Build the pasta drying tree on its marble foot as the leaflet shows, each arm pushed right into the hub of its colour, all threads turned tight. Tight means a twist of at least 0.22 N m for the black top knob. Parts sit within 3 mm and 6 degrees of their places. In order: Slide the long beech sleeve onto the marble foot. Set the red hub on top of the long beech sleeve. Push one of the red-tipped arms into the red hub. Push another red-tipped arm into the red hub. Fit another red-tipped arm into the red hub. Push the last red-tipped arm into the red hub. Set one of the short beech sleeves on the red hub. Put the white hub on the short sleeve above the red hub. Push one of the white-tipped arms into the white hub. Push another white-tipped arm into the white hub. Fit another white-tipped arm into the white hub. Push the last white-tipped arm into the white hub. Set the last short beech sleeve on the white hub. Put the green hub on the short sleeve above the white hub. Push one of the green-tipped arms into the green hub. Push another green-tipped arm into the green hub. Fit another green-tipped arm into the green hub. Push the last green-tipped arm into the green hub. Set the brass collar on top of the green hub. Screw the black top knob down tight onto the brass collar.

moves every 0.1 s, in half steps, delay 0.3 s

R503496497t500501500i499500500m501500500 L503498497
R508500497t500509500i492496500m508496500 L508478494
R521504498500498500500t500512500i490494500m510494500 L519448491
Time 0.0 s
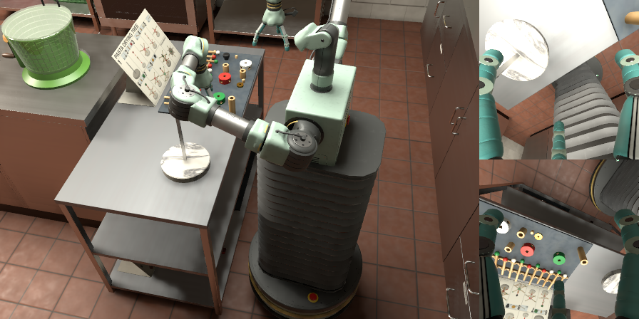C547 R521753656500600500468500405142t500418647i571541647m429541647e588675642 L450765572500600500532500595142t500582647i571459647m429459647e447707502

R531506498t500511500i491494500m509494500 L532410486
R537504498t500508499i491495499m509495499 L543384482
R538502499500498500500t500506500i491495500m509495500 L546378461
R540502498t500505500i491495500m509495500 L546388434500498500500
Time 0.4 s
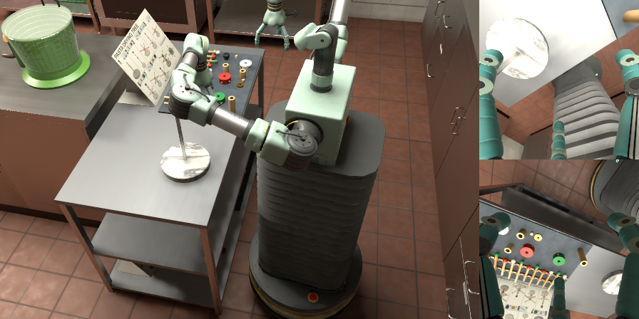C547 R523754656500600500468500405128t500428647i562536647m438536647e589675641 L451761572500600500532500595142t500582647i571459647m429459647e448705501

R541504499500496500500t500506500i490494500m510494500 L537418399500496500500
R545506498t500507500i490494500m510494500 L529452373500494500500
R548508498501496499500t500508500i490494500m510494500 L521480357500492500500
R552508499501496499500t500508500i490494500m510494500 L518492352499492499500e481510369
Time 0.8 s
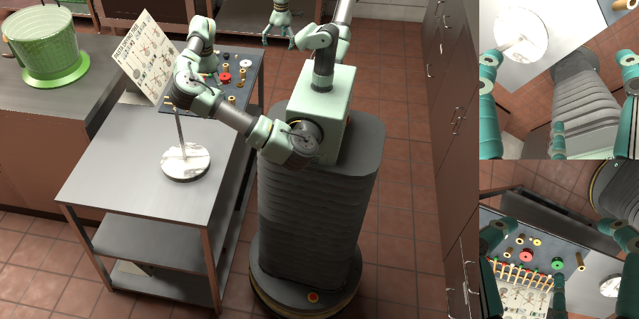C547 R530755657500600499470499405104t500437647i550529647m449529647e596676639 L459740563500600500531500595142t500582647i571459647m429459647e451690493

R554508500t500508500i490494500m510494500 L518498352499492499500
R554508500500496500500t500508500i490494500m510494500 L518498352499492499500
R552508499t500508500i491495500m509495500 L518500352499492499500
R551508500500496500500t500511500i495497500m505497500 L516498350499492499500
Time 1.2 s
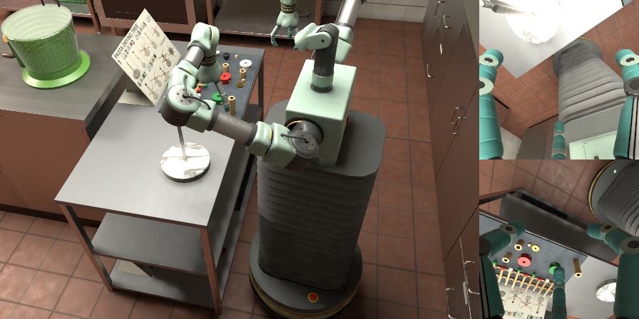C547 R537757657500600500472500404082t500445647i540523647m460523647e601677637 L462738542499600501528500596142t500582647i571459647m429459647e448689476

R552508499t500512500i496498500m504498500 L516500350499492499500
R551508500501496499500t500511500 L516498350
R548508500t500506499i489494497m511494497 L516498350499494499500
R541506499500496500500t500503500i499500500m501500500 L518498352499494499500
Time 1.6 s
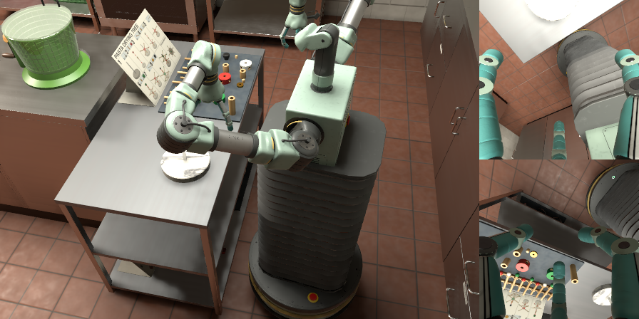C547 R547759657500600500474499404059t500459647i531518647m469518647e609677632 L464738514500600500523500597142t500582647i571459647m429459647e450692446

R535506500t500502500 L518500352499492499500
R531504498500498500500 L518500355500492500500
R528502499 L516498369500492500500
R528502499501498499500 L512498392
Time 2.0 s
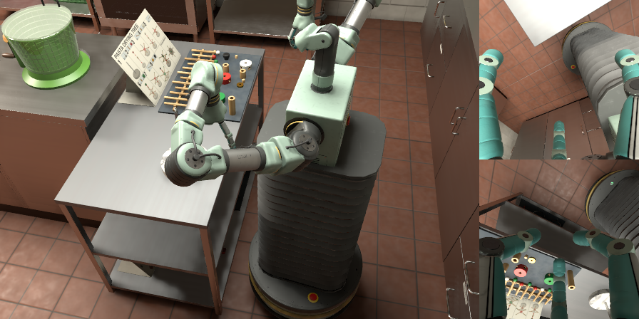C547 R554761657500600500475499403049t500465647i527516646m473516646e614678629 L467738489500600500519500598142t500582647i571459647m429459647e460697422

R521502500i501500500m499500500 L509498427497496500500
L505498462
hold
R501498501
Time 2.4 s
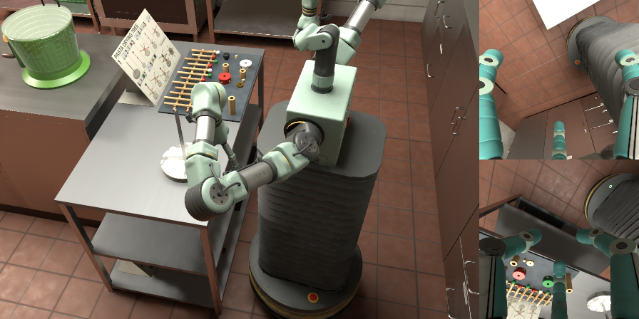C547 R558761657500600500476500403051t500466647i529517647m471517647e616678627 L469738471500600501516499599142t500582647i571459647m429459647e470702406

hold
L501498499
hold
hold
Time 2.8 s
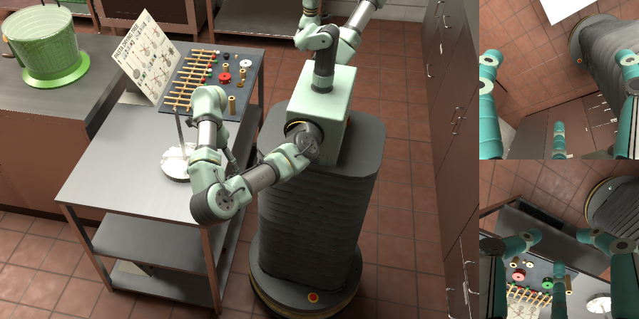C547 R559762658500600500477500403052t500466647i529517647m471517647e617678626 L469738468500600500515500599142t500582647i571459647m429459647e473704403

R503496497 L503498497
R503496497 L503496497
hold
R504496498
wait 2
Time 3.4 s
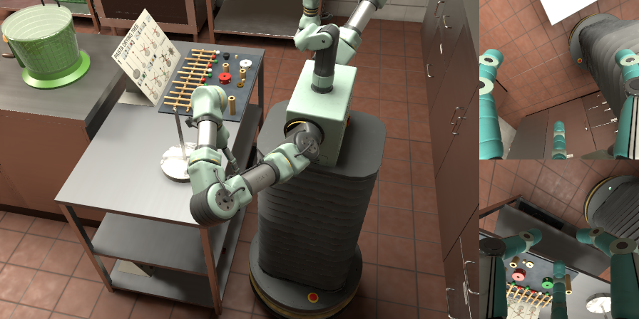C547 R559761657500600500477500403052t500466647i529517647m471517647e617677626 L469738468500600500515500599142t500582647i571459647m429459647e473704403

hold
R501498499 B500500501
B502502507
B504505519
B507510533
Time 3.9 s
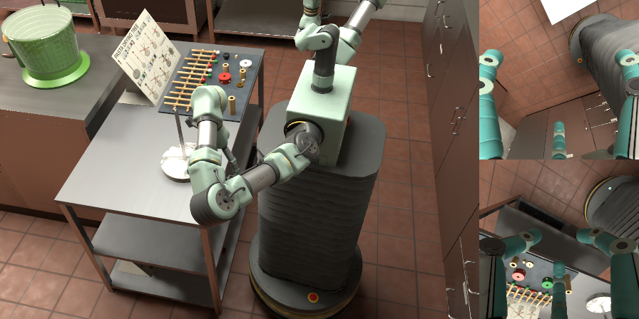C547 R559761657500600500476500403052t500466647i529517647m471517647e617677626 L469738468500600500515500599142t500582647i571459647m429459647e473704403

B509513546
B512517558
B514520568
B515522575
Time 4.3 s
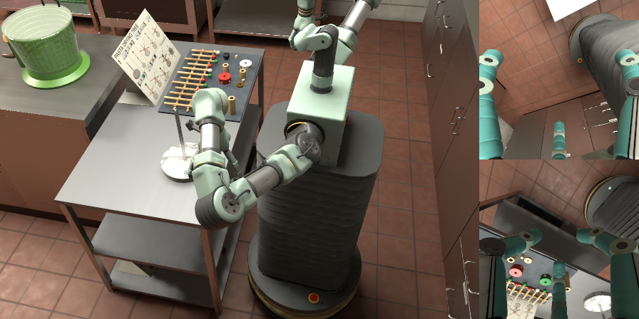C547 R548761656500600500483500401052t500466647i529517647m471517647e604677628 L470737461500600499508501600142t500582647i571459647m429459647e480704394

B515523578
B516523580
B516523578
B515521574
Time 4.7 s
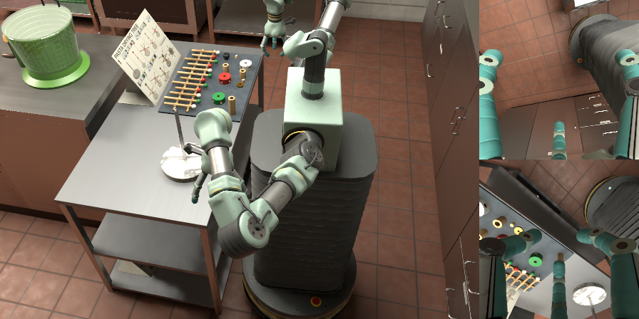C547 R513761645501600500502500400052t500466647i529517647m471517647e573677629 L474738438500600500489500599142t500582647i571459647m429459647e499704374

B513520567
L504498501 B511517559
B509513547
B507509534
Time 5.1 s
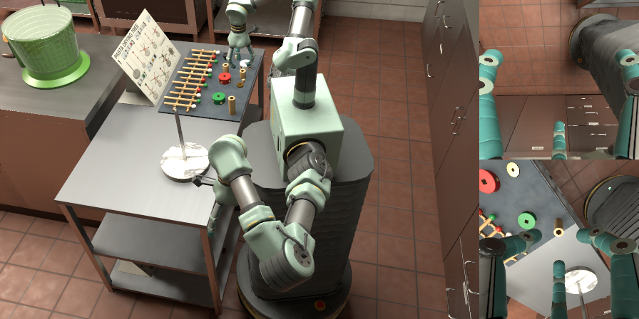C547 R478761625501600500524500403052t500466647i529517647m471517647e541677623 L485738416500600500468500595142t500582647i571459647m429459647e522704358

B504505519
hold
hold
hold
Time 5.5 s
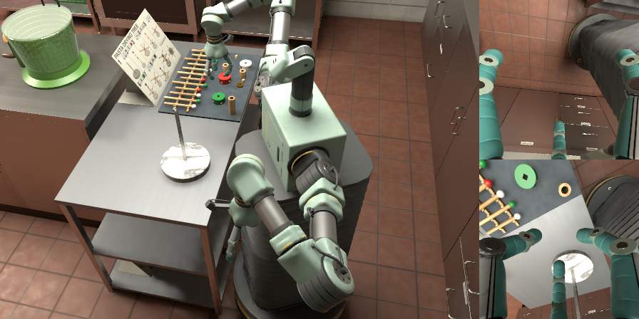C547 R462761611501600501535500406052t500466647i529517647m471517647e527677618 L493738404500600500457500590142t500582647i571459647m429459647e534704353

hold
hold
hold
hold
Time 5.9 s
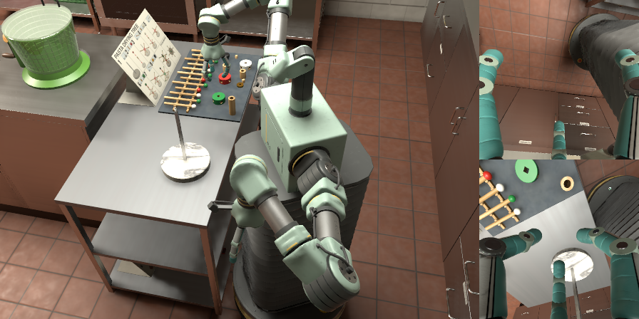C547 R460761611500600500536500407052t500466647i529517647m471517647e526677618 L494738404500600500456500590142t500582647i571459647m429459647e535704353

hold
hold
R518522510
R534550522
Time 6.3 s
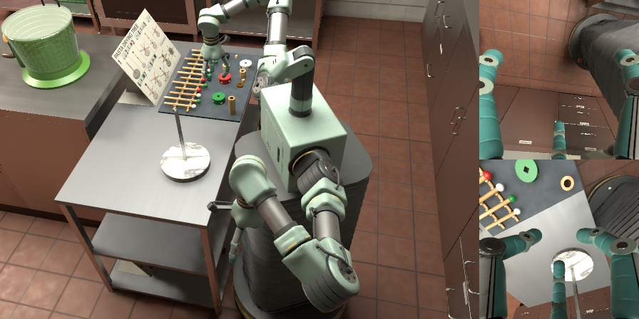C547 R460761611500600500536500407052t500466647i529517647m471517647e525677618 L494738404500600500456500590142t500582647i571459647m429459647e535704353

R554584538
R566604549
R566614549
R557610541
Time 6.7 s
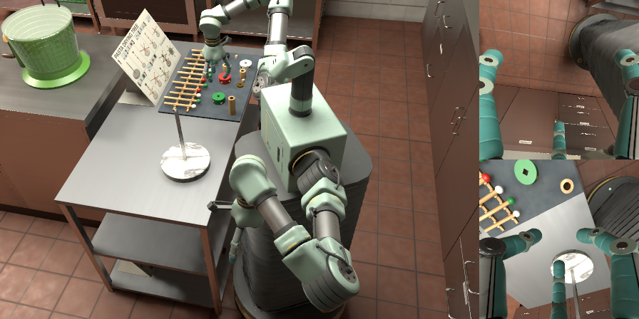C547 R462764612500600500536500407052t500466647i529517647m471517647e527678618 L494738404500600500456500590142t500582647i571459647m429459647e535704353

R539594525
R522572512
R510544504
hold
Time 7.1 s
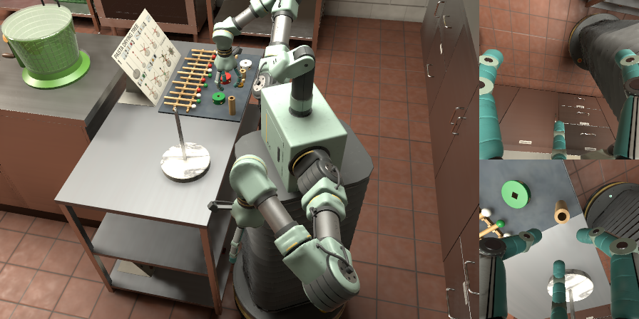C547 R472783620500600500536500407052t500466647i529517647m471517647e531685622 L494738404500600500456500590142t500582647i571459647m429459647e535704353

hold
hold
hold
R501518499t500505500i495497500m505497500
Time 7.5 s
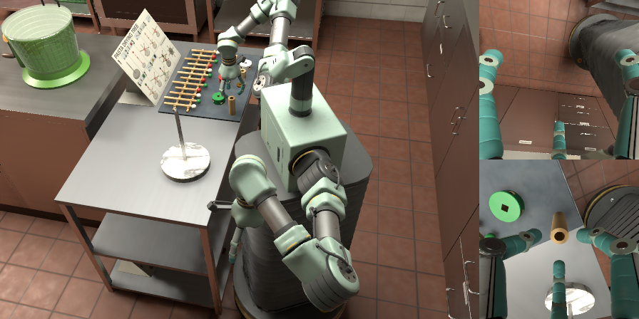C547 R475793622500600500536500407052t500466647i529517647m471517647e529689625 L494738404500600500456500590142t500582647i571459647m429459647e535704353

R503538497499498501500
R503550497t500505500i495497500
R501546499t500505500i495497500m505497500e485532516
R501528499t500505500i495497500m505497500e489522512
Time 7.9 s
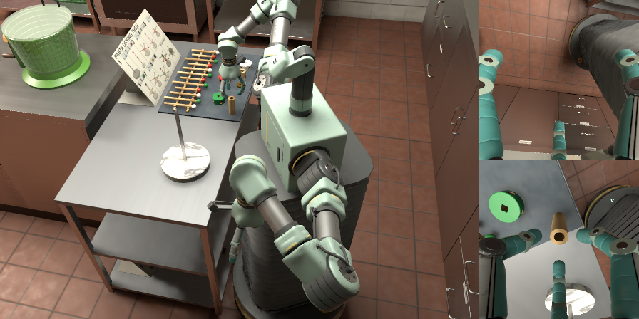C547 R475793622500600500536500407050t500467647i529517647m471517647e529690625 L494738404500600500456500590142t500582647i571459647m429459647e535704353

Rt500505500i495497500m505497500e495514506
R503500500t500505500i495497500m505497500
Rt500505500i495497500m505497500
Rt500505500i495497500m505497500
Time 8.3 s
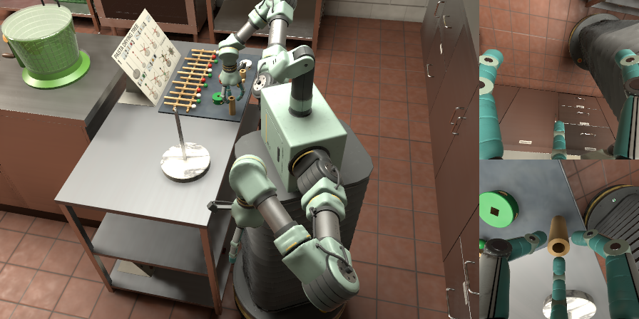C547 R475801621500600499537499407034t500475647i522512647m478513647e527695628 L494738404500600500456500590142t500582647i571459647m429459647e535704353

Rt500501500i498499499m502499499
R503494500t500504498i493496497m507496497
R503486500t500508496i488493494m512493494
R503462500t500511495i486492492m515492492
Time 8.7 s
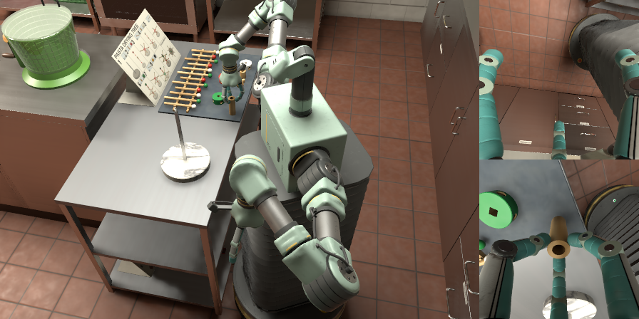C547 R475801621500600500537500407026t500479647i518510648m482511648e527695628 L494738404500600500456500590142t500582647i571459647m429459647e535704353

R501440499m514492492
R501426499
R501430499
R503450500
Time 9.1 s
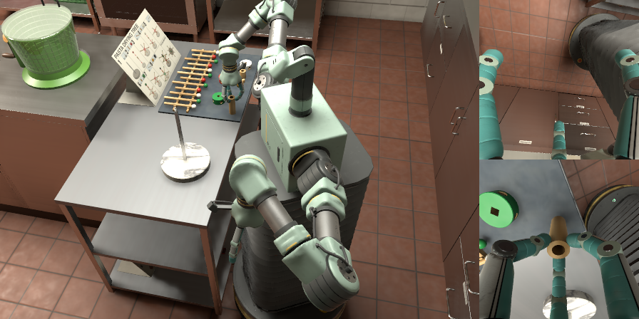C547 R475800621500600499537500407024t500480646i517509647m483510647e527694627 L494738404500600500456500590142t500582647i571459647m429459647e535704353

Ri487494494
hold
hold
hold
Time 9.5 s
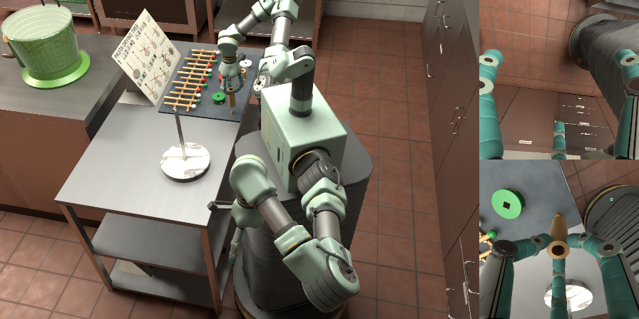C547 R475789621500600500537500407023t500480646i517509646m483510646e531688623 L494738404500600500456500590142t500582647i571459647m429459647e535704353

hold
hold
R500498500
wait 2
R503498500
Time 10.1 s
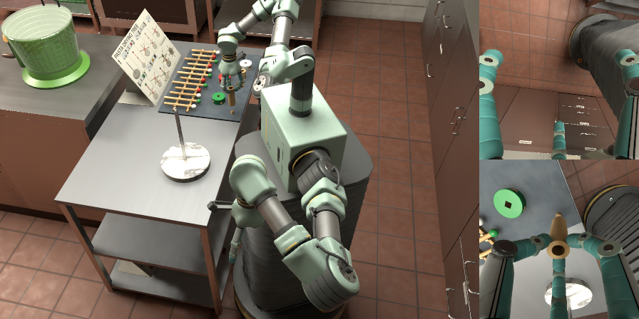C547 R475788621500600500537500407023t500480646i517509646m483510646e532687623 L494738404500600500456500590142t500582647i571459647m429459647e535704353

hold
hold
R485500475500486500500
R465500447500472500500
R440488414500454500500
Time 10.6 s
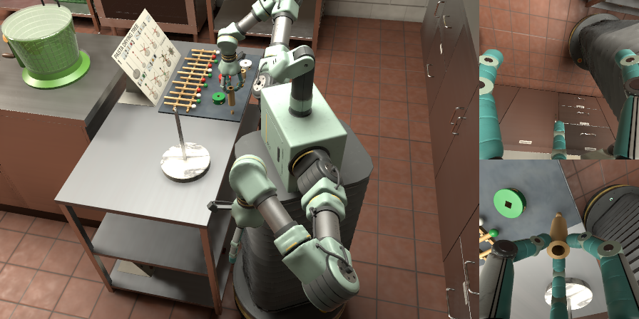C547 R475788621500600500537500407023t500480646i517509646m483510646e532687623 L494738404500600500456500590142t500582647i571459647m429459647e535704353

R430466396500442500500e426508514
R426436390501438501500
R434410394501442501500
R443390400500448500500
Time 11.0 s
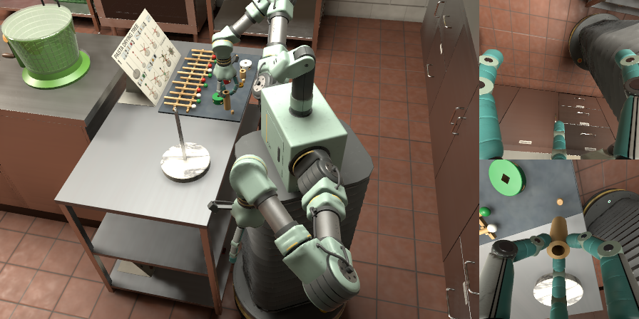C547 R467786610500600500556500417023t500480646i517509646m483510646e523688625 L494738404500600500456500590142t500582647i571459647m429459647e535704353

R448378405497450500500
R450374406497452500500
R450374409499452501500
R449374408499452501500
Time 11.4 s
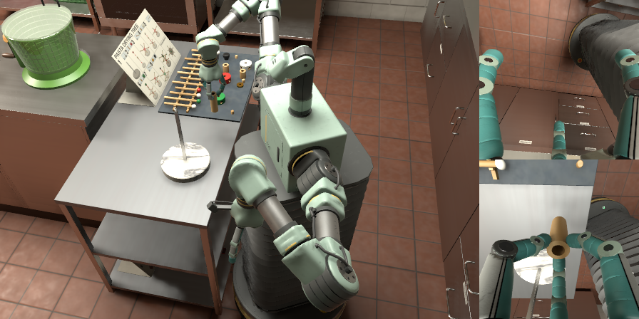C547 R455770593500600501580500439023t500480646i517509646m483510646e513685624 L494738404500600500456500590142t500582647i571459647m429459647e535704353

R449372408499452501500
R449372408497452500500
R449372408497452500500
R447374406497452500500
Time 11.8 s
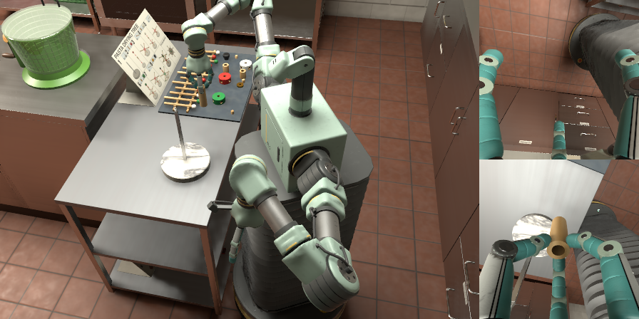C547 R446749578500600501593501464023t500480646i517509646m483510646e503677618 L494738404500600500456500590142t500582647i571459647m429459647e535704353

R447378404497452500500e432444423
R444396398499448501500e417466431
R445420399499448501500e403486440
R453464420499458501500e417500455
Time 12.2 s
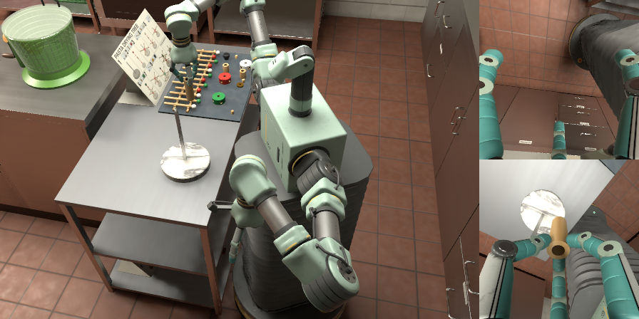C547 R438731564500600501599500487023t500480646i517509646m483510646e496667608 L494738404500600500456500590142t500582647i571459647m429459647e535704353

R469500448497470500500e439506472
R485516475e465510488
R497510492e483506495
Re491502498
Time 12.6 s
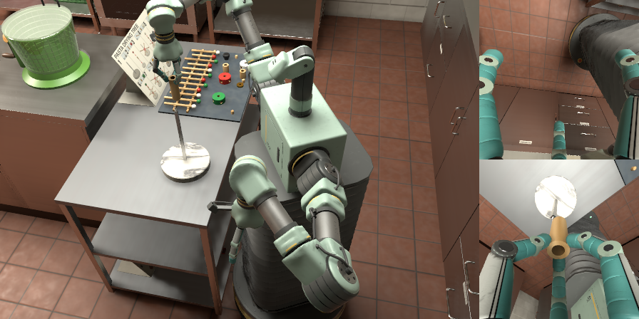C547 R429719548500600501599500515023t500480646i517509646m483510646e482663598 L494738403500600500456500590142t500582647i571459647m429459647e535704353

hold
hold
hold
hold
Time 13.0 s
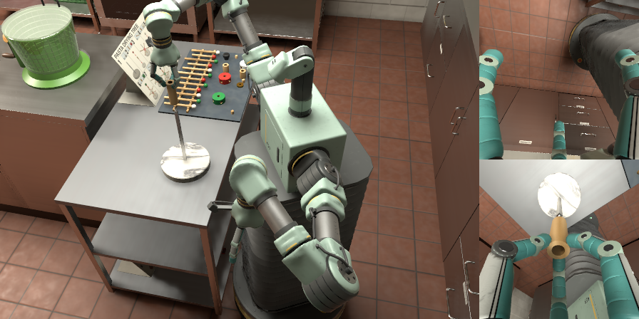C547 R428721546500600500598500520023t500480646i517509646m483510646e478664597 L494738404500600500456500590142t500582647i571459647m429459647e535704353

hold
R502498504
hold
hold
Rt500511495m513492493
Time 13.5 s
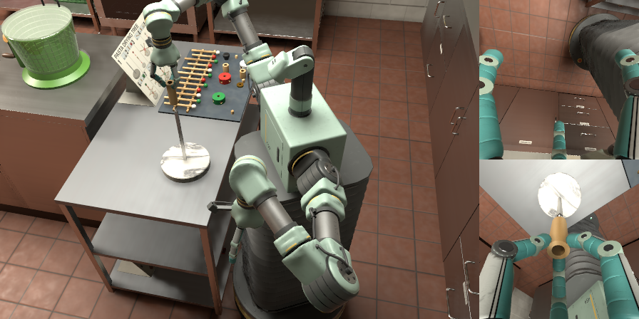C547 R428721546500600500598500520023t500480646i517509646m483510646e478664597 L494738404500600500456500590142t500582647i571459647m429459647e535704353

hold
hold
R503510500
R504520501
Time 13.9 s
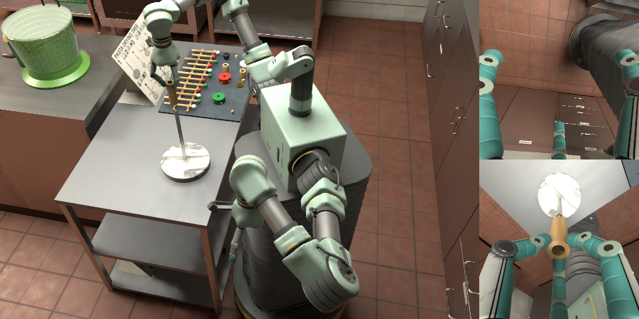C547 R428721546500600499598500520023t500480646i517509646m483510646e478664597 L494738404500600500456500590142t500582647i571459647m429459647e535704353

R504530501
R504534501
R501536501
R501542501
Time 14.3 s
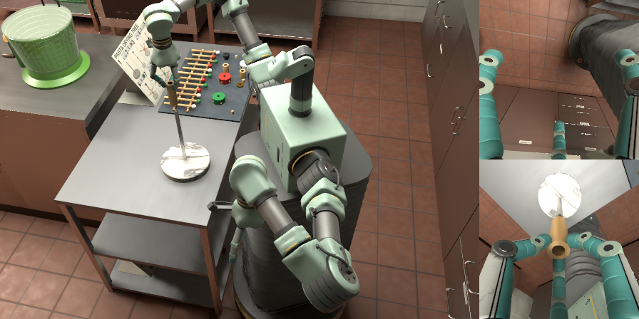C547 R428723546500600499598500520023t500480646i516510646m482510646e478664597 L494738404500600500456500590142t500582647i571459647m429459647e535704353

R501550501
R503560500
R504564501
R504568501500500500500e471530511
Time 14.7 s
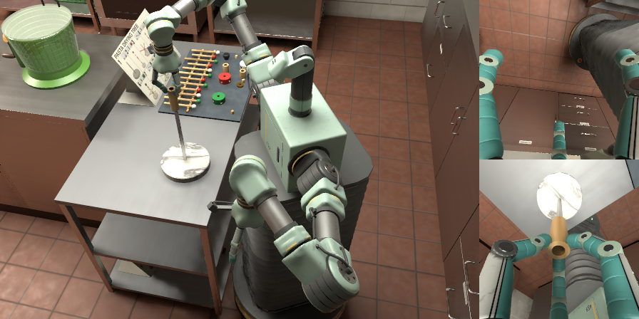C547 R428730546500600500598500520023t500480646i516510646m482510646e475667599 L494738404500600500456500590142t500582647i571459647m429459647e535704353

R503568503e469532510
R501568501e471532509
R501566501499500501500e475532510
R501560501496500502500
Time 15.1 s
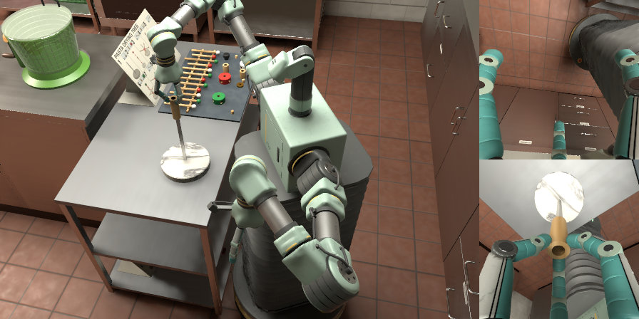C547 R428740546500600500598500520023t500480646i516510646m482510646e472671601 L494738404500600500456500590142t500582647i571459647m429459647e535704353

R503546503489500503500
R504530504485500505500
R504520504481500507500
R504514504481500507500
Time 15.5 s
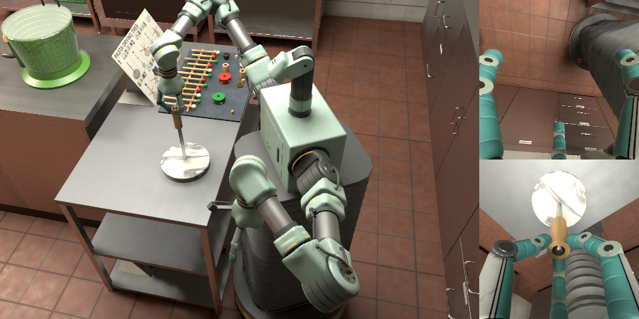C547 R428752546500600499598500520023t500480646i516510646m482510646e468676603 L494738404500600500456500590142t500582647i571459647m429459647e535704353

R502514504481500507500
R501514501481500507500i489494495m514492493
R501516501481500507500
R501516501479500508500
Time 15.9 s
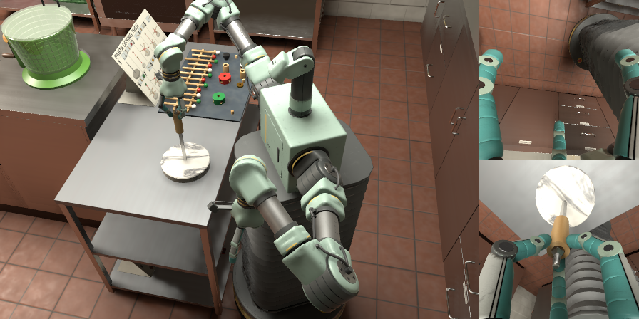C547 R428757547496599488598506519023t500480646i516510646m482510646e470685611 L494738404500600500456500590142t500582647i571459647m429459647e535704353

R503516503479500508500
R503516503479500508500
R503516503481500507500
R501516501481500507500
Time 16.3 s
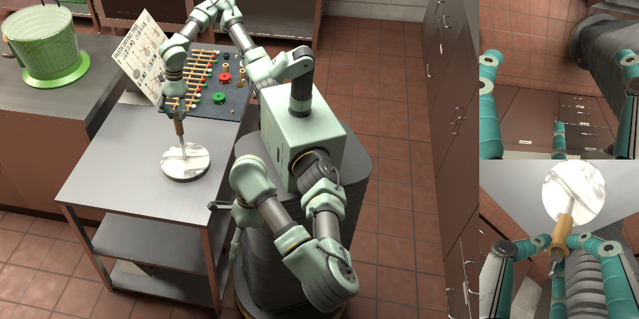C547 R428759547493598479598511518023t500480646i516509646m482510647e472691616 L494738404500600500456500590142t500582647i571459647m429459647e535704353

R501516501481500507500
R503516500479500508500t499511495i490496496m516492492
R503516500479500508500
R503516500479500508500
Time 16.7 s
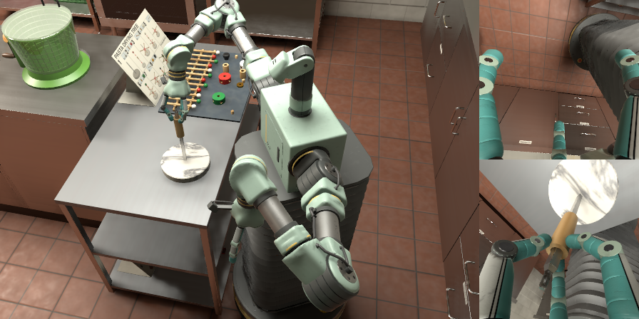C547 R428762547489594468597517517023t500480646i516509645m481510647e476702623 L494738404500600500456500590142t500582647i571459647m429459647e535704353

R503516500481500507500
R503518500479500505500t499510495i487494495
R504530498482500505500
R503544497483500507500t499510495i487493495m517493491
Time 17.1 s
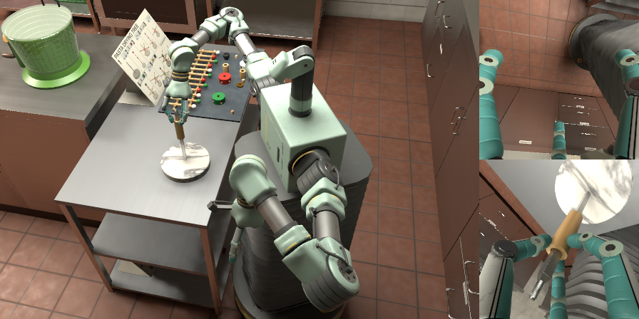C547 R428765547485589457596523514025t500481646i518511646m481510647e480720629 L494738404500600500456500590142t500582647i571459647m429459647e535704353

R503562497
R503578497t499509496i487491495m519494491
R503590497e520562496
R501594496497500500500e520554496
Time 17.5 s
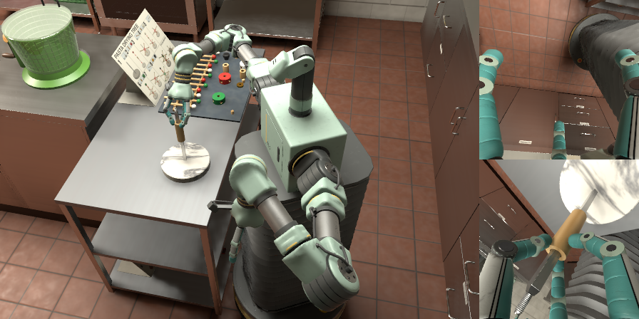C547 R428769547483585449596527512026t500481646i518512646m480510648e481735630 L494738404500600500456500590142t500582647i571459647m429459647e535704353

R501592496
R503586497t499509496m520494490
R503570497
R503552497
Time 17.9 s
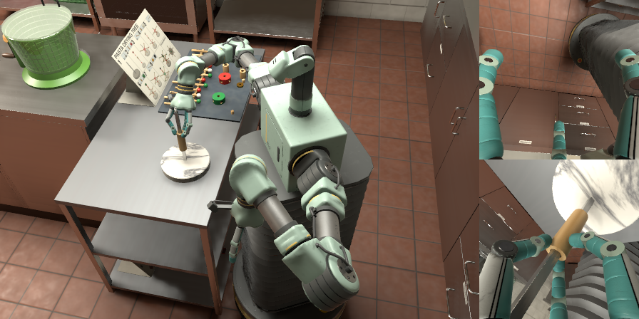C547 R428785547482583448595527512027t500481646i519512647m480511648e485749629 L494738404500600500456500590142t500582647i571459647m429459647e535703353

R501532496
hold
hold
R503502497
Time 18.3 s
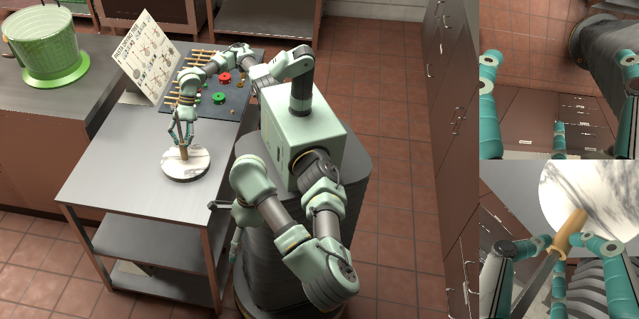C547 R428795547483584448596527512027t500481646i520512647m481511647e486753629 L494738404500600500456500590142t500582647i571459647m429459647e535704353

hold
hold
Rt499508496i485492494m520495490
Rt500504499i492496498m510497496
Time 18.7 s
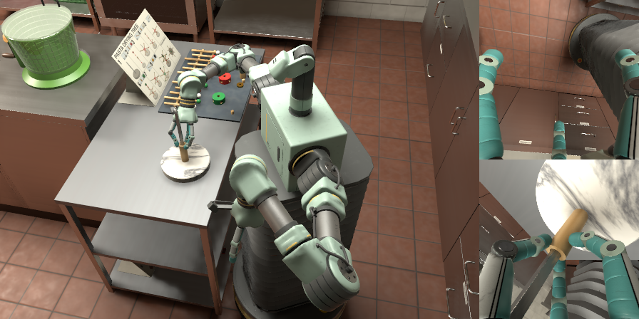C547 R428797547482584448595527512027t500481646i520512647m481511647e487754628 L494738404500600500456500590142t500582647i571459647m429459647e535704353

R501500499t500501500i499500500m500499500
R505486507t500499500i501501500m499501500
R509466519t500498499i503502500m498501500
R516446539503500500500t500496500i504502500m497502500
R523432558511500497500t500492500i507504500m493504499
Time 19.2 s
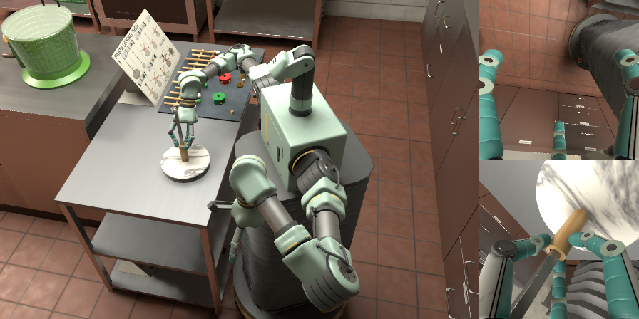C547 R428797547482583448595528512028t500480646i520512647m480512648e487754628 L494738404500600500456500590142t500582647i571459647m429459647e535704353

R529430578528500490500t500484501i513507500m487507499
R535434596546500485500t500477500i518510500m481510499
R540446611557496482500t500481500i516509499m484509499
R542460624561490483500t500488500
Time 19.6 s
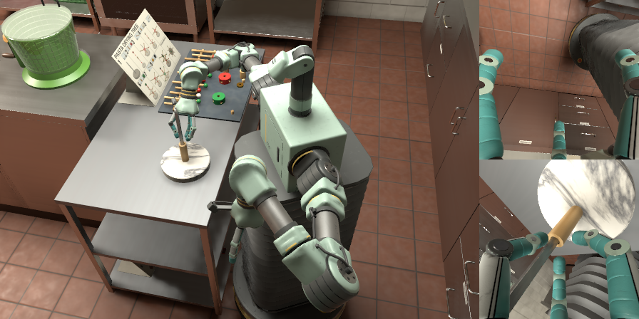C547 R430789554483585450596527512040t500473646i525515647m476515647e491753630 L494738404500600500456500590142t500582647i571459647m429459647e535704353

R542478635553482486500
R541500645545472489500
R540516652534464493500
R540526655527460494500
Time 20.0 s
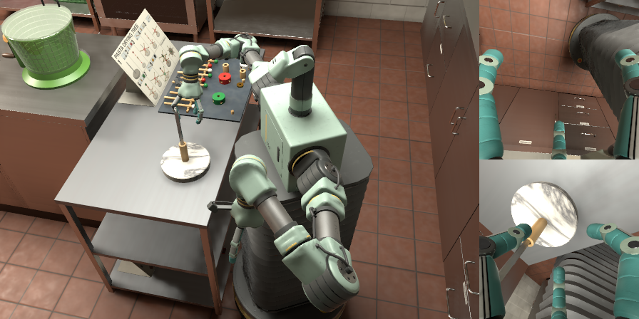C547 R437781573492597478597513521080t500452647i542524646m459524646e491744632 L494738404500600500456500590142t500582647i571459647m429459647e535704353

R540528655521458495500i500500501
R539528657515458498500
R541528658510456498500e582506501
R541528658506456500500e576504499
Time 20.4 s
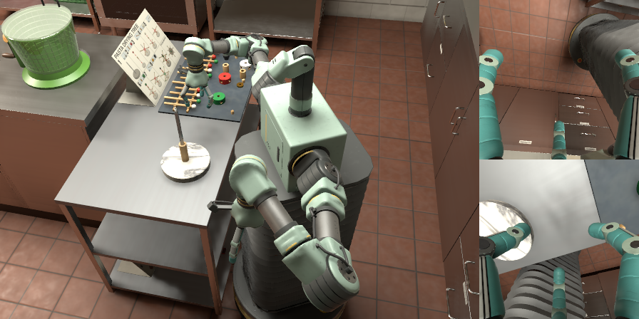C547 R444784599498600494591504541082t500451647i543525646m458525646e502747633 L494738404500600500456500590142t500582647i571459647m429459647e535704353

R541528658504458498500e562508497
R541528658503458500500e547504496
R541530658503458500500e531508496
R539530657503458500500e518502498
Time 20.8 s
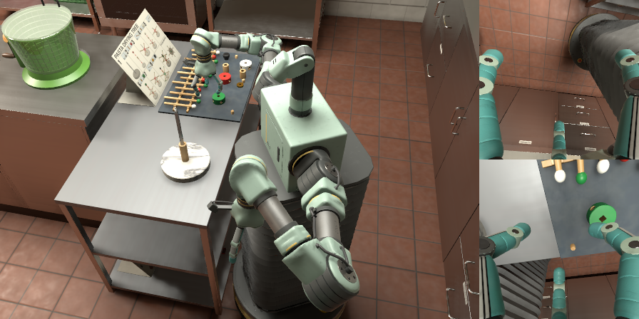C547 R451789628500600499576501565082t500451647i543525647m458525646e519748634 L494738404500600500456500590142t500582647i571459647m429459647e535704353

R539530657503458500500e503498500
R539528657503458500500e486500501
R537532650503460500500
R537540638503462500500
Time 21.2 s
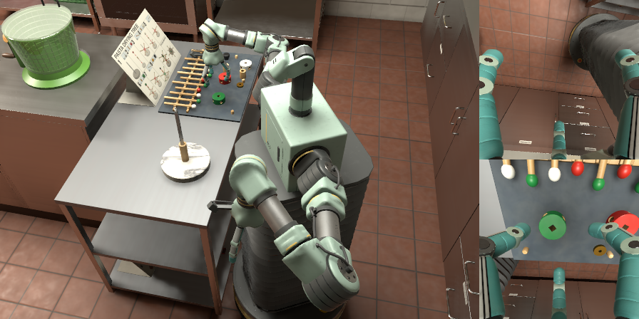C547 R457794651500600499561501579082t500451647i543525647m458525646e523748633 L494738404500600500456500590142t500582647i571459647m429459647e535704353

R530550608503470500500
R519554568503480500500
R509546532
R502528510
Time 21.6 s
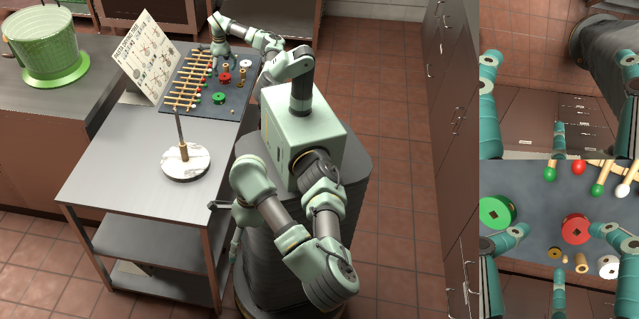C547 R463800676500600499542501591082t500451647i543525647m458525646e520747634 L494738404500600500456500590142t500582647i571459647m429459647e535704353

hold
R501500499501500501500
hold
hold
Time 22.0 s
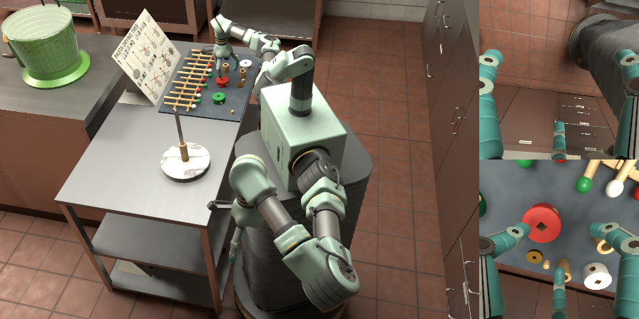C547 R465808682500600500536500593082t500451647i543525647m458525646e515748634 L494738404500600500456500590142t500582647i571459647m429459647e535704353

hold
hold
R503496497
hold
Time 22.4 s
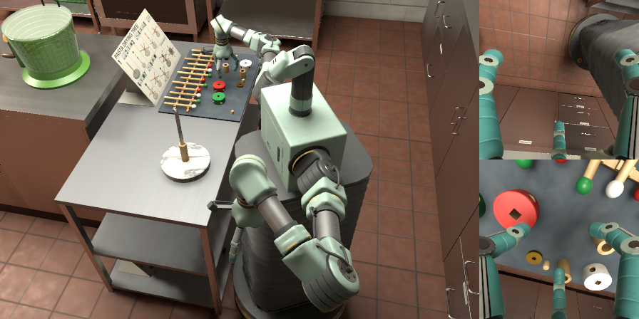C547 R465808682500600500536500593082t500451647i543525647m458525646e516749634 L494738404500600500456500590142t500582647i571459647m429459647e535704353

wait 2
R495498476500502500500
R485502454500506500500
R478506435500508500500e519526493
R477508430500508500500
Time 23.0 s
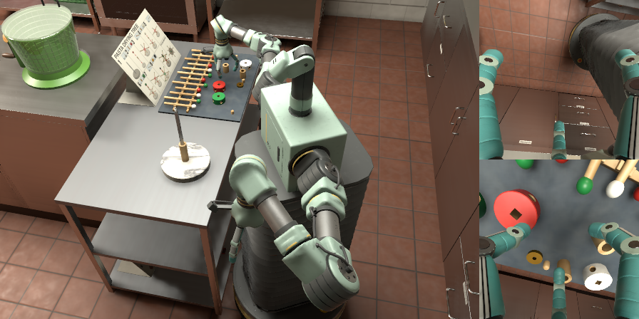C547 R465808682500600500536500593082t500451647i543525647m458525646e516749634 L494738404500600500456500590142t500582647i571459647m429459647e535704353

R478508435499508501500
R480506442499506501500
R488504460
hold
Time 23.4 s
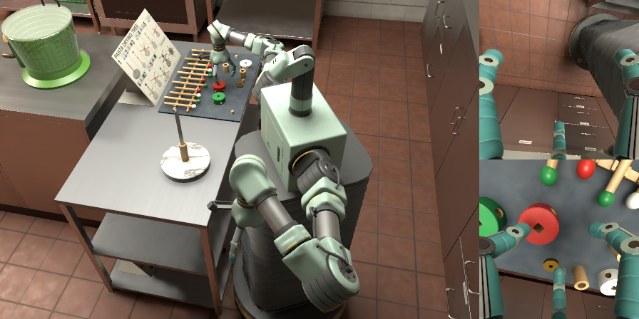C547 R460809671500600500540499591082t500451647i543525647m458525646e519753633 L494738404500600500456500590142t500582647i571459647m429459647e535704353

R501498493500502500500
hold
R503496500
hold
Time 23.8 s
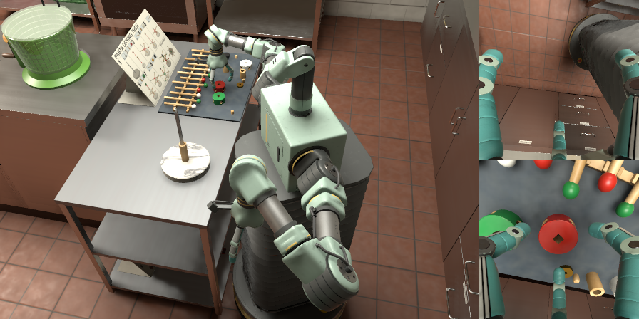C547 R458810666500600500542500591082t500451647i543525647m458525646e520755632 L494738404500600500456500590142t500582647i571459647m429459647e535704353

R501502499t500505500i496497500m504497501
R501516499500502500500
R501528499t500505500i496497500m504497501
R501536499t500505500i496498500m504498500
R501530499t500505500i495498500m505498500
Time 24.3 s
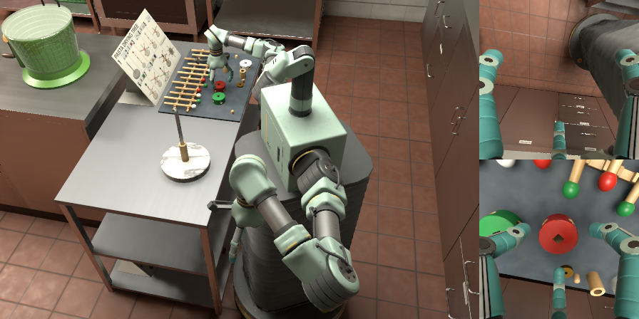C547 R458811666500600500543500590076t500454647i540523647m460523647e520755632 L494738404500600500456500590142t500582647i571459647m429459647e535704353

R501518499t500505500i495498500m505497500
Rt500505500i495497500m505497500
Rt500506500i495497500m505497500
Rt500506500i495497500m505497500
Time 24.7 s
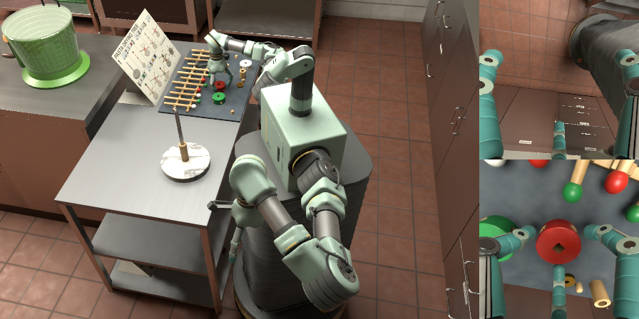C547 R458817666500600500543500590065t500460647i536521647m465520647e519758631 L494738404500600500456500590142t500582647i571459647m429459647e535704353

Rt500501500i495497500m505497500
R503494500t500503499i496498499m504498499
R503490500t500508498i491495497m509494497
R501474499t500513496i486492495m514492495
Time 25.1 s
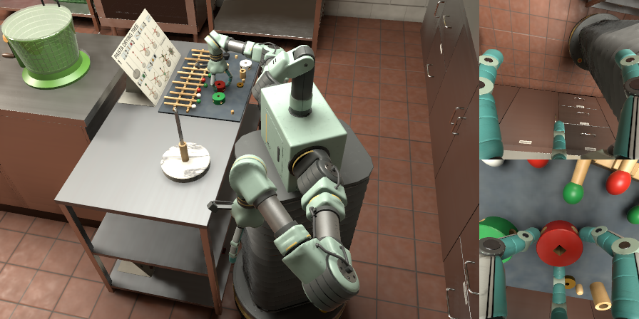C547 R458817666500600500544500590057t500464647i532519647m468518648e519758631 L494738404500600500456500590142t500582647i571459647m429459647e535704353

R501450499t500513496i485491494m515491494e504482504
R503430497i486492495
R503424497
R501438499
R501462499m514491495
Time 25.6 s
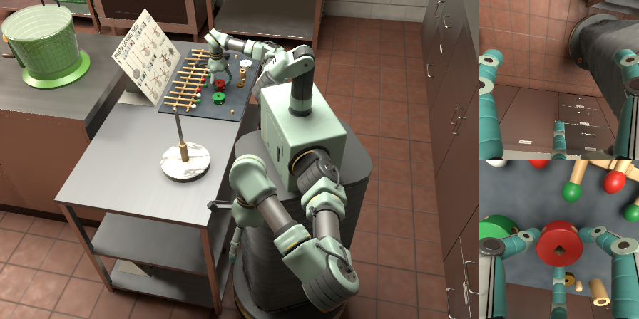C547 R458814666500600500544500590055t500465647i531518647m469518647e520756632 L494738404500600500456500590142t500582647i571459647m429459647e535704353

hold
hold
hold
R494498468500508500500
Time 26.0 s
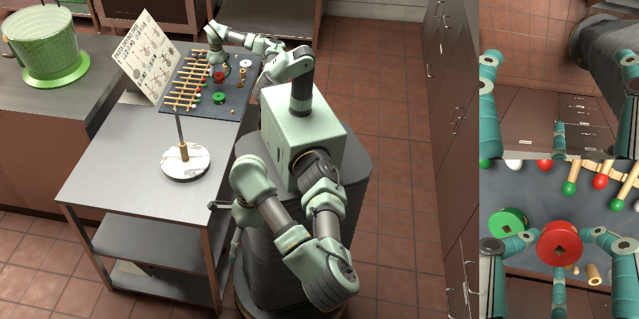C547 R458803666500600500544500590054t500465647i531518647m469518646e520751633 L494738404500600500456500590142t500582647i571459647m429459647e535704353

R487498431500516500500
R475500388500524500500e507536490
R469502361500530500500e499540489
R464504343499534501500e487544488
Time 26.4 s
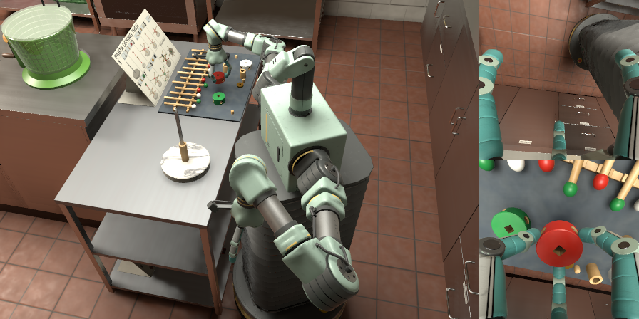C547 R458803664500600500545500589054t500465647i531518647m469518646e520751633 L494738404500600500456500590142t500582647i571459647m429459647e535704353

R463502335499536501500
R462496333499538501500e460518496
R462484336499536501500e445498501
R465456345497534500500e428472508
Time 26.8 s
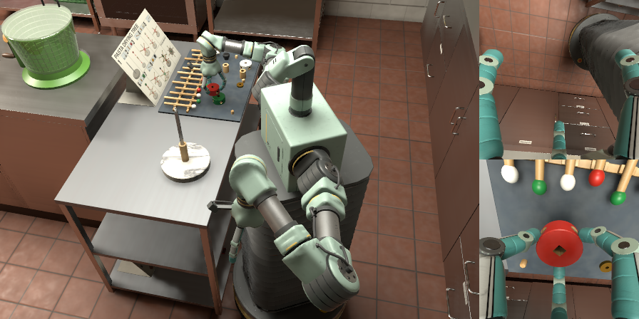C547 R452804641500600501560499580054t500465647i531518647m469518646e521757631 L494738404500600500456500590142t500582647i571459647m429459647e535704353

R469426356497532500500e417452511
R472396370497530500500e404434511
R473380381499526499500
R475368388499524499500
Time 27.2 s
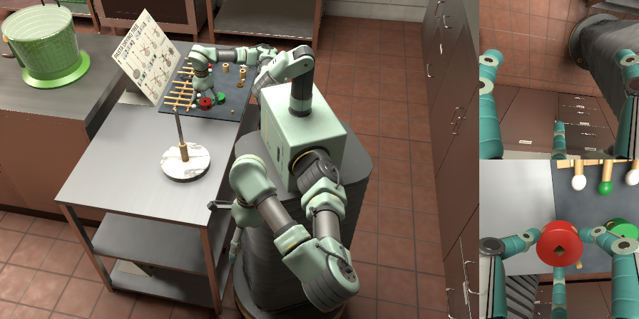C547 R444799611500600500577500564054t500465647i531518647m469518646e510756632 L494738404500600500456500590142t500582647i571459647m429459647e535704353

R476364392500524500500
R478364394499524501500
R478364396499524501500
R478364396499524499500
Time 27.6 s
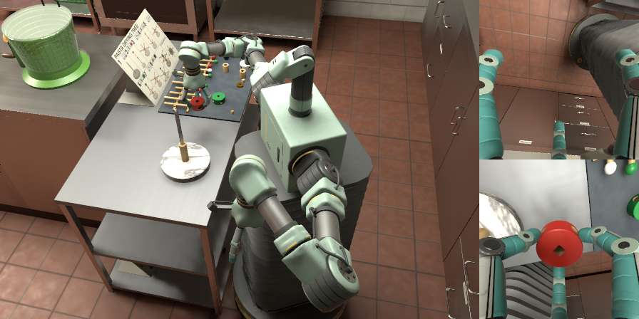C547 R439779592500600500585500552054t500465647i531518647m469518646e492742632 L494738404500600500456500590142t500582647i571459647m429459647e535704353

R476362395499524499500
R476362392497524500500
R475368388497524500500
R474388380497526500500
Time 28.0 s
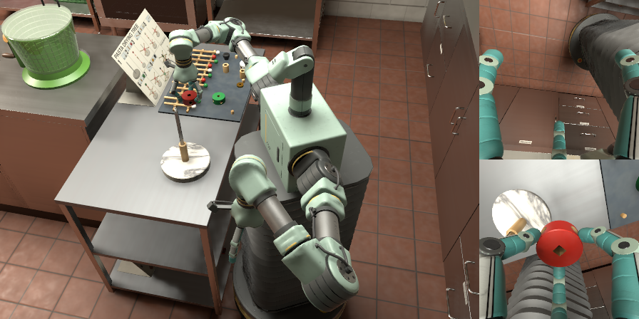C547 R436760577500600501591500541054t500465647i531518647m469518646e480725629 L494738404500600500456500590142t500582647i571459647m429459647e535704353

R473418378497526500500e427400407
R478466399499522501500e437444427
R485506430499514501500
R494522465497508500500
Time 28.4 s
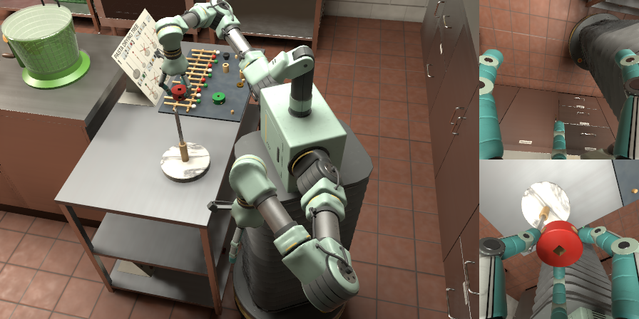C547 R430738555500600501597500526054t500465647i531518647m469518646e465695614 L494738404500600500456500590142t500582647i571459647m429459647e535704353

hold
hold
R503498503
hold
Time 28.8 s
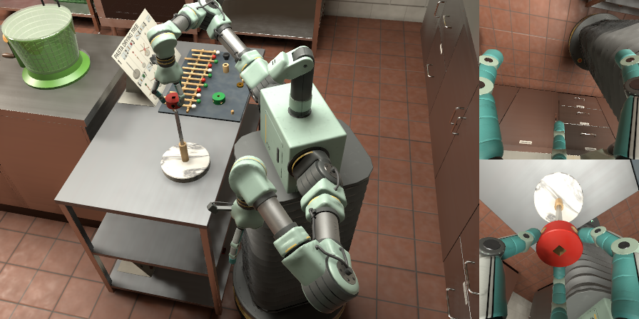C547 R428739546500600500598500519054t500465647i531518647m469518646e459693608 L494738403500600500456500590142t500582647i571459647m429459647e535704353

hold
hold
hold
R502498504
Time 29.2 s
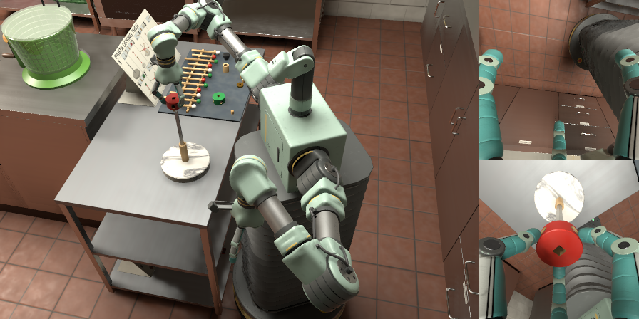C547 R428739546500600499598500519054t500465647i531518647m469518646e459693608 L494738404500600500456500590142t500582647i571459647m429459647e535704353

hold
hold
hold
Rm513490495
hold
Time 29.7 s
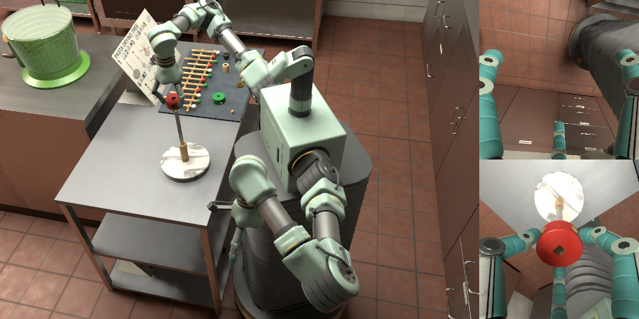C547 R428739546500600499598500519054t500465647i531518647m469518646e459693609 L494738404500600500456500590142t500582647i571459647m429459647e535704353

hold
R501508499
R501518499
R501528499
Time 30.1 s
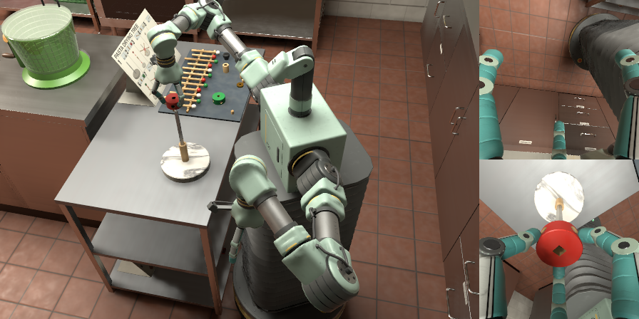C547 R428739546500600499598500519054t500465647i530518646m469517646e459693609 L494738404500600500456500590142t500582647i571459647m429459647e535704353

R503532500500502500500
R503538500
R503546500
R501552501
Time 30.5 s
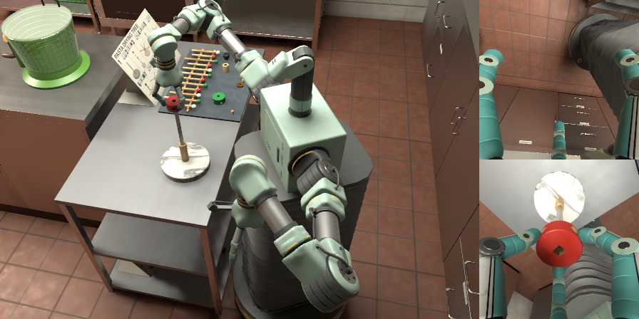C547 R428743546500600500598500519054t500465647i530518646m469517646e459694609 L494738404500600500456500590142t500582647i571459647m429459647e535704353

R501550501e489528503
R503534500e490522502
R503516500
hold
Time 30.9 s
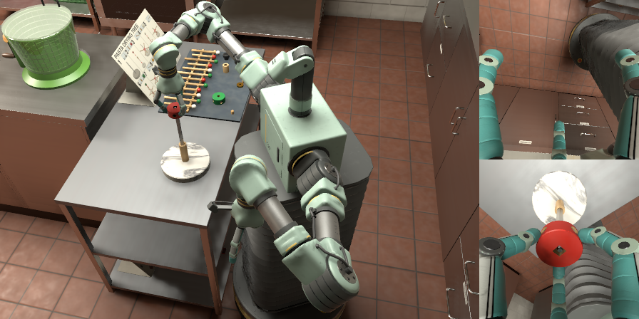C547 R428752546500600500598500518054t500465647i530518646m469517646e457699610 L494738404500600500456500590142t500582647i571459647m429459647e535704353

hold
hold
R501502501494500503500t500509498i490493497m511493497
R503508503489500503500t500503499i496498499m504498499
R503512503483500507500t500501500i499500500m500499500
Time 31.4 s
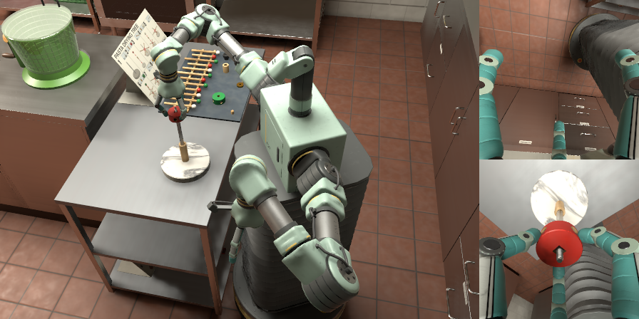C547 R428754546500600500598500518054t500465647i530518646m469517646e457701610 L494738404500600500456500590142t500582647i571459647m429459647e535704353

R503514503483500507500t500501500i499500500m500499500
R503514503482500508500t500501500
R503514503481500507500
R503516503481500507500
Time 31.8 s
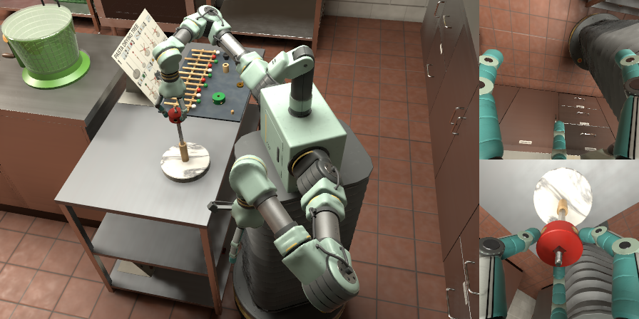C547 R428756546497600492598504518057t500464647i532519647m468518647e460705614 L494738404500600500456500590142t500582647i571459647m429459647e535704353

R503516503482500505500i498498500m502499500
R503516503482500505500t500502499
R503514503482500505500i497497499m503498499
R504516501481500507500i496497499
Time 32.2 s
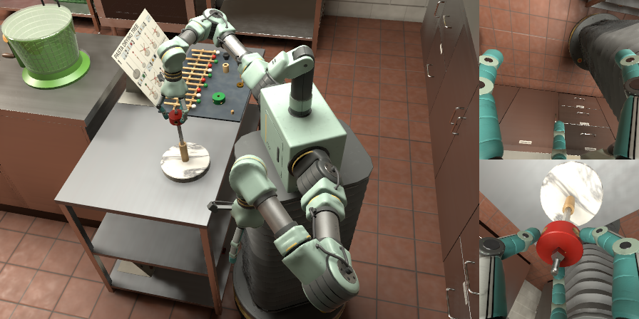C547 R428759546494598483598509517058t500464647i532520647m468518647e463709618 L494738404500600500456500590142t500582647i571459647m429459647e535704353

R503516500482500508500i497497499
R501516501482500508500t500505499i494496498m507497498
R501516501482500508500t500507499i491495498m508496498
R501516501481500507500i491495498
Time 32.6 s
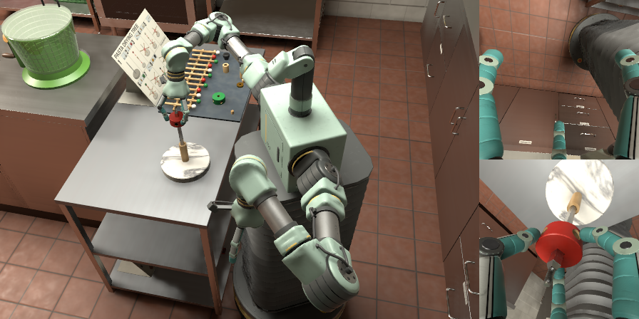C547 R428762546491596473598514516058t500464646i533519647m468518647e467715622 L494738404500600500456500590142t500582647i571459647m429459647e535704353

R501518501481500507500
R503520500481500507500i492494499
R501522499481500507500m509497498
R501522499481500507500
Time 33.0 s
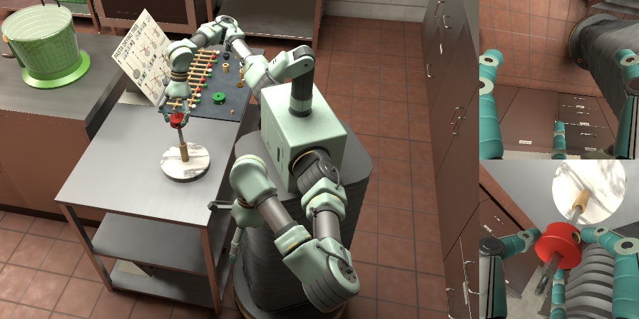C547 R428764547486592463597520514057t500465647i533520646m468517647e473721626 L494738404500600500456500590142t500582647i571459647m429459647e535704353

R501518499482500505500
R503514503482500505500
R504512504483500507500t500503499i500501500m505497499
R504510504t500502499i503502500m503497499
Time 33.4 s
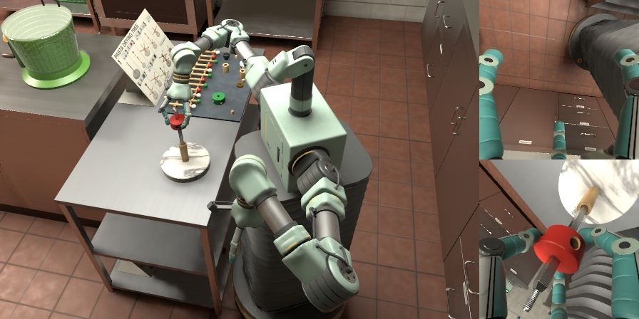C547 R428767546483587453596525512053t500466647i529517646m469518646e478727629 L494738404500600500456500590142t500582647i571459647m429459647e535704353

Rt500501500i504503501m502497500
Ri502501501m502498500
R501498501t500501500m502499500
hold
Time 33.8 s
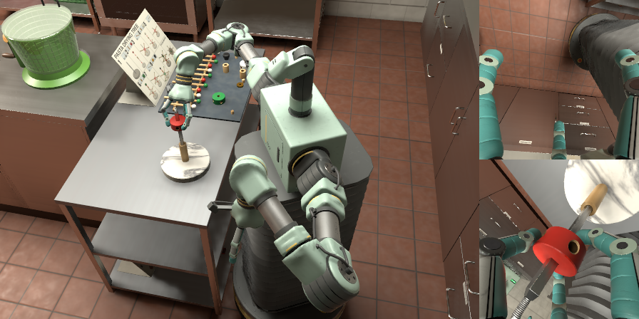C547 R428769546480582446595529509053t500465647i528517646m469518646e484731631 L494738404500600500456500590142t500582647i571459647m429459647e535704353

Rm502499499
Ri501500500
R501500501t500501500m501499500
R501516501t500501500i501500500m501500500
R503532500t500499500m499500500
R503546500499498499500t500497500i501501500m498501500
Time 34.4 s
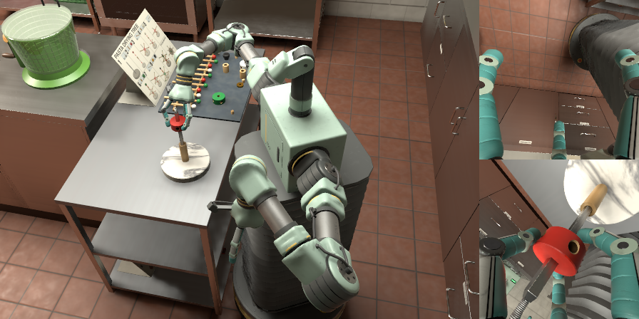C547 R428770546480582446595529509055t500465647i530517647m468518647e484732631 L494738404500600500456500590142t500582647i571459647m429459647e535704353

R503550500t500496500i503502500m497502500
R501552501t500495500i504503500m496502500e503514500
R501552501t500496500i505503500m498502500e503516500 Le497504500
R503548500i503502500
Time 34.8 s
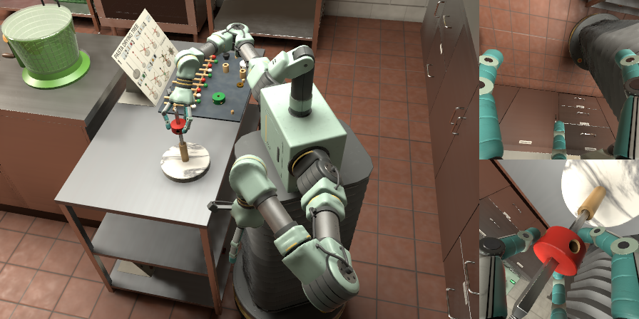C547 R428774546481582446595529510057t500464647i531517647m467518647e485732631 L494738404500600500456500590142t500582647i571459647m429459647e535704353

R503542500
R503534500
R503528500
R503524500
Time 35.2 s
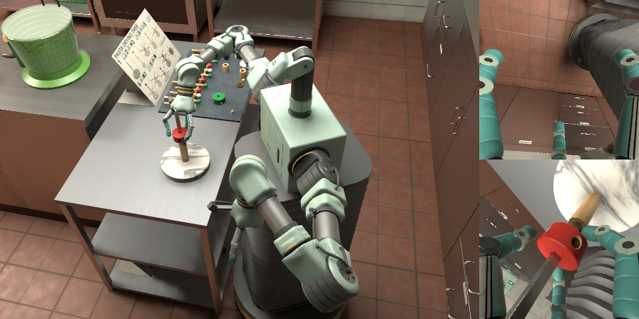C547 R428784546481582446595528510067t500459647i536521647m464521647e485735631 L494738404500600500456500590142t500582647i571459647m429459647e535704353

R503522500
R503514500
hold
hold
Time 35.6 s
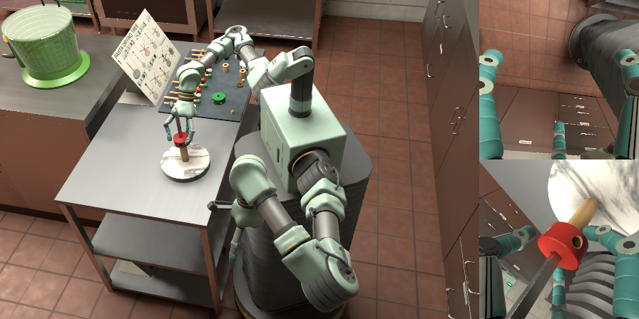C547 R428790546482582446595528510067t500459647i536521647m464521647e485735631 L494738404500600500456500590142t500582647i571459647m429459647e535704353

hold
hold
hold
Rt500494500i505503500m495503500
hold
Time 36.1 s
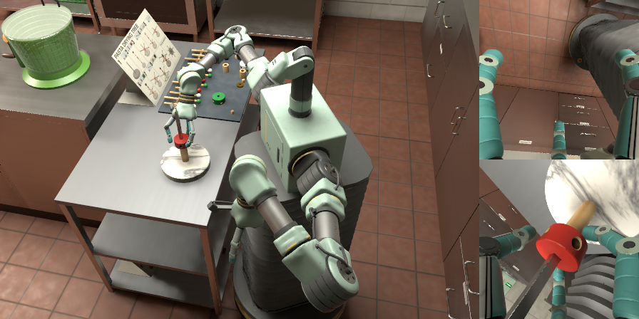C547 R428791546481582446595528510067t500459647i536521647m464521647e485735631 L494738404500600500456500590142t500582647i571459647m429459647e535704353

hold
Ri502501500
hold
R501496501
R503494503
R503492503
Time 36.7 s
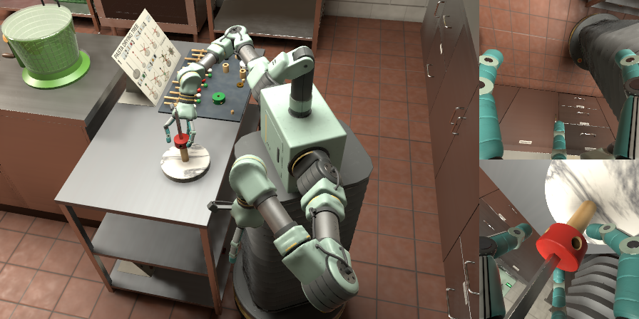C547 R428791546482582446595528510078t500453647i540524647m459523647e485735631 L494738404500600500456500590142t500582647i571459647m429459647e535704353

R506480511
R511462524
R516444544507500498500
R524432562517500496500
R531430582533500490500
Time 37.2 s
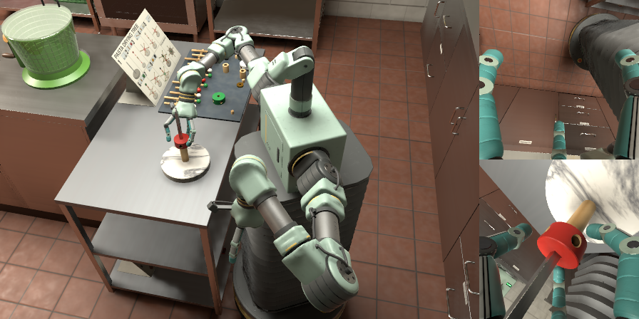C547 R428790547481582446595528510078t500453647i540524647m459523647e485736631 L494738404500600500456500590142t500582647i571459647m429459647e535704353

R538434599550500483500
R536444600556500480500
R533456586551500482500
R524470560537500485500
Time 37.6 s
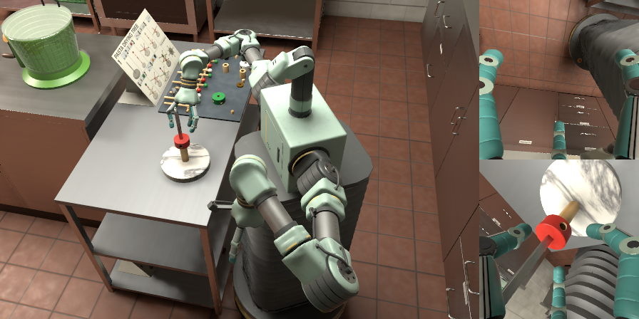C547 R432779558484588455596524513078t500453647i541524647m459523647e491740633 L494738404500600500456500590142t500582647i571459647m429459647e535704353

R516482533524500492500
hold
hold
hold
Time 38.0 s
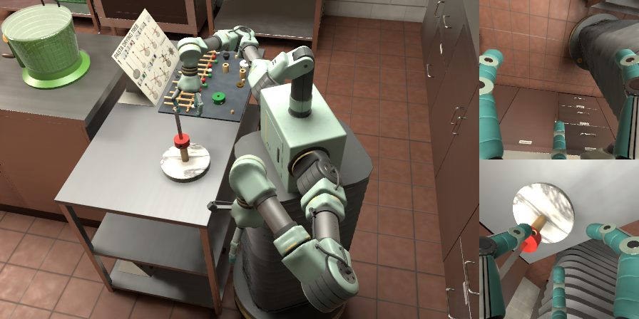C547 R438773573493598481598510518078t500453647i541524647m459523647e489736632 L494738404500600500456500590142t500582647i571459647m429459647e535704353

hold
R496506526504518496500t500509500i493496500m507496500
R490518556508536491500t500512500i490494500m510494500
R485532591512560487500t500513500i490494500m511494500e521528503
R480540614516576485500t500502499i498499499m502499499
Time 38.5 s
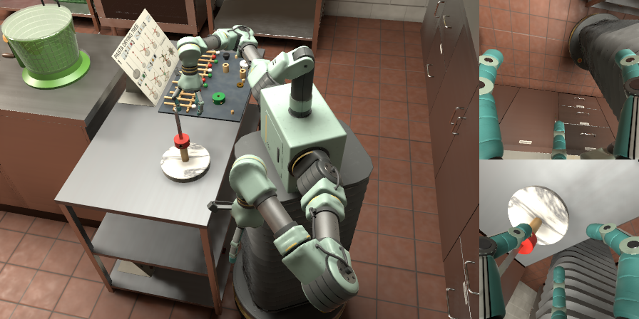C547 R438773573494598483598509518078t500453647i541524647m460523647e488735632 L494738404500600500456500590142t500582647i571459647m429459647e535704353

R477546630518588486500t500506498i493496498m507496498
R474548639516592488500t500502500i499499500m501499500
R475550641514594491500t500506499i495497499m506496499
R476550643510594495500t500505499i495497499m506496499
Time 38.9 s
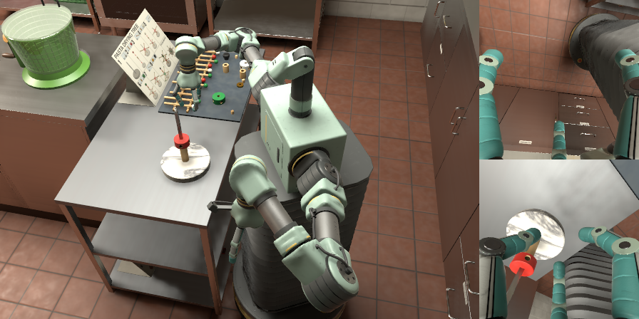C547 R436777586496599490599503490055t500465647i531518647m469518647e491739633 L494738404500600500456500590142t500582647i571459647m429459647e535704353

R476550643507596498500t500501500i499500500m501499500
R476550646504596498500t500503499i496498499m504498499
R476550646503596500500t500497501i502501501m497502501
R475550644503594500500e484502497
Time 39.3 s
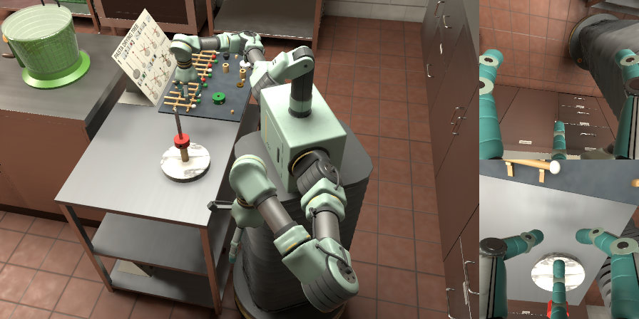C547 R431786609500600498581499441046t500470646i527516645m474515646e496743633 L494738404500600500456500590142t500582647i571459647m429459647e535704353

R476550643501594501500m497502501e474494496
R476550640501592501500e459478495
R478554626501584501500e451476491
R481558607504572501500e441462490
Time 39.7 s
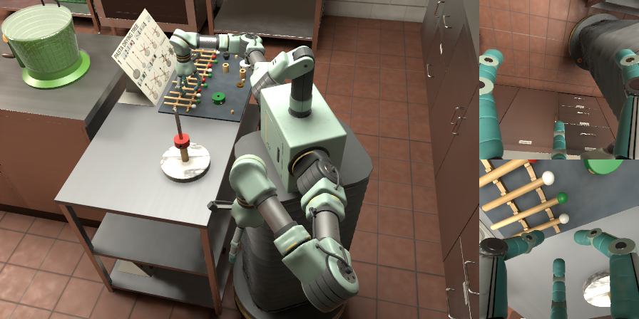C547 R427796637501600499531499405047t500468646i527516646m473515646e495745633 L494738404500600500456500590142t500582647i571459647m429459647e535704353

R487556574504550501500e448466488
R492550544503530503500e460468491
R497532519
R499516507
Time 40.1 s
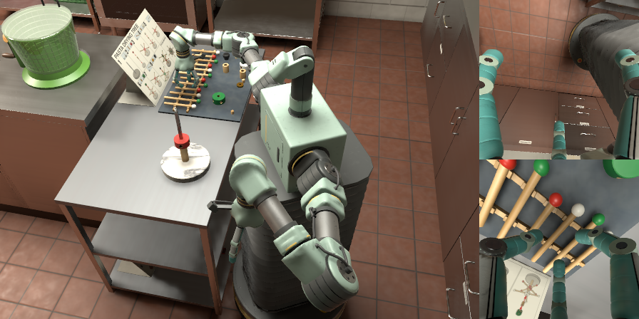C547 R423806657501600498485499401048t500468646i528516646m472516646e487740631 L494738404500600500456500590142t500582647i571459647m429459647e535704353

hold
R503498500501500501500
hold
hold
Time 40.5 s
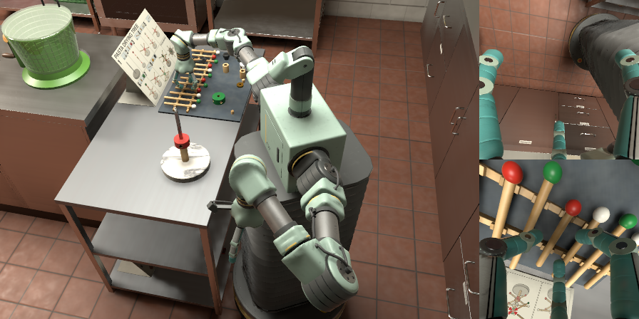C547 R422812661500600499476499403048t500468646i528516646m472516646e484737631 L494738404500600500456500590142t500582647i571459647m429459647e535704353

hold
R505514494500496500500t500504500i497498500m504498500
R507530490500494500500
R507534490t500504500i497498500m504498500
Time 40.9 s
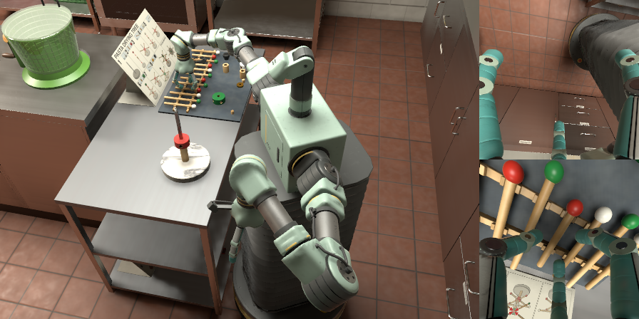C547 R422812661500600500476500403048t500468646i528516646m472516646e484737631 L494738404500600500456500590142t500582647i571459647m429459647e535704353

R505524494t500504500i497498500m504498500
Rt500504500i497498500m504498500
Rt500504500i497498500m504498500
Rt500504500i497499500m503498500
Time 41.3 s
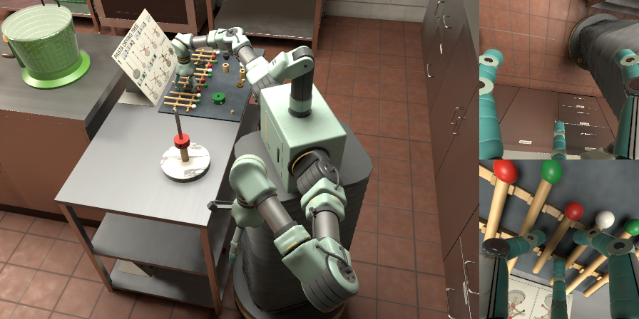C547 R422817660500600500478500402040t500472646i525514646m476514646e482736630 L494738404500600500456500590142t500582647i571459647m429459647e535704353

Rt500504500i497499501m504498500
Rt500504500i497499500m504498500
Rt500504500i497498500m504498500
Rt500504500i496498500m504498500
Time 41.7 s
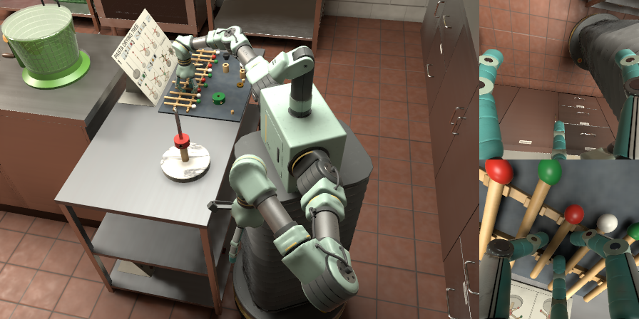C547 R423818660500600500478500402032t500476646i522512646m480512646e482736630 L494738404500600500456500590142t500582647i571459647m429459647e535704353

Rt500499500m504498500
Ri496498500m504498500
Ri496498500m504497500
Ri496498500m504497500
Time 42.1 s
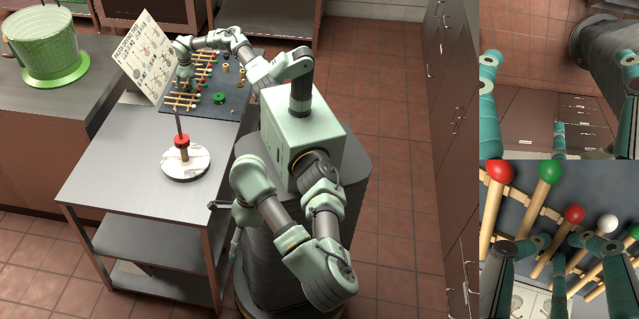C547 R423818660500600500479500402022t500480647i518510646m485509646e482736630 L494738404500600500456500590142t500582647i571459647m429459647e535704353

Ri496498500m504497500
Ri496498500m504498500
Ri496498500m504498500
R503492497i496498500m504497500e490480496
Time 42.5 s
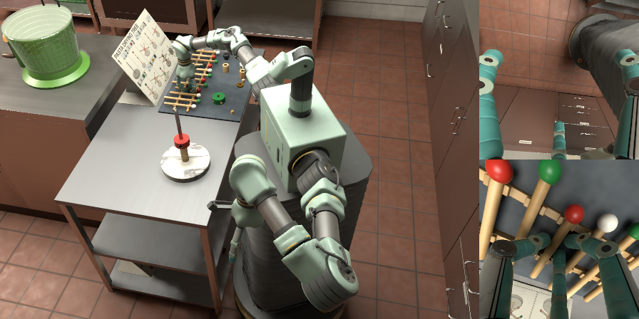C547 R422818660500600500479500402017t500478647i513508646m489506647e482736630 L494738404500600500456500590142t500582647i571459647m429459647e535704353

R503484497i496497500m505497500e483460495 Le497500500
R503468497i496497500m501499500e480436493 Le497500500
R504452498i496497500
R507442501t500502499i498499499m503498498
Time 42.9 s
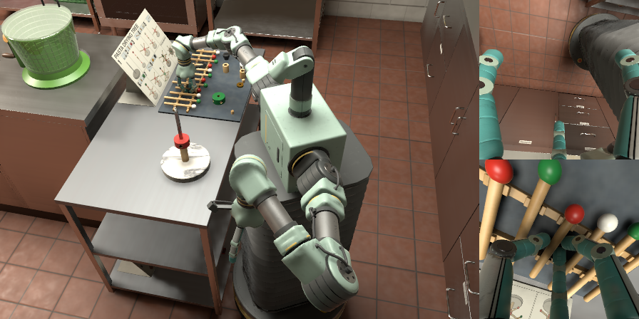C547 R423818660500600500479500402012t500478647i510506647m493505647e482735630 L494738404500600500456500590142t500582647i571459647m429459647e535704353

R507446501t500503499i497499498m505497497
R506464500
Rm505497498
hold
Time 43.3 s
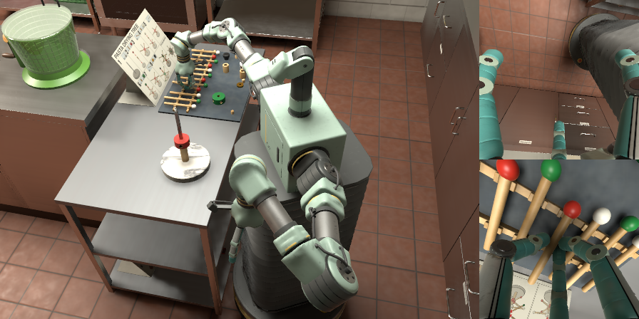C547 R422812660500600500479500402009t500478647i507504647m493504647e479724629 L494738404500600500456500590142t500582647i571459647m429459647e535704353

R504496498
hold
hold
hold
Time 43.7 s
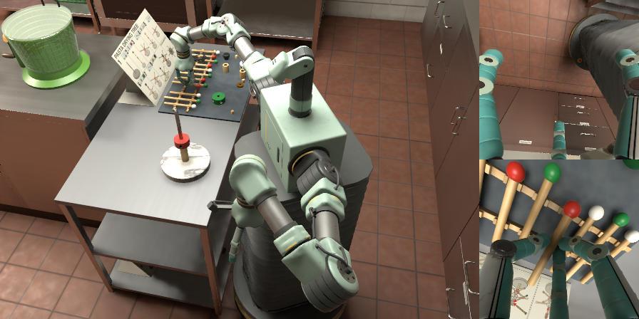C547 R422808660500600500478500402008t500478647i507504647m494503647e479721629 L494738404500600500456500590142t500582647i571459647m429459647e535704353

hold
hold
R506494497
hold
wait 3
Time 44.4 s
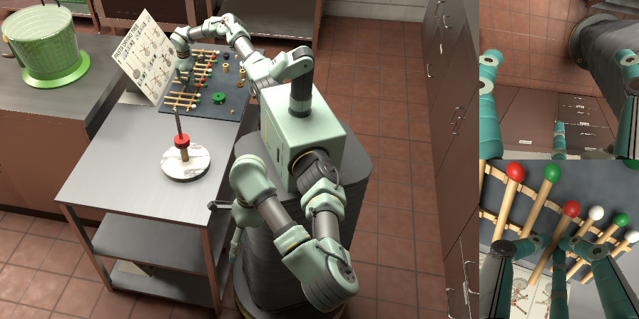C547 R423808660500600500478500402008t500478647i508504647m494503647e479720629 L494738404500600500456500590142t500582647i571459647m429459647e535704353

R503512497
R503528497
R506540497
R504540498
R503532500
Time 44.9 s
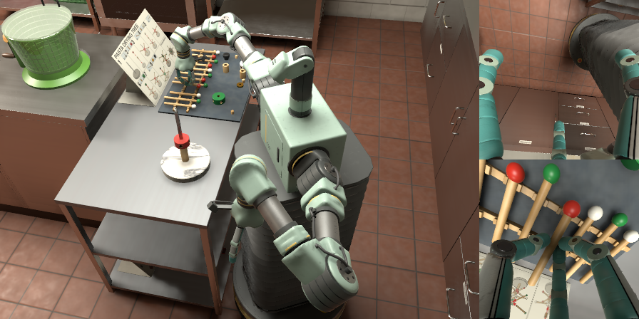C547 R423809660500600500479500402008t500478647i508504647m494503647e479722629 L494738404500600500456500590142t500582647i571459647m429459647e535704353

R504524498
R504512498
hold
hold
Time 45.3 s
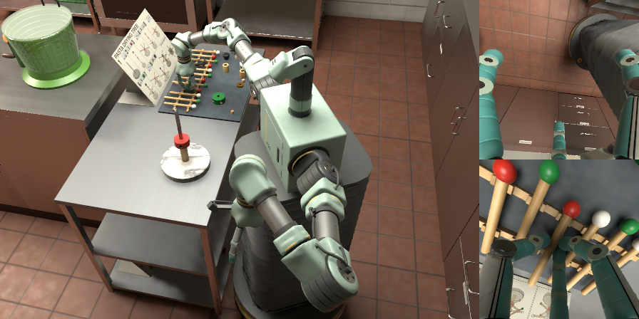C547 R423816660500600499479500402008t500478647i508504647m494503647e480729629 L494738404500600500456500590142t500582647i571459647m429459647e535704353

hold
R504494498m503498498
R504490498t500501500i499500500m501499500
R503484497t500499500i501500500m499500500
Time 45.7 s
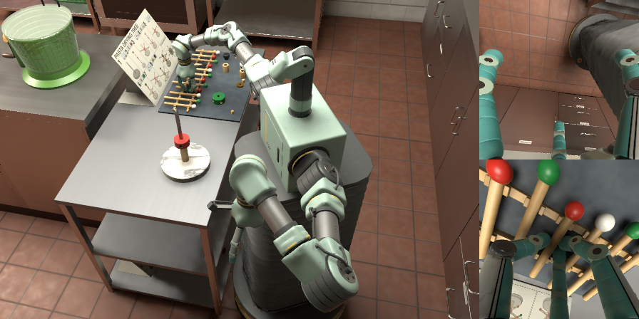C547 R423817660500600500479500402008t500478647i508504647m495503647e480730630 L494738404500600500456500590142t500582647i571459647m429459647e535704353

R503478497t500498500i502501500m498501500
R503466497t500496500i503502500m497502500
R504458498t500495500i504503500m496502500
R504466498t500489500i515509500m483510499
Rt500487500i517510500m480511499
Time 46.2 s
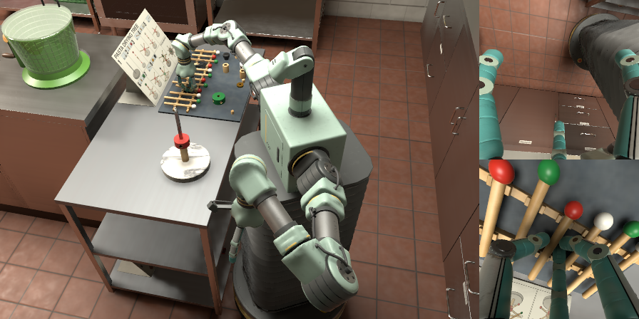C547 R423816660500600500478500402011t500477647i509504647m494504648e479728629 L494738404500600500456500590142t500582647i571459647m429459647e535704353

R504492498t500492500
Rt500499500i508505500m491505500
Rt500504500
Rt500504500
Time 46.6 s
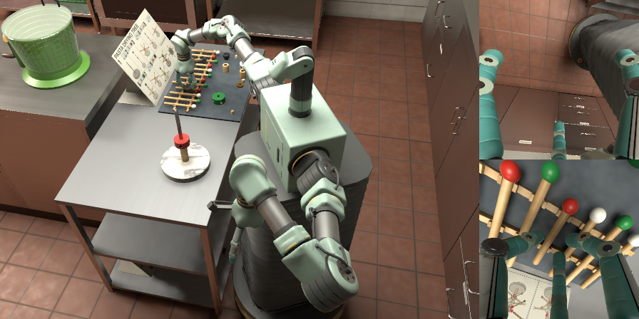C547 R423811659500600500479500402041t500465647i522512647m478513647e479723629 L494738404500600500456500590142t500582647i571459647m429459647e535704353

R504508498t500506500i495497500m505497500
R504530501t500506500i495497500
R506542503t500506500i495497500
R507538504t500506500i495497500m505497500
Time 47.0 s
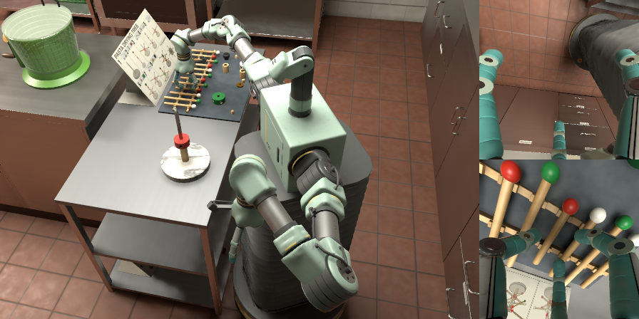C547 R423811660500600500479500402048t500467647i527516647m473516647e479723629 L494738404500600500456500590142t500582647i571459647m429459647e535704353

R506520503t500506500i495497500m505497500
Rt500506500i495497500m505497500
Rt500506500i495497500m505497500
Rt500506500i495497500m505497500
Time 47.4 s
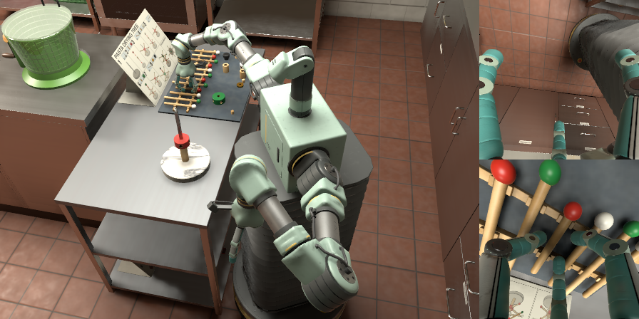C547 R423817660500600499479500402035t500474647i522512647m478513647e480730629 L494738404500600500456500590142t500582647i571459647m429459647e535704353

Rt500506500i495497500m505497500
Rt500501500i495497500m505497500
Ri494497499m505497499
Rt500500499i494497499m505497499
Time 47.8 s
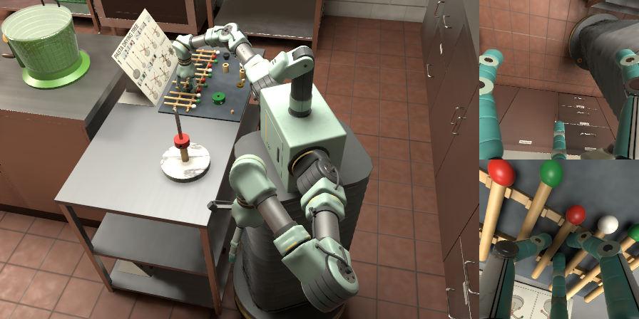C547 R423818660500600500479500402020t500481647i515509647m485509647e480732630 L494738404500600500456500590142t500582647i571459647m429459647e535704353

Ri494497499m501499499
R504496498i495497500
Ri496496500m499500500
Rt500502499i499498499m501499500
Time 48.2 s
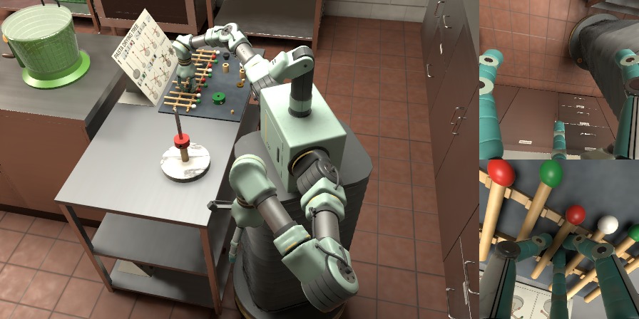C547 R423818660500600500478500402014t500481648i510507647m489507647e480732630 L494738404500600500456500590142t500582647i571459647m429459647e535704353

Rt500504498i497497497m503498499
hold
Ri498497498
hold
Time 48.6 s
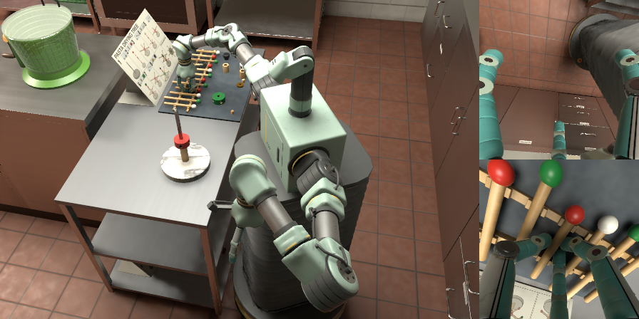C547 R423818660500600500479500402012t500480647i507505648m489507646e481732630 L494738404500600500456500590142t500582647i571459647m429459647e535704353

R503494497
R503488497
R503476497
R504460498
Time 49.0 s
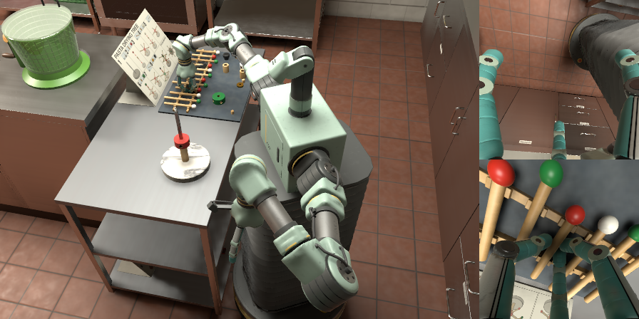C547 R423818660500600500479500402010t500481647i506505646m491506646e481732630 L494738404500600500456500590142t500582647i571459647m429459647e535704353

R504446498
R506444500
R507454498
R507472498
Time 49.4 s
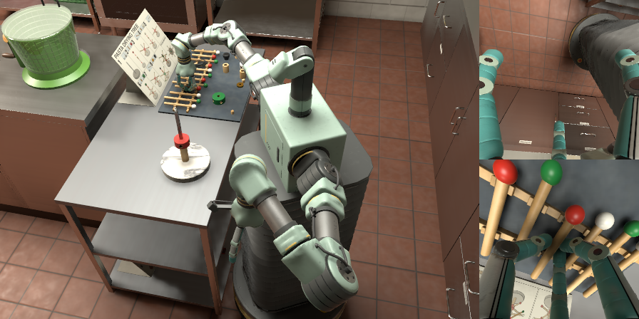C547 R423814660500600500479500402010t500481647i506505646m491506646e479726629 L494738404500600500456500590142t500582647i571459647m429459647e535704353

hold
hold
hold
hold
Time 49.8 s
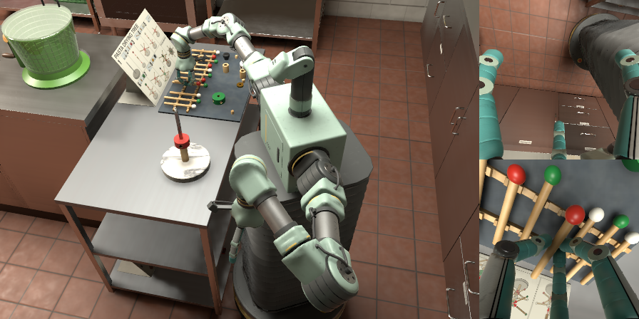C547 R423808660500600500479500402010t500481647i506505646m491506646e479720629 L494738404500600500456500590142t500582647i571459647m429459647e535704353

R496488469500474500500
R487478434500446500500
R476466392501412501500
R471460366501390501500
R467456352500374500500
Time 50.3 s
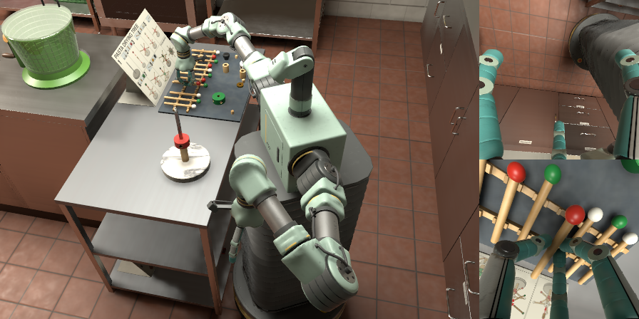C547 R423808658500600500485500401010t500481647i506505646m491506646e479720628 L494738404500600500456500590142t500582647i571459647m429459647e535704353

R465456345500368500500
R464456343497366500500
R464454343499368501500
R464454343497368500500
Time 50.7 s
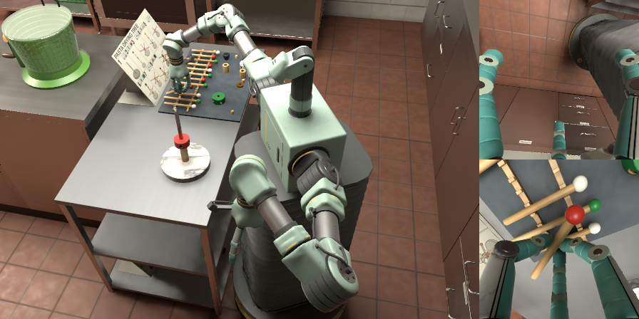C547 R417802637500600501546500411010t500481647i506505646m491506646e478710626 L494738404500600500456500590142t500582647i571459647m429459647e535704353

R465454342499368501500
R465454342499366501500
R465454342499366501500
R464454343499366499500
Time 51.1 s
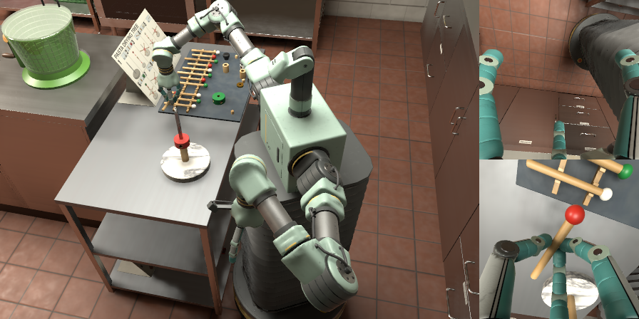C547 R409794607500600500598500479010t500481647i506505646m491506646e470701619 L494738404500600500456500590142t500582647i571459647m429459647e534704353

R464456343499366499500
R465456342497366500500
R467458343497368500500
R474468350497372500500
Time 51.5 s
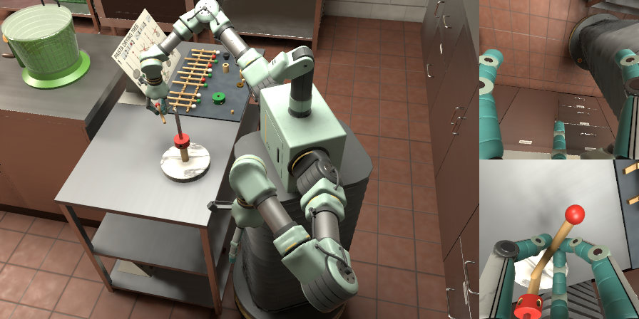C547 R403787581501600501584499554010t500481647i506505646m491506646e458693607 L494738404500600500456500590142t500582647i571459647m429459647e535704353

R485488365497384500500
R497522405497418500500
R509548449497454500500
R520554483
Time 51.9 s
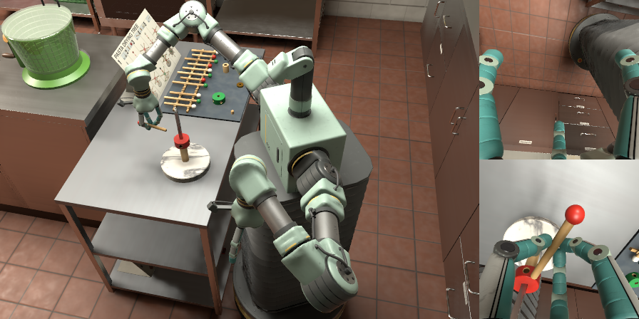C547 R397782556501600501525499597010t500481647i506505646m491506646e447688592 L494738404500600500456500590142t500582647i571459647m429459647e535704353

R528540499
R524520503
hold
hold
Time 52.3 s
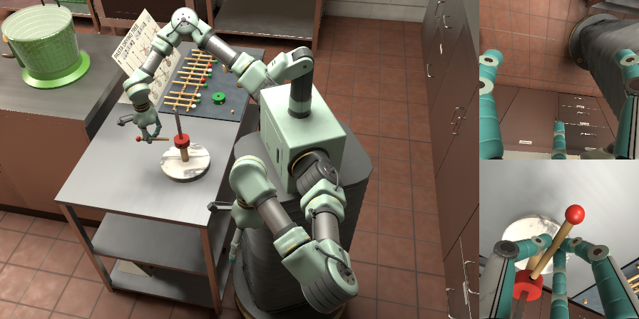C547 R399790549501600500505500600010t500481647i506505646m491506646e443692588 L494738404500600500456500590142t500582647i571459647m429459647e535704353

hold
hold
hold
hold
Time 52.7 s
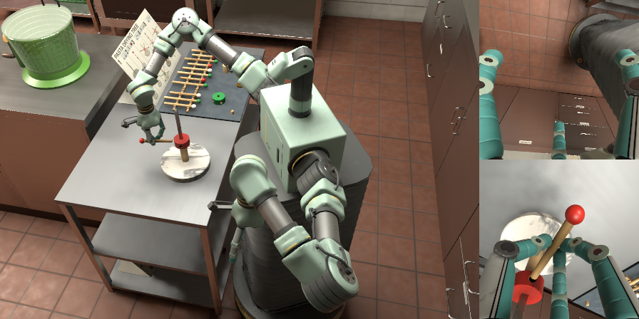C547 R401790549501600500505500600010t500481647i506505646m491506646e443692589 L494738404500600500456500590142t500582647i571459647m429459647e535704353

hold
R502500504
hold
hold
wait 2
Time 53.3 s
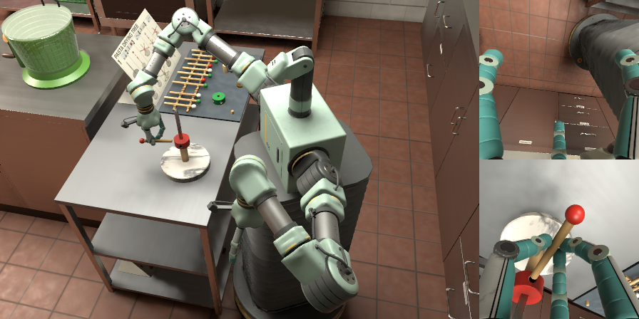C547 R401791549501600500505500600010t500481647i506505646m491506646e443692589 L494738404500600500456500590142t500582647i571459647m429459647e535704353

R507498501501500501500
R511496499
R516496501
R518496500
R523498502
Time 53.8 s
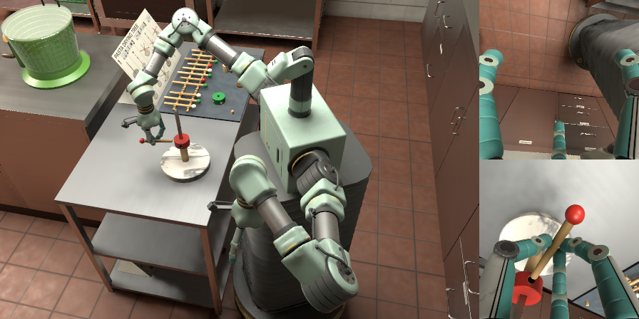C547 R401791549501600500505500600010t500481647i506505646m491506646e444692589 L494738404500600500456500590142t500582647i571459647m429459647e535704353

R527498500e506502511
R528498499
R525498499
R517498499
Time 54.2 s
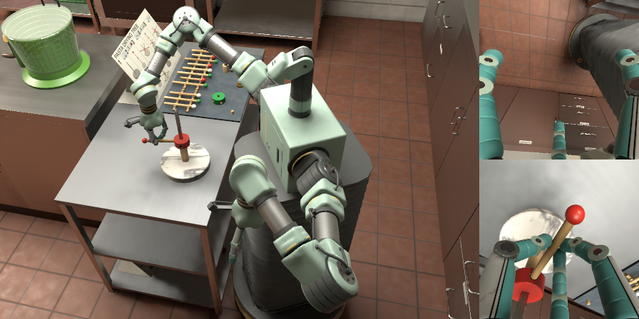C547 R404791549500600500505500600010t500481647i506505646m491506646e444691590 L494738404500600500456500590142t500582647i571459647m429459647e535704353

R510498501
hold
hold
R504494501t500502500i499499500m500499500
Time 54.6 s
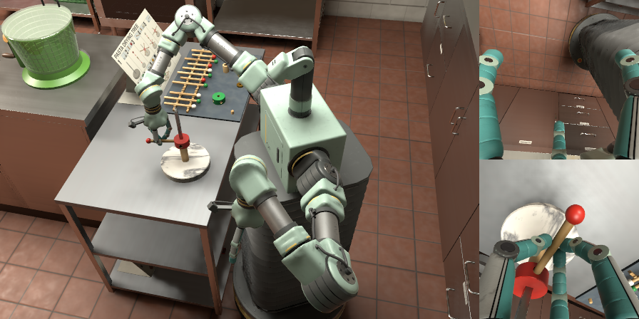C547 R407791549500600500505500600010t500481647i506505646m491506646e446691592 L494738404500600500456500590142t500582647i571459647m429459647e535704353

R503488500t500501500i499500500m499500500
R499464501t500499500i501501500m499501500
R492440503499506501500t500497500i503501500m497502500
R472428516499528501500t500496500i504502500m496502500
R459436530500558500500t500491499i513506500m490506500
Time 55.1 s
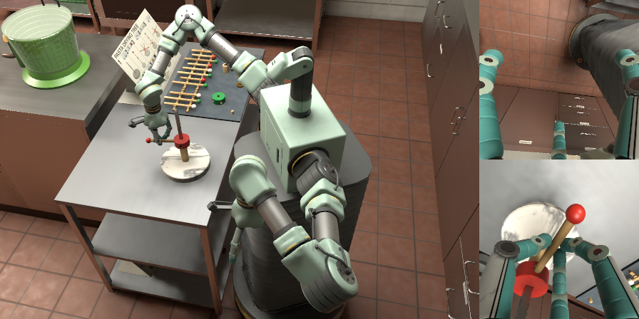C547 R408789549501600500505500600011t500480647i507506647m490506646e446690592 L494738404500600500456500590142t500582647i571459647m429459647e535704353

R463458550500592500500t500486499i519510500m484509500
R476478562500616500500t500491500i517508500
R494492570500630500500t500497500
R501496574500636500500m496502501e523504531
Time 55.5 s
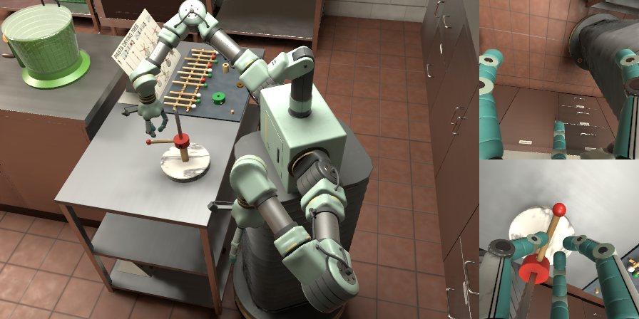C547 R402779553500600500532500595031t500471647i517511646m482511646e450686593 L494738404500600500456500590142t500582647i571459647m429459647e535704353

R508498575500638500500
R511498577500638500500
R512500579501636499500
R514502580501636499500
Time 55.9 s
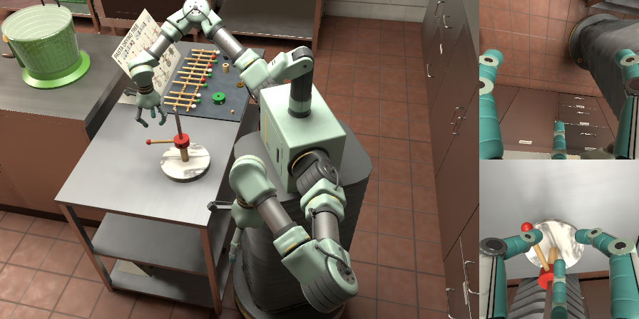C547 R401778565500600499589500546048t500468647i528516647m473516647e454686599 L494738404500600500456500590142t500582647i571459647m429459647e535704353

R515504579501636499500
R515510579500638500500
R515524579500638500500e520518529
R514544580500638500500e511530529
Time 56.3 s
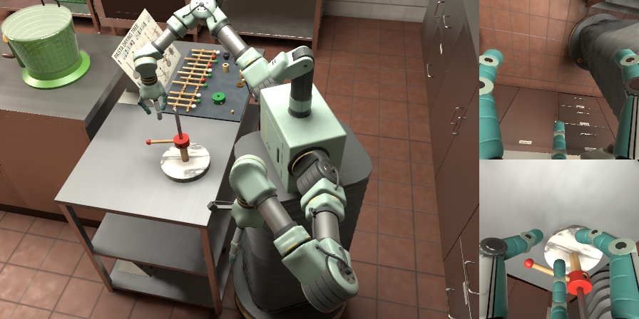C547 R403779577500600499598500478048t500468647i528516647m473516647e459686603 L494738404500600500456500590142t500582647i571459647m429459647e535704353

R514574580501636499500e500544527
R514598577501634499500
R513614569501620499500
R511616559500602500500
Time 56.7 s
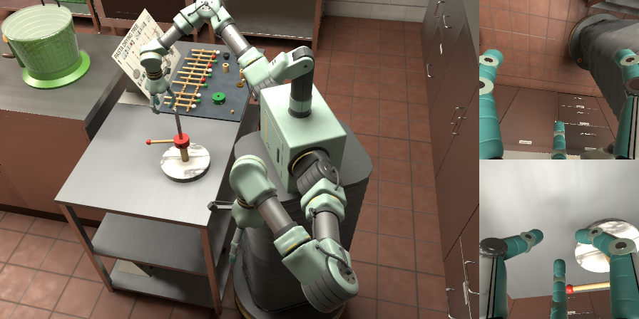C547 R405784590500600499552499415048t500468647i528516647m473516647e463688608 L494738404500600500456500590142t500582647i571459647m429459647e535704353

R509600541501570501500
R507576522501540501500
R505544507
hold
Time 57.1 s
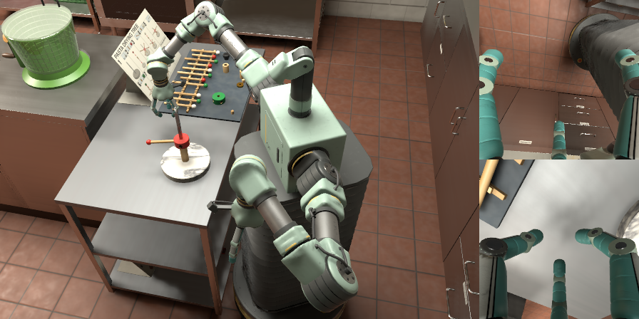C547 R407803601501600499488500401048t500468647i528516647m473516647e461698612 L494738404500600500456500590142t500582647i571459647m429459647e535704353

hold
hold
hold
hold
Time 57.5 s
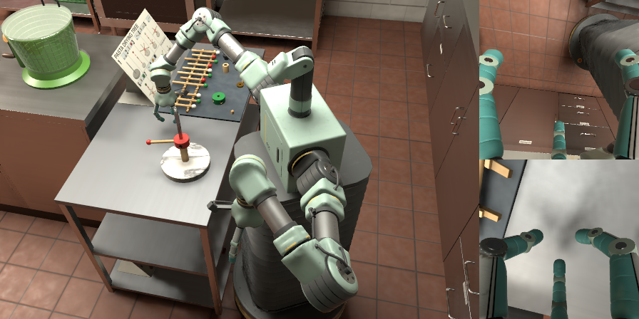C547 R407811603500600500476500403048t500468647i528516647m473516647e459704613 L494738404500600500456500590142t500582647i571459647m429459647e535704353

hold
R501496499
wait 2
R501496499 B499498500
B495491500
B489481500
B482470500
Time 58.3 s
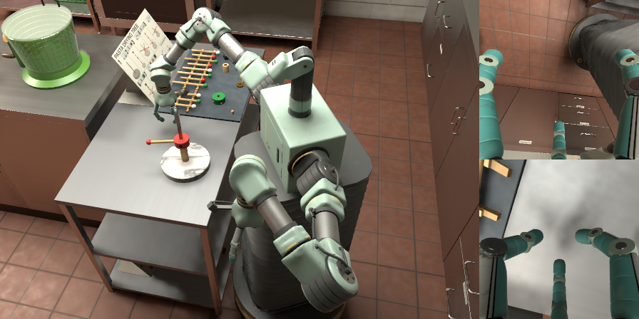C547 R407811603500600500476500403048t500468647i528516647m473516647e459704613 L494738404500600500456500590142t500582647i571459647m429459647e535704353

B476461500
B472453499
B469447499
B466442499
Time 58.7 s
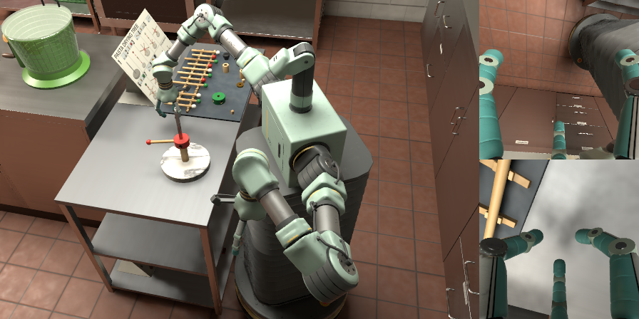C547 R409810612500600501476501403048t500468647i528516647m473516647e461704620 L496738412500600500456500590142t500582647i571459647m429459647e537704360

R500498497 B464440500
B464440500
B465441499
B467444499
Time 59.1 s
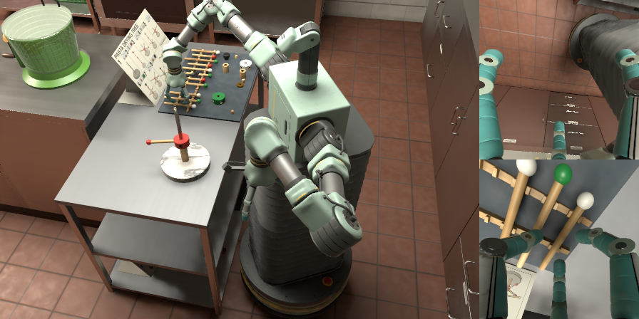C547 R417811641500600500476500403048t500468647i528516647m473516647e469704651 L504738442500600500456500590142t500582647i571459647m429459647e544704391

B470449499
B474457500
B479465500
B485475500
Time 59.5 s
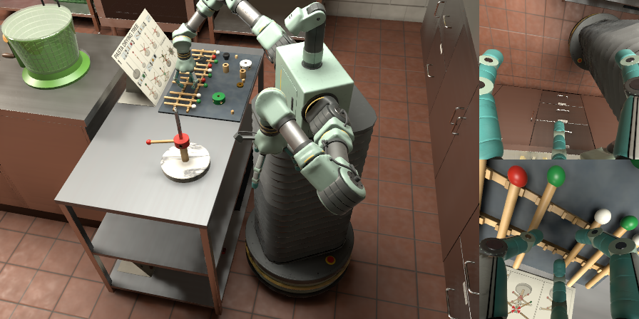C547 R424811665500600500476500403048t500468647i528516647m473516647e474704671 L510737466500600500456500590142t500582647i571459647m429459647e549704411

B491485500
hold
hold
hold
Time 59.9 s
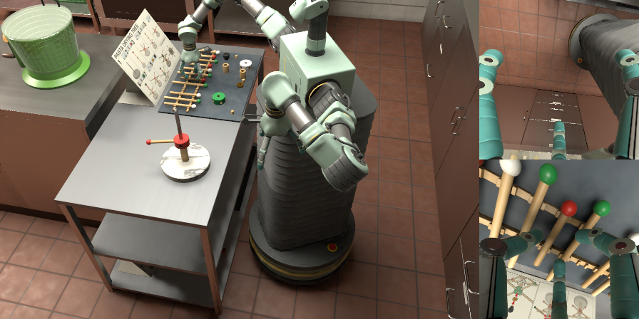C547 R428811680500600500476500403048t500468647i528516647m473516647e479704689 L514738481500600499456501590142t500582647i571459647m429459647e555705429

hold
hold
hold
hold
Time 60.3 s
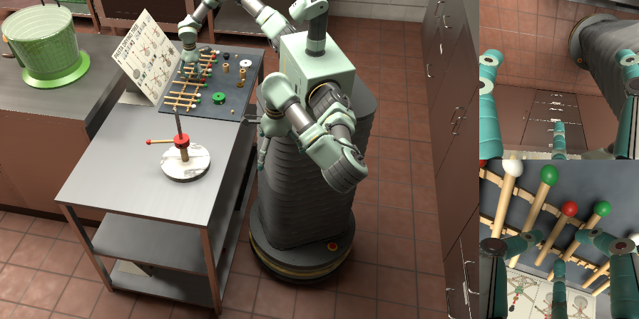C547 R427811679500600500476500403048t500468647i528516647m473516647e479704689 L513738480500600500456500590142t500582647i571459647m429459647e554704429

hold
hold
R498520496500498500500t500505500i496497500m505497500
R497542494500494500500
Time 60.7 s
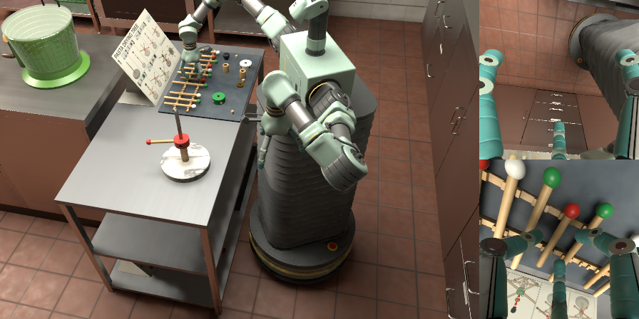C547 R428811680500600500476500403048t500468647i528516647m473516647e479704690 L514738481500600500456500590142t500582647i571459647m429459647e554704430

R497546497t500505500i496498500m505497500
R497532497t500505500i495498500m505497500
Rt500505500i496498500m505497500
Rt500505500i496498500m505497500
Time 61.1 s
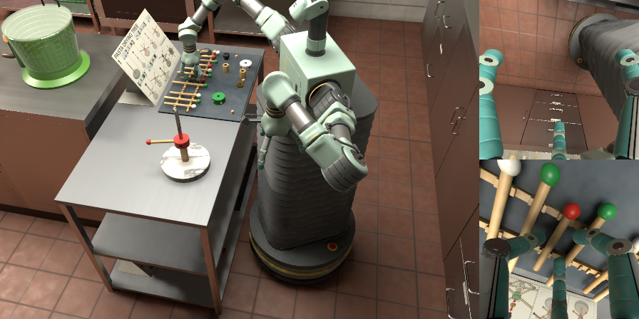C547 R427815679500600500478500403040t500472647i525514647m476514647e477706689 L514738481500600500456500590142t500582647i571459647m429459647e554704430

Rt500505500i496498500m505497500
Rt500505500i496498500m505497500
Rt500500499i496498500m505497500 L503498500
Rt500499500i496498500m505497500
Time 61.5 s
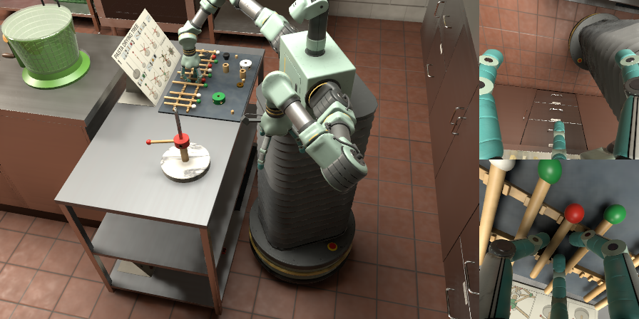C547 R427818679500600500479500402028t500478647i520512646m482511647e476709688 L514738481500600500456500590142t500582647i571459647m429459647e554704430

Ri496498500m505497499
Ri496497500m505497499
Ri496497500m505497500
Ri496497500
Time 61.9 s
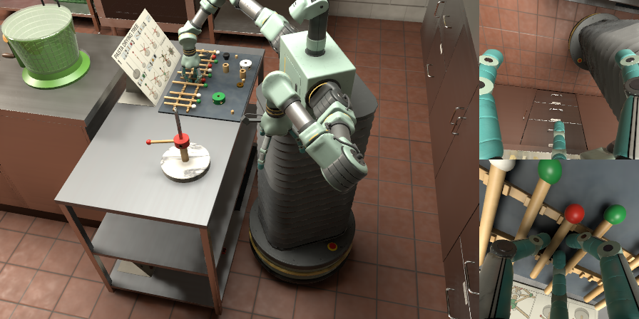C547 R427818679500600500479500402019t500478647i515509647m488507647e476709688 L514738481500600500456500590142t500582647i571459647m429459647e554704430

Ri496498500m504497500
Ri495498500m505497500
Ri495498500
Ri495497500m500500499
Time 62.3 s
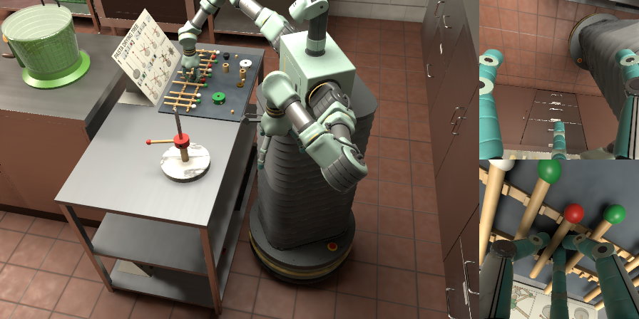C547 R427818679500600500479500402013t500478647i511506647m492505647e476709688 L514738481500600500456500590142t500582647i571459647m429459647e554704430

Rt500502499m502499498
Rt500504499i497498498m505497497
R503492500
R503486500
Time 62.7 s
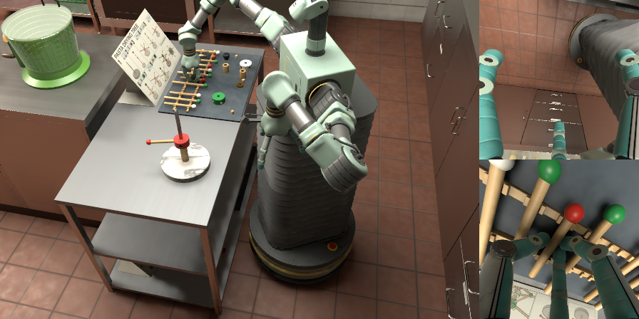C547 R427818679500600500479500402009t500478647i507504648m494504647e476709688 L514738481500600500456500590142t500582647i571459647m429459647e554704430

R503468500
R503454500
R503446500
R504450498
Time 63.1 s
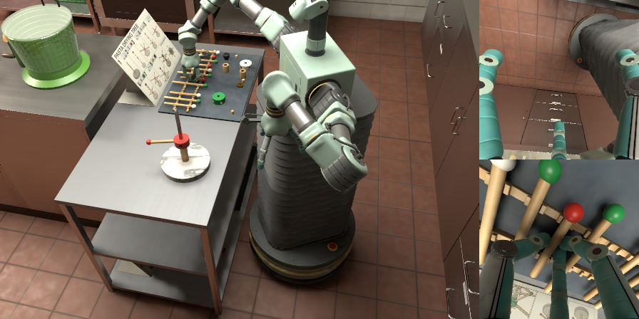C547 R427817679500600500479500402008t500479647i508504647m495503647e476708688 L514738481500600500456500590142t500582647i571459647m429459647e554704430

R504466498
R503480500
hold
hold
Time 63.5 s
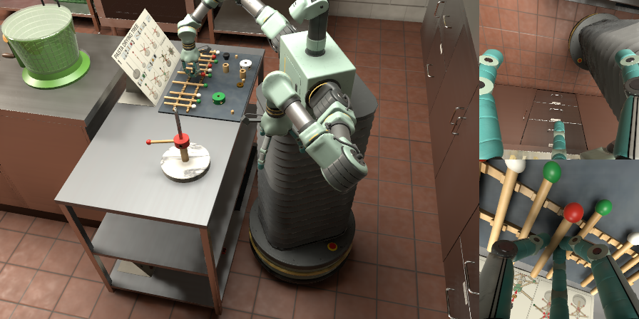C547 R427809679500600500479500402008t500479647i508504647m495503647e479704689 L514738481500600500456500590142t500582647i571459647m429459647e554704430

hold
hold
R501472499
R501444499
R501416499
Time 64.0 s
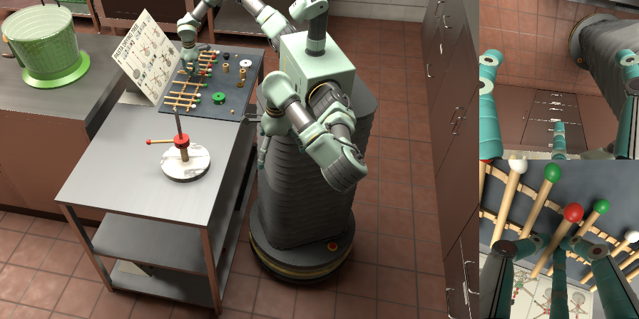C547 R427808679500600500479500402008t500479647i508504647m495503647e479703689 L514738481500600500456500590142t500582647i571459647m429459647e554704430

R504402498
R504396498
R504398498
R503410500
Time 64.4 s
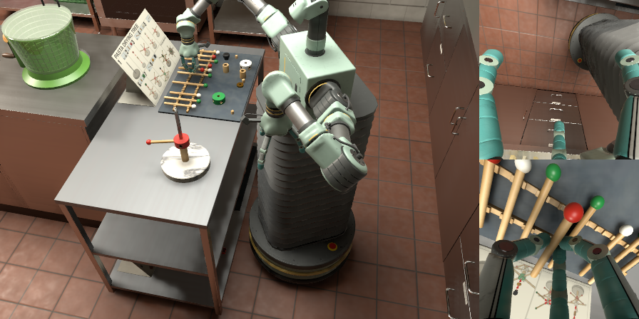C547 R426801679500600500478500402008t500479647i508504647m495503647e482699689 L514738481500600500456500590142t500582647i571459647m429459647e554704430

R503426500
R503454500
R503476500
hold
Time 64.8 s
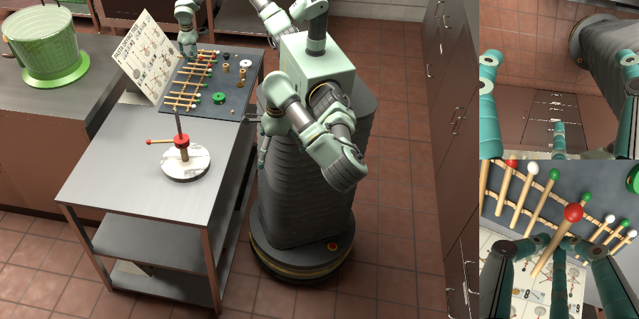C547 R427783679500600500479500402008t500479647i508504647m495503647e488688688 L514738481500600500456500590142t500582647i571459647m429459647e554704430

hold
hold
hold
hold
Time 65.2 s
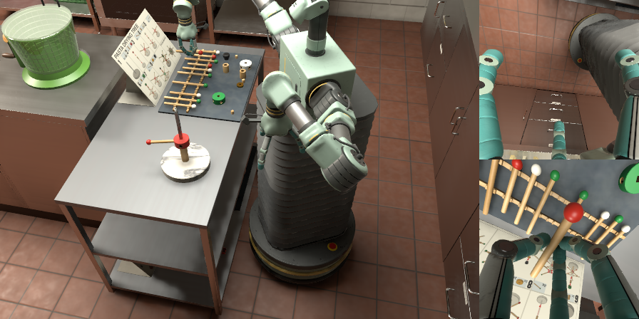C547 R427779679500600500479500402008t500479647i508504647m495503647e488686687 L514738481500600500456500590142t500582647i571459647m429459647e554704430

B500500507
B500500519
B500499533
B500499546
B500499558
B500500567
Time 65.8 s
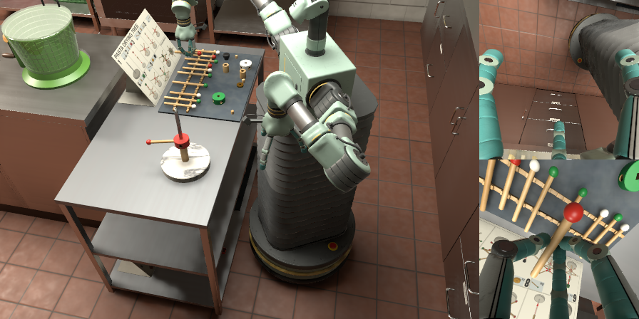C547 R423780675500600500482500402008t500479647i508504647m495503647e483686684 L517738480500600500453500588142t500582647i571459647m429459647e561704430

B499499574
B499499579
B500499581
B500499579
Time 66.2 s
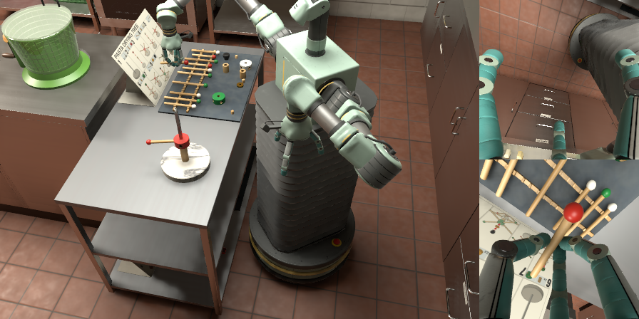C547 R408780651500600500499500400008t500479647i508504647m495503647e464686669 L533738474500600500439500579142t500582647i571459647m429459647e587704433

B500499575
B500499569
B500500561
B499500550
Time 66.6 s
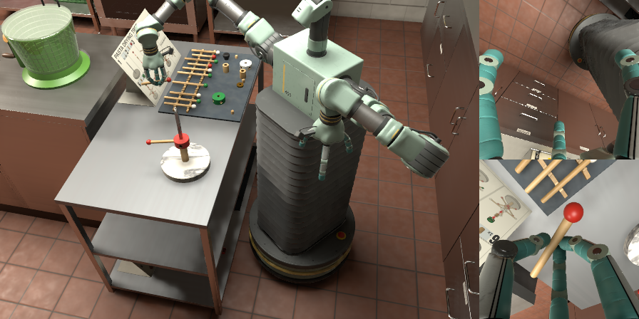C547 R394779616500600500521500402008t500479647i508504647m495503647e445686646 L556738471500600500423500563142t500582647i571459647m429459647e617704443

B500500537
B500499524
hold
hold
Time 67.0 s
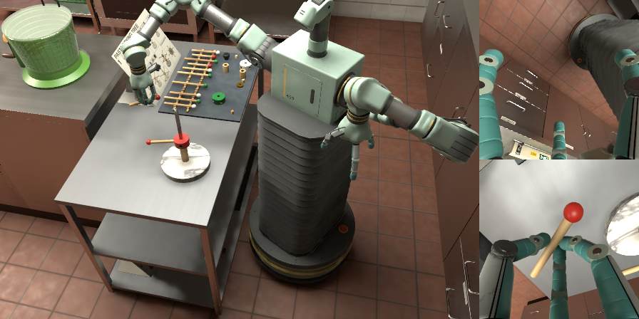C547 R389779589500600500537500407008t500479647i508504647m495503647e435686628 L572738473500600500413500550142t500582647i571459647m429459647e635704454

hold
hold
hold
R504496498500496500500
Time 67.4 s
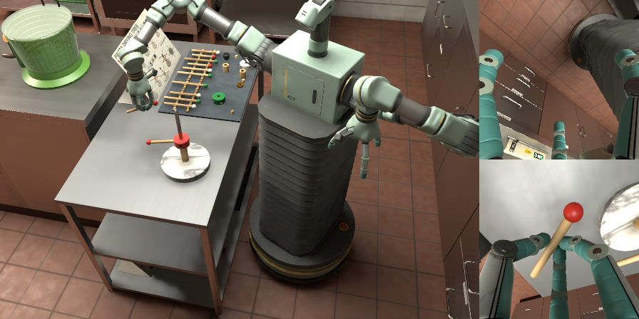C547 R388779584500600500539500408008t500479647i508504647m495503647e434686626 L575738473500600500412500547142t500582647i571459647m429459647e637704455

R506496481500474500500
R508496461500446500500
R512496436500410500500
R517496418500386500500
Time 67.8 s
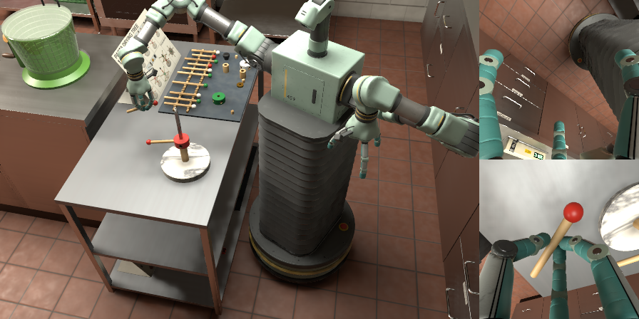C547 R388779584500600500540500408008t500479647i508504647m495503647e434686626 L575738473500600500412500547142t500582647i571459647m429459647e637704455

R519496407499370501500
R521494403499364501500
R519494401497360500500m504496498
R519494401499360499500
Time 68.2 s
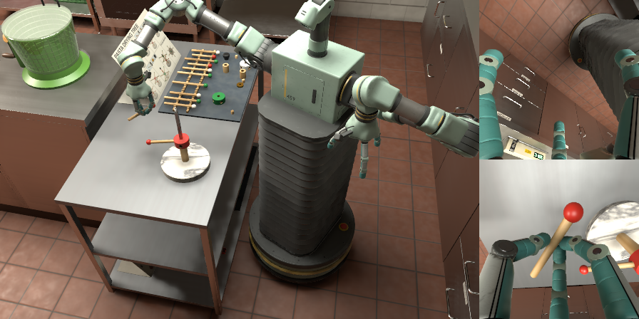C547 R390779575500600501574500433008t500479647i508504647m495503647e432687621 L575738473500600500412500548142t500582647i571459647m429459647e637704455

R519496401499360499500
R521496403499362501500
R521496403497362500500
R522496404497360500500
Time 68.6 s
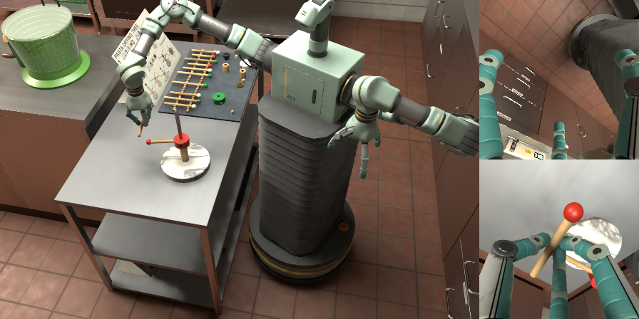C547 R392779558500600500600500506008t500479647i508504647m495503647e429688610 L575738473500600500412500548142t500582647i571459647m429459647e637704455

R525494407499360499500
R535494410499360499500
R544496416500360500500e501514433
R554496422500360500500e503512440
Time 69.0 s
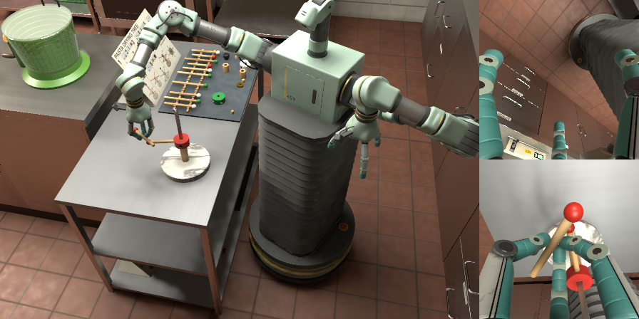C547 R395779542500600500565500576008t500479647i508504647m495503648e427689597 L575738473500600500412500548142t500582647i571459647m429459647e637704455

R563496427499360499500
R569494433499362499500
R577496445499362499500
R583498459500362500500
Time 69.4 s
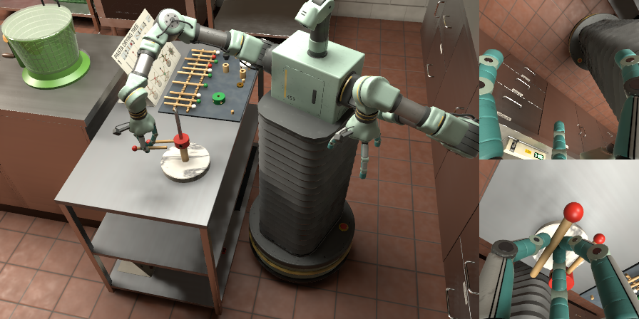C547 R402778527501600501489499599008t500479647i508504647m495503648e427691586 L575738473500600500412500548142t500582647i571459647m429459647e637704455

R587508476500366500500
R583522492501378499500e502506483
R561544504501414499500
R535562512501452499500
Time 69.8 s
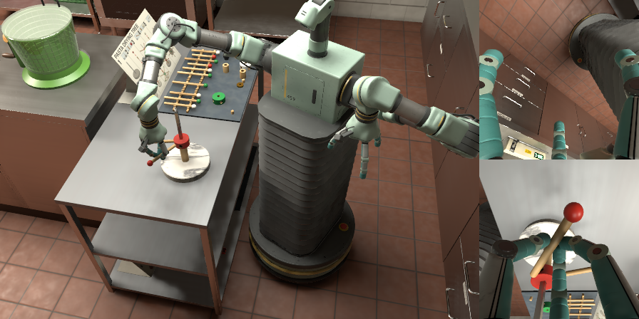C547 R414778516501600501421500561008t500479647i508504647m495503648e429690579 L575738473500600500412500548142t500582647i571459647m429459647e638704455

R512560522499482499500
R503544530
R501522525
hold
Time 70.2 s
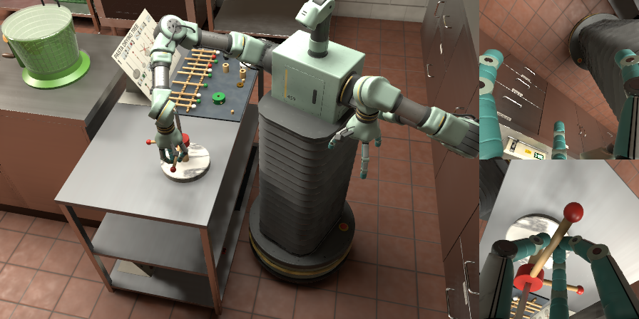C547 R425786515500600503400500507008t500479647i508504647m495503648e429693576 L575738473500600500412500547142t500582647i571459647m429459647e638704455

hold
hold
hold
hold
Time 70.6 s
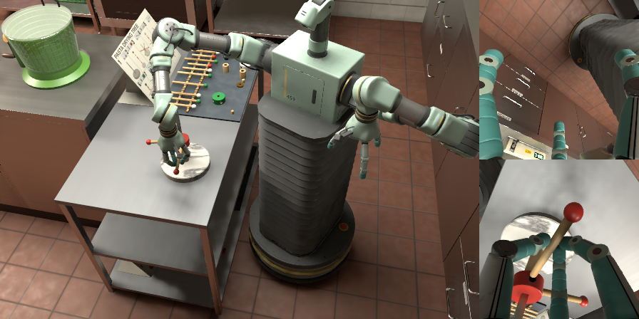C547 R425790519500600502400500506008t500479647i508504647m495503648e427694578 L575738473500600500412500548142t500582647i571459647m429459647e637704455

hold
hold
R499498504
hold
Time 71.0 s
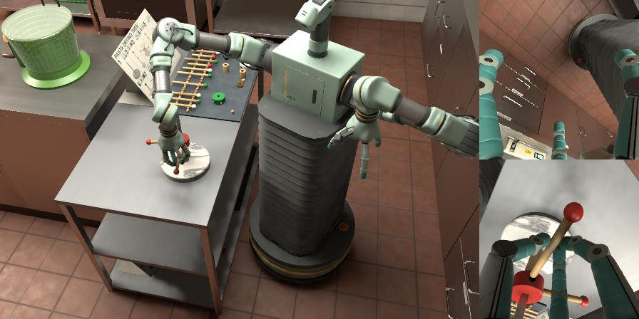C547 R425790519500600502400500507008t500479647i508504647m495503648e427694578 L575738473500600500412500547142t500582647i571459647m429459647e637704455

hold
R500498503
hold
Ri496499498m505496497
hold
R500498506
R499498510500498500500
R498498514
R500498518
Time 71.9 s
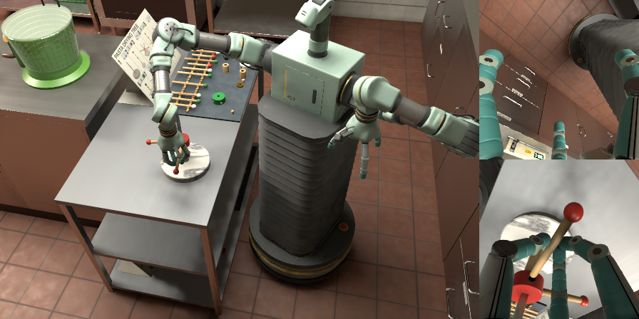C547 R425790519500600502400500507008t500479647i508504647m495503648e427695579 L575738473500600500412500548142t500582647i571459647m429459647e637704455

R502498521
R503498524
R503498527
R501498528
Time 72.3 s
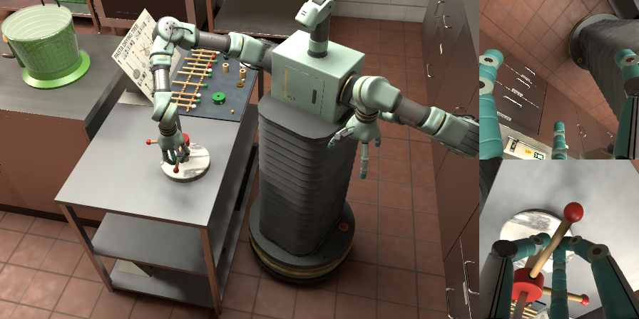C547 R425791522500600502400500506008t500479647i508504647m495503648e427694581 L575738473500600500412500548142t500582647i571459647m429459647e637704455

R501498523
hold
hold
Rm504497498
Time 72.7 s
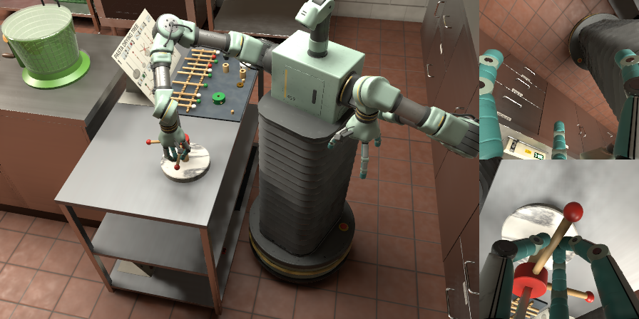C547 R425791526500600502400500506008t500479647i508504647m495503648e426694584 L575738473500600500412500547142t500582647i571459647m429459647e637704455

hold
hold
R502494504i497499498m503498498
R500488503t500501499i499500499m501499499
R501464499t500499500i501500500m499500500
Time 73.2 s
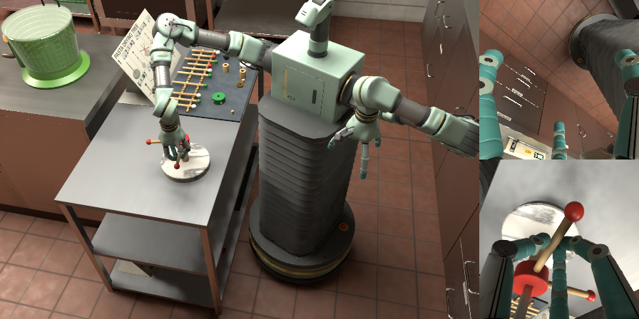C547 R425791526500600502400500506008t500479647i508504647m496503648e426694585 L575738473500600500412500547142t500582647i571459647m429459647e637704455

R495440490499504501500t500498500i502501500m498501500
R475430474497528500500t500496500i503502500m497502500
R450436466496560502500t500492500i511507500m488507500e508490485
R423458481497596500500t500485500i517511500m479512500
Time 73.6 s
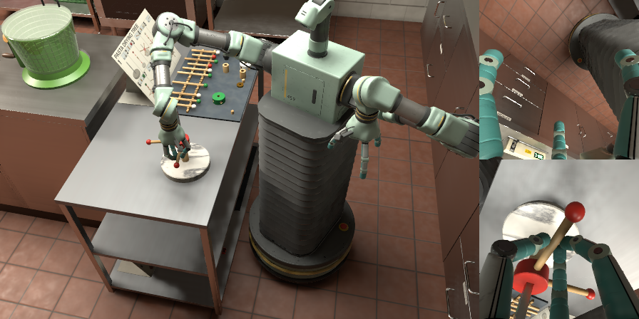C547 R425789526500600502400500506010t500478647i509504647m495504648e427693585 L575738473500600500412500548142t500582647i571459647m429459647e637704455

R407478510499620501500t500489499m480511499
R405492549500632500500t500495499
R412498580500638500500t500503499
R429496600499638501500t500504500m498501500
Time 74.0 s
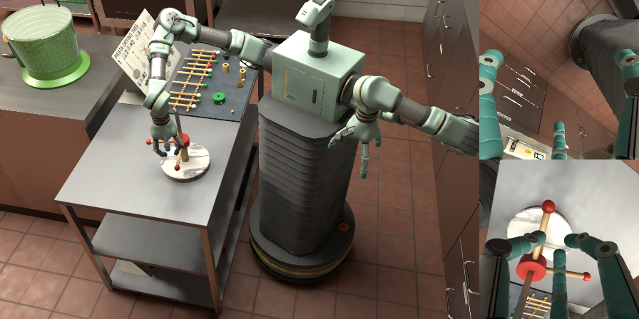C547 R416778521500600500409500541036t500467647i521512647m482511647e428690585 L575738473500600500412500547142t500582647i571459647m429459647e637704455

R443496613499638501500e493504585
R455496618499638501500e496504591
R462498622500638500500e499508594
R465498622500640500500e505506590
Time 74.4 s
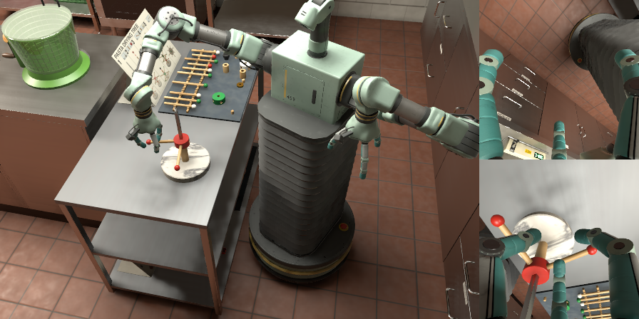C547 R403778532501600500456500590049t500466646i527516647m473516646e427690592 L575738473500600500412500548142t500582647i571459647m429459647e637704455

R465500622501640499500e509508589
R465498622501640499500e511510586
R467498623501638499500e514512583
R467498623503638500500e517514580
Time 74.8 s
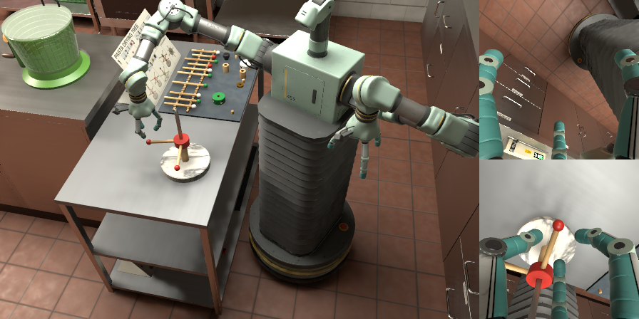C547 R395778554500600499544501590048t500468646i527516647m473516647e428691613 L575738473500600500412500547142t500582647i571459647m429459647e637704455

R468498622503638500500
R468502622503640500500
R467508623501640501500
R467518623501640501500
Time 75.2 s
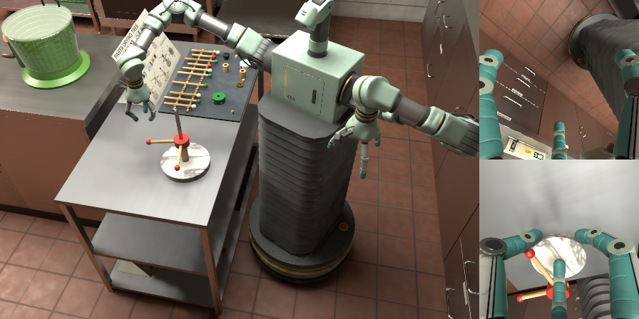C547 R389778575500600499595500531048t500468646i527516647m473516647e431694628 L575738473500600500412500548142t500582647i571459647m429459647e637704455

R467526623500638500500
R468538616501632499500
R471548606501618499500
R481556575503584500500
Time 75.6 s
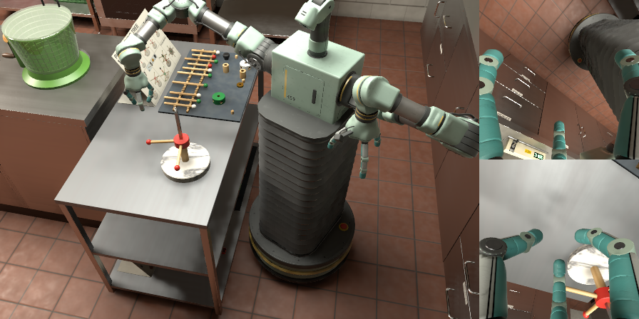C547 R384780593500600499592500461048t500468646i527516647m473516647e434696638 L575738473500600500412500548142t500582647i571459647m429459647e637704455

R491554543501550501500
R498538517
hold
hold
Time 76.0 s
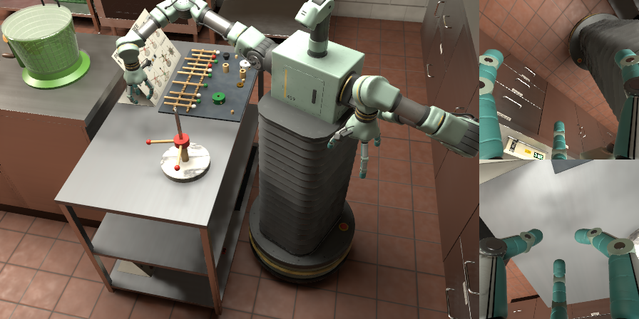C547 R379789611500600500542499409048t500468646i527516647m473516647e435704645 L575738473500600500412500547142t500582647i571459647m429459647e637704455

hold
R504496501500500500500
hold
B500500497
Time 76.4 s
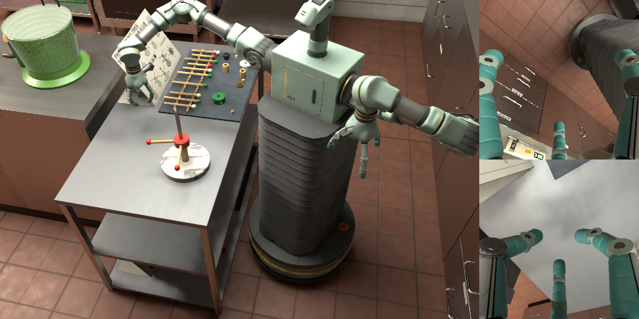C547 R378793613500600500537500407048t500468646i527516647m473516647e434705645 L575738473500600500412500547142t500582647i571459647m429459647e637704455

B500500488
B500500475
B500500461
B500500448
B501501437
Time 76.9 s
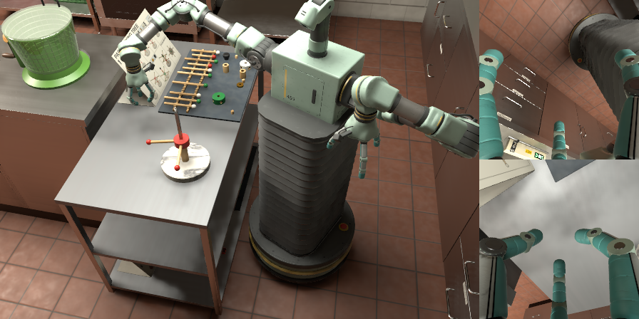C547 R379793617500600500535500406048t500468646i527516647m473516647e437705649 L572738473500600500413500549142t500582647i571459647m429459647e633704453

B501501429
B501501424
B500500421
B500500420
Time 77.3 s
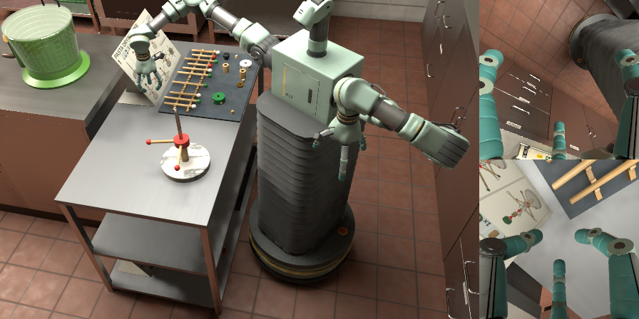C547 R386793639500600500522500403048t500468646i527516647m473516647e447705663 L560738472500600500420500560142t500582647i571459647m429459647e619704444

B500500422
B501501428
B501501435
B501500445
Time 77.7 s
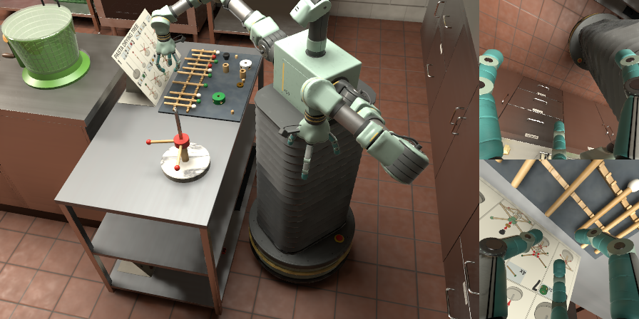C547 R405793675500600500501500400048t500468646i527516647m473516647e469705685 L537738473500600500435500576142t500582647i571459647m429459647e589704434

B500500456
B500500470
B500500484
hold
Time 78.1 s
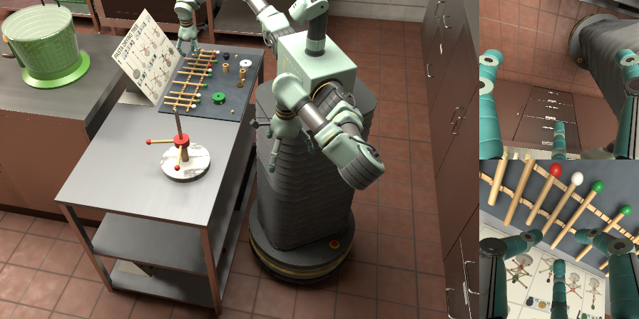C547 R429793703500600500480500402048t500468646i527516647m473516647e495705701 L517738479500600500452500588142t500582647i571459647m429459647e558704430

hold
R503500497 B500500500
R504522498
R503548500
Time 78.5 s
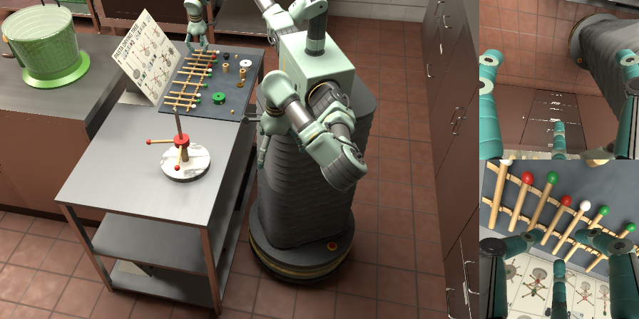C547 R434793709500600500476500403048t500468646i527516647m473516647e499705702 L514738481500600500456500590142t500582647i571459647m429459647e554704430

R503568500
R503576500
R503574500
R504564498
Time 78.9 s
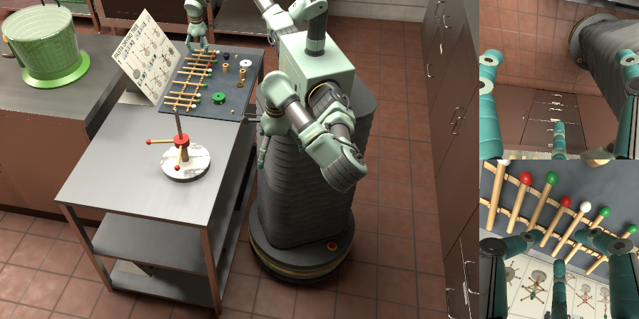C547 R435796709500600500476500403048t500468646i527516647m473516647e499707703 L514738481500600500456500590142t500582647i571459647m429459647e554704430

R504542498
hold
hold
hold
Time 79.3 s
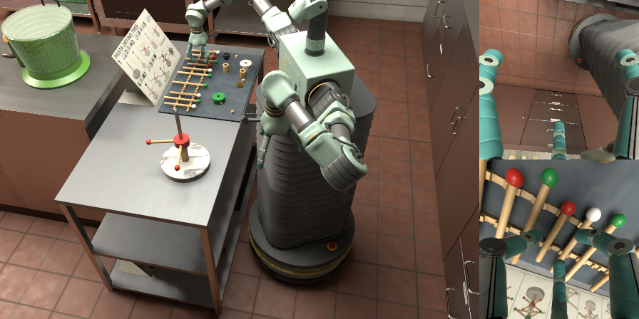C547 R435810709500600500476500403048t500468646i527516647m473516647e497718704 L513738481500600500456500590142t500582647i571459647m429459647e554704430

hold
hold
hold
R506494497
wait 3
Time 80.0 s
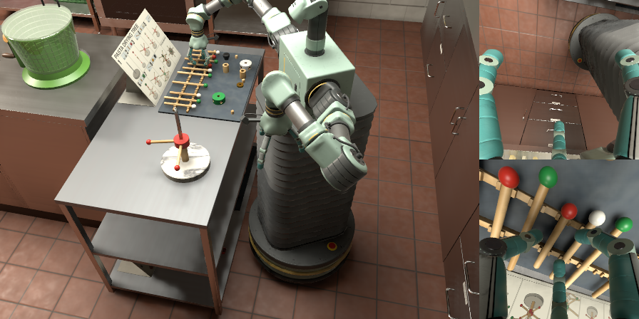C547 R434812709500600500476500403048t500468646i527516647m473516647e497719705 L513738481500600500456500590142t500582647i571459647m429459647e554704430

hold
R497518500500498500500t500505500i495497499m504497500
R493536502500494500500
R494542503t500505500i495497500m504497500
R499528504t500505500i496498500m504497500
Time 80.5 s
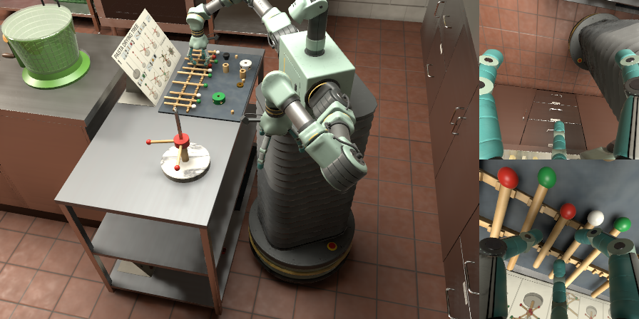C547 R435811708500600500476500403048t500468646i527516647m473516647e497719705 L514738481500600500456500590142t500582647i571459647m429459647e554704430

R501512501t500505500i496498500m504498500
Rt500505500i495497500m504498500
Rt500505500m504498500
Rt500505500i496497500m504498500
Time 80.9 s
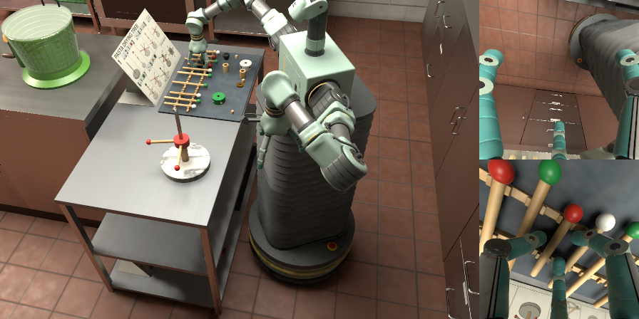C547 R433818709501600500479500402035t500475646i522512647m478512647e495724704 L513738481500600500456500590142t500582647i571459647m429459647e554704430

Rt500505500i495497500m504498500
Rt500499500i495497500m504498500
Rt500499500i495498500m504498500
Ri495497500m504497500
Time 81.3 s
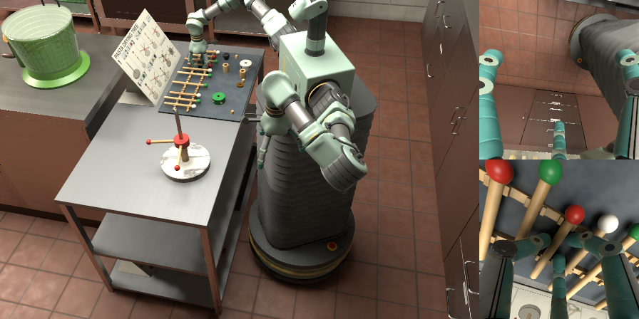C547 R433818709500600500479500402024t500480647i517510647m482510647e495724704 L514738481500600500456500590142t500582647i571459647m429459647e554704430

Ri495497500m504497500
Ri495497500m504497500
Ri495497500m505498500
Ri494497500m505498500
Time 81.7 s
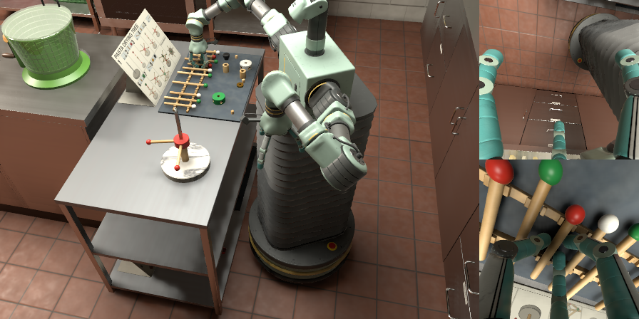C547 R433818709500600500479500402018t500479647i512507647m486508647e495724704 L513738481500600500456500590142t500582647i571459647m429459647e554704430

Ri495497499m505497500
Rm505497500
Rt500503499i496497497m503498498
Rt500504499i495497497m503498497
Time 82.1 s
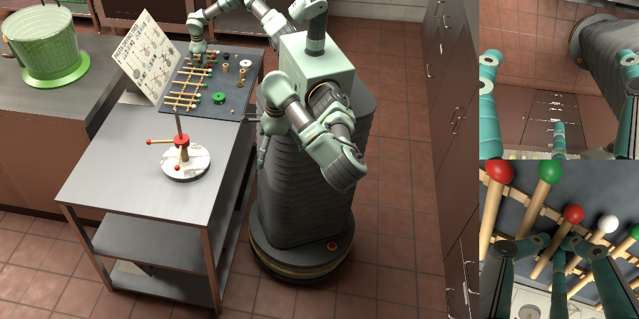C547 R433818709500600500479500402010t500479647i507504648m491505647e495724704 L514738481500600500456500590142t500582647i571459647m429459647e554704430

R504490498t500505499i494496497m503498497
R504484498
R504468498
R504454498
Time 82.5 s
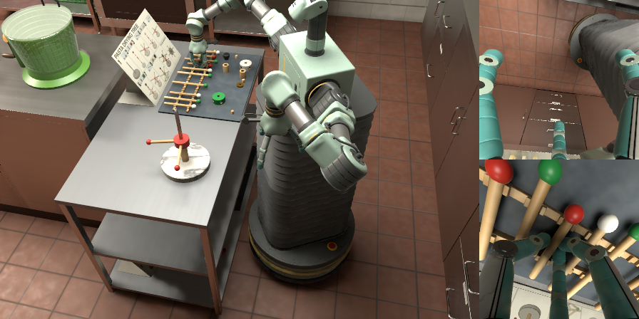C547 R433818709500600500479500402008t500479647i506504647m492504647e495724704 L513738481500600500456500590142t500582647i571459647m429459647e554704430

R504444498
R504448498
R506464500
hold
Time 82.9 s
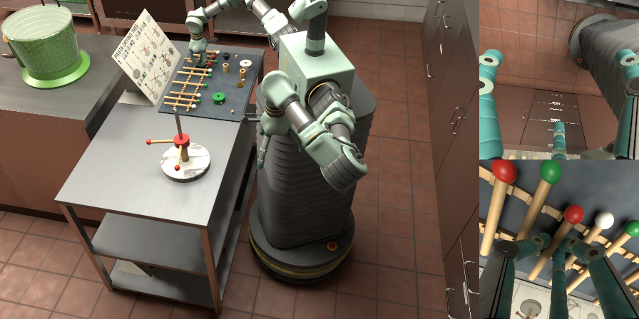C547 R433815709500600500479500402008t500480647i505504648m492504647e496723705 L513738481500600500456500590142t500582647i571459647m429459647e554704430

hold
hold
Re503510503
Re507524507
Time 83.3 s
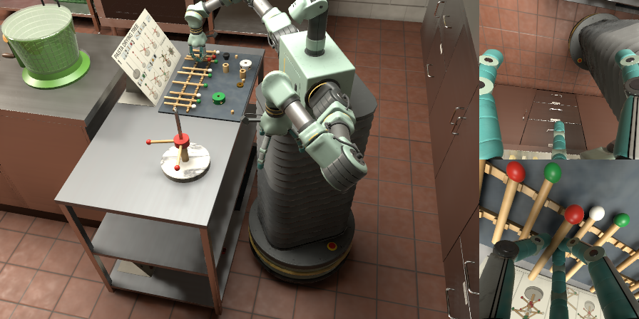C547 R433808709500600500479500402008t500480647i505504648m492504647e497719705 L514738481500600500456500590142t500582647i571459647m429459647e554704430

Re515536511
Re515542511
Re518546510
R504496498
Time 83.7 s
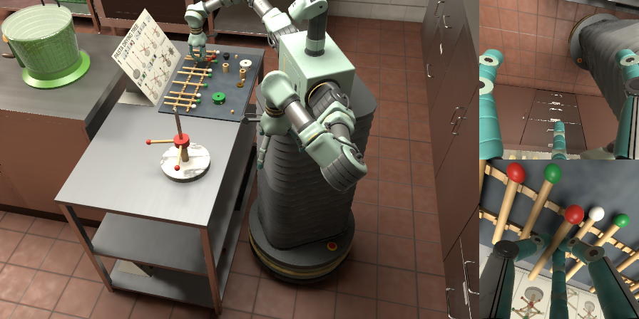C547 R433808709500600500479500402008t500480647i505504648m492504647e498720705 L513738481500600500456500590142t500582647i571459647m429459647e554704430

Re512534505
hold
hold
R504496498e503516503
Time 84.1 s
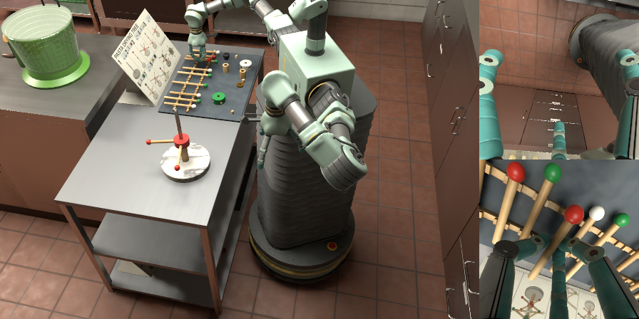C547 R433808709500600500479500402008t500480647i505504648m492504647e500727707 L513738481500600500456500590142t500582647i571459647m429459647e554704430

Re503516503
hold
hold
hold
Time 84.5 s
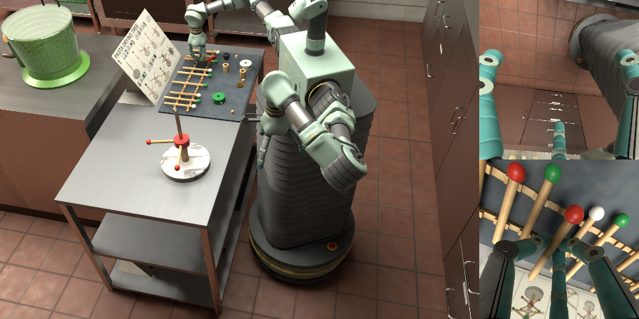C547 R433808709500600500479500402008t500480647i505504648m492504647e501730707 L514738481500600500456500590142t500582647i571459647m429459647e554705430

hold
hold
Re501514501 Le496500499
hold
hold
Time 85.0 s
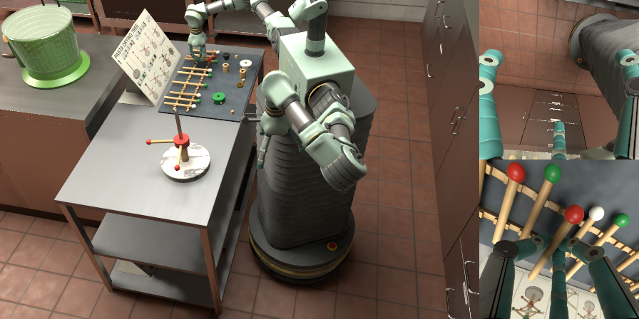C547 R433808709500600500479500402008t500480647i505504648m492504647e501730707 L513738481500600500456500590142t500582647i571459647m429459647e554705430

hold
hold
hold
hold
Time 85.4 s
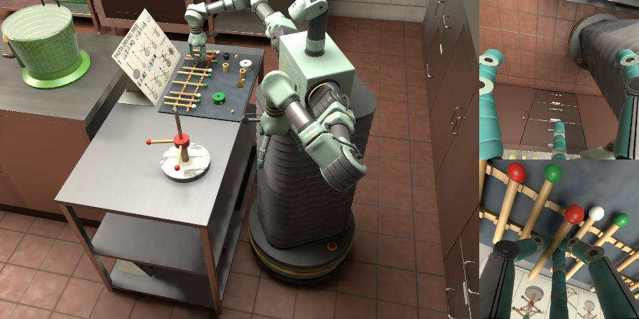C547 R433808709500600500479500402008t500480647i505504648m492504647e502731707 L513738481500600500456500590142t500582647i571459647m429459647e554705430

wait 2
R507488468e501496501
R514478434501498501500e510502504 Le496500499
R521468393501496501500e510500504
R530458363e506504503
R535450330500494500500
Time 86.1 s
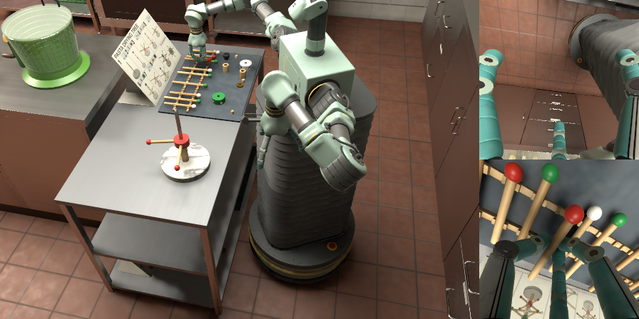C547 R434808707500600500479500402008t500480647i505504648m492504647e502731708 L513738481500600500456500590142t500582647i571459647m429459647e554705430

R538448321501494499500
R536452335501494499500e461514486
R532454340501494499500e444514476 Le500496500
R533456341501494499500e428514470
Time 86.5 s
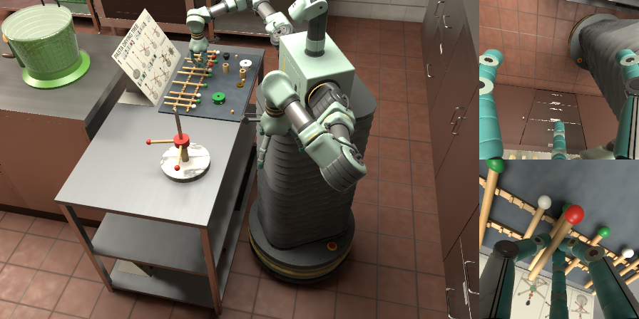C547 R438801682500600501481501402008t500480647i505504648m492504647e503731708 L514738481500600500456500590142t500582647i571459647m429459647e554705430

R532454340
R534452337503494497500
R533454341
R533456341503494497500e376506410
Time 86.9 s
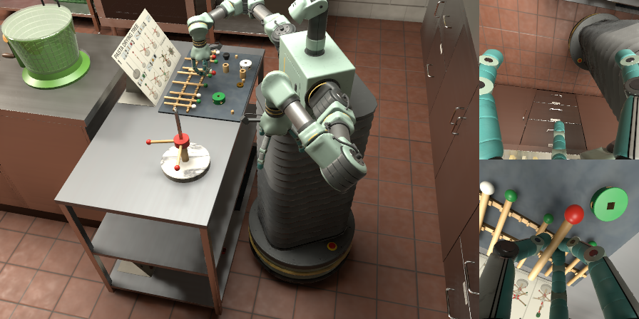C547 R443794655500600502485502401008t500480647i505504648m492504647e493734704 L513738481500600500456500590142t500582647i571459647m429459647e554704430

R533456341503494497500e373498393
R533454341506494497500
R533454341
R533462341506496497500
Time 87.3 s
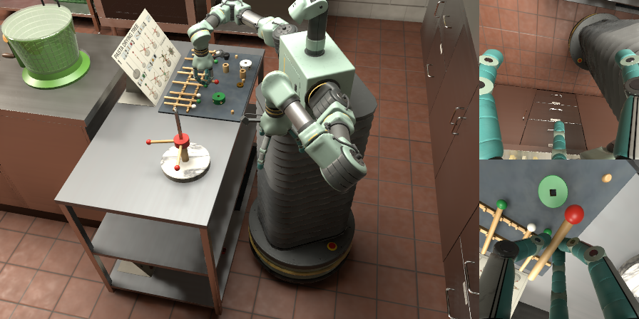C547 R448787628502600504488504401008t500480647i505504648m492504647e473735691 L513738481500600500456500590142t500582647i571459647m429459647e554704430

R534468340504494496500
R533478338504494496500
R534486337506494497500
R534492337506496497500
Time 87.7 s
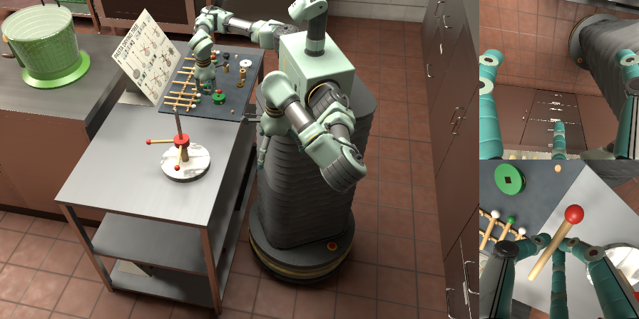C547 R452781605503600507490507401008t500480647i505504648m492504647e457734673 L513738481500600500456500590142t500582647i571459647m429459647e554704430

R534494337506494497500
R531494337506494497500
R529496340507494498500t500504498i496496497
R518508349507496498500
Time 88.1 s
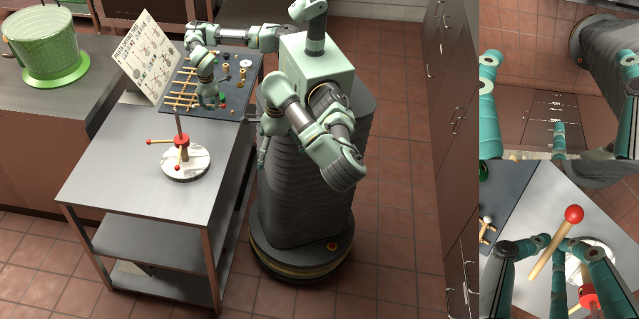C547 R457779577505599511493512401008t500480647i505504648m492504647e444734642 L514738481500600500456500590142t500582647i571459647m429459647e554704430

R506524368506496497500
R496546412
R488560457
R480558490
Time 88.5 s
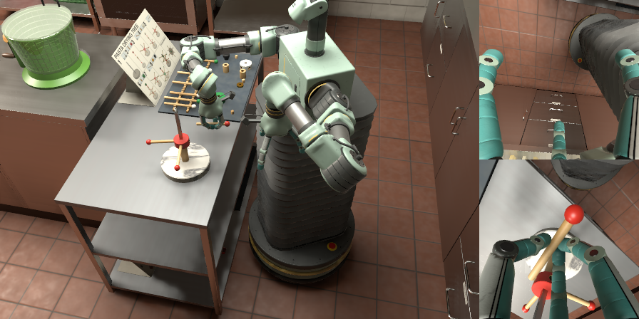C547 R461779550506598516496517401008t500480647i505503647m492504647e442732611 L514738480500600500456500590142t500582647i571459647m429459647e554704430

R473542503499500501500
R479522505
hold
hold
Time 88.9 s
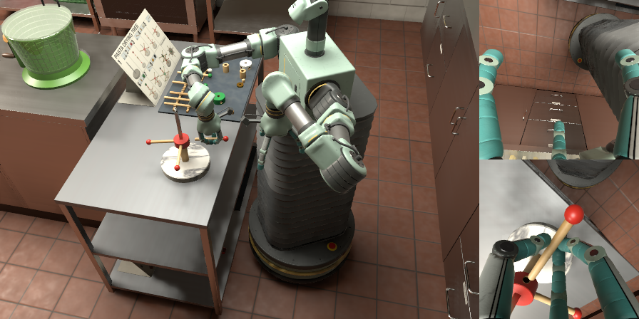C547 R458789542507598517497517402008t500480647i505503647m492504647e444737601 L514738481500600500456500590142t500582647i571459647m429459647e554704430

hold
hold
hold
hold
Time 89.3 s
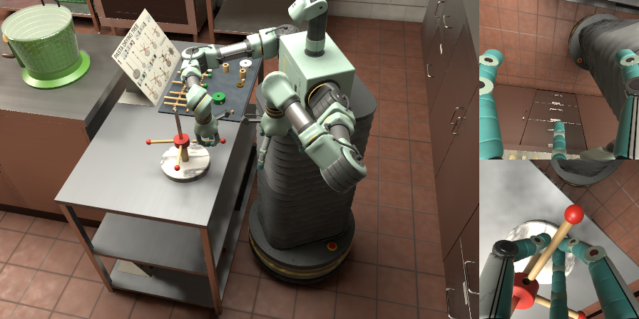C547 R457790542507598517497518402008t500480647i505503647m492504647e444738601 L514738481500600500456500590142t500582647i571459647m429459647e554704430

hold
R500498506
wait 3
R493500505
R486500506
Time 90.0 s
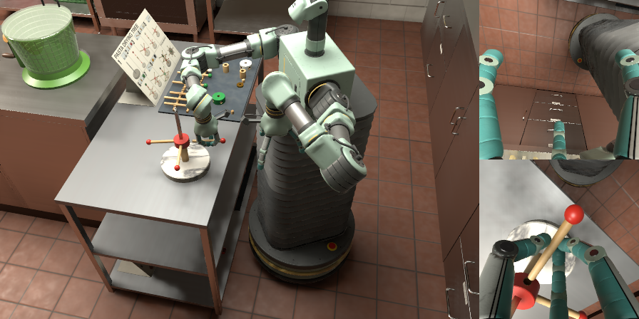C547 R456790542507598517497517402008t500480647i505503647m492504647e444738602 L514738481500600500456500590142t500582647i571459647m429459647e554704430

R481500507
R482498505
R480498504
R479498502
R476498503
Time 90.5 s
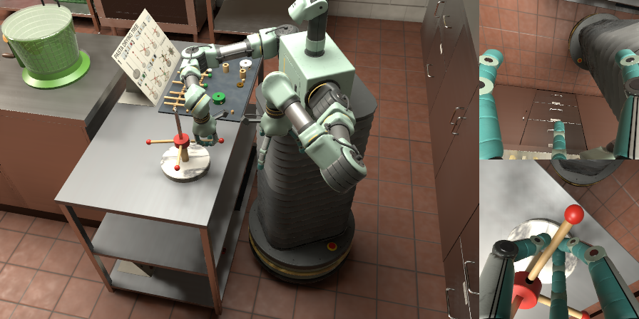C547 R454791543507598517497518402008t500480647i505503647m492504647e443738602 L514738481500600500456500590142t500582647i571459647m429459647e554704430

R478498504
hold
hold
R500498503499498501500
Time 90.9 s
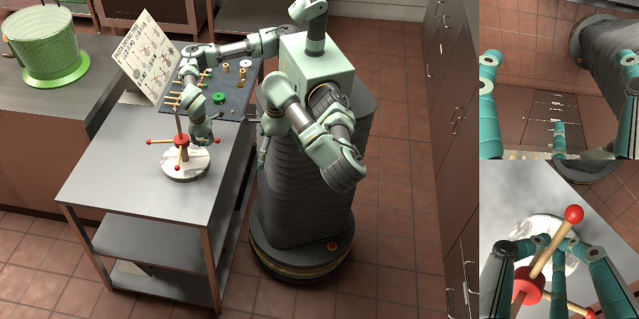C547 R450791543507598517497517402008t500480647i505503647m492504647e443737603 L514738481500600500456500590142t500582647i571459647m429459647e554704430

hold
hold
hold
R499494501t500502499i498498499m502499499
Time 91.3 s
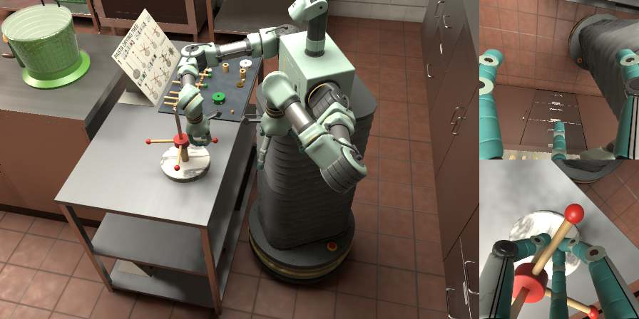C547 R449791543507598517498517402008t500480647i505503647m492504647e443736603 L514738481500600500456500590142t500582647i571459647m429459647e554704430

R500488500t500501500i499500500m500500501
R506464497496498502500t500498500i501501500m499501500
R516442501490492502500t500497500i502501500m497501500
R539430525478484507500t500496499i504502499m497502499
R557438559469476510500t500492499i513507499m488507499
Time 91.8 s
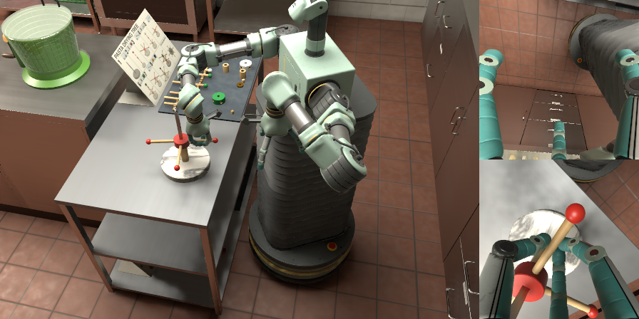C547 R449790543506598517498517401009t500479647i506504648m492504647e443735603 L514738481500600500456500590142t500582647i571459647m429459647e554704430

R552462604472482510500t500485500i521512499m482511500
R530482640483494504500t500489500i518510500
R504498660494504500500t500496500
R490504669499508499500t500503500
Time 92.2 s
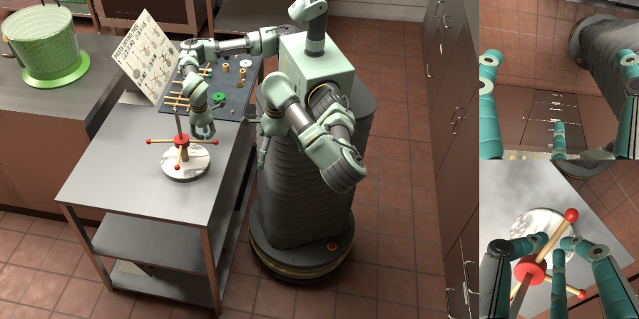C547 R455780547501600505507505400023t500473646i513508647m485508646e441733615 L514738480500600500456500590142t500582647i571459647m429459647e554704430

R485506669501508499500
R485506669501510499500
R483512668501510499500t500501500
R484518666501510499500
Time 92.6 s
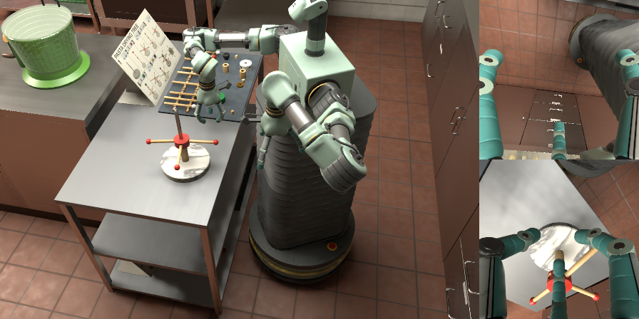C547 R456779569499600499507500400049t500465647i527516647m473516647e443735636 L514738481500600500456500590142t500582647i571459647m429459647e554704430

R483524668503510500500
R484524666501510501500
R484526666501508501500
R483526665500508500500
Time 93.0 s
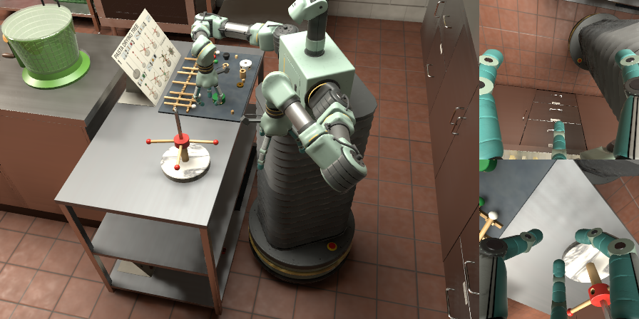C547 R453782597500600499501499400048t500468647i528516647m472516647e453736666 L514738481500600500456500590142t500582647i571459647m429459647e554705430

R483526665501508499500
R483526665503510500500
R483526665501510501500
R484526664501510501500
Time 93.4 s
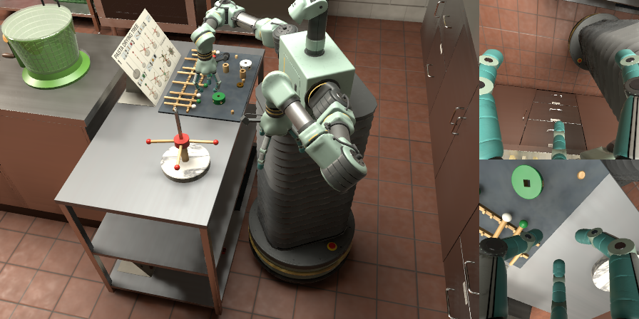C547 R450786625500600499496499400048t500468647i528516647m472516647e474736691 L514738481500600500456500590142t500582647i571459647m429459647e554705430

R484526664501510501500
R484526664501510501500
R481526664501510501500
R481524664501508501500
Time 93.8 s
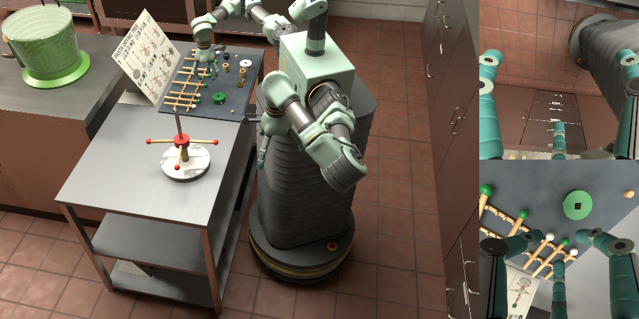C547 R447792656500600500490500401048t500468647i528516647m472516647e499732706 L514738481500600500456500590142t500582647i571459647m429459647e554705430

R481524664501508501500
R484524664501508501500
R484524664501510501500
R484526664501510501500
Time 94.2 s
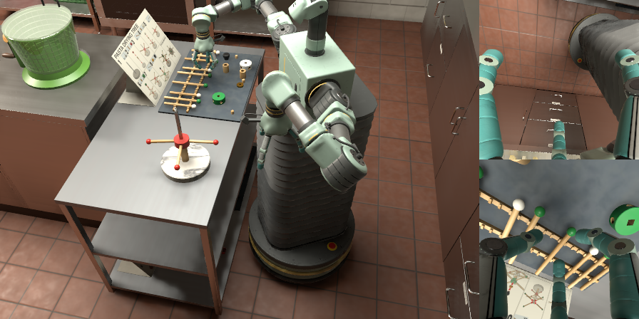C547 R444796680500600500485500401048t500468647i528516647m472516647e508729709 L514738481500600500456500590142t500582647i571459647m429459647e554705430

R485532654501510501500
R487540639501508501500
R491548600
R494552557
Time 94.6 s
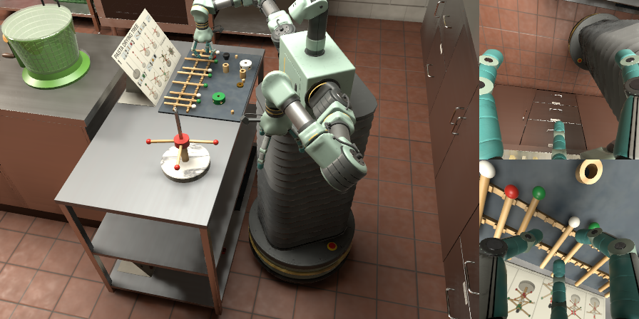C547 R441801712500600499479499402048t500468647i528516647m472516647e509728710 L514738481500600500456500590142t500582647i571459647m429459647e554705430

R498540520
hold
hold
hold
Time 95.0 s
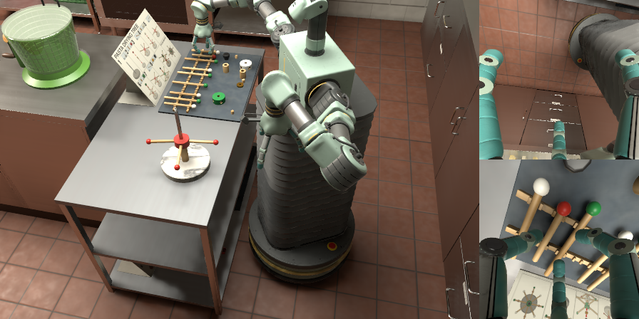C547 R439810728500600499477499403048t500468647i528516647m472516647e504732708 L513738481500600500456500590142t500582647i571459647m429459647e554705430

R503496500
hold
R500506500t500505500i495497500m505497500
R493526499500498500500
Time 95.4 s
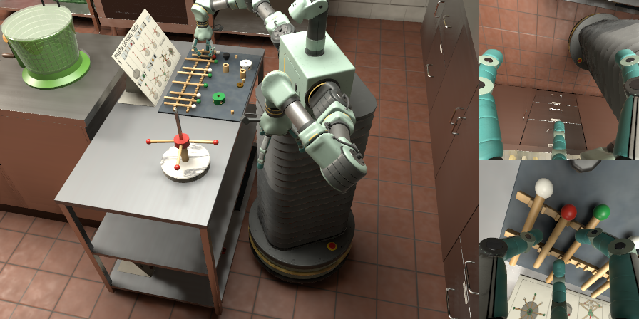C547 R439811728500600500476500403048t500468647i528516647m472516647e504732708 L514738481500600500456500590142t500582647i571459647m429459647e554705430

R490540499500496500500t500505500i495497500m505497500
R492536500t500505500i495497500m505497500
R497520500t500505500i495497500m505497500
Rt500505500i495497500m505497500
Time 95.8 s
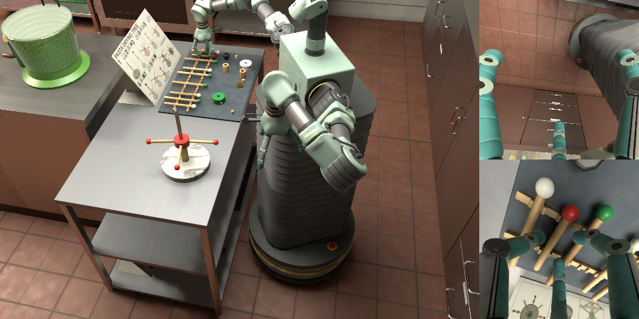C547 R439814728500600500477500403040t500472647i524514647m476514647e503732708 L514738481500600500456500590142t500582647i571459647m429459647e554704430

R503500500t500505500i495497500m505497500
Rt500505500i495497500m505497500
Rt500505500i495497500m505497500
Rt500505500i495497500m505497500
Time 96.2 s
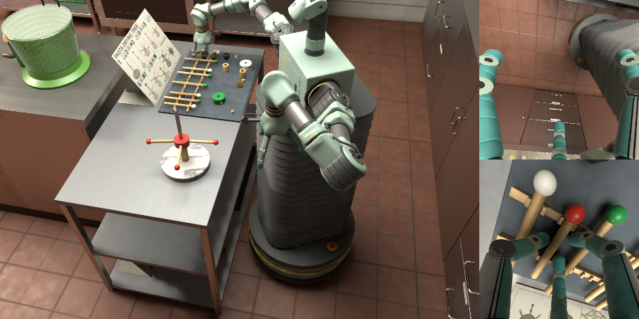C547 R438818729500600500478500402026t500479647i518511647m482510647e500735707 L513738481500600500456500590142t500582647i571459647m429459647e554705430

Rt500500499i494497500m505497500
Rt500499499i494497499m505497499
Ri494496499m506497499
Ri494496499m506497499
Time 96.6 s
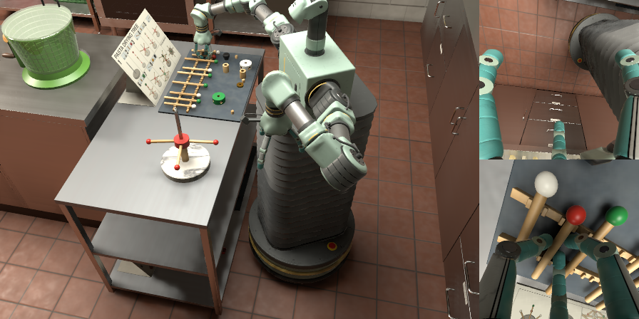C547 R438818729500600500478500402016t500482647i512508648m487508647e500735707 L513738481500600500456500590142t500582647i571459647m429459647e554704430

Rm505497500
Ri496497500m504497500
Rt500502499i497497498m502498498
Rt500503499m503498497
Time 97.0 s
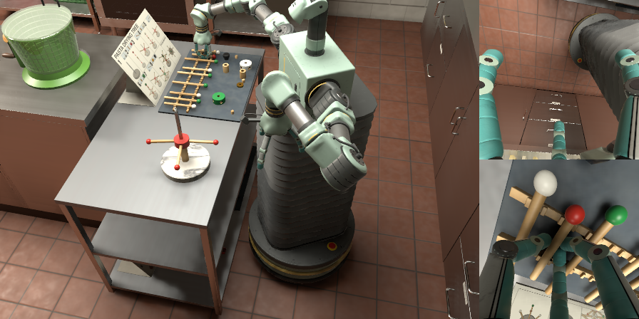C547 R438818729500600500478500402010t500480647i507505647m492505647e500735707 L513738481500600500456500590142t500582647i571459647m429459647e554705430

Rt500504499i496497497m504497497
hold
R501494499
R501490499
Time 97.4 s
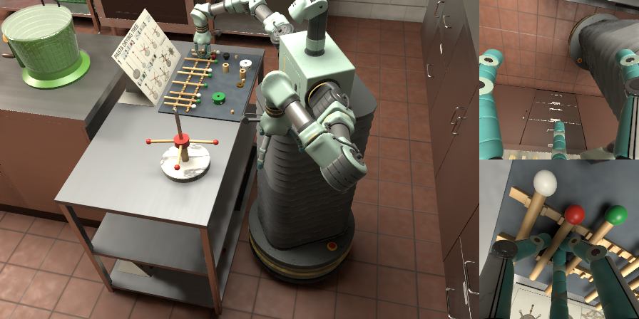C547 R438818729500600500478500402008t500480647i506504647m493505647e500735707 L513738481500600500456500590142t500582647i571459647m429459647e554704430

R503478497
R504462498
R503448497
R501446499
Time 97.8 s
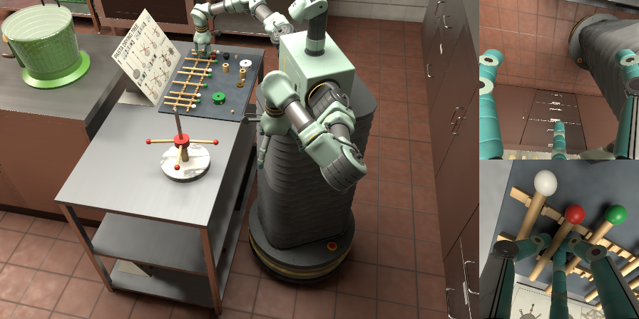C547 R438818729500600500478500402008t500480647i506504647m493504647e500735707 L513738481500600500456500590142t500582647i571459647m429459647e554704430

R501454499
hold
hold
hold
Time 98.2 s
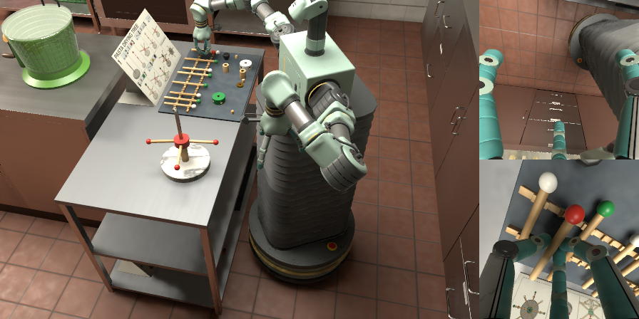C547 R438809729500600500478500402008t500480647i506504647m493504647e503732708 L514738481500600500456500590142t500582647i571459647m429459647e554704430

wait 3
R504494496
R504494493
hold
R503496497
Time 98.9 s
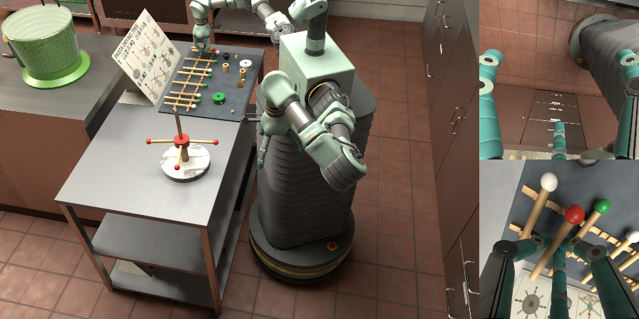C547 R438808729500600500478500402008t500480647i506504647m493504647e503732708 L513738481500600500456500590142t500582647i571459647m429459647e554704430

hold
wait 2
R501490469500490500500
R501482436500480500500
R499472394500466500500
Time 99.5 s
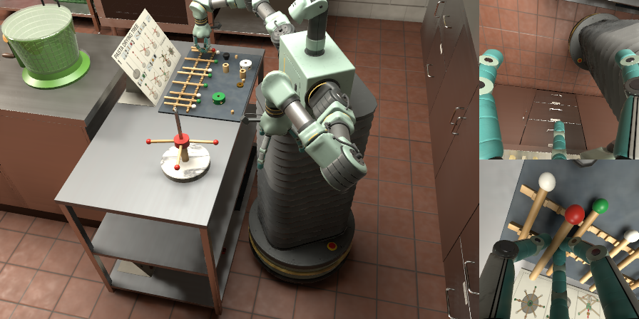C547 R438808728500600500478500402008t500480647i506504647m493504647e503732708 L513738481500600500456500590142t500582647i571459647m429459647e554704430

R500466368500458500500
R498462350500450500500
R498460344500448500500
R498460342500446500500
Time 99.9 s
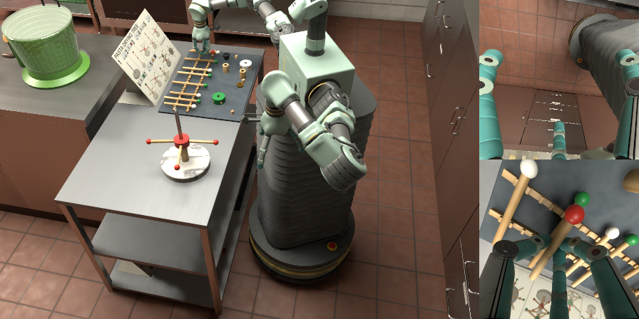C547 R437805714500600500494500400008t500480647i506504647m493504647e506730709 L514738481500600500456500590142t500582647i571459647m429459647e554705430

R498462342499448499500
R499462340499448499500
R498462342500448497500
R498460342501446499500
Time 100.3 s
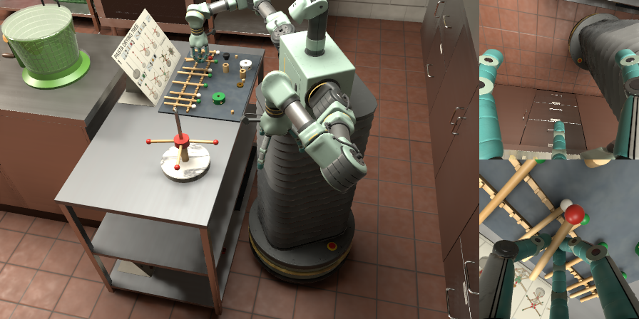C547 R436800691500600501521501402008t500480647i506504647m493504647e505730708 L514738481500600500456500590142t500582647i571459647m429459647e554704430

R498460342500446500500e411526455
R498460342500448500500e402520444
R499460340499448499500
R498462342500448497500
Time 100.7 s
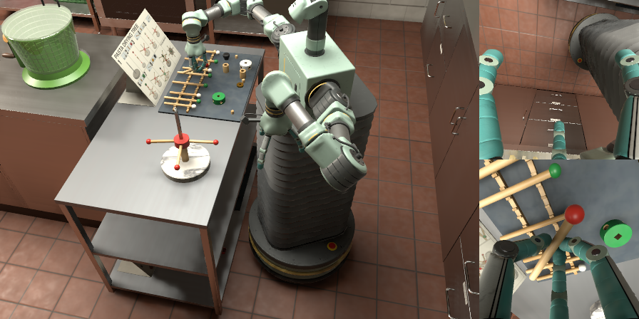C547 R435793661500600501553501415008t500480647i506504647m493504647e491735703 L513738481500600500456500590142t500582647i571459647m429459647e554704430

R499462343501448499500
R499462343501448499500
R499460343501446499500
R498462342501446499500
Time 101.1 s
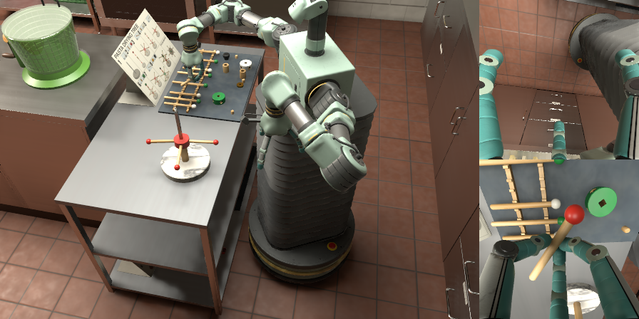C547 R434787635501600501576500435008t500480647i506504647m493504647e473737691 L514738481500600500456500590142t500582647i571459647m429459647e554705430

R498464342500446500500
R499472340500448500500
R500480341500448500500
R500500351501452499500
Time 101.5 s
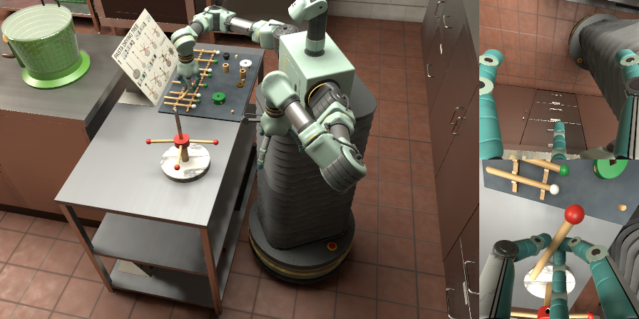C547 R433781608501600503592500461008t500480647i506504647m493504647e456735671 L514738481500600500456500590142t500582647i571459647m429459647e554704430

R498520371500458500500
R500544411500472500500
R502558448
R503554470
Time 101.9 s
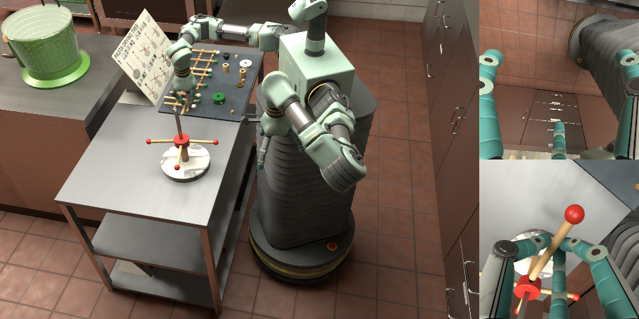C547 R432779585501600504599500486008t500480647i506504647m493504647e447733653 L514738481500600500456500590142t500582647i571459647m429459647e554704430

R500540476
R499520483499500501500
R501508490
hold
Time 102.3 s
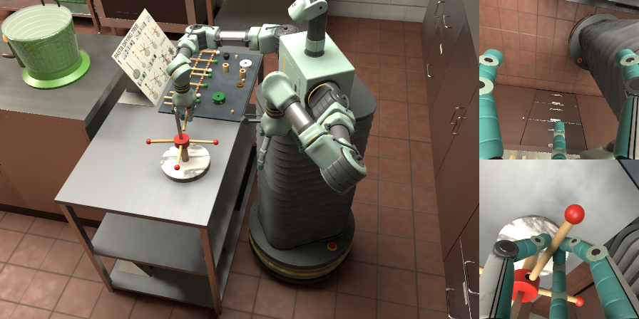C547 R432789574501600504600499495008t500480647i506504647m493504647e444738641 L514738481500600500456500590142t500582647i571459647m429459647e554705430

hold
hold
hold
hold
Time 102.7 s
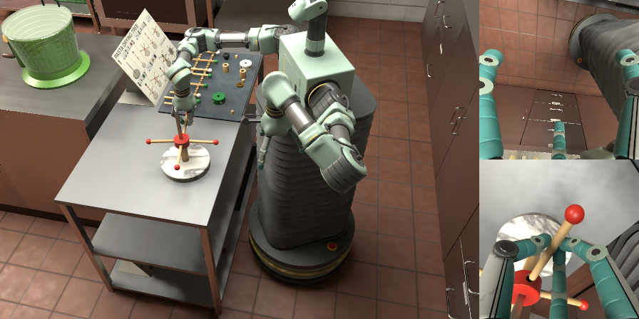C547 R432790573500600504600500495008t500480647i506504647m493504647e443739639 L514738481500600500456500590142t500582647i571459647m429459647e554705430

R502498504
R500498506
hold
hold
R502498504
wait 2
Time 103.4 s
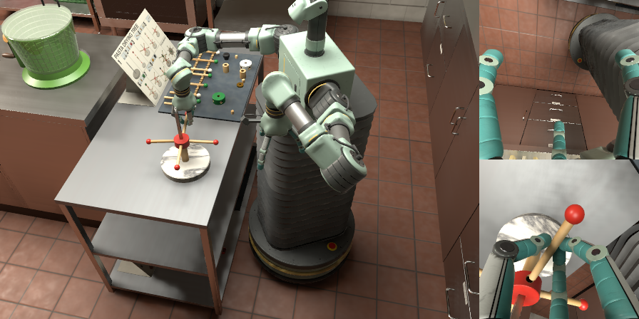C547 R432790573500600504600500495008t500480647i506504647m493504647e443739640 L514738481500600500456500590142t500582647i571459647m429459647e554705430

R500500500497500500500
R500502497
R500502492
R499502486
R500500482
R500498479
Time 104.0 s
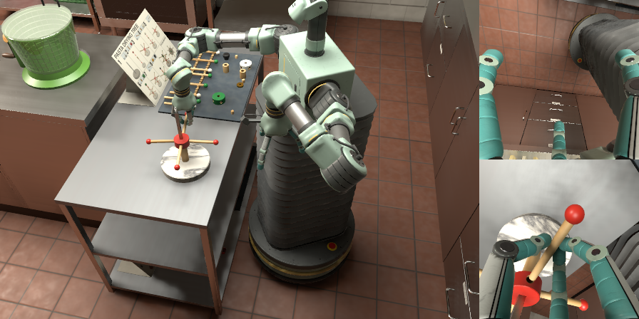C547 R432791573500600503600500495008t500480647i506504647m493504647e444740640 L514738481500600500456500590142t500582647i571459647m429459647e554705430

R502498477499500501500
R500496479
R502498486
hold
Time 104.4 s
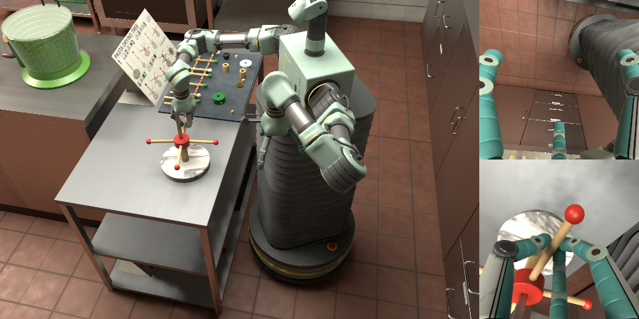C547 R431791570500600503600500495008t500480647i506504647m493504647e443740637 L514738481500600500456500590142t500582647i571459647m429459647e554705430

hold
R501498501
hold
hold
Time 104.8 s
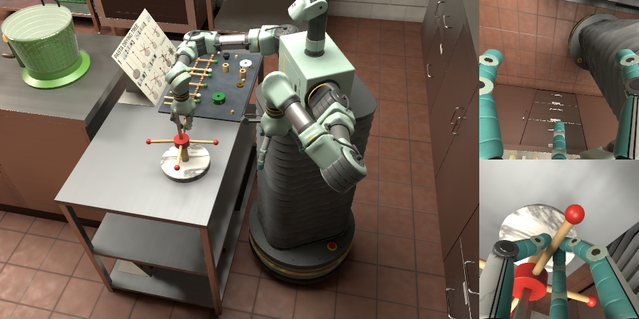C547 R431791567500600502600500495008t500480647i506504647m493504647e443740635 L514738481500600500456500590142t500582647i571459647m429459647e554705430

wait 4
R501494501t500502499i498499498m501499499
R501488501t500496500i508504500m491505500
R502464504t500488500i519510500m481511500
R504440517t500487500i522512500m478512500
R509430556497500500500m484509500
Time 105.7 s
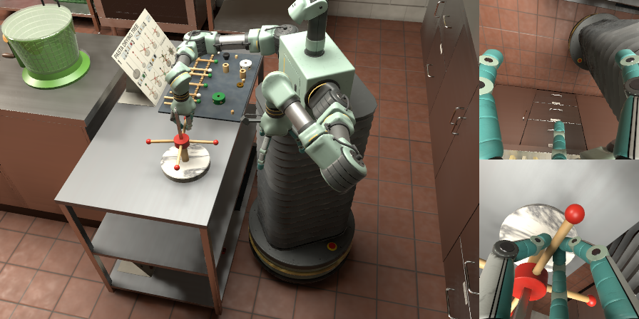C547 R431791567500600502600500495008t500480647i507504647m493505647e443740635 L514738481500600500456500590142t500582647i571459647m429459647e554705430

R518440600496500499500
R527466640496502499500
R535488658
R540508665500504500500e564514650
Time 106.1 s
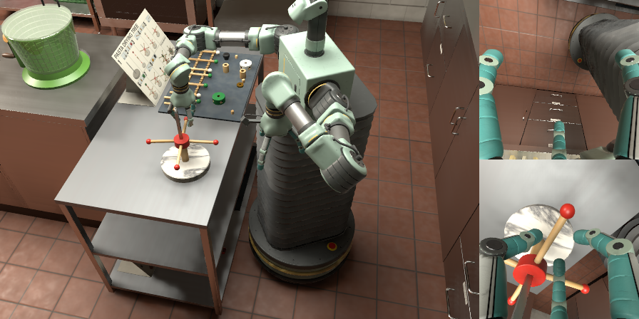C547 R432781573500600501600500495049t500467647i528516647m472516646e444734642 L514738480500600500456500590142t500582647i571459647m429459647e554705430

R542518665500504500500
R542524662501504499500
R542526662501504499500
R542528662501504499500
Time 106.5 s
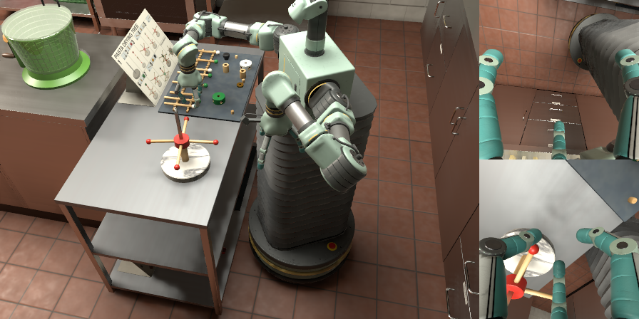C547 R437781597500600500600500494051t500466647i529517647m471517646e450734661 L514738481500600500456500590142t500582647i571459647m429459647e554704430

R542528662500504500500
R542528662500504500500
R542528662500504500500
R542526662500504500500
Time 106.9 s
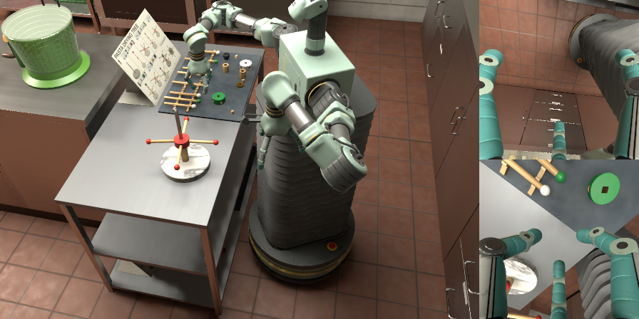C547 R445786627500600500600500491051t500466647i529517647m471517646e474735691 L514738481500600500456500590142t500582647i571459647m429459647e554704430

R542526662503504500500
R541526661503504500500e640468554
R542528659501504501500
R544528661500504500500
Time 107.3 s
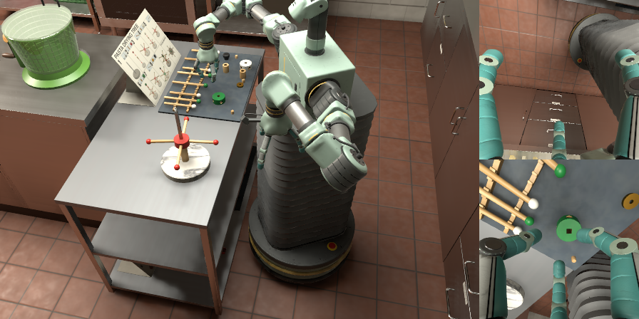C547 R451791651500600499599500489051t500466647i529517647m471517646e493732704 L514738481500600500456500590142t500582647i571459647m429459647e554704430

R542528659500504500500
R540534652500504500500
R535542637501504501500e565488505
R526550596
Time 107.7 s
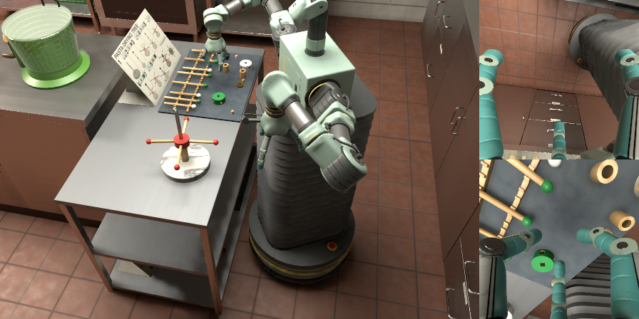C547 R459796682500600500599500487051t500466647i529517647m471517646e522725712 L514738481500600500456500590142t500582647i571459647m429459647e554705430

R514552553
R507538519
hold
R503504500
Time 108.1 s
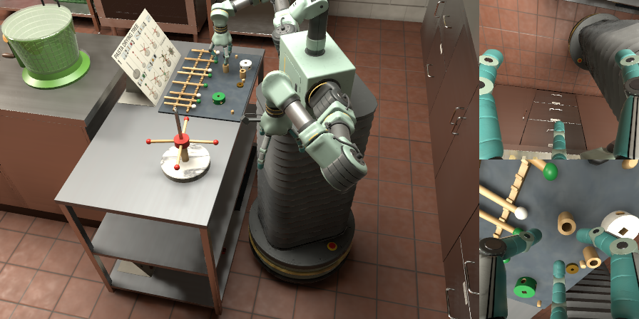C547 R464804700500600500599500485051t500466647i529517647m471517646e530724713 L514738481500600500456500590142t500582647i571459647m429459647e554704430

hold
hold
hold
hold
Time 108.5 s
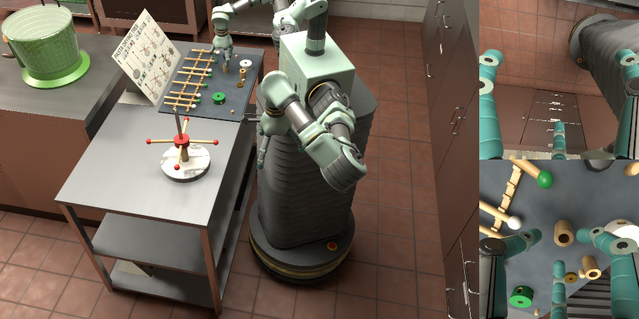C547 R464807701500600500599500485051t500466647i529517647m471517646e529724713 L513738481500600500456500590142t500582647i571459647m429459647e554704430

hold
R501496496
hold
hold
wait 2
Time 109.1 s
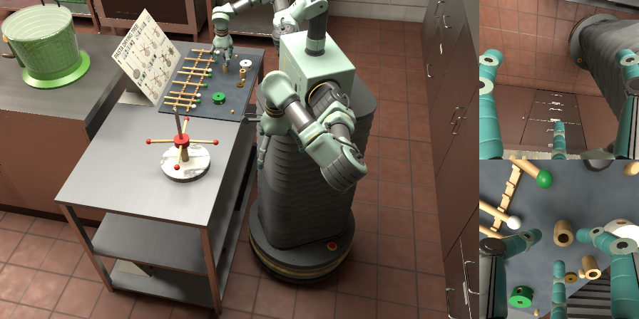C547 R464807701500600500599500485051t500466647i529517647m471517646e529724713 L513738481500600500456500590142t500582647i571459647m429459647e554704430

R507510504t500506500i495497500m504498500
R512524508
R515536508t500506500m504498500
R509536505t500506500i495497500m504497500
R504526501t500506500i495498500m504497500
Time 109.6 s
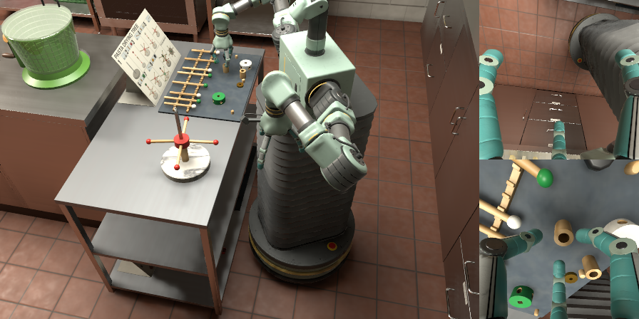C547 R464808701500600500599500485047t500469647i527516647m472516646e529724713 L514738481500600500456500590142t500582647i571459647m429459647e554704430

Rt500506500i495497500m504498500
Rt500506500i495497500m504498500
Rt500506500i496497500m504498500
Rt500506500i495497500m504498500
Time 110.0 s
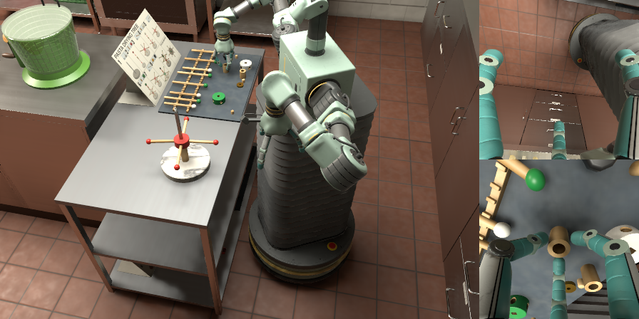C547 R466814702500600500599500485032t500478647i521512647m478513646e528725713 L513738481500600500456500590142t500582647i571459647m429459647e554704430

Rt500501500i495497500m504497500
R501492499t500504498i495497498m505497498
R501484499t500508496i490494494m510494495
R503462500t500512494i486492491m514492492
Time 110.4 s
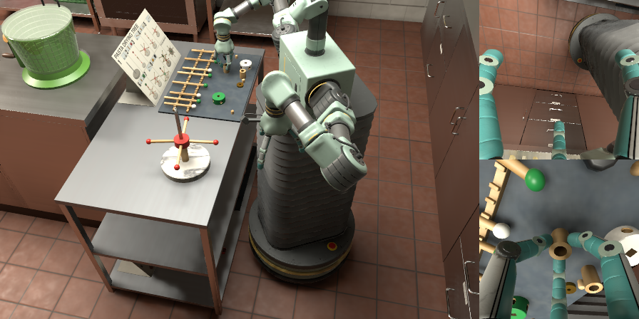C547 R466814702500600500599500485025t500482648i518510648m480512647e528725713 L514738481500600500456500590142t500582647i571459647m429459647e554704430

R503440500
R503428500i487494494e517488499
R503430497e517490499
R501450499
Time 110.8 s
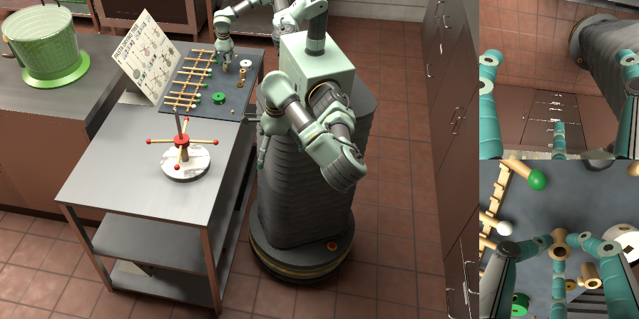C547 R466811702500600500599500485023t500483646i516509646m481511646e529724713 L513738481500600500456500590142t500582647i571459647m429459647e554704430

R503472500
hold
hold
hold
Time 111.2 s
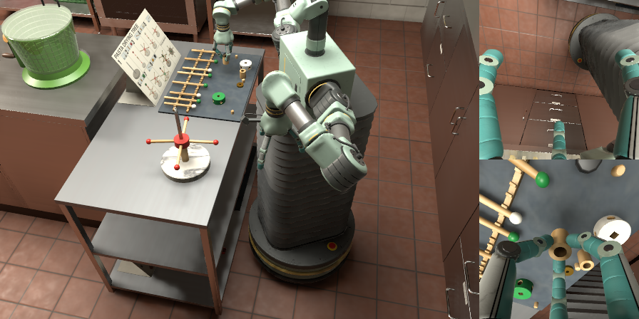C547 R466800702499600500599501485023t500483646i516509646m481511646e533722712 L514738481500600500456500590142t500582647i571459647m429459647e554705430

R496484472500502500500
R489470441500504500500
R479452401500506500500
R474442377500508500500
R470434363500510500500
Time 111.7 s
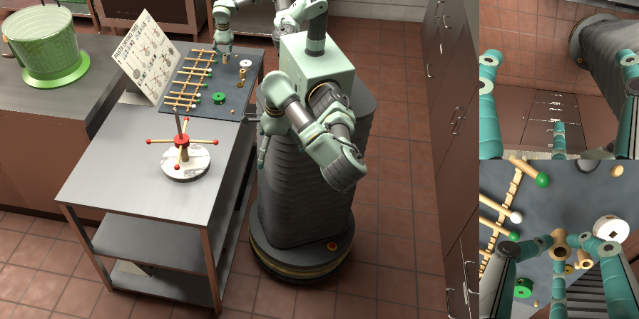C547 R465799700500600500599500485023t500483646i516510646m481511646e532722712 L514738481500600500456500590142t500582647i571459647m429459647e554705430

R469432356500510500500
R470430354500510500500
R470430354499508499500
R470430354499508499500
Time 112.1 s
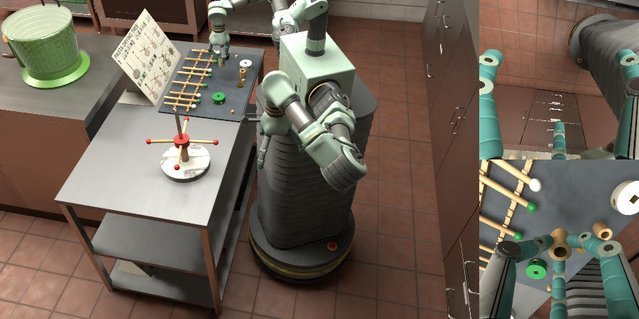C547 R461792683500600500598500481023t500483646i516510646m481511646e524723712 L514738481500600500456500590142t500582647i571459647m429459647e554705430

R468430353499510499500e344534440 Le500498500
R468432353500510500500
R468430353500510500500
R470430354500508500500
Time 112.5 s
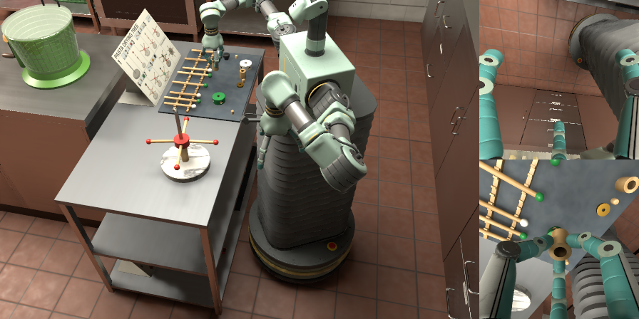C547 R455780659500600500597500476023t500483646i516510646m481511646e504729708 L513738481500600500456500590142t500582647i571459647m429459647e554705430

R470430354500508500500
R470430354500510500500e373462372
R470430354500510500500e390446368
R470430354499510501500e408436369
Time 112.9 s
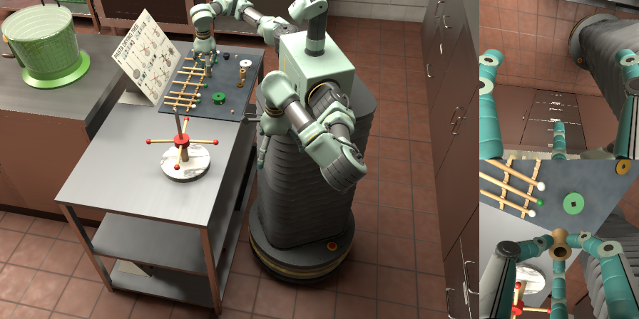C547 R449769634500600500595500470023t500483646i516510646m481511646e477731694 L513738481500600500456500590142t500582647i571459647m429459647e554704430

R470430354499508501500e422436365
R470430354497508500500e436434362
R469430356499510499500e450430361
R469430356500510500500
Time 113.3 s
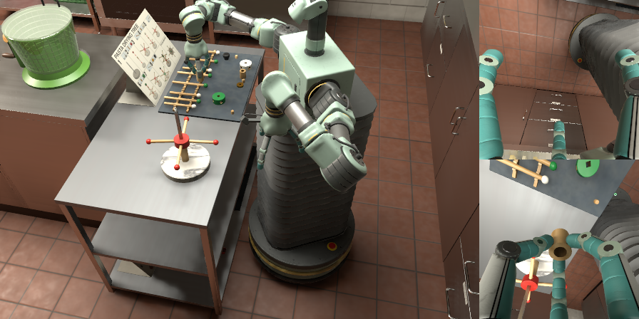C547 R443758609500600501594500465023t500483646i516510646m481511646e457724673 L513738481500600500456500590142t500582647i571459647m429459647e554704430

R470430357499510501500
R470430357499508501500
R470434357499510501500
R469444359499510501500
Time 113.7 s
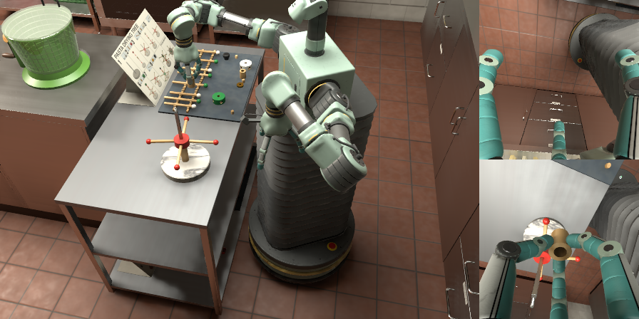C547 R437746585501600501592499460023t500483646i516510646m481511646e448712649 L514738481500600500456500590142t500582647i571459647m429459647e554704430

R472458367499508501500
R478488399499506501500
R487516437
R493524475
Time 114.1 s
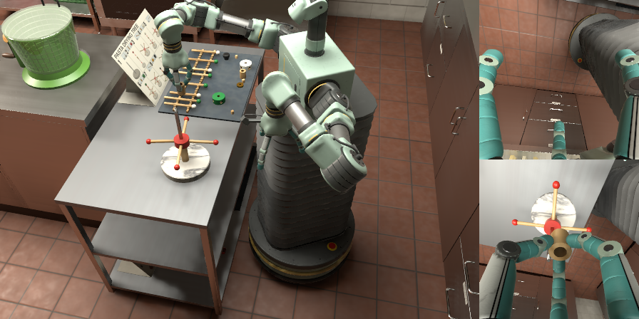C547 R432736560501600501589500455023t500483646i516510646m481511646e446701624 L514738481500600500456500590142t500582647i571459647m429459647e554704430

R497516494
hold
R503498503499500501500
hold
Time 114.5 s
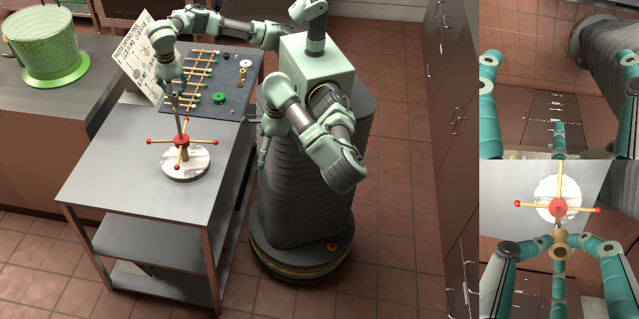C547 R428736546501600501588500452023t500483646i516510646m481511646e448699610 L514738480500600500456500590142t500582647i571459647m429459647e554704430

hold
hold
hold
hold
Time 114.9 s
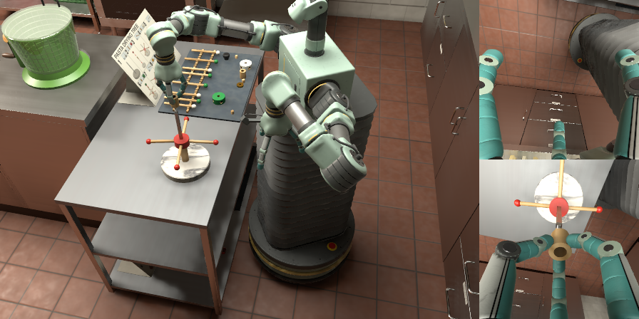C547 R428737546500600500588500452023t500483646i516510646m481511646e447700610 L514738481500600500456500590142t500582647i571459647m429459647e554704430

R502498507
R500498508
hold
hold
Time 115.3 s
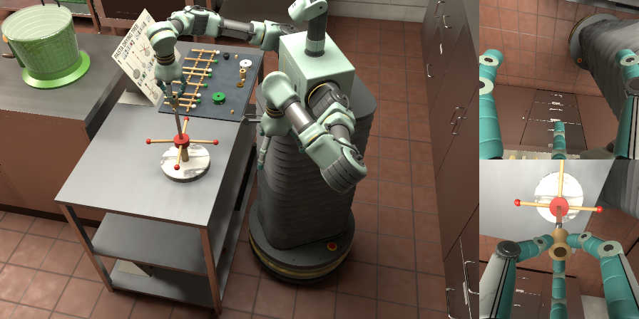C547 R428737546500600500588500452023t500483646i516510646m481511646e447700610 L514738481500600500456500590142t500582647i571459647m429459647e554704430

hold
R500510506
R502520507
R502530507
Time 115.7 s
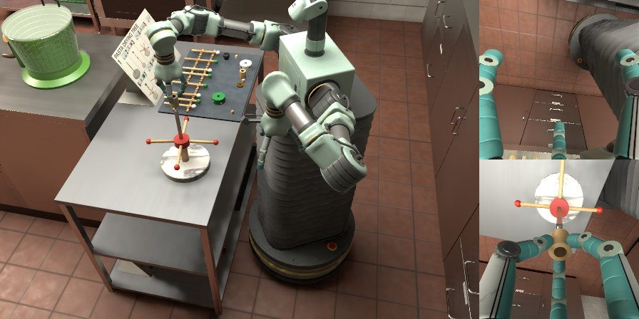C547 R428737546500600500588500452023t500483646i516510646m481511646e447700610 L514738481500600500456500590142t500582647i571459647m429459647e554704430

R500532506
R500542506
R502552504e486548501
R503560503e486554504
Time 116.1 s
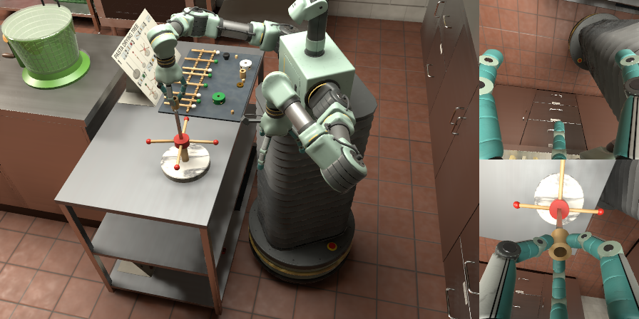C547 R428741547500600500588500452023t500483646i516510646m481511646e446704612 L514738481500600500456500590142t500582647i571459647m429459647e554704430

R503562503499500501500t499509496m514493493e486558504
R503552503497500506500
R504540504493500510500
R504526504491500513500
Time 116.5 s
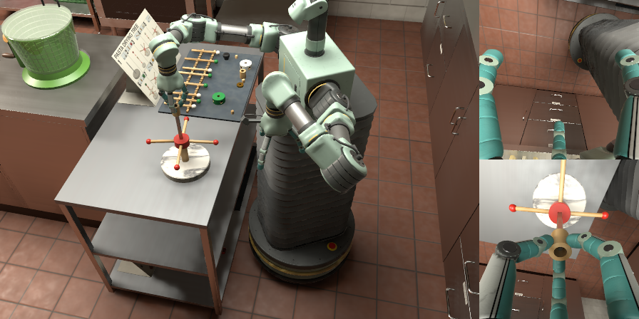C547 R428750547500600500588500452023t500483646i516510646m481511646e444712613 L514738481500600500456500590142t500582647i571459647m429459647e554704430

R504518504488500516500
R504514504490500518500
R503514506490500518500
R503516506490500518500
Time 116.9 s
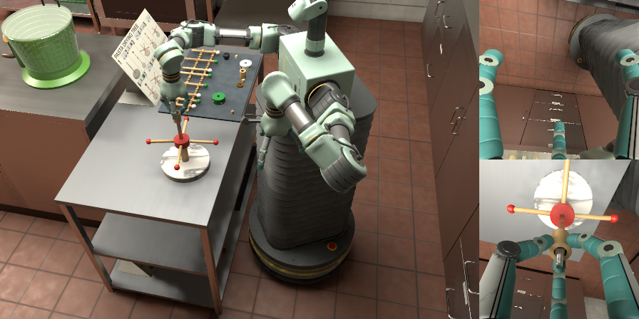C547 R428756547494600497588503452023t500483646i517509646m481511646e443717615 L514738481500600500456500590142t500582647i571459647m429459647e554704430

R503518506488500516500
R503518506488500516500
R503516503488500516500
R503516503490500518500t499509496i488496495m515492493
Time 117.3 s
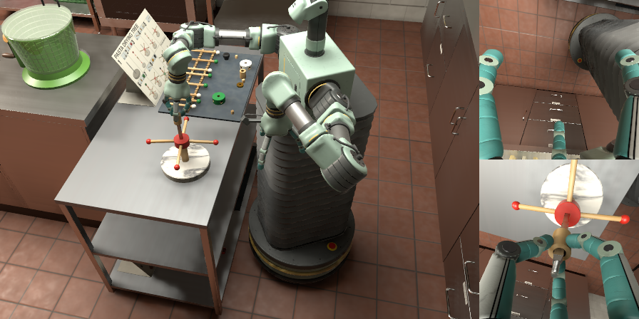C547 R428759547484598491587510452022t500483646i516509646m481511646e442721619 L514738481500600500456500590142t500582647i571459647m429459647e554704430

R503516503490500518500
R502518504490500518500e500518521
R503518503490500518500e500516524
R500518503490500518500e500514524
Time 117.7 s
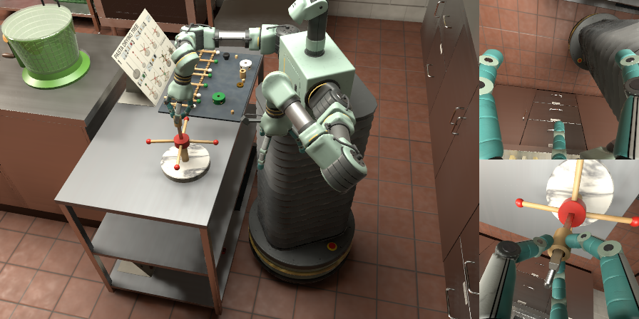C547 R428762547474595484586516451023t500483646i516509645m480511646e441727623 L514738481500600500456500590142t500582647i571459647m429459647e554704430

R501518501488500516500e501512523
R500518503488500516500e501512523
R501520501488500516500e501516520
R500524503490500518500e501518520
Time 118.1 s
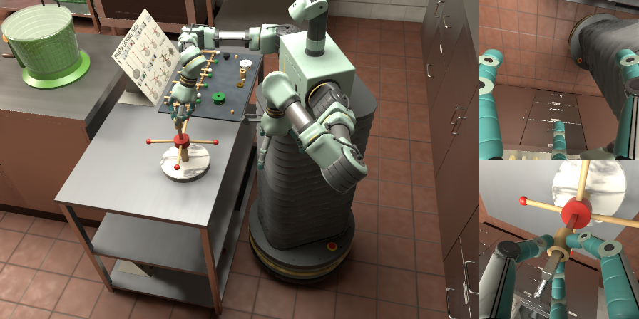C547 R428765547466592480584520450023t500483646i517509645m479511647e441728626 L514738481500600500456500590142t500582647i571459647m429459647e554704430

R500534500491500516500e501520520
R499550501492500512500t499508496i486496495m518493491e502518515
R500562500e501514514
R497560500
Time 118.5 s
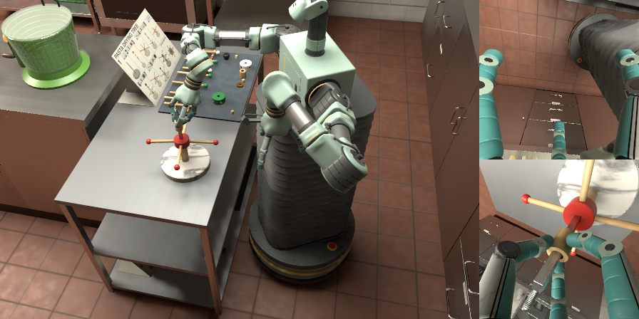C547 R429768548457587474582526449025t500483646i518509646m479511647e442730630 L514738481500600500456500590142t500582647i571459647m429459647e554704430

R500550500
R499530501t499507497i484496494m518493491
hold
hold
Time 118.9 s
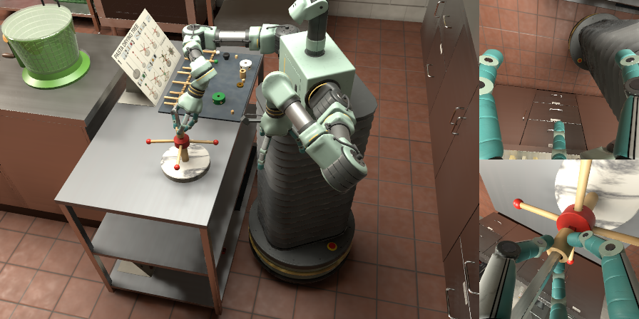C547 R428778548455585473581526448025t500484646i519510646m479511647e442733632 L514738481500600500456500590142t500582647i571459647m429459647e554705430

hold
hold
R500498500t500504498i492498497m510497496
R503492503t500501500i499500500m501500500
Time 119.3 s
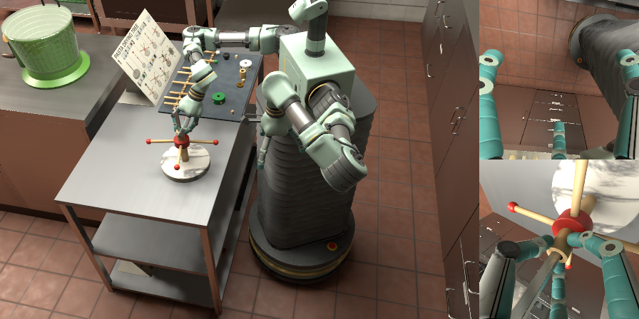C547 R429780548455585473581526448025t500484646i518510646m479511647e442734632 L514738481500600500456500590142t500582647i571459647m429459647e554705430

R512474508t500498500i501501500m499501500
R525452517500500500500t500497500i503502500m498501500
R547434529504500493500t500496500i504502500m497501500
R564426539510500482500t500490500i507504500m494503499
R583430548520500469500t500482500i513508500m488508499
R596440557529500456500t500476500i519511500m482511499
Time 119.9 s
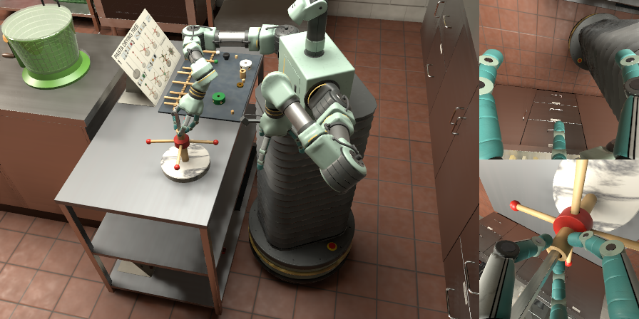C547 R430776549455585473581526448031t500480646i520511646m476513647e442730633 L513738480500600500456500590142t500582647i571459647m429459647e554705430

R599458579531498450500t500480500i517510500m485510500
R590476600530496452500m492505500
R565502628525494461500m497502500
R540520647521492468500t500498500
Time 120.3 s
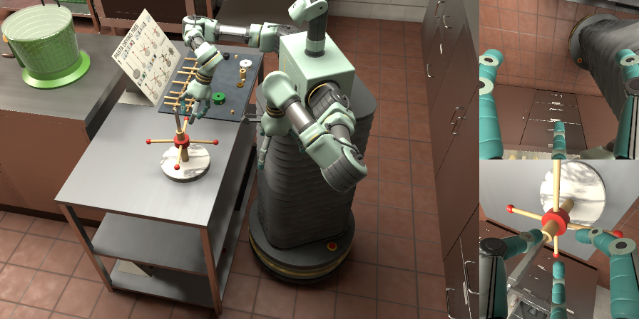C547 R442766555467593481584519450058t500464647i531518647m466519647e443721634 L514738481500600500456500590142t500582647i571459647m429459647e554705430

R521534659516490477500
R510538662512490481500
R507538662508490488500
R505538661505490494500
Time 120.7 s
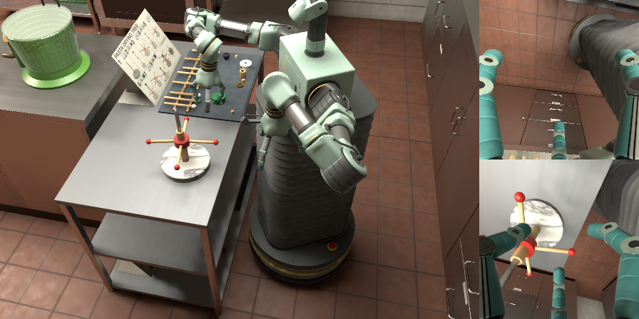C547 R455765574491599495589506454081t500452647i542524647m458524647e445720645 L514738480500600500456500590142t500582647i571459647m429459647e554704430

R505538661503490497500
R505538661501490499500
R508538661501490499500
R512536659501490501500
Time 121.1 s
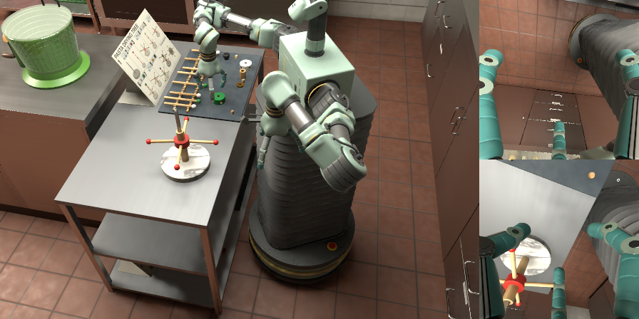C547 R457772605499600499592500461082t500451647i542524647m458524647e461725678 L514738481500600500456500590142t500582647i571459647m429459647e554705430

R522536657501490501500
R532536656501490501500
R546538652501490501500
R556538650501490501500
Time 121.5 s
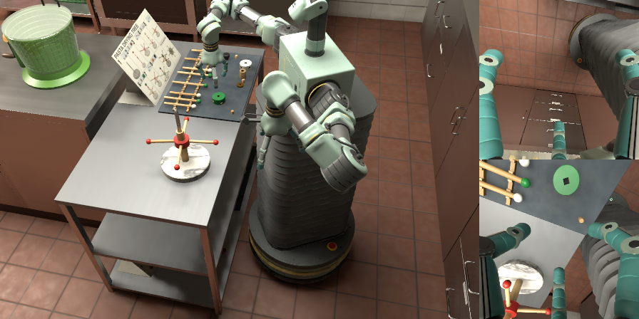C547 R458778628500600499594500465082t500451647i542524647m458524647e479728695 L514738481500600500456500590142t500582647i571459647m429459647e554705430

R566538648503490500500
R568536645503490500500e674502531
R570536644501490499500e666500516
R568538645500490500500e654498502
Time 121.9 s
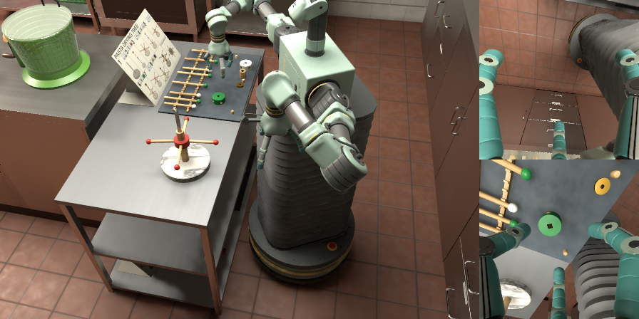C547 R464785654500600499596500471082t500451647i542524647m458524647e508731709 L514738481500600500456500590142t500582647i571459647m429459647e554705430

R568538645500490500500e640492492
R567540644501490501500e621490485
R563544633501490501500e598494484
R556550618503492500500e572502486
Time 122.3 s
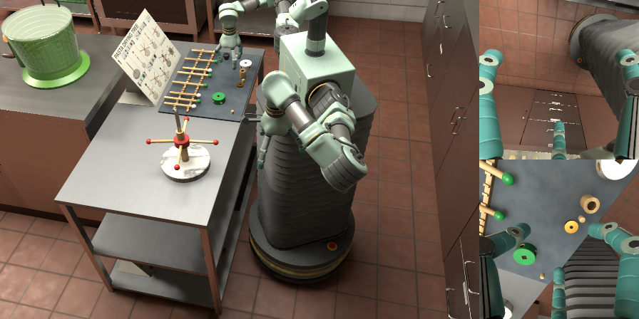C547 R476792679500600499597500476082t500451647i542524647m458524647e537731713 L514738481500600500456500590142t500582647i571459647m429459647e554705430

R540556582503494500500
R522556547
R511540518
hold
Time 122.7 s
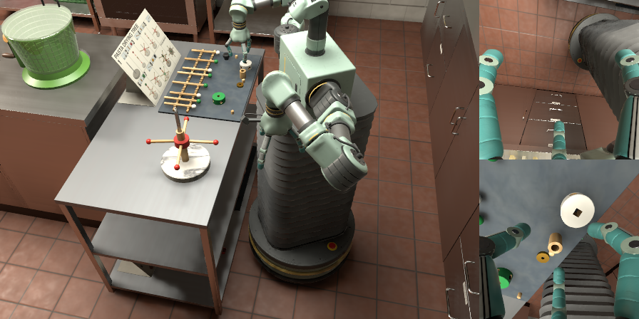C547 R486799702500600499598500482082t500451647i542524647m458524647e555730710 L514738481500600500456500590142t500582647i571459647m429459647e554704430

hold
hold
R501496499
hold
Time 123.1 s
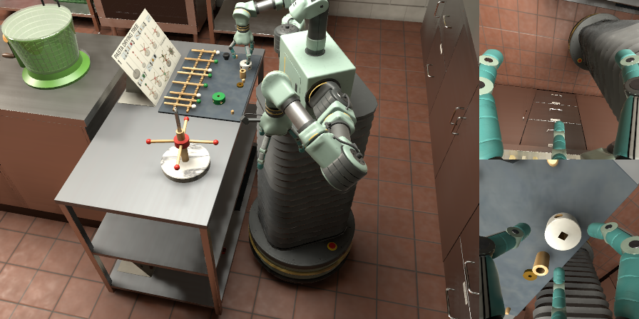C547 R489807708500600500599500483082t500451647i542524647m458524647e557732710 L513738481500600500456500590142t500582647i571459647m429459647e554704430

hold
hold
R501498496
R503496494
hold
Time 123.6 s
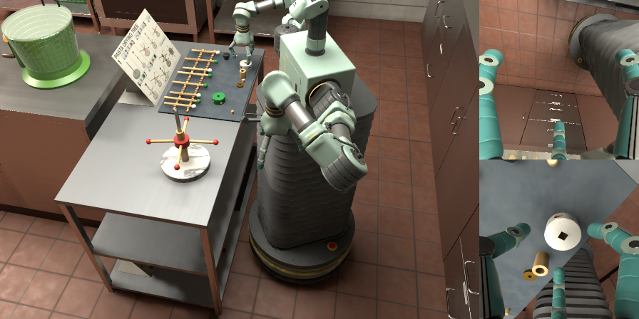C547 R489807708500600500599500483082t500451647i542524647m458524647e557732710 L514738481500600500456500590142t500582647i571459647m429459647e554704430

hold
R501498499
hold
hold
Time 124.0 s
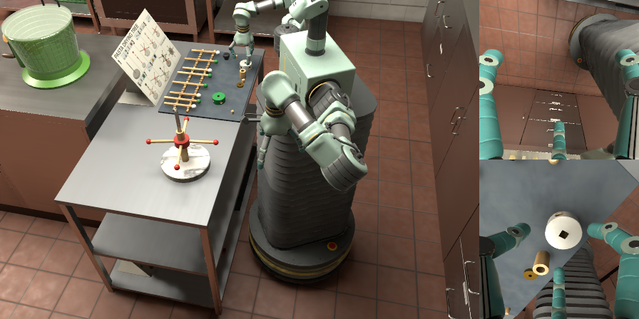C547 R489807707500600500599500483082t500451647i542524647m458524647e557732710 L514738481500600500456500590142t500582647i571459647m429459647e554704430

R507520504t500505500i495498500m504498500
R513540506
R515552508t500505500m504498500
R510544504t500505500i496497500m504497500
R504528501t500505500i496497500m504497500
Rt500505500i496497500m504497500
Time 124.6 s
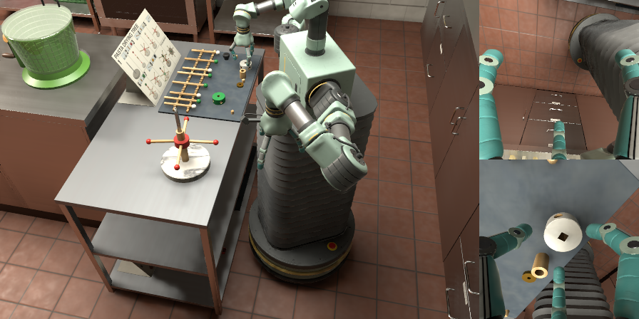C547 R490811708500600500599500483074t500455647i539523647m460523647e557734709 L514738481500600500456500590142t500582647i571459647m429459647e554704430

Rt500505500i496498500m505498500
Rt500505500i496498500m505498500
Rt500505500i496498500m505498500
Rt500505500i496498500m505497500
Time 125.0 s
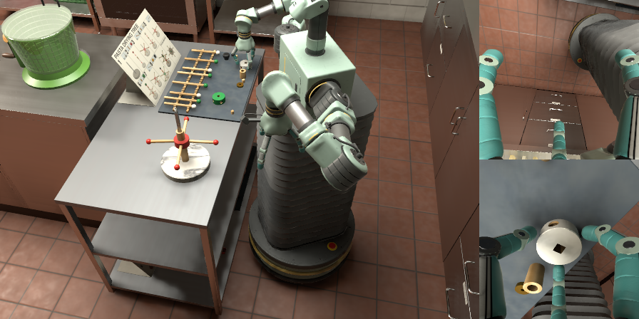C547 R491816708500600500599500483065t500460647i535520647m464520647e557735710 L514738481500600500456500590142t500582647i571459647m429459647e554704430

R503492500t500502499i498499499m502498499e504508498
R503484500t500506498i492495498m508495498e507504498
R503462500t500510497i487492496m513492496
R501440499t500512496i485491495m515492495
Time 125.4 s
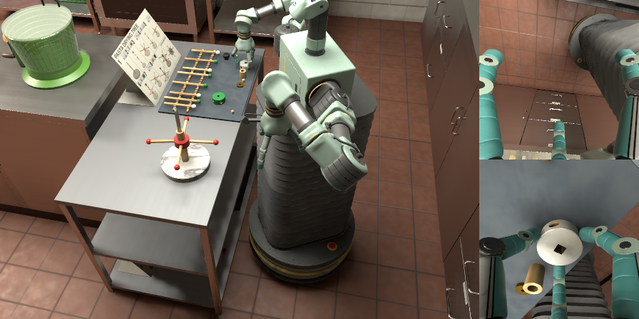C547 R490816708500600500599500483057t500465647i532519647m468519647e557735710 L514738481500600500456500590142t500582647i571459647m429459647e554704430

R501428499t500511497
R503430497
R504450498
hold
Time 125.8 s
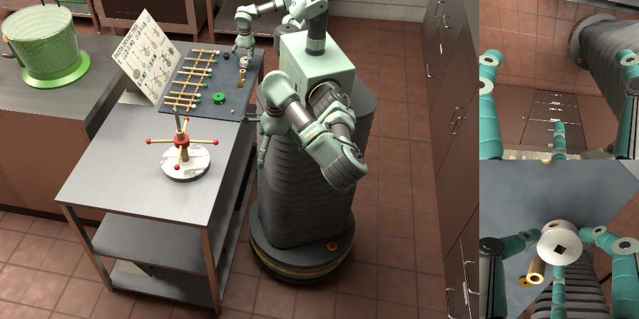C547 R490808708500600500599500483055t500466646i531518646m469518647e559732709 L514738481500600500456500590142t500582647i571459647m429459647e554704430

hold
hold
hold
hold
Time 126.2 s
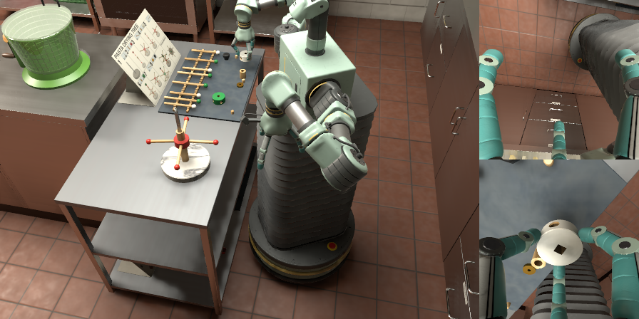C547 R491803708500600500599500483055t500466646i531518646m469518646e559729709 L514738481500600500456500590142t500582647i571459647m429459647e554704430

R489486474
R476472446e472502507
R459456409500498500500e453504514
R450446385500498500500
R442438370500496500500
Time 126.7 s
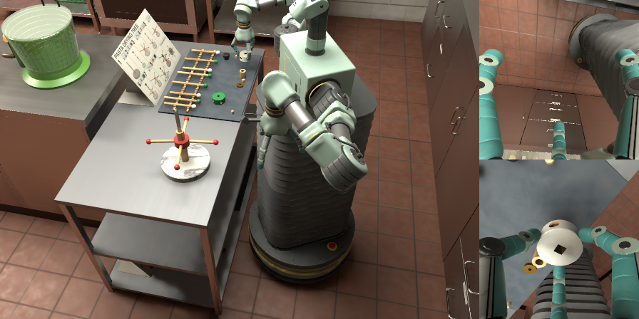C547 R490802706500600500599500483055t500466646i531518646m469518646e559729709 L514738481500600500456500590142t500582647i571459647m429459647e554704430

R441436363
R441434363499496501500
R438434363e349508501
R438436363497496500500e335510489
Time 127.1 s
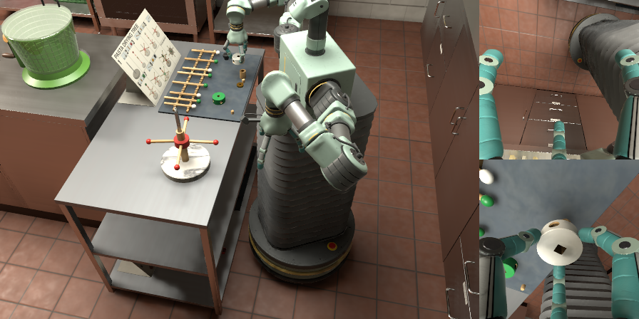C547 R479792685500600501599500485055t500466646i531518646m469518646e544729712 L513738481500600500456500590142t500582647i571459647m429459647e554704430

R439436361
R445434361499496499500
R450434358
R454434356500496500500
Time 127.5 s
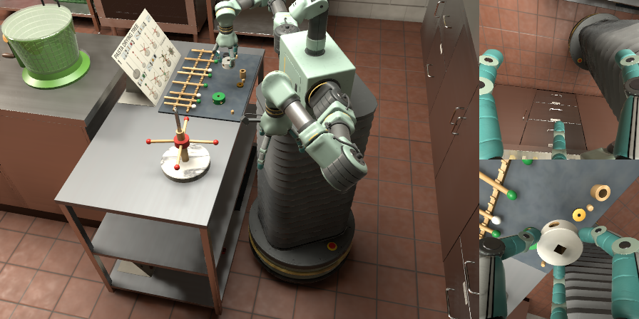C547 R468781662500600500599500487055t500466646i531518646m469518646e517730712 L514738481500600500456500590142t500582647i571459647m429459647e554704430

R459436355
R459436355
R459436355500498500500
R459436355500496500500
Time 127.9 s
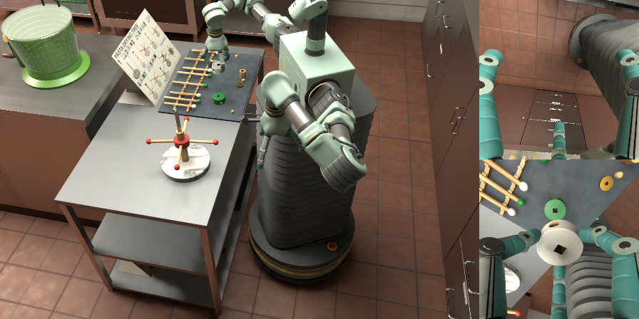C547 R460772641500600500599500488055t500466646i531518646m469518646e494729704 L513738481500600500456500590142t500582647i571459647m429459647e554704430

R459436355
R457434356499496501500
R457434356
R456434358499496501500
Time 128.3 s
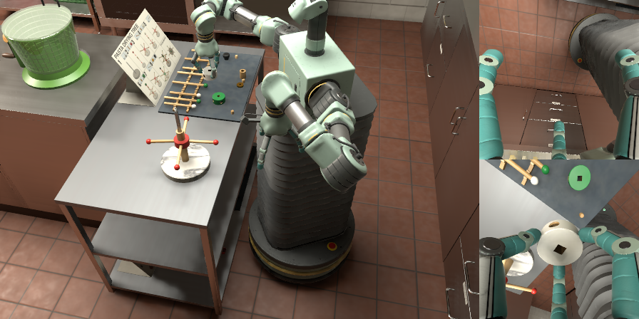C547 R453762617500600501599500490055t500466646i531518646m469518646e467724685 L513738481500600500456500590142t500582647i571459647m429459647e554704430

R456436358
R453436358500496500500
R453436358
R453436358499496501500
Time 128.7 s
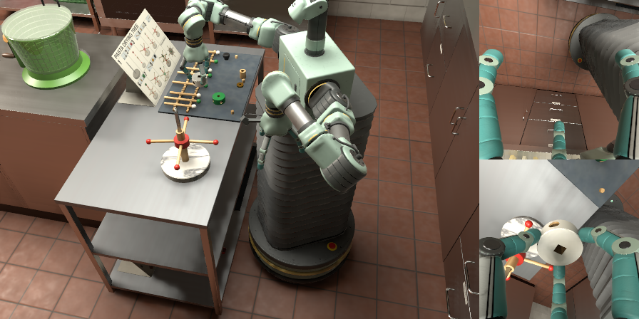C547 R444750589500600501600500492055t500466646i531518646m469518646e450713655 L514738481500600500456500590142t500582647i571459647m429459647e554704430

R453438361
R453446364
R455462373499498501500
R467490403
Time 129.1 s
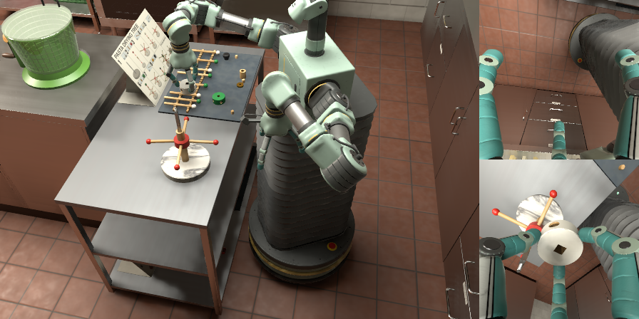C547 R436741568501600501600499494055t500466646i531518646m469518646e446705637 L514738481500600500456500590142t500582647i571459647m429459647e554704430

R477518439499498501500
R489524474
hold
hold
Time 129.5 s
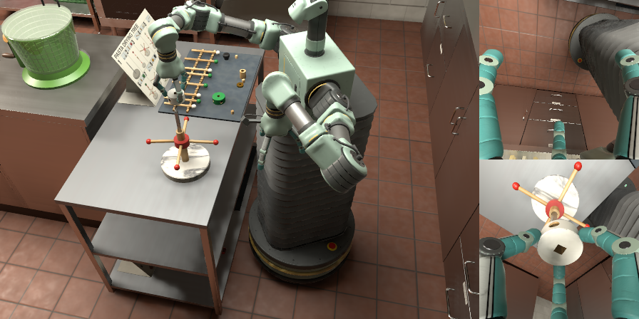C547 R429736546501600501600499495055t500466646i531518646m469518646e448698611 L514738480500600500456500590142t500582647i571459647m429459647e554704430

hold
R503498503499500501500
hold
hold
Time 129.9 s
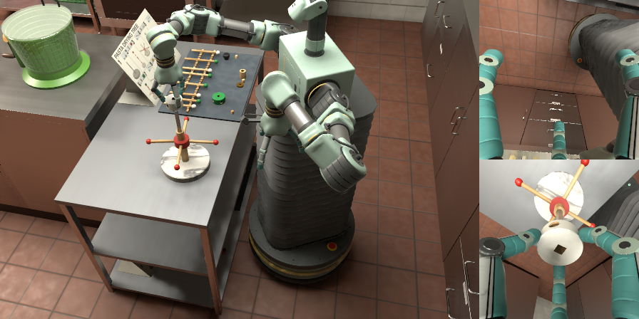C547 R428739545500600501600500495055t500466646i531518646m469518646e448699610 L514738481500600500456500590142t500582647i571459647m429459647e554704430

hold
hold
hold
R503498506
R505498507
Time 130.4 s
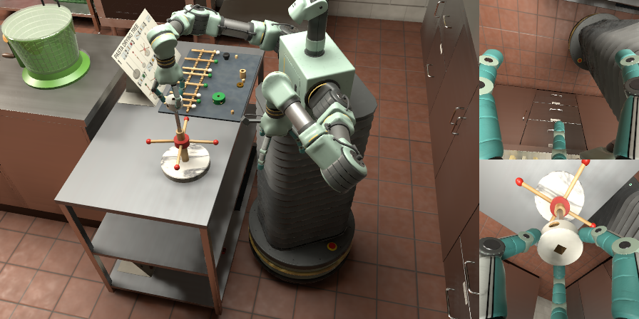C547 R428739545500600500600500495055t500466646i531518646m469518646e448699610 L514738481500600500456500590142t500582647i571459647m429459647e554704430

hold
hold
R502498504
hold
hold
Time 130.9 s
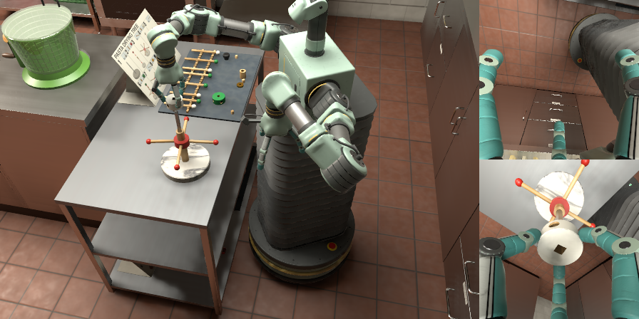C547 R428739546500600500600500495055t500466646i531518646m469518646e447700611 L514738481500600500456500590142t500582647i571459647m429459647e554704430

R499508504
R496518507
R496528507
R497532506i485493495
R500542503
R503554503
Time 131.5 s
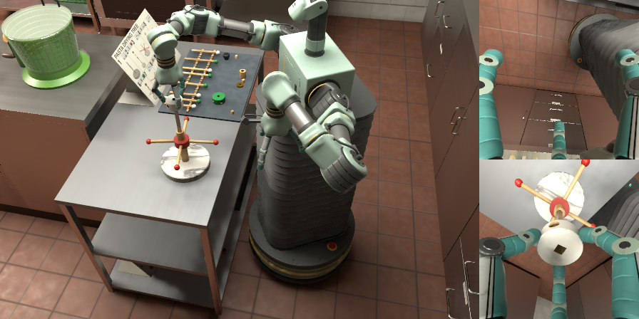C547 R428741546500600500600500495055t500466646i531518646m469518646e447701611 L514738481500600500456500590142t500582647i571459647m429459647e554704430

R503564503
R503568503
R500570503
R500570503
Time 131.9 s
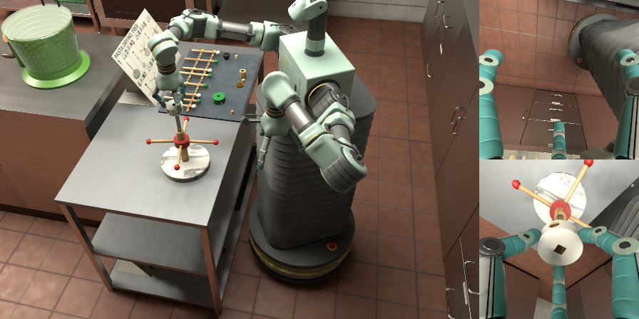C547 R427747546500600500600500495055t500466646i531518646m469518646e445706612 L514738481500600500456500590142t500582647i571459647m429459647e554704430

R502570504
R502566504
R502554504e493552499
R501540501e496540496
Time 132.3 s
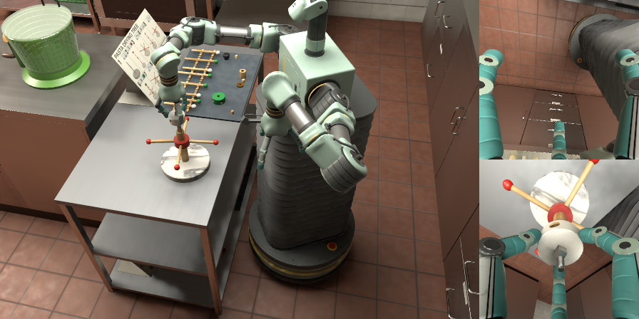C547 R428761546500600500600500495055t500466646i531519646m469518646e443716614 L514738481500600500456500590142t500582647i571459647m429459647e554704430

R501524501
Ri486491495m515493495
hold
hold
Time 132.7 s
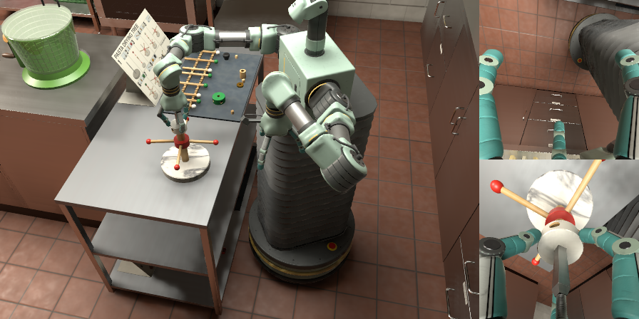C547 R428770546500600500600500495055t500466646i531519646m469518646e442723614 L514738481500600500456500590142t500582647i571459647m429459647e554704430

hold
R502496504t500507498i489494497m511495497
R502490504t500502499i496498499m504498499
R502466504t500499500i501500500m499500500
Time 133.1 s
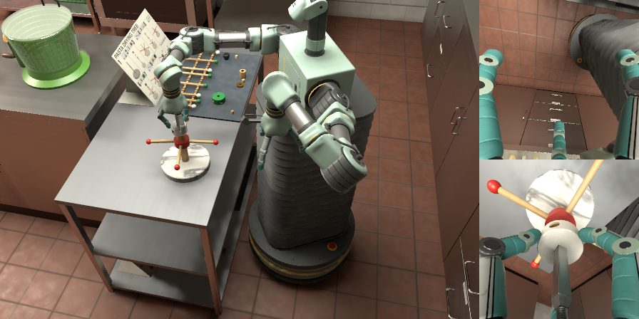C547 R428771546500600500600500495055t500466646i531518646m469518646e442724614 L514738481500600500456500590142t500582647i571459647m429459647e554704430

R500438503t500498500i502501500m498501500
R501410501t500497500i503501500m497501500
R503398503t500496500i503502500m497502500
R503392503t500490500i507504500m493504500
R503394503t500491500
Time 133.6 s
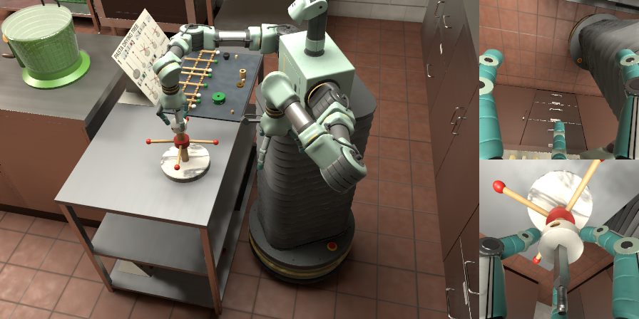C547 R427763546500600500600500495060t500464646i534519646m467520646e442718614 L514738481500600500456500590142t500582647i571459647m429459647e554704430

R503404503m495503500
R503422503
R503450503
Rm499500500
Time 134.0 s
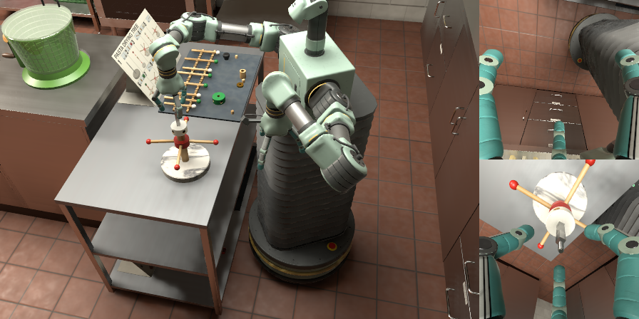C547 R428746546500600500600500495075t500454646i540523646m461523647e446705612 L514738481500600500456500590142t500582647i571459647m429459647e554704430

hold
hold
hold
R497498533500516500500t500508500i493496500m507496500
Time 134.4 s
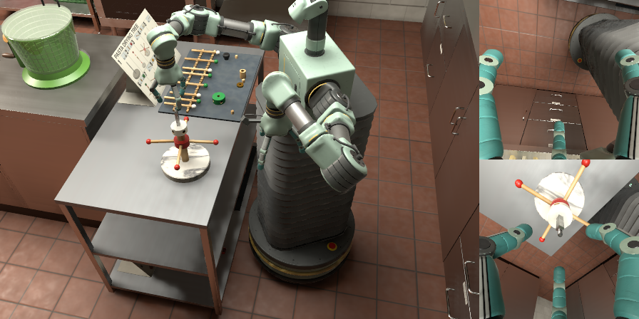C547 R428740546500600500600500495077t500454646i540523646m460524646e447700611 L514738481500600500456500590142t500582647i571459647m429459647e554704430

R493504564500536500500t500512500i490494500m510494500
R487522601500558500500t500512500i490494500m510494500
R484546623500570500500t500501500i498499500m502499500e483558608
R481570628500574500500t500505499i493496498m507496498
R482588627500574500500t500501500i499500500m501499500
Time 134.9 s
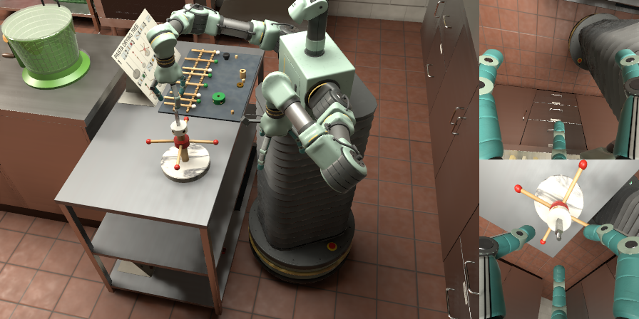C547 R427740552500600501599500484061t500462646i534519646m466520647e446702619 L514738480500600500456500590142t500582647i571459647m429459647e554704430

R485596621500572500500t500506499i494497499m506496499
R486600620500570500500t500501501i499500501m501499501
R485600618500570500500t500502500i497498500m503498500
R485602621500570500500t500506499i492495498m508496498
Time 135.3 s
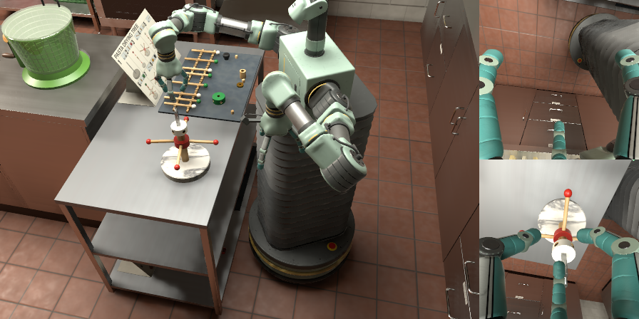C547 R424752572500600500583500444051t500467646i529517646m471517646e444715639 L513738481500600500456500590142t500582647i571459647m429459647e554704430

R483602620500570500500t500500501i500500501m500501500
R485602621500570500500t500499501i502501501
R483602620500570500500
R485602621500570500500
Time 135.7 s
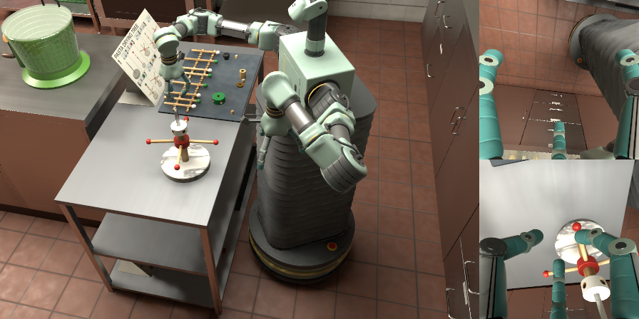C547 R421767590500600500558500419044t500469646i526515646m474515646e447726653 L514738481500600500456500590142t500582647i571459647m429459647e554704430

R483602620500572500500
R485600615500570500500e554570562
R487600604500562500500e551564551
R490596585500550500500
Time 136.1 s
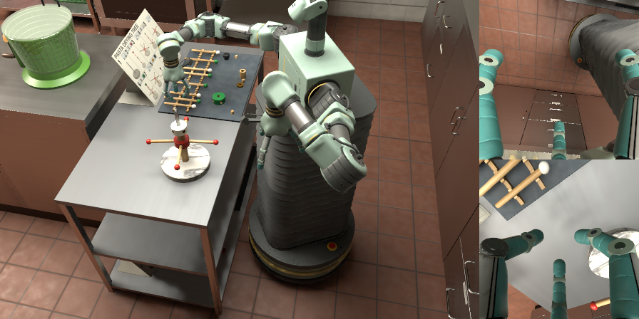C547 R418787612500600500516500401047t500469647i527516647m473516646e457742672 L514738481500600500456500590142t500582647i571459647m429459647e554704430

R494584557501532501500
R497566530501518501500
R501540511
hold
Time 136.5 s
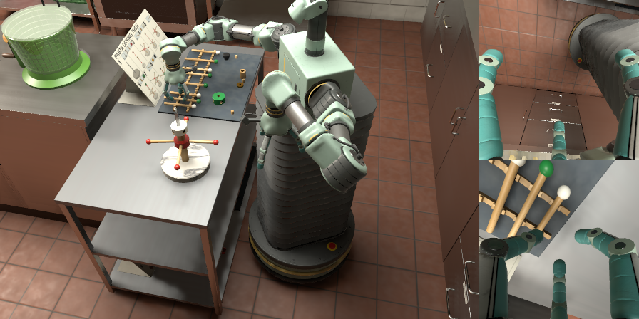C547 R416802628500600500484500401047t500469647i527516647m473516646e464750679 L514738481500600500456500590142t500582647i571459647m429459647e554704430

hold
hold
hold
hold
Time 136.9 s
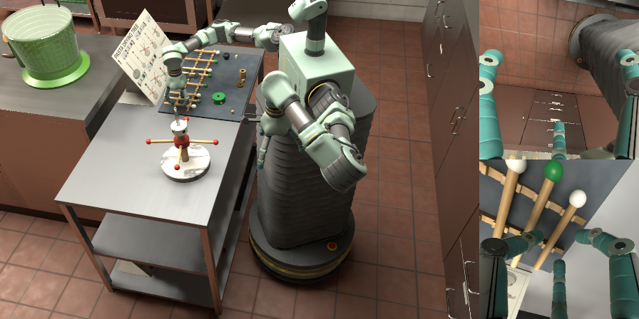C547 R415811632500600500476500403047t500469647i527516647m473516646e467755680 L513738481500600500456500590142t500582647i571459647m429459647e554704430

R501498499
R503496497
hold
R503496497
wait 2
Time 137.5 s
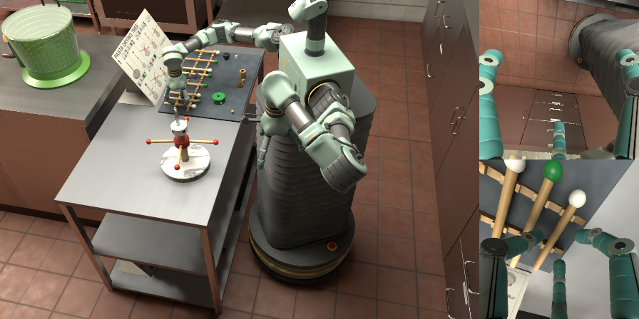C547 R415811631500600500476500403047t500469647i527516647m473516646e466755680 L514738481500600500456500590142t500582647i571459647m429459647e554704430

R501498501
R501502501t500505500i496498500m503498501
R504520501500498500500t500506500
R507538501500496500500t500506500i496497500m504497500
R507540501t500506500i496497500m505497500
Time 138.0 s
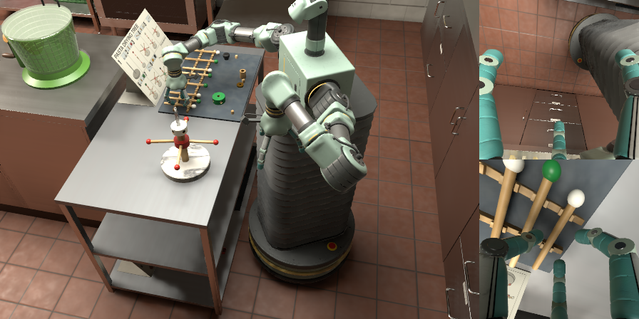C547 R415811631500600500476500403047t500469647i527516647m473516646e466755680 L514738481500600500456500590142t500582647i571459647m429459647e554704430

R504528501t500506500i496497500m505497500
Rt500506500i495498500m505497500
Rt500506500i495498500m505497500
Rt500506500i495498500m505497500
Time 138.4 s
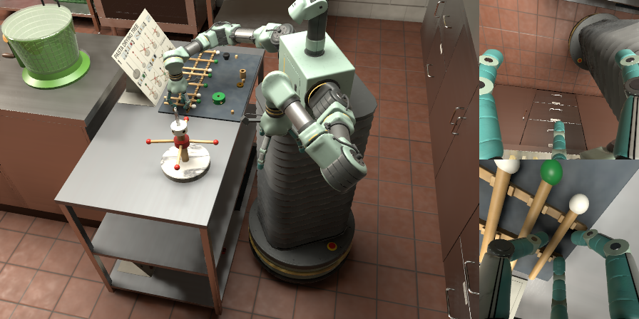C547 R416817631500600500478500402034t500477647i522513647m477513647e467757680 L514738481500600500456500590142t500582647i571459647m429459647e554704430

R503498500t500501500i496497500m505497500
Rt500500499i496497500m505497500
Ri495497500m505497500
Ri495497500m505497500
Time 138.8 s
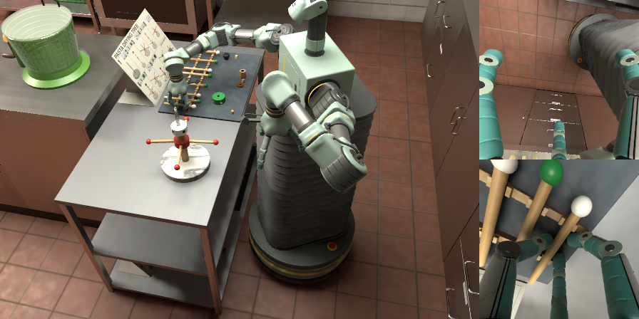C547 R416818631500600500478500402022t500482648i517510647m483510647e467758680 L514738481500600500456500590142t500582647i571459647m429459647e554704430

Ri495497500m505497500
Ri495497500m506496499
Ri500500499m506496499
Rt500502499i497498498m503498498
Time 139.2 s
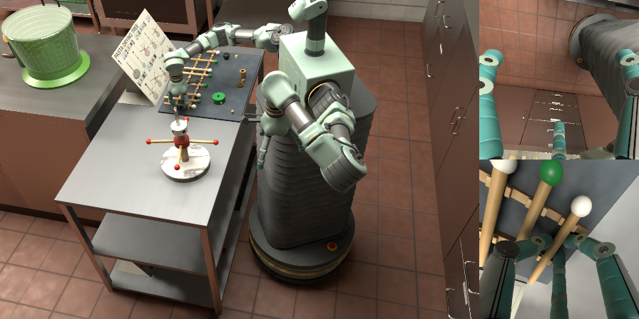C547 R416818631500600500478500402015t500481647i512507647m489507648e467758680 L514738481500600500456500590142t500582647i571459647m429459647e554704430

Rt500504499i497498498m502498498
Rt500503499m502498498
hold
hold
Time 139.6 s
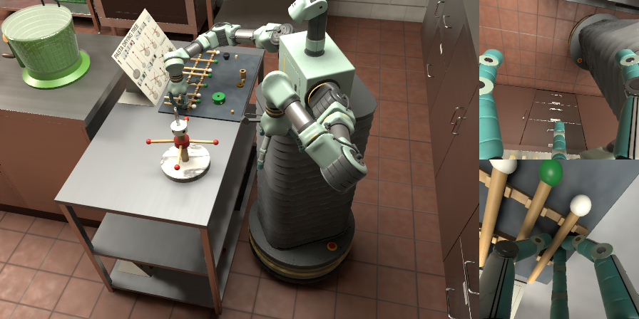C547 R416818631500600500478500402011t500481647i509506646m492506647e467758680 L514738481500600500456500590142t500582647i571459647m429459647e554704430

hold
R501492501
R501486501
R501470501
R503454500
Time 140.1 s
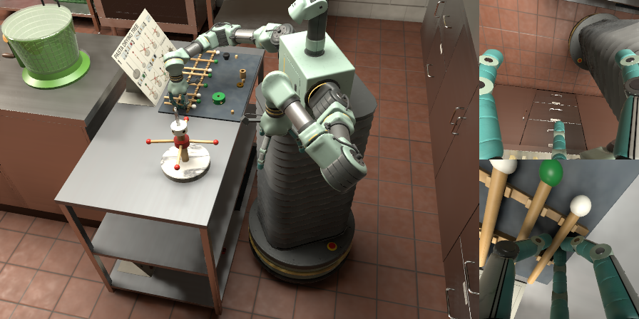C547 R416818631500600500478500402010t500481647i508506646m493506647e467758680 L514738481500600500456500590142t500582647i571459647m429459647e554704430

R501446499
R503450500
R501466499
hold
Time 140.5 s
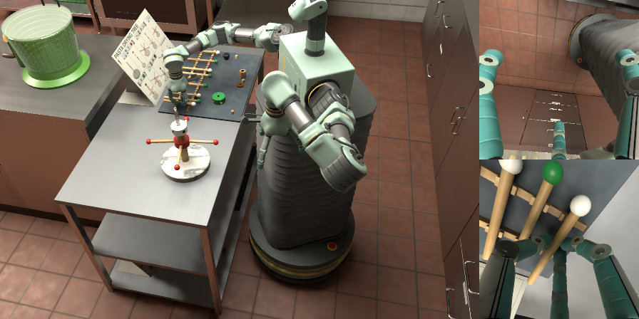C547 R416813631500600500478500403010t500481647i508506646m493506647e467756680 L514738481500600500456500590142t500582647i571459647m429459647e554704430

hold
hold
R515474484500492500500
R527446465500484500500
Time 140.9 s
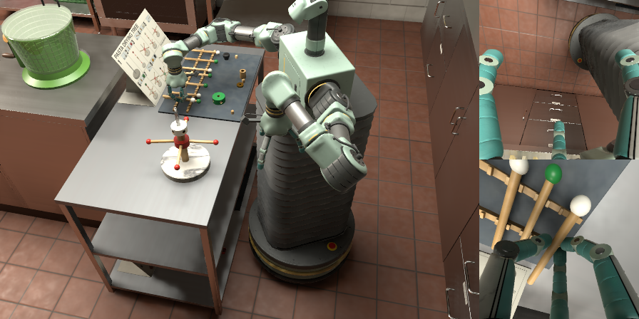C547 R416808631500600500478500402010t500481647i508506646m493506647e466753680 L514738481500600500456500590142t500582647i571459647m429459647e554704430

R541412440500472500500
R551390422500466500500
R559380411500460500500
R563378406500458500500
R570392396500454497500
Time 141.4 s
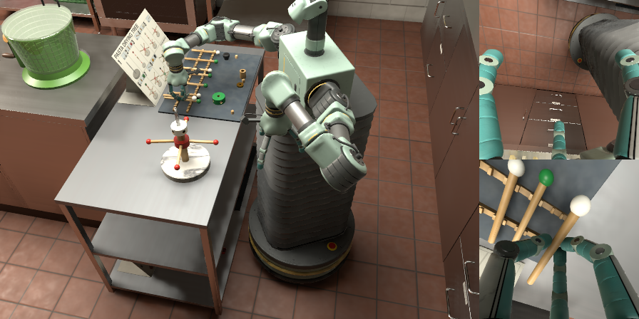C547 R419802626500600500485500401010t500481647i508506646m493506647e465750680 L513738481500600500456500590142t500582647i571459647m429459647e554704430

R575406387500450497500
R583422378500446497500e443448405
R586432372501444499500e444446395
R587438371501444499500
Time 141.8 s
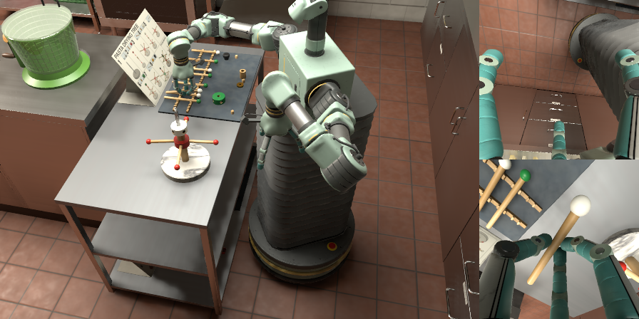C547 R429782611499600500509500400010t500481647i508506646m493506647e457740672 L514738481500600500456500590142t500582647i571459647m429459647e554704430

R587442371500444497500
R583454375500446497500
R575474387499450499500
R550510418499464499500
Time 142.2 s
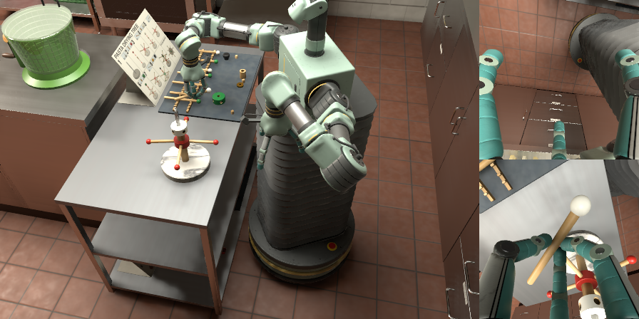C547 R442770589500600501540501408010t500481647i508506646m493506647e448731656 L514738481500600500456500590142t500582647i571459647m429459647e554704430

R523542451499480499500
R497552476
R485542484
R485522489
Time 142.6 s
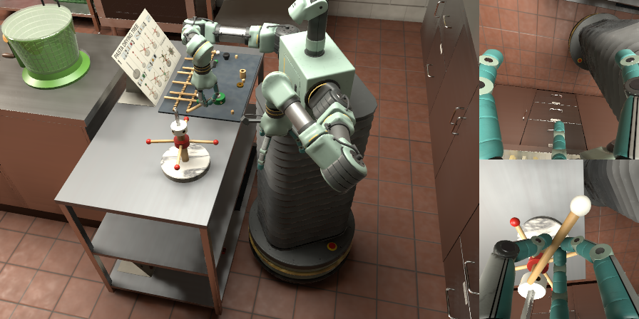C547 R455765570501600502565501424010t500481647i508506646m493506647e442727635 L514738480500600500456500590142t500582647i571459647m429459647e554704430

hold
hold
hold
hold
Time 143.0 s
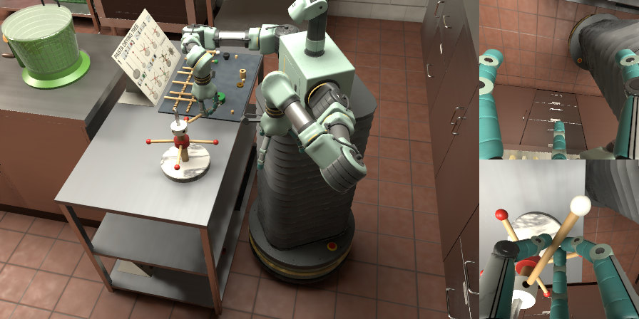C547 R453773566501600501567500426010t500481647i508506646m493506647e442732631 L513738481500600500456500590142t500582647i571459647m429459647e554704430

hold
hold
hold
R502498504
hold
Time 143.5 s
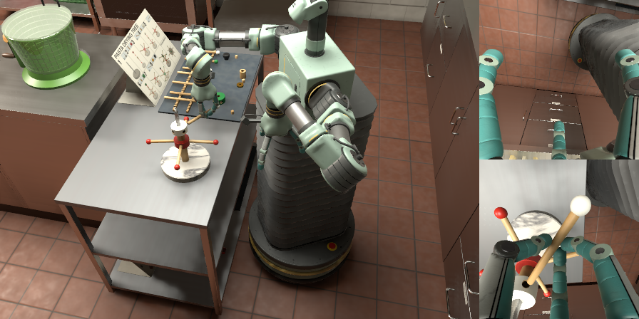C547 R453773565501600501567500426010t500481647i508506646m493506647e442732631 L514738481500600500456500590142t500582647i571459647m429459647e554704430

hold
R496498504
R493498505
R492498503
R494498500
R494498497
R493498493
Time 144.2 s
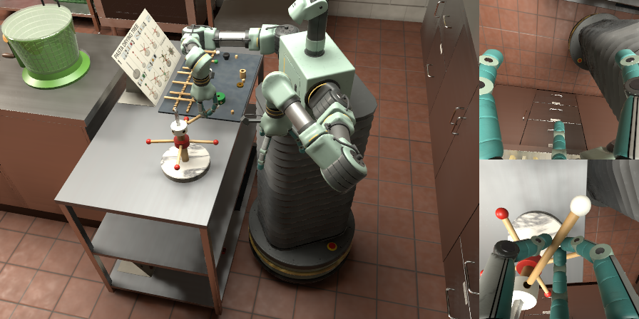C547 R452773565501600501567500426010t500481647i508506646m493506647e442732632 L514738481500600500456500590142t500582647i571459647m429459647e554704430

R488498489
R485498487
R482498487
R484498488
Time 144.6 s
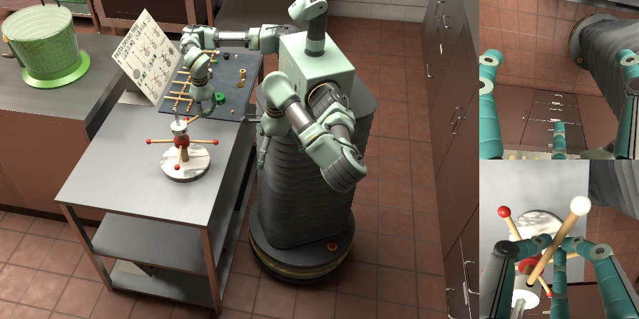C547 R451773565501600501567500426010t500481647i508506646m493506647e442732631 L514738481500600500456500590142t500582647i571459647m429459647e554704430

R488498492
hold
R500496500
hold
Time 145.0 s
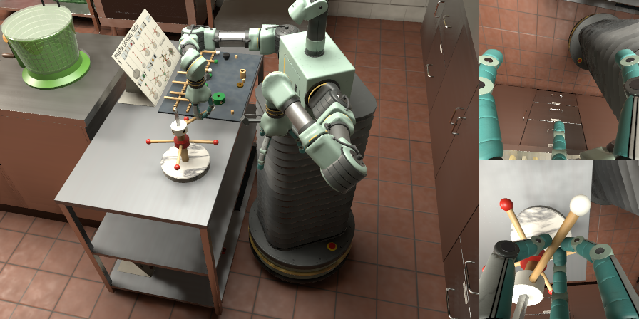C547 R448773562501600501567500426010t500481647i508506646m493506647e442731629 L514738481500600500456500590142t500582647i571459647m429459647e554704430

hold
hold
R501496501m501498499
R501488501t500501500i500499500m500499500
R504464504t500499500i501500500m499500500
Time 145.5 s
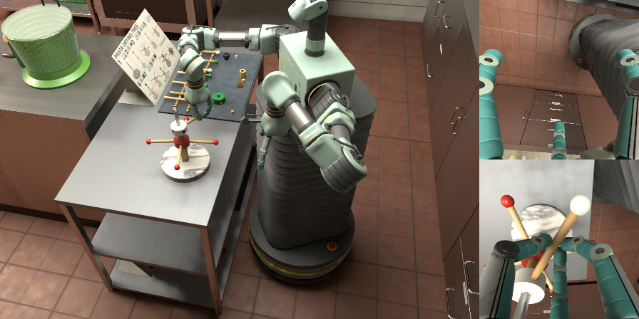C547 R447773561501600501567500426010t500481647i508506646m493506646e442731629 L514738481500600500456500590142t500582647i571459647m429459647e554704430

R503440511499500501500t500498500i502501500m498501500
R498430547499510501500t500497500i503502500m497502500
R487440588499524501500t500492500i511506500m488507500
R471466630499538501500t500485499i517510500m481510500
R460488652499546501500t500489499i516508500
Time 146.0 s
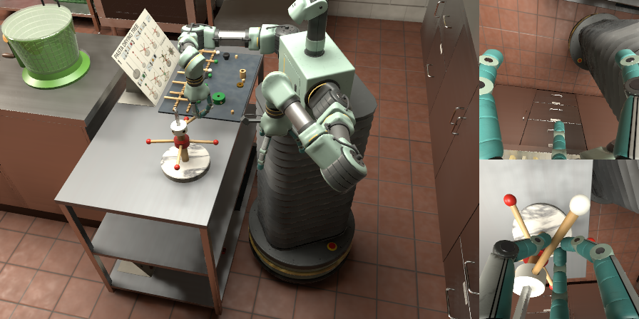C547 R447769562501600501567500426011t500480647i509506646m492506646e442728629 L514738481500600500456500590142t500582647i571459647m429459647e554704430

R452506661500550500500t500496499m489505500e544516648
R450516660500550500500t500501500e552526639
R451538653500548500500e559536629
R455562642501546501500
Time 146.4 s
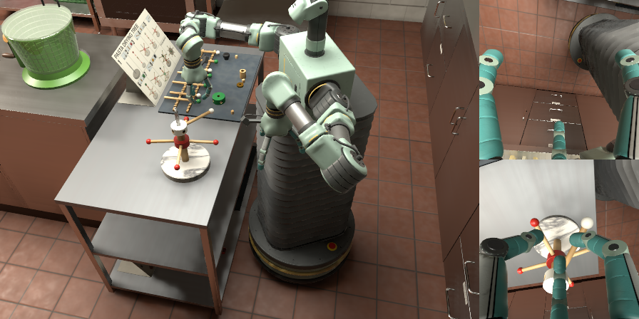C547 R442762582500600500550500413045t500466646i525515646m475515646e447724653 L514738481500600500456500590142t500582647i571459647m429459647e554704430

R457584634501544501500
R458596630503542500500
R458600630500542500500
R460602628500540500500
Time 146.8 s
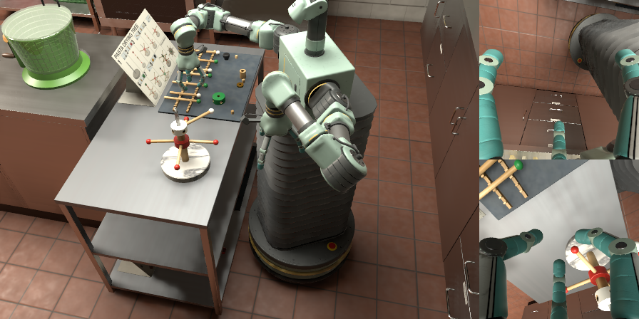C547 R435767605500600499527499404048t500468646i528516646m472516646e455729669 L514738481500600500456500590142t500582647i571459647m429459647e554705430

R460602628501540501500
R461600624501540501500
R465600614501536501500
R469598596501532501500
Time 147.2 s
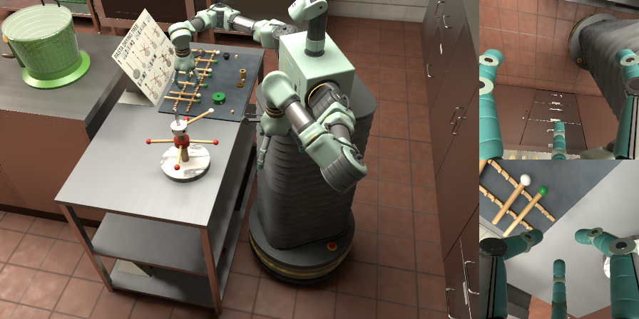C547 R428784627501600499503499400048t500468646i528516646m472516646e467738684 L514738481500600500456500590142t500582647i571459647m429459647e554705430

R481588563501522501500
R489572536
R498544514
hold
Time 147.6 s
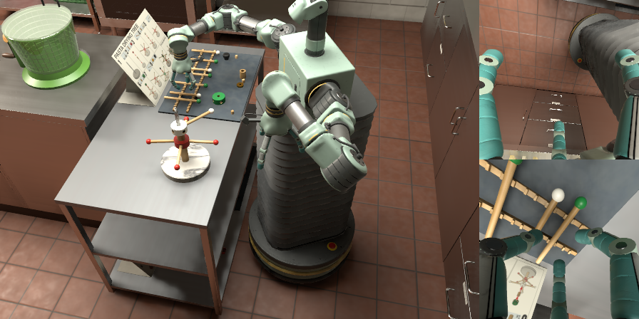C547 R422802646501600500481500402048t500468646i528516646m472516646e475744692 L514738481500600500456500590142t500582647i571459647m429459647e554705430

hold
hold
hold
R501498499
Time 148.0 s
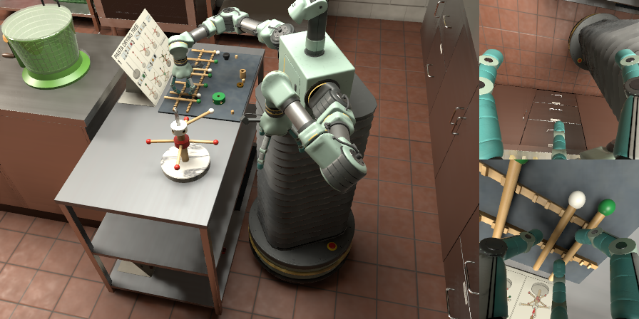C547 R420812651500600500476500403048t500468646i528516646m472516646e477747692 L513738481500600500456500590142t500582647i571459647m429459647e554704430

R501498496
hold
R501498496
hold
hold
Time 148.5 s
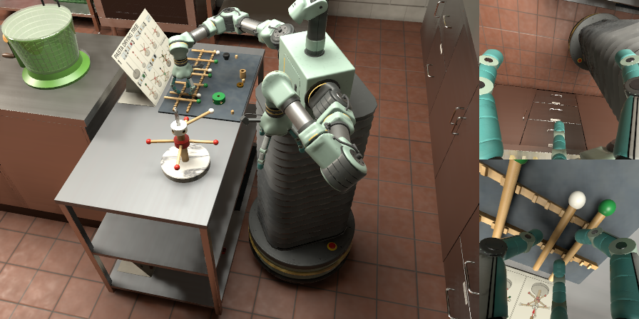C547 R420812651500600500476501403048t500468646i528516646m472516646e477747692 L514738481500600500456500590142t500582647i571459647m429459647e554704430

R503496500
hold
R503498500t500502500i499499500m502499500
R504514501500498500500t500505500i497498500m504498500
R506534503500496500500
R507538501t500505500i497498500m504497500
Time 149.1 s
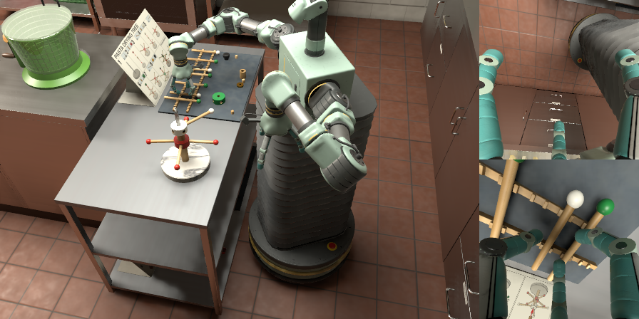C547 R420812650500600501476501403048t500468646i528516646m472516646e477747692 L514738481500600500456500590142t500582647i571459647m429459647e554704430

R504530501t500505500i497498500m504497500
R503514500t500505500i497498500m504497500
Rt500505500i497498500m504498500
Rt500505500i497498500m504498500
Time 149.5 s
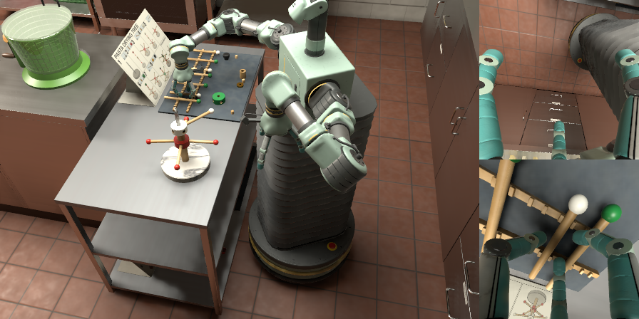C547 R421817651500600500478501402037t500475646i524513646m477513646e477750692 L514738481500600500456500590142t500582647i571459647m429459647e554704430

Rt500505500i497499500m504498500
Rt500505500i496499500m504498500
Rt500500501i496499500m504498500
Rt500499500i497498501m504498500
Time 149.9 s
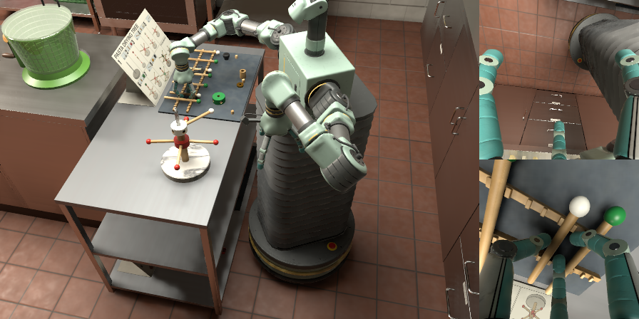C547 R421818651500600500478501402028t500480646i521512646m481511647e477750692 L514738481500600500456500590142t500582647i571459647m429459647e554704430

R501498499i497498500m504497500
Ri496497500m504497500
Ri496497500m504497500
Ri496498500m505497500
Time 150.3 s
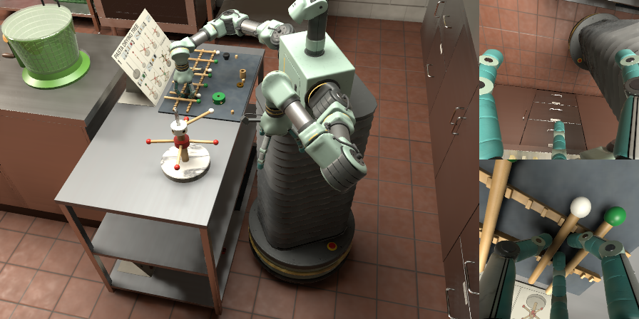C547 R421818651500600500478501402021t500480647i517510647m486508647e477750692 L514738481500600500456500590142t500582647i571459647m429459647e554704430

Ri496498500m505497500
Ri496498500m501500500
Ri496497500
Ri496497500m499500499
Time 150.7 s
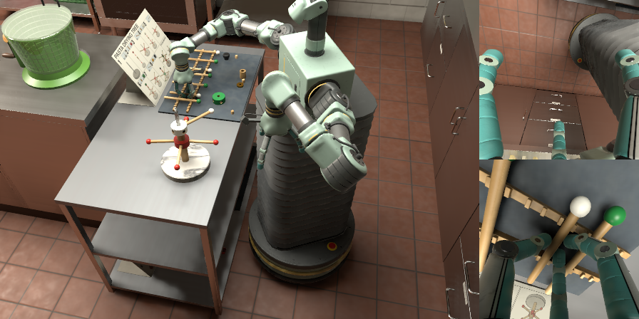C547 R421818651500600501478501402016t500480647i513507647m490506647e477750692 L514738481500600500456500590142t500582647i571459647m429459647e554704430

Ri495497500
R501492501i495497500
R501488501t500503499i497498498m502498499
R501472501t500504498m503498498
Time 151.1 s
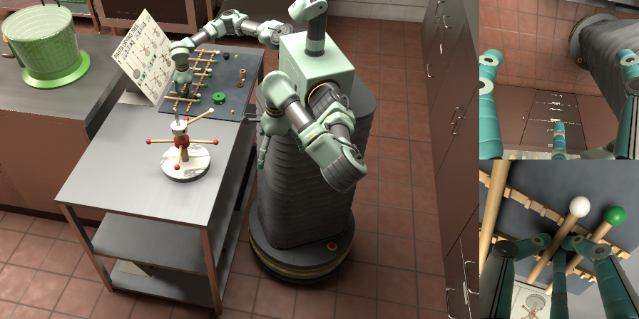C547 R421818651500600500478501402013t500480647i509506647m490506647e477750692 L514738481500600500456500590142t500582647i571459647m429459647e554704430

R503456500t500505499i498497498m504497499
R503448500t500504499i499497499m503498499
R501448499m502498499
R501462499
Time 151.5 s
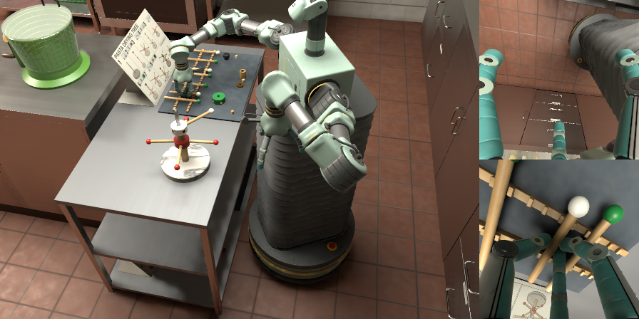C547 R421816651500600500478501402010t500480647i507505646m491506646e477749692 L513738481500600500456500590142t500582647i571459647m429459647e554704430

hold
hold
hold
hold
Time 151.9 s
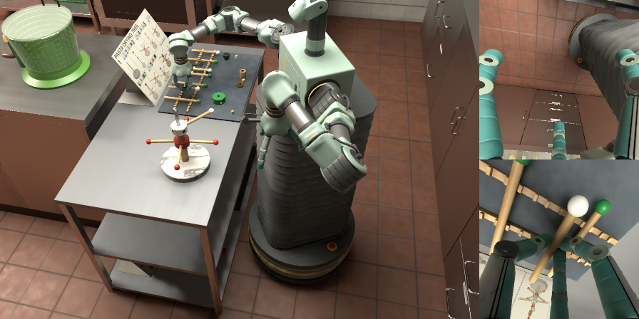C547 R421808651500600500478500402009t500480647i507505647m492505646e477746692 L514738481500600500456500590142t500582647i571459647m429459647e554704430

Ri499497499m500498500
hold
R504496501
hold
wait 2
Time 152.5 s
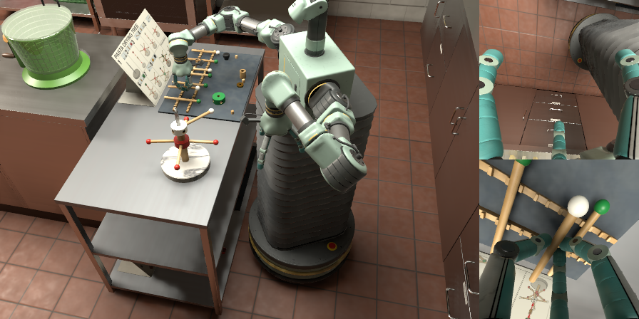C547 R421808651500600500478501402009t500480647i507505647m492506646e477746692 L514738481500600500456500590142t500582647i571459647m429459647e554704430

R498474479500480500500
R494448456500460500500
R488414427499434501500
R486392412500418500500
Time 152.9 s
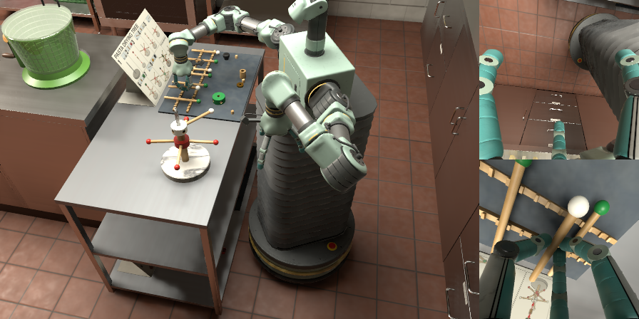C547 R421807650500600501480501402009t500480647i507505647m492505647e477746692 L514738481500600500456500590142t500582647i571459647m429459647e554704430

R484378399500408500500
R483372396500404500500
R485370395499402501500
R483372393499400501500
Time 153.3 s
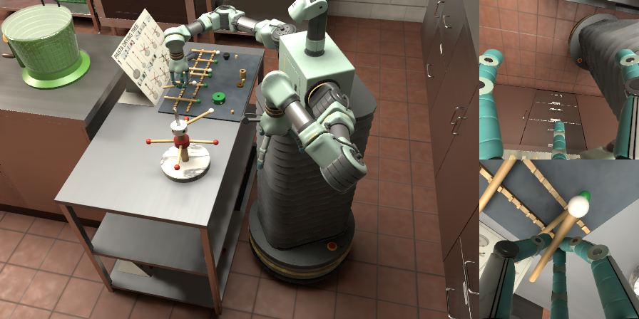C547 R418794639500600500515500401009t500480647i507505647m492505647e471742688 L513738481500600500456500590142t500582647i571459647m429459647e554704430

R483380388499394501500
R480394379499388501500
R478426369499378501500
R477456361497370500500
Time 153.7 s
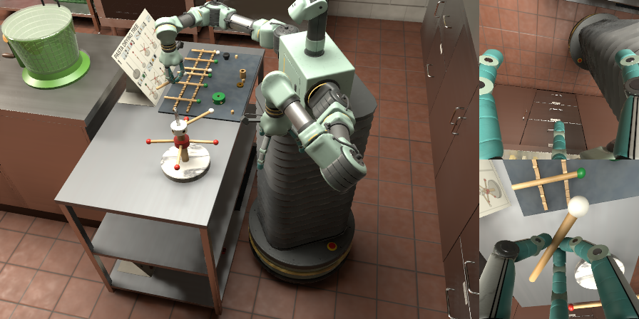C547 R415773621499600499566500425009t500480647i507505647m492505647e460731677 L514738481500600500456500590142t500582647i571459647m429459647e554704430

R476480357496366502500
R476490357494366500500
R478504364494372500500
R481520378494386500500
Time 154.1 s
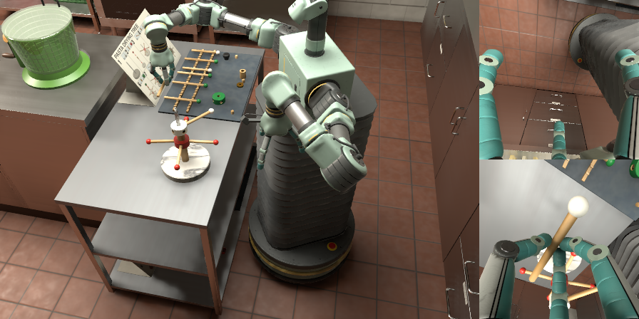C547 R410761596501600498600499496009t500480647i507505647m492505647e449717654 L514738481500600500456500590142t500582647i571459647m429459647e554704430

R490544413494420500500
R500560449497456500500
R511558475
R518542484
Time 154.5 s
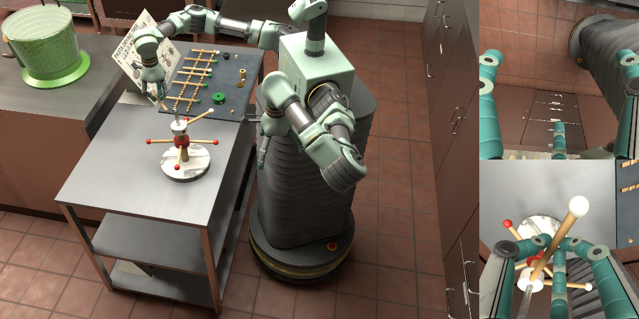C547 R406763576503600497584499555009t500480647i507505647m492505647e444714638 L514738481500600500456500590142t500582647i571459647m429459647e554704430

R516520488
hold
R507500498
hold
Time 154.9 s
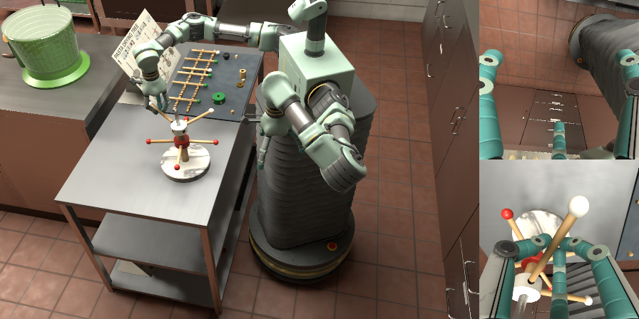C547 R408772571504600497576499565009t500480647i507505647m492505647e443720633 L514738481500600500456500590142t500582647i571459647m429459647e554704430

hold
hold
hold
hold
R500498506
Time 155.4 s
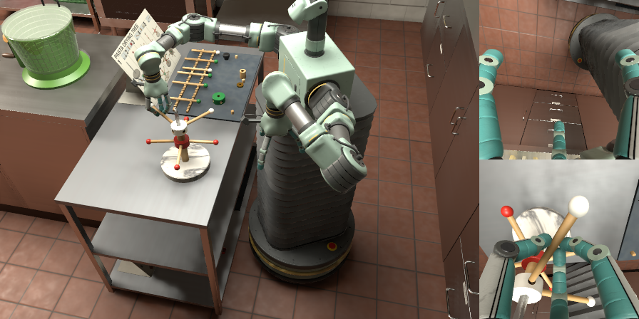C547 R409773570504600496576500565009t500480647i507505647m492505647e443720633 L514738481500600500456500590142t500582647i571459647m429459647e554704430

hold
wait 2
R506498503
R507498501
R511498497
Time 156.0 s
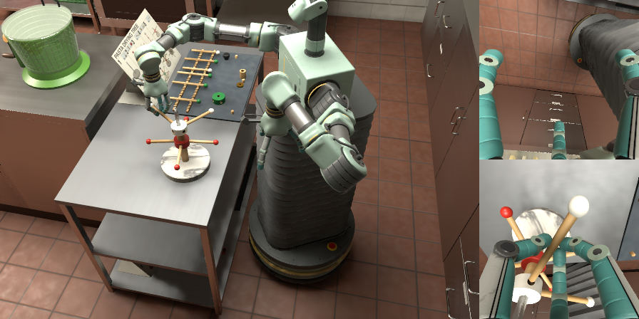C547 R408773570504600496576500565009t500480647i507505647m492505647e443721633 L514738481500600500456500590142t500582647i571459647m429459647e554704430

R512498492
R516498488
R518498486
R519498485
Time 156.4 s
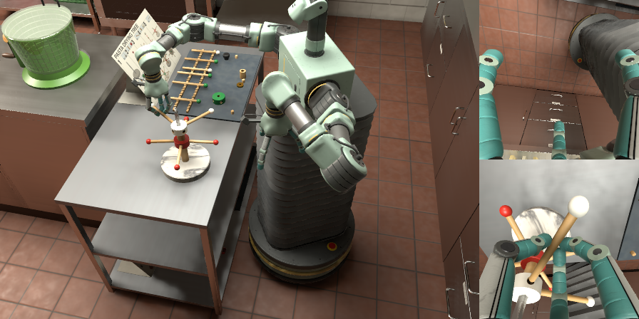C547 R409773570504600496576500565009t500480647i507505647m492505647e443721633 L514738481500600500456500590142t500582647i571459647m429459647e554704430

R518498486
R514496491
hold
hold
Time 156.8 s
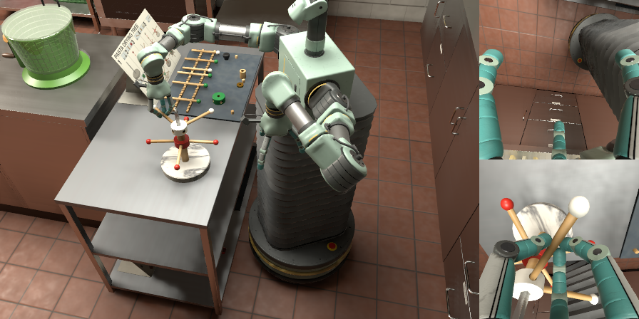C547 R412773567504600496576500565009t500480647i507505647m492505647e442721632 L514738481500600500456500590142t500582647i571459647m429459647e554704430

hold
R503498500
hold
Rt500502499i500499499
R503494503t500501500i499500500m499500500
R502476504t500498500i501501500m498501500
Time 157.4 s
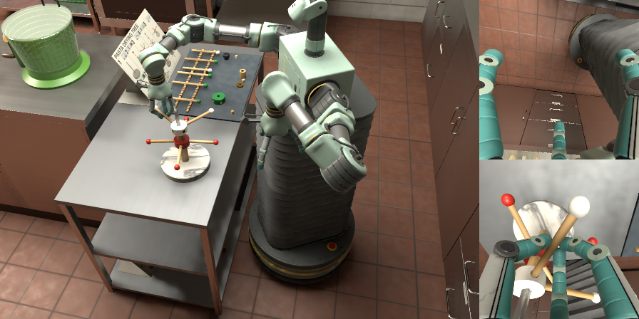C547 R413773566504600496576500565009t500480647i507505647m492505647e442721631 L514738481500600500456500590142t500582647i571459647m429459647e554704430

R500448506501500501500t500497500i503501500m497502500
R500434527504510504500t500496500i504502500m496502500
R503436568507524507500t500492500i512506500m489506500
R509458613507542507500t500486499i518510500m483509500
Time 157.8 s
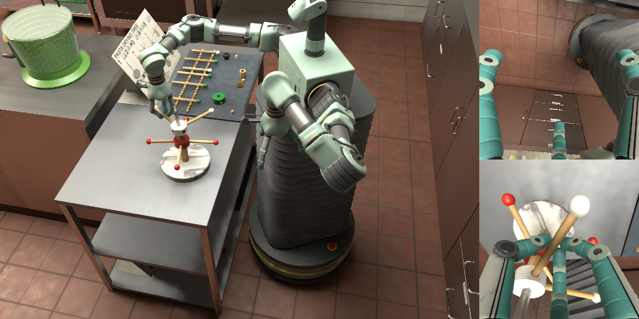C547 R413772566504600496576499565011t500479647i507506647m491506647e442720631 L514738481500600500456500590142t500582647i571459647m429459647e554704430

R517484648504556504500t500490499i516509500e526504626
R525508663501566501500t500497499e534528641
R528526666500568500500t500502500e544544645
R530536664501570499500
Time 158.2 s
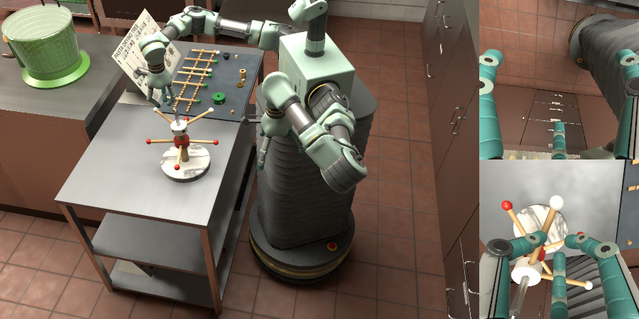C547 R413762577500600500585500553037t500468647i520512647m479512646e446714643 L514738480500600500456500590142t500582647i571459647m429459647e554704430

R529540661501568499500
R529542661501568499500
R531542660500568500500
R529542661500568500500
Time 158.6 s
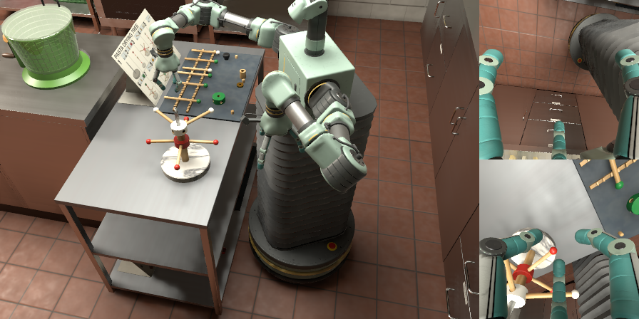C547 R418766605500600500599500516048t500468647i527516647m473516646e455721668 L514738481500600500456500590142t500582647i571459647m429459647e554704430

R529542661500568500500
R529542661500568500500
R529542661500568500500
R531544660501568499500
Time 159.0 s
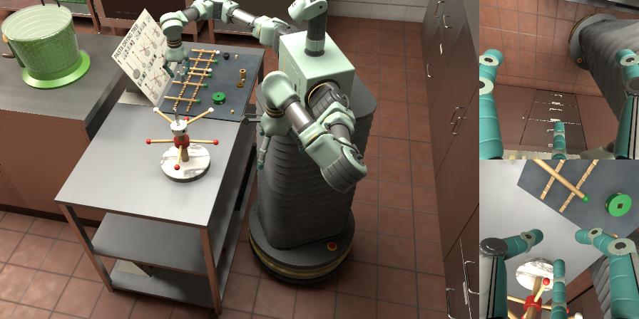C547 R422773628500600500598500481048t500468647i527516647m473516646e466726683 L514738481500600500456500590142t500582647i571459647m429459647e554704430

R531544660501568499500
R531542660501568499500
R529542661501568501500
R529542659501568501500
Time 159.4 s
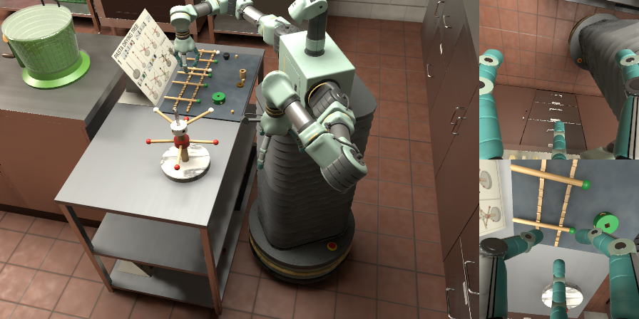C547 R427781656500600499583500444048t500468647i527516647m473516646e483730698 L514738481500600500456500590142t500582647i571459647m429459647e554704430

R529542659501568501500
R529542659500568500500
R529542661500568500500
R531542660500568500500
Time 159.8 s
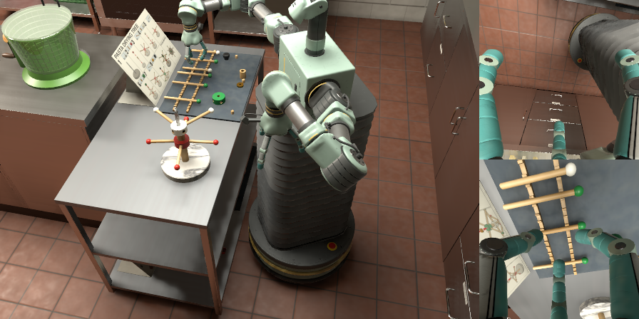C547 R432788683500600500555500416048t500468647i528516647m473516646e498731706 L514738481500600500456500590142t500582647i571459647m429459647e554704430

R531540660501568501500
R529544653503564500500
R527550643503560500500
R523556612503548500500
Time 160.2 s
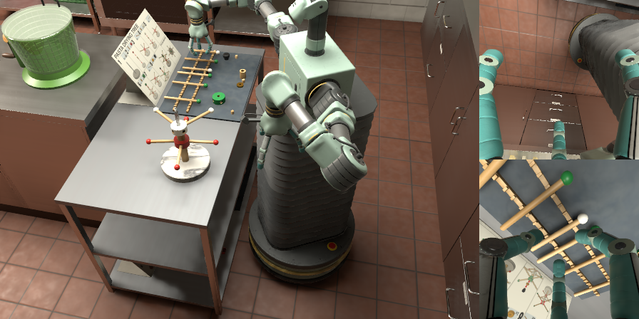C547 R437797713500600499513499401048t500468647i528516647m473516646e507730709 L514738481500600500456500590142t500582647i571459647m429459647e554704430

R515558573501532501500
R507548534
R503528511
hold
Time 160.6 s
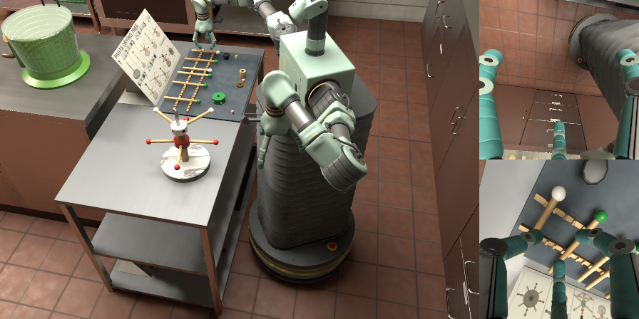C547 R441806736501600499480499402048t500468647i528516647m472516646e504732708 L513738481500600500456500590142t500582647i571459647m429459647e554704430

hold
hold
hold
hold
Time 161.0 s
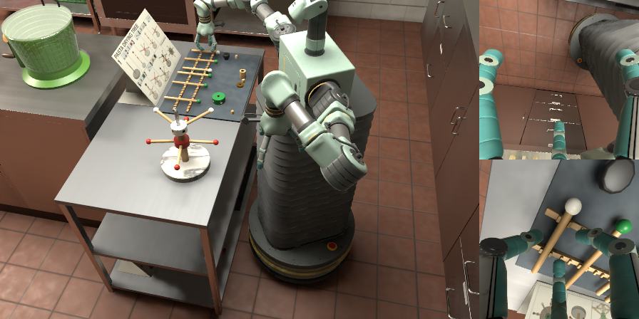C547 R442811739500600500476500403048t500468647i528516647m472516646e502733708 L513738481500600500456500590142t500582647i571459647m429459647e554704430

hold
R501496496
R501496493
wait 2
R503496497
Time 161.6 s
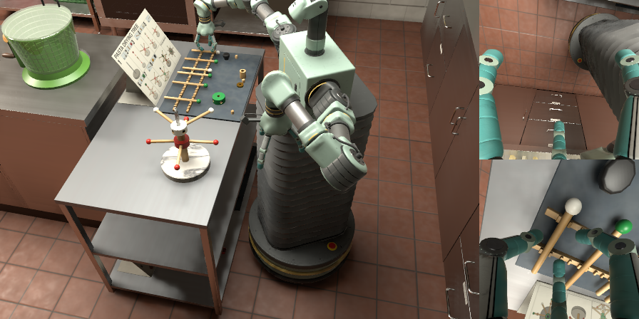C547 R442812738500600500476500403048t500468647i528516647m472516646e502733708 L513738481500600500456500590142t500582647i571459647m429459647e554704430

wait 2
R496496499500498500500
R489496501500496500500
R489496501500494500500
hold
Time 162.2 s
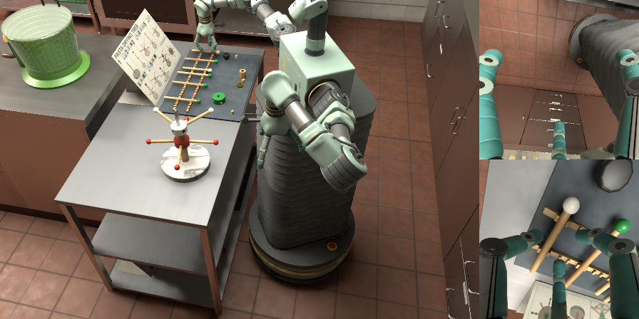C547 R442811738500600500476500403048t500468647i528516647m472516646e503733708 L514738481500600500456500590142t500582647i571459647m429459647e554704430

hold
hold
hold
R503518500t500505500i495497500m504498500
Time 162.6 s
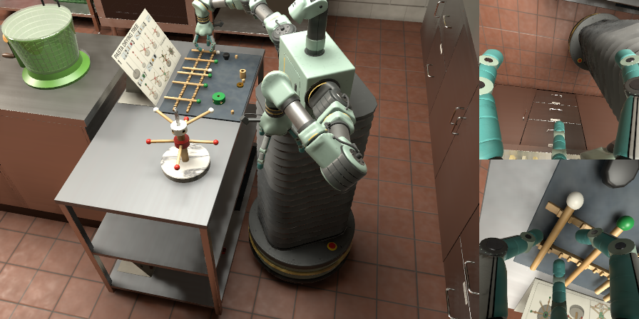C547 R440811738500600500479500402048t500468647i528516647m472516646e500734707 L513738481500600500456500590142t500582647i571459647m429459647e554704430

R503536503
R503540503t500505500i495497500m504498500
R504528501t500505500i495497500m504498500
Rt500505500i495497500m504498500
R503502497501502501500t500505500i495497500m504498500
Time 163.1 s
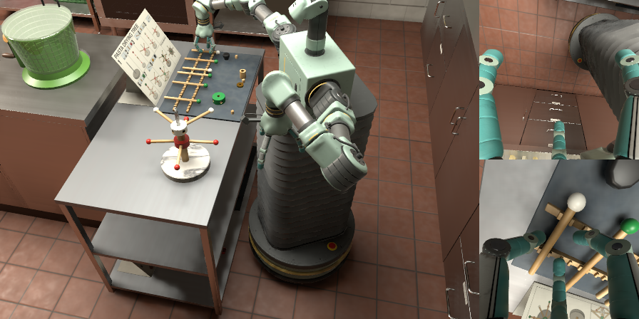C547 R440816738500600500479500402039t500473647i523514647m476514646e499735706 L514738481500600500456500590142t500582647i571459647m429459647e554704430

Rt500505500i495497500m504498500
Rt500505500i495497500m504497500
Rt500505500i495497500m504497500
Rt500501500i495497500m504497500
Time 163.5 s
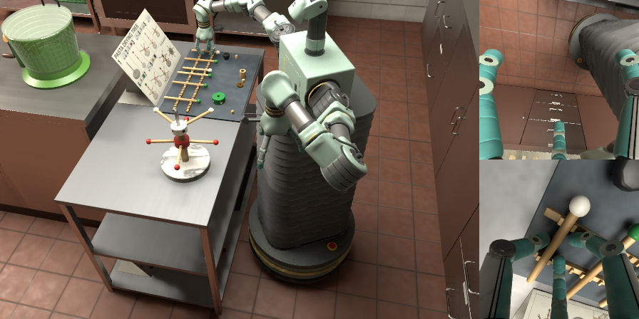C547 R440818738500600500478500402029t500478647i518511647m480512646e498736706 L513738481500600500456500590142t500582647i571459647m429459647e554704430

Ri495497499m504498500
Ri495497499m504498500
Ri495497500m504498500
Ri498498500m504498500
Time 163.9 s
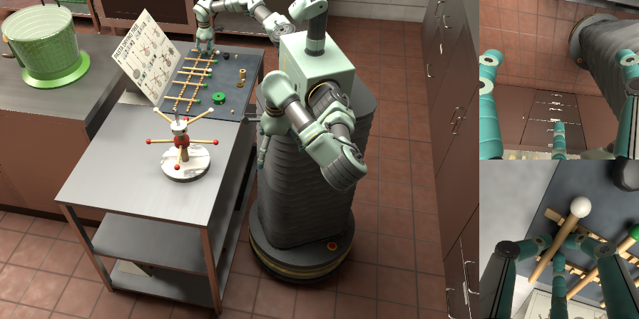C547 R440818739500600500478500402018t500481647i512508647m485509647e499736706 L513738481500600500456500590142t500582647i571459647m429459647e554704430

Ri501500500m504497500
Rm505497500
Rm505497500
Rm505497500
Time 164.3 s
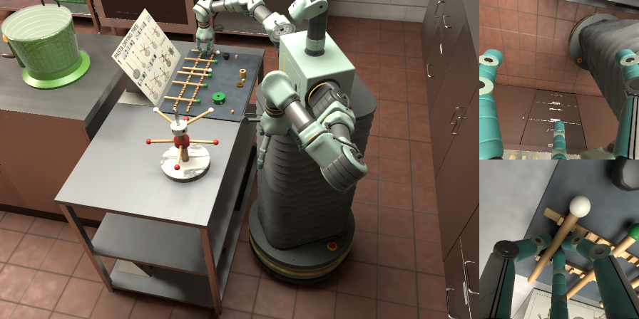C547 R440818738500600500478500402013t500480647i509506647m489507647e499736706 L514738481500600500456500590142t500582647i571459647m429459647e554704430

Rm506496499
R503496500t500504498i497497498m503497497
R503492500
R503484500m501498498
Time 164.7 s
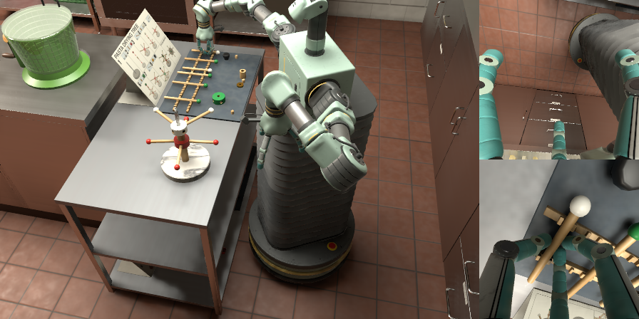C547 R440818738500600500478500402012t500480647i511507647m492506648e499736706 L513738481500600500456500590142t500582647i571459647m429459647e554704430

R503466500t500503499i498499499
R503450500
R501442499
R504446498
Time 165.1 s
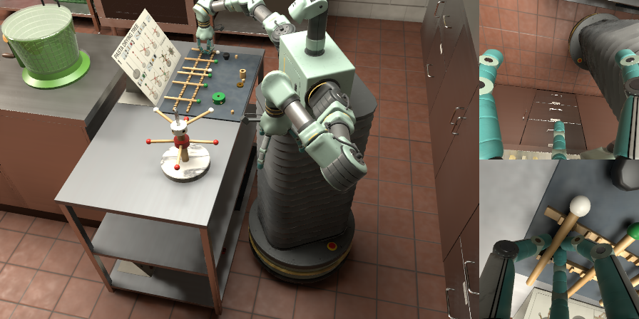C547 R440816739500600500478500402010t500481647i509506646m493505647e499735706 L513738481500600500456500590142t500582647i571459647m429459647e554704430

R503462497
hold
hold
hold
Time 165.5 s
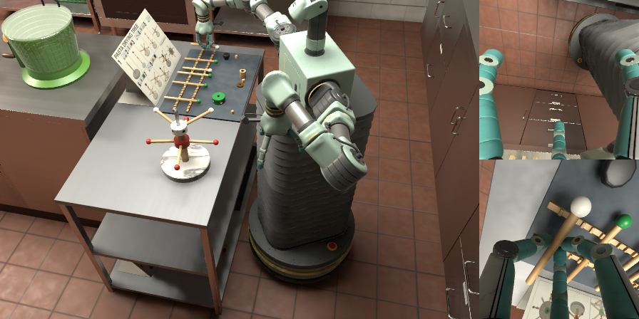C547 R440808738500600500478500402010t500481647i509506646m493505647e502733707 L514738481500600500456500590142t500582647i571459647m429459647e554704430

B501501500
B505508500
Rt500504499i500498500m501497499 B513522500
B521535500
B525542500
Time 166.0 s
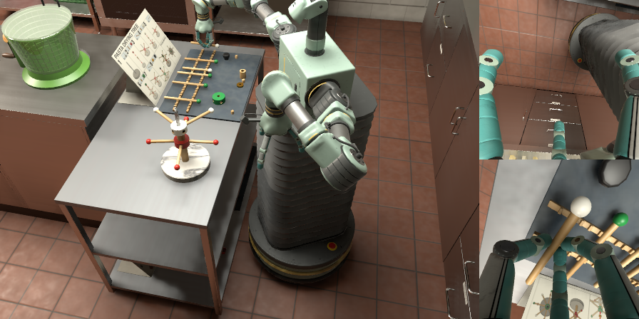C547 R440807738500600500478500402010t500481647i509506646m493505647e502733707 L513738481500600500456500590142t500582647i571459647m429459647e554704430

B524540501
B519532501
B510517500
hold
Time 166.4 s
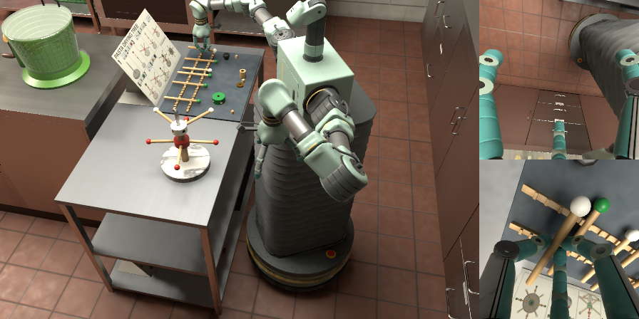C547 R436807722500600500478500402010t500481647i509506646m493505647e497733689 L509738464500600500456500590142t500582647i571459647m429459647e550705411

hold
hold
hold
hold
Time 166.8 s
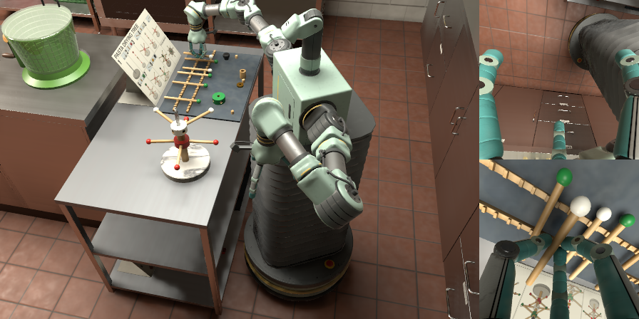C547 R434806714500600501478501402010t500481647i509506646m493505647e496733684 L507738456500600501456500590142t500582647i571459647m429459647e548704407

hold
hold
hold
Ri499497499
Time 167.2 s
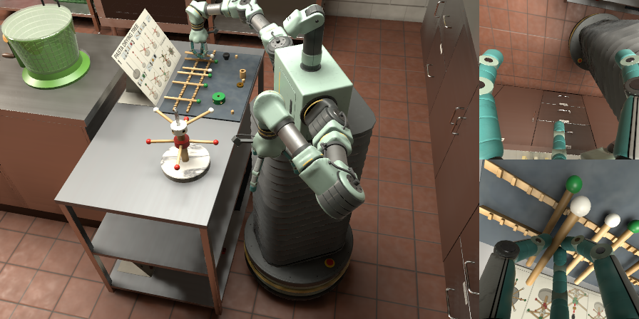C547 R434808716500600500478500402010t500481647i509506646m493505647e496733685 L507738459500600500456500590142t500582647i571459647m429459647e548705407

hold
hold
hold
R496482469500482500500
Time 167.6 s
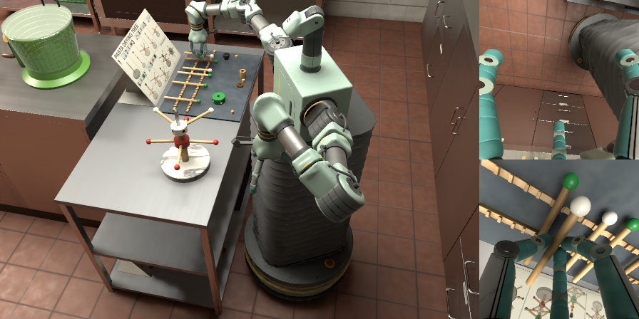C547 R434807715500600500478500402010t500481647i509506646m493505647e496733684 L508738458500600500456500590142t500582647i571459647m429459647e548704407

R490470437500462500500
R481454396500438500500
R472442370500422500500
R468436353500412500500
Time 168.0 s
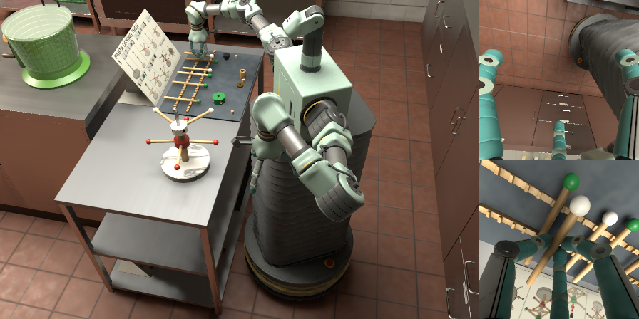C547 R434807715500600500480500402010t500481647i509505646m493505647e496733685 L507738458500600500456500590142t500582647i571459647m429459647e548704407

R467432346500406500500
R468432344500406500500
R468432344500406500500
R468432344499406499500
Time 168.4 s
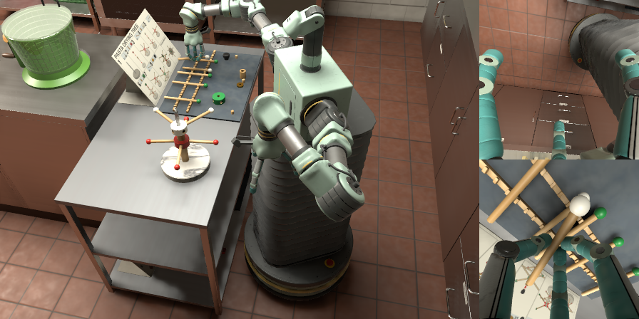C547 R429799696500600500520500402010t500481647i509505646m493505647e499731685 L508738458500600500456500590142t500582647i571459647m429459647e548704407

R468434344500406497500
R468434344501406499500
R468434344501406499500e408492449 Le496500502
R468432344500406500500
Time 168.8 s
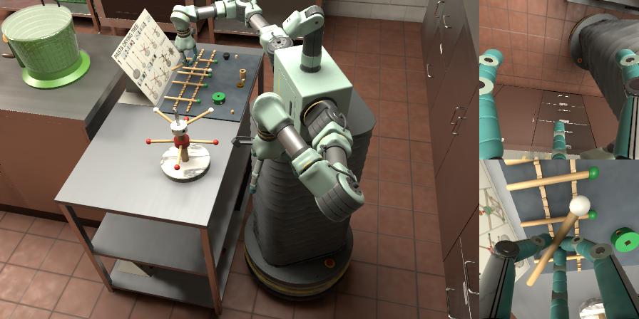C547 R422787666500600501573500432010t500481647i509505646m493505647e489732682 L507738458500600500456500590142t500582647i571459647m429459647e548704407

R467432346500406500500
R468432344500406500500
R470434346501406499500
R468436344501404499500
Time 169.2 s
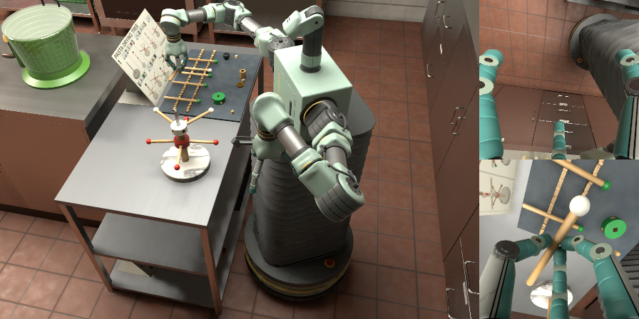C547 R416776640500600501598500480010t500481647i509505646m493505647e474730673 L507738458500600500456500590142t500582647i571459647m429459647e548704407

R468442344500404500500
R466458340500402500500
R466474337500400503500
R466486335500400503500
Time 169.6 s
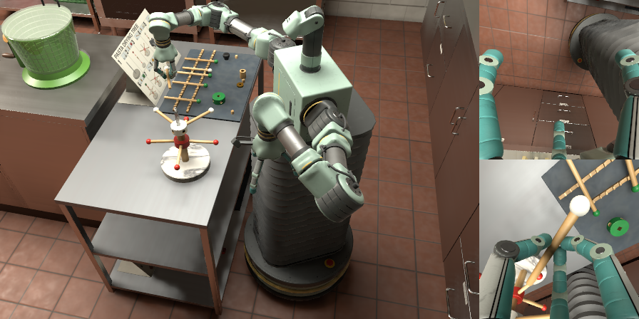C547 R411767618500600502596500528010t500481647i509505646m493505647e462725662 L507738458500600500456500590142t500582647i571459647m429459647e548704407

R466490335500398503500
R466492335500398503500
R466492335500398503500
R466492335500398503500
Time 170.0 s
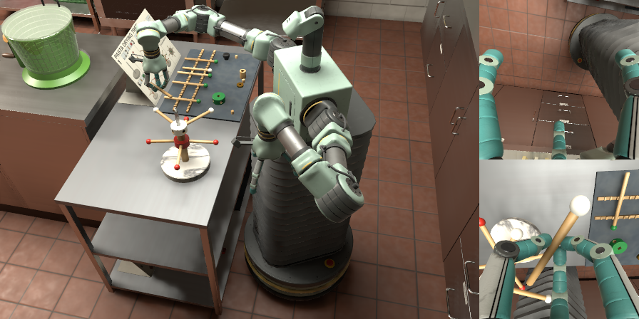C547 R403761587498600502559500581010t500481647i509505646m493505647e445717638 L507738458500600500456500590142t500582647i571459647m429459647e548704407

R470492336497398503500
R487492335497398503500e484490345
R509496338497398503500
R530506347499402504500
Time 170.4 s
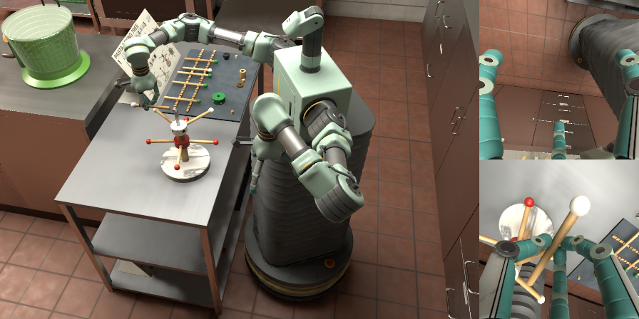C547 R397761559497600501504499600010t500481647i509505646m493505647e438713612 L508738458500600500456500590142t500582647i571459647m429459647e548704407

R541520368499412504500
R538544413497438503500
R528560460i498499499
R521560500497488500500
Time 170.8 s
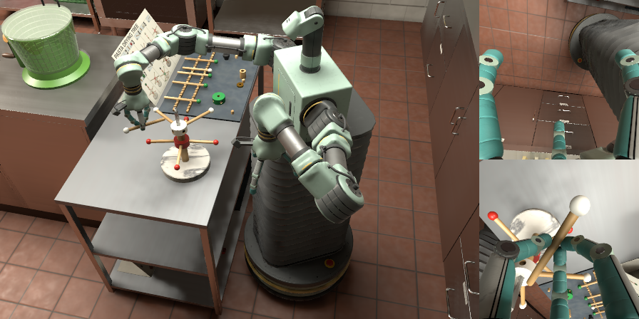C547 R397760535496600498454500589010t500481647i509505646m493505647e437711595 L508738458500600500456500590142t500582647i571459647m429459647e548704407

R521544519
R518522519
hold
hold
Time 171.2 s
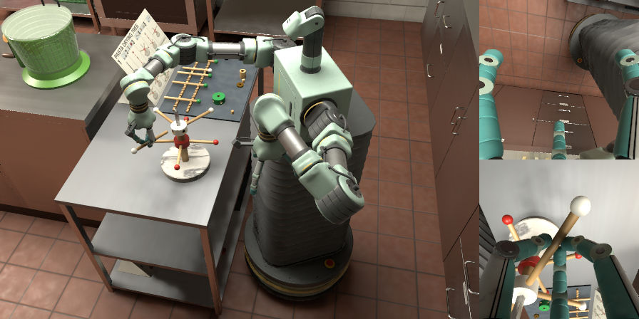C547 R402770524496600497431500573010t500481647i509506646m493505647e437718590 L508738458500600500456500590142t500582647i571459647m429459647e548704407

hold
hold
hold
hold
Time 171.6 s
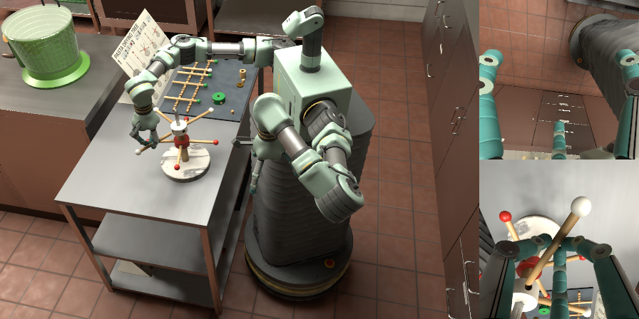C547 R404772525496600496431500573010t500481647i509506646m493505647e436718592 L508738458500600500456500590142t500582647i571459647m429459647e548704407

hold
R502498507
R502498510i499497499
hold
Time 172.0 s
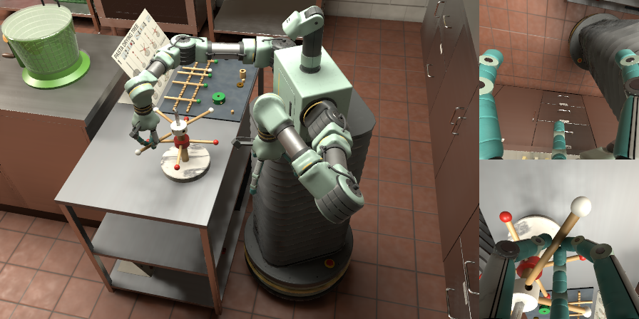C547 R404772525496600496431500573010t500481647i509506646m493505647e436719592 L508738458500600500456500590142t500582647i571459647m429459647e548704407

hold
hold
hold
R505498507
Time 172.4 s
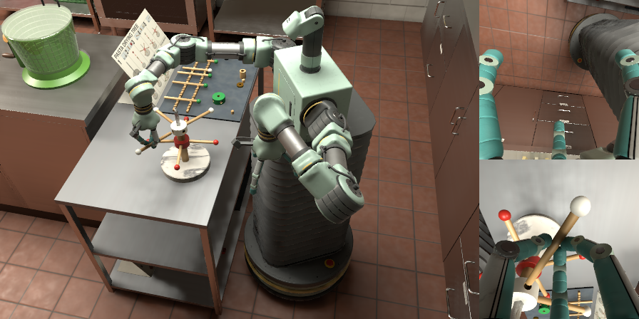C547 R404772526496600496431500573010t500481647i509506646m493505647e436719592 L508738458500600500456500590142t500582647i571459647m429459647e548704407

R506500511500502500500
R509500514
R512498516
R516498518
R521498519
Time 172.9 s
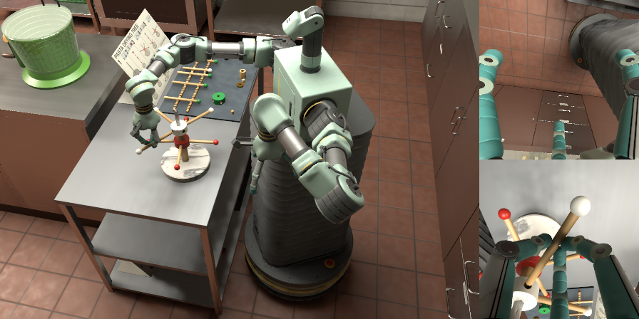C547 R404773527496600496432500573010t500481647i509506646m493505647e436719593 L508738458500600500456500590142t500582647i571459647m429459647e548704407

R521498519
R519498517
R512498514
R508498510
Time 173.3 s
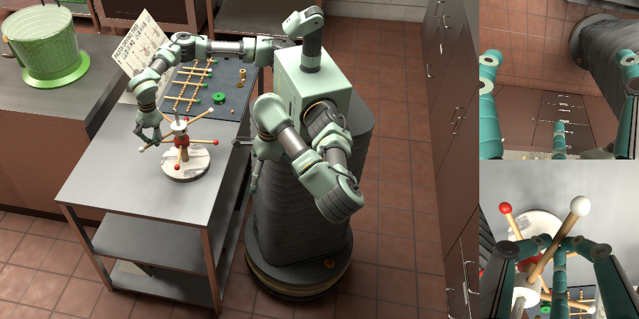C547 R407773530496600496432500573010t500481647i509505646m493505647e436719598 L508738458500600500456500590142t500582647i571459647m429459647e548704407

hold
hold
hold
hold
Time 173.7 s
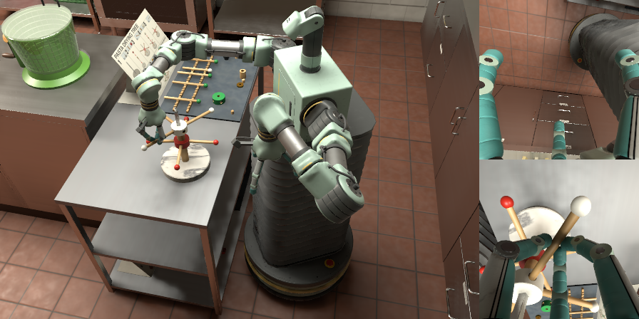C547 R409773531496600496432500573009t500481647i509505646m493505647e436719599 L508738458500600500456500590142t500582647i571459647m429459647e548704407

hold
R503494503t500502499i499499499m500499499
R503488503t500501500i499500500m499500500e500502492
R501464501501500499500t500498500i501501500m498501500e502486486
R496442504503504497500t500497500i503501500m497501500
R471430523504526496500t500496500i504502500m496502500
R447438549507554493500t500491499i512506500m486507500
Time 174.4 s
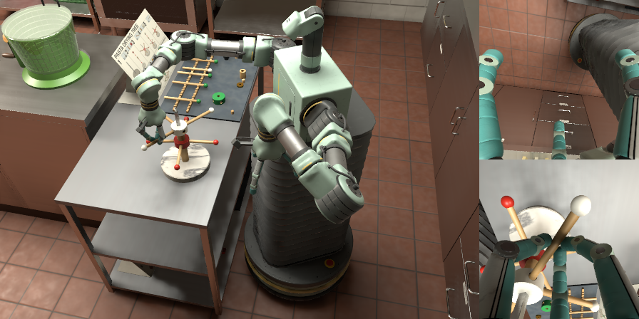C547 R409772531496600496432500573010t500480647i509506646m493505646e436719599 L508738458500600500456500590142t500582647i571459647m429459647e548704407

R444460592504582493500t500487499i517509500m481510500
R457482628501600496500t500491499
R485498654500610500500t500497500i509505501
R508504664500612500500
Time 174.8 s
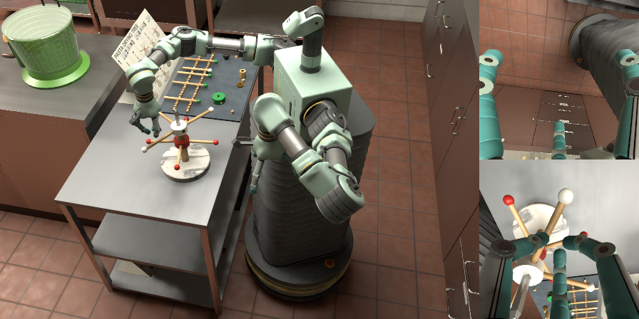C547 R404762535499600500446500584025t500473647i516509646m485509646e437712599 L508738458500600500456500590142t500582647i571459647m429459647e548704407

R528504663500610500500e524532643
R535502661500608500500e534532638
R536502660500608500500e544532634
R536504660501608499500e553532629
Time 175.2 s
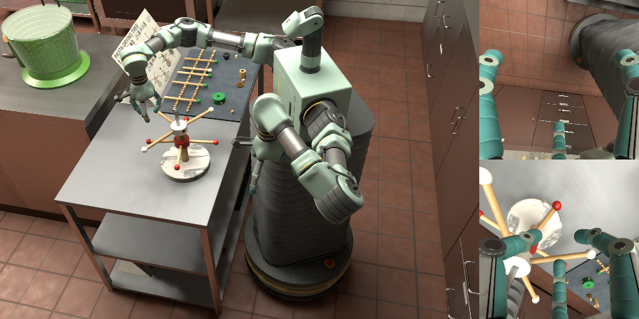C547 R401761560500600500506500600048t500467647i527515647m473516646e440715622 L507738458500600500456500590142t500582647i571459647m429459647e548704407

R535510658501608499500
R536516657501608499500
R535532655500606500500
R536542651500604500500
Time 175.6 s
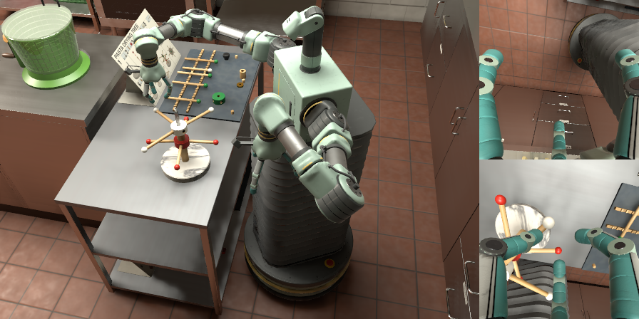C547 R407762587500600500563500577048t500468647i527516647m472516646e449720645 L508738458500600500456500590142t500582647i571459647m429459647e548704407

R534552650500602500500
R534556647501602499500
R534558647501602499500
R533558646500600500500
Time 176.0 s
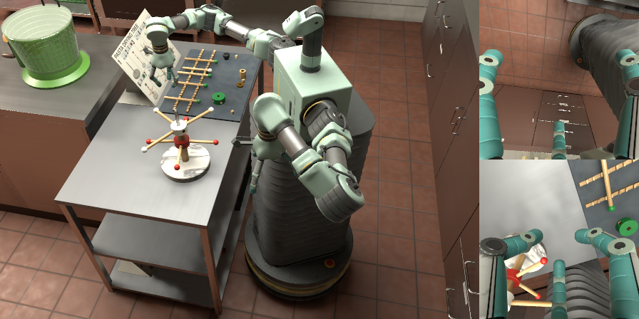C547 R412767609500600500594501533048t500468647i527516647m472516646e459725659 L508738458500600500456500590142t500582647i571459647m429459647e548704407

R534558647500600500500
R534558647501600501500
R534558647501600501500
R534558647500600500500
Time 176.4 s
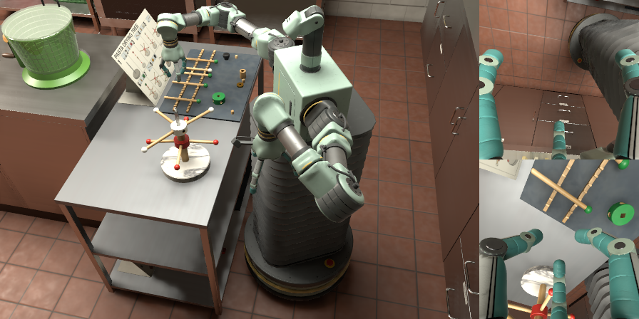C547 R418778637500600500595500468048t500468647i527516647m472516646e479732676 L507738458500600500456500590142t500582647i571459647m429459647e548704407

R534558647500600500500
R534556647500602500500
R533556646501602501500
R533558643501600501500
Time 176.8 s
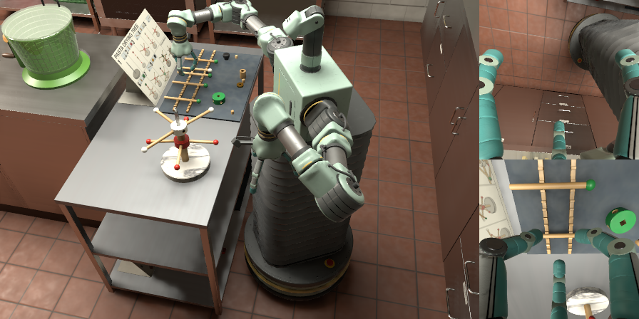C547 R424788662500600500561500421048t500468647i527516647m472516646e493731683 L508738458500600500456500590142t500582647i571459647m429459647e548704407

R531562633501592501500
R527566616500578500500
R520566580500554500500
R512558543501530501500
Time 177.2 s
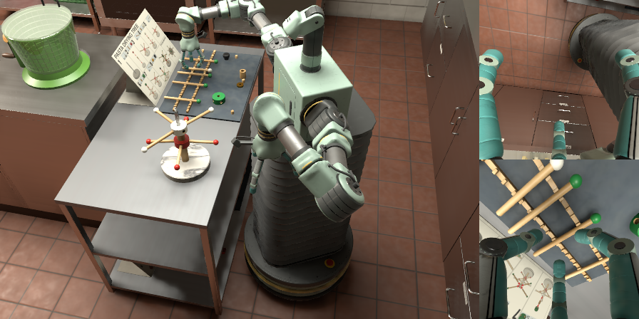C547 R429799687500600500507500400048t500468647i527516647m472516646e499730686 L508738458500600500456500590142t500582647i571459647m429459647e548704407

R506538514
hold
hold
hold
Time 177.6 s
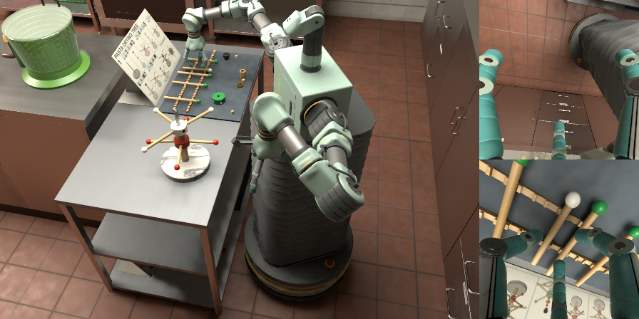C547 R432809699500600499477499403048t500468647i527516647m472516646e498731685 L507738458500600500456500590142t500582647i571459647m429459647e548704407

hold
hold
hold
hold
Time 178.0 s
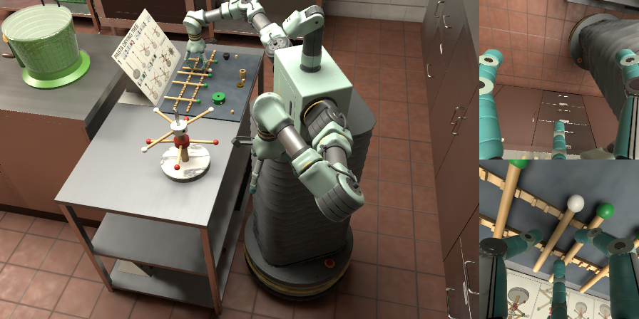C547 R432811700500600500476500403048t500468647i527516647m472516646e498731685 L508738458500600500456500590142t500582647i571459647m429459647e548704407

R503496494
hold
R503496494
hold
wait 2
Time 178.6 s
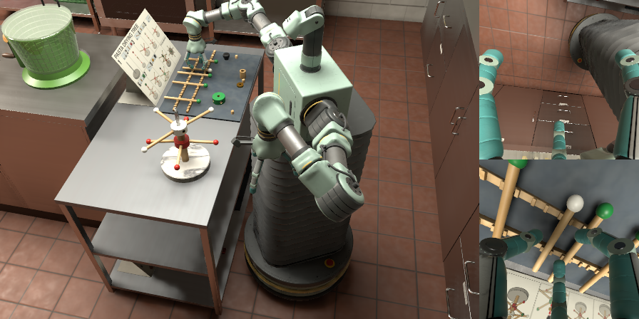C547 R432811699500600500476500403048t500468647i527516647m472516646e499731685 L507738458500600500456500590142t500582647i571459647m429459647e548704407

R499518499500498500500t500504500i496498500m503498500
R497536500500496500500t500505500i495497500m504498500
R497542500t500505500i495497500m504498500
R497528500t500505500i495497500m504498500
R500512500500498500500t500505500i495497500m504498500
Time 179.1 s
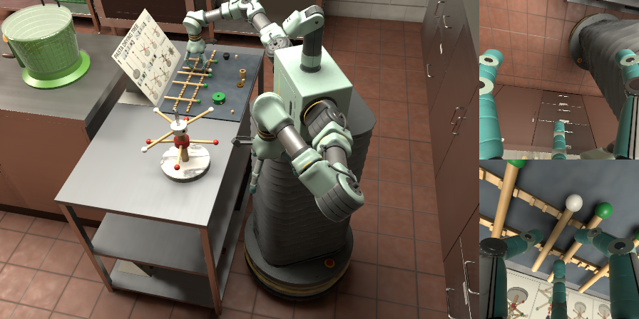C547 R432812699499600500476500403047t500468647i527515647m473516646e498731685 L507738458500600500456500590142t500582647i571459647m429459647e548704407

Rt500505500i495497500m504498500
R504498498t500505500i495497500m503498501
Rt500505500i495497499m503497500
Rt500505500i495497500m504497500
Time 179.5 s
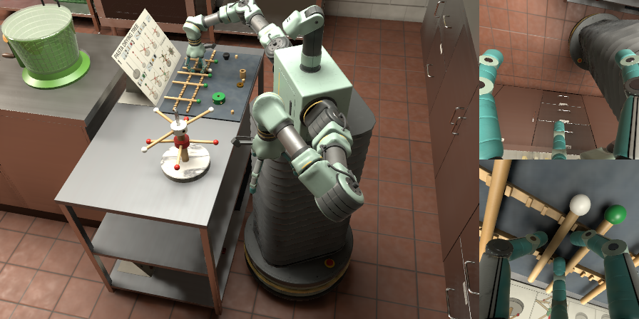C547 R431818699500600500478500402034t500475647i521512647m478513646e496734684 L507738458500600500456500590142t500582647i571459647m429459647e548704407

Rt500505500i495497500m505497500
Rt500500499i495498500
Ri495497500m505498500
Ri495497500m505497500
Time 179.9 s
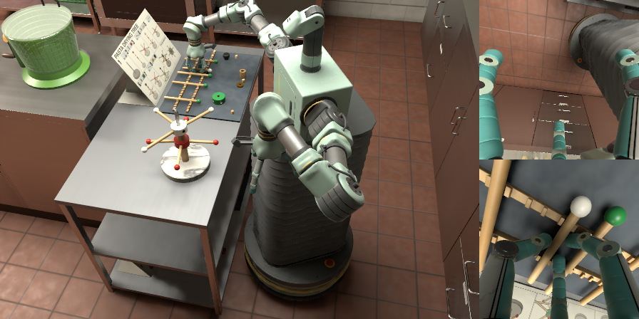C547 R431818699500600500479500402022t500481647i515508647m482510647e496734684 L507738458500600500456500590142t500582647i571459647m429459647e548704407

Ri495496499m505497500
Rt500499500i499499499m505497500
Rm505497499
Rm505497499
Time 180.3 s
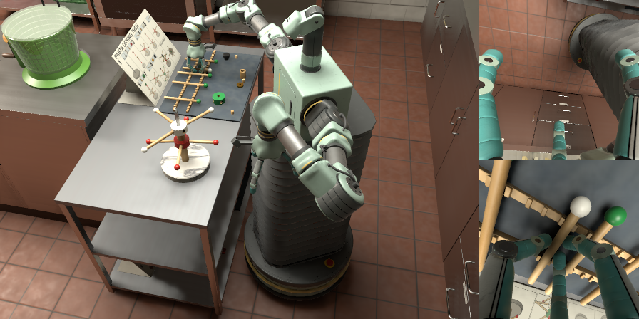C547 R431818699500600500479500402015t500480646i510506648m487508647e496734684 L507738458500600500456500590142t500582647i571459647m429459647e548704407

Rm505497500
hold
Rt500501500i498499499m502498499
R503492500t500502499i497498498m502498497
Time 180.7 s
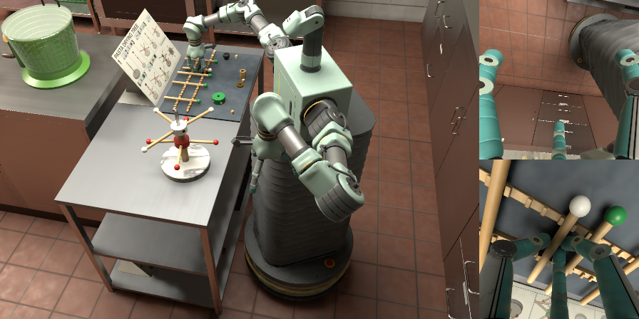C547 R431818699500600500479500402012t500479646i509506647m492505647e496734684 L507738458500600500456500590142t500582647i571459647m429459647e548704407

R503484500t500503499m502498497
R503468500i497498499
R501454499
R501446499
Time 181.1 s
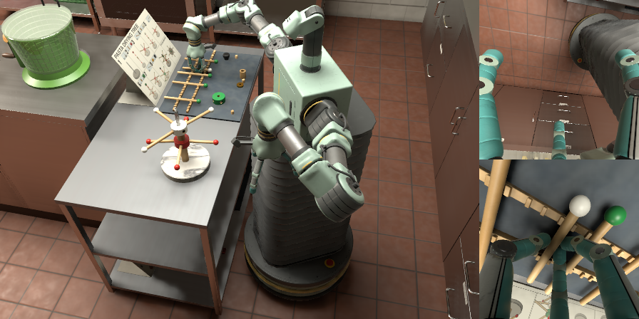C547 R431818699500600500479500402010t500479646i508505646m494505646e496733684 L507738458500600500456500590142t500582647i571459647m429459647e548704407

R503448497
R503464497
hold
hold
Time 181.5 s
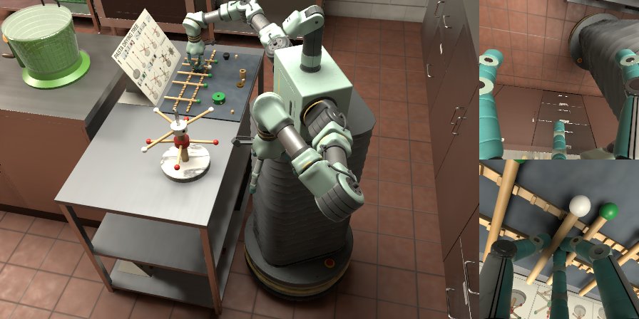C547 R431812700500600500479500402009t500479646i508505646m494504646e497732685 L507738458500600500456500590142t500582647i571459647m429459647e548704407

hold
R507482471500476500500
R514464440500448500500
R523442400500414500500e533484511
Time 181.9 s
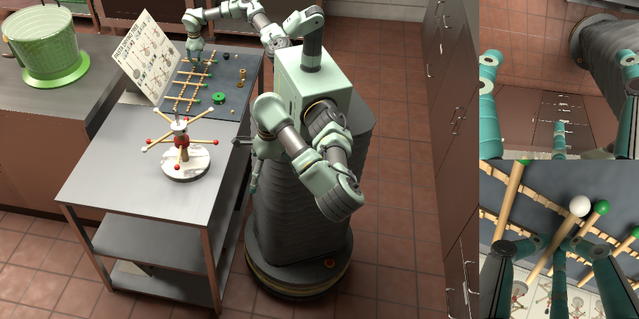C547 R431808699500600500479500402009t500479646i507505646m493504646e498731685 L507738458500600500456500590142t500582647i571459647m429459647e548704407

R531430377500392500500e536484511
R534422361500378500500e526490507
R534420355500372500500
R534420352500370500500
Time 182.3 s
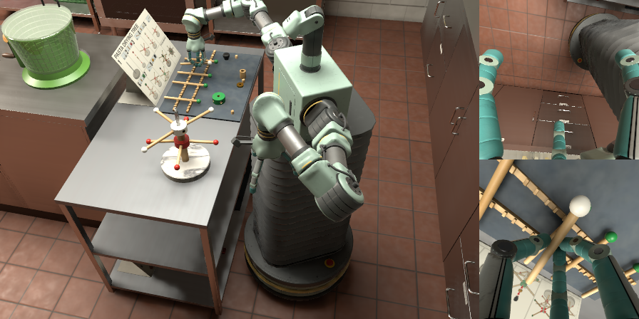C547 R433803689500600500510500400009t500479646i507505646m493504646e501729686 L507738458500600500456500590142t500582647i571459647m429459647e548704407

R534420352501370499500
R535420351500370497500
R535420351500370497500
R535420354499370499500
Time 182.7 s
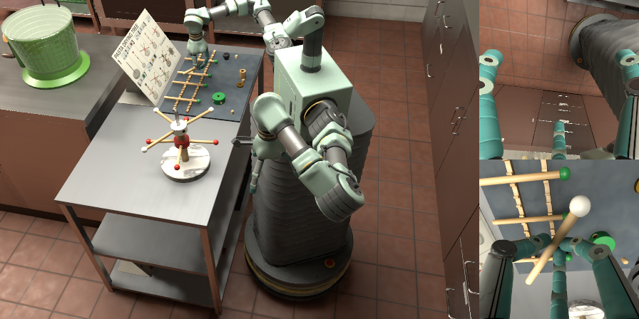C547 R438790665499600501574501433009t500479646i507505646m493504646e505727687 L508738458500600500456500590142t500582647i571459647m429459647e548704407

R535420354499370499500
R534418352499370499500
R534422352501370499500e372508436 Le501500499
R533432350500366500500
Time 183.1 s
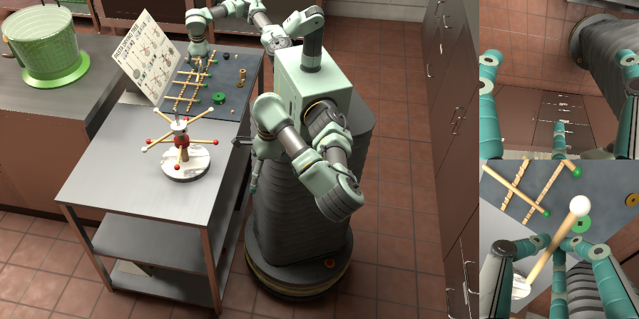C547 R444775637499600501599500512009t500479646i507505646m493504646e494729684 L507738458500600500456500590142t500582647i571459647m429459647e548704407

R535448348500364500500
R537468345500362500500
R536482344500362500500
R536492344500362500500
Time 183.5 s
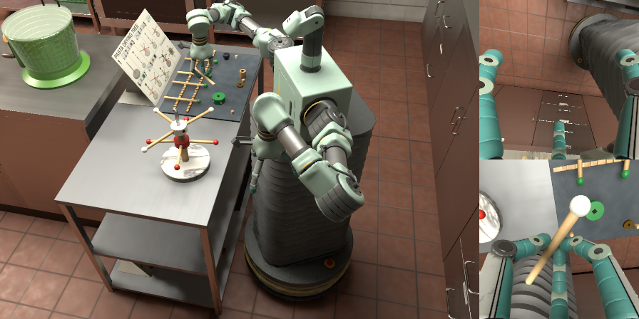C547 R448764615499600501570500571009t500479646i507505646m493504646e478731676 L507738458500600500456500590142t500582647i571459647m429459647e548704407

R536494344499362499500
R539496344499360499500
R539494344499360499500e416480333
R537494345499362499500e433476329
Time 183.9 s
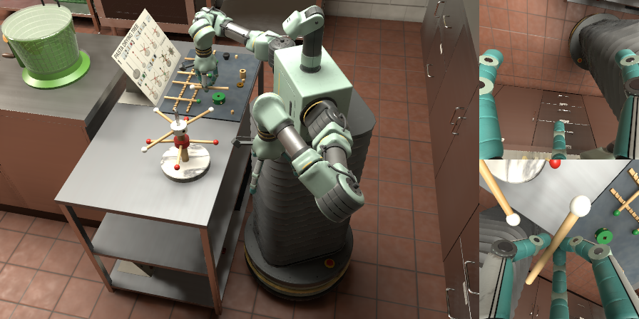C547 R454761589498600501497499600009t500479646i507505646m493504646e456727657 L507738458500600500456500590142t500582647i571459647m429459647e548704407

R535494345497362500500e451472334
R532494345497362500500m503499499e465470342
R522494347497362500500e480468350
R495496353497362500500
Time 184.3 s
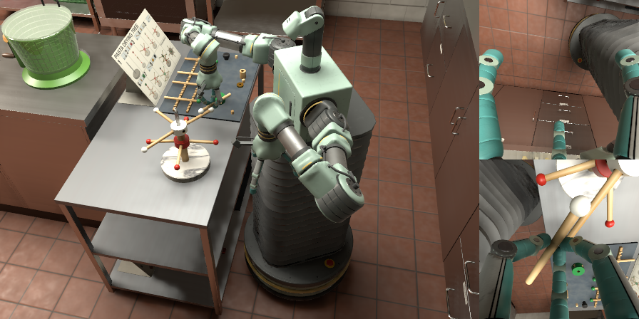C547 R459761562499600500425499567009t500479646i507505646m493504646e441723630 L508738458500600500456500590142t500582647i571459647m429459647e548704407

R465498360497362500500m502498499
R441508371496368499500
R433522389496382499500
R447544428496418499500e502514448
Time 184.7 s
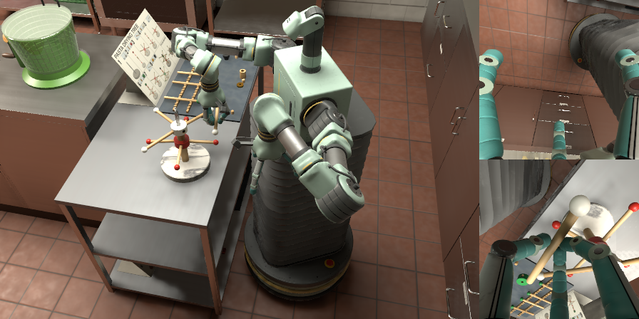C547 R461760536500600499400500492009t500479646i508505646m494505646e436717603 L508738458500600500456500590142t500582647i571459647m429459647e548704407

R463562469497454500500e496538475
R475560504
R480544522
R487522520
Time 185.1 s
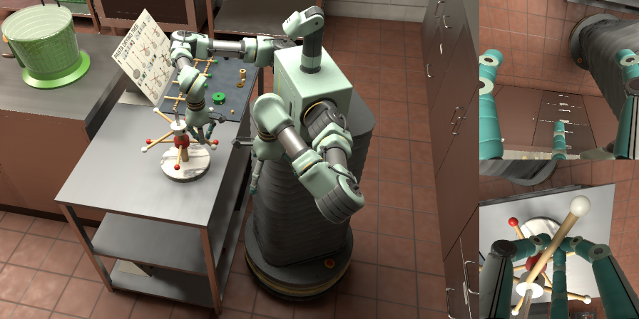C547 R452765519503600498424501435009t500479646i508505646m493504646e437713589 L508738457500600500456500590142t500582647i571459647m429459647e548704407

hold
hold
hold
hold
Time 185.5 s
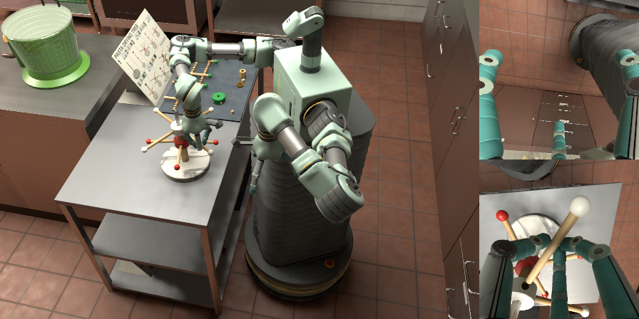C547 R448772521502600498427500432009t500479646i508505646m493504646e436719591 L508738458500600500456500590142t500582647i571459647m429459647e548704407

hold
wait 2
R502498507
R500498508
hold
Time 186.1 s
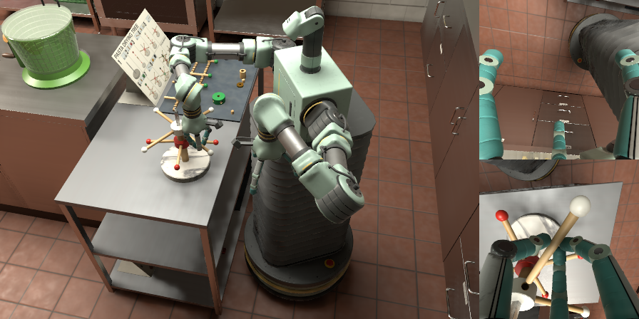C547 R448773521502600498427500432009t500479646i508505646m493504646e436719591 L508738458500600500456500590142t500582647i571459647m429459647e548704407

hold
hold
hold
R497496506501500501500
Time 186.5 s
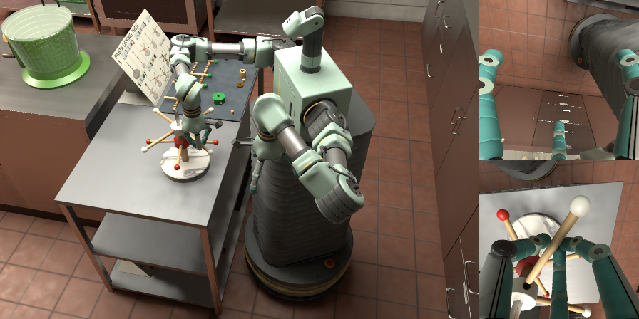C547 R448773521502600498427500432009t500479646i508505646m493504646e436719592 L508738458500600500456500590142t500582647i571459647m429459647e548704407

R492496509
R488496513
R488498516501500501500
R485498519
R486498522
R484498521
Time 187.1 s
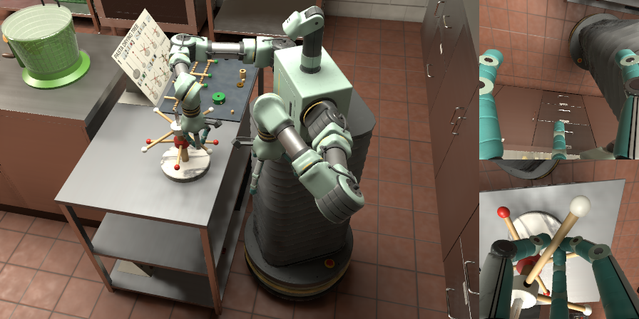C547 R447772523502600498427500432009t500479646i508505646m493504646e436718593 L508738458500600500456500590142t500582647i571459647m429459647e548704407

R487498520
hold
hold
hold
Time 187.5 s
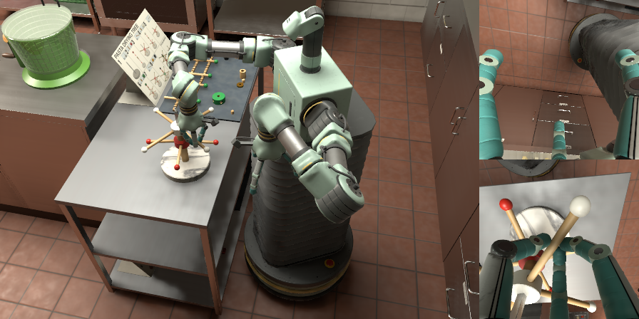C547 R444773526502600499427500432009t500479646i508505646m493504646e436718596 L508738458500600500456500590142t500582647i571459647m429459647e548704407

R500498503
hold
hold
R500494503t500501500i499499500m501499500
R500488503t500501500i499500500m499500500
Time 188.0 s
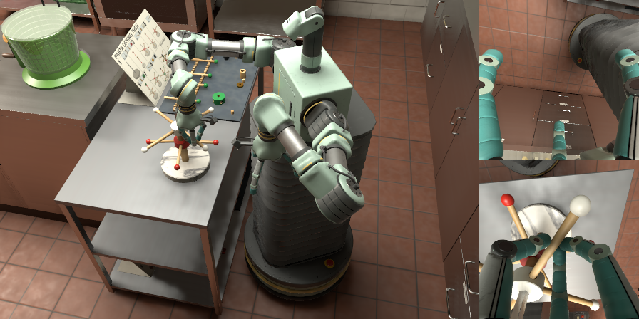C547 R443773527501600499427500432009t500479646i508505646m494504646e436718597 L508738458500600500456500590142t500582647i571459647m429459647e548704407

R503464503t500499500i501501500m499501500
R510442504500502500500t500497500i502501500m497502500
R542430511501510501500t500496500i504502500m496502500
R575438525503520503500t500490500i514508500m485508500e506472500
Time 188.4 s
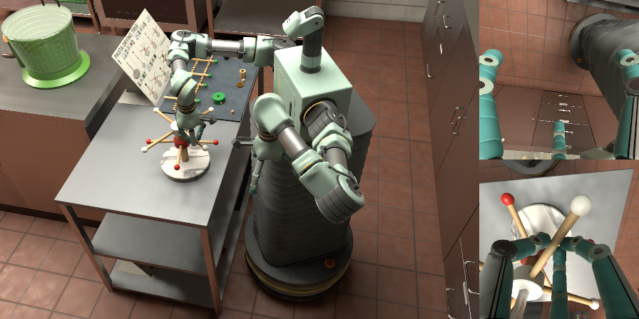C547 R443772527501600499426500432010t500479647i508505647m493505647e436717597 L508738458500600500456500590142t500582647i571459647m429459647e548704407

R588462564503530503500t500484500i520511500m480511500
R578484605501538501500t500488500m482510500
R557498643500544500500t500496500m489506500
R539504659500546500500t500503500
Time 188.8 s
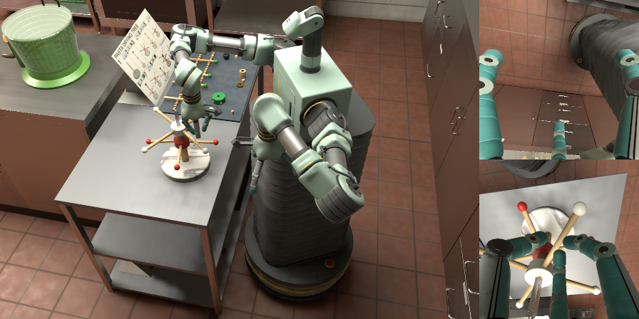C547 R452761530500600500421500439034t500469647i519511646m482511647e437711598 L508738458500600500456500590142t500582647i571459647m429459647e548704407

R523506666500546500500t500503500
R507506665501546499500e542528668
R486506662501546499500
R468506660501544499500
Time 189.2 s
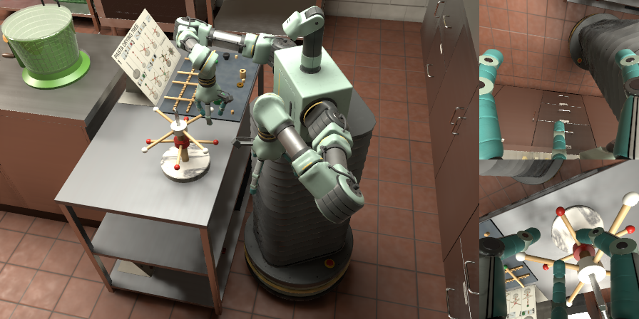C547 R460761554499600500408499461052t500465647i529517647m471517647e439714620 L507738458500600500456500590142t500582647i571459647m429459647e548704407

R461510659501542499500
R466516660501540499500
R477526660500538500500
R487536658501536501500
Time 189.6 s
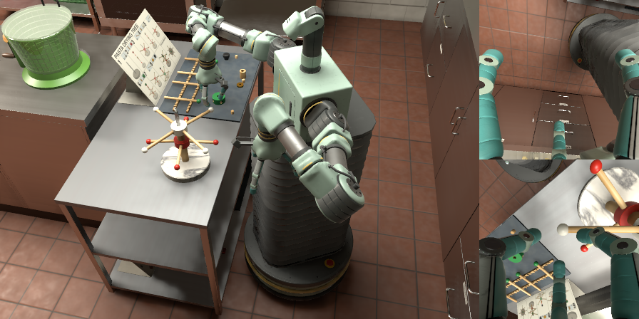C547 R457762578500600500401500483052t500466647i529517647m471517647e448717642 L508738458500600500456500590142t500582647i571459647m429459647e548705407

R501544654501534501500
R512548654501534501500
R528550652501536501500
R540550649503538500500
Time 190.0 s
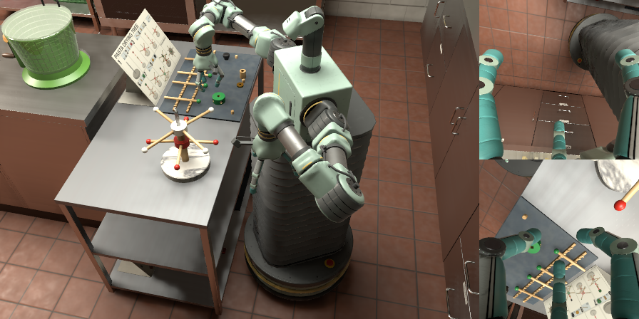C547 R453767604500600499400500505052t500466647i529517647m471517647e468722668 L508738458500600500456500590142t500582647i571459647m429459647e548705407

R555550644503538500500
R564550641503538500500
R571550637501538501500
R572552635501538501500e668518511
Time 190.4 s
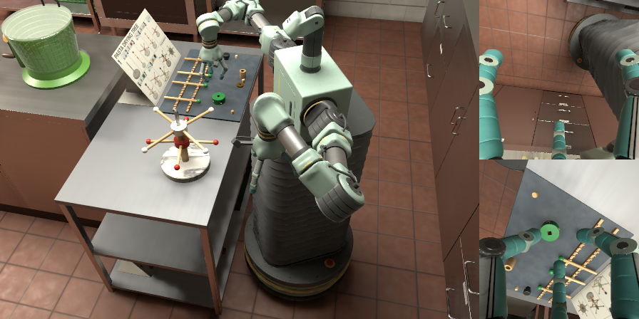C547 R459777633500600500404500529052t500466647i529517647m471517647e502731687 L508738458500600500456500590142t500582647i571459647m429459647e548705407

R572552635501540501500e657520499
R571554637500540500500e647518490
R571554637500540500500e627508482
R570554634500540500500e611496479
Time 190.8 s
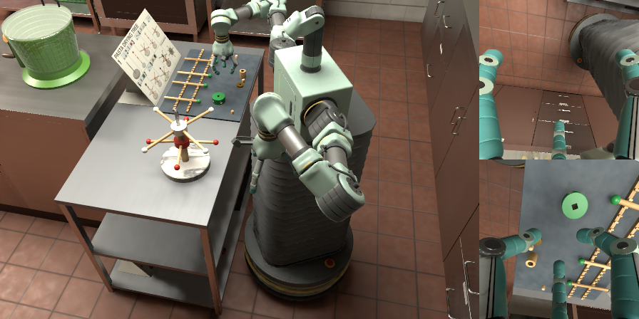C547 R470786656500600500413500549052t500466647i529517647m471517647e532734690 L508738458500600500456500590142t500582647i571459647m429459647e548704407

R566560624503536500500
R558564609503532500500
R539564576503522500500e533500490
R522558541e515504495
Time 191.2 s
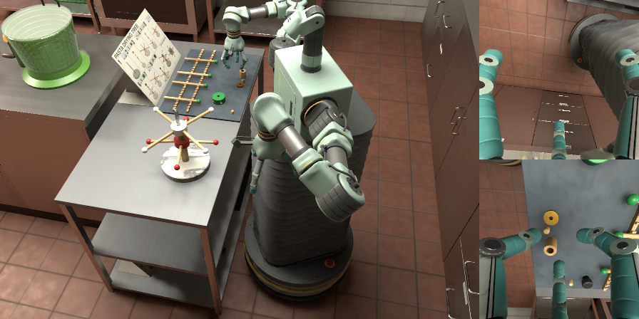C547 R482796678500600499427501568052t500466647i529517647m471517647e552735686 L508738458500600500456500590142t500582647i571459647m429459647e548704407

R511540515e503498500
Re500502500
hold
hold
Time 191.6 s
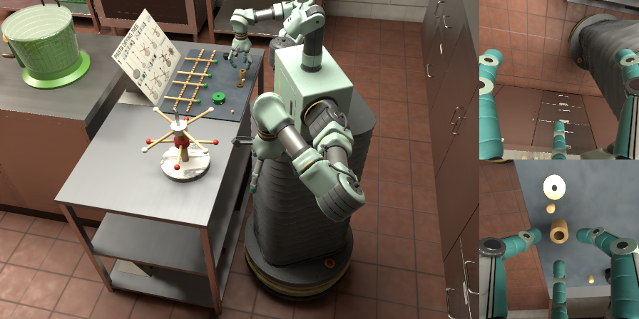C547 R487806688500600500434500575052t500466647i529517647m471517647e556735685 L507738458500600500456500590142t500582647i571459647m429459647e548704407

hold
hold
hold
hold
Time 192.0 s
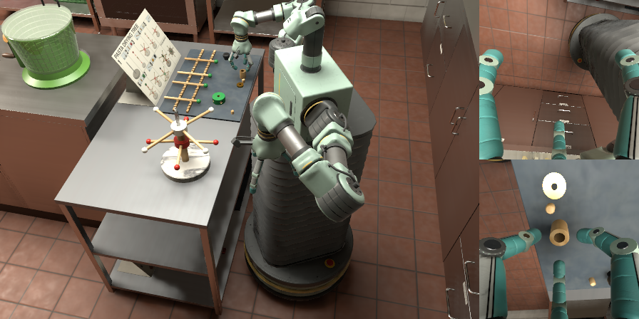C547 R487807688500600500433500575052t500466647i529517647m471517647e556735685 L508738458500600500456500590142t500582647i571459647m429459647e548704407

R501496496
hold
R501498496500502500500
hold
R501498499
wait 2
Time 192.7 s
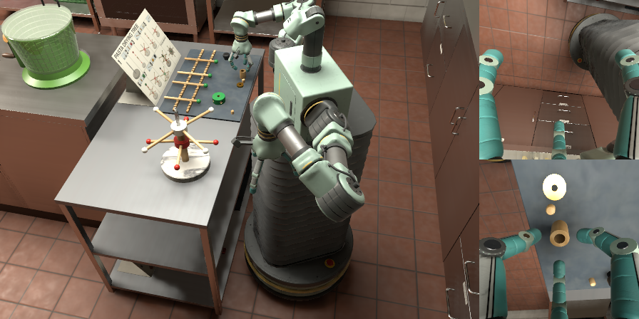C547 R487807688500600500434500575052t500466647i529517647m471517647e556735685 L508738458500600500456500590142t500582647i571459647m429459647e548704407

R501510501t500506500i496498500m504497500
R501524501
R501536501t500506500i496497500m504497500
R501536501t500506500i496497500m504498500
R501524501t500506500i496497500m504498500
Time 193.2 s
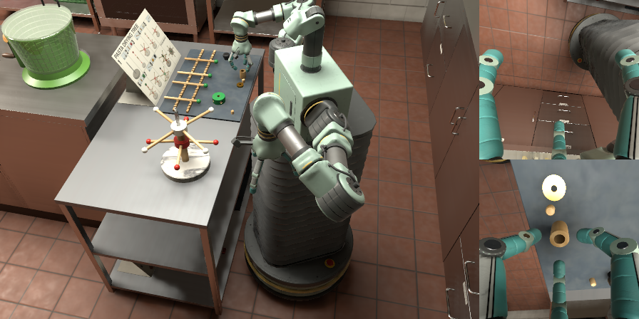C547 R487808688500600500434500575050t500467647i529517647m471517647e556735685 L508738458500600500456500590142t500582647i571459647m429459647e548704407

R503512500t500506500i496498500m504498500
R501502499t500506500i496498500m504498500
Rt500505500i496498500m504498500e501510499
Rt500506500i496498500m504498500
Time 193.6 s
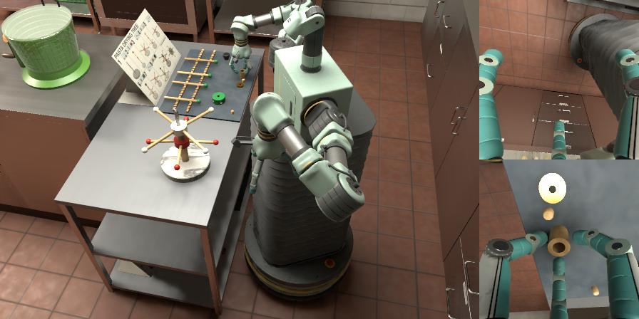C547 R487814688500600500434500575035t500476647i523513647m477513647e555738685 L507738458500600500456500590142t500582647i571459647m429459647e548704407

Rt500506500i496498500m504497500
R503494500t500501499i499499499m501499499
R503484500t500504497i494496497m507496497
R503462500t500508495i489494494m512493494
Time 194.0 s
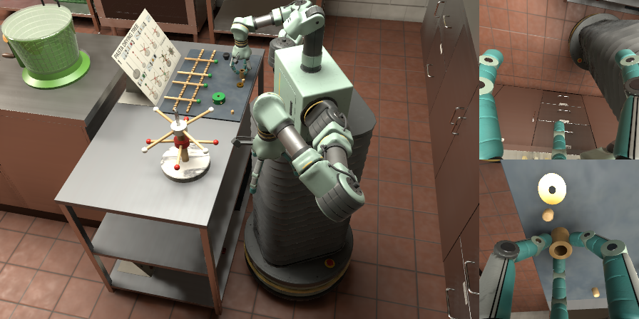C547 R487814688500600500434500575026t500482647i520511647m480511647e555739685 L508738458500600500456500590142t500582647i571459647m429459647e548704407

R503440500t500511494i486493493m515492492
R503428500t500510496m514492493
R503430497500498500500t500510496e506470500
R501450499
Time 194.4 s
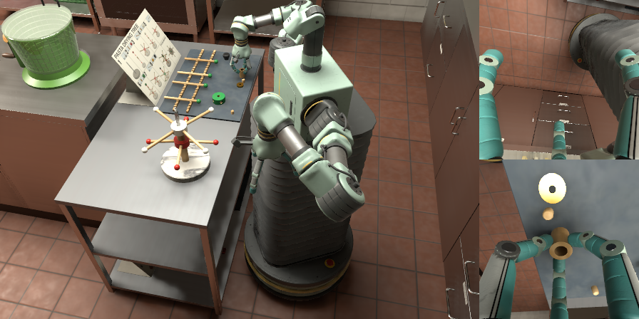C547 R487812688500600500434500575024t500483646i518510646m481511647e555738685 L507738458500600500456500590142t500582647i571459647m429459647e548704407

hold
hold
hold
hold
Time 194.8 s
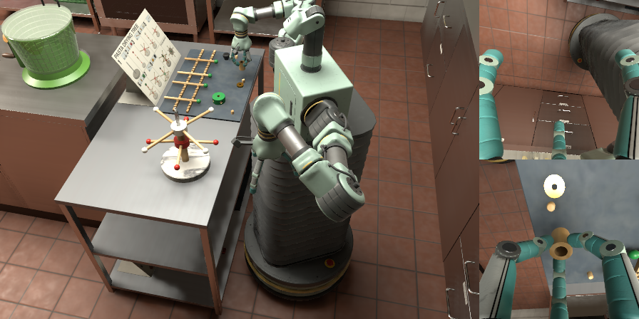C547 R487801688500600500434500575023t500484646i518510646m482511646e556732685 L508738458500600500456500590142t500582647i571459647m429459647e548704407

R490484472
R474468442
R457448404e448494515
R446436381e426498519
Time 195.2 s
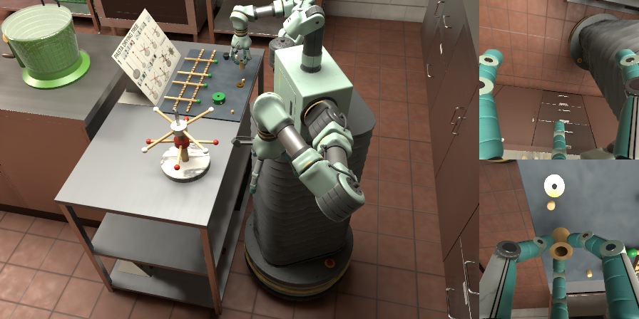C547 R487800688500600500434500575023t500484646i518510646m482511646e556732685 L507738458500600500456500590142t500582647i571459647m429459647e548704407

R438428366e402500522
R436424362e381498522
R438424360e359498516
R438426360
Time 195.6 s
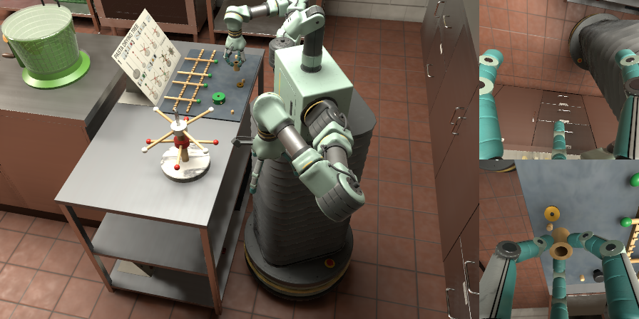C547 R479792673500600501433500575023t500484646i518510646m482511646e549731687 L507738458500600500456500590142t500582647i571459647m429459647e548704407

R436426359
R436426359
R442424356
R446424354
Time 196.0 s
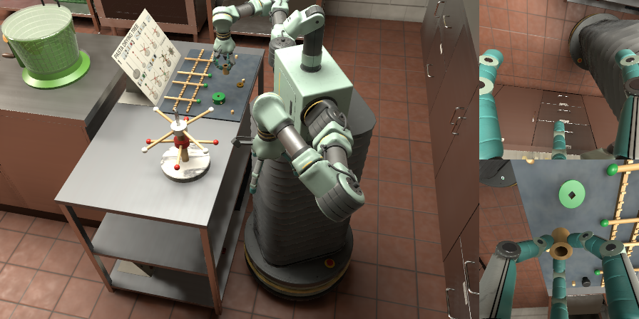C547 R466778646500600501434499575023t500484646i518510646m482511646e520730690 L507738458500600500456500590142t500582647i571459647m429459647e548704407

R453424352i487495495m514491493
R456426352
R456426352
R454426351
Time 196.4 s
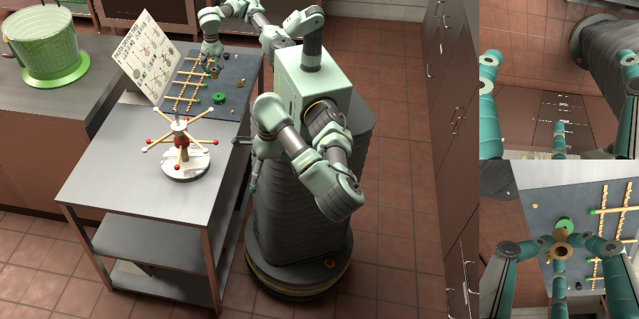C547 R456766622500600501434500575023t500484646i518510646m482511646e487727681 L507738458500600500456500590142t500582647i571459647m429459647e548704407

R453424352
R453424352
R453424352
R452426354
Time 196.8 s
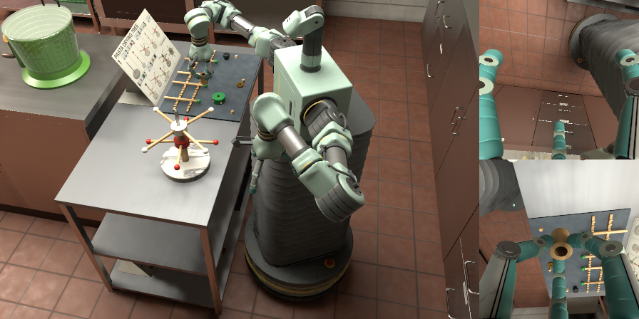C547 R449756600500600501434500575023t500484646i517511646m481510646e466722667 L507738458500600500456500590142t500582647i571459647m429459647e548704407

R452426354
R453428355
R452438357
R453454364i488494494m515493493
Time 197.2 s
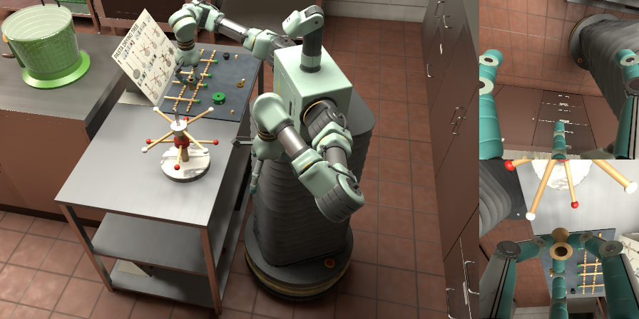C547 R439742573501600501434500575023t500484646i517511646m481510646e446709636 L508738458500600500456500590142t500582647i571459647m429459647e548704407

R463486394
R477516433
R489524471
R495516493
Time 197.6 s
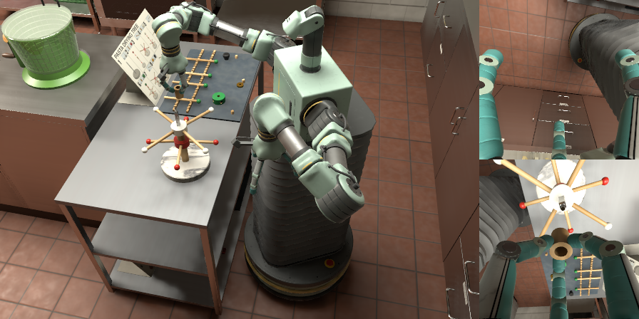C547 R431733549501600501434500575023t500484646i518511646m481511646e442700613 L508738458500600500456500590142t500582647i571459647m429459647e548704407

hold
hold
R504498501499500501500
hold
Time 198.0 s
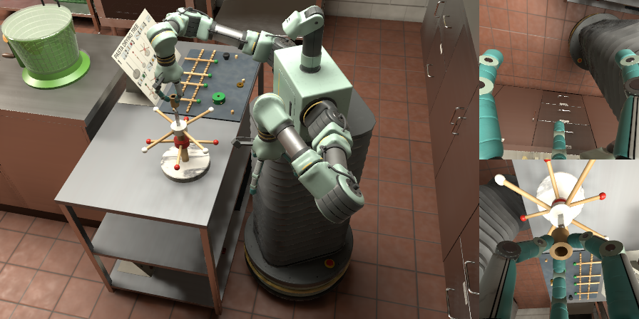C547 R429737545500600501434500575023t500484646i518510646m481511646e441702610 L508738458500600500456500590142t500582647i571459647m429459647e548704407

hold
hold
hold
R502498504
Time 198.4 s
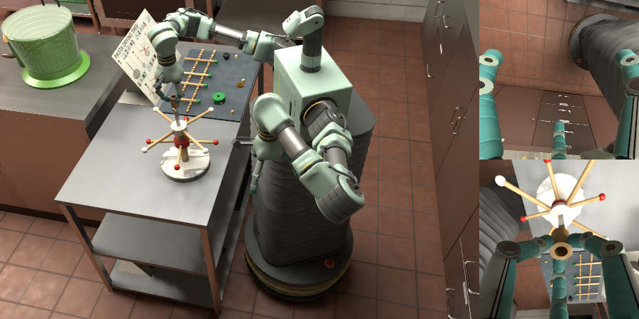C547 R429737545500600500434500575023t500484646i518510646m481511646e440702610 L508738458500600500456500590142t500582647i571459647m429459647e548704407

R502498507
hold
R502498507
hold
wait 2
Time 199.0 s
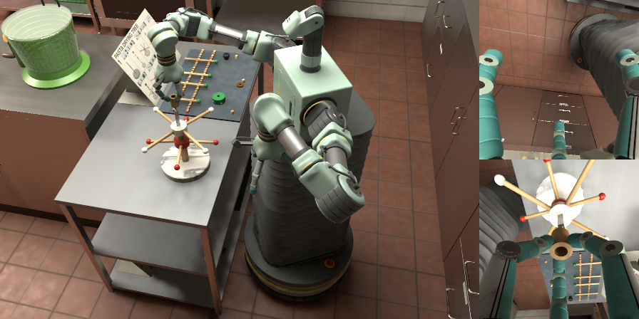C547 R429737545500600500434500575023t500484646i518510646m481511646e441702610 L508738458500600500456500590142t500582647i571459647m429459647e548704407

R501506501503500500500
R500514500507500501500
R500524500
R500530500e493526493
R501540501e489540498
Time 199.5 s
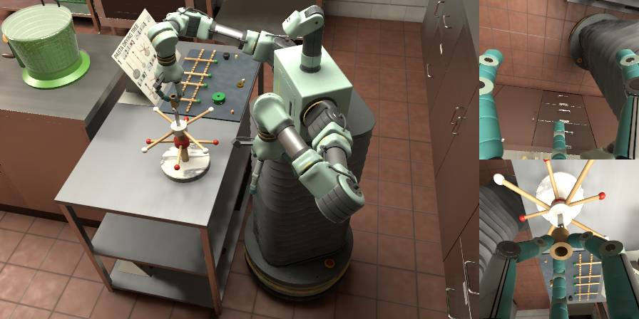C547 R429738546500600502434499575023t500484646i518510646m481511646e440702610 L508738458500600500456500590142t500582647i571459647m429459647e548704407

R502550504
R502558504
R502566504
R502568504
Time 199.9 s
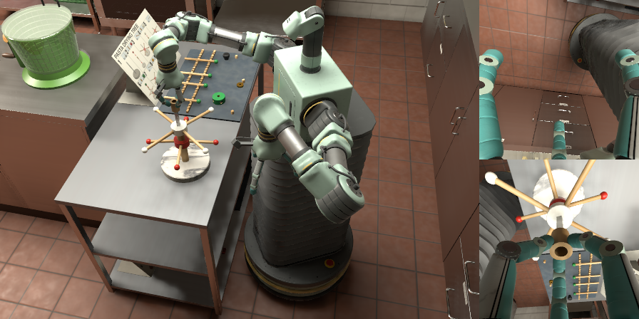C547 R429744545500600503434497575023t500484646i518510646m481511646e439707609 L508738458500600500456500590142t500582647i571459647m429459647e548704407

R503564503
R501554501
R501542501
R500524503
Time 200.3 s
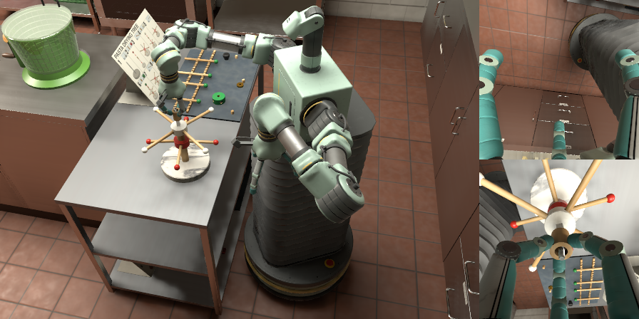C547 R429756545499600503434497575023t500484646i518510646m481511646e437716611 L508738458500600500456500590142t500582647i571459647m429459647e548704407

hold
Rt499509496m515492492
R503500503
hold
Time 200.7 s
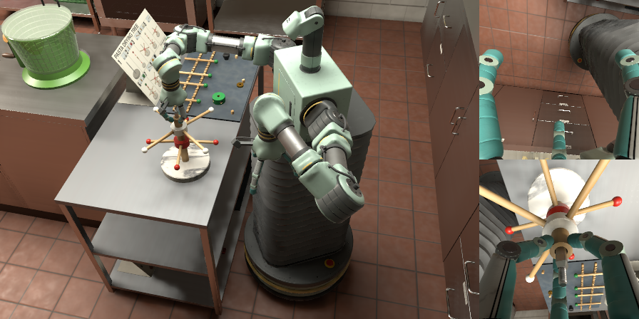C547 R429761545499600503434497575023t500484646i518510646m481511646e437719611 L508738458500600500456500590142t500582647i571459647m429459647e548704407

hold
R503498503t500504498i494497497m508496496
R502490504t500499500i500500501m500500501
R503464503t500498500i501501500m499501500
R500432503t500497500i502501500m498501500e505460491
R501404501t500497500i503502499m497502499e511436488
R503394508t500491500i507504500m493504500e515426495
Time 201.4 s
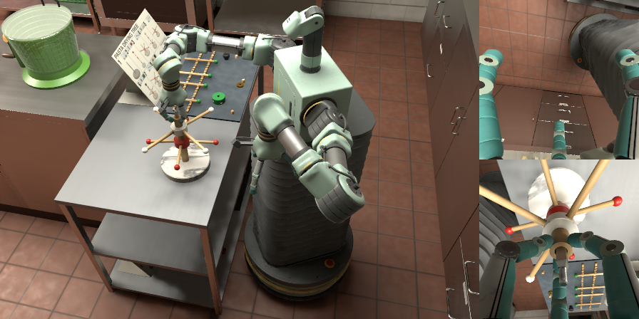C547 R429761545499600503434497575025t500482646i519511647m480512647e437719611 L508738458500600500456500590142t500582647i571459647m429459647e548704407

R516412544499502501500t500483500i514508500m487508500e519442533
R529444588497502500500t500476500i520511500m481511500
R539494627496502499500t500478500i517510500m483509500
R541534645m489506500
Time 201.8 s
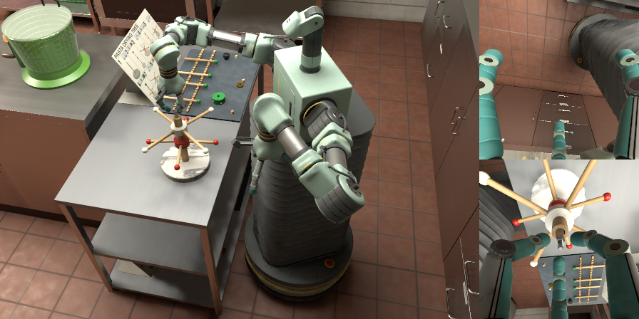C547 R429746546499600503434497575037t500476646i523514646m476514646e438710610 L508738458500600500456500590142t500582647i571459647m429459647e548704407

R544564648497502497500t500494500
R544578645
R545582641
R544586639e578572638
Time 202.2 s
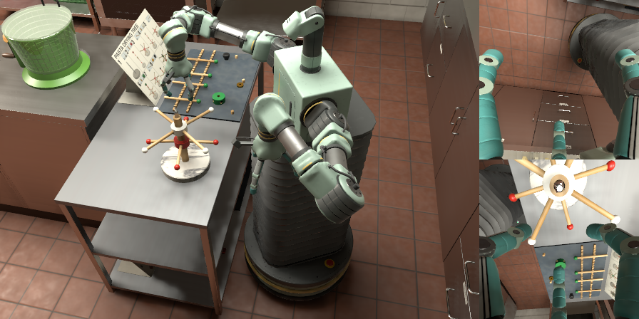C547 R435745566499600501434499575080t500452646i541524646m458524647e443709627 L508738458500600500456500590142t500582647i571459647m429459647e548704407

R544588637
R542592635500502500500
R542596632
R541600631
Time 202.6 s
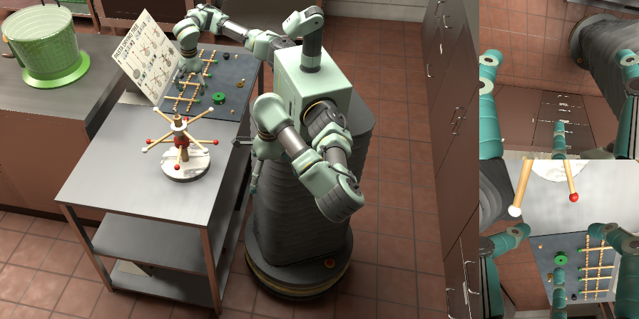C547 R443762592500600500435500576082t500451646i542525646m457524647e457724657 L508738458500600500456500590142t500582647i571459647m429459647e548704407

R542600630
R540600628
R540600628
R540600625
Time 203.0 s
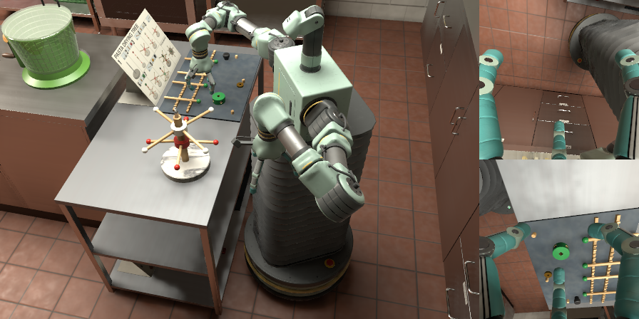C547 R450779614500600500435500576082t500451646i542525646m457524647e479731677 L508738458500600500456500590142t500582647i571459647m429459647e548704407

R538600616500502500500
R532598599
R522586568
R512570538e517502505
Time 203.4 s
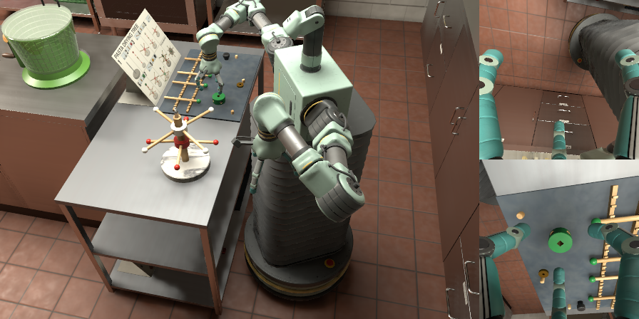C547 R455794633500600500435500576082t500451646i542525646m457525647e498730685 L508738458500600500456500590142t500582647i571459647m429459647e548704407

R506544514e501508501
hold
hold
hold
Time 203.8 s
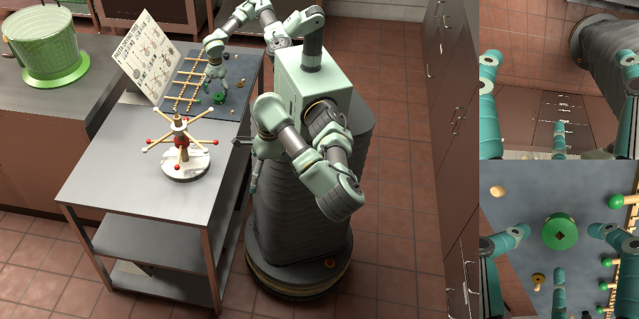C547 R459808644500600500436500577082t500451646i542525646m457525647e509727688 L508738458500600500456500590142t500582647i571459647m429459647e548704407

hold
hold
hold
R501498496
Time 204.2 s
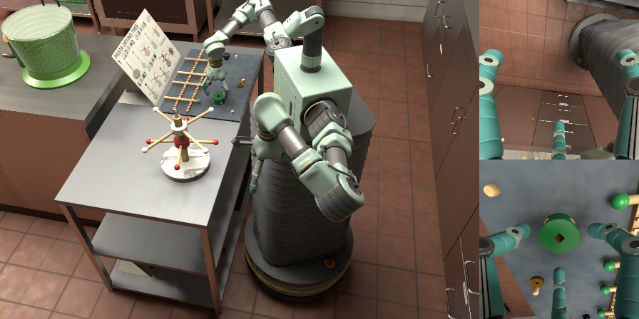C547 R459810644500600500436500577082t500451646i542525646m457525647e509728688 L507738458500600500456500590142t500582647i571459647m429459647e548704407

hold
R501496496
hold
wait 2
R501512501t500503500i498499500m502499500
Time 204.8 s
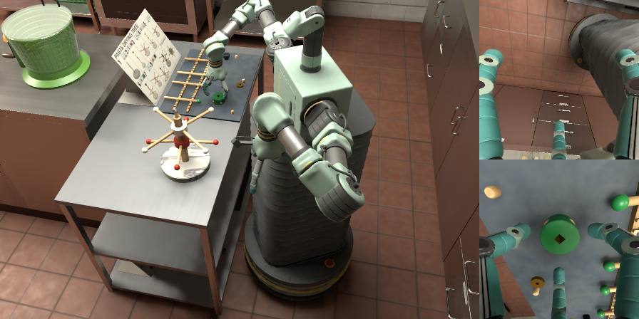C547 R459810644500600500436500577082t500451646i542525646m457525647e508728688 L507738458500600500456500590142t500582647i571459647m429459647e548704407

R501526501t500505500i496497500m504498500
R501538501t500505500
R500538500t500505500i496497500m504498500
R501526499t500505500i496498500m504497500
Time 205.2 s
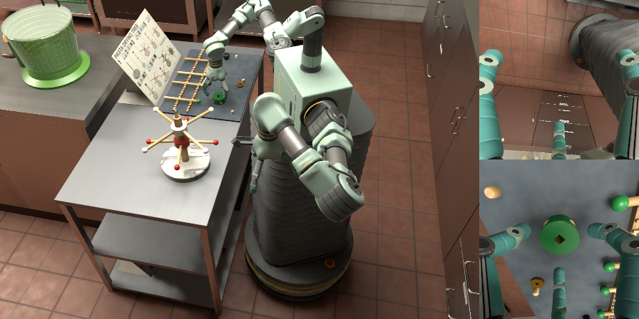C547 R459811644500600500436500577080t500452646i542524646m458524647e508728688 L508738458500600500456500590142t500582647i571459647m429459647e548704407

Rt500505500i496498500m504497500
R503502500t500505500i496498500m504497500
R503498500t500505500i496498500m505498500
Rt500505500i496498500m505498500
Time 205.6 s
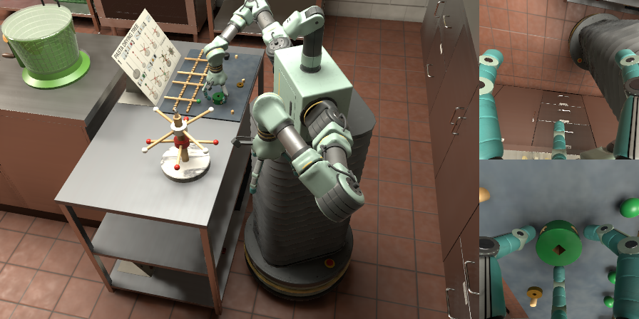C547 R459817644500600500436500577067t500460647i536521646m463521647e506730687 L507738458500600500456500590142t500582647i571459647m429459647e548704407

Rt500505500i496498500m505498500
R501492501t500505500i496498500m505497500
R501484501t500502499i497498499m503498499
R503462500t500506498i492495498m508495497
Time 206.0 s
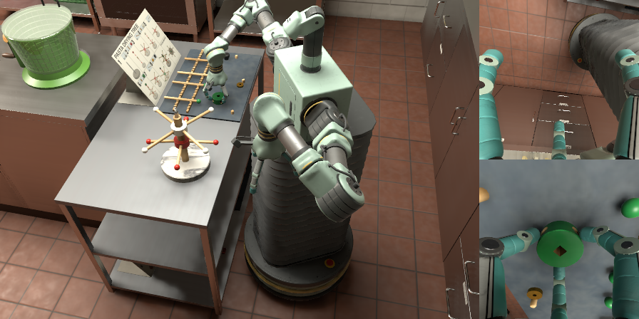C547 R459817644500600500436500577058t500464647i533519646m467519647e506730687 L508738458500600500456500590142t500582647i571459647m429459647e548704407

R501440499t500510497i487492496m514492495
R501426499t500511497i486492496m514491495
R501430499t500511497
R503450500m513492496
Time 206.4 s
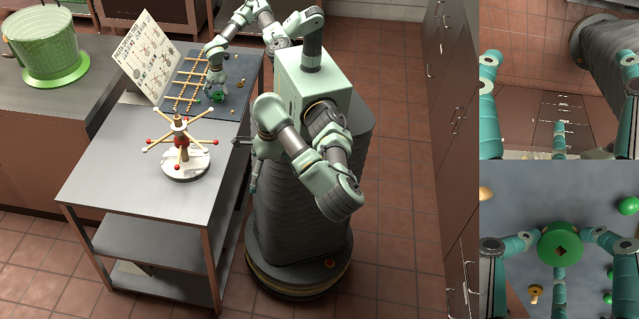C547 R459814644500600500436500577056t500465646i532518646m469518646e507729688 L507738458500600500456500590142t500582647i571459647m429459647e548704407

hold
hold
hold
hold
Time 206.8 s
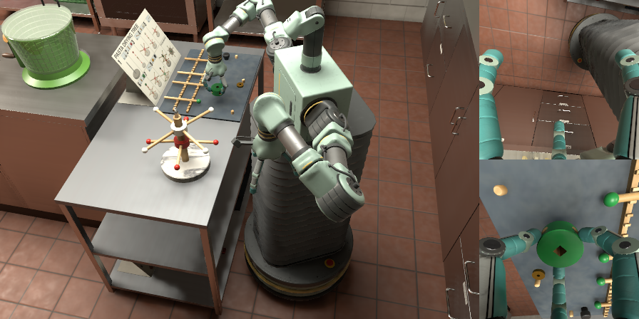C547 R459804644500600500436500577055t500466646i531518646m469518646e510727688 L508738458500600500456500590142t500582647i571459647m429459647e548704407

R496476475500504500500
R487452448500508500500
R477422415500512500500
R469404394500514500500
R466392380500516500500
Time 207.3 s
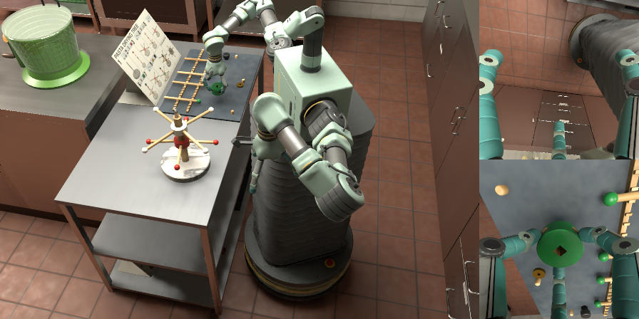C547 R458802642500600500437500578055t500466646i531518646m469518646e508727688 L508738458500600500456500590142t500582647i571459647m429459647e548704407

R465388374500518500500e354516438 Le501500499
R467388376500518500500e349500420
R467386376500518500500e351482406
R467388376500518500500e359466394
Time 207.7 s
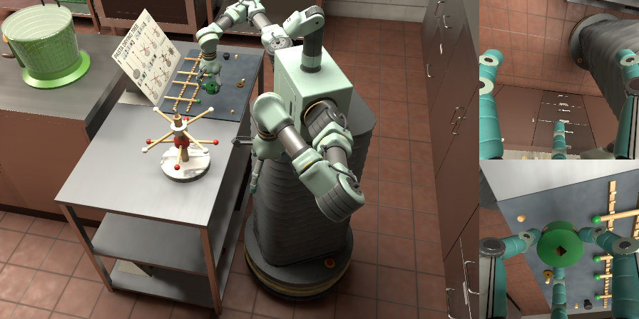C547 R453786625500600500444500583055t500466646i531518646m469518646e489732682 L507738458500600500456500590142t500582647i571459647m429459647e548704407

R467388373500518500500e367456382
R465394369500518500500
R463398364500518500500
R463406362500518500500
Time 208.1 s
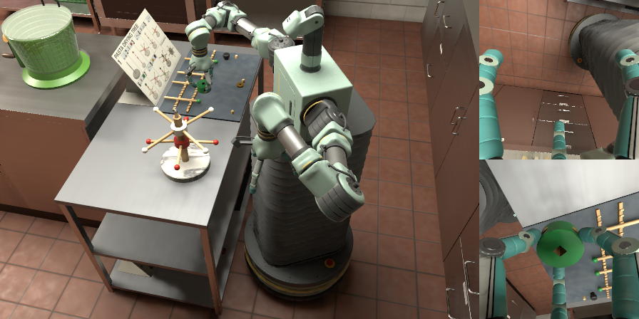C547 R447770606500600500451500587055t500466646i531518646m469518646e470729670 L507738458500600500456500590142t500582647i571459647m429459647e548704407

R462410360500518500500e428424359
R462412360500520500500e445418358
R460414359500520500500e459420355
R462426360499520501500
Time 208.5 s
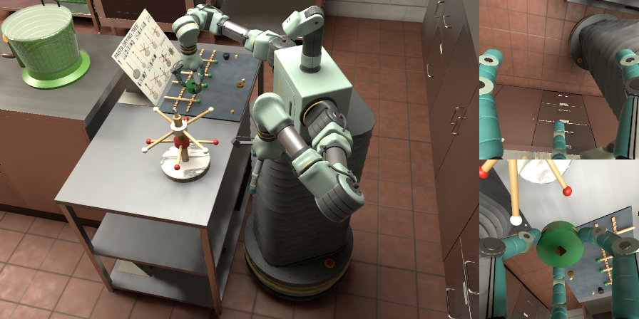C547 R439751581500600500462500593055t500466646i531518646m469518646e448717642 L507738458500600500456500590142t500582647i571459647m429459647e548704407

R463446364499518501500
R472482394499514501500
R481514432499510501500
R490524469
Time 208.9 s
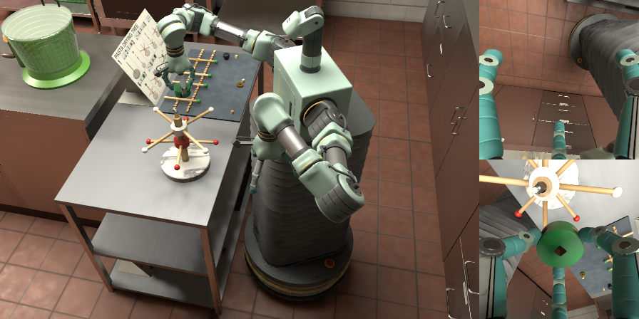C547 R433739560501600501472500596055t500466646i531518646m469518646e442706624 L508738458500600500456500590142t500582647i571459647m429459647e548704407

R497516492
hold
Rm514493497
hold
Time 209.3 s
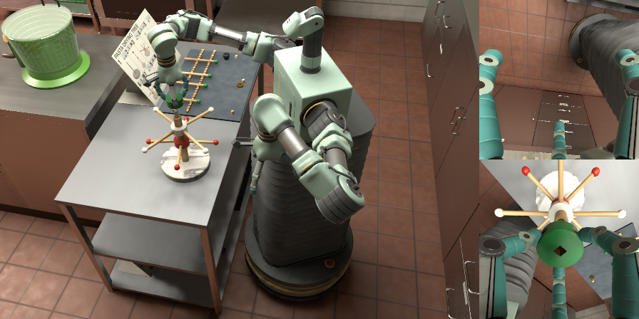C547 R428739545500600501479500598055t500466646i531518646m469518646e440705610 L508738457500600500456500590142t500582647i571459647m429459647e548704407

hold
hold
R502498504
R502498507
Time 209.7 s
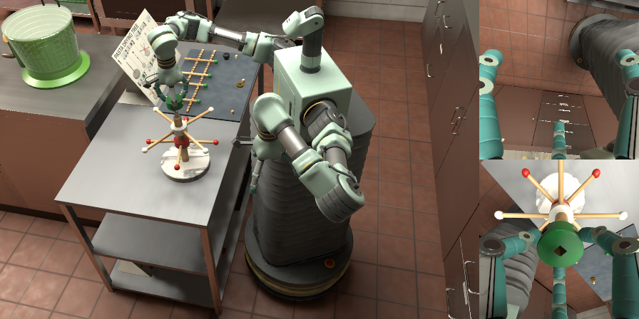C547 R429740545500600500479500598055t500466646i532518646m469518647e440705610 L508738458500600500456500590142t500582647i571459647m429459647e548704407

hold
R502498507
hold
hold
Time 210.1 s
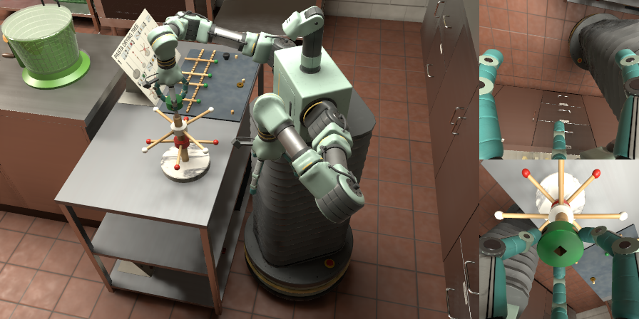C547 R429740545500600500479500598055t500466646i532518646m469518647e440705610 L508738458500600500456500590142t500582647i571459647m429459647e548704407

hold
R502510504
R502520504
R502530504
R500534503
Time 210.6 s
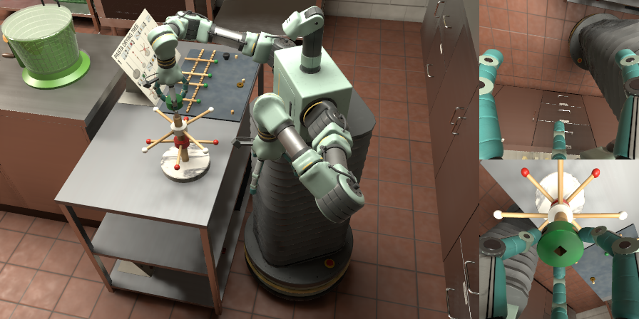C547 R429740545500600500479500598055t500466646i532518646m469518647e440705610 L508738458500600500456500590142t500582647i571459647m429459647e548704407

R500544503
R500552503e489550501
R502550504
R503542503
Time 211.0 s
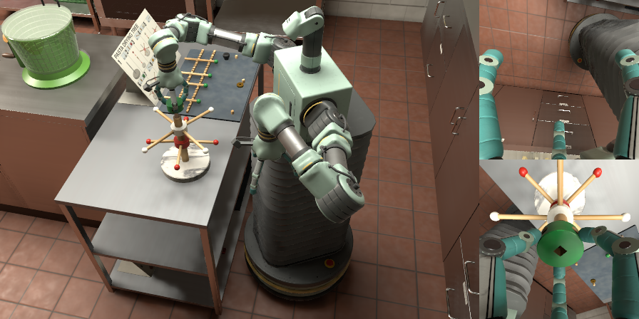C547 R428745546500600500479500598055t500466646i532518646m469518647e439710611 L508738458500600500456500590142t500582647i571459647m429459647e548704407

R503524503
Ri486493496m514492495
R503500503
hold
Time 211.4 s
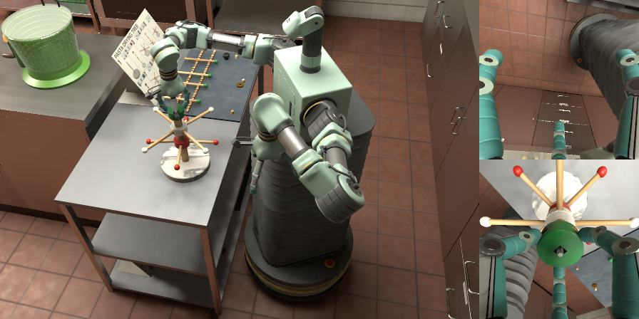C547 R428753546500600500479500598055t500466646i532518646m469518647e437717612 L508738458500600500456500590142t500582647i571459647m429459647e548704407

hold
R501498501t500505498i493497498m507496498
R501490501t500501500i499500500m500500501
R501464501t500498500i501501500m499501500
R503436503t500497500i502501500m498501500
R503420503t500496500i503501500m497502499
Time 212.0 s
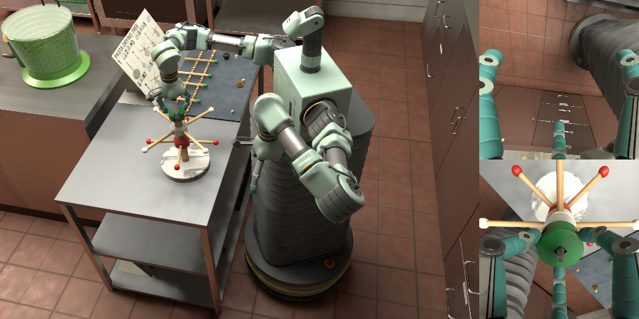C547 R428754546500600500479500598056t500466646i532518646m468518647e437717612 L508738458500600500456500590142t500582647i571459647m429459647e548704407

R503424503t500492500i507504500m494504500
R503448503t500490500i507504500m493504500
Rm494503500
R500490503
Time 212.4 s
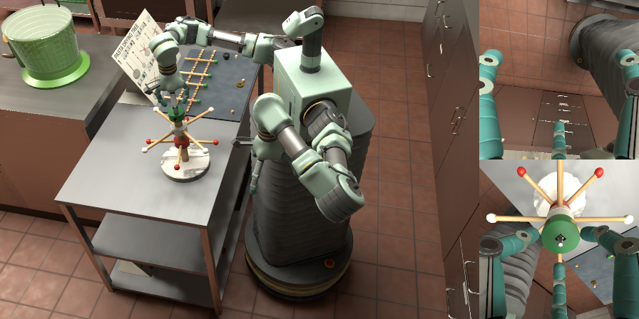C547 R428743546500600500479500598064t500461646i535520646m465521647e439708611 L508738458500600500456500590142t500582647i571459647m429459647e548704407

hold
hold
hold
R500500527500524500500t500508500i493496500m507496500
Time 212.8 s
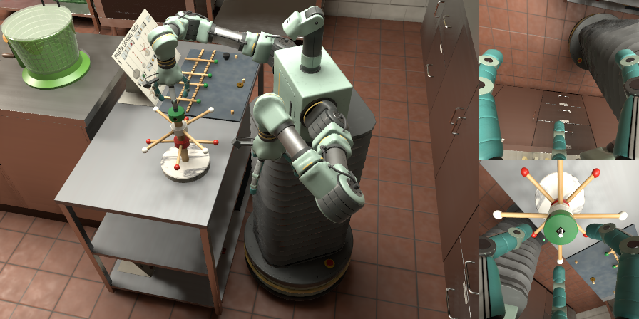C547 R428740546500600500479500598077t500453646i540523646m460523647e440706611 L508738458500600500456500590142t500582647i571459647m429459647e548704407

R497502551500552500500t500512500i490494500m510494500e505506542
R492510584500588500500t500512500i490494500m510494500e511512574
R488522605500610500500t500501500i498499500m502499500e516522593
R488542621500624500500t500505499i493496498m507496498e520540607
R488558624500630500500t500501500i499500500m502499500e524556611
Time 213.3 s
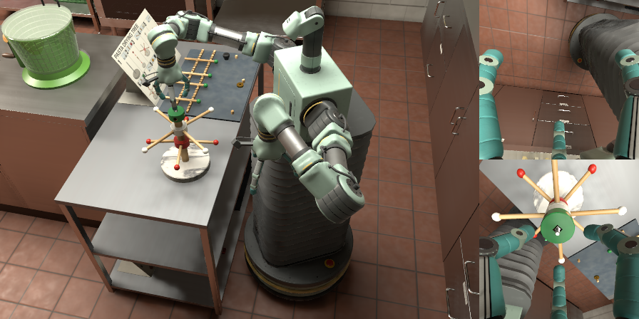C547 R428740548500600500490500599066t500459647i536521647m464521647e440706613 L508738457500600500456500590142t500582647i571459647m429459647e548704407

R488570624500634500500t500506499i494497499m507496498
R488574624500634500500t500502501i499500501m501499501
R488578624500634500500t500502500i497498500m503498500e545564603
R488578624500634500500t500506499i492495498m508495498e552562598
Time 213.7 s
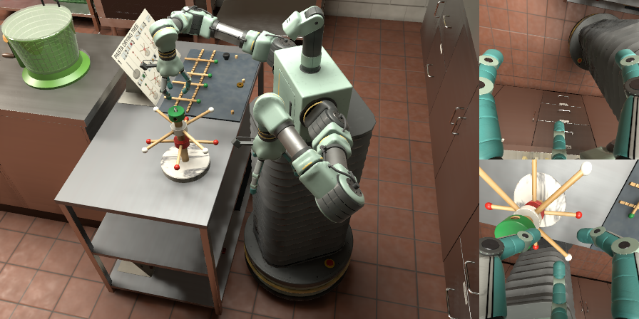C547 R426746567500600500554500584052t500466646i529517646m471517646e443712630 L508738458500600500456500590142t500582647i571459647m429459647e548704407

R488584624500634500500t500501500i500500501m499500500e556568591
R488590624500634500500t500499501i502501501
R488598624501634499500t500497501
R486602622503634500500m498502501
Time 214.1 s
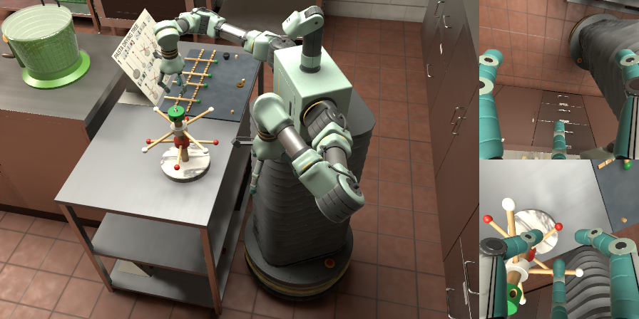C547 R424759587500600500597500522044t500469646i526515646m475514646e451723649 L508738458500600500456500590142t500582647i571459647m429459647e548704407

R486602622503634500500
R486602622501634501500
R488602624500634500500
R491602621500632500500
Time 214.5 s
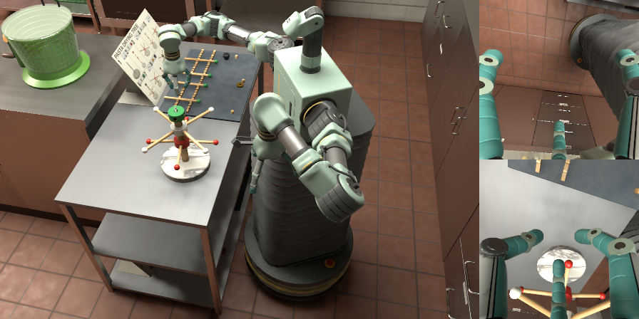C547 R421778611500600500579500439047t500468647i527516647m472516646e465738665 L508738458500600500456500590142t500582647i571459647m429459647e548705407

R491602608501618501500
R492598590501598501500
R495586560501566501500
R497568533501538501500
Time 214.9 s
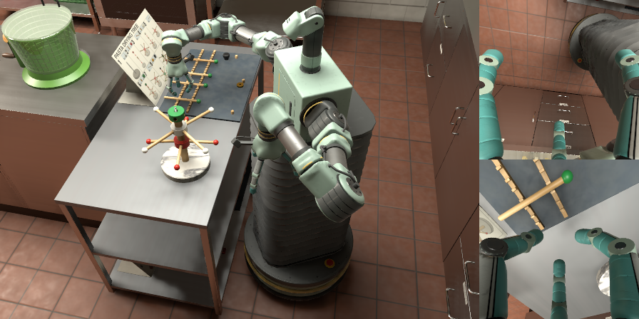C547 R419793629501600500524500403048t500468647i528516647m472516647e474744672 L508738458500600500456500590142t500582647i571459647m429459647e548705407

R501542511
hold
hold
hold
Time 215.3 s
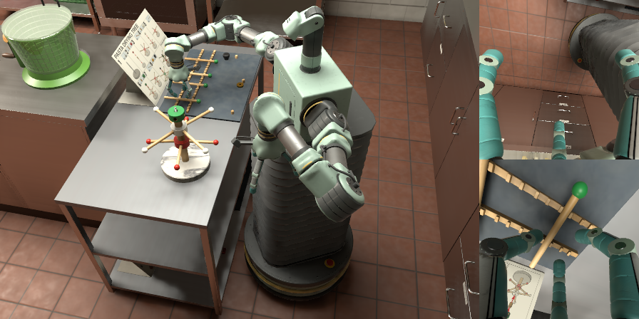C547 R418809641501600500478500402048t500468647i528516647m472516647e479748675 L507738458500600500456500590142t500582647i571459647m429459647e548705407

hold
hold
hold
R503496497
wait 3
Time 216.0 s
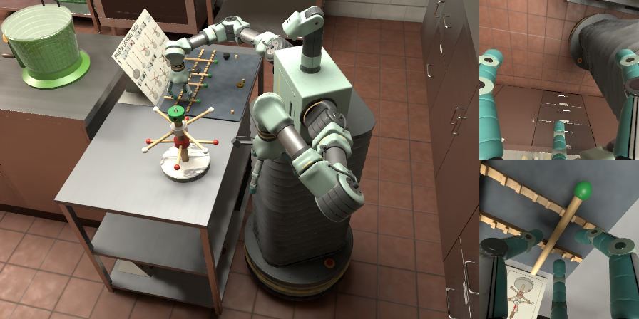C547 R418812641500600501476501403048t500468647i528516647m472516647e479749675 L507738458500600500456500590142t500582647i571459647m429459647e548705407

hold
R506518500499496501500t500505500i495497500m504497500
R508536500499494501500
R510540498t500505500m505497500
R507528498t500505500i495497500m505497500
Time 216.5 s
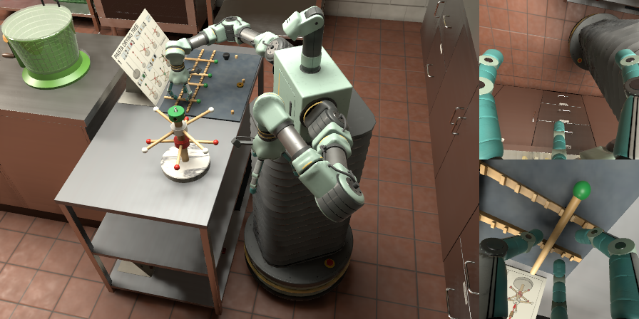C547 R418812641500600501476501403046t500469647i527515647m473516647e479749675 L507738458500600500456500590142t500582647i571459647m429459647e548705407

Rt500505500i495497500m505498500
Rt500505500i495497500m505497500
Rt500505500i495497500m505497500
Rt500505500i495497500m505497500
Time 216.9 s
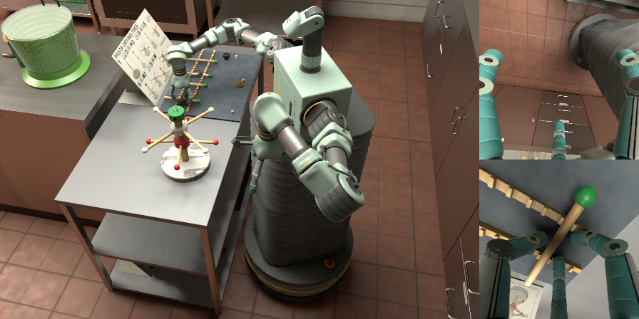C547 R419818641500600500479500402034t500475647i522512647m478513647e480751675 L507738458500600500456500590142t500582647i571459647m429459647e548705407

Rt500505500i495497500m505497500
Rt500503500i495497500m505497500
Rt500500499i495497500m505497500
R501498499i495497500m505497500
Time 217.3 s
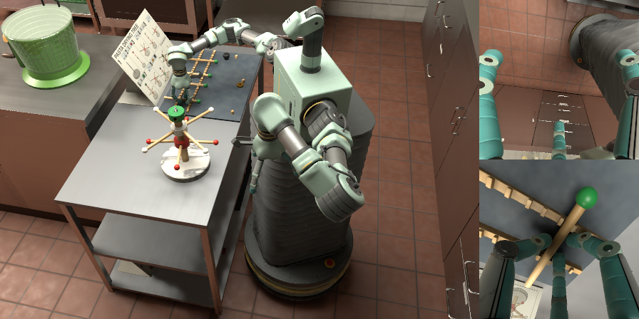C547 R419818641500600500478500402020t500481647i515509647m484509647e480751675 L508738458500600500456500590142t500582647i571459647m429459647e548705407

Ri494497499m505497499
Ri494496499m506497499 L503498500
Ri499499499m505497499
Rm505497500
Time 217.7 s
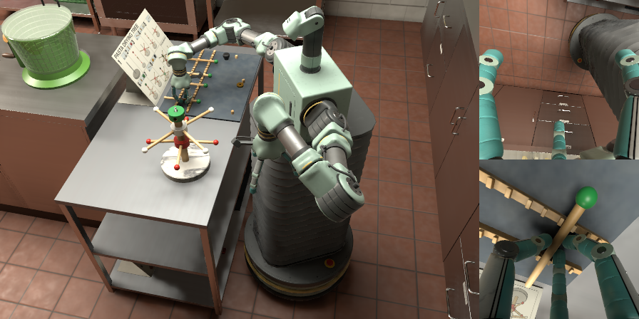C547 R419818641500600500479500402014t500481647i511507647m489507647e480751675 L507738458500600500456500590142t500582647i571459647m429459647e548705407

Rt500501500i499499499m503498499
Rt500503499i496497498m502498498
hold
R503496500m502498498
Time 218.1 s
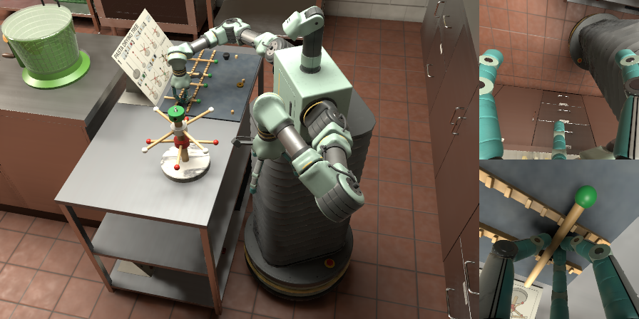C547 R419818641500600500479500402010t500480647i509506647m493505647e480751675 L508738458500600500456500590142t500582647i571459647m429459647e548704407

R503492500
R503484500
R501468501
R501454501
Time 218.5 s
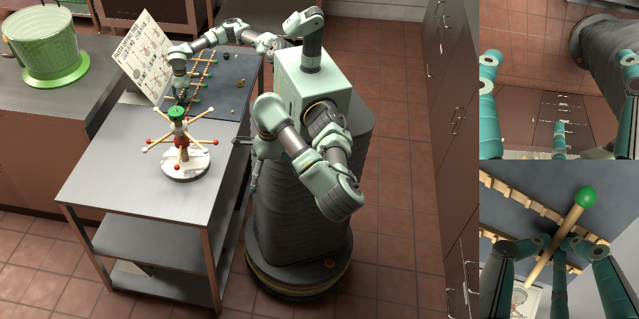C547 R419818641500600500479500402009t500480647i507505646m493505646e480751675 L508738458500600500456500590142t500582647i571459647m429459647e548704407

R500446500
R501450499
R503466497
hold
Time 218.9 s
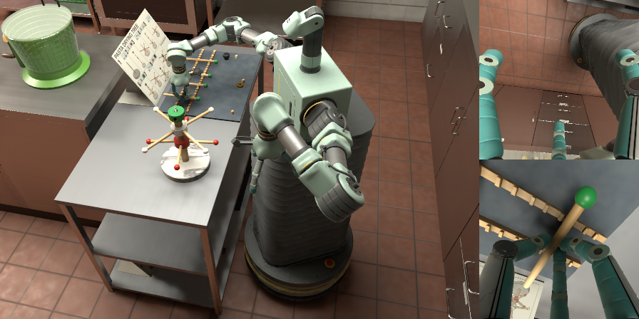C547 R419812641500600500478500402009t500480647i507505646m493505646e480748675 L508738458500600500456500590142t500582647i571459647m429459647e548704407

hold
hold
R496472483500482500500
R491446462500460500500
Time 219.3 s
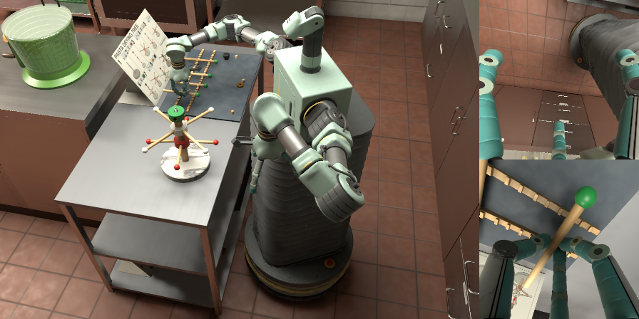C547 R419808641500600500479500402009t500480647i507505646m493505646e480747676 L508738458500600500456500590142t500582647i571459647m429459647e548704407

R483410436500434500500
R477390418501416499500
R473374408501406499500
R472370402500400500500
R472368402500398500500
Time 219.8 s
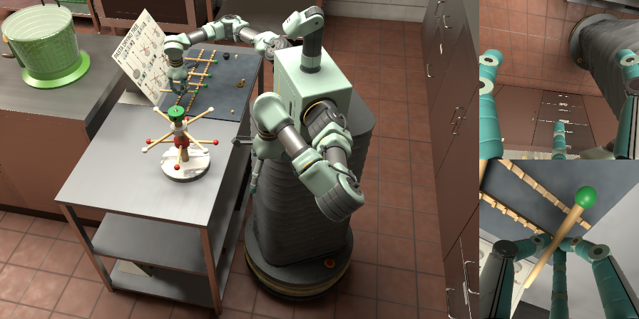C547 R417801636500600500497500400009t500480647i507505646m493505646e477746674 L508738458500600500456500590142t500582647i571459647m429459647e548704407

R472370402500396500500e423416430
R472376397500392500500e428406422 Le500496500
R469386391500384500500
R467410381500376500500
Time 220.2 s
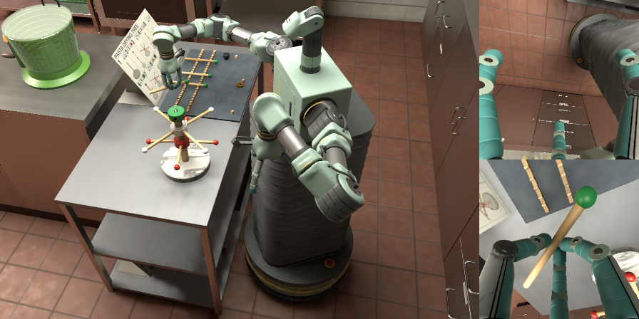C547 R411778618500600500557500417009t500480647i507505646m493505646e461735662 L507738458500600500456500590142t500582647i571459647m429459647e548704407

R464430376500370500500
R462446372499366501500
R462452372499366501500
R462454372499366501500
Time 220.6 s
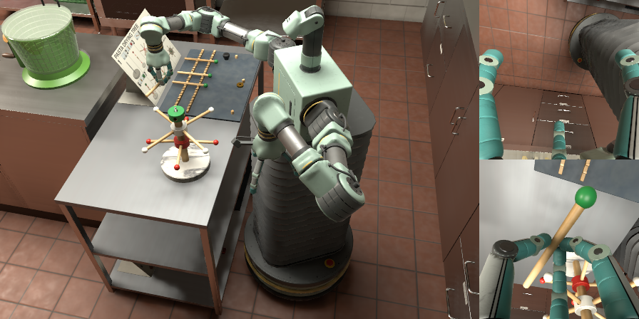C547 R406762602501600500593500462009t500480647i507505646m493505646e452723651 L508738458500600500456500590142t500582647i571459647m429459647e548704407

R462454372499364501500
R464454373499364501500
R464456373499366501500
R466470380499372501500
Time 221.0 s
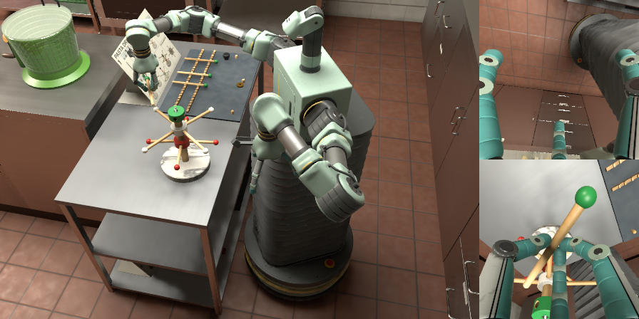C547 R398753578501600500589499546009t500480647i507505646m493505646e442710627 L507738458500600500456500590142t500582647i571459647m429459647e548704407

R470490392499384501500e493488364
R485524427499418501500
R501550460499454501500
R517554491
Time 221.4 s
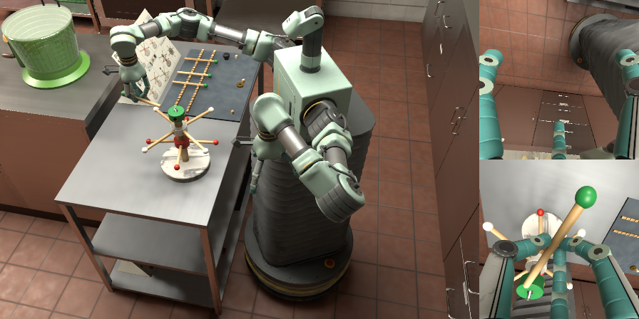C547 R392746557501600500532499595009t500480647i507505646m493505646e440702603 L508738458500600500456500590142t500582647i571459647m429459647e549704407

R527540503
R523518505
R517506502
hold
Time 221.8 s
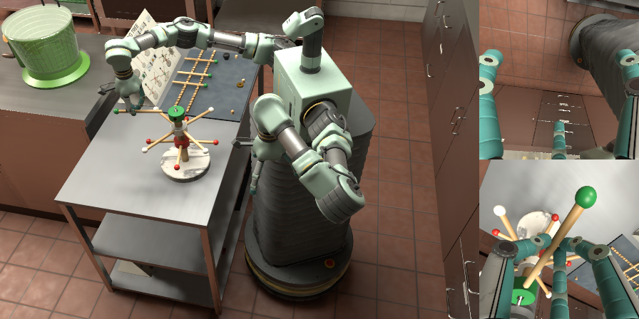C547 R391754549500600500504500600009t500480647i507505646m493505646e438707601 L508738458500600500456500590142t500582647i571459647m429459647e548704407

hold
R501498501
hold
R503498506
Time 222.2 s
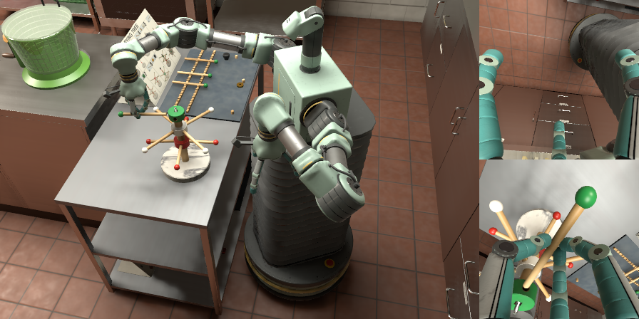C547 R394755549500600500504500600009t500480647i507505646m493505646e438708603 L508738458500600500456500590142t500582647i571459647m429459647e549704407

R506498508
R508498510500500503500
hold
R506498505
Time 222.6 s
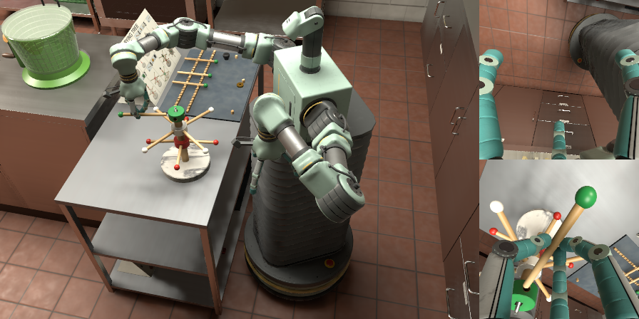C547 R394756549500600500504500600009t500480647i507505646m493505646e438708603 L508738458500600500456500590142t500582647i571459647m429459647e549704407

R510498504
R517498502
R523498502
R527498503
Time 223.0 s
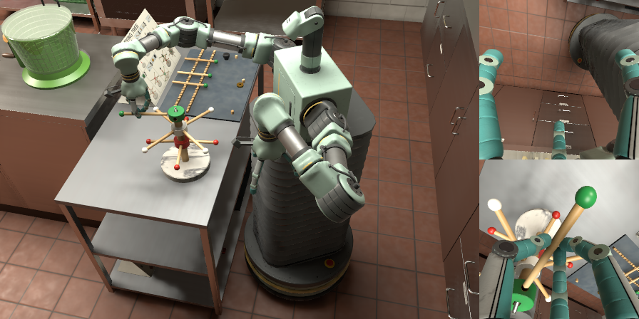C547 R394756550499600500504500600009t500480647i507505646m493505646e438708604 L508738458500600500456500590142t500582647i571459647m429459647e549704407

R527498503
R523498502
hold
hold
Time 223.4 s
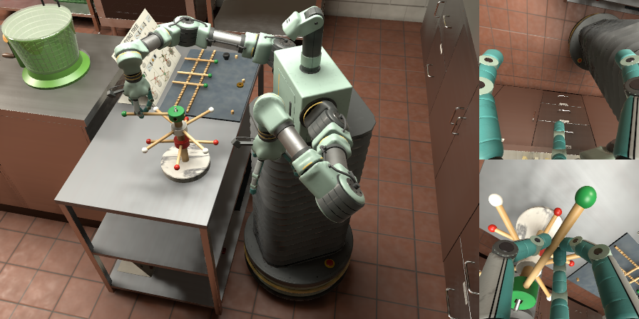C547 R397756550499600500504500600009t500480647i507505646m493505646e438708607 L508738458500600500456500590142t500582647i571459647m429459647e549704407

hold
hold
R503496503
hold
R503496506
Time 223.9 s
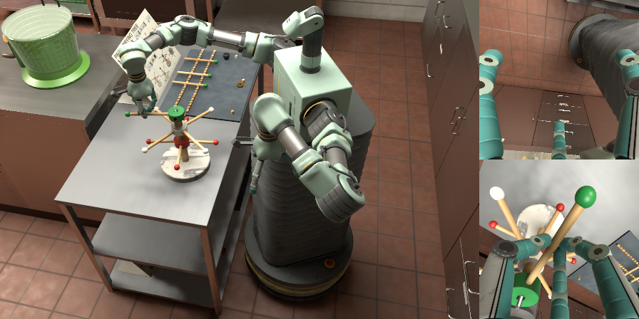C547 R400756549499600500504500600009t500480647i507505646m493505646e439709608 L508738458500600500456500590142t500582647i571459647m429459647e549704407

hold
hold
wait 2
R503496503t500501499i498499499m501499499
R503488503t500501500i499500500m501500500
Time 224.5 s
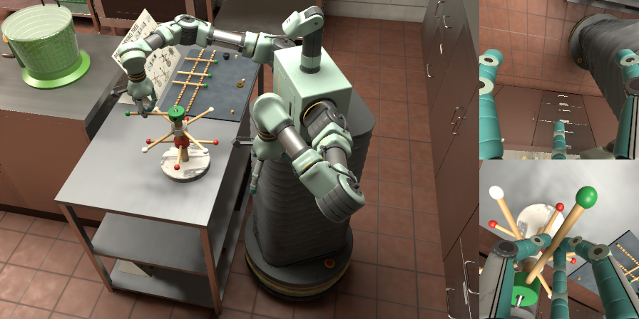C547 R400756550499600500504500600009t500480647i507505646m493505646e439708608 L508738458500600500456500590142t500582647i571459647m429459647e549704407

R501464501t500498500i501501500m499501500
R500436506500502500500t500497500i503501500m497502500
R499418528500520500500t500496500i504502500m496502500
R500416559500544497500t500491500i513507500m487507500
R509446603499578499500t500486500i518510500m482510500
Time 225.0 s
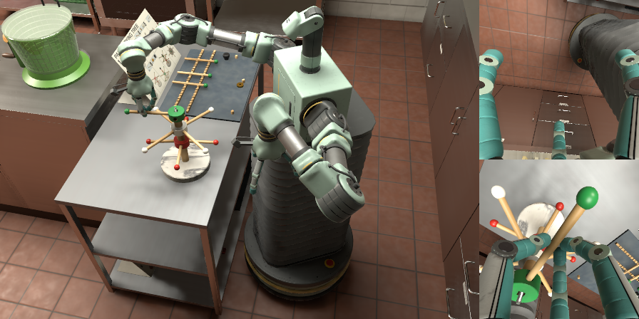C547 R400753550499600500504500600011t500479647i508506646m492506647e439707608 L508738458500600500456500590142t500582647i571459647m429459647e549704407

R521480638499604499500t500491500e517514615
R532508658500622500500t500497500m490505500
R537518665500628500500t500502500
R538522664500630500500i502501500
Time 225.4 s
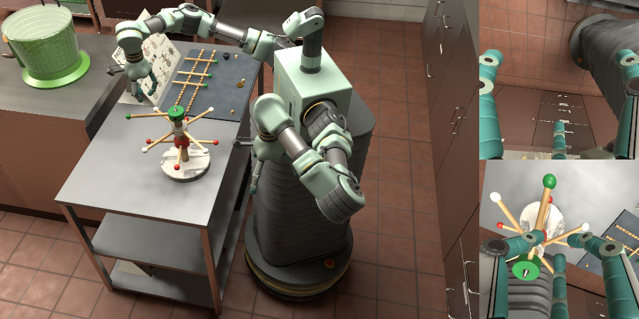C547 R401741563500600500540500592043t500466647i523514646m477514646e443700618 L508738457500600500456500590142t500582647i571459647m429459647e548704407

R539528659500628500500
R536546651501622499500
R534568641501616499500
R531588636501610499500
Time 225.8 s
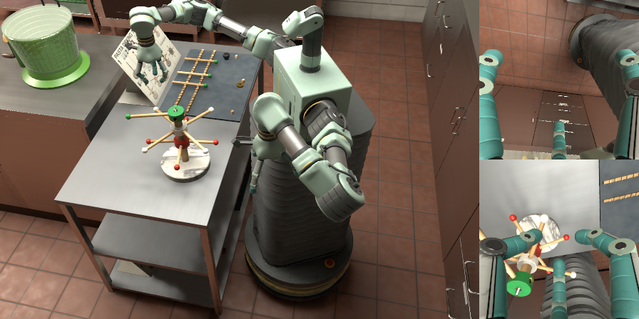C547 R407745591499600500591501540048t500467647i527516646m473516647e450708642 L508738458500600500456500590142t500582647i571459647m429459647e549704407

R531598630500606500500
R531600630500602500500
R531600627500602500500
R531600627500602500500
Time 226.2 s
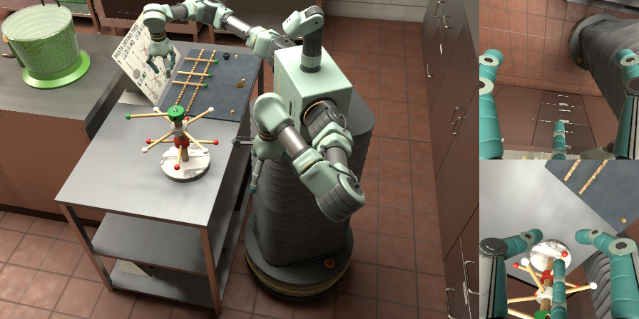C547 R411756611500600500599500483048t500467647i527516646m473516647e457717657 L508738458500600500456500590142t500582647i571459647m429459647e549704407

R531600627500602500500
R531600627500602500500
R531600627500602500500
R531600627500602500500
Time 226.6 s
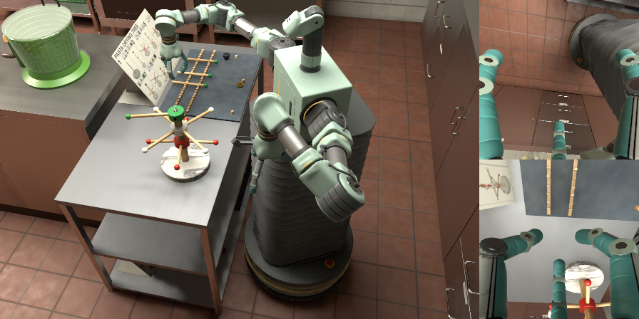C547 R417776635500600500567500426048t500467647i527516646m473516647e475730674 L508738458500600500456500590142t500582647i571459647m429459647e548704407

R530600624500602500500
R528600615501592501500
R523598597501578501500
R517586564501554501500
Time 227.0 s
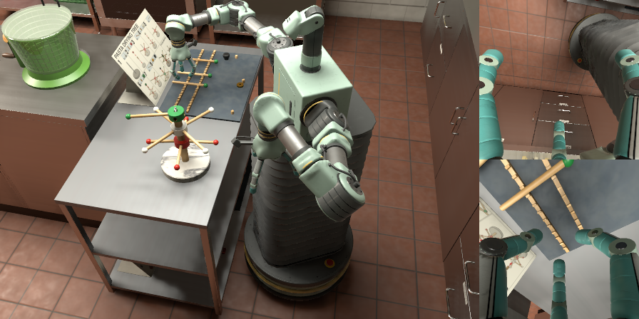C547 R422793657500600500514500401048t500467647i527516646m473516646e488733681 L508738458500600500456500590142t500582647i571459647m429459647e548704407

R512568535500530500500
R505542512
hold
R503504500
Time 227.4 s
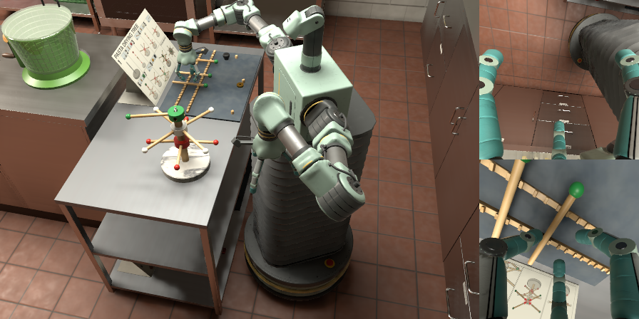C547 R425807670500600500479500402048t500467647i527516646m473516646e492733683 L508738458500600500456500590142t500582647i571459647m429459647e548704407

hold
hold
hold
hold
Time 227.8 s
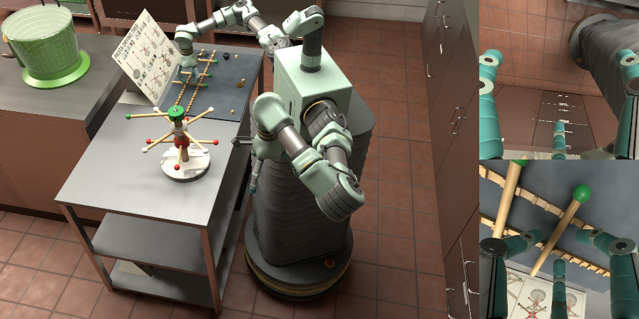C547 R425811671500600500476500403048t500467647i527516646m473516646e492734683 L507738458500600500456500590142t500582647i571459647m429459647e548704407

R501496499
R501496496
R500496494
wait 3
R503518500t500505500i497498500m503498500
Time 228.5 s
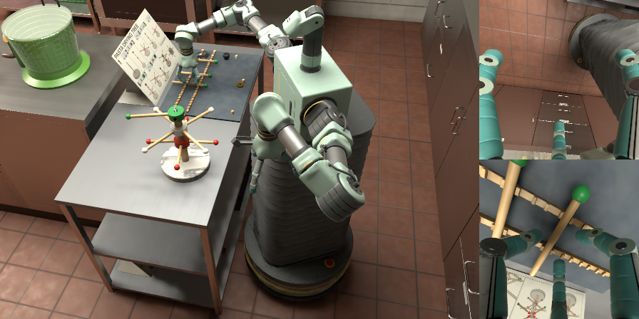C547 R425811670500600500477500403048t500467647i527516646m473516646e492734683 L507738458500600500456500590142t500582647i571459647m429459647e548704407

R503536500501496501500t500506500m504498500
R503540500t500506500i496498500m504498500
R503528500t500506500i496498500m504498500
Rt500506500i496498500m504497500
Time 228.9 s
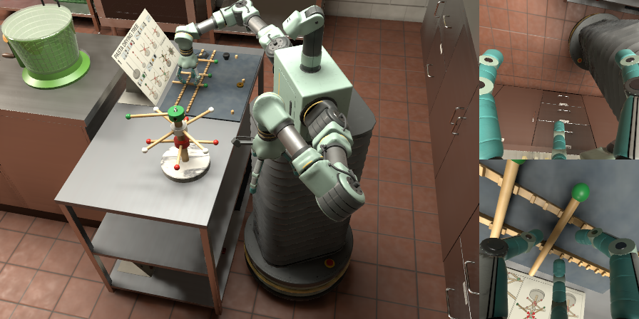C547 R425814670500600500477500403043t500471647i526515646m475515647e491735683 L508738458500600500456500590142t500582647i571459647m429459647e548704407

R503504500t500506500i497498500m504497500
Rt500506500i497497500m504497500
Rt500506500i497498500m504498500
Rt500506500i496498500m504498500
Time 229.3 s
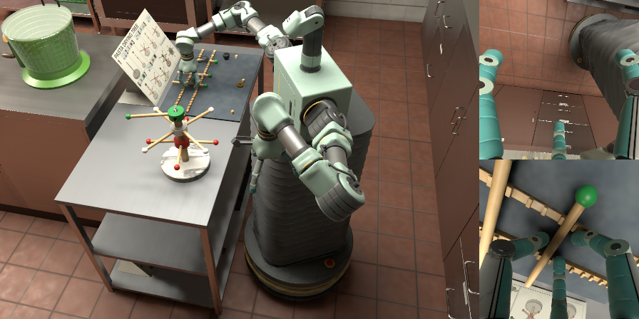C547 R425818670500600501478501402031t500478647i522513646m479512647e491736682 L507738458500600500456500590142t500582647i571459647m429459647e548704407

Rt500501499i496498500m504498500
Rt500500499i496498500m504498500
Ri496498500m504498500
Ri496498500m504497500
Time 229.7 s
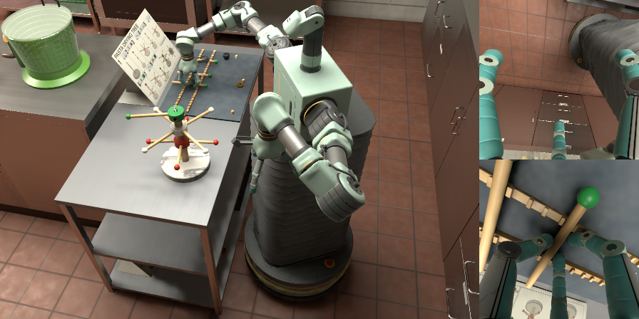C547 R425818670500600501478501402023t500483648i518511646m483510647e491736682 L508738458500600500456500590142t500582647i571459647m429459647e548704407

Ri496498500m504497500
Ri496497500m505497500
Ri496497500m505497500
Ri496497500m506497499
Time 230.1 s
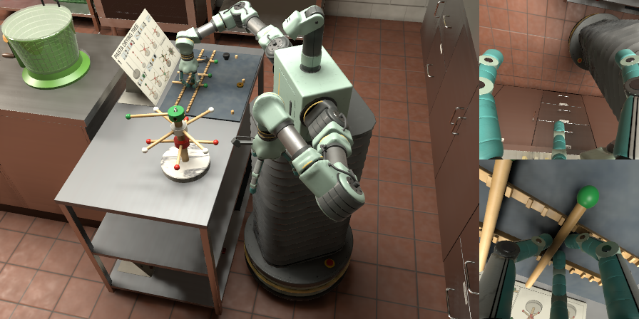C547 R425818670500600501478501402017t500481647i514508646m487508647e491736682 L507738458500600500456500590142t500582647i571459647m429459647e548704407

R503496500i496497500m501499499
Ri495497500m500499499
Ri495497499
R503492500i494496499
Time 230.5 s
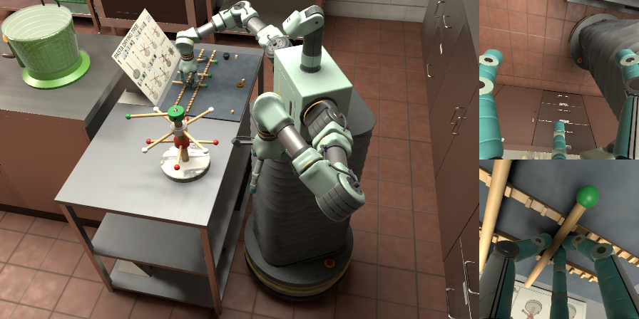C547 R425818670500600501478501402012t500481647i510506647m492506647e491736682 L508738458500600500456500590142t500582647i571459647m429459647e548704407

R503484500t500504498i497497497m504497498
R503468500i499497498
R501454499i498497497m503497498
R501446499
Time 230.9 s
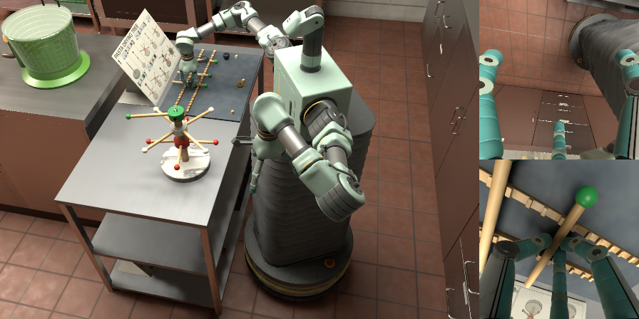C547 R425817670500600501478501402010t500480647i506505648m491506647e491736682 L507738458500600500456500590142t500582647i571459647m429459647e548704407

R501450499
R503464500
hold
R501492499
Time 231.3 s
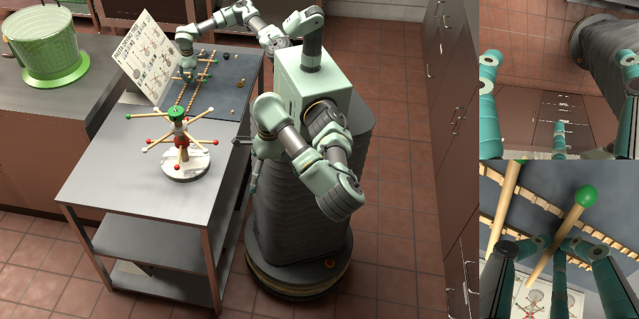C547 R425810670500600501478501402009t500481647i507505646m492505646e492734683 L508738458500600500456500590142t500582647i571459647m429459647e548704407

hold
hold
R502472480500484500500
R504444457500466500500
R504410430500442500500
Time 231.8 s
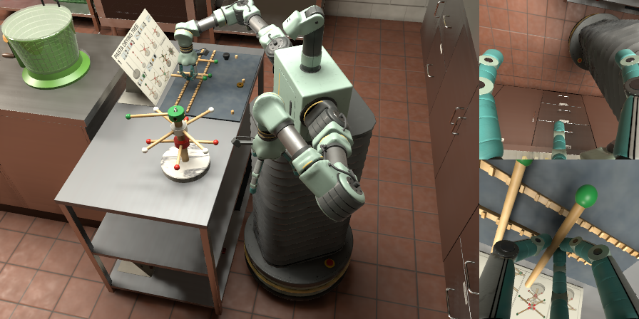C547 R425808670500600501478501402009t500480647i507505646m492505646e493734683 L507738458500600500456500590142t500582647i571459647m429459647e548704407

R504390412500428500500
R503376401500418500500
R503370398499414499500t500504499i498498499
R503368398499412499500
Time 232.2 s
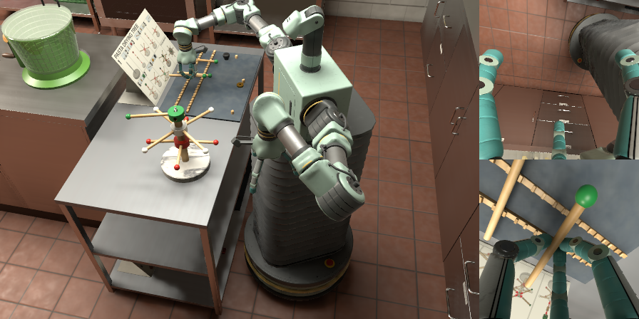C547 R425801665500600501494501400009t500480647i507505646m492505646e492733683 L507738458500600500456500590142t500582647i571459647m429459647e548704407

R503368398500412500500
R505368396500412500500
R505368396501412499500
R505370394501410499500e422436443
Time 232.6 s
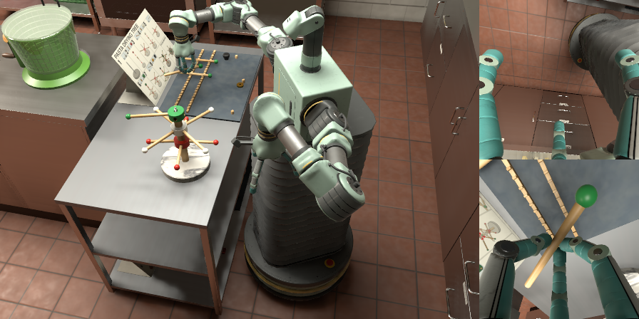C547 R425780648500600500541500409009t500480647i507505647m492505646e487732681 L508738458500600500456500590142t500582647i571459647m429459647e548704407

R504374391501406499500e430412440
R505394378499396499500e439396434
R506418365499384499500
R505446354499374499500
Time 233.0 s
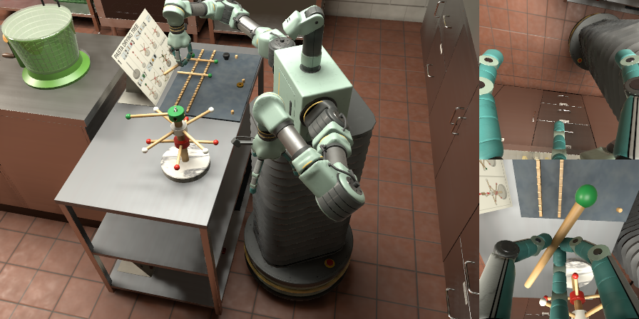C547 R425759631500600500581501441009t500481647i507505647m492505646e474727673 L507738458500600500456500590142t500582647i571459647m429459647e548704407

R504466347500368500500
R503478344500366500500
R505482343499364499500
R505482343497364500500
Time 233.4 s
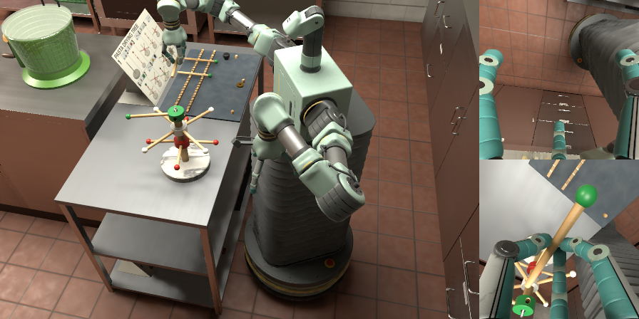C547 R425744609500600500600500502009t500481647i507505647m492505646e464711662 L508738458500600500456500590142t500582647i571459647m429459647e548704407

R505484343497364500500
R505486343497366500500
R505492343499366499500
R503496344499366499500
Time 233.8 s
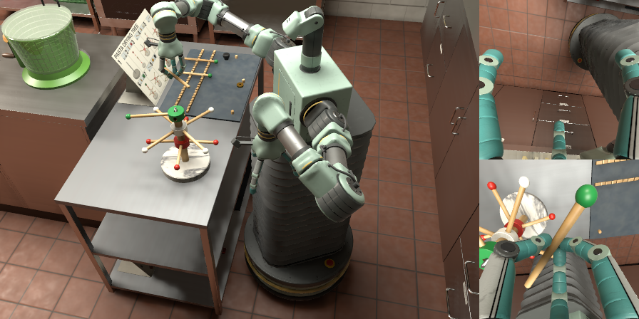C547 R425741583501600501569499572009t500481647i507505647m492505646e452703643 L507738458500600500456500590142t500582647i571459647m429459647e548704407

R505498345499364499500m501498500
R505498345499364499500e485480349
R505498345499364499500e495484344
R505502345500364500500e506488341
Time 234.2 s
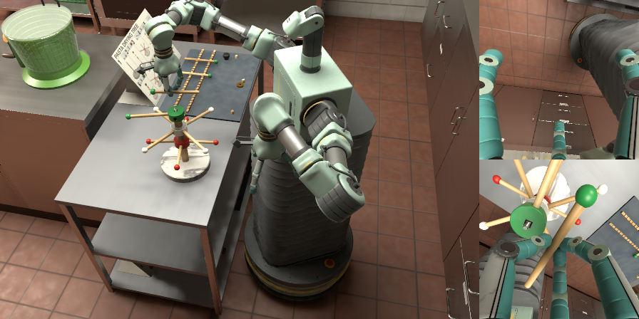C547 R425739556501600501498499600009t500481647i507505647m492505646e445697621 L508738458500600500456500590142t500582647i571459647m429459647e548704407

R504510347499366501500
R504530361499376501500
R503550384497392500500
R502568429499428499500
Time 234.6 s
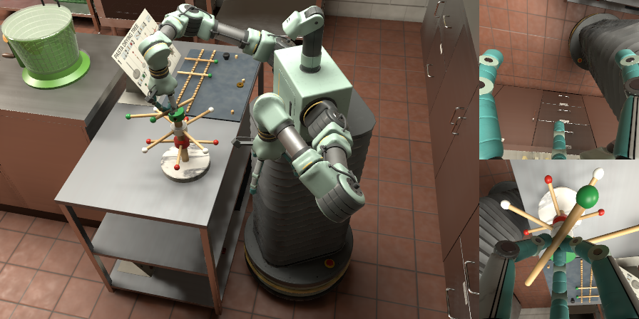C547 R425739529502600502428500569009t500481647i507505647m492505647e443693595 L508738458500600500456500590142t500582647i571459647m429459647e548704407

R502574474500460500500
R502560510499486501500
R504540528
R504518525
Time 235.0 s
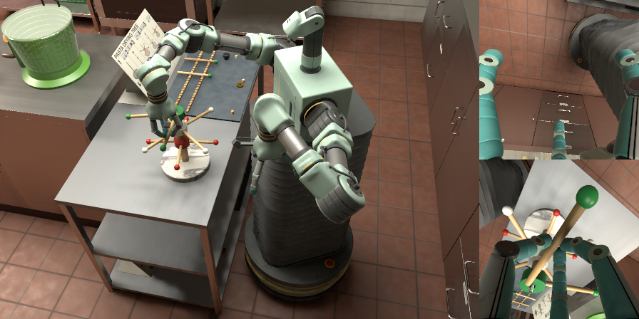C547 R425748507501600503400501509009t500481647i507505647m492505647e445697574 L508738457500600500456500590142t500582647i571459647m429459647e548704407

hold
hold
hold
hold
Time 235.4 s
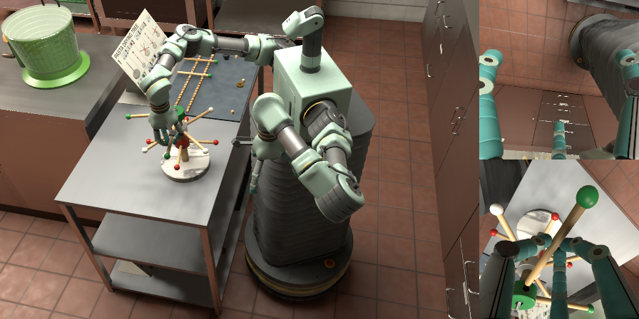C547 R425755511500600502400500506009t500481647i507505647m492505647e443701578 L508738458500600500456500590142t500582647i571459647m429459647e548704407

Ri499498499m502498498
hold
R500498506
R502498507
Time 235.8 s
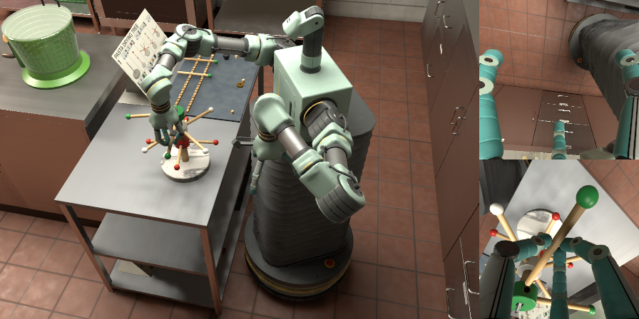C547 R425756510500600502400500506009t500481647i507505647m492505647e443701578 L508738457500600500456500590142t500582647i571459647m429459647e548704407

R500498508
R502498507
hold
hold
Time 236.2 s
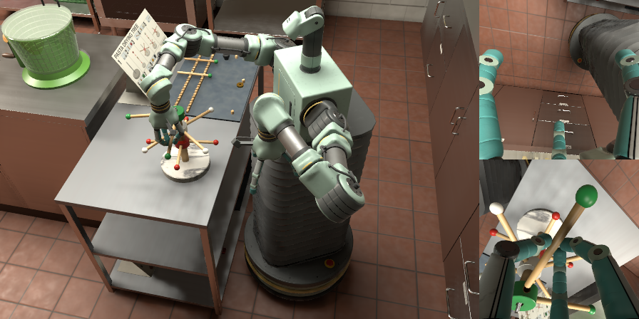C547 R425756511500600502400500506009t500481647i507505647m492505646e443701578 L508738458500600500456500590142t500582647i571459647m429459647e548704407

R500496506497500500500
R499496507
R498496511
R501496514
R501496517
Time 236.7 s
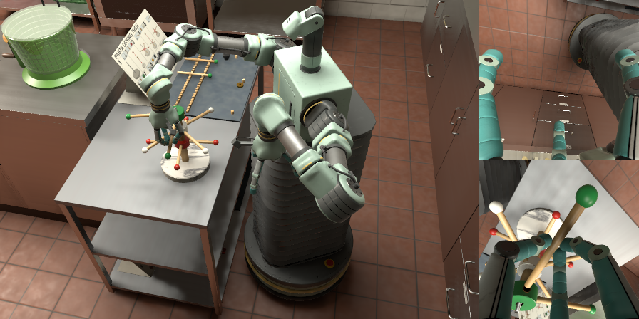C547 R425756511500600501400500506009t500481647i507505647m492505646e442701579 L508738458500600500456500590142t500582647i571459647m429459647e548704407

R504496520
R504498522
R503498527
R501498528
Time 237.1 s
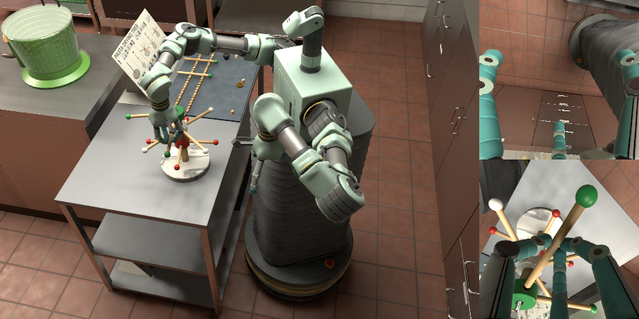C547 R425755513500600501400500506009t500481647i507505647m492506646e442701582 L508738458500600500456500590142t500582647i571459647m429459647e548704407

R503498527
R504498520
hold
hold
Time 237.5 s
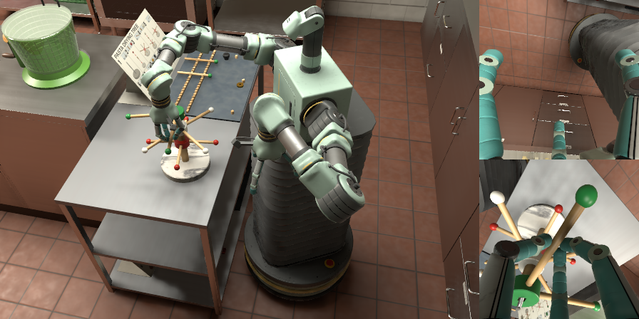C547 R425755517500600501400500506009t500481647i507505647m492506646e441701586 L508738458500600500456500590142t500582647i571459647m429459647e548704407

hold
R502494504t500502499i499499499m500499500
R502488504t500499500i500500501m501500500
R501462501t500498500i501501500m499501500
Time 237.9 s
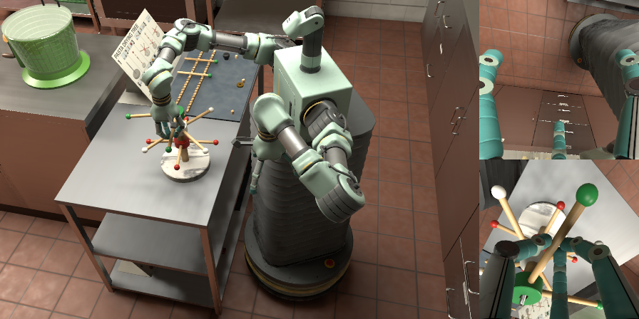C547 R425756518500600501400500506009t500481647i507505647m493506646e441701587 L508738458500600500456500590142t500582647i571459647m429459647e548704407

R502436504499504499500t500497500i503501500m497501500
R503414524497526500500t500496500i504502499m496502500e515460511
R503414554499554501500t500491500i514507500m487507501
R504438600500590500500t500487499i518510500m482509500
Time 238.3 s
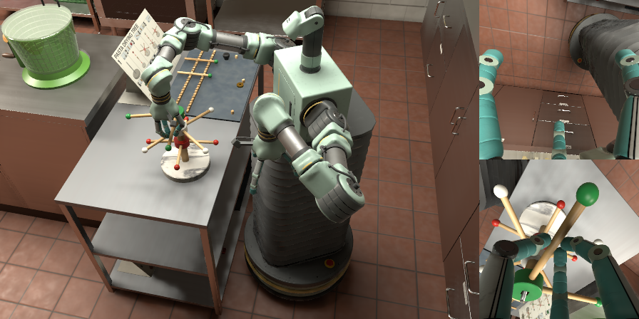C547 R425753518500600501400500506011t500479647i508506647m493506646e441700587 L508738458500600500456500590142t500582647i571459647m429459647e548704407

R504466639500614500500t500491499m484508500
R504490665500630500500t500497499i509505500
R505498674500636500500t500501500
R505502674500640500500e515534654
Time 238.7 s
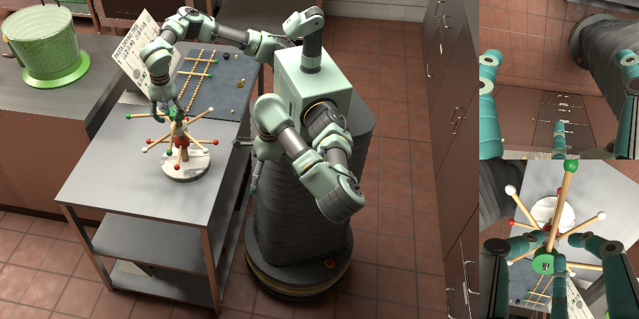C547 R425740531500600500412500547043t500467647i524514647m477514646e444693599 L508738457500600500456500590142t500582647i571459647m429459647e548704407

R507504671500640500500
R506510670500640500500
R506516670501638499500
R506520670501638499500
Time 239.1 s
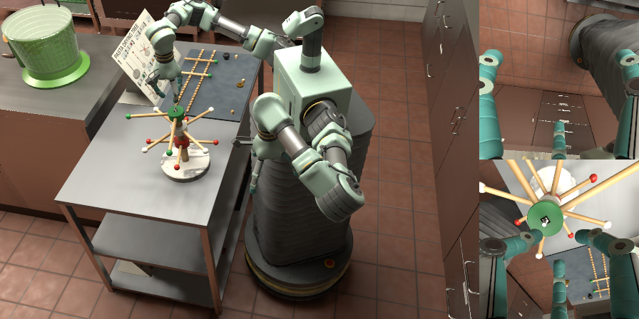C547 R426740560500600500472500596048t500468647i527516647m473516646e446697626 L508738458500600500456500590142t500582647i571459647m429459647e549704407

R506524670501638499500
R506534667500636500500
R505548661500632500500
R506566654500624500500
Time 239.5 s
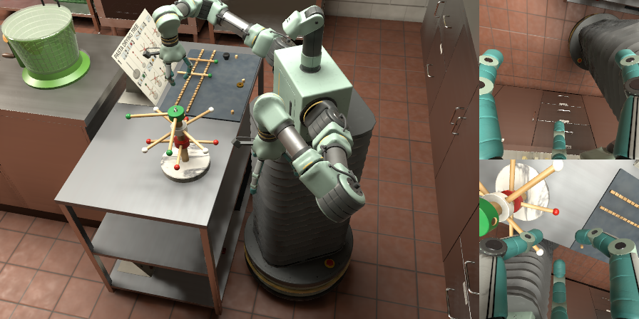C547 R427743588500600500550500587048t500468647i527516647m473516646e455705650 L508738458500600500456500590142t500582647i571459647m429459647e549704407

R506580648501620499500
R504588644501616499500
R504592641503614500500
R506592640501614501500
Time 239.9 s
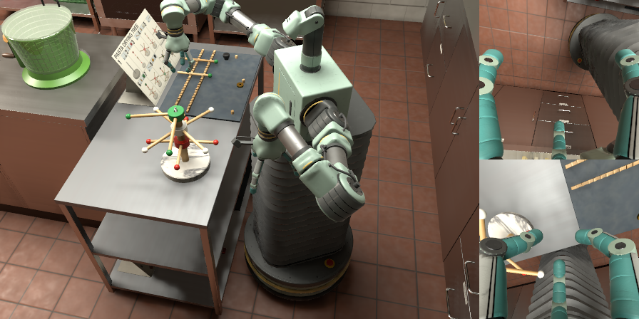C547 R428752612500600499592501538048t500468647i527516647m473516646e466713664 L508738458500600500456500590142t500582647i571459647m429459647e548704407

R506592640501614501500
R506592640500616500500
R504592641500616500500
R504592641501616501500
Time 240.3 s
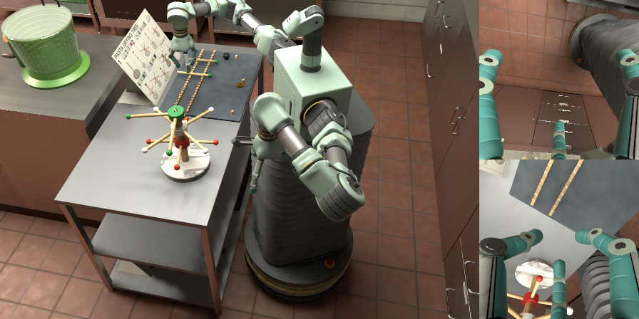C547 R428770639500600500593500464048t500468647i527516647m472516646e484726679 L508738458500600500456500590142t500582647i571459647m429459647e548704407

R504592641501614501500
R507592641501614501500
R506590640501612501500
R506592627501604501500
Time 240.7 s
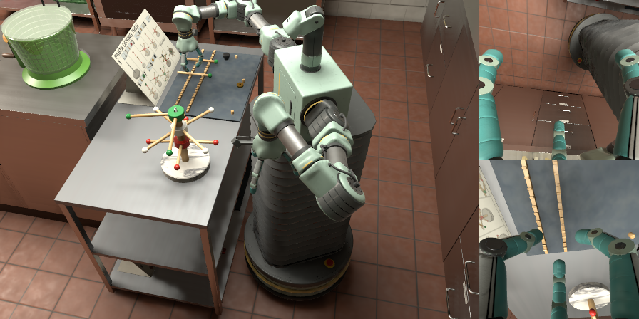C547 R429786663500600500551500414048t500468647i527516647m472516646e496730685 L508738458500600500456500590142t500582647i571459647m429459647e548704407

R506592610501590501500
R504584576501564501500
R502570542501536501500
R502542515
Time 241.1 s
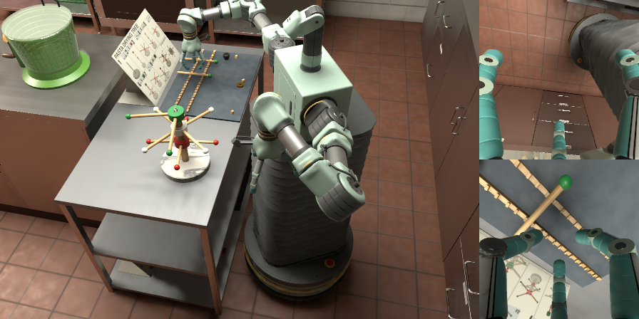C547 R430800683500600500498500400048t500468647i527516647m472516646e499731686 L508738458500600500456500590142t500582647i571459647m429459647e548704407

hold
hold
R501498499500500500500
hold
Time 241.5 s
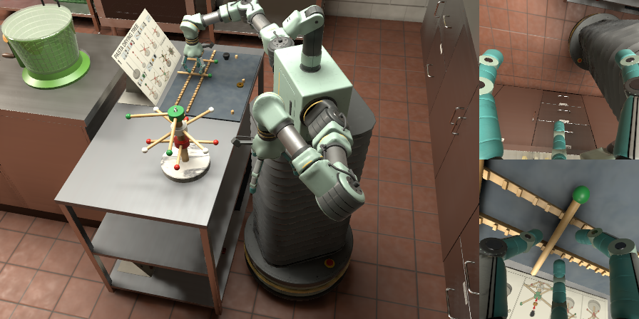C547 R430811690500600500476500403048t500468647i527516647m472516646e498733685 L507738458500600500456500590142t500582647i571459647m429459647e548704407

R501498499
hold
hold
hold
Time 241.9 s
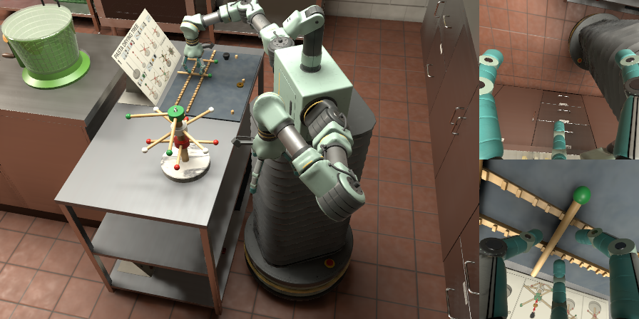C547 R430812690500600500476500403048t500468647i527516647m472516646e497733685 L507738458500600500456500590142t500582647i571459647m429459647e548704407

R503494494
R502494491
hold
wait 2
R500516500500498500500t500502500i498498500m501499500
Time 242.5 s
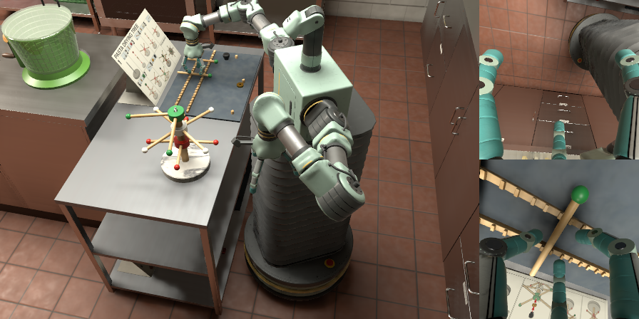C547 R430811690500600500476500403048t500468647i527516647m472516646e497733685 L508738458500600500456500590142t500582647i571459647m429459647e548704407

R499536501500494500500t500505500i496497500m503498500
R499540501i496497500
R500528500t500505500i495497500m503498500
Rt500505500i495497500m503498500
R503502500t500505500i495497500m503498500
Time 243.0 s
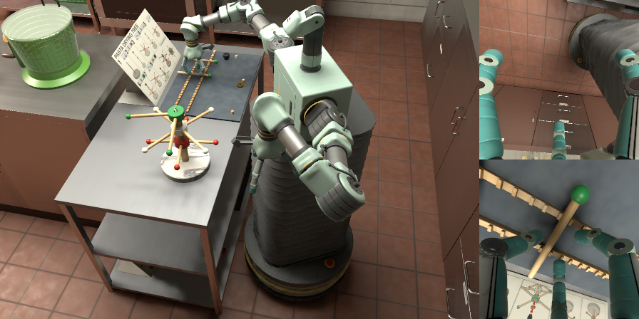C547 R430814689500600500477500403045t500470647i526515647m473516646e496733685 L508738458500600500456500590142t500582647i571459647m429459647e548704407

Rt500505500i495497500m503498500
Rt500505500i495497500m503498500
Rt500505500i495497500m503498500
Rt500505500i495497500m503498500
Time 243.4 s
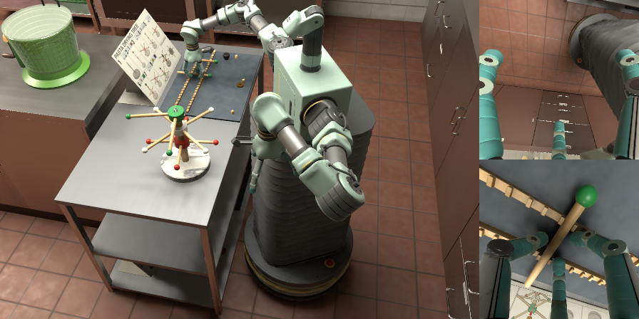C547 R429818690500600500479500402033t500476647i520512647m477513646e495734684 L507738458500600500456500590142t500582647i571459647m429459647e548704407

Rt500505500i495497500m504498500
Rt500499500i495497500
R503496497i495497499m504498500
Rt500499499i494496499m504498500
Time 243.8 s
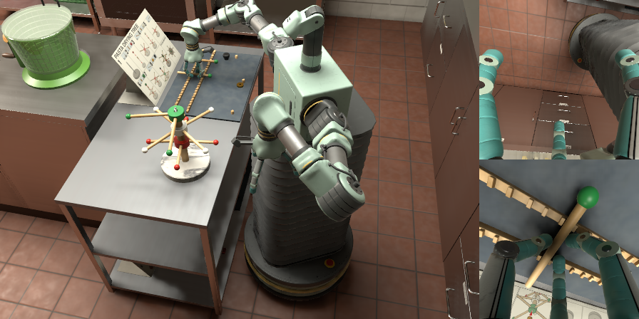C547 R429818690500600500479500402022t500482647i514508647m481511646e495734684 L507738458500600500456500590142t500582647i571459647m429459647e548704407

Ri499499499
Rm504498501
hold
Rm504497500
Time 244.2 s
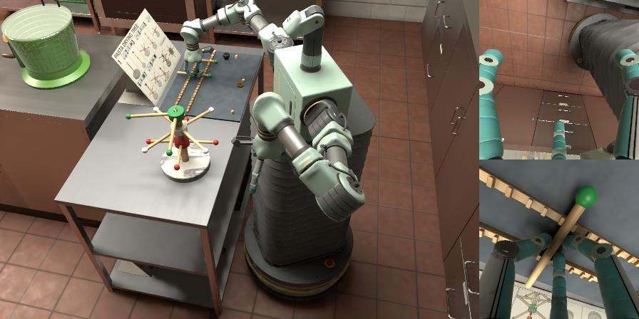C547 R429818690500600500479500402016t500480647i509506647m485509646e495734684 L507738458500600500456500590142t500582647i571459647m429459647e548704407

Rm505497499
Rm505497499
R501492499m505497500
R501484499m505497500
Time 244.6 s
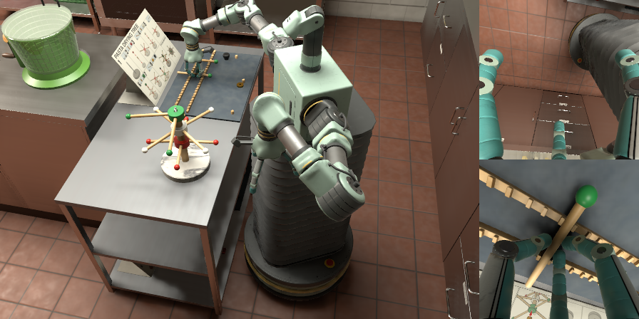C547 R429818690500600500479500402015t500480647i510507647m488507647e495734684 L507738458500600500456500590142t500582647i571459647m429459647e548704407

R503468500i499499500m501498499
R503454500t500503499i497498499m502498498
R503446500t500504499m501498498
R503450497
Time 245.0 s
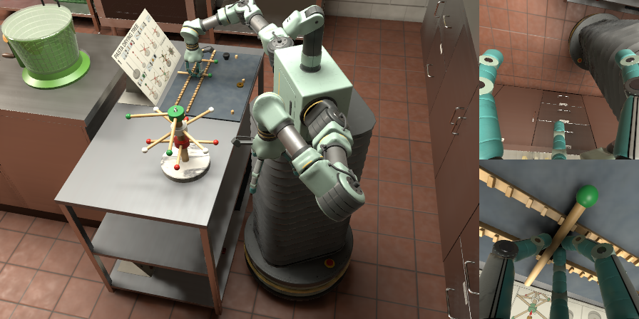C547 R429817690500600500479500402011t500480647i510506646m493505648e496733684 L507738458500600500456500590142t500582647i571459647m429459647e548704407

R503464497
Rt500502499
hold
hold
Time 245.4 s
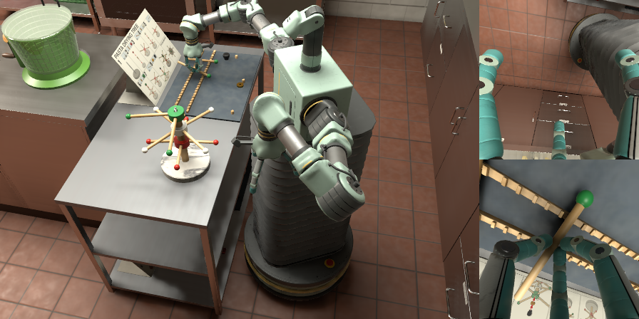C547 R429810690500600500479500402009t500482646i508505646m493505646e497732685 L508738458500600500456500590142t500582647i571459647m429459647e548704407

hold
R503514500
R503530500
R503540500
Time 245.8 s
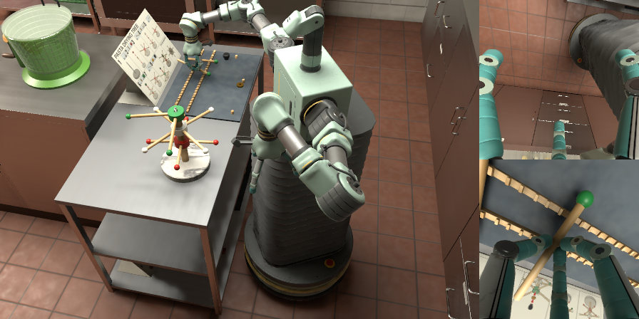C547 R429808690500600500479500402009t500481646i508505646m493505646e498732685 L507738458500600500456500590142t500582647i571459647m429459647e548704407

R501538499
R501532499
R501524499
Rm502499499
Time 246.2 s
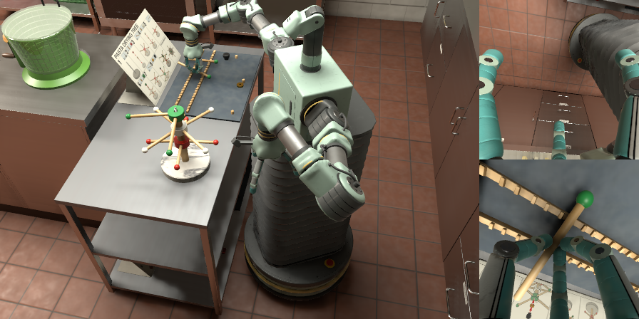C547 R429814690500600500479500402008t500481646i508505646m493505646e496733685 L507738458500600500456500590142t500582647i571459647m429459647e548704407

R503504500
hold
hold
R503498500
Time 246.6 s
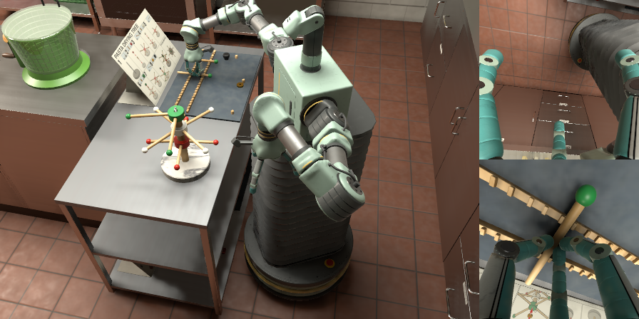C547 R429817690500600500479500402007t500483645i508505646m494504646e495733684 L508738458500600500456500590142t500582647i571459647m429459647e548704407

R503496500t500497500i504502500m496502500
R503488500t500490501i513507501m486507501
R501480499t500486501i518510501m480511501
R503466497i516509501m482510501
R503460497i510506500
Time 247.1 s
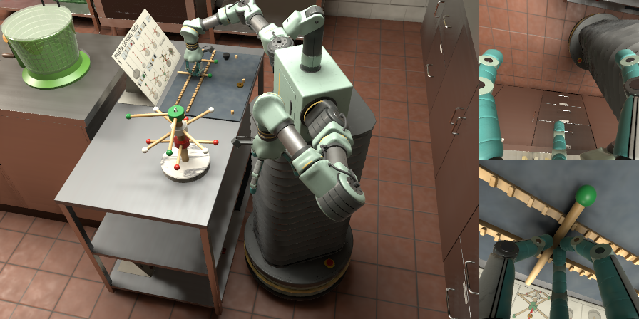C547 R429817690500600500479500402014t500480646i511507646m490506646e495733684 L507738458500600500456500590142t500582647i571459647m429459647e548704407

R504466498
R503480500t500499500
hold
hold
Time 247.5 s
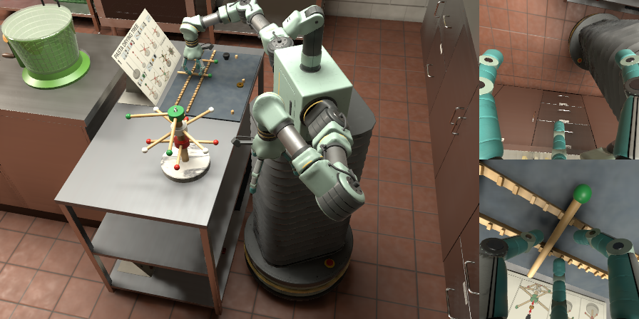C547 R429811690500600500479500402046t500469647i527515647m473516647e497733685 L508738458500600500456500590142t500582647i571459647m429459647e548704407

hold
hold
R501520499t500505500i496498500m505497500
R501540499
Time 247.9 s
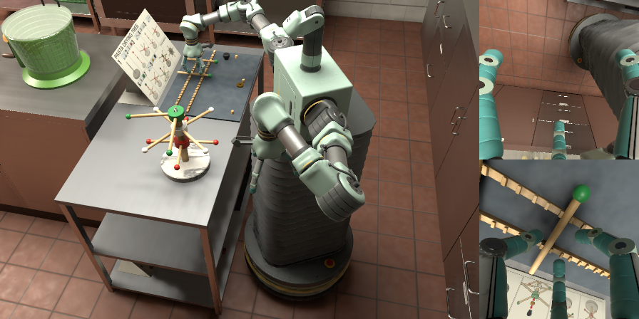C547 R429811690500600500479500402048t500468647i527516646m473516647e497733685 L507738458500600500456500590142t500582647i571459647m429459647e548704407

R501544499t500505500i496498500m505497500
R501530499t500505500i496498500m505497500
R501512499t500505500i496498500m505497500
Rt500505500i496497500m505497500
R503498500t500505500i496497500m505497500
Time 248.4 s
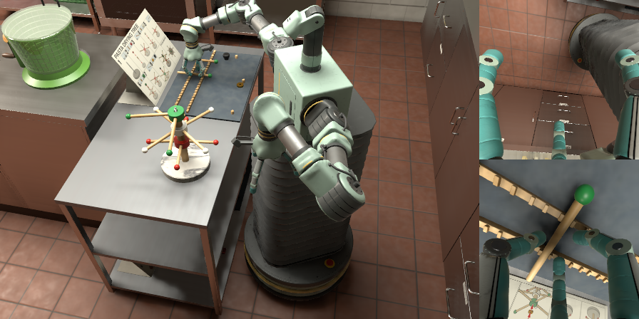C547 R429817690500600500479500402038t500473647i524514646m477513647e495734684 L507738458500600500456500590142t500582647i571459647m429459647e548704407

Rt500505500i496497500m505497500
Rt500505500i496498500m505497500
Rt500505500i496498500m505497500
Rt500499500i496498500m505497500
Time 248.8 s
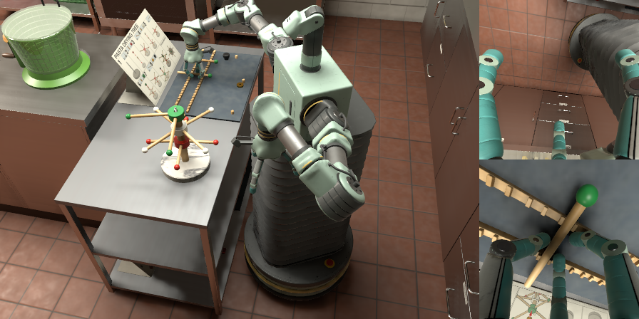C547 R429818690500600500479500402026t500480647i519511647m483510647e495734684 L508738458500600500456500590142t500582647i571459647m429459647e548704407

Rt500499499i496498500m505497499
Ri496498500m506496499
Ri496497500m501499499
Ri496497500
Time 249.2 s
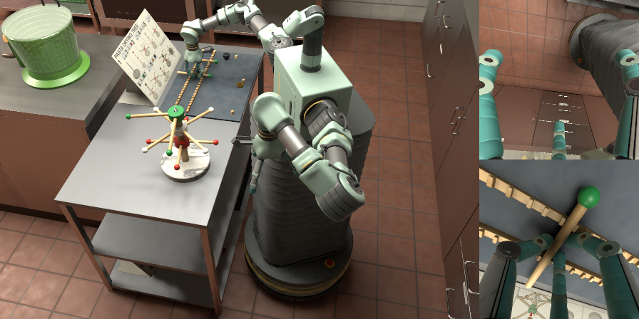C547 R429818690500600500479500402017t500481647i515509647m488507648e495734684 L507738458500600500456500590142t500582647i571459647m429459647e548704407

Ri495497500
Ri495497500
Rt500500501i495497499
Rt500501500
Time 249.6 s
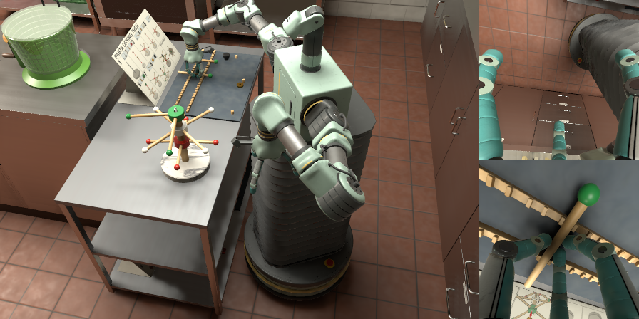C547 R429818690500600500479500402014t500480646i511506647m490506647e495734684 L507738458500600500456500590142t500582647i571459647m429459647e548704407

Rt500502499i497497497m503498498
Rm503498499
Rt500503499i497497498m503498499
R503492500
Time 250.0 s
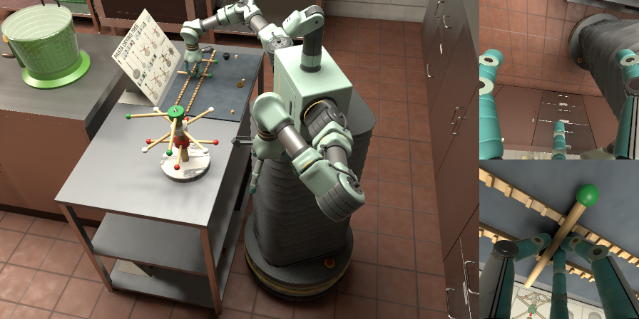C547 R429818690500600500479500402011t500480647i507505647m490506646e495734684 L507738458500600500456500590142t500582647i571459647m429459647e548704407

R503484500
R503468500t500503499
R503452497
R503446497
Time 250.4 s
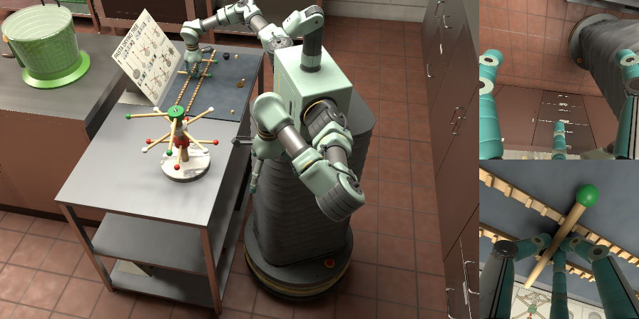C547 R429818690500600500479500402009t500480647i507505646m492505646e495734684 L507738458500600500456500590142t500582647i571459647m429459647e548704407

R503450497
R501464499
hold
hold
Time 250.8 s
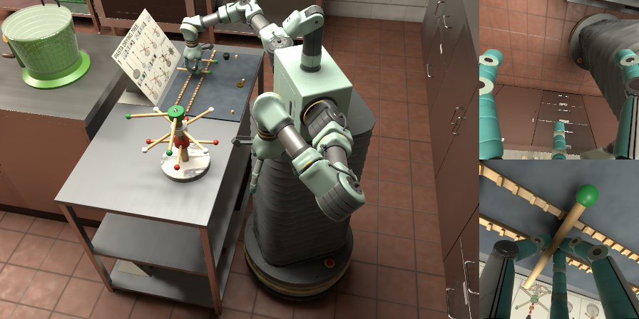C547 R429811690500600500479500402009t500480647i506505647m492505646e497732685 L508738458500600500456500590142t500582647i571459647m429459647e548704407

hold
R509476475
R517454448
R525424415500498500500
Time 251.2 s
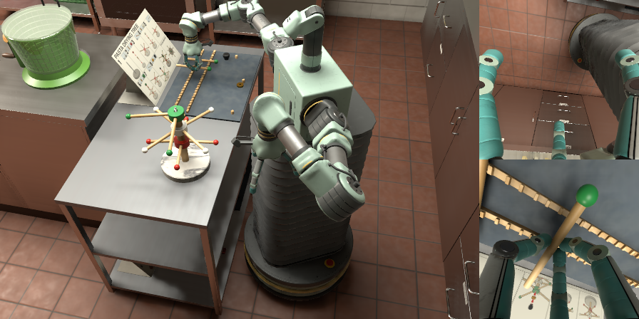C547 R429808690500600500479500402009t500480647i506505647m492505646e498732685 L507738458500600500456500590142t500582647i571459647m429459647e548704407

R531406394501496501500
R534394379
R536392376501496499500
R535390375503496497500
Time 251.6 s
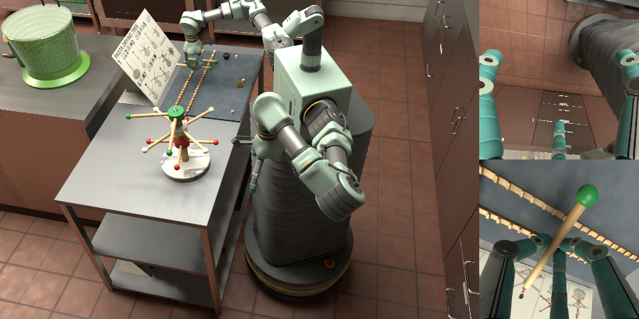C547 R431800681500600500479500402009t500480647i506505647m492505646e500731686 L507738458500600500456500590142t500582647i571459647m429459647e548704407

R536390374503494497500
R536390374
R536390374503496497500
R536390374503496497500
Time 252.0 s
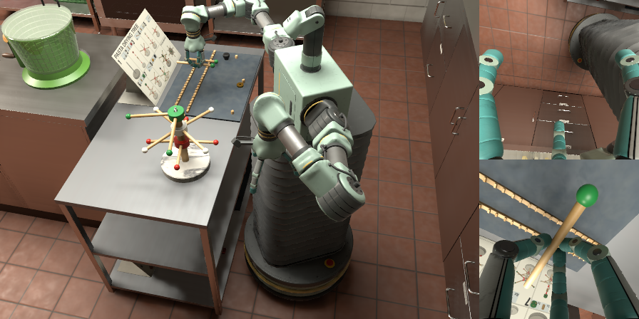C547 R437780658500600502482502402009t500480647i506505647m492505646e501729686 L508738458500600500456500590142t500582647i571459647m429459647e548704407

R536390371506496497500e401472454 Le501500499
R536390371506494497500e397450444
R537392369506494497500e399420433
R538404362507494495500e398410422
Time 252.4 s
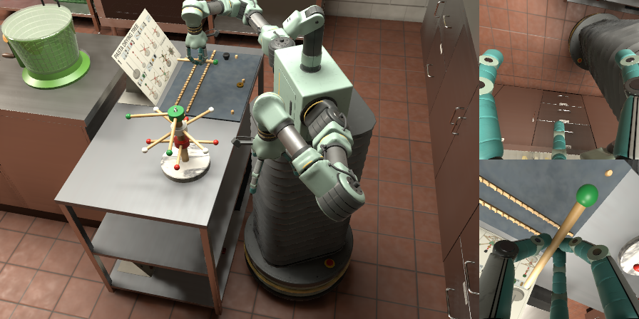C547 R442765639501600504484504401009t500480647i506505647m492505646e493728683 L508738458500600500456500590142t500582647i571459647m429459647e548704407

R542424355508496497500e402400406
R545452346510496495500e397412388
R547474340510496495500e391432370
R547488338510494495500
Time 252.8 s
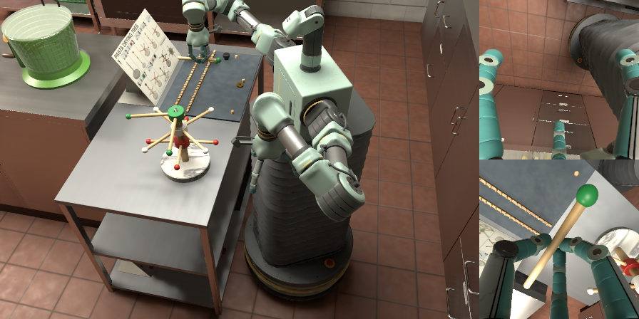C547 R448748617502600508487508401009t500480647i506505647m492505646e476718673 L507738458500600500456500590142t500582647i571459647m429459647e548704407

R547494335510494495500
R545494333512494495500
R545494333512494495500
R548494333512494495500
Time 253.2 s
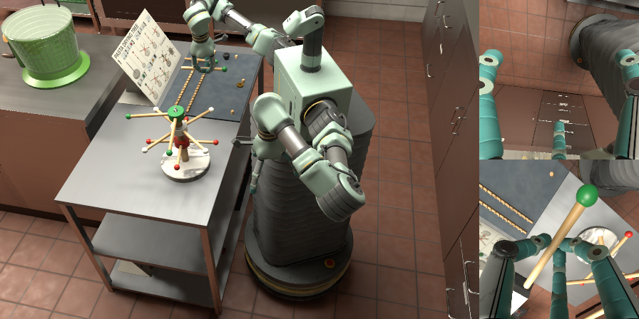C547 R456743588503599516491516402009t500480647i506505647m492505646e453704646 L508738458500600500456500590142t500582647i571459647m429459647e548704407

R548498336514494496500
R545508346514494496500i499497499m500498500
R538524365514496496500
R521548408508496497500
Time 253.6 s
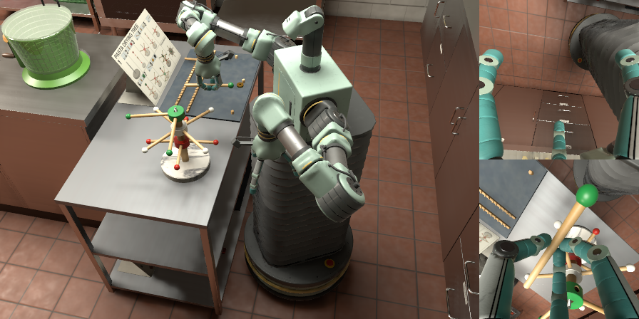C547 R462743563505597523494524403009t500480647i506505647m492505646e443701620 L507738458500600500456500590142t500582647i571459647m429459647e548704407

R503564455
R485560489
R476544503
R479522505
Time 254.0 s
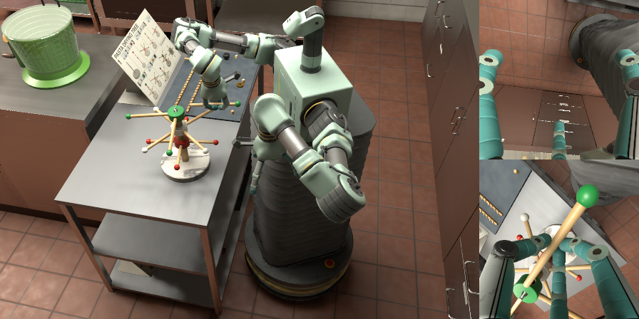C547 R467747542506595531497532405009t500480647i506505647m491505646e441701590 L508738457500600500456500590142t500582647i571459647m429459647e549704407

hold
hold
hold
hold
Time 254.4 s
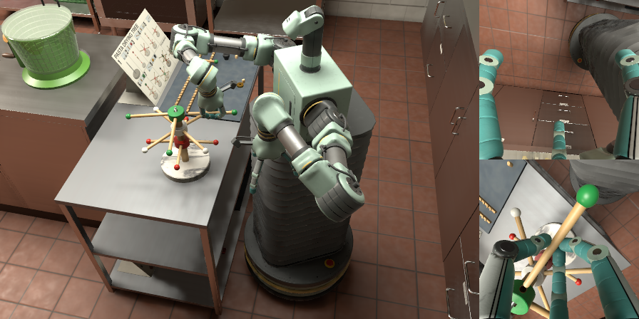C547 R463755542506595531497531405009t500480647i506505647m491505646e439707590 L507738458500600500456500590142t500582647i571459647m429459647e548704407

hold
hold
hold
R502498507m501498499
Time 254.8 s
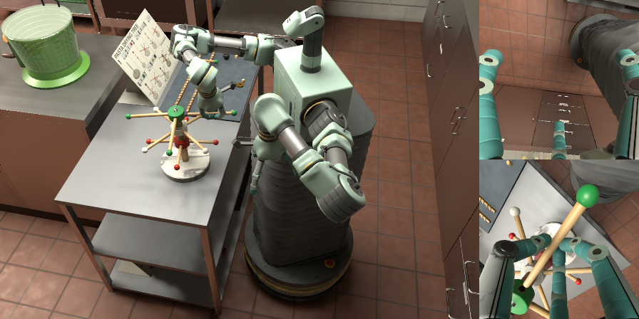C547 R463755541506595531497531405009t500480647i506505647m491505646e439707590 L508738458500600500456500590142t500582647i571459647m429459647e548704407

hold
R502498507
hold
hold
hold
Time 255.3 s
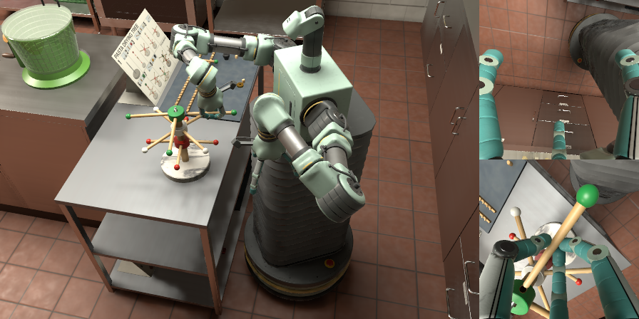C547 R463755542506595531497531405009t500480647i507505647m491505646e439707590 L508738458500600500456500590142t500582647i571459647m429459647e548704407

R494498503
R489498503
R483498504
R482498505
R479500505
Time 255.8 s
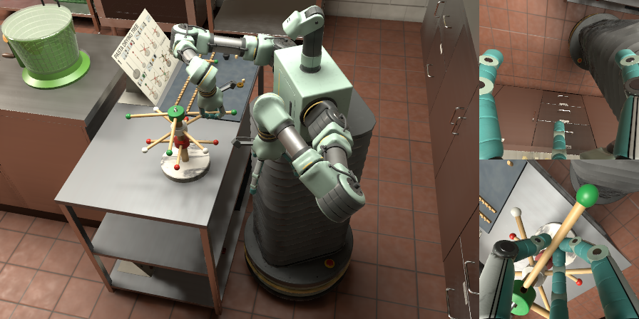C547 R463755542506595531497531405009t500480647i507505647m492505646e439707591 L508738458500600500456500590142t500582647i571459647m429459647e548704407

R478500504
R476500503
R479498502i497498498m502499499
R485498502500500503500
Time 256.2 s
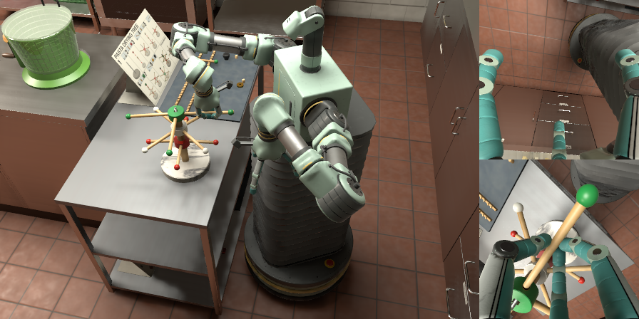C547 R459755543506595531497531405009t500480647i507505647m492505646e439706592 L508738458500600500456500590142t500582647i571459647m429459647e548704407

hold
hold
hold
hold
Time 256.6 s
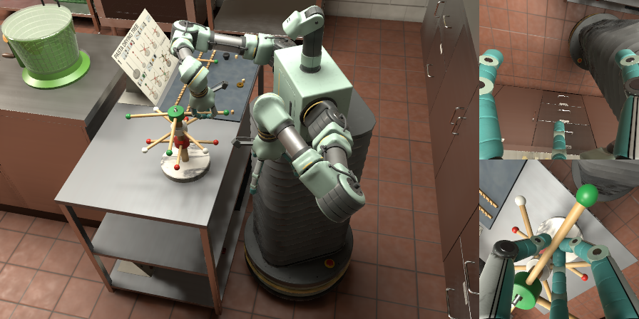C547 R456755543506595531497531405009t500480647i506505646m492505646e439705593 L508738458500600500456500590142t500582647i571459647m429459647e548704407

R500496503t500502499i499498499m501499499
R501490501t500501500i500499500m500499500
R501466496496500499500t500499500i501500500m499500500
R504440493486498501500t500498500i502501500m498501500
R509418514461496505500t500497500i503502500m497502500
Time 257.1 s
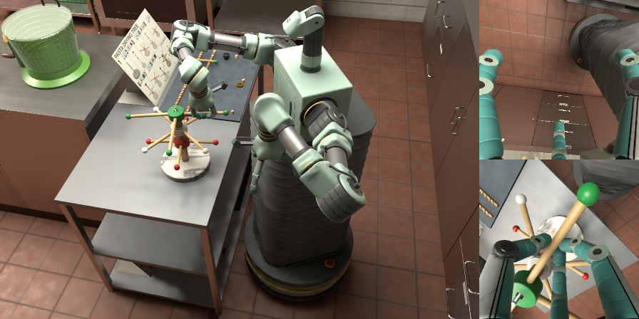C547 R456755543505595531497531405009t500480647i506505646m492505646e439705593 L508738458500600500456500590142t500582647i571459647m429459647e548704407

R514414547440494510500t500491500i513507500m489507500e499514620
R506440597447498508500t500485499i519511500m482510500e501536660
R494474635468502506500t500490499i517509500
R484502655490506502500t500497500m489505501
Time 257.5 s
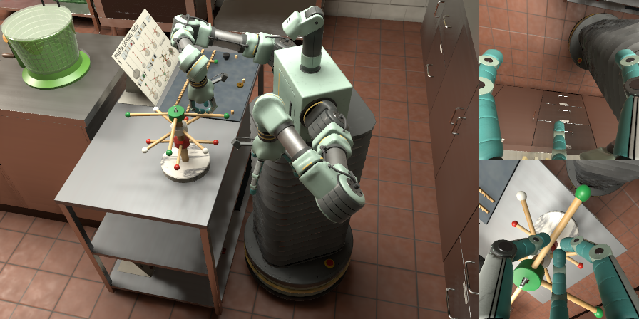C547 R456744543502599514498514401018t500476647i510507646m488507646e440702602 L508738457500600500456500590142t500582647i571459647m429459647e548704407

R483512659499506499500
R483514659501506499500i502501500
R484514661501506499500t500501500
R484514661501506501500
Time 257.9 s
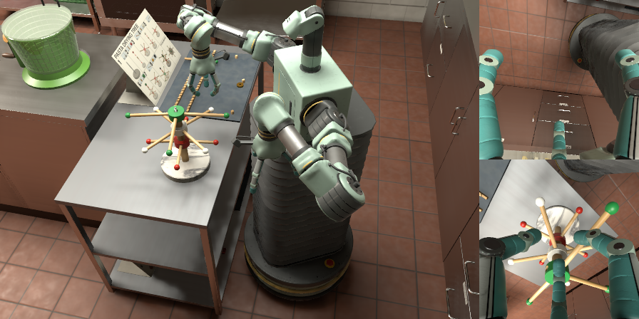C547 R454742566500600500496499400047t500467647i526516646m473515647e444707631 L508738458500600500456500590142t500582647i571459647m429459647e549704407

R483516662501506501500
R483526659501506501500
R484540655501506499500
R484554650501506499500
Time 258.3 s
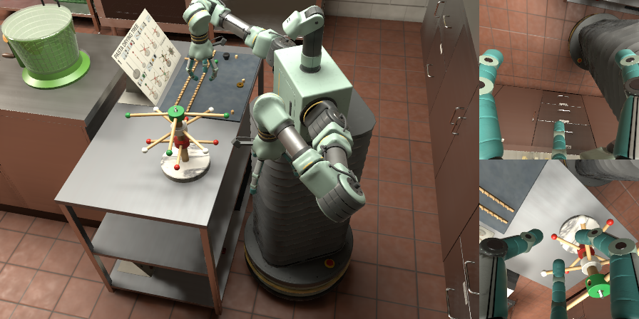C547 R451744593500600500493500400048t500468647i527516646m472515647e460712658 L508738458500600500456500590142t500582647i571459647m429459647e549704407

R485564645503506500500
R485570645501506501500
R483572644501506501500
R485572645501506501500
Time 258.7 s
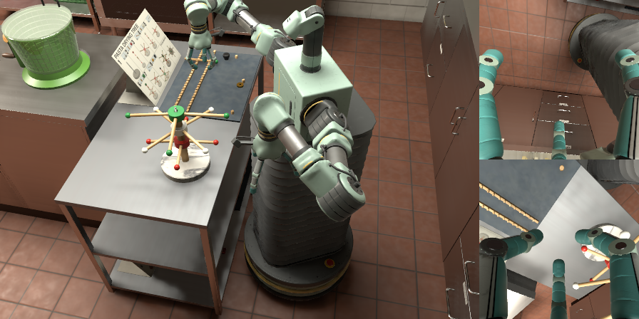C547 R449751616501600499490499401048t500468647i527516646m472515647e475717672 L508738458500600500456500590142t500582647i571459647m429459647e549704407

R485570642501506501500
R485570642501506501500
R483570644501506501500
R483570644
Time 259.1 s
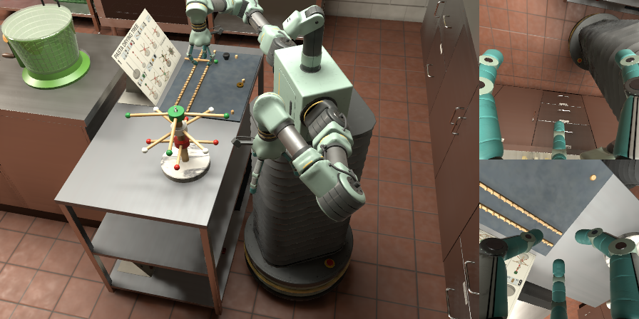C547 R446764640500600499486499401048t500468647i527516646m472515647e493727684 L508738458500600500456500590142t500582647i571459647m429459647e548704407

R483570644503506500500e543520509 Le497500500
R485570642
R482570643503506503500
R483570644503506503500
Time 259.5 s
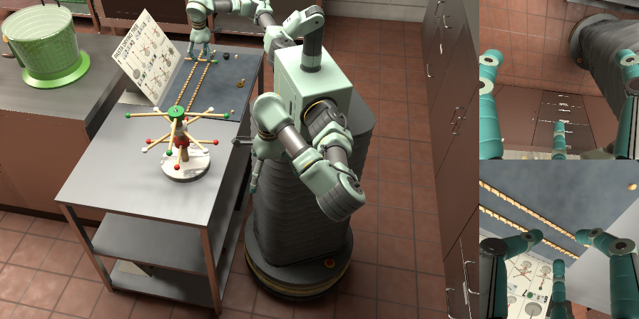C547 R443778667501600499483499401048t500468647i527516646m472515647e509733688 L508738458500600500456500590142t500582647i571459647m429459647e548704407

R482570643503506503500
R482570643501506501500
R482570640501506501500
R482574627
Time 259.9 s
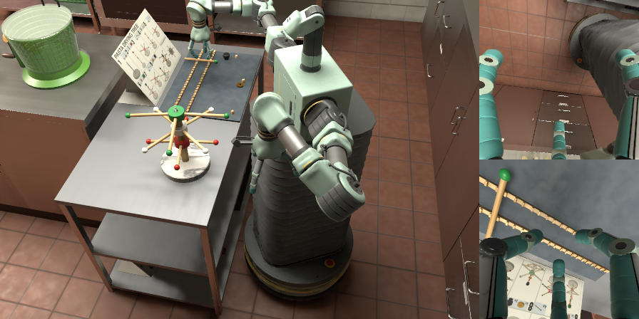C547 R441790692501600499480500402048t500468647i527516646m472515647e511734688 L508738458500600500456500590142t500582647i571459647m429459647e548704407

R486576608501504501500
R488570573503504503500
R492558541
R494536516
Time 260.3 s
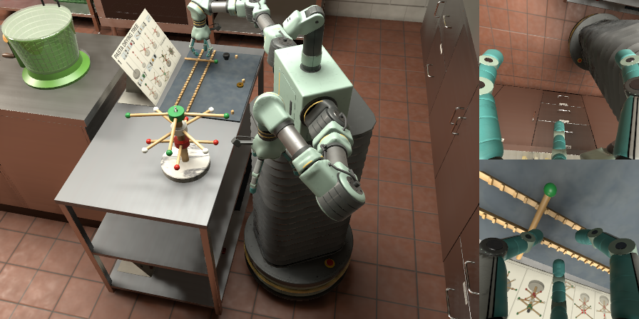C547 R438803714501600499477499403048t500468647i527516646m472515647e501733686 L507738458500600500456500590142t500582647i571459647m429459647e548704407

hold
hold
hold
hold
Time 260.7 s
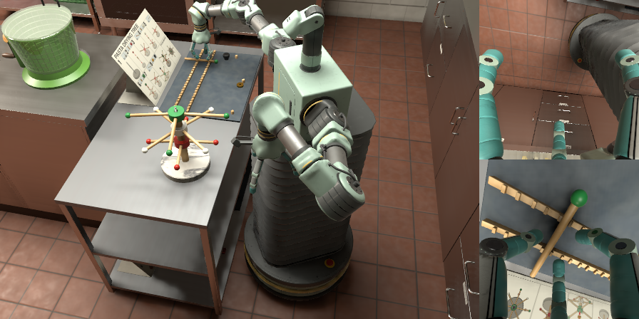C547 R437811719500600500476500403048t500468647i527516646m472515647e496734684 L507738458500600500456500590142t500582647i571459647m429459647e548704407

hold
hold
R501496496
R502496491
R502494491
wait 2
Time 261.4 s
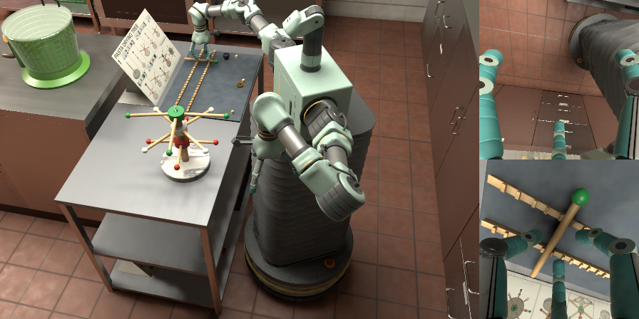C547 R437812719500600500476500403048t500468647i527516646m472515647e495734684 L507738458500600500456500590142t500582647i571459647m429459647e548704407

hold
R497518500500496500500t500503500i498499500m503499500
R494536500500494500500t500505500i496497500m505498500
R494540500t500505500
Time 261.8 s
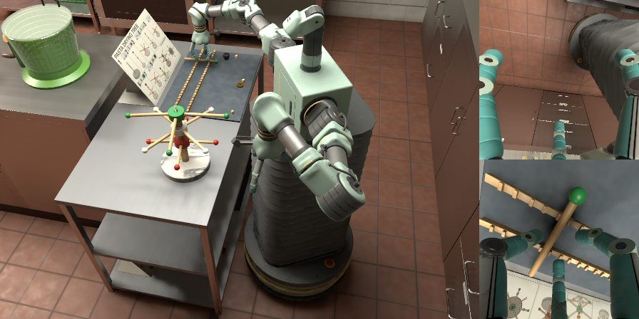C547 R437811719500600500476500403048t500468647i527516646m472515647e496734685 L508738458500600500456500590142t500582647i571459647m429459647e548704407

R497528500t500505500i496497500m505497500
R500512500t500505500i496498500m505497500
Rt500505500i496498500m505497500
Rt500505500i496498500m505497500
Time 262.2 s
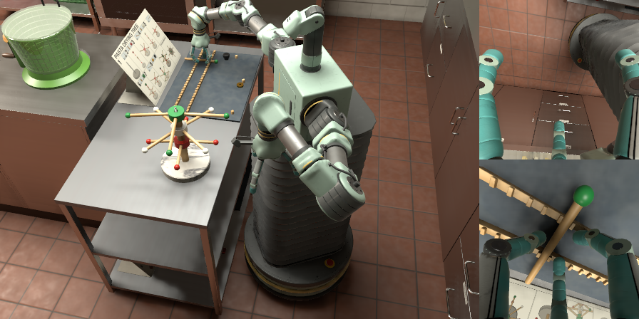C547 R436817719500600500478500402039t500473647i524514646m476514647e492734683 L507738458500600500456500590142t500582647i571459647m429459647e548704407

Rt500505500i496498500m505497500
Rt500505500i496498500m505497500
Rt500505500i496498500m505497500
Rt500500499i496497500m505497500
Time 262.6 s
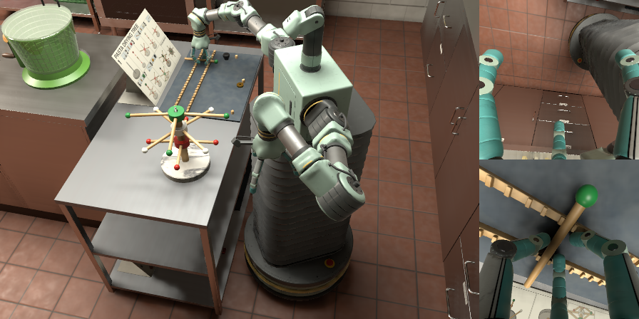C547 R436818719500600500478500402027t500479647i520512646m482510647e491735683 L508738458500600500456500590142t500582647i571459647m429459647e548704407

Rt500499499i496497500m505497499
Ri496497500m505497499
Ri496498500
Ri496498500m500499500
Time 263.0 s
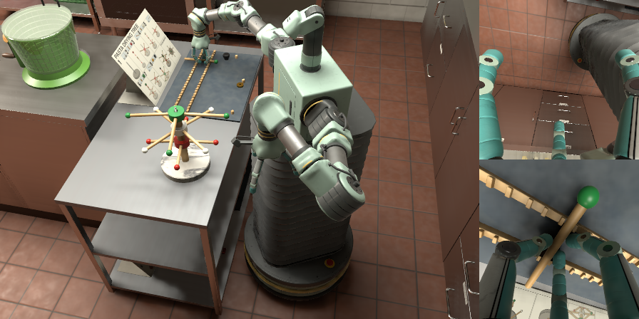C547 R436818719500600500478500402018t500481647i515509647m487508647e491735683 L507738458500600500456500590142t500582647i571459647m429459647e548704407

Ri496498500m499500500
Ri496497500
Ri495497500
Ri495497500
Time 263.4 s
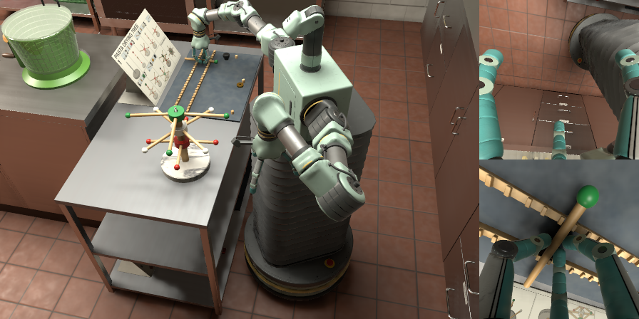C547 R436818719500600500478500402014t500480646i511506647m490506647e491735683 L507738458500600500456500590142t500582647i571459647m429459647e548704407

Ri496497499m501499500
Rt500502499i497497497m503498498
hold
R503492500t500503499m503498498
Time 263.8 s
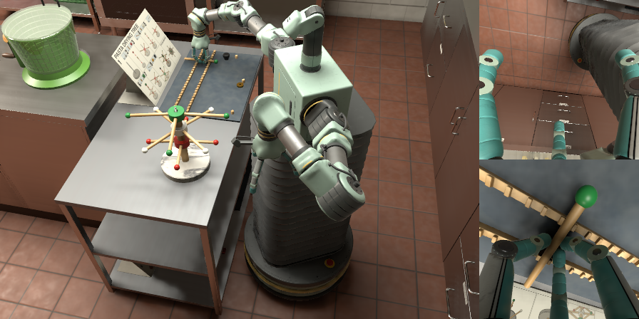C547 R436818719500600500478500402012t500480647i507505648m489506647e491735683 L507738458500600500456500590142t500582647i571459647m429459647e548704407

R503484500
R503468500
R503452497
R503446497
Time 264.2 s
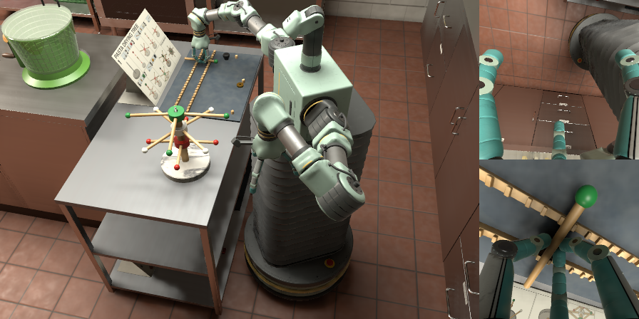C547 R436818719500600500478500402009t500480646i506505646m491505646e491735683 L507738458500600500456500590142t500582647i571459647m429459647e548704407

R503448497
R501464499
R501480499
hold
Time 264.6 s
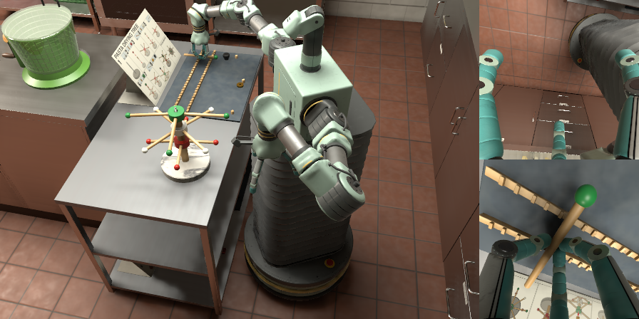C547 R436811719500600500478500402009t500480646i506505646m492505645e494734684 L508738458500600500456500590142t500582647i571459647m429459647e548704407

hold
hold
hold
hold
hold
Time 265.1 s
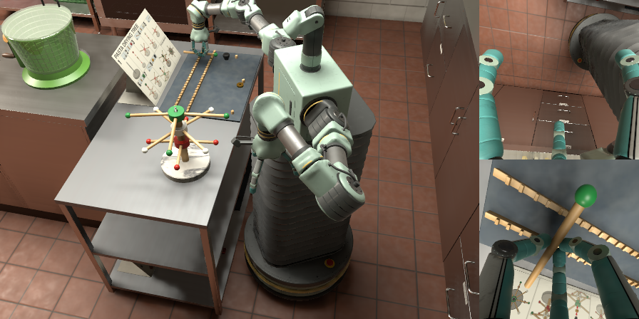C547 R436808719500600500478500402009t500480646i506505646m492505645e495733684 L507738458500600500456500590142t500582647i571459647m429459647e548704407

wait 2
R503480473500490500500
R501460445500480500500
R501436409500468500500
R503422387500458500500
R502412372500452500500
R500410365500450500500e521500503
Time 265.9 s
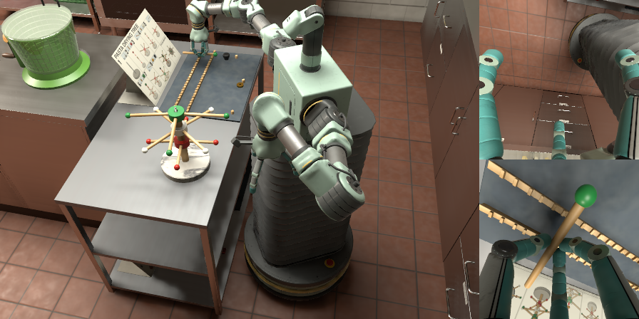C547 R436805714500600500485500401009t500480646i506505646m492505645e498733685 L507738458500600500456500590142t500582647i571459647m429459647e548704407

R499408364500450500500e500498500
R500410363499450499500e487496496
R500408363499450499500
R500410363499450499500
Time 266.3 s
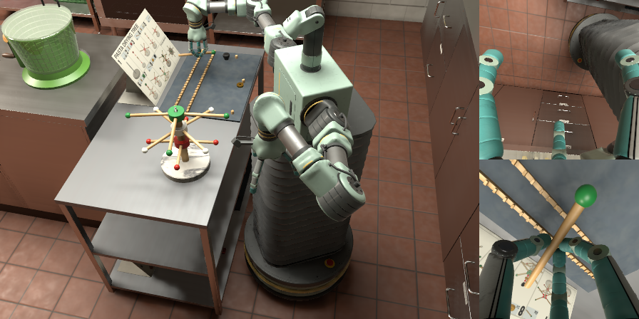C547 R435791693500600501512501401009t500480646i506505646m492505645e505733687 L508738458500600500456500590142t500582647i571459647m429459647e548704407

R500410363500450497500
R500410363500450497500
R500408363500450497500
R500408363499450499500
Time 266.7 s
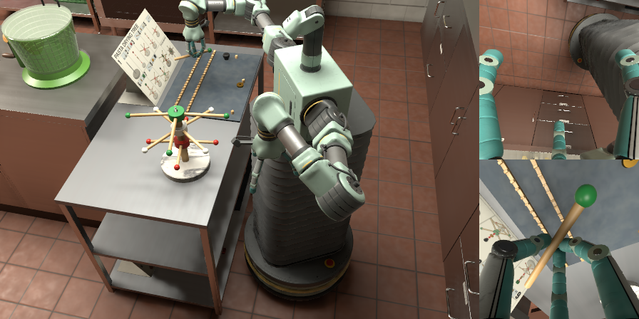C547 R434776671500600501540501408009t500480646i506505646m492505645e503732687 L507738458500600500456500590142t500582647i571459647m429459647e548704407

R502410364499450499500
R502410364500450497500
R503412362501448499500e411434441
R500416360501448499500e412424431
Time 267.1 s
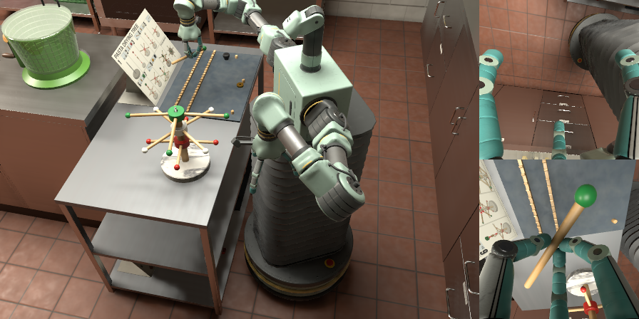C547 R434761648500600501564501423009t500480646i506505646m492505645e491727683 L507738458500600500456500590142t500582647i571459647m429459647e548704407

R501434356501446499500
R501454347501444499500
R502472343501442499500
R500484341500442500500
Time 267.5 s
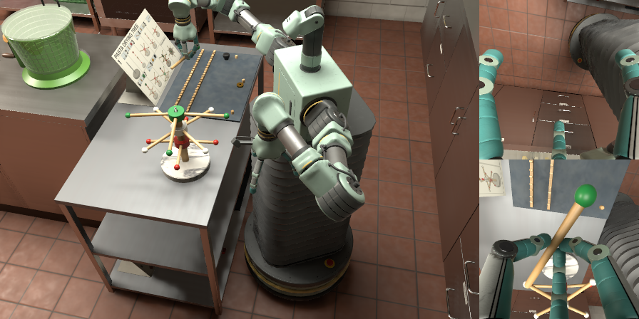C547 R433747624501600502584501446009t500480646i506505646m492505645e477718674 L507738458500600500456500590142t500582647i571459647m429459647e548704407

R500500354499446499500
R501520374499454499500
R501544412499470499500
R502560448
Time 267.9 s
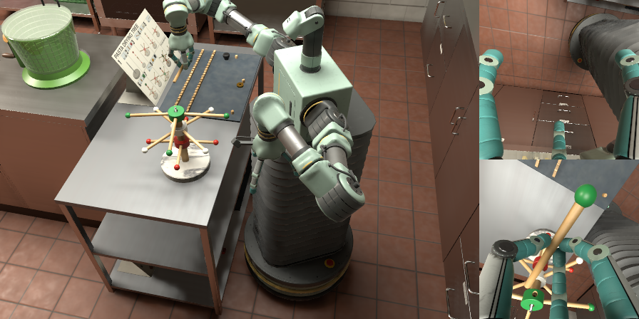C547 R433743598500600504597501477009t500480646i506505646m492505645e461709658 L507738458500600500456500590142t500582647i571459647m429459647e548704407

R503554470
R503540476
R502520483
hold
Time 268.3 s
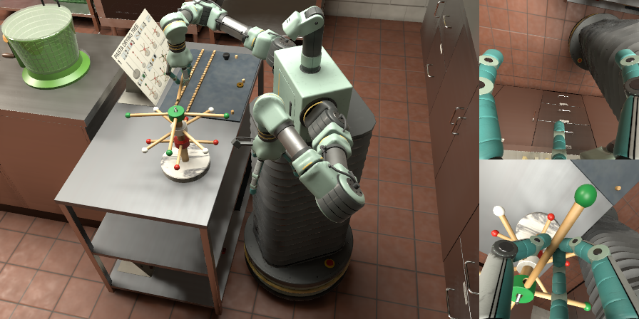C547 R432750583500600504600500494009t500480646i506505646m492505645e451711646 L508738458500600500456500590142t500582647i571459647m429459647e548704407

R501500496
hold
hold
hold
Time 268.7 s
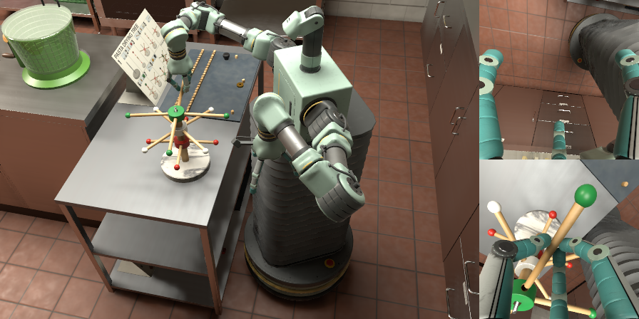C547 R432754580500600503600500494009t500480646i506505646m492505645e449715644 L508738458500600500456500590142t500582647i571459647m429459647e548704407

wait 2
R502498504
R500500506
hold
R502498504
hold
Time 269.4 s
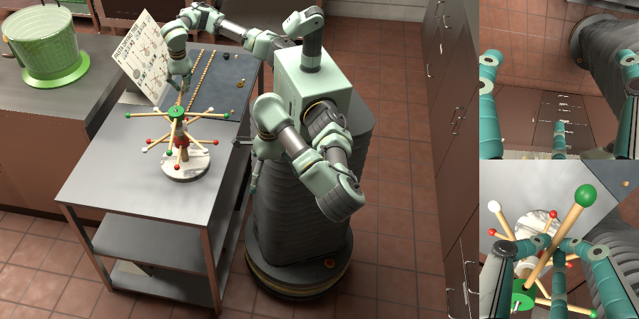C547 R432754580500600503600500494009t500480646i506505646m492505645e449715644 L508738458500600500456500590142t500582647i571459647m429459647e548704407

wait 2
R503498497
R501498493500498500500
R501500487
R501500484
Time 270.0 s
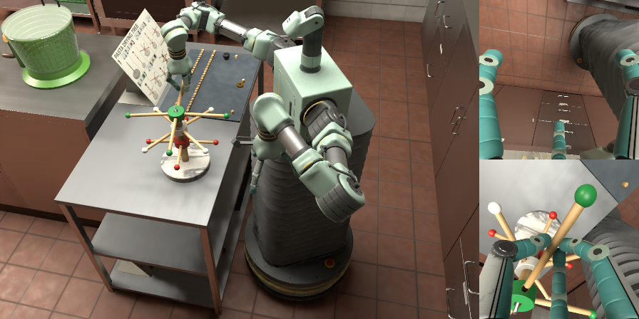C547 R432754581500600503600500494009t500480646i506505646m492505645e449715644 L508738458500600500456500590142t500582647i571459647m429459647e548704407

R502500480
R502498477
R500498476
R499498477
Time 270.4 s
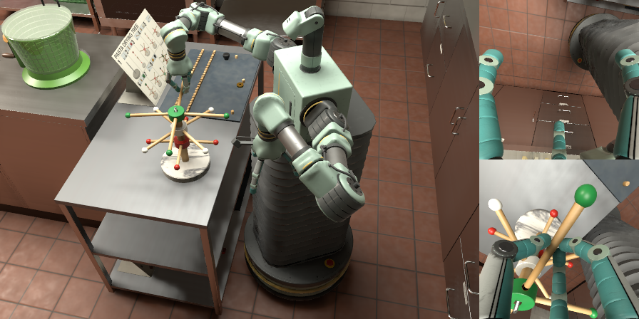C547 R432755579501600503600500495009t500480646i506505646m492505645e448715642 L508738458500600500456500590142t500582647i571459647m429459647e548704407

R492498485499492501500
R487498494499484501500
R489498501
R494498503500492500500
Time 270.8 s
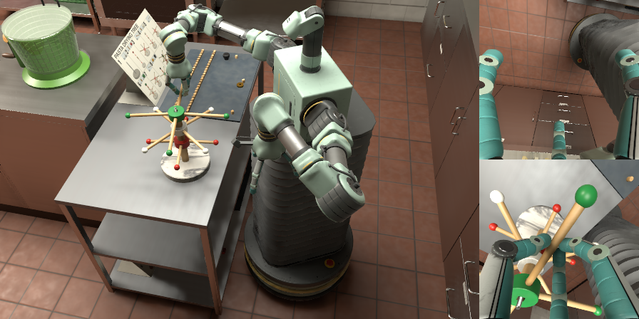C547 R432755575501600503600500494009t500480646i506505646m492505645e446715639 L508738458500600500456500590142t500582647i571459647m429459647e548704407

hold
hold
hold
hold
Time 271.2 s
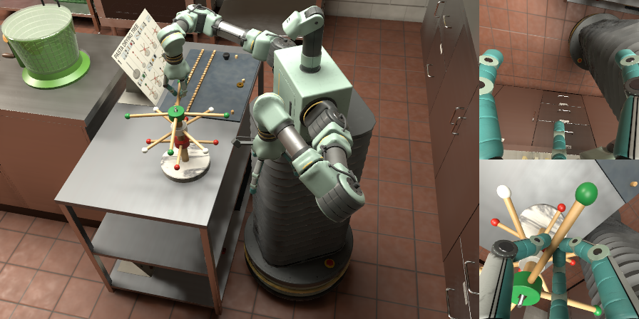C547 R430755574500600503600500501009t500480647i506504646m492505645e446714638 L508738458500600500456500590142t500582647i571459647m429459647e548704407

R501494501t500502500i499499500m501499500
R501490501t500501500i500499500m501500500
R503474500t500498500i501501500m499501500
R504458501t500497500i503501500m497501500
R503438506497500500500t500496500i504502500m496502500
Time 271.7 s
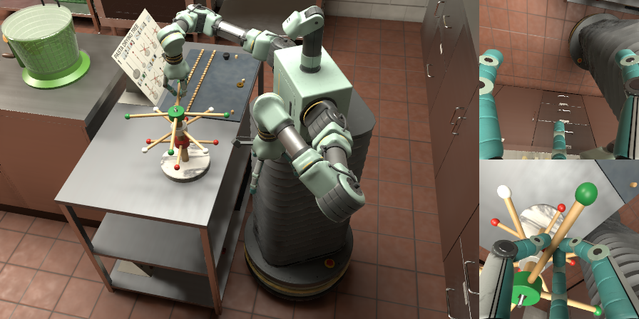C547 R429755574500600503600500502009t500480647i506505646m492505646e446714638 L508738458500600500456500590142t500582647i571459647m429459647e548704407

R502430513t500490499i515508500m487507500
R502434515494500500500t500492500i515508501m487507501
R502448515t500497500m489506501
R502468510t500502500i507504500
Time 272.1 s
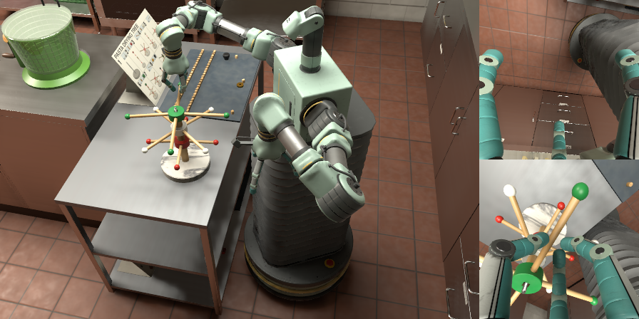C547 R430746574500600502600500502020t500474647i511507646m487508646e447708638 L508738458500600500456500590142t500582647i571459647m429459647e548704407

hold
hold
R501496501i501500500
hold
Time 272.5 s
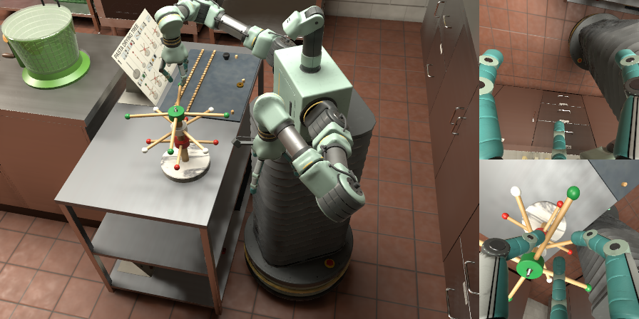C547 R430740576500600500600500502039t500471647i523514647m477513647e449705639 L508738458500600500456500590142t500582647i571459647m429459647e548704407

hold
Rt500497501i502501501m497502501
Rt500484504i513508504m486508504
Rt500465504i530517504m469518504
Rt500457500i539523500m462522500
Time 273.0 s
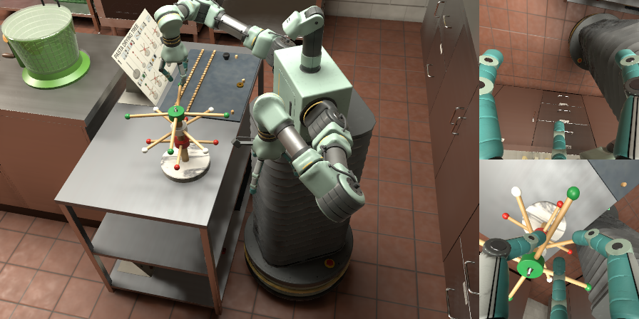C547 R430739576500600501600500502039t500472647i524514646m477514647e449704639 L508738458500600500456500590142t500582647i571459647m429459647e548704407

Rt500463497i535520496m465520496
Rt500479496
Rt500488497
hold
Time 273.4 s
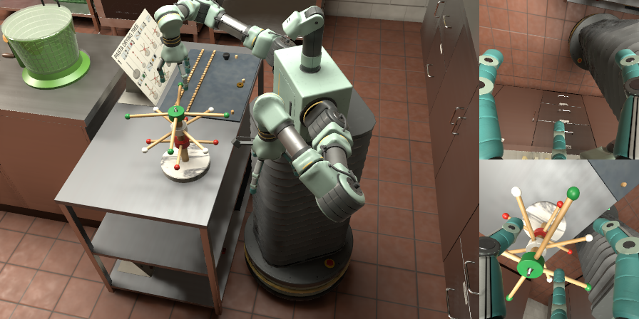C547 R429739576500600501600500502125t500428649i561535650m439535650e449704639 L508738458500600500456500590142t500582647i571459647m429459647e548704407

hold
Rt500500499
R511502515500504500500t500513500i493496500m507496500
R525510541500510500500t500514500i489494500m510494500
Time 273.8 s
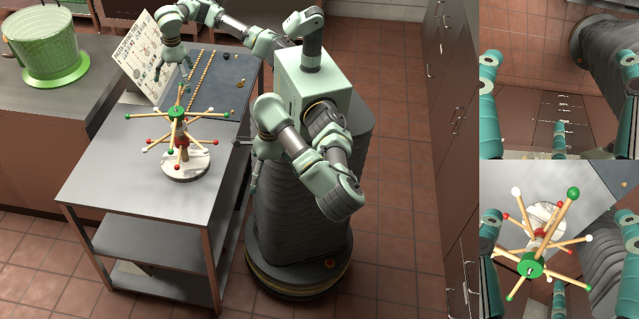C547 R430739576500600501600500502142t500417647i571541647m429541647e449704639 L508738458500600500456500590142t500582647i571459647m429459647e548704407

R542520576500518500500t500512500i490494500m510494500
R556528608500526500500t500508500i491495500m509495500
R566540627499532499500t500506500i490494500m509495500
R570556634499534499500t500505500i490494500m509495500
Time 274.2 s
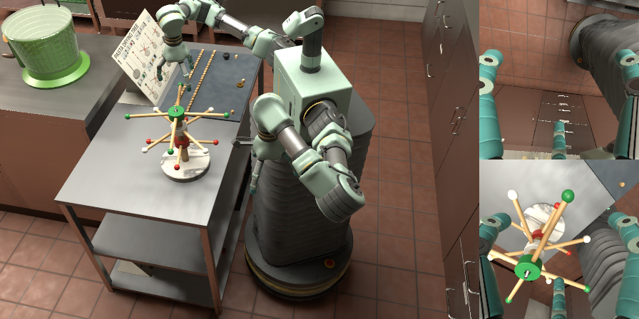C547 R432741581500600501600500497124t500430647i561535647m439535647e452706644 L507738458500600500456500590142t500582647i571459647m429459647e548704407

R570570631500532500500t500505500i490494500m509495500
R567582625500532500500t500506500i490494500m509495500
R564586620501530499500t500507500i490494500m509495500
R564588620501532499500t500508500i490494498m509495499
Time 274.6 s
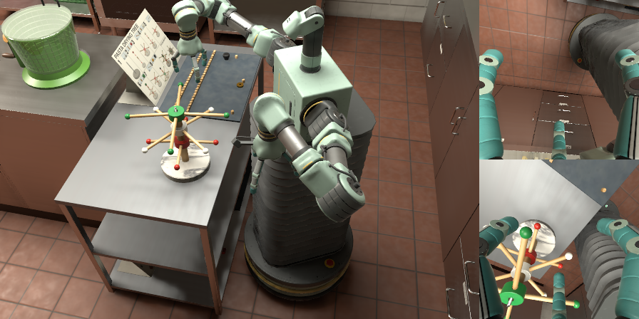C547 R443750603500600500598500479104t500437647i550529647m449530647e465715665 L508738458500600500456500590142t500582647i571459647m429459647e549704407

R564588620501530499500t500509500i490494494m510494497
R563588621500530500500t500509500i490494490m510494493
R563588621500530500500t500508500i489494488m510494490
R564588620501530501500t500511494i496498494m510494488
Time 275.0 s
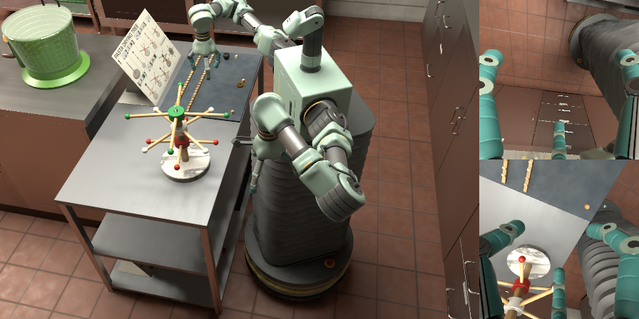C547 R454765623500600500592500461079t500447647i537521645m460523646e488726681 L508738458500600500456500590142t500582647i571459647m429459647e548704407

R570588617501532501500t500512491i497498495m504498494
R574590612501532501500t500512489i499499498m503498496
R576590612500532500500t500509494i498499498
R578590611500530500500t500501502i498499498m502499498e647520490
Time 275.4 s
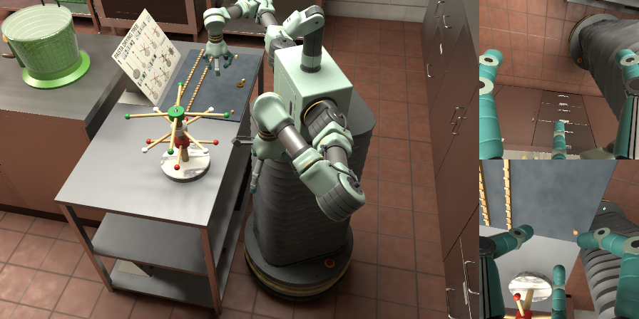C547 R465780643500600500584500446054t500460642i529516635m472516634e517732689 L508738458500600500456500590142t500582647i571459647m429459647e548704407

R575590605500528500500t500499501i499500500e627524482
R567590593501526501500t500501496e605530479
R552586571501520501500t500502497i499499500m502499500
R533576544t500500499i498499499m502499500
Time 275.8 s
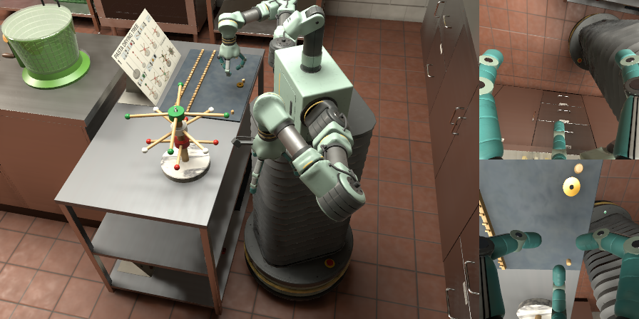C547 R477796662500600499573500431048t500466639i526515632m473515632e542735688 L508738458500600500456500590142t500582647i571459647m429459647e548704407

R517554520t500501498i501500500m499500500
R506530505501502499500i501501500
hold
hold
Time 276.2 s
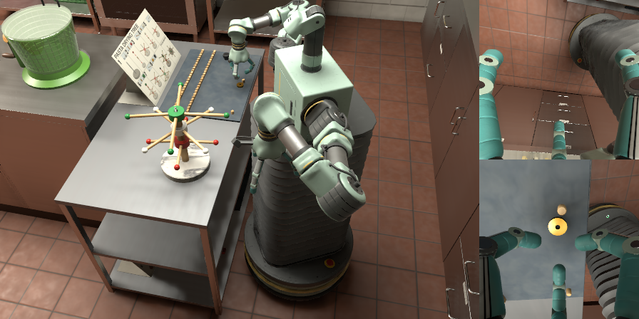C547 R484808671500600500567500425045t500467635i525515632m475515632e552739686 L508738458500600500456500590142t500582647i571459647m429459647e548704407

hold
hold
hold
hold
R501496499
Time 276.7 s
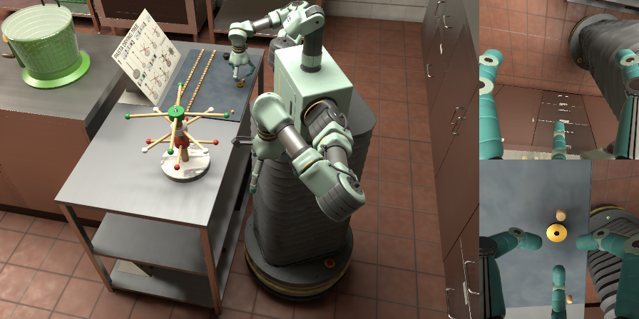C547 R484811671501600500566500425046t500469633i527516632m473515632e551740686 L508738458500600500456500590142t500582647i571459647m429459647e548704407

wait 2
R500518500501510501500
R499538499501520501500
R497554500499528501500e496540496
R497556500499528501500e494544495
R499548501499520501500
R500538500
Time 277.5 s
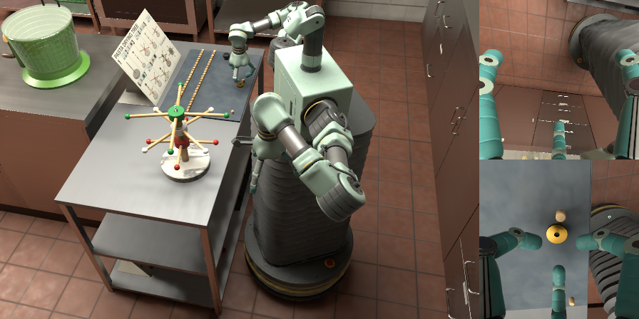C547 R484815671500600501561500421046t500469633i527516632m473515632e551742686 L508738458500600500456500590142t500582647i571459647m429459647e548704407

R501524501
R503514500
R503506500
hold
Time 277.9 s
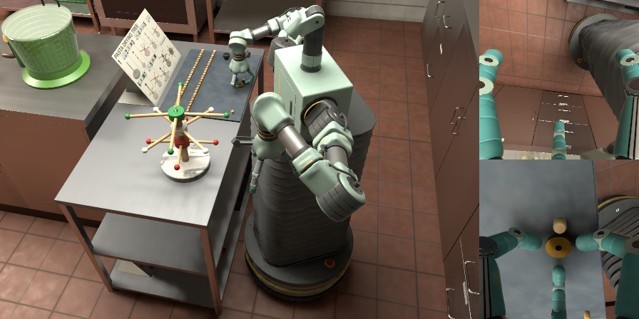C547 R483823671500600500552500415046t500469633i527516632m473515632e550747685 L508738458500600500456500590142t500582647i571459647m429459647e548704407

hold
R500500500500496500500t500501500i498499499m502499499
R500500500500492500500t500503500i496497499m504498499
Rm505498499
Rt500502499i497498499m504498499
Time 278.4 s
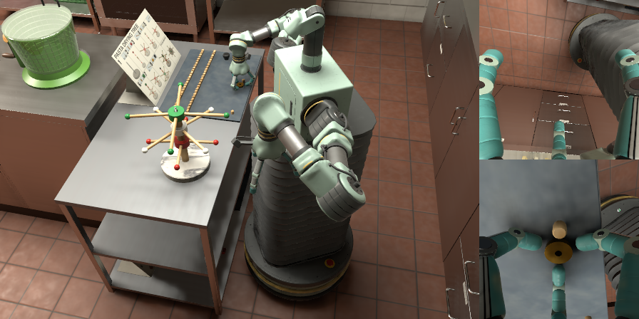C547 R483824671500600500552500415046t500469632i527516632m473515632e550748685 L508738458500600500456500590142t500582647i571459647m429459647e548704407

R503498500500498500500t500503499i496498499m504498499
Rt500503499i496498499m504498499
Rt500503500
Rt500503500i497499500
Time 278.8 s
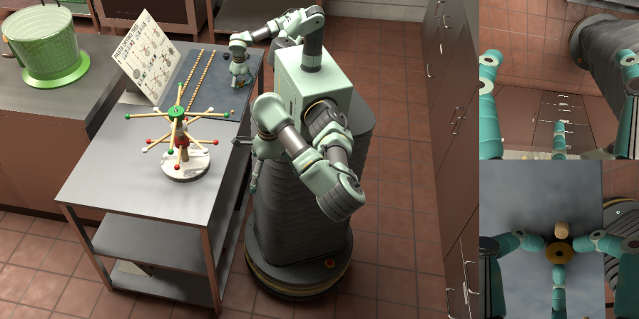C547 R483824672500600500555500416038t500471632i523513631m477513631e550747685 L508738458500600500456500590142t500582647i571459647m429459647e548704407

Ri498499500m502499500
Rt500502500i498499500
R501492499t500502500i497498500m503498500
R501486499t500503500
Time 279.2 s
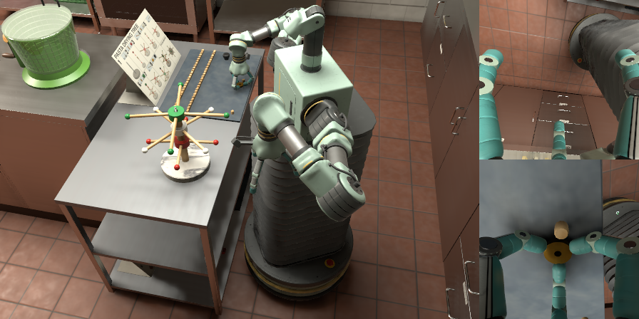C547 R483824672500600500555500417030t500475631i519511631m481511630e550747685 L508738458500600500456500590142t500582647i571459647m429459647e548704407

R501480499t500503499i497498499m503498499
R503476500t500504499i497498499m503498499
R503472500i496497498m503498499
R503468500
R503460500
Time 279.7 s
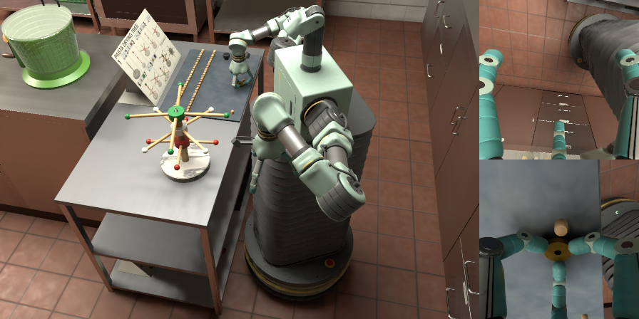C547 R483822671500600500555500417028t500477632i518511631m482511631e550746686 L508738458500600500456500590142t500582647i571459647m429459647e548704407

R501454499e504486501
R501452499e504486501
R501456499e500490500
R503470500e501488501
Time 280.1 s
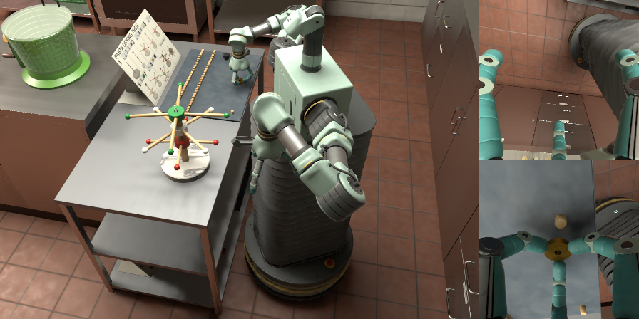C547 R483816671500600500555500417028t500477632i518511632m482511632e551743686 L508738458500600500456500590142t500582647i571459647m429459647e548704407

Re497494500
R501494501
hold
hold
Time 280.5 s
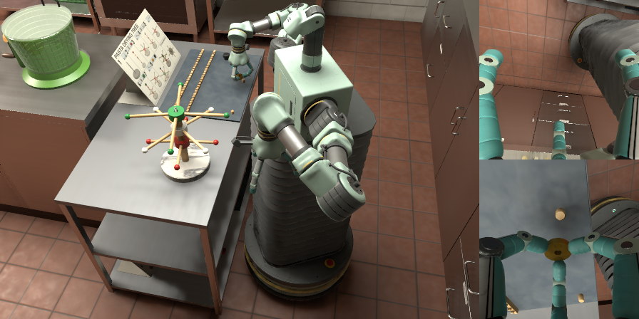C547 R483811671500600500555500417028t500477632i518511632m482511632e551742686 L508738458500600500456500590142t500582647i571459647m429459647e548704407

hold
R489476479
R477452457
R457424429
R446406411e403482518
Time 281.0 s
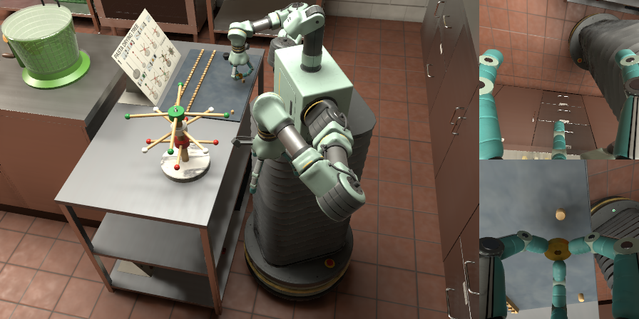C547 R483810671500600500555500417028t500477632i518511632m482511632e551741686 L508738458500600500456500590142t500582647i571459647m429459647e548704407

R437394400500502500500e382482517
R437390397e365482510
R438388396
R439388394
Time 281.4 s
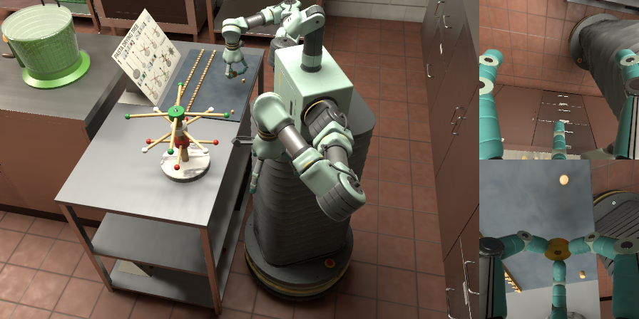C547 R474796658500600500555500417027t500477632i518511632m482511632e537738689 L507738458500600500456500590142t500582647i571459647m429459647e548704407

R446388389
R453390385m504498498
R459390382
R463390380
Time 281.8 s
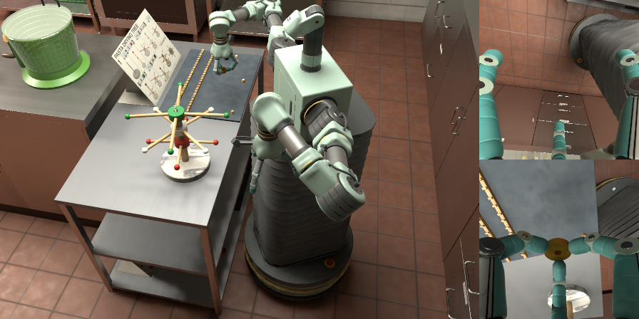C547 R463778640500600500554501416027t500477632i518511632m482511632e512733689 L507738458500600500456500590142t500582647i571459647m429459647e548704407

R464390379499502499500
R464392379
R461402373
R459416366e377426386
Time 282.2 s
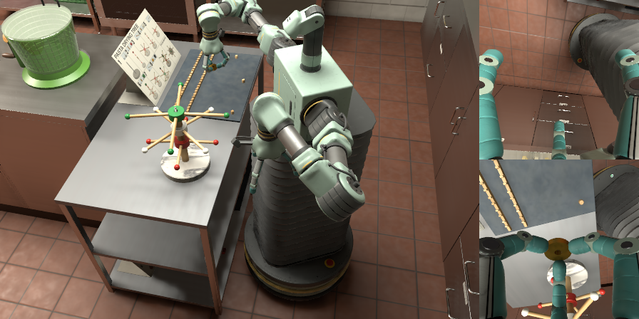C547 R456760620500600500554500416027t500477632i518511632m482511632e485724680 L507738458500600500456500590142t500582647i571459647m429459647e548704407

R456440358
R453460349500502500500
R450476347
R447480344
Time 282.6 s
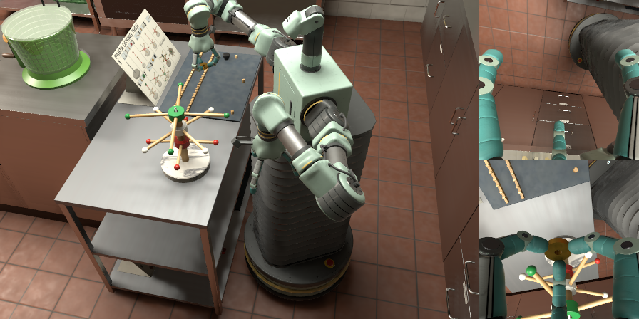C547 R449745598500600500554500416027t500477632i518511632m482511632e463712662 L507738458500600500456500590142t500582647i571459647m429459647e548704407

R445482346
R447484347
R447490353499502501500
R452498365
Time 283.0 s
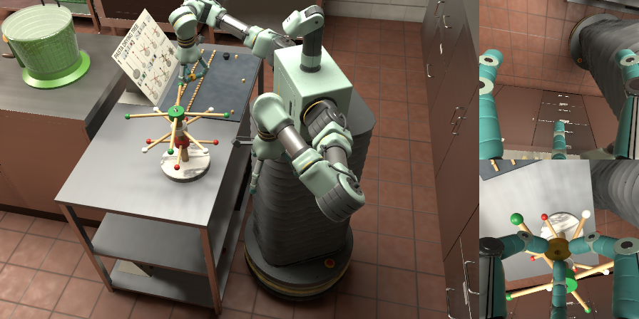C547 R439742572501600501553500415027t500477632i518511632m482511632e448706638 L507738458500600500456500590142t500582647i571459647m429459647e548704407

R464518400
R477532439
R489530474
hold
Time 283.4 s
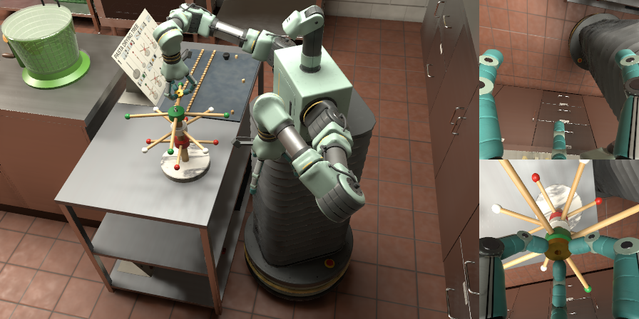C547 R431741551501600501552500415027t500477632i518511632m482511632e442703619 L508738458500600500456500590142t500582647i571459647m429459647e548704407

hold
R503498503499500501500
R503498503
hold
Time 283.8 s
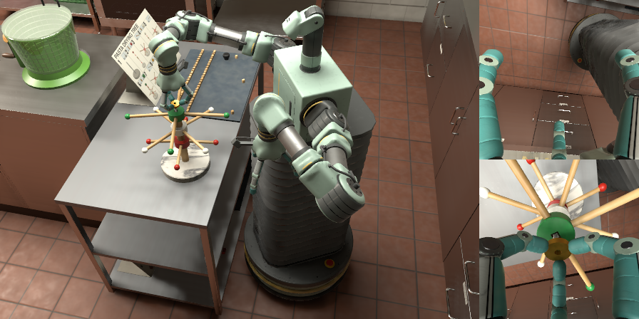C547 R429746545501600501552500415027t500477632i518511632m482511632e440706612 L508738458500600500456500590142t500582647i571459647m429459647e548704407

hold
hold
hold
R502498507
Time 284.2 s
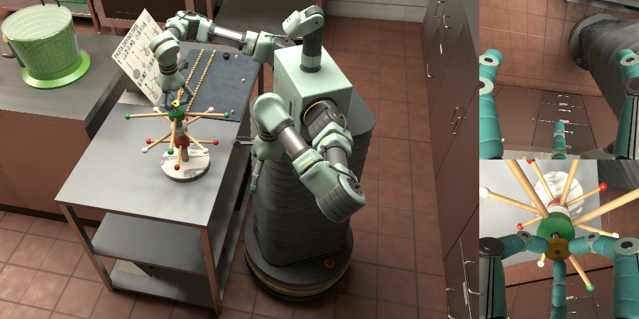C547 R429746545500600500552500415027t500477632i518511632m482511632e440706612 L508738458500600500456500590142t500582647i571459647m429459647e549704407

hold
hold
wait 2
R502498504497500500500t500502500m504498497
R502500504493500502500
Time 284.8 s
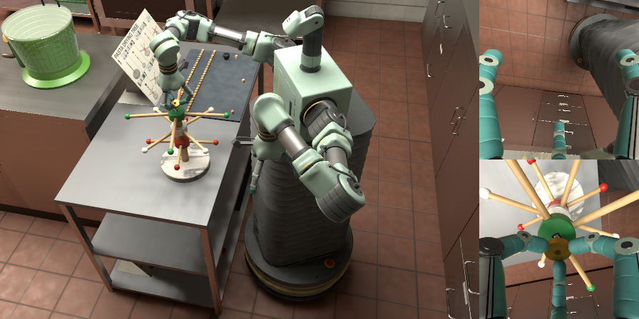C547 R429746546500600500552500415027t500477632i518511632m482511632e440706612 L508738458500600500456500590142t500582647i571459647m429459647e549704407

R502502504490500502500
R502502504490500502500
R499500504490500502500
R502500504490500502500
R500502503490500502500
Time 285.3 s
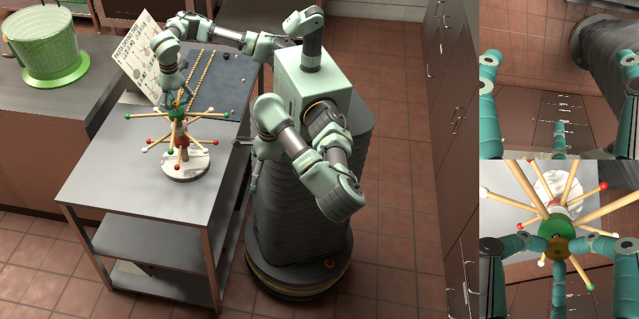C547 R429746546499600497552498415028t500476633i519510632m482511631e439708615 L508738458500600500456500590142t500582647i571459647m429459647e549704407

R502502504489500503500
R502502504490500502500
R502502504492500503500
R500502503492500503500
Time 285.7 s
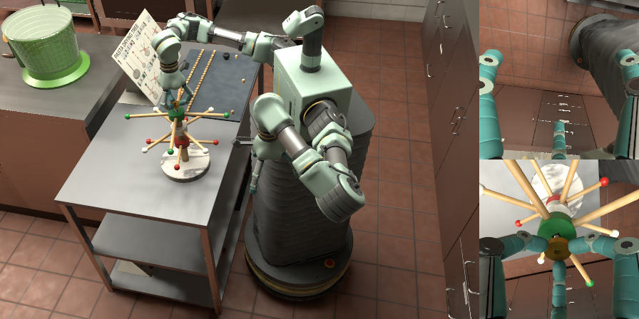C547 R429747546498600491552493415028t500476633i519510632m482511631e439711617 L508738458500600500456500590142t500582647i571459647m429459647e549704407

R500504503492500503500
R500510503
R503514503
R503516503
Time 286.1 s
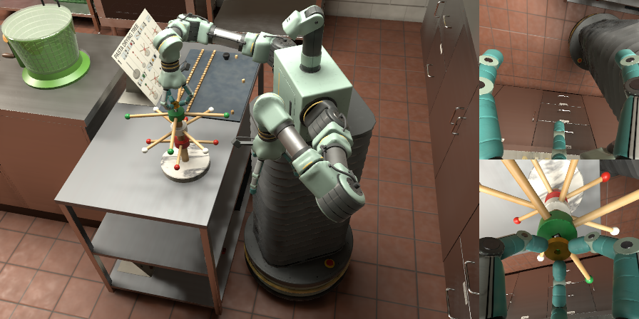C547 R428747546496599486552490415028t500476633i519510632m482511631e439714620 L508738458500600500456500590142t500582647i571459647m429459647e549704407

R503518503
R503518503
R502518504
hold
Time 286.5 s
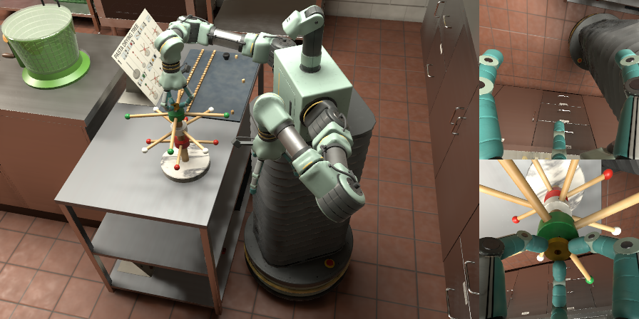C547 R428750546496599484552489416028t500476633i518511632m482511631e439716621 L508738458500600500456500590142t500582647i571459647m429459647e549704407

hold
hold
hold
R501498501t500502499i497498499m503498499
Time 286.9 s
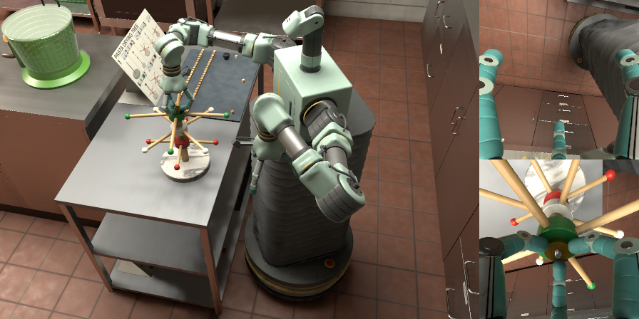C547 R428753546496599484552489416028t500477633i518511632m482511631e439718621 L508738458500600500456500590142t500582647i571459647m429459647e549704407

R503490503t500501500i499499500m501499500
R503464503t500499500i501500500m499500500
R501434501t500498500i502501500m498501500
R501416501t500496500i503502500m497502500
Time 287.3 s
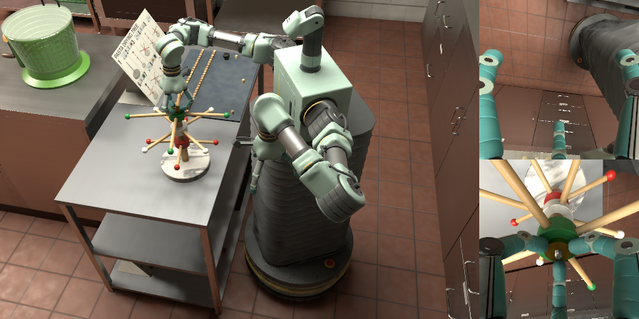C547 R428753546496599484552489416028t500477633i518511632m482511632e439718621 L508738458500600500456500590142t500582647i571459647m429459647e549704407

R504420501t500493500i507504500m493504500
R503446503m493504501
Ri505503501
hold
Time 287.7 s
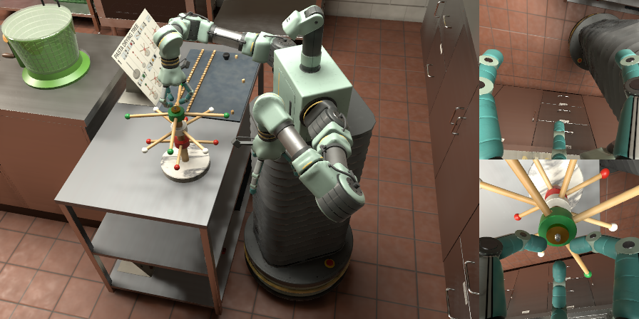C547 R428741546496599484552489416035t500473633i521513632m479513632e440710620 L508738458500600500456500590142t500582647i571459647m429459647e549704407

R500496503
hold
Ri501500500
Rt500498502i503501502m498501502
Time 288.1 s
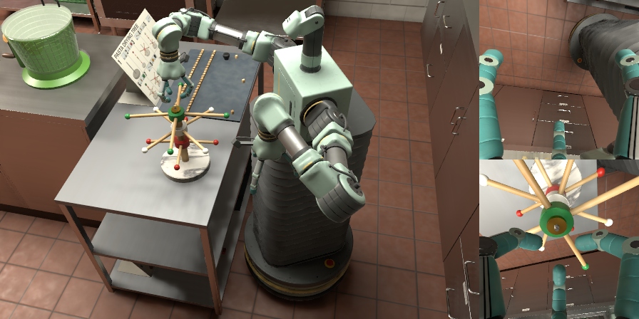C547 R428738546496599484552489416045t500469633i526515633m474515633e441707619 L508738458500600500456500590142t500582647i571459647m429459647e549704407

Rt500488509i512507509m488506509
Rt500470515i527516515m472516515
Rt500459512i536521512m464521512
Rt500466505i532519505m468519505
Rt500478499i520512499m480512499
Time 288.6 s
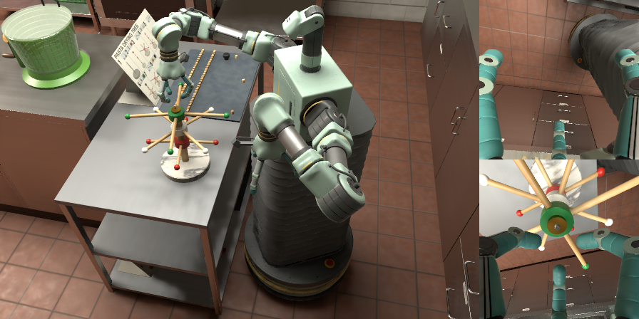C547 R428738546496599484552489416052t500466636i530517636m471517636e441707619 L508738458500600500456500590142t500582647i571459647m429459647e549704407

Rt500489498i509505498
hold
hold
R509502532504498498500t500512500i493496500m507495500
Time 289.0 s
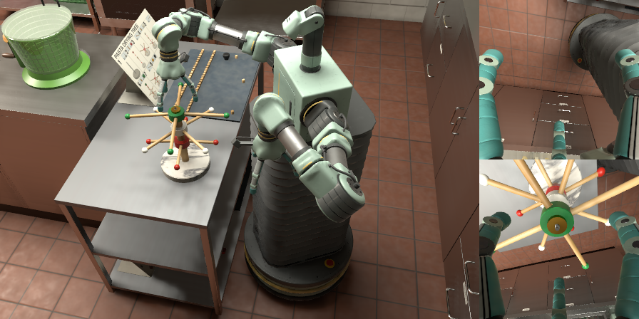C547 R428738546496599484552489416139t500424648i568539648m433539647e441707619 L508738458500600500456500590142t500582647i571459647m429459647e549704407

R513506566510496498500t500514500i490494500m510494500
R523510609517492496500i490494500m510494500
R528514636520488496500t500507499i491495499m509495499
R532516653520486496500t500505500i491495500m510494500
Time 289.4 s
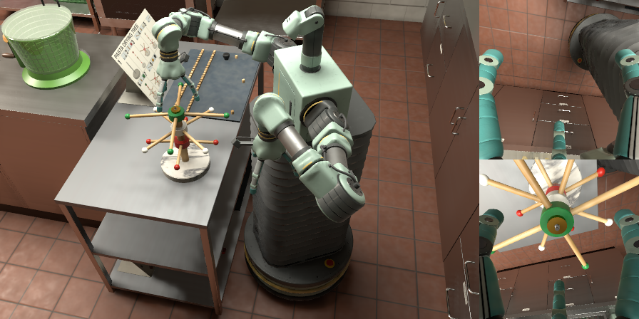C547 R429738546496599485553489416142t500421647i569540647m431540647e441707620 L508738458500600500456500590142t500582647i571459647m429459647e549704407

R534516660517486496500t500505500i490494500m510494500
R534516663513488498500t500505500i490494500m511494500
R534516663507488498500t500506500i490494500m510494500
R534520663504488498500t500507500i490494500m510494500
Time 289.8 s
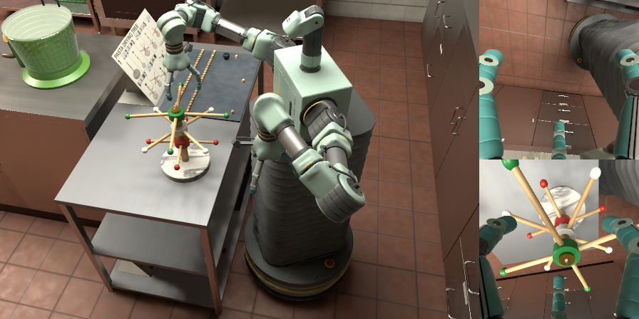C547 R433741570499600495558497419111t500436647i555532647m446531647e449706640 L508738458500600500456500590142t500582647i571459647m429459647e549704407

R534524660503486500500t500508500i490494500m510494500
R533536657503486500500t500509500i490494500m510494500
R532548653503486500500t500509500i491495500m509495500
R532560650501488499500t500508500i495498500m504498500
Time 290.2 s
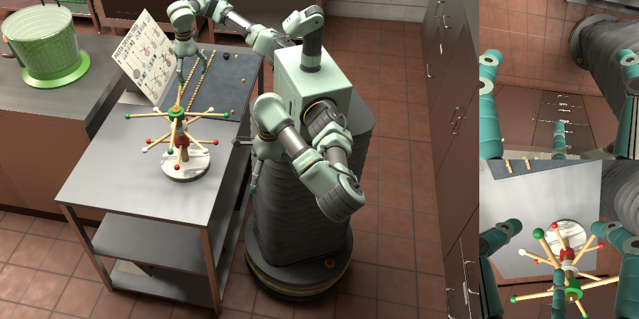C547 R439744597500600499564500423088t500443647i543525647m458524647e465710662 L508738458500600500456500590142t500582647i571459647m429459647e549704407

R532564647501488499500t500512500i496498500m503498500
R532566647501488499500t500501500m502499500
R530566646501488501500t500503499i492495498m508496498
R530566646501488501500t500505500i499499500m501500500
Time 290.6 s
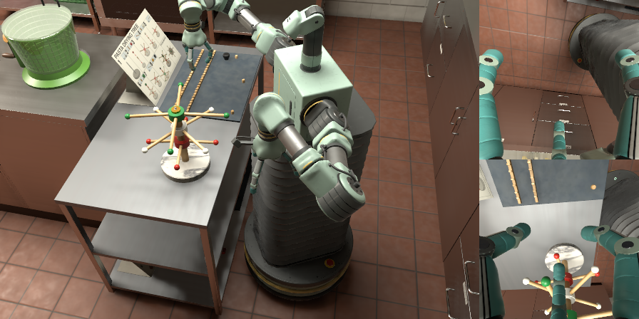C547 R443751620500600500569500428068t500452647i534520647m466519647e479717675 L508738458500600500456500590142t500582647i571459647m429459647e548704407

R531566644501488501500t500506499i497498499m503498499
R533566646503488500500t500502501i503502501m497501501e610536527
R532566647503488500500t500502500
R530564649503488500500
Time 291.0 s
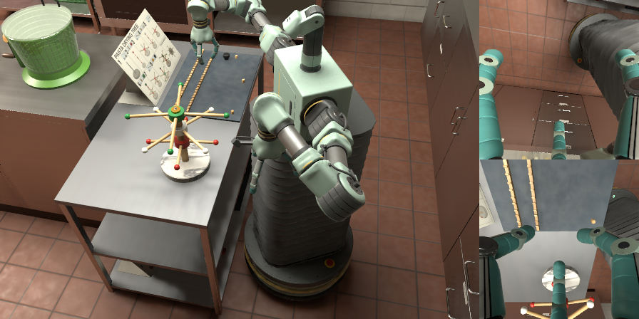C547 R449764648500600499574500433056t500460646i529517646m470517646e504733687 L508738458500600500456500590142t500582647i571459647m429459647e548704407

R532564647501488501500m499501500
R532564647501488501500e562516503
R532566647501488501500e551520500
R530566646501488501500
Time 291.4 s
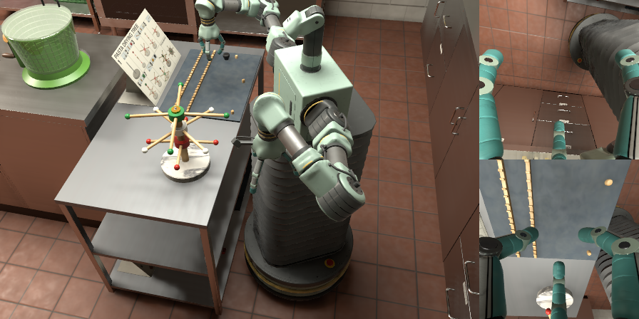C547 R454776673500600500579499438057t500463646i532518647m468518647e521736690 L508738458500600500456500590142t500582647i571459647m429459647e548704407

R530566646501488501500
R530564646501488501500
R531566644501488501500e493510499
R528570633501488501500e477514498
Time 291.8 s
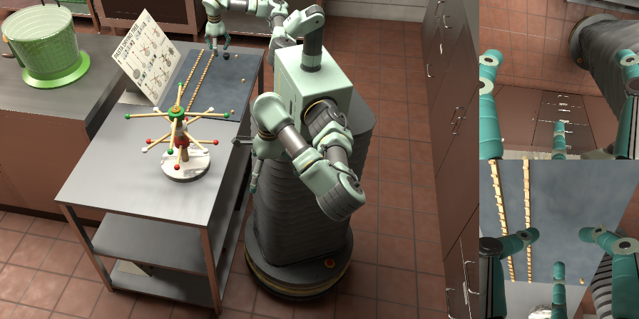C547 R459786694500600499582499443058t500463646i532519647m468518647e528738690 L508738458500600500456500590142t500582647i571459647m429459647e548704407

R523572615501490501500e464518498
R515568579e469520496
R508560542504496501500
R501540514
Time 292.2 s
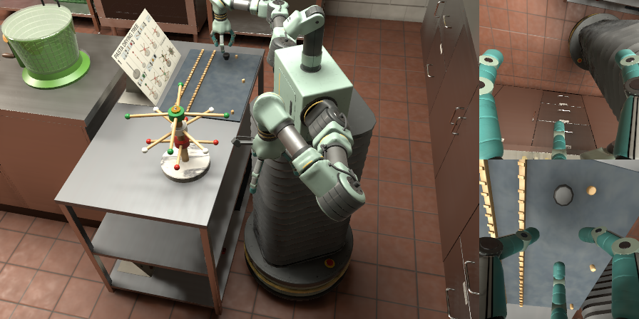C547 R464798719500600499586499449058t500463646i532519647m468518647e527740690 L508738458500600500456500590142t500582647i571459647m429459647e548704407

hold
hold
hold
R501496499
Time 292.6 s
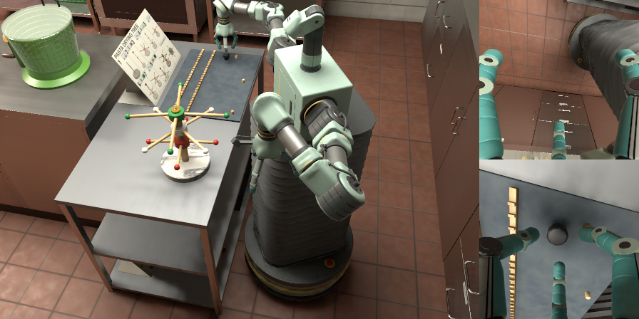C547 R466809729500600500588500452058t500463646i532519647m468518647e523743689 L507738458500600500456500590142t500582647i571459647m429459647e548704407

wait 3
R503496494
hold
R503496494
hold
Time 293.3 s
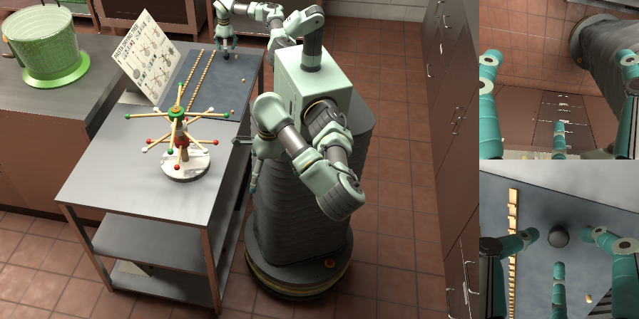C547 R466810729500600501588500452058t500463646i532519647m468518647e523743689 L507738458500600500456500590142t500582647i571459647m429459647e548704407

hold
R503498500i499499500m501500500
R503512500t500504500i495497500m504498500
R501528499
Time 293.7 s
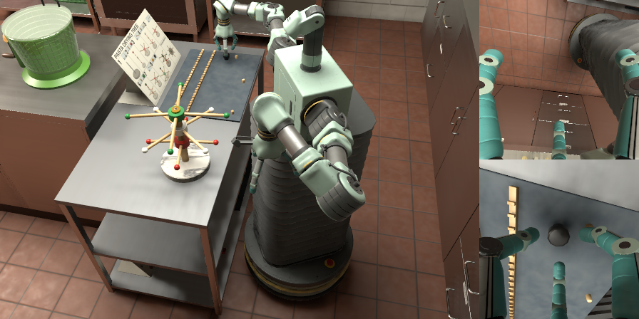C547 R466810729500600501588500452058t500463646i532519647m468518647e524743689 L508738458500600500456500590142t500582647i571459647m429459647e548704407

R501540499t500504500i495497500m504497500
R500538500t500504500i495497500m504497500
R501526499t500504500i495497500m504497500
Rt500504500i495497500m504498500
Rt500504500i495497500m504498500
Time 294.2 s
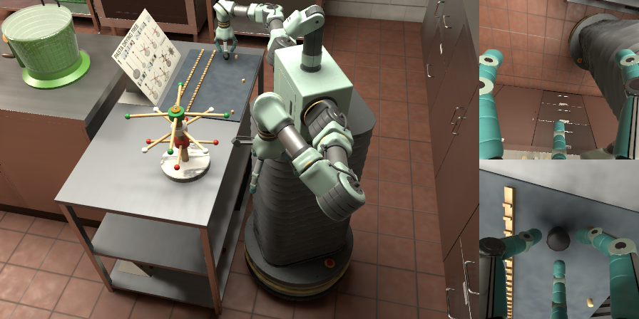C547 R466814729500600501588500452049t500467646i527516647m472517647e523744689 L508738458500600500456500590142t500582647i571459647m429459647e548704407

Rt500504500i495497500m504498500
R503496500t500504500i495497500m504498500
Rt500504500i495497500m504498500
R503492500t500499500i499499499m504498500
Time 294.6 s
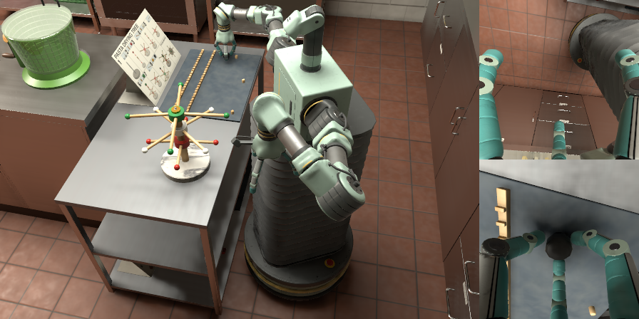C547 R466818729500600501588500452038t500472646i522513647m476514647e522746689 L507738458500600500456500590142t500582647i571459647m429459647e548704407

R501484499t500504499i494496497m506497498
R501462499t500509496i487493493m512493494
R501440499t500514494i482491490m516491491
R501426499e509476502
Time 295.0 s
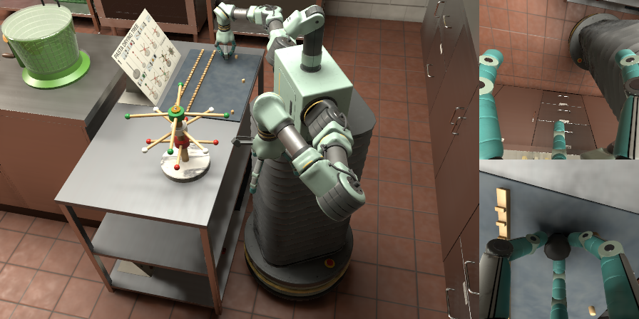C547 R466817729500600501588500452032t500474647i519511648m479512647e522745689 L508738458500600500456500590142t500582647i571459647m429459647e548704407

R503428497i484491492m515491492e504478504
R503450497e500488503
R504472498
hold
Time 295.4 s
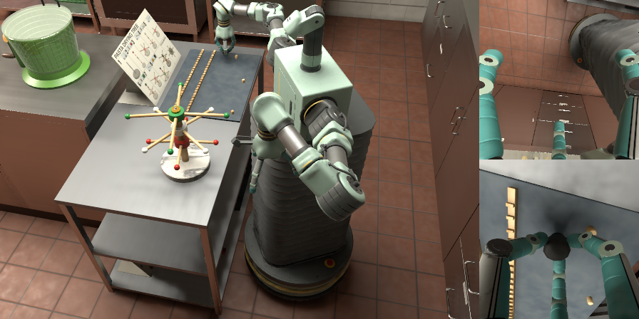C547 R465808729500600501588501452029t500475646i517510646m480512646e524742689 L507738458500600500456500590142t500582647i571459647m429459647e548704407

hold
hold
R497484470500482500500
R491468441500462500500
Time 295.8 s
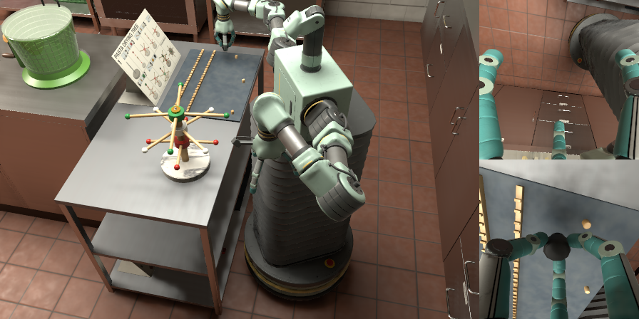C547 R466804729500600501588500452029t500475646i517510646m480512646e524741689 L508738458500600500456500590142t500582647i571459647m429459647e548704407

R482448403500438500500
R480436379500422500500e528478501
R476428362499412499500e511476502
R476426357499406499500e501476501
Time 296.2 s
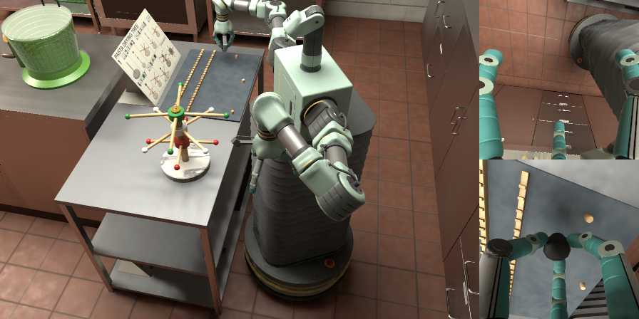C547 R464800721500600501595500468029t500475646i517510646m480512646e527739690 L507738458500600500456500590142t500582647i571459647m429459647e548704407

R476426354499404499500
R474426353499404499500
R474426353499404499500
R474426353499404499500e445476499
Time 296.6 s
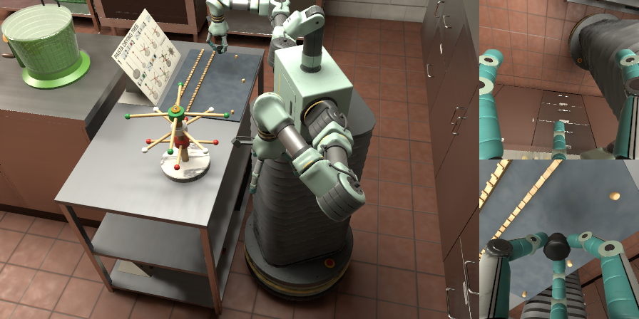C547 R459788698500600501598500520029t500475646i517510646m480512646e529735690 L507738458500600500456500590142t500582647i571459647m429459647e548704407

R474424353499404499500e433480493
R474424353497406500500e416486492
R476424354499406499500e403486485
R476426354499406499500
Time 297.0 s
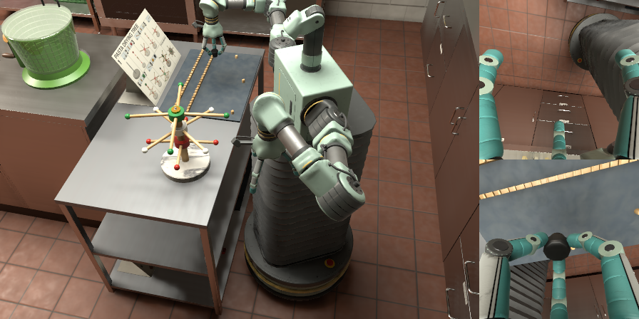C547 R455778677500600501577499564029t500475646i517510646m480512646e524731690 L507738458500600500456500590142t500582647i571459647m429459647e548704407

R474426355499404499500
R474426355499404499500i485491492m515490492
R474426355499404499500
R476426354497406500500e356470432 Le500500500
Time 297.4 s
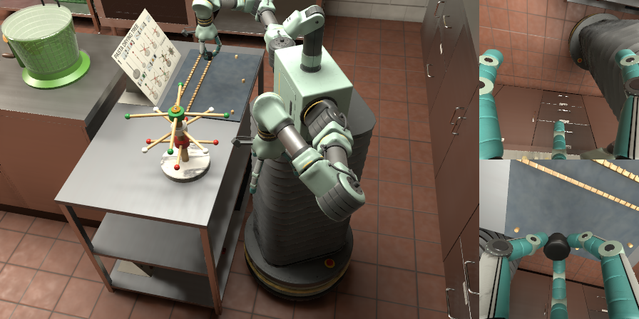C547 R450765652500600501532499595029t500475646i517510646m480512646e509728688 L508738458500600500456500590142t500582647i571459647m429459647e548704407

R474424353497406500500e369444422
R476424354500404500500e382416413
R475430351501402501500
R474440350500402500500
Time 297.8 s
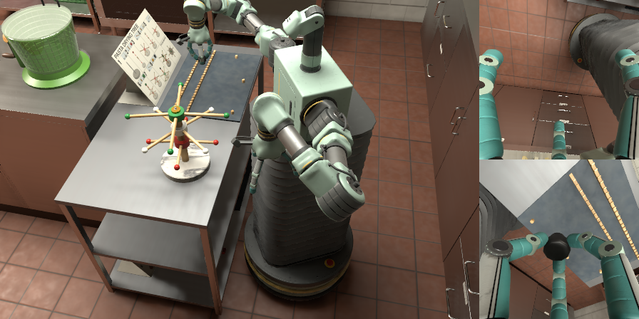C547 R444752625500600500471500596029t500475646i517510646m480511646e480724677 L507738458500600500456500590142t500582647i571459647m429459647e548704407

R472456346500400500500
R472468343499398499500
R474476341499396499500
R474476341497396500500
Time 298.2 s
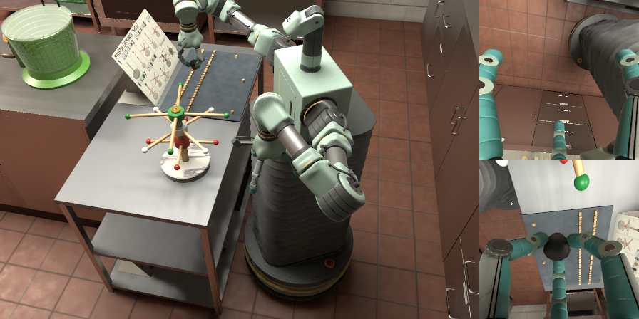C547 R439742600500600501423500564029t500475646i517510646m480511646e462711660 L508738458500600500456500590142t500582647i571459647m429459647e548704407

R474476341497394500500i486490493m515490492
R472476343499396501500e449464354
R474480347499398501500e464458355
R474488358499406501500e478458367
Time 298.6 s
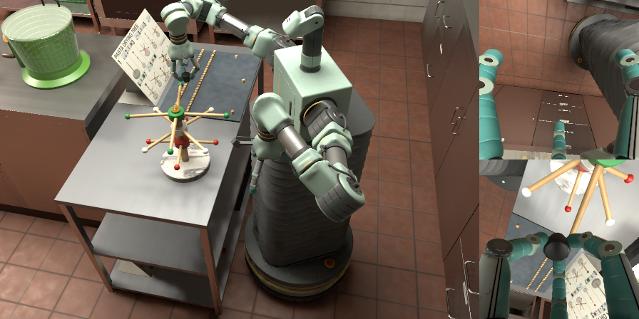C547 R435739576501600501401500516029t500475646i517510646m480511646e451705643 L507738458500600500456500590142t500582647i571459647m429459647e548704407

R482508395499428501500e488472403
R490526434499454501500e491494441
R497528473e493508475
R500516494497492500500
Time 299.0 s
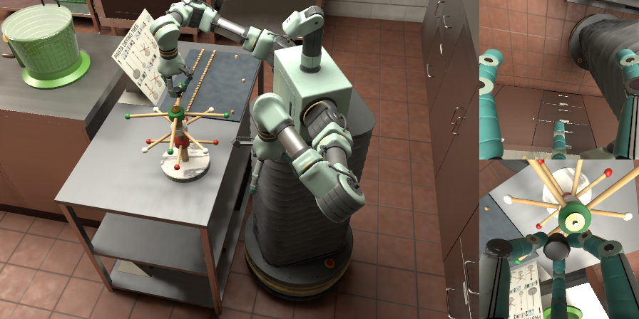C547 R430736551500600501409501460029t500475646i517509646m480511646e444697619 L508738458500600500456500590142t500582647i571459647m429459647e549704407

hold
hold
hold
hold
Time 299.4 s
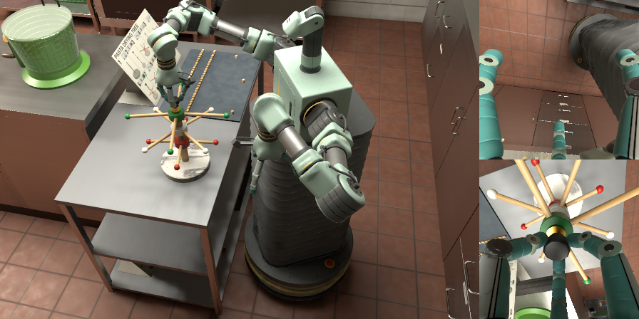C547 R428740545500600500415500447029t500475646i517509646m480511646e443696612 L508738458500600500456500590142t500582647i571459647m429459647e548704407

hold
hold
R502500507
hold
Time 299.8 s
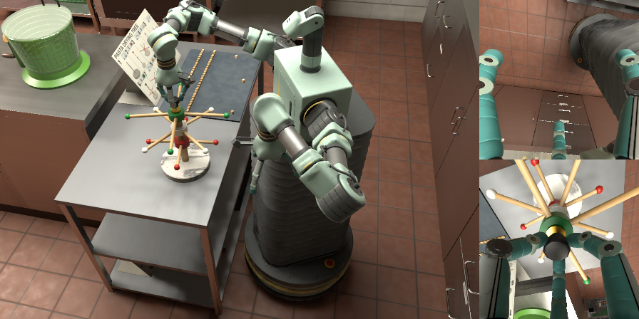C547 R428740545500600500415500447029t500475646i517509646m480511646e443696612 L508738458500600500456500590142t500582647i571459647m429459647e549704407

R502500507i486491493m514489492
hold
hold
hold
R500504503
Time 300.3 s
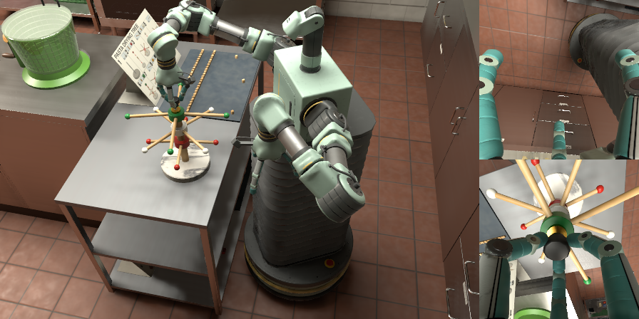C547 R428740545500600500415500447029t500475646i517509646m480511646e443697612 L508738458500600500456500590142t500582647i571459647m429459647e549704407

R499508504
R499512504
R499512504
R500512503
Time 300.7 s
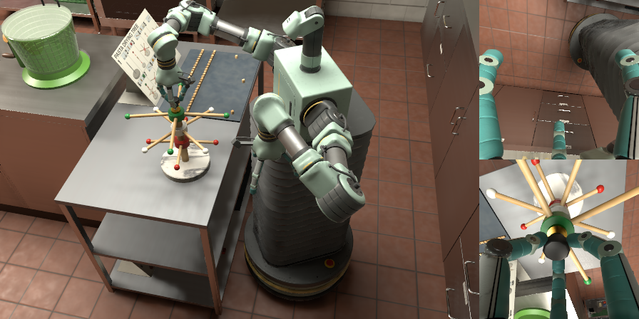C547 R428741545500600500415500447029t500475646i517509646m480511646e443697613 L508738458500600500456500590142t500582647i571459647m429459647e549704407

R500510503500502500500
R503506503500512500500
R503502503500526500500
R502500504500546500500
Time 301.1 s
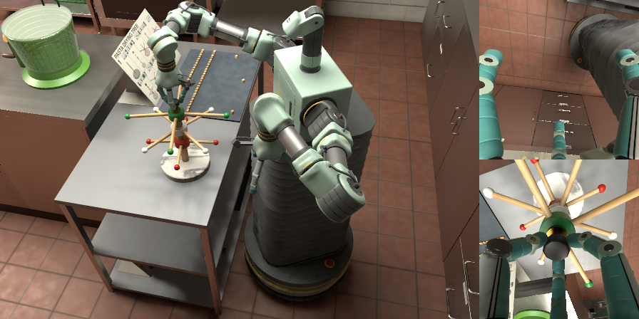C547 R428743545500600500415500447029t500475646i517509646m480511646e442699613 L508738458500600500456500590142t500582647i571459647m429459647e549704407

R502500504500568500500
R499500504500600500500
R500500506500626500500
R500500506500642500500e490528496
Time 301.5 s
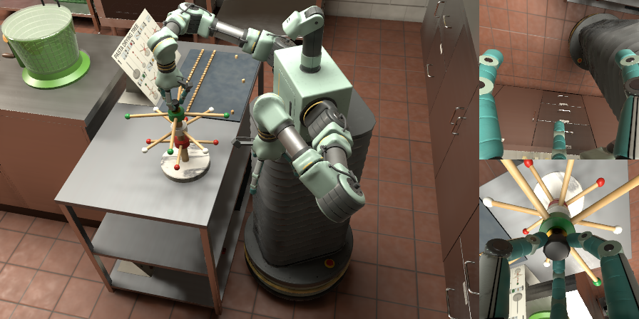C547 R428744546500600500407500462029t500475646i517509646m480511646e442699613 L508738458500600500456500590142t500582647i571459647m429459647e549704407

R500500506500648500500
R502500507500650500500
R502500507500652500500e488536492
R503500506500652503500
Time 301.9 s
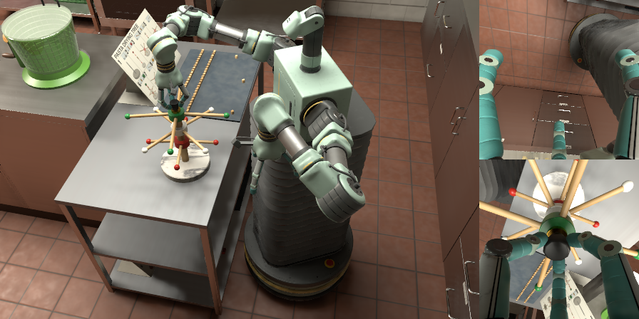C547 R427744546500600500409500541029t500475646i517509646m480511646e441703613 L508738458500600500456500590142t500582647i571459647m429459647e549704407

R503500506500652503500
R503498506501650501500
R503498506500650500500e491532489
R504498504500646500500
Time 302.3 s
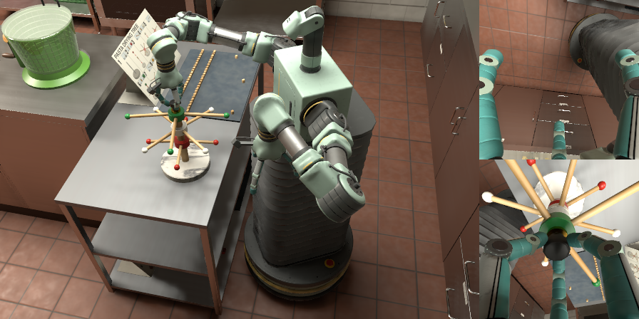C547 R427744547500600500463500593029t500475646i517509646m480511646e439707612 L508738458500600500456500590142t500582647i571459647m429459647e549704407

R504500504499642501500
R504500504499638501500e497512494
R503500503500638500500
R504498501500638500500e500498497
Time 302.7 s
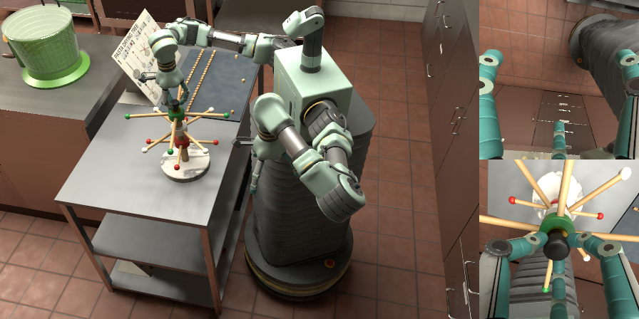C547 R428744547500600500546500589029t500475646i517509646m480511646e438712611 L508738458500600500456500590142t500582647i571459647m429459647e549704407

R504498501500638500500e500498497
R504498501500638500500e500496497
R503498500500640500500e500498497
R503498500500642500500e500498497
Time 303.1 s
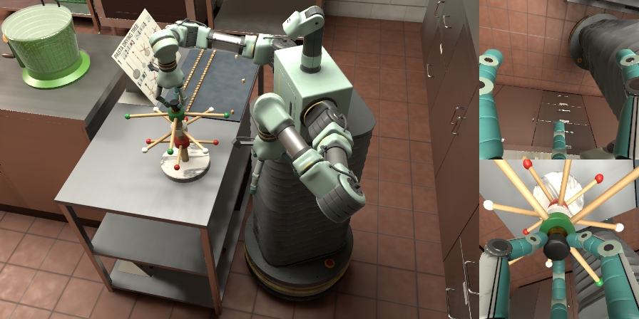C547 R429744547500600500598500519029t500475646i517509646m480511646e438714610 L508738458500600500456500590142t500582647i571459647m429459647e549704407

R501498501500644500500e500500497
R501498501500644500500e500500494
R500498500500644500500e500500494
R500498500500644500500e500498494
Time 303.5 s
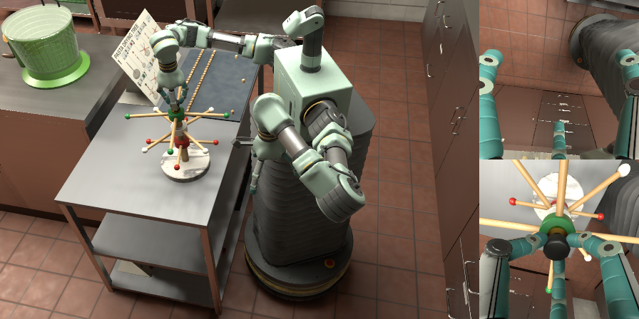C547 R429744546500600500587500451029t500475646i517509646m480511646e438713610 L508738458500600500456500590142t500582647i571459647m429459647e548704407

R499498501499644501500e500498497
R499498501499644501500e500500497
R499498501499646501500
R499498501500640500500
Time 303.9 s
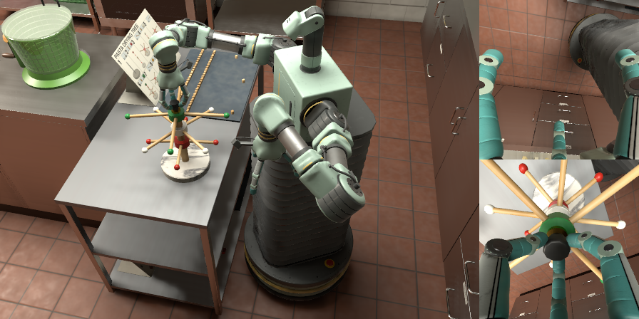C547 R429744546500600500512500401029t500475646i517509646m480511646e438713609 L508738458500600500456500590142t500582647i571459647m429459647e548704407

R500498503500602500500
R500498503500556500500t500513495m514488492
R502498504
hold
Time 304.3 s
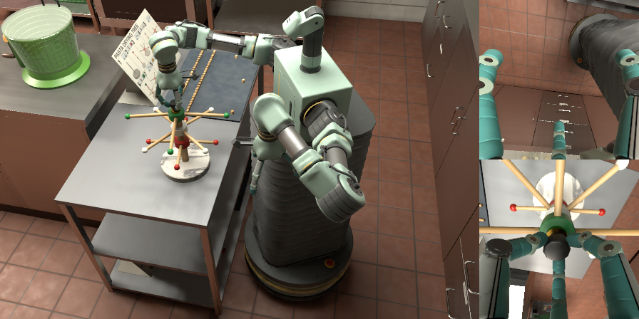C547 R428744545500600501438500421029t500475646i517509646m480511646e437715608 L508738458500600500456500590142t500582647i571459647m429459647e548704407

hold
hold
R503498506500494500500t500507498i493496497m507494497
R503498506500484500500t500501500i499500500m501500500
R502498507500462500500t500498500i501501500m499501500e505480510
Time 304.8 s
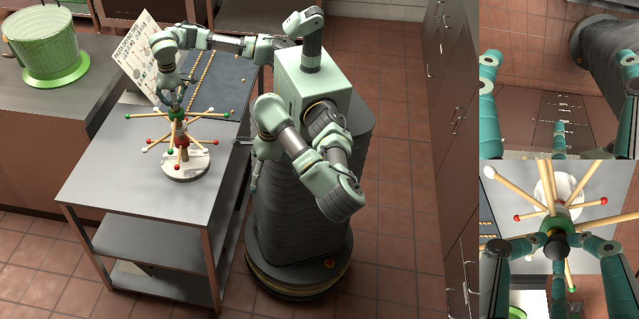C547 R428744545500600501432500427029t500475646i517509646m480511646e437715608 L508738458500600500456500590142t500582647i571459647m429459647e549704407

R502498507500436500500t500497500i503501500m498501500
R502498507500402500500t500496500i503500500m497502500
R503498506499374499500i503500500m497502500
R503498506499358499500t500500499i502499499
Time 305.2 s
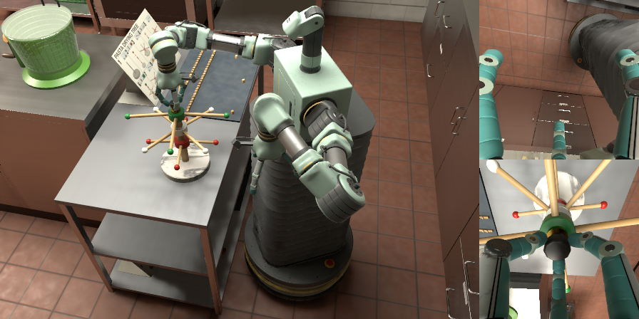C547 R428744546500600501441500419033t500474646i519512647m479512646e437714609 L508738458500600500456500590142t500582647i571459647m429459647e549704407

R502498504500352500500t500501500
R502498504500350500500
R503496503500348500500t500501500
R503496503500348500500i500501500m499500500
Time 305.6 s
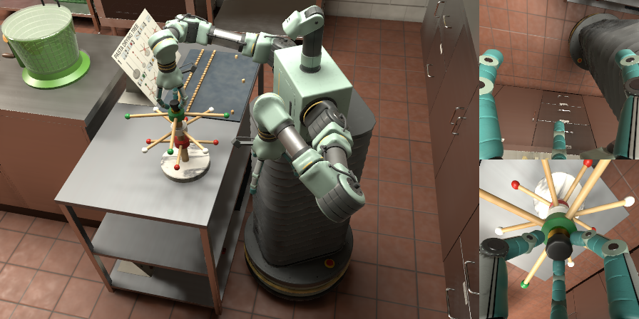C547 R428744546500600500508500400038t500471646i522512647m476514646e439709611 L508738458500600500456500590142t500582647i571459647m429459647e549704407

R501496501500348500500t500499500i504503500m499501500
R500498503500348500500
R500498503500348500500m499501500
R502498504500348500500
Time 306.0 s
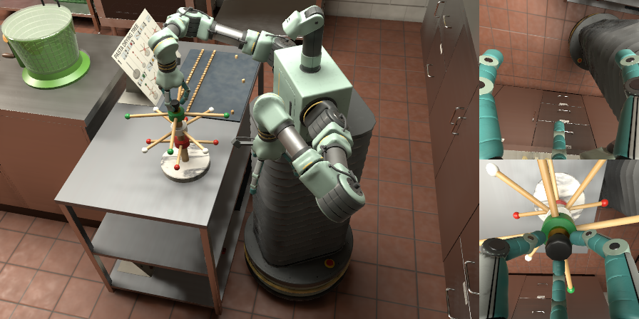C547 R428744546500600501588500452039t500472646i523512646m475514646e441702613 L508738458500600500456500590142t500582647i571459647m429459647e549704407

R503498503500348500500
R503498503500348500500
R503498503500348500500
R503496503499348499500
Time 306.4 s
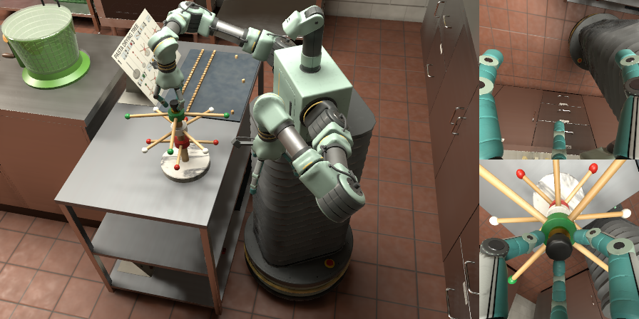C547 R428744546500600501596500527043t500471646i526514646m474515646e442699614 L508738458500600500456500590142t500582647i571459647m429459647e549704407

R502496504500348500500
R500498503500348500500
R500498503500348500500
R501498501500348500500
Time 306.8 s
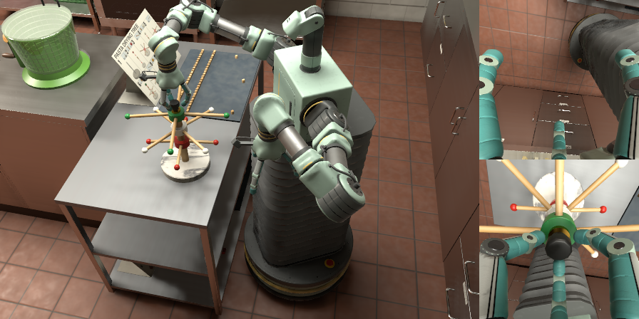C547 R428744546500600500531500595043t500471646i526514646m474515646e444694614 L508738458500600500456500590142t500582647i571459647m429459647e549704407

R501496501500348500500
R503498503500348500500e501496496
R503498503500348500500
R502498504501348499500
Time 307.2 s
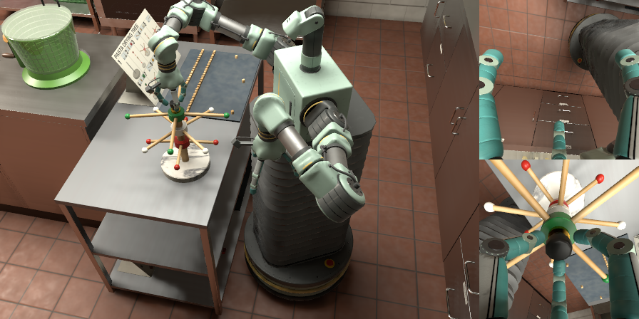C547 R428744546500600500446500584043t500471646i526514646m474515646e446691614 L508738458500600500456500590142t500582647i571459647m429459647e549704407

R502498504500348500500
R503498503500348500500
R503498503500356500500
R501498501500396500500
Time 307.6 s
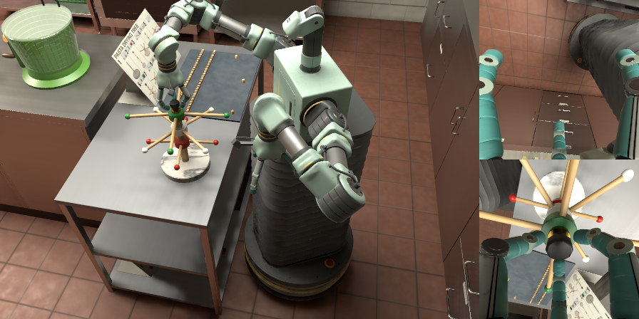C547 R428744546500600501403500523043t500471646i526514646m474515646e446690614 L508738458500600500456500590142t500582647i571459647m429459647e549704407

hold
R501498501500480500500
hold
hold
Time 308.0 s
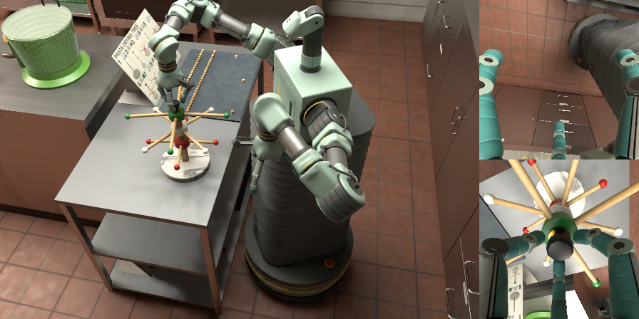C547 R428744546500600500414500449043t500471646i526514646m474515646e447689614 L508738458500600500456500590142t500582647i571459647m429459647e549704407

hold
R502496504500506500500t500503500i496498500m504498500
R502496504500512500500
R502496504500520500500t500504500i496498500m504498500
R500498503500528500500t500503501i496498500m504498500
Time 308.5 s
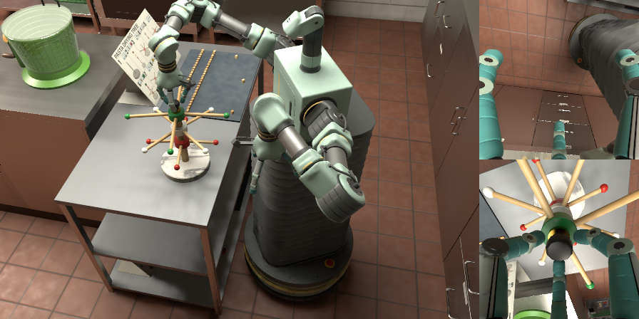C547 R428744546500600500415500447043t500471646i526514646m474515646e447688614 L508738458500600500456500590142t500582647i571459647m429459647e549704407

R500498503500546500500t500503501i496498500m504498500
R501498501500566500500t500504500i500501500m504498500
R503498503500598500500t500501500i500501500m502499500
R503498503499624501500t500505498i493497498m505496498
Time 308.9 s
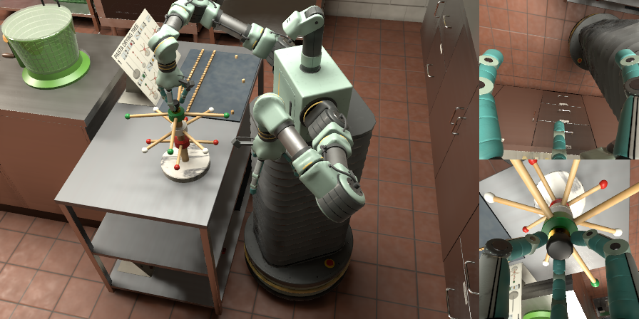C547 R428744546500600501410500457034t500475646i522512647m479512647e447689614 L508738458500600500456500590142t500582647i571459647m429459647e549704407

R503498503499642501500t500508497i489494496m509493496
R503498503499648501500t500507497i491495496m507493496
R503498503500650500500t500508497i490495496m508492495
R501498501500650500500t500509496i489494495m510492494
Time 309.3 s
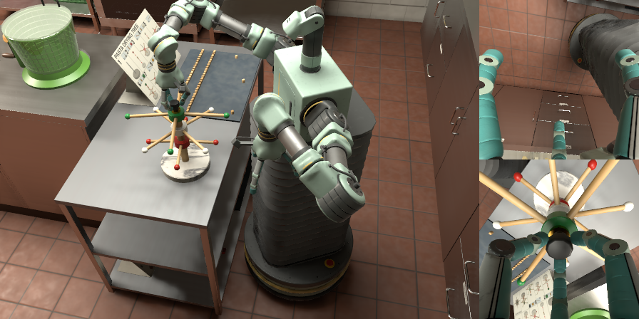C547 R428744546500600501401500513031t500476647i521512647m481513647e446690614 L508738458500600500456500590142t500582647i571459647m429459647e549704407

R500498503500650500500t500511496i487493495m511491494
R500498503499650501500t500512495i486492493m513490493e489522498
R500498503499650501500t500513495i485492493m515489492
R500498503499650501500t500513494
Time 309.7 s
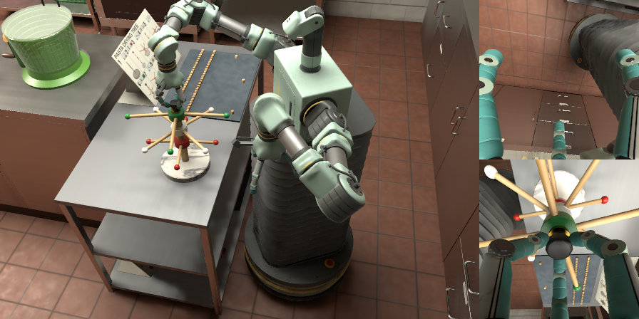C547 R428744546500600501445500584030t500477646i520511646m481512646e446691614 L508738458500600500456500590142t500582647i571459647m429459647e549704407

R500498503500650500500
R500498503500650500500i486491493
R500498503500652500500
R502498504500652500500
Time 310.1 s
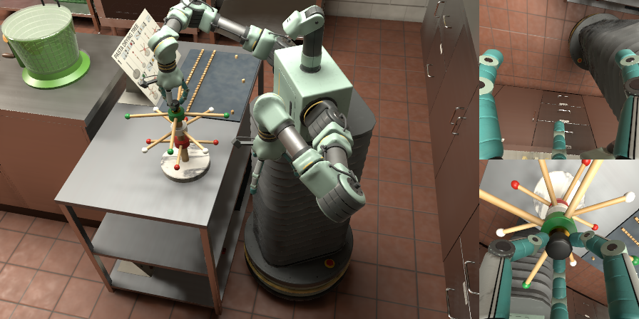C547 R428744546500600500518500598029t500477646i519511646m481511646e444694614 L508738458500600500456500590142t500582647i571459647m429459647e549704407

R502498504500650500500
R502498504500650500500
R502498504501650501500e490526493
R502496504501650501500
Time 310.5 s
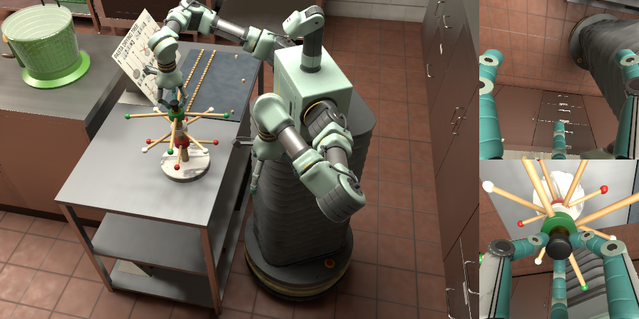C547 R428744546500600500592500540029t500477646i519511646m481511646e443698614 L508738458500600500456500590142t500582647i571459647m429459647e549704407

R502498504500650500500
R502498504500650500500
R502498504500650500500
R502498504500652500500
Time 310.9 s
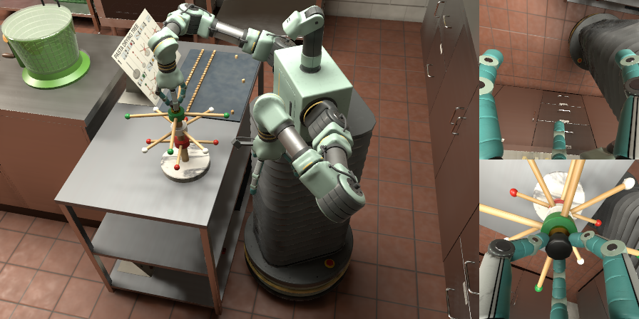C547 R428744546500600500590500456029t500477646i519511646m481511646e441702613 L508738458500600500456500590142t500582647i571459647m429459647e548704407

R502498504500652500500i486490493m514488492
R502498504500650500500e489534488
R503498506500650500500
R503498506500642500500
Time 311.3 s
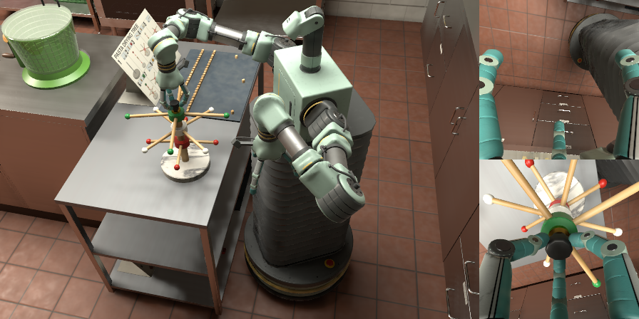C547 R428744546500600500524500403029t500477646i519511646m481511646e440706612 L508738458500600500456500590142t500582647i571459647m429459647e548704407

R503498506500602500500
R502498504500556500500
hold
hold
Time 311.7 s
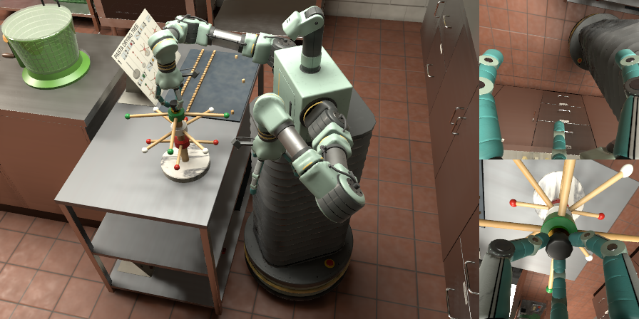C547 R428744546500600500451500413029t500477646i520511646m481511646e438710611 L508738458500600500456500590142t500582647i571459647m429459647e549704407

hold
R504496504500492500500t500510496i489493494m510491494
R504496504500484500500t500503499i496497499m504497499
R504498504500462500500t500499500i501500500m499500500
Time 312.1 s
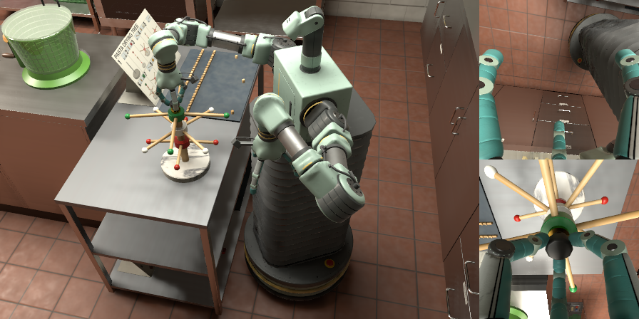C547 R428744546500600500431500427029t500477646i520511646m481511646e438712611 L508738458500600500456500590142t500582647i571459647m429459647e549704407

R504498504500436500500t500498500i502500500m499501500
R504498504500400500500t500497500i503501500m498502500
R503498503500374500500t500496500i504501500m497502500
R501498501500356500500t500496500i504502500m496503500
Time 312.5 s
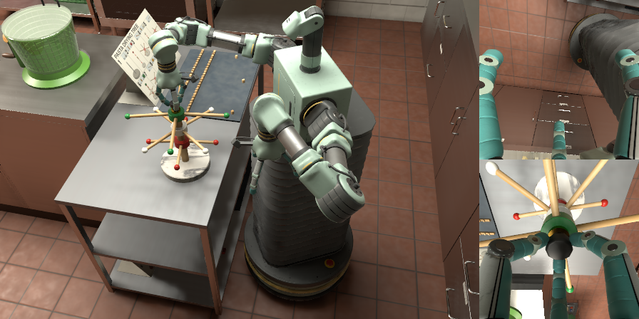C547 R428744546500600500441500419032t500476646i521513647m480512647e438711611 L508738458500600500456500590142t500582647i571459647m429459647e549704407

R501498501500350500500t500497500m496503499
R501498501500348500500t500498500m497502500e507476504
R502498504500348500500
R502496504500348500500
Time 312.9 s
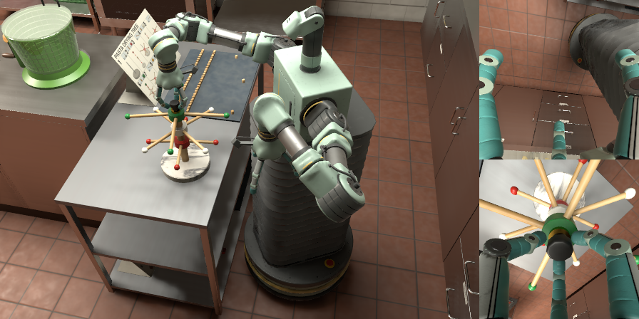C547 R428744546500600500497500400039t500472646i524514647m477514647e439707612 L508738458500600500456500590142t500582647i571459647m429459647e549704407

R502496504500348500500
R503496503500348500500m500499500
R501498501500348500500
R501498501500348500500
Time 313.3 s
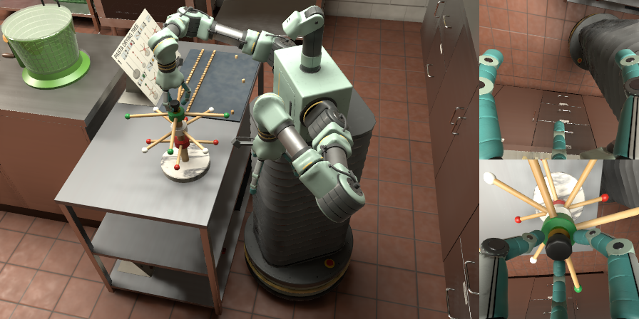C547 R428744546500600500582500443044t500470646i526515647m474516647e441701614 L508738458500600500456500590142t500582647i571459647m429459647e549704407

R501498501500348500500
R503498503500348500500
R502498504499348499500
R502498504499348499500
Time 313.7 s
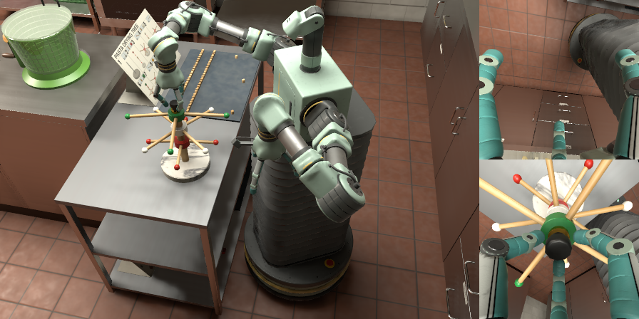C547 R428744546500600501596500527044t500470646i526515647m474515647e443697614 L508738458500600500456500590142t500582647i571459647m429459647e549704407

R502498504499348499500e503492500
R503498503500348500500
R503498503499348501500
R501498501500348500500
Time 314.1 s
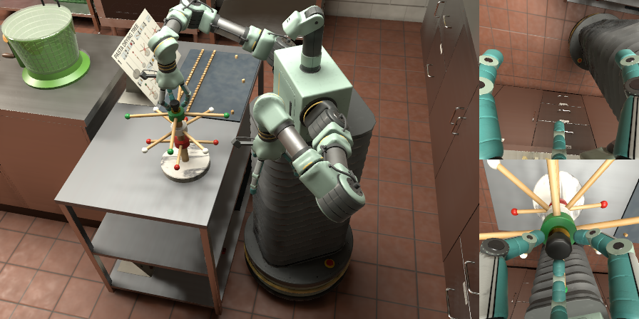C547 R428744546500600501550499586044t500470646i526515647m474515647e444694614 L508738458500600500456500590142t500582647i571459647m429459647e549704407

R501496501500348500500
R500496503500348500500
R502496504500348500500
R502498504500348500500
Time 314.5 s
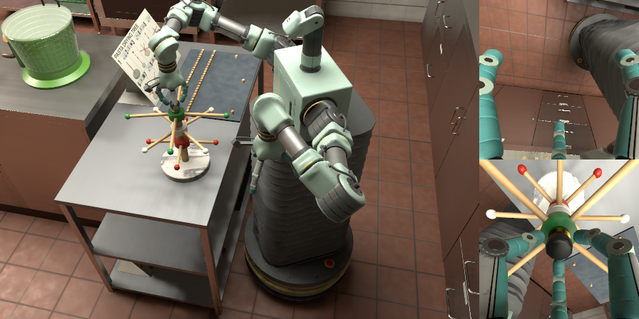C547 R428744546500600500465500594044t500470646i526515647m474515647e445692614 L508738458500600500456500590142t500582647i571459647m429459647e549704407

R503498503500348500500
R501498501500348500500
R503498503501356499500
R503498503500396500500
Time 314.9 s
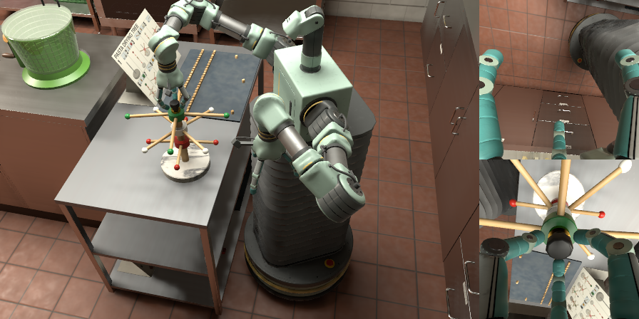C547 R428744546500600501406500533044t500470646i526515647m474515647e446690614 L508738458500600500456500590142t500582647i571459647m429459647e549704407

hold
hold
R500498503500496500500
hold
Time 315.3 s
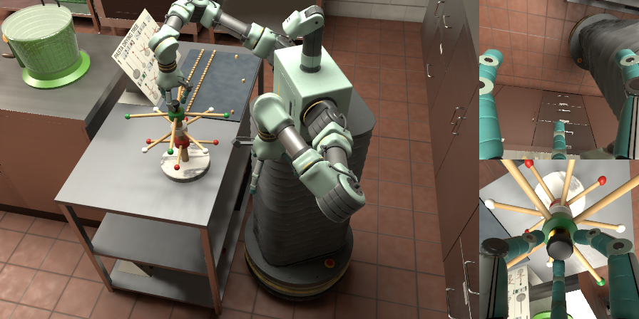C547 R428744546500600500413500450044t500470646i526515647m474515647e447688614 L508738458500600500456500590142t500582647i571459647m429459647e549704407

hold
hold
R503498503500506500500t500504500i495498500m505498500
R503498503500512500500
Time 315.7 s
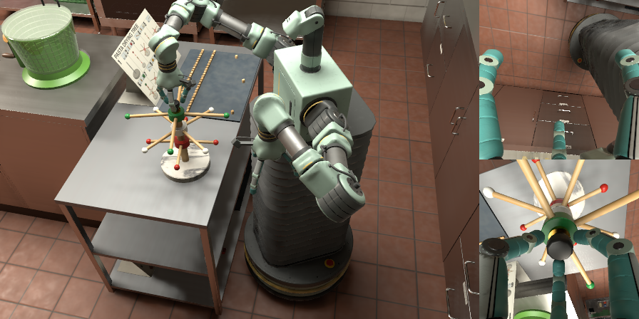C547 R428744546500600500415500447044t500470646i526515647m474515647e447688614 L508738458500600500456500590142t500582647i571459647m429459647e549704407

R503498503500518500500t500504500i496497500
R501498501500526500500t500504500i496497500m505497500
R500498503500546500500t500504500i496497500m504497500
R500498503500568500500t500504500i499500500m505497500
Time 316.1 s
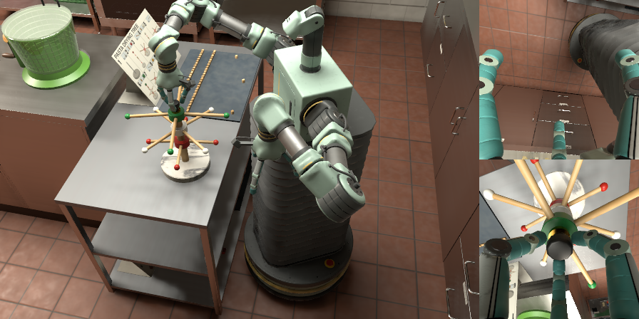C547 R428744546500600500413500451035t500474646i522513647m478513647e447688614 L508738458500600500456500590142t500582647i571459647m429459647e549704407

R502498504500598500500t500501499i496499498m503498498
R502500504499624501500t500506497i489496495m509494495
R501500501499642501500t500511495i483492492m514490492
R503498503499648501500t500513495i481492491m516489492e490520499
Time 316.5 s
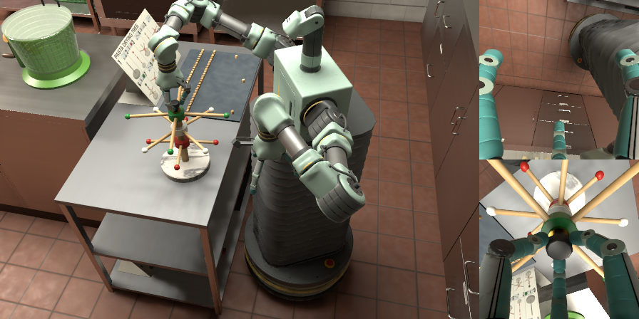C547 R428744546500600501403500476032t500476647i522511647m480512647e447688614 L508738458500600500456500590142t500582647i571459647m429459647e549704407

R503498503500650500500i482492492
R503498503500650500500
R502498504500650500500
R503498503499650501500
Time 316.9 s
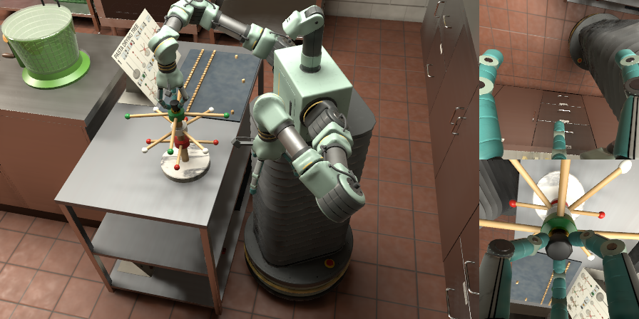C547 R428744546500600501421500562029t500478646i520510646m481512646e446691614 L508738458500600500456500590142t500582647i571459647m429459647e549704407

R502498504499650501500
R503498503499650501500
R502498504500650500500
R503498503500652500500
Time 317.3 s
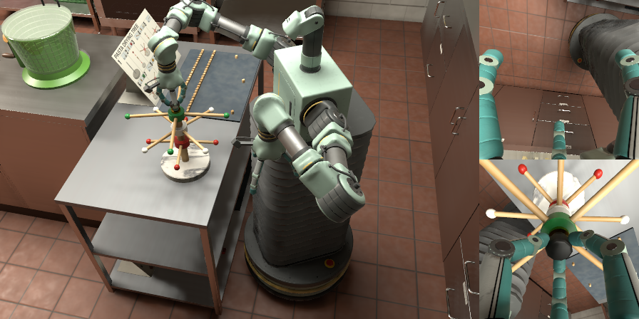C547 R428744546500600501485499599029t500477646i520510646m481512646e445693614 L508738458500600500456500590142t500582647i571459647m429459647e549704407

R501498501500652500500
R503498503500650500500
R503498503500650500500
R502498504500650500500e488528495
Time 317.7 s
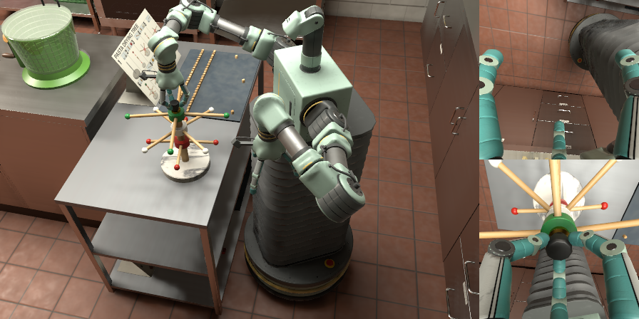C547 R428744546500600500574500567029t500477646i520510646m481511646e443696614 L508738458500600500456500590142t500582647i571459647m429459647e549704407

R501498501500650500500
R501498501500650500500
R501498501500650500500
R502498504501650501500
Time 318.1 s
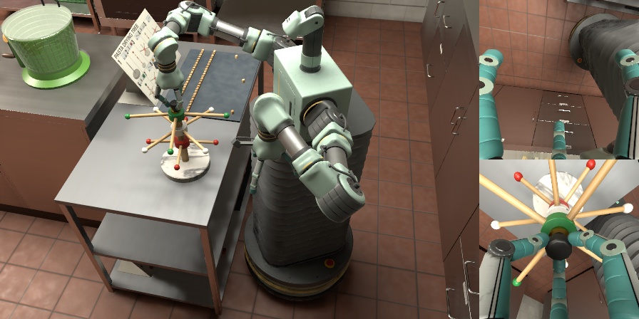C547 R428744546500600500600500498029t500477646i520510646m481511646e442698614 L508738458500600500456500590142t500582647i571459647m429459647e549704407

R502498504501650501500
R502498504500650500500
R503498503500650500500
R502498504499650501500e488536486
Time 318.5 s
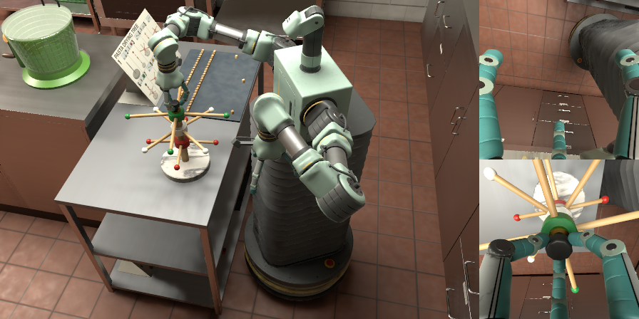C547 R428744546500600500554500416029t500478646i520510646m481512646e440704613 L508738458500600500456500590142t500582647i571459647m429459647e549704407

R501498501500650500500
R503498503500644500500
R502498504500602500500i482493492m515489492
R502498504500556500500
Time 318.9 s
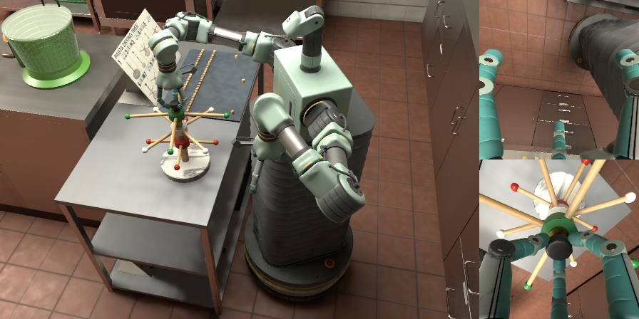C547 R428745546500600500471500404029t500478646i520510646m481512646e439709612 L508738458500600500456500590142t500582647i571459647m429459647e549704407

hold
hold
hold
R502498504500494500500t500509496i487495494m512492494
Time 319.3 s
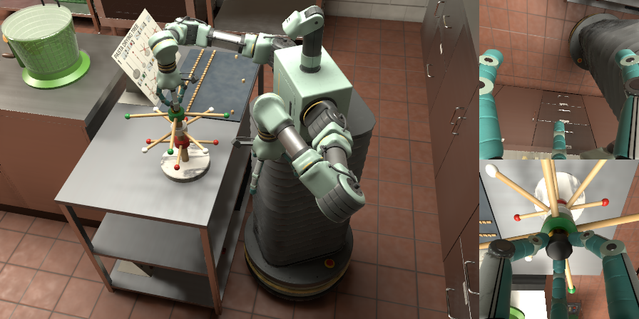C547 R428745546500600500432500426029t500478646i520511646m480511646e438711611 L508738458500600500456500590142t500582647i571459647m429459647e549704407

R502498504500484500500t500503499i495498498m504497498
R502498504500462500500t500499500i501500500m499500500
R500498503500436500500t500498500i502501500m499501500
R500498503500402500500t500497500i503501500m498502500
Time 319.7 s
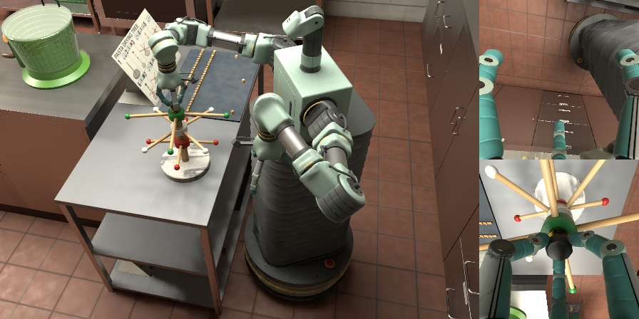C547 R428745546500600501434501425030t500477646i520511647m480511647e438711611 L508738458500600500456500590142t500582647i571459647m429459647e549704407

R500498503500376500500t500496500i504501500m497503500
R503498503500358500500t500495500i505502500m496503500
R503498503500350500500
R503498503500348500500i502502500
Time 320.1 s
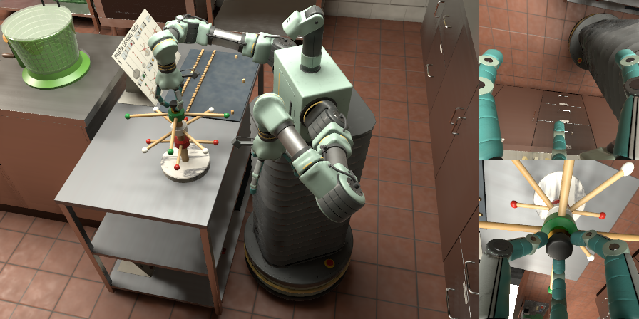C547 R428745546500600501467501406035t500475646i522513647m478513647e439709611 L508738458500600500456500590142t500582647i571459647m429459647e548704407

R503498503499348499500
R501498501499348499500
R500498503500348500500
R500496503500348500500e507482501
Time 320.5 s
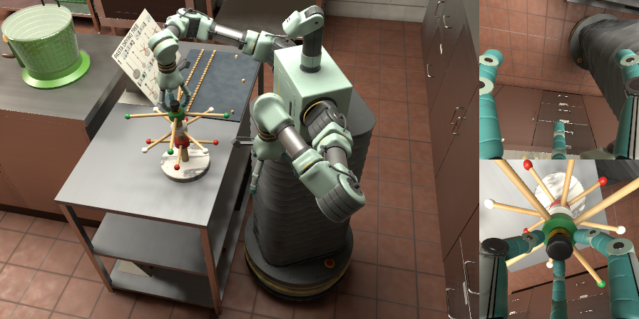C547 R428745546500600501550501413044t500470646i526515647m475515647e440704613 L508738458500600500456500590142t500582647i571459647m429459647e549704407

R502496504500348500500
R503498503500348500500
R503498503500348500500
R503498503500348500500
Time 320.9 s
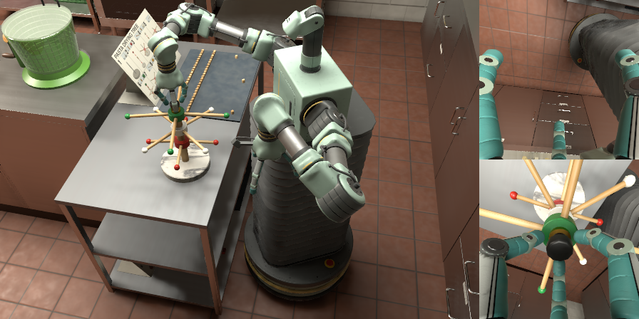C547 R428745546500600500600500494044t500470646i526515647m474515647e442699614 L508738458500600500456500590142t500582647i571459647m429459647e549704407

R503498503500348500500
R503498503500348500500
R501498501500348500500
R500498503500348500500
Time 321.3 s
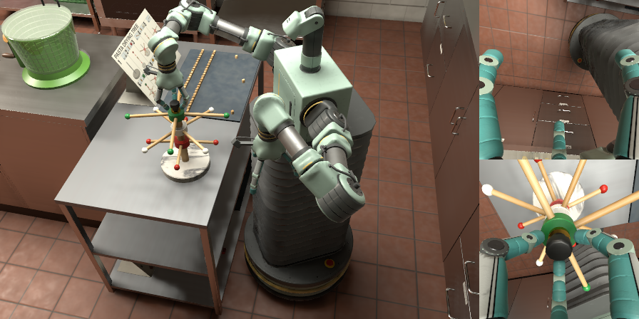C547 R428745546500600501568500573044t500470646i526515647m474515647e444696614 L508738458500600500456500590142t500582647i571459647m429459647e549704407

R500496503500348500500
R503496503499348499500
R503496503500348500500
R503498503500348500500
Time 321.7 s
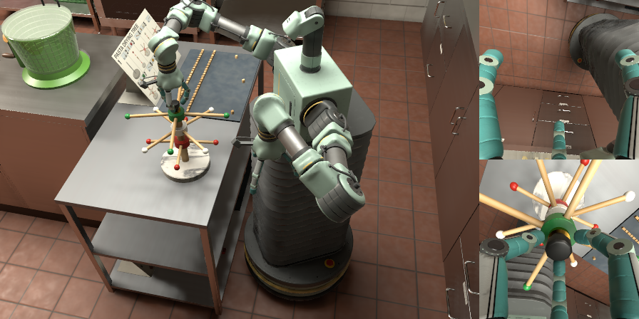C547 R428745546500600501498499600044t500470646i526515647m474515647e445693614 L508738458500600500456500590142t500582647i571459647m429459647e549704407

R502498504500348500500
R502498504500348500500
R501498501500348500500
R501498501500348500500
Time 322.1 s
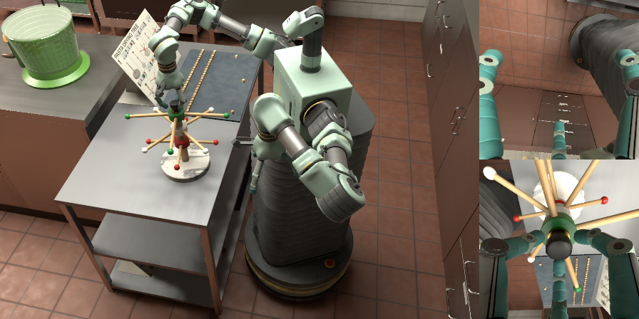C547 R428745546500600500415500553044t500470646i526515647m474515647e446690614 L508738458500600500456500590142t500582647i571459647m429459647e549704407

R501498501501356499500
R502498504500396500500
R502498504500444500500
hold
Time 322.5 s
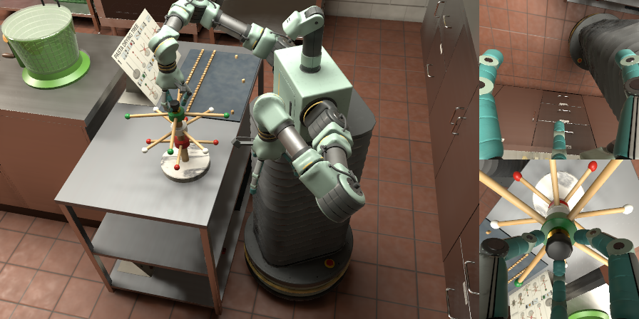C547 R428745546500600500402500479044t500470646i526515647m474515647e447689614 L508738458500600500456500590142t500582647i571459647m429459647e549704407

hold
hold
R501498501500504500500t500503501i496498500m504498500
R501498501500510500500t500504501i495497500m505497500
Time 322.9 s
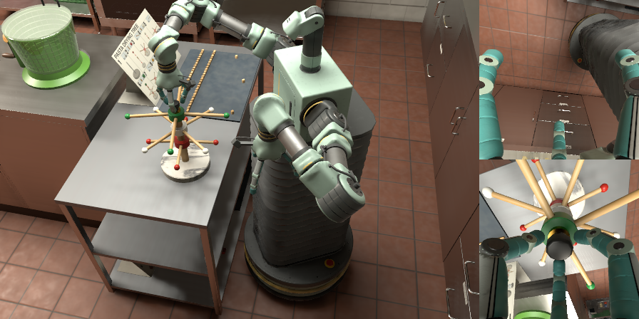C547 R428745546500600500415500447044t500470646i526515647m474515647e447688614 L508738458500600500456500590142t500582647i571459647m429459647e549704407

R501498501500518500500t500505500
R503498503500528500500t500506500i495497500m505497500
R503496503500546500500t500506500i495497500m505497500
R503496503500568500500t500501500i495497500m502499500
R503498503500598500500t500505498i493497497m506496497
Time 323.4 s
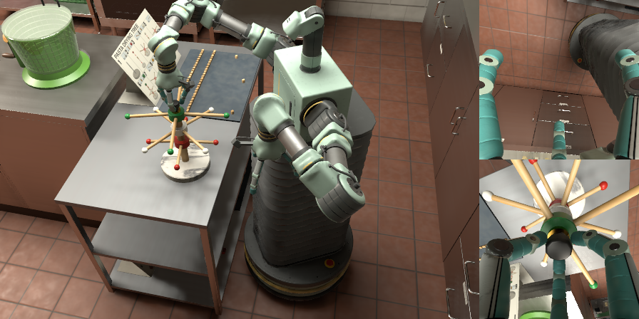C547 R428745546500600500412500453034t500474647i522513647m479512647e447688614 L508738458500600500456500590142t500582647i571459647m429459647e549704407

R501498501500624500500t500510495i487493493m512492493e491516498
R503498503499642501500t500514493i482491490m517488490
R503498503499648501500i483491491
R503498503499650501500
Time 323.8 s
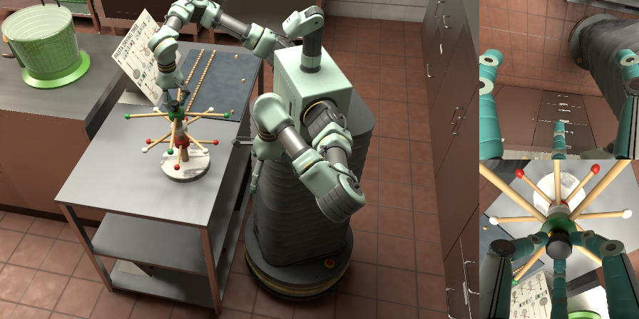C547 R428744546500600501400500493031t500476647i520511647m480512647e447688614 L508738458500600500456500590142t500582647i571459647m429459647e549704407

R501496501500650500500t500513495
R501496501500650500500
R501496501500650500500
R501496501499650501500
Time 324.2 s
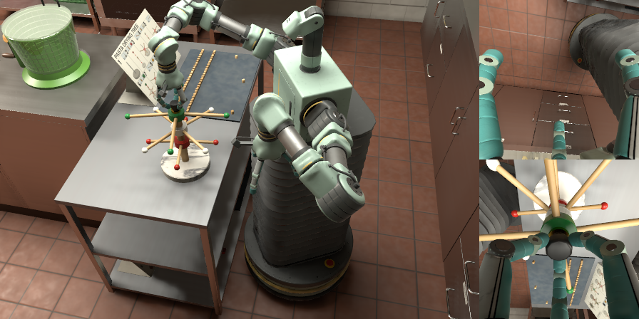C547 R428745546500600500436500577029t500477646i519511647m481512646e446691614 L508738458500600500456500590142t500582647i571459647m429459647e549704407

R501496501499650501500
R501496501500652500500
R501496501500652500500e488522495
R501496501500652500500
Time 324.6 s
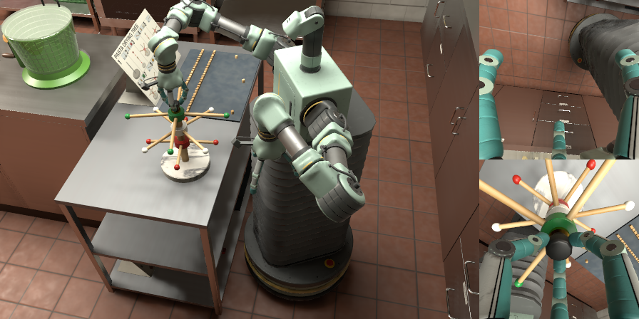C547 R428745546500600500507500600029t500477646i519511647m481512646e445693614 L508738458500600500456500590142t500582647i571459647m429459647e549704407

R501498501500650500500
R501498501500650500500
R501496501500650500500m515488492
R501496501501650501500
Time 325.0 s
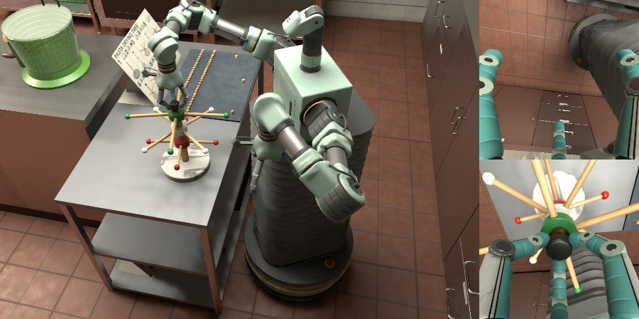C547 R428745546500600500581500559029t500477646i519511647m481512646e443696614 L508738458500600500456500590142t500582647i571459647m429459647e549704407

R501496501501650501500
R501498501500650500500
R500498503499650501500
R502498504499650501500e488534492
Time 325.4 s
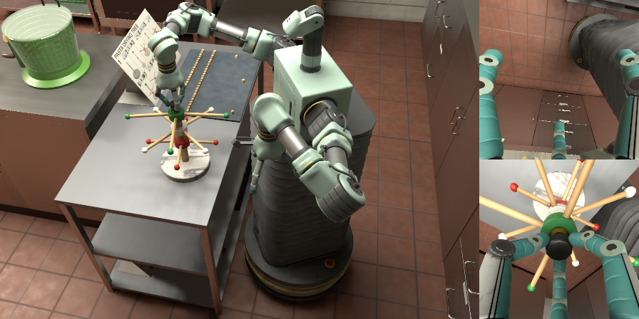C547 R428745546500600500597500476029t500477646i520511647m481512646e442699614 L508738458500600500456500590142t500582647i571459647m429459647e549704407

R502496504500650500500
R501496501500650500500
R500496503500650500500
R502498504500650500500
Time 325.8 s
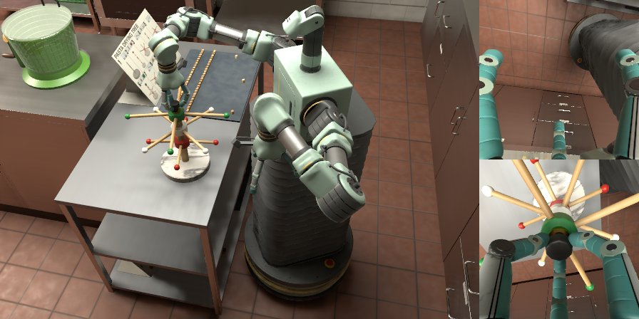C547 R428745546500600500545500411029t500477646i519511647m481512646e441703613 L508738458500600500456500590142t500582647i571459647m429459647e549704407

R502498504500642500500
R503498503500602500500i483493491m514487491
R503496503500556500500
hold
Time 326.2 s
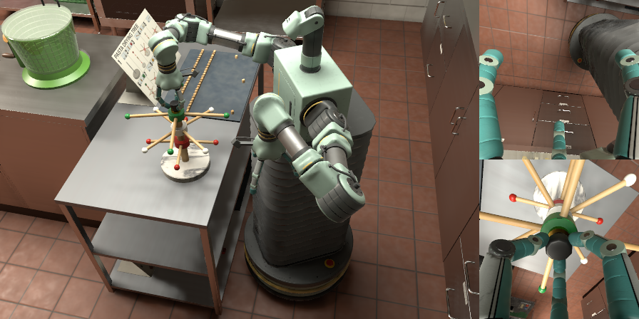C547 R428745546500600500461500408029t500477646i520511647m481512646e439708612 L508738458500600500456500590142t500582647i571459647m429459647e549704407

hold
Ri485491492m516488491
R502496504
hold
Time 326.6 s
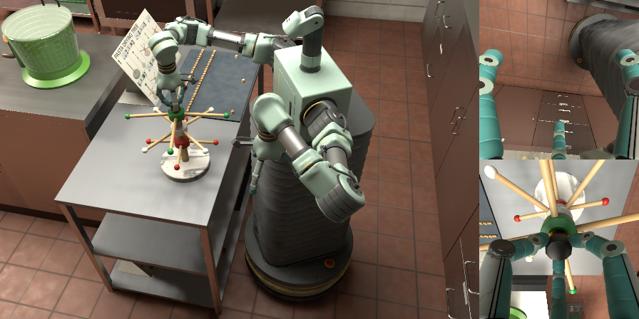C547 R428745546500600501432501427029t500477647i518512646m480511646e438711611 L508738458500600500456500590142t500582647i571459647m429459647e549704407

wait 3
R502494504499494501500t500507497i492495496m508494496
R502494504499486501500t500499500i499500500m501500500
R500494506500462500500t500498500i501501500m499501500
R500496506500436500500t500497500i502501500m498501500
R502496504500402500500t500497500i503501500m497502500
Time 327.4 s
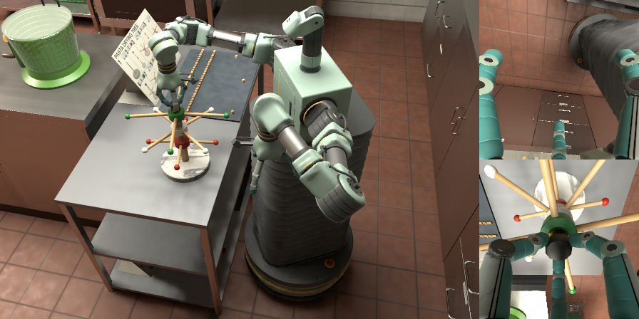C547 R428745546500600500433500426030t500477647i519512646m480511647e438711611 L508738458500600500456500590142t500582647i571459647m429459647e549704407

R503498503500376500500t500496500i505501499m495503500
R503498503500358500500i505501500
R503498503500350500500t500498500
R503498503500348500500
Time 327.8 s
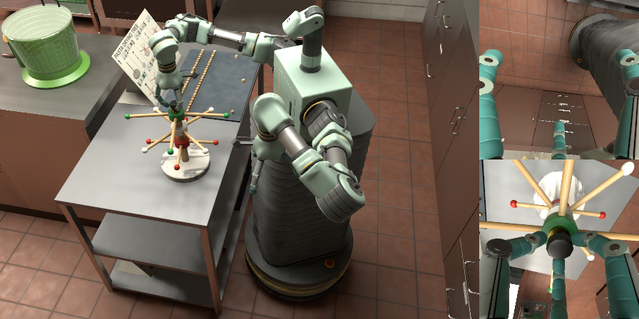C547 R428744546500600500467500406037t500473647i522514647m477512647e439709612 L508738458500600500456500590142t500582647i571459647m429459647e549704407

R502498504500348500500t500499500e507478501
R502498504501348499500
R502496504500348500500
R503498503500348500500
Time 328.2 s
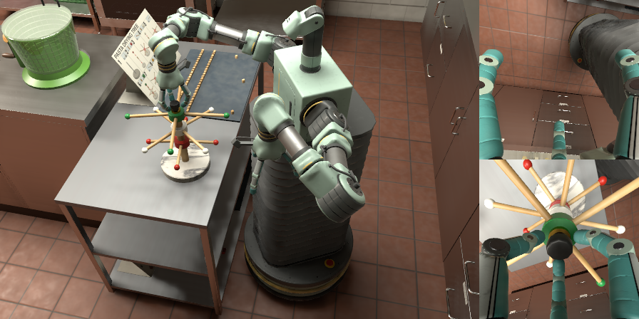C547 R428744546500600500550500413043t500471647i526515647m474514647e441704613 L508738458500600500456500590142t500582647i571459647m429459647e549704407

R503498503500348500500
R501498501500348500500
R501496501500348500500
R500496503500348500500
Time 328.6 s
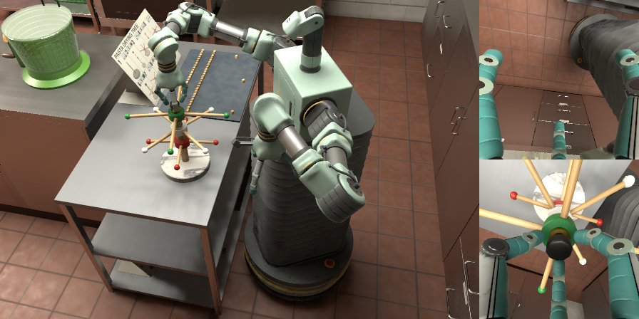C547 R428744546500600500599500483044t500470647i526515647m474515647e442700614 L508738458500600500456500590142t500582647i571459647m429459647e549704407

R502498504500348500500
R503498503500348500500
R503498503500348500500
R503496503500348500500
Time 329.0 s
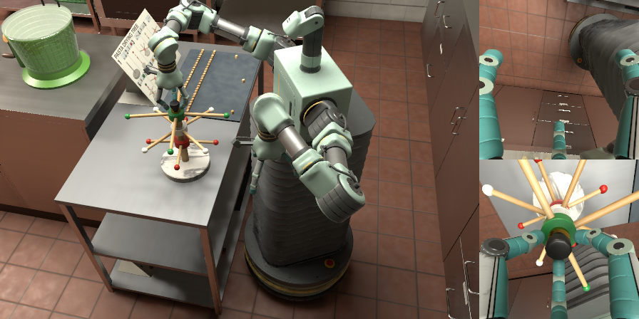C547 R428744546500600500568500573044t500470647i526515647m474515647e444695614 L508738458500600500456500590142t500582647i571459647m429459647e549704407

R502498504500348500500
R500498503500348500500
R501498501500348500500
R501498501500348500500
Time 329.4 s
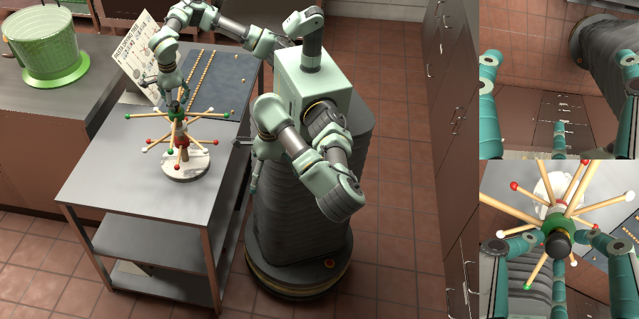C547 R428744546500600500498500600044t500470647i526515647m474515647e445693614 L508738458500600500456500590142t500582647i571459647m429459647e549704407

R503498503500348500500
R503498503500348500500
R502498504501348499500
R502498504501348499500
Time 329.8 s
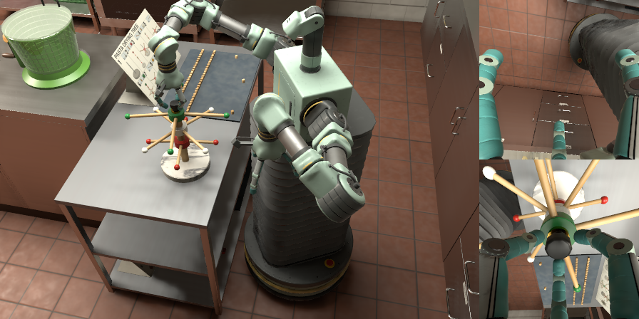C547 R428744546500600500422500562044t500470647i526515647m474515647e446690614 L508738458500600500456500590142t500582647i571459647m429459647e549704407

R501496501500356500500
R501498501500396500500
hold
R503498503500480500500
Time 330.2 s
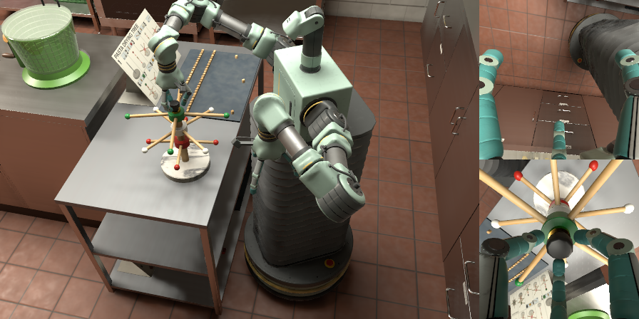C547 R428745547500600501402500479044t500470647i526515647m474515647e447688614 L508738458500600500456500590142t500582647i571459647m429459647e549704407

hold
hold
hold
hold
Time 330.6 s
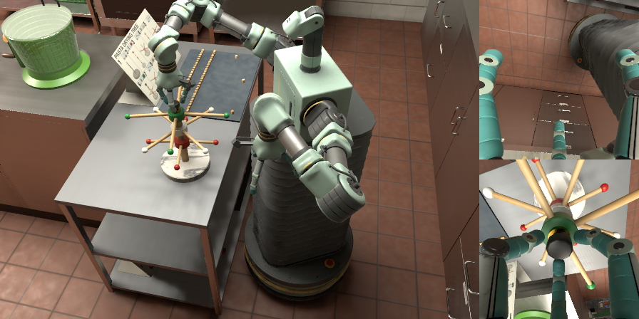C547 R428744546500600500415500447044t500470647i526515647m474515647e448688614 L508738458500600500456500590142t500582647i571459647m429459647e549704407

hold
R501500501
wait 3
R502498504500506500500t500505500i496498500m504498500
R503498503500510500500i495497500m505498500
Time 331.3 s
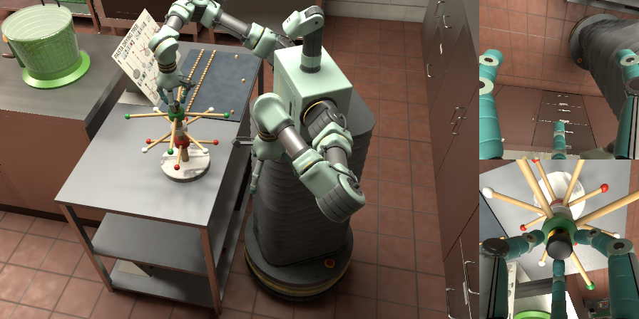C547 R428745546500600500415500447044t500470647i526515647m474515647e448688614 L508738458500600500456500590142t500582647i571459647m429459647e549704407

R503498503500518500500t500505500m505498500
R501498501500526500500t500505500i495497500m505497500
R501498501500546500500t500505500i495497500m505497500
R500498503500568500500t500503500i499500500m501500500
R500498503499596501500t500510495i487493493m513492493e492516500
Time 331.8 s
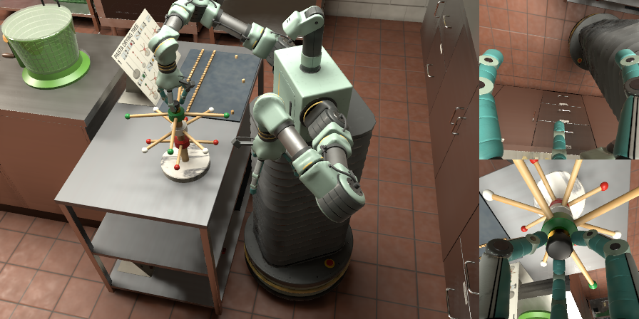C547 R428745546500600501413500451035t500475647i522513647m478513647e447688614 L508738458500600500456500590142t500582647i571459647m429459647e549704407

R500500503499618501500t500520489i474486484m525485484
R500500503499632501500t500528484i466482476m533480476
R501498501500638500500t500527485m531481477
R500498503500640500500
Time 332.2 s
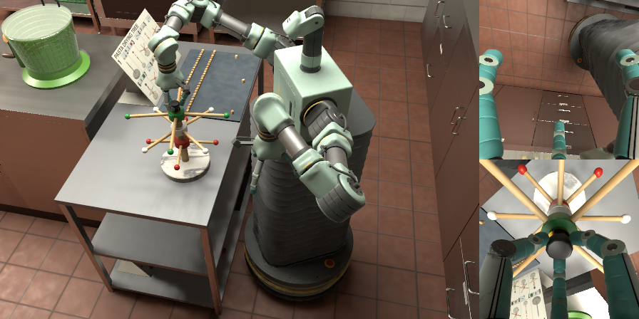C547 R428745546500600501400500492030t500477647i520511647m481512646e447689614 L508738458500600500456500590142t500582647i571459647m429459647e549704407

R500498503500642500500
R500498503499640501500m531481478
R500496503499640501500
R500496503499640501500
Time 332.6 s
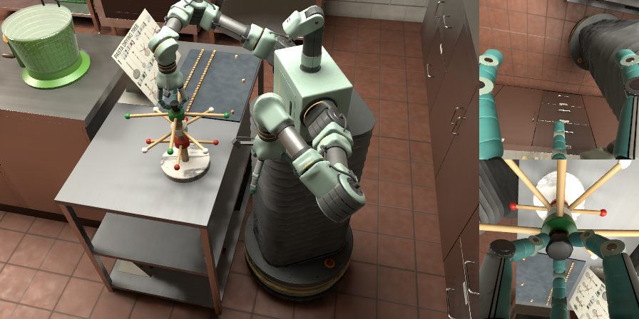C547 R428745546500600501424500565028t500478646i520510646m481511646e446691614 L508738458500600500456500590142t500582647i571459647m429459647e549704407

R500498503500634500500
R500498503500596500500
R500496503500554500500
hold
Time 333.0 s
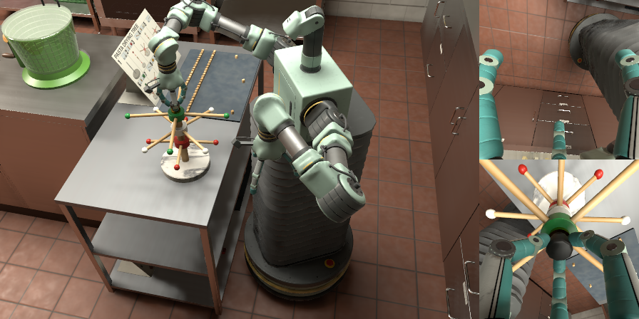C547 R428745546500600500485500599028t500478646i520510646m481511646e445693614 L508738458500600500456500590142t500582647i571459647m429459647e549704407

hold
hold
hold
R502496504500530500500
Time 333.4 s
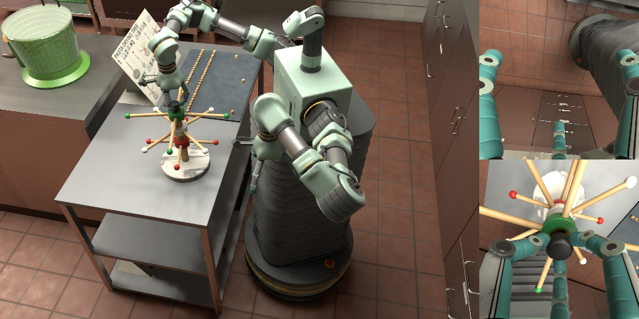C547 R428745546500600500527500596028t500478646i520510646m482512646e444694614 L508738458500600500456500590142t500582647i571459647m429459647e549704407

R502496504500562500500
R502496504500586500500
R502496504499590501500
R502496504499566501500i466484477m529480478
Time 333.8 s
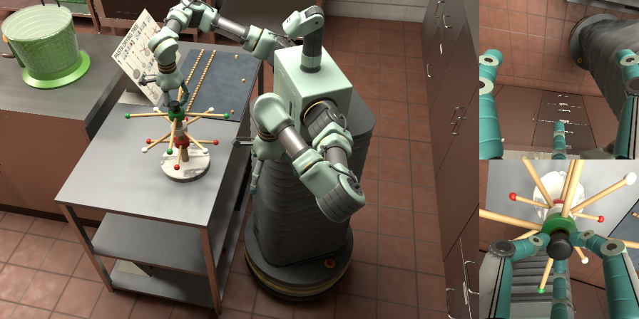C547 R428745546500600500535500594028t500478646i520510646m482512646e444694614 L508738458500600500456500590142t500582647i571459647m429459647e549704407

hold
hold
hold
hold
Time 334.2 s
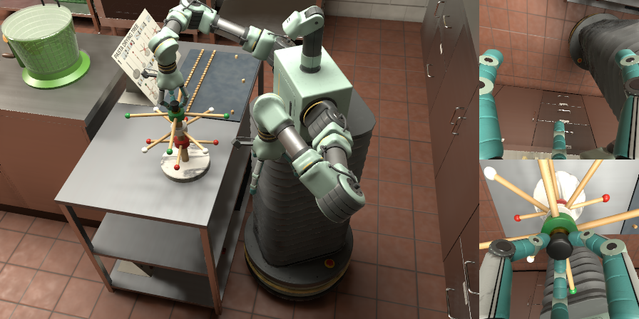C547 R428745546500600500573500568028t500478646i520510646m482512646e444696614 L508738458500600500456500590142t500582647i571459647m429459647e549704407

R502496504500530500500i466485477m529478478
R502496504500560500500
R502498504500584500500
R502498504500584500500
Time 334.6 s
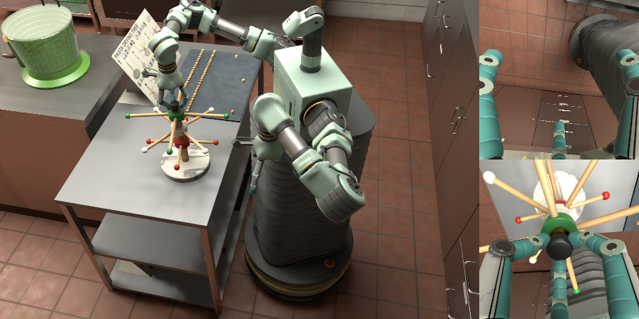C547 R428745546500600500576500566028t500478646i520510646m482512646e444696614 L508738458500600500456500590142t500582647i571459647m429459647e549704407

R502496504500562500500
Ri465486477m528478478
hold
hold
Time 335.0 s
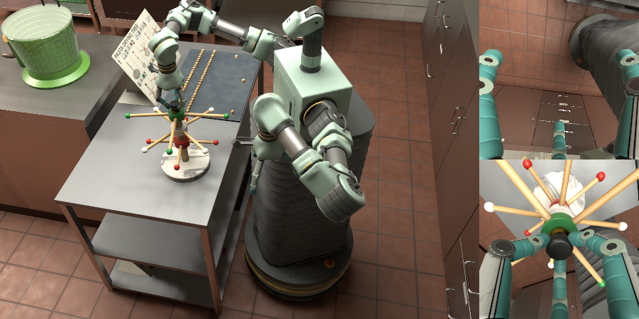C547 R428745546500600500596500527028t500478646i520510646m482512646e443697614 L508738458500600500456500590142t500582647i571459647m429459647e549704407

hold
R502496504500530500500e494512495
R502496504500560500500
R502498504500584500500
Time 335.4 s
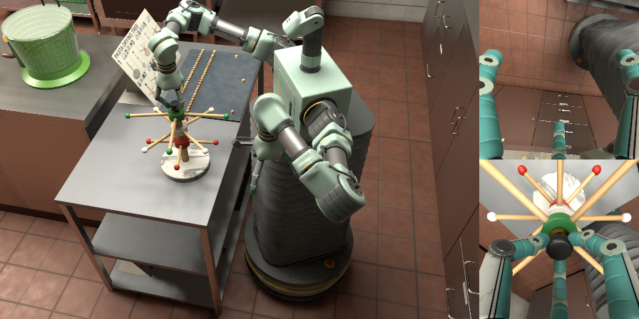C547 R428745546500600500598500522028t500478646i520510646m482512646e443697614 L508738458500600500456500590142t500582647i571459647m429459647e549704407

R502496504500586500500
R502496504500562500500i465487477m528477478
R502496504500534500500
hold
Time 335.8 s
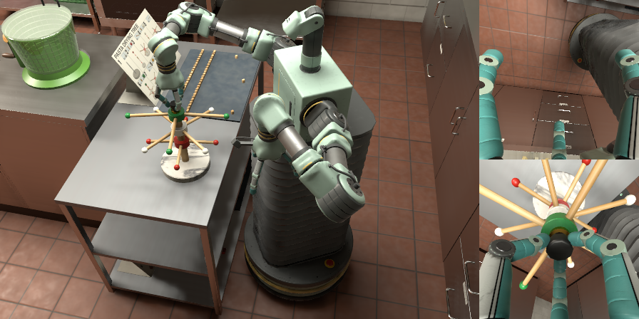C547 R428745546500600500599500484028t500478646i520510646m482512646e442700614 L508738458500600500456500590142t500582647i571459647m429459647e549704407

Ri464488477m527475478
hold
hold
R502496504500532500500
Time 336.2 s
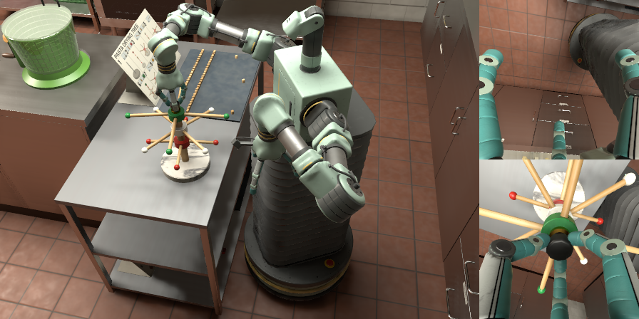C547 R428745546500600500596500470028t500478646i520510646m482512646e442700614 L508738458500600500456500590142t500582647i571459647m429459647e549704407

R502496504500560500500
R502498504500584500500
R503498503500586500500
R503498503500564500500
Rt501526486i464489477m526474478
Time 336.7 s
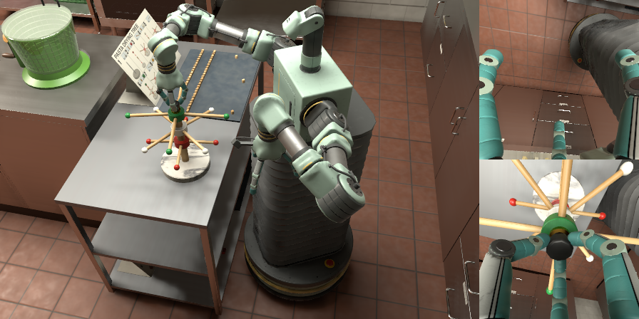C547 R428745546500600500588500453028t500478646i520510646m482512646e442701614 L508738458500600500456500590142t500582647i571459647m429459647e549704407

hold
hold
hold
R503496503500528500500t501526486i463490477
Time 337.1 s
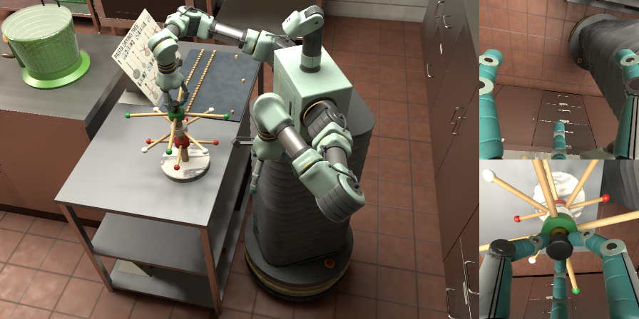C547 R428745546500600500568500427028t500478646i520510646m482512646e441703613 L508738458500600500456500590142t500582647i571459647m429459647e549704407

R503496503501554501500
R503496503500574500500
R503496503499574501500
R503498503499554501500t501526486m525473478
R503498503500532500500t501526486i462493477m524471478
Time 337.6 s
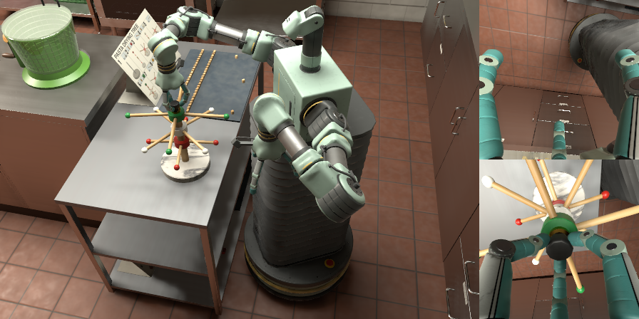C547 R428745546500600500559500419028t500478646i520510646m482512646e441703613 L508738458500600500456500590142t500582647i571459647m429459647e549704407

hold
Rt501526486i459496476m522468478
hold
Rt501525486i459497476m521467477
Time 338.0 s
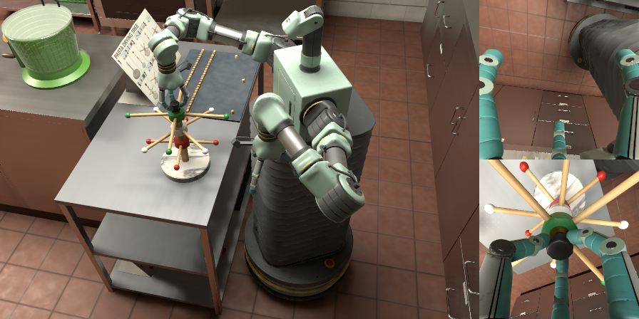C547 R428745546500600500530500405028t500479646i522506646m485515645e440704613 L508738458500600500456500590142t500582647i571459647m429459647e549704407

R503496503500496500500t501514494i477494490m515484490
R503496503500484500500t500501500i500499500m501500500
R503496503500472500500t500499500i501501500m499501500
R504496504500464500500t500497500i502502500m498501500
R504482504500466500500t500497499i502502499m497501499
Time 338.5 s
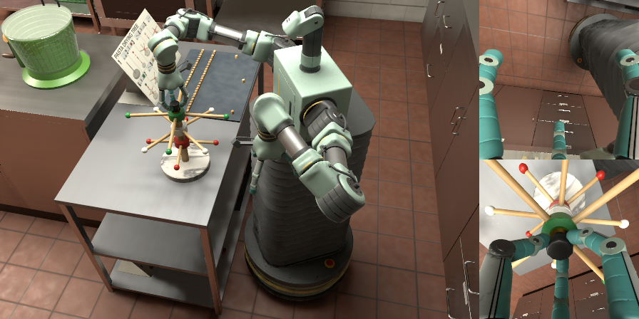C547 R428745546500600500530500405028t500479646i522506646m485515646e440704613 L508738458500600500456500590142t500582647i571459647m429459647e549704407

R503458503500476500500t500492500i506505500m492503500
R503430503t500490500i507508500m487503500
R504412504499494501500i505508501m489502501
R519408512500496500500m493500500
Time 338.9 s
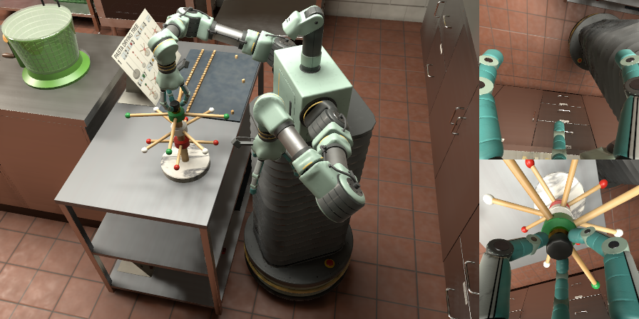C547 R428744546500600501548500413035t500475646i525508646m481517646e441701613 L508738458500600500456500590142t500582647i571459647m429459647e549704407

R541414523500496500500t500498500i501503500m498499500
R568434538500496500500
R589460551
R601484559e508508553
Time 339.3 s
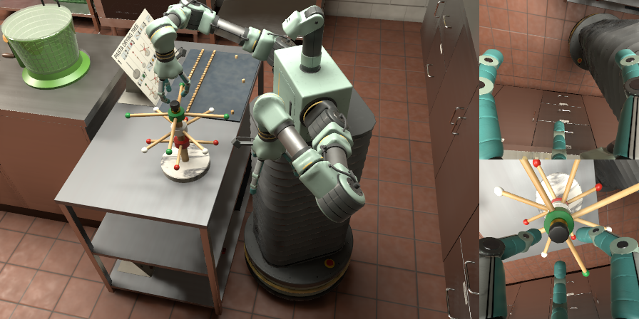C547 R429732547500600500552500415053t500466646i530516647m470519646e444694612 L508738458500600500456500590142t500582647i571459647m429459647e549704407

R605494560
R595498553
R579500544
R554500530
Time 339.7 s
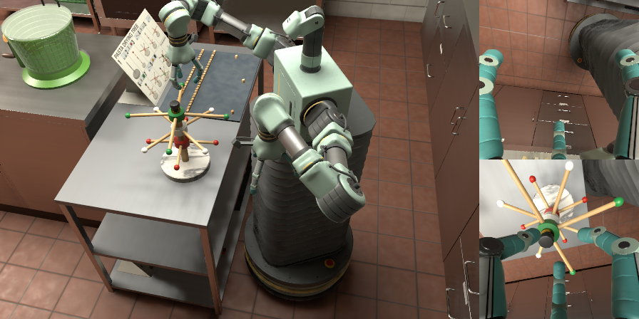C547 R442724553500600500553500415055t500465646i531517646m469518646e448689619 L508738458500600500456500590142t500582647i571459647m429459647e549704407

R531500517
R512498508
hold
hold
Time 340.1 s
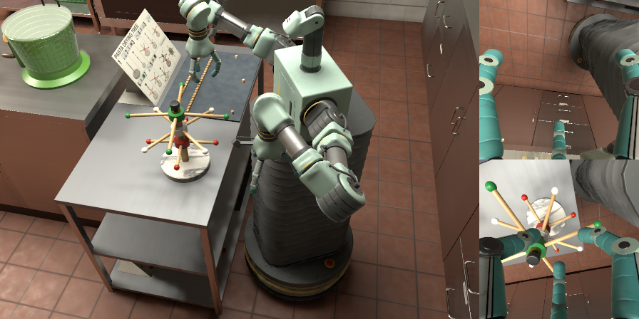C547 R455724561499600500554500416055t500465646i531517646m469518646e449691625 L508738458500600500456500590142t500582647i571459647m429459647e548704407

R476504511500498500500t500503500i497498500m503498500
R447508520500496500500t500504500i496498500m504498500
R412514531500494500500i496498500m504498500
R392518539500492500500t500504500i496498500m504498500
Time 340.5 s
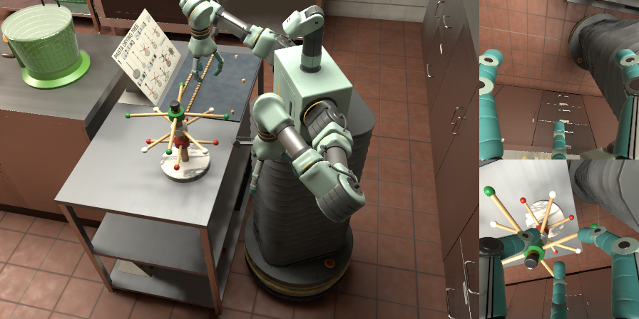C547 R457724562500600500553500415055t500465646i531517646m469518646e449691626 L508738458500600500456500590142t500582647i571459647m429459647e548704407

R380522543500490500500t500504500i496498500m504498500
R376522545499490501500i496498500m504498500
R373522545500488503500t500504500i496498500m504497500
R373522545500490503500i496498500m503497500
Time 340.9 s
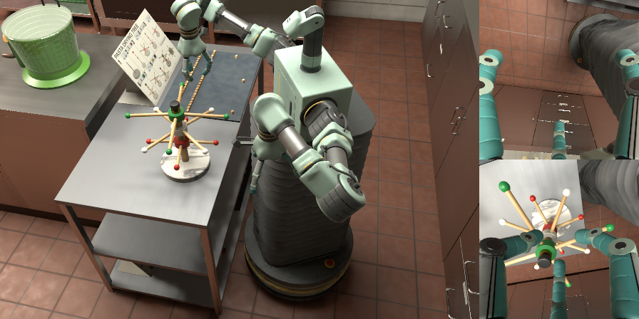C547 R445726565501600500556500417046t500469646i527515646m474516646e450692630 L508738458500600500456500590142t500582647i571459647m429459647e548704407

R375522543500490503500t500504500i496498500m504497500
R376526542500490503500t500504500i496498500m504498500
R383538540500490503500i496498500m504498500
R396554535501490501500t500504500i496498500m504498500
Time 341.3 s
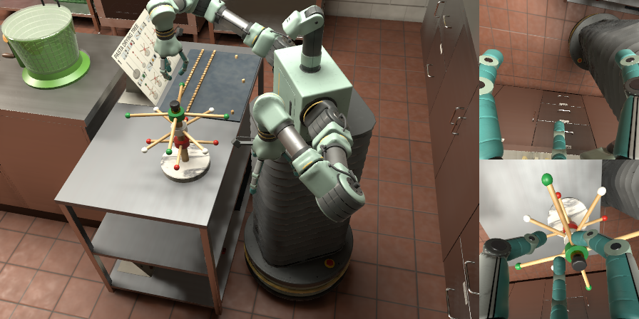C547 R421731574501600500562500421035t500474646i522513646m478512646e450694633 L508738458500600500456500590142t500582647i571459647m429459647e549704407

R422574527i496498500m504498500
R447592517500494503500t500504500i496498500m504498500
R475604507t500504500i496497500m504498500
R492606503i496497500m504498500
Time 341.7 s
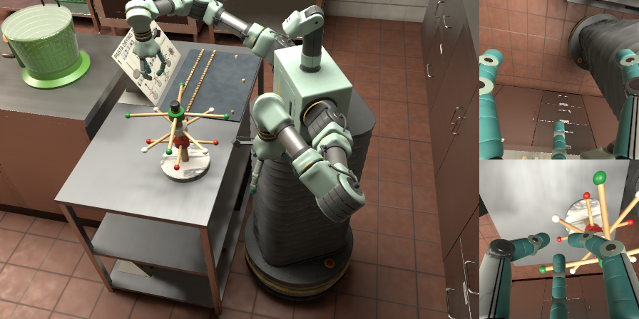C547 R403736580501600500565500424026t500478646i518511646m482510646e448696630 L508738458500600500456500590142t500582647i571459647m429459647e549704407

R503604500t500504501i496497500m504498500
R506600500t500504501i496498500m504497500
R506586497t500504500i496498500m504497500
R504572498t500505500i496498500m504497500
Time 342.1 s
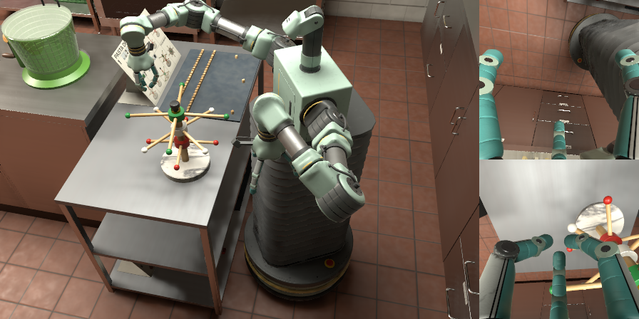C547 R396753581500600500568500426016t500483646i514508647m487508647e445706631 L508738458500600500456500590142t500582647i571459647m429459647e549704407

R503556500t500505500i495497500m504498500
R503546500t500505500i495497500m505498500
R501530501t500505500i495497500m505498500
Rt500505500
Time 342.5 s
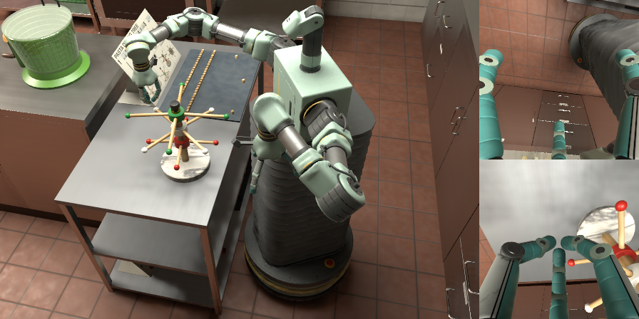C547 R397769581500600500567501426007t500487647i509505647m491505647e444716634 L508738458500600500456500590142t500582647i571459647m429459647e549704407

Rt500505497i493496496m506496496
Rt500506497i492496496m507496496
R504498501i493496496m507496496
Ri493496496
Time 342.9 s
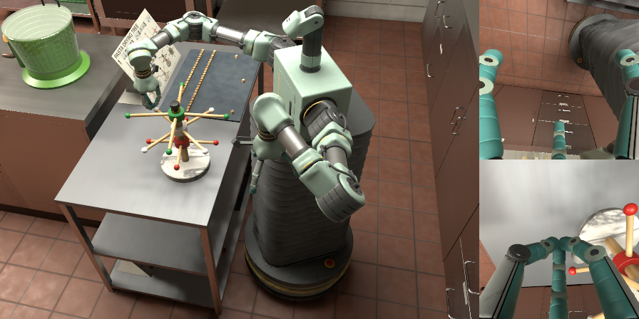C547 R397775581500600500567500426000t500492648i507504648m493504648e443720634 L508738458500600500456500590142t500582647i571459647m429459647e549704407

hold
R504496498
R510496495
R514494491
R515496489
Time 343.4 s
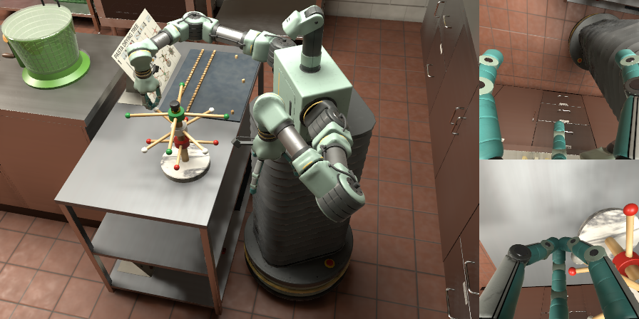C547 R397775581499600500567501426000t500492647i506503648m494503648e443720635 L508738458500600500456500590142t500582647i571459647m429459647e549704407

R512496492i494496496
R510498492
hold
R506498497
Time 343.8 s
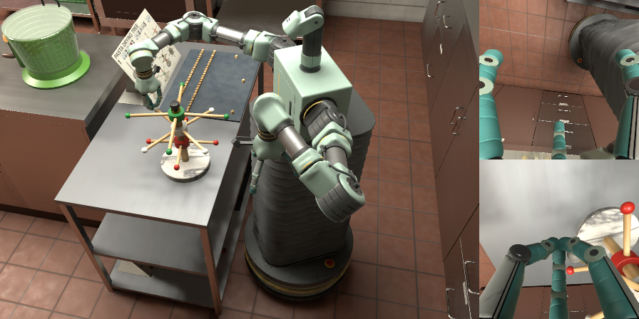C547 R399775579499600500567501426000t500492647i506503648m494503648e443720634 L508738458500600500456500590142t500582647i571459647m429459647e549704407

hold
Rt500505497
hold
hold
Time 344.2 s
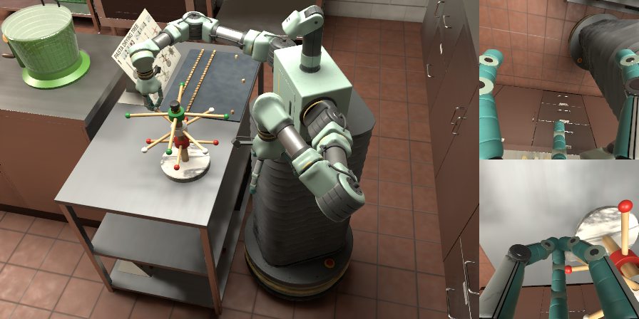C547 R399775579499600500567501426000t500492647i506503647m494503647e443720634 L507738458500600500456500590142t500582647i571459647m429459647e549704407

R488490505499496499500i494498497m506497497
R471480509499492499500
R455470499497482500500t500505498
R445464486494474500500
R443460473493468502500
R443460467492466503500
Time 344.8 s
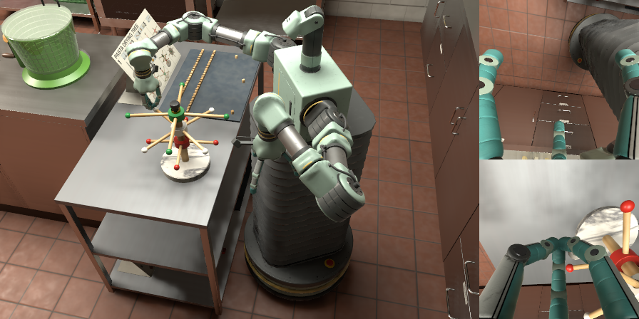C547 R396773580500600500569500428000t500492647i506503647m494503648e443719633 L508738458500600500456500590142t500582647i571459647m429459647e549704407

R446460465492464503500
R446462465493464505500t500504498i495497497m505497497
R453466460493464505500
R461470457493464505500
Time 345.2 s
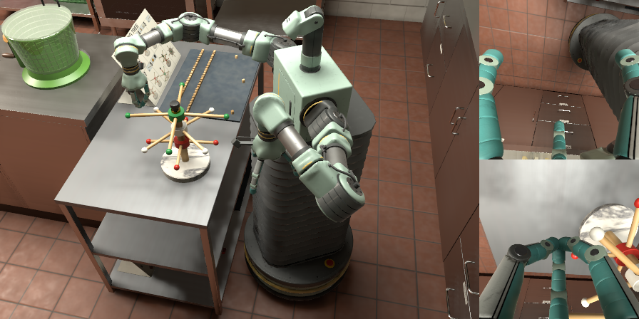C547 R385767574500600495583497444000t500492647i506503648m494503648e440714622 L508738458500600500456500590142t500582647i571459647m429459647e549704407

R472474450493464505500i496498497m504498497
R479478446493464505500
R484482443495464506500t500503498
R487484443495464506500
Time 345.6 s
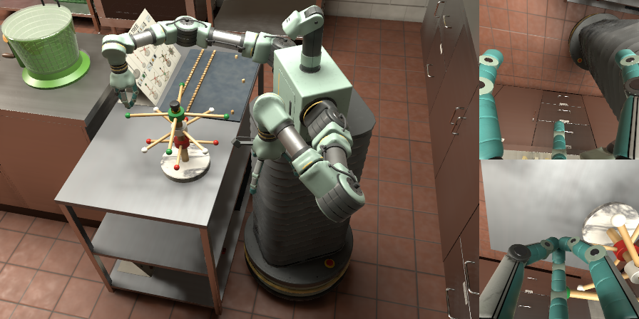C547 R378762567500600491593497463000t500492647i507503647m494503647e438712609 L508738458500600500456500590142t500582647i571459647m429459647e549704407

R491486444495466506500
R496488445496470504500
R505492453497478503500
R514494461499484501500
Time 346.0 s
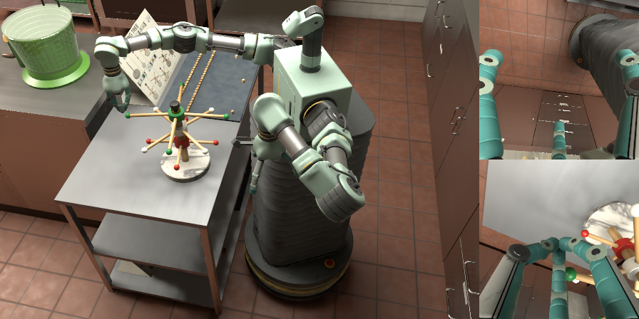C547 R375759558499599488598498480000t500492647i507504647m494504647e437711599 L508738458500600500456500590142t500582647i571459647m429459647e549704407

R514498478499492501500
hold
R506498500
hold
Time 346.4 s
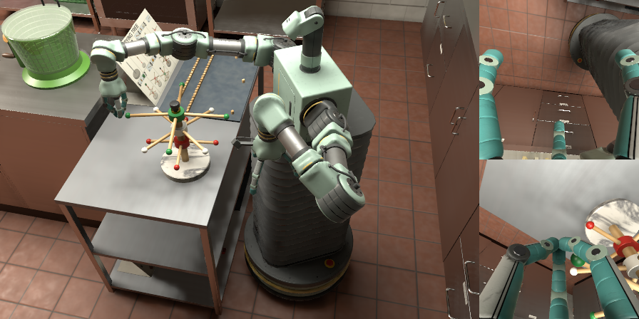C547 R375758550500599487600499493000t500492647i507504647m494504647e438711589 L508738458500600500456500590142t500582647i571459647m429459647e549704407

hold
R506498503
R510498504t500504499
R516496506
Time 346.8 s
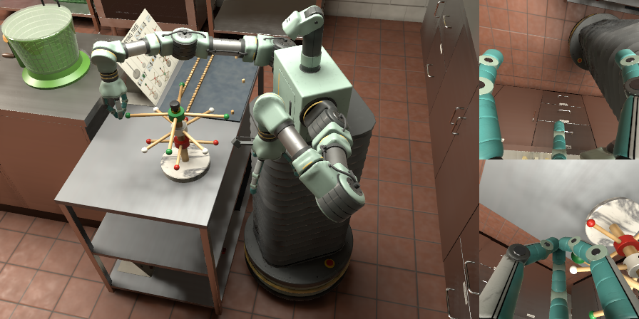C547 R375758549499599486600500494000t500492647i507504647m494504647e438711588 L508738458500600500456500590142t500582647i571459647m429459647e549704407

R519496506
R520496505
R516498503
R514498502
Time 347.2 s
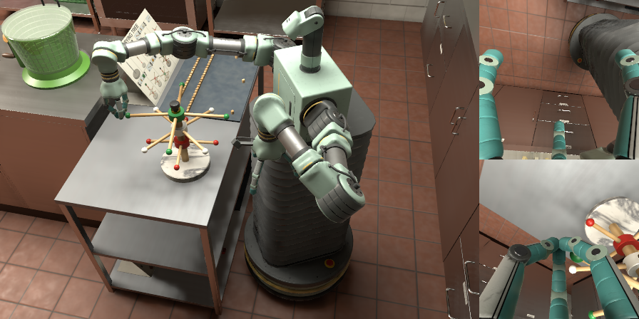C547 R376758549500599486600500494000t500492647i507504647m493504647e438710590 L508738458500600500456500590142t500582647i571459647m429459647e549704407

hold
hold
hold
hold
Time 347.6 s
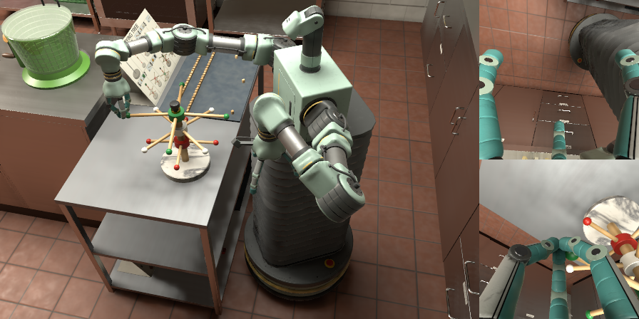C547 R378758549499599486600500494000t500492647i507503647m493503647e438710595 L508738458500600500456500590142t500582647i571459647m429459647e549704407

R501482496502502504500
R498466485502506507500
R512450463503512511500
R534448444506518511500
R564458423509522508500
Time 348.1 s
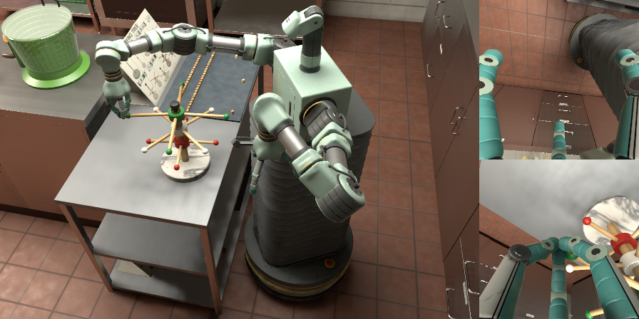C547 R378757548498599487600501494000t500492647i507503647m493504647e438709594 L508738458500600500456500590142t500582647i571459647m429459647e549704407

R587472409510526504500
R600482401508528500500
R604488400508528497500
R601492397507528495500e516496426
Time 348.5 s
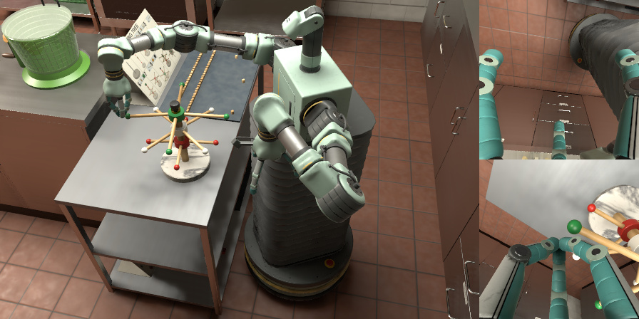C547 R381750540492599490599506485000t500492647i507504647m493504647e439704591 L508738458500600500456500590142t500582647i571459647m429459647e549704407

R598496394505528494500
R595502392504528493500
R591504391502528491500
R589506389501528490500i495497498
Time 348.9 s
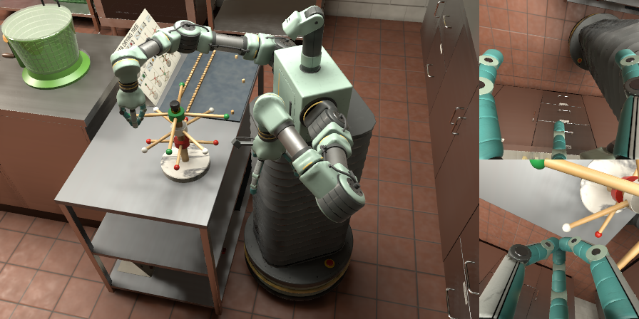C547 R400747521492600497595507468000t500492647i507504647m493504647e442701580 L508738458500600500456500590142t500582647i571459647m429459647e549704407

R587510392501528490500
R579524415500522492500
R568540446500514494500
R549550479
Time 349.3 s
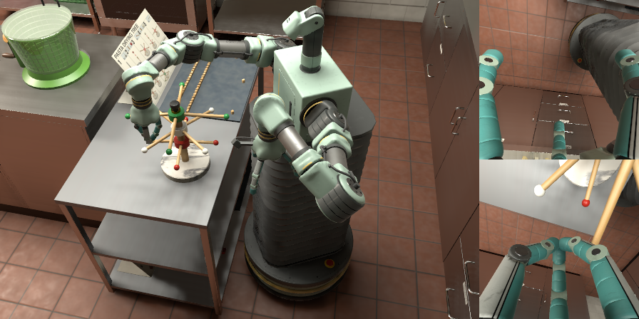C547 R413748504496600500589504455000t500492647i507504647m493504647e446701567 L508738458500600500456500590142t500582647i571459647m429459647e548704407

R527548500
R512530508
hold
hold
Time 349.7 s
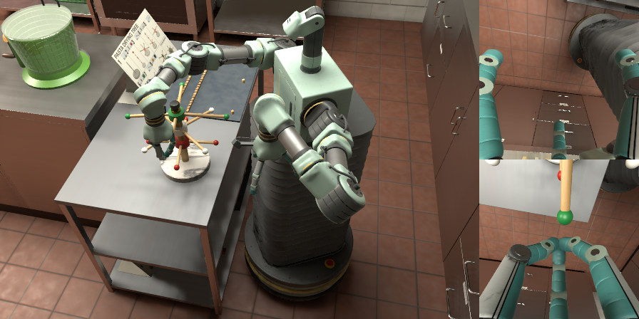C547 R425755492500600501584501446000t500492647i507504647m493504647e448707558 L508738458500600500456500590142t500582647i571459647m429459647e548704407

hold
hold
R502498504500502500500m505497498
hold
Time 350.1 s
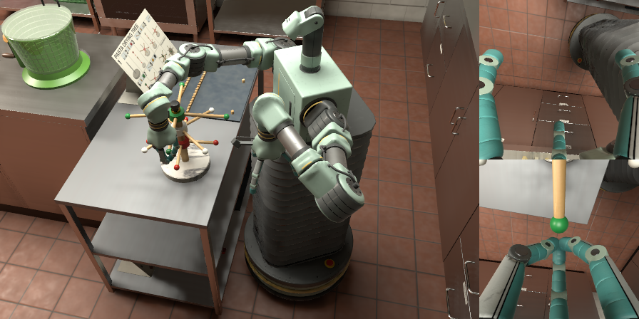C547 R426758492500600500584500446000t500492647i507504647m493504647e447708559 L508738458500600500456500590142t500582647i571459647m429459647e548704407

hold
hold
R502496513
R501496520
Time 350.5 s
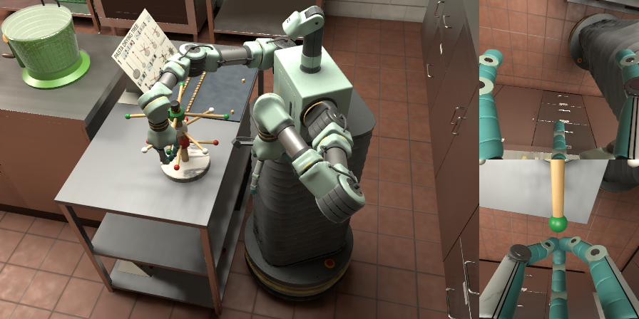C547 R426758492500600500584500445000t500492647i507504648m493504647e447708559 L508738458500600500456500590142t500582647i571459647m429459647e548704407

R500496524
R500496521
R502496515
R502498513
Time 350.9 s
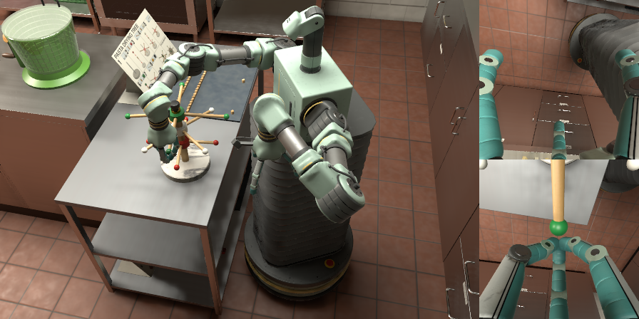C547 R426758494500600500584500445000t500492647i507504648m493504648e446708562 L508738458500600500456500590142t500582647i571459647m429459647e548704407

R503498508
R503498508
Rt500504498
Ri495496497m506497497
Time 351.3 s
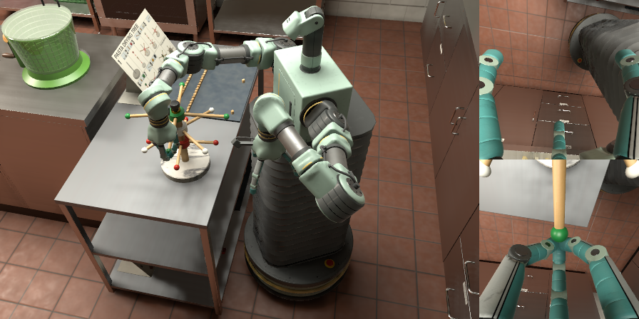C547 R426758496500600500584500445000t500493647i506504647m493504648e445708564 L508738458500600500456500590142t500582647i571459647m429459647e548704407

Ri494496497
hold
R501494496t500501499i497497498m503498498
R502488480t500490501i507503500m493504500
R504468471t500479500i519510499m482510499
R507440474t500476500i521512499m479512499
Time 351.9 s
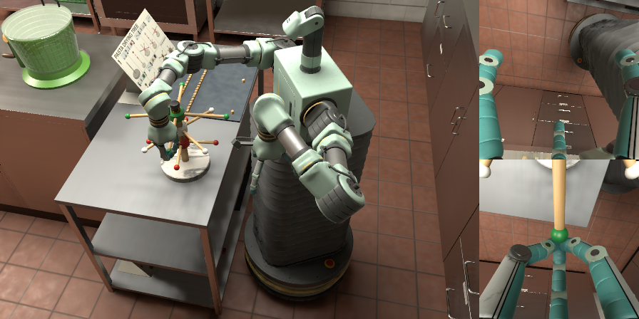C547 R426758496500600500584500445000t500493647i506504648m493504648e445708564 L508738458500600500456500590142t500582647i571459647m429459647e548704407

R515412487t500483499
R527392500
R545390516
R567400531i502501500
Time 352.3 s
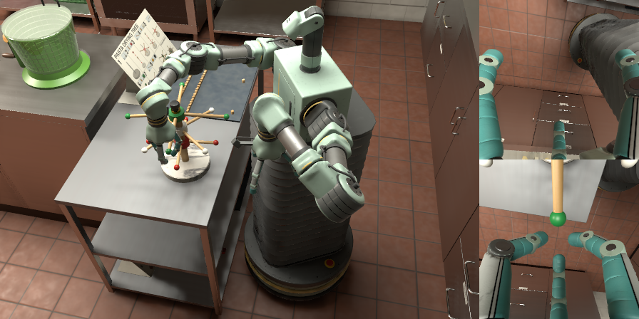C547 R426750492500600501584500445042t500469647i524514646m475514646e450703557 L508738458500600500456500590142t500582647i571459647m429459647e548704407

R583418543e501452544
R590434549
R584448547
R571460540
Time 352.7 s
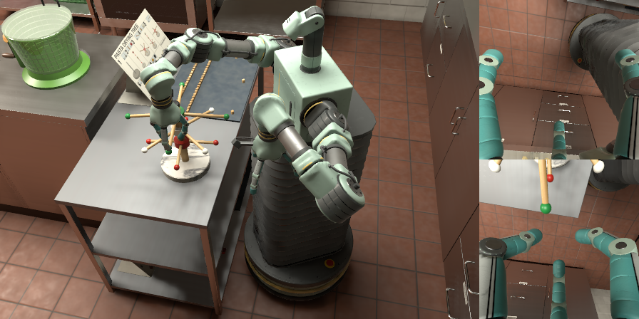C547 R434735494500600500584500445049t500467647i528516646m472516646e453693559 L508738458500600500456500590142t500582647i571459647m429459647e548704407

R550472529
R528484517
hold
hold
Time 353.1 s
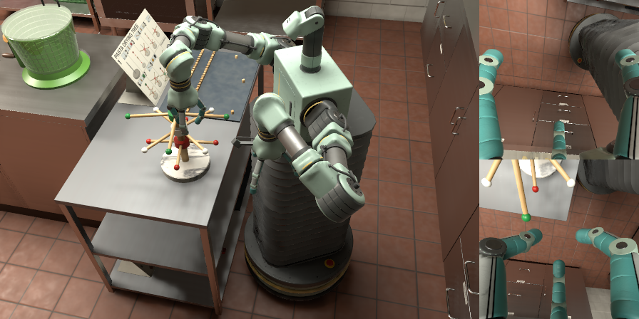C547 R447727501499600500584500445050t500467647i529516646m472516646e452687568 L508738458500600500456500590142t500582647i571459647m429459647e548704407

hold
hold
hold
hold
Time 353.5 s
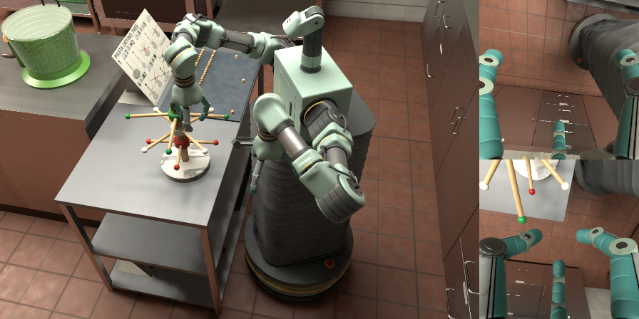C547 R449726502500600500584500445050t500467647i529516646m472516646e452686569 L508738458500600500456500590142t500582647i571459647m429459647e548704407

hold
hold
hold
hold
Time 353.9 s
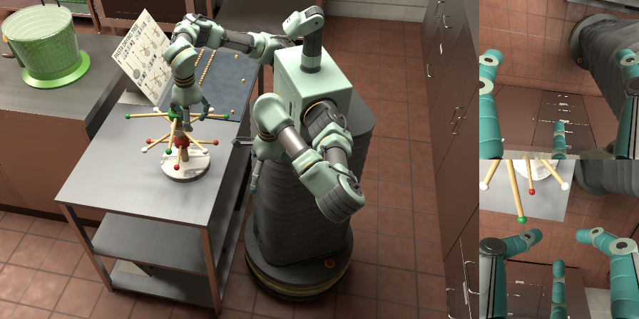C547 R449726502500600500584500445050t500467647i529516646m472516646e452686569 L508738458500600500456500590142t500582647i571459647m429459647e548704407

hold
hold
hold
hold
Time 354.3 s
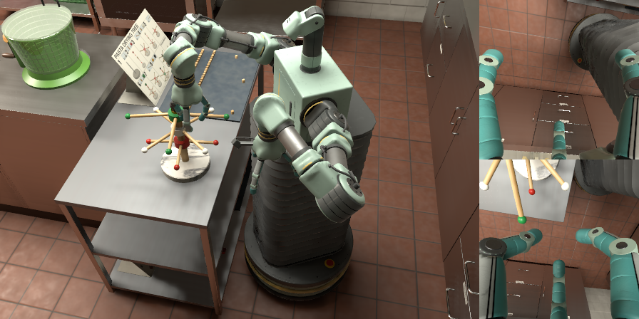C547 R449726502500600500584500445050t500467647i529516646m472516646e452686569 L508738458500600500456500590142t500582647i571459647m429459647e548704407

done
